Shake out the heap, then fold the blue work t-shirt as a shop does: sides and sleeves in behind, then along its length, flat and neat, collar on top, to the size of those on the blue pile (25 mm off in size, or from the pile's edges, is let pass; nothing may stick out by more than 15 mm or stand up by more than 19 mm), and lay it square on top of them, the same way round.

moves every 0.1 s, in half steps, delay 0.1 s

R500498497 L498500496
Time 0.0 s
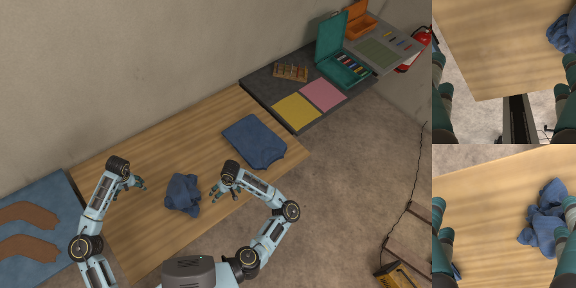C556 R529803387500600500408500460112t519434631i519566631m481566631r481434631e591780357 L420791382500600500591500540112t519566631i519434631m481434631r481566631e400764313

B500497502
B502489506
B504478511
B506467516
L510498504 B507458521
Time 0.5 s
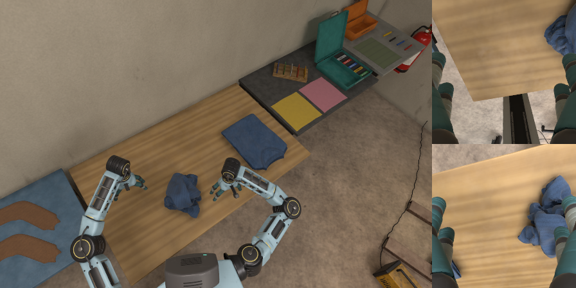C556 R531802391501600500409500458112t519434631i519566631m481566631r481434631e593780361 L422791383500600500590500543112t519566631i519434631m481434631r481566631e403764314

B509451525
B510446528
B511443530
B511441531
B511442530
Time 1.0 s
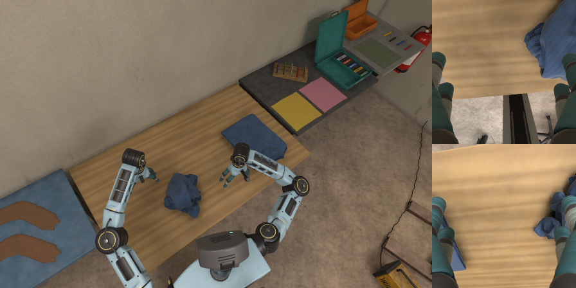C556 R542803411500600500414500449112t519434631i519566631m481566631r481434631e606780385 L435791392500600500586500552112t519566631i519434631m481434631r481566631e421764320

B510445529
B509450526
B508457522
B506466518
B504476513
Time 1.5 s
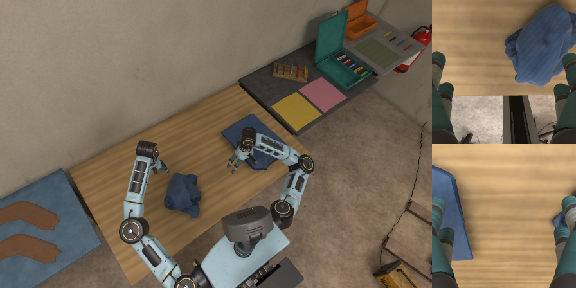C556 R550803431500600499419500441112t519434631i519566631m481566631r481434631e616780413 L446791402500600500580500560112t519566631i519434631m481434631r481566631e439764329

B502486507
hold
hold
R498498496
hold
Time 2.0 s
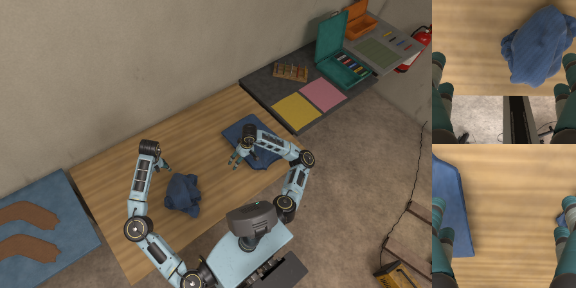C556 R551803434500600500421500439112t519434631i519566631m481566631r481434631e619780420 L447791403500600500579500561112t519566631i519434631m481434631r481566631e444764331

hold
hold
hold
hold
R481498494501490501500t500501500i500499500m500499500r500501500 L489500479504500501500e482498478
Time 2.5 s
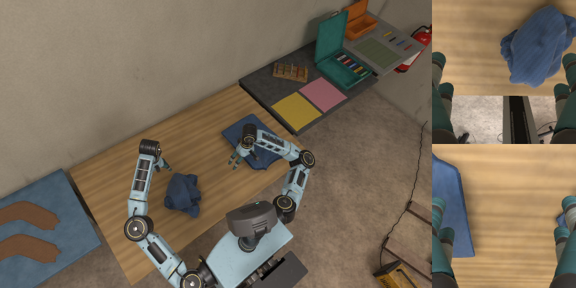C556 R551803434500600500421500439112t519434631i519566631m481566631r481434631e619780419 L447791403500600500579500561112t519566631i519434631m481434631r481566631e444764331

R463500494501480501500e467498516 L481502461509500502500e462496453
R439504491503470500500t500504501i500493502m500493502r500507502e452490521 L470504441514500505500e445490421
R424506486504462501500t500502500i500498500m500498500r500502500e445482523 L463508424517500505500e438500399
R417510485504458501500t500504501i500495502m500495502r500505502e442478520 L458508415517500505500e441508391
R418514486506454503500t500501499i500500499m500500499r500500499e442476520 L460510410519500503500
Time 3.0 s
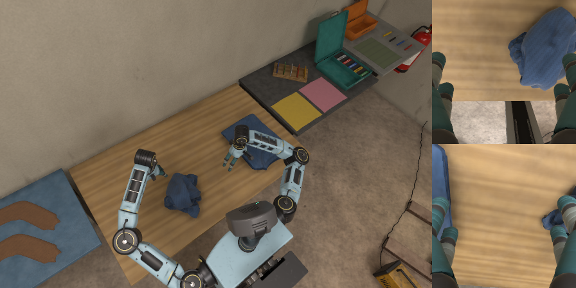C556 R541804433500600501433500426108t519437632i519562632m481562632r481438632e612779422 L442792394497600509579497561112t519566631i519434631m481434631r481566631e436763319

R420518487506454503500t500503501i500496501m500496501r500504501e444474514 L461512412519500503500
R423522487506454503500t500500499i500500499m500500499r500500499e445480513 L463514413519500506500
R424526489504454504500t500504501i500495501m500495501r500505501e445488510 L464514411519500506500
R427528489504454504500t500501500i500500499m500500499r500500499e441500509 L464514411519500506500
R430532488504454504500t500504501i500495501m500495501r500505501 L465516410519500506500
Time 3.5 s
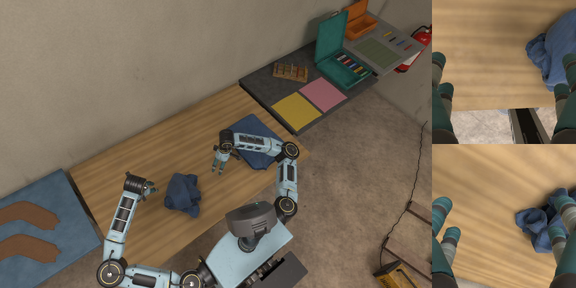C556 R524809431498600503462503408101t519441632i519558633m481558633r481442633e600774426 L434795376492597523579492560112t519566631i519434631m481434631r481566631e427767294

R431532490504454504500t500500499i500501499m500501499r500499499 L467516411519500506500
R433536488504454504500t500503500i500495501m500495501r500505501 L470518411517500505500
R436538488506454503500t500500499i500501499m500501499r500499499 L470518411519502506500
R436540488506454503500t500504501i500494501m500494501r500506501 L470518411520504505500
R437542489506454503500t500501499i500500498m500500498r500500498 L471520410522508506500
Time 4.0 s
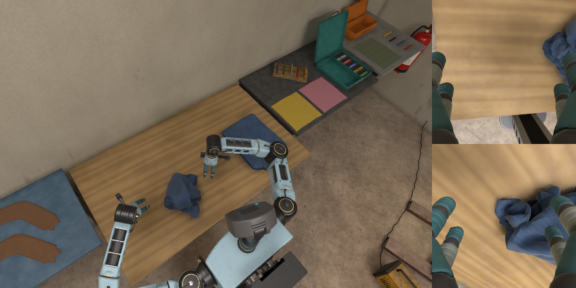C556 R509816429496600505495505400096t519444632i519556632m481556632r481444632e588776427 L426799357488592537580487558112t519566631i519434631m481434631r481566631e428773267

R436546488504454501500t500504501i500495501m500495501r500505501 L471522407523512504500
R435554485503454500500t500501499i500501499m500501499r500499499 L473526404524514506500
R440562486503454500500t500504500i500495500m500495500r500505500 L475528405524516506500
R446572489503456500500t500500499i500501499m500501499r500499499 L478528408526518507500
R460580494503460500500t500504500i500494500m500494500r500506500e468520490 L481528416526518504500e600514418
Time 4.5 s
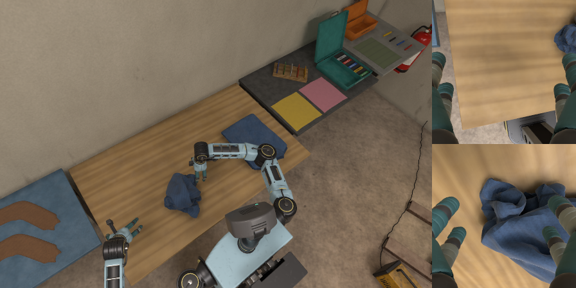C556 R495827426495600506528507404087t519448631i519551632m481551632r481449632e575780426 L420804338489583554586481547112t519566631i519434631m481434631r481566631e445775238

R473590497503466500500t500499500i500502499m500502499r500498499e477534490 L486524423524518503500
R487596499 L489520437521516503500
R494600500501490501500 L493518448517516502500
R500592500 L496514462511514502500
R501578501 L500510473510510501500
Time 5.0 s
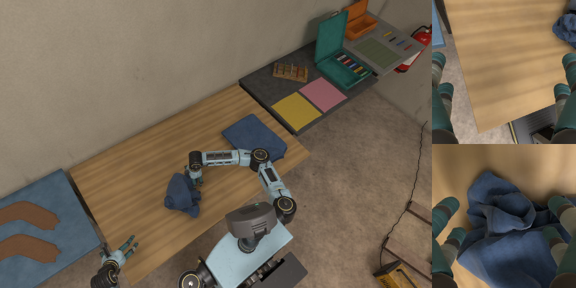C556 R490847426495600506545507411089t519448631i519552631m481552631r481448631e569787423 L417809324495573568592476532112t519566631i519434631m481434631r481566631e464778225

R503550500 L501504484
hold
R503508500
Rt500504500i500495500m500495500r500505500
hold
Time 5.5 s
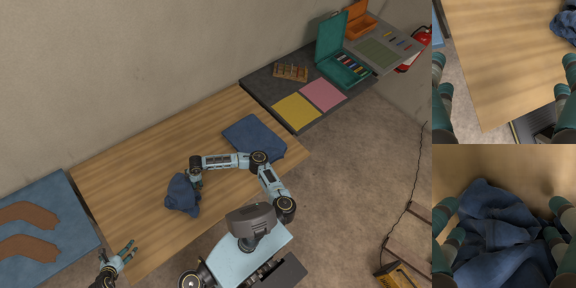C556 R490855426494600506546508411089t519448631i519552631m481553631r481448631e569792422 L417810321497570571593475528112t519566631i519434631m481434631r481566631e467780223

Rt500504500i500495500m500495500r500505500
Rt500504500i500495500m500495500r500505500
Rt500504500i500496500r500504500
Rt500501499i500496500m500496500r500504500
Rt500508500i500486500m500486500r500514500
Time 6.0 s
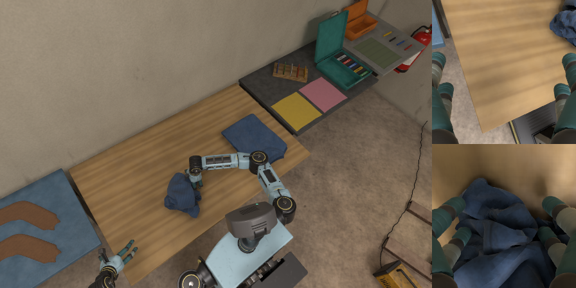C556 R490855426494600506546508411075t519454631i519545631m481546631r481455631e569792422 L417810321497570571593475529112t519566631i519434631m481434631r481566631e467780223

Rt500503500i500495500m500495500r500505500
Rt500505500i500496500m500496500r500504500
Rt500505500i500497500m500497500r500503500
Rm500496500
Rt500501500i500498500m500498500r500502500
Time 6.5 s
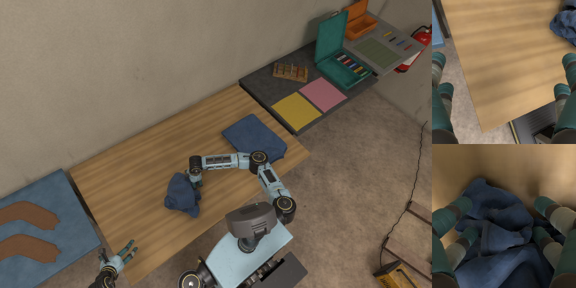C556 R490855426494600506545508411059t519462631i519537631m481538631r481463631e569792422 L417810321497570571593475529112t519566631i519434631m481434631r481566631e467780223

Rt500505499i500491499m500491499r500509499
Rt500501500i500499500m500499500r500501500
Rt500506499i500492499m500492499r500508499
Rt500505500i500496500m500496500r500504500
Ri500495500m500495500r500505500
Rt500504501m500496501
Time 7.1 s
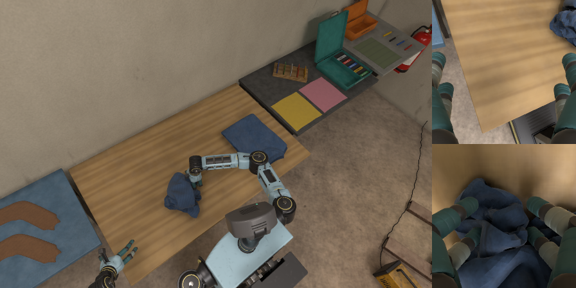C556 R490855426494600506545508411045t519468630i519529631m481530631r481471631e569792422 L417810321497570571593475529112t519566631i519434631m481434631r481566631e467780223

Rt500504500r500502500
Rt500508499i500488498m500488498r500512498
Rt500502500i500499500m500499500r500501500
Rm500501500
Rt500504501i500497501m500497501r500503501
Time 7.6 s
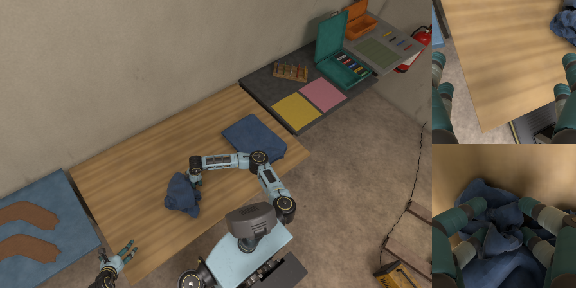C556 R490855426494600506545508411030t519476630i519521630m481522630r481478630e569792422 L417810321497570571593475529112t519566631i519434631m481434631r481566631e467780223

Rt500504500i500497500r500504500
Rt500505500i500496500m500495500r500504500
Rt500505500i500496500m500495500r500504500
Rt500506498i500491498m500491497r500509498
Rt500503500i500497500m500498500r500503500
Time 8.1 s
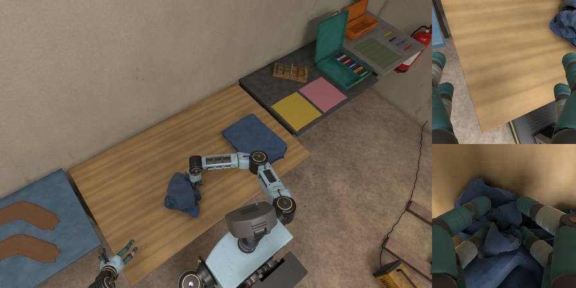C556 R490855426494600506545508411023t519480631i519520631m481519631r481480631e569792422 L417810321497570571593475529112t519566631i519434631m481434631r481566631e467780223

Rt500505499i500493498m500492498r500507498
Rt500502501i500498501m500497501r500503501
Rt500503501i500498501m500497501
Rt500503501i500498502m500497501r500503501
Rt500505500i500497501m500495500r500505500
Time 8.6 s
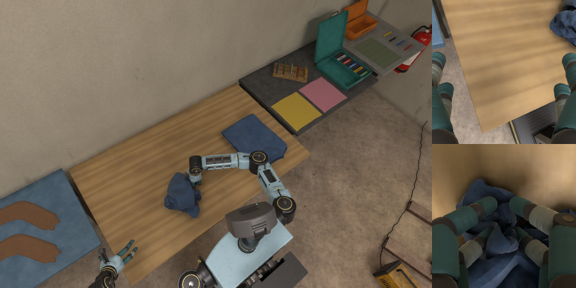C556 R490855426494600506545508411011t519486631i519513630m481513631r481486631e569792422 L417810321497570571593475529112t519566631i519434631m481434631r481566631e467780223

Rt500506500i500495500m500494500r500506500
Rt500505500i500494500m500493500r500506500
Rt500505500i500494500m500493499r500507499
Rt500506500i500495500m500491499r500508499
Rt500506499i500494499m500495498r500504498
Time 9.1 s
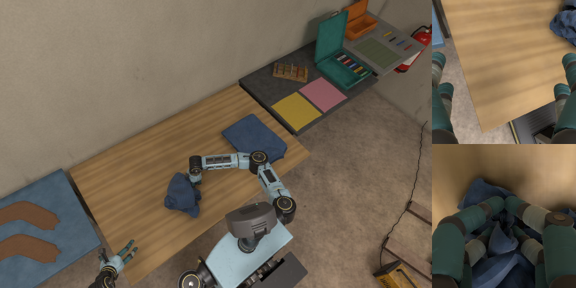C556 R490855426494600506545508411000t519493631i519508632m481510633r481488633e569792422 L417810321497570571593475529112t519566631i519434631m481434631r481566631e467780223

Rm500493498r500506498
Rt500512494i500481490m500478489r500522490
Rt500521488i500468480m500466479r500534480
Rt500525483i500462471m500460470r500541471
hold
Rr500539472
hold
R504498498 L506498500
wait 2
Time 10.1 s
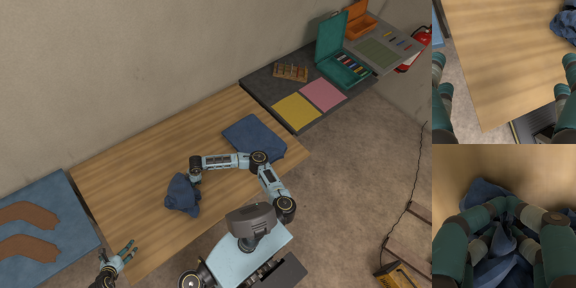C556 R490855426494600506545508411000t519497631i519506632m481508633r481490632e569792422 L417810321497570571593475529112t519566631i519434631m481434631r481566631e467780223

L504498498
R503500500
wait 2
R503496500 L503496500
R503490500e500492500 L503490500e496494502
R503482500e500482500 L503480500e496486502
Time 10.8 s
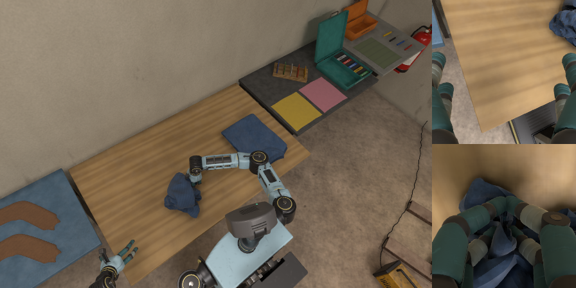C556 R490855426494600506545508411000t519497631i519506632m481508633r481490632e570792422 L417810321497570571593475529112t519566631i519434631m481434631r481566631e467780223

R503472500e500470500 L503470500e497472500
R503460500e500462500 L504460498e497462500
R503450500e500456500 L504450498e496456502
R503442500e500452500 L503444500e496454502
R501442499e500448500 L503442500e496452502
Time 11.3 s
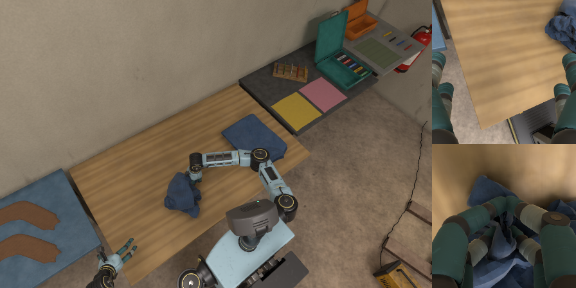C556 R490847426494600506545508411000t519497631i519506632m481508633r481490632e570786423 L417802321497571571593475529112t519566631i519434631m481434631r481566631e467774223

R503446500e500450500 L503446500e496450502
R503450500e500452500 L503448500e497452500
R503452500e500454500 L503452500e497454500
R503454500e500456500 L503454500e497456500
R503458500e499458499 L503458500e499458501
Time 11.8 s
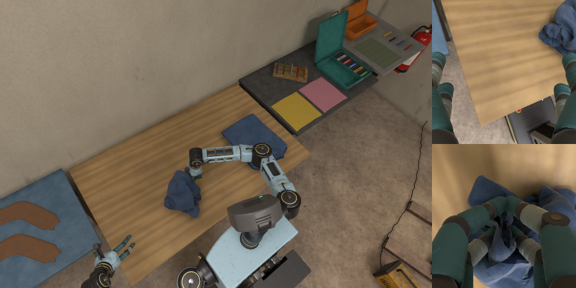C556 R490836426494600506545508411000t519497631i519506632m481508633r481490632e570775423 L417791321497571571593475529112t519566631i519434631m481434631r481566631e467764223

R503454500e499454499 L503454500e499452501
R503450500e499450499 L504448498e499448501
R501444499e500446500 L504444498e497446500
R503448500e500450500 L504448498e497450500
R503450500e500452500 L503450500e496452502
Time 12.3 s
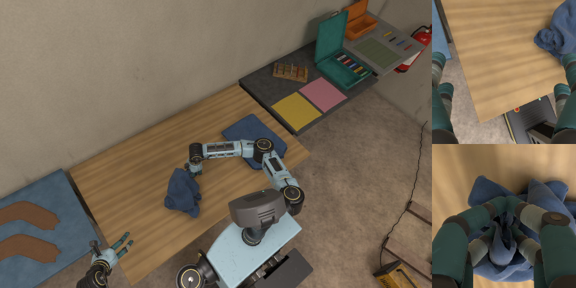C556 R490826426494600506545508411000t519497631i519506632m481508633r481490632e570765423 L417781321497570571593475529112t519566631i519434631m481434631r481566631e467754223

R503452500e500454500 L503452500e496454502
R503458500e500458500 L503458500e497456503
R503458500e500458500 L503458500e497458500
R503458500e500460500 L503458500e497460503
R503458500e500460500 L503458500e497460503
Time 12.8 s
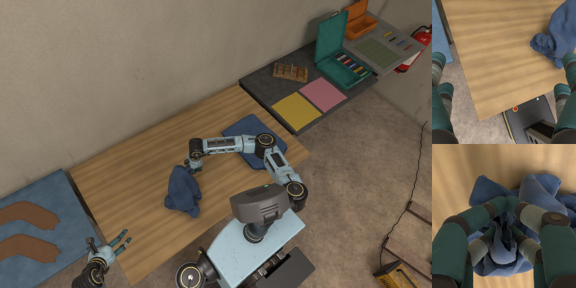C556 R490817426494600506545508411000t519497631i519506632m481508633r481490632e570755423 L417771321497570571593475529112t519566631i519434631m481434631r481566631e467744223

R504460498e499462499 L504460498e499460501
R504458498e499458499 L504458498e499456501
R503452500e499452499 L504450498e499452501
R503448500e499448499 L503446500e496448502
R503444500e499446499 L503442500e496444502
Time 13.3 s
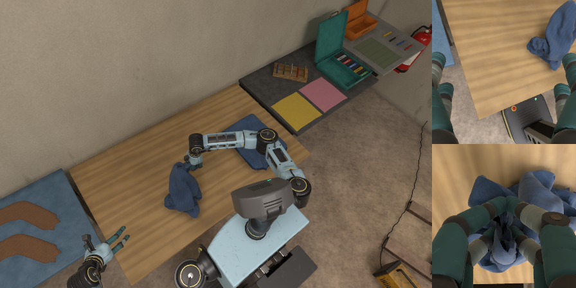C556 R490807426494600506545508411000t519497631i519506632m481508633r481490632e570746423 L417762321497570571593475528112t519566631i519434631m481434631r481566631e467735223

R501442499e500444500 L503442500e496442502
R501446499e500448500 L503446500e497446500
R503450500e500452500 L504452498e497452500
R503452500e500454500 L504452498e497454500
R503456500e500458500 L504456498e499456501
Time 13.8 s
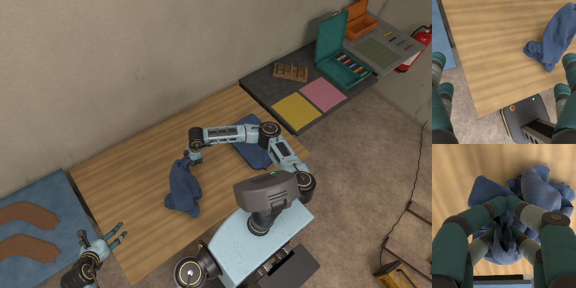C556 R490796426494600506545508411000t519497631i519506632m481508633r481490632e570735423 L417751321497570571593475529112t519566631i519434631m481434631r481566631e467724223

R504458498e500460500 L504458501e496458502
R504460498e500462500 L504460501e497462503
R503460500e501462499 L503460500e497462503
R503466500e500460497 L504466498e499458501
R503474500e499466499 L504472498e500462500
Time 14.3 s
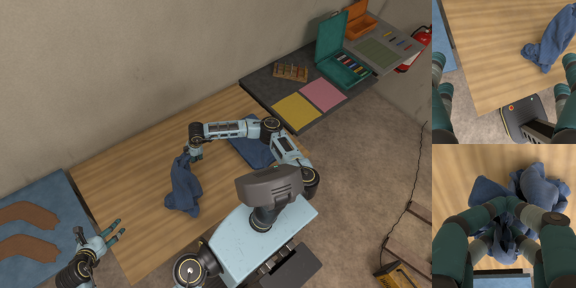C556 R490788426494600506545508411000t519497631i519506632m481508633r481490632e570726423 L417742321497571571593475528112t519566631i519434631m481434631r481566631e467715223

R504484498e499478499 Le499474501
hold
hold
hold
hold
hold
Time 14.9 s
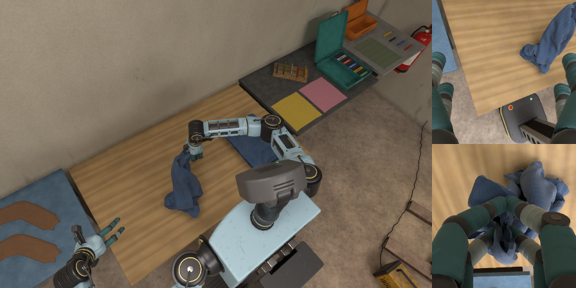C556 R490785426494600506545508411000t519497631i519506632m481508633r481490632e570722423 L417740321497570571593475529112t519566631i519434631m481434631r481566631e467710223

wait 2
R500472494505498507500
R497444489506498514500
R493410483511500521500
R492388479514500526500
R492374476516500527500
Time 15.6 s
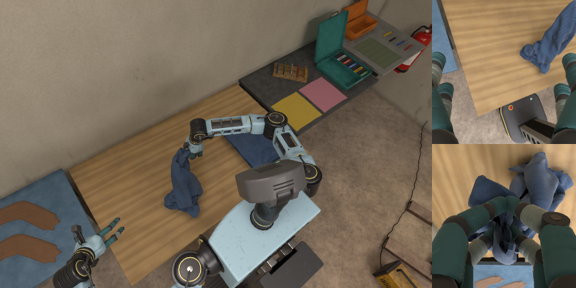C556 R488775424486598511545516412000t519497631i519506632m481508633r481490632e572719424 L417740321497570571593475528112t519566631i519434631m481434631r481566631e467710223

R490370475517500529500
R489368477517500529500
R489368477517500529500
R490370478517498529500
R490370478517498529500
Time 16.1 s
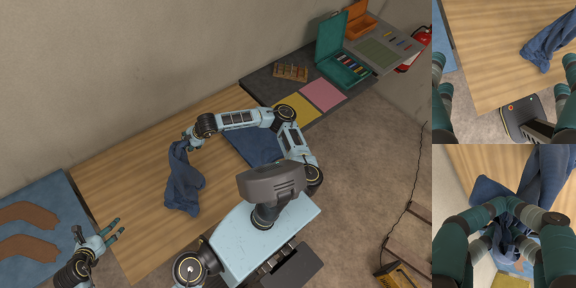C556 R485747419466591523540536416000t519497631i519506632m481508633r481490632e577710426 L417740321497570571593475528112t519566631i519434631m481434631r481566631e467710223

R490370478516498530500
R490370478516500530500
R492370479516500530500e503452497
R492370479516500533500
R492370479516498536500
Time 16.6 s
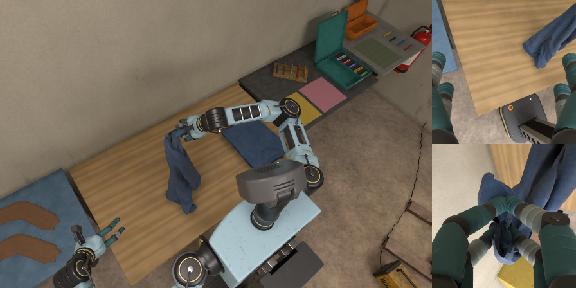C556 R482720415447578533530554422000t519497631i519506632m481508633r481490633e578701426 L417740321497570571593475529112t519566631i519434631m481434631r481566631e467710223

R495370479518498537500
R493370481518498537500
R495370482516498539500
R493370481516498539500
R495370482516498539500
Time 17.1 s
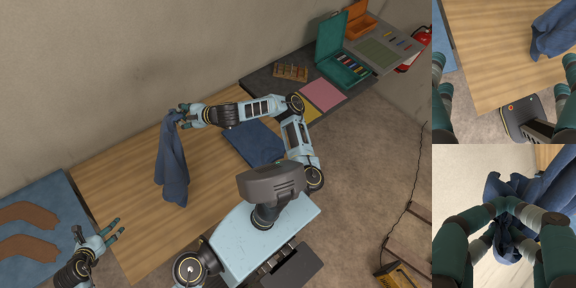C556 R479691411428557541514569430000t519497631i519506632m481507632r481490633e578692425 L417740321497570571593475529112t519566631i519434631m481434631r481566631e467710223

R495370482516498539500e498464490
R493372483516498539500r500540471e498466490
R495380485515496537500e497468489
R496390486515498535500
R499408489512498529500
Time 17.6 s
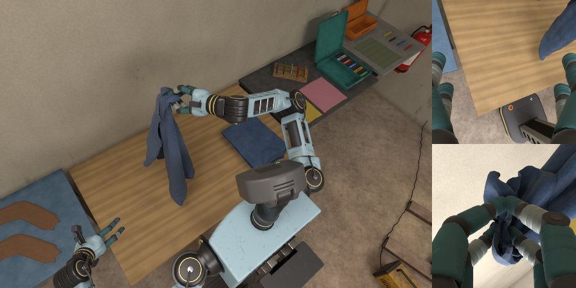C556 R476664408416531545496578438000t519497631i519506632m481507632r481490633e577685422 L417740321497570571593475529112t519566631i519434631m481434631r481566631e467710223

R501428490510498522500
R503454494506498514500
R503478497503500508500
hold
hold
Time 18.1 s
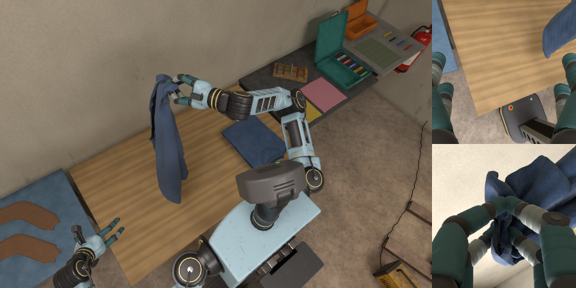C556 R476652407413518545487581442000t519497631i519506632m481507632r481489633e576682421 L417740321497570571593475529112t519566631i519434631m481434631r481566631e467710223

hold
hold
hold
R507498498
hold
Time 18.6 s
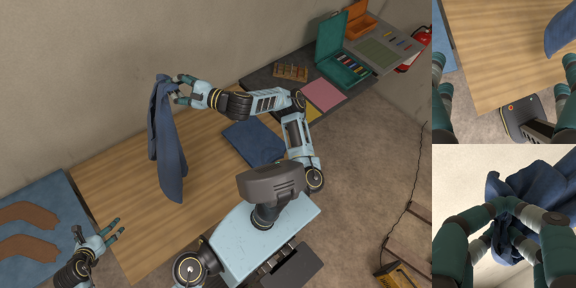C556 R475652407413517545486581442000t519497631i519506632m481507632r481489633e576682421 L417740321497570571593475529112t519566631i519434631m481434631r481566631e467710223

hold
hold
hold
hold
hold
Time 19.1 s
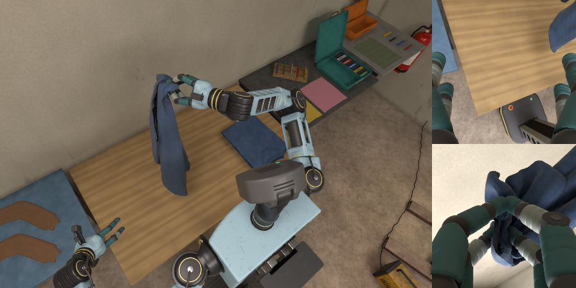C556 R476652406413517545486581442000t519497631i519506632m481507632r481489633e576682421 L417740321497570571593475529112t519566631i519434631m481434631r481566631e467710223

hold
hold
hold
hold
hold
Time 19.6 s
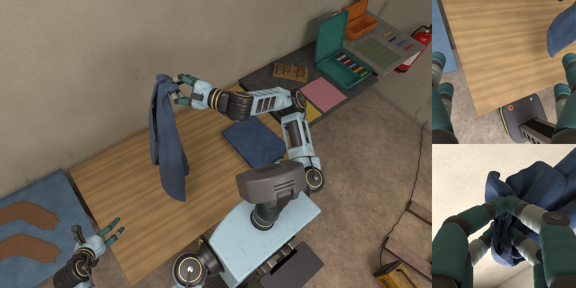C556 R476652406413517545486581442000t519497631i519506632m481507632r481489633e576682421 L417740321497570571593475529112t519566631i519434631m481434631r481566631e467710223

R504566501
R504622501
R506618500
R506552500
R504430498e489462488
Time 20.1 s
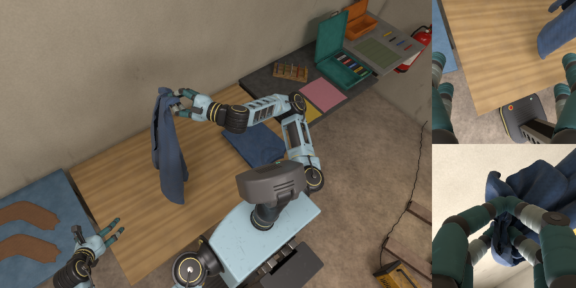C556 R476668407413517545486581442000t519497631i519506632m481507632r481489633e579689424 L417740321497570571593475529112t519566631i519434631m481434631r481566631e467710223

R504340496500500500500e473416468
R505344491
R508422491
R507556498
R506654505
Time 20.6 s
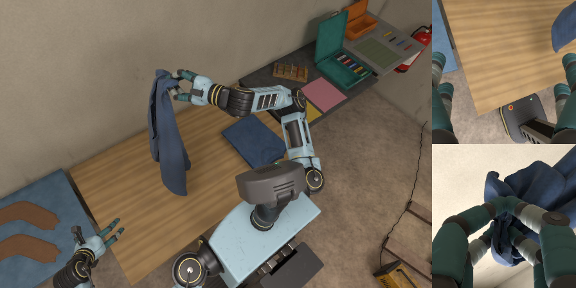C556 R476648406413518545486581442000t519497631i519506632m481507632r481489633e576679420 L417740320497570571593475529112t519566631i519434631m481434631r481566631e467710223

R505652507
R506576503
R503438497e491466489
R504340493
R505344488
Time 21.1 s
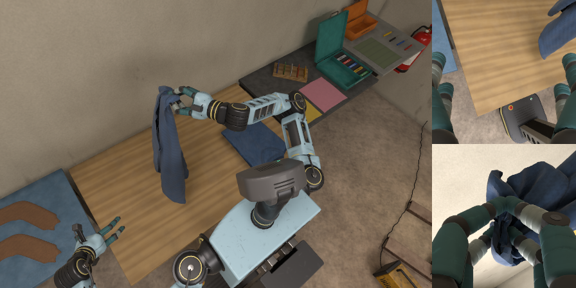C556 R476662408413517546486581442000t519497631i519506632m481507632r481489633e579689424 L417740322497571571593475529112t519566631i519434631m481434631r481566631e467710223

R507422490
R504548498
R505638507
R506636508
R507572501
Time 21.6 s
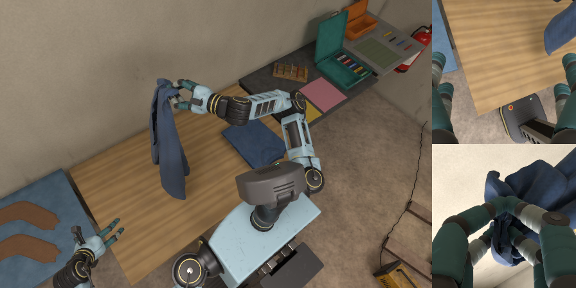C556 R476661407413517546486581443000t519497631i519506632m481507632r481489633e577684422 L417740321497570571593475528112t519566631i519434631m481434631r481566631e467710223

R505468494e497480495
R504400490e485446481
R504400490
R504442496
R506478503
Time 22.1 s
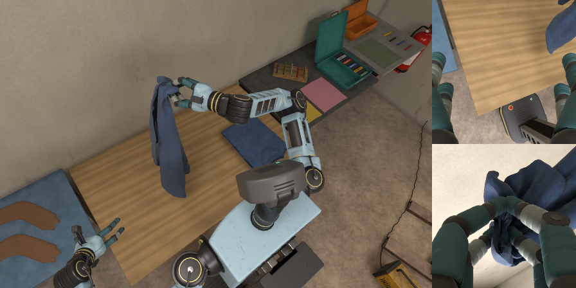C556 R476654406413517545486581442000t519497631i519506632m481507632r481489633e577683422 L417740320497570571593475529112t519566631i519434631m481434631r481566631e467710223

R506494505
hold
hold
hold
hold
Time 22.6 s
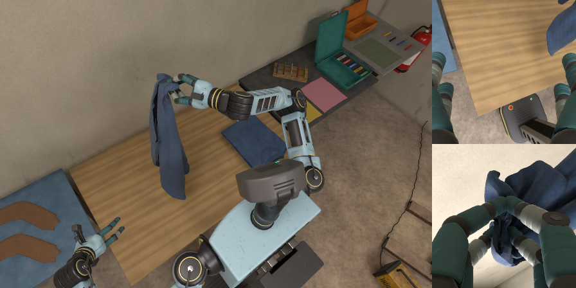C556 R476652407413517545486580442000t519497631i519506632m481507632r481489633e577682421 L417740321497571571593475529112t519566631i519434631m481434631r481566631e467710223

hold
hold
hold
hold
hold
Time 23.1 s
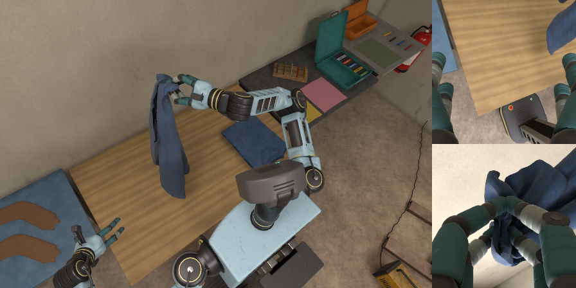C556 R476652406413517545486581442000t519497631i519506632m481507632r481489633e577682421 L417740321497570571593475529112t519566631i519434631m481434631r481566631e467710223

hold
hold
hold
hold
hold
hold
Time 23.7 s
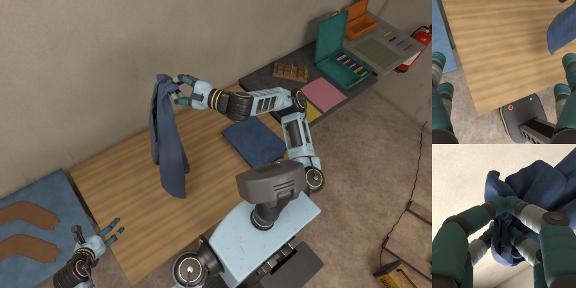C556 R476652406413517545486581442000t519497631i519506632m481507632r481489633e577682421 L417740321497570571593475529112t519566631i519434631m481434631r481566631e467710223

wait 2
L501498501
L498502509500498500500
L491506522503494497500
L482514538505488497500e468478515
L476524557509484492500e454470521
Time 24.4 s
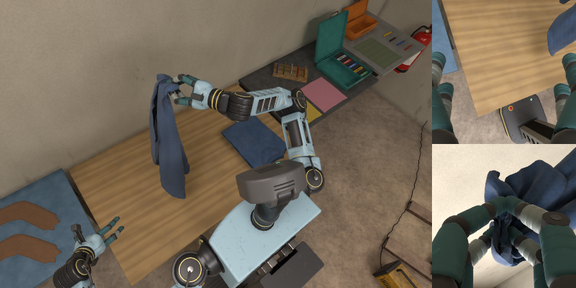C556 R476652406413517545486581442000t519497631i519506632m481507632r481490633e577682421 L416740322496570571592475530112t519566631i519434631m481434631r481566631e466710224

L473536575512478489500e444464533
L474550592519474485500e433468542
L482566607523470480500e421478558
L494582618530468473500e415490571
L511600623536464463500e414510581
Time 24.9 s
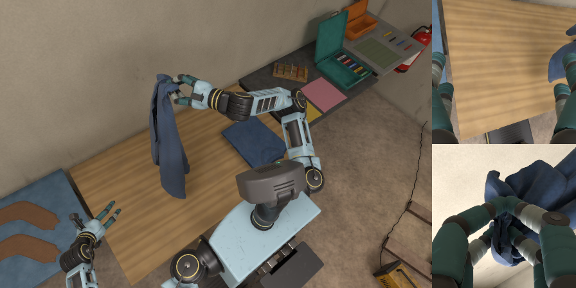C556 R476652406413517545486581442000t519497631i519506632m481507632r481490633e577682421 L410749339491564577584463540112t519566631i519434631m481434631r481566631e453703231

L531618621544458448500e416536591
L550636612551448428500e423564601
L565644593557442406500e440588600
L573644568558442391500e463610590
L582636544557444379500
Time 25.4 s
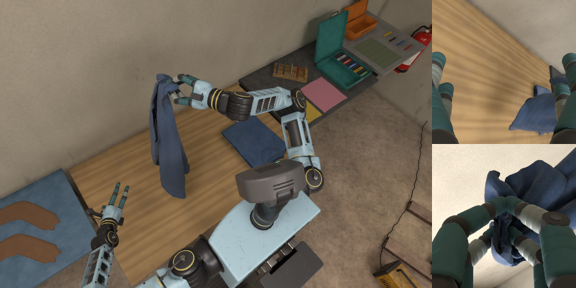C556 R476652407413517545486581442000t519497631i519506632m481507632r481490633e577681421 L415774365487542590544421543112t519566631i519434631m481434631r481566631e436712251

L591624525555450375500
L598612507555456375500
L604600494555462375500e539618540
L611590484555466378500e553614528
L613578472554472382500e563606519
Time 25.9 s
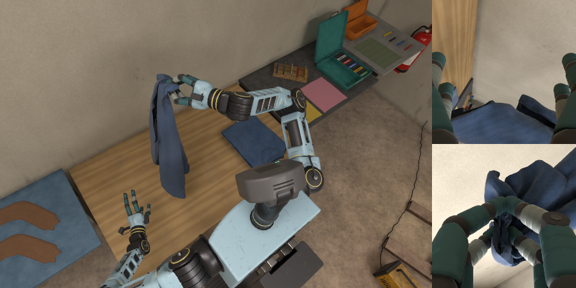C556 R476652406413517545486581442000t519497631i519506632m481507632r481490633e577681421 L433799371480517596451413505112t519566631i519434631m481434631r481566631e436736264

L613564464553476389500e569594513
L608552460551480398500e571582507
L601540459549484409500e570570503
L591530458545488420500e565558502
L580522462539490433500e558544498
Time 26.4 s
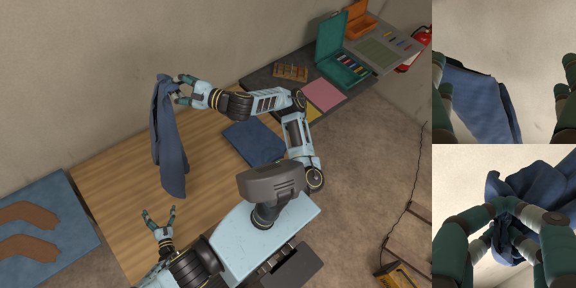C556 R476652406413517545486581442000t519497631i519506632m481507632r481490633e577681421 L455813364469499595407480469112t519566631i519434631m481434631r481566631e450756267

L563514468531494447500e548532497
L547510475522496461500
L530504484514498475500
hold
hold
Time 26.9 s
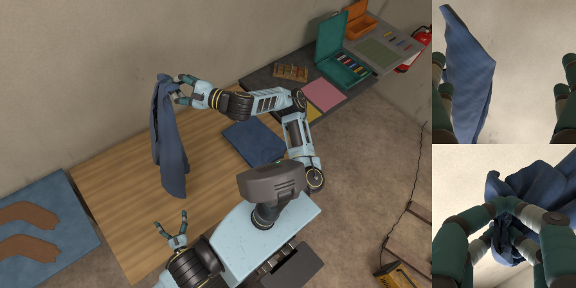C556 R476652407413517545486581442000t519497631i519506632m481507632r481490633e577682421 L468816358463492592409524465112t519566631i519434631m481434631r481566631e460763266

hold
hold
L518502510497494506500t500497501i500504502m500504502r500496502
L535506524496488513500t500493502i500511503m500511503r500489503
L553510540494480519500t500497501i500505502m500505502r500495502
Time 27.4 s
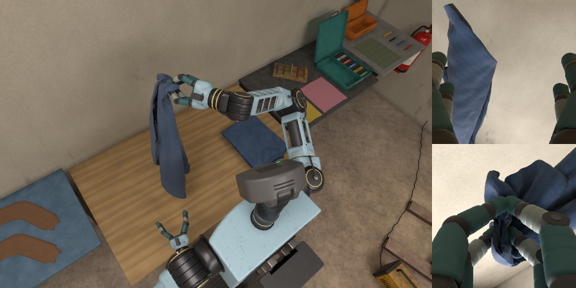C556 R476652406413517545486581442000t519497631i519506632m481507632r481490633e577682421 L470816358461491592410524464112t519564632i519436632m481436632r481564632e461763267

L564512549491476525500t500491502i500515503m500515503r500485503
L567510552490474526500t500499499i500499498m500499498r500501498
L562508553487474526500t500500498r500503497
L550506558490476520500t500501498i500496497m500496497r500504497
L536502565492478515500t500498499i500500498m500500498r500500498
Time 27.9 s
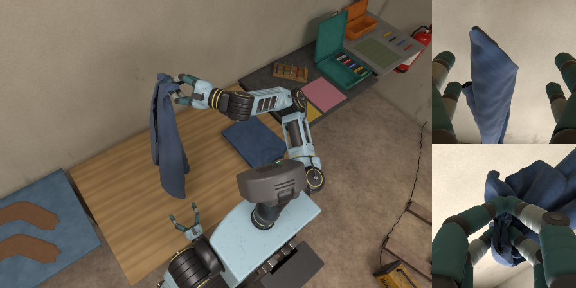C556 R476652407413517545486581442000t519497631i519506632m481507632r481490633e577681421 L482819369447488584415506447101t519559632i519442632m481442632r481558632e476772276

L511500572496484507500t500496500i500503499m500503499r500497499
L489498576497488503500t500495500i500504500m500504500r500496500
L471494571t500495500i500505500m500505500r500495500
L462492563t500495500i500505500m500505500r500495500
L463490550t500498500
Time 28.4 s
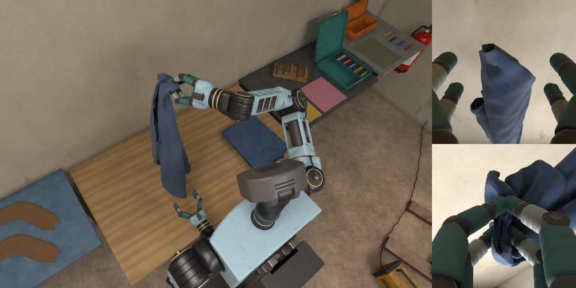C556 R476652407413517545486580442000t519497631i519506632m481507632r481490633e577681421 L481819384439487579421500439090t519553631i519446631m481446631r481554631e486775291

L470492537t500492501i500512501m500512501r500488501
L483494522t500499500i500501500m500501500r500499500
hold
hold
Lt500495500i500504500m500505500r500496500
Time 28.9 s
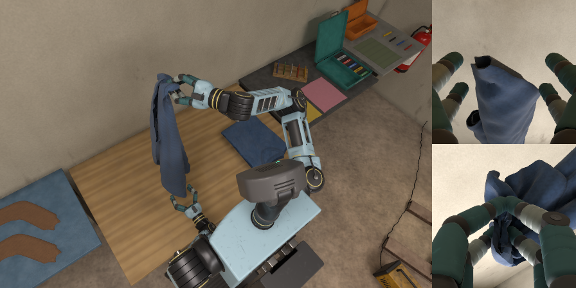C556 R476652407413517545486581442000t519497631i519506632m481507632r481490633e577681421 L477818391439488579421500439083t519549631i519451631m481451631r481549631e485774296

Lt500490500i500510500m500510500r500490500
Lt500494500i500510500m500510500r500489500
Lt500497500i500502500m500503500r500497500
Lt500495500i500507500m500507500r500493500
Lt500485498i500520497m500520497r500480497
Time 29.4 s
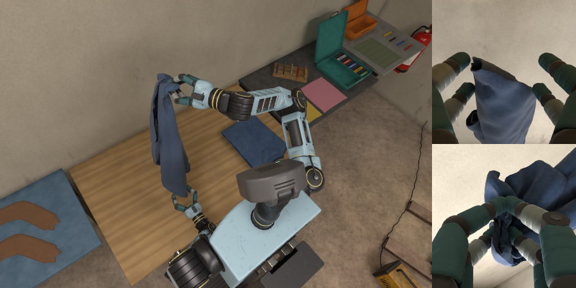C556 R476652407413517545486581442000t519497631i519506632m481507632r481490633e577681421 L476818391439488579421500439067t519542631i519458631m481459631r481541631e485774296

Lt500497500i500505500m500506500r500494500
Lt500504500i500495500m500495500r500506500
Lr500511501
Lm500493500r500507500
hold
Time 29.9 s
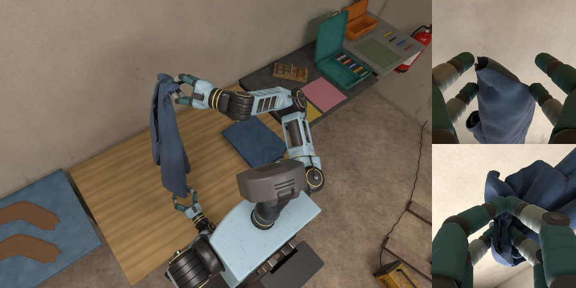C556 R476652407413517545486581442000t519497631i519506632m481507632r481490633e577681421 L477818391439488579421500439061t519539631i519462631m481462631r481538631e485774296

hold
Lt500494500i500506500m500505500r500494500
Lt500490500i500510500r500490500
Lt500495500i500505500m500505500r500495500
Lt500495500i500505500m500505500r500495500
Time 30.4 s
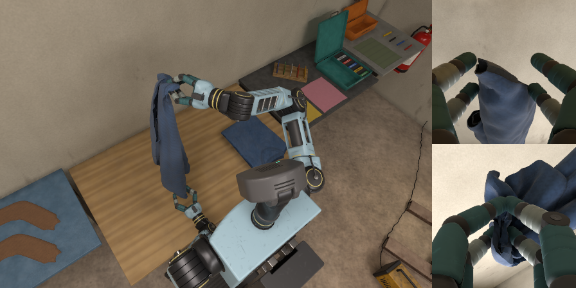C556 R476652407413517545486581442000t519497631i519506632m481507632r481490633e577681421 L477818391439488579421500439050t519533631i519467631m481465631r481533631e485774296

Li500504500m500505500r500496500
Lt500498500i500503500m500503500r500497500
Lt500493499i500511498m500510498r500489498
Lt500499500i500501500m500502500r500499500
Lt500495500i500505500m500505500r500495500
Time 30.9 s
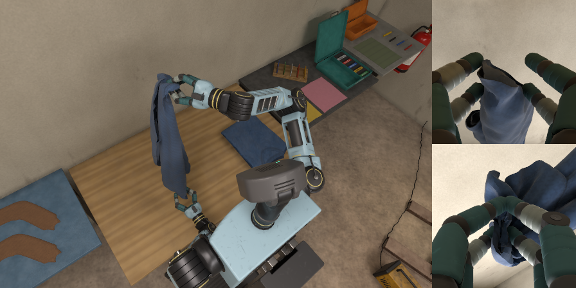C556 R476652407413517545486581442000t519497631i519506632m481507632r481490633e577681421 L477818391439488579421500439036t519527631i519474631m481473630r481526631e485774296

Lt500496501i500504501m500504501r500496501
Lt500495500
Lt500495500i500505500m500505500r500495500
Lt500496500i500504500m500505500r500496500
Lt500495499i500508498m500507498r500493498
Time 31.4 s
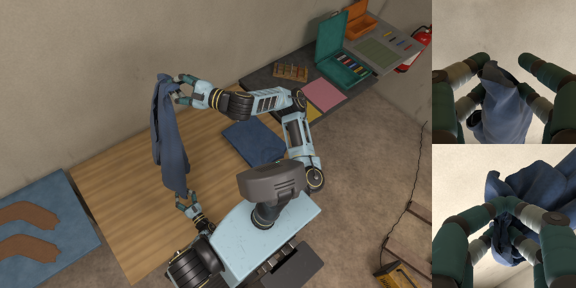C556 R476652407413517545486581442000t519497631i519506632m481507632r481490633e577681421 L477818391439488579421500439025t519521631i519479631m481478631r481521631e485774296

Lt500495500i500505500m500504500r500495500
Lt500495500i500505500m500504500r500495500
Lt500496501i500504501m500503501
Lt500495500i500504500m500504500r500496500
Lt500495500i500505500m500505500r500495500
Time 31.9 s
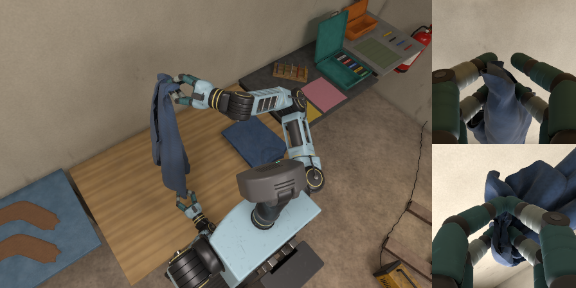C556 R476652407413517545486581442000t519497631i519506632m481507632r481490633e577681421 L477818391439488579421500439011t519514631i519487631m481484631r481514631e485774296

Lt500494500i500505500m500505500
Lt500495500i500505500m500505500r500495500
Lt500495500i500505500m500505500r500495500
Lt500494500i500505500m500505500r500495500
Lt500493499i500506499m500505500r500495500
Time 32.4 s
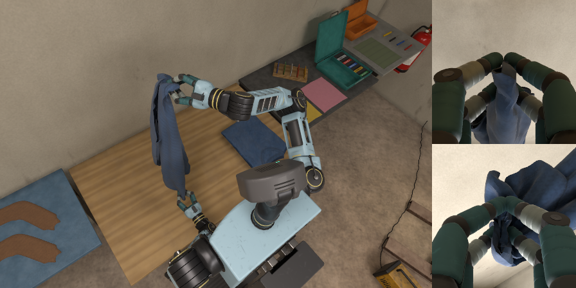C556 R476652407413517545486581442000t519497631i519506632m481507632r481490633e577681421 L477818391439488579421500439000t519507632i519491632m481490631r481509631e485774296

Lt500495499i500505499m500506500r500494500
Lt500497498i500503498m500508499r500492499
Lm500509498
Lt500489495i500514494m500514493r500486493
Lt500480490i500527485m500527484r500473483
Lt500473483i500538474m500538472r500462472
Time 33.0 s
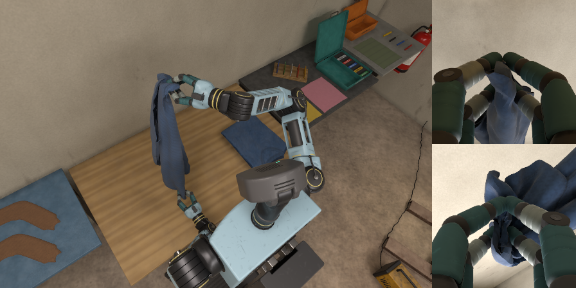C556 R476652407413517545486581442000t519497631i519506632m481507632r481490633e577681421 L477818391439488579421500439000t519506632i519491632m481491633r481508634e485774296

Lt500472482i500540471m500539470r500461470
L499496499i500538472m500539471
hold
hold
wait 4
R512500508 L487478496493502507500
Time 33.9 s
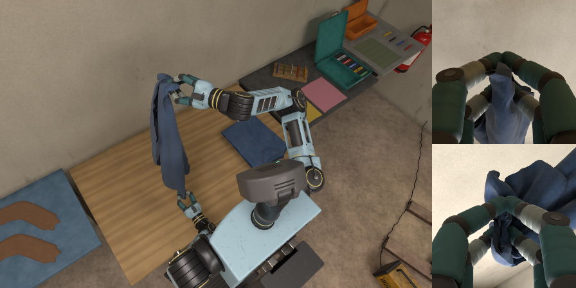C556 R476652407413517545486581442000t519497631i519506632m481507632r481490633e577681421 L476817391439488579421500439000t520503631i519493632m481491633r481507633e485774296

R524502518 L470456495488502516500
R537506530 L450432496480504525500
R545510537 L440414498475506534500
R550514540 L438402498472508537500
R551518542 L438396498471510538500
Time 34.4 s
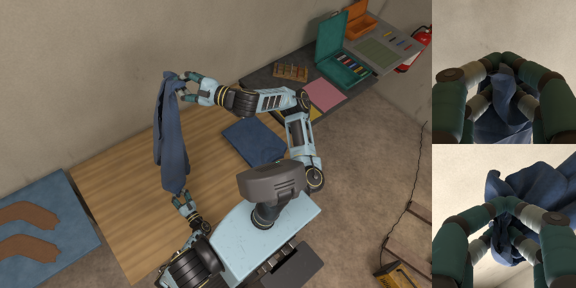C556 R481653411412517545486581442000t519497631i519506632m481507632r481490633e582685423 L469808391442489581421484441000t520503631i519493632m481491633r481507633e475773287

R549520541 L439396499472510540500r500462471
R548522540 L443398500471510541500
R546526538 L449400503471508541500e430456467
R545528537 L455402505471508538500
R540530536e559524494 L462402506471508538500
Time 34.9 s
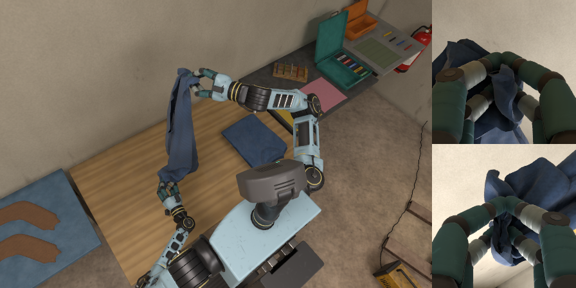C556 R491658421412517545486581442000t519497631i519506632m481507632r481490633e595692425 L457787391450494587426450454000t520503631i519493632m481491633r481507633e459765276

R539530535 L469404507471508538500
R536532532 L478406510474510541500t499475483
R533534529499500499500 L485408511475510542500
R531538528497500497500 L489412512478508545500
R530542529 L492414515480508544500
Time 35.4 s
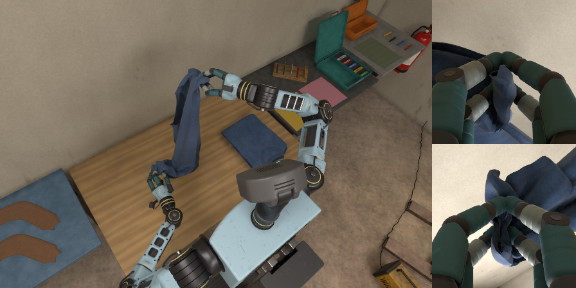C556 R499665428412517545486580442000t519497631i519506632m481507632r481490633e608698423 L450767394457499590442423472000t520503631i519493632m481491633r481507632e447755273

R530546529497498497500 L494416516481508545500
R530550529496498499500 L497416519481510545500
R530554529494498497500 L500418518481510545500
R530560529 L503420521481510545500
R528564528496500499500 L505420521481510545500
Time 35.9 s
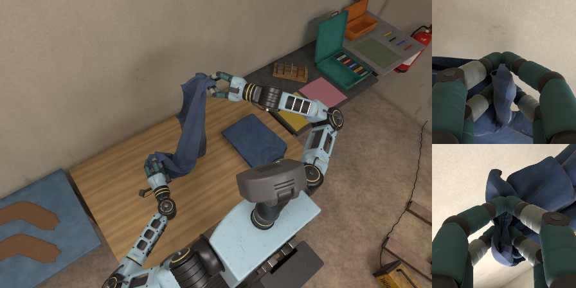C556 R505675435412519544488579440000t519497631i519506632m481507632r481490633e619703419 L449749398463500593470405488000t520503631i519493632m481491633r481507632e439746276

R527568527496498499500 L505420521481510545500
R526570525494498497500 L508420521481508545500
R524572524 L510422519481508545500
R523576523497500497500 L511422521481510545500
R520578520497500497500 L514420520481510545500
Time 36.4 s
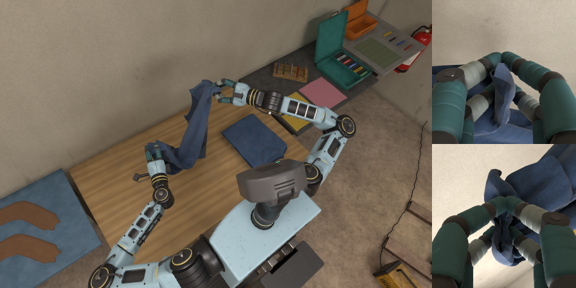C556 R511690442412522542489577437000t519497631i519506632m481507632r481490633e630706412 L450733403469502595502400503000t520503631i519493632m481491633r481507632e433737282

R518580516494498497500 L515420519481510545500
R515582513 L515418519481510545500t499475484
R512584511496498499500 L518418519481510545500
R509586508496498499500 L519416517481508545500
R507586504494500497500 L521414516484508545500
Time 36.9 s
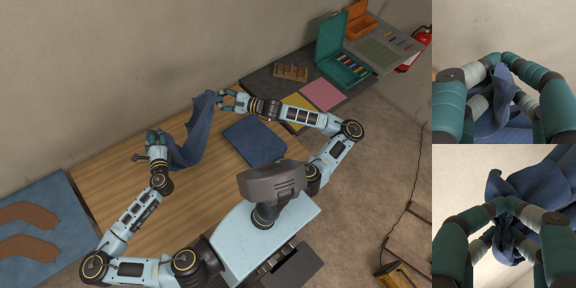C556 R514708446412524541491575435000t519497631i519506632m481507632r481490633e636706407 L453716408475507596535408516000t520503631i519492632m481491633r481507632e428725290

R504588501494500497500 L522414514484510545500
R501592496496498496500 L525412511486510546500
R498596493496498496500 L528410511488510546500
R495600490494498497500 L530410511490510547500e502420528
R491600489494498497500 L533412511491512546500e507414525
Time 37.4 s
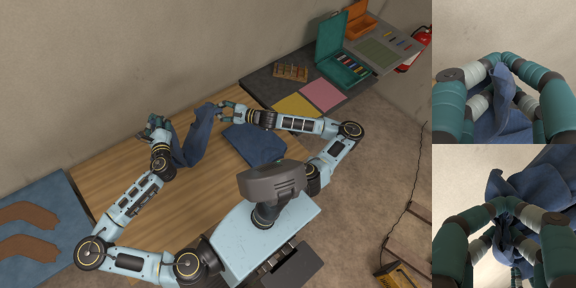C556 R515727447412527539493573432000t519497631i519506632m481507632r481490633e637708406 L458698412478510597564427522000t520503631i519492632m481491633r481507632e427711298

R489584488 L530428508494510537500e508418515
R492562488497498497500e488538508 L523446504494506527500e508436509
R495548490e492544500 L517460502495504520500e509450505
R497540492e496546496 L514464499497504516500e510458507
R497540492499500499500e494546495 L514466499497504516500e510460504
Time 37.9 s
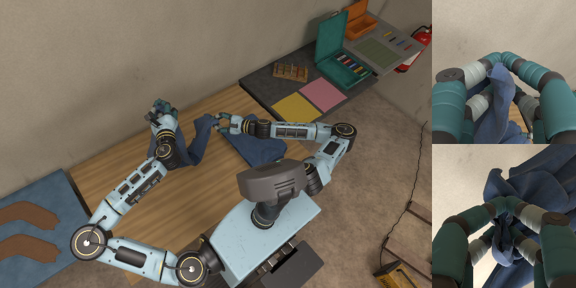C556 R513744446412529537495571430000t519497631i519506632m481507632r481490633e635714408 L464684415481510598582447522000t520503631i519492632m481491633r481507632e428695302

R495548490497500500500e493554493 L517460502497504519500e512454505
R491574486496500499500e487576488 L529444507495508530500e528414498
R485598484494500497500e479598479 L542424510492510539500e554360484
R480618480494498497500e471610469 L550412510490512544500e594316464
R479624476494498497500e467610462 L551406508490510544500e633302447
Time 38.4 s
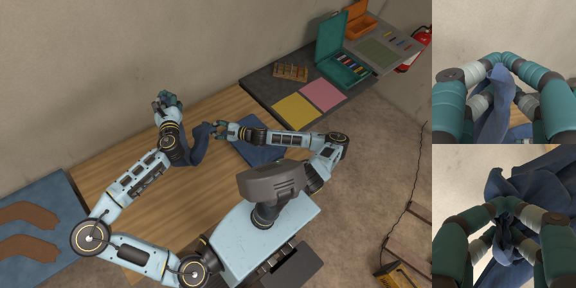C556 R510758444412531536496570428000t519497631i519506632m481507632r481490633e633728406 L469674417484511598591464519000t520503631i519492632m481491633r481507632e433680302

R479620473e462602458 L547408504491508543500e668316441
R479608473497500497500e462590458 L540414501492506539500e689348444
R479590476497500497500e465572464 L528430498495504530500e669396458
R482570481497500497500e472552472 L514454496500502518500e612444477
R488540487e482530484 L503478497500500508500e553478491
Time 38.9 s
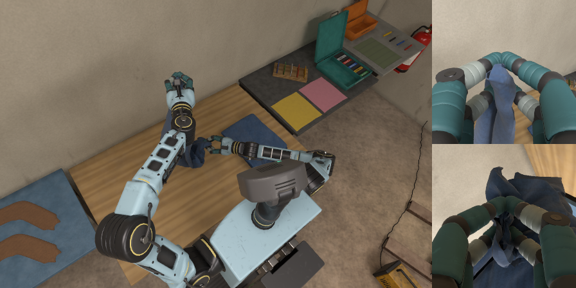C556 R506782440412533533497567426000t519497631i519506632m481507632r481490633e625749397 L480657419487513598599493514000t520503631i519493632m481491633r481507632e465645291

R493518493e493512493 Le517494499
Re499504499
L498498496
hold
hold
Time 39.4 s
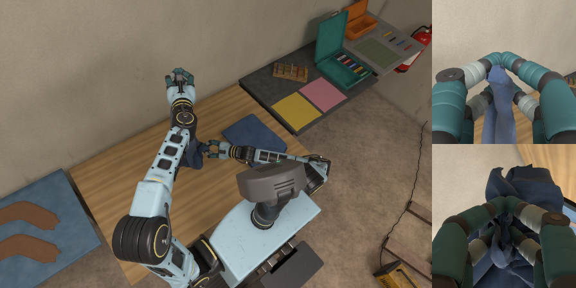C556 R504788439412534533498567426000t519497631i519506632m481507632r481490633e623753395 L479655420487513598599497514000t520503631i519493632m481491633r481507632e472642290

hold
hold
R497498497
R496498496 L497500495
R496498496
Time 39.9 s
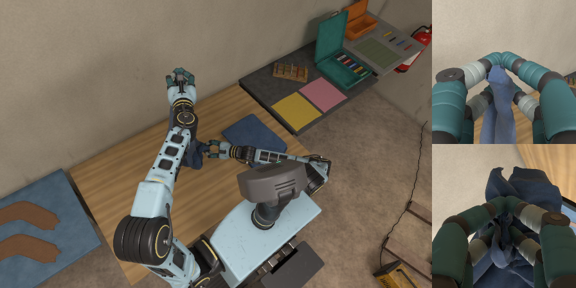C556 R504787438412534533498567426000t519497631i519506632m481507632r481490633e623753395 L480654419487513598599497514000t520503631i519493632m481491633r481507632e472642290

hold
hold
hold
hold
hold
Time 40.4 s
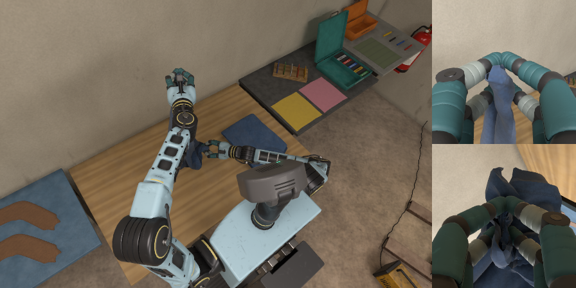C556 R504787438412534533498567426000t519497631i519506632m481507632r481490633e623753395 L480654419487513598599497514000t520503631i519493632m481491633r481507632e472642290

hold
hold
hold
hold
hold
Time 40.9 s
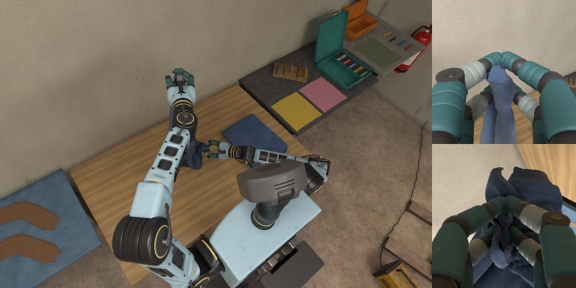C556 R504787438412534533498567426000t519497631i519506632m481507632r481490633e623753395 L480654419487513598599497514000t520503631i519493632m481491633r481507632e472642290

hold
hold
hold
hold
hold
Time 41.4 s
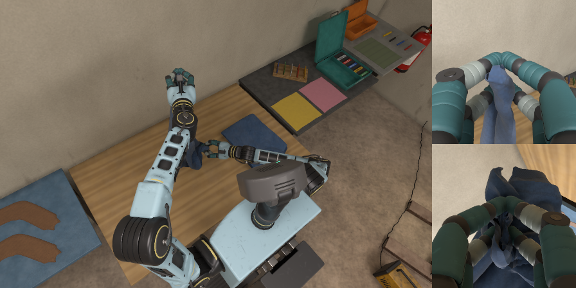C556 R504787438412534533498567426000t519497631i519506632m481507632r481490633e623753395 L480654419487513598599497514000t520503631i519493632m481491633r481507632e472642290

hold
hold
hold
Rt500519488i500468477m500467477r500534477
Rt500501496i500489491m500488491r500514490
Rt500482500i500513498m500512498r500490498
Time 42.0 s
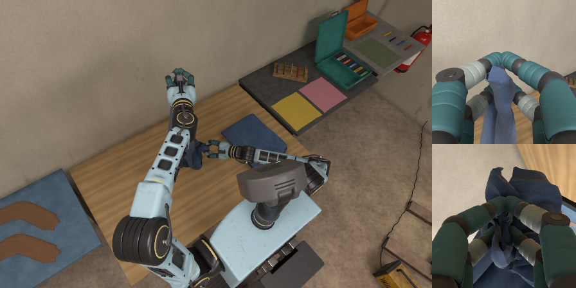C556 R504787438412534533498567426000t519496631i519506632m481508632r481490632e623753395 L480654419487513598599497514000t520503631i519493632m481491633r481507632e472642290

Rt500478501i500521500m500520499r500483499
Rt500481502m500521500r500481500
Rt500490500i500513501m500513500r500488500
Rm500504500r500496500
hold
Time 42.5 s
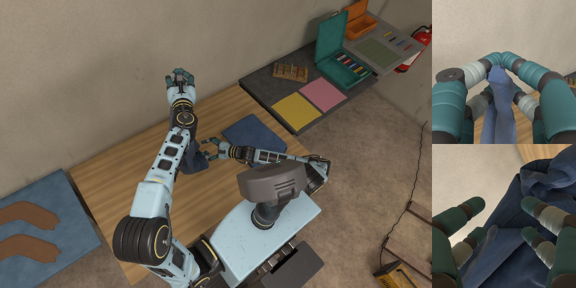C556 R504787438412534533498567426037t519473631i519526631m481528631r481472631e623753395 L480654419487513598599497514000t520503631i519493632m481491633r481507632e472642290

Rt500488500i500513500m500511500r500489500
Rt500487500i500514500m500512500r500487500
Ri500511500
Rr500495500
hold
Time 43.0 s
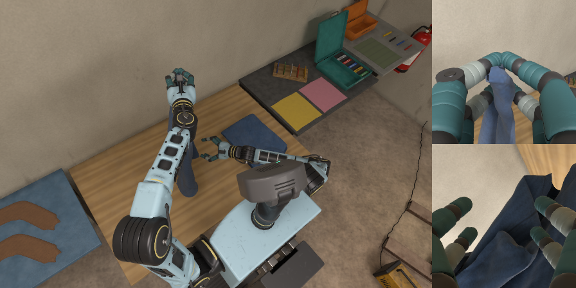C556 R504787438412534533498567426063t519460631i519539631m481539631r481461631e623753395 L480654419487513598599497514000t520503631i519493632m481491633r481507632e472642290

Rt500499500m500502500r500499500
R509494492499500501500i500501500
R526488486497498503500r500499500e523490486
R553478477496498507500t500489500i500511500m500511500r500489500e549478472
R577468467492498512500t500493500i500506500m500506500r500494500e570462461
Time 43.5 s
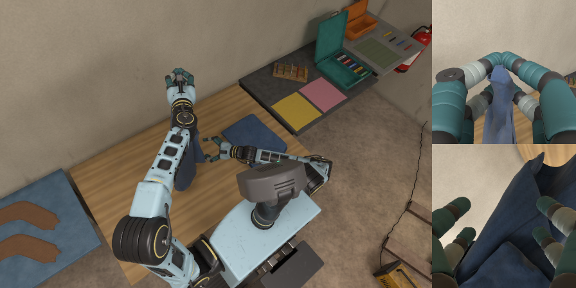C556 R506786437411533532497566425066t519459631i519541631m481541631r481459631e625752394 L479654419487513598599497514000t520503631i519493632m481491633r481507632e472642290

R584468466488498516500t500490500i500511500m500511500r500489500
R579474471481496518500t500492500i500509500m500509500r500491500
R568484481476494521500
R560490487470492522500
R555494493464492522500
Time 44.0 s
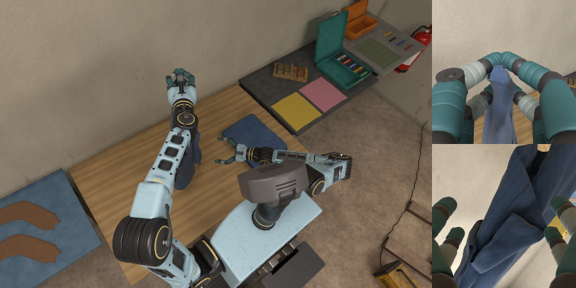C556 R523781432407526526492555417093t519445631i519554632m481554631r481446631e639739391 L480654419487513598599497513000t520503631i519493632m481491633r481507632e471642290

R553494494463492520500
R552494496463492520500
R551496494463490520500
R547496496464490522500
R541498496464490522500
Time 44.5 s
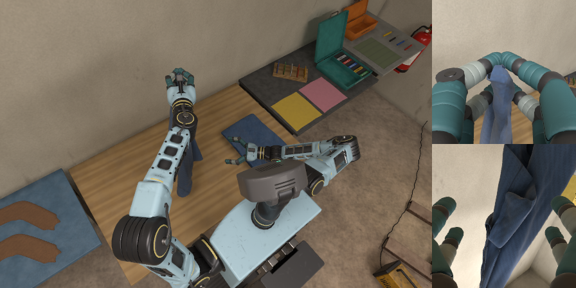C556 R534780431403517515491530405095t519444631i519555632m481555631r481445631e640721400 L480654419487513598599497514000t520503631i519493632m481491633r481507632e471642290

R534498498466490520500
R527500500467490519500
R520500502473492516500
R513500501478494513500
R508498500485496508500
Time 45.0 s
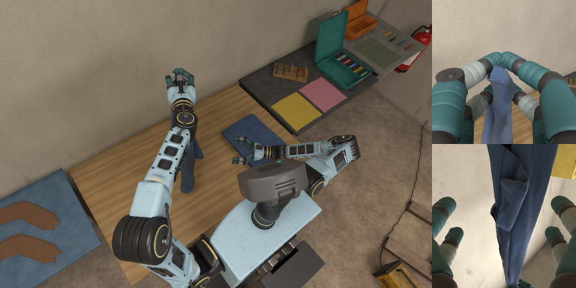C556 R540780432400506506495505400095t519444631i519555632m481555631r481445631e640721401 L480655419487513598599497514000t520503631i519493632m481491633r481507632e471642290

hold
hold
hold
hold
hold
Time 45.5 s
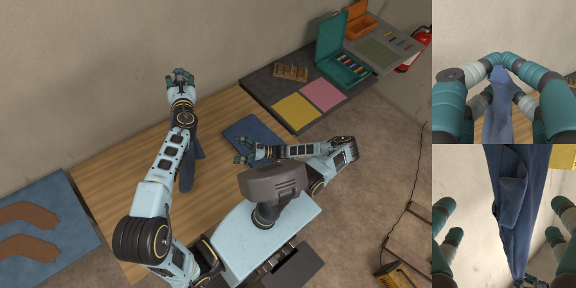C556 R541780432400504504496500400095t519444631i519555632m481555631r481445631e640722400 L480654419487513598599497514000t520503631i519493632m481491633r481507632e471642290

hold
hold
hold
hold
hold
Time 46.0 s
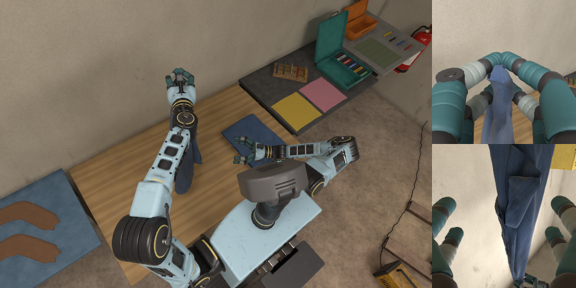C556 R541780432400504504496500400095t519444631i519555632m481555631r481445631e640722400 L480654419487513598599497514000t520503631i519493632m481491633r481507632e471642290

hold
hold
hold
hold
hold
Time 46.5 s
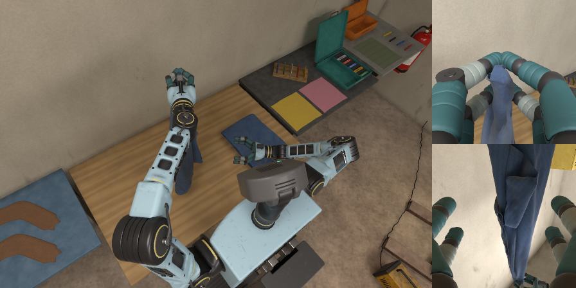C556 R541780432400504504496500400095t519444631i519555632m481555631r481445631e640722400 L480654419487513598599497514000t520503631i519493632m481491633r481507632e471642290

hold
hold
hold
hold
hold
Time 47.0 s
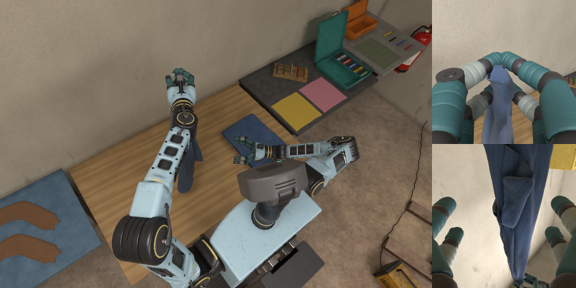C556 R541780432400504504496500400095t519444631i519555632m481555631r481445631e640722400 L480654419487513598599497514000t520503631i519493632m481491633r481507632e471642290

hold
hold
hold
hold
hold
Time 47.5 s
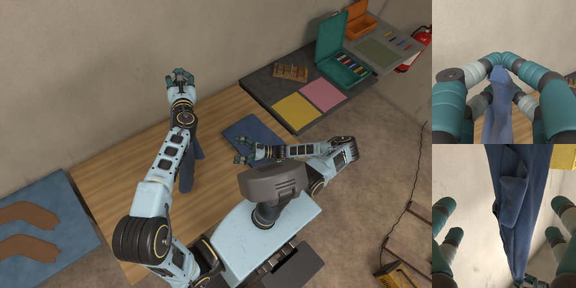C556 R541780432400504504496500400095t519444631i519555632m481555631r481445631e640722400 L480654419487513598599497514000t520503631i519493632m481491633r481507632e471642290

hold
hold
hold
hold
hold
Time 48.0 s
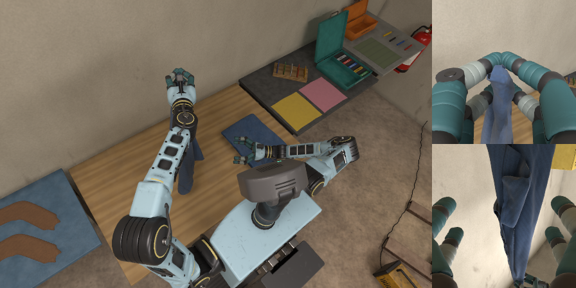C556 R541780432400504504496500400095t519444631i519555632m481555631r481445631e640722400 L480654419487513598599497514000t520503631i519493632m481491633r481507632e471642290

hold
hold
hold
hold
hold
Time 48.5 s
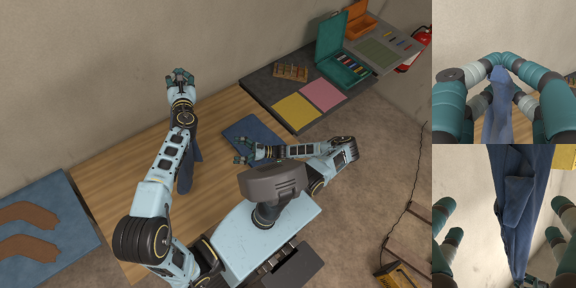C556 R541780432400504504496500400095t519444631i519555632m481555631r481445631e640722400 L480654419487513598599497514000t520503631i519493632m481491633r481507632e471642290

hold
hold
hold
hold
hold
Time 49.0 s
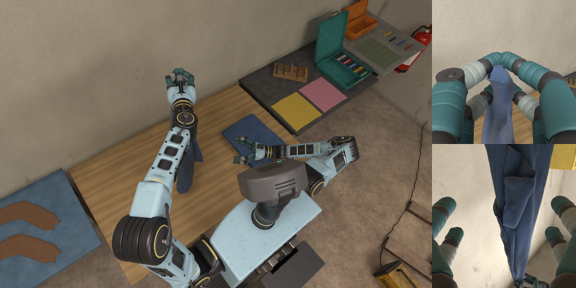C556 R541780432400504504496500400095t519444631i519555632m481555631r481445631e640722400 L480654419487513598599497514000t520503631i519493632m481491633r481507632e471642290

hold
hold
hold
hold
hold
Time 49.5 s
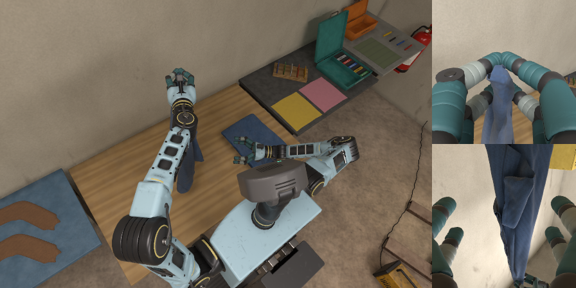C556 R541780432400504504496500400095t519444631i519555632m481555631r481445631e640722400 L480654419487513598599497514000t520503631i519493632m481491633r481507632e471642290

hold
hold
hold
hold
hold
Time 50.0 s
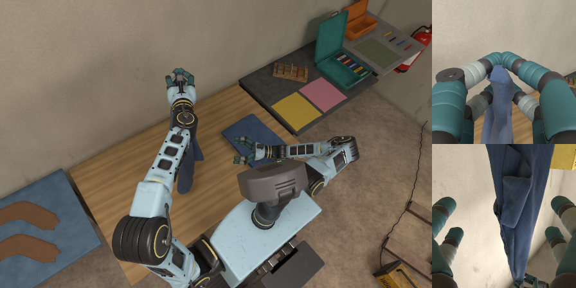C556 R541780432400504504496500400095t519444631i519555632m481555631r481445631e640722400 L480654419487513598599497514000t520503631i519493632m481491633r481507632e471642290

hold
hold
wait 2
R515510492500502492500t500499500i500502500m500501500r500499500
R532524485498504482500t500498500i500503500m500503500r500497500
R551540479495508469500t500498500
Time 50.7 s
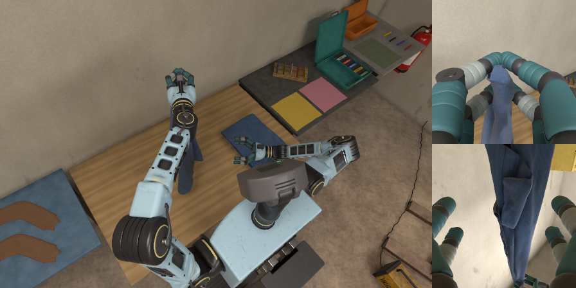C556 R542781432400506505495500400096t519444631i519556632m481556631r481444631e640722401 L480654419487513598599497514000t520503631i519493632m481491633r481507632e471642290

R564548474495510461500t500497500i500503500m500503500r500497500
R569554471495510455500m500502500r500498500
R569556468495510455500t500497500i500503500m500503500r500497500
R569556465495512455500
R567556464495512455500t500497500i500503500m500503500r500497500
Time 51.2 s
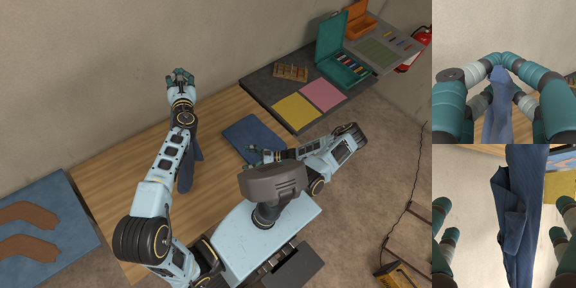C556 R556793427407535511487498401105t519439631i519560631m481560631r481440631e639707404 L480654419487513598599497514000t520503631i519493632m481491633r481507632e471642290

R563554462493512454500
R560552460493512454500t500498500i500502500m500502500r500498500
R556552456490512454500
R554552454489512455500t500499500i500501500m500501500r500499500
R551550452486514455500m500501500r500499500
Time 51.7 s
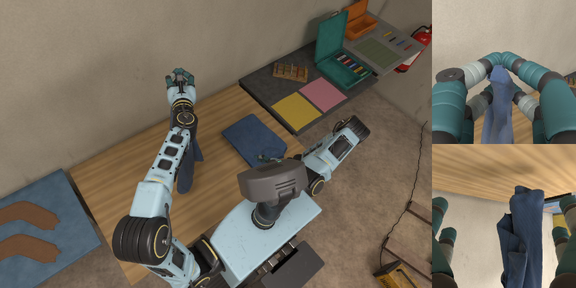C556 R570805419425564517477499403111t519436631i519564631m481563631r481437631e637699406 L480654419487513598599497514000t520503631i519493632m481491633r481507632e471642290

R551550452485516457500t500499500i500501500m500501500r500499500
R550548450485516457500
R548548449484516458500t500499500i500501500m500501500r500499500
R549548448484516458500
R548548449485516457500i500501500m500501500r500499500e477518525
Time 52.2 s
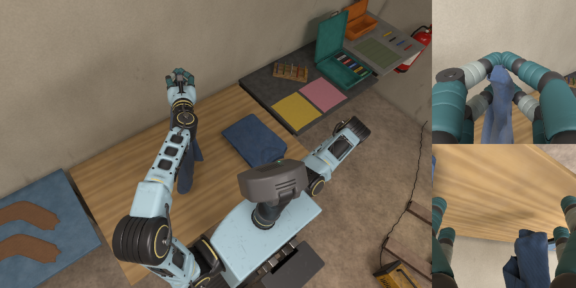C556 R581817410450585516465498406112t519435631i519565631m481565631r481435631e637699405 L480654419487513598599497514000t520503631i519493632m481491633r481507632e471642290

R545544449485514460500
R540540452486514461500t500499500
R533532457488512468500e500530503
R526524465490510475500e511530491
R516514476493506483500
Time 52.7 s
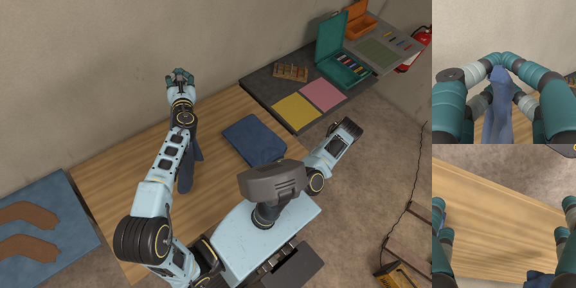C556 R590826400476596511455499411112t519434631i519566631m481566631r481434631e635704409 L480655419487513598599497514000t520503631i519493632m481491633r481507632e472642290

R509506487
hold
L498498496
hold
hold
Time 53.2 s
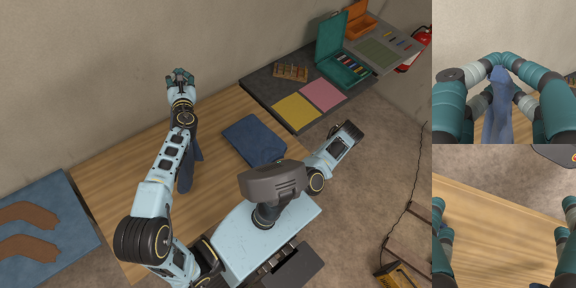C556 R592827398482598510454500411112t519433631i519566631m481566631r481434631e636707407 L480654419487513598599497514000t520503631i519493632m481491633r481507632e472642290

hold
hold
hold
R485494505503498508500t500502501i500498501m500497501r500502501
R468486515507498517500t500506502i500491503m500491503r500509503
R448480526513498528500t500503501i500496501m500495501r500505501
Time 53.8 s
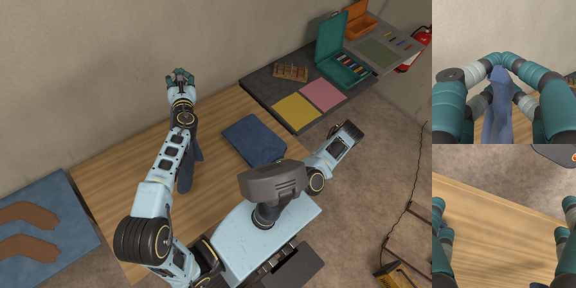C556 R591827399480598510454500411112t519434631i519566631m481565631r481435631e636707407 L480654419487513598599497514000t520503631i519493632m481491633r481507632e472642290

R432476534516498533500t500509502i500486503m500486503r500514503
R423474536519498539500t500502499i500500498m500500498r500500498
R417474536521496540500i500501498m500500498r500499498
R413478535521496540500t500500498i500503497r500498497
R410480535521496540500t500501500i500499500m500498500r500502500
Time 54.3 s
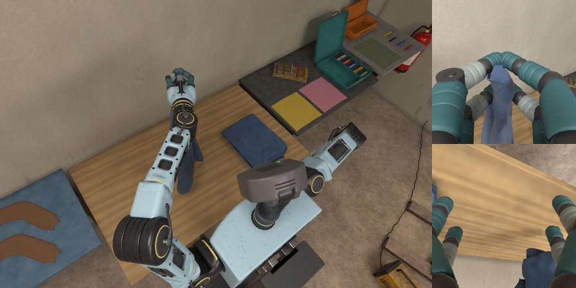C556 R577822406458589520456499410101t519441632i519558632m481557632r481442632e639709404 L480654419487513598599497514000t520503631i519493632m481491633r481507632e472642290

R406484534521498540500t500512502i500482502m500482502r500518502
R403486534521498540500t500504500i500496500m500496500r500504500
R400490534521498540500m500499499r500501499
R398494533519498539500t500500498i500502498m500501498r500499498
R395498530519498539500t500503499i500499499
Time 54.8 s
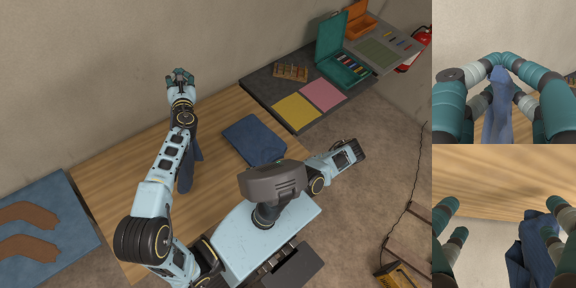C556 R556819414435570530458500409089t519446632i519552632m481550632r481450632e643724396 L480654419487513598599497514000t520503631i519493632m481491633r481507632e472642290

R391498529519500539500t500504499i500497499m500497499r500503499
R388500526518500537500t500505500i500496500m500496500r500504500
R387502525516502536500t500506500i500496500m500495500r500505500e402672316
R388506523516502533500t500506500i500495500m500494500r500506500e356658315
R386506519516504533500t500506500m500495500r500505500e327624351
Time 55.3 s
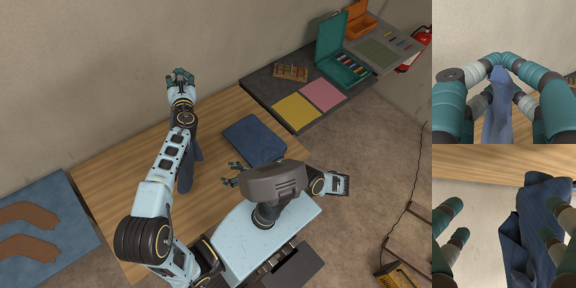C556 R532818421418544536460500408080t519453631i519548631m481546631r481453631e636754372 L480654419487513598599497514000t520503631i519493632m481491633r481507632e472642290

R386504516516502533500t500506500i500496500m500495500r500505500
R390502512515502532500t500505500i500495500m500495500r500505500
R406500510511502526500i500495500r500504500
R425500506508502521500i500495500
R455500503505502512500t500503500m500496500r500504500
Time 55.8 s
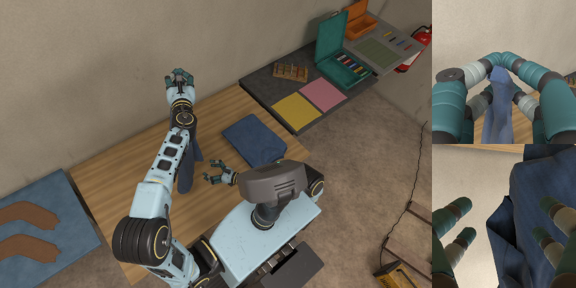C556 R508819425411520540459500409065t519461631i519542631m481539631r481460631e602773351 L479654419487513598599497514000t520503631i519493632m481491633r481507632e472642290

Rt500507500i500492500m500491500r500509500
R496498499t500500501i500498500m500500501r500500501
Rt500498500m500503500r500498500
Ri500502500m500504500r500496500
hold
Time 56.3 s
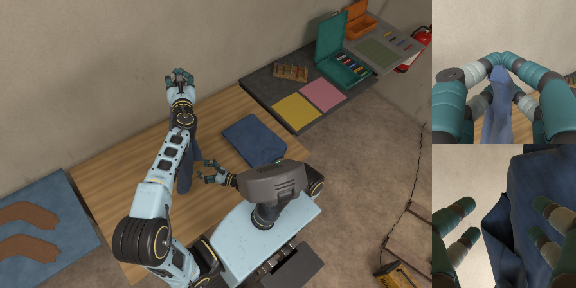C556 R502818426410514541458500409057t519463631i519537631m481536632r481464632e594775350 L480654419487513598599497514000t520503631i519493632m481491633r481507632e472642290

hold
hold
hold
hold
hold
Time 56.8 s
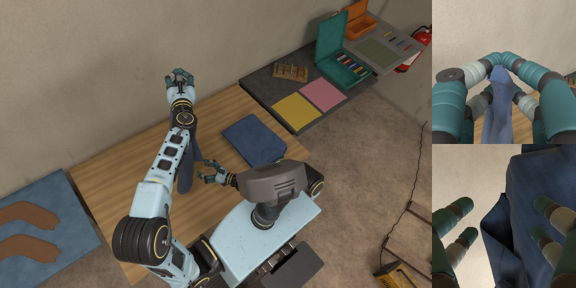C556 R502819426410514541458500409060t519462631i519538631m481538631r481462631e594775350 L479654419487513598599497514000t520503631i519493632m481491633r481507632e472642290

hold
hold
hold
R500496506503502505500t500502500i500497500m500497500r500503500
R498494511506504511500t500506500i500491499m500491499r500509499
R494492522510506519500t500503500i500495500m500495500r500505500
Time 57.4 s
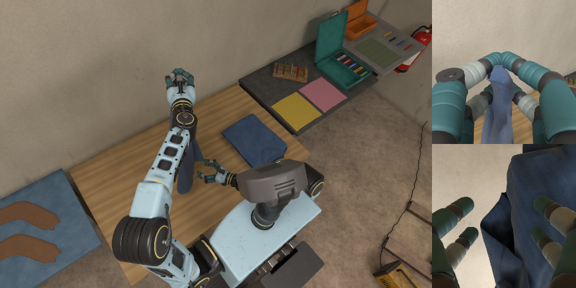C556 R502818427410512542458500409057t519463631i519537631m481536631r481463631e594775350 L479654419487513598599497514000t520503631i519493632m481491633r481507632e472642290

R490488526511508523500t500510499i500486498m500486498r500514498
R485488529514510526500t500503500i500497500m500497500r500503500
R480486531514510526500t500507499i500491498m500491498r500509498
R478486531514510526500t500499501i500503501m500503501r500497501
R475486531513510525500t500499501
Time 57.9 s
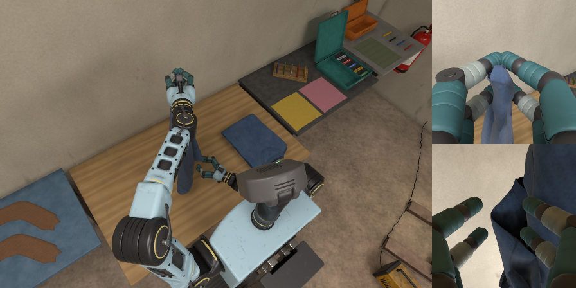C556 R499816433412493547453500412037t519472630i519525630m481525630r481475630e582775353 L479654419487513598599497514000t520503631i519493632m481491633r481507632e472642290

R465486530511510521500
R456484531509508516500i500502500m500502500r500498500
R452484527508506512500t500501500
R454480521506506511500
R467474513
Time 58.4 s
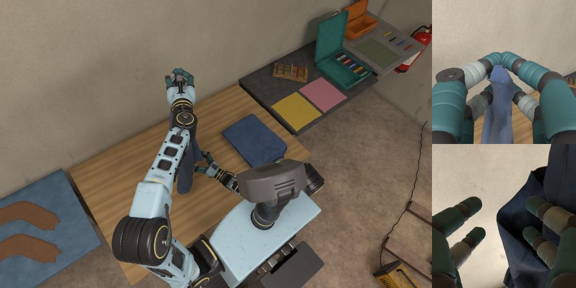C556 R491813440417476551448500415042t519471631i519529631m481529631r481471631e569772366 L479654419487513598599497514000t520503631i519493632m481491633r481507632e472642290

R479466508
R490464502e510508480
R497466500e514508478
R501476499e511506485
Re503502494
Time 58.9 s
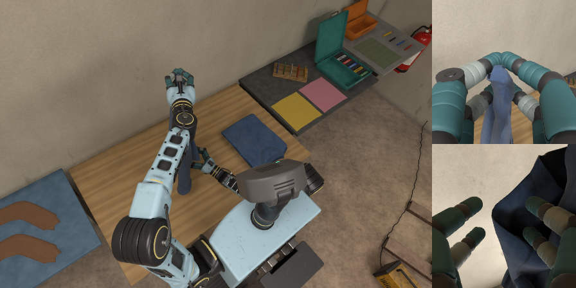C556 R487806441418474552446500416042t519471631i519529631m481529631r481471631e568772366 L479654419487513598599497514000t520503631i519493632m481491633r481507632e472642289

hold
hold
hold
hold
hold
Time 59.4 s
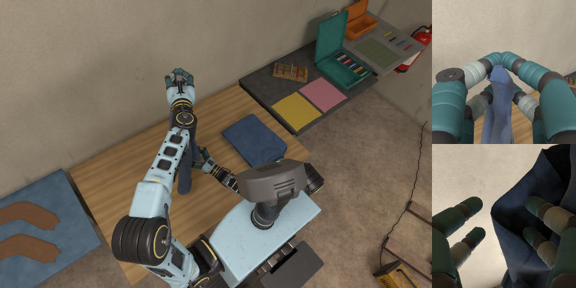C556 R487805442418474552446500416042t519471631i519529631m481529631r481471631e568772365 L479654419487513598599497514000t520503631i519493632m481491633r481507632e472642290

hold
R503498497
hold
R503498497
hold
hold
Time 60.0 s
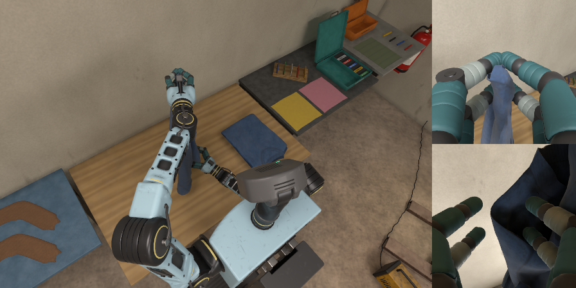C556 R487805441418474552446500416042t519471631i519529631m481529631r481471631e568772364 L479654419487513598599497514000t520503631i519493632m481491633r481507632e472642290

hold
hold
hold
hold
hold
hold
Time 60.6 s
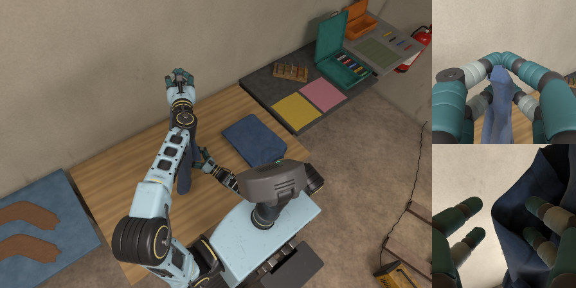C556 R487805441418474552446500416042t519471631i519529631m481529631r481471631e568772364 L479654419487513598599497514000t520503631i519493632m481491633r481507632e472642290

hold
hold
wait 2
R503494497
R503488497t500501500i500499500m500499500r500501500
R503486494
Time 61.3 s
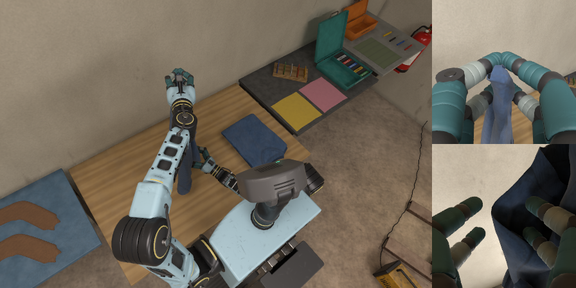C556 R488805441418474552446500416042t519471631i519529631m481529631r481471631e568772364 L479654419487513598599497514000t520503631i519493632m481491633r481507632e472642290

R503486494
hold
hold
hold
Rt500506500i500495500m500495500r500505500
hold
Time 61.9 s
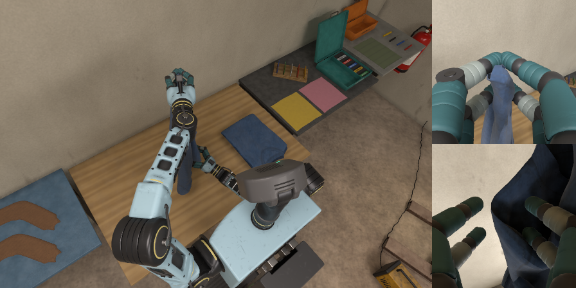C556 R488803441418474552446500416041t519472631i519529631m481529631r481471631e569773362 L479654419487513598599497514000t520503631i519493632m481491633r481507632e472642290

Rt500506500i500495500m500495500r500505500
Ri500495500m500495500r500505500
Rt500505499i500494499m500494499r500506499
Rt500512496i500484495m500484495r500516495
Rt500517493i500476490m500476490r500524490
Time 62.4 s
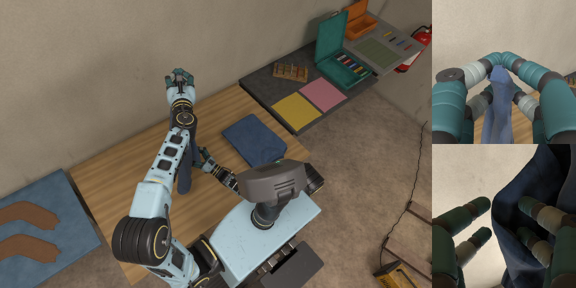C556 R488803441418474552446500416025t519480631i519521631m481521631r481479631e569773362 L479654419487513598599497514000t520503631i519493632m481491633r481507632e472642290

Rt500522489i500469483m500469483r500531483
Rt500517492i500475486m500475486r500525486
Rm500476486r500524486
Rt500514493m500475485r500525485
Rt500515493i500480488
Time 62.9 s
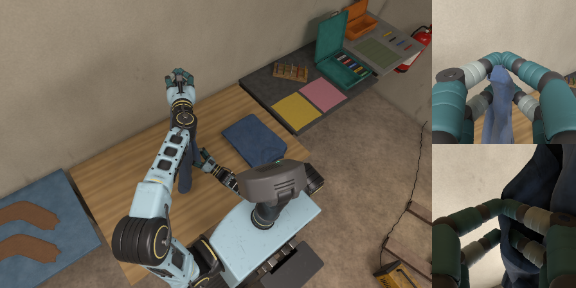C556 R488803441418474552446500416000t519494626i519504625m481508627r481492627e569773362 L479654419487513598599497514000t520503631i519493632m481491633r481507632e472642290

Rt500515492i500479487m500474484r500526484
Rt500516492
Ri500478486
hold
Rt500516491m500473483r500527483
Ri500477485
hold
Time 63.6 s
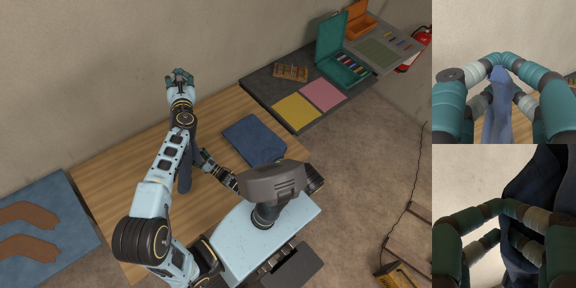C556 R488803441418474552446500416000t519495627i519504626m481508627r481492628e569773362 L479654419487513598599497514000t520503631i519493632m481491633r481507632e472642290

hold
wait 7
R500498497501492499500 L503496497501496499500e496502504
R500498497500482497500 L503494497503492494500e493504507
R500496494501470496500 L503494497504488490500e488506511
R501494493501462493500 L500492497504484487500e482508514
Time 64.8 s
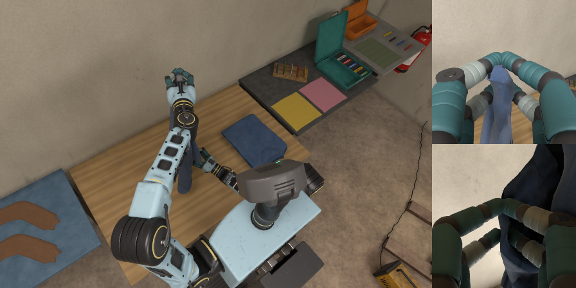C556 R487803440415475547452500413000t519495627i519504626m481508628r481492628e571773363 L479654419484512598599495516000t520503631i519493632m481491633r481507632e471642290

R504494490501458493500 L498492496505482486500e480510517
R508494488500456492500 L497492495506482484500e477512520
R511494485500454492500 L495492493506482484500e477512520
R512492484501454490500 L493492493506482484500e476512521
R500500500500510503500t500497504i500505505m500507503r500493503 L503500497499504504500e504498498
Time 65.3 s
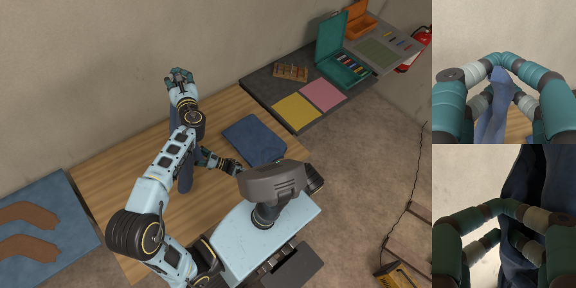C556 R488802438404480519480502402000t519495627i519504626m481508628r481492628e578773373 L478653418473511596594483528000t519502631i519493632m481491633r481507632e467644293

R496502504
Rt500499503i500503504
Rt500504501i500498502
R500498497500502500500t500505500i500496501r500498501
Rt500506500i500495500
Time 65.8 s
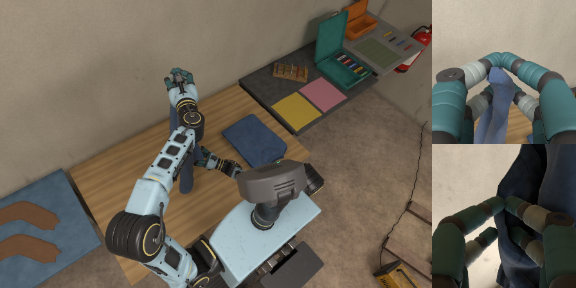C556 R487802438406478526473502404000t519494632i519508632m481514631r481486631e577773372 L478653418476512596596486526000t519502631i519493632m481491633r481507632e468643292

Rt500506499i500493499
Rt500507497i500489496m500493498r500508498
Rt500517491i500475486m500478491r500522490
Rt500525484i500464474m500467481r500533481
Rt500526482i500461470m500470480r500530480
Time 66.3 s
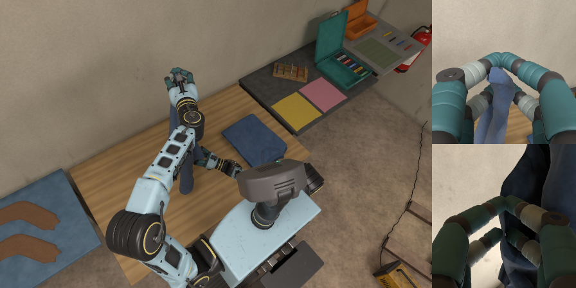C556 R487802439406479526473502404000t519497632i519507633m481508629r481492629e577773371 L478653419476512596596486526000t519502631i519493632m481491633r481507632e468643292

hold
hold
hold
hold
hold
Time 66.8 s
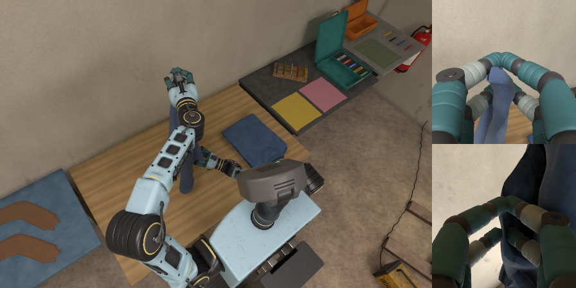C556 R487802439406479526473502404000t519498631i519507632m481508629r481492629e577773371 L478653419476512596596486526000t519502631i519493632m481491633r481507632e468643293

hold
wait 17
Rt500525484i500462471
Rt500517489i500471480m500478487r500522487
Rt500498497i500492493m500496497r500505497
Rt500486499i500511498m500511501r500490501
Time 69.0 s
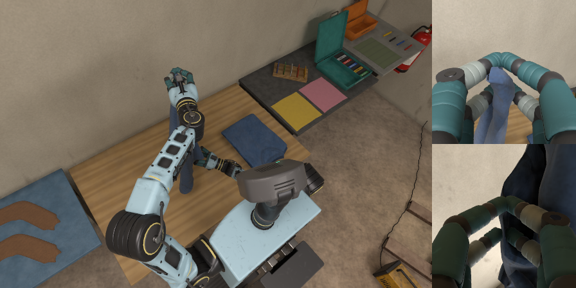C556 R487802439406479526473502404000t519497631i519507632m481508629r481492629e577773371 L478653418476512596596486526000t519502631i519493632m481491633r481507632e468643292

Rt500484500i500515499m500514502r500486502
Rt500487501i500514501m500514502r500486502
Rm500507502r500493502
Rm500502501r500498501
hold
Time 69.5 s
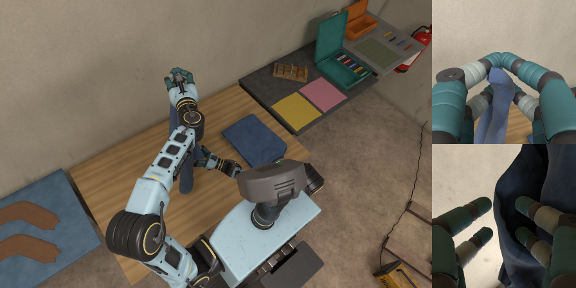C556 R487802439406479526473502404024t519480631i519520631m481521631r481479631e577773371 L478653418476512596596486526000t519502631i519493632m481491633r481507632e468643292

R499494499
R494488500
R492484500
R490482499
R493486499
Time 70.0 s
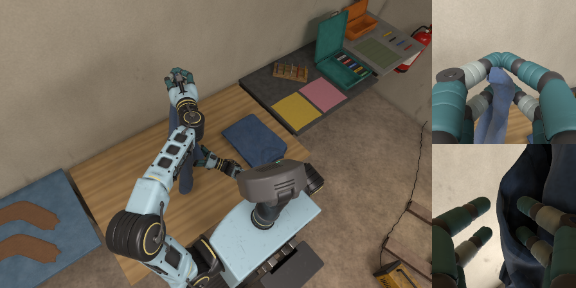C556 R487801439406479526473502404026t519479631i519521631m481521631r481479631e577773371 L478653418476512596596486526000t519502631i519493632m481491633r481507632e468643292

hold
hold
hold
Rt500504500i500496500m500494500r500506500
hold
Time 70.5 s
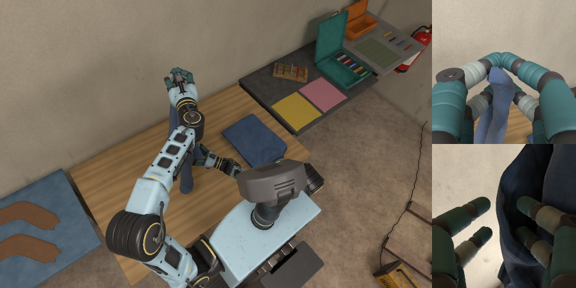C556 R486799439406479526473502404026t519479631i519521631m481521631r481479631e577773371 L478653418476512596596486526000t519502631i519493632m481491633r481507632e468643292

Rt500504500i500495500
Ri500497500m500496499r500504499
Rt500507498i500490497m500489496r500511496
Rt500501500i500498499m500497499r500504499
Rt500506498i500490496m500490496r500510496
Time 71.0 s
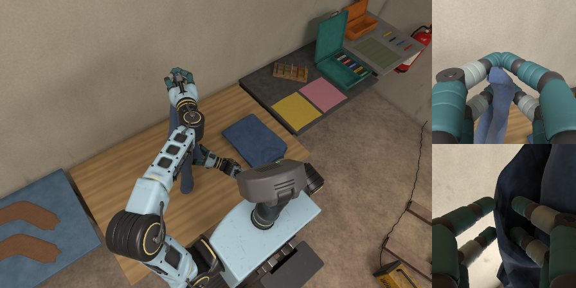C556 R486799439406479526473502404013t519485630i519514630m481513630r481487630e577773371 L478653418476512596596486526000t519502631i519493632m481491633r481507632e468643292

Rt500502501i500499502m500499502r500501502
Rt500502501r500501502
Rt500502502i500500503m500499502r500501502
Rt500504501i500497501m500496501r500504501
Rt500505500i500495500m500495500r500505500
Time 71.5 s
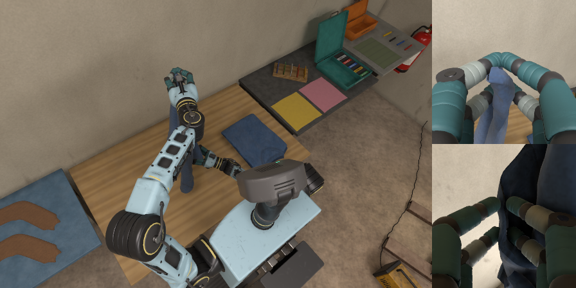C556 R486799439406479526473502404004t519489631i519510631m481509631r481491631e577773371 L478653418476512596596486526000t519502631i519493632m481491633r481507632e468643292

Rt500506500i500494500m500494500r500507500
Rt500507499i500493499m500492499r500508499
Rt500505498i500494498m500493497r500507497
Rt500515492i500478489m500477488r500523488
Rt500524486i500466478m500465477r500535477
Rt500529482i500460471m500460470r500541469
hold
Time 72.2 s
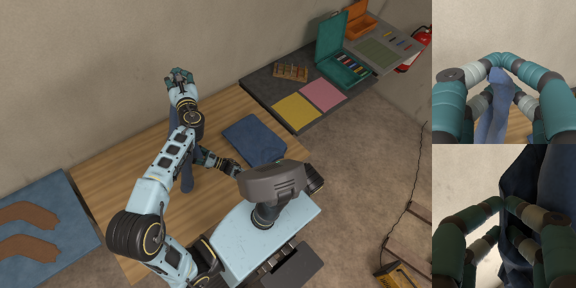C556 R486799439406479526473502404000t519492632i519508632m481508633r481493633e577773371 L478653418476512596596486526000t519502631i519493632m481491633r481507632e468643292

Ri500461471
Rm500460470
hold
hold
hold
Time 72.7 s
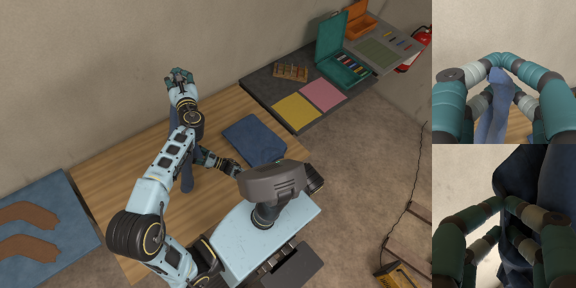C556 R486799439406479526473502404000t518492632i519508632m481508633r481493633e577773371 L478653418476512596596486526000t519502631i519493632m481491633r481507632e468643292

hold
hold
hold
hold
hold
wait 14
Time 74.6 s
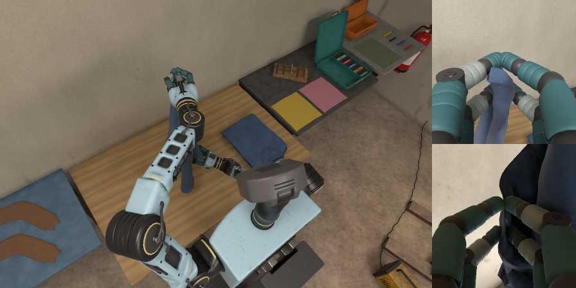C556 R486799439406479526473502404000t518493632i519508632m481507633r481493633e577773371 L478653418476512596596486526000t519502631i519493632m481491633r481507632e468643292

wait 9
R503498497500492497500 L503498497501496496500
R504498496500482497500 L501498496504492493500e492504512
R507496495500472494500 L501496496505488488500e484510518
R509496492501466493500 L498496496505486486500e477514520
R512494489501462493500 L496498496505486483500e477514523
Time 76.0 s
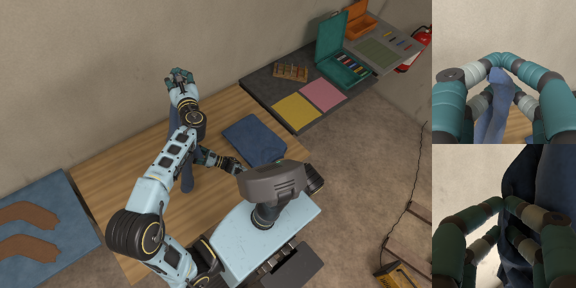C556 R486799438404480518481502402000t518493632i519508632m481507633r481493633e579773375 L478653418473511596594482529000t519502631i519493632m481491633r481507632e467644294

R513494485500460492500 L491498495506484481500e476514524
R515492481500460492500 L487498491508484483500e477514523
R516490476500460492500 L484498488508482483500e485510516
R520488475501460493500 L481498485506484484500
R523488475501458493500 L482498487505484483500
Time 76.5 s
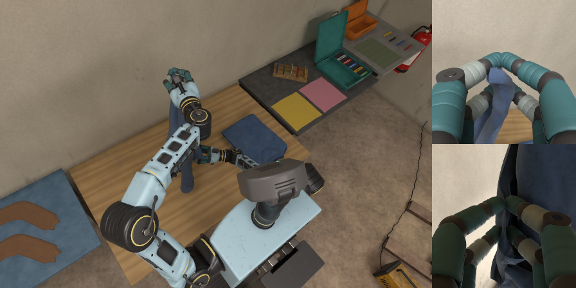C556 R489798435401486491509502400000t518493632i519508633m481507633r481493633e582769385 L476653418463511592587469538000t519502631i519493632m481491633r481507632e462647298

R524488473502458491500i500460470 L481496488506484481500
R525486474500458492500 L480496490506482481500
R525484472498462490500 L478498488506482481500
R527482470496464486500 L475498489507482480500
R533478466492470482500 L468500488510482477500
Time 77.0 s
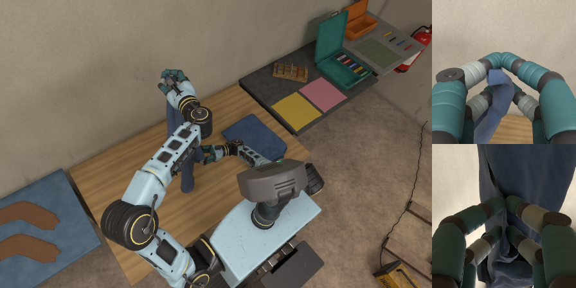C556 R494796430408491462538500407000t519493632i519509633m481507633r481493633e583765394 L472653416454513588577456547000t519502631i519493632m481491633r481507632e463647299

R543470464487478475500 L461498487513480471500
R555462463484482473500 L451500489514480469500
R563454460483484471500 L444500490514478467500
R569448459483484471500 L437504492512478468500
R571444459483484471500 L430504494514478467500
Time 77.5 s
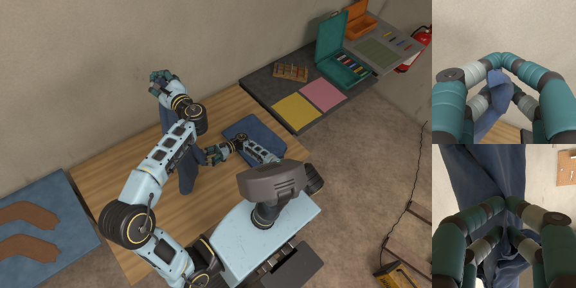C556 R503790423415503448551484416000t519493632i519508633m481507633r481493633e596764394 L463653414445517582559438552000t519502631i519493632m481491633r481507632e461648300

R570440461483482471500e575476503 L427506494514480467500e485512505
R567436464480484471500 L427506494515480468500
R565432467483486471500 L430506491514484469500
R559428470487490470500 L434508490513488471500
R555422471490494469500 L434512490510492471500
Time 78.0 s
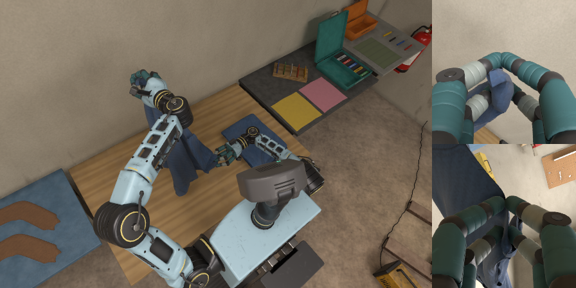C556 R518778415423514438553462425000t519493632i519508633m481507633r481493633e614759395 L448655414438523575534422552000t519502631i519493632m481491633r481506632e457651300

R554418473491498471500 L434514490510494471500
R552410474493498469500 L433520491510496471500
R551404476493498469500 L433522491511498472500
R548398476493498469500 L433528491511498472500
R546394479494498471500e543420517 L431530490510498474500e467526486
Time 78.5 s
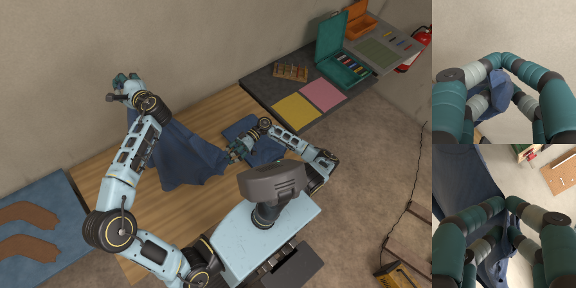C556 R530761410429528436544446428000t519493632i519508633m481507633r481493633e629745398 L434658413441531575514413547000t519502631i519493632m481491633r481506632e449656298

R543396482496498472500e535424515 L436532491510498474500e471526487
R539402484494498473500 L441528491509498475500
R532414485495500479500 L451526491507498480500
R526430489495500485500 L461520492505498486500
R517456493497500492500
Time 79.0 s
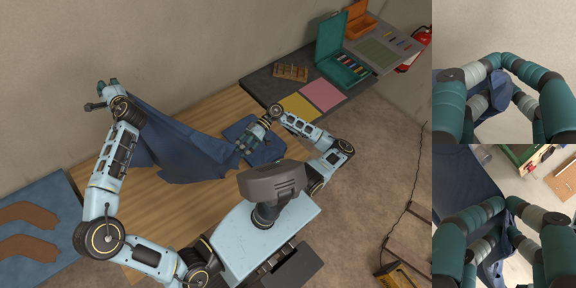C556 R539741407436540434531435430000t519493632i519508633m481507633r481493633e637729401 L420665412446536576497409541000t519502631i519493632m481491633r481506632e443662295

R510478495498498496500 L488504495501500496500
L498500496
R503496497 L501498496501500499500
hold
L501498496
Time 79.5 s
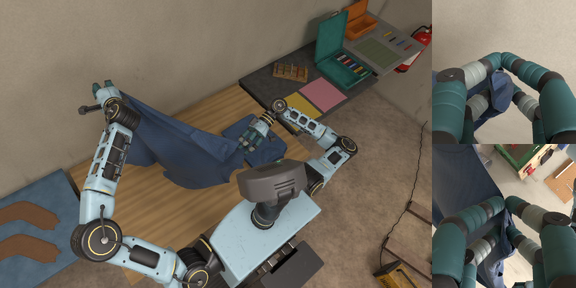C556 R541735406438542434528433431000t519493632i519508633m481507633r481493633e638726401 L417667412448538576493409540000t519502631i519493632m481491633r481506632e442663294

hold
hold
hold
hold
L503498497
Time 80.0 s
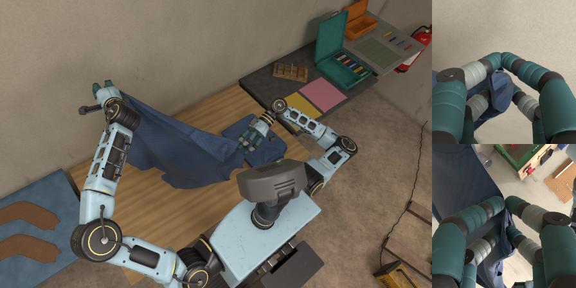C556 R541735406438542434528433431000t519493632i519508633m481507633r481493633e638726401 L418667412448537576493409540000t519502631i519493632m481491633r481506632e442663294

hold
hold
hold
hold
hold
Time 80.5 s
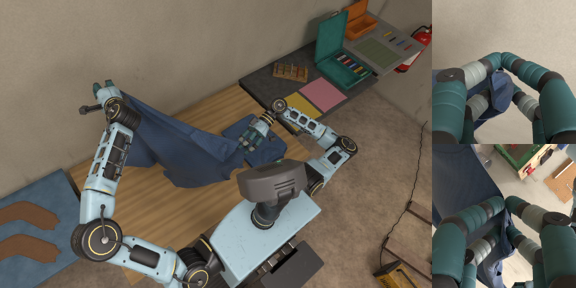C556 R541735406438542434529433431000t519493632i519508633m481507633r481493633e638726401 L418667412448537576493409540000t519502631i519493632m481491633r481506632e442663295

hold
hold
hold
hold
hold
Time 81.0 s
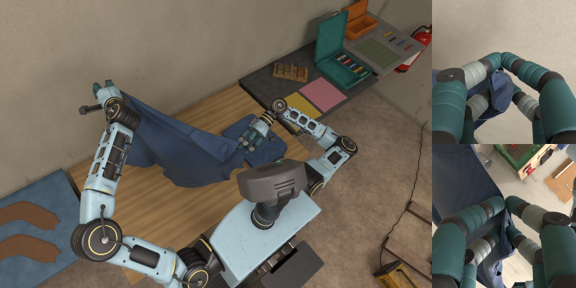C556 R541735406438542434529433431000t519493632i519508633m481507633r481493633e638726401 L418667412448537576493409540000t519502631i519493632m481491633r481506632e442663295

hold
hold
hold
hold
hold
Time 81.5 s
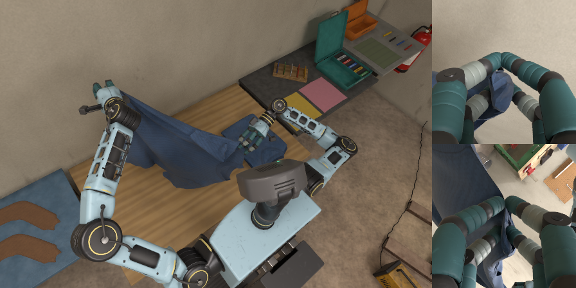C556 R541735406438542434529433431000t519493632i519508633m481507633r481493633e638726401 L418667412448537576493409540000t519502631i519493632m481491633r481506632e442663295

hold
hold
hold
hold
hold
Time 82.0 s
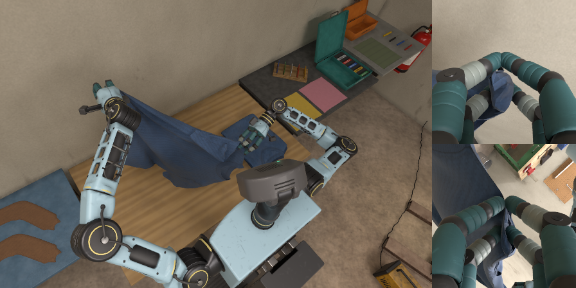C556 R541735406438542434529433431000t519493632i519508633m481507633r481493633e638726401 L418667412448537576493409540000t519502631i519493632m481491633r481506632e442663295

hold
hold
hold
hold
hold
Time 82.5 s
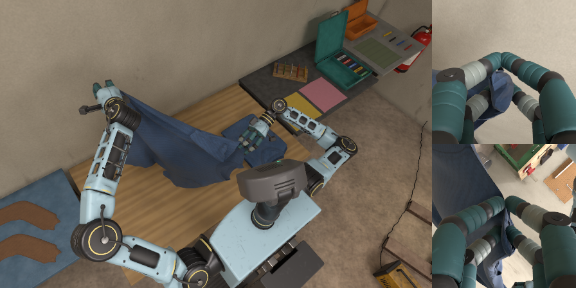C556 R541735406438542434529433431000t519493632i519508633m481507633r481493633e638726401 L418667412448537576493409540000t519502631i519493632m481491633r481506632e442663295

hold
hold
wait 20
R499488510508500500500 L491508486500502497500
R497476524517500502500 L479516476497506495500
R491462540528500501500 L465526464497508492500
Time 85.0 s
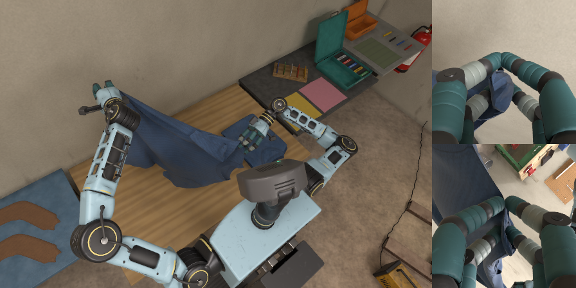C556 R541734408438544434529435430000t519493632i519508633m481507633r481493633e638725402 L417667411448538577493409540000t519502631i519493632m481491633r481506632e441664294

R489454552534500501500e485440532 L456532456495510490500
R488450559540500501500e476466532 L452538452495512488500
R488450559541500502500e461506535 L453538450495512488500
R485452559541500502500 L458536451494514486500
R483452558541500502500 L462536455492512488500
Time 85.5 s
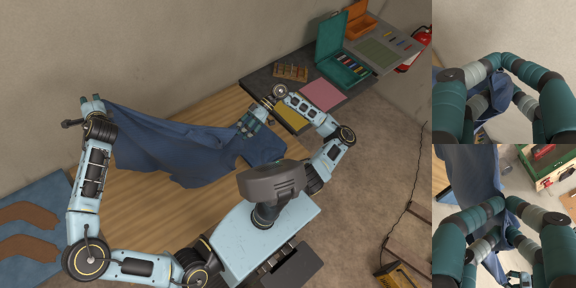C556 R538725420438559447530455416000t518493632i519508633m481507633r481493633e634717408 L408675402458544579489411544000t519502631i519493632m481491633r481506632e436670286

R480456555543500500500 L465534458492512488500
R480458552543500500500 L468534458494512489500
R476462548543500503500 L471534461495512488500
R473464545543498503500 L475532462495510488500
R471466544543496503500 L480530463495506485500e496516483
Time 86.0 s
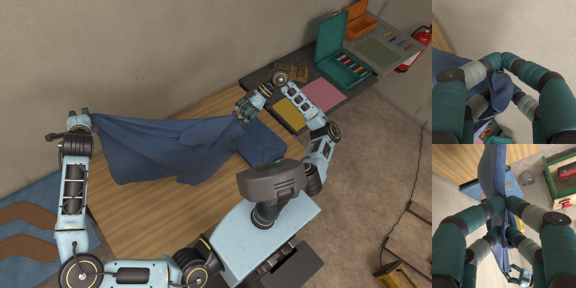C556 R534717433438571467531483406000t518494632i519508633m481507633r481493633e623720416 L401683394469551580486414550000t519502631i519493632m481491633r481506632e432678279

R471468544541494502500 L481530464495502485500
R471470544541494502500 L482530466495498485500
R471472544543494503500 L484530467495498485500
R473474543541492505500 L487530467496498486500
R471474541541492505500 L487528467498498485500
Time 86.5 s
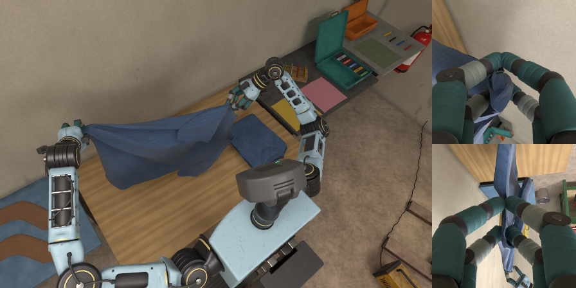C556 R527711443438578486536512407000t518494632i519508633m481507633r481494633e612719421 L397690387476557579477418553000t519502631i519493632m481491633r481506632e431682274

R471474541541492505500 L490528467498498485500
R471476541543492503500 L491526468495498485500
R470478540543492503500 L494526468495498485500
R470480540543492503500 L495526469495498485500
R471482538541492505500 L497526470496498486500
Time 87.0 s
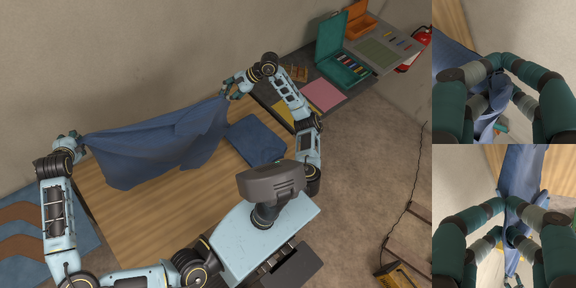C556 R521706453437578505541539418000t518494631i519508633m481507633r481494633e606716424 L395696381481561577468422554000t519502631i519493632m481491633r481506632e431686270

R471484538540492503500 L500524470496498486500
R474486535538492502500 L503522473496498486500
R476490532536492502500 L504518477496498486500
R482492527531494504500 L505516480497498489500
R485494519524496503500 L505510486498500490500
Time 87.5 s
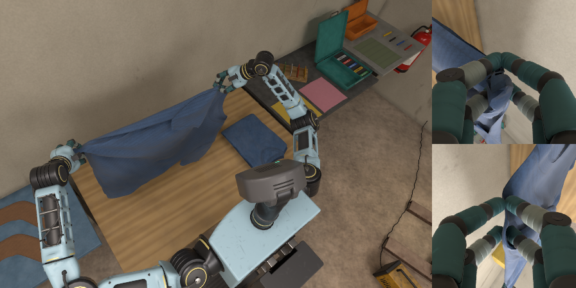C556 R514703462435573522545560434000t518494631i519509633m481507633r481494633e602714425 L394702375487565575459427556000t519502631i519493632m481491633r481506632e431689267

R492496512516498503500 L505506491
hold
hold
hold
R504500498500500500500 L503498497
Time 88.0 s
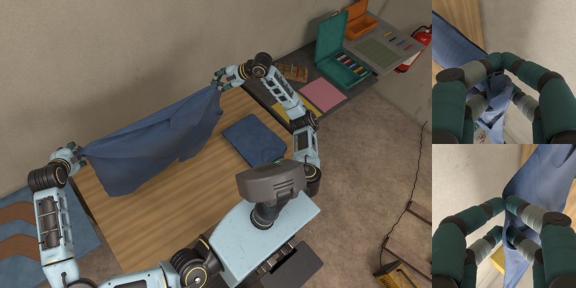C556 R512703464434570527545566440000t518494631i519509633m481507633r481494633e601715425 L395703374489566574457429556000t519502631i519493632m481491633r481506632e431690266

hold
hold
L504498498
hold
hold
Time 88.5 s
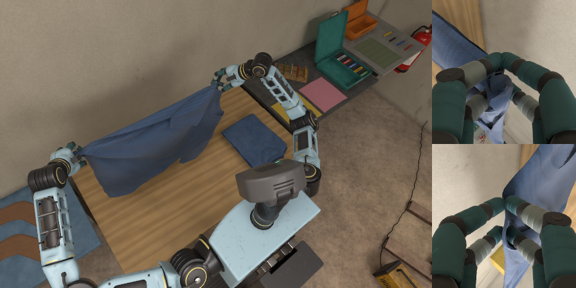C556 R513703464434570527545566440000t518494631i519509633m481507633r481494633e601715425 L395703374489566574457429556000t519502631i519493632m481491633r481506632e431690266

hold
hold
R503450497 L503450497e502474515
R503410497 L503408497e506458524
R503412497 L504412498
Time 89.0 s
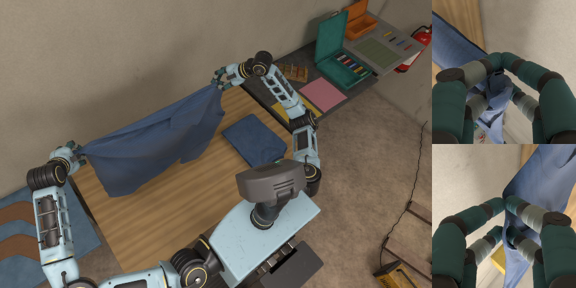C556 R513699464434570527545566440000t518494631i519509633m481507633r481494633e600714425 L395699374489566574457429556000t519502631i519493632m481491633r481506632e431689267

R501464499 L503464500
R493572510 L493574510
R487660521 L485660519
R487652518 L488652516
R496576507 L496576507
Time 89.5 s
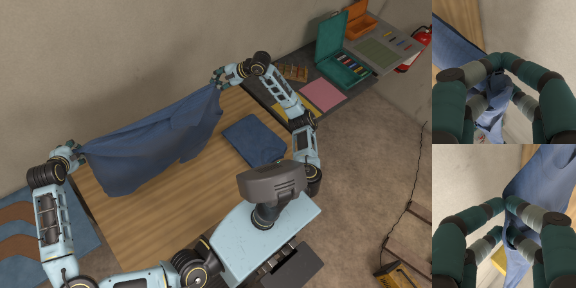C556 R511707466434570527545566440000t518494631i519509633m481507633r481494633e599714425 L393707377489566574457430556000t519502631i519493632m481491633r481506632e430689268

R509440490 L511438488e504480504
R521340473 L520340472e511448515
R521344473 L521342473
R513422482 L515422484
R495560506 L496560507
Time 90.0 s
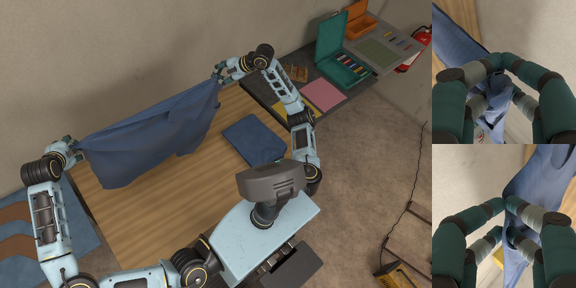C556 R513692464434570527545566440000t518494631i519509633m481507633r481494633e597710426 L395692374489566575457429556000t519502631i519493632m481491633r481506632e431686268

R483658525 L484658524e490544491
R484654524 L484654524
R496584510 L495584509
R512486487 L512486487
R524426470 L522424469
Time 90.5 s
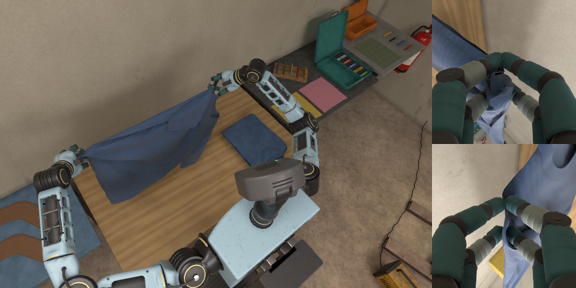C556 R510713468434570527546566440000t518494631i519509633m481507633r481494633e603719424 L392713378489566574457430556000t519502631i519493632m481490633r481506632e430692267

R522424472 L521424470
R513454482 L513456482
hold
hold
L500500503
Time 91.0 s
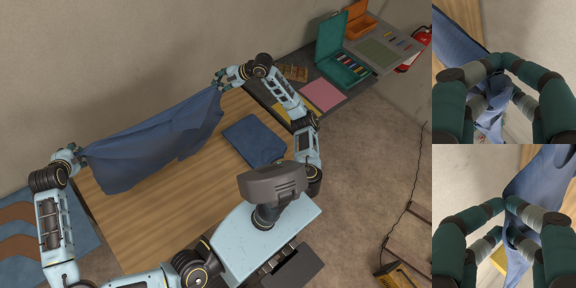C556 R513703464434570527545566440000t518494631i519509633m481507633r481494633e601715425 L395703374489566574457429556000t519502631i519493632m481490633r481506632e431690266

hold
hold
hold
hold
R503500500
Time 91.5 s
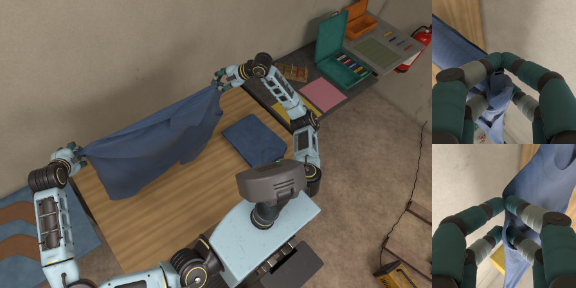C556 R513703464434570527545566440000t518494631i519509633m481507633r481494633e602715425 L395703374489566574457429556000t519502631i519493632m481490633r481506632e431690266

hold
hold
hold
hold
hold
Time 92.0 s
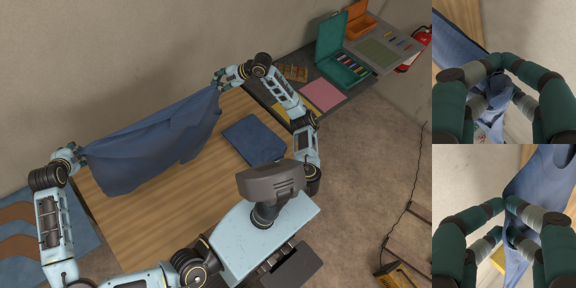C556 R512703464434570527545566440000t518494631i519509633m481507633r481494633e602715425 L395703374489566574457429556000t519502631i519493632m481490633r481506632e431690266

hold
hold
hold
hold
hold
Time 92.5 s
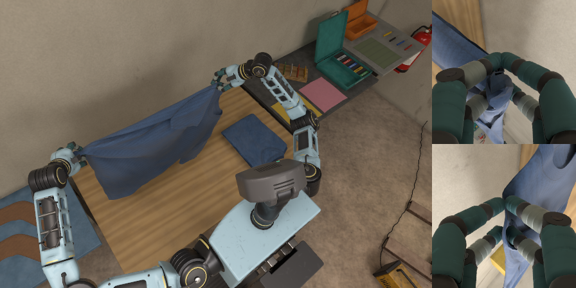C556 R513703464434570527545566440000t518494631i519509633m481507633r481494633e602715425 L395703374489566574457429556000t519502631i519493632m481490633r481506632e431690266

hold
hold
hold
hold
hold
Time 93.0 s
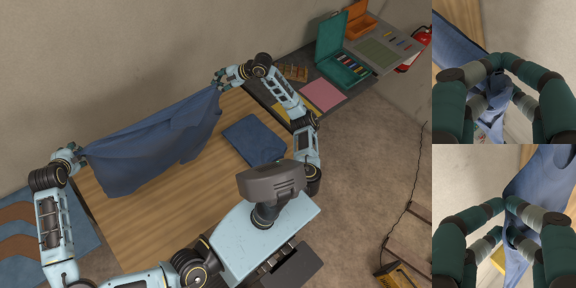C556 R513703464434570527545566440000t518494631i519509633m481507633r481494633e602715425 L395703374489566574457429556000t519502631i519493632m481490633r481506632e431690266

hold
hold
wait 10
B502500500
B510500500
B522501499
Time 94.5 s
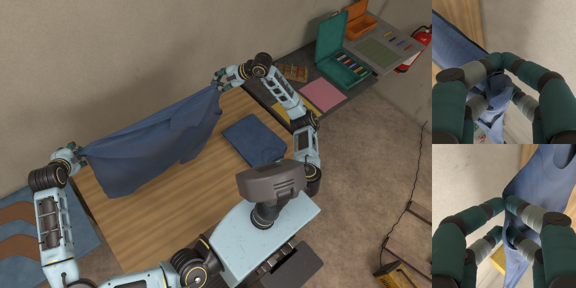C556 R513703464434570527545566440000t518494631i519509633m481507633r481494633e601715425 L395703374489566574457429556000t519502631i519493632m481490633r481506632e430690266

B533501499
B539501499
B542501499
B541501498
B536501498
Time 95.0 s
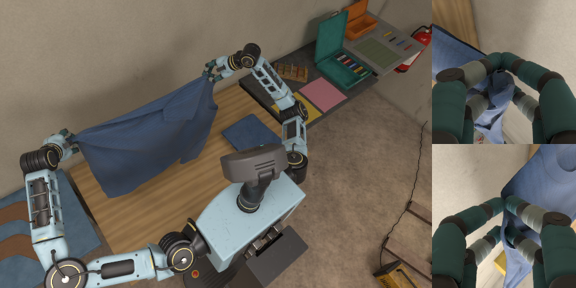C556 R501703479434570527545566440000t518494631i519509633m481507633r481494633e590715439 L384703389489566574457429556000t519502631i519493632m481490633r481506632e419690281

B527501499
B515501500
hold
hold
hold
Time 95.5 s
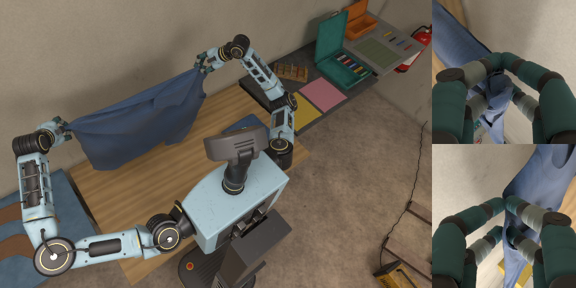C556 R494703488434570528545566440000t518494631i519509633m481507633r481494633e584715448 L376703399489566574457429557000t519502631i519493632m481490633r481506632e412691289

hold
hold
hold
hold
hold
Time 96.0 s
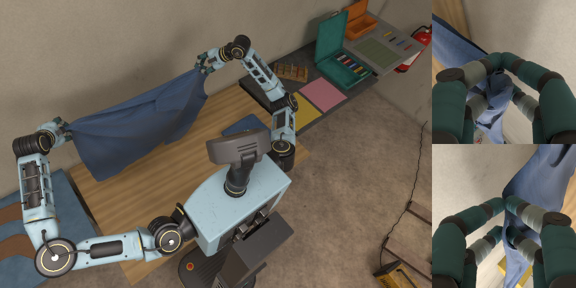C556 R495703488434570528545566440000t518494631i519509633m481507633r481494633e583715448 L377703399489566574457429557000t519502631i519493632m481490633r481506632e412690290

hold
R504498496
hold
L500500503
R493504510503502500500 L492498509499496504500
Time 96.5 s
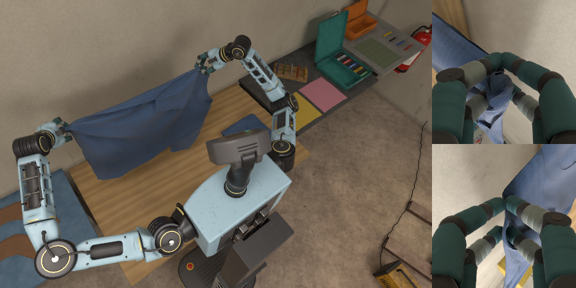C556 R495703487434570528545566440000t518494631i519509633m481507633r481494633e584715448 L377703398489566575457429556000t519502631i519493632m481490633r481506632e412690290

R486510525507504501500 L481494518498490509500
R475522540513506501500 L472492528497482516500
R466536553517506502500 L464492540495478520500
R462550557517506502500 L462504546497478521500
R465560557513504504500 L462518546499484516500
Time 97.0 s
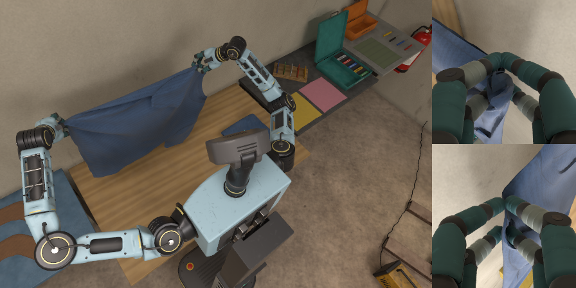C556 R491706493435568533543569443000t518494631i519509633m481507633r481494633e581716448 L372702403479566572458427555000t519502631i519493632m481490633r481506632e411687295

R470564548 L467534540501490511500
R475566540506502503500 L472546534502494507500
R482562529506502503500 L479552524502496507500e496502526
R487554521 L485550516503496505500
R495536512503500503500 L492534509
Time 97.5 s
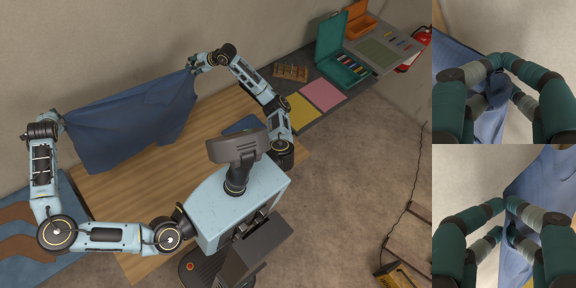C556 R484720504435565538542573446000t518494631i519509633m481507633r481494633e577721448 L364710412468565569460424552000t519502631i519493632m481490633r481506632e410686303

R500520506
hold
L503500497
hold
hold
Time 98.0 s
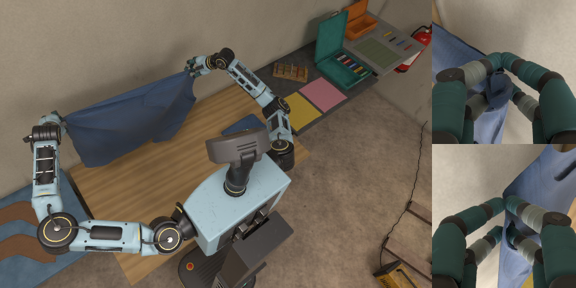C556 R482725506434564539541574447000t518494631i519509633m481507633r481494633e577723447 L363714413466563570461423551000t519502631i519493632m481490633r481506632e410687303

hold
hold
R507520493 L508520491499500499500
R511542485499500499500 L512542484494500497500
R520566475497500497500 L520566472493500496500
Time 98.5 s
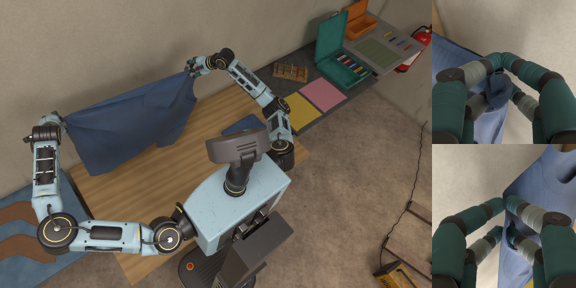C556 R482725506434564539541574447000t518494631i519509633m481507633r481494633e578723447 L363715413466563569461423551000t519502631i519493632m481490633r481506632e410687303

R525576466496500496500 L528578463493500493500
R534576456493500493500 L537578453491500492500
R541568448491500492500 L544570442489502488500
R548560441490500491500 L552560433488504487500
R552552433487500491500 L557554425486504485500
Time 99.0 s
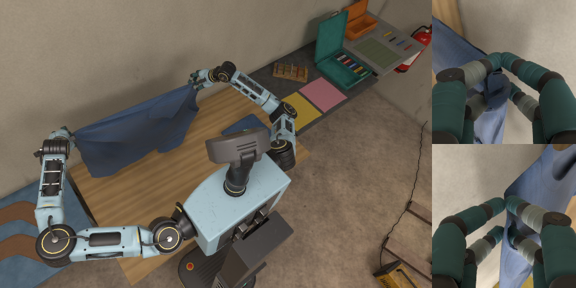C556 R488741499436568537543571444000t518494631i519509633m481507633r481494633e587728444 L369731406469569565458428555000t519502631i519493632m481490633r481506632e409693296

R554548430485500489500 L561550420488504484500
R555548429485500489500 L562550419488504484500
R555550429485500489500 L559552422488504484500
R554554430485498489500 L559556424486504485500m500540470
R554556430485498489500 L557558427486504485500
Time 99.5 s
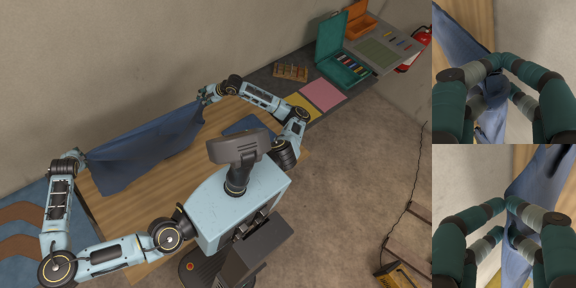C556 R499752485441575530547562437000t518494631i519509633m481507633r481494633e600727439 L381742389478577560452438562000t519502631i519493632m481490633r481506632e413701282

R554558430484498488500 L555558426486504485500
R554558430485500487500 L555558426486502485500
R555558429485500487500 L555560426486502485500
R555560429485500489500 L557562427488502487500
R556560432485500489500 L554562428488502487500e540538452
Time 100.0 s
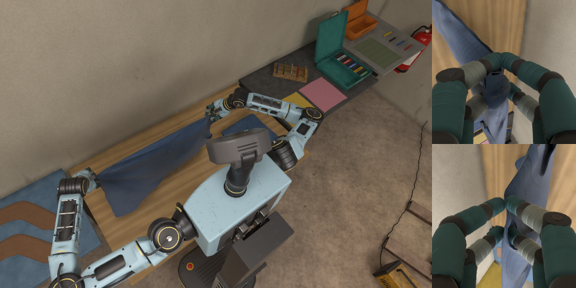C556 R510764470447582522552552432000t518494631i519509633m481507633r481494633e611721433 L393755374487584553447449568000t519502631i519493632m481490633r481506632e419709270

R554560433487500491500 L554562428489502488500e543540458
R553562435488500492500 L554564430489502488500
R552564433490498491500 L553566432491502489500
R550564435491498492500 L553568432491502489500e549512458
R550564435491500492500 L551566431492502491500e550500459
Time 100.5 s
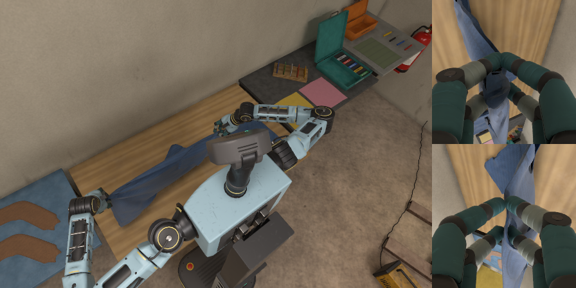C556 R521778456453587515555542428000t518494631i519509633m481507633r481494633e619712428 L404769359495588547444458572000t519502631i519493632m481490633r481506632e429717260

R550564435490500493500 L551568431492502491500e546488463
R550564435490500493500 L550568432492502491500e543484466
R552564436490500493500 L552568433492502491500e535472473
R550564438491500492500 L552566433492500491500e527460479
R549562436491500492500 L551566431492500491500e519450485
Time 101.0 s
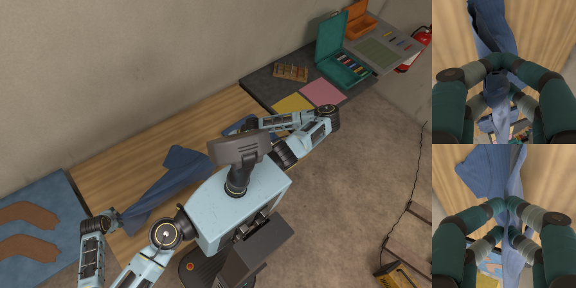C556 R531792442457590509557535425000t518494631i519509633m481507633r481494633e621707426 L415784345501591542443466575000t519502631i519493632m481490633r481506632e439715252

R549562436491500492500 L551566431492500491500e512450489
R550562435491500492500 L551566431492502491500e504450496
R550560435491500495500 L553564429491502492500e499456501
R550560435491500495500 L553562429493500493500e488454511
R550558435493500493500 L553562429491500495500e481462515
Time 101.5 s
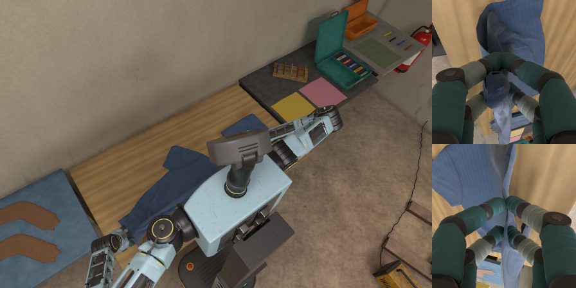C556 R542806428461592503558527423000t518494631i519509633m481507633r481494633e622707425 L426799330507592538441474576000t519502631i519493632m481490633r481505631e442704250

R550558435493500493500 L554562430491500495500e474470520
R548554438493500493500 L552558433493500493500e467476524
R542550444493500493500 L546552439493500493500e470488522
R537540453494500495500 L540542450494500495500e471492520
R529532464496500496500 L530532460496500496500e480502517
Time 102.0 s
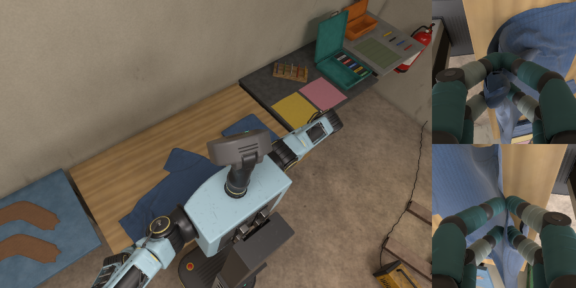C556 R552818415465594498559520422000t518494631i519509633m481507633r481494633e623711424 L437812316511594533440480578000t519502631i519493632m481490633r481505631e436698254

R518518476 L520520475e485498511
hold
R504502496
hold
hold
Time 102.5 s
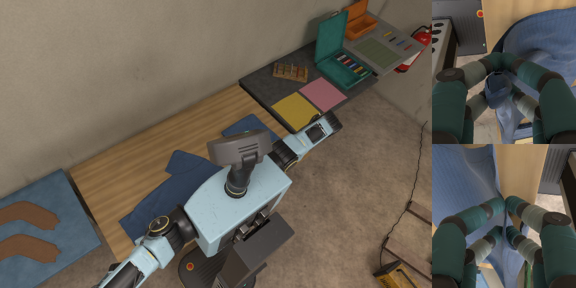C556 R555822410467594496559518422000t518494631i519509633m481507633r481494633e623713424 L441816311512594531440482578000t519502631i519493632m481490633r481505631e433698256

hold
hold
hold
R501500501 L499500501
R500502503
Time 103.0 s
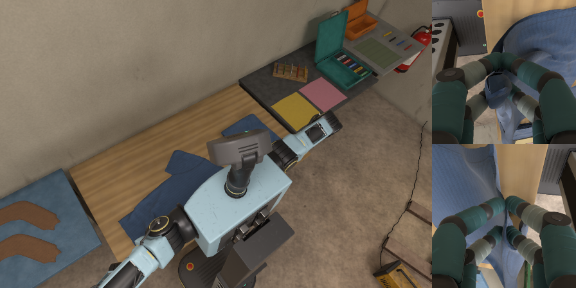C556 R555822410467594496559518422000t518494631i519509633m481507633r481494633e623713424 L441816311513594531440482578000t519502631i519493632m481490633r481505631e433698256

hold
hold
hold
hold
hold
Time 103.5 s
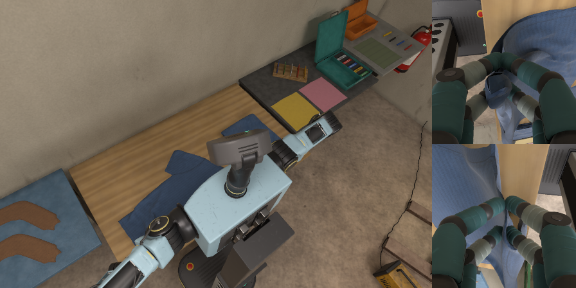C556 R555822411467594496559518422000t518494631i519508633m481507633r481494633e623713424 L441816311513594531440483578000t519502631i519493632m481490633r481505631e433698256

hold
hold
hold
hold
hold
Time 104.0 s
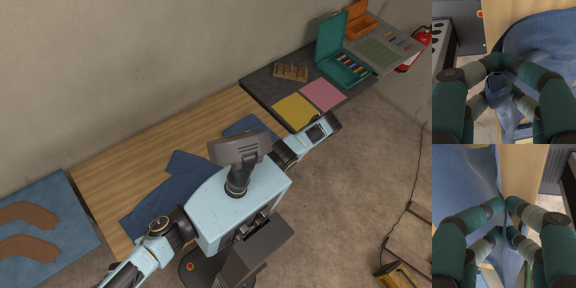C556 R555822411467594496559518422000t518494631i519508633m481507633r481494633e623713424 L441816311513594531440482578000t519502631i519493632m481490633r481505631e433698256

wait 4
R511502488497500497500 L505508494
R520508475493498493500 L511518488
R529516464487498491500 L516530482e488520508
R533522460485498489500 L520540478499502499500e484526509
R532528461485500489500 L521546476500502500500e484532509
R528534466490500491500 L518550476e488540508
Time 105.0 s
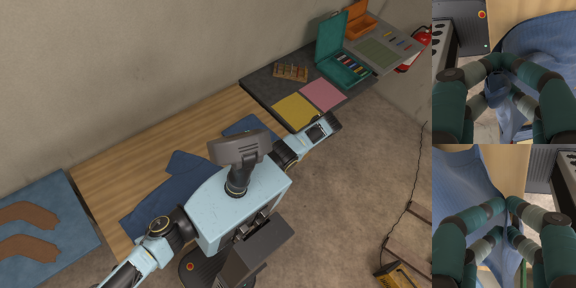C556 R559825406471595490561511421000t518494631i519508633m481507633r481494633e623714424 L443821309513594531440483578000t519502631i519493632m481490633r481505631e432701257

R522536472493500493500e501520499 L514548478501500501500e484536512
R517534478494500495500e497530495 L513544479500500503500e477532523
R515532484 L512538481e464526535
R512538484496500496500 L513544482
R512546487496500496500 L516550482501500501500
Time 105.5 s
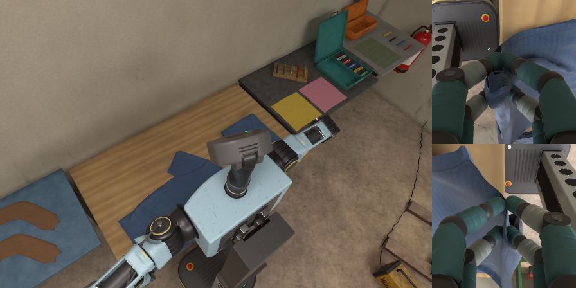C556 R564832400476596485561503421000t518494631i519508633m481507633r481494633e622720423 L446831304511594531441481578000t519502631i519493632m481490633r481505631e427708260

R511552488 L516558485504500501500
R509556490 L516560485507500501500
R507556493 L516562488507500501500e475572561
R505558494 L515564486506500503500e488568546
R505556494 L515562489e501568535
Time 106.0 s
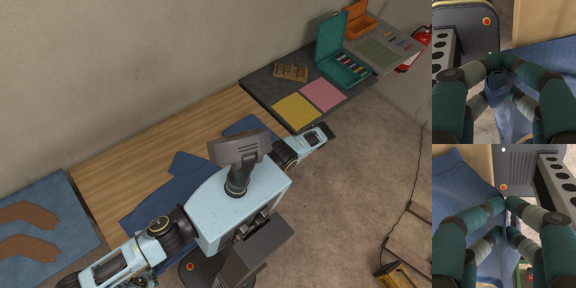C556 R566843397477596483561500421000t518494631i519508633m481506633r481494633e621729420 L448843301510594534441478578000t519502631i519493632m481490633r481505631e418720274

R503554494 L512558489503498503500e507562525
R501546496 L511548491503498503500e511552518
R501538499 L507540493e512542511
R501526499 L504526496501500501500e510528507
L503514497
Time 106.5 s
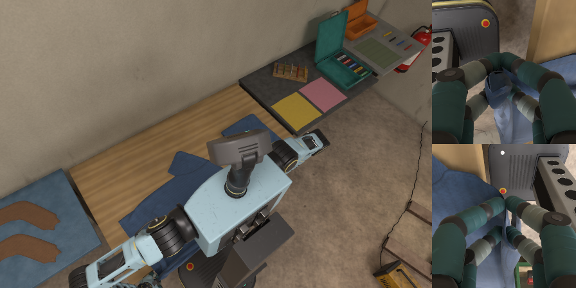C556 R566854396477596483561500421000t518494631i519508633m481506632r481494633e619737418 L451855299509593537441475577000t519502631i519493632m481490633r481505631e419732280

R500504500
L500502500499500501500
hold
hold
hold
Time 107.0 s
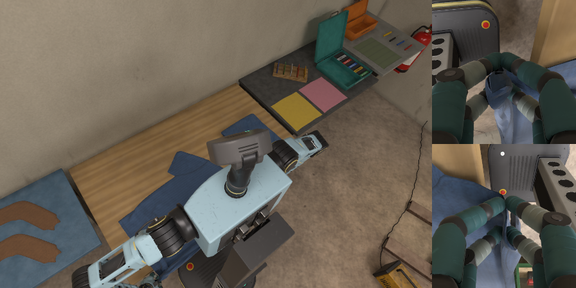C556 R566856396477596483561500421000t518494631i519508633m481506633r481494633e618739417 L451857299508593537441475577000t519502631i519493632m481490633r481505631e420734281

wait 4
Rt501525485i500462472m500463473r500537472 Lt499478486i500535475m500538473r500466475
Rt501513492i500476485m500478485r500522485 Lt499490493i500521487m500524485r500480487
Rt501495498i500499496m500501496r500499496 Lt499509499i500499497m500502495r500503497
Rt501486500i500511498m500514499r500486498 Lt500515500i500487499m500490498r500515500
Rt501485501i500514499m500515500r500485499 Lt500516501m500488498r500516500
Rt500489501m500513500r500487500 Li500489501m500489500r500514501
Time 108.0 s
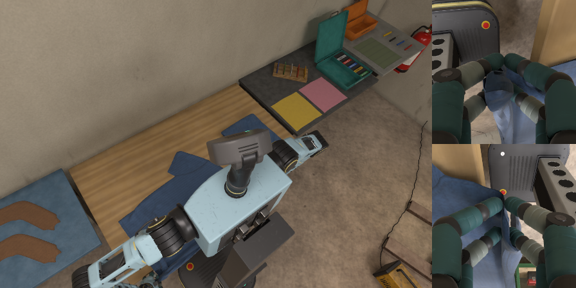C556 R567856396477596483561500421005t519488630i519510630m481510630r481490631e618739417 L451857299508593536441475577003t518510630i519491630m481488631r481510630e420734281

Rt500497500i500505500m500505500r500495500 Lm500495500r500505500
Rm500501500 Lt500501500m500499500
Rt500491500i500510500m500509500r500491500 Lt500510500i500489500m500491500r500508500
Rt500488500i500512500m500512500r500488500 Lt500512500i500487500m500488500r500511500
Lt500510500
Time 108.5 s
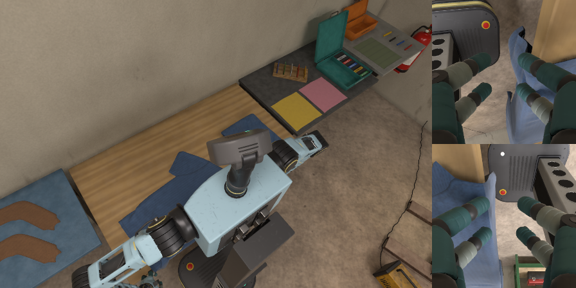C556 R567856396477596483561500421030t519477631i519523631m481523631r481477631e618739417 L451857299508593536441475577029t519523631i519478631m481477631r481523631e420734281

hold
hold
hold
hold
hold
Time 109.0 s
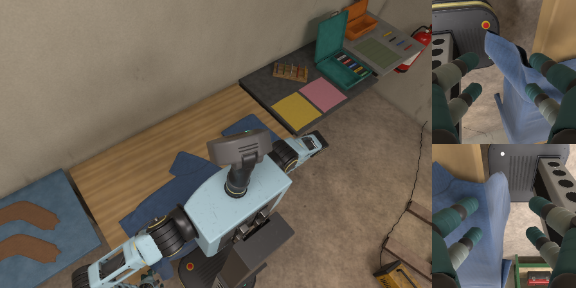C556 R567856396477596483561500421050t519467631i519533631m481533631r481467631e618739417 L451857299508593536441475577049t519533631i519467631m481467631r481532631e420734281

R507496504t500501500i500499500m500499500r500501500 L494494495t500499500i500501500m500501500
R524484518 L478484483e501476474
R537466530t499500500i500501500m500500501r500500501 L463466472t500501500i500499500m500500501e503452457
R539446535501500496500t500499500i500501500m500501500 L454446467496500502500t500501500i500499500e504426445
R529430537503500494500r500499500 L449430476492498503500m500499500
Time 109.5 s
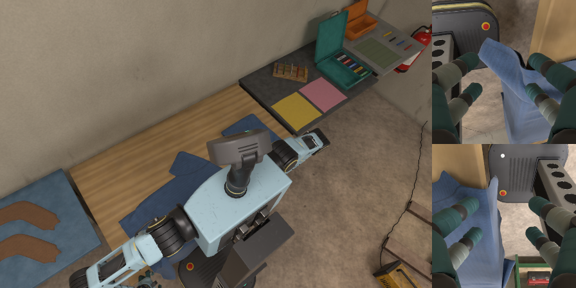C556 R569854399477596483561500421049t519467631i519532631m481533631r481468631e619735419 L448854296508593536441475577048t519532631i519468631m481468631r481532631e420731277

R508422539505500491500 L449420497486498504500
R491418543507500490500 L450416517486496504500
R478426545507500490500 L455422532486496504500
R473436545507500490500 L460434542487498502500
R468446544507500490500 L463444545487498502500
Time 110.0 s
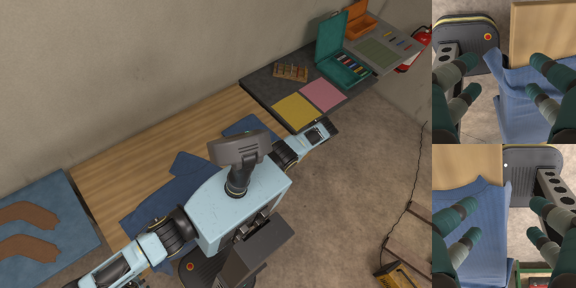C556 R571838408483598487561500421050t519467631i519533631m481533631r481467631e622720423 L437838295504596527440480578050t519533631i519467631m481467631r481532631e421711267

R463456547507500493500e497488506 L464456549489500501500e485462519
R456466552505500494500e493502507 L462468555489500501500
R448474555505500494500e489516509 L458478562490500499500
R440480559 L457482569492500500500
R434482556504500496500t500501500m500499500r500501500 L457484572493500502500m500501500
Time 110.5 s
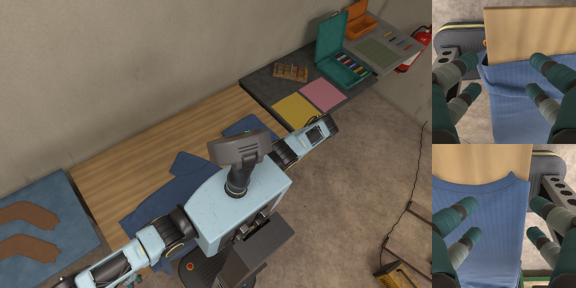C556 R563829418489599491561500421050t519467631i519533631m481534631r481467631e621718425 L428829305503598518440487579050t519533631i519467631m481467631r481533631e419704270

R428484554504500496500 L459486573493500502500
R421484553504500496500 L460488574493498502500
R414484552504500496500 L462488576492498500500
R408486549505500494500 L463490580
R401488548 L465490584493500502500
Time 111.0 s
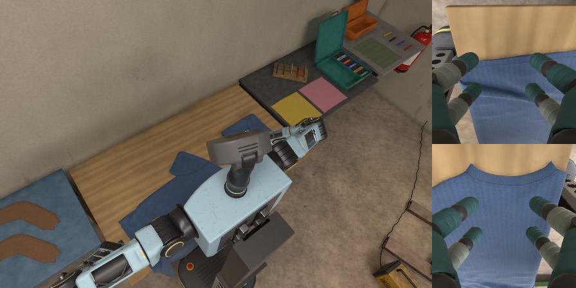C556 R547825431493600493561499421050t519467631i519533631m481533631r481467631e615729428 L419827321502599512439491579050t519533631i519467631m481467631r481533631e418709271

R394490547504500496500i500499500 L467490588493500502500t500499500i500501500
R389490546504500496500 L468492592493500502500
R382492545507500495500 L470494597493500502500
R375492544507500495500 L473494602492500503500
R375494541 L476494602492500503500
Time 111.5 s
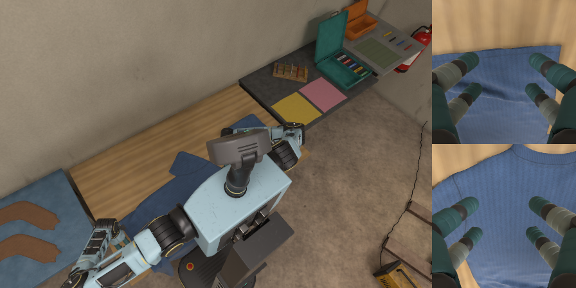C556 R524823441497600496561499421049t519467631i519532631m481533631r481467631e597744431 L412825340502600506439496579049t519532631i519468631m481467631r481533631e419726275

R377494538505500497500 L480496600493500502500
R391496532505500497500m500499500 L485496589495500503500
R408498525 L491498576495500503500
R436498518 L496496553
R466498508503500500500 L500498530
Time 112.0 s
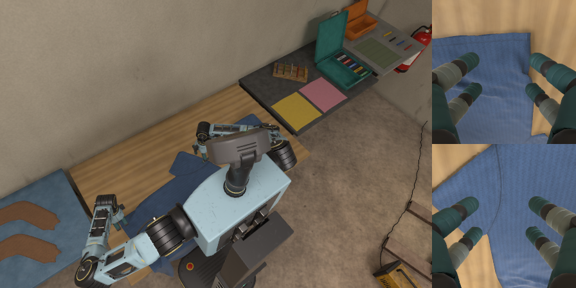C556 R499823449500600498561499421049t519467631i519532631m481532631r481467631e572751433 L407825360501600501440500580048t519532631i519468631m481467631r481533631e421743289

hold
hold
hold
R503500500
hold
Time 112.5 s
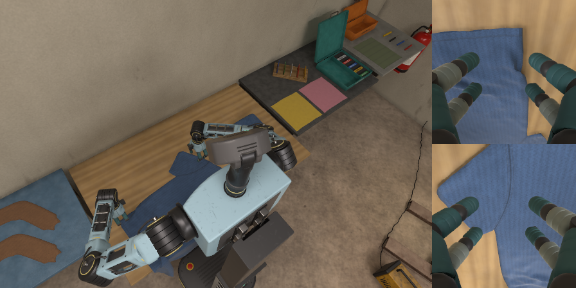C556 R495823450501600499561499421049t519467631i519532631m481532631r481467631e567751433 L407825364500600500440500580048t519532631i519468631m481467631r481533631e421745293

hold
L503498497
L507498495 B502501500
L510498495 B503502500
L512500495 B505503500
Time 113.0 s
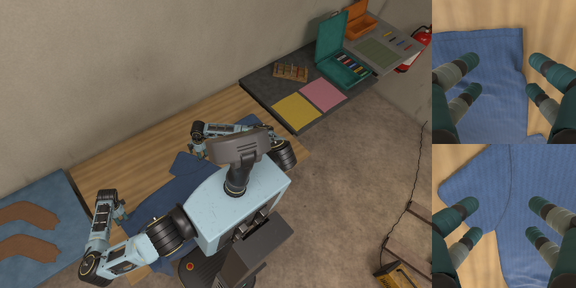C556 R494823451500600500561499421049t519467631i519532631m481532631r481467631e567751434 L407824364500600500440500580048t519532631i519468631m481467631r481533631e421745293

L515500492 B507503501
L519500490 B508504501
L525500490 B509505500
L530498487 B510506500
L533498484 B512507501
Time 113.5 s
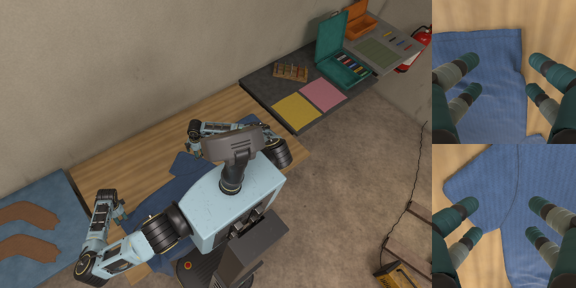C556 R490823452500600499561499421049t519467631i519532631m481532631r481467631e563751435 L406825364500600500439500580048t519532631i519468631m481467631r481533631e417744292

L533498484 B513507501
L536500484 B513507501
L537500485 B513508501
R503498500 L540500482 B514508500
L541500481 B514508500
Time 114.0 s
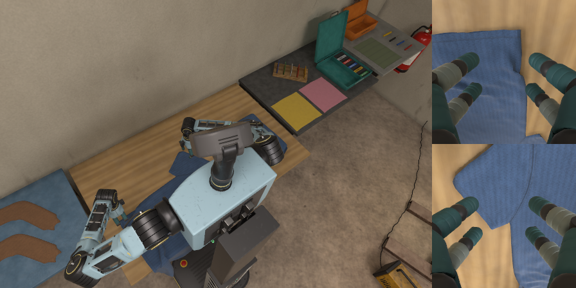C556 R483823455500600499561499421049t519467631i519532631m481532631r481467631e555751438 L406825364499600500439499579048t519532631i519468631m481467631r481533631e411743292

L540498482 B514508501
L539498484 B514507501
L536498484 B513507501
L536500487 B512507501
L535500485 B511506501
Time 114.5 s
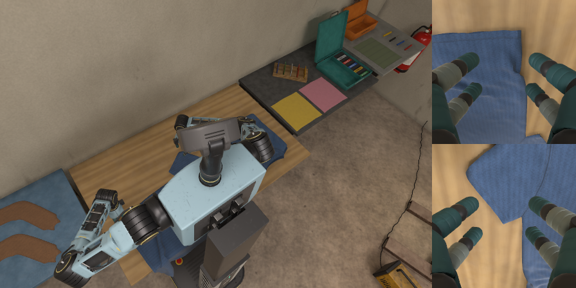C556 R474823459501600499561499421049t519467631i519532631m481532631r481467631e547751442 L406825364500600500439500579048t519532631i519468631m481467631r481533631e403742292

L532498485 B511506500
L528498487 B509505500
L525498490 B508504500
L521500492 B506503501
L517498493 B505503501
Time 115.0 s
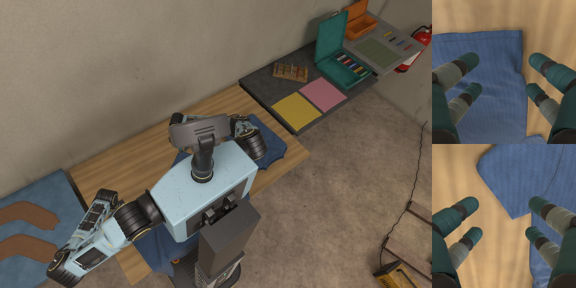C556 R469823461501600500562499421049t519467631i519532631m481532631r481467631e542751445 L406825363500600500439500579048t519532631i519468631m481467631r481533631e398742292

L512498495
B501501500
hold
hold
L503500500
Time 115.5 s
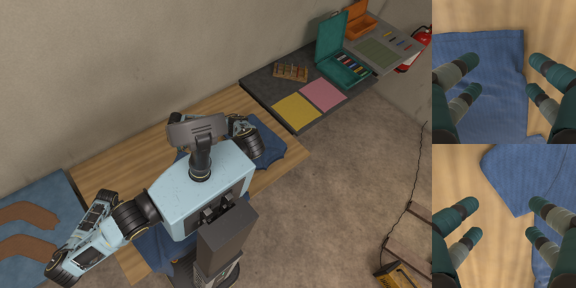C556 R467823462500600500562499421049t519467631i519532631m481532631r481467631e540751445 L406824363500600500439500579048t519532631i519468631m481467631r481533631e397741292

hold
hold
hold
hold
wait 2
Re500506503 Le497506500
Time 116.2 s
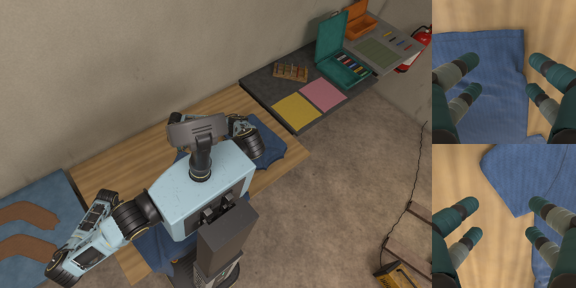C556 R467823462500600500562499421049t519467631i519532631m481532631r481467631e540751445 L407825363500600500439500579048t519532631i519468631m481467631r481533631e397742292

Re502512504 L501498499e496508499
R503498500e503516505 Le494512497
Re503518505 L503496500e494514497
R501496499e503520505 Le494516497
Re502522507 Le493518496
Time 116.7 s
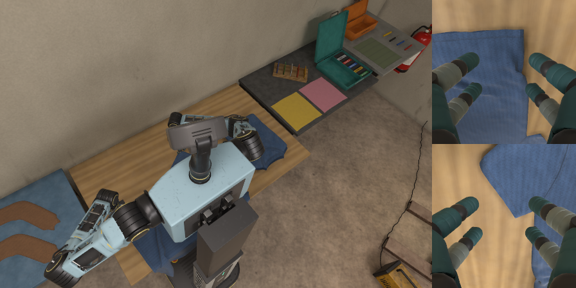C556 R467823462500600500562500421049t519467631i519532631m481532631r481467631e541753446 L407824363500600500439500579048t519532631i519468631m481467631r481533631e396743292

Re503526508 Le491520498
Re503528508 Le490522496
Re503532508 Le490522496
Re502534510 Le490526496
Re502536510 Le490526496
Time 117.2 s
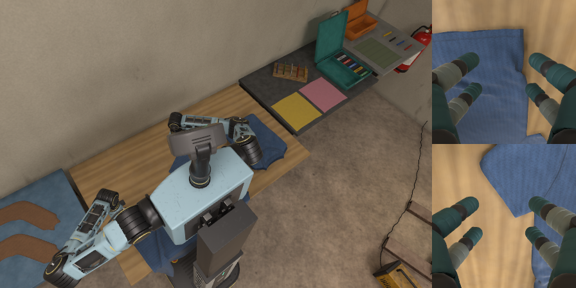C556 R467822462500600500562500421049t519467631i519532631m481532631r481467631e542759448 L407824363500600500439499579048t519532631i519468631m481467631r481533631e395747291

Re501536511 Le490528496
Re501536511 L501498499e490528496
Re499538510 Le491530498
Re499538510 Le491530498
Re498538509 Le493532499
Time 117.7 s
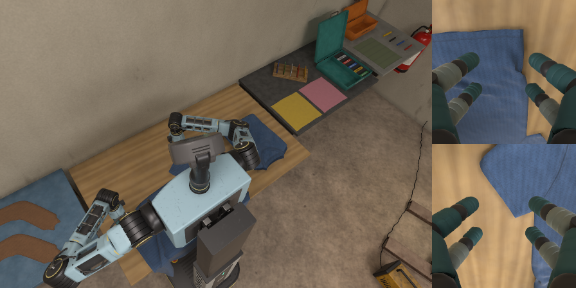C556 R467822462500600500562500421049t519467631i519532631m481532631r481467631e543766450 L407824363500600500439499579048t519532631i519468631m481467631r481533631e393752290

Re498538509 Le493530499
Re495536509 Le493532499
Re495536509 Le493532499
Re495536509 Le494532500
Re495536509 Le494532500
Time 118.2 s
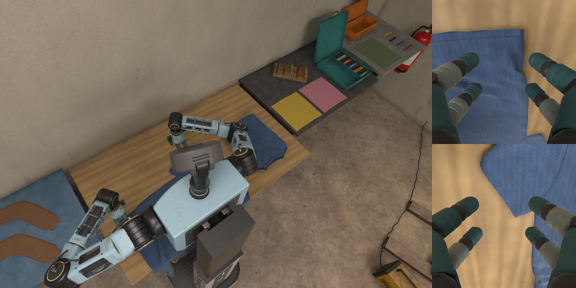C556 R467822462500600500562500421049t519467631i519532631m481532631r481467631e542774452 L407824363500600500439499579048t519532631i519468631m481467631r481533631e391758289

R503500500e493536507 Le494534500
Re492536509 Le494534500
Re492536509 Le496538502
Re491536508 Le496538502
Re491536508 Le496540502
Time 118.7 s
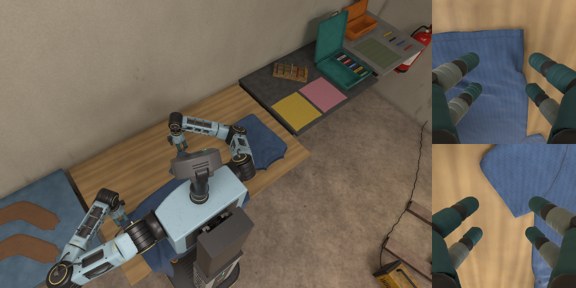C556 R467822462500600500562500421049t519467631i519532631m481532631r481467631e542782454 L407824363499600500439499579048t519532631i519468631m481467631r481533631e390764288

Re489536506 L501502499e496540502
Re489530506 Le497538503
Re490524505 Le497532503
Re493520505 Le497528503
R501502499e493516505 Le497524503
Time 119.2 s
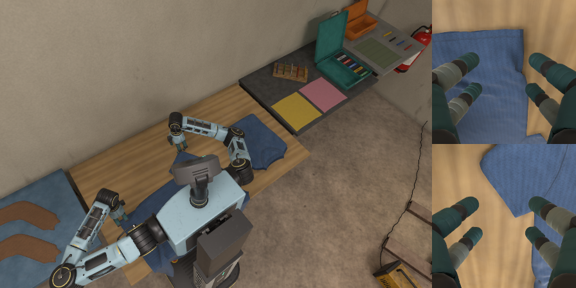C556 R467822462500600500562500421049t519467631i519532631m481532631r481467631e540789455 L407824363500600500439499579048t519532631i519468631m481467631r481533631e389772288

Re495514503
hold
hold
hold
hold
R507516507 L502516504
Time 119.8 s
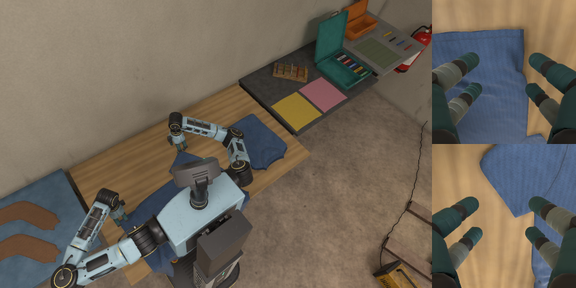C556 R467822462500600500562499421049t519467631i519532631m481532631r481467631e539792456 L407824363500600500439500579048t519532631i519468631m481467631r481533631e389775289

R514532515e522492506 L500532508
R520554526e533486508 L501552514
R523566531e534488507 L501564517
R522574530501502501500e530500500 L502570518
R520578526 L502574515
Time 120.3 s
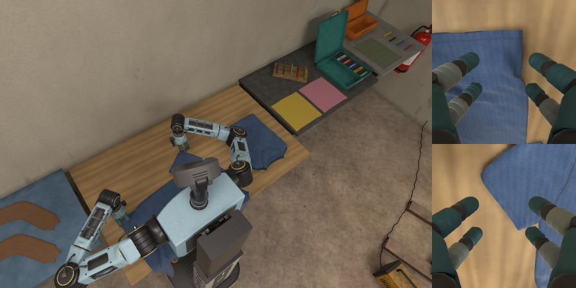C556 R470832466501600499562499421049t519467631i519532631m481532631r481467631e543790457 L406833366500600500439500579048t519532631i519468631m481467631r481533631e389781291

R517580520 L502576513
R514582515 L503576508
R509578511 L503572505
R506572508 L502568504500502500500
R504560504 L503556503
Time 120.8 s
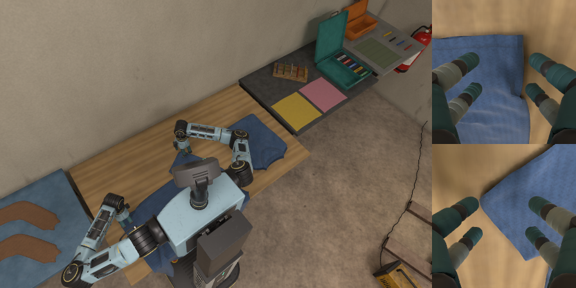C556 R472849470501600500561499421049t519467631i519532631m481532631r481467631e547794455 L406850368500600500439500579048t519532631i519468631m481467631r481533631e391790293

R504546501 L501544501
R503528500 L503526500501500501500
hold
hold
hold
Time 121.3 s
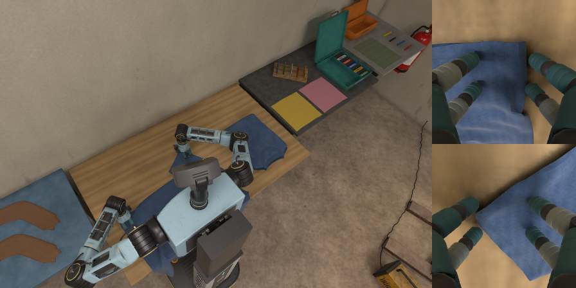C556 R473857471500600500561500421049t519467631i519532631m481532631r481467631e547796454 L407857369500600500439500579048t519532631i519468631m481467631r481533631e392793294

hold
R501500499 L501502499
R501504499 L501504499
R501506499 L501506499
R501508499 L501506499
R501508499 L501506499
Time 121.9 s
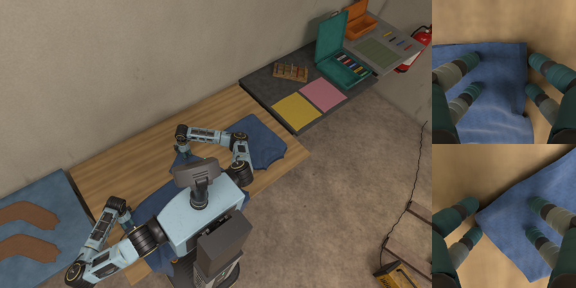C556 R473858471500600500561500421049t519467631i519532631m481532631r481467631e547797454 L407858369500600500439500579048t519532631i519468631m481467631r481533631e392793294

R501508499 L501506499
R503508500 L503506500
R503508500 L503506500
R501510499 L500508500
R500510500
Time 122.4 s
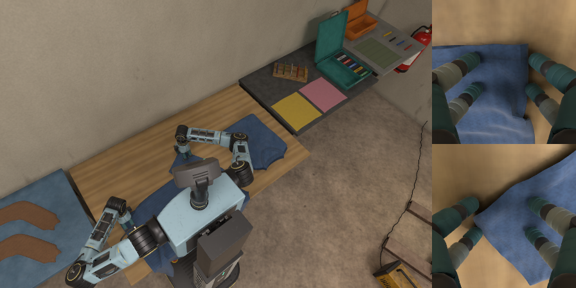C556 R473859470500600500561500421048t519467631i519532631m481532631r481467631e547797453 L407859369500600500439500579048t519532631i519468631m481468631r481533631e392794294

L500506500m500500501
R501508501i500501501m500501501 L500504500i500499501
R501506501t500503499i500497500m500497500r500504499 Lt500497500i500503500m500503500r500496500
Rt500509498i500487498m500488498r500513497 Lt500492498i500512498m500512498r500488498
Rt500515497i500477495m500477495r500523495 Lt500497500i500505500m500505500r500495500
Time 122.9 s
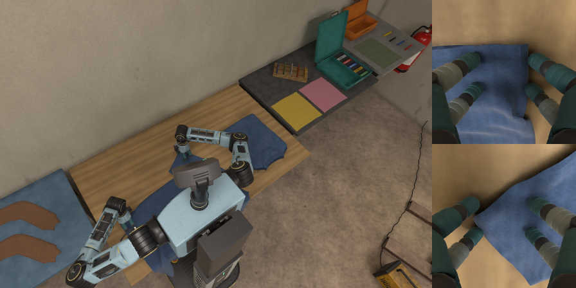C556 R473859471501600499561499421046t519469631i519531631m481531630r481469631e546797453 L407859368501600499439501580045t519530631i519469631m481469631r481531631e393794295

R500504500t500500501i500500501m500500501r500499501 Lt500491498i500514497m500514497r500487497
Rt500502501i500497501m500497501r500502501 Lt500499500i500502500m500502500r500498500
R500504500t500496502i500508503m500508503r500492503 Lt500493499i500511498m500511498r500489498
Ri500508502m500508502r500496501 Lt500490498i500514497m500514497r500486496
Ri500509502m500509502 L500504500t500493499i500509499m500509499r500491498
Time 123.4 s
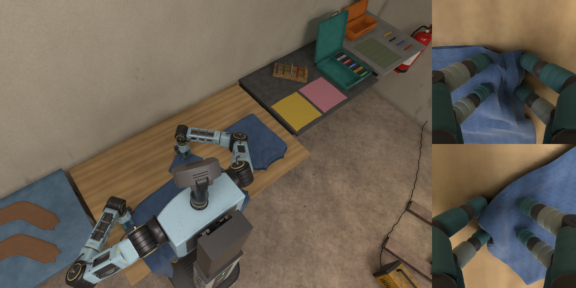C556 R473859471500600500561500421030t519475631i519521630m481521630r481477631e546797453 L407859369500600500439501579024t519521630i519481629m481481629r481518629e393794294

Ri500509502m500509502 Lt500497500i500503500r500497500
Ri500508502m500508502 L501504501t500500501i500499502m500500501r500501502
R504506498m500507502 Lt500501501i500497502m500498502r500503502
Ri500507502m500507502 Lt500501501
Li500496502m500497502r500502501
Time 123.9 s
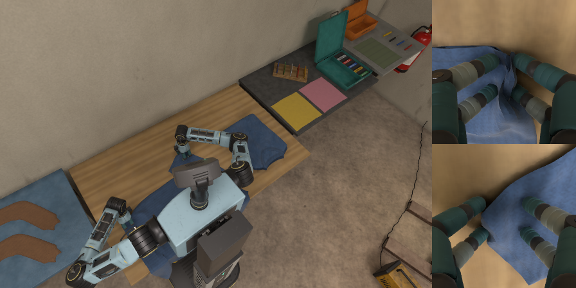C556 R473859471500600500561500421036t519474631i519526631m481526631r481474631e546797453 L407859369500600500439500580013t519517630i519487628m481486628r481513629e393794294

Lt500501501r500502501
Rt500503500i500498500m500498500r500503500 Li500495502m500496502r500502501
R501506499t500508498i500489497m500489497r500511497 Lt500503501i500493502m500494502r500505501
Rt500503499i500495499m500495499r500504499 Lt500506501i500491502m500492502r500507501
Rt500506498i500488497m500488497r500510497 L503504500i500491502m500491502r500507501
Rt500504499i500492499m500493499r500505499 Lt500506501i500491503m500491503r500506501
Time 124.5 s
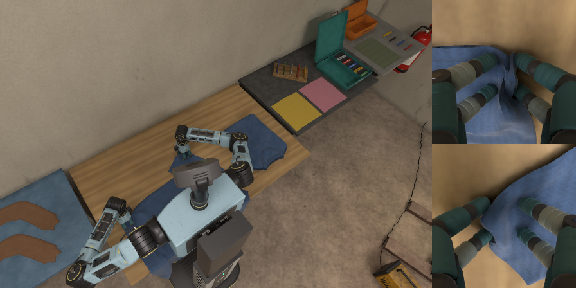C556 R473859471500600500561499421026t519480630i519522630m481522630r481481630e546797453 L407859369500600500439500580018t519519631i519485629m481485629r481518630e393794295

R500506500t500502500i500496500m500496500r500503500 Li500491502m500491502r500505500
Rm500500501r500499501 Lt500503500i500491502m500491502r500503500
Ri500501501 Lt500501500i500491502m500491502r500501500
Rt500500501m500501501r500498501 Lt500499500i500492502m500491502r500499500
Rt500499501i500502501m500502501r500498501 Li500492502
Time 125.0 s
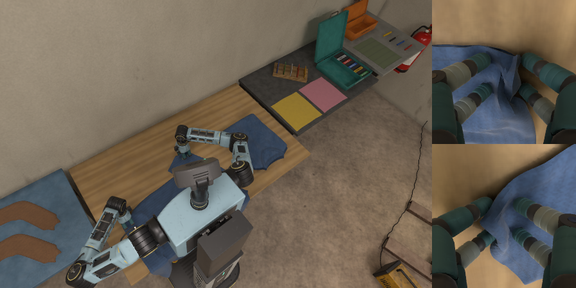C556 R473859471500600500561500421019t519482630i519517629m481517629r481484629e547797453 L407859369500600500439500579030t519525631i519478630m481478630r481524631e393794295

R501506499r500498501 Lt500497499i500501500m500501500r500496499
Lt500494498i500508499m500508499r500492498
Lt500490497i500515496m500515496r500485496
Ri500502501m500502501r500499500 L499504499t500486495i500523491m500523491r500478491
R500508500t500502499i500499500m500499500r500503499 Lt500480491i500530484m500530484r500471484
Rt500508497i500490497m500490497r500513496 L500502500t500485494i500521489m500523489r500479489
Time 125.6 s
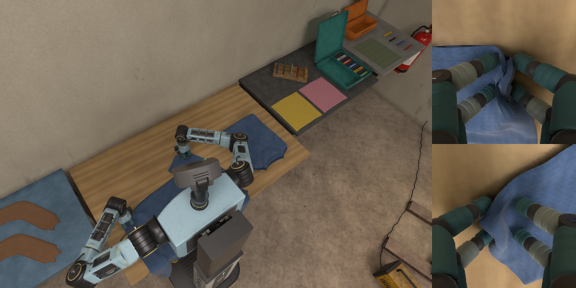C556 R473859471500600500561500421020t519481631i519517629m481517629r481482630e547797453 L407859369500600500439500579006t519513628i519490627m481489627r481510627e393794295

Rt500514495i500481493m500481493r500521492 L503502500t500490497i500514494m500517493r500484493
R501504501t500514495i500480492m500480492r500521491 L501506501t500493498i500510496m500513495r500487495
R501502501t500508497i500488495m500487495r500512494 L500508500t500495499i500507498m500510497r500490497
R501504501t500503500i500495499m500492498r500508497 Lt500497500i500504500m500506499r500494499
R501506501t500501501i500498501m500496500r500504500 Lt500499501i500501501m500503500r500497500
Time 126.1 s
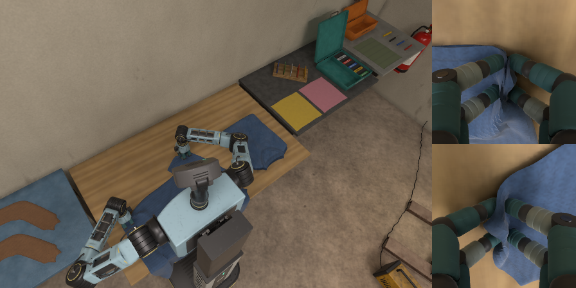C556 R473860470500600500561500421000t519491628i519507627m481509627r481492628e547797453 L407859369500600500439500580001t519511628i519493627m481491628r481509628e393794294

R501508501t500499501i500501501m500499501r500502500 L500506500t500500501i500499502m500501501r500499501
Rt500499501i500502501m500500501r500501500 Li500498501m500500501r500500501
Rt500499501i500503502m500501502r500500501 L500506500t500501501i500497502m500499502r500501501
Rt500500501i500501501m500499501r500502500 Lt500499500i500499501m500502500r500498499
R501508501i500500501
Rt500505498i500493498m500492498r500509496 L500506500t500494498i500506498m500508497r500490496
R501508501t500511495i500486493m500484493r500517491 Lt500488495i500514493m500516493r500482492
Rt500511495i500485493m500483492r500518491 L500504500t500485493i500519490m500521489r500478488
R500506503 Lm500520490r500479489
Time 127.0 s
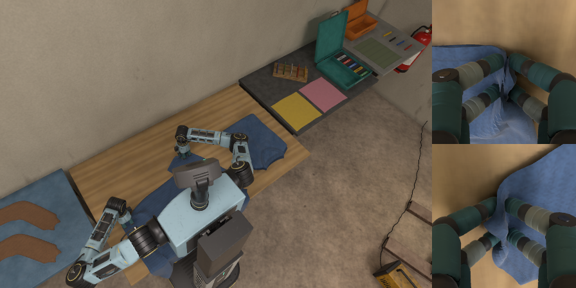C556 R473859470500600500561500421000t519491629i519507628m481508628r481491629e547797453 L407859369500600500439500580001t519510629i519493628m481492628r481510629e393794294

Rt500517491i500477486m500476486r500526484 Lt500481490i500526484m500528483r500472482
Rt500520489i500473483m500472482r500530481 Lt500480489i500527482m500529481r500470480
Ri500473482m500471482r500530480 L500506500i500527482m500530481
R501508501
hold
R501506501m500471481 L500504500
hold
Lr500469480
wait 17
R500496503 L496494504
R499486504 L491484510
R495476509501502501500 L481476521
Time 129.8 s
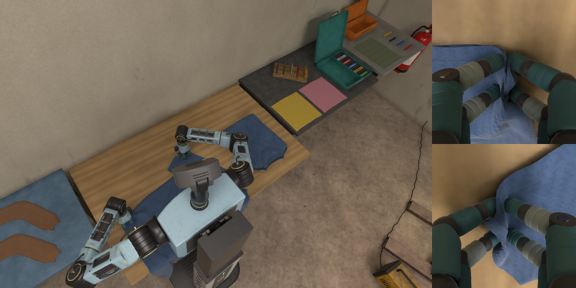C556 R473859470500600500561500421000t519491629i519507628m481508628r481492629e547797453 L407859369500600500439500580000t519510629i519494628m481492629r481510629e393794294

R492472509503502503500 L476472527t500479488i500528481m500530480
R489476515504502504500 L469476531
R485480519507500504500 L465482536
R480486525509500505500 L464486540
R478488528509500505500 L461490543
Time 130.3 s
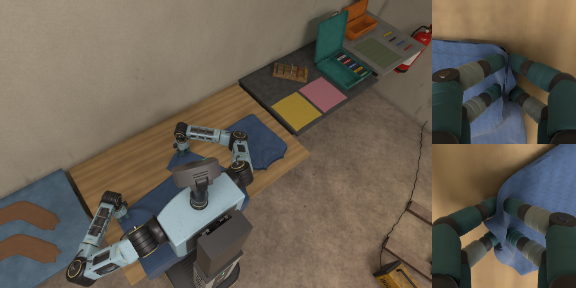C556 R471855473498600502560503420000t519491629i519507628m481508628r481492629e546796454 L401854375500600500439500579000t519510629i519494628m481492629r481510629e392796299

R476492532509500508500 L460490545
R476492532509500508500 L460492545
R475490534510500509500 L463492545503500503500
R475490534515500511500 L464494543504500504500
R475492534516500512500 L464494543506500505500
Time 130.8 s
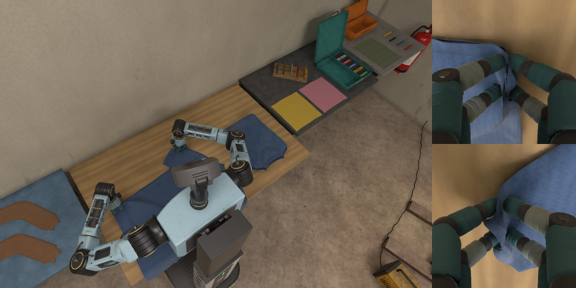C556 R465853480494599508560510421000t519491629i519507628m481508628r481492629e542795455 L392852384500600500439500579000t519510629i519494628m481492629r481510629e391799308

R474494535516500512500i500473482 L464494543506500505500
R472494537516500512500 L464494543507498507500
R471494538516500512500 L464494543
R472494537516500512500 L467494540506500505500
R474494535515500511500 L471496538506500505500
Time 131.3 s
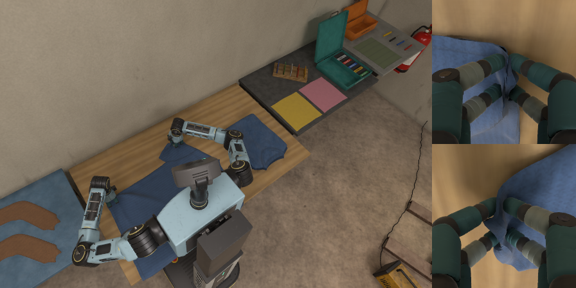C556 R459851489486597519559524423000t519491629i519507628m481508628r481492629e540795455 L384851394497600503439496579000t519510629i519494628m481492629r481510630e391801316

R479496530512500511500 L476498530506500505500
R483496522509500508500 L482498524
R491498513506500505500 L489498515r500469479
hold
L500498500501500501500
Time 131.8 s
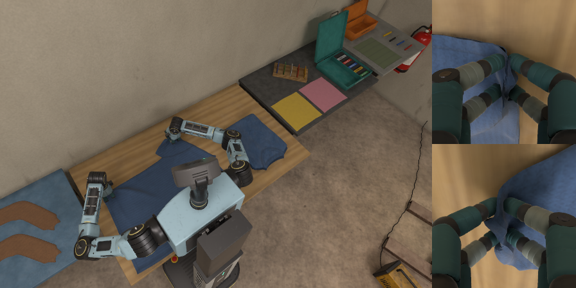C556 R454851495480594527557533425000t519491629i519507628m481508628r481492629e537794455 L379851401495600506439492579000t519510629i519494628m481492629r481510630e391801321

hold
hold
hold
hold
hold
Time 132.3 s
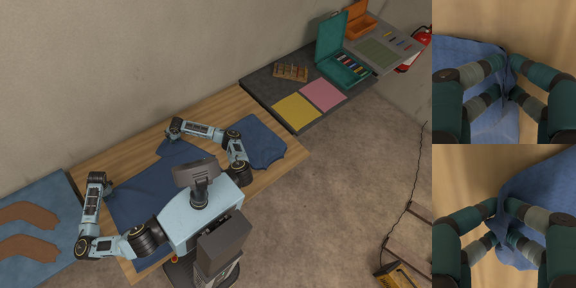C556 R454851495479594527557534425000t519491629i519506628m481508628r481492629e537794455 L379851401494600507439491579000t519510629i519494628m481492629r481510630e391801321

hold
hold
hold
hold
hold
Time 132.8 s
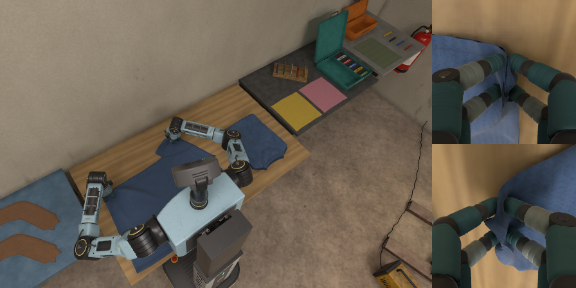C556 R454851495479594527557534425000t519491629i519506628m481508628r481492629e537794455 L379851401494600507439491579000t519510629i519494628m481492629r481510630e391801321

hold
hold
hold
hold
hold
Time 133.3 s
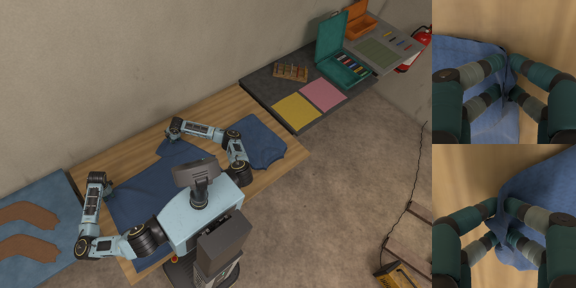C556 R454851495479594527557534425000t519491629i519506628m481508628r481492629e537794455 L379851401494600507439491579000t519510629i519494628m481492629r481510630e391801321

hold
hold
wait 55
R495496509504500504500 L493498507501500501500
R488494519510500507500 L484498515504500504500
R480494531516500512500 L472498526509500505500
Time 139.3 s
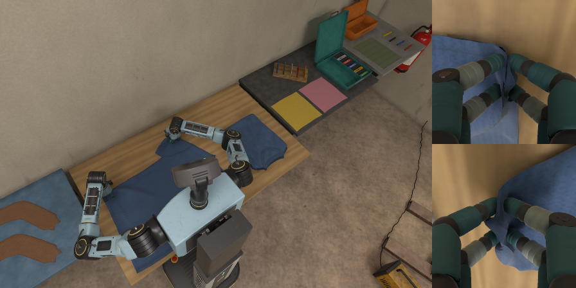C556 R453850496479593528556536426000t519491629i519506628m481508628r481492629e537794455 L378851401494600507439491579000t519510629i519494628m481492629r481510630e391801321

R477492538521498516500 L465498533510500507500
R473490543524498518500 L461496538512500508500
R473490545525498520500 L463494539513500509500
R473490545524500518500 L463494539512500511500
R473490545524500518500 L461494540513500512500i500527482
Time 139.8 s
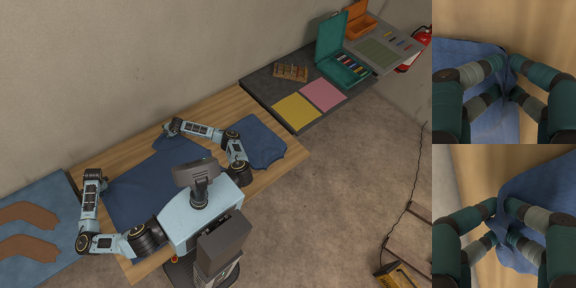C556 R447849505468585542552552433000t519491629i519506628m481508628r481492629e536795454 L370851409489598514440482578000t519510629i519494628m481492629r481510630e391801325

R471490544524500518500 L461494540516500512500
R471490544522500517500 L463494539518500513500
R472490540521500516500 L465494539518500513500
R477490538519500515500 L469494534515500513500
R480490531518500513500 L476496530512500511500
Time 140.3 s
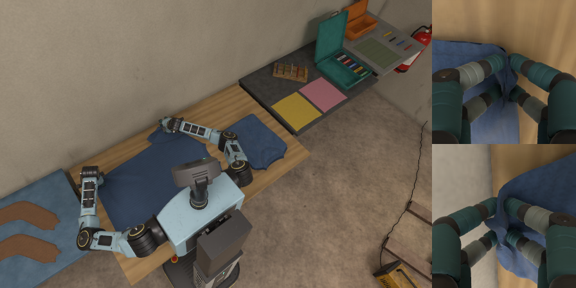C556 R441847515459574554545568442000t519491629i519506628m481508628r481492629e533796453 L362850418482595525442469576000t519510630i519494628m481493629r481510630e391801330

R486492522513500512500 L482496524509500508500
R494494513 L489496515507500504500
R497496506504500504500
hold
hold
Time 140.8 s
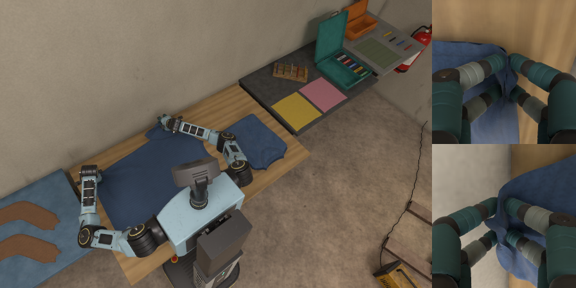C556 R438846519454567559541574447000t519491629i519506628m481507628r481491629e531797453 L358849422478593529444463574000t519510630i519494628m481493629r481510630e391801332

hold
hold
hold
L503498497
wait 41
R508484491497500497500 L503494497
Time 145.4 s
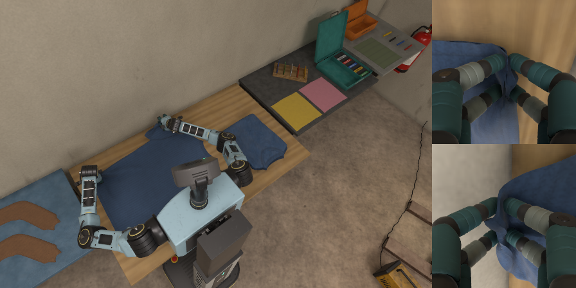C556 R438846519454567559541574447000t519491629i519506628m481507628r481492629e531797453 L358849422478593530444463574000t519510630i519494628m481493629r481510630e391801332

R516470482494500495500 L505492494
R522452472490500491500 L508488488497500500500
R530444463485500489500 L511486485
R533440457484500488500 L511486485
R537444453484500488500 L511488485497500497500
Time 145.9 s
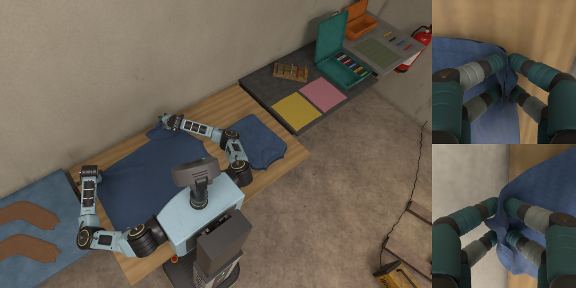C556 R442838515458573555544569443000t519491629i519506628m481508628r481492629e535794454 L359847420478593529444464574000t519510630i519494628m481493629r481510630e391800331

R538452451484500488500 L512490484
R541460448484500488500 L513492482
R544464445485500489500 L516494482
R545466441485500489500 L516494482
R548470438487500488500 L515494481
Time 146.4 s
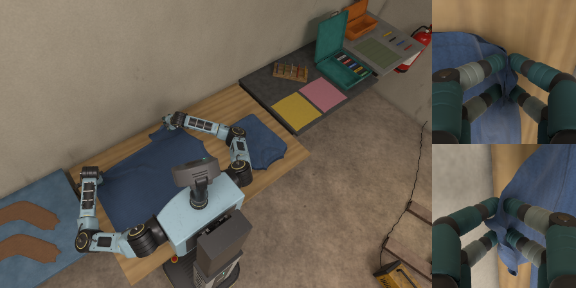C556 R450829504464581546549559436000t519491629i519506628m481508628r481492629e543790457 L362846417479594528443465575000t519510630i519494628m481493629r481510630e390800328

R549474436487500488500 L515494481
R550480435487500488500 L515498481
R550486435487500491500 L516498479
R550496435488500492500 L516500479501500501500
R550504435 L516500479503498503500
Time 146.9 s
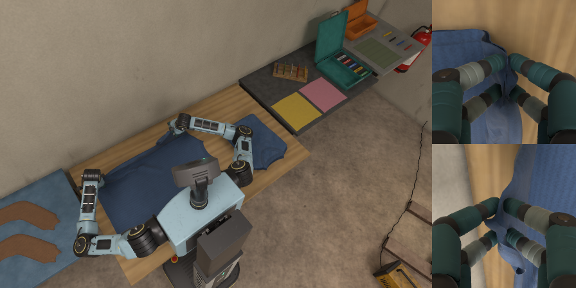C556 R460825490470587539553549431000t519491629i519506628m481508628r481492629e551788457 L365845413479594528443465575000t519510630i519494628m481493629r481510630e390800323

R550510435494500495500 L516502479504500504500
R550516435 L516502479504500504500
R549522436496500496500 L517504478504500504500
R547526435 L516504479506500503500
R548528438 L516506479506500503500
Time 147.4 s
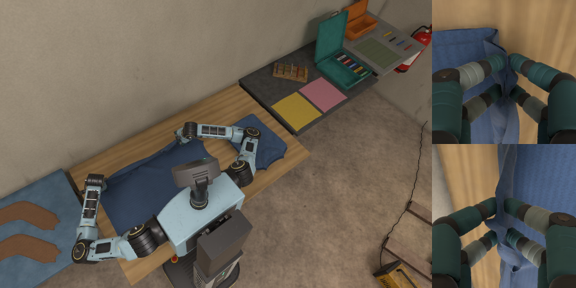C556 R471828477473589536554546429000t519491629i519506628m481508628r481492629e561788455 L368846409476592530444461573000t519510630i519494628m481493629r481510630e390800317

R545530441 L516508479506500505500
R544536442 L516510479506500505500
R542542444500500500500 L516512479506500505500
R541548445501500501500 L515514481507500504500
R538554448503500503500 L515516481507500504500
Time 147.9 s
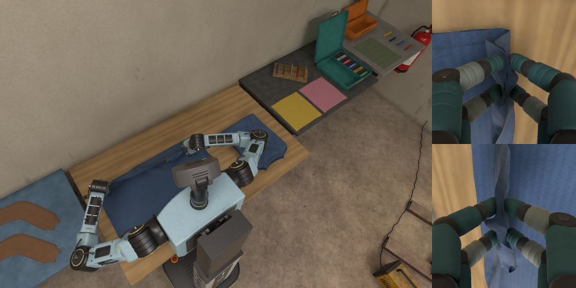C556 R480835465473589536554546429000t519491629i519506628m481508628r481492629e570788451 L371848405473590534445456571000t519510630i519494628m481493629r481510630e390799310

R537558453 L515518481
R533558457503500503500 L515518481504500504500
R529558462 L515520484504500504500
R524556468503500503500e518504489 L512520487504500504500
R520548475503500503500 L509518490
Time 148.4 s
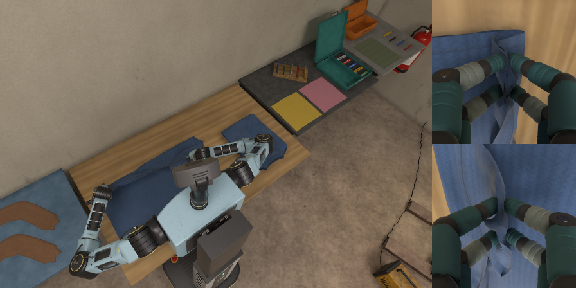C556 R487848456471588538553548430000t519491629i519506628m481508628r481492629e577789447 L374852402470588538447452569000t519510630i519494627m481493628r481510630e391799305

R515538481 L507516490503500503500
R509524487 L504510493
hold
hold
hold
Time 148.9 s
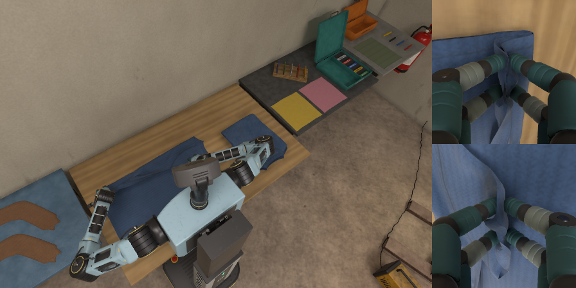C556 R489854453470587539553549431000t519491629i519506628m481508628r481492629e579790446 L375855400469586539447450569000t519511630i519494627m481493628r481510630e392799303

hold
hold
R501498499501500501500
hold
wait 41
R500500500e493488510
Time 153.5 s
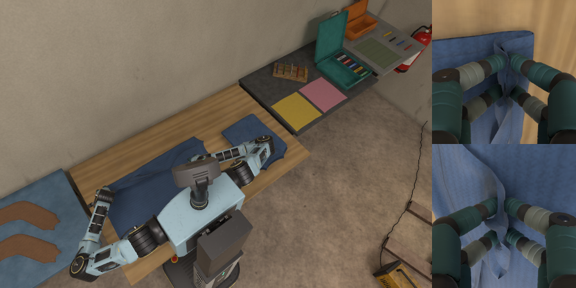C556 R489854453470587540552550431000t519491629i519506628m481508628r481492629e579790446 L375855400469587539447450569000t519511630i519494627m481493628r481510630e392799303

Re488476519
Re484468524
Re483462525
Re482462524
Re480462522
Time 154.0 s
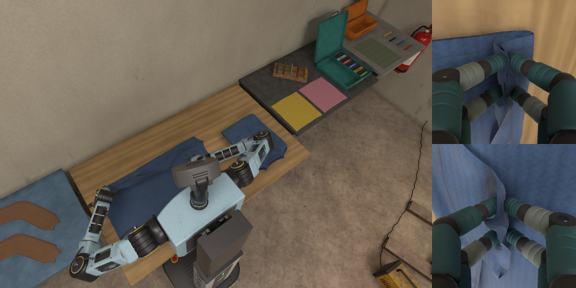C556 R489854453469586540552550431000t519491629i519506628m481508628r481492629e577785449 L375855400469587539447450569000t519511630i519494627m481493628r481510630e392799303

Re480460522
Re477458523
R505500497500500500500 L503500494501500501500
R507502493503500503500e492480509 L508502488506500503500
R511504488504500504500 L512502481507500504500
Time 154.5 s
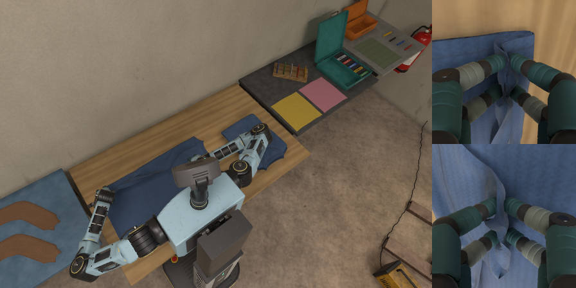C556 R489854453469586540552551431000t519491629i519506628m481508628r481492629e573777453 L375855400469586540447449568000t519511630i519494627m481493628r481510630e392799302

R512504487504500504500 L516504479509500505500
R500506473502498504500e471478517 L514506478509502505500e508496473
R501506474502498504500e426428538 L516506479509502505500e508496473
R512502492503500500500e417406539 L512504484e506496481
R519500509e445426523 L507504490503500503500e502496491
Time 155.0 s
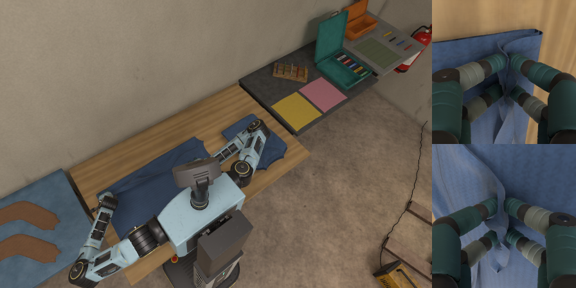C556 R490856448465584541551554433000t519491629i519506628m481508628r481492629e568773456 L378856396466582545450443565000t519511630i519494627m481493628r481510630e393797296

hold
hold
R504498501501500499500
R501498499
hold
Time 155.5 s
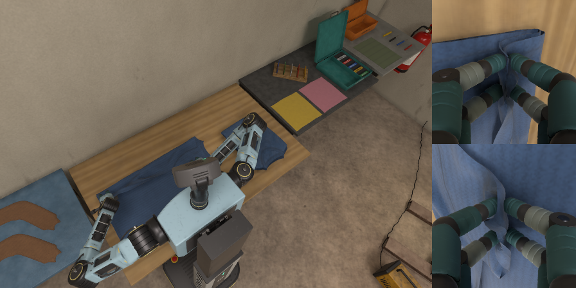C556 R492856450467584543551554433000t519491629i519506628m481508628r481492629e562763459 L378856395465582546450443565000t519511630i519494627m481493628r481510630e394797295

hold
R501500499
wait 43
R501498499t500518490i500475485m500474484r500528482 L501496499t500481490i500524485m500526483r500470481
R501496499t500509496i500488494m500486493r500516492 L501494499t500490495i500512494m500514493r500483491
Rt500496501i500505502m500503501r500498500 Lt500503500i500495502m500496501r500500499
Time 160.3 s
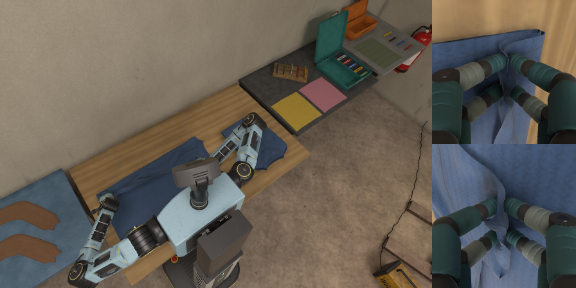C556 R492855450467584543551554433000t519491629i519506628m481508628r481492629e562764459 L378856395465582546450443565000t519511630i519494627m481493628r481510630e394797295

Rt500490502i500513504m500511503r500489502 Lt500508501i500486503m500488502r500509501
R503500500497500497500t500487502i500516504m500515503r500486502 L500498500497500497500t500511501i500483503m500484502r500512501
R503500500491500495500t500491501i500512502e508498497 L500498500491500492500t500509501m500487502r500511501
R503498500485500489500t500497500i500505500m500505500r500495500e515500495 L499496501485500489500t500504501i500494501m500495501r500505501
R501496501482500487500m500501500r500499500e518500495 L500494500481500485500t500500501i500499500r500501500
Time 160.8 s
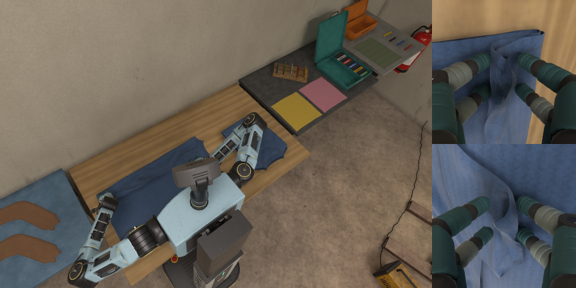C556 R492855450469586541552551432026t519479631i519521631m481521631r481479631e562763459 L378856395467584543449446567027t519522631i519479631m481479631r481522631e393797296

R501496501479500484500e515504495 L501494501479500484500t500499500r500499500
R500496500476500484500t500499500i500501500 L501494501478500483500t500500499i500499500r500500499
R501498496476500484500m500501500r500499500e504504498 L504496496476500482500t500501500r500501500
R505498491476500484500t500498500i500502500e503510497 L508498491476500482500t500502500m500499500
R513502482478500483500t500499500e507514498 L513500482476500482500
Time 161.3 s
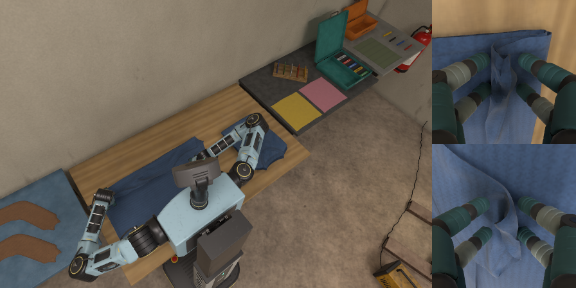C556 R492855449479594526557533425028t519478631i519522631m481522631r481478631e565763458 L378855395478593529443464574028t519522631i519478631m481478631r481522631e392798302

R518502476478500483500t500499500m500502500r500498500e508516497 L520500478478500483500i500499500m500498500r500501500
R525502466479500484500i500501500e511516497 L525500469478500486500r500501500
R530500460481500485500t500498500i500502500m500502500r500498500e514518494 L529498462479500487500t500501500i500498500m500498500r500502500
R530496457482500487500e514516494 L532496459482500487500
R528494460485500489500t500497500i500503500m500503500r500497500e507506495 L532492459484500488500t500503500i500497500m500497500r500503500
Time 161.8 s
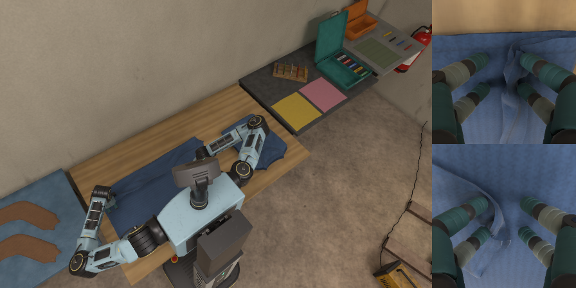C556 R497856443491599511560514421032t519476631i519524631m481524631r481476631e567767457 L383855389489598514440483578031t519524631i519476631m481476631r481524631e391798305

R522488463488500492500e508500497 L530488460487500491500
R517480469493500493500t500497500i500504500m500504500r500496500 L526480465488500492500t500504500i500496500m500496500r500504500
R513468474494500495500 L522468466491500492500
R512460478494500495500t500497500i500503500m500503500r500497500 L518456471491500492500t500503500i500496500m500496500r500504500
R508454483494500495500i500502500 L516450474493500493500
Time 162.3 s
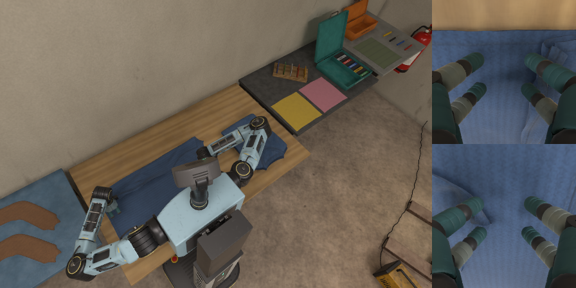C556 R501851436496600504560505421040t519472631i519528631m481528631r481472631e570767456 L389851381496600505439493579040t519528631i519472631m481472631r481528631e390796302

R505452486t500497500i500503500m500503500r500497500 L512448478493500493500t500503500i500497500r500503500
R501456490496500496500i500502500m500502500 L508454483494500495500t500502500
R501462493 L505460488m500499500r500501500
L504474493
R501488499
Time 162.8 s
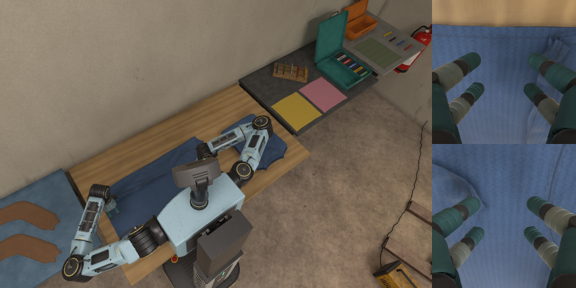C556 R502842434499600501561501420046t519469631i519531631m481531631r481469631e572764455 L391842377500600501439499579046t519531631i519469631m481470631r481531631e389791300

R501496499
hold
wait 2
R501490499e499486501 L501490499e502494504
R501474499e499470501 L501474499e502478504
R501454499e500454500 L501454499e499460504
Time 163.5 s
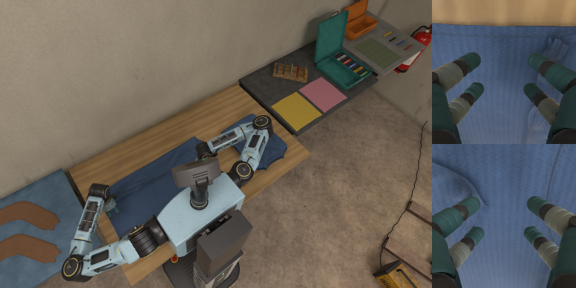C556 R502841434499600501561501420046t519469631i519531631m481531631r481469631e572763455 L391840377500600501439499579046t519531631i519469631m481469631r481531631e389791300

R501442499e501450499 L501442499e499454504
R501442499e501450499 L501442499e499452504
R501446499e500452500 L501446499e499452504
R501454499e500454500 L501452499e499454504
R501456499e500456500 L501456499e500458503
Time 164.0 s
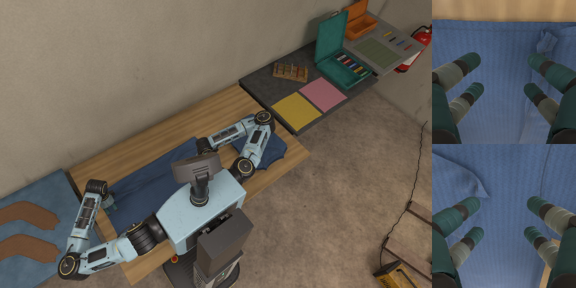C556 R502830434499600501561501421046t519469631i519531631m481531631r481469631e572753455 L391830377500600501439499579046t519531631i519469631m481469631r481531631e388781301

R501460499e499458501 L501458499e500458503
R501470499e496460502 L501470499e503460503
R501484499
hold
hold
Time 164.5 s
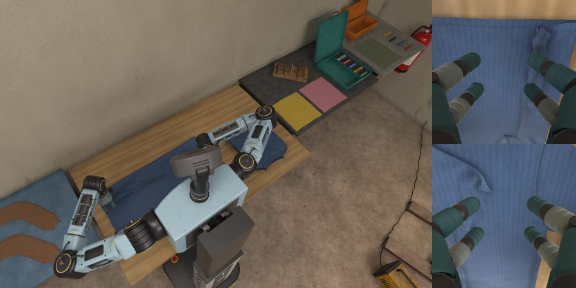C556 R502823434499600501561501420046t519469631i519531631m481531631r481469631e572745455 L391822377500600501439499579046t519531631i519469631m481469631r481531631e389773300

hold
hold
B496501500
B484505500
L503496494500500500500 B469510499
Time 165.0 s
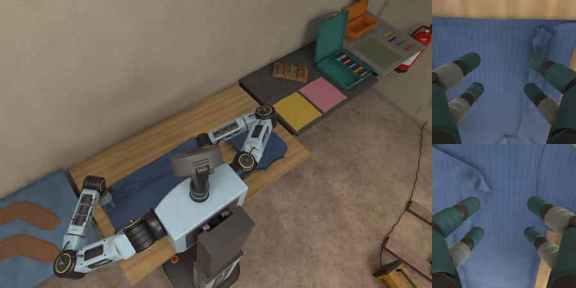C556 R502823433499600501561501420046t519469631i519531631m481531631r481469631e572745454 L391823377500600501439500579046t519531631i519469631m481469631r481531631e389772300

L504494487500500500500 B459514499
B456514499
R500498494500500500500 B461512500
B473509500
R496504513
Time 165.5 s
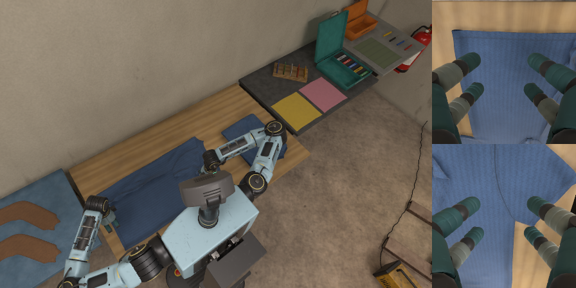C556 R510822410499600501560502420046t519469631i519531631m481531631r481469631e580745434 L399821354500600501439499579046t519531631i519469631m481469631r481531631e396772280

hold
hold
hold
hold
L507496490
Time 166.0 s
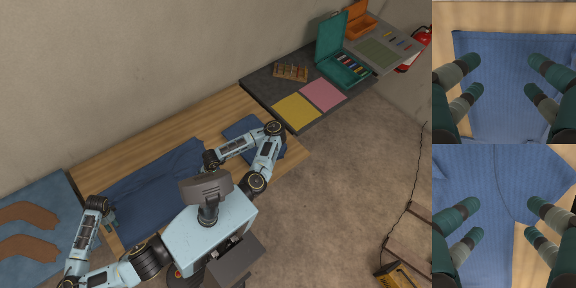C556 R510823412499600500560500420046t519469631i519531631m481531631r481469631e580745432 L399822355500600500439500580046t519531631i519469631m481469631r481531631e397773278

hold
hold
hold
hold
hold
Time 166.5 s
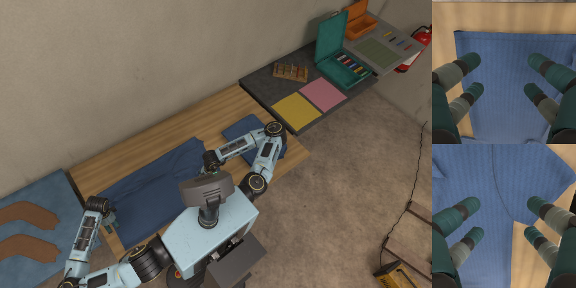C556 R510823411499600500560501420046t519469631i519531631m481531631r481469631e580745432 L399822355500600500439500580046t519531631i519469631m481469631r481531631e397773278

hold
R501494499 L501494499
R500480500e499482501 L500480500e500484503
R500462500e499462501 L500462500e500464503
R501450499e499448501 L501448499e500450500
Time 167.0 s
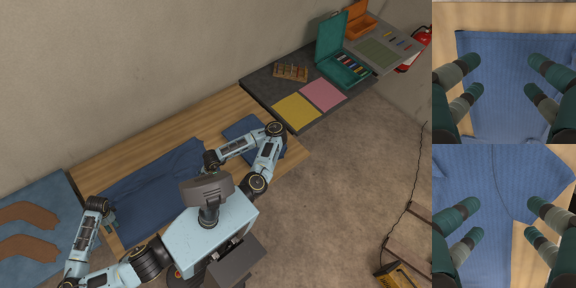C556 R510821411499600500560501420046t519469631i519531631m481531631r481469631e580744432 L399820355500600500439500580046t519531631i519469631m481469631r481531631e397772278

R503450497e499448501 L503450497e500448500
R503462497e499460501 L503462497e500460500
hold
hold
hold
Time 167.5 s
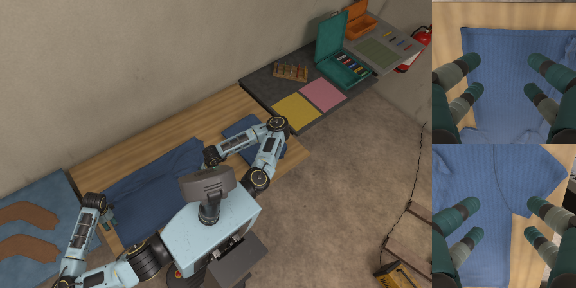C556 R510813411499600500560501420046t519469631i519531631m481531631r481469631e580735432 L399812354500600500439500580046t519531631i519469631m481469631r481531631e397763278

hold
hold
R503518497t500501500r500501500 L508518494i500501500
R504538496i500498500m500498500r500502500 L515540489t500499500m500501500r500499500
R511564491t500505499i500493499m500493499r500507499 L525564484t500496499i500506499m500507499r500494499
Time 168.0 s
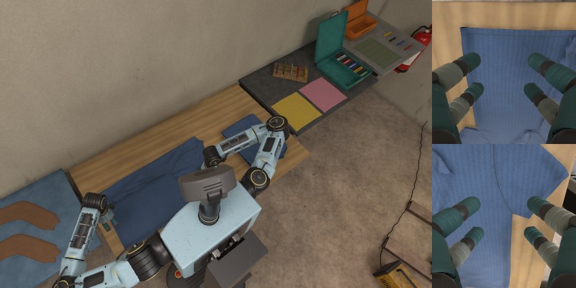C556 R510814411499600500560501420045t519469631i519531631m481531631r481469631e580735432 L400814354500600500439500580045t519531631i519469631m481469631r481531631e397763278

R515576486500500500500t500501500i500499500m500499500r500501500 L529578480t500499500i500500501m500501500r500499500
R519582479t500501500i500500501m500501500r500501500 L533586476t500496499i500506499m500506499r500494499
R523582475i500501500m500501500e492542500 L534584474t500500501i500500501m500501500r500499500
R527578470500500500500e498548496 L534578471t500497500i500506499m500506499r500494499
R531572466t500501500i500498500m500498500r500502500e505550491 L534574471t500500501i500501500m500500501r500500501
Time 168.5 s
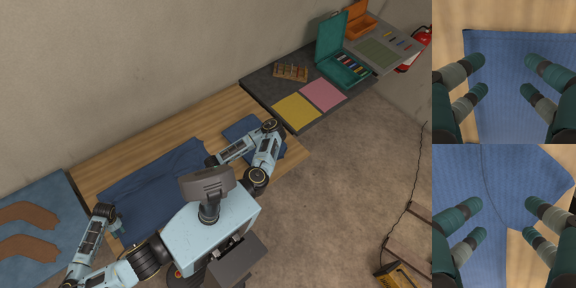C556 R513831407500600500561500420041t519472631i519528631m481529631r481472631e577741433 L406831350500600500439500580038t519528631i519473631m481474631r481526630e399766275

R537566455i500499500m500499500r500501500 L534566471i500499500m500498500r500502500
R544560448r500501500 L534560471
R549556439e516542482 L531556471m500498500r500502500
R552556436e516542482 L531556471
R548554441e509540484 L527556476
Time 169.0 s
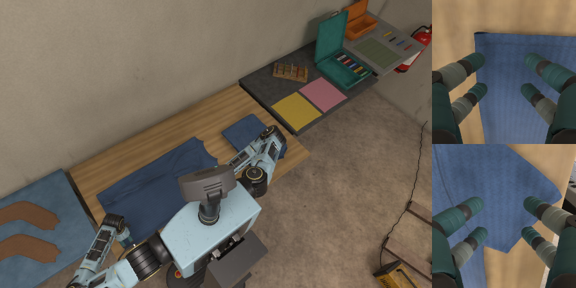C556 R522845397500600500561500420039t519472631i519527631m481528631r481473631e579751431 L412845344500600500439500580038t519528631i519473631m481473631r481527631e402768272

R540554450e502536489 L524554479
R529548462e504534487 L517548483
R522540472e505532486 L512540487
R513524482e508522488 L508524491
R507512493 L505512494
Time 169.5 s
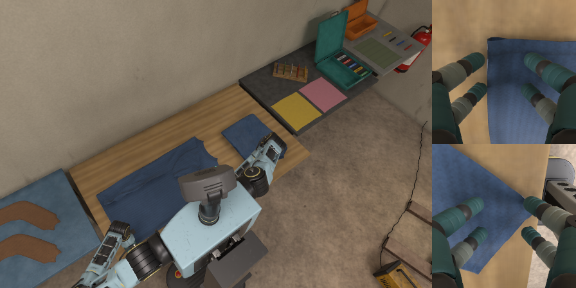C556 R529856388500600500561500420039t519472631i519527631m481528631r481473631e580759428 L417856340500600500439500580038t519528631i519473631m481473631r481527631e405772270

hold
hold
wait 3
R501502499 L501502499
R501504499 L501504499
R501506499 L501506499
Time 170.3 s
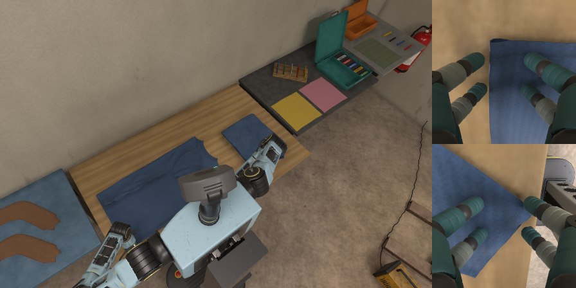C556 R529857388500600500561500420039t519472631i519527631m481528631r481473631e581761427 L417857340500600500439500580038t519528631i519473631m481473631r481527631e405772270

R501506499 L500506500
R501506499 L500506500
R501506499 L500506500
R501508499 L501506499
R501508499 L501506499
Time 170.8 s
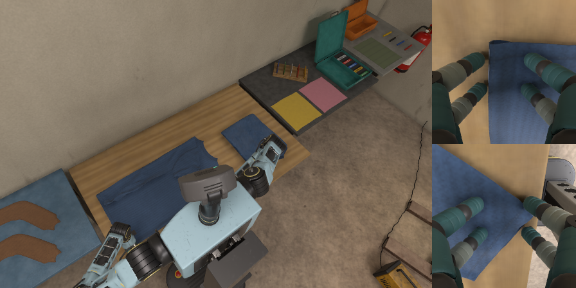C556 R529858388500600500561500420039t519472631i519527631m481528631r481473631e580761427 L417858340500600500439500580038t519527631i519473631m481473631r481527631e406773271

R501506499 L501506499
R501508499 L501508499t500499499
R500506500t500507499i500489498m500489498r500510498 Lt500493498i500509498m500509498r500491498
Rt500514496i500478493m500478493r500521493 L500506500t500486497i500519495m500519495r500481495
R500504500t500522492i500467486m500468486r500533486 Lt500479493i500530488m500530488r500470488
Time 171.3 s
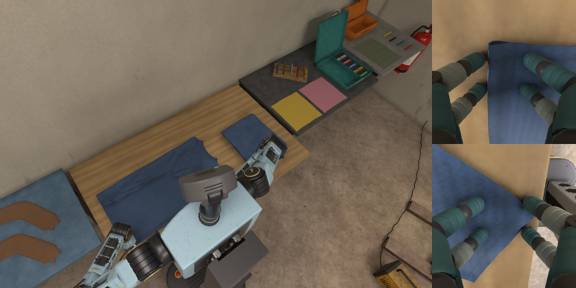C556 R529859388499600501561501420035t519474631i519525631m481525631r481475630e580762427 L417859340499600501439499580035t519526630i519475631m481475631r481526630e406773271

Rt500523491i500469484m500469484r500533484 L500504500t500477491i500532484m500532484r500467484
R500502500t500515494i500481490m500481490r500520490 Lt500484494i500522489m500522489r500478489
R500502500t500509498i500489496m500485494r500515494 L500500500t500491498i500511496m500514494r500486495
R500504500t500506499i500493498m500490497r500510497 L500504500t500495500i500506499m500509498r500491498
R500506500t500503500i500498500m500494499r500505499 L500506500t500497500i500503500m500505499r500495499
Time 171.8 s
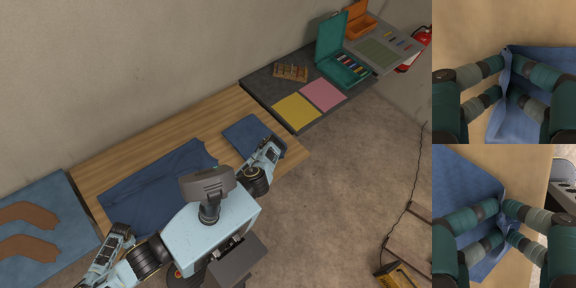C556 R529859388500600500561500420000t519489627i519505625m481508626r481493626e579762427 L416859340500600500439500580000t519510627i519494626m481492626r481509626e406774271

R500508500t500501501i500500501m500497500r500502500 L500508500t500499501i500500501m500502500r500498500
Rt500499502i500503503m500500501r500500501 Lt500501502i500498502m500500501r500500501
Rt500498502i500504503m500502501r500498502 L501506499t500502502i500497502m500498501r500502502
R501506499m500502501 L501506499t500503502i500497502m500498501r500503502
R500506500t500497502i500503501r500497502 L500506500t500504502i500497502m500498501r500504502
Rt500498502i500500501m500500501r500499501 Lt500506502i500495502m500496502r500506502
R499504501t500503500i500493497m500494498r500505498 L499506501t500502501i500501500m500502500r500500501
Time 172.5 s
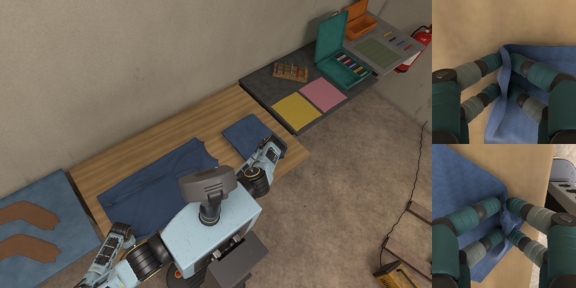C556 R529859388500600501561501420005t519489628i519510629m481510628r481492628e579762427 L416859341499600500439499580003t519510628i519491629m481489629r481509628e406774271

Rt500508497i500485493m500486494r500513494 Lt500496499i500508497m500510496r500492497
R499506501t500515493i500475485m500475486r500523486 L499506501t500489495i500520490m500522489r500481491
Rt500517491i500473483m500473483r500526483 L499504501t500482491i500529482m500529481r500472482
R500504503t500518491i500473482m500472482r500527483 L499504501m500529481
Rr500528482 Li500528482
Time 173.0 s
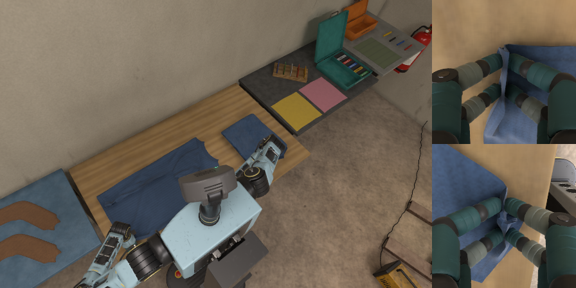C556 R528859389500600501561501420000t519491628i519507628m481508628r481493628e579762427 L416859341500600500439500580000t519509628i519493628m481491629r481507628e406774272

R500506503i500472482 L499506501t500482490i500528481
Ri500472481m500472481r500528481
Rt500518490
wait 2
R496490507 L496490504
R489474515 L492478509
R482456524499500499500 L489468512
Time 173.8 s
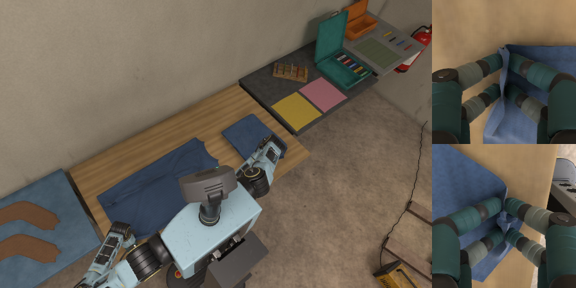C556 R528859389500600500561500420000t519491628i519507628m481507628r481493628e579762427 L416859342500600500439500580000t519509628i519493628m481491629r481507628e406774272

R475442531 L489466512
R471438538 L492470512
R468438541 L493476510m500529481
R464442546 L492480512
R462446549 L492484512
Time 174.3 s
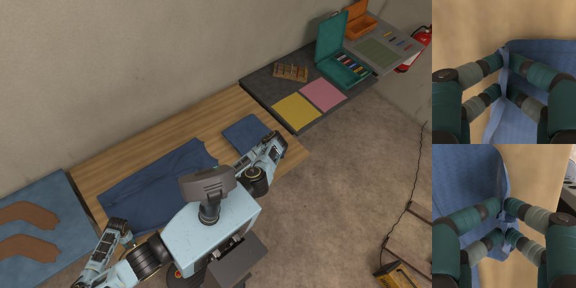C556 R523848396500600500561500420000t519491628i519507628m481507628r481493628e581756428 L414853344500600500439500580000t519509628i519493628m481491629r481507628e404772273

R460450550e488472513 L491488510499500499500
R459452552 L489490512
R456452555 L487490515497500497500
R458454556 L487490518496500496500
R455454559 L487490518
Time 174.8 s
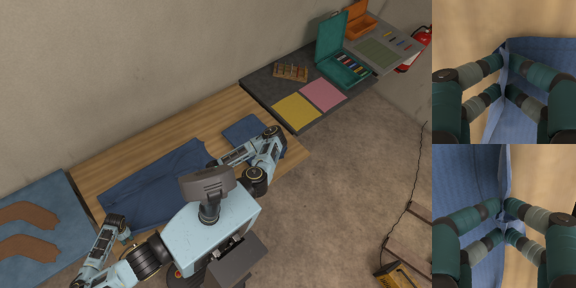C556 R514837407500600500561499420000t519491628i519507628m481507628r481494628e579750431 L411850347501600499439501580000t519509628i519493628m481491629r481507628e404773275

R455458559 L485490519496500499500
R454464561 L485492519496500499500
R452470559 L484494521494500497500
R452480562 L484496521496500496500
R452490562e457492515 L484498521494500495500
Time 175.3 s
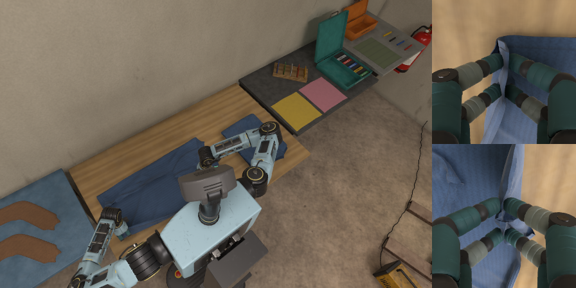C556 R504828420501600499561499420000t519491628i519507628m481507628r481494628e575747433 L408848352503600496439505579000t519509628i519493628m481491629r481507628e403775280

R452502562 L484500521493498493500
R451510564 L483502522491500495500
R451516564 L483504522490500493500
R451522564 L484506521490500493500
R452526562 L484508521491500492500
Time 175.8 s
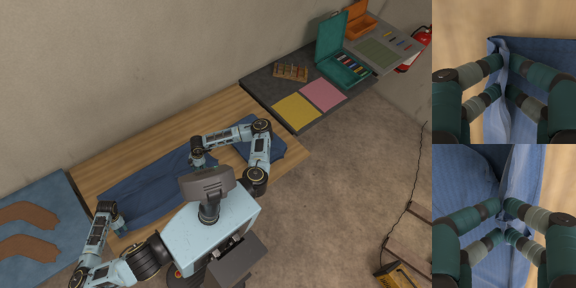C556 R493829434501600499561499420000t519491628i519507628m481507628r481494628e565747436 L404849356508599490440513579000t519509628i519493628m481491629r481507628e403778287

R454528561 L484508521490500493500
R456532558500500500500 L485510519490500493500
R458538556499500499500 L487510521490500493500
R459544555497500497500 L485512519491500492500
R460550553497500497500 L487514518491500492500
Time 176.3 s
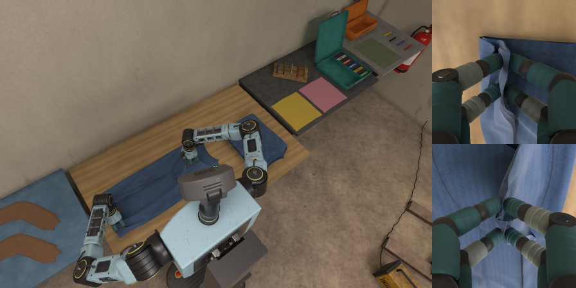C556 R483835447502600498561497420000t519491628i519507628m481507628r481494628e552751437 L401851361514597482441523577000t519509628i519493628m481491629r481507628e404780297

R462554549497500497500 L487516518490500493500
R464558546497500497500 L489516515491500495500
R470558540496500496500 L492516512493500496500
R475556534496500496500 L493514510496500496500
R482546524498500496500 L496514507497500497500
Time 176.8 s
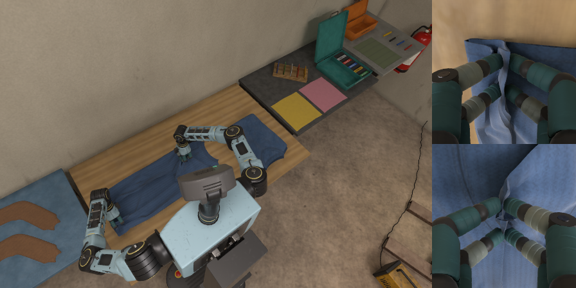C556 R475847458505600493560492421000t519491628i519507628m481507628r481494628e536759433 L398854365519595475442532575000t519509628i519493628m481491629r481507628e406781306

R487538518500500497500 L496512504497500497500
R495524509
R499512504500500500500
hold
R503500497
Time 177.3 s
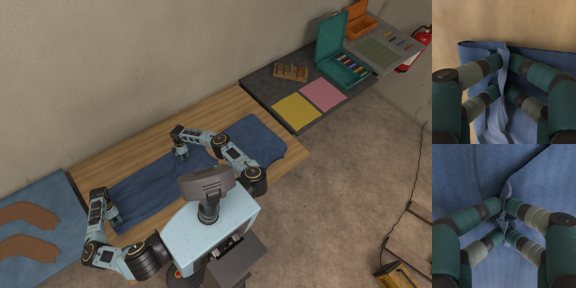C556 R472854463507599491560489421000t519491628i519507628m481507628r481494628e523765426 L397857366521594473443535574000t519509628i519493628m481491629r481507628e407782310

hold
hold
hold
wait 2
R504496496
hold
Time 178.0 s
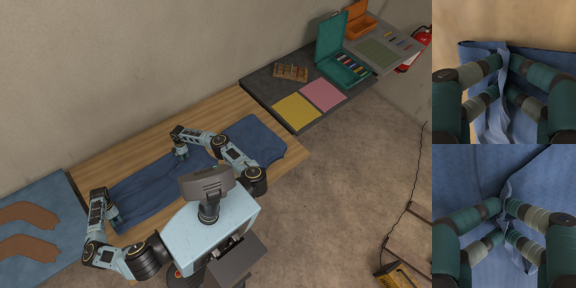C556 R472855462507599491560489421000t519491628i519507628m481507628r481494628e523765426 L397857366521594473443534575000t519509628i519493628m481491629r481507628e407782310

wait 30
Lr500473482
hold
hold
hold
hold
hold
hold
hold
hold
hold
hold
hold
hold
hold
hold
hold
hold
hold
hold
hold
R504496498t500518491i500473482m500473482r500527482 L501496499t500483491i500527482r500473483
R504494498t500511495i500482490m500482490r500518490 Lt500490495i500518490m500520489r500482490
Rt500499500i500499499m500499499r500500499 Lt500502500i500501499m500502498r500500499
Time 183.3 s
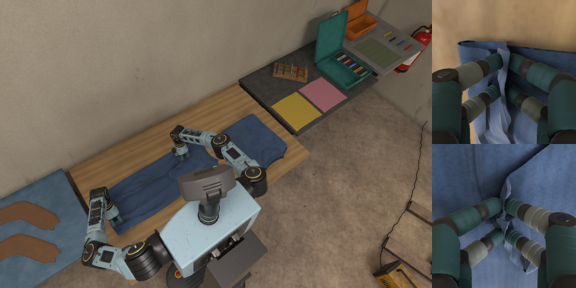C556 R472854462507599491560489421000t519491628i519507628m481507628r481494628e524765426 L397856366521594473443534575000t519509628i519493628m481491629r481507628e407782310

Rt500490503i500512503m500511503r500488503 Lt500511503i500488503m500490502r500512503
R503498497501500501500t500488503i500514503m500513503r500486503 L503498500503500503500t500512503i500486503m500488502r500514503
R503500497506498503500i500513502m500513502r500487502 L503498500507500507500m500488503r500513504
R503498497509498505500t500496501i500506501m500506501r500494501 L501498499512500511500t500503501i500495501m500495501r500506501
R503498497512500508500 L503498497515500513500
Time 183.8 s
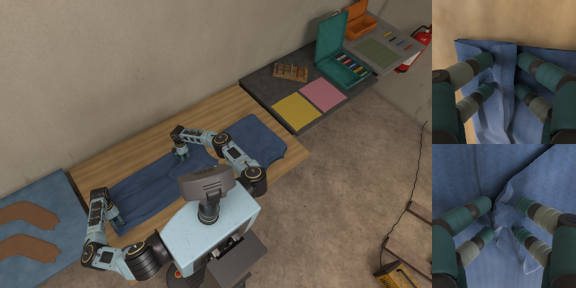C556 R472854462506600493561491421024t519480631i519520631m481520631r481480631e525764427 L397856366519595475442531575024t519520631i519480631m481480631r481520631e407782309

R504496498510500509500t500501500 L503498497516500512500
R503498500510500509500t500501500 L503498500516500512500
R500498500512500511500 L500498500518500513500
R499498501512500511500t500499500i500501500m500501500r500499500 L500498503518500513500t500501500i500499500m500499500r500501500
R495500506512500511500 L493500507518500513500
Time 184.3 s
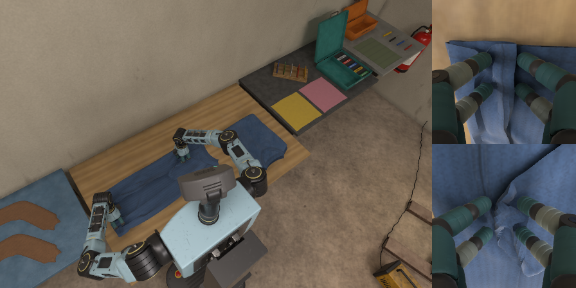C556 R472854463499600502561502421025t519480631i519521631m481521631r481479631e532763430 L397856366509599487440516578024t519520631i519480631m481480631r481521631e405782302

R491502513512500511500t500498500 L489502515518500513500t500502500i500498500m500498500r500501500
R485504519512500511500i500501500m500501500 L484502521516500512500
R482504524513500509500i500501500m500501500r500499500 L483502525515500511500r500501500
R479500530515500511500 L478500531i500499500m500499500
R476498532515500511500t500499500i500501500m500501500r500498500 L475498534t500501500i500499500m500499500r500502500
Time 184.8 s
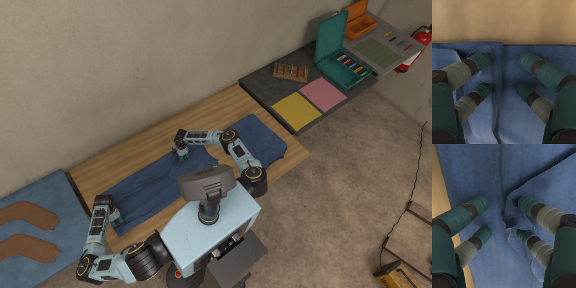C556 R469855467492599511560513421028t519478631i519522631m481522631r481478631e533763431 L394857371501600498439502579028t519522631i519478631m481478631r481522631e405782298

R478496528513500512500 L476496532i500499500m500499500r500501500
R484494521510502509500t500498500i500502500m500502500 L479496530501496501500t500502500i500498500m500498500r500502500
R491492510506506505500 L484494524501492501500
R496486502500510503500t500498500i500502500m500502500r500498500 L490490518501486501500i500498500m500498500r500502500
R498482496497512500500 L492484515501484501500
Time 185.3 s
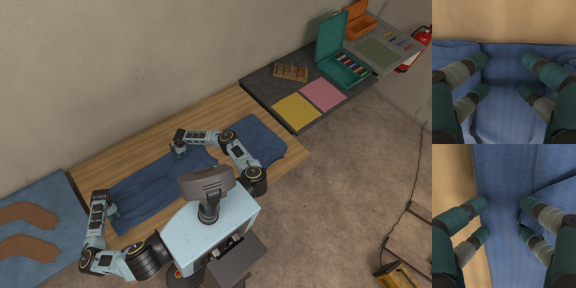C556 R464854472486597518558523422032t519476631i519524631m481524631r481476631e531763430 L389856377500600500437501578032t519524631i519476631m481476631r481524631e406782304

R497476492496514499500t500498500i500502500m500502500r500498500 L494478513501482501500t500502500i500498500m500498500r500502500
R495472488496514499500 L495474514500482500500
R495468485493514499500i500502500m500502500r500498500 L498470514500482500500i500498500m500498500r500502500
R496462480493512499500 L499466513500482500500
R496458478493512499500t500498500i500502500m500502500r500498500 L501460514500482500500t500502500i500498500m500498500r500502500
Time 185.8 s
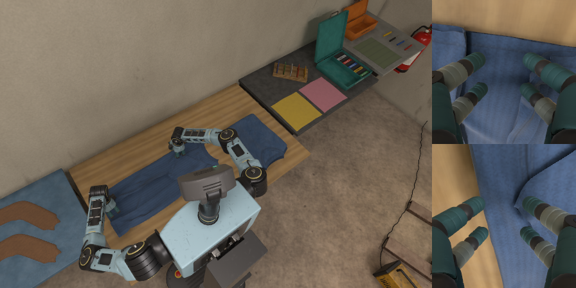C556 R463849470489598516550519415037t519474632i519526631m481526631r481474632e531761431 L387852380500600500427500569037t519526631i519474631m481474631r481526631e406781307

R498452472494512497500 L502456513500482500500
R498450469494514497500i500502500m500502500r500498500 L503454511500482500500
R501448466496512499500e509466514 L506454508500482500500i500499500m500499500r500501500
R499452465494512500500t500499500e509470511 L507454507500484500500t500501500i500499500m500499500r500501500
R502458467494510500500 L506460505500488500500
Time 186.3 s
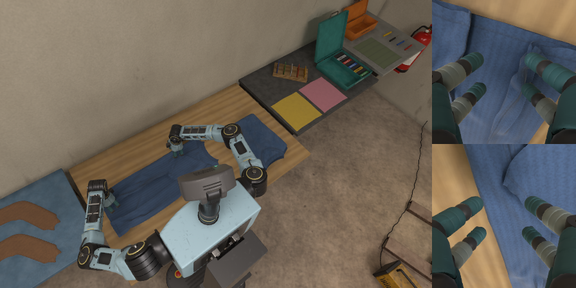C556 R462839464491599513542516411041t519472632i519528631m481528631r481472632e534755434 L388842383500600500419500558040t519528631i519472631m481472631r481528631e404779308

R503466473496508499500 L506468503500490500500
R503478481 L504480501
hold
hold
hold
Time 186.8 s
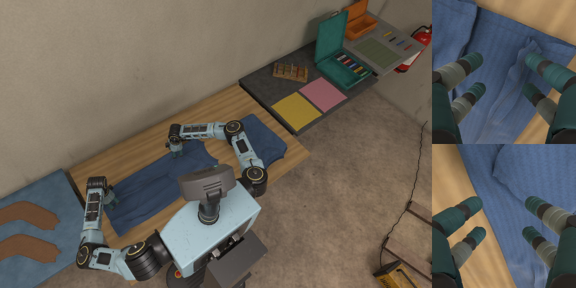C556 R463833460492599512538514408041t519471632i519529631m481529631r481471632e537751435 L388837384500600500416500554041t519529631i519471631m481471631r481529631e404778309

R501498499
hold
R501498499
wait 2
L503498500
L506498500 B501501500
L508498500 B502503500
L511500499 B502504500
L514500499 B503505500
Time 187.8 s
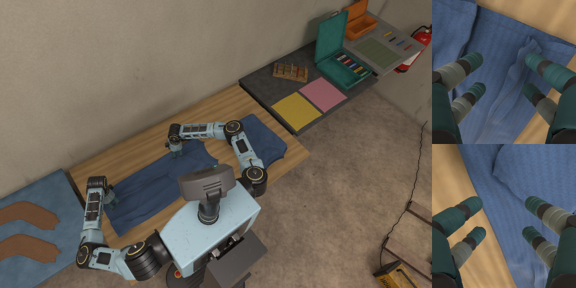C556 R462833460492599511538514409041t519471632i519529631m481529631r481471632e536751435 L388837384500600500416500554041t519529631i519471631m481471631r481529631e403778309

R500498497 L520500499 B504507500
L524498500 B505508500
L527498500 B506509499
L530498500 B507510499
L531500501 B507511500
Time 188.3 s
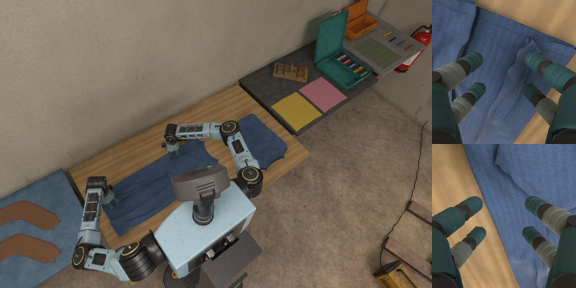C556 R457833459492599511538514408041t519471632i519529631m481529631r481471632e531751435 L388837384500600500416500554041t519529631i519471631m481471631r481529631e399779308

L534500501 B507512500
L537500501 B507512500
L538498499 B508513500
L540498501 B509513500
L541498502 B509514499
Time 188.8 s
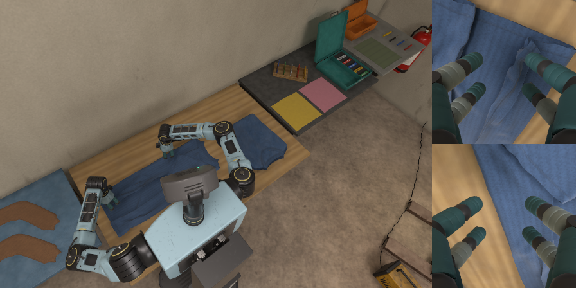C556 R450833459492599512538514408041t519471632i519529631m481529631r481471632e524751434 L388837384500600500416500554041t519529631i519471631m481471631r481529631e393780307

L543500503 B509514499
L544500502 B509514500
L543500500 B508514500
L543498500 B508514499
L541498499 B508513499
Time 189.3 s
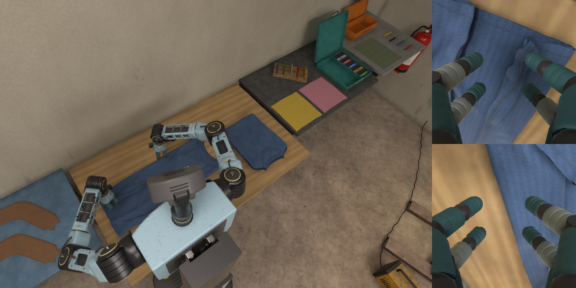C556 R441833458492599511538514408041t519471632i519529631m481529631r481471632e515751433 L387837384500600500416500554041t519529631i519471631m481471631r481529631e386782307

L540498501 B508512500
L538500502 B508512500
L536498502 B507512500
L533498502 B507511500
L530498500 B506509500
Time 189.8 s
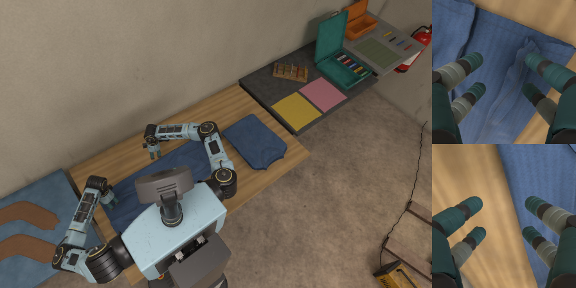C556 R433833458492599511538514408041t519471632i519529631m481529631r481471632e507751432 L388837384500600500416500554041t519529631i519471631m481471631r481529631e380784308

L528500501 B505508500
L526500501 B504507500
L523498499 B504506499
L517498499 B503505499
L513500498 B502504500
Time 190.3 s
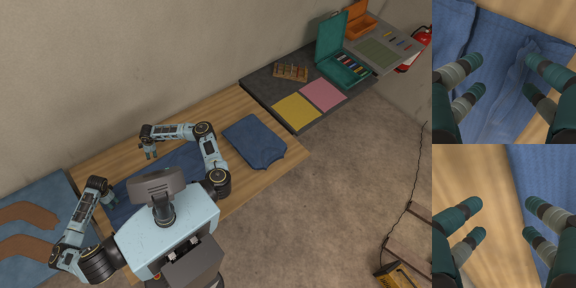C556 R428833457492599512537514408041t519471632i519529631m481529631r481471632e502751432 L388837384500600500416500554041t519529631i519471631m481471631r481529631e376785308

hold
hold
L504498498
hold
hold
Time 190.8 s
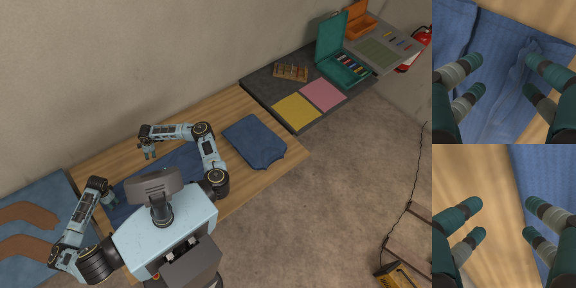C556 R427833457492599512537514408041t519471632i519529631m481529631r481471632e501751432 L388837384500600500416500554041t519529631i519471631m481471631r481529631e375786308

hold
R501498493 L499498499500498500500
R498496469499508499500 L495498503500492500500
R492492440496516499500 L489496506500482500500
R488490406494524497500 L482494511500472500500
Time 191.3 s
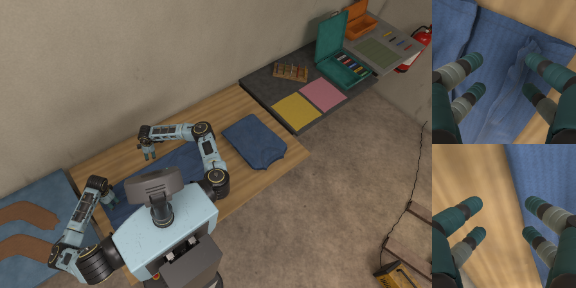C556 R427833454492599511535513407041t519471632i519529631m481529631r481471632e501751432 L388837384500600500415500552041t519529631i519471631m481471631r481529631e375786309

R483490381491530498500 L475494516500464500500
R481490368490534496500 L473494519500460500500
R478492365490536496500 L473496519500458500500
R478494368490536496500 L474496517501458501500
R477496372490536496500 L474496517501458501500
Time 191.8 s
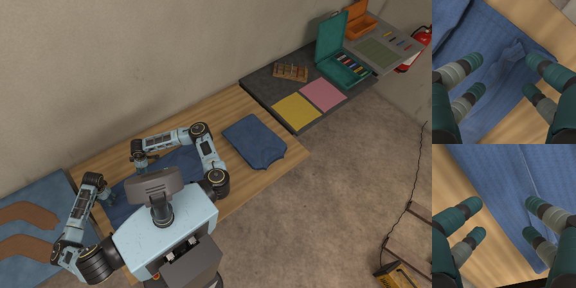C556 R423831429496600507513508401042t519471632i519529631m481529631r481471632e498751431 L383836388500600499404501527041t519529631i519471631m481471631r481529631e376786312

R476496377490536496500 L475496516501458501500
R472498381490536496500 L477498517500458500500
R472500387491538498500 L478498515500458500500
R470500390493540499500 L481500515501460501500
R471502394496542499500e444514466 L481500515501462501500
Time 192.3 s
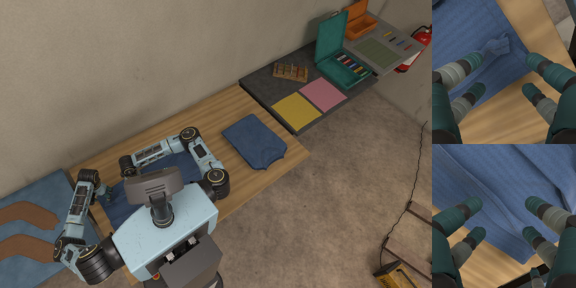C556 R417831404500600501486501401042t519471632i519529631m481529631r481471632e488755427 L377836392501600500400501496041t519529631i519471631m481471631r481529631e378785315

R472504397497544500500 L481502515501462501500
R472510400500544500500 L481502515500462500500
R469512403500544500500 L483506517500462500500
R469516405499544501500 L484508515500462500500
R467518408499546501500 L485510514501462501500
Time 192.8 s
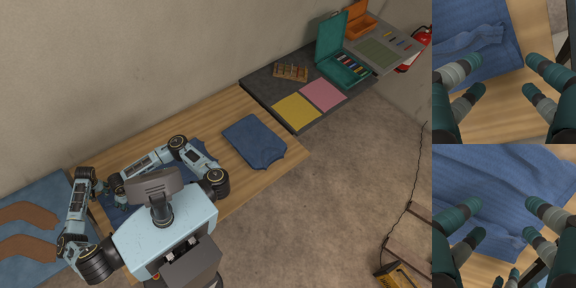C556 R410833382501600501455501411042t519471632i519529631m481529631r481471632e476759418 L373837395501600500405500468041t519529631i519471631m481471631r481529631e379785319

R467522411499546501500 L485512511501462501500
R466524416499544501500 L486514509501464501500
R464528423500540503500e476566422 L489516506500468500500
R466530432500536503500e495594407 L492518503500472500500
R474538448501530501500e505590410 L494524500500482500500
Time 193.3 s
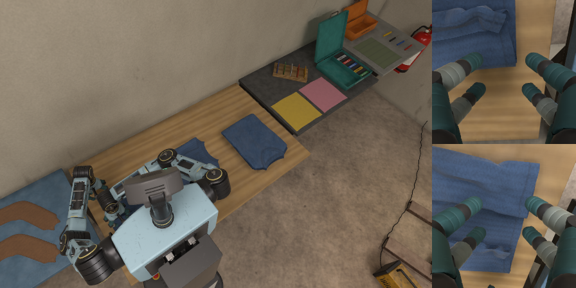C556 R402838364500600500429500430042t519471632i519529631m481529631r481471632e467766404 L369840398501600500417501444041t519529631i519471631m481471631r481529631e381785322

R482542463501522501500e503560425 L497528500
R490532478501512501500e500530455 L500522500
hold
R501506499 L503502500500500503500
hold
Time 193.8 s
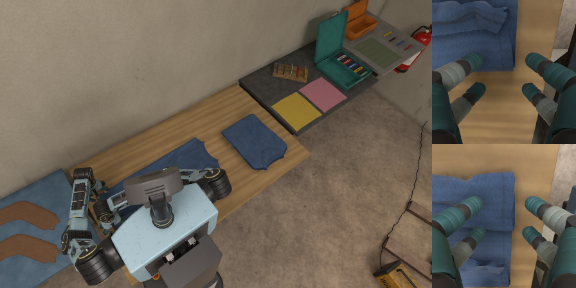C556 R399845358501600500421501439042t519471632i519529631m481529631r481471632e467778390 L368845398501600500420501439041t519529631i519471631m481471631r481529631e383786323

hold
hold
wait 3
R504500501
hold
hold
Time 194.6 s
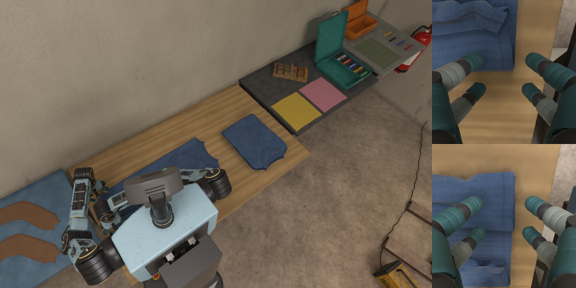C556 R399845358500600500421500439042t519471632i519529631m481529631r481471632e467779390 L368845398500600500420500439041t519529631i519471631m481471631r481529631e383786323

hold
R506520500500498500500 L504522498
R508544500500496500500 L507546498
R510560498499492501500 L508562497500498500500
R510562498499492501500 L508562497
R508544500e500504492 L507544498
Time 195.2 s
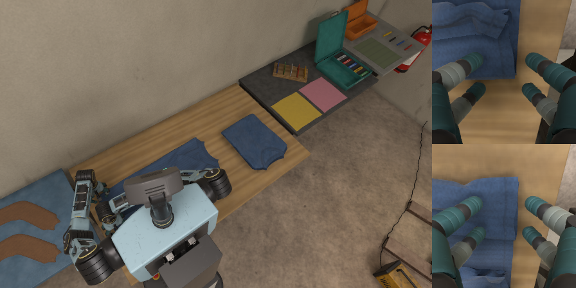C556 R399851358500600500422500437042t519471632i519529631m481529631r481471632e467780389 L369851398500600500421500439041t519529631i519471631m481471631r481529631e384787323

hold
hold
hold
hold
hold
hold
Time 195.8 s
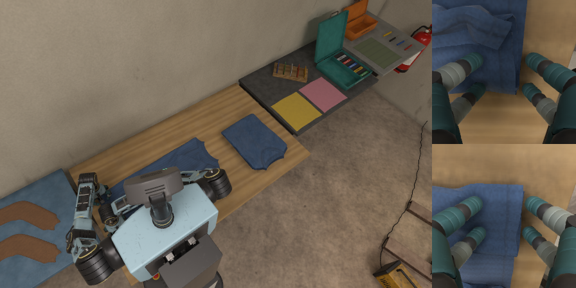C556 R400857358500600500424500435042t519471632i519529631m481529631r481471632e467781388 L370857398500600500421500439041t519529631i519471631m481471631r481529631e386787324

L503498500
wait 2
R503500500 L503500500
R503502500 L503502500
R503504500 L503506500
R503504500 L503508500
R503504500 L503508500
R503504500 L503508500
R503504500 L503510500i500499500m500499500
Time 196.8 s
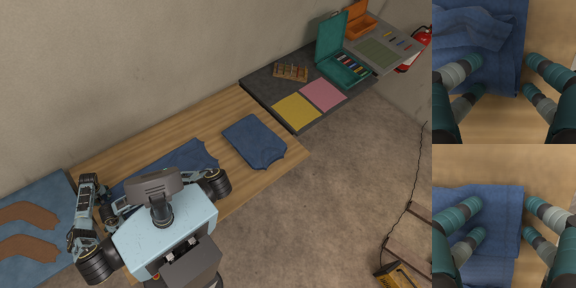C556 R400858358500600500424500436042t519471632i519529631m481529631r481471632e467781388 L370858398500600500421500439041t519529631i519472631m481472631r481529631e386787325

R503506500 Li500498500
L501508499
L501506499m500497501
Rt500504499i500495499m500495499r500505499 Lt500497499i500502500m500502500r500497499
Rt500508498i500489497m500489497r500511497 Lt500493498i500508499m500509499r500490498
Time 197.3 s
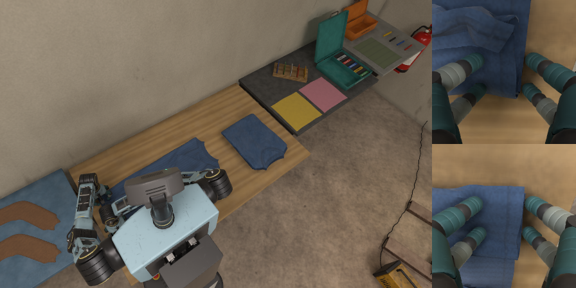C556 R400858358500600500424500435041t519472631i519529631m481529631r481472631e467781387 L370858398501600501421501439040t519529631i519473630m481473630r481529631e386787325

Rt500511497i500483495m500483495r500517495 Lt500497499i500502500m500503500r500497499
R501502501t500509498i500487497m500487497r500514497 L501506499t500494499i500508499m500509499r500492499
R500502500i500494499m500494499r500507499 Lt500493499i500511498m500511498r500490498
R500502500t500501501i500500501m500500501r500501501 Lt500495500i500507499m500508499r500493499
Ri500502502m500502502r500498502 Lm500504500r500497500
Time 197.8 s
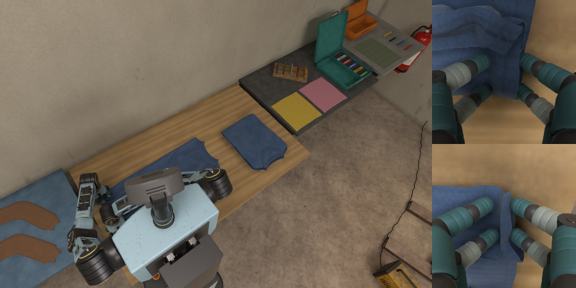C556 R401859358500600500424500436015t519483629i519514628m481513628r481487628e468781387 L370858399501600501421501439021t519519630i519482629m481482629r481517629e387787325

R501502499i500503502m500503502r500497502 L498506496i500501501m500501501
R501504499t500500501m500503502r500497502 Li500500501m500500501r500502501
Ri500502501 Li500499501m500499501r500502501
Rr500497501 Lt500500501i500499501r500502501
Lt500501501m500498501r500502501
Rt500499500i500501500m500501500 Li500498501
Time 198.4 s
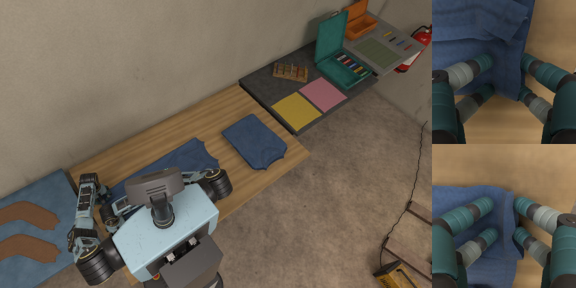C556 R401858358500600500424500435019t519482630i519517630m481517630r481485629e467781387 L370858398500600501421501439021t519519631i519482630m481482630r481518630e387787325

R501504501t500497501i500503501m500503501r500495502 L500506497t500502500i500497501m500497501r500503500
Rt500496501i500505501m500505501r500492502 Lt500503500i500496501m500496501r500504500
Rt500495501m500505500 Lt500503500i500495501m500495501
R504504501t500495501i500504500m500504500r500491501 Lt500503501i500495502m500495502r500503501
Rt500495501i500502500r500491501 Li500495502m500495502
Rt500501500i500496499m500496499r500501500 Lt500497499i500501500m500501500r500497499
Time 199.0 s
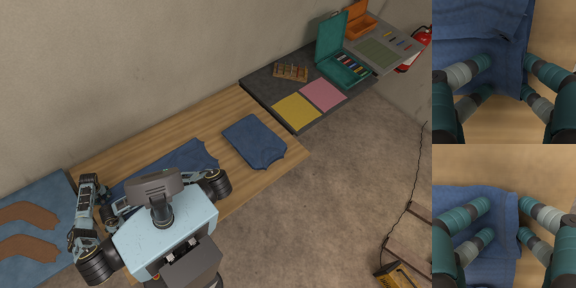C556 R400858358500600500424500435028t519479630i519522631m481522631r481480630e467781387 L370858398500600501421501439027t519523631i519480630m481480630r481522631e387787325

R504504504t500506499i500488497m500489497r500510498 L504506498t500490497i500511497m500511497r500487496
Rt500511497i500480494m500481494r500519495 Lt500485495i500518494m500518494r500479493
Rt500513496i500480492m500480492r500520492 Lt500488496i500517494m500517494
Rt500514494i500480490m500479490r500521490 L500504497t500487495i500519492m500519492r500481492
Rt500510497i500487494m500486494r500515494 L501504499t500491498i500512496m500514495r500487495
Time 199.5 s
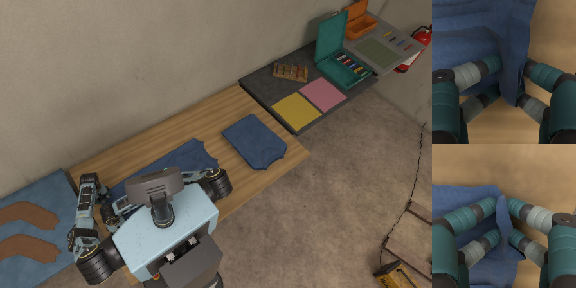C556 R401859358500600500424500436005t519487628i519508627m481510627r481491627e468781387 L370859399500600500421500439003t519511628i519492626m481491627r481509627e387787325

R503502500t500506499i500491497m500490497r500511497 L501506499t500494499i500508498m500510497r500491497
Rt500504500i500494498m500493498r500508498 Lt500496499i500505499m500507498r500494498
R503504500t500502500i500496499m500495499r500505499 Lt500498500i500502500m500504500r500497500
Ri500498500m500497500r500503500 Lt500499501i500500501m500501501r500499501
Rt500500501i500500501m500499500r500501500 Lt500500501i500498502m500499502r500500501
Rt500499501i500500501m500500501r500500501 Lr500501501
Rt500502500i500495499m500495499r500504499 Lt500499500i500499501m500501501r500499500
R504506501t500503499i500494497m500494498r500505498 L501508499m500500501
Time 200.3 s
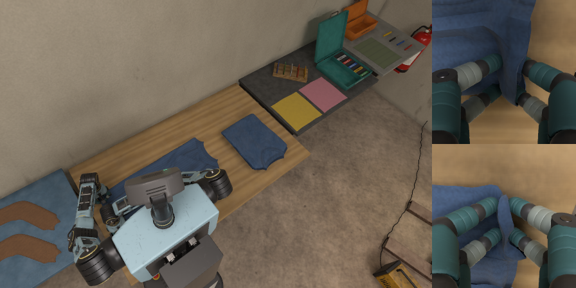C556 R401858358500600500424500435007t519488630i519511630m481511630r481491629e468781388 L370859399500600501421500439004t519512630i519492628m481491629r481511630e387787326

R504504501t500508497i500487494m500486494r500513494 L501506499t500495498i500505499m500506498r500493497
R504504501t500514494i500478489m500478489r500521489 L504506498t500489495i500512494m500513494r500485493
Rt500515493i500477487m500476487r500523487 Lt500486494i500517492m500518491r500480490
R504504501 Li500517491
Rt500519491i500471482m500471482r500528482 Lt500481490i500525485m500526484r500472483
Rt500520489i500470480m500469480r500529480 L503506500t500479488i500527482m500528481r500470480
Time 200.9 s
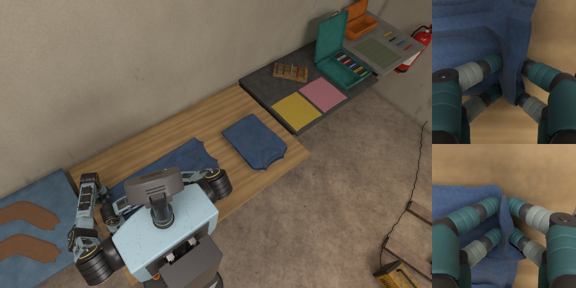C556 R401859358500600500424500435003t519489629i519509629m481510629r481492629e468781388 L371859399500600500421500439002t519511630i519493628m481492628r481510629e387787326

R504504501r500530480 Li500528482m500529481
Lr500470480
hold
hold
hold
R504502501
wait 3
R504490504 L506494500
R507478507 L507480501499502499500
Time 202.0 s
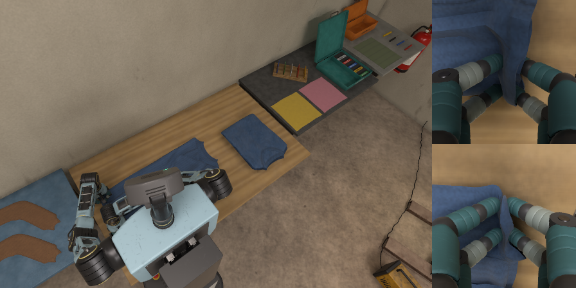C556 R401858358500600500424500435003t519489629i519508629m481510629r481492629e468781388 L371859399500600500421500439001t518511630i519493628m481492628r481509629e387787326

R512462511501500499500 L512464505500502497500
R518452513503498497500 L515450508503502494500
R522446514504498496500 L520444510505500494500
R525446517504500496500 L523444513507500493500
R531448520504500496500 L528446520508500491500
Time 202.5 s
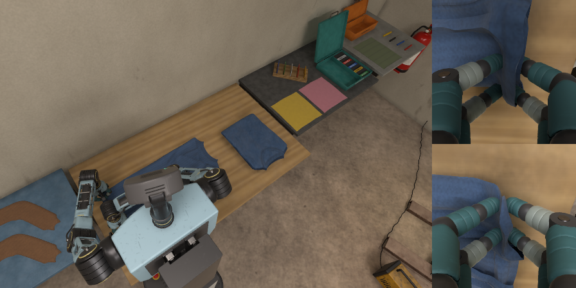C556 R404851361501600501424501435003t519489629i519508629m481509629r481492629e470780394 L373851400502600501420503439001t518511629i519493628m481492628r481509629e386787325

R532450524503500494500e520498529 L532450524507500490500
R535456526503500494500e524506524 L535456526507500490500
R535462524503500494500e525508520 L535460526505500491500
R532470521504500496500e521508516 L532468521504500493500
R527476518504500496500e516504512 L526476516504500496500
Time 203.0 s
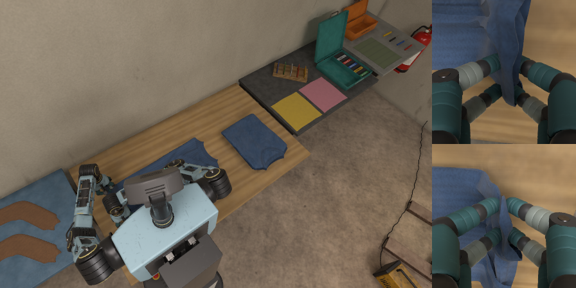C556 R410841366504600503424505435003t519489629i519508629m481509629r481492629e475780401 L379841405509599506421511440001t518511629i519493628m481492628r481509629e386786326

R516486512 L518486510503500497500
hold
R504498501
hold
hold
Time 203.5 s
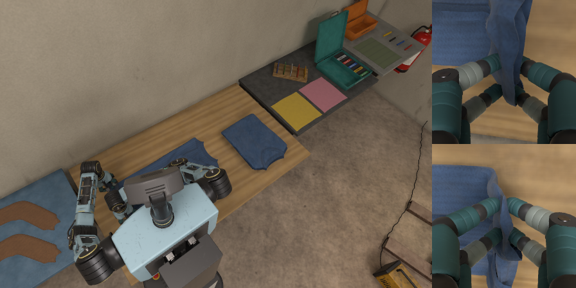C556 R413838368506600504424507435003t519489629i519508629m481509629r481492629e477780402 L383838408511599508421514440001t518510629i519493628m481492628r481509629e387786327

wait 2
R512488505 L513488506503500497500
R523476513e521506516 L522476514504500496500
R535462524e532508524 L535460524507500493500
R546454530e541508529 L544450532508500491500
R552450535e544502532 L550444537509500490500
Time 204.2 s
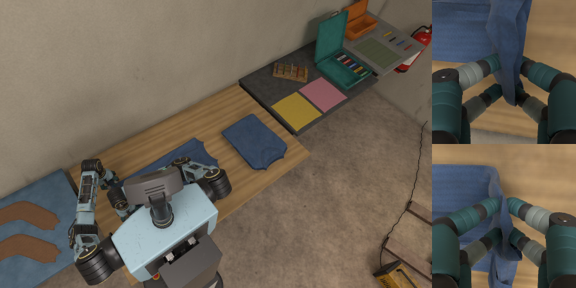C556 R417833371505600504424507435003t519489629i519508629m481509629r481492629e480781405 L386834410514598510422518440001t518510629i519493628m481492628r481509629e387786328

R553448537e546498533 L552444538508500488500
R553448537e543496533 L552446535508500488500
R552448538e543494533 L552446535508500488500i500528481
R552448538 L553446537511500488500
R553448540 L552448538511500488500
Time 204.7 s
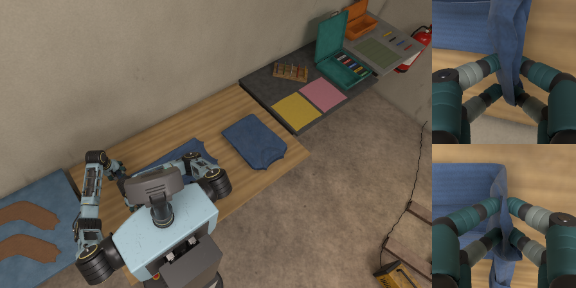C556 R428822379505600504424506435003t519489629i519508629m481509629r481492629e490781412 L397822419522596516424527441001t518510629i519493628m481492629r481509629e391784334

R555448538500500500500 L552446538511500488500
R553448540 L552446538509500490500
R553444540499500501500e550474534 L553442537508500488500
R555440541499500501500e552464538 L553440537508500488500
R555440541496500502500e555456541 L553438537509500490500
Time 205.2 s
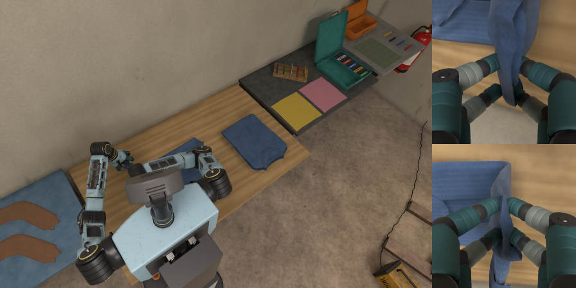C556 R439811387504600503424505435003t519489629i519508629m481509629r481492629e501778419 L408811428530593523426537444001t518510629i519493628m481492629r481509629e395780340

R555440541496500502500e558448544 L552440538509500490500
R555446541497500503500e565436545 L552446538511500488500
R555454541497500503500e573428541 L553454540511500488500
R556466542495500506500e588438528 L555468541511500488500
R558480544491500510500 L556480542512500489500
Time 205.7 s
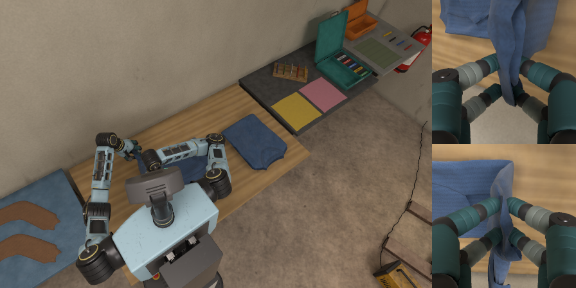C556 R451800397500600501424501435003t519490629i519508629m481509629r481492629e514766428 L420800437537588528430547446001t518510629i519492628m481492629r481509629e399775347

R561494546484500518500 L558494541518498489500
R561508546479500524500 L559506542524496492500e523504504
R559516545479500527500e651456458 L556516539525496493500e515508498
R556522542480500525500 L552522535522496493500e514508499
R547522534486500522500 L541524529519496493500e510508498
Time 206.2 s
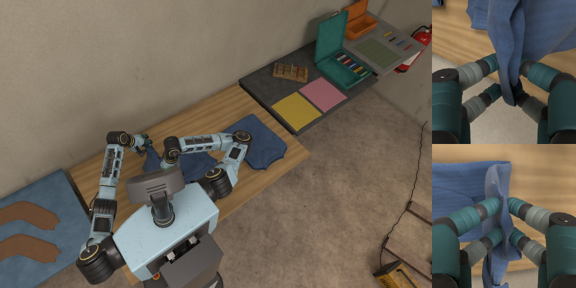C556 R463800407485598488425481436002t519490629i519508629m481510629r481493629e543757426 L432800447542581540434558452002t518510629i519492629m481492629r481509629e405773350

R535520526488500516500 L532522524515498495500e504504498
R521514516493500510500m500469479 L519516515511498497500
hold
hold
R501498499
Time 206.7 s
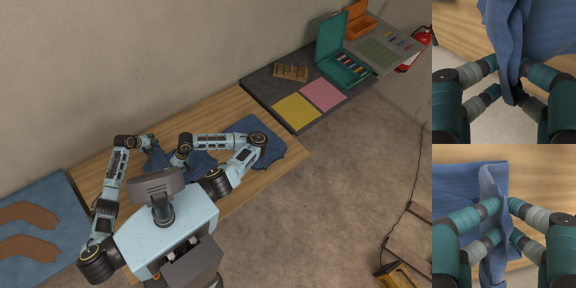C556 R469804411476595481428469438002t519490628i519508629m481510629r481493629e558748419 L438803451543577547436563456002t519510629i519492629m481492629r481509629e406774350

hold
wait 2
L498498496
R497498495 L497498495
hold
R497500495 L497498495
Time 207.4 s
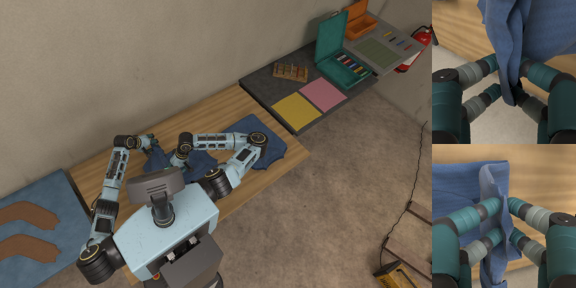C556 R469803411476595481428469438002t519490628i519508629m481510629r481493629e558748419 L438803451543577547436563456002t519510629i519492629m481492629r481509629e406775350

R498500496
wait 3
R498498496 L498498496
R497498495 L497498495 B500499499
R495498493 L494498492 B501498499
R494498492 L492498491 B501497498
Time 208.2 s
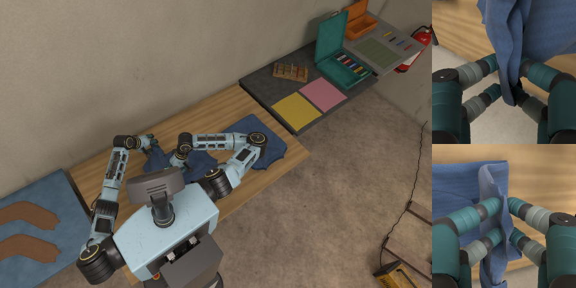C556 R468804411476595481428470438002t519490628i519508629m481510629r481493629e558749419 L437803451544577547436563456002t519510629i519492629m481492629r481509629e406775350

R490500491 L489500488500498500500 B501496497
R487500488499498501500 L486500485 B501496497
R486500485 L483498483 B501495497
R483498483500498500500 L479498481501498499500 B501494496
R482498481500498500500 L476498479 B502493495
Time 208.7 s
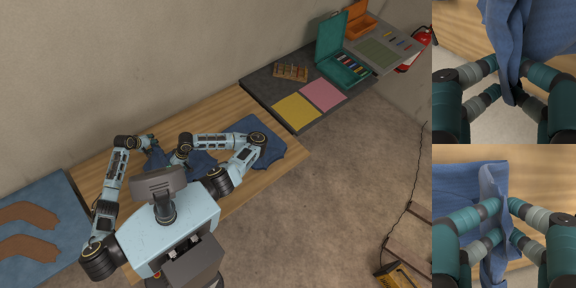C556 R468804411475595481428469438002t519490628i519508629m481510629r481493629e558751421 L438803451543577547436563456002t519510629i519492629m481492629r481509629e406777350

R479498481 L476498479500498500500 B502492494
R475500480500496500500 L473500476500496500500 B502491494
R475498477 L472498475 B502491493
R472498475500496500500 L467498471500496500500 B503490493
R470498473500496500500 L464498468 B503489493
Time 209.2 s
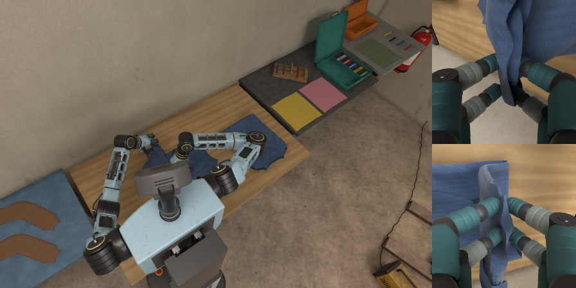C556 R469804411476595481428469438002t519490628i519508629m481510629r481493629e558756425 L438803451544576548436564456002t519510629i519492629m481492629r481509629e406780351

R467500474500496500500 L461500468500496500500 B503489492
R467500471500496500500 L460500467 B503488491
R464498468501496501500 L460498464500496500500 B503487491
R464498468501496501500 L458498463500496500500 B503487491
R463498467500494500500 L455500463500494500500 B503486490
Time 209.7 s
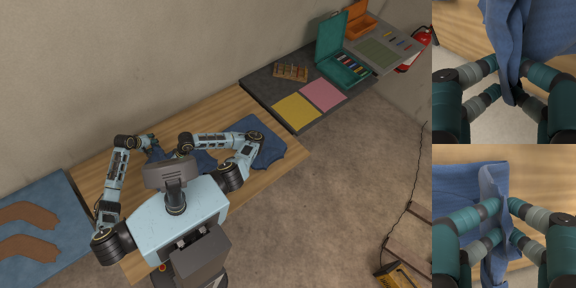C556 R469804412476595481427469439002t519490628i519508629m481510629r481493629e558761430 L438803452544576548436564457002t519510629i519492629m481492629r481509629e406784353

R458498466500494500500 L452500460 B503486490
R458498466 L452500460500496500500 B504485490
R457498464500496500500 L451498459499496499500 B504485489
R457498464499494501500 L448500459499494499500 B504485489
R457500461499494501500 L448500456500494500500 B504484489
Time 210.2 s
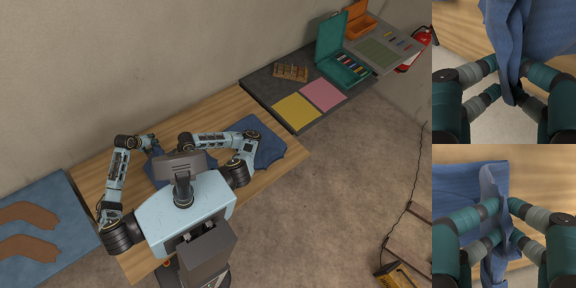C556 R469803412476595481427469439002t519490628i519508629m481510629r481493629e556767436 L438803452544576547436564457002t519510629i519492629m481492629r481509629e406788354

R454498462501494501500 L446500455500494500500 B504484489
R455498460501494501500 L448498456500494500500 B504484489
R454498462500494500500 L446498455500494500500 B504484488
R454500462500494500500 L445500454500494500500 B504483488
R454500462500494500500 L446500455 B504483488
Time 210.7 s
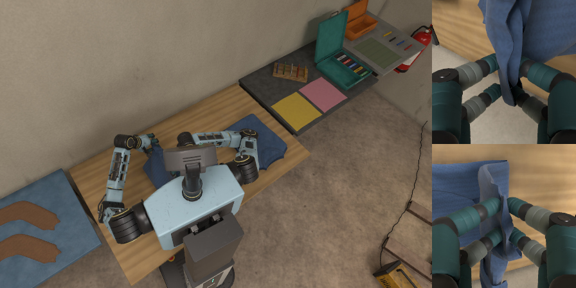C556 R469804412476595481427469438002t519490628i519508629m481510629r481493629e553772441 L438803452544576548436564456002t519510629i519492629m481492629r481509629e408790355

R455500460500494500500 L446500455500496500500 B504483488
R455498460499494501500 L446498455500494500500 B504483488
R454498459500494503500 L445498454500494500500 B504483489
R454498462500494503500 L445500454500494500500 B504483489
R454498462501494501500 L446500455500494500500 B504484488
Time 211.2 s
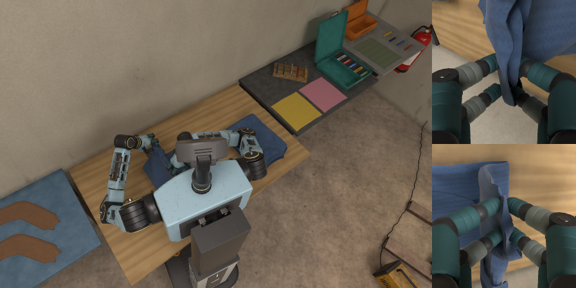C556 R469804412476595481427469439002t519490628i519508629m481510629r481493629e551774445 L438803452544576548436564457002t519510629i519492629m481492629r481509629e410791355

R455498463500494500500 L448500456499494499500 B504484488
R455498463500494500500 L448500456499494499500 B504484489
R457498461500494500500 L449498458500494500500 B504484489
R458498463 L451498459 B503484489
R460498464500494503500 L452500457499496501500 B503485489
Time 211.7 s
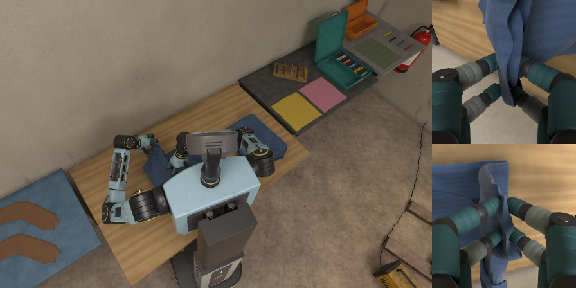C556 R469804412476595481427470438002t519490628i519508629m481510629r481493629e550775447 L438803452544576548437564456002t519510629i519492629m481492629r481509629e412791354

R461500465 L454500459500496500500 B504485489
R461498465499494501500 L452498460500494500500 B504485490
R463500470500496500500 L454498464500494500500 B503486491
R466498469500496500500 L457498464 B503487491
R467498468501496501500 L460498464500496500500 B503487491
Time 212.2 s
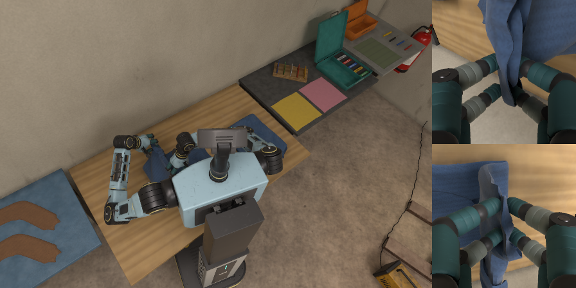C556 R469804411476595481427469438002t519490628i519508629m481510629r481493629e550775448 L438803451544576548436564457002t519510629i519492629m481492629r481509629e415789354

R467498471500494503500 L461498465500496500500 B503488491
R470498473 L466498469500496500500 B503489491
R472500475500496500500 L467500471500496500500 B503489492
R473498476500496500500 L469500472499496501500 B503489493
R475498477 L470500473499496501500 B502490493
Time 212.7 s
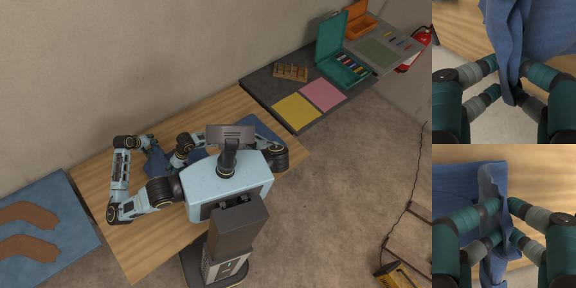C556 R468804411476595481427469438002t519490628i519508629m481510629r481493629e550774448 L437803451544576548437564457002t519510629i519492629m481492629r481509629e418787353

R479498479 L474498475e502498480 B502491494
R479498479499498501500 L476498476500498500500 B502492495
R482500481499496501500 L477498477500498500500 B502493495
R482500484 L479498481500496500500 B501494495
R486500485 L482500484 B501494496
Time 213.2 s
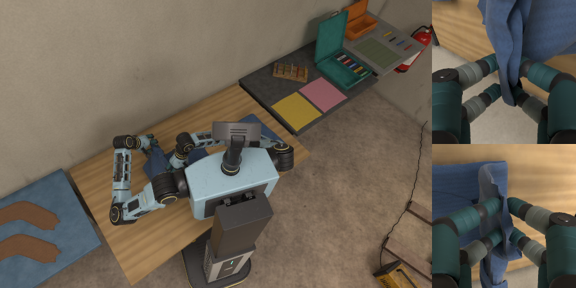C556 R468803411476595481427469439002t519490628i519508629m481510629r481493629e550773447 L437803451544576547436564457002t519510629i519492629m481492629r481509629e422786353

R489498488501498501500 L486498485 B501495497
R492498491 L489498488 B501496497
R494498492 L492498491 B501497498
R495498493 L495498493 B501498498
R497498495 L497500495
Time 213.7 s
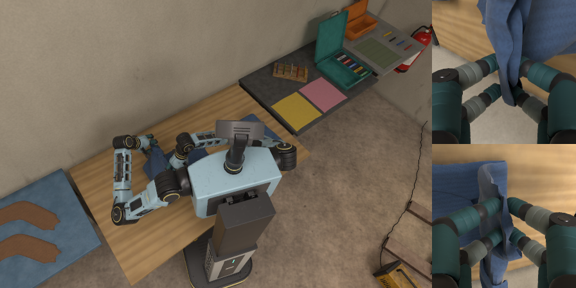C556 R468804411475595481428469438002t519490628i519508629m481510629r481493629e550772447 L437803451544576547436564456002t519510629i519492629m481492629r481509629e424786353

hold
L500498497500498500500
hold
L504498498
hold
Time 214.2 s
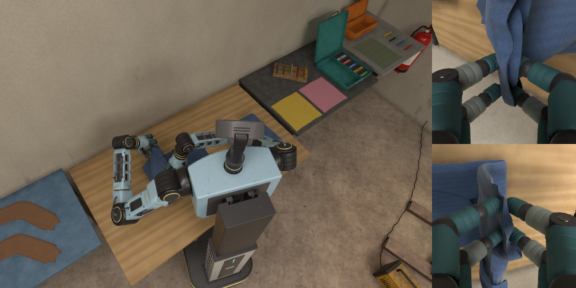C556 R467803411475595481428469438002t519490628i519508629m481510629r481493629e550772447 L436803450544576547437564456002t519510629i519492629m481492629r481509629e424786353

hold
hold
R516496509 L516496509499500504500
R530494521 L531492522498498509500
R547492537 L547490537497498516500
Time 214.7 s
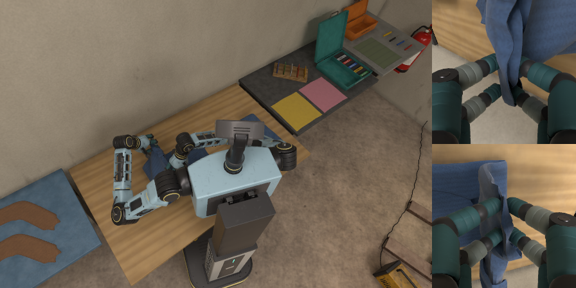C556 R468803411475595481428469438002t519490628i519508629m481510629r481493629e550772447 L438803451543577547436563456002t519510629i519492629m481492629r481509629e424786353

R558494546 L561492546495496520500
R564496552 L565494550494496522500
R565498550 L565494550494496522500
R564504549503498497500 L564500549494496522500
R561512546504498496500 L564508549493496523500
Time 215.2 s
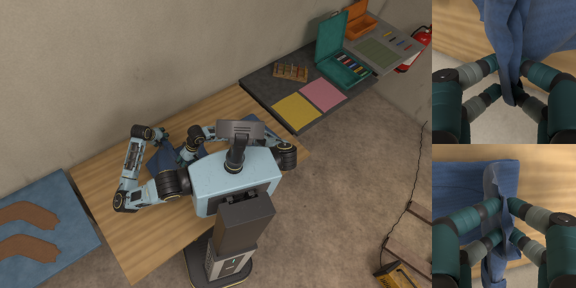C556 R480802422475595481428469438002t519490628i519508629m481510629r481493629e563773453 L449803462530585544429551451002t519510629i519492629m481492629r481509629e423786365

R561526546504500493500 L565522547493496523500
R559536545504500493500 L563532546490496523500
R558544544504500493500 L562540545490496523500
R555548544505500494500 L558544544490496523500
R552550541505500494500 L553548540490498520500
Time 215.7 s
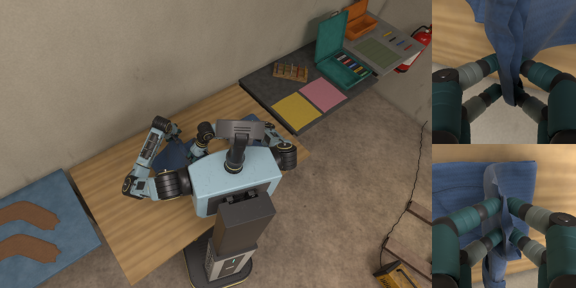C556 R493809432479596484427474437002t519490628i519508629m481510629r481493629e576774455 L462809472513591538423534446001t519510629i519492628m481492629r481509629e429787383

R549552538 L550552537489498515500
R546556536504500496500 L547556534489500512500
R543562533 L546560533489500509500
R543566530503500497500 L541562532489500509500
R540568528503500497500 L540566530488498508500
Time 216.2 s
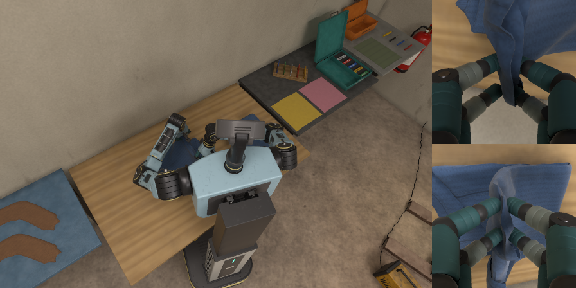C556 R503821440482597486426477437002t519490628i519508629m481510629r481493629e587776455 L472821480503595530421521443001t519510629i519493628m481492629r481509629e438788395

R537568525503500497500 L537568528488498508500
R532570524503500497500 L535570524488498508500
R531570522504500496500 L531570520489500506500
R528572520 L529570518488500505500
R525570517503500497500 L524568516489500503500
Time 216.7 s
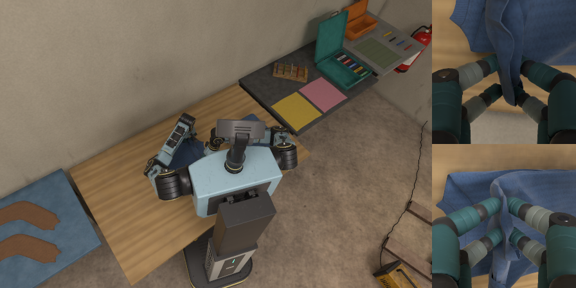C556 R510837446484598488426480436002t519490629i519508629m481510629r481493629e594778452 L479836486497598521420510440001t519510629i519493628m481492629r481509629e449787404

R521564513503500497500 L521564513489500503500
R518554510 L516554509492500503500
R513542506 L513544506495500503500
R507526504 L507526501
hold
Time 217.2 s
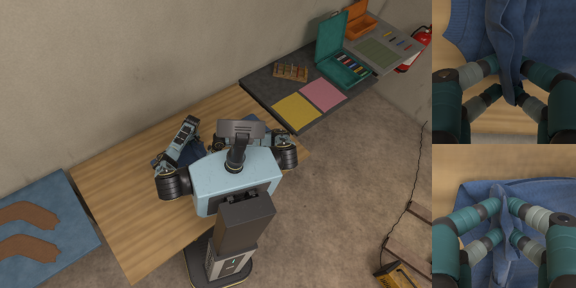C556 R514849449486598489425482436002t519490629i519508629m481510629r481493629e596781449 L483849489495599513420504440001t519511629i519493628m481492629r481509629e458785410

hold
R500500497
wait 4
L501498499
R501498499
hold
L501500499
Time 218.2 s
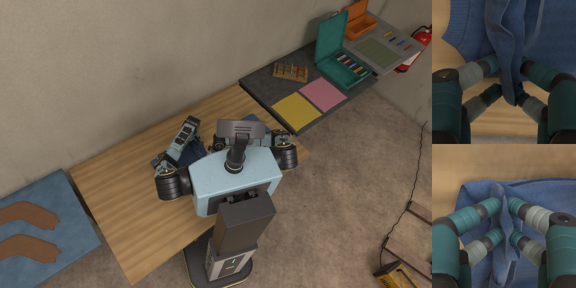C556 R514850449486598489425482436002t519490629i519508629m481510629r481493629e597781449 L483850489494599513420504440001t519511629i519493628m481492629r481509629e459785410

hold
R500500497501500499500
hold
hold
R497502497505500494500 L499502499496498499500
R496508496512500487500 L497508497493498499500
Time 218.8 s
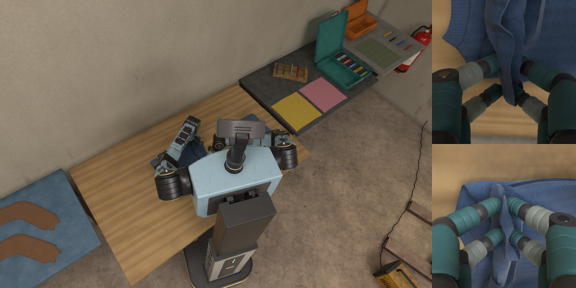C556 R514850449486599490425483436002t519490629i519508629m481510629r481493629e597781449 L484850489495599513420504440001t519511629i519493628m481492629r481509629e460785410

R493514493516500479500 L496512496490498499500
R491516492517502478500 L493514496489500501500
R491510492515502484500 L496510496492500500500
R494506495509500490500
hold
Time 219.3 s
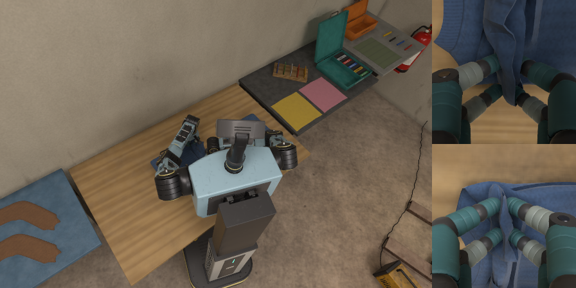C556 R513853448499600500424499435002t519490629i519508629m481509629r481492629e589782449 L483852489495600507421500439001t519511629i519493628m481492629r481509629e462783413

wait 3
Lr500470480
Rt500515492i500476485m500474484r500525484 Lt500483491i500523486m500524485r500475484
Rt500503498i500492495m500491495r500508495 Lt500496497i500506496m500507495r500491495
Rt500491502i500510501m500508501r500490501 Lt500508501i500489502m500490501r500508501
Rt500489502i500514502m500513502r500486502 Lt500511502i500485503m500486503r500513502
Rt500488502i500515502m500514502r500485502 Lt500512502i500483503m500484503r500515502
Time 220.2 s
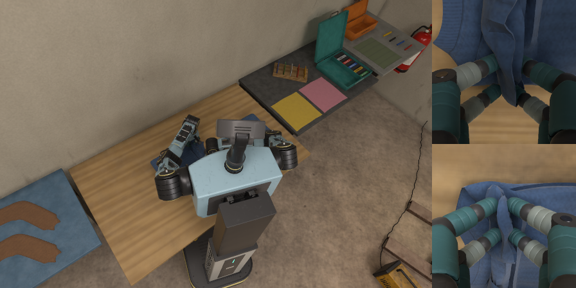C556 R513853448500600501424501435011t519485630i519512629m481512629r481488629e587783449 L483853489495600506421500439010t519515630i519489628m481488629r481512629e463782413

Rt500494501i500509501m500508501r500491501 Lt500506501i500491502m500491502r500509502
Rt500499501i500503501r500497501 Lt500501500i500497501m500497501r500503501
hold
Rt500503499i500495499m500495499r500505499 Lm500501500
Rt500506498i500491497m500490497r500510497
R504498501t500504498i500494498m500492498r500507498 L504498501
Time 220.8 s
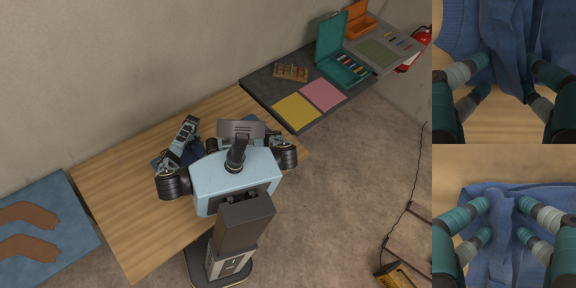C556 R513853448500600501424501435025t519479631i519520630m481520630r481480631e587783449 L483853489495600506421500439029t519522631i519477631m481478632r481522631e463782413

R512498505t500501500i500498500m500497500r500503500 L509498505
R519496512i500501501r500499501 L518496510
R528496517m500502501 L524494516
R532496521499500501500i500501501 L531494520503500500500
R535498524 L534496522
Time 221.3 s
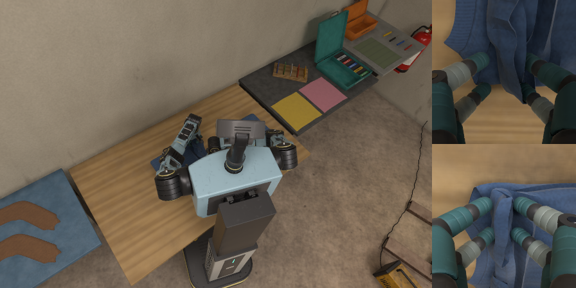C556 R516852451500600501424501435020t519481630i519517630m481516630r481484630e590782450 L486852491495600506421499439028t519522631i519478631m481478631r481522631e466780415

R532500524t500498501i500504501m500505501r500495501 L534496522506500500500
R527498521t500497501i500504501m500506501r500494501 L529498518507500498500
R519494515 L519494512510500498500
R510488507 L510488507512500495500
R506480503i500501500r500499500 L504478501514502494500
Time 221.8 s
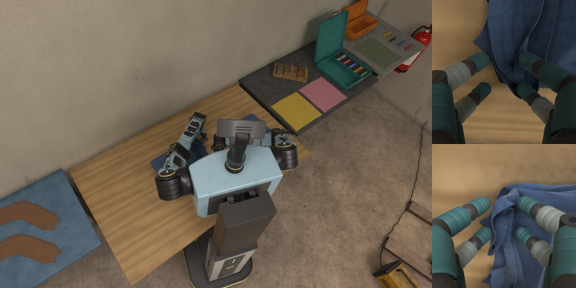C556 R522852455499600500424499435026t519479631i519521631m481521631r481479631e596780450 L492852496495599511421503439028t519522631i519478631m481478631r481522631e473776419

R503470500 L501470499514502494500
R501462499 L501462496514502494500
R501458499e504482514 L500458497514500494500
R501460499 L498460496512500495500
R501464499 L498466496510500498500
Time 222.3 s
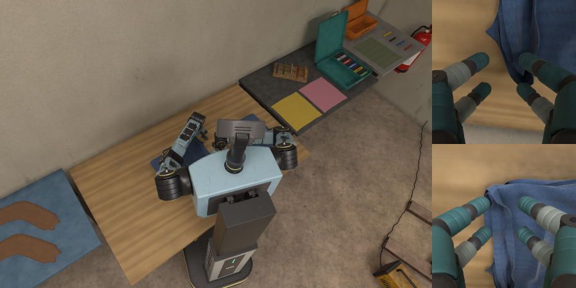C556 R523845456500600500424500435027t519478631i519522631m481522631r481478631e598778451 L492845496500598521421513440028t519522631i519478631m481478631r481522631e465782414

R499474499 L498476496
hold
L500494497501500499500
hold
hold
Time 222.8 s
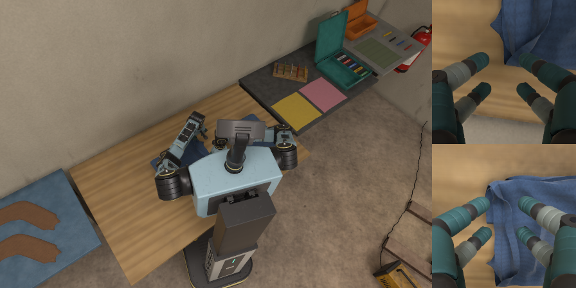C556 R523841456500600500424500435027t519478631i519522631m481522631r481478631e599776453 L492841496501597524421515441028t519522631i519478631m481478631r481522631e462784412

hold
hold
R501498493 L491500484494500500500
R501498487 L483502468490500502500
R499496480 L475504450485500502500
R496496475501500499500 L471506439480500501500
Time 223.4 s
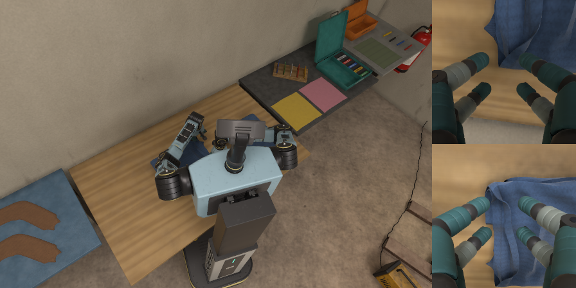C556 R523841455500600500424500435027t519478631i519522631m481522631r481478631e599776453 L491841493501598521421513441028t519522631i519478631m481478631r481522631e461785411

R494496471 L469510435477500501500
R494496468 L474516433477500501500
R494496468 L478526432480500501500
R494496468 L482536433482500500500
R494496468 L488544444484500499500
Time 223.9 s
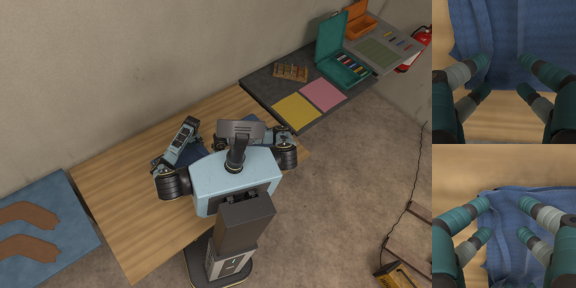C556 R522840449500600501424500435027t519478631i519522631m481522631r481478631e598777452 L485845479500600507421504439028t519522631i519478631m481478631r481522631e456788406

R493496472 L495546461487500499500
R495498479 L505542480
R495500488 L511536494
R497500492 L520522507
L528510517
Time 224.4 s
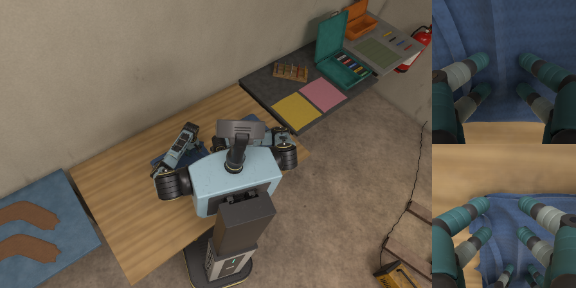C556 R521840444500600500424501435027t519478631i519522631m481522631r481478631e596778452 L485854473500600500421500439028t519522631i519478631m481478631r481522631e456791403

L534502522
L535500524
L537498525
L537498525
L534496525
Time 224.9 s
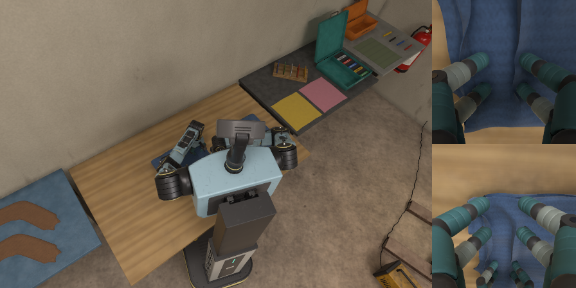C556 R520840444500600500424500435027t519478631i519522631m481522631r481478631e596778452 L492855478500600499421500439028t519522631i519478631m481478631r481523631e463788408

L534498525
L534498525
L535498524
L535498524r500499499
L532494524
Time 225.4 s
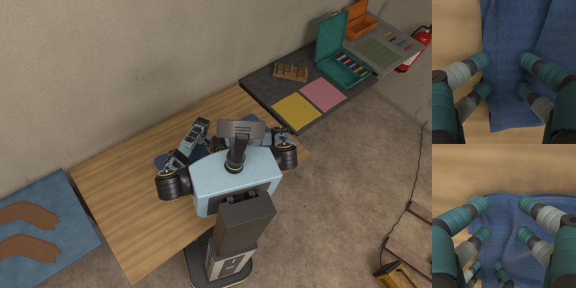C556 R520840444500600500424500435027t519478631i519522631m481522631r481478631e596778452 L500855484500600499421500439028t519522631i519478631m481478631r481523632e472782414

L524480518503500497500r500498499
L513462512505500494500
L496442504508500491500
L477432496508500491500
L462434488507500493500
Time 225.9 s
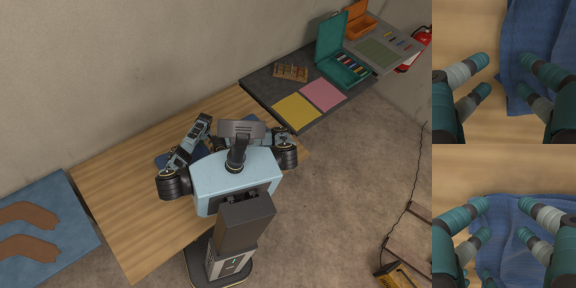C556 R521840444500600500424500435027t519478631i519522631m481522631r481478631e596778451 L503848488503600503421504439028t519522631i519478631m481478631r481522631e474779417

L455446481505500494500
L464466484r500500501
hold
hold
hold
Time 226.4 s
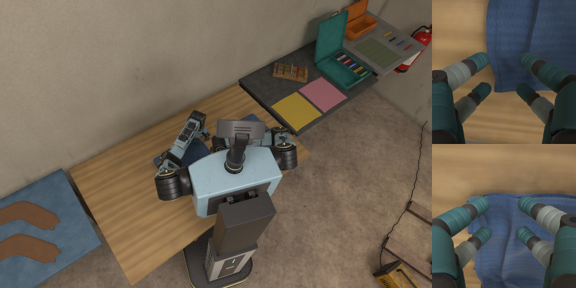C556 R520840444500600500424500435027t519478631i519522631m481522631r481478631e596778451 L497840486507600506421509439028t519522631i519478631m481478631r481522631e464784412

hold
B500501505
B499504518
B498509536
B496513550
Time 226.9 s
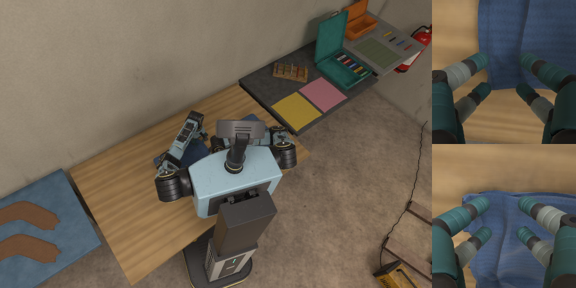C556 R517840443500600500426500432027t519478631i519522631m481522631r481478631e593778453 L492840484506600505423508436028t519522631i519478631m481478631r481522632e462784410

B496514557
B496514556
B497512548
B498508533
B499503514
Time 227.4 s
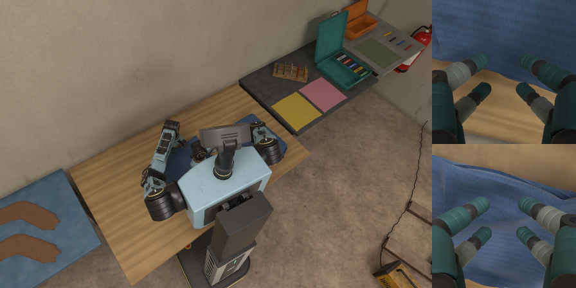C556 R495840434500600501441501419027t519478631i519522631m481522631r481478631e569778458 L462840469506600507437509423028t519522631i519478631m481478631r481522632e448784391

hold
hold
hold
hold
hold
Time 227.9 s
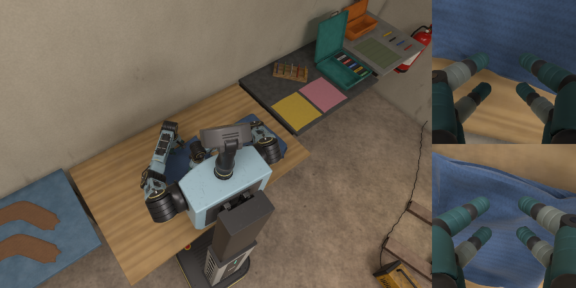C556 R495840434500600500442500419027t519478631i519522631m481522631r481478631e566778459 L462840468505600507438508422028t519522631i519478631m481478631r481522632e447784389

R485508484500508500500t500497500i500503500m500503500r500498500 L488508495499508501500t500502500i500498500m500498500r500503500
R473516470500518500500t500495500i500505500m500505500r500495500 L480516495496518504500t500505500i500496500m500495500r500505500
R462524461500524500500 L471524496495524506500t500504500m500496500
R459526458500528500500t500495500i500505500m500505500r500495500 L467524495493528507500t500505500i500495500m500495500r500505500
R458526457500528500500 L467524495493528507500
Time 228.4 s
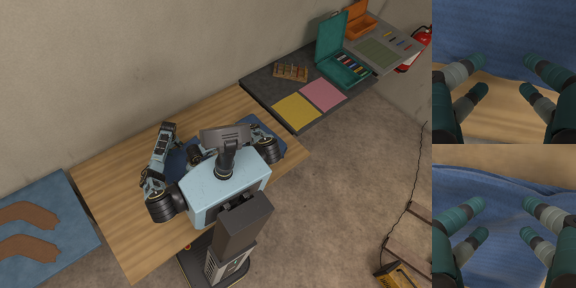C556 R490843429501600500434501425036t519474631i519526631m481526631r481474631e562781456 L458843468504600504430505428036t519526631i519474631m481474631r481526632e446783389

R462524458500526500500 L470522495493526507500
R474516469500518503500 L480516495496518504500
hold
hold
hold
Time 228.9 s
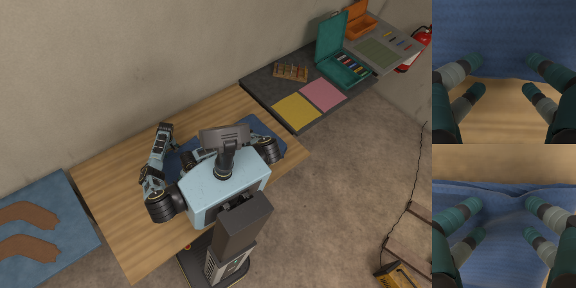C556 R484847423500600500424500435042t519471631i519529631m481529631r481471631e555786451 L453847467500600500421500439042t519529631i519471631m481471631r481529632e446781391

R501498499500500500500
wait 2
R500514506 L505514497
R503528511 L511528499
R505540515 L516538501
R505540515 L516538501
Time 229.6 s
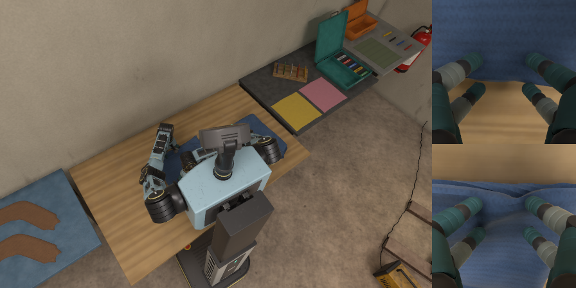C556 R484849424500600500424500435042t519471631i519529631m481529631r481471631e555786451 L454849467500600500421500439042t519529631i519471631m481471631r481529632e447781392

R505528510 L511526499
hold
hold
L500500497
hold
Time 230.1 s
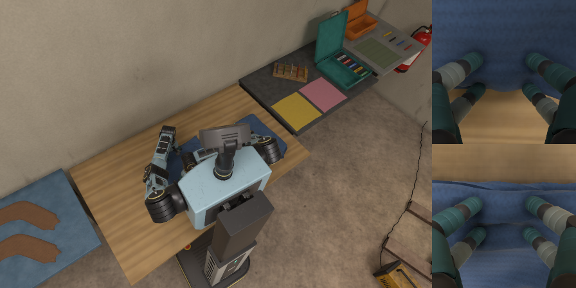C556 R485854426500600500424500435042t519471631i519529631m481529631r481471631e556787450 L456854468500600500421500439042t519529631i519471631m481471631r481529632e450781393

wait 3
R501502499 L500502497
hold
L500504497
R501502499 L500504497
Rt500500499 L500504497
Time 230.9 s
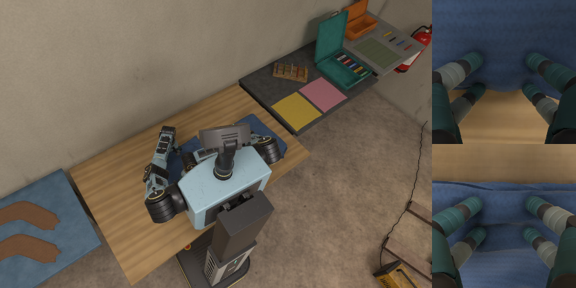C556 R485854426500600500424500435042t519471631i519529631m481529631r481471631e556787450 L456855468500600500421500439042t519529631i519471631m481471631r481529632e451780394

L501504499
L503504497r500500499
R499500499 L503504497
L500504497
R497502497t500500501 L497504495r500501500
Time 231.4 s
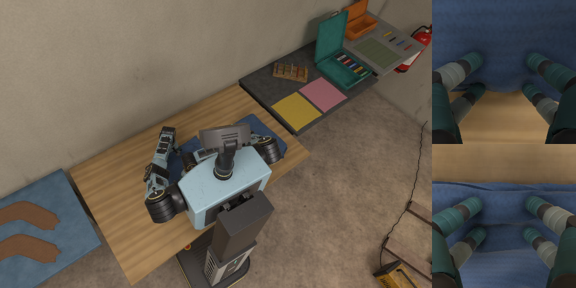C556 R485855426500600500424500435042t519471630i519529631m481529631r481471631e556787450 L456856468500600500421500439042t519529631i519471631m481471631r481529631e451780394

R495500493 L491504489
R492500491 L486504485m500499499
R488500489 L481504483499500501500
R488500489 L481504483
R488500489 L481504483
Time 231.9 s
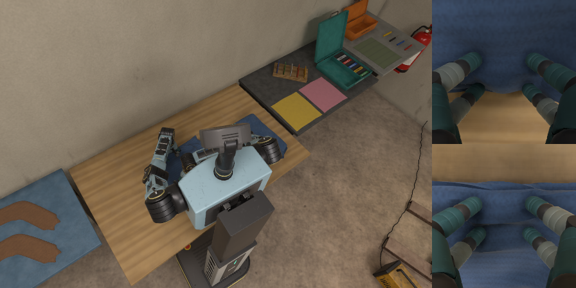C556 R483855425500600500424500435042t519471631i519529631m481529631r481471631e555787449 L454856466500600500421500439043t519529631i519470631m481470631r481529631e449782392

R490502491 L481504483m500501500
R490502491 L481504483
R488500489 L479504481i500502499
R488500489t500501500 L479504481
R488500489 L479504481i500503500m500501501r500502501
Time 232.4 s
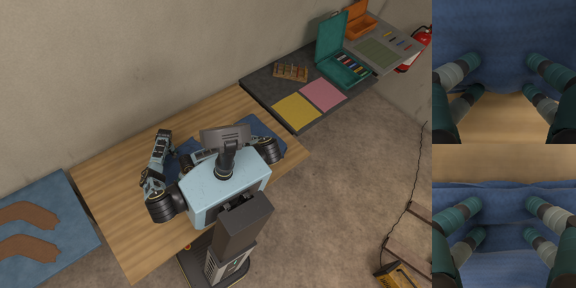C556 R481855423500600500424500435042t519471631i519529631m481529631r481471631e552788448 L450857464500600500421500439043t519529631i519469631m481470631r481529631e446783389

R490502491 L479504481i500503500
R490502491 L481502483i500504500
R488502489 L481504483m500501500
R488502489 L481504483
R488502489 L481504483i500504500m500501500
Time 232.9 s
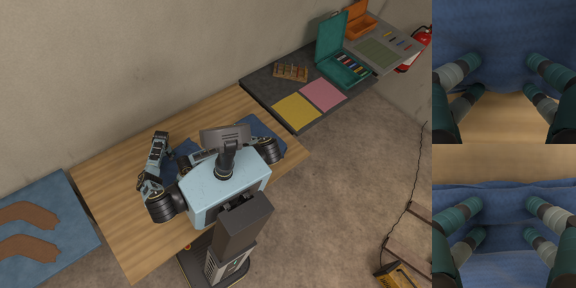C556 R479855421500600500424500435041t519471631i519529631m481529631r481471631e550788447 L447857461500600500421500439043t519529631i519470631m481471631r481530631e443785386

L484504485
hold
L495504493
hold
Lt500501501i500504500r500501500
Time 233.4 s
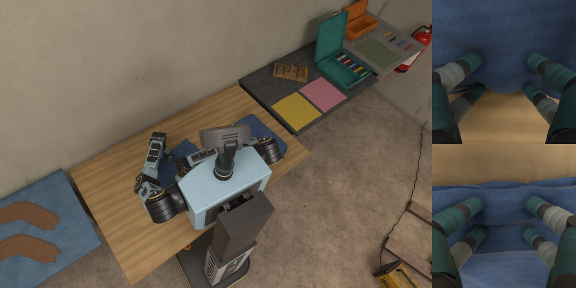C556 R477856420500600500424500435041t519471631i519529631m481529631r481471631e548788446 L444857459500600500421500439042t519529631i519471631m481471631r481530631e441786384

Ri500501500 Lr500500499
Rt501500499r500499500 L497502495
L498494496
R498498496 L497490495i500503500r500500501
R494498495t500499500 L494490492i500502500
R490498491 L491494489
R488500489 L489498488t500500499
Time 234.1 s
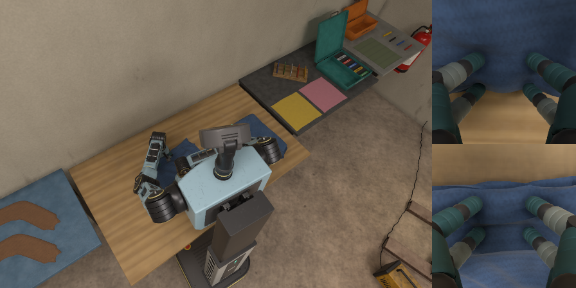C556 R477855420500600500424500435042t519471630i519529631m481529631r481471631e548788445 L443855459500600500421500439040t519529632i519473631m481471631r481529631e440786383

R488500487t499500501r500501500 L487498488i500499500
R488500487 L487498488i500498500m500499500
R487500488 L487498488
R487500488 L487500488i500498500
R487500488t500501500 L487500488
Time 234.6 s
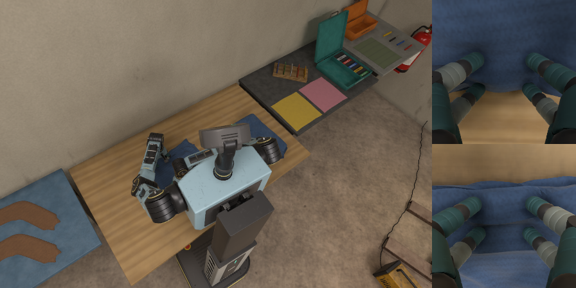C556 R474855418500600500424500435043t518470631i519529631m481529631r481471631e545788444 L441855456500600500421500439041t519529631i519472631m481471631r481529632e438787381

R488500487500500500500 L487500488
R488500489 L489498488
L492498491
hold
Rt500501499
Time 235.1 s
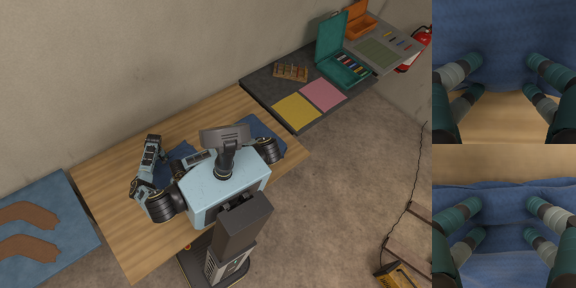C556 R471856416500600500424500435043t518471631i519529631m481529631r481471631e542788442 L438855454500600500421500439042t519529631i519471631m481470631r481529632e437787379

hold
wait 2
R501496499 L501494499
R501494499 L500490497
R498494496 L496490496
R494496492t500500501 L493494493
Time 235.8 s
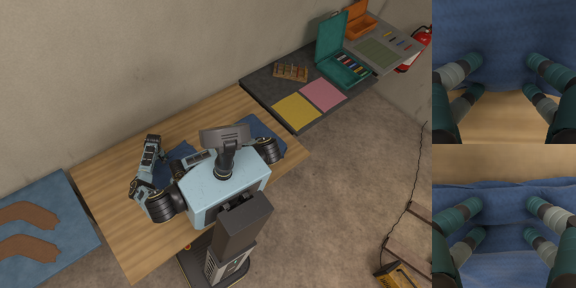C556 R471855416500600500424500435042t518471631i519529631m481529631r481471631e542788442 L438854454500600500421500439042t519529631i519471631m481470631r481529632e436787378

R491498489 L492498491
R490500491 L491498489
R490500491 L491498489
R491500489 L490498491
R491498489t500500499 L490500491
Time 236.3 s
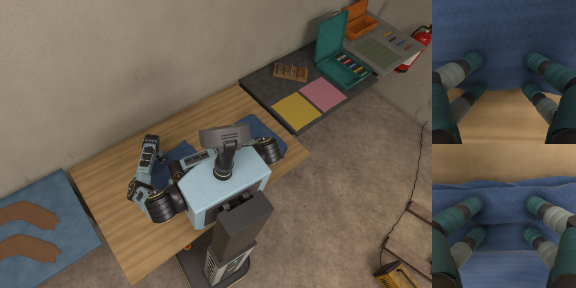C556 R469855414500600500424500435042t518471632i519529631m481529631r481471631e540788441 L436854452500600500421500439042t519529631i519471631m481470631r481529632e435788377

R491498489 L490500491
R490498491 L491498489
R490500491 L491498489
R488500489 L491498489
R491500489 L490500491
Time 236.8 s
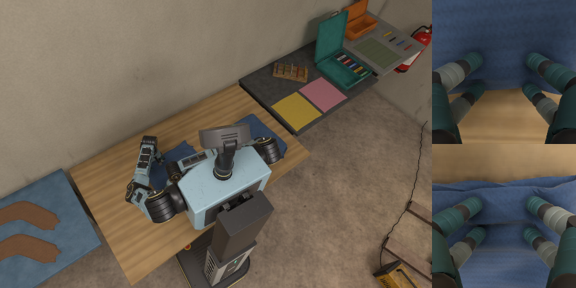C556 R467855412500600500424500435042t518471631i519529631m481529631r481471631e537788439 L433854451500600500421500439042t519529631i519471631m481470631r481529632e433788375

R494498492
hold
L500498497
hold
hold
hold
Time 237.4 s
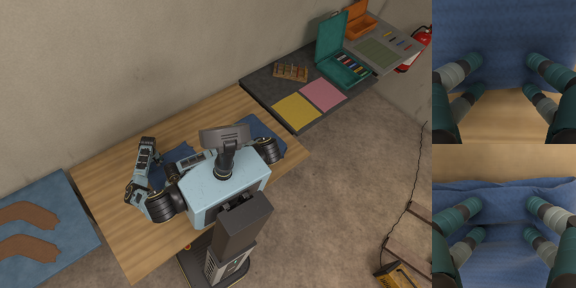C556 R465855411500600500424500435042t518471631i519529631m481529631r481471631e536788438 L432854450500600500421500439042t519529631i519471631m481470631r481529632e432788374

R498500496 L498498496
R494500495499498501500 L495498493503500500500
R491500492 L494498492
R490500491 L492498491
R491500489i500499500 L492498491500500500500
R491500489 L492498491
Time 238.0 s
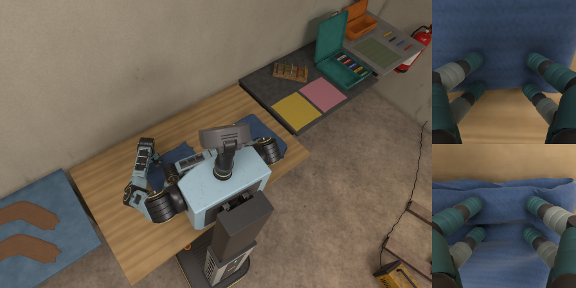C556 R463855410500600499424500435042t518471631i519529631m481529631r481471631e534788437 L430854448500600501421501439042t519529631i519471631m481470631r481529632e431788372

R491498489i500500499 L492498491
R490498491i500501500 L491498492
R490498491i500501500 L491498492
R490500491 L492500491
R491500489 L492500491
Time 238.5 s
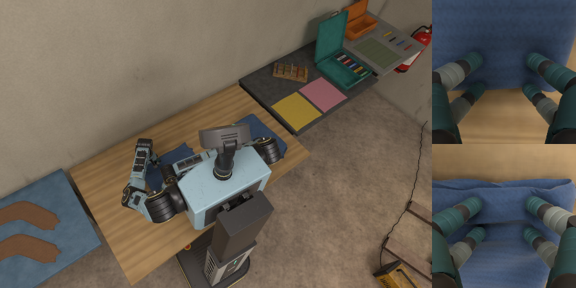C556 R461855408500600499424500435042t518471631i519529631m481529631r481471631e532787435 L428854447500600501421500439042t519529631i519471631m481470631r481529632e430788370

R492500491 L492500491
R495498493
L498498496
hold
hold
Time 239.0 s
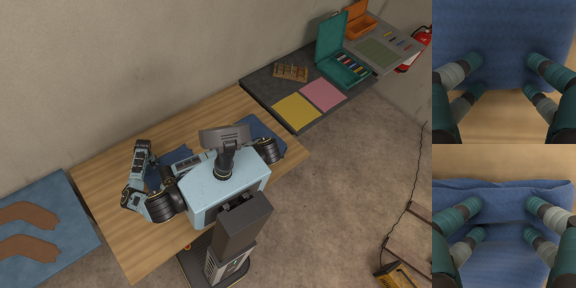C556 R459855407500600499424500435042t518471631i519529631m481529631r481471631e530787433 L426854445500600501421500439042t519529631i519471631m481470631r481529632e429788369

hold
R501500499
R501498499m500501500 L503496500
R503486500503500497500 L503486500501500499500
R504472501504502496500 L506474503503500497500
R510462504507502493500 L510466507504500493500
R519460509509502490500 L518464510507500490500
R528466517511500488500 L529468518508500488500
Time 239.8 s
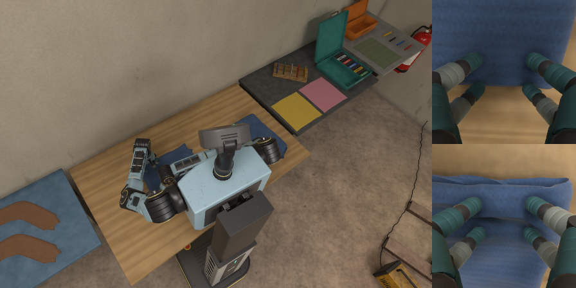C556 R460851407502600501424502435042t518471631i519529631m481529631r481471631e529786434 L427851446502600502421503439042t519529631i519471631m481470631r481529632e428788369

R535474524509500487500 L537476525509500490500
R537484525508500488500 L540484528509500490500
R534490522505500491500 L537490525507500493500
R525496514 L525494514
R513498506503500497500 L513498506503500497500
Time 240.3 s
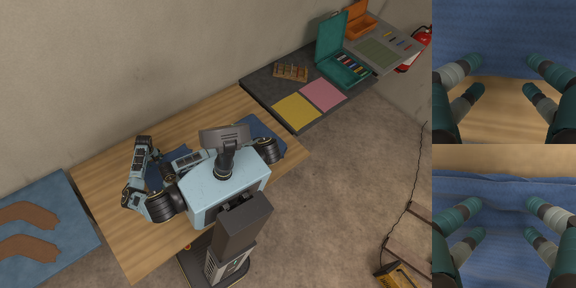C556 R466846411510599508424512436042t518471631i519529631m481529631r481471631e531785437 L434846451510599508421512440042t519529631i519471631m481470631r481529632e430788370

hold
hold
hold
hold
hold
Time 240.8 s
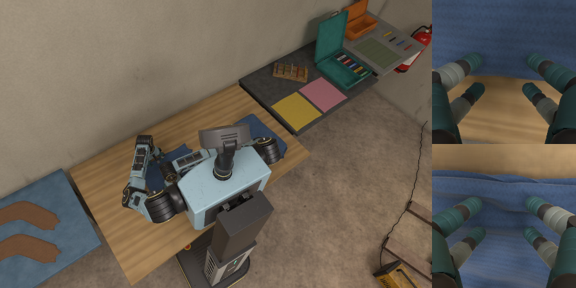C556 R467846412511599509425514436042t518471631i519529631m481529631r481471631e531785438 L435846452511599509421514440042t519529631i519471631m481470631r481529632e430789370

hold
R504498501 L504498498
hold
hold
L503498500
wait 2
B499504500
B498515500
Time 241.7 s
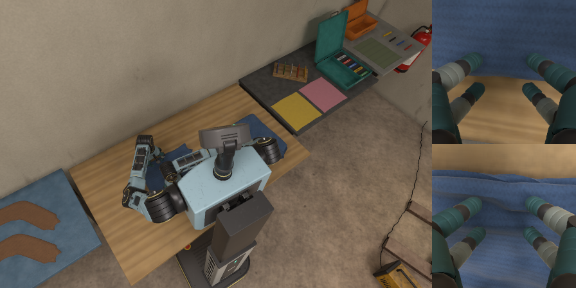C556 R468846413511599509425514436042t518471631i519529631m481529631r481471631e531785438 L435846452511599509421514440042t519529631i519471631m481470631r481529632e430789370

B496529499
B495539499
B494543499
B495539499
R504500501 B496528499
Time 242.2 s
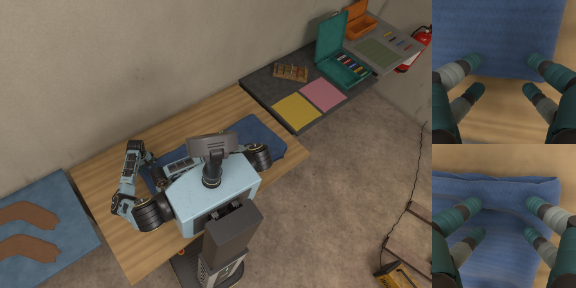C556 R455846402511599509424514436042t518471631i519529631m481529631r481471631e519785428 L423846442511599509421514440042t519529631i519471631m481470631r481529632e418789360

B498513500
hold
hold
hold
hold
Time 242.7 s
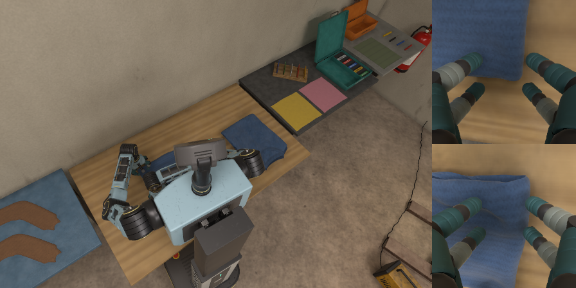C556 R451846399511599508424514436042t518471631i519529631m481529631r481471631e514785424 L418846438511599509421514440042t519529631i519471631m481470631r481529632e413788357

hold
hold
hold
hold
R500516500 L503516500
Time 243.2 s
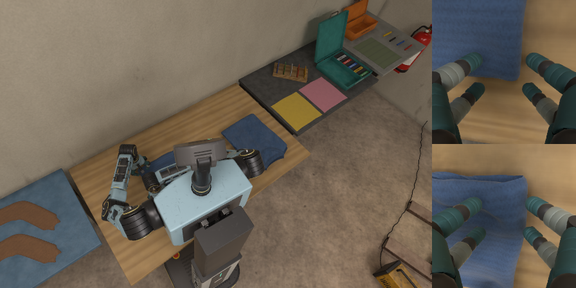C556 R450846398511599509424514436042t518471631i519529631m481529631r481471631e514785423 L417846437511599509421514440042t519529631i519471631m481470631r481529632e412789356

R494536497 L499536499
R491550495 L499550499
R491550495499498501500 L500550500
R496534496 L503534500
L503516500
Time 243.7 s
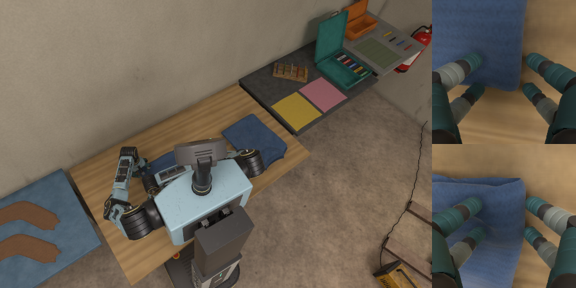C556 R448853398512599509425515436042t518471631i519529631m481529631r481471631e512786420 L417853438511599508421514440042t519529631i519471631m481470631r481529632e414789357

hold
hold
hold
R503500500 L501500499
R503502500 L503504500
R503504500 L503506500
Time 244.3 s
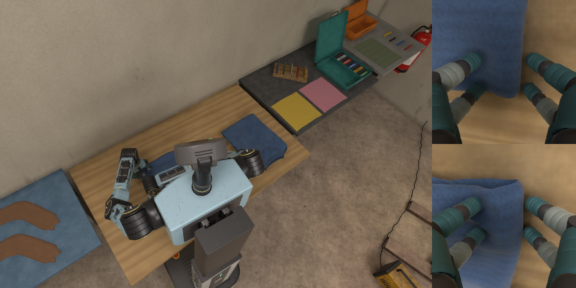C556 R448855398511599508425514435042t518471631i519529631m481529631r481471631e512786420 L417855438511599509421514440042t519529631i519471631m481470631r481529632e415790357

R503504500 L503508500
R503504500 L503508500
R503506500 L503508500m500501500
R503506500 L503508500
R503506500 L503508500
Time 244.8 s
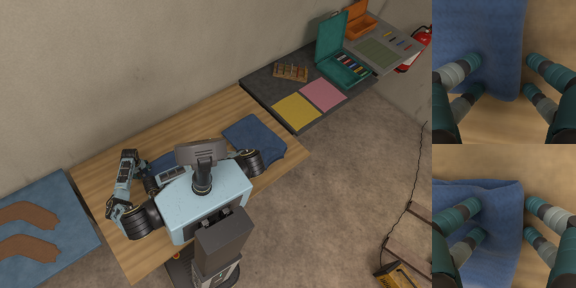C556 R448856398511599508425514435042t518471631i519529631m481529631r481471631e512786419 L417857438511599509421514440042t519529631i519471631m481471631r481529632e415790358

R503504500 L503508500
R503506500t500500501 L503508500
Rt500503500i500495499m500495499r500506499 L504510501t500498500i500503500m500504499r500496499
R501506501t500511498i500483496m500483496r500518496 L504508501t500492498i500512497m500513497r500487497
R501506501t500518495i500472491m500472491r500528491 L504506501t500485496i500522493m500523493r500477493
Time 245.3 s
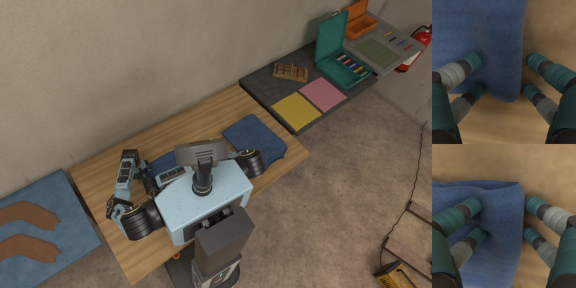C556 R448857398511599508425514435038t518472631i519526630m481527630r481474631e512787419 L417858438511599509421514440040t519529631i519472631m481472631r481528631e416790358

Rt500517495m500476492r500525491 Lt500483495i500526491m500526491r500475491
Rt500509498i500489497m500489497r500512496 Lt500492499i500513497m500513497r500488497
Rt500503500i500498501m500497500r500506499 L501504496t500502503i500497503m500498503r500503503
Rt500501501i500501502m500500502r500502501 Lm500497503r500505504
R503504500t500500501i500502502m500502502r500501501 L500506497i500495503m500497502
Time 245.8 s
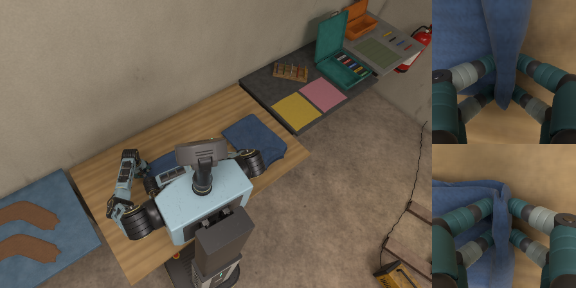C556 R448858398511599508425514435009t518484628i519510627m481511627r481488628e512787419 L418858438511599509421514440012t519517629i519488627m481486628r481512628e416790358

Rt500500501i500503502m500502502r500500501
Rt500500501i500503502m500502502r500499501
Rt500499501i500503501m500502501r500498501 L504506498i500496502m500497501r500501500
Rt500497501i500505501m500504501r500495501 Lt500502501i500493503m500495502r500504501
Rt500494501i500508501m500507501r500491502 Lt500504501i500491503m500493502r500506501
Rt500494501i500508501m500507501r500491502 Lt500505501i500491503m500492502r500506501
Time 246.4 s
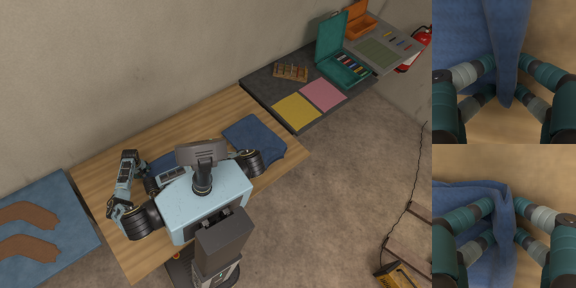C556 R448858398511599508425514435016t518483630i519515630m481516630r481486629e512787419 L417858438511599509421515440015t519518630i519486629m481485629r481517630e416790358

Rt500494501r500491502 Lt500505500i500490502m500492502r500505500
Rt500495501r500492501 Lt500505501i500490502m500493502r500505500
Rt500496501r500493501 Lt500505501i500490502m500493502
Rt500496501r500494501
Rt500502500i500495499m500495499r500504500 Lt500499500i500502500m500504499r500496499
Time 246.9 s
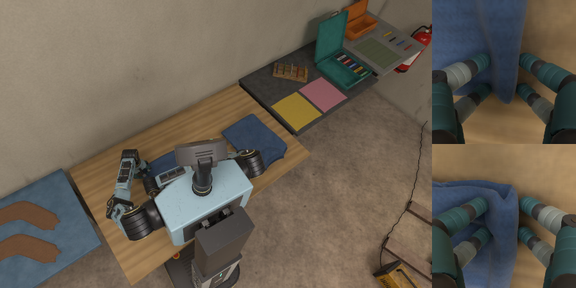C556 R448858398511599508425514435030t518477631i519523631m481523631r481477631e512787419 L418858438511599509421515440027t519521631i519478630m481478631r481522631e416790358

R504504501t500510497i500484495m500484495r500516496 L503506500t500492498i500514497m500515496r500486497
Rt500517494i500475490m500474489r500526490 Lt500486495i500523492m500524491r500477492
R504504501t500517494i500476490m500476489r500526489 Lt500486495i500523491m500523491r500479492
Rt500516494i500480490m500480490r500523488 Lt500487495i500521490m500522490r500481491
Rt500513496i500485493m500484493r500521491 L498506496t500491497i500516493m500517493r500485494
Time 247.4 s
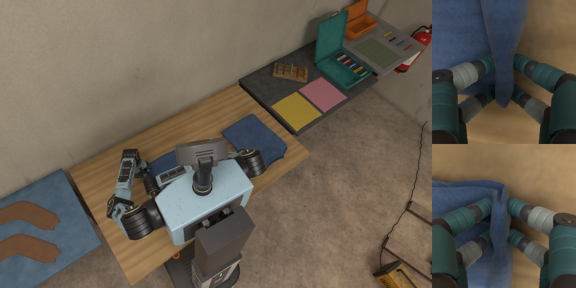C556 R449858398511599508425514436007t518485628i519508626m481508627r481487628e513787419 L418858439511599509421515440007t519512628i519489628m481488628r481510627e416790359

Rt500511496i500487494m500486494r500518492 Lt500494498i500513495m500514494r500488495
Rt500509497i500489495m500488495r500516493 L500508497t500496500i500510497m500511496r500491497
Rt500508498i500491497m500490497r500513495 Lt500498500i500508498m500509497r500494498
Rt500506499i500494498m500493498r500511496 Lt500499500i500506499m500507498r500496499
Rt500512495i500485493m500485493r500519491 Lt500493498i500513495m500514495r500489496
Rt500515493i500480490m500480490r500524488 Lt500490496i500517492m500518492r500484493
R501504501t500519491i500475485m500475485r500530483 Lt500484492i500526485m500527485r500475486
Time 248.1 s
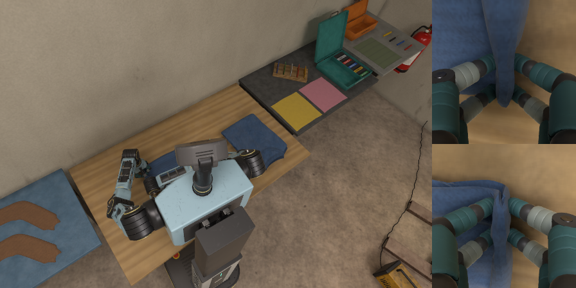C556 R449858398511599509425514435006t518487629i519509628m481508628r481487629e513787419 L418858439511599509421515440005t519511629i519489629m481488629r481510628e416790359

Rt500520490i500474484m500474484r500531482 Lt500482491i500529483m500530482r500472483
Rm500473483r500531481 L500508497t500482491i500529482m500531481r500472482
Ri500474483 Li500529482
R503504500
hold
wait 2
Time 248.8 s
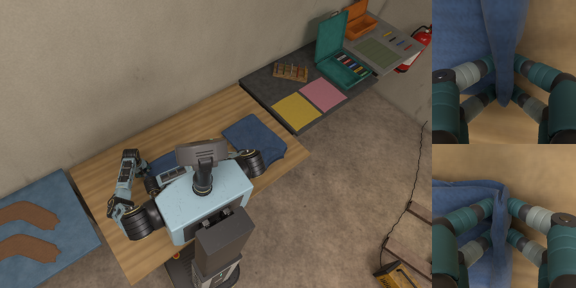C556 R449858398511599509425514435005t518487629i519508627m481508627r481488629e513787420 L418858439511599509421515440003t519510628i519490628m481489629r481509628e416790359

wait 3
R501498499 L501502496
R501486499e500482500 L501488496e503482503
R500468500e499464499 L500470497e503462503
R501448499e500448500 L500448497e500446503
R503436497t501521490e500444503 L501436496e499442501
R504434498e500444503 L503432497e499442501
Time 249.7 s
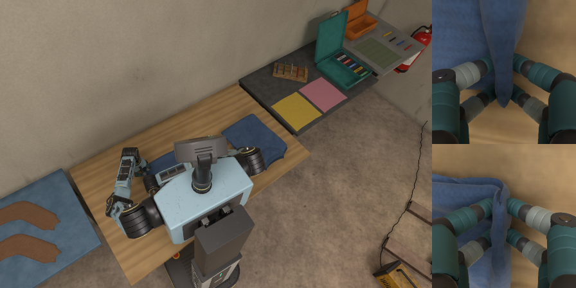C556 R449853398511599508425514435004t518487629i519507627m481507627r481488629e513782420 L418854439511599509421514440004t519510628i519490628m481489629r481509628e416785359

R503440500r500531481e499444501 L503440497e502444504
R503444500e500444500 L501444499e500444506
R503448500e499446499 L501448499e502444507
R501458499e498448496 L501458499e505444507
Ri500474483e497464495 L503474500e505462507
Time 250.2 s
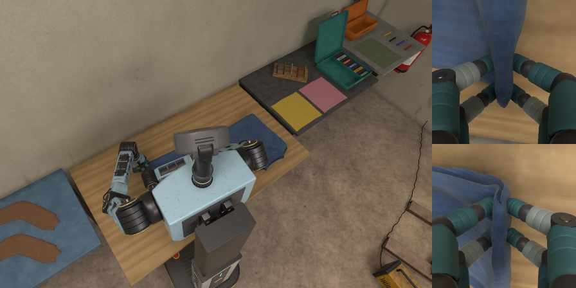C556 R449840398511599508425514435004t519487629i519507627m481508628r481489629e513770420 L418841438511599509421514440004t519510628i519490628m481489629r481509628e416773358

hold
R503496500
Rt500521489
hold
hold
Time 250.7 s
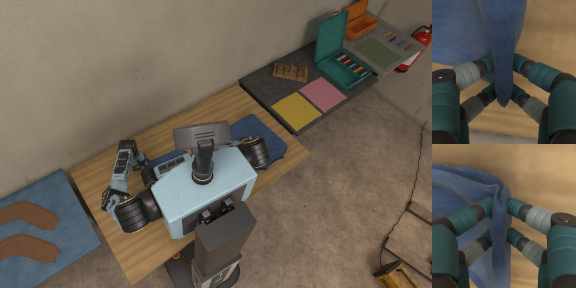C556 R449837398511599508425514435004t519487629i519507627m481508628r481489629e513766419 L418838439511599509421514440004t519510628i519490628m481489629r481509628e416768359

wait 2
L501496499499500501500
R504486501499502504500 L504484501497500503500
R509472505496502507500 L507470504496500504500
R513456509492500512500 L512452508495500506500
R518446510489500515500 L516440512492500509500r500471482
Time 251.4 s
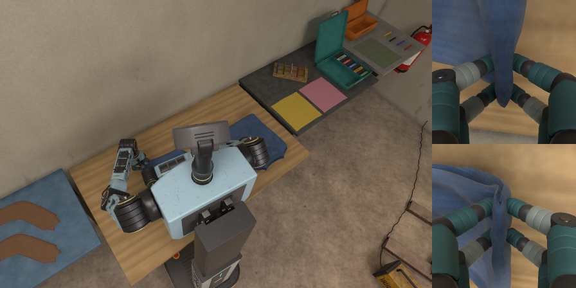C556 R449835399509599507424512436004t518487629i519507627m481508628r481489629e515766421 L418836439510599508421512440004t519510628i519490628m481490629r481509628e416768359

R518438513488500516500 L518434513491500510500
R518434513488500516500 L518430513491500510500
R518434513489500515500 L516430512495500509500
R516434512491500513500m500472482 L513430512497500506500t500482490
R515432511492500512500 L513430512499500504500i500530481
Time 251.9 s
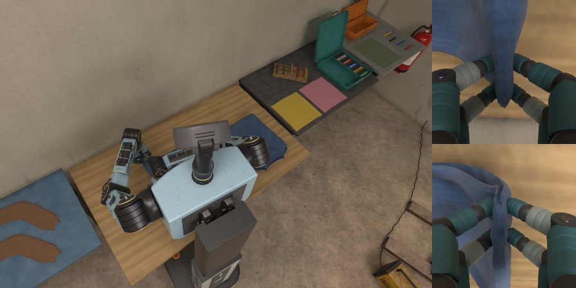C556 R452823401497600499424498435004t518487629i519508627m481508628r481489629e524765430 L421823442503600503421504439004t519510628i519490628m481490629r481510629e416765363

R513432512493500510500 L513430512499500504500
R513432512493500510500 L515430511502500504500
R513430512493500510500i500473483 L516430512502500504500
R513430512495500512500 L515432511502500504500
R515430511495500512500 L512430511502500504500
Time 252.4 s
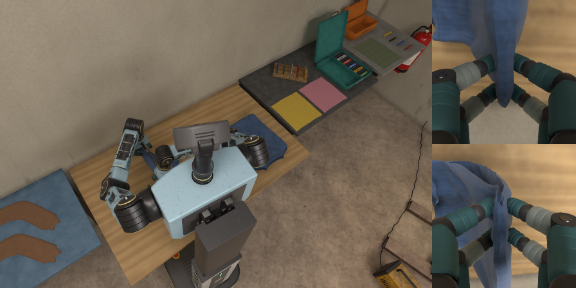C556 R455808404489599494425487436004t518488629i519508628m481508628r481489629e531763436 L424808444499600503421501439003t519510628i519490628m481490629r481510629e415762367

R513432509495500512500 L510430509502498504500
R512430511496500510500 L508428509502498504500
R510426509499498510500 L509426508502498504500
R510424509502498510500 L506422508503496503500
R512422508503496511500 L507422507503496503500e489462525
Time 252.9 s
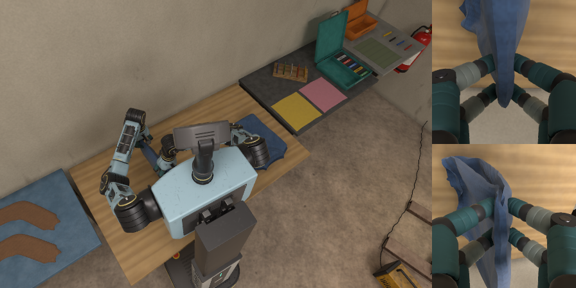C556 R457793407480598491426479436004t518488629i519508628m481508628r481489629e535760440 L426793447496600505421500439003t519510628i519490628m481490629r481510629e415758371

R510424509503496511500 L505422507503496503500e477452523
R512428511503496511500 L504428504503496503500e473448521
R512436511505496510500 L504434504503494503500e474450517
R513448512506492508500 L503446500504490501500e481462512
R515458513509486505500 L500458497504484501500e483470507
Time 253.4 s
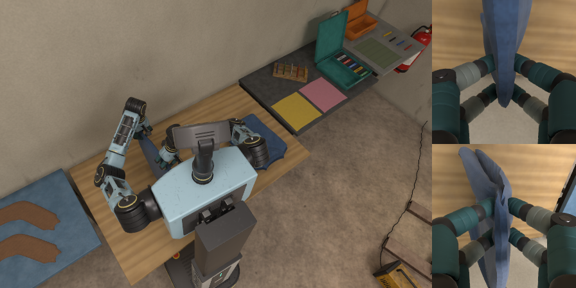C556 R459777409472596493430475433004t518488629i519508628m481508628r481489629e537755444 L427777449494600507423500436003t519510628i519490628m481490629r481510629e411749376

R518468516511478502500 L498466493506478500500e483476501
R521472519514474499500i500472482 L495470490506474500500e479476497
R524476521515472498500 L492474485506470500500e475478491
R523478523515474498500 L491478484506470500500e474480490
R517484517511480499500 L494486486504480498500e481486491
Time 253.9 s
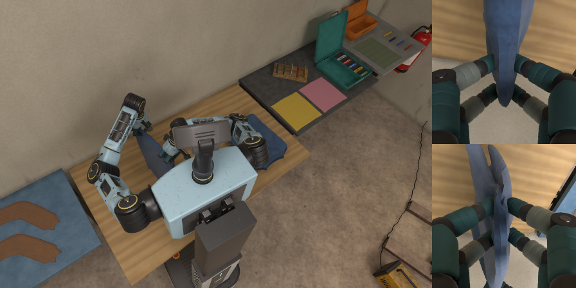C556 R463770413471596497441480422004t519488629i519508628m481508628r481489629e539751447 L426770448492599510434502425003t519510628i519490628m481490629r481510629e406743375

R509492508506490500500 L497492492
R504496501
L500498497500498500500
hold
hold
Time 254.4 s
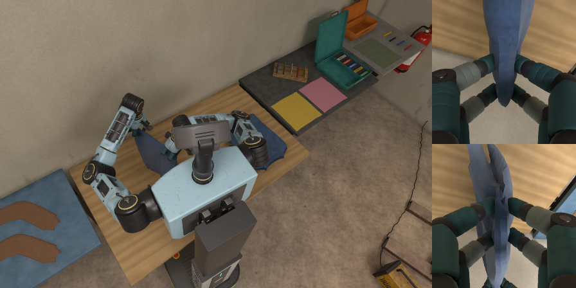C556 R465768416472596499448484416004t519488629i519508628m481508628r481489629e540749449 L425768447492599511441504419003t519510628i519490628m481490629r481510629e404742374

hold
hold
R501498496 L501498496
hold
hold
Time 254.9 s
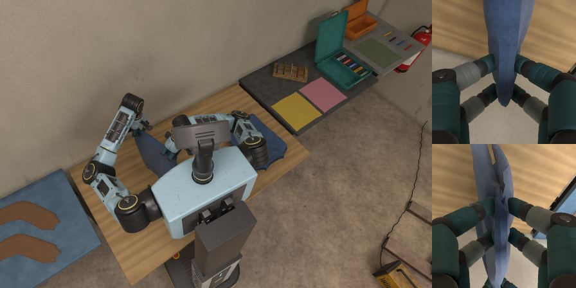C556 R465768416472596499448484416004t519488629i519508628m481508628r481489629e540749449 L425768447492599511441504419003t519510628i519490628m481490629r481510629e404742374

hold
R508494509506488500500 L495494490503490500500e490494493
R515490519511478499500 L492490482504480498500e478488486
R521486527514472499500e530466521 L489488477507472498500e472482480
R523486528517472499500e534454525 L490488475507470498500e472478480
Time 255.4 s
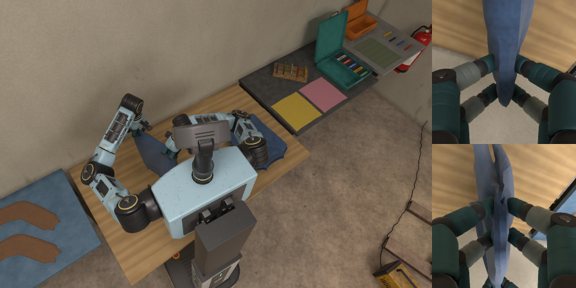C556 R466767417472596500452486413004t519488629i519508628m481508628r481489629e541748450 L424767445491599512445505416003t518510628i519490628m481490629r481510629e402741373

R523488528515472498500e534456522 L493488478507468498500e473476482
R520490529515472498500 L495490479504468498500e475476483
R519492527514472496500 L496492478505468497500e476476484
R517492529514470494500 L496492478505468497500e476478482
R514494529514470494500 L499494475505468497500e478478480
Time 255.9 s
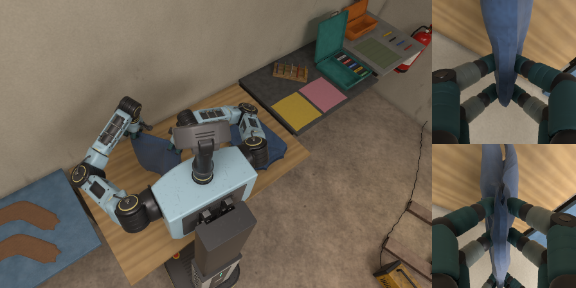C556 R470765424473596505471497404004t519488629i519508628m481508628r481489629e548740453 L422765441489598514466510407003t518510628i519490628m481490629r481510629e396737368

R513494530514472494500 L498492472505468497500e478476480
R510494531515472495500r500531480 L501494472507468495500e477476477
R512494532515472495500 L504494471507468495500e480478480
R510494531515472495500 L506496473507468495500e485488481
R510496531514472494500 L507496471505468497500e489494485
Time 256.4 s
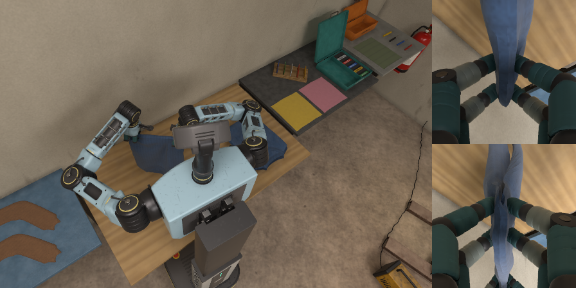C556 R472764431476597509493507401004t519488629i519508628m481508628r481489629e551737455 L422764436488598517489515402003t518510628i519490629m481490629r481510629e391732363

R507496531514472494500 L510496474505468497500e492492491
R507496531515472492500 L511496475504468496500e489488488
R505498531514472491500 L513498477505468494500e492488491
R503498530512472489500 L514498478507468493500
R502498528512470489500 L516498479507468493500
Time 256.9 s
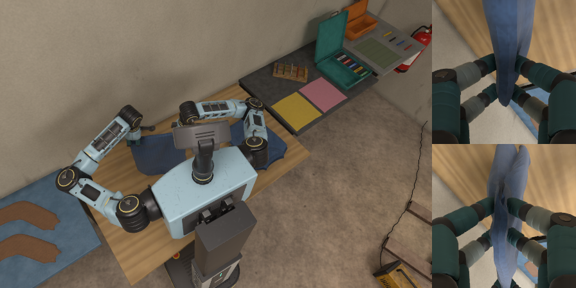C556 R474764438479597514514517402004t519488629i519508628m481508628r481489629e554734455 L424764431486597518513520403003t518510628i519491628m481490629r481510629e389730360

R502498528512470489500 L517498478507468493500
R500496530511470488500 L518496476507470493500
R500496530511472488500 L518498476505470494500e495496493
R497498527511474488500 L517498478505472494500e493486493
R497498524509476490500 L516498479505474494500e494486495
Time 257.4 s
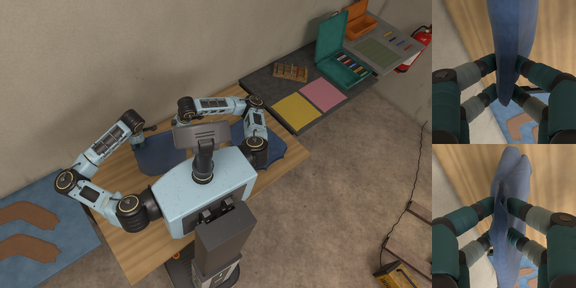C556 R474764445484597517536522409004t519488629i519508628m481508628r481489629e553731456 L427764427487597520535523409003t518510628i519491628m481490629r481510629e388730358

R498498520508480491500 L515498484504478493500
R499498516508484494500 L512498487503482494500
R500498508505490497500 L508498491
L505498494
hold
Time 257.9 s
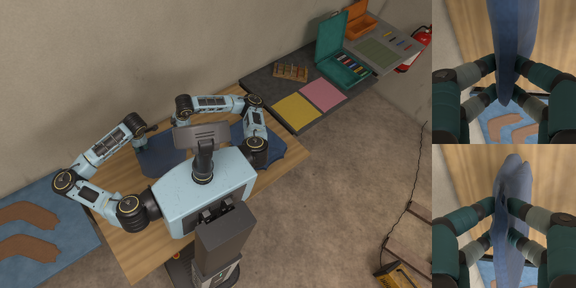C556 R473764450487597521550524417004t519488629i519508628m481508628r481489629e552730457 L430764424488597520550524417003t518510628i519491628m481490629r481510629e387729357

hold
hold
hold
hold
hold
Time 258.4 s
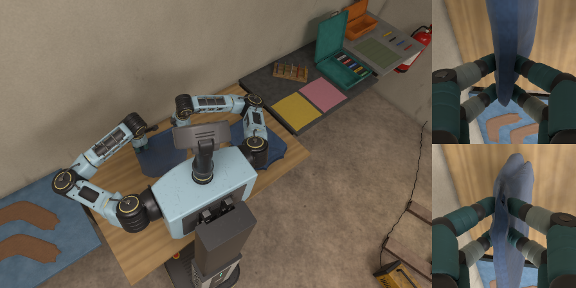C556 R473763450487597521550525417004t519488629i519508628m481508628r481489629e552730457 L430763424488597520550524417003t518510628i519491628m481490629r481510629e387729357

hold
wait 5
B500499500
B498495501
B496489502
B494483502
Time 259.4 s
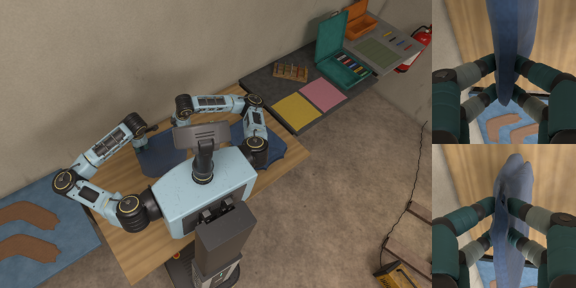C556 R474763450487597521550524417004t519488629i519508628m481508628r481489629e553730457 L430764424488597520550524417003t518510628i519491628m481490629r481510629e388729358

B491477502
B489471503
B487465504
B485460505
B484455506
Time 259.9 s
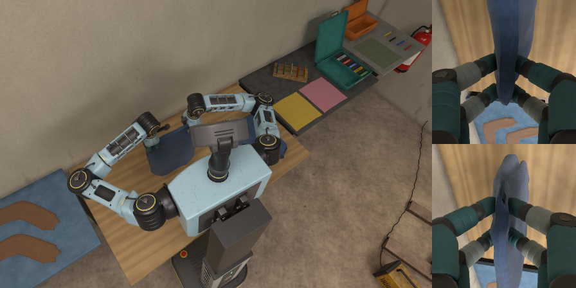C556 R487763452487597521551525418004t519488629i519508628m481508628r481489629e566730460 L444763425488597520551524417003t518510628i519491628m481490629r481510629e402729359

B483451506
B481447506
B479443506
B478440507
B477438507
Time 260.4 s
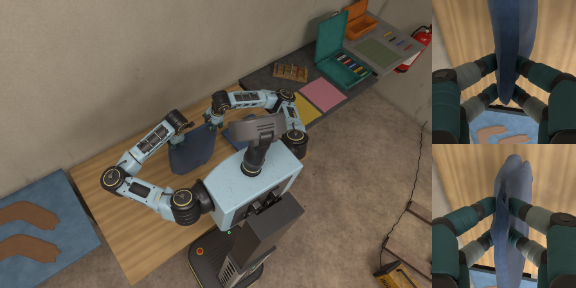C556 R513763458487597520553524419004t519488629i519508628m481508628r481489629e592730467 L470764430487597520553524418003t518510628i519491628m481490629r481510629e430729362

B477436508
B476434508
B476434508
B476434508
B476434508
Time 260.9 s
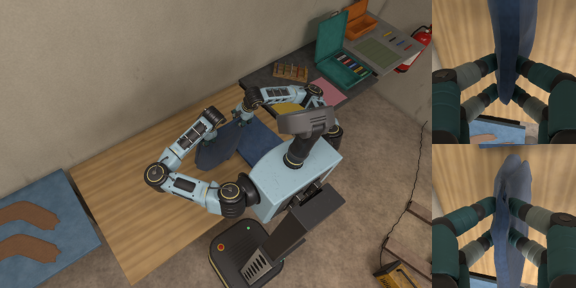C556 R547763465486597520555525420004t519488629i519508628m481508628r481489629e625730477 L505763436486597519555524420003t518510628i519491628m481490629r481510629e467729368

B476434507
B477436507
B477438507
B478441507
B480444507
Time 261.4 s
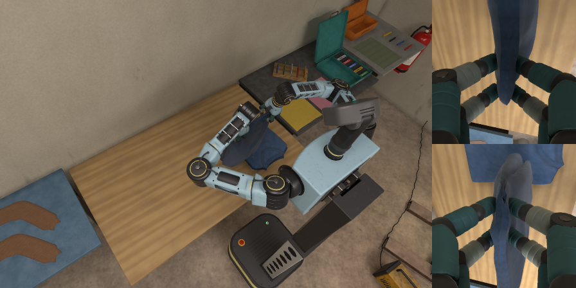C556 R581763474485597520558525422004t519488629i519508628m481508628r481489629e658730488 L540763444486597519557524422003t518510628i519491628m481490629r481510629e503729374

B481448507
B482452506
B484456505
B486461504
B488467504
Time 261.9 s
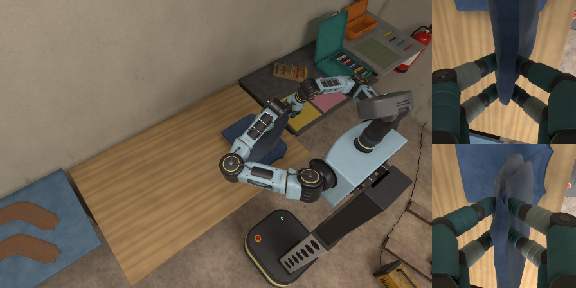C556 R607763482485597519559525423004t519488629i519508628m481508628r481489629e684730497 L567763451485597519559524423003t518510628i519491628m481491629r481510629e531729380

B490472503
B492478503
B494484502
B496490501
hold
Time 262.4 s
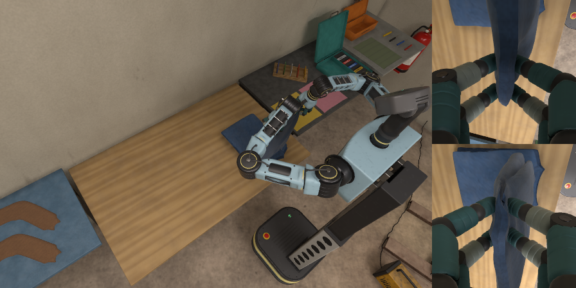C556 R620763486484597519560525424004t519488629i519508628m481508628r481489629e696730502 L580763454485597518560524424003t518510628i519491628m481491629r481510629e546729383

hold
hold
hold
hold
hold
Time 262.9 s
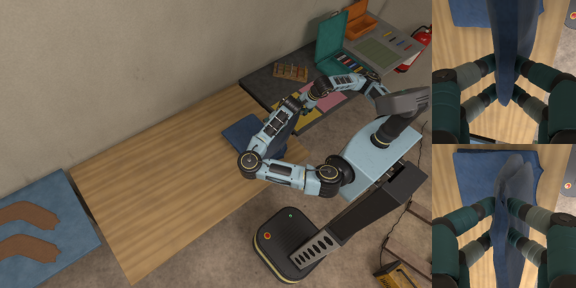C556 R620763486485597519560524424004t519488629i519508628m481508628r481489629e698730503 L580764454485597518560524424003t518510628i519491628m481491629r481510629e547729383

hold
hold
hold
hold
hold
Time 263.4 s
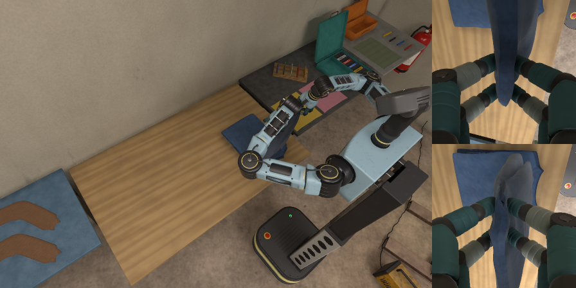C556 R621763486484597519560525424004t519488629i519508628m481508628r481489629e698730503 L581763454485597518560524424003t518510628i519491628m481491629r481510629e547729383

hold
hold
hold
hold
hold
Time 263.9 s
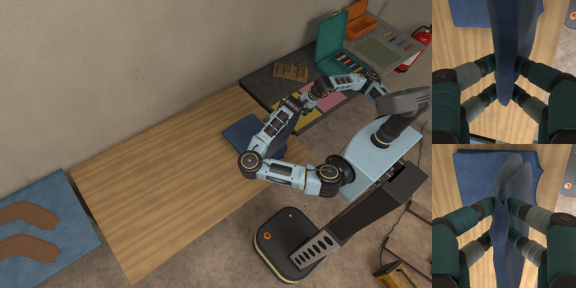C556 R620763486485597519560525424004t519488629i519508628m481508628r481489629e698730503 L581763454485597518560524424003t518510628i519491628m481491629r481510629e547729383

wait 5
R507498493 L507498493
R515498486499500499500e510490504 L515498486499500499500
R523500480497500497500e514480505 L523498480497500497500e497490500
R528500477496500496500e514482505 L527500476e496482496
R530498476 L528500474497498497500e497480500
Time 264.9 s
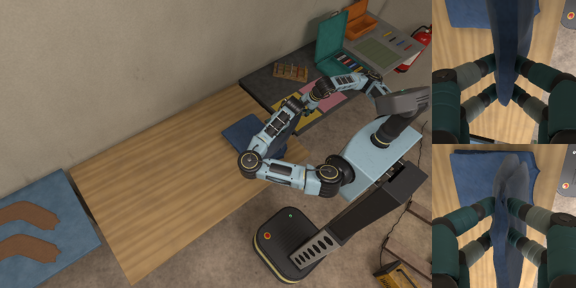C556 R623764484485597518560523424004t519488629i519508628m481508628r481489629e699728503 L583763452486597518560523423003t518510628i519491628m481491629r481510629e547729383

R528498474496500496500 L528500474496498496500e499490501
R528500474496498496500 L527498476
R527500476494498495500 L526498477496500496500
R524500479 L523498477496500496500
R524502479496500496500 L523502477496500496500e499492499
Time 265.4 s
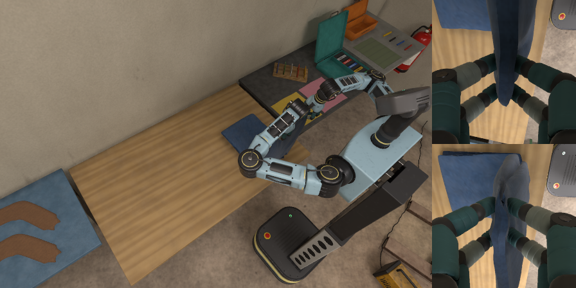C556 R629764479488598515561519423004t519488629i519508628m481508628r481489629e702727503 L589764448488598515561519423003t518510628i519491628m481491629r481510629e546727383

R523510477496500496500 L526508477496500496500r500470481e499484501
R523516477496500496500 L523516477496500496500e499490499
R519524482496500496500 L520524480496500496500e498504496
R515528486496500496500 L513528485e501510496
R508530491 L508532491497498497500
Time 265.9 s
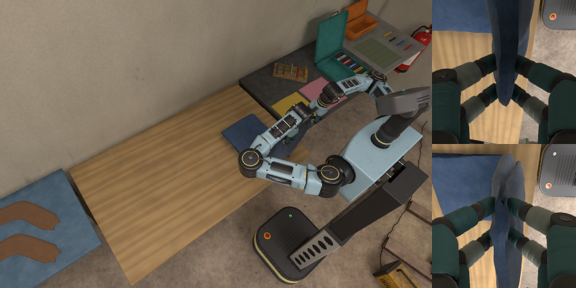C556 R633767475490599512561515423004t519488629i519508628m481508628r481489629e704729503 L593767443490599512561515422003t518510628i519491628m481491629r481510629e546725383

R504532496 L504532496
R503530497 L503530497
R503528497 L501528499
R503524497 L501524499t500481490
R500520497 L500520497
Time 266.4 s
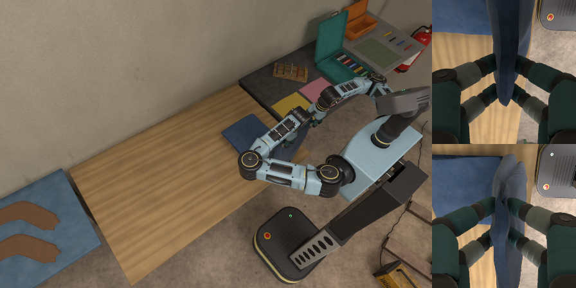C556 R634773475491599511561514422004t519488629i519508628m481508628r481489629e706731503 L594774443491599511562514423003t518510628i519491628m481491629r481510629e546728382

R500512497
Lt501481490
L503500497
hold
hold
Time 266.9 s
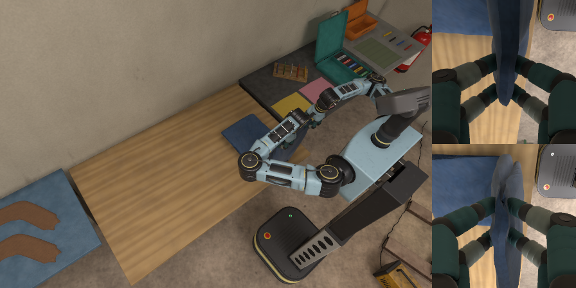C556 R634776474491599511561514422004t519488629i519508628m481508628r481489629e706732502 L594776443491599511562514423003t518510628i519491628m481491629r481510629e546729382

hold
hold
hold
hold
hold
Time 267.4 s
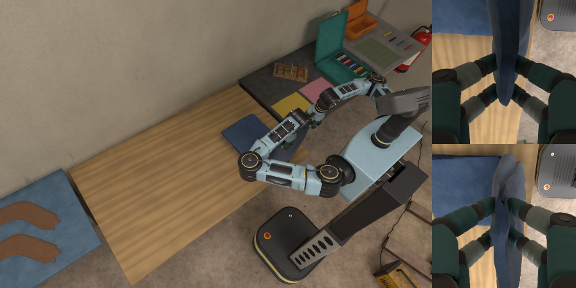C556 R634776474491599511561514422004t519488629i519508628m481508628r481489629e706732502 L594776443491599511562514423003t518510628i519491628m481491629r481510629e546730382

hold
hold
hold
hold
hold
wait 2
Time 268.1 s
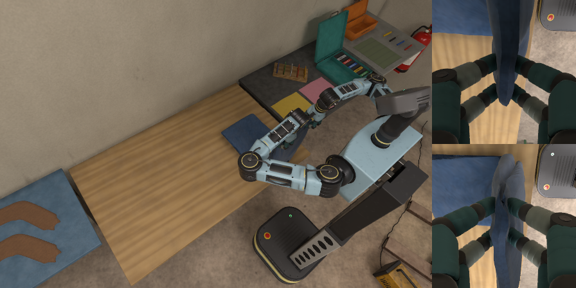C556 R634776474491599511561514422004t519488629i519508628m481508628r481489629e706732502 L594776443491599511562514423003t518510628i519491628m481491629r481510629e546730382

R499506499 L497506500
R494514500500498500500 L493512502
R489518503 L489516503
R485516508 L485516508503502500500
R482512514 L484512512
R484506518501500501500 L483508517
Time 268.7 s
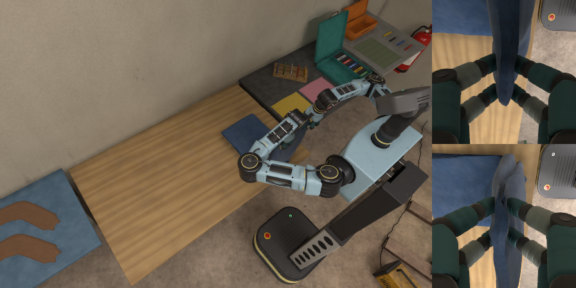C556 R632778475491599511562514423004t519488629i519508628m481508628r481489629e705733502 L592778444491599511562514422003t518510628i519491628m481491629r481510629e546730381

R481504521 L481504521501500501500
R482502524 L480502522
R480502525501498501500 L479500524501498501500
R480500525 L480500525
R481498521 L483498522
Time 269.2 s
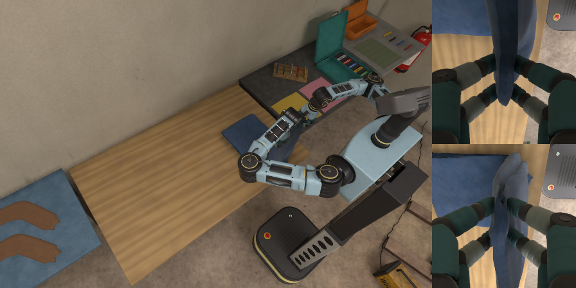C556 R628780480491599511562514423004t519488629i519508628m481508628r481489629e703734502 L588780448491599512561515422003t518510628i519491628m481491629r481510629e546731381

R485498516501500501500 L487498518501500501500
R492498509 L491498510
hold
R501498499501500501500
hold
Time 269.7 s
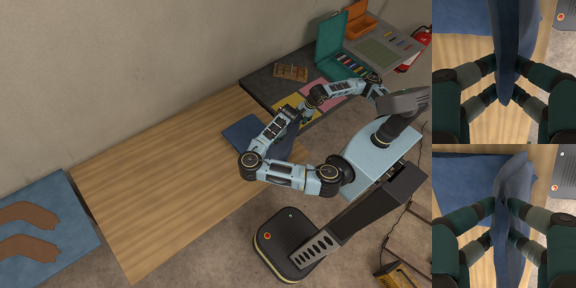C556 R624780484491599512562515423004t519488629i519508628m481508628r481489629e702733502 L585780452490599512561515422003t518510628i519491628m481491629r481510629e547730383

hold
hold
hold
hold
hold
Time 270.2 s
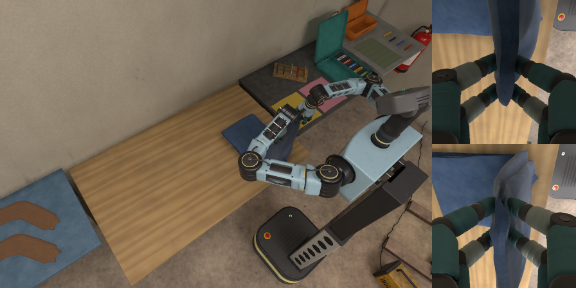C556 R624780484490599512562516423004t519488629i519508628m481508628r481489629e702733502 L585780452490599512561515422003t518510628i519491628m481491629r481510629e547730383

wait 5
R495500506 L496498504503500500500
R489500515503500500500 L491498513
R482500524504500498500 L482500524
R476500530507500498500 L476500530503498503500
R474500533 L474502533
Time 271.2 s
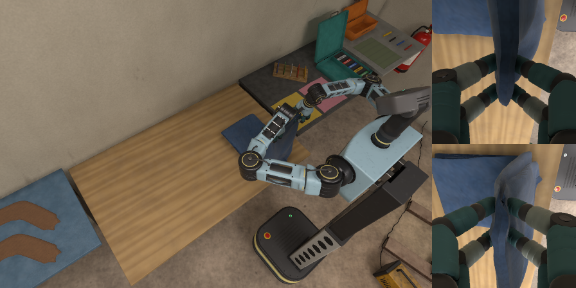C556 R622780487491599513562516423004t519488629i519508628m481508628r481489629e700733502 L582780455490599513561516422003t518510628i519491628m481491629r481510629e547730383

R474500533506498500500 L475502534504500504500
R474502533506498500500 L475502534
R476502532506500500500 L474502533504500501500
R475504531506500500500 L475502531504498501500e504494514
R474504533506500500500 L475504531504498504500
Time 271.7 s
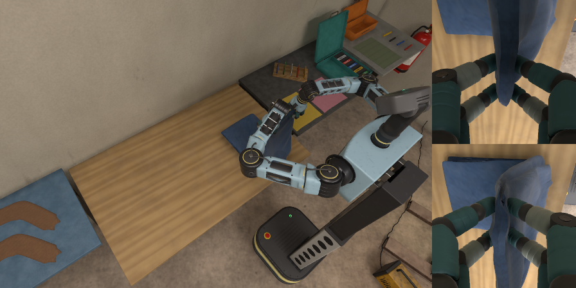C556 R616781495492598517562518424004t519488629i519508628m481508628r481489629e696733502 L576781463489598515561519423003t518510628i519491628m481491629r481510629e548730386

R474504533507500498500 L475504531
R475504531507500498500 L475504531503500503500
R476506530507498498500 L476506532504500501500
R478508531507498501500 L478508531506500503500
R478510531507498501500 L478510531
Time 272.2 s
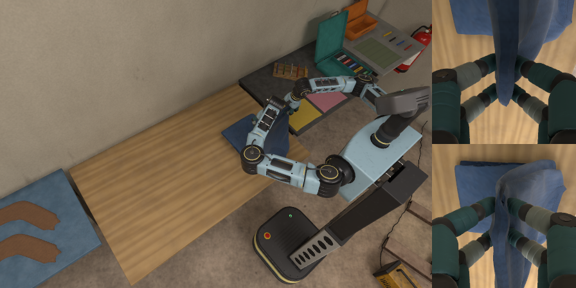C556 R611782502493598521562520424004t519488629i519508628m481508628r481489629e690732501 L571782470487598517561521424003t518510628i519491628m481491629r481510629e549730390

R478512531507500501500 L476512530504500504500
R476514530506500500500 L476514530
R476518530507498498500 L478518528504500504500
R478520528507498498500 L478520528
R478522528508498500500 L478522528506500503500
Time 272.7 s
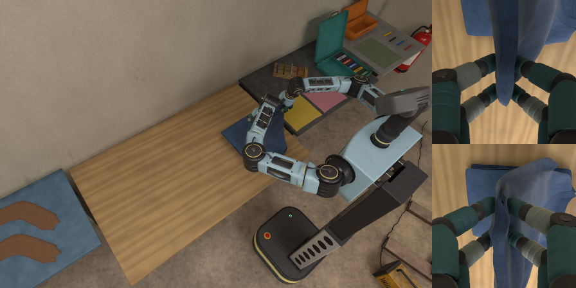C556 R605786509494597525563523426004t519488629i519508628m481508628r481489629e686733500 L565786477485597519560524424003t518510628i519491628m481491629r481510629e551731393

R479522527 L478522528
R479524527506500500500 L478524528506500503500
R480524525506500500500 L482524527
R483524522506500500500 L484522524
R487520518506498500500 L487518518503500503500
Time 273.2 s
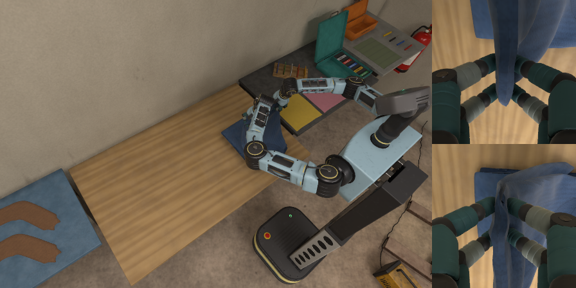C556 R600791516495596529563525426004t519488629i519508628m481507628r481489629e680734498 L560791484484596521560526424003t518510628i519491628m481491629r481510629e554733397

R491514513 L489514515
R495508509
hold
L501500499
R503498497501500501500
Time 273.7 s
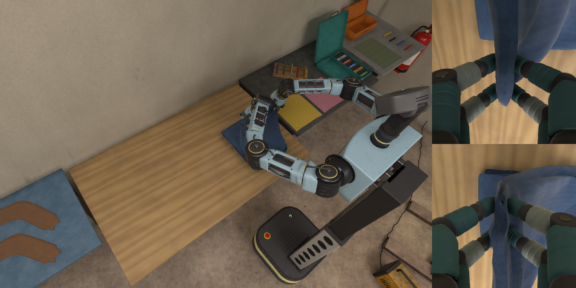C556 R598794518495595530563526427004t519488629i519508628m481507628r481489629e677734497 L558793487483596522560528425003t518510628i519491628m481491629r481510629e556734399

hold
hold
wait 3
L501496496
R507492493 L505492491
R511486485499500501500 L511486485e494492495
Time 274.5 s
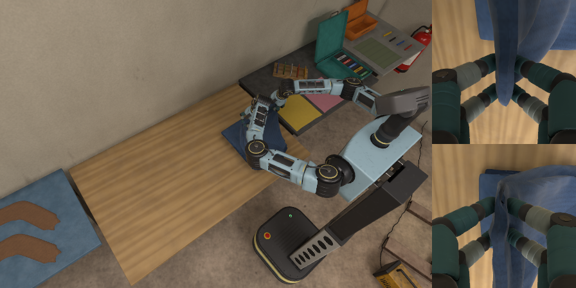C556 R598794518495595531563527427004t519488629i519508628m481507628r481489629e678735497 L558794486483596522560528425003t518510628i519491628m481491629r481510629e555734399

R517478478496500502500 L517478478499498499500e491488492
R521474473495500503500 L521474473e489486488
R524470470492500503500 L522472469
R525470469492500503500 L524472468497500497500
R524472468492500503500 L524472468
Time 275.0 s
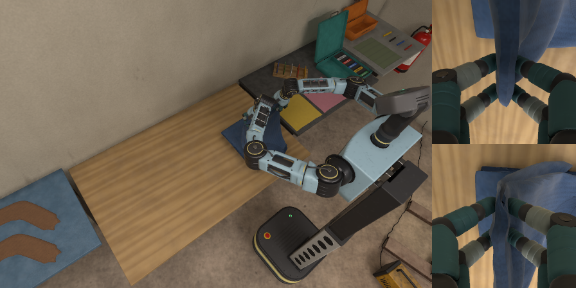C556 R601790514493596528562526426004t519488629i519508628m481507628r481489629e682734499 L562790482483596521560527425003t518510628i519491628m481491629r481510629e553732396

R525472469492500503500 L524472468497500497500
R524472468492500503500 L524472468497500497500
R525472466492500503500 L524472468497500497500
R525472466492500503500 L522472466497498497500
R525474466492500503500 L524472465497498497500
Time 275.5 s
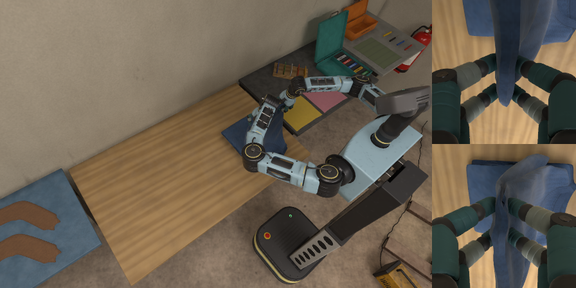C556 R606784507490597522561524425004t519488629i519508628m481507628r481489629e688733501 L566784476485597520560525424003t518510628i519491628m481491629r481510629e551730392

R524474468492498503500 L524474465496500496500
R524476468492498503500 L525474466
R525474466 L525476466497500497500
R525474466 L524474465
R524474465499500499500 L522474463496498499500
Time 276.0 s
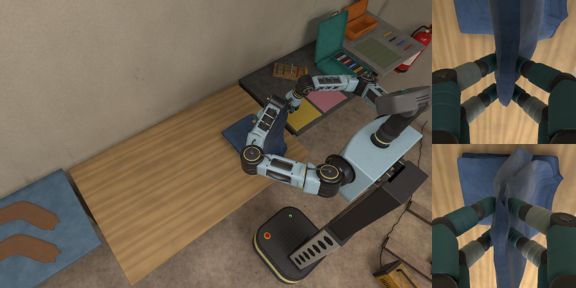C556 R611778500487598517561521424004t519488629i519508628m481508628r481489629e694732502 L571778469487598518561522424003t518510628i519491628m481491629r481510629e549729389

R522474463497500497500 L522474463
R523474462 L522474463
R523474462 L522474463499500499500e494488489
R522476463499500499500 L523476462497500497500e494486489
R522476463497500497500 L523478462
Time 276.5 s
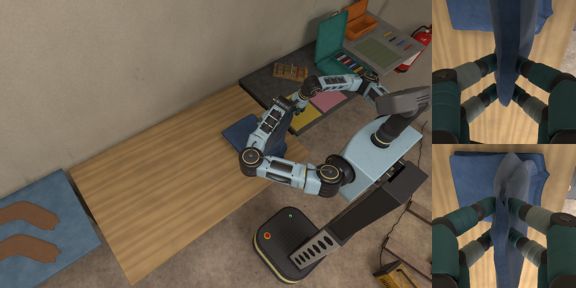C556 R616773493488598516561520423004t519488629i519508628m481508628r481489629e696731502 L576773461487598516561521424003t518510628i519491628m481491629r481510629e547727385

R523478462 L523480462
R522480461 L523482462
R523484459 L522484461497500497500
R523488459497500497500 L523486459
R523490456 L523490456497500497500
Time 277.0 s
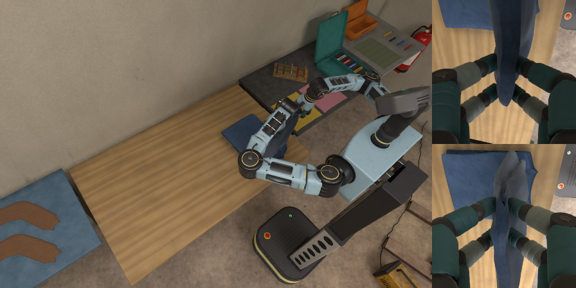C556 R620769485489598515561519423004t519488629i519508628m481508628r481489629e697730503 L581769453488598515561519423003t518510628i519491628m481491629r481510629e546725382

R524492455496500496500e499494501 L523492453497500497500
R521492452e496492502 L524492452497500497500
R523494453497498497500e496486502 L523494453497498497500
R520496456497498497500e497486503 L520496456497498497500
R518498462e499482504 L518500462497500497500
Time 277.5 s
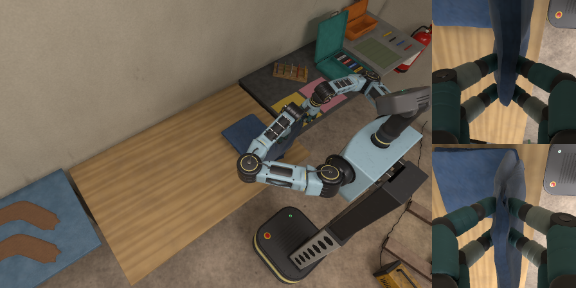C556 R625767476490599513561516423004t519488629i519508628m481508628r481489629e697728503 L585767444490599513561517423003t518510628i519491628m481491629r481510629e544725377

R514512469497500497500 L514512469
R511528475 L513526477
R509540484 L508540485
R505544491 L505546491
R503546500 L501546499
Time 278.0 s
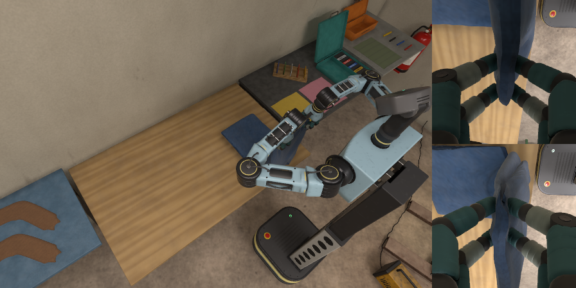C556 R628771470492599512561514422004t519488629i519508628m481508628r481489629e696728503 L588771438491599512562515423003t518510628i519491628m481491629r481510629e544727374

R500544506 L500544503
R498536514 L498534514
R497526524 L497526524
R498514533501498501500 L498514533
R501508538 L498506538501498501500
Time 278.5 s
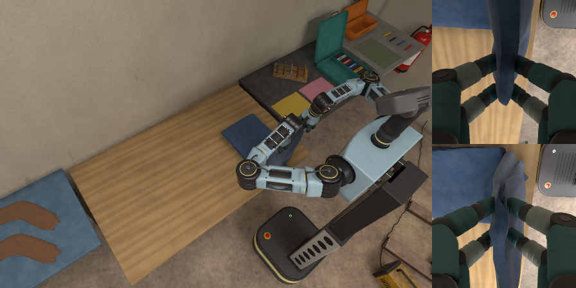C556 R627780472492599511562514422004t519488629i519508628m481508628r481489629e698731502 L588780440491599512561515422003t518510628i519491628m481491629r481510629e545731374

R502502540 L502502540
R505500539501500501500 L505500539
R506498535 L506498535503500503500e508492534
R506498529503500503500 L506498527e507492528
L504498517e504496517
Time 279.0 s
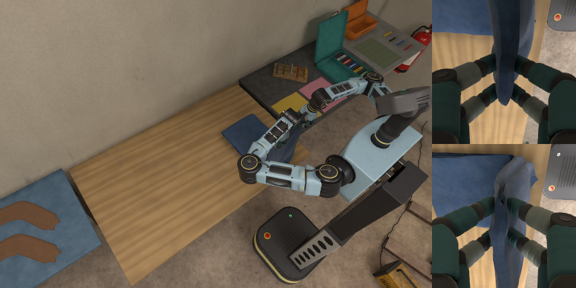C556 R627781480491599512562515423004t519488629i519508628m481508628r481489629e702731503 L587781449490599512562515423003t518510628i519491628m481491629r481510629e547732381

hold
hold
hold
hold
hold
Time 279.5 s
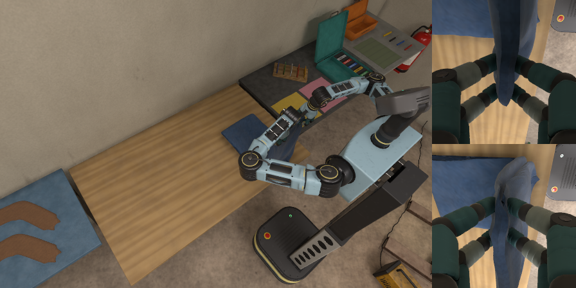C556 R628781483490599513562516423004t519488629i519508628m481508628r481489629e704731503 L588781451490599513562516423003t518510628i519491628m481491629r481510629e547731383

hold
hold
hold
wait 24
R495500506 L496498504
R489500515 L488500513
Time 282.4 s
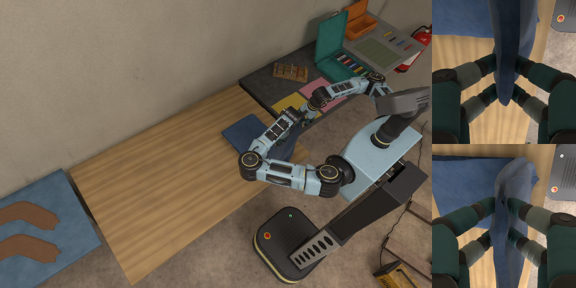C556 R628781483490599513562516423004t519488629i519508628m481508628r481489629e704731503 L588781451490599513562516423003t518510628i519491628m481491629r481510629e547731383

R480500525503500500500 L482500524503500500500
R476500530 L476500530
R472502534506500500500 L474500533503500503500
R472502534 L472502534503500503500
R475502534506500500500 L472504534
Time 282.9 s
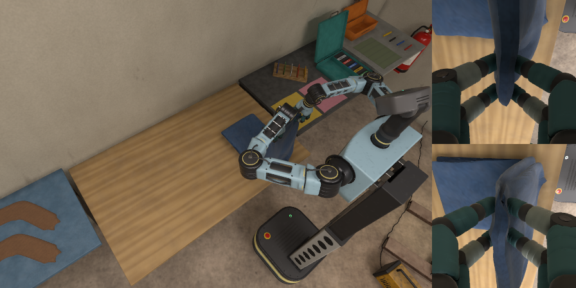C556 R623781489491599515561517423004t519488629i519508628m481508628r481489629e701730503 L583781457489598514561517423003t518510628i519491628m481491629r481510629e548731385

R475504534 L474504535504500501500
R475504534506498500500 L474504533
R474506533 L474504533504500501500
R475506531506500500500 L475506531504500504500
R475508531506500500500 L475506531
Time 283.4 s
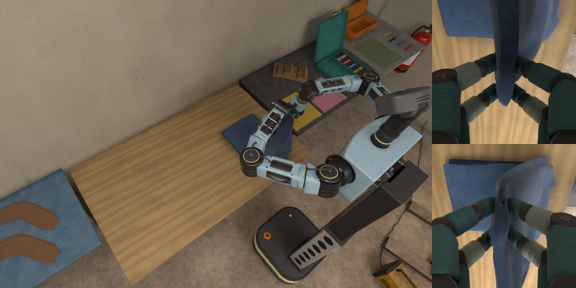C556 R617783497492598517562519424004t519488629i519508628m481508628r481489629e697730503 L577782465489598515561519423003t518510628i519491628m481491629r481510629e549731388

R476508530507500501500 L476508530504500504500
R476510530507498501500 L475510531
R476514530508498500500 L478514531506500503500
R476516530 L476516530
R476518530507500498500 L478518528506498503500
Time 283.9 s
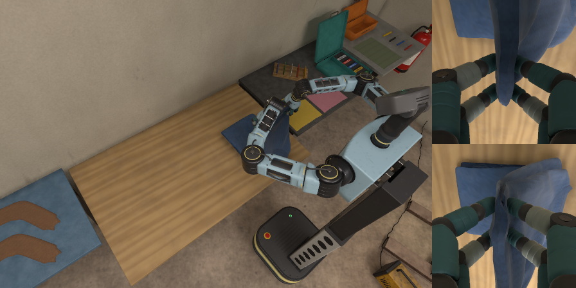C556 R611785504492597522562522425004t519488629i519508628m481507628r481489629e692731502 L572785472486598518560522423003t518510628i519491628m481491629r481510629e550732391

R476522530508500500500 L476520530e509500516
R478524528508498500500 L478524528504500504500
R479526527508498500500 L478524528504500504500
R480526525 L480526525504500504500
R483524522506500500500 L482524524
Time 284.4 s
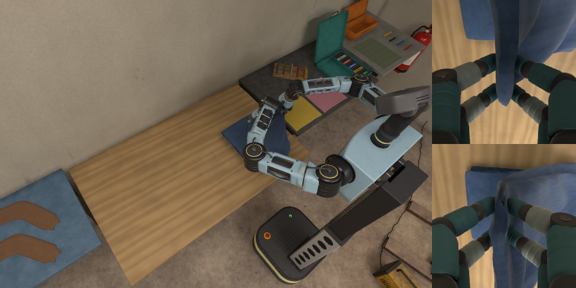C556 R606790510493596526563524426004t519488629i519508628m481507628r481489629e687732500 L566790479485597520560525424003t518510628i519491628m481491629r481510629e552732394

R485520519506500500500 L485520519504500501500
R488514513 L488514513504500501500
R493508507 L493508507
hold
L501500499
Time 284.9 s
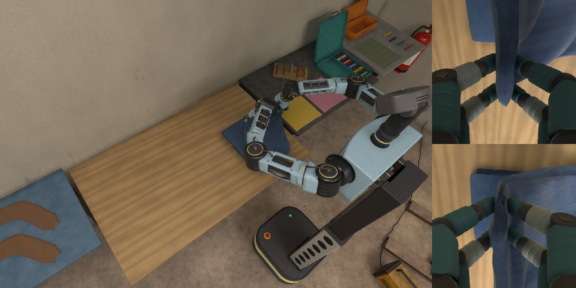C556 R603794514494596529563526427004t519488629i519508628m481507628r481489629e683733499 L563794483484596522560527425003t518510628i519491628m481491629r481510629e554734396

hold
hold
hold
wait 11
R508490491 L505490491
R512480484499500501500 L512480484499500499500
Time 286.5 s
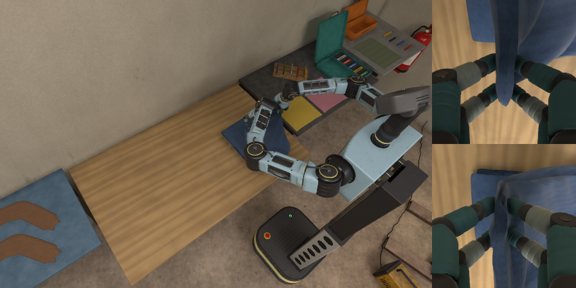C556 R603794514494596529563526427004t519488629i519508628m481507628r481489629e683733499 L563794483484596522560527425003t518510628i519491628m481491629r481510629e554734396

R518468476495500503500 L517468475
R524460470493498505500 L522460469496498499500
R526456467490498505500 L525456466496498499500
R528456466490500505500 L525456466494500497500
R528456466489500503500 L525456466496500496500
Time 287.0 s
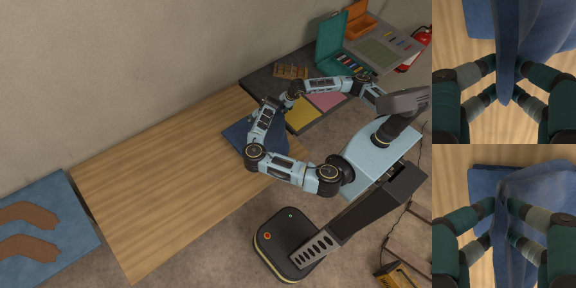C556 R607787509490596525562525426004t519488629i519508628m481507628r481489629e688731501 L567787477484597520560525424003t518510628i519491628m481491629r481510629e552732394

R526456465489500503500 L525456466496500496500
R526456465490500505500 L526456465496498496500
R526456465490500505500 L526456465
R526456465 L526456465e491478492
R528456463 L525456463
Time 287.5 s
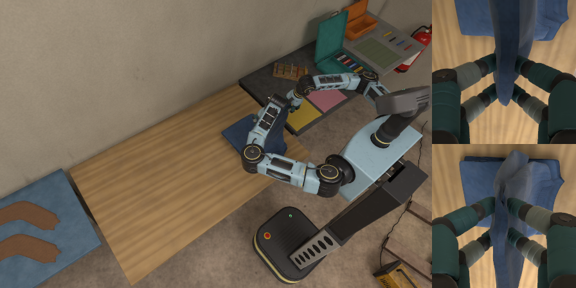C556 R612778502487597518561523424004t519488629i519508628m481508628r481489629e695729503 L572778470486597518561522424003t518510628i519491628m481491629r481510629e550730391

R528456463 L528456463499500499500
R526458462 L526456462
R526458462 L526458462
R525458463e507478504 L526458462
R525460463 L525460466
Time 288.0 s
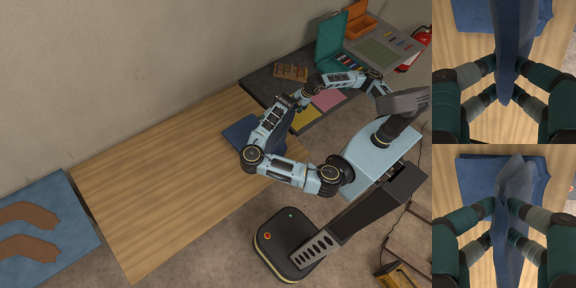C556 R618769494486598517561522424004t519488629i519508628m481508628r481489629e698726503 L578769463487598517561522424003t518510628i519491628m481491629r481510629e548726387

R524466468 L524464468
R520472472 L520472472
R516478476 L514478478
R511486485 L509486487
hold
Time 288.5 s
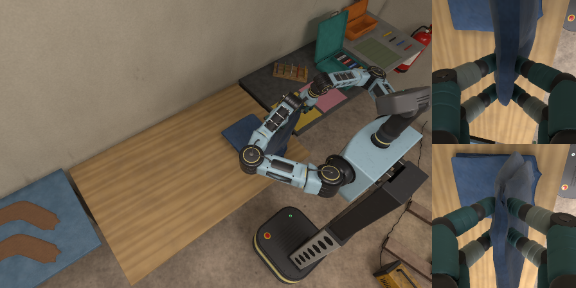C556 R622763489487598517561522424004t519488629i519508628m481508628r481489629e700723504 L582763457487598517561522424003t518510628i519491628m481491629r481510629e547723386

hold
R501498499 L503498497
hold
hold
hold
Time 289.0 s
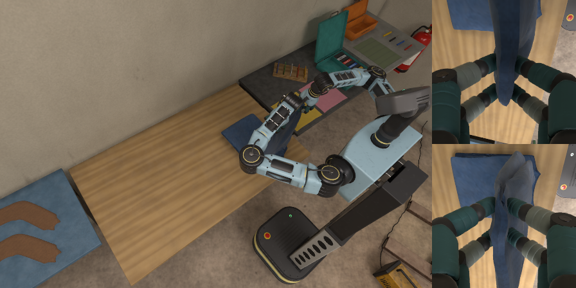C556 R622762488487598517561521423004t519488629i519508628m481508628r481489629e700723504 L582762457487598517561521424003t518510628i519491628m481491629r481510629e547723386

hold
hold
hold
hold
B502504499
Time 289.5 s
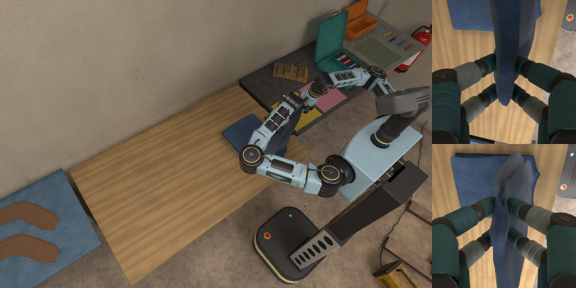C556 R622762488487598517561521423004t519488629i519508628m481508628r481489629e700723504 L582762457487598517561521424003t518510628i519491628m481491629r481510629e547723386

B504511497
B507518494
B511525492
B514532490
B516539488
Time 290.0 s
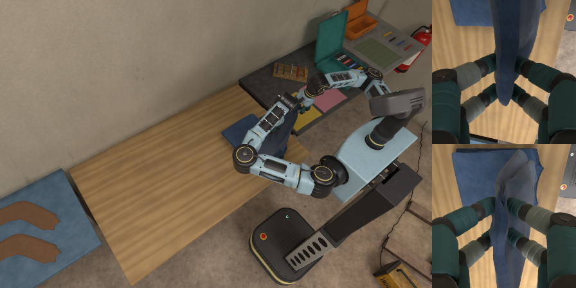C556 R615762487487598517559522422004t519488629i519508628m481508628r481489629e694723501 L575762456487598517559522422003t518510628i519491628m481491629r481510629e539723385

B519545486
L500498497500500500500 B521550485
B523554484
L498498496 B525558482
B526561481
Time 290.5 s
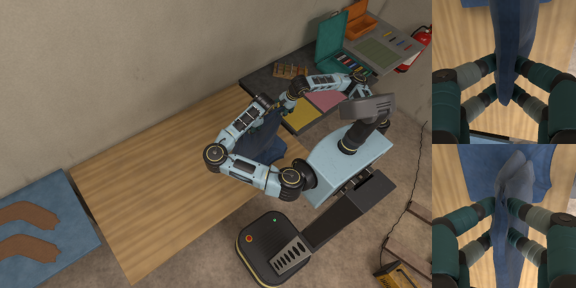C556 R593762482488598518555522419004t519488629i519508628m481508628r481489629e674723493 L551762454488598518555521419003t518510628i519491628m481491629r481510629e513723386

B527563480
B528564480
B528565480
B527565480
B527563480
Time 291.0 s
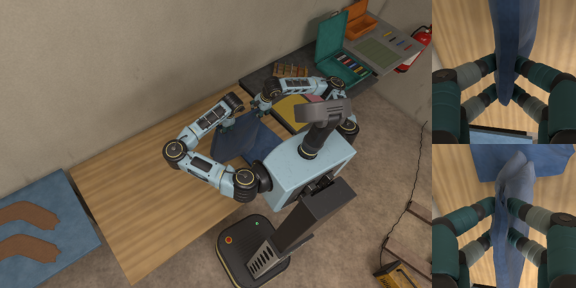C556 R563762478490598519548521415004t519488629i519508628m481508628r481489629e646723483 L519762453489598518548521415003t518510628i519491628m481491629r481510629e477723388

B526561481
B525558482
B523554483
B521550485
B519545487
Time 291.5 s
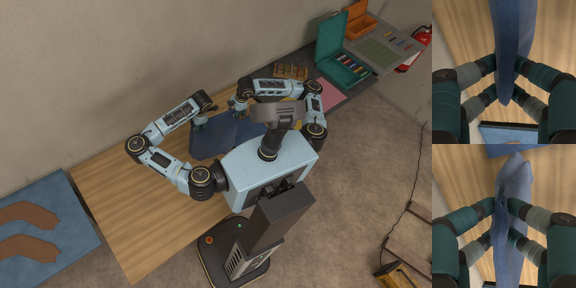C556 R536762476491598519543521412004t519488629i519508628m481508628r481489629e618723475 L490762454491598519543521412003t518510628i519491628m481491629r481510629e443723393

B516538488
B513532490
B511525492
B508518494
B504511497
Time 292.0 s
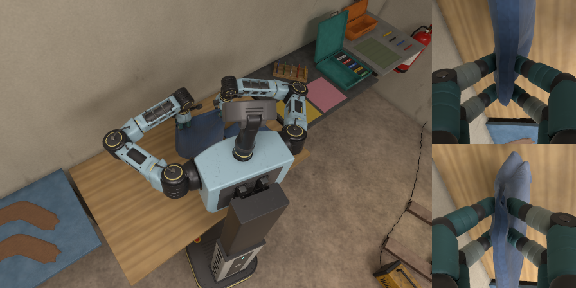C556 R521762476492598520539521411004t519488629i519508628m481508628r481489629e602723472 L474762456492598520539521410003t518510628i519491628m481491629r481510629e423723397

hold
hold
hold
hold
hold
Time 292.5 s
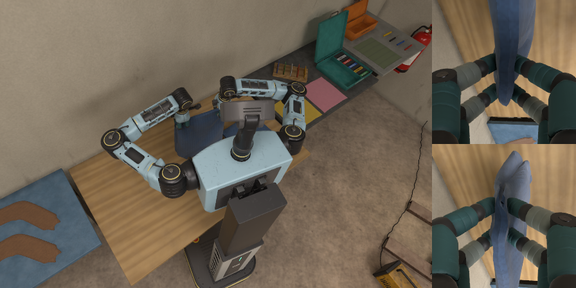C556 R520762476492598520539522410004t519488629i519508628m481508628r481489629e599723471 L473762456491598520539521410003t518510628i519491628m481491629r481510629e420723397

hold
hold
hold
hold
hold
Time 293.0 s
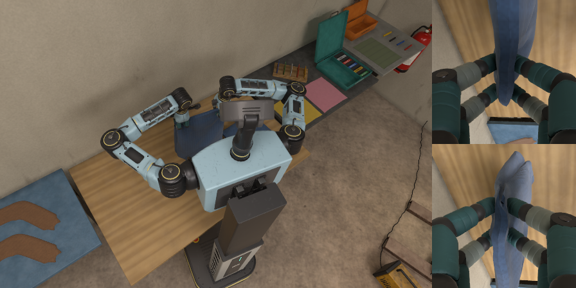C556 R520762476492598520539521410004t519488629i519508628m481508628r481489629e599723471 L473762456492598519539521410003t518510628i519491628m481491629r481510629e420723397

hold
hold
hold
hold
hold
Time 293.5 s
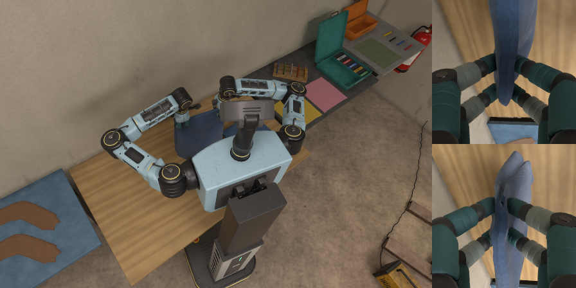C556 R520762476492598520539521410004t519488629i519508628m481508628r481489629e599723471 L473762456492598519539521410003t518510628i519491628m481491629r481510629e420723397

hold
hold
R507500495499506501500 L503500505500506500500
R514500491497512503500 L505500515500514503500
R520500486495520506500 L507500528500522503500
R526500483492526506500 L509500535502528504500
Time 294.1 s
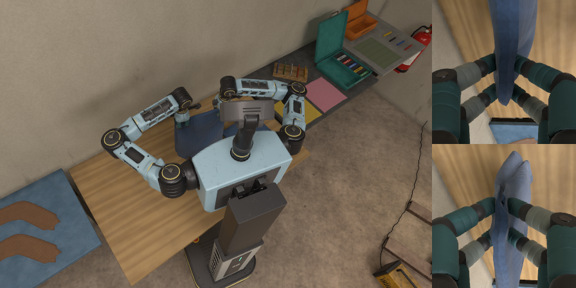C556 R520763476492598519536521409004t519488629i519508628m481508628r481489629e600723471 L473762457492598520536521409003t518510628i519491628m481491629r481510629e421723398

R527500481491530508500 L512502538502530504500
R526502480491530508500 L514502539502532504500
R524502479491530508500 L515502537502532504500
R523502480491530508500 L515502537502532504500
R522502482491530508500 L513502536502532504500
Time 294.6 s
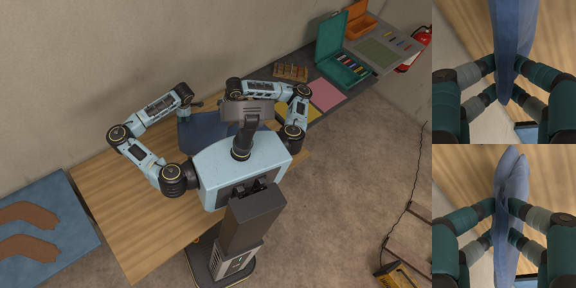C556 R526763472490598515516517403004t519488629i519508628m481508628r481489629e606724469 L475763466493598521515522404003t519510628i519491628m481491629r481510629e424723402

R522502482491530508500 L516502536502532504500
R519502482491532508500 L518502534502532504500
R519502482491532508500 L520502534502532504500
R516502482491530508500 L523502531503532505500
R513502482492530506500 L523502531503532505500
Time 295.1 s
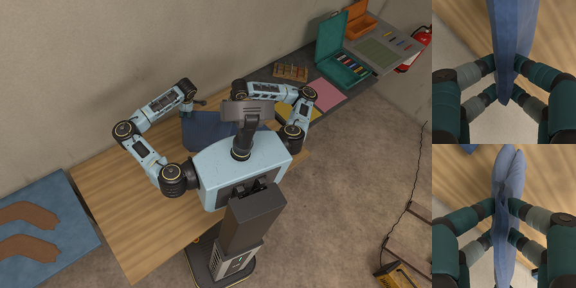C556 R530764469487599511492510401004t518488629i519508628m481508628r481489629e612725467 L479764474496597523491522403003t519510628i519491629m481491629r481510629e429722407

R513504482490530505500 L527502530506532505500
R512504481489530503500 L529502531509532505500
R509504481487528502500 L531504531512530505500
R507502480489528501500 L533504532513530506500
R506502478489528501500 L536504532513530506500
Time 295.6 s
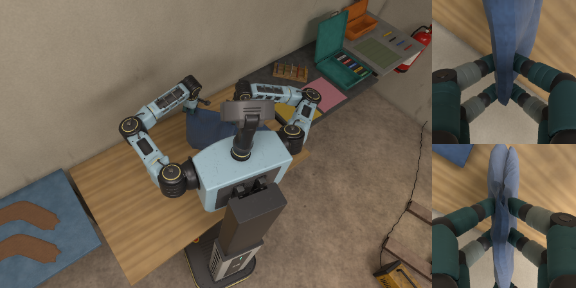C556 R533765466486599507470503405004t518488629i519508628m481508628r481489629e615726465 L485765482497596527468525409003t519510628i519491629m481491629r481510629e434722412

R506502478489528501500 L537504533513530506500
R505504480487530502500 L537504533513530506500e527496518
R505504480487530502500 L537504533513530506500e527492518
R503506481487530502500 L537504530513530506500e525494517
R502506483489528501500e505500497 L534504528512530505500e522502514
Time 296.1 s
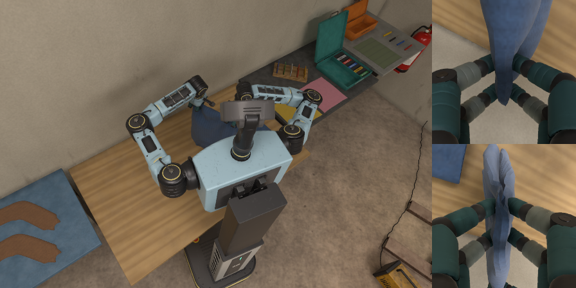C556 R534766462486599502451494413004t518488629i519508628m481508628r481489629e617727464 L493766490499593536448530420003t519509628i519491629m481491629r481510629e440722416

R501506484489528501500 L530506524512530505500
R498508485489528501500 L527508521512530505500
R496510486487528502500 L521510516513530506500
R497514489490526502500 L518512513510528507500
R497524492492520500500 L515524508507522507500
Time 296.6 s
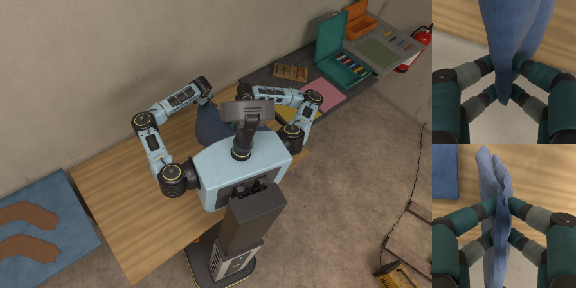C556 R534768459484599496434487426004t518488629i519508628m481508628r481489629e618727463 L500768496504590543430533436003t519509628i519490629m481491629r481510629e444722418

R497534495494514500500 L510534507504514504500
R495542493496510499500 L507544504503510503500
R494548495496508499500 L503546500500508503500
R490546491 L497546495
R484542485 L487542488496502502500
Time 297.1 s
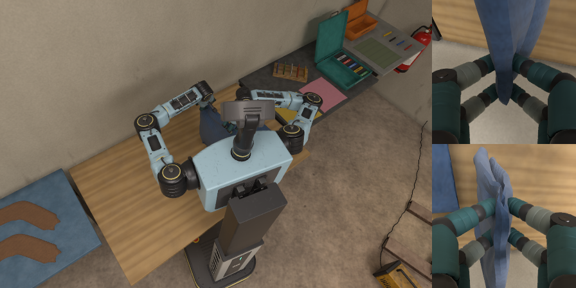C556 R534775458484598493426484435004t518488629i519508628m481508628r481489629e618730463 L502775498506589545422532446002t519509628i519490629m481491629r481510629e445726418

R478538480 L479538481494500500500
R473536476499500499500 L473536476493500502500
R470534473 L469534475493500502500
R472530475497500500500 L469530475493500502500
R479520481 L479520481
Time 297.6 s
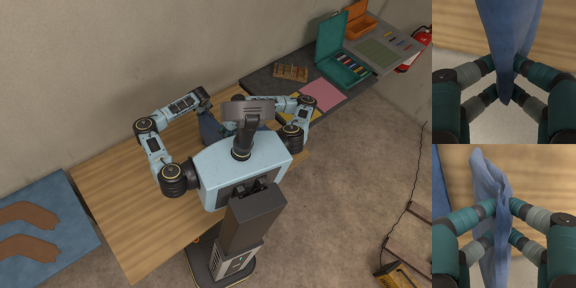C556 R529784455485598492425483436004t518488629i519508628m481508628r481489629e613735464 L498784495505591541421529445003t519509628i519490629m481491629r481510629e443729416

hold
Li500530480
hold
hold
R500498497
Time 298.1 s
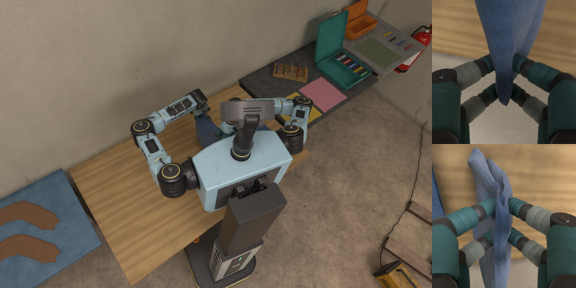C556 R527787453484598491425482436004t518488629i519508628m481508628r481489629e611737464 L496787493505592539422528445002t519509628i519490629m481491629r481510629e441731415

L497498497
hold
R497500495 L495500493499500501500
R488508487 L485508487496502502500
R476518479 L475516477493502505500e487494494
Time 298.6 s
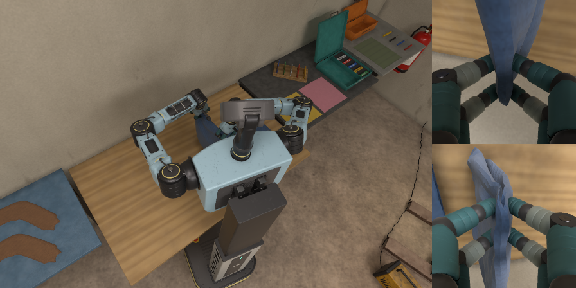C556 R526787453484598491425482436004t518488629i519508628m481508628r481489629e611737464 L495787493505592539422527444002t519509628i519490629m481491629r481510629e441730415

R467522474497502500500 L467522474492500503500e482498490
R464524471496500502500 L465522474492500503500
R466524472496500502500 L463524472490500505500
R467524474496500502500 L466524472490500505500m500530481
R469524472 L469526472492500503500r500470480
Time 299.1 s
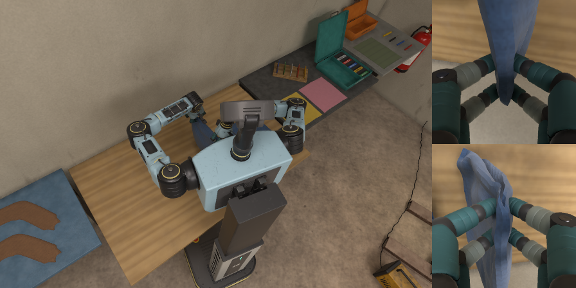C556 R520791448484598489425481436004t518488629i519508628m481508628r481489629e605741465 L489791488503594534421522443002t519509628i519490629m481491629r481510629e437731413

R469526472497500503500 L470526473492500503500
R470528473497500503500 L469528475492500503500m500529481
R470528473 L467528474
R469528475497502503500 L467528474493500502500
R470528473 L469528475495500503500
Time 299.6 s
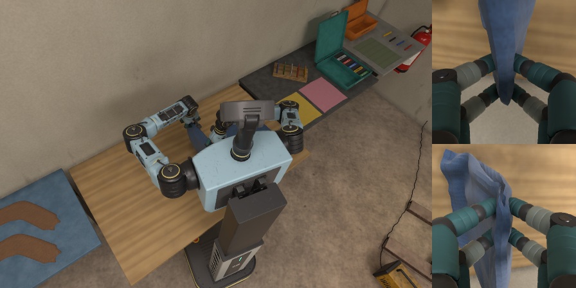C556 R514797443483598487426479436004t518488629i519508628m481508628r481489629e598746465 L482797483500596528420517442002t519509628i519490629m481491629r481510629e434732409

R472530475499500504500 L472528475492500503500
R472530475499500504500e474514496 L472530475492500503500
R470530476499500504500 L472530475492500503500
R473530476 L470530476495500503500
R473532476497500503500 L470532476495498503500
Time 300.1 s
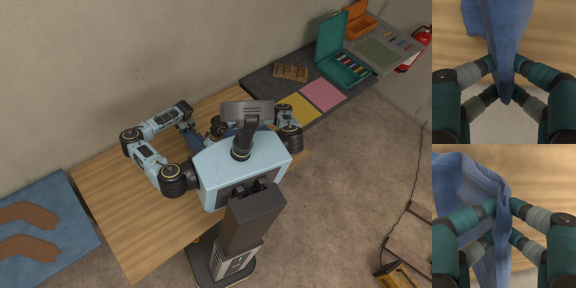C556 R507804438481597486426476437004t518488629i519508628m481508628r481489629e592750464 L476804478498597523420512441002t519509628i519490629m481491629r481510629e431734406

R473532476 L472532478495498503500
R473532476 L475532477492500503500
R475532477 L475532477492500503500
R476534479 L476534479492500503500
R476536479 L476534479492500503500
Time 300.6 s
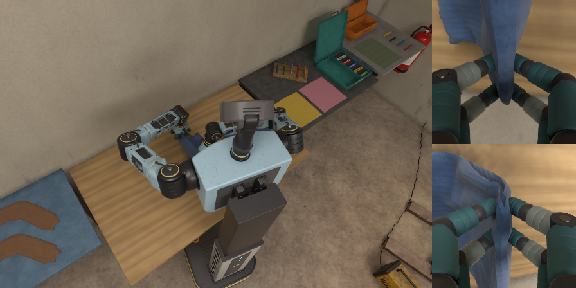C556 R501811433480597484426475437004t518488629i519508628m481508628r481489629e586754461 L470811474496598518420508440002t519509628i519490629m481491629r481510629e429737403

R476536479 L476536479492500503500
R476536479 L475536480493500502500
R476536479 L475536480493500502500
R476536479 L476536479493500502500e500506497
R478536480 L478536480492500503500
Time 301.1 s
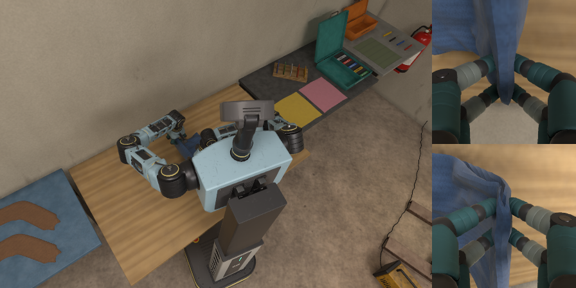C556 R496819429480597484426475437004t518488629i519508628m481508628r481489629e580758458 L464819469495599512420503440002t519509628i519491629m481492629r481510629e429739401

R478536480 L478536480493500502500
R479538481503502500500 L479536481494500500500
R479538481 L478536480496500499500
R479538481503500497500 L479538481
R479538481503500497500 L479538481497500497500
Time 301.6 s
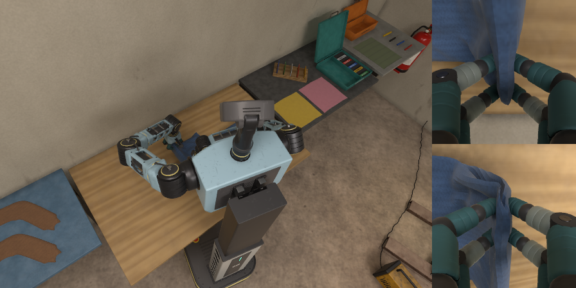C556 R490828425481597485426476437004t518488629i519508628m481508628r481489629e574762454 L459827466494600507420500439002t519509628i519491629m481492629r481510629e428741400

R481538483 L481538483
R481538483504500498500 L481538483496500499500
R482536484 L482536484
R486532485501500499500 L484532485499500499500
R489526488501502499500 L489526488499500499500
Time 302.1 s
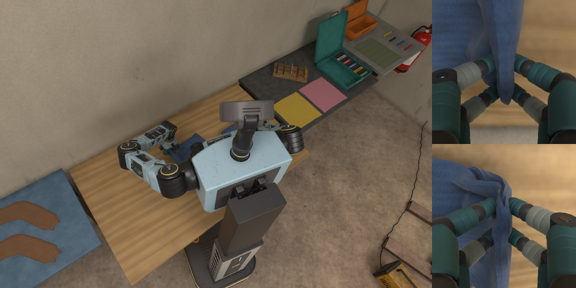C556 R486836422483598487426478436004t518488629i519508628m481508628r481489629e567765449 L454836462496600505421500439002t519509628i519491629m481492628r481510629e428745398

R492520491 L492520491
L497510495
hold
hold
hold
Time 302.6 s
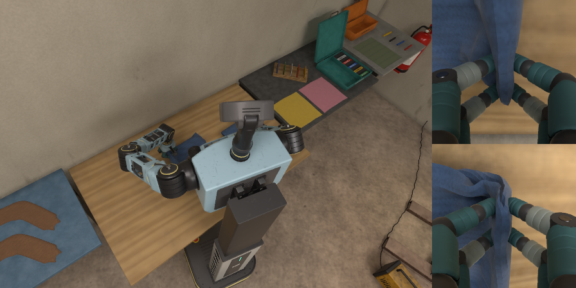C556 R484840420484598488425479437004t518488629i519508628m481508628r481489629e564766446 L452840460496600504421500439002t519509628i519491629m481492628r481510629e429747397

hold
hold
R503500500
R504500501 L503498500
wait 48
R495504493499500501500 L497504495
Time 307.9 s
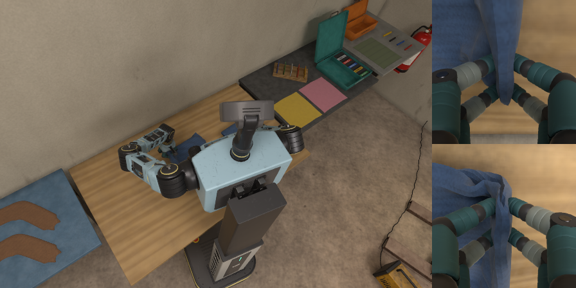C556 R484840420484598488425479437004t518488629i519508628m481508628r481489629e564766447 L452840461496600504421500439002t519509628i519491629m481492629r481510629e429747397

R489508488497500503500 L491510489497500500500
R482514481496500504500 L483516483
R476518479496500507500 L477518477496500502500
R472520475495498509500e479504481 L474520475496500502500
R472520475495498509500e479504481 L472522475495500503500
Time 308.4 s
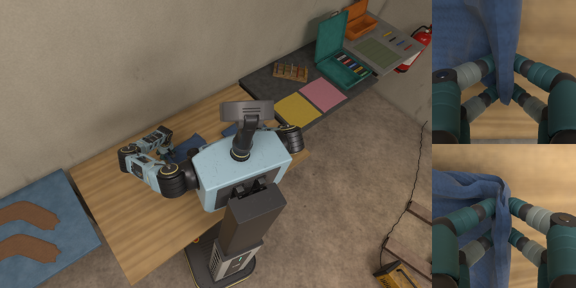C556 R480843418481597485426476437004t518488629i519508628m481508628r481489629e562767444 L449843458496600502421498439002t519509628i519491629m481492628r481510629e428747396

R470518473493500510500e479504479 L472520475495502503500
R470518473493500510500e480508477 L472520475495502503500
R470518473492500512500 L470518473495500503500
R472518472492500512500 L469518472
R470516473492500512500 L469516472496500504500i500530481
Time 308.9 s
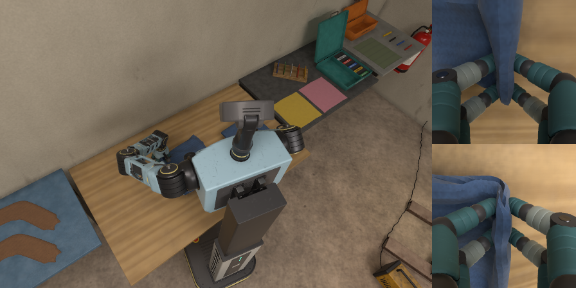C556 R473848412475595480428468438004t518489629i519508629m481508629r481490629e558768439 L443848453495600499421495440002t519509628i519491629m481492628r481511630e427749393

R470516473492500512500 L470514473496500504500
R473514476492500512500 L472514475496500504500
R475512477493502510500 L473512476496500504500
R479510481495502509500 L478510480e497496500
R485506484495500506500 L484506485497500503500e499496501
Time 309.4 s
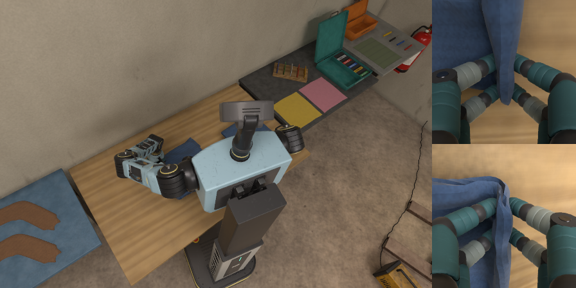C556 R467851407468591475431459440004t518489628i519509629m481508629r481490629e554770434 L436851447492600496421491440002t519509628i519491629m481492628r481511630e426749391

R492504491 L490502491
R497500495
hold
hold
hold
R512490505503502500500 L512490505
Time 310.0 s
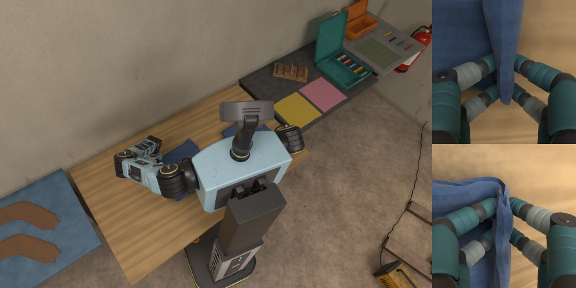C556 R465852405466590473432457441004t518489628i519509629m481508629r481490629e552770431 L434852446491599495421490439002t519509628i519491629m481492628r481511630e425749390

R519482512504502496500 L519482512503500500500
R530472521507500493500 L531470520505502497500
R535466526508500491500 L537464525505500497500
R540460528509500490500 L541458529507500495500
R541458529508500488500 L541458529507500495500
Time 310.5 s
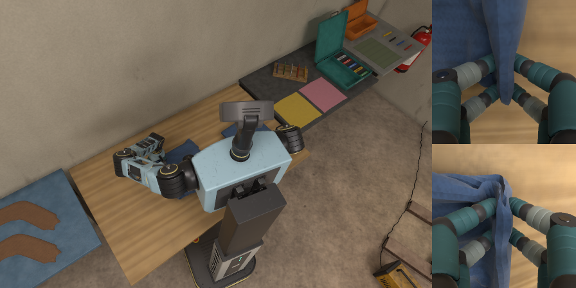C556 R470847409470592477430462439004t518489628i519509629m481508629r481490629e556770436 L438847449493600498421493439002t519509628i519491629m481492628r481511630e425747391

R541458529509502487500 L541456529507500495500
R541458529509502487500 L541456529507500495500
R540456528509500487500 L543456527507502495500
R540456528508500488500 L541456526507502495500
R540456528 L540454528507500498500
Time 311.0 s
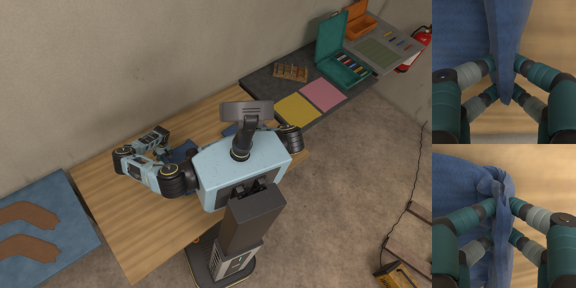C556 R478838415478596484427472438004t518489628i519509629m481508629r481490629e561767444 L447838456496600503420498439002t519509628i519491629m481492628r481511630e424745393

R540456528 L538452526507500498500
R538454526e535478536 L540452525508500500500
R538454526500500500500 L540452525
R538452526 L538452526508500500500
R538452526 L537452525e505482518
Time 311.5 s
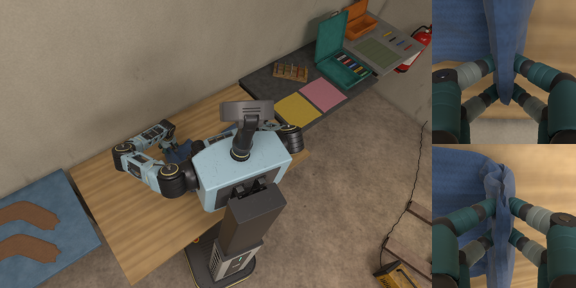C556 R486828421479597485426475437004t518489628i519509629m481508629r481490629e568763451 L455828462497600508421502439002t519509628i519491629m481492628r481511630e425742395

R537452525 L537452525508500500500e504482517
R538452523 L537450525508502500500e505482518
R537452525499500501500 L538452523508502500500e505484515
R537452525 L538450523507502498500
R537454525 L538452523507500498500
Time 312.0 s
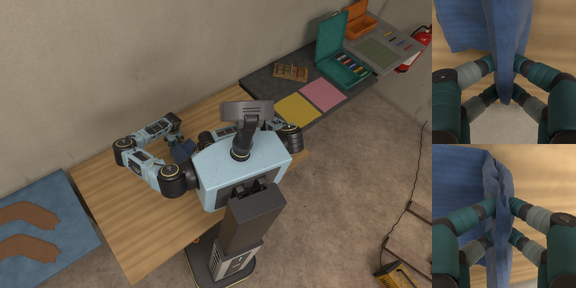C556 R494818427479597485426474437004t518489628i519509629m481508629r481490629e577759457 L462818468497599514420506440002t519509628i519491629m481492629r481510630e425738398

R537452525 L537452525507500498500i500530480
R537452525500500497500 L537452525507500498500
R537452525 L537452525507500498500
R537452525501500496500 L535450524508500500500
R535452524 L535450524510500498500
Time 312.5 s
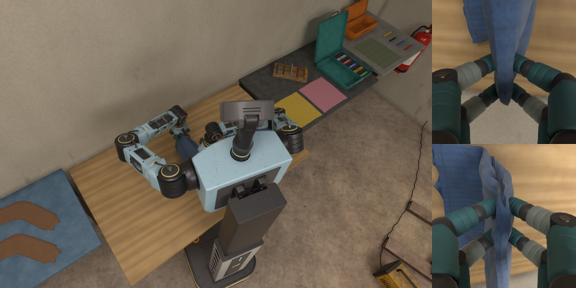C556 R501808433479597485426474438004t518489628i519509629m481508629r481490629e586754461 L470808473498598519420510440002t519509628i519491629m481492629r481510629e427736402

R535452524503500497500 L535450524
R535452524 L535452524508502497500
R537452525503500497500 L537450525508502497500
R537452525 L538452523510500498500
R537454525501500496500 L538452523508500500500
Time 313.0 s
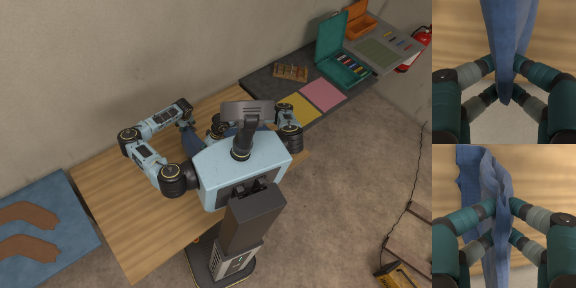C556 R509798439480597486426476437004t518489628i519509629m481508629r481490629e593749464 L478798479500597525420515441002t519509628i519491629m481492629r481510629e430733406

R537454525 L537452525508500500500r500469480e520480523
R537454525501500496500 L537452525508502497500e520478523
R537454525503500497500 L537454525508500497500
R537454525 L537452525511500497500
R537450525504500498500 L535450524511500497500
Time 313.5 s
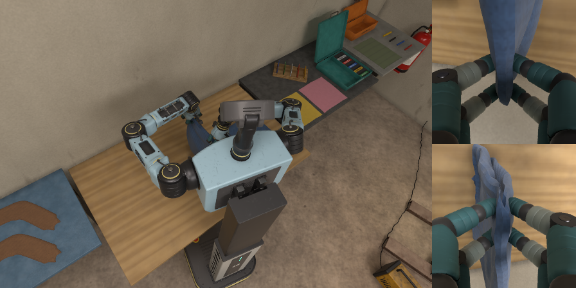C556 R517788444482598488426478437004t518489628i519509629m481508629r481490629e600743465 L486788485501595531421520442002t519509628i519490629m481491629r481510629e434729410

R537448525504500498500e534462504 L538446523511502497500
R537446525504500498500 L538446523511502497500
R538450526504500498500 L540448525514502496500
R540452528504500498500 L538452526514500496500
R541460529504500498500 L540460528514500496500
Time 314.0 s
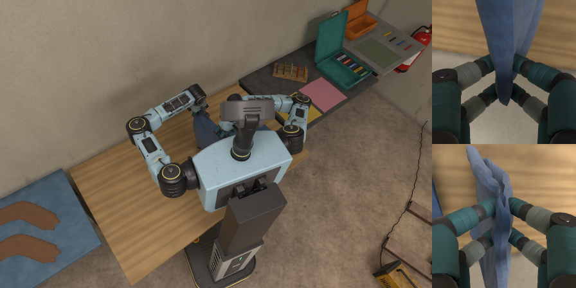C556 R525777451482598490425480436004t518489629i519508629m481508629r481490629e609735466 L494777491504592538421526445002t519509628i519490629m481491629r481510629e438725414

R541470529504500498500 L540468528512500495500
R540482528504502498500 L540480528511502497500
R538492526 L538490526510502498500m500530480
R534498522 L534498522
R528500517501500499500 L528500517504500498500
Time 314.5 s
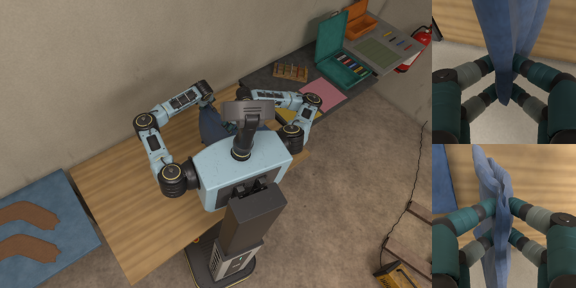C556 R534772457483598493425482436004t518489629i519508629m481508628r481490629e618730463 L503772498506589545421532447002t519509628i519490629m481491629r481510629e444724418

R518500510 L516500509
R507500504 L506500503
L500500497503500500500
hold
L498498496
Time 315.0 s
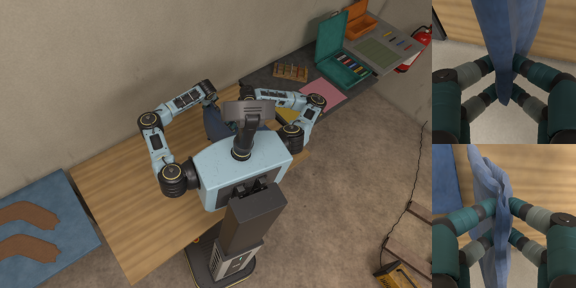C556 R537773460483598493425483436004t518489629i519508629m481508628r481490629e621729461 L506772500506588546422533448002t519509628i519490629m481491629r481510629e448724420

hold
hold
hold
R497498495 L497498495
hold
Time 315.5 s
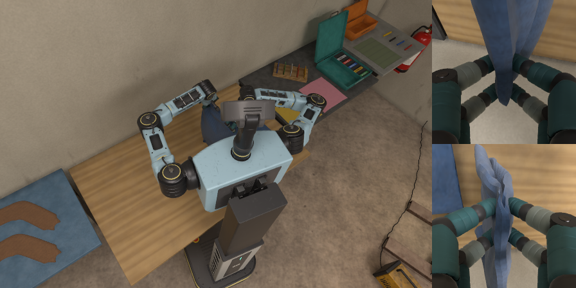C556 R537773460483598493425483436004t518489629i519508629m481508628r481490629e621729461 L506772500506588547421533448002t519509628i519490629m481491629r481510629e448725420

hold
hold
R498498496
hold
hold
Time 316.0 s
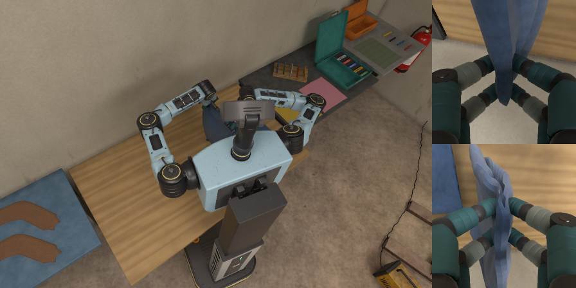C556 R537773459483598493425483436004t518489629i519508629m481508628r481490629e621729461 L505772500506588547421533448002t519509628i519490629m481491629r481510629e448725420

hold
hold
hold
hold
hold
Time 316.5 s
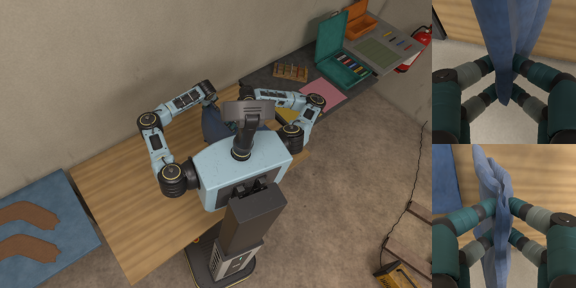C556 R536773459483598493425483436004t518489629i519508629m481508628r481490629e621729461 L505772500506588547421533448002t519509628i519490629m481491629r481510629e448725420

hold
hold
hold
hold
R493510496 L494510495497500500500
R488520495501500499500 L488520492
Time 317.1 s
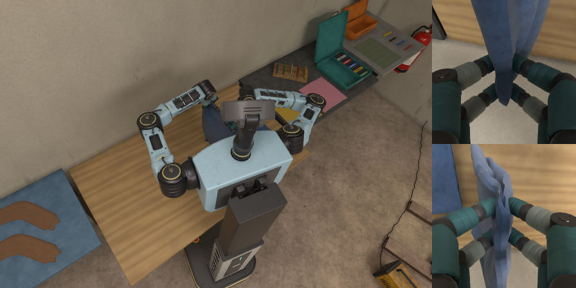C556 R536773459483598493425483436004t518489629i519508629m481508628r481490629e621729461 L505772500506588547421533448002t519509628i519490629m481491629r481510629e448725420

R481526488 L481526488494500500500
R475524483500500500500 L475526483494500500500
R468520476497500500500 L469520475493500502500
R463516470 L463516470492500503500e474498487
R458512466497500500500 L458512466492500503500
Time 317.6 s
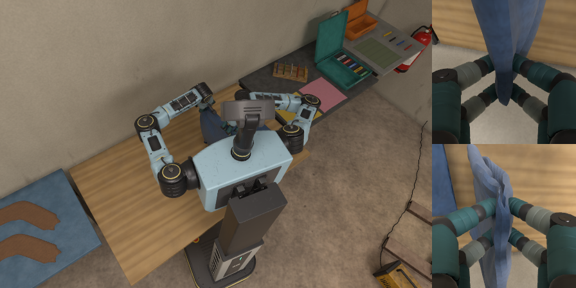C556 R532778457484598492425483436004t518489629i519508629m481508628r481490629e617732462 L501778497505590543421530446002t519509628i519490629m481491629r481510629e445727418

R455510463497500500500 L454510464492498503500
R454510462496500502500 L453508463492498503500
R454510462494500500500 L453510463492500503500
R454510462 L453510463492500503500
R454512462497498500500 L454512462492500503500
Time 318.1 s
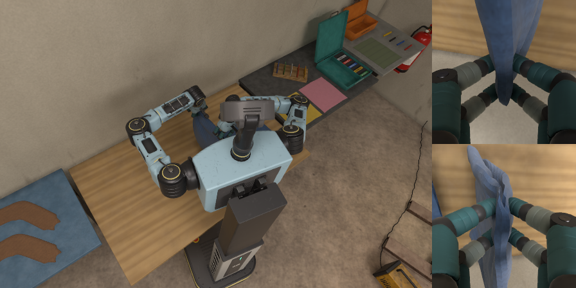C556 R522780449484598489425481436004t518489629i519508629m481508628r481490629e607737466 L491780490503593537421525444002t519509628i519490629m481491629r481510629e438726414

R455514463496500502500 L457512464492500503500
R458516466497500503500e458512505 L458516466490500505500
R460518467497500503500 L460518467490500505500
R460518467499500504500 L460520467489500503500
R460520467499500504500 L460520467490500502500
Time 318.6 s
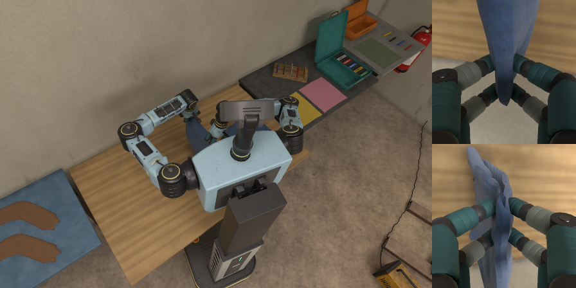C556 R513784442483598487426479436004t518489629i519508629m481508629r481490629e597741467 L482784483500595531420519443002t519509628i519490629m481491629r481510629e431727409

R461522468497500503500 L460522467490498502500
R463524467497500503500 L461522468492500503500
R464526468497500503500 L463524470490500505500
R464526468499500504500 L463526470490500505500
R464526471499500504500 L466526469490500505500e485498484
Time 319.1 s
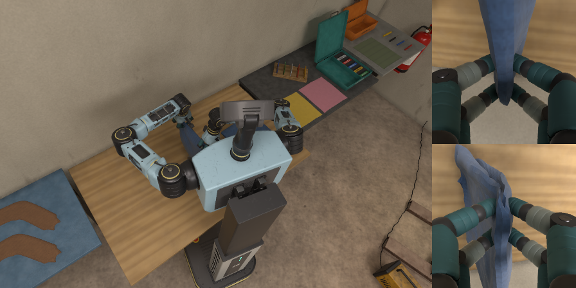C556 R504789436481597485426476437004t518489629i519508629m481508629r481490629e588745466 L473789476498597525420514441002t519509628i519490629m481491629r481510630e426728404

R466526469499500504500 L466528469492500503500
R464528471 L466528472490500502500
R467530471497502503500 L466530472490498502500
R466532472 L466532472490498502500
R469532472497500503500 L466532472492500503500
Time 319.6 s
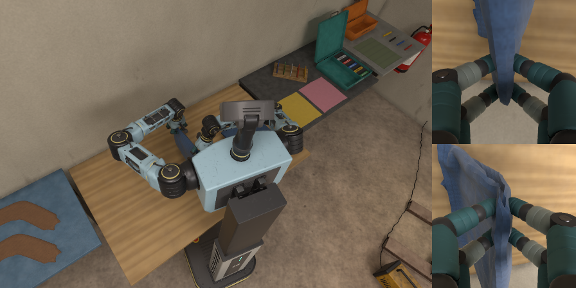C556 R497796430479597484427474437004t518489629i519509629m481508629r481490629e580749464 L466796470496598518420508440002t519509628i519491629m481492629r481510630e423729400

R470532473 L470530473493500502500
R480522480500500503500 L480522480
L491512489496500502500
hold
hold
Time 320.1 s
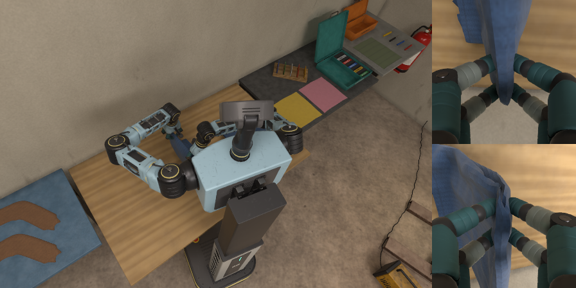C556 R491801426478596484427473437004t518489629i519509629m481508629r481490629e575753462 L460801466495599514420505440002t519509628i519491629m481492629r481510630e421731396

Lr500469479
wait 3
R503500500 L504498498
hold
hold
R503498500
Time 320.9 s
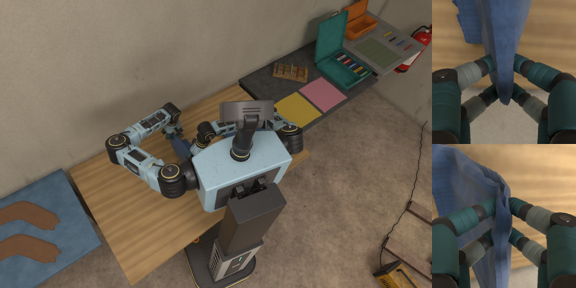C556 R492801426478596484427472437004t518489629i519509629m481508629r481490629e575753462 L461801466495599514420504440002t519509628i519491629m481492629r481510630e421731397

hold
hold
R492510491499500501500 L492510491497500500500
R483522483497500503500 L482524484
R476532476 L475534477494500500500
R472536475497502503500 L470536476494500500500
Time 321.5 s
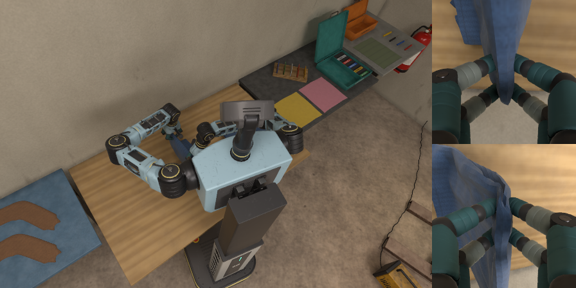C556 R491803425477596483427472437004t518489629i519509629m481508629r481490629e574754461 L460802465495599513421504439002t519509628i519491629m481492629r481510630e421731396

R472538475 L472538475494500500500
R473540476497500503500 L473540476494500500500
R476540476 L475540477496500499500
R477542477499500504500 L475542477494500497500
R476542479 L476542479
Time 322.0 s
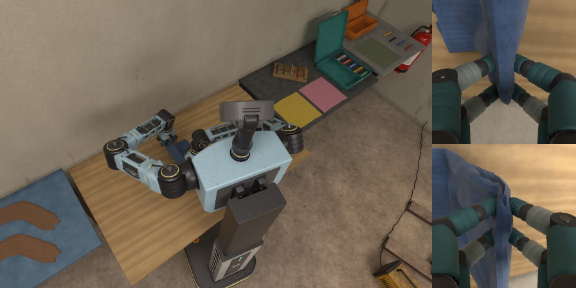C556 R484811420476595481428469438004t518489628i519509629m481508629r481490629e569758457 L453811461495600509421502439002t519509628i519491629m481492629r481510630e419734392

R476542479 L476544479496500499500
R478542480497502503500 L475544480494500500500
R478542480 L476542482494500500500
R479544481497500503500 L478542480494500500500e503510497
R479544481499500504500 L479542481496500502500e503510497
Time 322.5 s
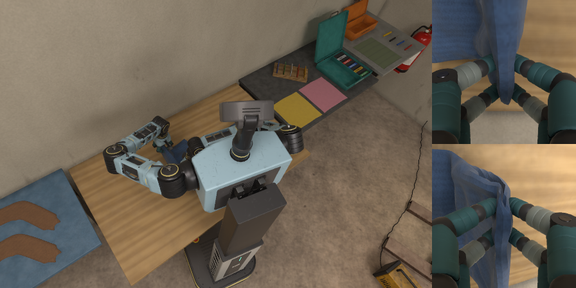C556 R479821416475595480428468439004t518489628i519509629m481508629r481490629e565761452 L447821456497600505421500439002t519509628i519491629m481492629r481510630e419737389

R482544481497500506500 L480544480t500481490e504514498
R482546481497500506500 L482546481497500503500e507516501
R483546483497500506500 L483546483496500504500
R483546483497500506500 L482546484496500504500
R482546484497502506500 L481546483496500504500
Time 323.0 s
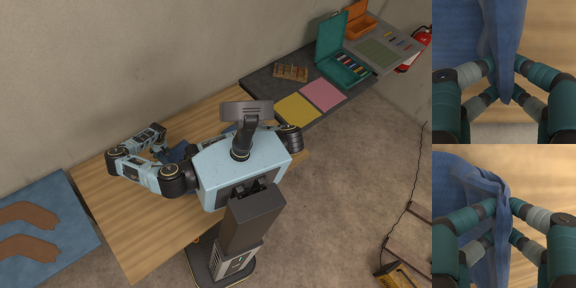C556 R474831412472594478429465439004t518489628i519509629m481508629r481490629e561765446 L443831453496600502421498439002t519509628i519491629m481492629r481510630e420740389

R481546483497502506500 L481546483497500503500
R481546483497500506500 L481546483497500503500
R482544481495500506500 L481544483496500504500
R481544483495500506500 L481544483496500504500
R482544481496502507500 L480542480495500503500
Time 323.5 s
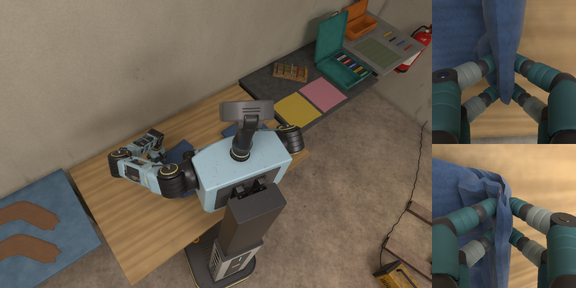C556 R469841408469592476430461440004t518489628i519509629m481508629r481490629e557768440 L438841449493600499421494439002t519509628i519491629m481492629r481510630e422744389

R481540483496502507500 L482540481
R483536483496500507500 L483536483497500503500
R487530488497500506500 L485530487497500503500
R491524489 L488524489
R495514493 L495514493
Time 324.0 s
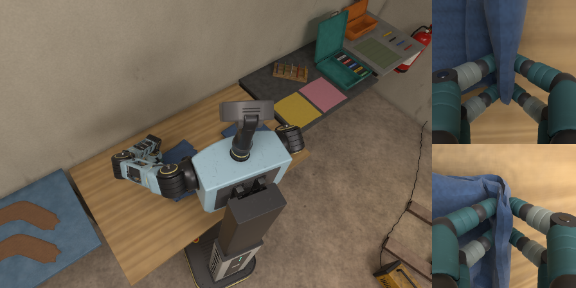C556 R464850405465590473432456441004t518489628i519509629m481508629r481490629e553770433 L433850446492600496421491439002t519509628i519491629m481492629r481511630e424748389

R498506496499500501500
hold
L501498499
L501498499
hold
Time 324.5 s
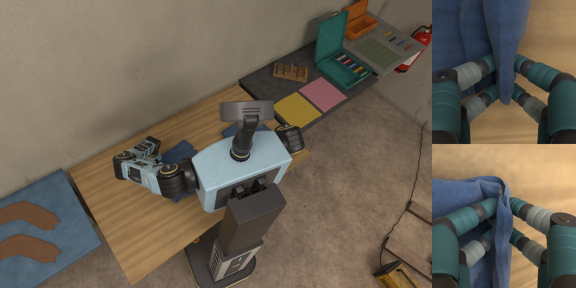C556 R463852404464589472433455442004t518489628i519509629m481508629r481490629e552770431 L433852445491600496421490439002t519509628i519491629m481492629r481511630e425749389

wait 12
Li500529481m500528481r500469480
Rt500512495i500481489m500481489r500521488 Lt500489495i500520489m500519489r500478488
Rt500497501i500501499m500501499r500501498 Lt500504501i500500499m500499499r500498498
Rt500487502i500515502m500516502r500486501 Lt500515502i500485502m500484502r500513501
Rt501485503i500517502m500518502r500484502 Lt500516502i500483502m500482502r500516501
Rt501486502i500516502m500517502r500484502 Lt499514501i500483501m500483502r500517501
Rt500494501i500507501m500507501r500493501 Lt500505501i500492501m500492501r500508501
Rt500498500r500498500 Li500498500m500498500r500502500
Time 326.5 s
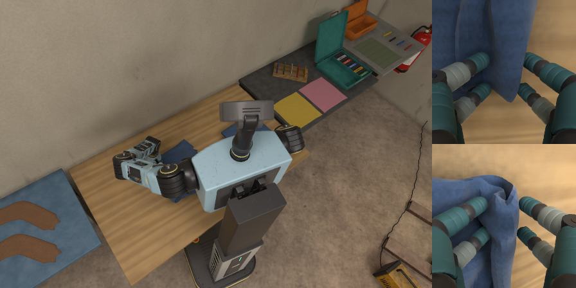C556 R463852404464589472433454442034t519474631i519524631m481525631r481476631e552770431 L432852445491600496421490439034t519526631i519476631m481476631r481525631e425749389

Rt500501500m500499500 Li500501500m500501500r500498500
Rr500501500 Lt500496499i500507499m500507499r500492499
R503496500i500499500 L501496499t500492498i500512497m500512497r500488497
R501484499501500499500 L497484495t500494498i500509498m500509498r500491498
R500470497504500496500e495490517 L492468491t500497499i500504499m500504499r500496499
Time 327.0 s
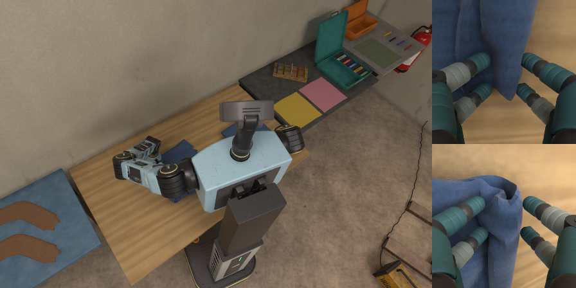C556 R463851404464589472432455442037t519474631i519526631m481526631r481474631e552770431 L432852445491600496421490439025t519522630i519481629m481481629r481519630e425749389

R500452497507500493500e491484525 L492450491t500499501i500500501m500500501r500500501e472468486
R504440498511500488500 L494438495503500500500t500500501i500498501m500499501r500502501
R516432503513500485500 L504432504505500497500t500506501i500491502m500491502r500509502
R529430507513500482500 L515430516508500494500
R542434513513500482500 L526434525509500492500i500494501
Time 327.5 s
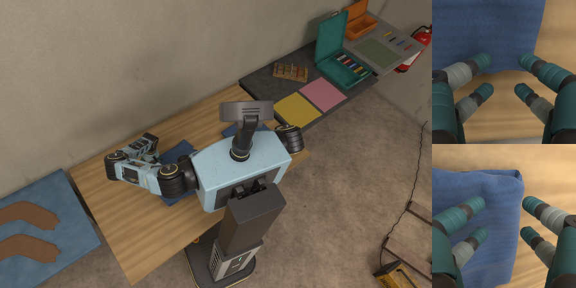C556 R464840404471593478429464439036t519473631i519526631m481526631r481474631e551767436 L431840444492600498421492439029t519523631i519478630m481479630r481522631e419743385

R549440517513500482500 L533438532511500491500
R552450520512500484500 L537450533509500492500
R551458521511500485500 L540456536510500495500
R552462523508500488500 L543464536
R555466525508500488500 L546466538507500498500
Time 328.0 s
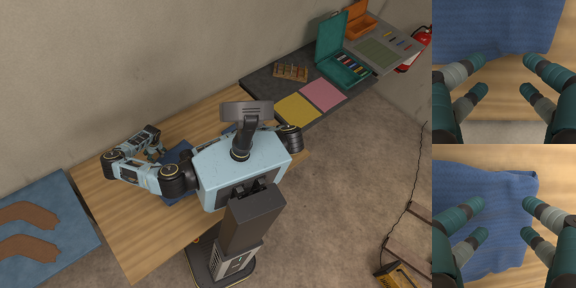C556 R474829409481597487426477437036t519474631i519526631m481526631r481474631e554763444 L438829452497600505421501439035t519526631i519474631m481474631r481526631e417739384

R558470528507500490500 L551470542505500497500
R560474529507500490500 L555472544507500495500
R561476531507500490500 L558474546507500498500
R563480532507500490500 L561478549507502498500e526498542
R563484532507500490500 L562482548507502498500
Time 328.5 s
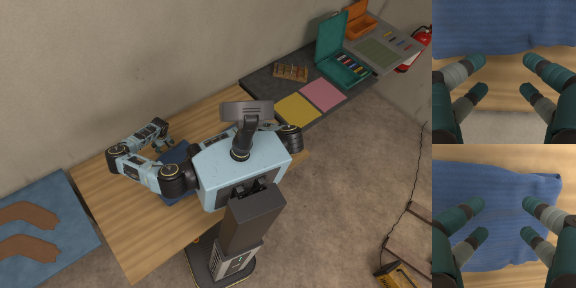C556 R486823415488599492424486436036t519474631i519526631m481526631r481474631e561761451 L449823461499600510421505439035t519526631i519474631m481474631r481526631e420739390

R560490532505500491500e536482529 L559488545505500497500
R551494527504500493500 L552492538505500497500
R541496520504500493500 L541494532
R526498513 L527496518
L513498506503500500500
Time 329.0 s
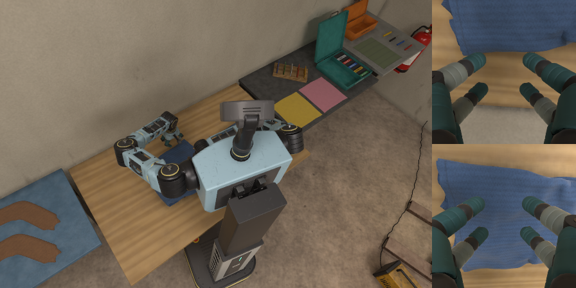C556 R497821421493600495424492436036t519474631i519526631m481526631r481474631e569758456 L460821470500599513421508440035t519526631i519474631m481474631r481526631e426740399

hold
hold
hold
hold
B501496496
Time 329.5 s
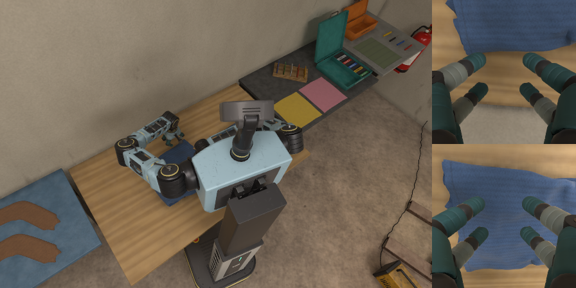C556 R498821422494600496424493436036t519474631i519526631m481526631r481474631e570758457 L460821471501599514421509440035t519526631i519474631m481474631r481526631e427740399

B504487485
B507478475
B507479476
B504488487
hold
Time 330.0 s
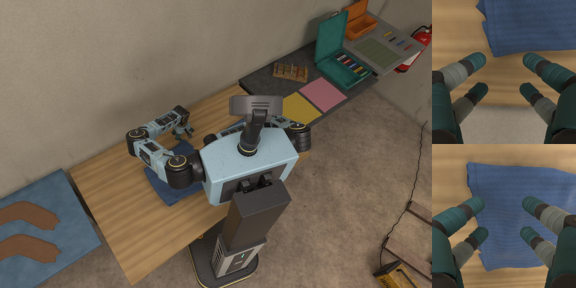C556 R509821431494600496420492441036t519473631i519526631m481526631r481474631e581758460 L475821482501599513417508445035t519526631i519474631m481474631r481526631e435740411

hold
hold
hold
hold
hold
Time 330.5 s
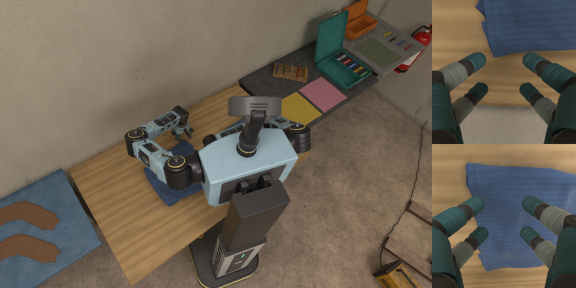C556 R507821429494600496420493441036t519474631i519526631m481526631r481474631e582758460 L473821480502599514417509445035t519526631i519474631m481474631r481526631e436740412

hold
hold
hold
hold
hold
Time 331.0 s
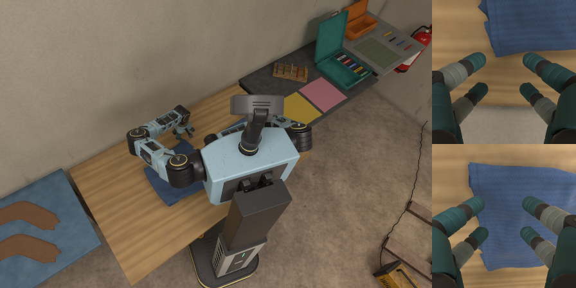C556 R508821429494600496420493441036t519474631i519526631m481526631r481474631e582758460 L474821481501599514417509445035t519526631i519474631m481474631r481526631e436740412

hold
R503504500 L503502500
R501514499e500516500 L501514499e501516501
R503532497e500534500 L500532497e501534501
R501550499e500548500 L501550496e501550501
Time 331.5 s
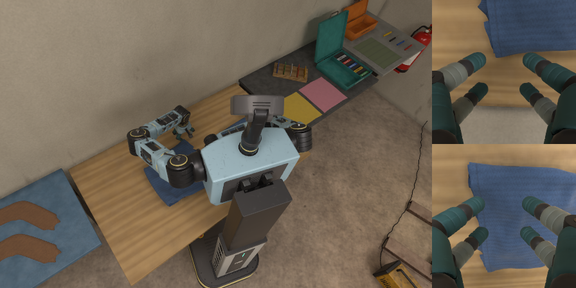C556 R508823429494600496420493441036t519474631i519526631m481526631r481474631e582758460 L474823481501599514417509445035t519526631i519474631m481474631r481526631e436740412

R501562499e500556497 L501562499e506558503
R501560499e500554497 L501560499e504558501
R501556499e500552500 L501556499e504554501
R501550499e500550500 L503550497e501552501
R501548499e501550501 L503548497e501552501
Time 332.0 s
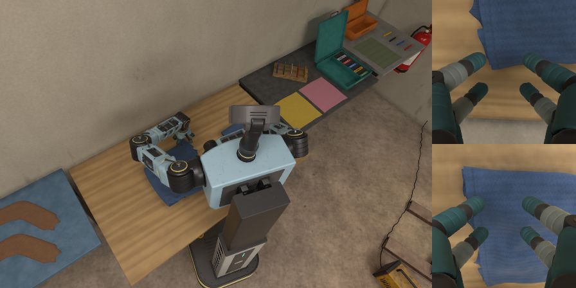C556 R508835429494600496420493441036t519474631i519526631m481526631r481474631e582769459 L474835481501599514417509445035t519526631i519474631m481474631r481526631e436752412

R501546499e501550501 L501546499e501550501
R503538500e502546504 L501538499e499546501
R503524500e500532506 Le499532501
L501508499
hold
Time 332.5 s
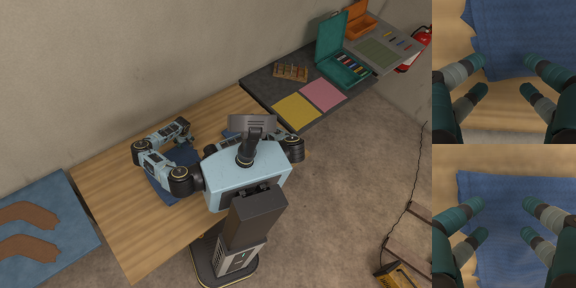C556 R508843430494600496420493441036t519474631i519526631m481526631r481474631e582779460 L474843481501599514417509445035t519526631i519474631m481474631r481526631e436762412

hold
hold
R518504495501496499500t500501500 L498504517502498504500
R534510492504492496500m500499500 L493508534502494510500i500501500m500502500r500498500
R545512492505490494500 L491512546502492513500t500499500m500501500r500499500
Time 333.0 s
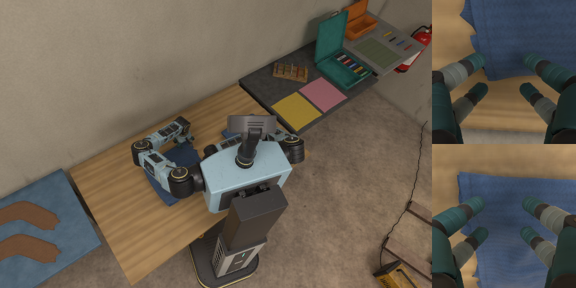C556 R510844429495600497420494440036t519474631i519526631m481526631r481474631e582780460 L473844482500599514417508444035t519526631i519474631m481474631r481526631e436762412

R549514493504488493500t500502500i500498500m500498500r500502500 L490512550502492515500t499500500r500499500
R551514491504488493500t500501500i500499500m500499500r500501500 L490512550504492514500t500499500
R548514492504488493500 L490510547504492514500
R534508492 L492506533
R518504495
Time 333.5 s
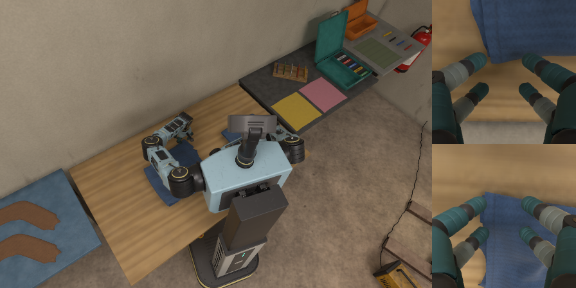C556 R520847428499600500426499433033t519475631i519525631m481525631r481475631e587780461 L471846493490598515420501440034t519525631i519475631m481475631r481525631e446764419

L499500504
hold
hold
hold
hold
R504512501500500503500 L503512500497500503500
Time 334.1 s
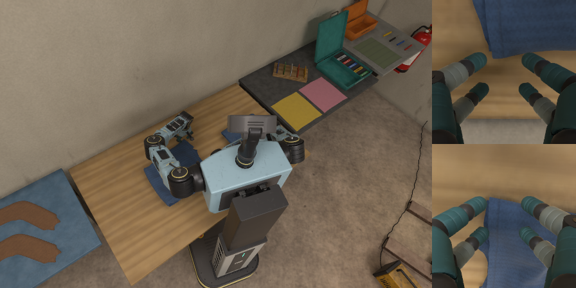C556 R521847428500600500426500433033t519475631i519525631m481525631r481475631e588780461 L470847494489598515421500439034t519525631i519475631m481475631r481525631e448764421

R509524502497500506500 L503522503496500504500
R514534505496500507500 L504532504495500506500
R514536505493500507500 L506532505493498507500
R514536505493500507500 L507532507493498507500
R513534504495500509500 L507530504495498506500
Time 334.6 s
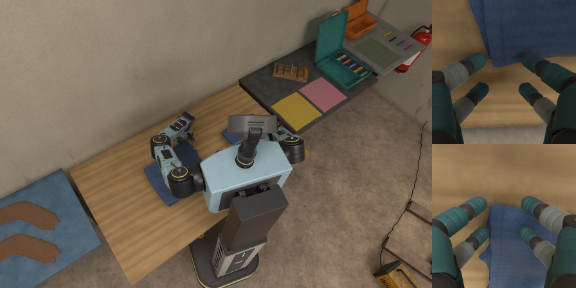C556 R523853429496600497426495433033t519475631i519525631m481525631r481475631e592781460 L471852495485598511421495439034t519525631i519475631m481475631r481525631e454766423

R509524502 L504522501496500504500
hold
R501504499499500501500 L501502499
hold
hold
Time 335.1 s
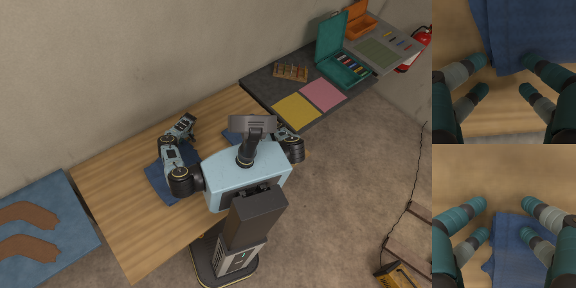C556 R524857429493600495426491433033t519475631i519525631m481525631r481475631e596782459 L471856496483598509421492439034t519525631i519475631m481475631r481525631e461769425

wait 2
R501502499 L500502497
L500504497
R501504499 L500506497
R500504497 L500506497
R500504497 L499506499
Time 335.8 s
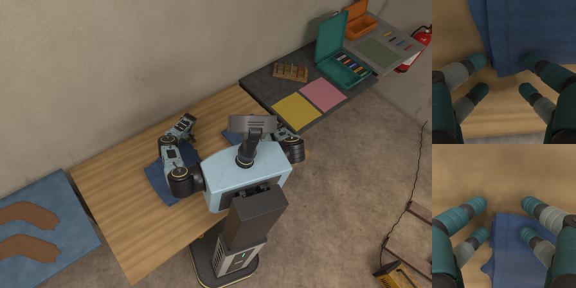C556 R524857429493600495426491433033t519475631i519525631m481525631r481475631e596782459 L471857496483598509421492439034t519525631i519475631m481475631r481525631e462769425

R500504497 L499506499
R499504499 L499506499
R500506500 L497508497
Li500499501
R500504500t500503499i500496499m500496499r500504499 Lt500498500i500503500m500505499r500495499
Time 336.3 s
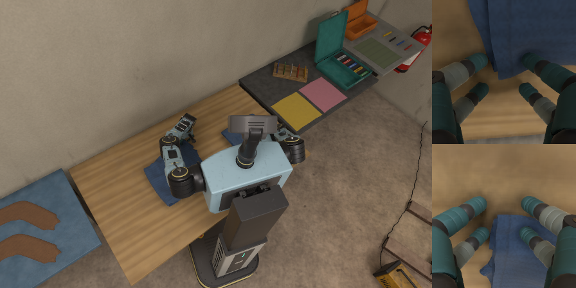C556 R524858429493600495426491433033t519475631i519525631m481525631r481475631e596782459 L471858496483598509421492439033t519525631i519476630m481475631r481525631e463769425

R499504499t500506498i500491498m500491498r500509498 L496506496t500492498i500512497m500514496r500486496
R497506497t500510497i500486496m500486496r500514496 L496504496t500486496i500521493m500522492r500478492
Rt500508498i500487496m500487496r500512496 Lt500486496i500521493m500519493r500480493
R499504499t500508498i500488496m500487496r500512496 Lt500488497i500516495m500514495r500485495
R500502497t500495502i500507503m500506503r500493503 L500500497t500495499i500506499m500504500r500495499
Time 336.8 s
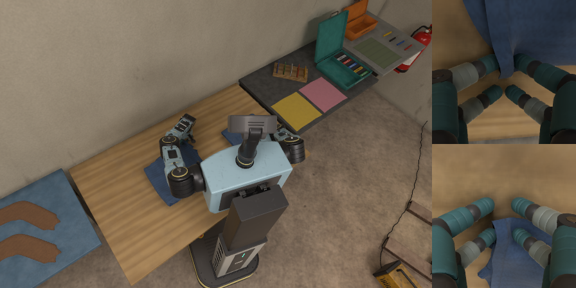C556 R524859429493600495426491433012t519484629i519513628m481515628r481487628e596783459 L471858496483598509421492439006t519514628i519492626m481493625r481507626e463770425

Rm500510504r500488505 L500502497t500498500i500501501m500501501r500499501
Rm500512505r500487505 L500504497t500499501i500499502m500499502r500502502
R501504499t500495502m500510503r500489503 L500506497t500501501i500497502m500497502r500503502
Rm500508502r500489503 L500508497t500501502i500497502m500496502r500504502
Rt500497502m500507502r500489503 Lt500502502i500497502
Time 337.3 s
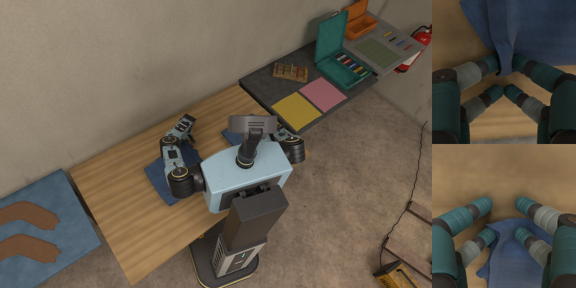C556 R523859428493600495426491433022t519481630i519519631m481519631r481483630e595783459 L471858496483598509421492439005t519512628i519491628m481492628r481508628e464770425

R501504501i500501500 L500506497i500496502m500497502r500503502
Rt500501500i500497499m500497499r500500501 Lt500503502m500497501r500503501
Rt500505498i500491497m500488496r500508497 L499506499t500504502i500494502m500496501r500504501
R500504500t500508497i500486495m500483494r500514495 Lt500505502i500493502m500495501r500506501
Rt500507498i500488496 L497506497i500492502m500495501
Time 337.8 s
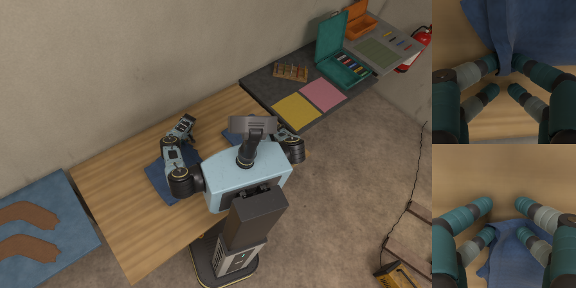C556 R523859429493600495426491433018t519482630i519517630m481519631r481484630e595783459 L471858496483598508421491439006t519513629i519490629m481487630r481513630e464770425

Rt500497502i500506503m500504502r500494503 Lt500506502i500492503
Rm500509503r500489504 L498504496t500506502i500491503
R500502497t500498501i500504502m500503502r500497502 Lt500501501i500498501m500503499r500497499
Rt500499501i500502501m500503502r500497501 L498506496t500496499i500504499m500509497r500491497
Lt500492497i500510496m500514495r500486495
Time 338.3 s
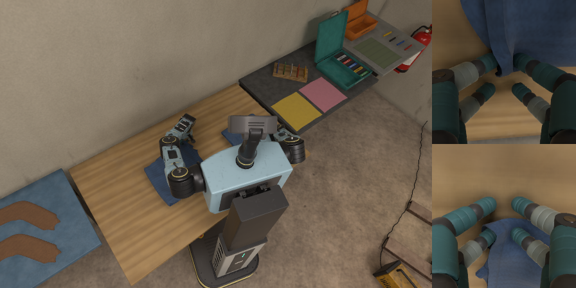C556 R523859428493600495426491433014t519485630i519515631m481515630r481486630e595783459 L471858496483598509421492439012t519515630i519487629m481483631r481516631e463770425

Rr500497502 Lt500492497i500511496m500513495r500488495
Rt500501500i500497499m500498500r500501500 Lt500489496i500516493m500515493r500485493
R499504499t500506498i500489496m500490497r500509497 Lt500488496i500517492m500514493r500486493
Rt500512495i500481492m500482492r500517492 L499504499t500489496
R499502499t500513495i500481491m500480491r500519491 Lt500490497i500515493m500512495r500489495
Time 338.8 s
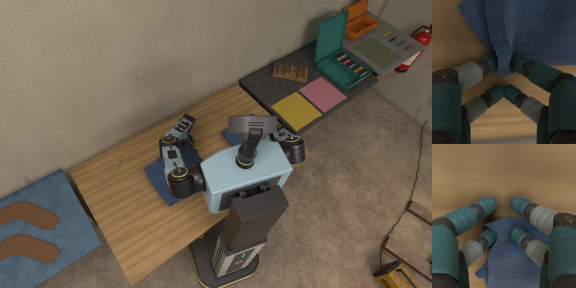C556 R523859428493600495426491433009t519487630i519512630m481513630r481488630e595783458 L470858496483598508421491439002t519510628i519492628m481494627r481505627e463770425

Rt500510496i500485493m500482491r500517492 L497504497t500485492i500523486m500520488r500480488
Rt500497503i500506504m500505502r500494503 Lt500483492i500525485m500522487r500478487
R500500497t500500501i500499501m500495499r500504499
R500502497t500496502i500506503m500503502r500496502 Lt500484492m500521487r500479487
Rt500504499i500494498m500493498r500507498 Lt500481490i500528482m500524484r500476484
Rt500503501i500499502m500499501r500502501 L498506496i500528481m500525483r500475483
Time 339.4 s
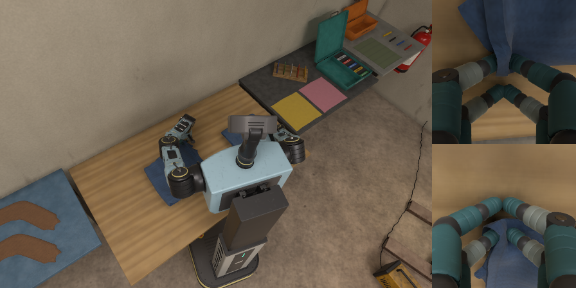C556 R523859428493600495426491433000t519490630i519507630m481509630r481490630e595783458 L470858496483598509421491439001t519510628i519493628m481495628r481505627e463770425

R499502499m500498502
Rt500503500i500498501m500503501r500497501
Rt500505500i500495500
Rt500506500r500498500 L497504497
R500504497t500506500i500494500
Rt500507497i500489495m500492498r500509497 L497506497
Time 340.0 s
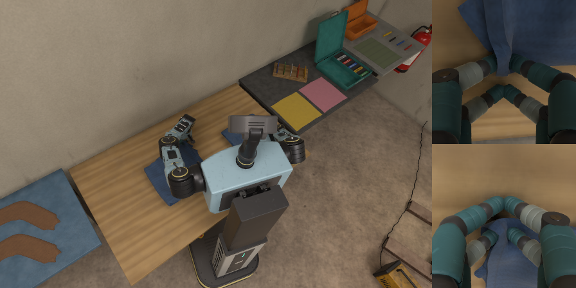C556 R523858428493600495426491433000t519494632i519506632m481510630r481489631e595783458 L470858496483598509421491439001t518509628i519493628m481495627r481505627e462770424

R498504496t500517490i500474484m500478489r500523488
Rt500525483i500463472m500467479r500533478
Rt500526483i500462471m500466477r500534477
Rm500467477
hold
hold
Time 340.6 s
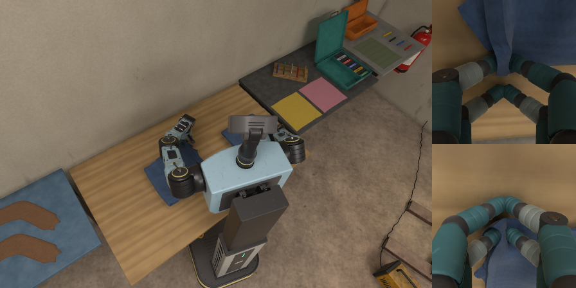C556 R523859428493600495426491433000t519496631i519505632m481508630r481492630e595783458 L470858496483598509421492439001t518509628i519493628m481495627r481505627e463770424

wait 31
R499492499 L498496496
R499480499 L497484495503500500500
R497464497 L495468493
R494454495 L494456489504500498500
R491450492499498501500 L494450486505500497500t500481490i500529481
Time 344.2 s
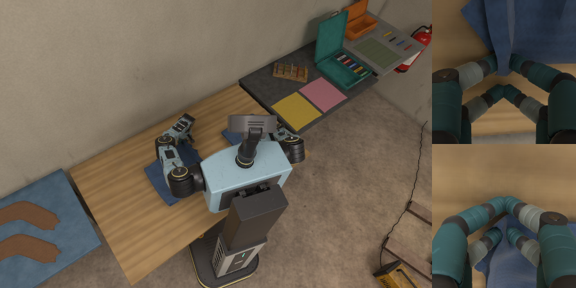C556 R522855428493600495426491433000t519496631i519505632m481508630r481492630e595783459 L469855495483598510421492439000t519509628i519493628m481495627r481505627e459769424

R487450491 L491450484507500498500
R481452488497500503500 L486450480508500497500
R475454486497500503500 L482452478508500497500
R472458483497500503500 L480456477
R472462483497500503500 L480462477505500497500
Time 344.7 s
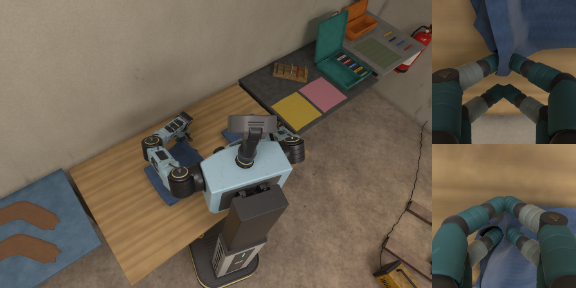C556 R518844426491599493427489433000t519496631i519505632m481508630r481492630e593781461 L467845492485598515421497439000t519509628i519493628m481495627r481505627e446764419

R476470484497500503500 L483468480
R481476485 L488476484504502498500
R488486492499500501500e486494504 L492484491
L497492495t500486493i500522487m500519489r500481489
Lt500491497i500514493m500511495r500489495
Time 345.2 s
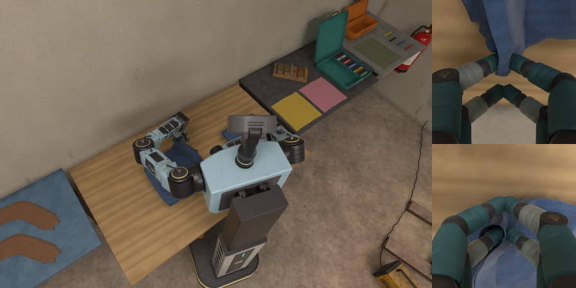C556 R514839423490599492427487433000t519496631i519505632m481508630r481492630e588780461 L464839489486597518421500439000t519509628i519493628m481495627r481505627e438761414

Lt500493498i500511495m500508496r500492496
R503500497 Li500512495m500509496
Lt500492497r500491495
Li500513494
Lr500490496
R500496497 L500496497m500510495
R496484496499498501500 L495484493503500500500
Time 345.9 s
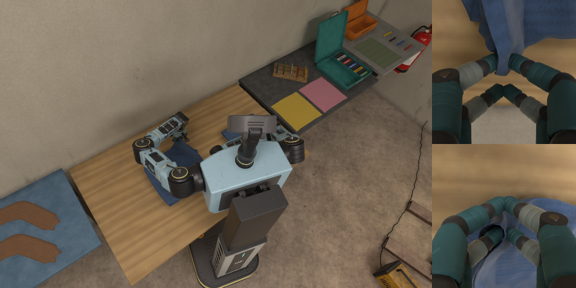C556 R514839423490599492427487433000t519496631i519505632m481508630r481492630e588780461 L463839489486597518421500439001t519509629i519492629m481494628r481505628e438761414

R488472492499498504500 L491470489r500490495e481480491
R481458488497498506500 L488456484506500500500
R476448484496498507500 L485446481506500500500t500491497i500514494m500511495r500489495
R473442482496496507500 L482442478507500498500t500489495i500518491m500515492r500486492
R472440483496496507500 L480440480507500498500t500486494i500522488m500518490r500482490
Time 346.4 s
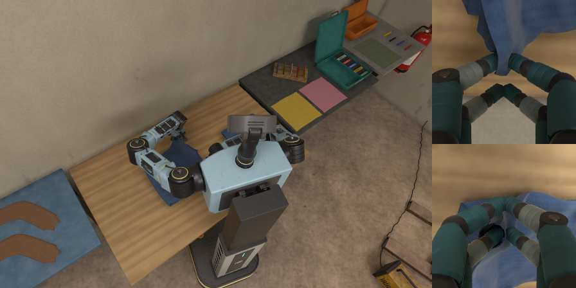C556 R510831421486599489428483432000t519496631i519505632m481508630r481492630e586779462 L461832486486597522420502439001t519509629i519492630m481494628r481505628e433757411

R471442482496496507500 L480440480506500500500t500484492i500525485m500522487r500479487
R471442482 L480442480504500501500t500482490i500528482m500525484r500476484
R470444479496498504500 L480442480506500503500t500479488i500531479m500527481r500473481
R470446479496498504500 L482444481m500527481
R472450480 L483448483506500503500
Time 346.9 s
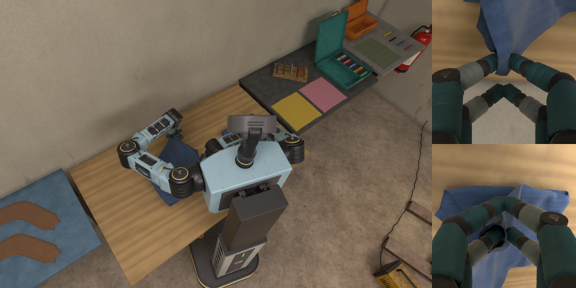C556 R504819418483598487431478431000t519496631i519505632m481508630r481492630e580776462 L456819482486595526420505440000t519509629i519492629m481495628r481505628e426752404

R475454480499498504500 L485454484
R479462484 L488464487503500503500
R485472487 L491472489t500482491i500527483m500523485r500477485
R493484493 Lt500488495i500519490m500515492r500485492
R498492496 L500492497t500492496i500514493m500510495r500490495
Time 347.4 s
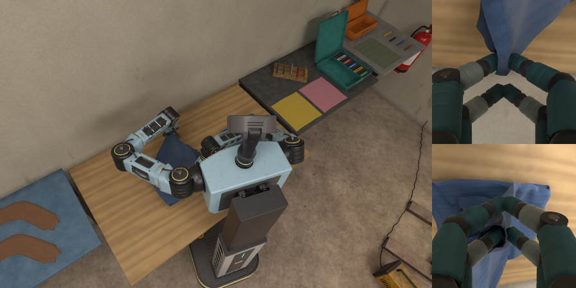C556 R498811414481597486432476431000t519496631i519505632m481508630r481492630e572774461 L453811479485595529420506440001t519509629i519492630m481495628r481505628e422749399

hold
hold
Lt500491497
L503498497
B499504501
Lt500491496m500511495 B496511501
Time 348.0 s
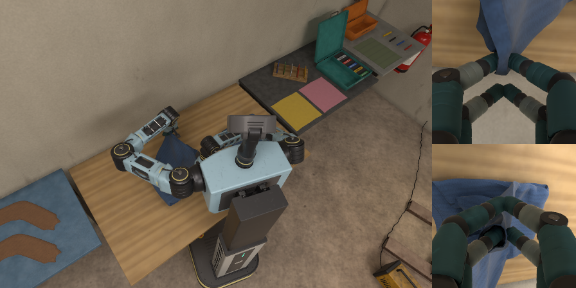C556 R498810414481597486432476431000t519496631i519505632m481508630r481492630e572774461 L453810479485595529420506440001t519509630i519492630m481494628r481505629e422748399

B493520502
B491529504
B488537505
B486544505
B484550506
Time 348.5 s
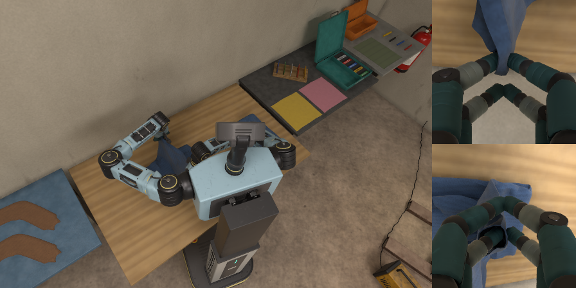C556 R485810404481597485433476430000t519496631i519505632m481508630r481492630e560774454 L440810468484595528421505439001t519509630i519492630m481494629r481505629e411748389

B483554506
B481557507
B480559507
B480560507
B481559507
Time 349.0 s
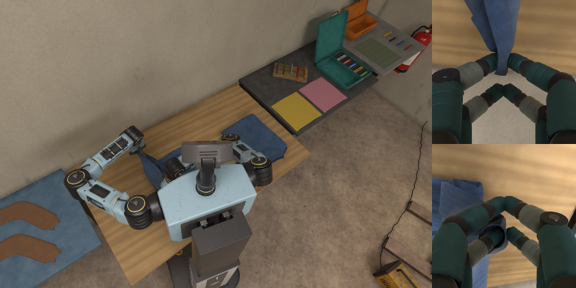C556 R459810383481597485435476428000t519496631i519505632m481508630r481492630e534774435 L412810446484595528423506437001t519509630i519492630m481494629r481505629e386748366

B481557508
B482554507
B484550506
B486544505
B488537505
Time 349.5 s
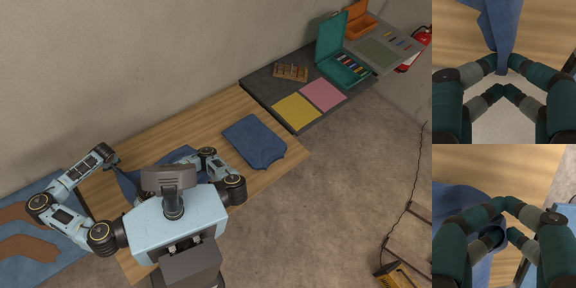C556 R434810361482597485436476426000t519496631i519505632m481508630r481492630e507774415 L385810423483595528424506435001t519509630i519492630m481494629r481505629e361748343

B490530504
B493522502
B496513501
hold
hold
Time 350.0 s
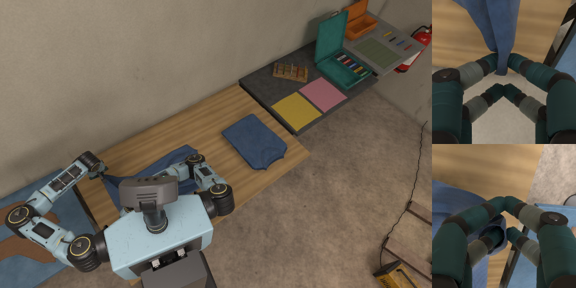C556 R424810352482597484437477426000t519496631i519505632m481508630r481492630e495774405 L374810413483595528425506434001t519509630i519492630m481494629r481505629e350748331

B500500500
hold
hold
hold
hold
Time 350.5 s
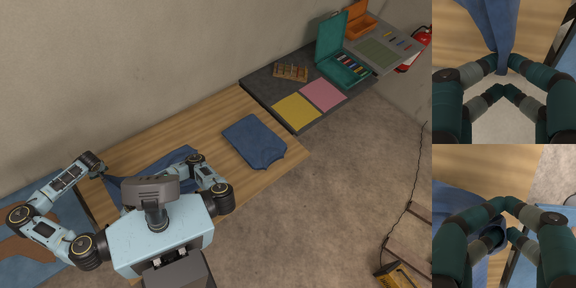C556 R424810352482597484437476426000t519496631i519505632m481508630r481492630e494774404 L374810413483595528425506434001t519509630i519492630m481494629r481505629e349748331

hold
hold
hold
hold
hold
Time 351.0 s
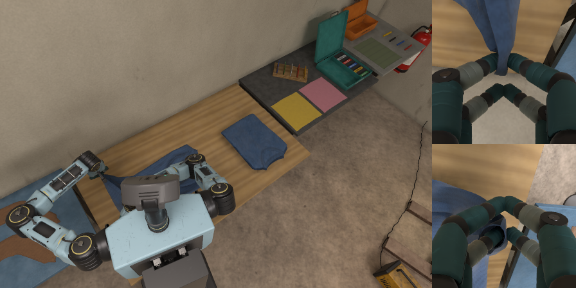C556 R424810352482597484437476426000t519496631i519505632m481508630r481492630e494774404 L374810413483595527425506434001t519509630i519492630m481494629r481505629e349748331

L504498501
R506500503500502500500 L509498505500502500500 B500500503
R509500505 L516498509 B500501507
R512498508500504500500 L522498514500504500500 B500502510
R513498509500506500500e518510500 L528498520500506500500 B500502513
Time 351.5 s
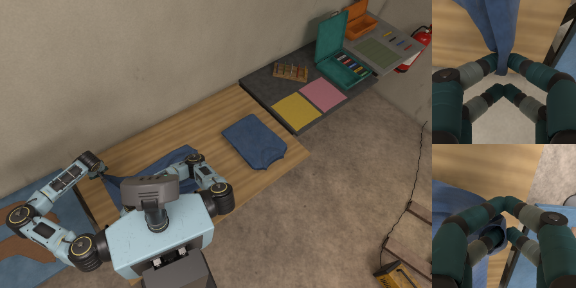C556 R424810352482597484438476426000t519496631i519505632m481508630r481492630e494774405 L374810413483595527425505434001t519509630i519492630m481494629r481505629e349748330

R516498512500508500500e524520497 L533498526500508500500 B500502516
R521500516500510500500e528526493 L539498532501510501500 B500502518
R524500518501510501500e531528493 L543498533501510501500 B500502520
R525500520501510501500e532528491 L546498536501510501500 B500503521
R525500520500510500500e533528490 L547498537500512500500 B499503522
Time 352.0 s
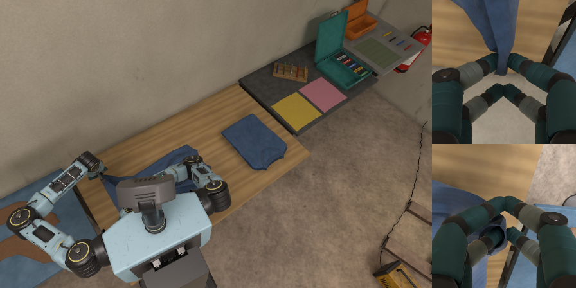C556 R424810352482597484438476425000t519496631i519505632m481508630r481492630e492778405 L373810413482595527426505433001t519509630i519492630m481494629r481505629e351749329

R524500518500512500500e533528490 L547498537500512500500 B499503522
R524500518500512500500e533526490 L547498537501512499500 B500503521
R521500519500510500500e529522491 L546498536501510499500 B500502519
R521500519501508499500e528518493 L542498534500510500500 B500502518
R518498516500508500500e524516494 L538498529501508501500 B500502516
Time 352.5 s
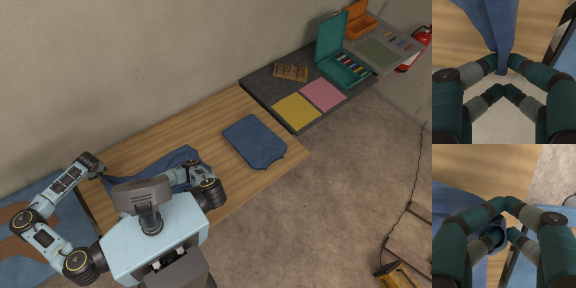C556 R424810352482597484438476426000t519496631i519505632m481508630r481492630e490784404 L373811413483595527425506434001t519509630i519492630m481494629r481505629e353750328

R516500512501508501500e521514495 L532498524501506501500 B500502513
R512500508e517510496 L524498518501506501500 B500501510
R510500504501504499500e511506497 L518498513 B500501507
R507498504e506502500
hold
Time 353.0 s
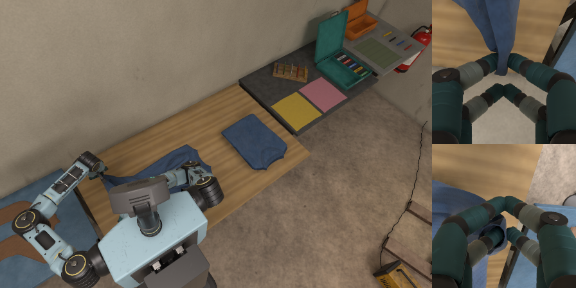C556 R424810352482597484437476426000t519496631i519505632m481508630r481492630e490786403 L374810413482595527425505434001t519509630i519492630m481494629r481505629e355750327

hold
hold
R501500499
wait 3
R497510495 L496510496
R491522489 L488520492497502500500
R483536483 L480536490494504500500
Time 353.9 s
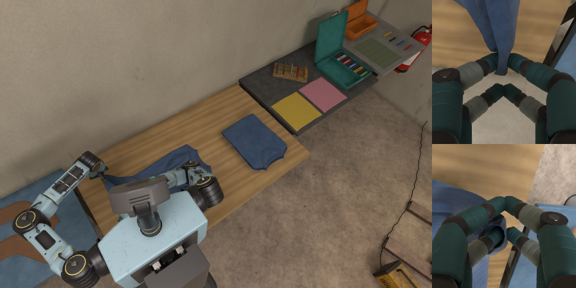C556 R424811352483597484437477426000t519496631i519505632m481508630r481492630e489786403 L374811413482594528425505434001t519509630i519492630m481494629r481505629e355750328

R479546479501500501500 L474544487494506500500
R475552477 L472552486493506499500
R475554477 L472552486494506500500
R476554479500500503500 L474554487493506499500
R479554479 L475554489494506500500
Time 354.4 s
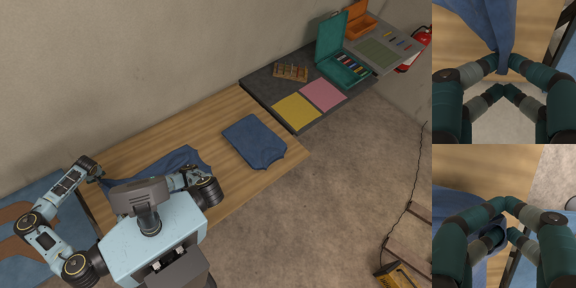C556 R419820348483597485437477426000t519496631i519505632m481508630r481492630e488789399 L369820411484596524423503437001t519509630i519492630m481494629r481505629e355754326

R480556480501502501500 L475556489494504500500
R480558480 L477556490494502500500
R480558480504502498500 L477556490494502497500t500490495i500517491m500513493r500487493
R482558481503502497500 L477556490494500497500
R482558481504504496500 L477558490t500487494i500520489m500517491r500484491
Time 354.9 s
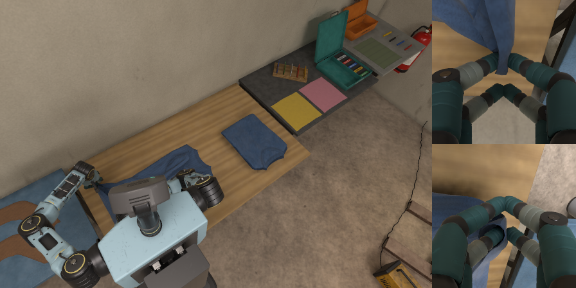C556 R414833344483598486436478426000t519496631i519505632m481508630r481492630e485791395 L363833409485597520421500439001t519509630i519492630m481494629r481505629e357759326

R482558484504504496500 L480558493497500497500t500485493i500523487m500520489r500481489
R485560487504504496500 L484558494497500497500t500483491i500526484m500523486r500477486
R489558488505502494500 L487558494498500496500t500481489i500529481m500525483r500475483
R492556491505502494500 L490556493498500496500t500479488i500532478m500528480r500472480e519520512
R494552492505500494500 L494552495500500494500
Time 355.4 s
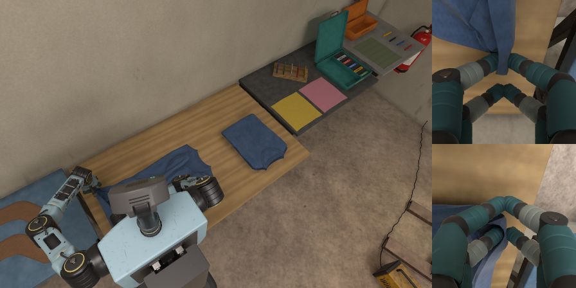C556 R410846341487599489434483427000t519496631i519505632m481508630r481492630e481793388 L358846408488598517421501439000t519509630i519492630m481495628r481505628e360764327

R497544495504500496500 L496542496
R498534496503500497500 L498534496501502496500
R500520497 L500520497
Lt500483492i500525485m500521487r500479487
Lt500489495i500517491m500513493r500487493
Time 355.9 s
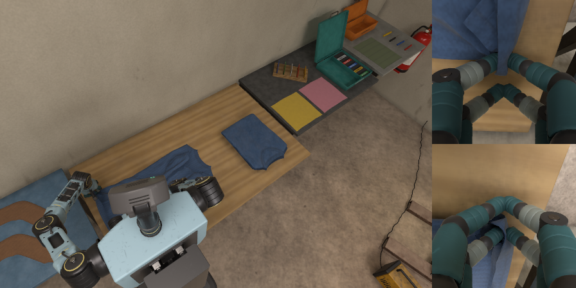C556 R409855340491599492433488427000t519496631i519505632m481508630r481492630e479794384 L357855407492598517420503440000t519509630i519492630m481495628r481505628e363768328

Lt500491496i500514493m500511494r500489494
Li500515493
hold
Lm500511494
Lr500489494
Rt500519487i500469477m500472482r500528482 Lt500494497i500511494m500508496r500492496
Rt500503496i500489491m500489494r500510494 Lt500502500i500500499m500497500r500503500
Rt500487500i500510498m500508500r500492500 Lt500510501i500490501m500487502r500513502
Rt500484501i500516500m500513501r500487501 Lt500511501i500488501m500485502r500515502
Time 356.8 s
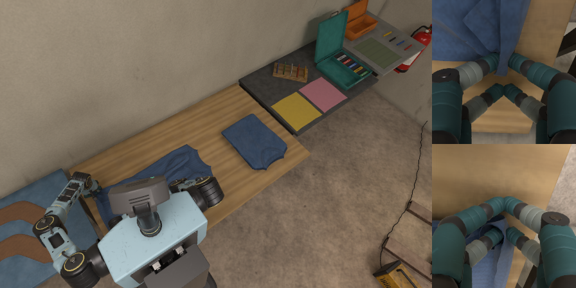C556 R409855340490599492433488427000t519494630i519505631m481509630r481492630e479794384 L357855407492598517420504440004t519511630i519491630m481492629r481507629e363768328

Rt500487501i500515501m500515501r500485501 Lt500510501i500488501
Rm500509501r500491501 Lt500504501i500494501m500494501r500506501
Rm500503500r500497500
hold
Rm500499500
hold
R496500496 L497498495
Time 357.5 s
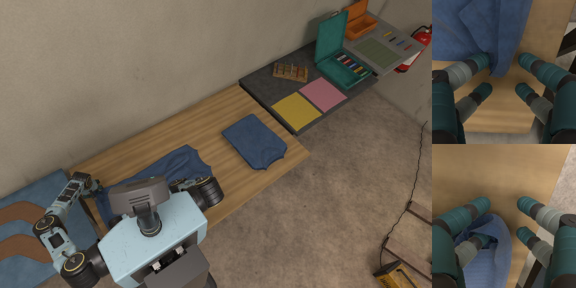C556 R409855340490599492433488427026t519479631i519521631m481522631r481479631e479794384 L357855407492598517420504440027t519521631i519479631m481479631r481521631e363768328

R488500489499500501500 L491500489
R479502481499500504500 L481500483
R472500475497500506500 L472502475500498503500
R466500472496500507500 L464500471
R463498470495500509500 L461498468
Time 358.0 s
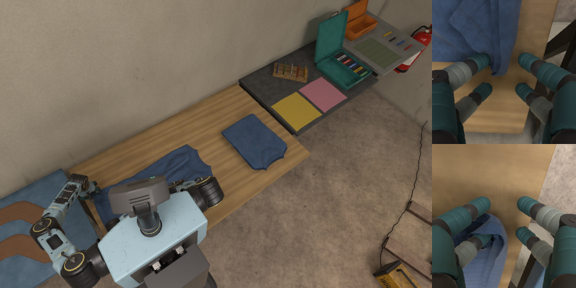C556 R405856337488599491433486427026t519479631i519521631m481521631r481479631e476794382 L353856404491598517421503439027t519521631i519479631m481479631r481521631e361768326

R472494478 L470494473
R485486487495500506500 L483488483497500500500
R497474497495500506500 L492476488t500503500
R501460501 L497462492496500499500
R503450505497500506500 L501448493496500499500t500505501
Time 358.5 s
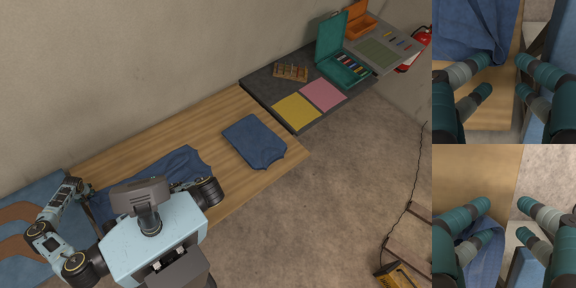C556 R400853333484598488434480428026t519479631i519521631m481521631r481479631e474794379 L349853400490598516421502439024t519519631i519479631m481479631r481521631e358767322

R505444507497500506500 L507440495494500500500
R508446509 L512442495t500501500
R509452511 L515450495494500500500t500499500e489474501
R512460513 L518458498494500497500
R512464516 L524464497
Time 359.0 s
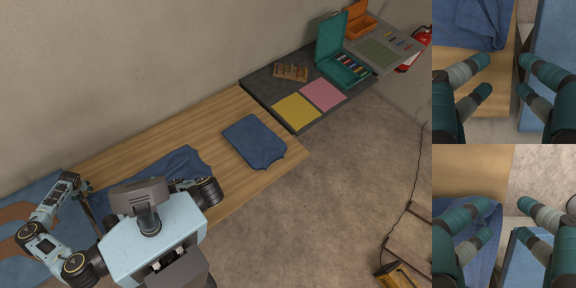C556 R401842335481597486435477428026t519479631i519521631m481521631r481479631e476793384 L350842399490599512421500439027t519522631i519479631m481479631r481521631e354762320

R515468522501500499500e504490525 L533466500496500496500
R520470526503500497500 L540468501496500496500
R523474526 L544472502494500497500
R521478527501500496500 L547476504494500497500
R520482523 L543482503494500497500
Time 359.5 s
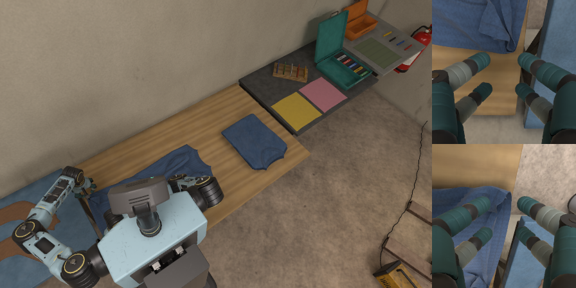C556 R404836340482598487434478428026t519479631i519521631m481521631r481479631e477791388 L357835399492599509421500439026t519521631i519479631m481479631r481521631e353758321

R517486520 L537486504
R512492513501500499500 L524492500497500497500
L514496499
hold
R503500500
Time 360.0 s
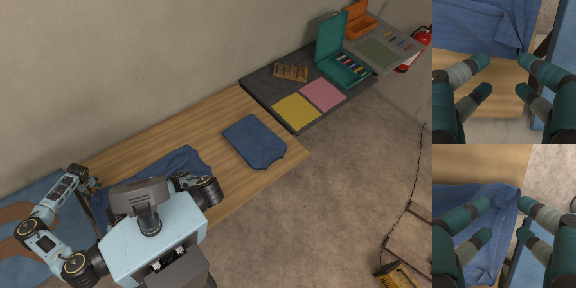C556 R407833344484598488434480428026t519479631i519521631m481521631r481479631e479791391 L363834399494600507421500439026t519521631i519479631m481479631r481521631e354758323

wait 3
R500510497501500499500t500498500i500501500m500501500r500499500 L504510501501500501500t500502500i500499500m500498500r500502500
R496522496504500496500t500496500i500504500m500504500r500496500 L506522503504500504500t500505500i500495500m500495500r500506500
R491536495507502493500 L506536505507500504500m500495500
R488544495508502491500t500496500i500505500m500505500r500495500 L506544505509500505500t500504500i500495500m500495500r500505500
R490550496508502488500 L506548505509500505500t500505500i500495500m500495500r500505500
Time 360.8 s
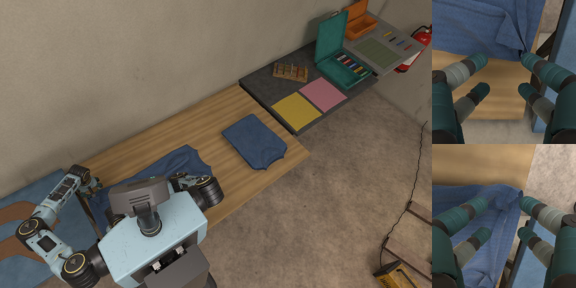C556 R406837343486598489433483427032t519476631i519524631m481524631r481476631e478791390 L363837400493599508421500439034t519525631i519475632m481475631r481525631e355760323

R493552496508502488500 L506552503509502505500
R496554496508502491500 L504552501506500505500
R498552496505500494500 L504550498504500504500
R500550497504500496500 L504546498e515516511
R501546499503500497500 L504542498
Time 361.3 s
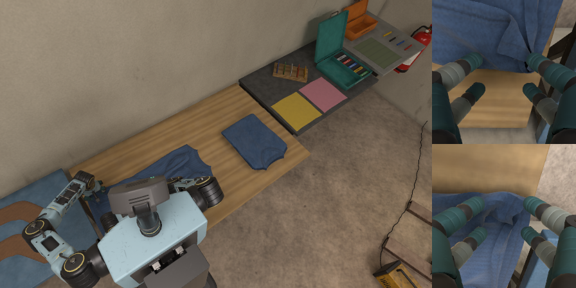C556 R404848342494600495431492428038t519473631i519527631m481527631r481473631e473791384 L363848401490599513421500439043t519530631i519471632m481471631r481530631e358765323

R501538499 L503534500
R503530500503500500500 L503526500
L501516499
R503508500
R503500500500500500500
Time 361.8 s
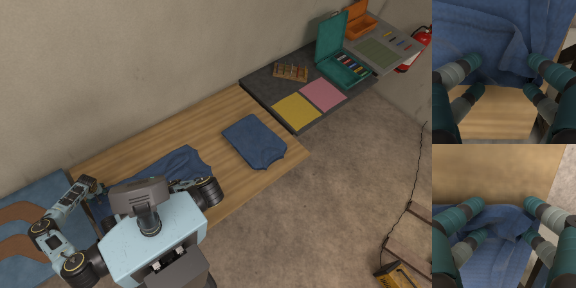C556 R404856343496600497431495427038t519473631i519527631m481527631r481473631e472792381 L363855401490599514421500439043t519530631i519470632m481471631r481530631e360767325

hold
L503498500
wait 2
Rt500503500i500496500m500496500r500504500 Lt500496500i500504500m500504500r500496500
Rt500505499i500492498m500492498r500507499 Lt500492498i500512497m500512497r500488497
Rt500503500i500497500m500497500r500503500 Lt500484496i500524493m500523493r500477493
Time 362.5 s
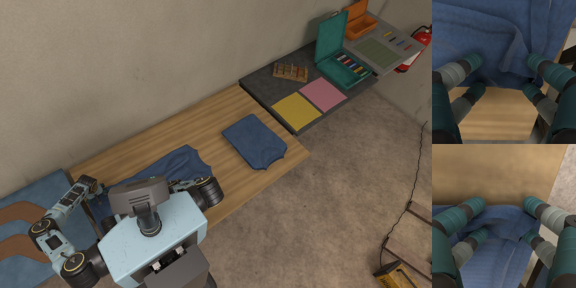C556 R404856343496600497431495427034t519475631i519525631m481525631r481475631e472792381 L363856401489598514421500439039t519528631i519472631m481473631r481528631e360768325

Rt500506499i500491498m500491498r500508498 Lt500482494i500527490m500526490r500474490
Rt500503501i500498501m500497501r500503501 Lt500485496i500520492m500520493r500480493
Rt500506499i500491498m500491498r500509498 Lt500493499i500508498m500508498r500492498
Rt500500501i500501501m500501501r500500501 Lt500498501i500501502m500501502r500499502
Lt500500502i500499503m500498503r500502503
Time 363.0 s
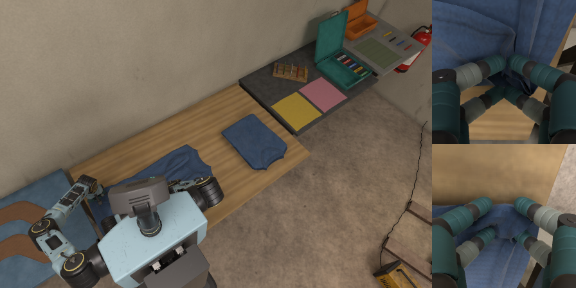C556 R404856343496600497431495427018t519482631i519516630m481516630r481483630e472792381 L363856401489598514421500439001t519511628i519494626m481494626r481506626e360768325

Rt500502500i500499501m500500501r500501501 Li500498502m500498502r500502502
Rt500505498i500494498m500494498r500506498 Lt500500501i500497502m500498502r500502502
Rt500503500i500498501m500497501r500502501 Li500497502m500498502r500502502
Rt500505499i500493498m500493498r500506498 Lt500501501i500497502m500497502r500503502
Rt500498501i500502501m500502501r500498501
Rt500503499i500495498m500495498r500505498 Li500498501m500498501r500502501
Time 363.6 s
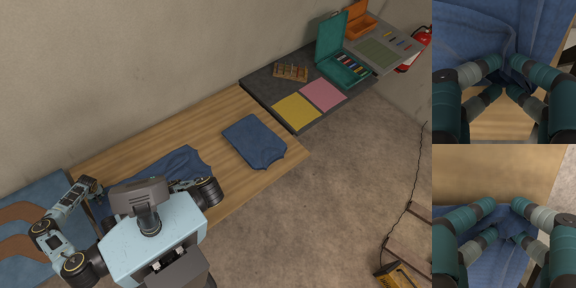C556 R404856343496600497431495427011t519486630i519513630m481513630r481487630e472792381 L363856401489598514421500439006t519512630i519490630m481490630r481511630e360768325

Rt500507497i500490496m500490496r500510496 Lt500499500i500501500m500501500r500499500
Rt500514494i500479490m500480491r500520491 Lt500495499i500506498m500506498r500494498
Rt500518491i500473484m500473484r500527484 Lt500491497i500513495m500513495r500487495
Rt500516491i500476484m500472482r500528482 Lt500485493i500522488m500522488r500478488
Rt500497504i500505505m500506503r500493503 Lt500479488i500530480m500528481r500472481
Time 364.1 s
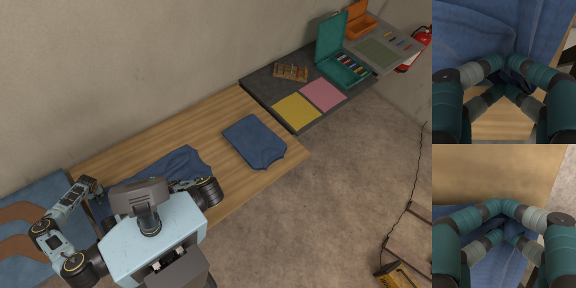C556 R404856343496600497431495427000t519493628i519503626m481508628r481492628e472792381 L363856401489598514421500439000t519510630i519493629m481494628r481506628e360768325

Ri500504505
Rt500499503
Rt500504500i500498501
Rt500505500i500496501
Rt500505500i500495500 Lm500527481r500473481
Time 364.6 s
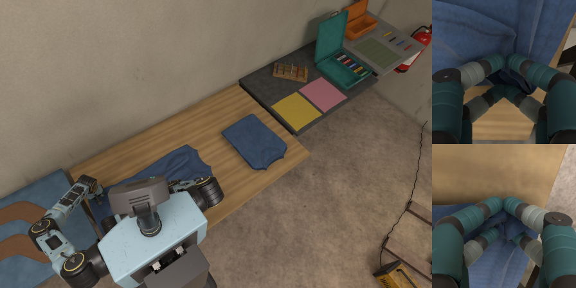C556 R404856343496600497431495427000t519492631i519506631m481513631r481486631e472792381 L363856401489598514421500439000t519509630i519493629m481495628r481505628e360768325

Rt500506499i500494499 Li500530479
Rt500507499i500494499m500501500 Lt500478488
Rt500512494i500482490m500485494r500514494
Rt500520488i500469480m500472485r500528486
Rt500526482i500461469m500466477r500534478
R499490501i500462470m500470479r500530480 L504490496
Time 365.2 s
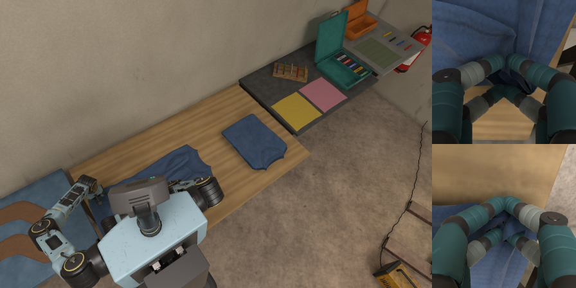C556 R404856343496600497431495427000t519495632i519505632m481507629r481491629e472792381 L363856401489598514421500439000t519509630i519493629m481495628r481505628e360768325

R495480506 L507480490
R491468508t500524484 L506468484
R488464508 L507462480
R491470508 L506470484
L505482491
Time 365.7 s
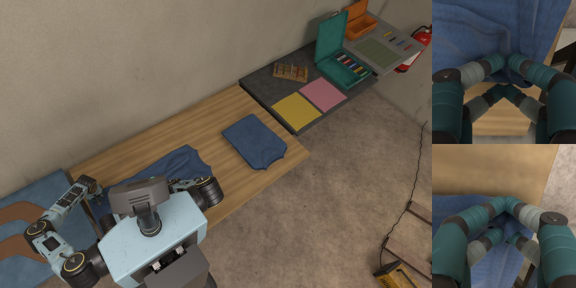C556 R402852344496600497431495428000t519496631i519505632m481507629r481492629e471791382 L364851399489598514421500439000t519509630i519493629m481495628r481505628e358766322

hold
hold
hold
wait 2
R499500501501500501500 L503498494497500497500
R493500505503500503500 L502498486494500495500
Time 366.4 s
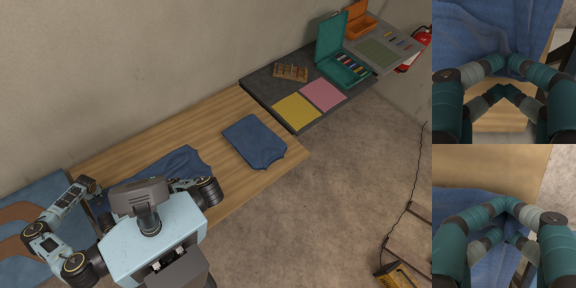C556 R401850344496600497431495427000t519496631i519505632m481507629r481492629e471790383 L365849398489598514421500439000t519509630i519493629m481495628r481505628e356765321

R489500509503500505500 L503500476488500492500
R484500512505500507500 L505500470485500489500
R484502515506500508500 L505500467484500488500
R484502515506500508500 L505500467484500488500
R485504514506502508500 L507500466484500488500
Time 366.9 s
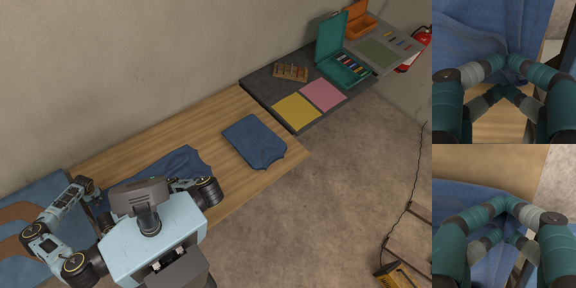C556 R398850346493600500432495427000t519496631i519505632m481507629r481492629e470789383 L365850393495600506421500439000t519509630i519493629m481495628r481505628e356765320

R482504514507502507500 L508502467485500489500
R482506514507500507500 L511506467485502489500
R485508514509500505500 L511508470487500491500
R487508512509500505500 L510512471487500491500
R488510511509500505500 L510512474488500492500
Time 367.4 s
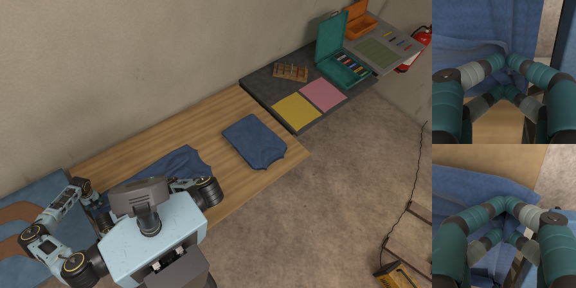C556 R394852350488599505431495427000t519496631i519505632m481507629r481492629e468788382 L366851386504600495421500439000t519509630i519493629m481495628r481505628e355765318

R491508508 L509512478490500493500
R495508506504500504500 L509508484
R497504503 L507504490497500497500
hold
hold
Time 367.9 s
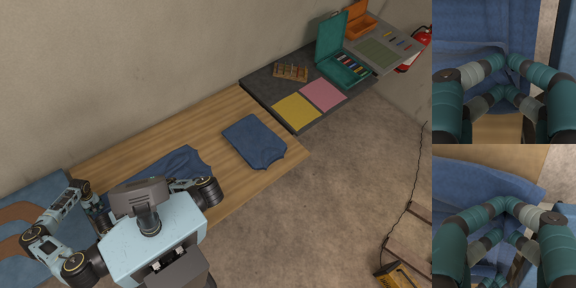C556 R392854352485599509431497427000t519496631i519505632m481507629r481492629e467788381 L368853381508599489421500439000t519509630i519493629m481495628r481505628e356767318

hold
R501496499 L504500498t500479488i500529480
R501494499 L504502498t500485492i500521487m500519488r500481488
R499492499499500501500 Lt500499498i500503497m500501498r500499498
R497490497496500502500 L500502497t500508501i500489502m500487503r500512503
R496492496493500505500 L495502490t500510502i500487502m500486503r500513503
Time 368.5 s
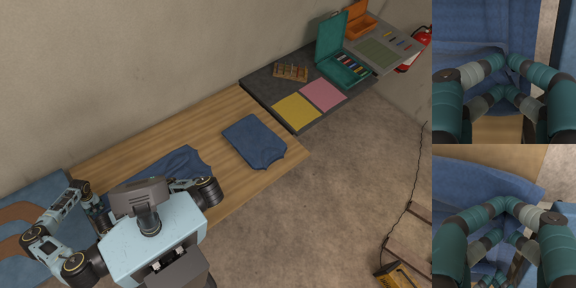C556 R391853351485598509431496427000t519496631i519505632m481507629r481492629e467788381 L368854381508599489421500439000t519510629i519493629m481495628r481506628e356767318

R497492495493500507500 L489504485t500510502i500487503
R496494496493500507500 L485504478t500504501i500494501
R497496497493500505500 L480500477
R496496499492498503500 L479490479t500499500m500499500
R496498502490498505500 L478476486e485482487
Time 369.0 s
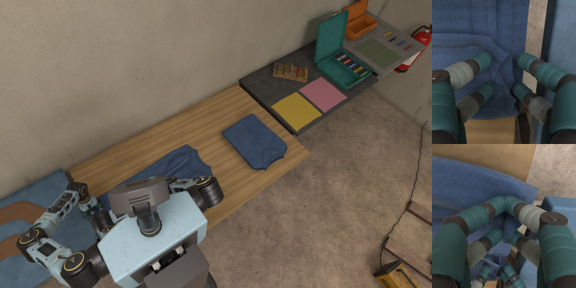C556 R390852351481598504432490428000t519496631i519505632m481507629r481492629e468788382 L366854378508599489421500439023t519520631i519480631m481481631r481517631e354767315

R493500505490498505500 L479464497503500503500r500506501e485476489
R491502508490500502500 L480452514507500507500
R489504509492500503500 L485444529510500509500t500502500r500507501
R491506510492500503500 L488440543512500511500t500501500r500503501
R493506510493498502500 L496444550513500509500r500500501
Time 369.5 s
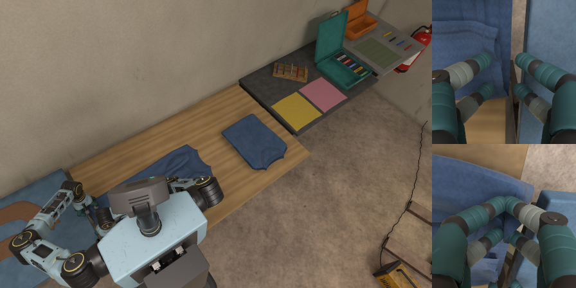C556 R388852352479598497433484428000t519496631i519505632m481507629r481492629e469788383 L361847379505600493420500439022t519519631i519480631m481481631r481520631e351762313

R496508510494498500500 L500450551512500508500r500499500
R499510507 L502462542
R500508503497500500500i500462471m500470480r500529481 L503472532r500499500
Rt500515490i500472481m500479488r500521488 L504484520
Rt500498498i500494494m500496498r500504498 L505492510
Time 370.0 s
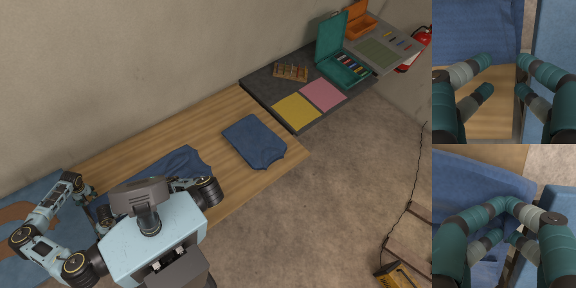C556 R386854353479598493433481428000t519496631i519505632m481507629r481492629e469788383 L360837389501600499420500439023t519519631i519480631m481481631r481520631e352759316

Rt500487500i500512498m500510502r500491502
Rt500487500i500514499m500512502r500489502
Rt500490501i500513501m500513502r500488502
Rm500506501r500494501
R503500500
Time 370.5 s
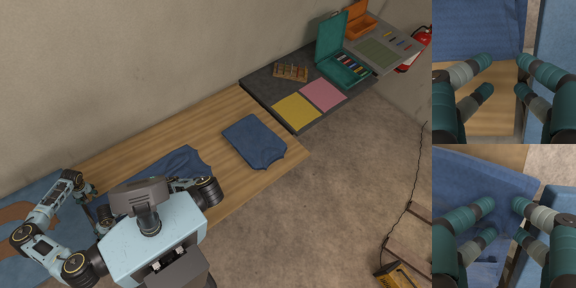C556 R386854353479598493433480428018t519482631i519516631m481517631r481482631e469788383 L360837390500600500420500439023t519519631i519480631m481481631r481519631e352759317

Rr500500501
Rr500501500
R501498499499500501500
R493498496495500503500
R484498491492500506500
R477498487489500506500
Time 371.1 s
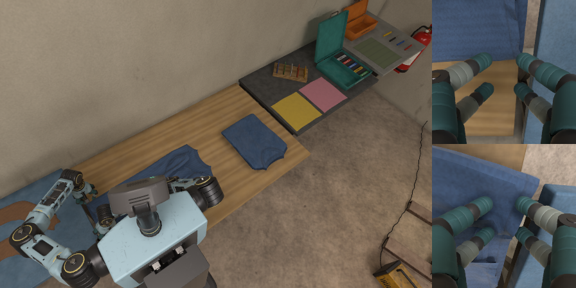C556 R386854353478597491433479429022t519481631i519519631m481520631r481481631e469788383 L360837390500600500420500439023t519519631i519480631m481481631r481519631e352759317

R475494486489498506500
R482480487489498506500m500501500
R489464488
R508442488496500499500m500508502
R529428488500500494500m500509503
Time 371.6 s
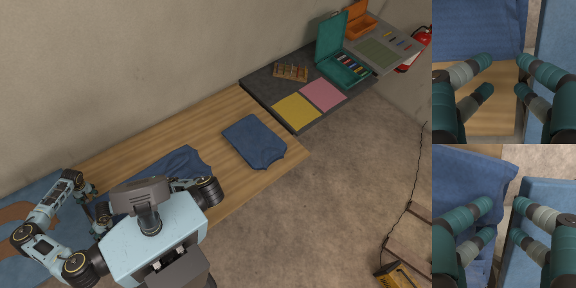C556 R382851351475595484435471430020t519481631i519517631m481515630r481481631e468788382 L360837390500600500420500439023t519519631i519480631m481481631r481519631e352759317

R549422493502500489500m500504501
R556426494505498486500m500500501
R542448498m500499500
hold
hold
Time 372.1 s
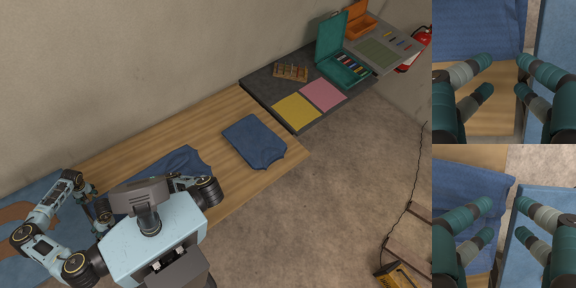C556 R390837349481597486433477429022t519481631i519519631m481520632r481481631e470787388 L360836390500600500420500439023t519519631i519480631m481481631r481519631e352759317

R504498498501500499500
R504498498
hold
hold
hold
R509508505503500497500t500499500i500501500r500499500 L511508502t500501500m500499500r500501500
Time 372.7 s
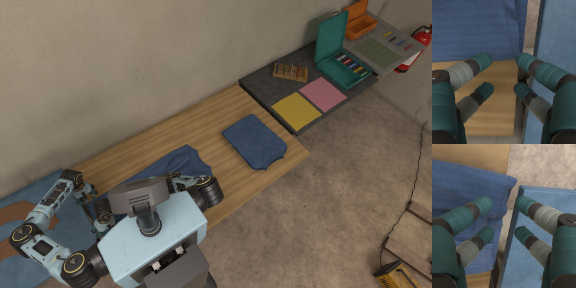C556 R391836349482597487433478429022t519481631i519519631m481520631r481481631e470786388 L360837390500600500420500439023t519519631i519480631m481481631r481519631e352759317

R516520512504502493500t500497500i500503500m500502500r500497500 L520518505t500502500i500498500m500497500r500502500
R524534518508502488500 L529532507t500502500
R525544523509502487500t500497500i500503500m500503500r500497500 L532542507501498501500t500503500i500497500m500497500r500503500
R522550520511502485500 L532550507
R519552515512502484500 L524554506
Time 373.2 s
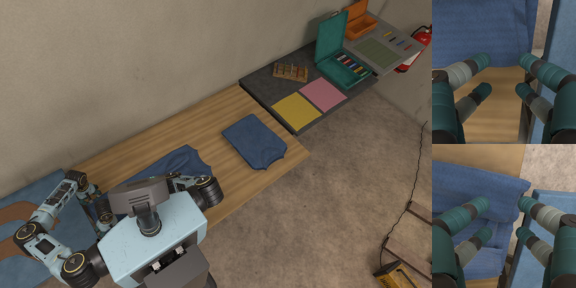C556 R393841352488599490431484429028t519478631i519522631m481522631r481478631e470787388 L364841391500600500421500439027t519522631i519479631m481478631r481521631e354761320

R513552509511502485500r500499500 L517552505
R510550507511500488500 L513550504
R507542504509500490500 L510542501
R504532504508500491500 L507534501
R503520503
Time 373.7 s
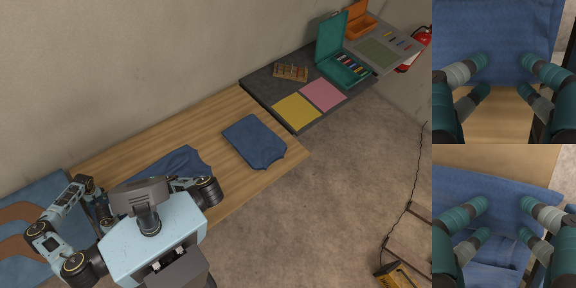C556 R396853354498600498430497429030t519477631i519523631m481523631r481477631e468787384 L367853392500600500421500439030t519523631i519477631m481477631r481523632e359767323

R503508500 L501508499
hold
hold
hold
hold
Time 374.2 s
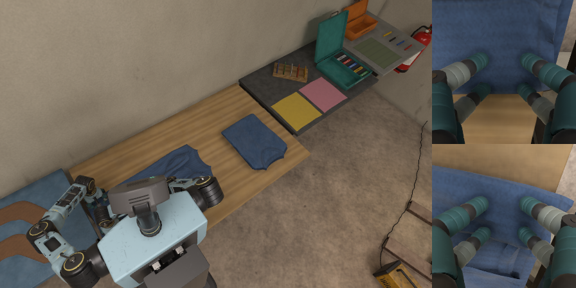C556 R396855355501600500430500429030t519477631i519523631m481523631r481477631e466787382 L367855392500600500421500439030t519523631i519477631m481477631r481523632e360768323

R503500500 L503500500
R503502500 L503502500
L503504500
R503502500 L503506500
R501502499 L503506500
R503504500 L504506498
R509504505 L510506504
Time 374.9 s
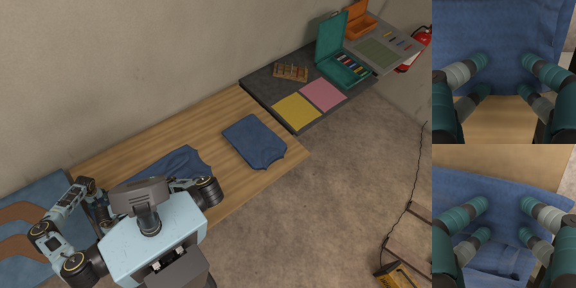C556 R396856355501600500430500429030t519477631i519523631m481523631r481477631e466787382 L367856392500600500421500439030t519523631i519477631m481477631r481523631e360769323

R516504512 L516506509
R522502514 L522504514
R525504517 L525504517
R525504517 L525504517r500500499
R525504517 L524506516
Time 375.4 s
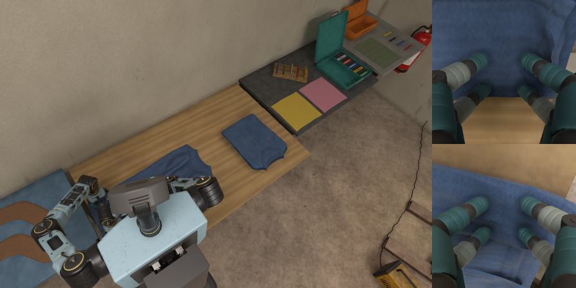C556 R399857357500600500430500429030t519477631i519523631m481523631r481477631e469788384 L370858394500600500421500439030t519523631i519478631m481477631r481523631e362770326

R524504516 L524506516
R524504516 L524506516i500498500
R522504517 L525506517t500499500
R524504518 L525504517i500497501
R524504518 L528504517m500497500
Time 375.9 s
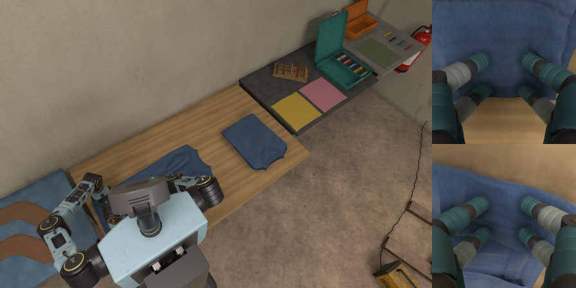C556 R404857360500600500430500429030t519477631i519523631m481523631r481477631e474789388 L374858398500600500421500439029t519524631i519479630m481479631r481523631e366771329

R524504516 L524504516i500496502m500497501r500500501
R518504510m500500499 L519504512
R510502507 Li500496501m500497501
hold
hold
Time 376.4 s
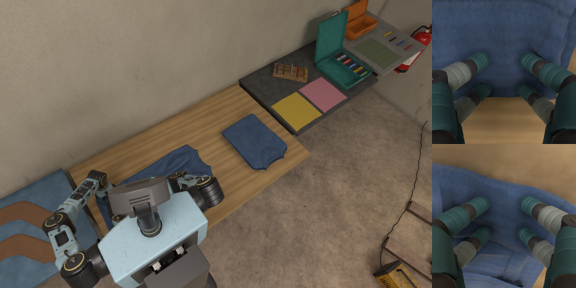C556 R407858363500600500430500429030t519478631i519523631m481523631r481477631e477790391 L378858401500600500421500439029t519523631i519478631m481477631r481523631e369771332

Rt499499500 Lt500499501i500496501m500497501
hold
Li500496501
R501494501t500499501 L501496499i500496501
R500480500501502501500m500499501r500499501 L500482497i500496501
R494468495501504501500 L495470493t500501500
R487460488501504499500 L489462488501502499500i500498500m500499500
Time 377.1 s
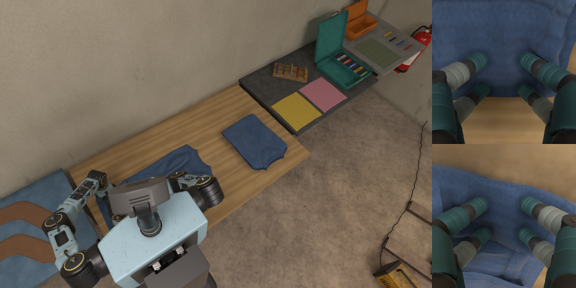C556 R407857363500600500430500429031t518477632i519523631m481523631r481477631e477789391 L378857401500600500421500439030t519522632i519476632m481476632r481523631e368771332

R478464480503504497500 L480464480503502497500t500501499i500502499m500501499
R470470473 L470470473504502496500m500502499
R467480471503502497500m500501500 L464480471504500496500
R466488472503502497500 L463488472504500496500m500501500
R476494479 L473494479i500501500
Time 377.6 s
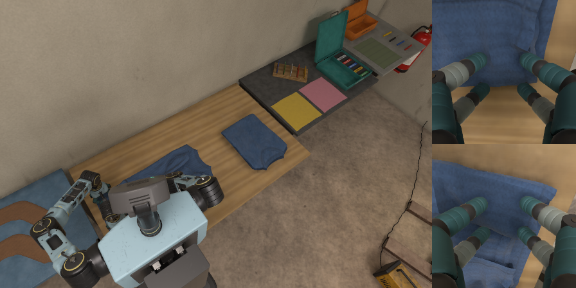C556 R402850360502600501428502431031t518476632i519523631m481523632r481476632e472787389 L374851397502600502420503440031t519523631i519476631m481476631r481523631e361768325

hold
hold
hold
hold
hold
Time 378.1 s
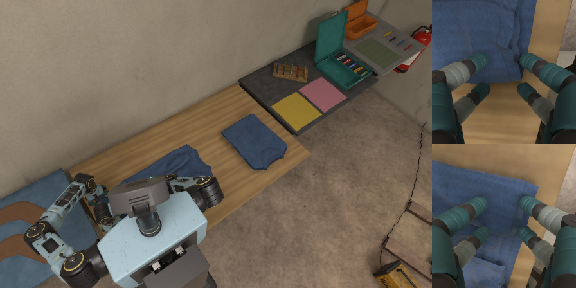C556 R399850357503600502427504431031t518476632i519523631m481523632r481476632e468786385 L370850395503600503420505440030t519523631i519477631m481477631r481523631e358767322

R496508496500502500500t500500499i500501499r500500499 L498508496t500501500i500499500m500499500r500501500
R491518492t500499500i500502500m500502500r500499500 L495516493499500499500t500502500i500498500m500498500r500502500
R485524489499504501500t500499499r500499499 L494522492
R484524488t500498500i500502501r500498500 L494524492t500502500i500498500m500498500r500502500
R485526489499504504500i500502500 L494524492500498500500
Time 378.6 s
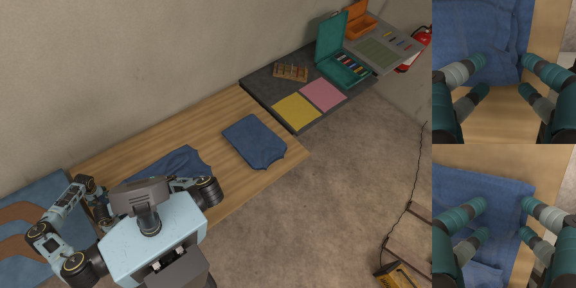C556 R398852356503600502427504432033t518476631i519524631m481525632r481476631e466786383 L369852394504600503420505440033t519525631i519475631m481475631r481525632e359768322

R487524488i500501500e485496487 L494522492
L495514493
R496506496499502501500
hold
R503500500
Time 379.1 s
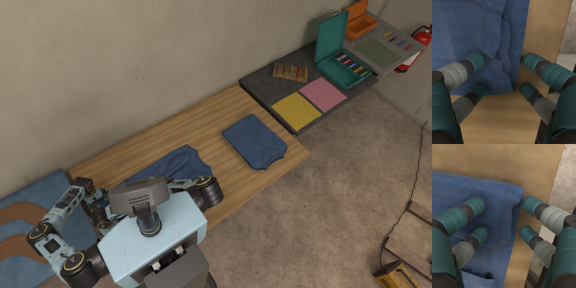C556 R395856354502600501425502434036t518474631i519526631m481525632r481475631e464786380 L368856393504600503421505439036t519526631i519474631m481474631r481526632e360770321

hold
hold
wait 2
R503500500 L503502500
R503502500 L503506500
R503504500 L503508500
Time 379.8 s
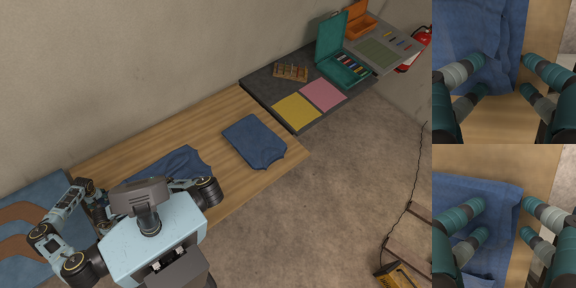C556 R395857354501600501425502434036t518474631i519526631m481525632r481475631e464786380 L368857393504600503421505439036t519526631i519474631m481474631r481526632e360770321

R503506500 L503508500
R503506500 L503506500
L504506498
R503504500r500499500 L504508498
R503504500 L503508500
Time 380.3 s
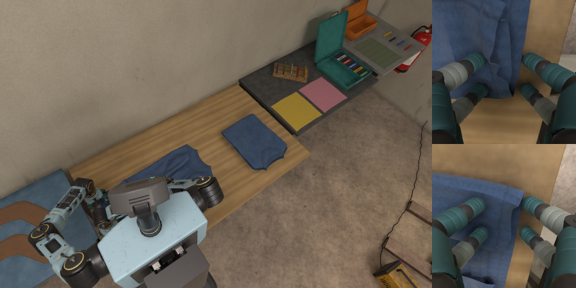C556 R395858354501600501425502434036t518474631i519526631m481525632r481475631e464786380 L368858393504600503421505439035t519526631i519474631m481474631r481526632e360771322

L503510500m500499500
Rt500501500i500499500m500498500r500501500 Lm500500501r500499499
R501504501t500505499i500493499m500492498r500507499 L503508500t500496499i500506499m500506499r500493498
Rt500508498i500487497m500487496r500513497 L503506500t500491498i500513497m500514496r500485496
R501502501t500509497i500486496m500485495r500515496 L503506500500500500500t500486496i500521494m500521493r500478493
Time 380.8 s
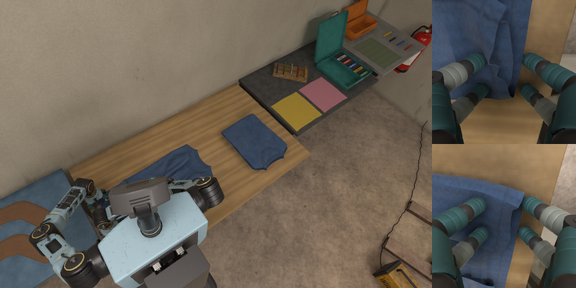C556 R395858354501600501425502434033t518476631i519524631m481523631r481475631e464786380 L368859393504600503421505439033t519525631i519476630m481476631r481524630e361771322

Rt500506499i500492498m500492498r500509498 Lt500490498i500515496m500515496r500486496
R501502499t500502500i500498500m500498500r500503500 Lt500496499i500506499m500506499r500495499
Rt500500501i500502501m500502502r500499501 L503504497t500500502i500499502m500500502r500500502
Rr500498501 Lt500501501i500497502m500498502r500502502
R503502500t500499501i500503501m500503501r500497501 L503506497t500501501i500497502m500497502r500503502
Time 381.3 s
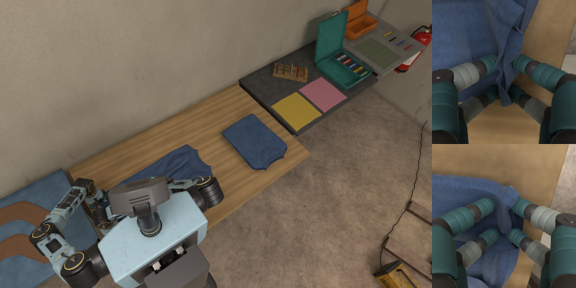C556 R395858354501600501425502434014t518483629i519514629m481512628r481486629e464786380 L368859393505600503421506439008t519514629i519490627m481490628r481510627e361771322

R503504500m500502501 Lt500501501i500496503
Ri500502501m500503501r500497502 Lm500496502r500503502
Ri500502501r500497502 Lt500502501i500495502
Rt500499501 Li500496502m500496502
Rt500498501i500502501m500503501r500496502 Lt500503501i500494502m500495502r500503501
R503504503t500497501i500503500m500505501r500495501 L504506498t500505501i500492502m500492502r500506501
Rt500496501i500503500m500506501r500494501 Lt500506501i500491502m500490502r500508501
Rr500494501 Li500491502r500508501
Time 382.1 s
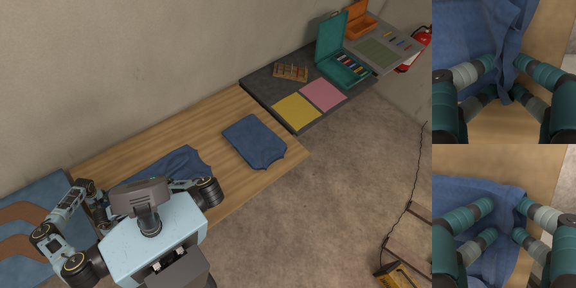C556 R395858354501600501425502434020t518483630i519519631m481517630r481485630e464786380 L368859393505600503421506439014t519517630i519486629m481487629r481515630e361771322

Rt501496501m500505501r500493502 Lt500505501i500492503m500491502r500507501
Rt501498501m500502501r500496502 Lt500502501i500496502m500496502r500502501
Rt500503500i500494499m500495499r500503500 L503506500t500497500i500504500m500504500r500494499
R506504503t500507498i500488496m500488496r500510497 Lt500492498i500511497m500513497r500486496
Rt500510496i500484494m500484494r500514495 Lt500488495i500517493m500518493r500481492
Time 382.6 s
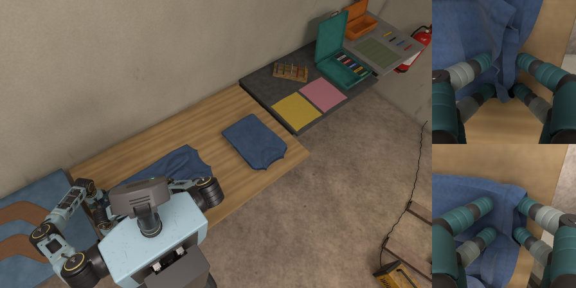C556 R395858354502600501425502434019t519483630i519518630m481517630r481484630e464786380 L369859393505600503421506439018t519518630i519484630m481483630r481516630e361771322

Rt500510496i500485494m500485494r500515494 Lt500488495i500518493m500518492r500482492
Rt500508497i500488495m500488495r500513495 Lt500492498i500512496m500512495r500488495
R501502499t500506499i500492498m500492498r500510497 L501504499t500494499i500508498m500510497r500490497
Rt500505499i500494498m500493498r500508497 Lt500495499i500506498m500509497r500491497
Rt500504499i500496499m500495499r500506498 L501506499t500496499i500504499m500507498r500493498
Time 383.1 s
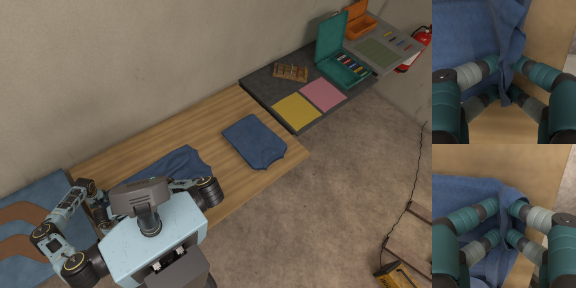C556 R395859355501600501425502434002t519489629i519508627m481508628r481491628e464786380 L369859393505600503421506439003t519511629i519492628m481491628r481509628e361772322

R501504501t500502500i500498500m500497500r500504499 Lt500498499i500501500m500504499r500496499
Rt500501501i500501501m500500501r500501500 Lt500499500i500499501m500501500r500498500
Rt500500501i500502501m500502501r500500501 Lt500500501i500498502m500500501r500500501
Rt500501500i500500501m500500501r500502500 Lt500499500i500499501m500501500r500499500
Rt500503499i500496499m500496499r500505499 L503508500t500495498i500505498m500507498r500492497
R503504500t500505498i500492497m500493497r500508497 Lt500490496i500512495m500514494r500485493
R504504501t500511496i500484493m500485493r500516493 L503506500t500484493i500521489m500523488r500477487
Rt500516492i500476486m500476486r500524486 L503506500t500481490i500525485m500527484r500472482
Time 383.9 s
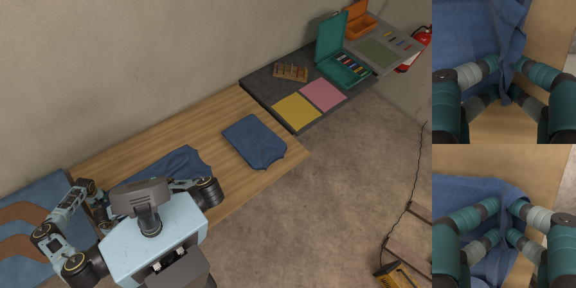C556 R395858355501600501425502434003t519490629i519509629m481508629r481491629e464786380 L369859393505600503421506439003t519511629i519492628m481491628r481509629e361772323

R504502501t500519489i500472482m500472481r500529481 Lt500480489i500527483m500529482r500470480
Rt500520489m500471481 L506506500
R503504503i500472481r500529480 Lt500479489
hold
hold
L503506500m500529481
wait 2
R503498500i500472482r500529481
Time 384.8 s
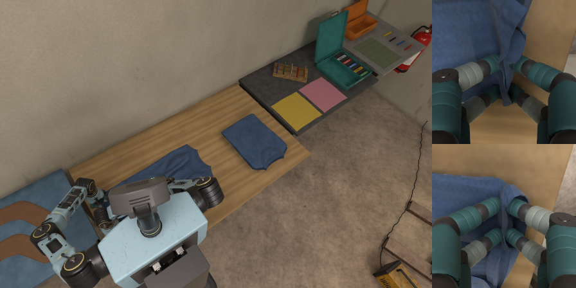C556 R396858355501600501425502434000t519491629i519507628m481507628r481492629e465786381 L369859394504600503421506439001t519511629i519493628m481492628r481509629e361772323

R503494500t500513493i500480489m500479488r500521488
R500486500t500501499i500497498m500496498r500504498
R499480499t500491502i500510502m500510502r500490502
R497476497t500488502i500514503m500514503r500486502
R498476496i500513503m500514503r500487502
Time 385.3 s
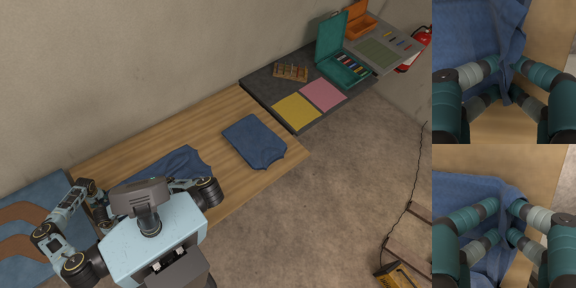C556 R395856355501600501425502434009t518486630i519511629m481511629r481488630e465786381 L369859394504600503421506439001t519511629i519493628m481492628r481509629e361772323

R500474497501500499500t500485500i500518501m500518501r500483501
R503476500503500497500t500495500i500506500m500506500r500494500
R501486501503500497500t500489500i500511500m500511500r500489500
R501498501504500496500t500495500i500506500m500505500r500494500
R501508501t500493500i500508500m500508500r500492500
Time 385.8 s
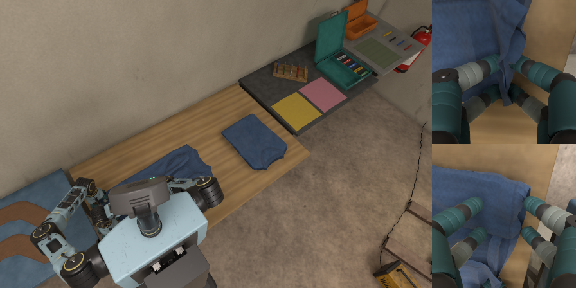C556 R395852354503600502425504434043t518470631i519529631m481529631r481471631e464785382 L369859394504600503421506439001t519511629i519493628m481492628r481509629e361772323

R503512500e490494496
R503510500
hold
hold
hold
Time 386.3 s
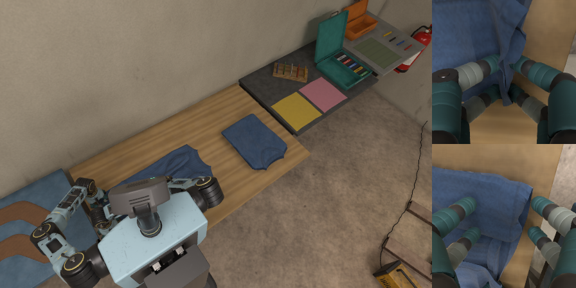C556 R395854354504600503425505434054t518465631i519535631m481535631r481465631e462784381 L369859394504600503421506439001t519511629i519493628m481492628r481509629e361772323

hold
R501500501
R503502503
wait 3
R500504500t500495500i500505500m500504500r500495500
R501510499e493492499
R501514499m500504500e490490499
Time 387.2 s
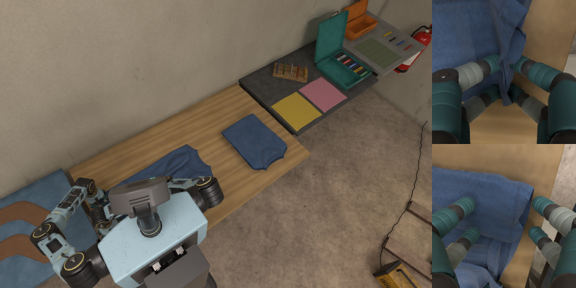C556 R395854355504600503425505434058t518463631i519537631m481537631r481463631e462784381 L369859394504600503421506439001t519511629i519493628m481492628r481509629e361772323

R500514500e492490500
R501510501e495494503
Re497498500
hold
hold
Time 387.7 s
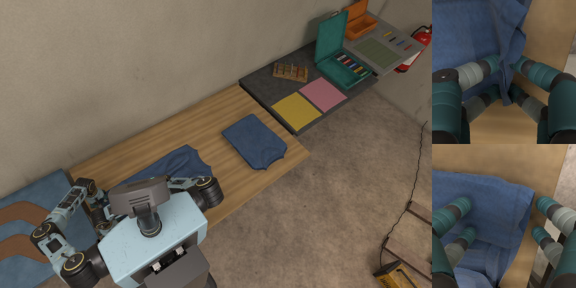C556 R395857355504600503425505434063t518460631i519540631m481539631r481460631e461783381 L369859394504600503421506439001t519511629i519493628m481492628r481509629e361772323

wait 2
R501502499
hold
R503504500
R501504501
R501506501
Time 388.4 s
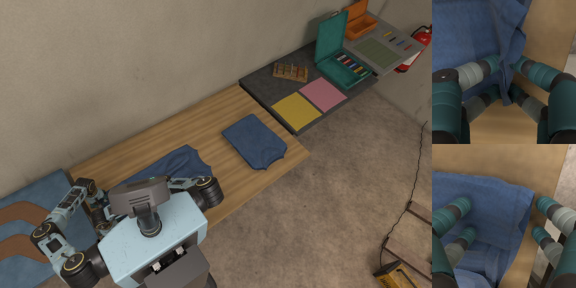C556 R395857354504600503425505434063t518460631i519540631m481539631r481460631e461783381 L369859394504600503421506439001t519511629i519493628m481492628r481509629e362771323

hold
R503504500e495494503
R504504501
R503506503
R503506503
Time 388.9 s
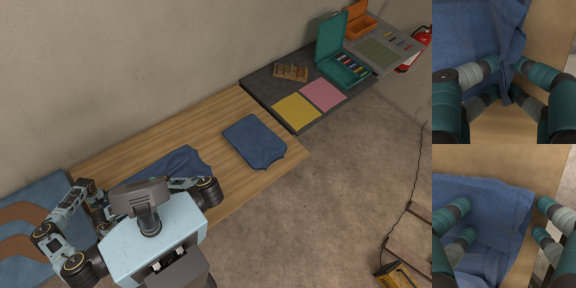C556 R395858354504600503425505434063t518460631i519540631m481539631r481460631e461782381 L369859394504600503421506439001t519511629i519493628m481492628r481509629e362771323

R501506501
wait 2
Rt500504500i500496500m500497500r500504500
R503504503t500509499i500487499m500487499r500513499
Rt500517497i500474495m500474495r500526495
R504504504t500526493i500461487m500460487r500539487
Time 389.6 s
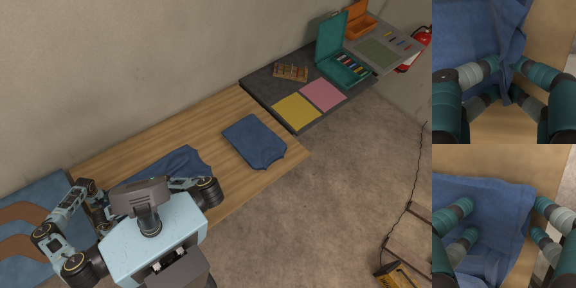C556 R395859354504600503425505434051t518466630i519533631m481534631r481467631e461782381 L369859394504600503421506439001t519511629i519493628m481492628r481509629e362771323

R506502503t500526492i500464485m500463485r500537485
R506502503t500517496i500480492m500479492r500522492
Rt500508500i500493500m500490498r500510498
R504502504t500503501i500499502m500496500r500505500
R504504504t500493505i500514507m500512506r500489506
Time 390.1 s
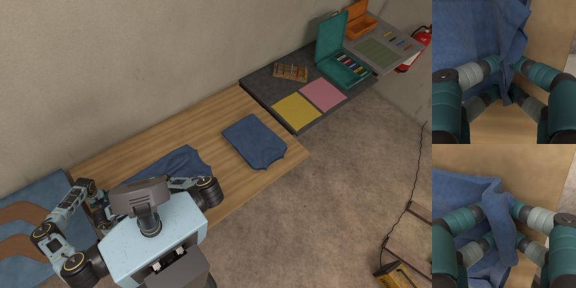C556 R396859355504600503425505434004t519487627i519507625m481509626r481491626e461782382 L369859394504600503421506439001t519511629i519493628m481492628r481509629e361771323

Rt500491505i500516507m500514506r500487506
R506504503t500496504i500508505m500507504r500493505
R507506504t500502500i500492498m500492498r500505499
R509506505t500510496i500478491m500478491r500518493
Rt500518491i500467483m500468483r500528485
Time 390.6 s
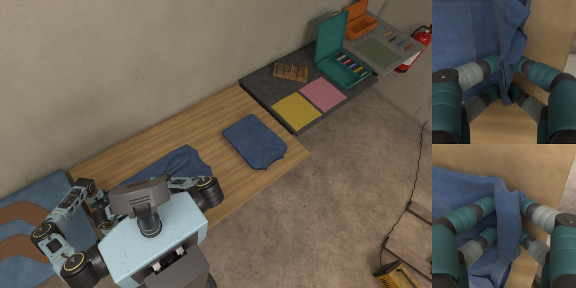C556 R396859355504600503425505434012t519486630i519514631m481514630r481488630e461782382 L369859394504600503421506439001t519511629i519493628m481492628r481509629e362771323

R506502503t500519490i500470481m500470481r500529482
R504502504500500500500t500518491i500471481m500470481r500529482
hold
R504504504
Rt500518491m500470480
hold
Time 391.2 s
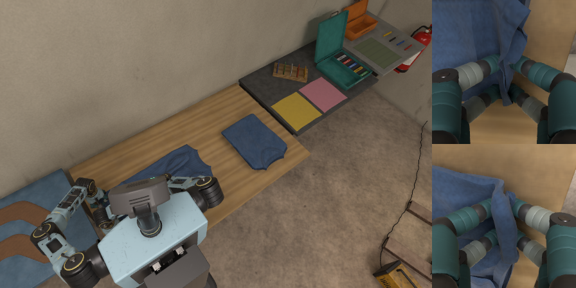C556 R397859356504600503425505434002t518490628i519508629m481510629r481492628e462783383 L369859394504600503421506439001t519511629i519493628m481492628r481509629e362771323

Rr500528481
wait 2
R507490504 L506494500
R510478507499500501500 L507482501
R513462509497500503500 L509464505
R518450510496500504500 L512450508499502501500
R520444510496500504500 L518442510
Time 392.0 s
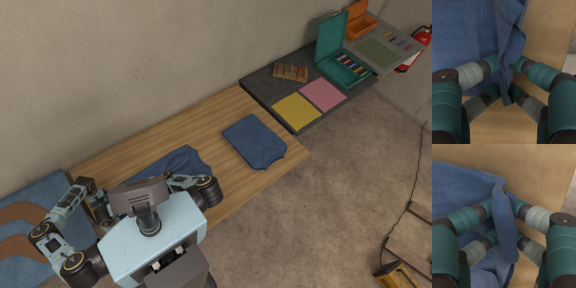C556 R398855357503600502425504434002t518489628i519508628m481510629r481492628e464782386 L370855394504600503421505439001t519511629i519493628m481492628r481509629e361771322

R522442512496500504500 L522442512
R522442514496500504500 L522442514499500501500
R524444516496500504500 L524444516497500503500
R524444518496500504500 L525444517
R525446517496500504500 L525444517497500503500
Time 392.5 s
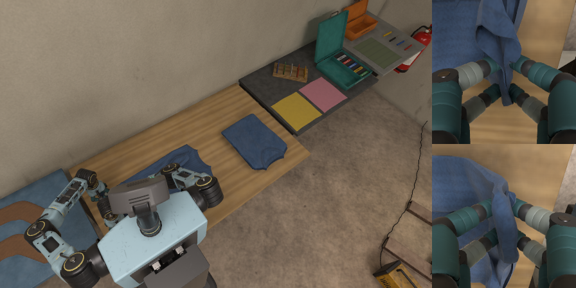C556 R402843360499600500425499434002t518490628i519508628m481510629r481492628e469781395 L374843397503600502420504439001t519511629i519493628m481492628r481509629e359766323

R525446517496500504500 L525444517
R525446517 L527444518
R527446518497500503500 L526446516497500503500
R527448518497500503500e528498522 L527446518
R525450517497500503500e528500520 L525450517e509476526
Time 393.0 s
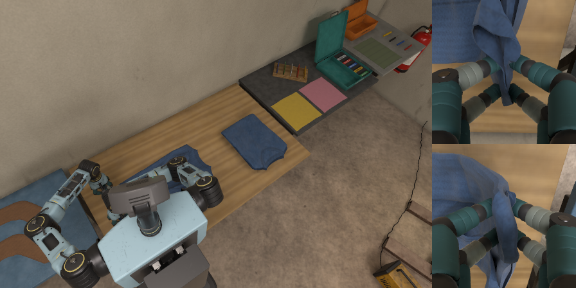C556 R407831364495600497425495434002t518490628i519508629m481510629r481492628e475778403 L379832401501600501420502439001t519511629i519493628m481492628r481509629e359762327

R524456516497500503500e525500517 L524454516499500501500
R521464513497500503500e519498515 L521462513
R516472509 L518470510499500501500
R512482505
hold
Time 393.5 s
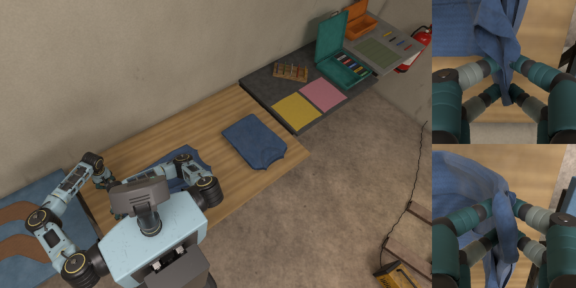C556 R411823367493600495426491434002t518490628i519508629m481510629r481492628e481778407 L383823404500600500420500439001t519511629i519493628m481492628r481509629e360758331

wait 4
R501500499
hold
hold
hold
B500496500
B500487500
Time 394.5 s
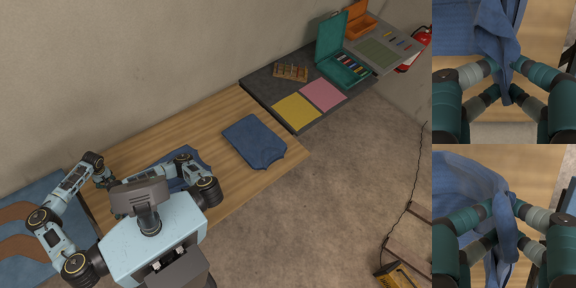C556 R412822367493600495425492434002t518490628i519508629m481510629r481492628e481778407 L383823404500600500420500439001t519511629i519493628m481492628r481509629e361758332

R504498498 B501476500
B501465500
B502456500
B502449500
B502443499
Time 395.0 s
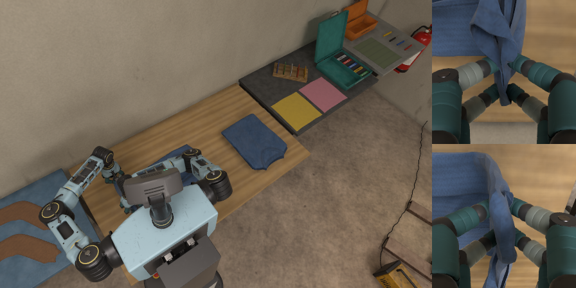C556 R423822376493600495425492434002t518490628i519508629m481510629r481492628e493778416 L395823413500600500420500439001t519511629i519493628m481492628r481509629e373758341

B502439499
L503498497 B502437500
B502437500
B502438500
L501498499 B502442500
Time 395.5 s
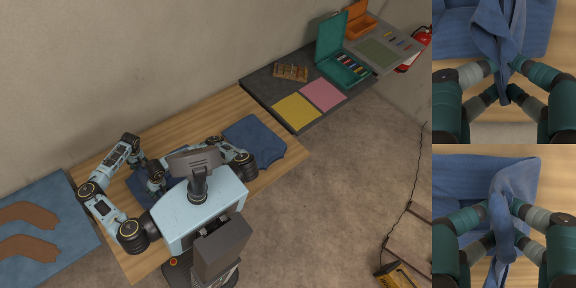C556 R450822396493600495425492434002t518490628i519508629m481510629r481492628e519778436 L421823433500600500420500440001t519511629i519493628m481492628r481509629e399758361

B501448500
B501456499
B501465499
B501475500
B501485500
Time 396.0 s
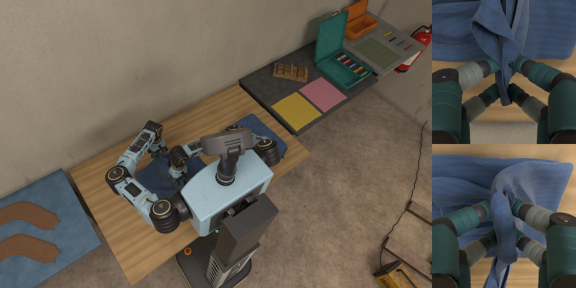C556 R472822412493600495425491434002t518490628i519508629m481510629r481492628e540778452 L443823450500600500420499440001t519511629i519493628m481492628r481509629e420758377

hold
hold
hold
hold
hold
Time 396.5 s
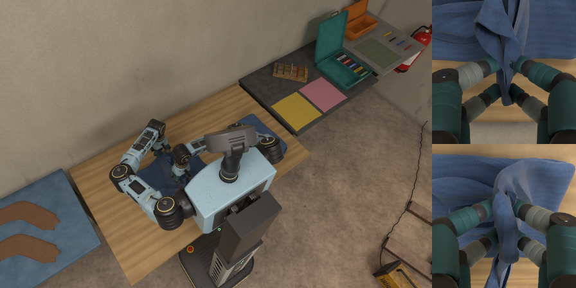C556 R474822414493600495425492434002t518490628i519508629m481510629r481492628e543778454 L445823452500600500420500440001t519511629i519493628m481492628r481509629e423758379

hold
hold
hold
R507502504 L509502502
R518506510499500501500 L518506510499500501500
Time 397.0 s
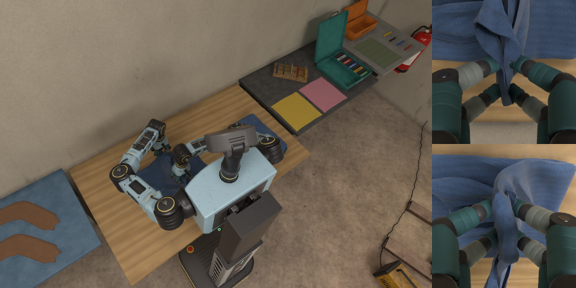C556 R474822414493600495425492434002t518490628i519508629m481510629r481492628e543778454 L445823452500600500420500440001t519511629i519493628m481492628r481509629e423758379

R528512520497500503500 L527510518
R534516525496500504500 L532514524499500504500
R538518529496500504500 L537516528499500504500
R538518529496500504500 L537516528497498506500
R535518526496500504500 L535514524
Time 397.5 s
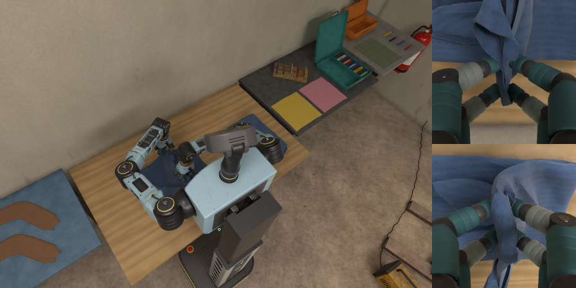C556 R479825419491599493425489434002t518490628i519508629m481510629r481492628e551779457 L450825456498600499420498440001t519511629i519493628m481492628r481509629e428759384

R532516524496500504500 L532512521
R527512518 L527510518500500503500
R521510513497500503500 L522508514
R512506508
hold
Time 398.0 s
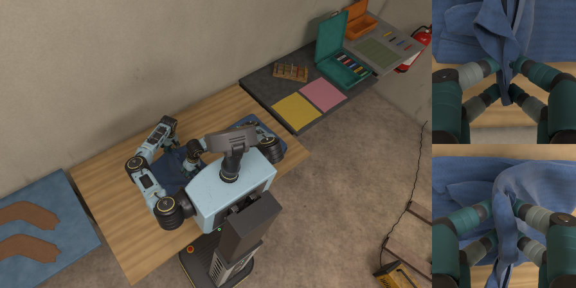C556 R485828424488599491426485434002t518490628i519508629m481510629r481492628e561779459 L457828461496600497421495439001t519511629i519493628m481492628r481509629e436760390

hold
L500500497500500500500
hold
hold
L501498499
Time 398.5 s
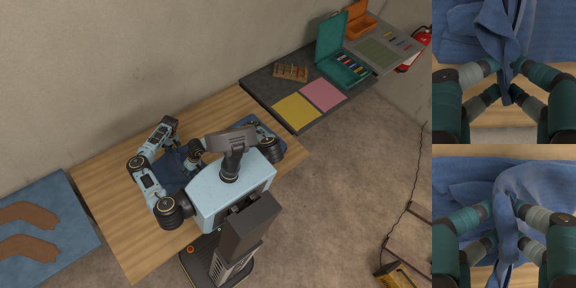C556 R486829424488599490426484435002t518490628i519508629m481510629r481492628e563779460 L457829462496600497421495439001t519511629i519493628m481492628r481509629e437760391

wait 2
R500498497 L498498496
R497498495 L497498492 B500498499
R494498489 L492498488 B501496498
R491500486501498501500 L489498485500498500500 B502494498
R488500484 L486500482 B502493497
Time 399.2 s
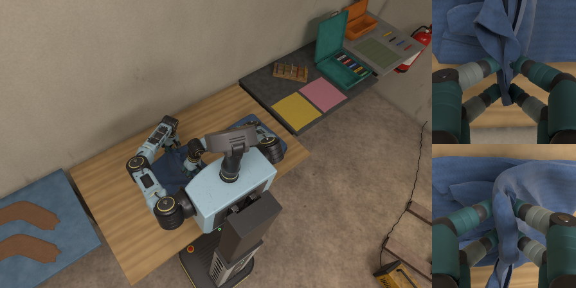C556 R486828424488599490426485435002t518490628i519508629m481510629r481492628e563779460 L457828461496600497421495439001t519511629i519493628m481492628r481509629e437760391

R482500481 L479500479 B502491496
R479498476500498500500 L476498473499498501500 B502489495
R476498470 L473498468 B503488495
R474498469500496500500 L471498466500496500500 B503487494
R471500466 L467500465r500469479 B503486494
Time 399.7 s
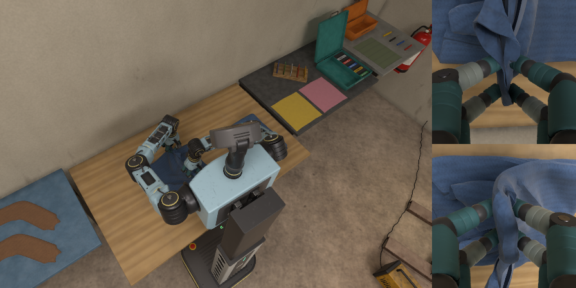C556 R486828425488599491426485435002t518490628i519508629m481510629r481492628e562780462 L458828462495600497421495440001t519511629i519493628m481492628r481509629e435761392

R470500465 L464500462499496499500e464494468 B504485494
R470498462499498501500 L464498460 B504485493
R468498464499496501500 L464498460499496501500 B504484493
R468498464 L464498460 B504484493
R468498464501496501500 L464500460500496500500 B504485493
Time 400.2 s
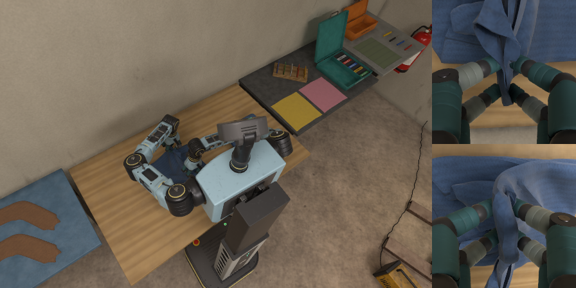C556 R487829425488599491426485435002t518490628i519508629m481510629r481492628e562782463 L458828463496600497420495440001t519511629i519493628m481492628r481509629e434760394

R468498464 L464500460 B503485493
R468498464500496500500 L464498460499496499500 B503486494
R471498466 L467498462 B503487495
R476500470 L470498468 B503488495
R477500474500498503500 L473500470499498501500 B503489495
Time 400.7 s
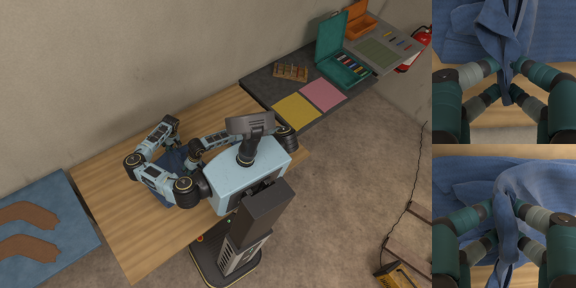C556 R487828425488599491426485435002t518490628i519508629m481510629r481492628e561782464 L458828462496600497421495440001t519511629i519493628m481492628r481509629e433760394

R480498477 L477498474 B502490496
R483498480 L482498478500498500500 B502492496
R488498481500498500500 L485498481500498500500 B502494497
R491498486 L491498486 B501496498
R494500492 L492500491 B500497499
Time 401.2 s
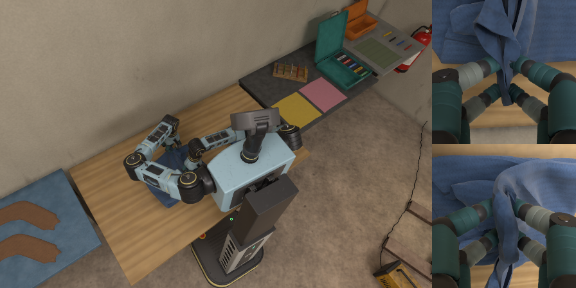C556 R486828425487599491426484435002t518490628i519508629m481510629r481492628e561782464 L458828462496600497420495440001t519511629i519493628m481492628r481509629e433759394

hold
hold
hold
hold
hold
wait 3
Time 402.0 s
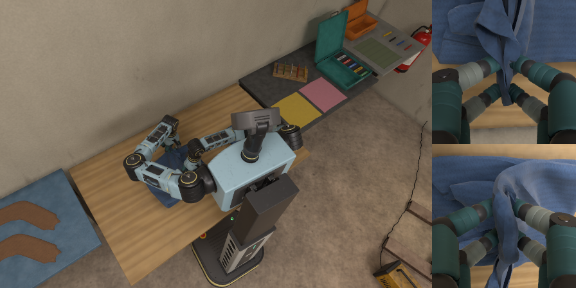C556 R486829425488599491426485435002t518490628i519508629m481510629r481492628e561782464 L458829462496600497420495440001t519511629i519493628m481492628r481509629e433759393

R509504502499500501500 L507504504499500501500
R513510506497500503500 L513510506497500503500
R519520512496500504500 L519518512496500507500
R524526516496500504500 L522524514495500509500
R525528514496500507500 L524528516493500510500
R525530514496500507500 L524530516493498510500
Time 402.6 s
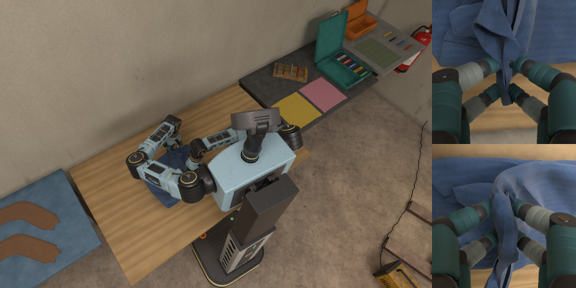C556 R488831426486598489426482435002t518490628i519508629m481510629r481492628e565783465 L460831464493600495421491440001t519511629i519493628m481492628r481509629e436760397

R522530514495500506500 L522530514495498509500
R522532514495500506500r500528482 L521530513495500509500
R521532513495500506500 L518532513495500509500
R520532510496500507500 L518532513493500510500
R519534509496500507500 L519532512493500510500
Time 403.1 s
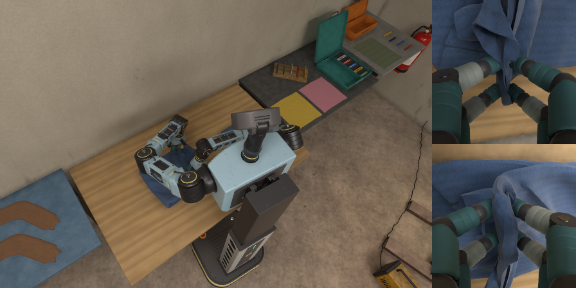C556 R493838429481597485427476436002t518490628i519508629m481510629r481492628e573786467 L464838467487599490422483440001t519511629i519493628m481492628r481509629e443764404

R518534510496500507500 L518532510493500510500
R516534509495500506500m500469480 L515532508495500509500
R515532508 L512530508496500507500
R510526504497500503500 L509526505496500507500
R509520502497500503500 L507520504
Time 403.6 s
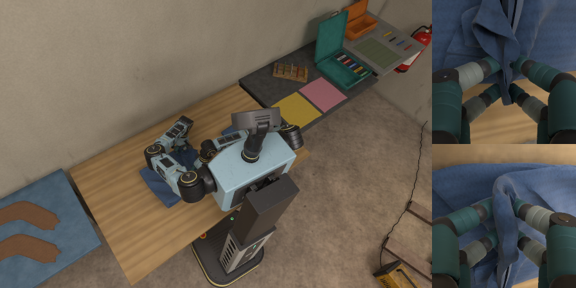C556 R496845431477596482428471437002t518490628i519508629m481510629r481492628e580788468 L467845469480597485423475441001t519511629i519494628m481492628r481509629e451767410

hold
R503504500
hold
L501500499
R501500499
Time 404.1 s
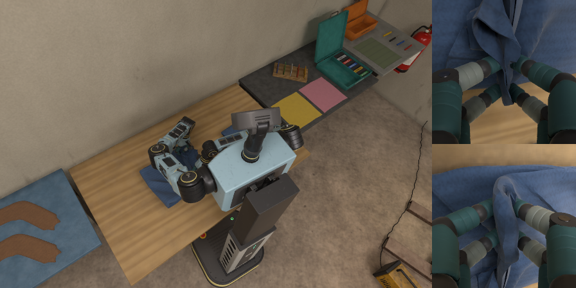C556 R497848432476595481429469437002t518490628i519508629m481510629r481492628e582789467 L467848470478596484424473441001t519511629i519494628m481492628r481509629e454768412

hold
L501498499499500501500
hold
hold
R501504499 L503504500
R501510499500500503500 L504510501499500501500
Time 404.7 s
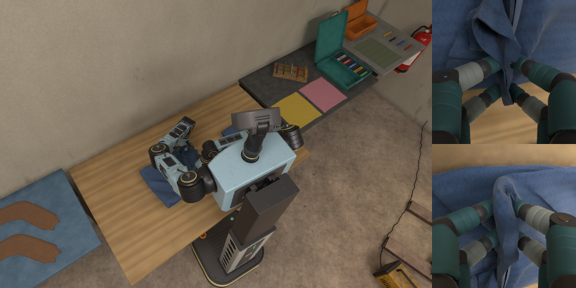C556 R497848432476595481429469437002t518490628i519508629m481510629r481492628e582789467 L467848470478596483424472441001t519511629i519494628m481492628r481509629e454768412

R504516498 L507516504
R504520498499500504500 L512518505497500503500
R506520500 L512520505499500504500
R503520500497500503500 L512520505499500504500
R503516500 L507516504
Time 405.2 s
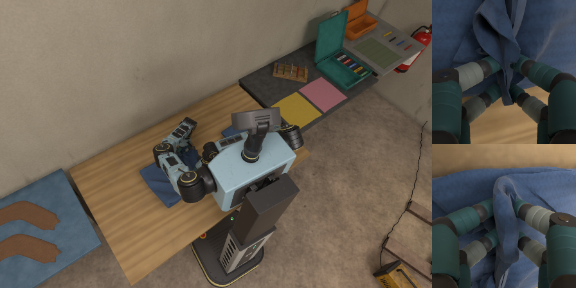C556 R497852432474594480429467437002t518490628i519508629m481510629r481492628e583790466 L469852471476595481424470442001t519511629i519494628m481492628r481509629e459770414

R501512499497500503500 L507512504
R501508499 L504506501499500501500
L503504500
Li500527482
hold
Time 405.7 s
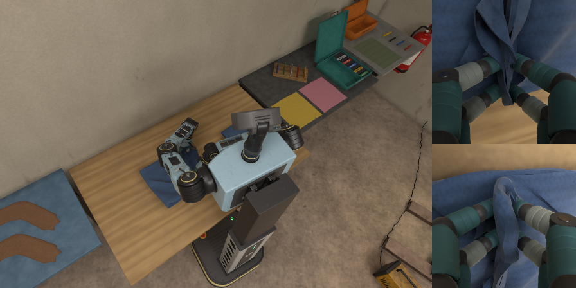C556 R497854432472594479430466438002t518490628i519508629m481510629r481492628e584790466 L470854472475595481425469442001t519511629i519493628m481492628r481509629e463771416

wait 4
R503500500 L503498500r500469479
R506500503501500499500t500512495i500478487m500476486r500521488 L506498503t500485492i500520489m500522488r500476486
R510500504t500499500i500496497m500494497r500503498 L509496505503502500500t500498499i500502499m500504498r500495497
R512498505t500490503i500510502m500509502r500489503 L510496507t500507501i500489503m500490502r500508501
R512498505503498497500t500484503i500518502m500517502r500481503 L512496505503500497500t500516502i500480504m500481503r500517502
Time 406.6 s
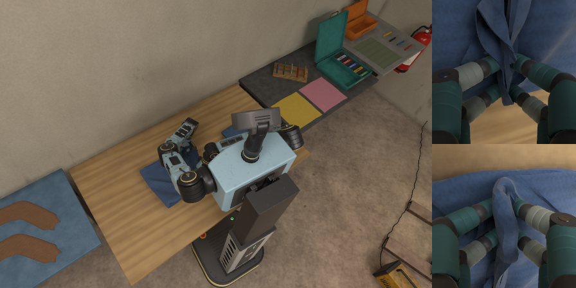C556 R498854433473594479430466437003t518489628i519509629m481510629r481492628e585790466 L471854473475595481425469442002t519511629i519493628m481492628r481509630e463771416

R510498507t500488503i500516503m500514502r500485503 L512496505503500497500t500511502i500485503m500486503r500513502
R510498507503500497500t500489501i500514501m500514501r500486501 L512498505503500497500t500512501i500485501m500485501r500515501
R510498507503500497500t500496500i500506500m500506500r500494500 L510498507503500497500t500504500i500494500m500494500r500506500
R509496505t500495500i500506500m500506500r500494500 L509498505503500497500t500506500i500493500m500493500r500507500
R507498504 L506496503
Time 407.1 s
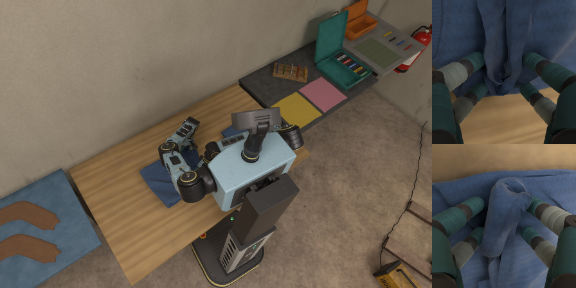C556 R500854434475595481429468437040t518472631i519528631m481528632r481472631e586790467 L473854474477596483424471442039t519528632i519473631m481473631r481527631e464771417

R504498501501500499500
L501498499
hold
hold
hold
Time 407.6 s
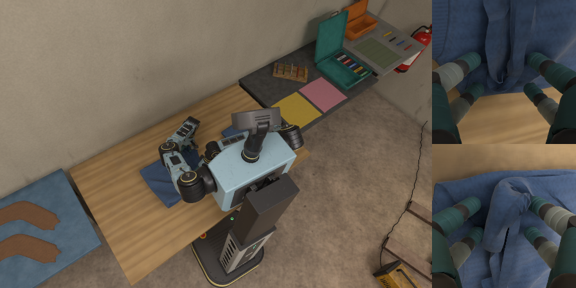C556 R501854435476595481429470436046t518469632i519531631m481531631r481469631e586789467 L474854475478596483424472442046t519531632i519469631m481469631r481531631e464771417

hold
R500500497504500496500t500499500i500501500m500501500r500498500 L500500497504500496500t500501500i500499500m500499500r500502500
R500500497507500490500t500497500i500503500m500503500r500497500 L500500497508500491500t500503500i500497500m500497500r500504500
R500500497512500484500r500497500 L500502497512500484500
R499500499516502479500t500496500i500504500m500505500r500496500 L500502497515500481500t500504500i500496500m500496500r500504500
R498500496517502478500 L500502497516500479500e459500474
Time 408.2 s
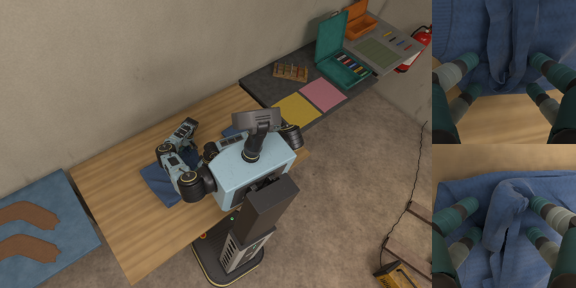C556 R501854435482597486427477435050t518467632i519533631m481533631r481467631e584789467 L474854475484598488422480441050t519533632i519467631m481467631r481534631e461771415

R500502497518500476500t500496500i500504500m500504500r500496500 L501502499517500478500t500504500i500496500m500496500r500503500
R506504503517500478500 L507504501516500479500
R513504509516500479500i500503500e464490498 L513506506516500479500r500502500
R519504512512500484500 L518504510512500484500
R522502514509500490500 L521502513509500487500
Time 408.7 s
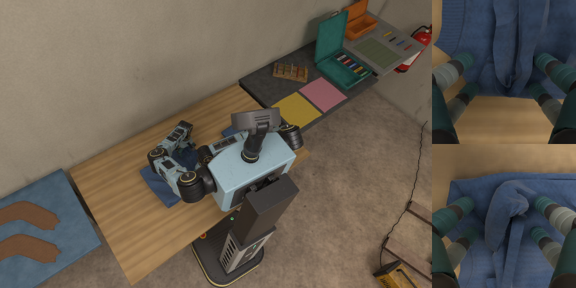C556 R502855436498600498425497434059t518462632i519537631m481538631r481463631e574789465 L475855476498600499420498439059t519538631i519463631m481463631r481537631e454772409

R524502516505500494500 L521502513r500501500
R524502516 L522502514t500500499
R524500516 L521500513
R524500516 L521500513
R524502516 L521500513
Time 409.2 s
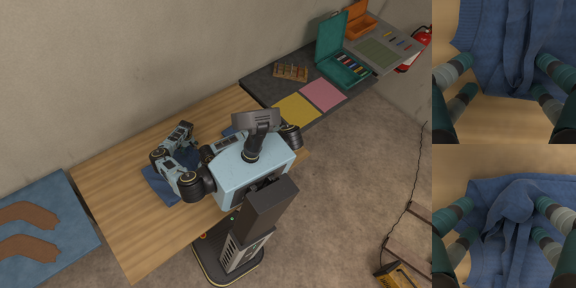C556 R507855439501600501425501434060t518462632i519538631m481538631r481463631e576787467 L479856479503600502420504439060t519539631i519463631m481463631r481538631e455773410

R522502514m500500499 L521500513
R522502514 L521500513t500499500
R522502514 L519500512
R522502514m500499500 L518500510t499498501
R521504513m500498500 L516500509
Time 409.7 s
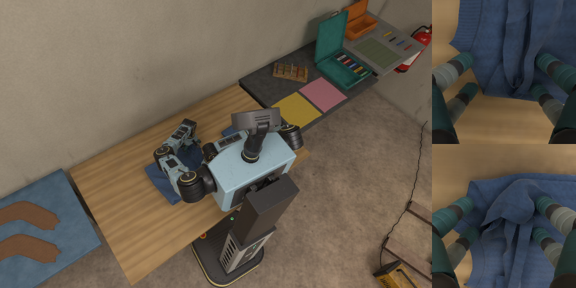C556 R511856443501600501425501434060t518462632i519538631m481539631r481463631e580787469 L483856482503600502420504439060t519539631i519463631m481463631r481538631e460773413

R518504510 L515502508
R512502508 L510502507t500498500
R507502504
Rm500497501 L504500501
hold
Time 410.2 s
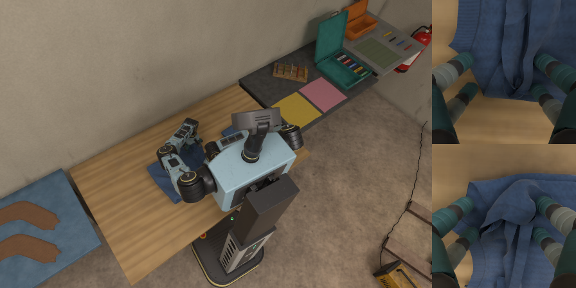C556 R514856445501600501425501434060t518462632i519538631m481539631r481463631e584786470 L485856484503600502420503440059t518538631i519463631m481463631r481538631e463773414

Lt501499500
Ri500499499m500497500
Rm500496500
R503496500501500499500 L501496499
R501490499 L500490497
R500484497503500497500m500498500 L497484495501498499500t500498500r500499500
R497478497504500496500i500500501 L494478495
R496476496504500496500t500502499i500496500m500496499r500504499 L491476492503498497500t500497500i500505500m500505500r500495500
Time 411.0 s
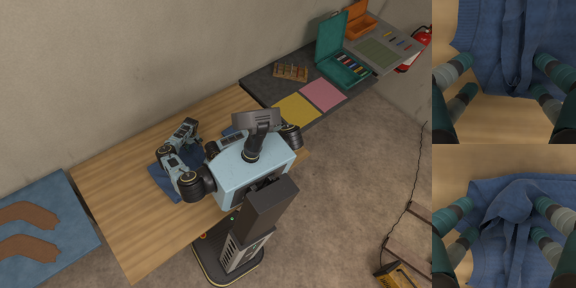C556 R514854445502600502425503434059t518462632i519538630m481537631r481463631e583786471 L485854484503600502421504439058t519537631i519463631m481463631r481538631e462773414

R494478495504500496500t500506499i500490500m500491499r500510499 L488476489503500497500t500493499i500512498m500512498r500488498
R492480491503500494500t500505500i500495500m500495500r500505500 L487480488503500497500t500496500i500504500m500504500r500496500
R488484487504500493500t500501500m500498500 L484484488504500496500t500495499i500507499m500507499r500493499
R485486484t500508499i500489498m500488498r500511498 L481486485504500496500t500488498i500516497m500516497r500484497
R480488480504500496500t500505500i500496500m500496500r500505500 L478488486503500494500t500495500i500504500m500504500r500496500
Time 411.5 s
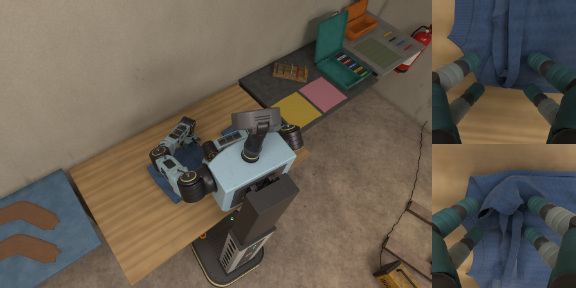C556 R512850444506600504425507434048t518467631i519531631m481531631r481469631e580786470 L482850482505600505421507439042t519530630i519471631m481472631r481529630e456772411

R479490479504500496500t500510500i500496500m500496500r500504500 L475490483503500494500t500497501i500503501m500503501r500497501
R477492477505500494500t500504501i500497501m500497501r500503501 L475492483503500494500i500500501m500500501r500501501
R477494477505500494500t500504501i500491501r500504501 L475496480504500496500t500493498i500512497m500512497r500489497e472494478
R477498477t500505500i500496500m500496500r500504500 L478498480504500496500t500496500i500503500m500503500r500497500
R477502477504500496500t500506500i500495500m500490500r500507500 L475502480504500496500t500491501i500503501m500503501r500498501
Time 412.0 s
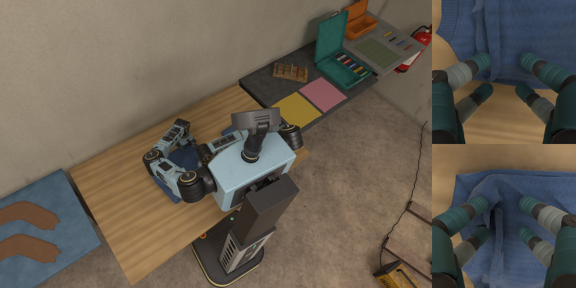C556 R508849439510599507426513434028t518477632i519521631m481523631r481477631e572786467 L477849479509599507421512439022t519521630i519483629m481483629r481518629e449771406

R476506479504500496500t500506499i500495500m500496500r500505500 L476504479504500496500t500498501i500501502m500501502r500499502
R478508480504500496500t500506500m500496500r500505500 L478508480503500494500t500496500i500503501m500503501
R481510483504500496500t500505500i500495500m500496500r500505500 L481510483503500494500t500495500i500504500m500504500r500496500
R487512488t500505500i500495500r500505500 L488514489504500496500i500505500m500505500r500495500
R495516493t500504500i500495500m500496500r500505500 L494516495t500495500i500505500m500505500r500495500
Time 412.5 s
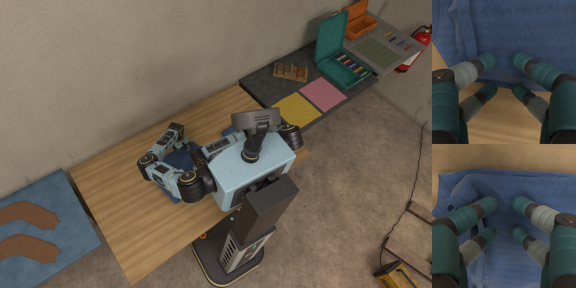C556 R503850435514598510426517435013t518486631i519515631m481515631r481485631e564786462 L472850475513599510422516440012t519514631i519486631m481486631r481516631e445771400

R501520499t500503500i500496500m500496500r500505500 L500520497r500496500
R503522500t500505498i500492497m500492497r500508497 L501522499t500497498i500505498m500505498r500496498
R503522500t500509496i500486494m500486494r500514494 L501522499500500500500t500493497i500510496m500510496r500490496
R501520499t500501500i500499500m500499500r500501500 L501518499t500499500i500502500m500502500r500498500
R501514499t500501500i500498500m500498500r500502500 L503514500t500498500i500504499m500504499r500496499
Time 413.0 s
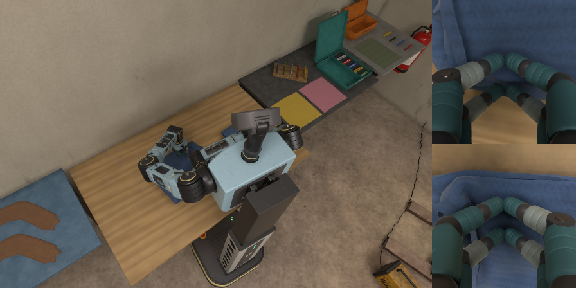C556 R502855435514598510426518435000t518493629i519506629m481507629r481494629e563787460 L471855475514598511422518440000t519507629i519494629m481494629r481508629e445773399

R501508499t500503499i500496499m500497499r500504499 Lt500495498i500508496m500508496r500492497
Rt500503499i500496499m500497499r500504499 L504502498t500495498i500507497m500507497r500493497
Rt500502500i500498500m500499500r500502500 Lt500498500i500504499m500503499r500496499
Rt500501500i500499500m500500501r500501500 Lt500499500i500502499m500502499r500498499
R503500500i500501500m500501501r500501500 Li500501500m500501500r500499500
Rr500500499 Lt500499500m500501500r500499500
R504502501501500499500t500499500i500501500m500502500r500499500 L504500501t500501500i500499500m500499500r500501500
R506502503t500495501i500505501m500505501r500494501 L506502503501500499500t500506501i500494501m500494501r500505501
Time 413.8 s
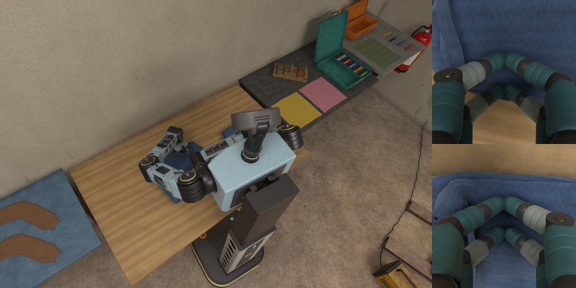C556 R502856435514598510426517435000t518493630i519507630m481507630r481493630e563787459 L471856475514598511422518440000t519507630i519493630m481494630r481508630e446774400

R510502504t500491501i500509501m500509501r500490501 L509502505t500509501i500490501m500490501r500509501
R513502506m500508502r500491501 L512502505500502500500i500492501m500492501r500507501
R513500506500500503500t500490500i500514501m500515502r500486501 L512502505497502503500t500513501i500488501m500490501r500511501
R513500509497500506500t500495500r500490501 L510500507495500506500m500494500
R513502509495500506500t500491500i500518500m500519501r500485500 L512500508496500507500t500516501i500485500m500490500r500514500
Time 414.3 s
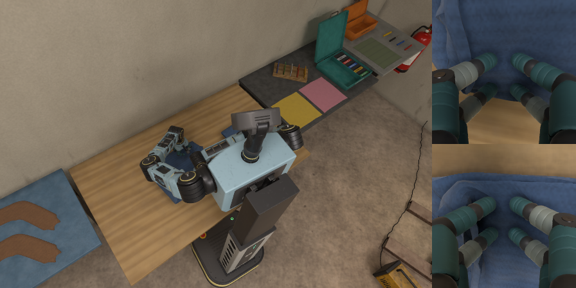C556 R503856436514598511426518435016t518483631i519515630m481514630r481484631e564787460 L473856476514598511422518440015t519516630i519484631m481484631r481516631e447774401

R512502508495500506500t500495500 L512502508496500507500m500494500
R513502506495500506500t500491500i500518499m500521500r500485499 L510502507496500507500t499517500i500485499m500491500r500515499
R513504506496500504500m500518500r500490500 L510502507496500507500t499515499i500489499m500493500r500513499
R512504508496500504500t500490500i500516499m500521499r500487499 L509502505496500507500t499517499i500493500m500491500r500515499
R510504507496500504500t500490500i500513499m500518499r500496500 L509502505496500507500t500515499i500496501m500490500r500515499
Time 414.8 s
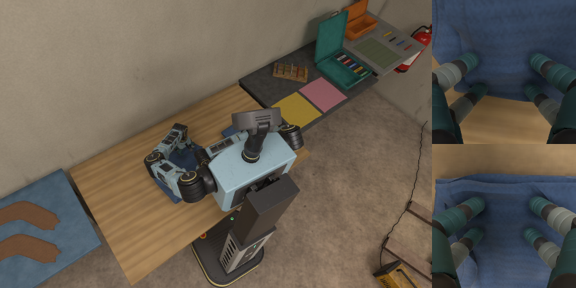C556 R506856438509599508425512434046t518472631i519535630m481532630r481466631e569787464 L476856478510599507421512440053t518534630i519465631m481472631r481533630e451774405

R510502507496500504500t500489500i500514499m500519498r500497500 L509502505496500504500t500513499i500497501m500491500r500513499
R513504506496500504500t500491500i500512500m500516499r500498501 L510502507496500504500t500513499i500494500m500489500r500513499
R513502506496500504500t500493500i500510500m500514499r500496501 L510502507
R513502506t500493500i500509500m500512499r500493501 L512502505499500504500t501509499i500492500m500491500r500510499
R512502505499498501500t500494500i500507500m500510499r500493500 L512502505499500504500t501505500r500506500
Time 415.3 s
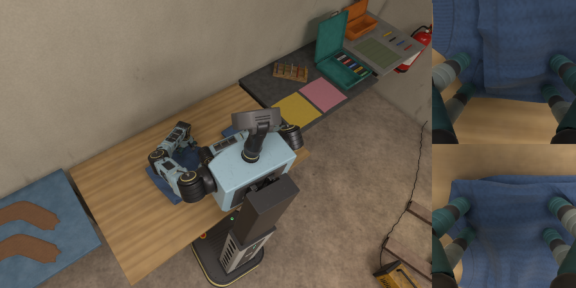C556 R508856440505600505425507434078t518458631i519552629m481553629r481459631e574788466 L478856479506600504421507439079t518553629i519458631m481459631r481552629e455774409

R510502507499498501500t500493500i500507500m500508499r500492500 L510500507t501507500i500491500m500491500r500508500
R510502507499500501500t500494500m500506500r500493500 L510500507499500501500t500504501
R510502507499500501500t500493500i500505500m500506500r500492500 L512500508499500501500t500505500i500492499m500492499r500506500
R512502505499500501500t500494500r500494500 L512500505t500502501i500494500r500503501
R512502505499500501500t500494500i500503501m500503501r500494500 L510500504500500503500t500502501i500494500m500494500r500499502
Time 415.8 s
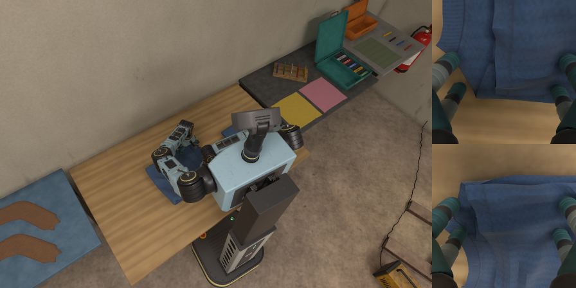C556 R510856441503600503425505434098t518448631i519562629m481563629r481448632e578787468 L480857481504600502421504439098t519562629i519448631m481448631r481562629e458774411

R509502505499500501500i500500501m500501501 L507500504t500499501r500495502
R507500504i500498502m500498502 L507500504t500497501
Ri500496502m500495502 L504500501500500500500i500502500m500502500
Ri500495502m500493503 Lt500493502i500508501m500509501r500492502
Ri500494501m500492502 L503500500500500500500t500489503i500514502m500515502r500486503
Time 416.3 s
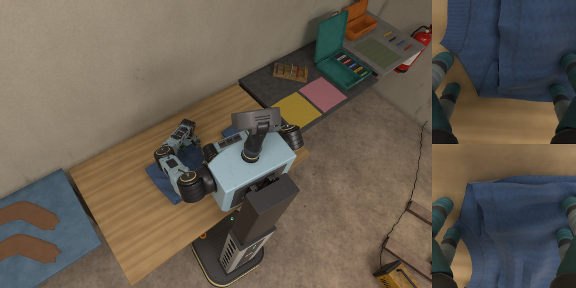C556 R512856442502600502425503434107t518442631i519564630m481566629r481442631e581787469 L481857482502600501421503439105t519564630i519442631m481442631r481560631e460773413

Ri500494501m500492502 Lt500489503i500513502
Ri500494501m500492502 Lt500493501i500507500m500506500r500493501
Rm500493501 Li500501499m500500499r500498499
Ri500496500m500494501 Lt500498500i500498499m500498499r500500499
Rm500494501 Lt500498500
Li500498499m500498499r500501499
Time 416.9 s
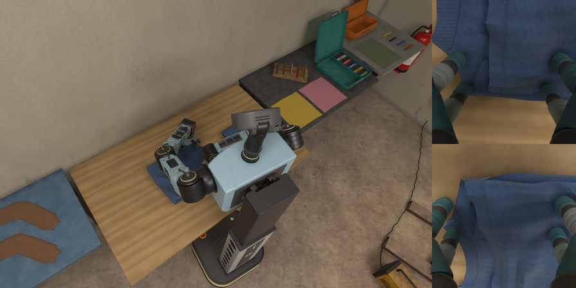C556 R512856442502600502425503434100t518441631i519557631m481558631r481442631e581787469 L481857482502600501421502439084t519554632i519455632m481454632r481550632e461773413

hold
R503500500500500500500 L501498499t500499500i500498500m500498500
R503494500i500500501 L501492499500500500500t500501500i500495500m500495500r500503500
R504486501499500501500 L503484500t500502500i500492500m500492500r500505500
R507482501497500503500 L506480500500500503500i500492500m500492500r500506500
R513480504496500504500t500501500i500497500r500502500 L510480504499500504500t500499500i500497500m500497500r500501500
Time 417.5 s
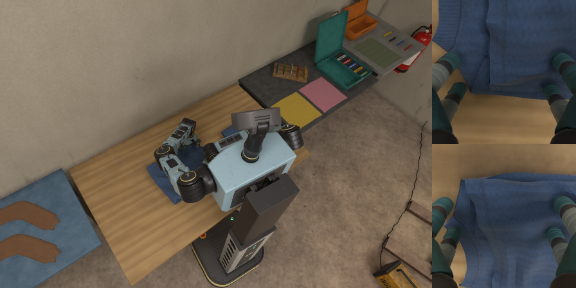C556 R512855443501600501425502434099t518441631i519557632m481556632r481442631e581787469 L481855482502600501420502439092t519556631i519448632m481448632r481554632e460773413

R519484506496500504500t500507501i500490501m500491501r500510502 L516482506496500507500
R522488509495500506500t500504499i500497499m500499499r500504499e531488517 L522488509495500506500t500496500i500503500m500503500r500496500
R525492511495500506500t500503500i500497500m500497500r500504500 L525492511493500507500t500498500r500497500
R526498516495500509500t500510501i500485500m500485500r500515500 L523498513493500507500t500491501i500514501m500514501r500486501
R525506517495500509500t500502500i500499500m500499500r500501500 L522504514495500509500t500496500i500503500m500503500r500496500
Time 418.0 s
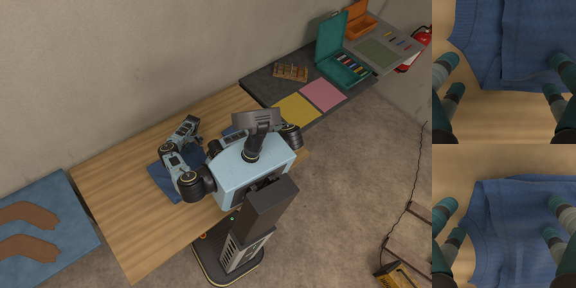C556 R516852444497600497425496434088t518447631i519551632m481551632r481449632e587785472 L485853484497600497420496439088t519553631i519448632m481448632r481552632e464771416

R521512513493500507500t500508500i500490500m500490500r500510500 L518508510495500509500t500497499i500502499m500502499r500498499
R515518508495500506500t500499499i500505499m500505499r500496499 L512512505496500507500t500498499i500500499m500501499r500500499
R506518503 L506514500t500496500i500507500m500506500r500493500
R501516499 L501516499t500498500i500502500m500502500r500499500
R500512497 L500512497
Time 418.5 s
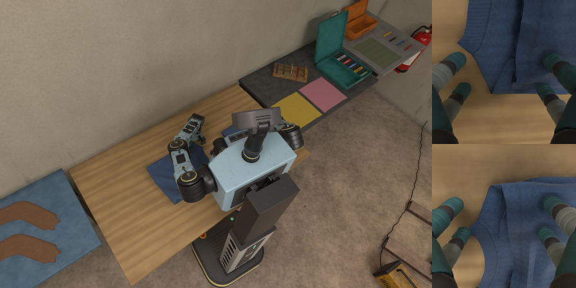C556 R519855447492599494425490434080t518452631i519547632m481547632r481453632e594784473 L488855486492600494421490440074t519546631i519456632m481456632r481544631e474771421

L500508497
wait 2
Rm500502500
hold
Rm500502499
hold
R499500499
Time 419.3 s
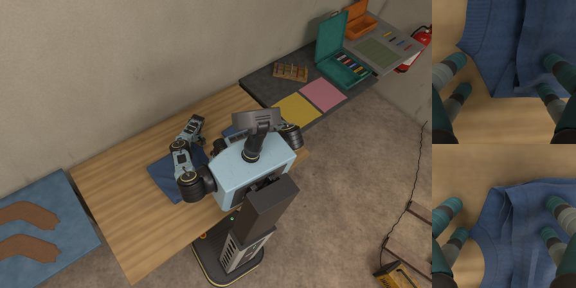C556 R519857447492599494425490434082t518451631i519549631m481549631r481451631e595785473 L488857486492600494421490440074t519546631i519455631m481455631r481546631e476772421

L498498496
hold
hold
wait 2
R500500497m500500501 L500502497
R500502497 L500504497t499500501
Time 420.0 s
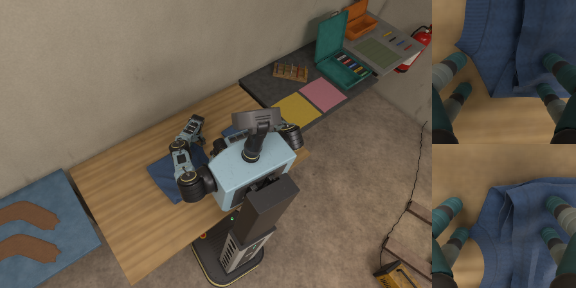C556 R519857447492599494425490434082t518451631i519549631m481550631r481451631e594785473 L488856486492600494421490440074t519546631i519455631m481455631r481546631e476772421

R500504497 L498506496
R499504499 L498506496t499500500
R499504499 L498508496t500501500
R499506499 L498508496t501497500i500506500m500506500r500494500
L498508496t501494500i500511500m500511500r500489500
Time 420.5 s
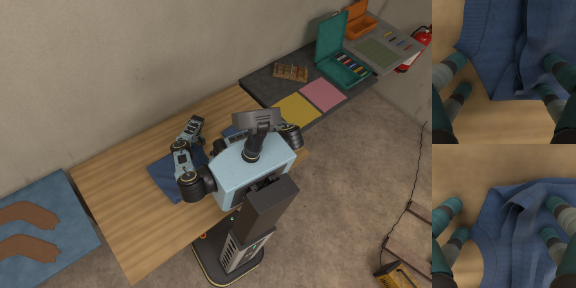C556 R519857447492599494425490434082t518451631i519549631m481549631r481451631e594785472 L488858486492600494421490440075t518546631i519455631m481456631r481546631e477772421

Li500510500m500510500r500490500
Lt500495500i500507500m500507500r500494500
R499504499m500500499 L498506496t500495500i500505500
L498504496
Li500503500r500499500
Ri500501500 Lm500502500
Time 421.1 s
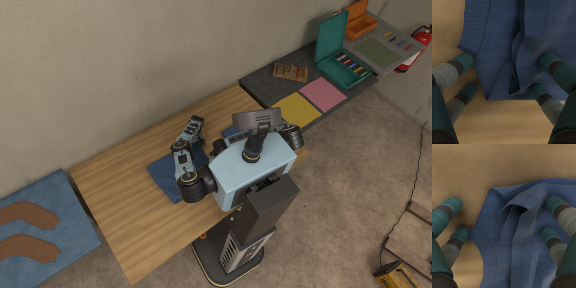C556 R519858447492599494425490434082t518451631i519549631m481549631r481451631e594785472 L488858486492600494421490440061t519541631i519463631m481462631r481537631e477772421

Rt500504500i500497500m500496500r500504500 Li500501500
R498502496t500508501i500489501m500487501r500511501 L497504495t500498500i500499500m500501500r500500499
R494502495t500518500i500475499m500473499r500525499 L493504493t500497500r500501500
R493502493t500527496i500461492m500459492r500539492 L491504492i500506500m500506500r500495500
R493504493t500529493i500459487m500457487r500540487 L490504491t500492500i500513499m500513499r500488499
R495504493t500494501i500510501m500509501r500489501 L492504491t500484498i500526495m500525495r500475495
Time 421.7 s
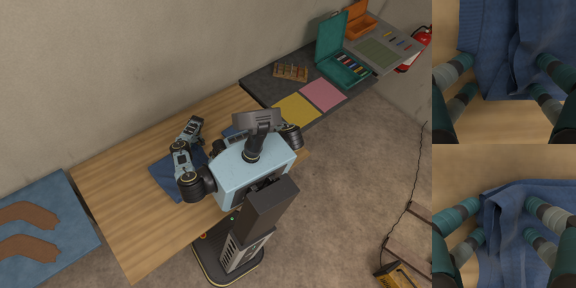C556 R518858446491599494426489434030t518474629i519520629m481521629r481481629e593786472 L487858486492600494421490440057t519538631i519465631m481464631r481535631e476772420

R500498500500500500500t500482503i500527504m500526504r500474504 L501498499t500476494i500535488m500534489r500466488
Rt500479503i500533504m500532505r500470504 L506498503t500477494i500530488m500530489r500469488
Rt500493500i500524500m500525501r500487501 Lt500480494i500522490m500522491r500477490
Rt500501500i500515499m500517500r500498500 Lt500486497i500514495r500481493
Rm500510500r500503500 Lt500486496i500514495m500517493r500480492
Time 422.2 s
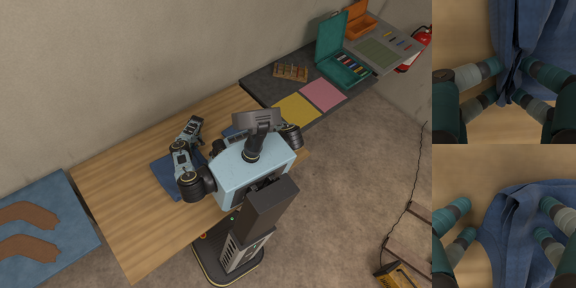C556 R518858446491599494425489434069t518460631i519545631m481543631r481460631e593786472 L487858486492599494421490440006t519517627i519495624m481491626r481511626e476772420

Ri500494501m500504500 Lt500488497i500511497m500514495r500483494
Ri500489501m500499500 Lt500492498i500506499m500510497r500489496
Ri500489501m500496500 Lt500495500i500502501m500506499r500493498
Ri500493500m500494500 Lt500497500i500500501m500503500r500496499
Ri500495500m500494501 L500502497t500498500i500499501m500501500r500498500
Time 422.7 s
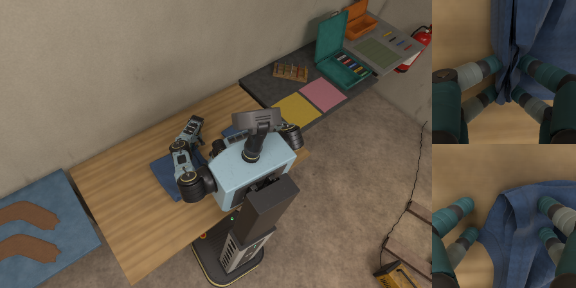C556 R518858446491599494425489434061t518463631i519540631m481546631r481463631e593786472 L487858486492599494421490440008t519517629i519493627m481489628r481511628e476772420

Ri500496500m500493501 Lt500498500i500498501m500500501r500499500
Ri500496500m500493500 Lt500499501i500498502m500499501r500500501
Rm500494500 Lt500500501i500498502m500498501r500501501
R501502499m500494500
Ri500499500m500495500
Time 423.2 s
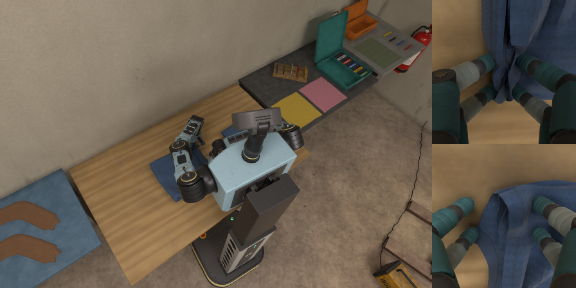C556 R518857446491599493426489434056t518463631i519535631m481539631r481463631e593786472 L487858486492599494421490440015t519518631i519487631m481486630r481513630e476772420

Li500501500r500501501
Ri500501500 Li500501500
Lm500500501
Rm500497500
Ri500501500
hold
Rt500497500i500506500m500501500r500497500
Ri500507500m500502500
R499504499t500497500i500507500r500497500
Rm500502500
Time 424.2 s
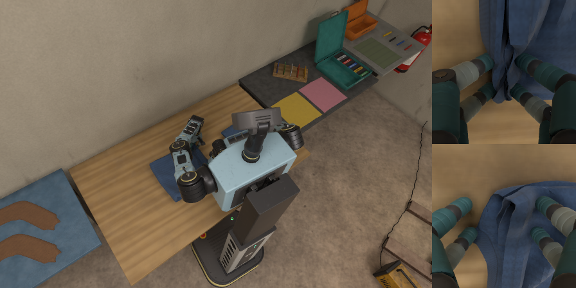C556 R518858446491599494426489434063t518460631i519540631m481538631r481461631e593786472 L487858486492599494421490440016t519518631i519486631m481484631r481513630e476772420

hold
Rm500502500
hold
R500504497i500501500m500502500
Rm500502500
Ri500500499m500502500
Ri500499500m500502500
Rm500502500
Rt500504500i500495500m500497500r500504500
Ri500495500m500496500
Rt500501500i500499500m500499500r500501500
Rt500506500i500491500m500490500r500509500
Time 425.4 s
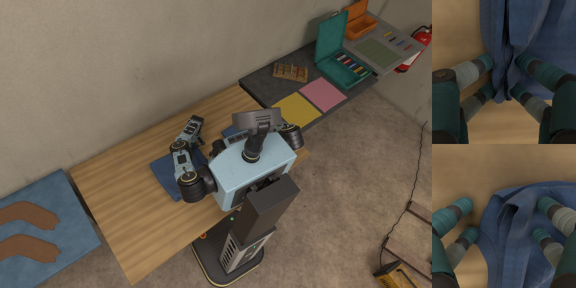C556 R518858446491599494425489434061t518462631i519539631m481539631r481463631e593786472 L487858486492599494421490440016t519518631i519486631m481484631r481513630e476772420

Rt500512499i500482498m500481498r500517498
Rt500515498i500477497m500476496r500522496
R499504499t500513498i500481497m500480496r500517496
Rt500496501i500506502m500506502r500492501
Ri500513503m500513504
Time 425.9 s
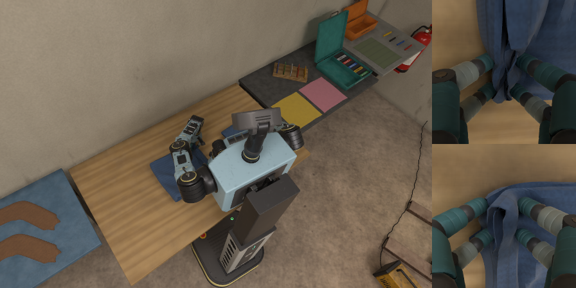C556 R518858446491599493426489434026t518477629i519519629m481519628r481483628e593786472 L487858486492599494421490440016t519518631i519486631m481484631r481513630e476772420

Ri500516502m500516503
Ri500512501m500514502
R498504496i500509500m500511501
Rt500501500i500501500m500502501r500500501
Rt500507498i500487498m500488498r500510498
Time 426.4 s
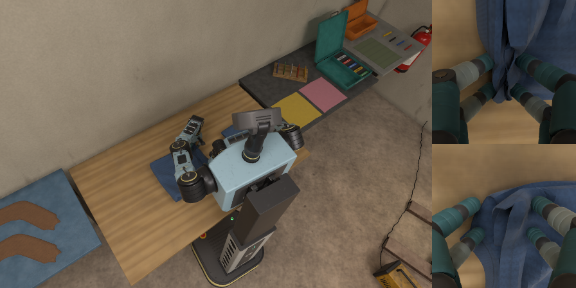C556 R518858446491599494425489434050t518469631i519535631m481534631r481470631e593786472 L487858486492599494421490440016t519518631i519486631m481484631r481513630e476772420

Rt500504500i500495500m500495500r500503500
Ri500495500m500495500
Rt500505500i500492499m500491499r500508499
Rt500509498i500486497m500485497r500514497
Rt500512497i500481495m500481495r500518495
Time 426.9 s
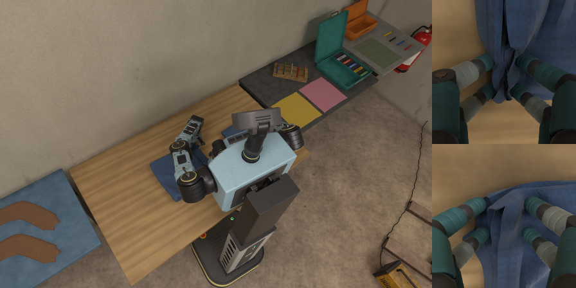C556 R517858446491599493426489434033t518476631i519526630m481526630r481478630e593786472 L487858486492599494421490440016t519518631i519486631m481484631r481513630e476772420

R499504499t500518493i500473489m500472489r500526489
Rt500519492i500472487m500471487r500526487
Rt500516493i500477488m500475488r500523488
Rt500512496i500482492m500479490r500519490
R500504497t500509497i500485494m500482492r500517492
Rt500512496i500481491m500477489r500521489
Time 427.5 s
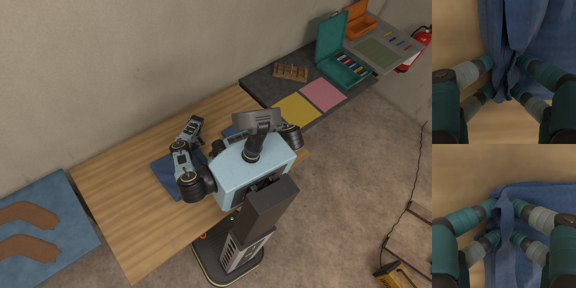C556 R517858446491599494426489434003t518490627i519509627m481512628r481492627e593786472 L487858486492599494421490440016t519518631i519486631m481484631r481513630e476772420

Rt500516493i500476487m500473485r500525485
Rt500517492i500475486m500472484r500526484
Rt500517491i500474484m500471483r500527483
R500504497
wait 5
R499500499 Lt500498499i500504498m500504498r500498499
R499496499 L498504496t500490497i500515494m500515494r500486495
R499492499 Lt500482493i500527486m500527486r500475487
R498488496 L500504497t500477488i500533478m500532479r500468479
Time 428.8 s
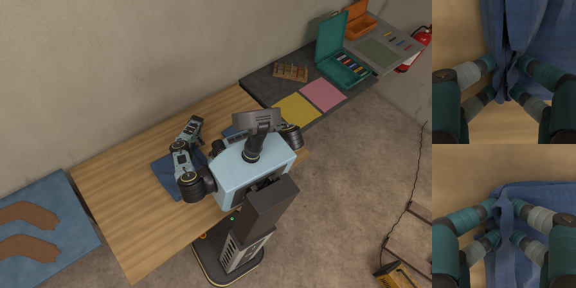C556 R517857445491599494425489434003t518490628i519509627m481511628r481492628e593786472 L487858486492599494421490440008t519515630i519491629m481489630r481511630e476772420

R497486495t500518491 Lt500478489i500530480m500531480r500468479
R494486495
R493488493r500528482
R491490492m500471482
R490492491
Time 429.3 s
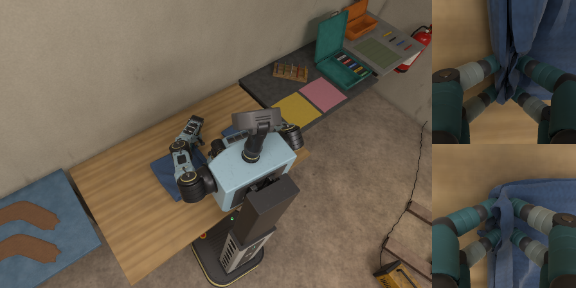C556 R516855444491599494425489434003t518490628i519509627m481511629r481492628e592786472 L486858486492599494421490440005t519514629i519493628m481491629r481510629e476772420

R488492489i500473484
R488494489 L500502497
R490496491
R491498492
R493498493 L500502497
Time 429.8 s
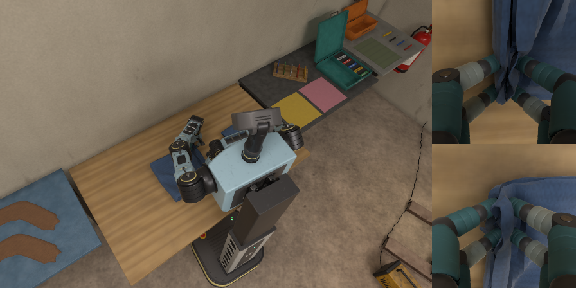C556 R514853443492599494425489434003t518490628i519509628m481511629r481492628e589786471 L486858486492599494421490440005t519514629i519493628m481491629r481510629e476772420

R494498495
hold
hold
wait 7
R500498497 L497498495
R500494497 L494492492
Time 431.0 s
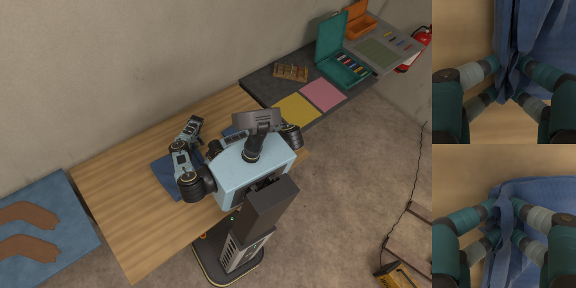C556 R513853442492599494425489434003t518490628i519509628m481511629r481492628e588786471 L486857486492599494421490440005t519514629i519493628m481491629r481510629e475772420

R498490496 L491484489501500499500
R496486496501500499500 L488480489
R497484495 L485476487
R497484495 L485474487i500528481
R498484496 L486472485501500499500
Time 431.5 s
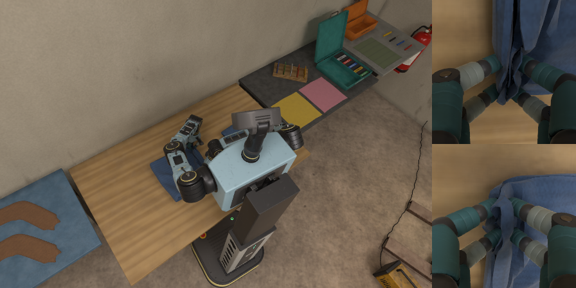C556 R512851442492599494425490434003t518490628i519509628m481511629r481492628e588786471 L484854484492600495421491440004t519514629i519494628m481491629r481510629e469772418

R498484496 L488472487
R497484495501500499500 L488474487
R497486495 L488476489
R498490496 L490482491
R500492497 L491486492
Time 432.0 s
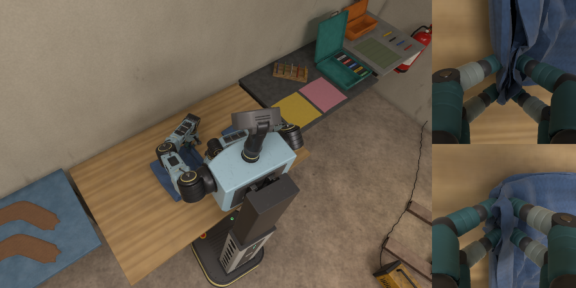C556 R512848441493600495425491434003t518490628i519509628m481511629r481492628e586785472 L482849482493600495421492440004t519514629i519494628m481491629r481510629e461770415

R500494497
L498494496
hold
hold
hold
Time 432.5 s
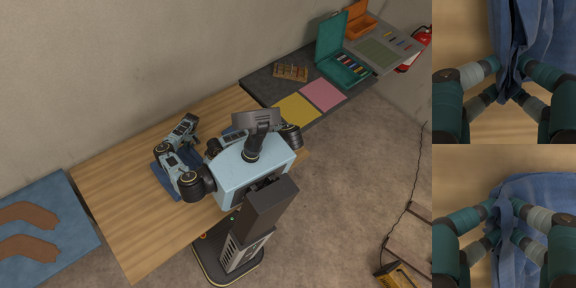C556 R512847441493600495425491434003t518490628i519509628m481511629r481492628e586785472 L480847481493600495421491440004t519514629i519494628m481491629r481510629e460770415

hold
R501490499e497488503 L501490499e503488503
R501476499e497472503 L501474499e503472503
R501456499e497456503 L501456499e500456503
R501440499e499448501 L500440497e497448500
R500436497e499446501 L500436497e497444500
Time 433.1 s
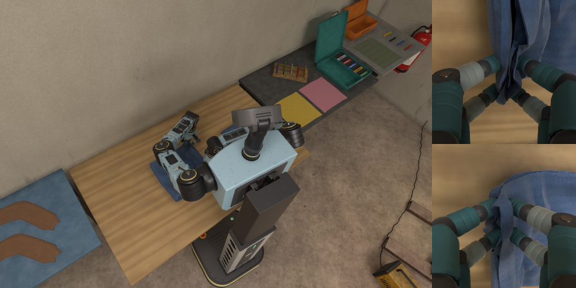C556 R512842441493600495425491434003t518490628i519509628m481511629r481492628e586782472 L481842481493600495421491440004t519514629i519494628m481491629r481510629e459766415

R500442497r500528482e499446501 L500440497e500446500
R501448499e499448501 L501446499e503448503
R501450499e500450500 L501450499e504450501
R501450499m500470482e500450500 L501448499e503450503
R501454499i500473483e499450499 L503454497e504452501
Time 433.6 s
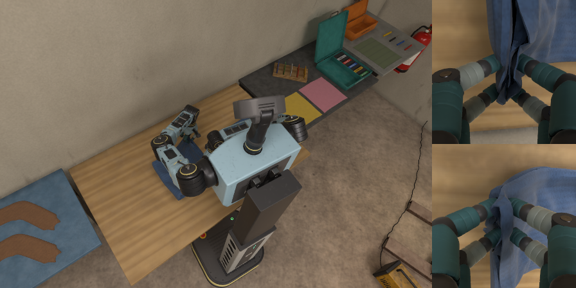C556 R511830441493600495425491434003t518490628i519509628m481511629r481492628e586770473 L480830481493600495421491440004t519514629i519494628m481491629r481510629e459755415

R501468499e500458497 L501466496e507460501
hold
Rt500519490m500470481 L500494497
hold
Rr500529481
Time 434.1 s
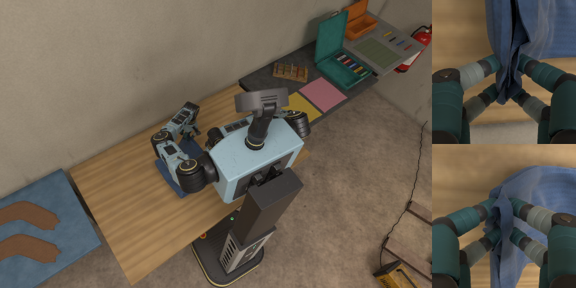C556 R512825441493600495425491434003t518490628i519509628m481511629r481492628e586763472 L481825481493600495421491440004t519514629i519494628m481491629r481510629e460748415

hold
hold
R495488493 L495486493500498500500
R488476487499498501500 L490474491501498501500
R481462483 L482460487503498503500
R476452479497496503500 L478452483502498504500
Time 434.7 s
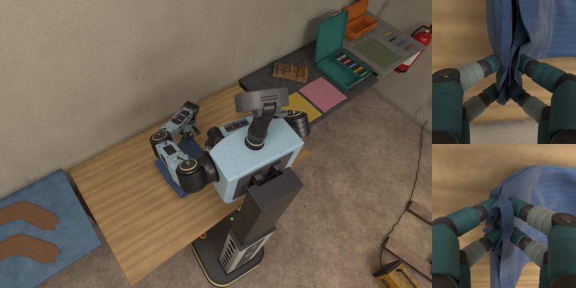C556 R511824440493600494425491434003t518490628i519509628m481511629r481492628e585763472 L480824481493600495421491439004t519514629i519494628m481491629r481510629e458747414

R475448480 L475446480502498504500
R476446482497496503500 L476444482502496504500
R481444485 L478442483502496507500
R485442487499496504500 L479442484502496507500
R490442493500496506500 L479442484503496505500
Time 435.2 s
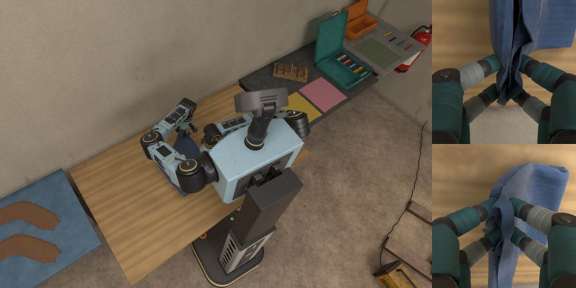C556 R505813437491599493427488433003t518490628i519509628m481511629r481492628e580761472 L475813477490599498423490437004t519514629i519494628m481491629r481510629e450743410

R493442496500496506500 L478440486504496504500
R497438500505492507500 L481438485509492505500e468470482
R499436501509490508500 L481434488513490504500
R502432504512488511500 L481432488514488505500
R502432504513488512500 L480430490516488503500
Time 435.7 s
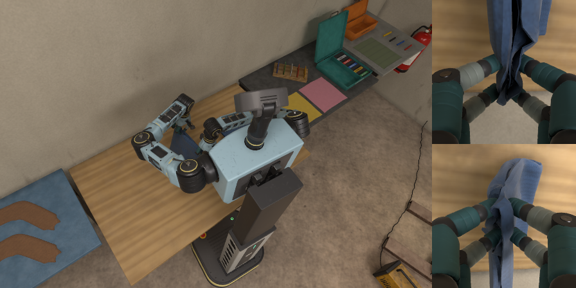C556 R504800436487599494431486429003t518490628i519509628m481511629r481492628e578758475 L470800475486599503426491434004t519514629i519494628m481491629r481510629e442738406

R502432507513488512500 L481432488516488503500
R503436508515488511500 L482434490516488503500
R502444510515486511500 L487444491516486503500
R502452510515486511500 L488452492516486503500
R505462512516482506500 L491462492516482501500
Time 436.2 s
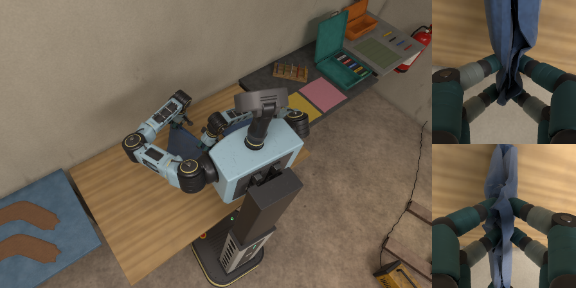C556 R503786438478598503439488422003t519490628i519509628m481511629r481492628e576753478 L466786473483598513432498426004t519514629i519494628m481491629r481510629e436733400

R505470515517480502500 L492468491514478499500
R510474519518476498500 L494474489514476496500
R513476522520476496500 L495476488514474496500
R517476526521476495500 L495478488514474496500
R520478529521476495500 L498478487514472496500
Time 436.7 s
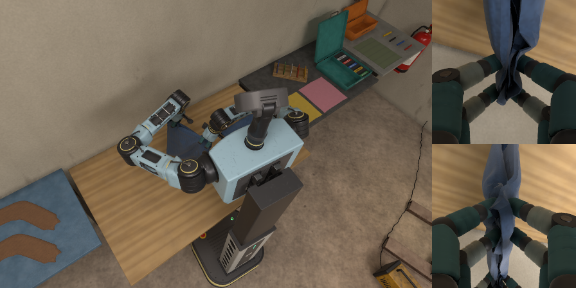C556 R504779443476596511451498413002t519490628i519509628m481511629r481492628e576747481 L464779472481596521444507417004t518514629i519494628m481491629r481510629e433732395

R522480533519476493500 L499480486514474496500
R522482536519476493500 L499482486512474495500
R523482537521476495500e524464521 L499484486512474495500
R525484538521476495500 L501484487512472495500
R525486538520474496500 L502486486514474496500
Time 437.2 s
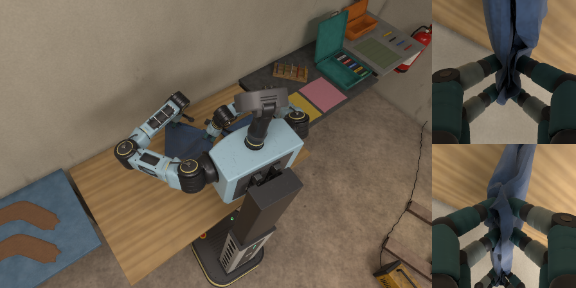C556 R508775450477595521468513406002t519490628i519509628m481511629r481492628e579741485 L463775469479594527462518409004t518514629i519494628m481491629r481510629e431732392

R525488538520474496500 L505488486514474496500
R523490537520476496500 L506490487514474496500
R520490537521476495500 L506492487514472496500e498496496
R518492537519476493500 L508494488512472495500e498500496
R516494536516474491500 L508494488511474494500
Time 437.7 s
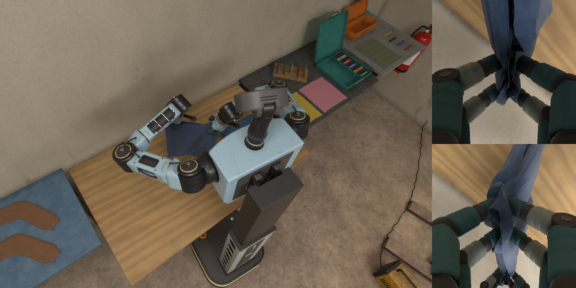C556 R513773459475592530486527405002t519490628i519509628m481511629r481492628e586735488 L463773467476592532481528406004t518514629i519494628m481491629r481510629e430733389

R515496535514476491500 L511494488511474491500
R512496535512476489500 L511494488512472489500
R510496533512476489500 L512496487511472488500
R509496535512474489500 L513496485511472488500
R509496535511474491500 L516498485511472488500
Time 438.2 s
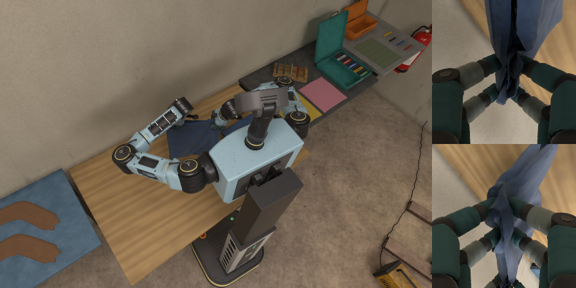C556 R516772467475590535506537407002t519491628i519509628m481511629r481492628e592731490 L465772465475590535502537407004t518514629i519494628m481491629r481510629e430734387

R508496536511474491500 L517498483511472488500
R508498536511476488500 L520498483511472488500
R508498536511476488500 L520496483511472488500
R506498538512476489500 L522496482511474488500
R504496538512476489500 L523498483511474488500
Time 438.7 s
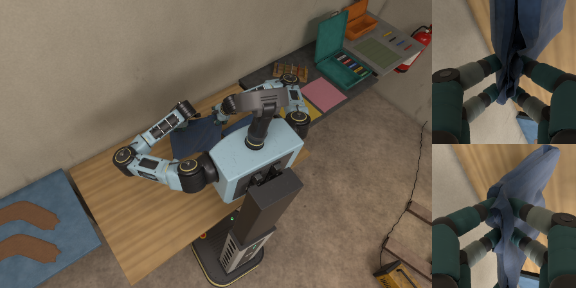C556 R517772475476590537526543413002t519491628i519509628m481511629r481492628e598728490 L468772462476590537524543413004t518514629i519494628m481491629r481510629e430736386

R503496535511476491500 L523498483509474490500
R503498532509478490500 L522498485509476490500
R501498525508482494500 L519498488508480491500
R501498520507486495500 L515498489507484493500
L509498492
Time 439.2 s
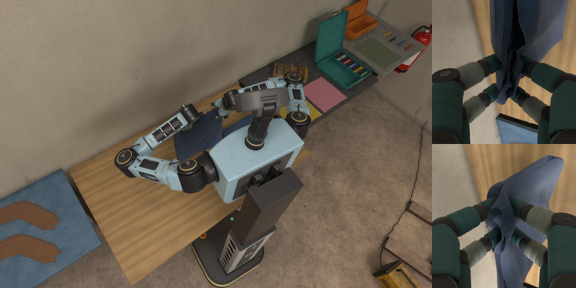C556 R517772483476589539543546422002t519491628i519509628m481511629r481492628e601726490 L473772459476589539543546422004t518514629i519494628m481491629r481510629e431739386

R502498504503496497500
hold
hold
R500500497
hold
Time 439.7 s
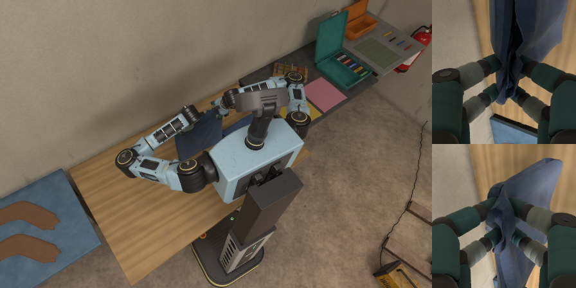C556 R517771485476588540546547425002t519491628i519509628m481511629r481492628e602725490 L474772458476589540546546425004t518514629i519494628m481491629r481510629e432740387

hold
hold
hold
hold
hold
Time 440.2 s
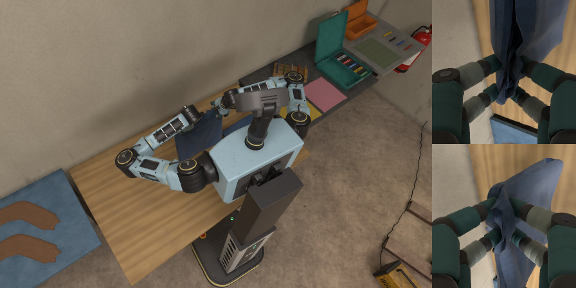C556 R517772485476588540546547425002t519491628i519509628m481511629r481492628e602725490 L474772458476589540546546424004t518514629i519494628m481491629r481510629e432740387

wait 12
B500499500
B498494501
B495486502
L507498498 B492478504
B490470505
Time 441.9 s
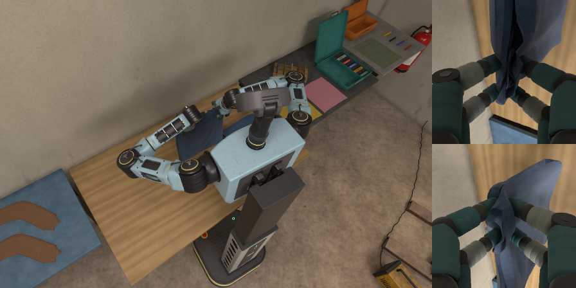C556 R520772485476588540547547425002t519491628i519509628m481511629r481492628e604725491 L476772458476589540547546425004t518514629i519494628m481491629r481510629e435740387

B488463506
B486457507
B483452508
B482447509
B481442509
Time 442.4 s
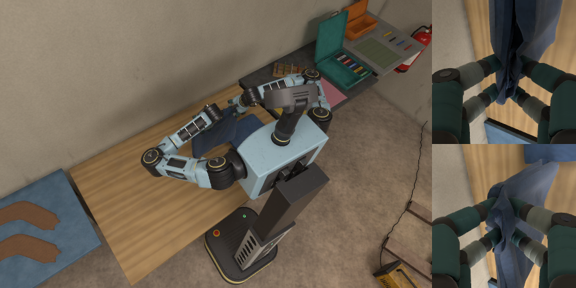C556 R541772490475588539549547426002t519491628i519509628m481511629r481492628e623725497 L499772462475589539549546426004t518514629i519493628m481491629r481510629e456740389

B480439510
B479437510
B478436510
B478435510
B479436511
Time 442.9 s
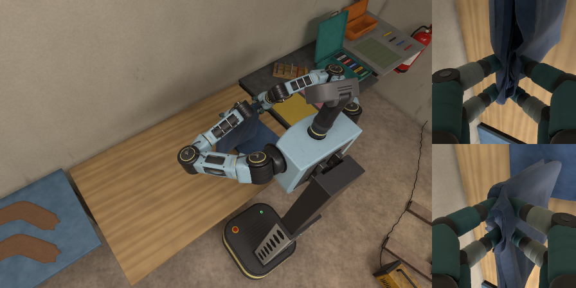C556 R572772497473588538551547428002t519491628i519509628m481511629r481492628e653725507 L531772467473589538551546428004t518514629i519494628m481491629r481510629e490740393

B479437511
B480440510
B481444509
B483448508
R498498496 B484453507
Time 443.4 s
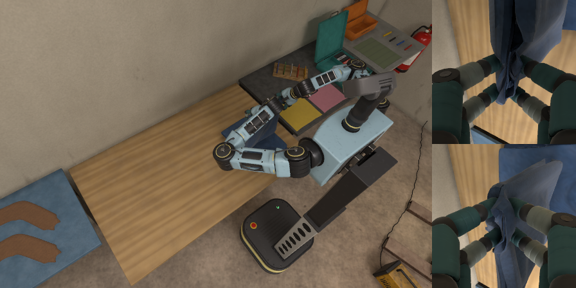C556 R602772505471588537554547430002t519491628i519509628m481511629r481492628e682725518 L562772474472589537554546430004t518514629i519494628m481491629r481510629e524740398

B486459507
B488466506
B491473504
B494480503
B496488502
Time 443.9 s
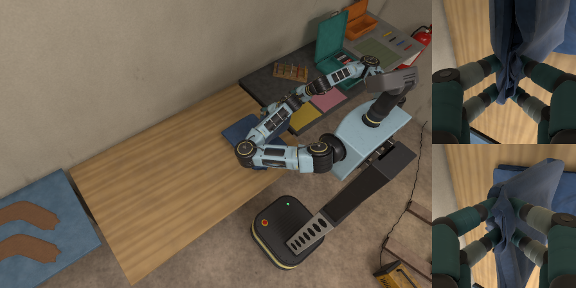C556 R619772510471588537555547431002t519491628i519509628m481511629r481492628e701725526 L580771479471588536555547431004t518514629i519494628m481491629r481510629e545740402

hold
hold
hold
hold
hold
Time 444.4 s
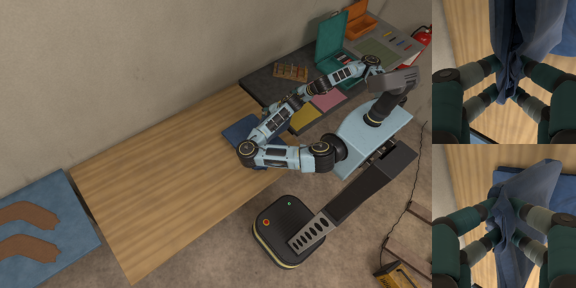C556 R620772511471588537556547431002t519491628i519509628m481511629r481492628e703725527 L580772479471589536556546431004t518514629i519494628m481491629r481510629e548740402

L506498500
hold
hold
hold
hold
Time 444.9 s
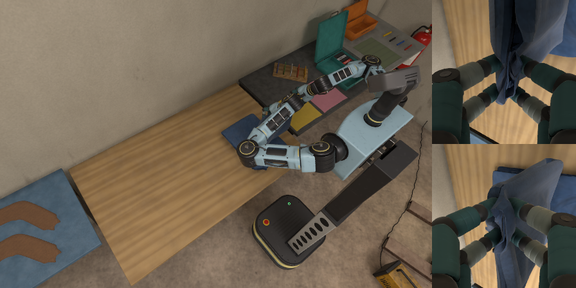C556 R621772511471588537556547431002t519491628i519509628m481511629r481492628e704725527 L581772479471589536556546431004t518514629i519494628m481491629r481510629e548740403

hold
hold
hold
hold
hold
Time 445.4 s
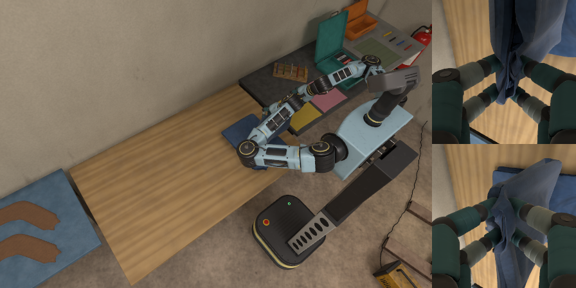C556 R621772511471588537556547431002t519491628i519509628m481511629r481492628e704725527 L581772479471589536556546431004t518514629i519494628m481491629r481510629e548740403

hold
hold
hold
hold
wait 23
R492500506501500501500 L492498506501500501500
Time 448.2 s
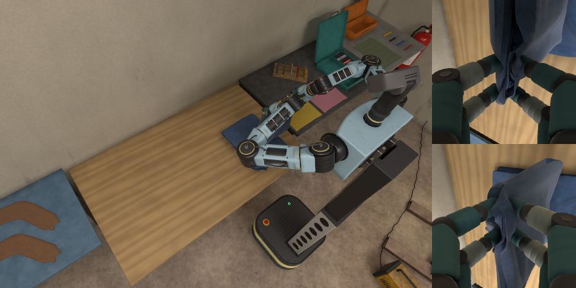C556 R621772511471588537556547431002t519491628i519509628m481511629r481492628e704725527 L581772479471589536556546431004t518514629i519494628m481491629r481510629e548740403

R481500515503500503500 L481498515503500503500
R468500527504500504500 L466500526504500504500
R460500536506500505500 L457500534506500505500
R454498539506500505500 L453500538507500504500
R453500538507500507500 L453500538509500505500
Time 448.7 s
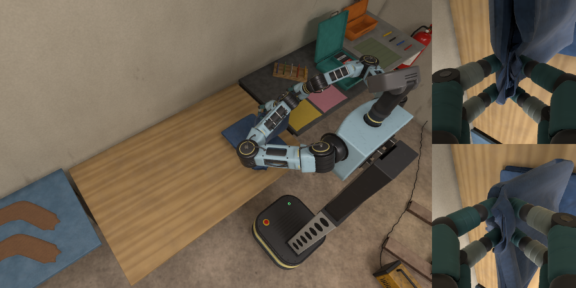C556 R615772516469587539554550432002t519491628i519509628m481511629r481492628e701726527 L575772484469587538554549432004t518514629i519493628m481491629r481510629e548739402

R453500538509500505500 L453500538509500505500
R453500538509500505500 L454500539507500507500
R454500539507500507500 L454500539507500507500
R454500539507498507500 L454500539507500507500
R454502539507498507500 L453502538509500505500
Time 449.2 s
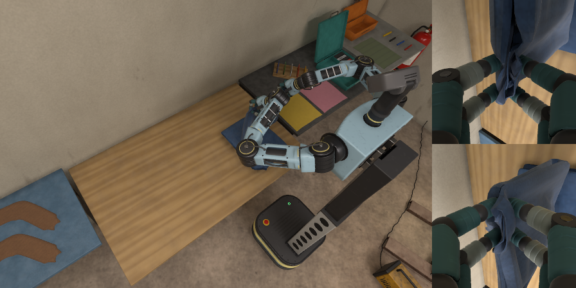C556 R604772525466584543552555435002t519491628i519509628m481511629r481492628e695726527 L564772493466584542552554434004t518513629i519493628m481491629r481510629e548739403

R454502539507500507500 L453502538509500505500e500494508
R451502540507500507500 L453502538509500505500
R451502540507500507500 L453502538509500505500
R453502538507500507500 L453502538509500505500
R454502539507500507500 L454504539509500505500
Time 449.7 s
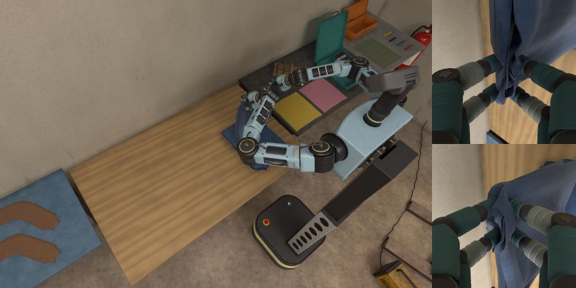C556 R593773534463581546550559437002t519491628i519509628m481511629r481492628e689727525 L553773502463580546550559437004t518513629i519493629m481491629r481509629e548738404

R454504539507500507500 L454504539507500507500
R454506539507498507500e464498489 L453506538506500505500
R453506538507498507500 L453506538506500505500
R453506538507500507500 L453506538509500505500
R453508538507500507500 L453506538509500505500
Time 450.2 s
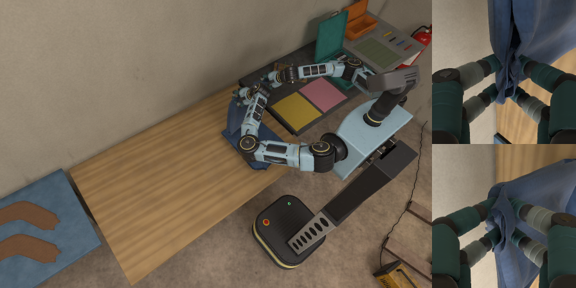C556 R582775543460577550548564440002t519491628i519508628m481511629r481492628e682727523 L543775511460577549548564440004t518513629i519493629m481491629r481509629e549738408

R454508537507500507500 L455508538509500505500
R458508535509498505500 L457508536506500505500i500529480
R461506532 L462508533506500505500
R469506526506500505500 L469506526506500505500
R477504520504500504500 L477504520
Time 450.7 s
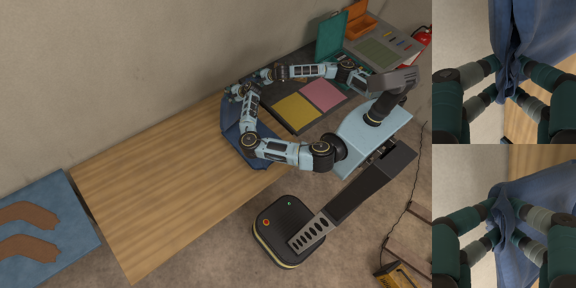C556 R572777551458574553547568443002t519490628i519508628m481511629r481492629e673728519 L533777519457574553546568443004t518513629i519493629m481491629r481509629e551739413

R487500512 L486500509
L496498504
hold
hold
hold
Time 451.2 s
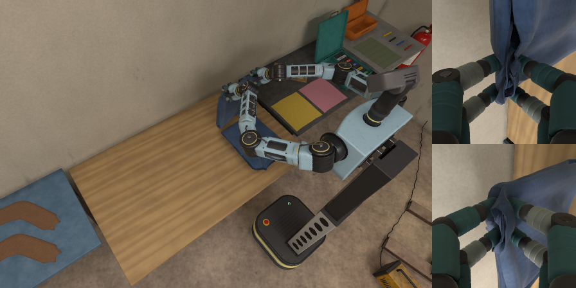C556 R570777553457572554546569444002t519490628i519508628m481511629r481492629e670729517 L530777521457572554545569444004t518513629i519493629m481491629r481509629e552739414

hold
hold
R504498498 L504498498
R507498498 L506498500
hold
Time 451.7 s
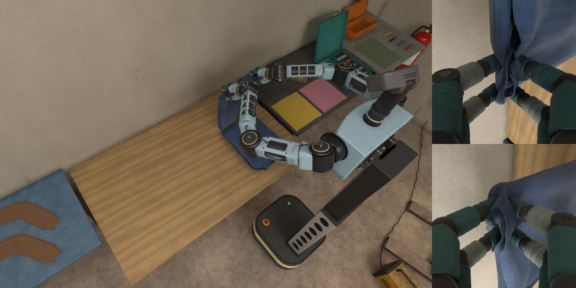C556 R570777553457572554545569444002t519490628i519508628m481511629r481492629e670729517 L530777521457572554545569444004t518513629i519493629m481491629r481509629e552739414

hold
hold
hold
hold
L503496497
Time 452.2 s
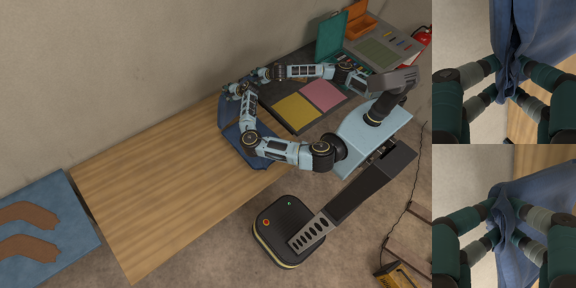C556 R570777553457572554545569444002t519490628i519508628m481511629r481492629e670729518 L530778521457572554545569444004t518513629i519493629m481491629r481509629e552739415

R504496498e496502499 Le497496503
Re497504500
Re497510500 Le497506503
R501496499e497514500 Le499514504
Re497520500 L503496497e497520506
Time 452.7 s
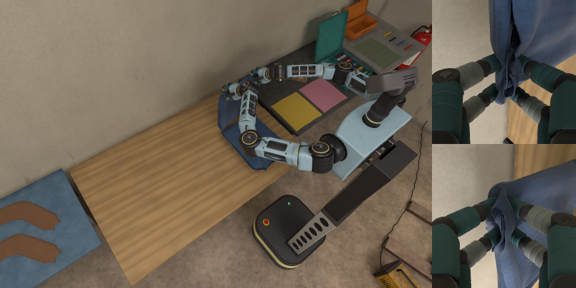C556 R570777553457572554545569444002t519490628i519508628m481511629r481492629e671729518 L530777521457572554545569444004t518513629i519493629m481491629r481509629e552739415

Re497522503 Le497526506
Re497526503 Le497528506
Re499528501 Le496530507
Re499530501 Le498530509
Re497530500 Le498532509
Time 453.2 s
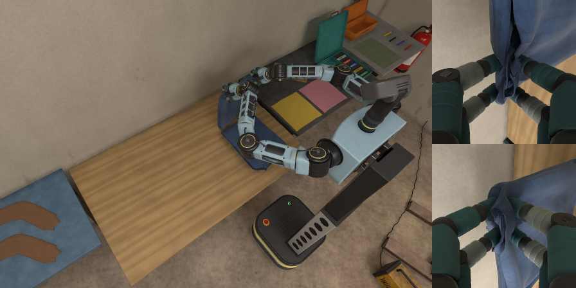C556 R570777553457572554545569444002t519490628i519508628m481511629r481492629e671734519 L531777521457572554545569444004t518513629i519493629m481491629r481509629e551744415

Re497530500 Le499532510
Re497530500 Le499532510
Re496530499 L503498500e499532510
R504498498e496528499 Le500528508
Re494526497 Le500526508
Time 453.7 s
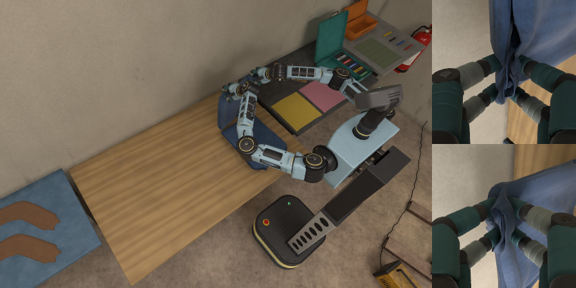C556 R570777553457572554545569444002t519490628i519508628m481511629r481492629e671740519 L530777521457572554545569444004t518513629i519493629m481491629r481509629e550751416

R503498497
R503500497e494520497 L503500497e502520507
Re494516497 Le503518508
hold
hold
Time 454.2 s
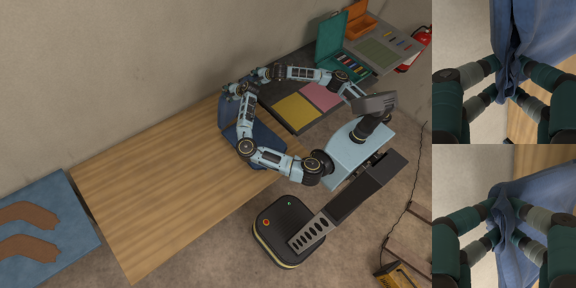C556 R570777553457572554545569444002t519490628i519508628m481511629r481492629e670745519 L530777521457572554545569443004t518513629i519493629m481491629r481509629e550756417

hold
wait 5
R504508498 L504508498
R507518498501502501500 L506516500503502500500
R511528497501504501500 L508526500
R515532492 L508530497503504500500
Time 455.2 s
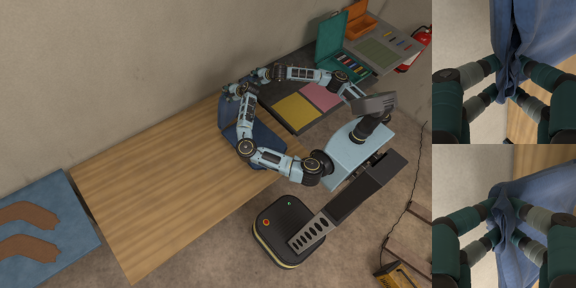C556 R570778553457572554545569444002t519490628i519508628m481511629r481492629e671746519 L531779521457572554545569444004t518513629i519493629m481491629r481509629e550757417

R518532486 L511530491
R519528479501502501500 L513526485503502503500
R521522473 L518522476
R524518470501502501500 L524518470503500503500
R527514470501500501500 L526514467
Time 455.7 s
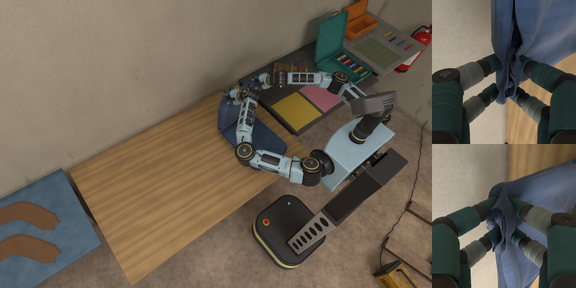C556 R573785550457571556543570444002t519490628i519508628m481511629r481492629e674749521 L533785520457571556543571444004t518513629i519493629m481491629r481509629e549761414

R526510467 L528510466
R526508467501498501500 L528508466501498501500
R526508467 L528506466
R525508469501500501500 L526508467e493502478
R525508469501500501500 L526508467
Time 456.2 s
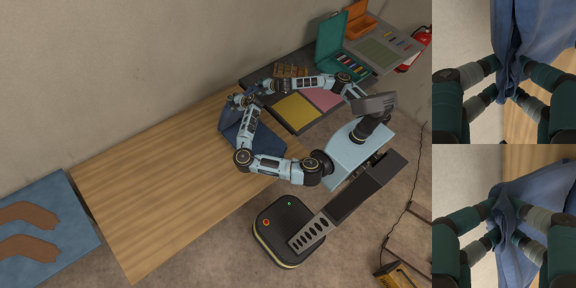C556 R578787544456570556543571445002t519490628i519508628m481511629r481492629e679751523 L538787513456569557542572445004t518513629i519493629m481491629r481509629e548763407

R525510469 L525510469503498500500
R524512470501498501500 L525514469
R525516472 L525516469
R524518473 L524518470
R522522472 L524520470
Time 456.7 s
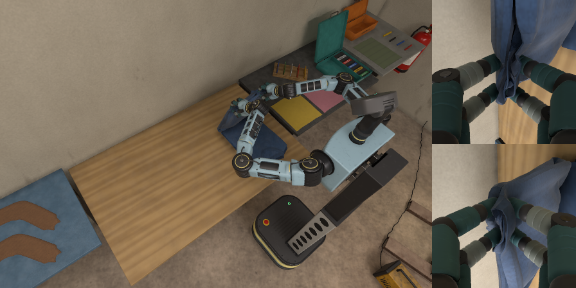C556 R583790538455569557542573446002t519490628i519508628m481511629r481492629e683753524 L543790506455569558543573446004t518513629i519493629m481491629r481509629e546764402

R522524472 L524522473
R522524472 L524524473501500501500
R524524473501500501500 L524524473
R523524475 L524524473
R523524475 L522526472500498500500
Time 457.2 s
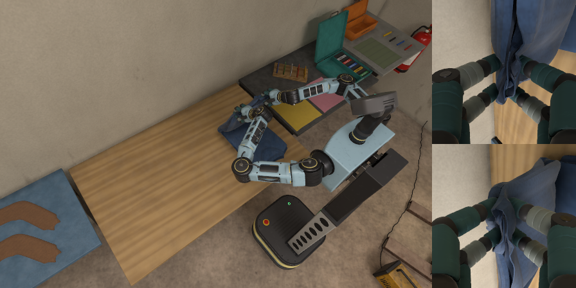C556 R588795532455569557542573446002t519490628i519508628m481510629r481492629e685755525 L548795501455568558542573447004t518513629i519493629m481490629r481509629e546767397

R523524475 L521524473
R521524473501498499500 L521526473
R520526475 L523524475
R520526475 L523526475
R520526475 L520526475e501504487
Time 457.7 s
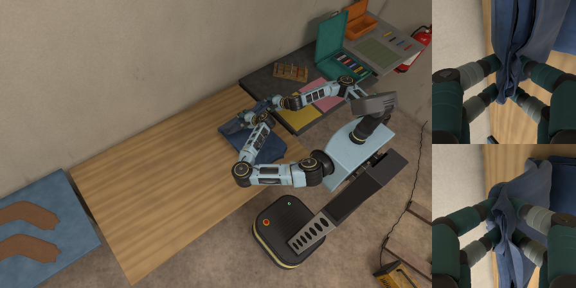C556 R592800527454568557542573447002t519490628i519508628m481510629r481492629e687758525 L552801495454568558543573447004t518513629i519493629m481490629r481509629e546769394

R521528476 L521526476
R521528476e506510500 L520526475
R521528476e506510500 L521528476
R520526478e506510500 L518526476
R516524479e506510500 L519524479
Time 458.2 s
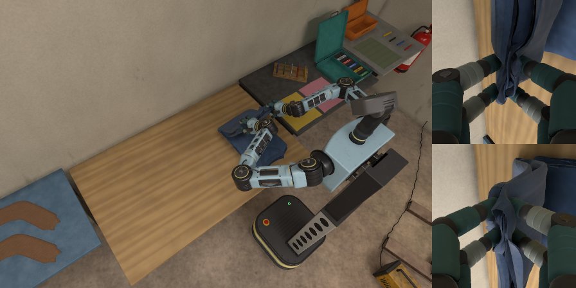C556 R596807522454568557543573447002t519490628i519508628m481510629r481492629e689761524 L556807490454568558543573447004t518513629i519493629m481490629r481509629e547771390

R513520482 L516520482
R511514485 L512516487
R508508491
L504504496
hold
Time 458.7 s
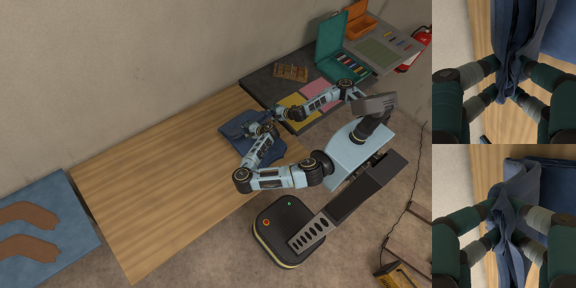C556 R598811518454568557543573447002t519490628i519508628m481510629r481492629e689763524 L559811487454568558543573447004t518513629i519493629m481490629r481509629e547772388

hold
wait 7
R507502493 L507500493
R511504488 L511502488
R517506481 L516504479
R520506478 L518506476500498500500
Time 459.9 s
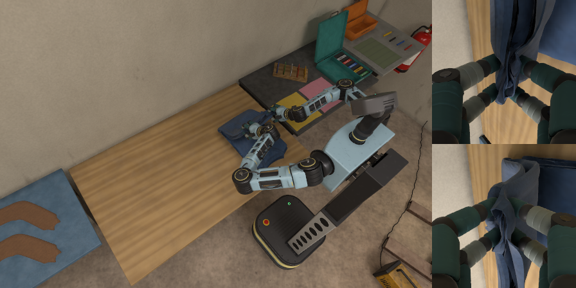C556 R599811518454568557543573447002t519490628i519508628m481510629r481492629e690763524 L560811486454568557543573447004t518513629i519493629m481490629r481509629e547773388

R521508473 L521508473
R521510473497500500500 L521510473499500499500
R520512475 L520510475499500499500
R520512478 L520512475
R520514478 L520512475
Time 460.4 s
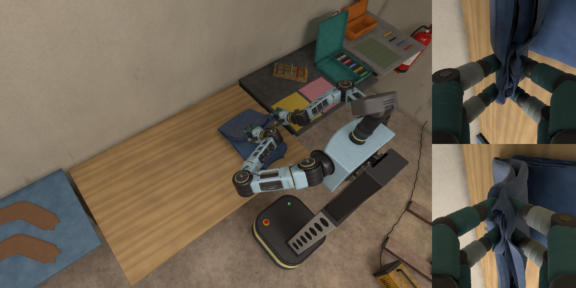C556 R603813513454569557543573446002t519490628i519508628m481510629r481492629e691765524 L563813481455569557543573447004t518513629i519493629m481490629r481509629e548773385

R520514478 L518514476499500499500
R518516476 L517514478
R517516478499498499500 L519516479
R517516478 L519516479499500499500
R519518479 L519516479
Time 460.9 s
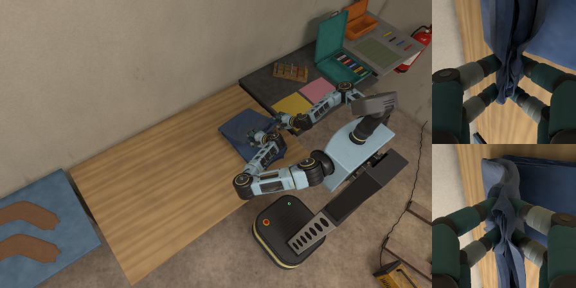C556 R607817508454569556543572446002t519490628i519508628m481510629r481492629e691767523 L567817476455569556544572446004t518513629i519493629m481490629r481509629e549775382

R517520481499500499500 L517518478499498499500e501502496
R517522481 L516520479499498499500
R516522482499500499500e496506496 L515522481
R516524482500500497500e494504497 L516524482499500499500
R516524482e493500499 L516526482499500499500
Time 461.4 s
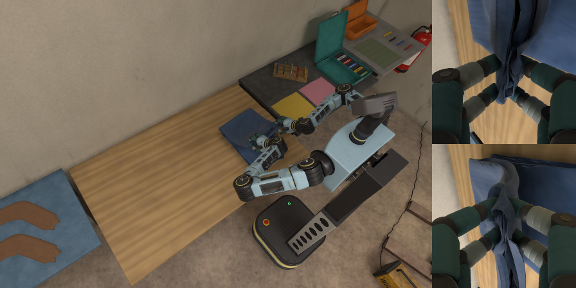C556 R610821504455570555544571445002t519490628i519508628m481510629r481492629e692770522 L570821472455570555544571446004t518513629i519493629m481491629r481509629e549776381

R516524482497500497500e490496499 L516526482497500497500
R513526482e489492501 L515526484
R513526485e486488501 L515526484
R512526487499500499500e487492499 L513526485499500499500
R512526487497500497500e490496499 L513526485497500497500
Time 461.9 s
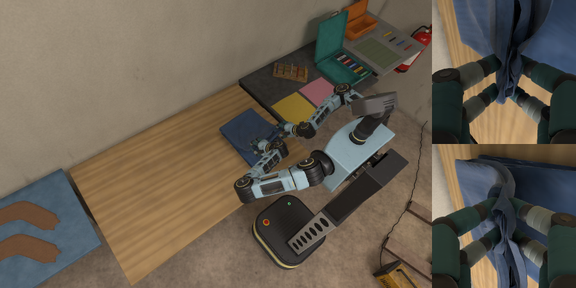C556 R613827500456571554545570444002t519490628i519508628m481510629r481492629e690769522 L573827469456571554545570445004t518513629i519493629m481491629r481509629e550778379

R512526487e490498499 L512526487
R512526487497500497500e490498499 L512526489497500497500
R512524489e490496499 L512526489
R511524491497500497500e490496499 L509524490497500497500
R507520493e491498498 L508520491
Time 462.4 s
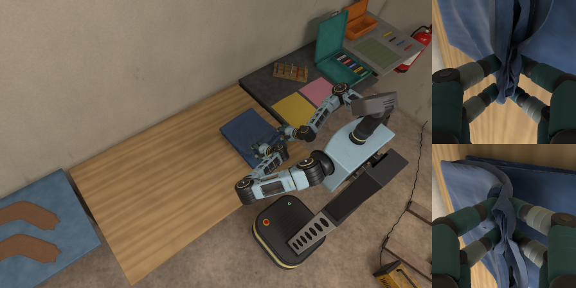C556 R615833498457573553545568443002t519490628i519508628m481511629r481492629e688769522 L575833466457573553546568443004t518513629i519493629m481491629r481509629e551780379

R505516494e493498499 L505514494
R504510496 L504508496
hold
hold
hold
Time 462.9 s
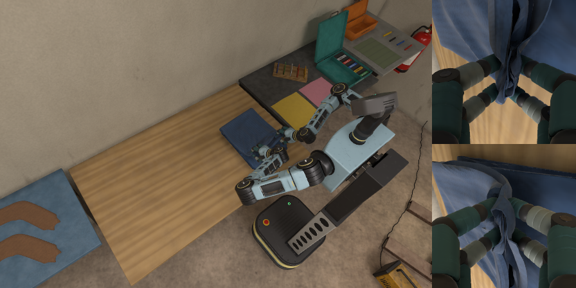C556 R616836497458574552546567442002t519490628i519508628m481511629r481492629e686768522 L576836465458574552547567442004t518513629i519493629m481491629r481509629e552780378

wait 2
R507498495499500499500 L507500495499500499500
R509500492 L509500492
R512502489497500497500 L512502489497500497500
R513504485 L515504486
R513506485498500496500 L513506485497500497500
R512508487498500496500 L512508487497500497500
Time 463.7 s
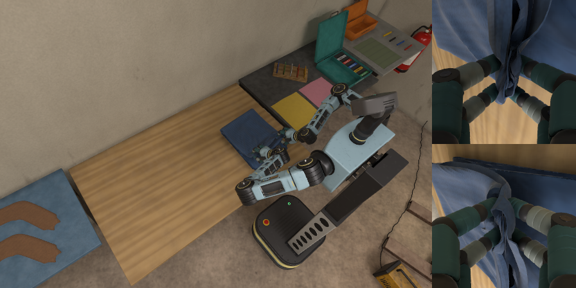C556 R617837495459575551547566441002t519490628i519508628m481511629r481492629e687769522 L578837463459575551547566441004t518513629i519493629m481491629r481509629e552781378

R512508489496500496500 L511510491496500496500
R511510491496500496500 L509512492496500496500
R508512494 L509512492496500496500
R507512495497500497500 L508512494
R505512494497500497500 L507512495497500497500
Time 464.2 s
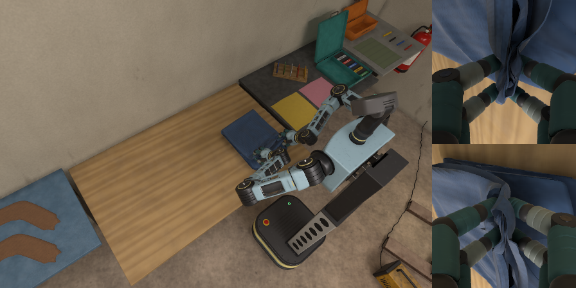C556 R619839493461578549549563439002t519490628i519508628m481511629r481492629e687770521 L580839461461578549549563439004t518513629i519493629m481491629r481509629e553781378

R505510497 L505510497
hold
hold
R501500499 L501500499
hold
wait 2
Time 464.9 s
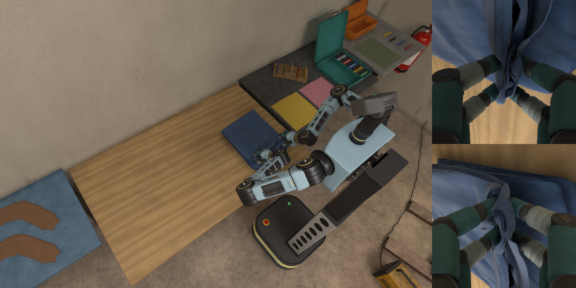C556 R620841493462579548549562439002t519490628i519508628m481511629r481492629e687771521 L580841461461579548549562439004t518513629i519493629m481491629r481509629e553782378

R503504500 L501502499
R503508500 L501506499
R503514500 L501512499
R501516499500498500500 L501516499
R501518499 L501520499
R501520499e494502497 L501520499
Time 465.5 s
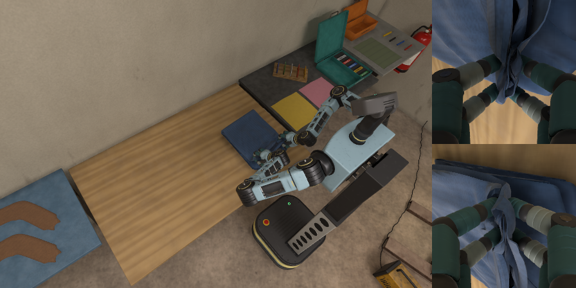C556 R620843493462579548549562439002t519490628i519508628m481511629r481492629e687772520 L580843461461579548549562439004t518513629i519493629m481491629r481509629e553783378

R503520500e490496499 L501520499
R501518499e487494499 L501518499
R501514499e490496499 L501514499
R501510499e492494500 L501512499
R500506500499500499500
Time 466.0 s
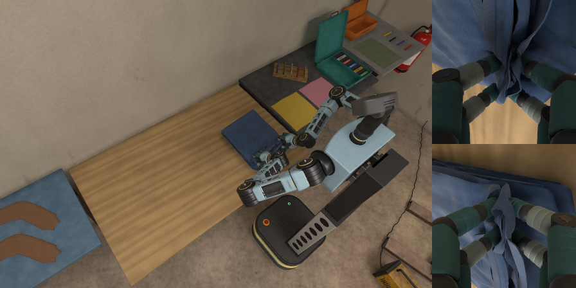C556 R620847493461579548550562439002t519490628i519508628m481511629r481492629e685772520 L580847461461579548549562439004t518513629i519493629m481491629r481509629e554784378

hold
R500502500
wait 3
R500500500r500529481 L496506499i500528481r500470480
R499498501t500512494i500481490m500479488r500521488 L494506500496498499500t500486493i500520488m500522487r500478487
R500496500t500499500i500498499m500496498r500503498 L496502499t500498499i500501498m500504497r500496497
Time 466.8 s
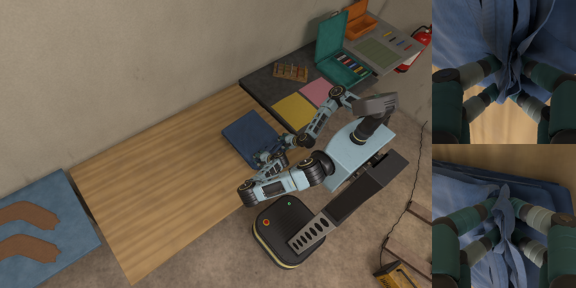C556 R620848493462579548550561439002t519491628i519508628m481511629r481492629e684771520 L580847461462578549549562439004t518513629i519493628m481491629r481509629e554784378

R503492497497500500500t500490503i500511503m500509502r500489502 L498498496496500499500t500507502i500487503m500490502r500510502
R505492494t500484503i500517503m500515502r500482502 L501496493497500497500t501512502i500482503m500484502r500516502
R507490493497500497500t500488502m500513502r500485502 L505494491496500496500i500484503r500515502
R507492493496500496500t500489501i500512501m500511501r500487501 L508494491496500496500t500514502i500485501m500483501r500513501
R508492491496500496500t500495500i500506500m500506500r500494500 L509494490494500497500t500512501i500494500m500493500r500510500
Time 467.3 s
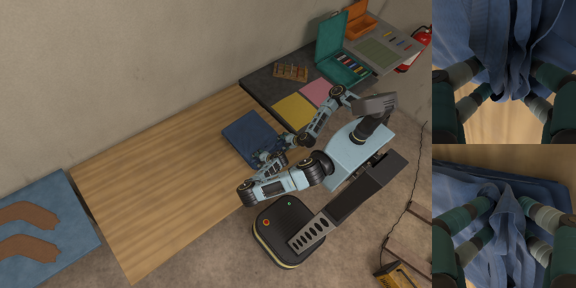C556 R620847492462580546550560438029t519477631i519522631m481522631r481478631e685771520 L580847460463580547550560438027t519521630i519478631m481478631r481520631e554783378

R508494491496500496500t500495500i500506500m500506500r500494500 L508496491494500497500t500515500i500495499m500495500r500513500
R508494491496500496500t500496500i500505500m500506500r500495500 L509496490494500497500t500514500i500497500m500497500r500511500
R507496490t500496500i500505500r500495500 L508498488496500496500t500514500i500496500m500497500r500510500
R507496490497500497500t500496500i500505500m500504500r500496500 L508500488496500496500t500513500i500496500m500496500r500509500
R507498490497500497500i500503500r500497500 L507502490
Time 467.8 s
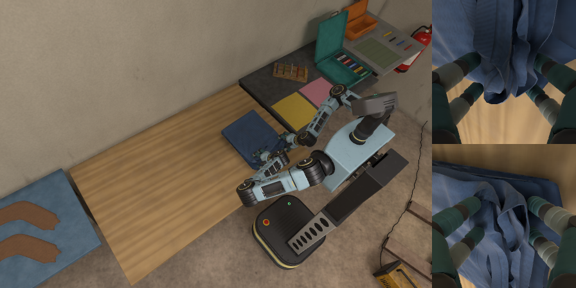C556 R622845491465583544552556436046t519469631i519531631m481531631r481469631e685770521 L582845459465583544552556436049t519534631i519469631m481469631r481533631e553783377

R507498493m500502500 L507502493496500499500
Lt500507500
Lt500500501i500505499m500505499r500497500
Lt500494500i500510498m500510498r500490499
Lt500490499i500515497m500515497r500484498
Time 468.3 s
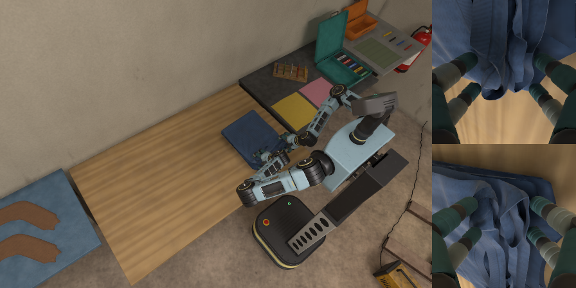C556 R623845489466584543553555435051t519466631i519534631m481534631r481466631e686770521 L582845457466584542553554434053t519537630i519467631m481467631r481536631e553782377

Lt500493499i500509499m500509499r500490499
Lt500499501i500498502m500498502r500502501
Lt500500501i500496502m500496502r500504501
Li500497501m500497501r500503501
R501502499
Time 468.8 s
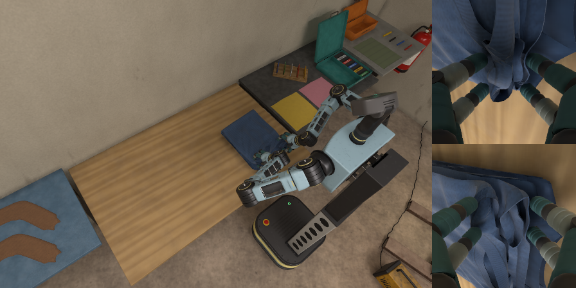C556 R623845489466584543553555435051t519466631i519534631m481534631r481466631e686770521 L582846457466584542553554434038t519529631i519475631m481475631r481527630e553783377

hold
Rm500501500
Ri500501500 L501500499
hold
hold
Ri500502500m500502500
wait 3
R505498494497500497500t500495499i500507500m500507500r500495500 L507496493497500497500i500499500
R509496490491500495500t500494500i500509500m500509500r500494500 L511494488494500495500t500502500i500496500m500497500r500502500
R512492487488500492500t500491500i500514500m500516500r500490500 L515488486491500492500t500513501i500485501m500485501r500513501
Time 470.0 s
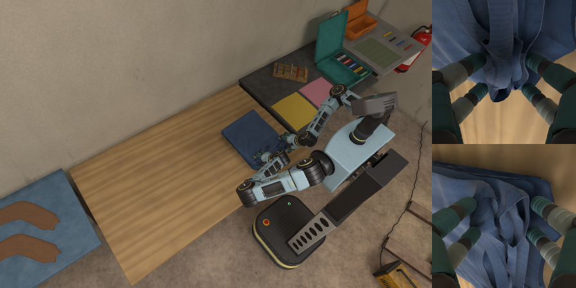C556 R623845489466584542553554434057t519463631i519536631m481535631r481464631e685770521 L583846457467585541553553434038t519529631i519474631m481474631r481528631e553783377

R511488488485502489500t500495500i500505500m500513500r500495500 L513484488488500489500t500505500i500492500m500492500r500506500e491486508
R509482492487502488500t500496500i500503500m500514499r500495500 L511478491488500489500t500512500i500486500m500485500r500513500
R507476495487500488500t500497500m500507499r500497500 L505472494488500489500t500504500i500494500m500493500r500505500
R503468497488500489500t500498500m500499500 L504468496487500491500t500507500i500492500m500492500r500508500
R501464499487500491500t500500499i500499500m500494501r500499500 L503464497485500489500t500503500i500496500m500496500r500504500
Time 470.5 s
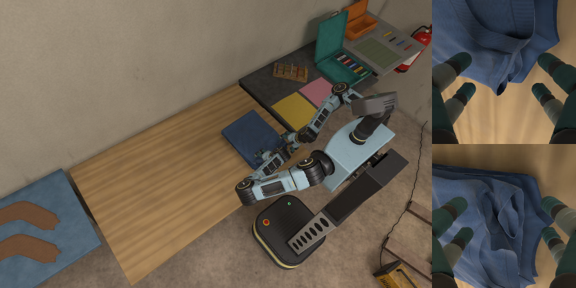C556 R625842487473591533556542429073t519456631i519544631m481551630r481456631e687768522 L585842455473590534557543430065t519541631i519460631m481459631r481541631e552780378

R500464500487500491500t500501500 L500464500485500489500
R500464500485500489500t500504500i500496500m500494500r500504500 L499466501487500488500i500500499m500500499r500500499
R499466504485500487500m500495500e505472510 L497466506484500488500t500494500i500509500m500509500r500491500
R495466509484500485500t500505500i500495500m500495500r500505500e503472508 L495466509482500487500t500496500i500504500m500504500r500496500
R489468515482500484500t500505500i500495500m500495500r500505500e502474507 L491466513481500485500t500496500i500505500m500505500r500495500
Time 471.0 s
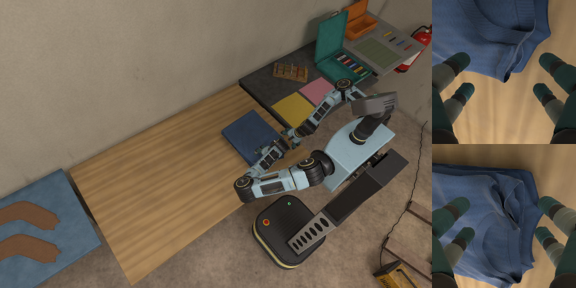C556 R625835487481595523559530425066t519459631i519541631m481542631r481459631e689763524 L585834455481595524560530426064t519541631i519461631m481460631r481540631e550777380

R487468518481500485500t500505500i500495500m500495500r500505500e505476507 L487470518481500485500t500498500i500505500m500505500r500495500
R485472519481500485500t500505500i500495500m500495500r500505500 L487474521482500484500t500489499i500518498m500518498r500482498
R484478521482500487500t500505500i500495500m500490500r500505500 L486480522484500485500t500491500i500505500m500505500r500495500
R484488521482500487500t500505500i500495500m500495500r500505500 L484488521484500488500t500495500i500503500m500504500r500496500
R484494521484500488500t500505500i500490500m500491500r500510500 L484494521485500489500t500497500i500504500m500505500r500496500
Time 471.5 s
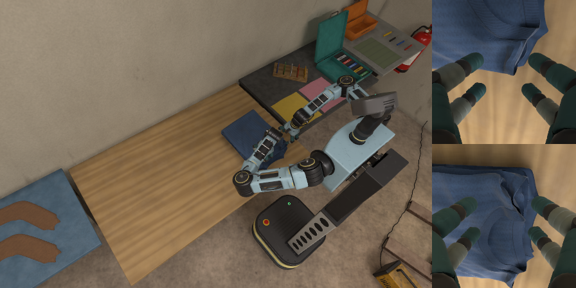C556 R622829491492599510562513422051t519467631i519534631m481534631r481466631e689758525 L582829458492599510562513423043t519531631i519471631m481471631r481529631e548775386

R484498524487500488500t500505500i500495500m500495500r500505500 L483498522485500489500t500489498i500518496m500518496r500482496
R484502524488500489500t500510500i500491500m500490500r500509500 L484500524487500488500t500489500i500505500m500505500r500495500
R483504525488500489500t500504499i500495499m500495499r500505499 L483502525488500489500t500496500i500503501m500503501r500497501
R482506524487500491500t500510498i500484496m500484496r500516496 L483504525488500489500t500497501i500501502m500501502r500499502
R482506524488500492500t500504500i500495500m500495500r500505500 L482506524490500491500t500496500i500503501m500503501r500497501
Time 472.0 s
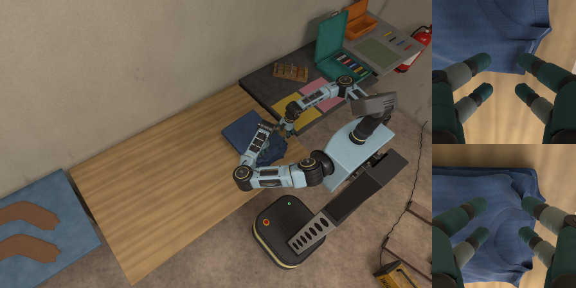C556 R618829496501600499562499422032t519476630i519524631m481524631r481476631e687758525 L578829463501600500563499422026t519522631i519479631m481480631r481521631e549775392

R483508522490500493500t500508501i500496501m500497501r500504501 L483508522490500491500i500504500m500505500r500496500
R485508519491500495500t500502501i500499502m500499502r500501502 L485508519493500493500t500495500i500505500m500505500r500495500
R489508515493500496500t500504501i500497501m500497501r500503501 L489506515493500496500t500496499i500506498m500506498r500494498
R495504509t500501500i500498500m500498500r500502500 L495504509t500490496i500515494m500515494r500485494
R499502504499500499500t500507498i500490497m500490497r500510497 L499502504499500499500t500498499i500504499m500504499r500496499
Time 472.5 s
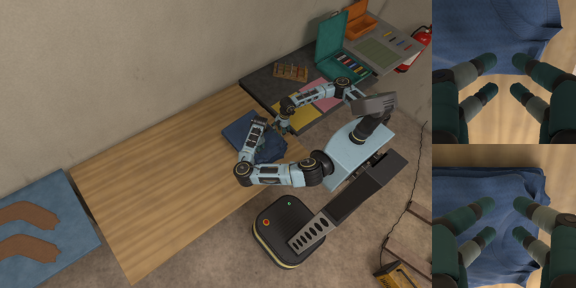C556 R614831500506599492562490422016t519484631i519516631m481517631r481483631e684759523 L575831468506599492562490422012t519514630i519487630m481487630r481513630e550776398

Rt500501500i500499500m500499500r500501500 Lt500495498i500508497m500508497r500492497
Rt500504499i500494498m500493498r500506498 Lt500503502i500497502m500497502r500503502
Rt500498501i500502501m500502501r500498501 Lt500503502i500493503m500493503r500506503
hold
Li500495502
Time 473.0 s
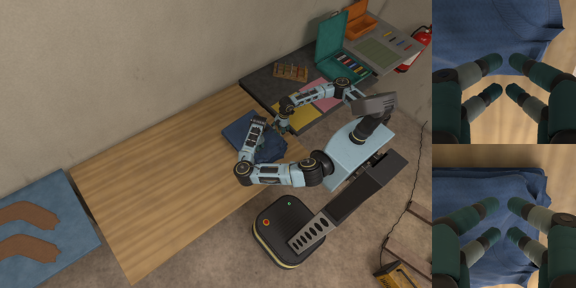C556 R614831500506599491562489422009t519487631i519512630m481512630r481488630e683760523 L574831468507599492562489422008t519513630i519489630m481489630r481511630e550776399

hold
hold
L500500497
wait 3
R503504500t500501500i500499500m500499500r500501500 L501504499i500502499m500502499r500498499
R503512500499500499500 L499512499497500500500i500501499r500499499
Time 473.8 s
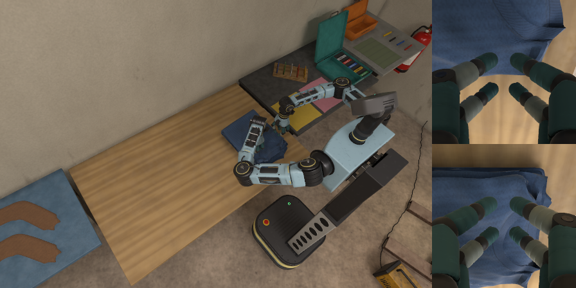C556 R614831500506599491562489422012t519486631i519513631m481514631r481486631e683760523 L574831468507599492562490422011t519514631i519486631m481486631r481513631e550776399

R503520500497500497500t500504498i500495498m500494498r500505498 L497520497496500499500t500497499i500506498m500506498r500494498
R503524500496500496500t500502500i500498500m500498500r500502500 L497524497494500497500t500498500i500502500m500502500r500499500
R503528500t500503499i500495498m500495498r500505498 L497528497t500496499i500506498m500506498r500494498
R503530500497500497500t500501501i500500501m500500501r500500501 L497528497497500497500t500499501i500500501m500499501r500500501
R503530500497500497500t500503499i500496499m500495499r500504499 L499530499497500497500t500498499i500504499m500504499r500496499
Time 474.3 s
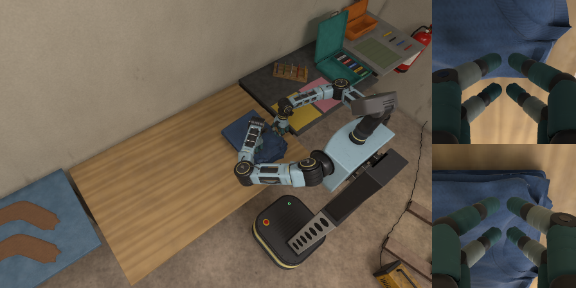C556 R614835500508599489562486423005t519489630i519510630m481510630r481490630e682762522 L573835468508599489562487423004t519511630i519490630m481491630r481510630e551777399

R503528500497500497500t500499500i500502501m500502501r500497501 L500528497497500497500t500501500i500497501m500497501r500503501
R503528500t500499501i500501501m500502501r500499501 L501530499t500500501i500498501m500498501r500502501
R501528499499500499500t500499501i500502501 L501528499499500499500e505504507
R501528499 L501528499499500499500e503504508
R501526499499500499500 L501524499
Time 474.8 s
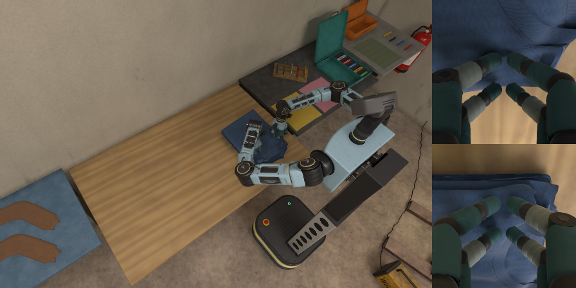C556 R615842501510599487562484423005t519489631i519510631m481510631r481490631e681765521 L573842468510599487562484423004t519510631i519490631m481490631r481510631e552779400

R503522500 L501520499
R503516500 L501516499
L503510500500500500500
hold
hold
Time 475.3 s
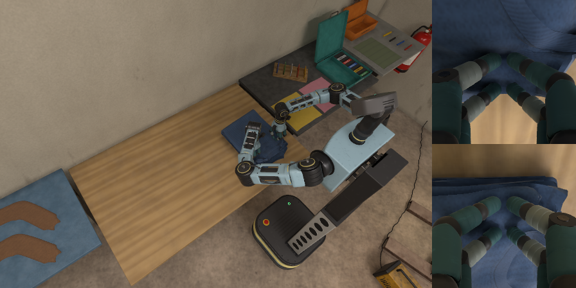C556 R615846501511598487562483423005t519490631i519510631m481510631r481490631e680767520 L573846468511599487562483423004t519510631i519490631m481490631r481510631e553780401

L501500499
Rr500499501 Li500499501
hold
R503502497t500497500i500503500m500503500r500495501 L503500497t500503499i500496501m500497500r500503500
R504504496t500496500 L504502496t500503500m500496501
R507504493501500501500t500491500i500506500m500506500r500490500 L505502494501500501500t500507500i500491501m500492501r500506501
R508504491504500504500t500491500r500489500 L508504491503500503500t500505500i500490501m500492500r500505500
R509504490506500505500t500488500i500509500m500508500r500485500 L508504488506500505500t500508500i500486501m500488500r500508500
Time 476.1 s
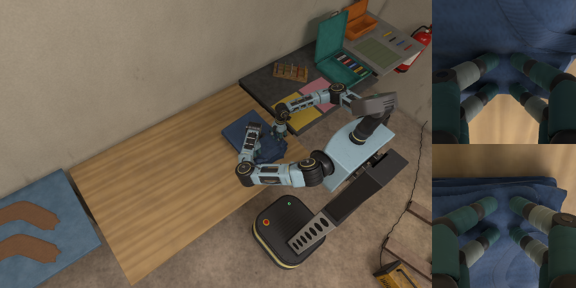C556 R615846500510599487562484423014t519485631i519514631m481515631r481486630e680767520 L573846467510599487562484423013t519515631i519486631m481485631r481514631e553780400

R508504488507500507500t500489500r500485501 L509504487507500507500i500486501m500488500
R509504490509500508500t500487500i500510500m500509500r500482501 L511504488509500508500t500508500i500483500m500485500r500509500
R509504490512500508500t500489500i500508500r500484501 L509504490510500509500i500484500m500488500
R509504490510500507500t500487500i500512500m500509500r500481500 L509504490509500508500t500509500i500481500m500486499r500509500
R509504490507500507500t500490500i500511500r500483500 L509504490510500507500t500509500i500483500m500489499r500507500
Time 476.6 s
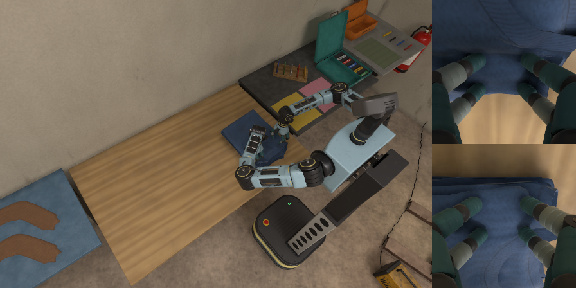C556 R617847498505600494562492422039t519470630i519525631m481525631r481472630e683767521 L575847465505600494562492422036t519525631i519473630m481470631r481524631e552780396

R509504490507500507500t500488500i500512500m500509500r500481500 L508504488509500505500t500512500i500482499m500487499r500510500
R508506488507500507500i500505500r500484500e506494503 L509504490507500507500t500511499i500484499
R508506488506500505500t500489500i500506501m500509500r500483500 L509504490506500505500t500513499i500483499m500488499r500511500
R509504490506500505500 L509504490506500505500t500510499i500486500m500492500r500509500
R509504490506500505500t499490499i500507500m500509500r500486499 L508504488506498505500t500505500i500485499m500490500r500511500
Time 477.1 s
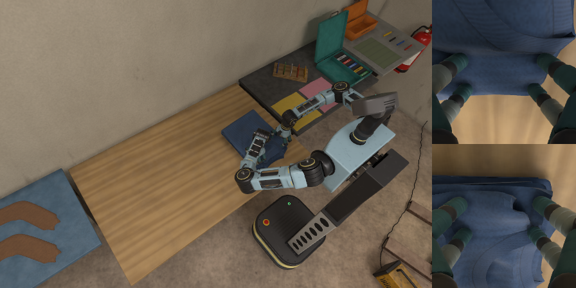C556 R618847495500600500563500422067t519454630i519537631m481536631r481454630e685766522 L577847462500600500562500422071t519542630i519455629m481455629r481537631e551780392

R509504490t499494500m500507500 L508504488506500505500t500501501r500506500
R509504490503500503500t500492500i500509500m500509500r500488499 L509504490t500506501i500487499m500491500r500508500
R509502490t500495500m500507500r500492499 L509502490503500503500t500504501i500492500r500505500
R509502490503500500500t500492499i500511500m500509500r500490499 L509502490t500507500i500491499m500491499r500508500
R509502490503500500500t500495500i500507500r500494500 L509502490t500504500i500495500m500494500
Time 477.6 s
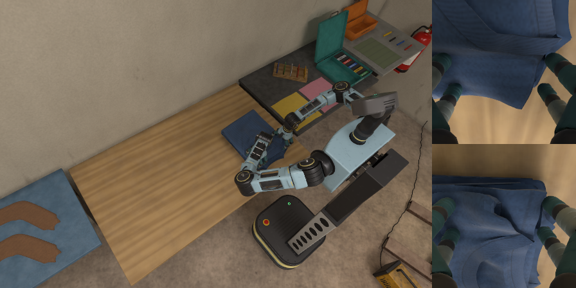C556 R620848493497600503563504422087t518444630i519547631m481547631r481441629e686766522 L579848460497600503562504422093t519549631i519440629m481444630r481547631e551780389

R511504488501500501500t500492500i500509500m500509500r500492499 L509502490501500501500t500507500i500493500m500494500r500509500
R511502488501500501500r500495500 L511502488i500496500m500501501
R511502488501500501500t501493500i500508500m500508500r500494500 L511502488501500501500t500507500i500495500m500500502r500508500
R508502488t501496500r500497500 L509502490t500505500
R508502491t501497500i500505500m500506500r500497501 L508500491t500505500i500498501m500498501r500506500
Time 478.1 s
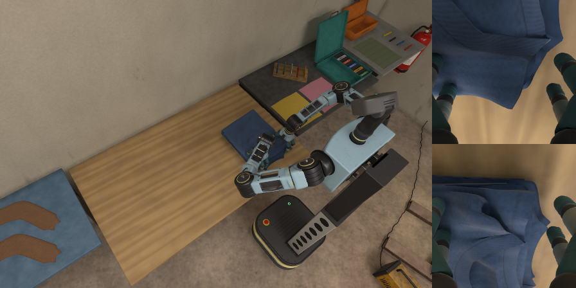C556 R622848491496600505563506422110t519433630i519559631m481558631r481431629e687766522 L580848458496600505563506422111t519559631i519432629m481438630r481559631e551780387

R507502493500500500500t500499500r500500501 L507500493501500501500t500503500i500501502
Rt500501501r500503502 L505500494i500503502r500502500
Rt500505502i500495501m500495501r500509503 Li500505502
R503500497500500500500t500511504i500488503m500487503r500517506 Li500506502m500501501
Rt500515504i500481503m500480503r500524506 Li500506502
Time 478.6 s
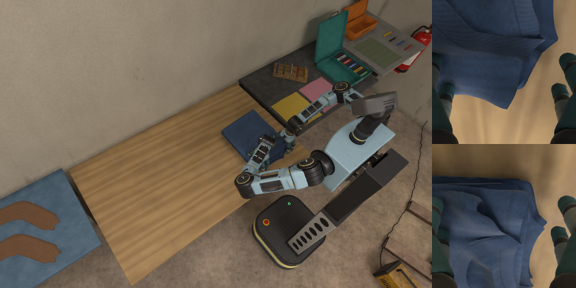C556 R623848490496600505563507422111t519433631i519560632m481560632r481431630e687767522 L581848457495600506563507422112t519563631i519431630m481436631r481563631e551780386

Rt500514504i500483503m500482503r500522506 Li500506502
Rt500509502i500490501m500490501r500517504 Li500506502m500502501
Rt500503500i500499499m500497499r500509501 Li500507502
Rt500499499i500506499m500503499r500504500
Ri500508498m500505498r500502499 L501500499i500506501m500502500
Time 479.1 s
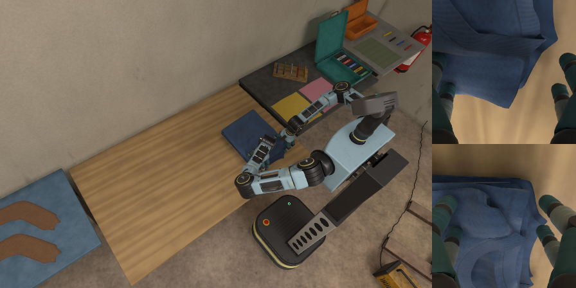C556 R623848490495600506562508422084t519444634i519544634m481546634r481443633e687766522 L581848457495600506563507422111t519563631i519435631m481436632r481563631e551780386

Rt500498499i500507499m500506499r500501500
Rt500498499i500506499m500506499r500501500 Li500505501
Rt500498499i500504499m500505499r500501500
Ri500504499r500500499
Rt500499499i500503499m500503499 Lt500499500i500503501m500501500r500499500
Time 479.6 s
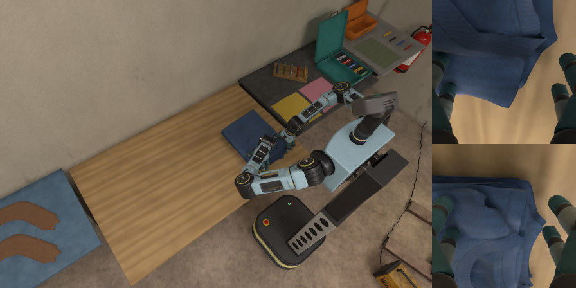C556 R623848490495600506562508422096t519442632i519553633m481553632r481440632e687767522 L581848457495600506563507422109t519563631i519438631m481438631r481563631e551780386

R500496500t500499499i500503499m500503499 L501494499t500496501i500507502m500505502r500494502
R500486500t500501499i500503499m500504499r500502500 L501486499t500498500i500502500m500502500r500498500
R501474501t500503500i500497500m500496500r500507501 L501474499t500497501i500507502m500506502r500494502
R503466500500500500500t500508501i500488501m500487501r500514502 L501464499t500499499i500501499m500500499r500500499
R501462499503500503500t500515502i500475501m500475501r500525502 L500458500499500499500t500498501i500504501m500503501r500497501
R503462497506500505500t500518501i500473499m500473499r500527500 L500458500497500497500t500490502i500515502m500515502r500485502
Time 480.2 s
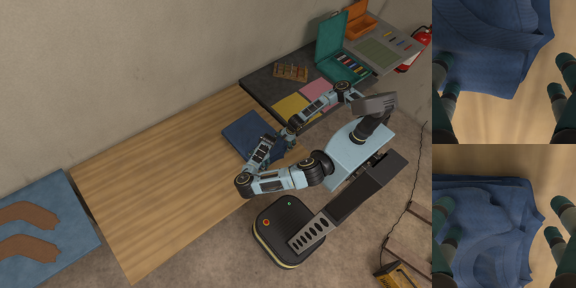C556 R623845490495600505563507422092t519445632i519552632m481552632r481446632e688765523 L581845457495600506563507422100t519559632i519442632m481442632r481558632e551779386

R503462497510500507500t500498498i500507498m500508498r500495498 L497458503t500497499i500502499m500502499r500498499
R503462497510500507500t500494498i500514498m500514498r500488498 L496458504497500497500i500500498m500499498r500501498
R503466497510500507500m500515499 L495460506497500497500t500504498i500495498m500494498r500506498
R503470497509500508500t499500500i500504499m500505499r500496499 L493462505t500495501i500509501m500508501r500492501
R503476497507500507500t500501500 L493468505497500500500t500498500i500502500m500501500r500499500
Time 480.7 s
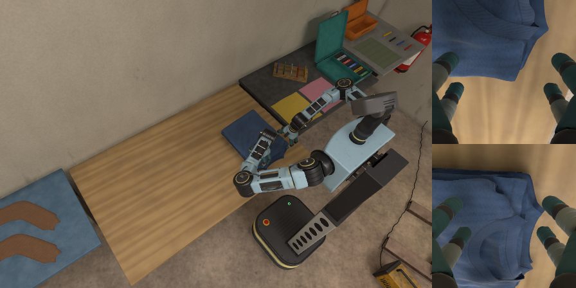C556 R623837490491599511562515423081t519451631i519547631m481547631r481453632e689762524 L580836457497600504563505422093t519556631i519447631m481445632r481555632e549776386

R504482498506500505500 L495474503497500500500t500493501i500509501m500508501r500492501
R503488497 Lt500500499i500498499m500498499r500502499
L499492501t500501500i500495499
Li500494499
hold
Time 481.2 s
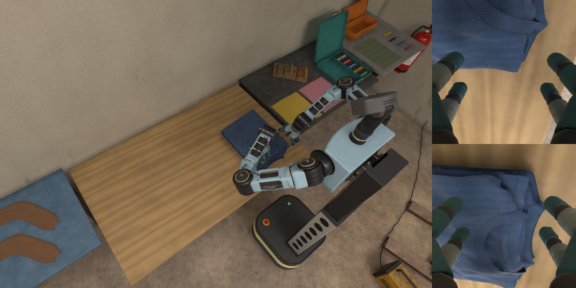C556 R623833490487598515561520424080t519452631i519548631m481548631r481452631e690760525 L579831458498600502563503422085t519552631i519451632m481449632r481551632e548775388

hold
R495494512t500499500i500502500m500501500r500498500
R489488525499500499500t500497500i500504500m500504500r500496500e497482503
R478482542497500497500e499480504
R472478553497500497500t500495500i500505500m500505500r500495500 Le497494503
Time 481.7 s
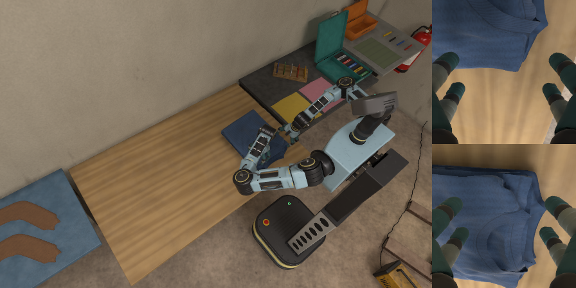C556 R622832491488598515561519424083t519451631i519549631m481549631r481451631e690759525 L579831458498600502563503422089t519553631i519447631m481447632r481553632e548775388

R469474558496500496500
R468472560t500495500i500505500m500504500r500495500
R468474560497500497500t500497500m500503500
R468474560497500497500t500496500i500505500m500505500r500495500
R468472560497500497500i500503500
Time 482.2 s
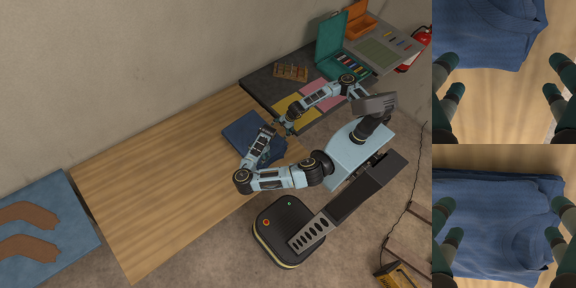C556 R615828503491599512562515423095t519444631i519555631m481555631r481445631e689755526 L579831458498600502563503422089t519553631i519447631m481447632r481553632e548774388

R468472560497500497500t500496500i500504500m500505500r500496500
R469472561497500497500
R469474561497500497500t500496500i500504500m500504500r500496500
R468472560496500499500
R468474560497500497500t500496500i500504500m500504500r500496500
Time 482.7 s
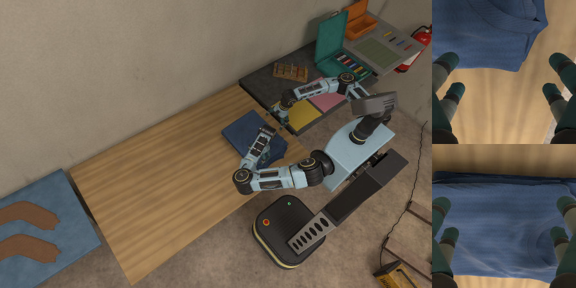C556 R608822517493599509563511423106t519439631i519561631m481561631r481439631e686753525 L579831458498600502563503422089t519553631i519447631m481447632r481553632e548774388

R471474557497502497500
R473478551497500497500t500498500i500503500r500497500
R480482541m500501500
R485484532
R491490519500500500500
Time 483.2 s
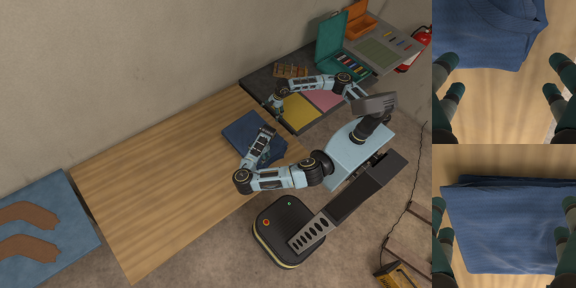C556 R602817528496600506563507422112t519434631i519566631m481566631r481434631e680752523 L579831458498600502563503422089t519553631i519447631m481447632r481553632e548774388

hold
hold
R501498499
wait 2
R508500488501498501500t500503501i500496501m500496501r500504501
R513504477501494501500t500507502i500489503m500488503r500512503
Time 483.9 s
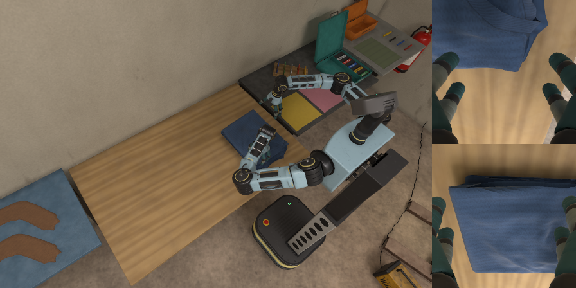C556 R600816531496600506563507422112t519434631i519566631m481566631r481433631e678751523 L579831458498600502563503422089t519553631i519447631m481447632r481553632e548774388

R519508461501492501500t500505500i500495500m500495500r500505500
R524510452501488501500i500498499m500497499r500502499
R524512446500488503500t500502498i500499498m500499498r500500498
R525514448500486503500t500505499i500492499m500497499r500507499
R525518448501486501500t500505500i500496500m500495500r500504500
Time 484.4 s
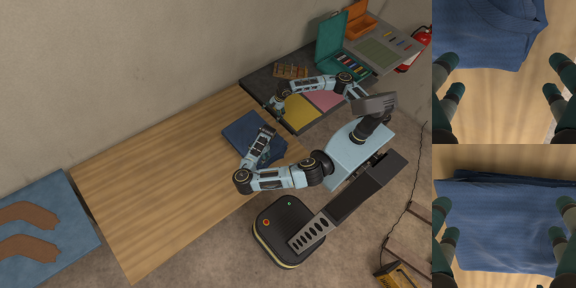C556 R603818523494600507567509427103t519441631i519560631m481558631r481440632e683752524 L579831458498600502563503422089t519553631i519447631m481447632r481553632e548774388

R527520449500486500500t500506500i500491500m500495500r500509500
R526522450500486500500t500506500i500496500m500495500r500504500
R526522450501486501500t500511500i500491500m500490500r500509500
R524524452501486501500t500506500i500496500m500495500r500504500
R526524453500486503500t500506500i500491500m500490500r500509500
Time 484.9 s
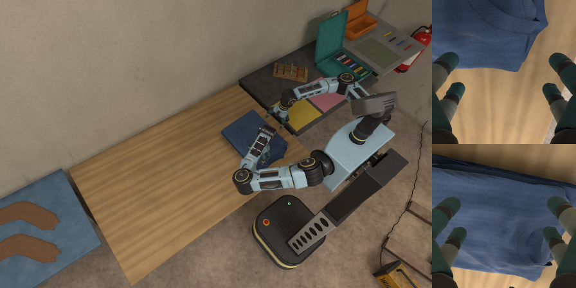C556 R608822513492599507574511434083t519451631i519550631m481551631r481450631e686754525 L579831458498600502563503422089t519553631i519447631m481447632r481553632e548774388

R526526456500486503500t500505500i500496500m500495500r500504500e507506501
R525526458500486503500t500506500i500491500m500490500r500509500
R525528458501486501500t500505500i500496500m500495500r500504500
R526530456501486501500t500505500i500491500m500495500r500509500
R527532455500488500500t500505500i500495500m500495500r500504500
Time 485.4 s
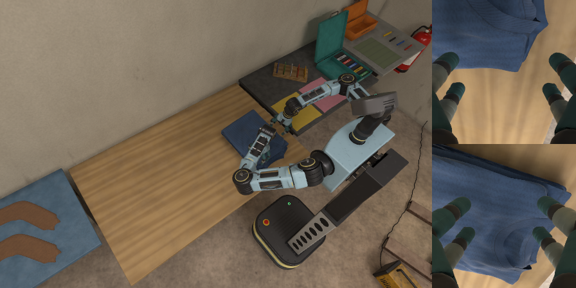C556 R613828503490599507581513442064t519460631i519540631m481540631r481459631e689755525 L579831458498600502563503422089t519553631i519447631m481447632r481553632e548774388

R529534456500488500500t500505500i500495500m500495500r500509500
R527538457500488500500t500505500i500495500m500495500r500505500
R525540463500488503500t500505500i500495500m500495500r500505500
R518540473500488503500t500505500i500495500m500495500r500505500
R513540482t500505500i500495500m500495500r500505500
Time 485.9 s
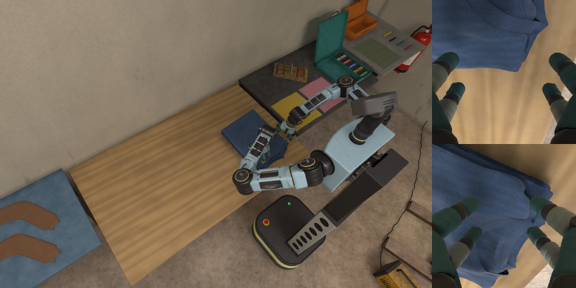C556 R619836494488599507586514450049t519468631i519533631m481533631r481468632e690759525 L579831458498600502563503422089t519553631i519447631m481447632r481553632e548774388

R508534491500494500500t500501500i500497499m500497500r500503499
R504528496t500507499i500489498m500489498r500511498
R503518497t500501500i500499500m500499500r500502500
R501508499t500505499i500493499m500494499r500507499
Rt500498501i500503501m500502501r500496501
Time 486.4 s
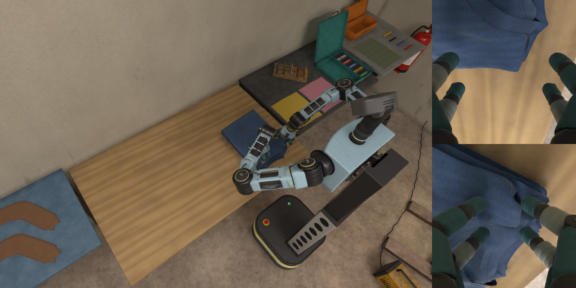C556 R620843492488599506588514454033t519475631i519524630m481525630r481476631e690763524 L579831458498600502563503422089t519553631i519447631m481447632r481553632e548774388

hold
hold
R501502499t500498500i500503500m500502500r500497500
R501506499t500498500i500503500m500503500r500497500
R503512497
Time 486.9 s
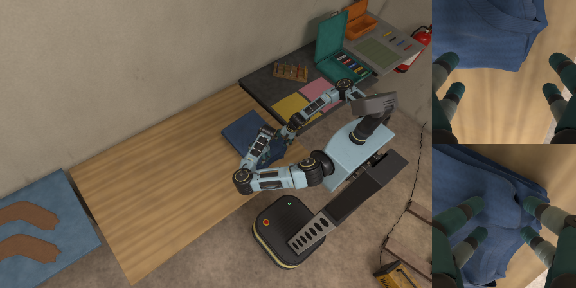C556 R620843492488599506588514454038t519473631i519527631m481526631r481473631e689763524 L579831458498600502563503422089t519553631i519447631m481447632r481553632e548774388

R503514497
R504516498
R503516500501500501500
R503516500
R501514499
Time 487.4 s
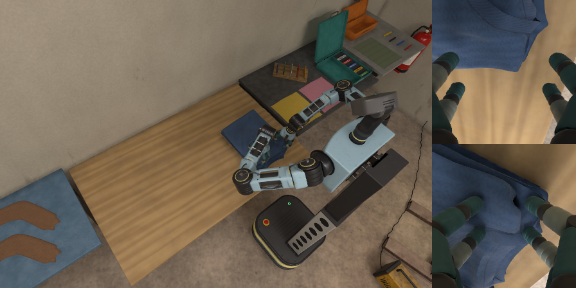C556 R620846492488599506588514454041t519471631i519529631m481529631r481471631e689765524 L579831458498600502563503422089t519553631i519447631m481447632r481553632e548774388

R501512499
R501510499
R501510499
hold
Rm500502500
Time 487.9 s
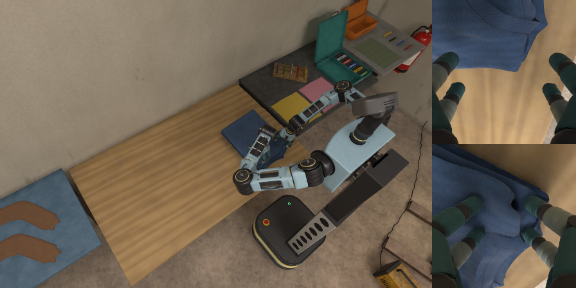C556 R620848492488599507588514454041t519471631i519528631m481528631r481471631e689765523 L579831458498600502563503422089t519553631i519447631m481447632r481553632e548774388

Rt500500499r500501499
Ri500502501
Rm500502501
Ri500502501
R501506499500498503500
Ri500503501m500503501
hold
Rt500500501r500500501
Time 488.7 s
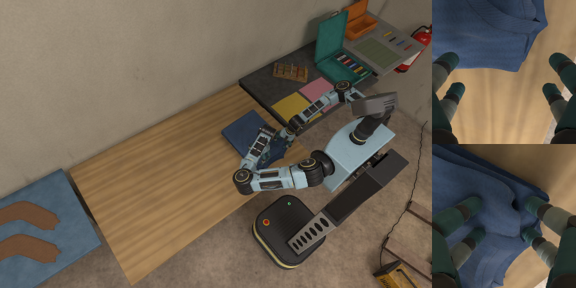C556 R620848492488599507588514455041t519471630i519528631m481528631r481471631e689765523 L579831458498600502563503422089t519553631i519447631m481447632r481553632e548774388

R501506499499500501500m500503501
R503504500t500503500i500496500m500496500r500505500
R505504497500500503500t500510498i500485497m500484497r500516497
R507506495502500504500t500518494i500473491m500472490r500527490
R507506495503500505500t500522492i500467486m500467486r500532486
R510504495502500507500t500517494i500476489m500477489r500523489
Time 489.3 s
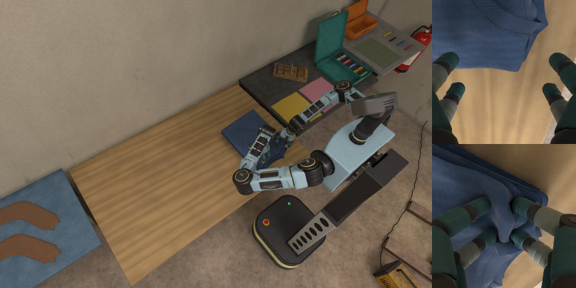C556 R621848492487599507588515455011t519484628i519511626m481510626r481489626e690766523 L579831458498600502563503422089t519553631i519447631m481447632r481553632e548774388

R510502495t500507499i500492498m500489496r500511496
R511504494503500505500t500505500i500497501m500492498r500508498
R510506495503500505500t500504500i500498501m500494499r500506499
R510508495503500505500t500507499i500494499m500490497r500510497
R512510495502500507500i500494498
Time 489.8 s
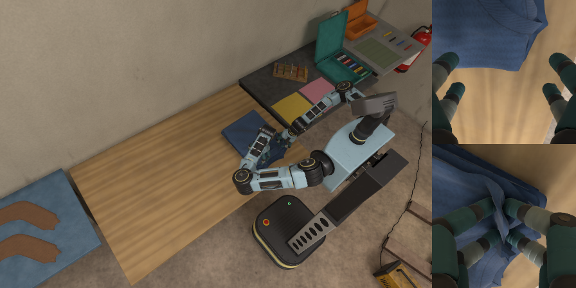C556 R622849491482598509587520455003t519487628i519505626m481508627r481490627e692766524 L579831458498600502563503422089t519553631i519447631m481447632r481553632e548774388

R512510495503500508500t500514495i500486493m500482491r500519491
R514512494503500508500i500486492m500481490r500520490
R514510494503500508500t500519491i500480487m500475485r500526485
R515510492503502508500i500479487r500527485
R515510492502502507500t500520490i500478485m500474483r500528483
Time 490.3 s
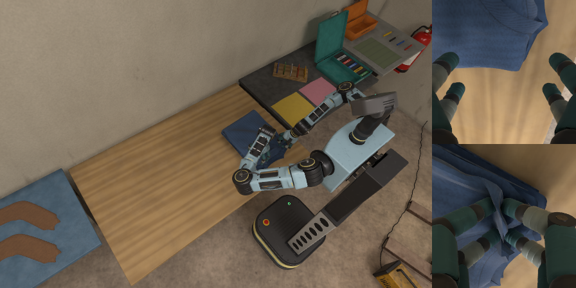C556 R622849491475596512586528456001t519487629i519504626m481507628r481490628e694767524 L579831458498600502563503422089t519553631i519447631m481447632r481553632e548774388

R514510494503502505500t500521490r500529482
Rm500474482
R510510495500500500500
Ri500478485
hold
R508510497499500499500
hold
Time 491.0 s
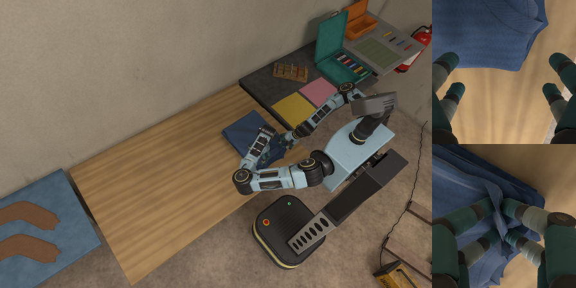C556 R623849490471595515584533457000t519487629i519504626m481507628r481490628e697768524 L579831458498600502563503422089t519553631i519447631m481447632r481553632e548774388

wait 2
R508506497
R508504497
R508500497
R507496498
R505494497499502499500
R504490498500506500500m500473482
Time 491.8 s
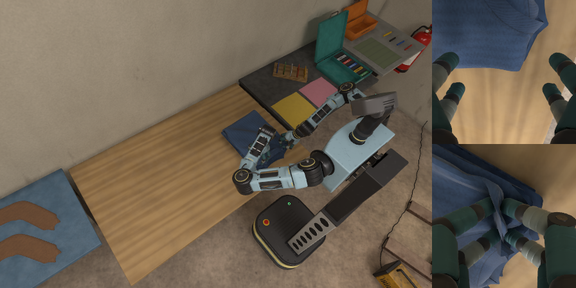C556 R624848490472595514584532456000t519487629i519504626m481507628r481490628e697768524 L579831458498600502563503422089t519553631i519447631m481447632r481553632e548774388

R503488497501508501500
R503488494501510501500r500529482
R500490492503510503500
R500492492502512504500
R500494492502512504500
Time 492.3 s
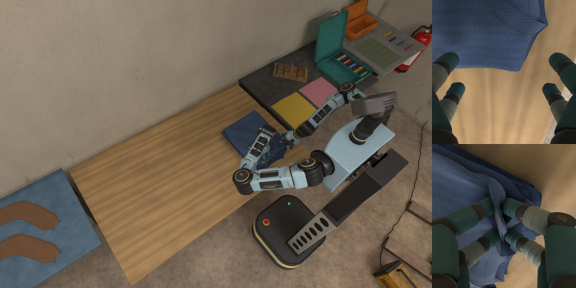C556 R624846489472594517581533452000t519488629i519504626m481507628r481490628e697768524 L579831458498600502563503422089t519553631i519447631m481447632r481553632e548774388

R500496492502512504500
R500498492503510503500
R500500492503508503500
hold
Ri500477485
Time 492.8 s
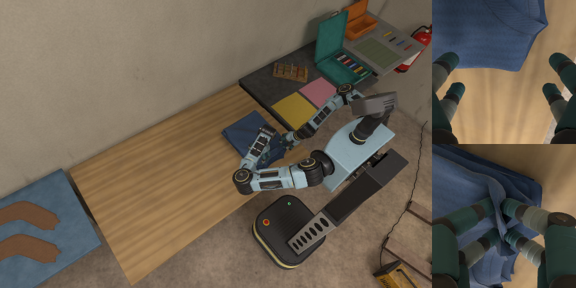C556 R623846488471593521576536446000t519488629i519504626m481507628r481490628e695770523 L579831458498600502563503422089t519553631i519447631m481447632r481553632e548774388

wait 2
R500502500499502499500
R500504503497502497500
R500508503496504496500
R500508503494506492500i500478485m500474483r500528483
R501506501492506491500t500519491i500479487m500475484r500527484
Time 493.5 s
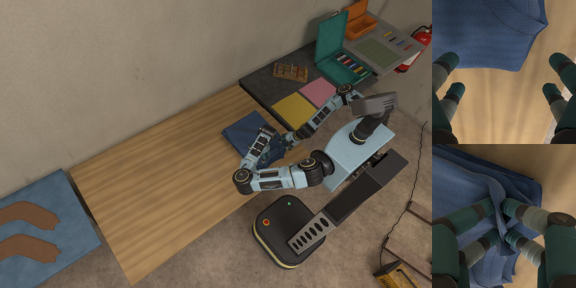C556 R623847488472594520576534445000t519488629i519504627m481507628r481490628e695771523 L579831458498600502563503422089t519553631i519447631m481447632r481553632e548774388

R504502498489504488500t500518491i500480487m500476485r500526485
R505500497491502486500t500513495i500487493m500483491r500519491
R508500494489500485500t500501500i500503501m500500499r500503499
R509500492489502485500t500493502i500514504m500511502r500491502
R509498492488502487500t500491502i500517504m500514503r500488503
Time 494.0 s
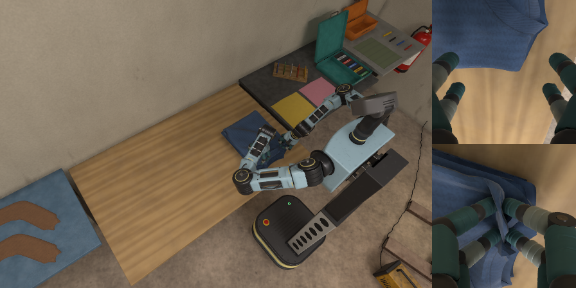C556 R624847488481597514577524441001t519488629i519505627m481508629r481490629e693770522 L579831458498600502563503422089t519553631i519447631m481447632r481553632e548774388

R509498492488504487500t500487501i500518503m500517502r500483502
R508496494488504487500t500490501i500509501m500509501r500491501
R508498494488504487500t500487500i500509500m500508500r500492500e489492501
R507496493489504488500t500489500i500506500m500505500r500494500
R508498491492504491500t500488499i500508500m500507500r500492500
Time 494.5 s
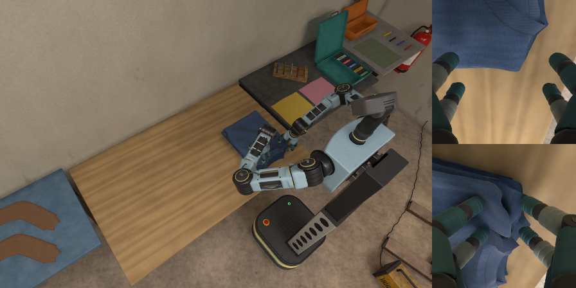C556 R626847486492599506577510437037t519472631i519525631m481525631r481475631e692770522 L579831458498600502563503422089t519553631i519447631m481447632r481553632e548774388

R508496491494504492500t499490499i500507500m500507500r500493500
R509498490495504493500t499491499i500507500m500507500r500493500
R509498492495504493500t500493499i500507500m500507500r500493500
R509498492496504496500t500500501r500495500
Rt500505501
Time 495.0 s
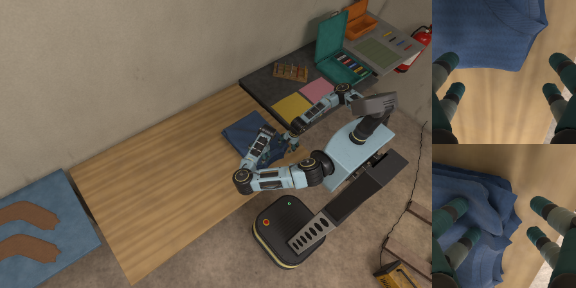C556 R627847485498600501576502435062t518456630i519535631m481535631r481465631e690769522 L579831458498600502563503422089t519553631i519447631m481447632r481553632e548774388

R504500496499502499500t500503501i500498500m500498500r500502500
R503500497t500505500i500492499m500492499r500508499
Rt500507499i500486498m500486498r500514498
Rt500507500i500490499m500490499r500511499
Rt500505500i500494500m500494500
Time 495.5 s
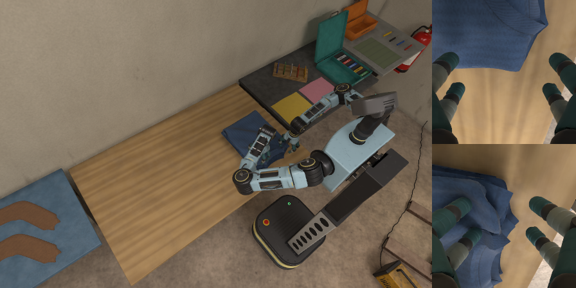C556 R628847484499600500575500433052t518462631i519530630m481530630r481469630e690769522 L579831458498600502563503422089t519553631i519447631m481447632r481553632e548774388

Rt500504500i500497500m500497500
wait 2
Ri500500501m500500501
Rr500500501
R503496500i500501501m500501501r500499501
R503488500t500499501i500505501m500505501r500495501
R501478499t500494500i500513500m500513500r500488500
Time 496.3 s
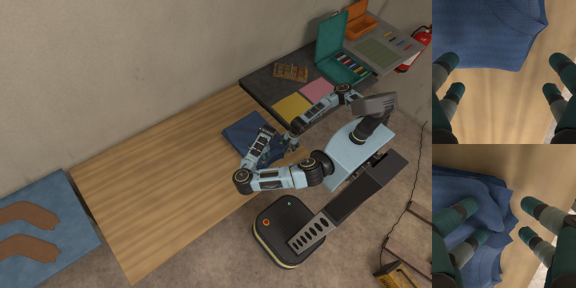C556 R628847484499600500575500434041t518468631i519524631m481524631r481475631e690769522 L579831458498600502563503422089t519553631i519447631m481447632r481553632e548774388

R501472499500502500500t500493500i500514500m500514500r500487500
R500468500500504500500t500494500i500511500m500511500r500490500
R500466506500506500500t500493500i500510500m500510500r500490500
R499466510500508500500t500492500i500510500m500510500r500490500
R498466514499510499500t500492500i500509500m500509500r500491500
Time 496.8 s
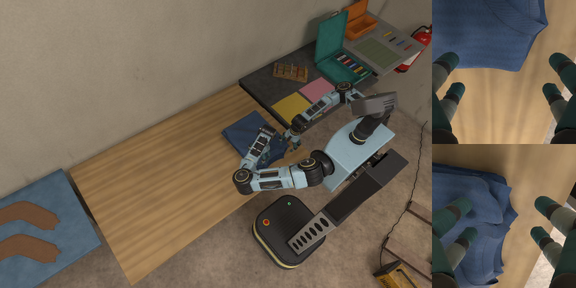C556 R628841484499600500573500432064t518459631i519540631m481540631r481460631e691767523 L579831458498600502563503422089t519553631i519447631m481447632r481553632e548774388

R497468519499510499500t500492500i500509500m500509500r500491500
R496470523500510497500t500493500i500507500m500507500r500493500
R493472529501510499500t500492500i500508500m500508500r500492500
R493476529500508500500
R496480529500508500500t500495500i500506500m500506500r500494500
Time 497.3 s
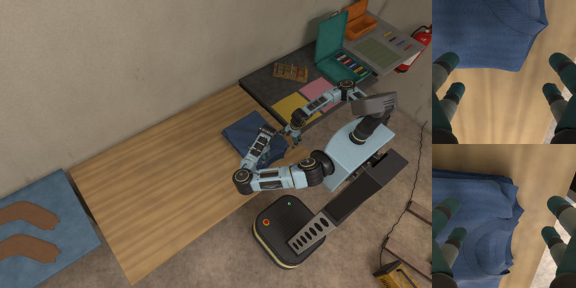C556 R627834489500600500568500427089t518447631i519552632m481552632r481448631e692764524 L579831458498600502563503422089t519553631i519447631m481447632r481553632e548774388

R497482524500506500500
R497488519
hold
hold
hold
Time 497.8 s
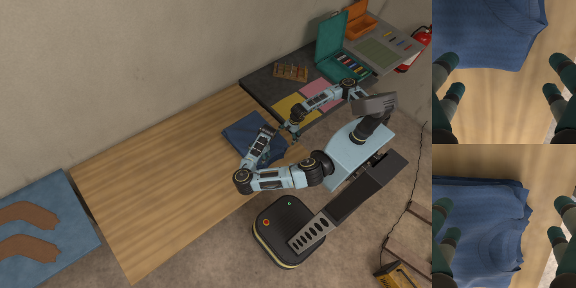C556 R626831494500600499565499424100t518442631i519558631m481558631r481442631e694762525 L579831458498600502563503422089t519553631i519447631m481447632r481553632e548774388

R501498499
hold
R503498500t500503500i500497500m500497500r500503500
R504500501504500504500t500505501i500494501m500494501r500507501
R507502501509498508500t500503500i500498500m500498500r500503500
R510504501513496512500t500504500i500497500m500497500r500504500
R513506504515494516500t500504499i500498499m500498499r500503499
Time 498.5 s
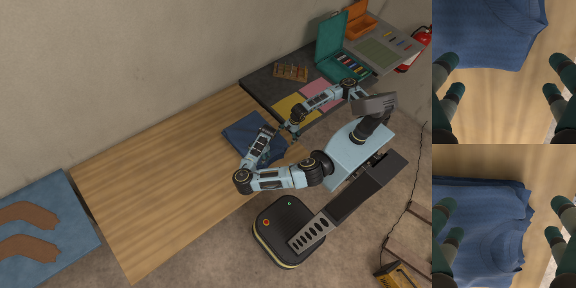C556 R626831494499600502566502425093t518446631i519555632m481554632r481446632e694762525 L579831458498600502563503422089t519553631i519447631m481447632r481553632e548774388

R513508504517494517500t500504499i500497499m500497499r500503499
R513512504518494519500t500505500i500493500m500493500r500504500
R513514504519494517500t500506500i500496500m500496500r500505500
R511514502519492517500t500506500i500491500m500491500r500510500
R510516501519492517500t500506500i500490500m500490500r500505500
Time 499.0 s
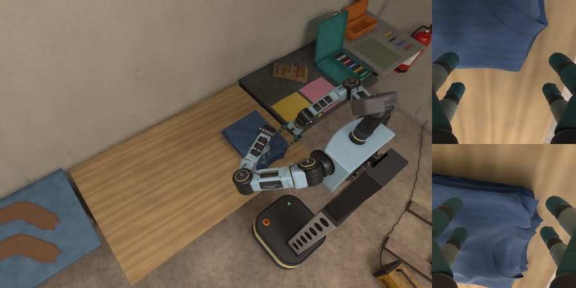C556 R628833495486598514567520429080t518453631i519549631m481549631r481451631e700763526 L579831458498600502563503422089t519553631i519447631m481447632r481553632e548774388

R508516500521492519500t500506500i500492500m500492500r500508500
R507518498518494519500t500506500r500505500e513510498
R505518497518494519500t500506500i500495500m500495500r500505500
R504520496515494516500t500505500r500505500
R505524494514494515500t500505500i500495500m500495500r500505500
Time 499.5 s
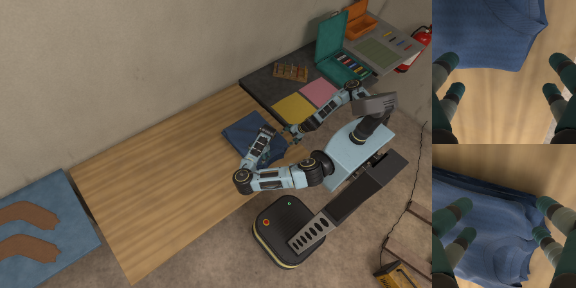C556 R629837496472592526567538437061t518462631i519539631m481539631r481461631e703765525 L579831458498600502563503422089t519553631i519447631m481447632r481553632e548774388

R505526494512494513500i500495500m500496500r500505500
R504528496511496512500t500505500i500492499m500492499r500508499
R504526496t500501500i500498500m500498500r500502500
R503524497504498504500t500499500
R503518497
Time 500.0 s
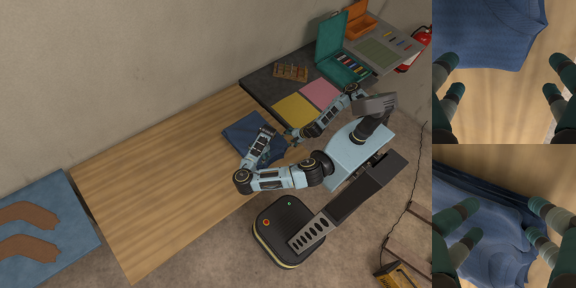C556 R629842495463587533565549443047t518469631i519531631m481532631r481468631e705769524 L579831458498600502563503422089t519553631i519447631m481447632r481553632e548774388

R501514499
hold
R501504499
hold
Rm500501500
hold
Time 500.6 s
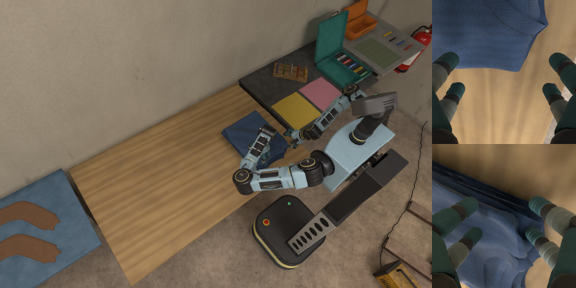C556 R629845495462586533565550443050t518467631i519533631m481532631r481467631e704771523 L579831458498600502563503422089t519553631i519447631m481447632r481553632e548774388

hold
R501502501m500502500
R500504503
R499504504
R496504504500498500500m500503500
R495502509
R493502510500500500500
R493502510
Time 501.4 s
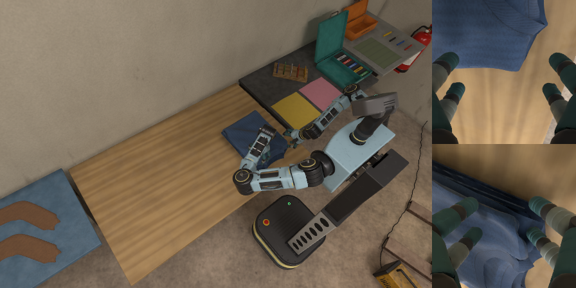C556 R629845496462587532566550444050t518467631i519533631m481534630r481467631e705770523 L579831458498600502563503422089t519553631i519447631m481447632r481553632e548774388

R492502512m500500501
R492500512
R491500513m500498502
R493500510
R492502509m500497501
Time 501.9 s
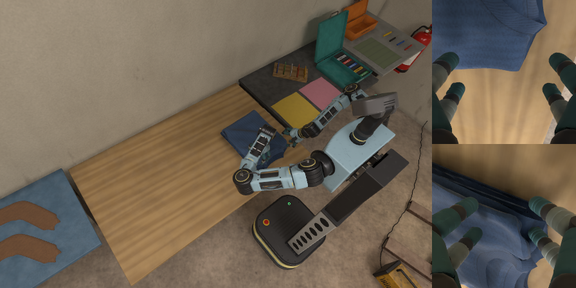C556 R628845498463587532566549443050t518467631i519533631m481535631r481467631e704770524 L579831458498600502563503422089t519553631i519447631m481447632r481553632e548774388

R493502507
Rm500497501
R496500504
R497500503
Rm500497500
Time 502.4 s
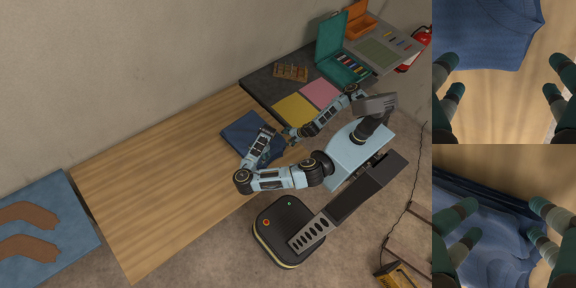C556 R627845499463587532566549443050t518467631i519533631m481534632r481467631e704769524 L579831458498600502563503422089t519553631i519447631m481447632r481553632e548774388

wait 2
R499502499m500497499
R500502497e494498500
R503504494503500503500e494498500
R504504493e496502499
R505504491m500498500
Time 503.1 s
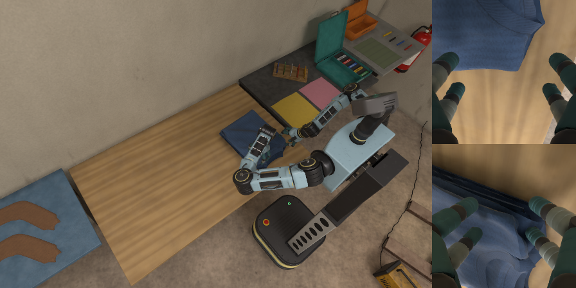C556 R627846498462587532566550444050t518467631i519533631m481532631r481467631e704769524 L579831458498600502563503422089t519553631i519447631m481447632r481553632e548774388

R505504488
R506502487m500501500
R508502488
R507502490m500503501
R508502491m500503501
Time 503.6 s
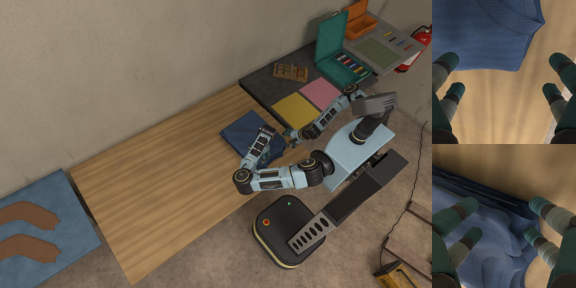C556 R628846496462586533566551444050t518467631i519533631m481530631r481467631e704770523 L579831458498600502563503422089t519553631i519447631m481447632r481553632e548774388

R507500493
R505500494m500501500
hold
R503500497
hold
hold
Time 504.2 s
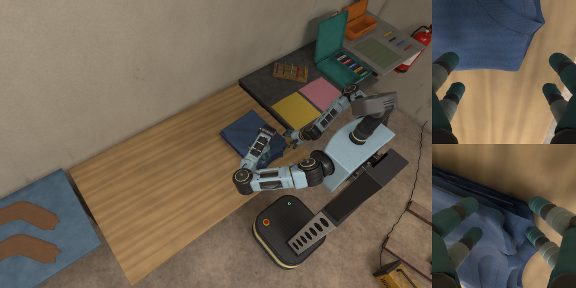C556 R629847495462586533566551444050t518467631i519533631m481533631r481467631e704771523 L579831458498600502563503422089t519553631i519447631m481447632r481553632e548774388

R505486497t500498500i500503500m500503500r500497500
R507472495t500494500i500506500m500506500r500494500
R505458497499502499500t500494500i500507500m500507500r500493500
R504452501496502496500t500495500
R499450510492504491500t500493500i500508500m500508500r500492500
R493450520488506487500i500506500m500506500r500494500
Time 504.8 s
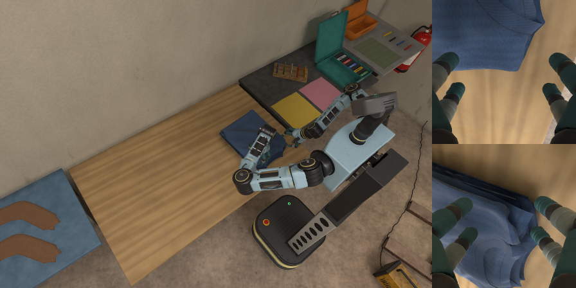C556 R630841495462587532566550443062t518461631i519539631m481539631r481461631e705769524 L579831458498600502563503422089t519553631i519447631m481447632r481553632e548774388

R485452532485508484500t500491500i500510500m500510500r500490500e489456512
R478454539483508483500t500495500i500505500m500505500r500495500
R474456544482508481500t500490500i500510500m500510500r500490500
R473458545483508483500t500495500i500506500m500506500r500494500
R471460544483506483500t500491500i500510500m500510500r500490500
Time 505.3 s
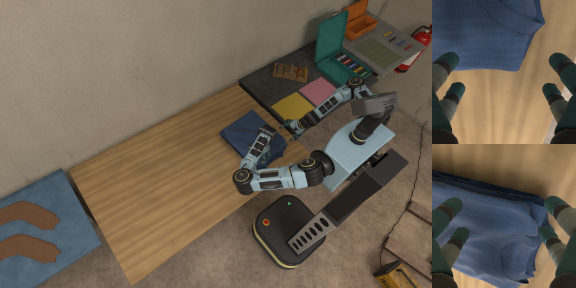C556 R627831501474594524567535435083t518450631i519549632m481549632r481451631e704760526 L579831458498600502563503422089t519553631i519447631m481447632r481553632e548774388

R471462544485506484500t500495500i500506499m500506499
R471464544485506487500t500494500i500506499m500506499r500494499
R473468543488504489500t500495500i500505500m500505500r500495500
R474470544488504489500i500504500m500504500
R473472545488504489500t501497500i500504500m500504500r500496500
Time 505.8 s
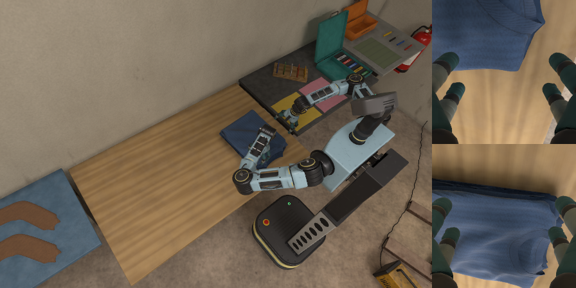C556 R621823511486598514568520429105t518439631i519560631m481560631r481440631e700755527 L579831458498600502563503422089t519553631i519447631m481447632r481553632e548774388

R471472547490504491500
R470474546490504491500t500498500i500503500m500503500r500497500
R471476544490504491500
R472480540491502492500t500498500i500502500m500502500r500498500
R478484534493502493500
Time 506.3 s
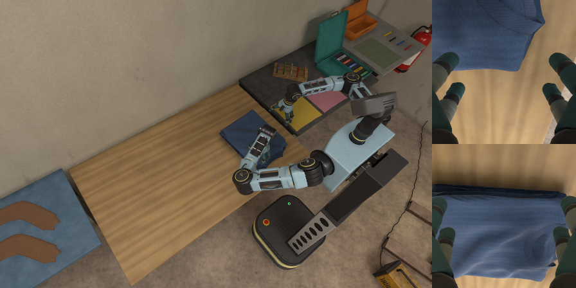C556 R614818521495600506567508426112t519435631i519565631m481565631r481435631e693753527 L579831458498600502563503422089t519553631i519447631m481447632r481553632e548774388

R482488527494502495500
hold
R496496507
hold
hold
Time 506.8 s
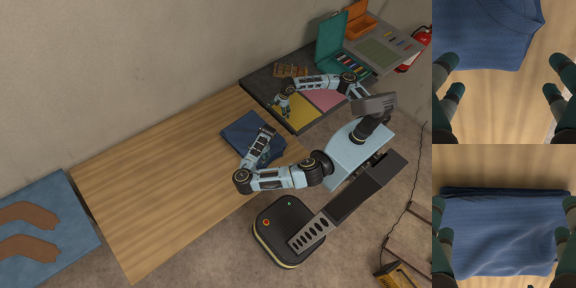C556 R611816526499600501566502425112t519434631i519566631m481566631r481434631e688753526 L579831458498600502563503422089t519553631i519447631m481447632r481553632e548774388

hold
L494498513t500501500
L482494529i500499500m500499500r500501500
L472492550
L462490563t500501500i500498500m500498500r500502500
L459490570
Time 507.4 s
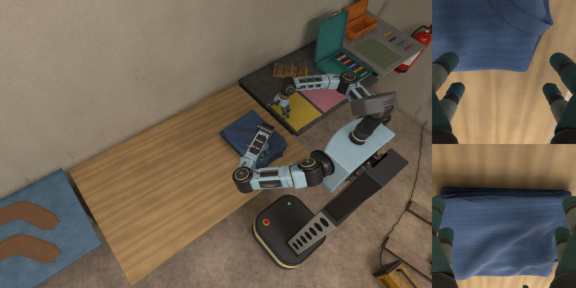C556 R611816526499600501566502425112t519434631i519566631m481566631r481434631e688753526 L576830463498600502563503422091t519554632i519447631m481447632r481553632e548774391

L456490573503498500500t500502500i500498500
L457490572
L457488572m500499500r500501500
L456488573i500499500
L456488573503498503500t500501500i500499500m500498500r500502500
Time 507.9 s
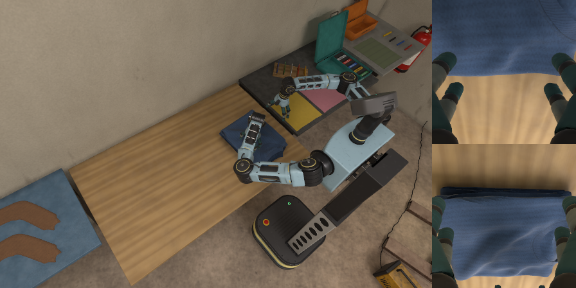C556 R611816526499600501566502425112t519434631i519566631m481566631r481434631e688753526 L567829478499600502563502423095t519556632i519445631m481445632r481555632e550774402

L456488573i500499500
L456490573t500501500i500499500e519480565
L456488573i500499500
L457488572t500501500i500499500m500499500r500501500
L460490569503498503500i500499500
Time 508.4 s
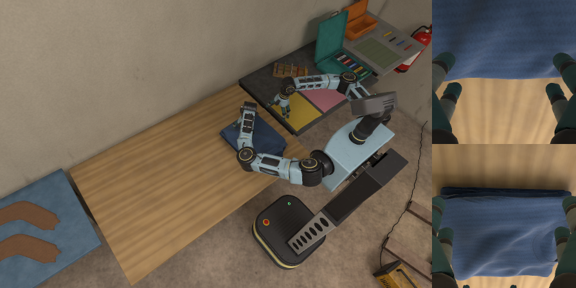C556 R611816526499600501566502425112t519434631i519566631m481566631r481434631e688753526 L557827494498600502564503423097t519557631i519443631m481443632r481557632e554771416

L464492562i500499500
L469492550
L477492538
L486494522503500503500
hold
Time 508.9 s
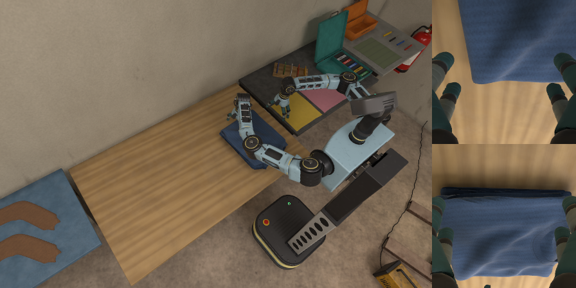C556 R611816526499600501566502425112t519434631i519566631m481566631r481434631e688753526 L549825507498600503565503424099t519558631i519442631m481442632r481557632e561767429

hold
hold
hold
hold
R507500493t500501501i500498501m500498501r500501501 L508500485i500501500
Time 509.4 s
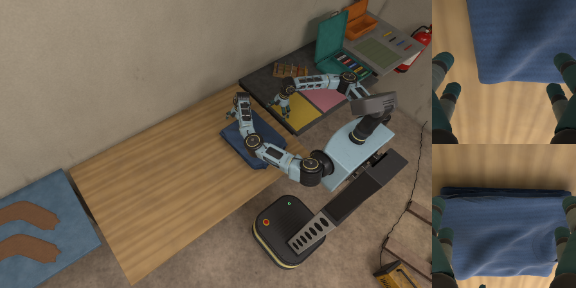C556 R611816526499600501566502425112t519434631i519566631m481566631r481434631e688753526 L548825509497600504565505424099t519558631i519442631m481442632r481558632e562766430

R511500485501498501500t500505502i500492503m500492503r500508503 L517498472t500496500i500508501m500507501r500493501
R516500476501496501500t500504500i500496500m500496500r500504500 L529498456t500497500i500503500m500503500r500497500
R520500472501494501500t500505501i500491502m500491502r500509502 L532498446500502500500t500494501i500510502m500509502r500491502
R521502468501494501500t500501499i500499499m500499499r500500499 L536500438500502500500t500498499i500501499m500502499r500498499
R521504468501494501500t500503499i500499499m500498499r500501499e516494503 L538502440500502500500t500495501i500509501m500508501r500492501
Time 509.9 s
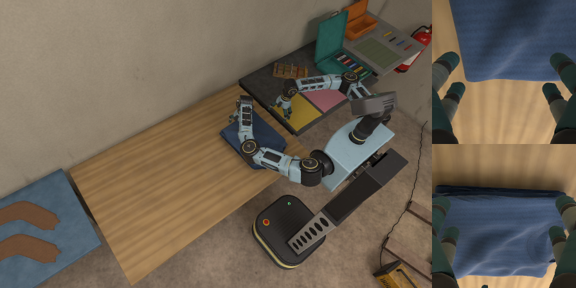C556 R613816523498600502568503426104t519439632i519559633m481559633r481441633e690753526 L553825502496600504564506424087t519553632i519449632m481449633r481551633e557769423

R518506468501494501500i500500498r500500498 L536502441t500498500i500500499m500499499r500500499
R518506468501494501500t500504500i500498499m500498499r500502499 L536502441t500494500i500507500m500506500r500494500e480506453
R518510468501494501500t500504500i500497499m500497499r500503499 L535502443499502499500t500486499i500519499m500519499r500481499
R517510469501494501500t500505500i500496500m500496500r500504500 L534504444t500498499i500502499m500501499r500498499
R515512468501494501500t500504500i500495500m500496500r500504500 L534504447500502500500t500500499i500499499m500499499r500501499
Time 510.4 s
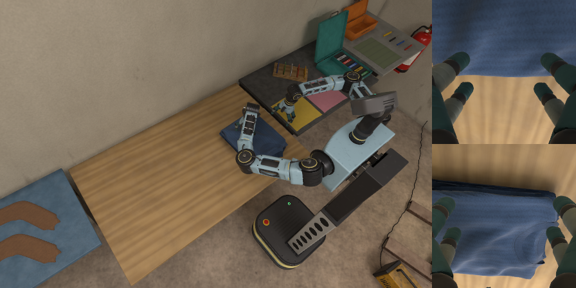C556 R617818516496600504571505430096t519444631i519556631m481556631r481443631e694752527 L560825489496600505563506423064t519542631i519462632m481461632r481539632e552772412

R515512468t500504500i500495500m500495500r500505500 L533504449t500502500i500494499m500495499r500505499
R512514468501494501500t500503500i500495500r500505500 L531504450
R512514468500494503500t500504500i500495500m500496500r500505500 L530506452i500501500
R512514468500494503500t500504500i500496500m500496500r500505500 L530506452499502499500t500496500i500507500m500506500r500494500
R512516468501494501500t500504501i500493501m500493501r500507501 L530506454t500496500i500504500m500504500r500496500
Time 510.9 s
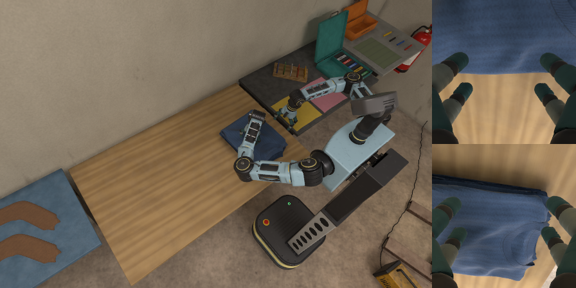C556 R620821510495600505574507433083t519451631i519549631m481550631r481450631e695753527 L567827479496600505563507422070t519543631i519458631m481456631r481543631e550773403

R511518470501494501500t500513500i500479500m500479500r500520500 L529506456t500495500i500508500m500508500r500492500
R510518468501494501500t500504500i500496500m500496500r500504500 L527508457500502500500t500488499i500518498m500518498r500482498
R508518470501494501500t500502499i500500499m500500499r500501499 L526508456t500497500i500504500m500504500r500496500
R508520470501494501500t500501499i500503499m500502499r500498499 L526508459500502500500t500492499i500510499m500511499r500489499
R508522470501494501500 L525508460t500502500i500494500m500495500r500505500
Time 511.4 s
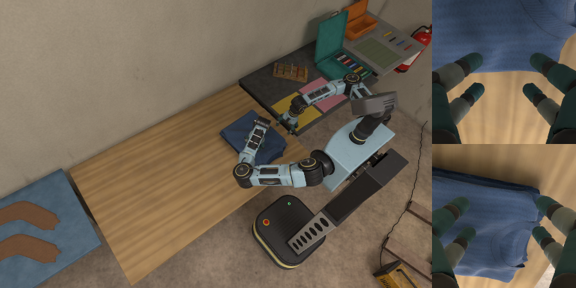C556 R621825503493600506576509436066t519458631i519541631m481541631r481459631e696755527 L572828470496600506562507422047t519534631i519471631m481469631r481530631e549774395

R508522470501494501500t500505500i500496500m500496500r500504500 L525510460t500499500i500497500m500498500r500502500
R507522468501494501500t500506500i500491500m500491500r500509500 L525510463500502500500e496496478
R507524468503492503500i500495500m500495500r500505500 L524514465t500496500i500502500m500503500r500498500
R505530470502490504500t500505500i500495500m500495500r500505500 L522520466499504499500t500495499i500509499m500509499r500491499
R503536470500488503500i500495500m500495500r500505500 L521528468t500496500i500504500m500504500r500496500
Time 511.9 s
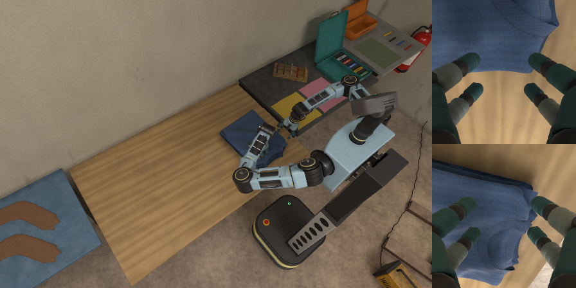C556 R623830497492599507579511440053t519465631i519534631m481534631r481465631e694758526 L577831462496600506561508421045t519531631i519470630m481470631r481530631e548774390

R501540472500486503500t500511498i500482497m500482497r500518497 L518534471497504500500t500499500i500501500m500501500r500499500
R498540472501486501500t500505500i500495500m500495500r500505500 L517536475497504500500t500493499i500509498m500510498r500491498
R499536477501488501500t500504500i500496500m500496500r500504500 L513534479499504499500t500496501i500503501m500503501r500498501
R500530482501490501500t500500501i500499501m500499501r500501501 L509526484499504499500t500493499i500510498m500510498r500489498
R501518487t500506499i500490498m500490498r500510498 L507516490t500501501i500498501m500499501r500501501
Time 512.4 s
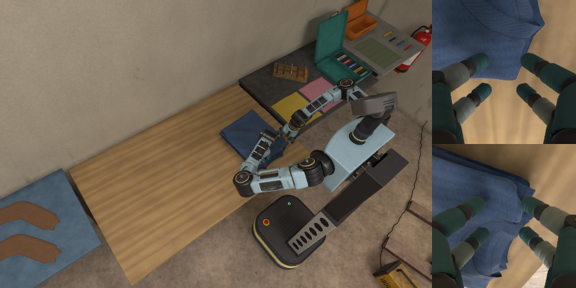C556 R622838492490599507585512448035t519473631i519525631m481525631r481475631e692762525 L580838457496600505558506419030t519524631i519478630m481478630r481522630e549776386

Rt500502500i500497500m500497500r500503500 Lt500501500i500497501m500497501r500503501
Rt500507498i500490497m500490497r500510497
Rt500499501i500505501m500505501r500496501
Rr500495501
hold
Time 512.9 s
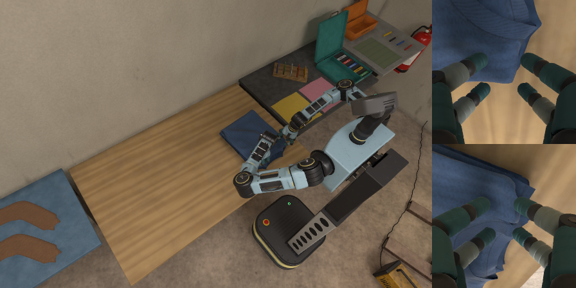C556 R622840491490599507586512450025t519478630i519519630m481519630r481481630e691764524 L581839456497600504558505418031t519524631i519476631m481477631r481524631e549776385

R503502497500498500500 L503500497m500499500
R503506497499496499500 L504504496499500499500
R504510496499492499500 L505510494496500496500t500501500i500499500m500499500r500501500
R504514496499488499500 L507516495494502495500
R504518496499488499500 L507518495494502495500
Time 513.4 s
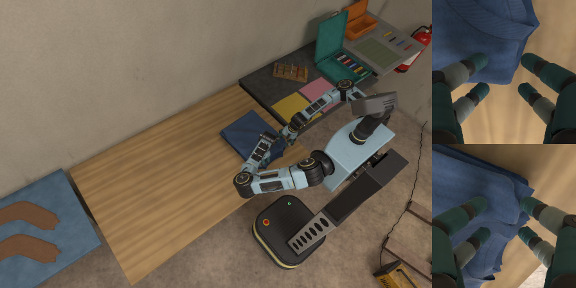C556 R622841490490599506587511452032t519476631i519524631m481524631r481477631e691764524 L581841455498600503558503418032t519524631i519476631m481476631r481524631e549777385

R504520496499490499500 L504520496
R503520497 L503520497
R503518497 L501518499
R501516499 L503516500
R501514499 L503512500
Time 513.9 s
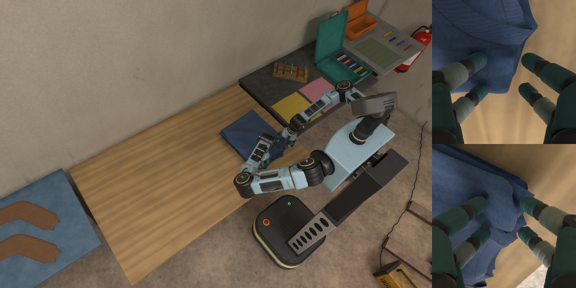C556 R623845490491599504590510457032t519476631i519524631m481524631r481477631e691766524 L582845455500600500557500418033t519525631i519475631m481475631r481525631e550778386

L501508499
R501504499
L501502499
hold
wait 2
R500500500t500503499i500496499m500496499r500504499 L499500501497502500500t500499500i500503500m500503499r500497499
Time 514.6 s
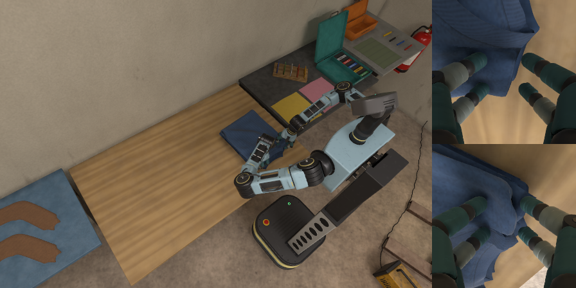C556 R623847490491599504590510457032t519476631i519524631m481524631r481477631e690767523 L582846455500600501557501418033t519525631i519475631m481475631r481525631e550779386

R499500501501500501500t500508498i500488497m500488497r500512497 L497500503t500495499i500509498m500510498r500490498
R496500502t500515495i500477492m500477492r500522492 L497500503t500498500i500504499m500505499r500495499
R496500502502500504500t500521491i500469485m500469485r500530485 L497500503t500491498i500514496m500514496r500486496
Rt500518493i500476488r500524488 L499498504t500500501i500501500m500501500r500499500
R499500501t500511496i500486493m500483492r500517492 L499498504t500494498i500510497m500510497r500491497
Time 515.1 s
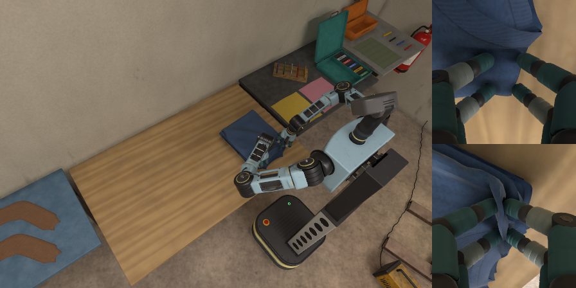C556 R622847490489599505590512457001t519489627i519506625m481508626r481491626e690767523 L581847456500600499556499417017t519518630i519485629m481486629r481514629e551779387

R499500501502500504500t500510497i500487494m500485493r500516493 L499498504t500499501i500497502m500497502r500503502
R496500502t500512496i500484493m500482492r500518492 L499500504t500497500i500503500m500503500r500497500
R497498500502500504500t500512495i500484492m500482491r500519491 L499500504t500499502i500498503m500497503r500503503
R497498500t500515493i500479488m500478487r500523487 L499500504t500497499i500505499m500505499r500495499
R496498502502500504500t500516492i500478487m500476486r500524486 L497498503t500488495i500517493m500517492r500483492
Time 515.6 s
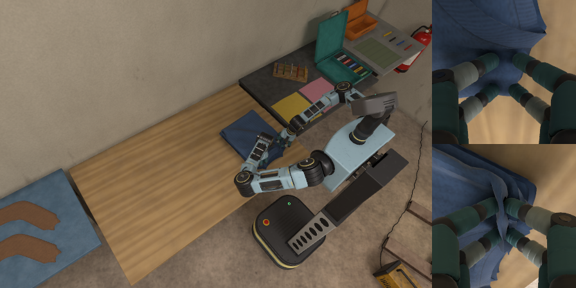C556 R621847491487599506589514457001t519490628i519507627m481508628r481492628e690767523 L580847457500600499556499417012t519516631i519487630m481487630r481513630e551779388

Rt500517491i500477486m500475484r500526484 L497498503t500480490i500528484m500529483r500471483
R496500502503500503500t500518491i500475485m500473483r500527483 L499498504t500481490i500527482m500528482r500472482
R499500501503500503500 L499500504t500484492i500522486r500474484
R499500501t500519490i500475484 L499500504i500522485r500474483
Rr500528482 Lm500526483
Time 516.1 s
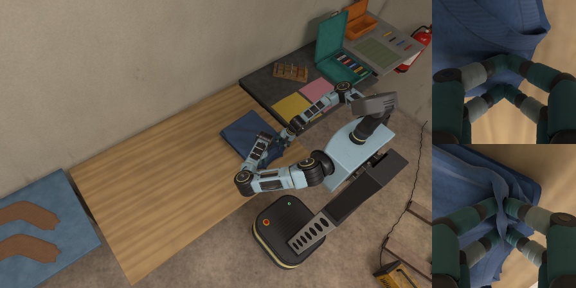C556 R620847491485599507589517457000t519490628i519506627m481508628r481492628e690767523 L580847458500600499556499417000t519508627i519498626m481495627r481505627e551779388

Lt500484492
L500498500r500474482
Lt500483491i500523485m500527482r500473482
hold
Li500523484
Li500524484m500527481
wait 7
L503496497i500523484m500526482r500473482
L504492496501500501500t500486493i500519488m500523486r500477486
L505488494503500503500t500489496i500515492m500518490r500481490
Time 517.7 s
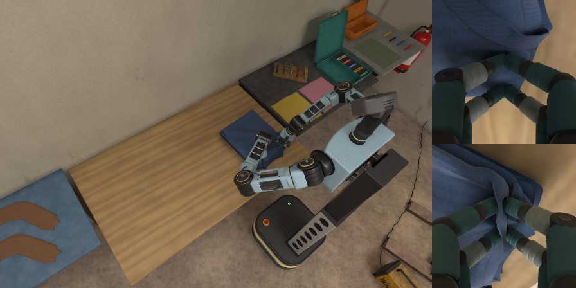C556 R620847491485599508589517457000t519490628i519507627m481508628r481492628e690767523 L580846458500600499556499417000t519508628i519498627m481495628r481505628e551779389

L507486493504500501500t500491496i500512493m500516491r500484491
L509490490507500504500t500495498i500507497m500510495r500490495
L511494488509500505500t500504501i500495501m500497500r500502500
L511498485512500508500t500516503i500479504m500482503r500518503
L511498485512500508500t500516502i500479503m500481502r500519502
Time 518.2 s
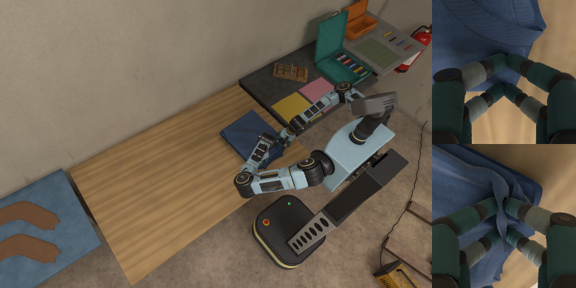C556 R620847491485599508589517457000t519490628i519507627m481508628r481492628e690767523 L581844456497600504556505417000t519510629i519495628m481493629r481507629e550778386

L509502490510500507500i500484502m500485502r500515502
L507504493506500505500
L503510497504500504500
L501512499
L501514499503500503500
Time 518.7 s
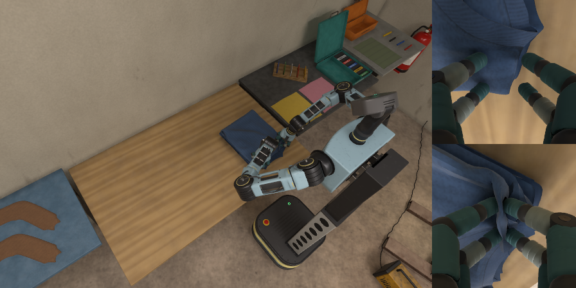C556 R620847491485599508589517457000t519490628i519507627m481508628r481492628e690767523 L582845455493599510556512418033t519525631i519476631m481476631r481524631e550778383

L503512500
hold
hold
L501500499
L501500499
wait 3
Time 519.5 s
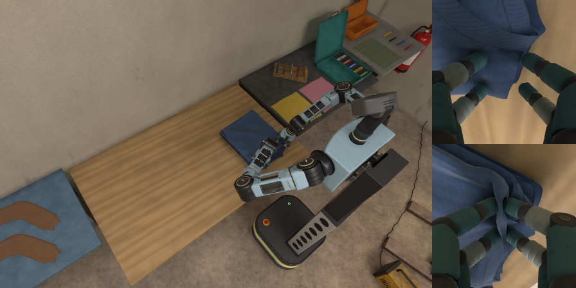C556 R620847491485599508589517457000t519490628i519507627m481508628r481492628e690767523 L582847455492599511556514418034t519525631i519475632m481475631r481525631e551779382

Li500499501
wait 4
L501502499504498501500
L501504499507498504500i500502499m500501499r500498499
L500502500507498504500t500496499i500507498m500507498r500493498
L499502501507500504500t500496500i500504500m500503500r500497500
L499500501t500494499i500511498m500510498r500490498
L499500501504500504500t500486496i500522492m500521493r500479493
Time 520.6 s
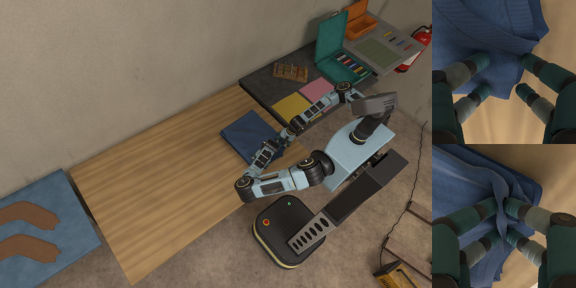C556 R620847491485599508589517457000t519490628i519507627m481508628r481492628e690767523 L582848455490598515556518419027t519522630i519479631m481479630r481521630e551779381

L500500503504500504500t500479491i500531484m500530485r500470485
L500500503504500504500t500483493i500524488m500524488r500476488
L499500504504500504500t500491498i500513495m500516493r500484493
L499500504506500505500t500493498i500511496m500514494r500486494
L497500503507500504500t500492498i500512495m500515494r500485494
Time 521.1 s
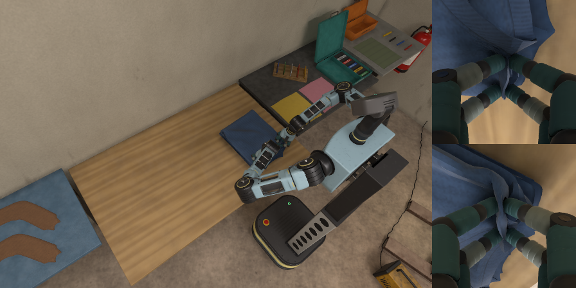C556 R620847491485599508589517457000t519490628i519507627m481508628r481492628e690767523 L581848456488598518556522420001t519511628i519494626m481491627r481509627e551779380

L497500503509500505500t500490496i500514493m500518492r500483492
L497500503507500504500t500489496i500515492m500519491r500482491
L499498504506500505500t500486494i500519489m500523488r500477488
L499498504506500505500t500483492i500523486m500526484r500474484
L499498504506500505500t500482491i500525484m500528482r500472482
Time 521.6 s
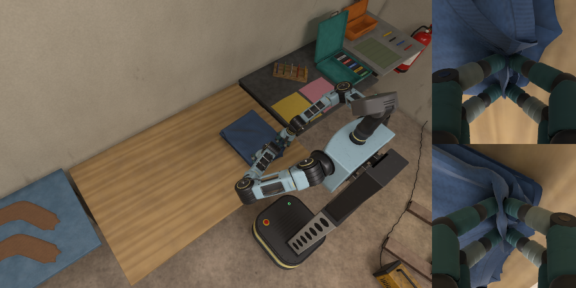C556 R620847491485599508589517457000t519490628i519507627m481508628r481492628e690767523 L580848457485596523555528421000t519510629i519494627m481491629r481509629e551780379

Lt500482490i500526483m500529481r500471481
L500498503t500481490
hold
hold
L500500500
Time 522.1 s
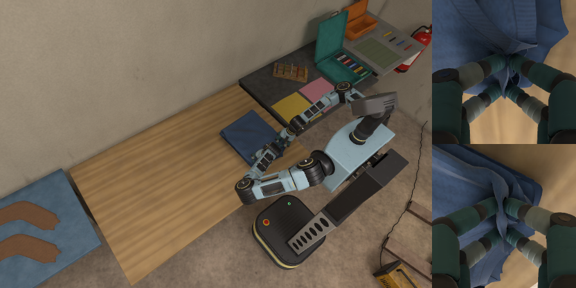C556 R620847491485599508589517457000t519490628i519507627m481508628r481492628e690767523 L580847458482595526554531422000t519510629i519494627m481491629r481508629e551780379

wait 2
R501496499 L501496499
R501494499 L501494499
R501490499 L501490499
R501490499 L503488497e495490503
R501490499 L504488496
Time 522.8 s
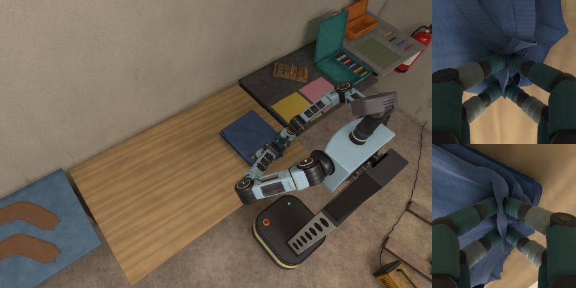C556 R620846491485599508589517457000t519490628i519507627m481508628r481492628e690767523 L580846458483595526554531422000t519510629i519494627m481491629r481508629e551779379

R503490497500502503500 L504490496r500471481
R504490496500506503500 L507492493
R505490494502510504500e499494501 L508492491
R507492493502512504500 L509492490
R507494493502512504500 L509494490
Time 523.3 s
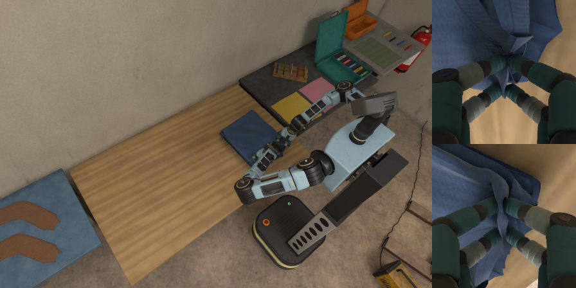C556 R620844491483598509587519454000t519490628i519507627m481508628r481492628e691766524 L581845456482595526554531422000t519510629i519494627m481491629r481508629e551778379

R507496493502512504500 L509494490
R507498493502512504500 L509496490
R508498494502512504500 L509498490
R509500492502510504500 L509500490
R508500491503510503500 L509500490
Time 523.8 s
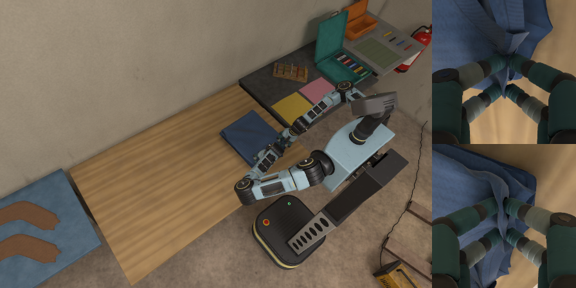C556 R621843489481598511582522447000t519490628i519507627m481508628r481492628e692766524 L582844454482595526554531422000t519510629i519494627m481491629r481508629e551778378

R508500491503508503500 L509500490
R507500493501508501500 L508500491
R505500494501506501500
L504500496
R503500497
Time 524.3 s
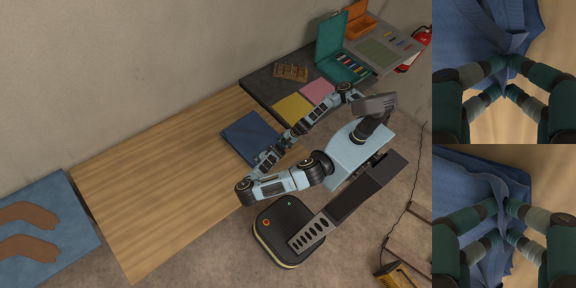C556 R622844488480597514578524443000t519490628i519507627m481508628r481492628e692767523 L583844453482595526554531422000t519510628i519494627m481491629r481508629e551778377

hold
hold
L504500496
R503500497 L505500494
R503502497 L505502491
R504502496 L507502490
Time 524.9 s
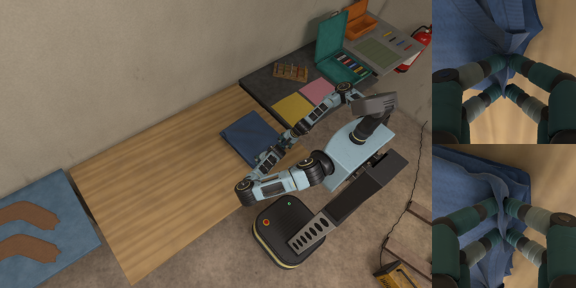C556 R622844488480597514578524442000t519490628i519507627m481508628r481492628e692768523 L584844452482595526554531422000t519510629i519494627m481491629r481508629e551778376

R504502496 L508502491
R504502496 L508502491
R503502497
L504500496
hold
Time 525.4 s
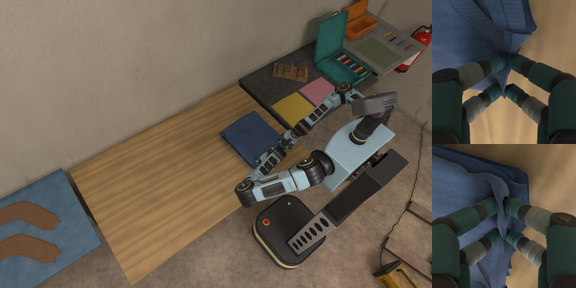C556 R622844487480597514578524442000t519490628i519507627m481508628r481492628e692768523 L585845451482595526554531422000t519510628i519494627m481491629r481508629e551778375

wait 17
R501500499 L501502499
R501502499 L501504499
R501506499 L501508499499500499500
R503506500499502499500 L504510498
R503506500 L504510498499500499500
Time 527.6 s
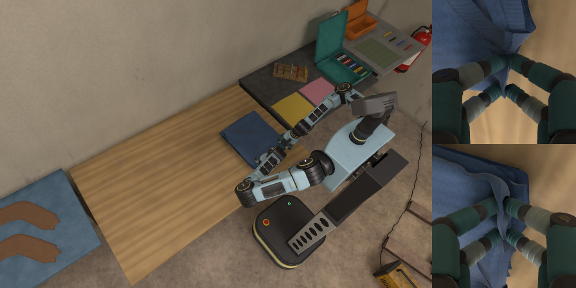C556 R622845487480597514578524442000t519490628i519507627m481508628r481492628e691768523 L585846450483595525554531422000t519510628i519494627m481491629r481508629e551778375

R504506498t500518491i500476485r500527483 L503508497499500499500t500483491i500525484m500528482r500472482
R504506496497500495500t500517492i500477487m500476485r500525485 L504506496494500497500t500484493i500522487m500526485r500475485
R505506494494500492500t500516492i500478487m500477486r500524486 L505506494490500493500t500485493i500521488m500524486r500476486
R507502495491500489500t500512495i500484492m500483491r500518491 L505504494488500492500t500490496i500515493m500518491r500482491
R508500494489500488500t500501500i500499500m500498499r500502499 L505502491487500491500t500501500i500500499m500503499r500498499
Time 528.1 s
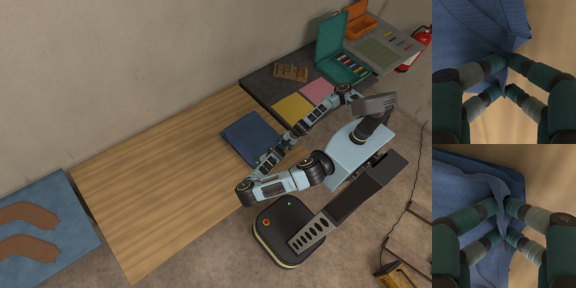C556 R623846487484598512579520441001t519490629i519507627m481508628r481492628e691769522 L586848450485597521555526421000t519510629i519494628m481491629r481509629e551779376

R507500495489500488500t500493502i500510503m500509502r500491502 L507500493487500491500t500507502i500489503m500492502r500508502
R508500494492500488500t500489502i500515503m500513503r500487503 L507498493487500491500t500510502i500486503m500489502r500512502
R507498495492500488500t500488502i500516503m500514503r500486503 L505498494487500491500t500511502i500484504m500487502r500514502
R507498495492500488500t500492501i500509502r500491502 L505498494487500491500t500507501i500491502m500491501r500508501
R507498495492500491500t500494500i500506500m500507500r500494500 L505498494487500491500t500506500i500493500m500493500r500506500
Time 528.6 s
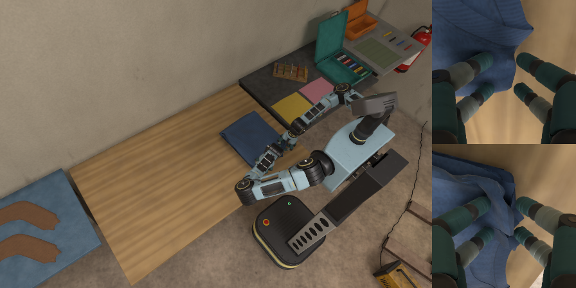C556 R624847486493600505580508440027t519478631i519521631m481521631r481479631e690769522 L587848448492599512556514419026t519521631i519479631m481480631r481521631e551779378

R510498495494500492500t500494500i500505500m500506500r500494500 L505496494488500492500t500505500i500495500m500495500r500505500
R510498495t500493500i500505500m500505500r500495500 L507496493490500493500t500505500i500495500m500494500r500505500
R510498495497500495500t500493500i500505500m500505500r500494500 L507496493491500495500t500504500i500495500m500494500r500505500
R508498494t500494500r500496500 L507498493491500495500t500503500i500496500r500504500
R507498495497500497500 L505498494
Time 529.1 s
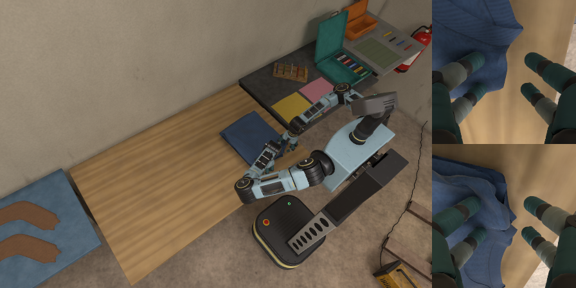C556 R626846485498600501580502440043t519469631i519528631m481528631r481472631e689769522 L588847447497600504557505418040t519528631i519472631m481472631r481528631e551779380

L503498497497500497500
R504500498499500499500t500501500
Rt500503499i500495499m500496499r500505499
R501500499t500506499i500490498m500490498r500510498
Rt500508499i500488498m500488498r500512498
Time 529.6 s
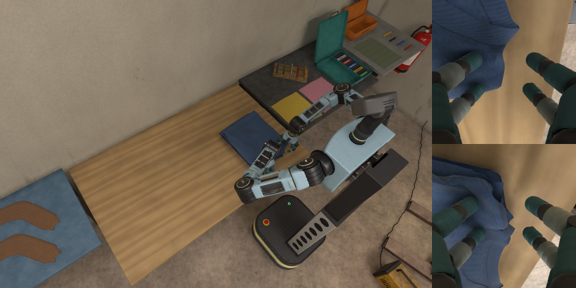C556 R626846484500600500580500440043t519469631i519527631m481528631r481472631e689769522 L588847446499600502557502418043t519529631i519471631m481470631r481530631e551779380

Rt500505500i500492499m500492499r500508499
Rt500503500
Rt500502500
Ri500501501m500500501r500500501
Rm500501501r500499501
Lt500501500i500499500m500499500r500501500
R501494499t500500501m500501501 L501494499
R503486500i500501500r500499500 L501486499t500502500i500498500m500498500r500502500
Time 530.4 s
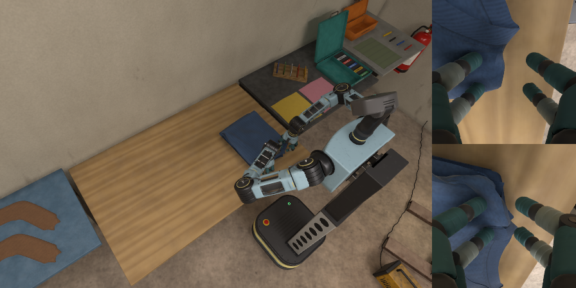C556 R626846484500600500580500440027t519476630i519519630m481519630r481481630e689769522 L588847446499600502557502418043t519530631i519470631m481470631r481530631e551779380

R503476500t500499500i500502500m500502500r500497500 L501476499
R503468500i500503500m500503500r500496500 L503468500t500502500i500498500m500498500r500502500
R501464501500504500500t500489500i500516501m500515500r500484501 L501466501t500504500i500496500m500496500r500504500
R502464504500506500500t500495501i500508501m500508501r500492501 L500466503500498500500t500502500i500498500m500498500r500502500
R502468510500508500500t500489500i500514500m500514500r500486500 L498468509t500505500i500494500m500494500r500506500
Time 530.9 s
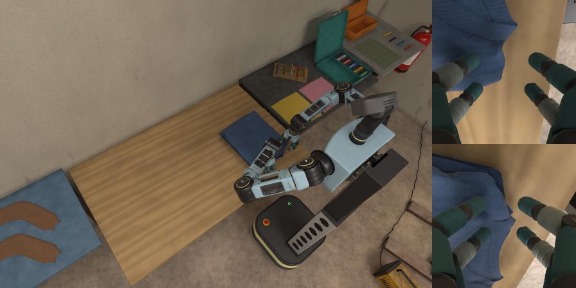C556 R626841484499600500580500440036t519472631i519524631m481524631r481475631e690767523 L588842446499600502557502418049t519533631i519468631m481468631r481532631e550778380

R502468513500508500500t500497500i500503500m500503500r500497500 L496470513t500502500i500497500m500498500r500503500
R500468518500510500500t500488500i500514500m500513500r500487500e506478508 L494472519499496501500t500507500i500493500m500493500r500507500e494490522
R500470524500510500500t500498500i500503500m500503500r500497500 L494472522t500502500i500498500m500498500r500502500
R500472530500510500500t500489500i500513500m500514500r500487500 L493474526t500507500i500493500m500492500r500507500
R500472533500508500500t500495500i500503500m500504500r500497500 L492476530500498500500t500502500i500497500m500497500r500503500
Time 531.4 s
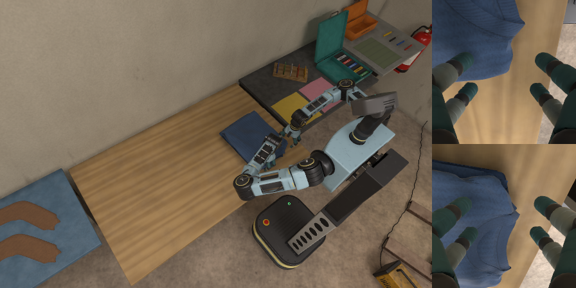C556 R626834487499600500576500435063t519460631i519539631m481539631r481461631e691763525 L587836449499600501559502419061t519539631i519462631m481462631r481538631e549776383

R502474534500508500500t500487500i500514500m500514500r500486500 L489478533500496500500t500507500i500492500m500493500r500507500
R501478535500508500500t500494500i500505500m500504500r500495500 L489480533t500503500i500497500m500497500r500503500
R500482530500508500500t500489499i500513499m500513499r500487499 L490484529t500505500i500494500m500494500r500506500
R500486527 L493488523500498500500
R501492517501504499500t500495500 L494494516
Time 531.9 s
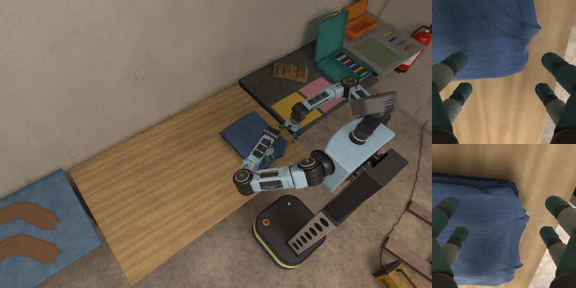C556 R626829495499600500571500430087t519447631i519551632m481551632r481449632e695760526 L584832456499600501560501420074t519546631i519455631m481455631r481545631e549775388

Rm500503500
R501498501
R501498499500500500500i500501500
hold
hold
R496496507m500501500r500499500 L494496513t500501500m500499500r500501500
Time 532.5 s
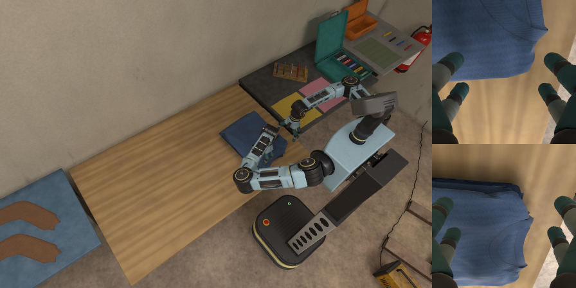C556 R626828497500600500570500429100t519442631i519558631m481558631r481442631e695759526 L583831458499600501561501421079t519548631i519452632m481452631r481548631e549775390

R490492518t500499500i500501500r500498500 L483494528t500502500i500498500m500498500r500502500
R483488531501502501500m500501500 L471492544501500501500
R477486538t500498500i500502500m500502500r500498500 L462492555501498501500t500503500i500497500m500498500r500503500
R475484542 L457492561m500498500
R474482544501502501500t500498500i500502500m500502500r500499500 L454490563501498501500t500502500i500497500m500497500r500503500
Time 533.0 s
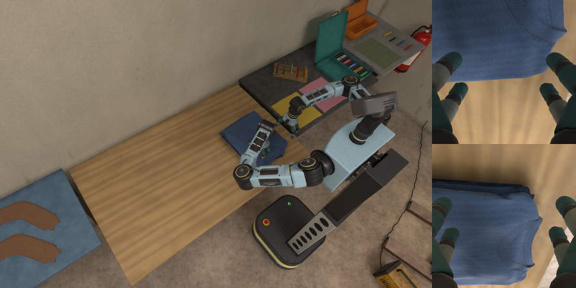C556 R623827502500600500570500428104t519440631i519560631m481560631r481440631e695758526 L578830466499600501561502421084t519550631i519450632m481450631r481550631e549775394

R474482544503502503500 L455490565503498503500
R474482541t500498500i500502500m500501500r500498500 L455490565t500502500m500497500r500502500
R473482543503502503500t500499500m500501500 L457490563503498503500
R473482543t500499500m500501500 L457490563t500503500i500498500m500498500r500502500
R474482544501504501500m500501500 L455488565503498503500
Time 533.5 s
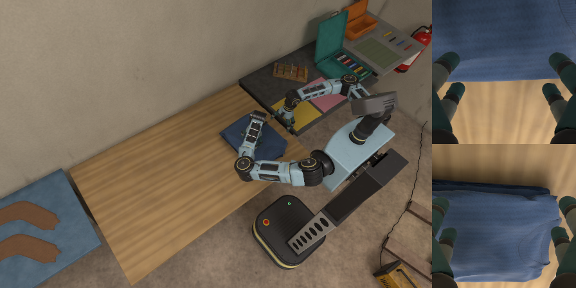C556 R617823512499600501569502427109t519438631i519563631m481562631r481438631e692757526 L568828480498600502562502422089t519553632i519448632m481447631r481553631e551775404

R475482542t500498500i500501500m500502500r500499500 L455488565t500502500i500497500m500498500r500503500
R474482544503502503500t500499500 L454488563503498503500e514482556
R474482544503502503500t500498500i500502500m500502500r500498500 L454490563503498503500t500502500i500497500m500497500r500503500e517480556
R473484543503502503500t500499500 L454490563e520478558
R474484541503502503500t500499500m500501500 L455490565503498503500t500502500
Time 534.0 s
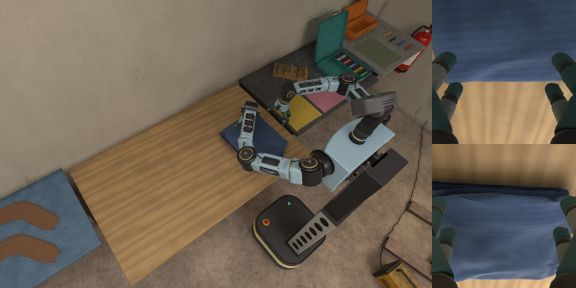C556 R611820522498600502567503426112t519435631i519564630m481565631r481436631e688755525 L558826494498600502563503423096t519556632i519444632m481444632r481556632e554772415

R475484540 L459490560503498503500
R478484537503502503500t500499500i500501500m500501500r500499500 L462490555i500499500m500499500r500501500
R482486529 L468492544503498503500
R487488521 L475492534
R492492512 L485496519
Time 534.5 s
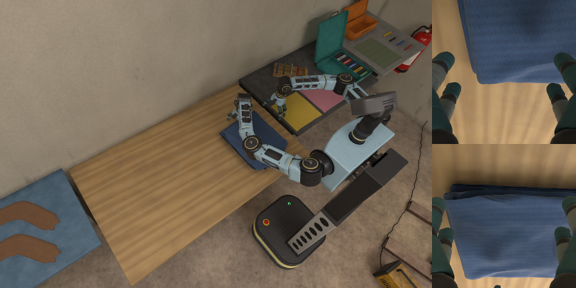C556 R605817530497600503567504425112t519434631i519566630m481566631r481434630e684754524 L550825507497600503564504424099t519558632i519442632m481442631r481558631e560767428

L495496509
hold
Ri500500501r500500501
hold
hold
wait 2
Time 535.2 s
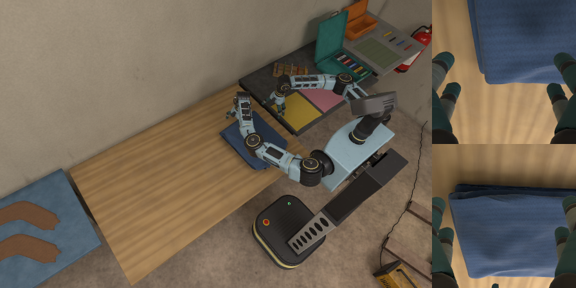C556 R605816531497600504566505425112t519434631i519566631m481566631r481434631e683754524 L548825509496600504565505424099t519558632i519442632m481442631r481558631e562766431

L501498496
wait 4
L505498494 B501500500
L508498491 B503500500
L511500488 B505501500
L515500486 B508502500
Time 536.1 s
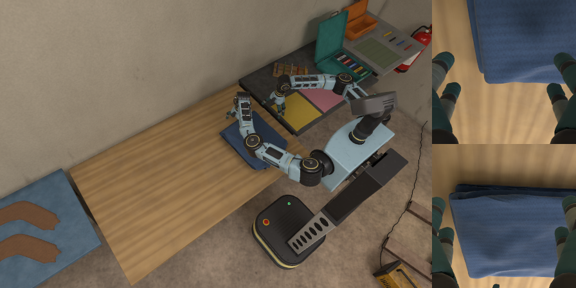C556 R604816532497600504566505425112t519434631i519566631m481566631r481434631e682754525 L549824508496600504565505424099t519558632i519442632m481442631r481558631e561767430

L519500485 B510502500
L522500482 B511502500
L527498479 B513503500
L530498473 B514503501
L530498473 B515503501
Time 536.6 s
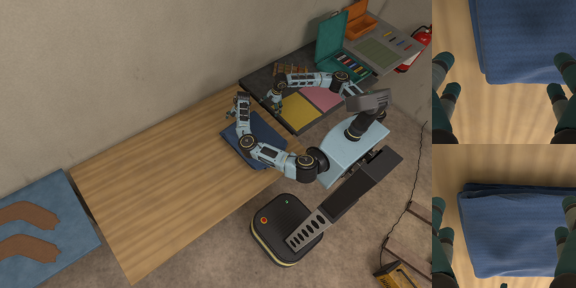C556 R600816535497600504566505425112t519434631i519566631m481566631r481434631e678754528 L548825509496600504565506424099t519558632i519442632m481442631r481558631e554768430

L531500471 B515504500
L534500474 B515504500
L532498473 B514503500
L531498474 B514503500
L530498476 B513503500
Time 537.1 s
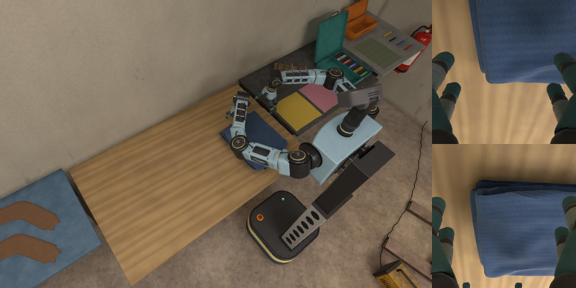C556 R593816540497600504567505426112t519434631i519566631m481566631r481434631e672754533 L548825509496600504565506424099t519558632i519442632m481442631r481558631e545771430

L527498479e494500486 B512503500
L523498480 B510502500
L520498483 B508502500
L518500486 B506502501
L512498489 B504501500
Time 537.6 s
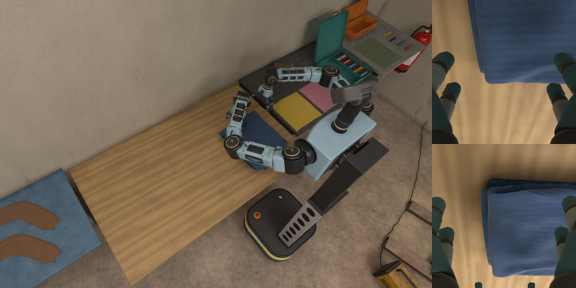C556 R588816544497600504567505426112t519434631i519566631m481566631r481434631e667753537 L548825509496600504565505424099t519558632i519442632m481442631r481558631e539771430

hold
hold
hold
hold
L501500499
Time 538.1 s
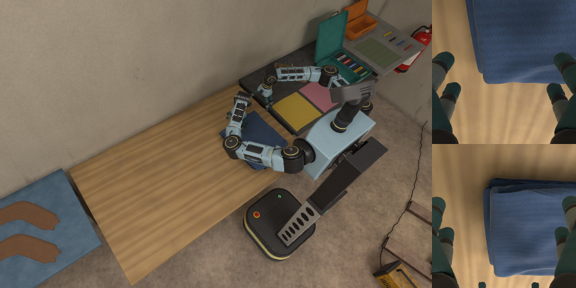C556 R588816545497600504567505426112t519434631i519566631m481566631r481434631e666753538 L549824508496600504565505424099t519558632i519442632m481442631r481558631e538772430

hold
hold
R500508497t500505500i500495500m500494500r500505500 L497500497m500501500r500499500
R496516496499500499500t500511500i500489500m500488500r500511500 L494500495499500499500t500494501i500510502m500510502r500490502
R493528493t500512500i500489500m500488500r500511500 L488504492t500496500i500503500m500504500r500496500
R488536492497500497500t500511500i500490499m500488500r500510499 L485508492497498497500t500490499i500509499m500510499r500490499
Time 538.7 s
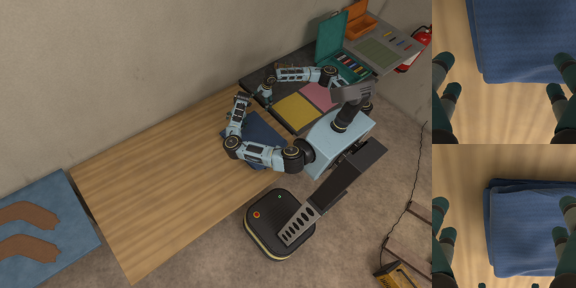C556 R587817545497600503567505426106t519440631i519561632m481561631r481439632e665754538 L548825508497600503565505424096t519556632i519444632m481444632r481556632e538772430

R487540491497500497500t500511500i500490499m500488500r500510499 L484514491497498497500t500491499i500507499m500508499r500492499
R485540489497502497500t500511500i500489500m500488500r500511500 L485516492497498497500t500490499i500509499m500509499r500491499
R485540489497502497500t500511500i500488500m500488500r500512500 L485518492497498497500t500488500i500510500m500511500r500489500
R484540488t500511500i500488500m500488500r500512500 L487520494497498497500t500488500i500511500m500511500r500489500
R484540485499500499500t500511500i500489500m500488500r500511500 L487524491t500488500i500511500m500512500r500488500
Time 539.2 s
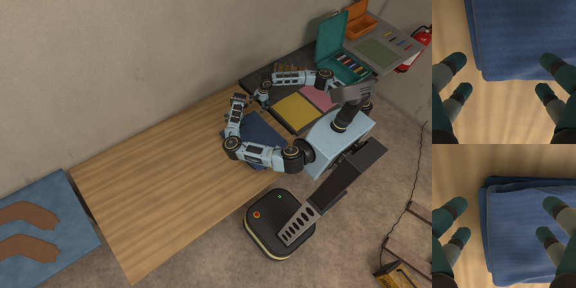C556 R584826543499600501566501425071t519458631i519545631m481543631r481455631e660758535 L545828507499600501566502425068t519541631i519456631m481458631r481542631e538772429

R483540483t500512500i500488500m500488500r500512500 L488528492t500491500i500511500m500512500r500488500
R480538480t500511500i500488500m500488500r500512500 L487532491t500495500i500512500m500512500r500488500
R482538481t500509500i500488500m500489500r500512500 L488538492500500500500t500495500i500512500m500509500r500491500
R485538487i500495500m500495500r500505500 L493540493t500495500i500506500
R491538492t500504500i500494500m500496500r500506500 L497542495t500495500i500506499m500504499r500495499
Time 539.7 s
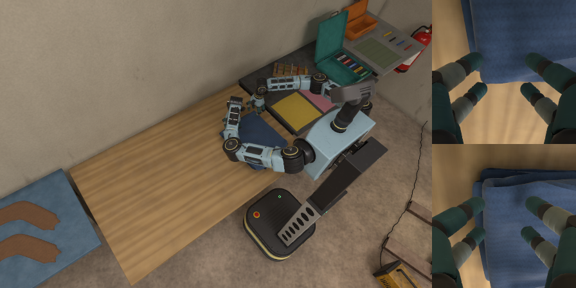C556 R580835540500600500566500425036t519475631i519527631m481525631r481473631e654762531 L542834505500600500566500425038t519528631i519473632m481474632r481526632e538774428

R497538495t500503499i500496499m500496499r500504499 L500540497t500498500i500504499m500504499r500496499
R501536496t500507498i500489497m500489497r500511497 L501536499t500494498i500512497m500511497r500489497
R501532499t500501500i500498500m500499500r500502500 L503530500t500499500i500501500m500501500r500499500
R504526498 L503524500t500496499i500506499m500505499r500495499
Rt500497501 Lt500500501i500496501m500496501r500504501
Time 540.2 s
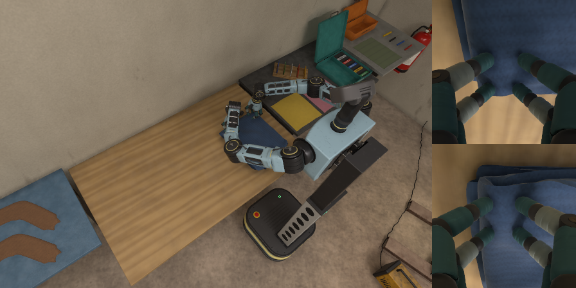C556 R579843539500600500566500425020t519482630i519518630m481517630r481482630e652766528 L541843505500600500566500425022t519521630i519483630m481483630r481517630e540777429

hold
L503502497t500501501i500495501m500495501
R501500499 Lm500497501
Li500497501m500498501
hold
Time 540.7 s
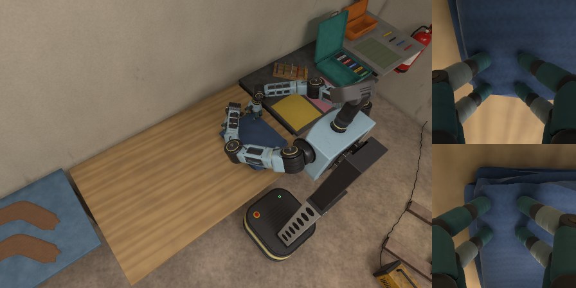C556 R579845539500600500566500425025t519479631i519520631m481520631r481480631e651767528 L541845505500600500566500425025t519521631i519479631m481479631r481520631e540778429

hold
R501502499 L501500499i500499500m500501500
R501504499 L501504499
R503506500 L501506499
R504508498 L501508499
R504508498r500499500 L501506499
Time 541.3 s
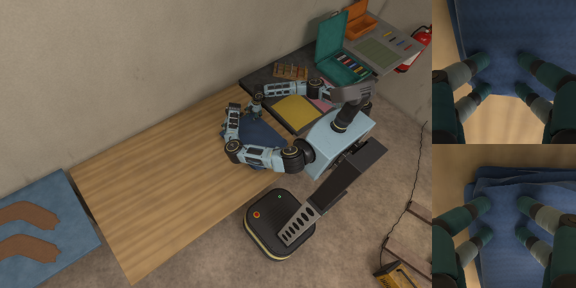C556 R578845539500600500566500425025t519479631i519520631m481520631r481480631e651767527 L541845505500600500566500425027t519521631i519478631m481478631r481521631e541778429

R503510497 L501506499i500501500
R501510499 L501508499m500501500
R501510499i500501500 L501508499
R501510499m500501500r500498500 L501508499
Lm500501499
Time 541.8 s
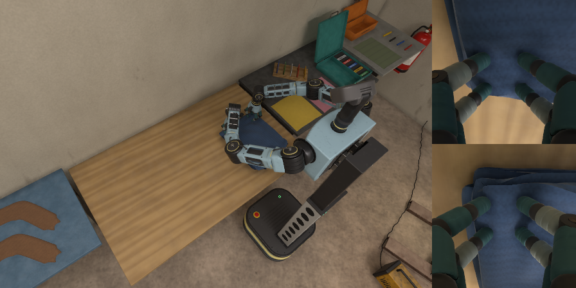C556 R579847539500600500566500425025t519479631i519520631m481520631r481480631e651768527 L541846505500600500566500425026t519521631i519479631m481479631r481521631e541779429

Rm500502501r500498501 Lr500501501
Rt500499500i500502501
Ri500503501
hold
Rm500503501 L500506500
Ri500503501
Lt499501499r500502500
Rr500498501 L501506499m500500501
Rt500498501
Ri500504501 Lt500501500r500501500
Rm500503501 Lt500498500i500505499m500504499r500495499
Lt501494499i500510497m500509497r500490497
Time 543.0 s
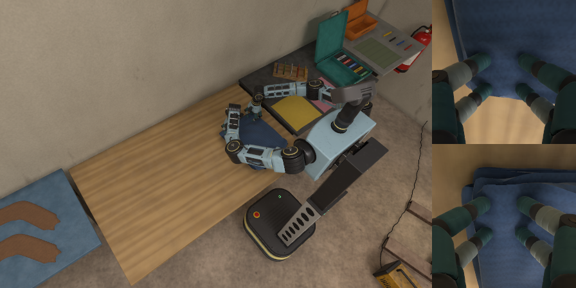C556 R579847539500600500566500425026t518479631i519520631m481520631r481479631e650768527 L541847505500600500566501425026t518522630i519479631m481479631r481521631e541779429

Rt500499500m500504500 Lt501493499i500511497m500511497r500489497
Lt500495499i500507498m500507498r500493498
Rr500497501 Li500503500m500503500
Rm500503501 Li500500501m500500501r500500501
Lt500500501i500498501m500499501r500501501
Ri500504501 Lt500501501i500497501m500498501r500502501
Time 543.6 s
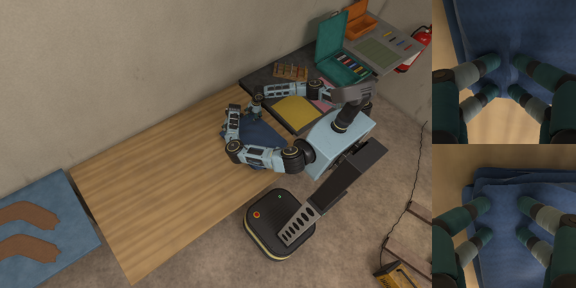C556 R579847539500600500566500425026t518479631i519521631m481521631r481479631e651768527 L541847505500600500566500425012t518516630i519488629m481486629r481512629e541779429

Lr500502501
hold
Lm500498501
Lt500501501i500498501r500502501
hold
Rm500503502 Lm500498501
Ri500504502 Li500498501r500502501
Rt500499501
R503500500t500498500i500505501m500505501r500495501 L500498500i500498501m500498501r500502501
R503490500 L500486500t500503500i500495501m500495501r500505501
R503476500t501494500i500510500m500509500r500491501 L500474500t500508500i500490501m500490501r500510501
R503460500t501494500i500510500m500509500r500491501 L501460499t500508500i500489501m500490501r500511501
R506448500t500488500i500515500m500515500r500484500 L503454497t500510501i500488501m500488501r500512501
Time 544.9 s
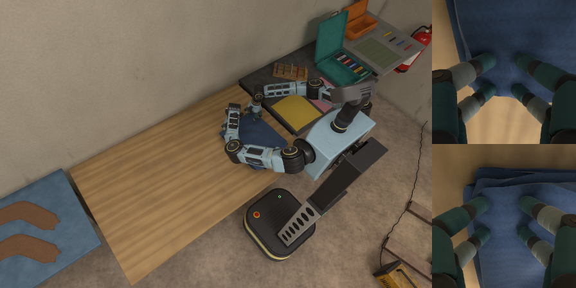C556 R579846539500600500566500425032t519476631i519525632m481524632r481476632e651768527 L541845505500600500566500425021t518519631i519483630m481482631r481517631e541779429

R507444501501500501500t500492500i500507499m500507499r500492499 L506452500t500509500i500490500m500490500r500510500
R510444504t499491500i500507499m500508499r500492499 L507456501t500510500i500489500m500490500r500511500
R513446506501500501500t500492500i500506499m500506499r500494499 L509458502501502501500t500509500i500490500m500490500r500510500
R516446509501500501500t500489500i500510500m500510500r500490500 L510460504t500508500i500490500m500491500r500510500
R519446509501500501500t500489500i500511500m500511500r500490500 L514462505503502503500t500509500i500490500m500489500r500510500
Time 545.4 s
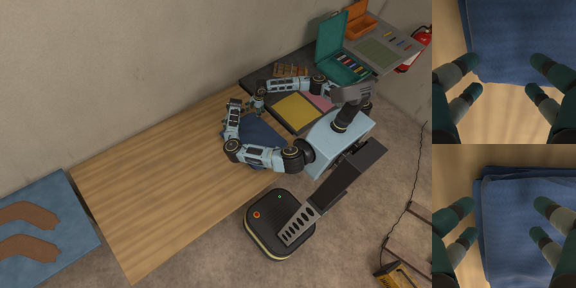C556 R580835540499600501566502425060t519462631i519538631m481538631r481462631e655762531 L542836505499600501566501425052t518535631i519466631m481467631r481534631e539776428

R522446512501500501500t500491500i500509500m500510500r500491500 L519464506t500509500i500490500m500490500r500510500
R523448513501500501500t500488500i500512500m500513500r500488500 L520466507503500503500t500511500i500489500m500489500r500511500
R525450514501500501500i500510500r500490500 L523468507t500509500i500490500m500491500r500510500
R526454513501500501500t500488500i500513500m500512500r500487500 L522474506501500501500t500509500i500490500m500490500r500510500
R525460514501500501500t500491500i500510500m500510500r500490500 L520478507501502501500t500509500i500490500m500490500r500510500
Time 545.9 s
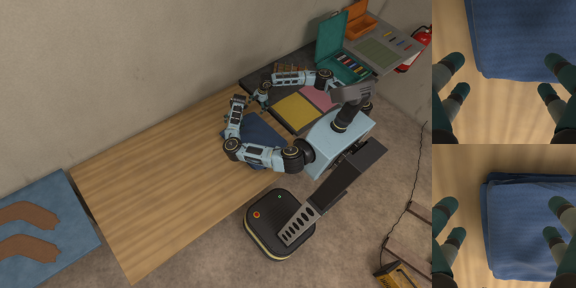C556 R584823543497600503566504425093t519445631i519554631m481554631r481446631e661757536 L545828507498600503565503424082t518549631i519451631m481452631r481549631e538774429

R520468510t500492500i500509500m500509500r500491500 L517484505i500493500
R516478506 L513490504
hold
R504494501
L501498499
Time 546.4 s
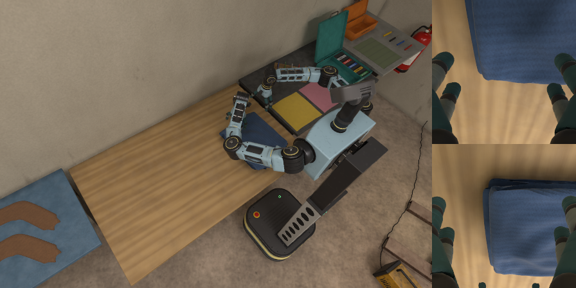C556 R588817545497600503566505425112t519434631i519566631m481566631r481434631e666754538 L548825508497600503565504424100t518558631i519442631m481442632r481558631e539773431

hold
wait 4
R500500497
hold
hold
hold
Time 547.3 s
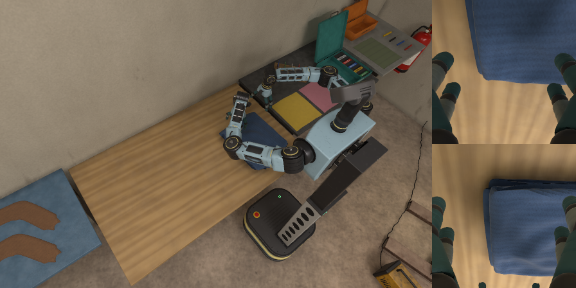C556 R587817545497600503566504425112t519434631i519566631m481566631r481434631e665754538 L548825508497600503565504424100t518558631i519442631m481442632r481558631e539773431

R509498490 L507498493
R520498480 L512498484
R531496471 L517496475
R539496465 L521496470
R543496461 L524496468
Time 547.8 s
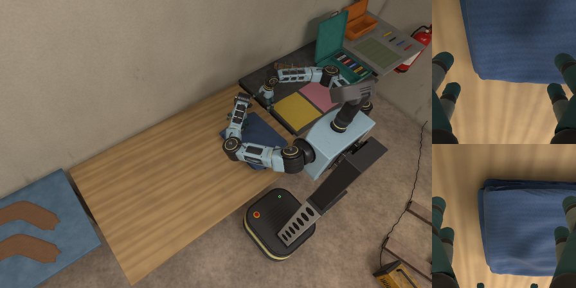C556 R591817542497600504566505425112t519434631i519566631m481566631r481434631e668754538 L550825506497600503565504424100t518558631i519442631m481442632r481558631e538774429

R544498459500500500500 L524494468500500500500e489498479
R546498461 L522494466
R543498461 L522496466
R540498464 L522496466
R538498467 L521496470
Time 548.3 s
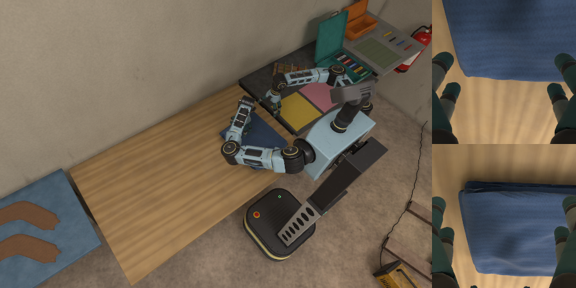C556 R600816534496600504566506425112t519434631i519566631m481566631r481434631e677754540 L555824499497600504565505424100t518558631i519442631m481442632r481558631e536774424

R531498471 L517496475
R526498477 L515496481
R516498485
hold
hold
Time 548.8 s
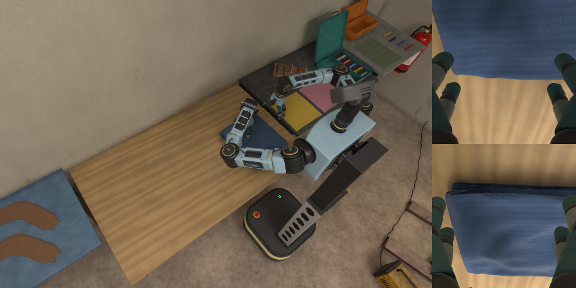C556 R605816529496600504566505425112t519434631i519566631m481566631r481434631e682754541 L558823495497600504565505424100t518558631i519442631m481442632r481558631e535775421

hold
hold
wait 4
B496500500
B484500500
L501498496 B468500500
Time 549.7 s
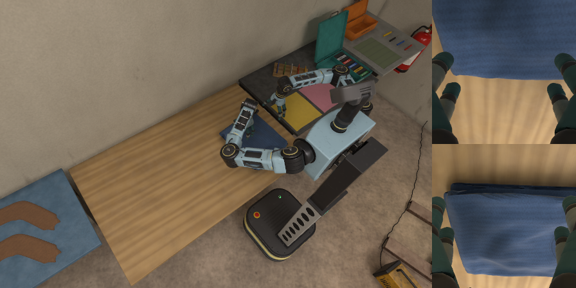C556 R606817529497600503566504425112t519434631i519566631m481566631r481434631e682754541 L558824494497600503565504424100t518558631i519442631m481442632r481558631e535775420

B456500500
B450500500
B450500500
B458500500
B473500500
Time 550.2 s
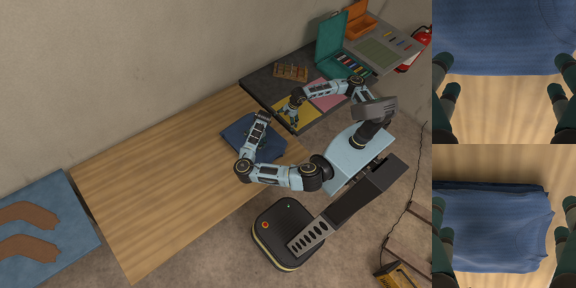C556 R622815508496600504566505425112t519434631i519566631m481566631r481434631e697754523 L574823474497600504565505424100t518558631i519442631m481442632r481558631e549775402

hold
hold
hold
hold
hold
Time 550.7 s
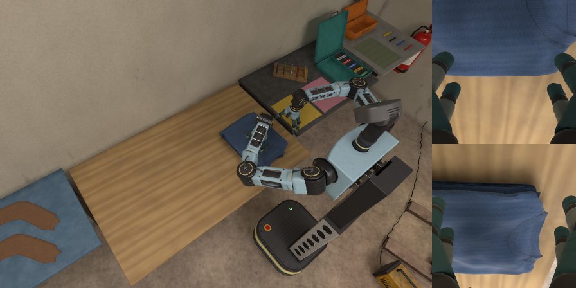C556 R623817507497600503566504425112t519434631i519566631m481566631r481434631e700754517 L575824472497600503565504424100t518558631i519442631m481442632r481558631e553775397

hold
hold
hold
hold
hold
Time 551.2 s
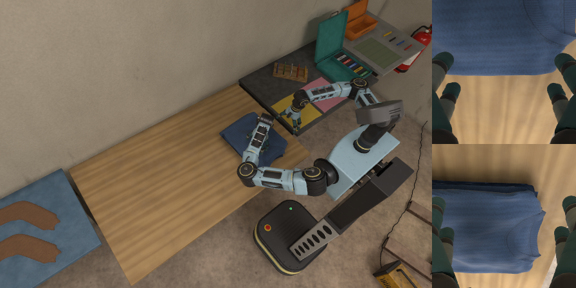C556 R624816506497600504566505425112t519434631i519566631m481566631r481434631e700754517 L576824471497600503565504424100t518558631i519442631m481442632r481558631e553775397

hold
hold
B495500500
B482500500
B469500500
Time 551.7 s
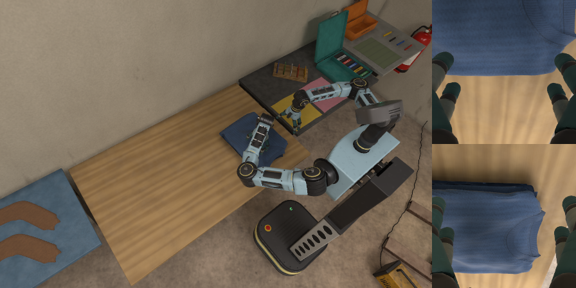C556 R624817505497600503566504425112t519434631i519566631m481566631r481434631e701754517 L577824471497600503565504424100t518558631i519442631m481442632r481558631e554775396

B464500500
B470500500
B484500500
hold
hold
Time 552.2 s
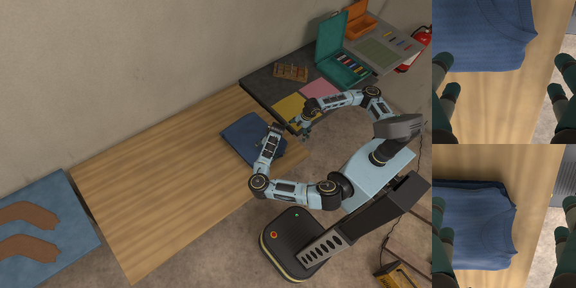C556 R634815492496600504566506425112t519434631i519566631m481566631r481434631e710754505 L587823457497600504565505424100t518558631i519442631m481442632r481558631e563775385

hold
hold
hold
hold
hold
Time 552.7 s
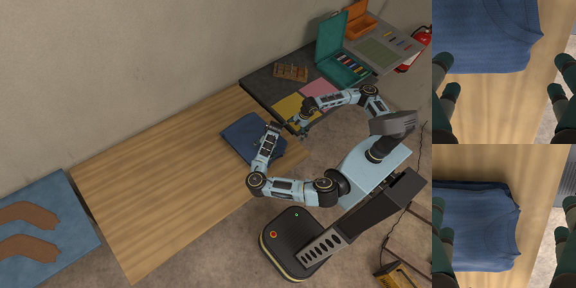C556 R633816493497600504566505425112t519434631i519566631m481566631r481434631e710754506 L586823459497600504565505424100t518558631i519442631m481442632r481558631e562775385

hold
hold
hold
hold
hold
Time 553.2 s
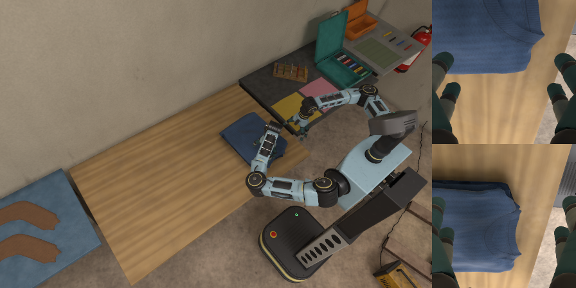C556 R633816494497600504566505425112t519434631i519566631m481566631r481434631e710754505 L585824459497600503565504424100t518558631i519442631m481442632r481558631e563775385

R501496499 L501496499
R500486500e497486500 L500484500e500486503
R501468499e497470500 L500468500e500470503
R501448499e497456500 L501448499e500454503
R503438497e497448500 L503438497e500448503
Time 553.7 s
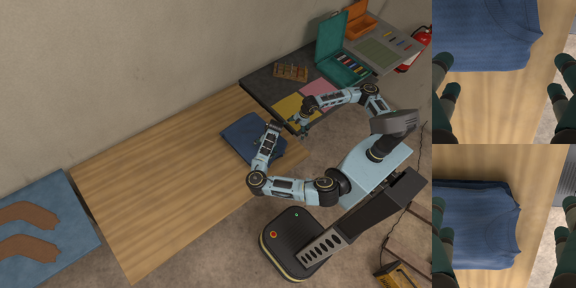C556 R633813494497600504566505425112t519434631i519566631m481566631r481434631e710752506 L585820460497600503565504424100t518558631i519442631m481442632r481558631e562773385

R503442497e497448500 L503442497e500448503
R501448499e497450500 L500448497e500450503
R501452499e497452500 L500452497e501452501
R500450497e497452500 L501450499e501450501
R500456497e497452500 L501456499e501450501
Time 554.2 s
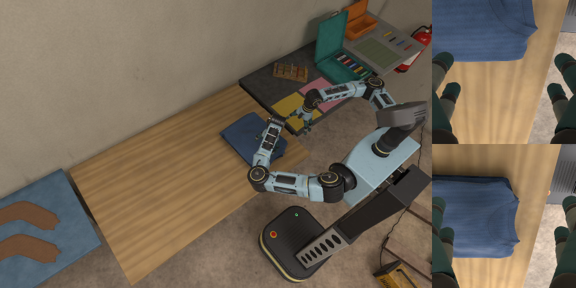C556 R633801494497600504566505425112t519434631i519566631m481566631r481434631e710741506 L585808459497600503565504424100t518558631i519442631m481442632r481558631e562762385

R501468499e496462499 L501470499e501460501
R501484499
L501494499
R501498499
hold
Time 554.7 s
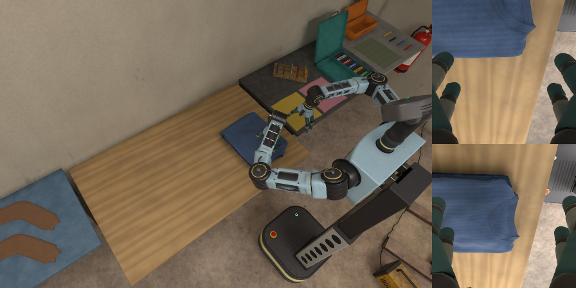C556 R633796494497600504566505425112t519434631i519566631m481566631r481434631e710734506 L585804459497600503565504424100t518558631i519442631m481442632r481558631e562755385

hold
hold
hold
hold
hold
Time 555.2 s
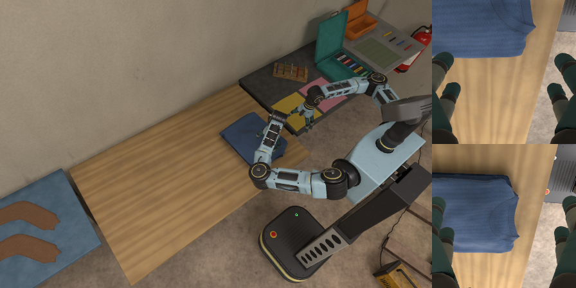C556 R633796494497600504566505425112t519434631i519566631m481566631r481434631e710734506 L585804460497600503565504424100t518558631i519442631m481442632r481558631e562755385

hold
hold
hold
hold
hold
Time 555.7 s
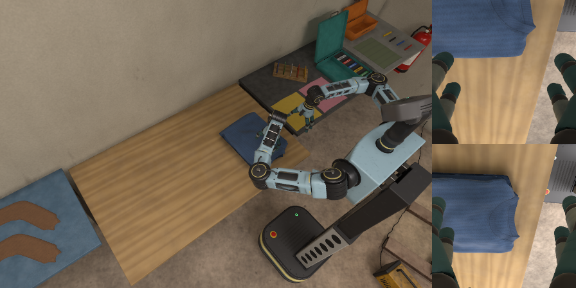C556 R633796494497600504566505425112t519434631i519566631m481566631r481434631e710734506 L585804460497600503565504424100t518558631i519442631m481442632r481558631e562755385

done
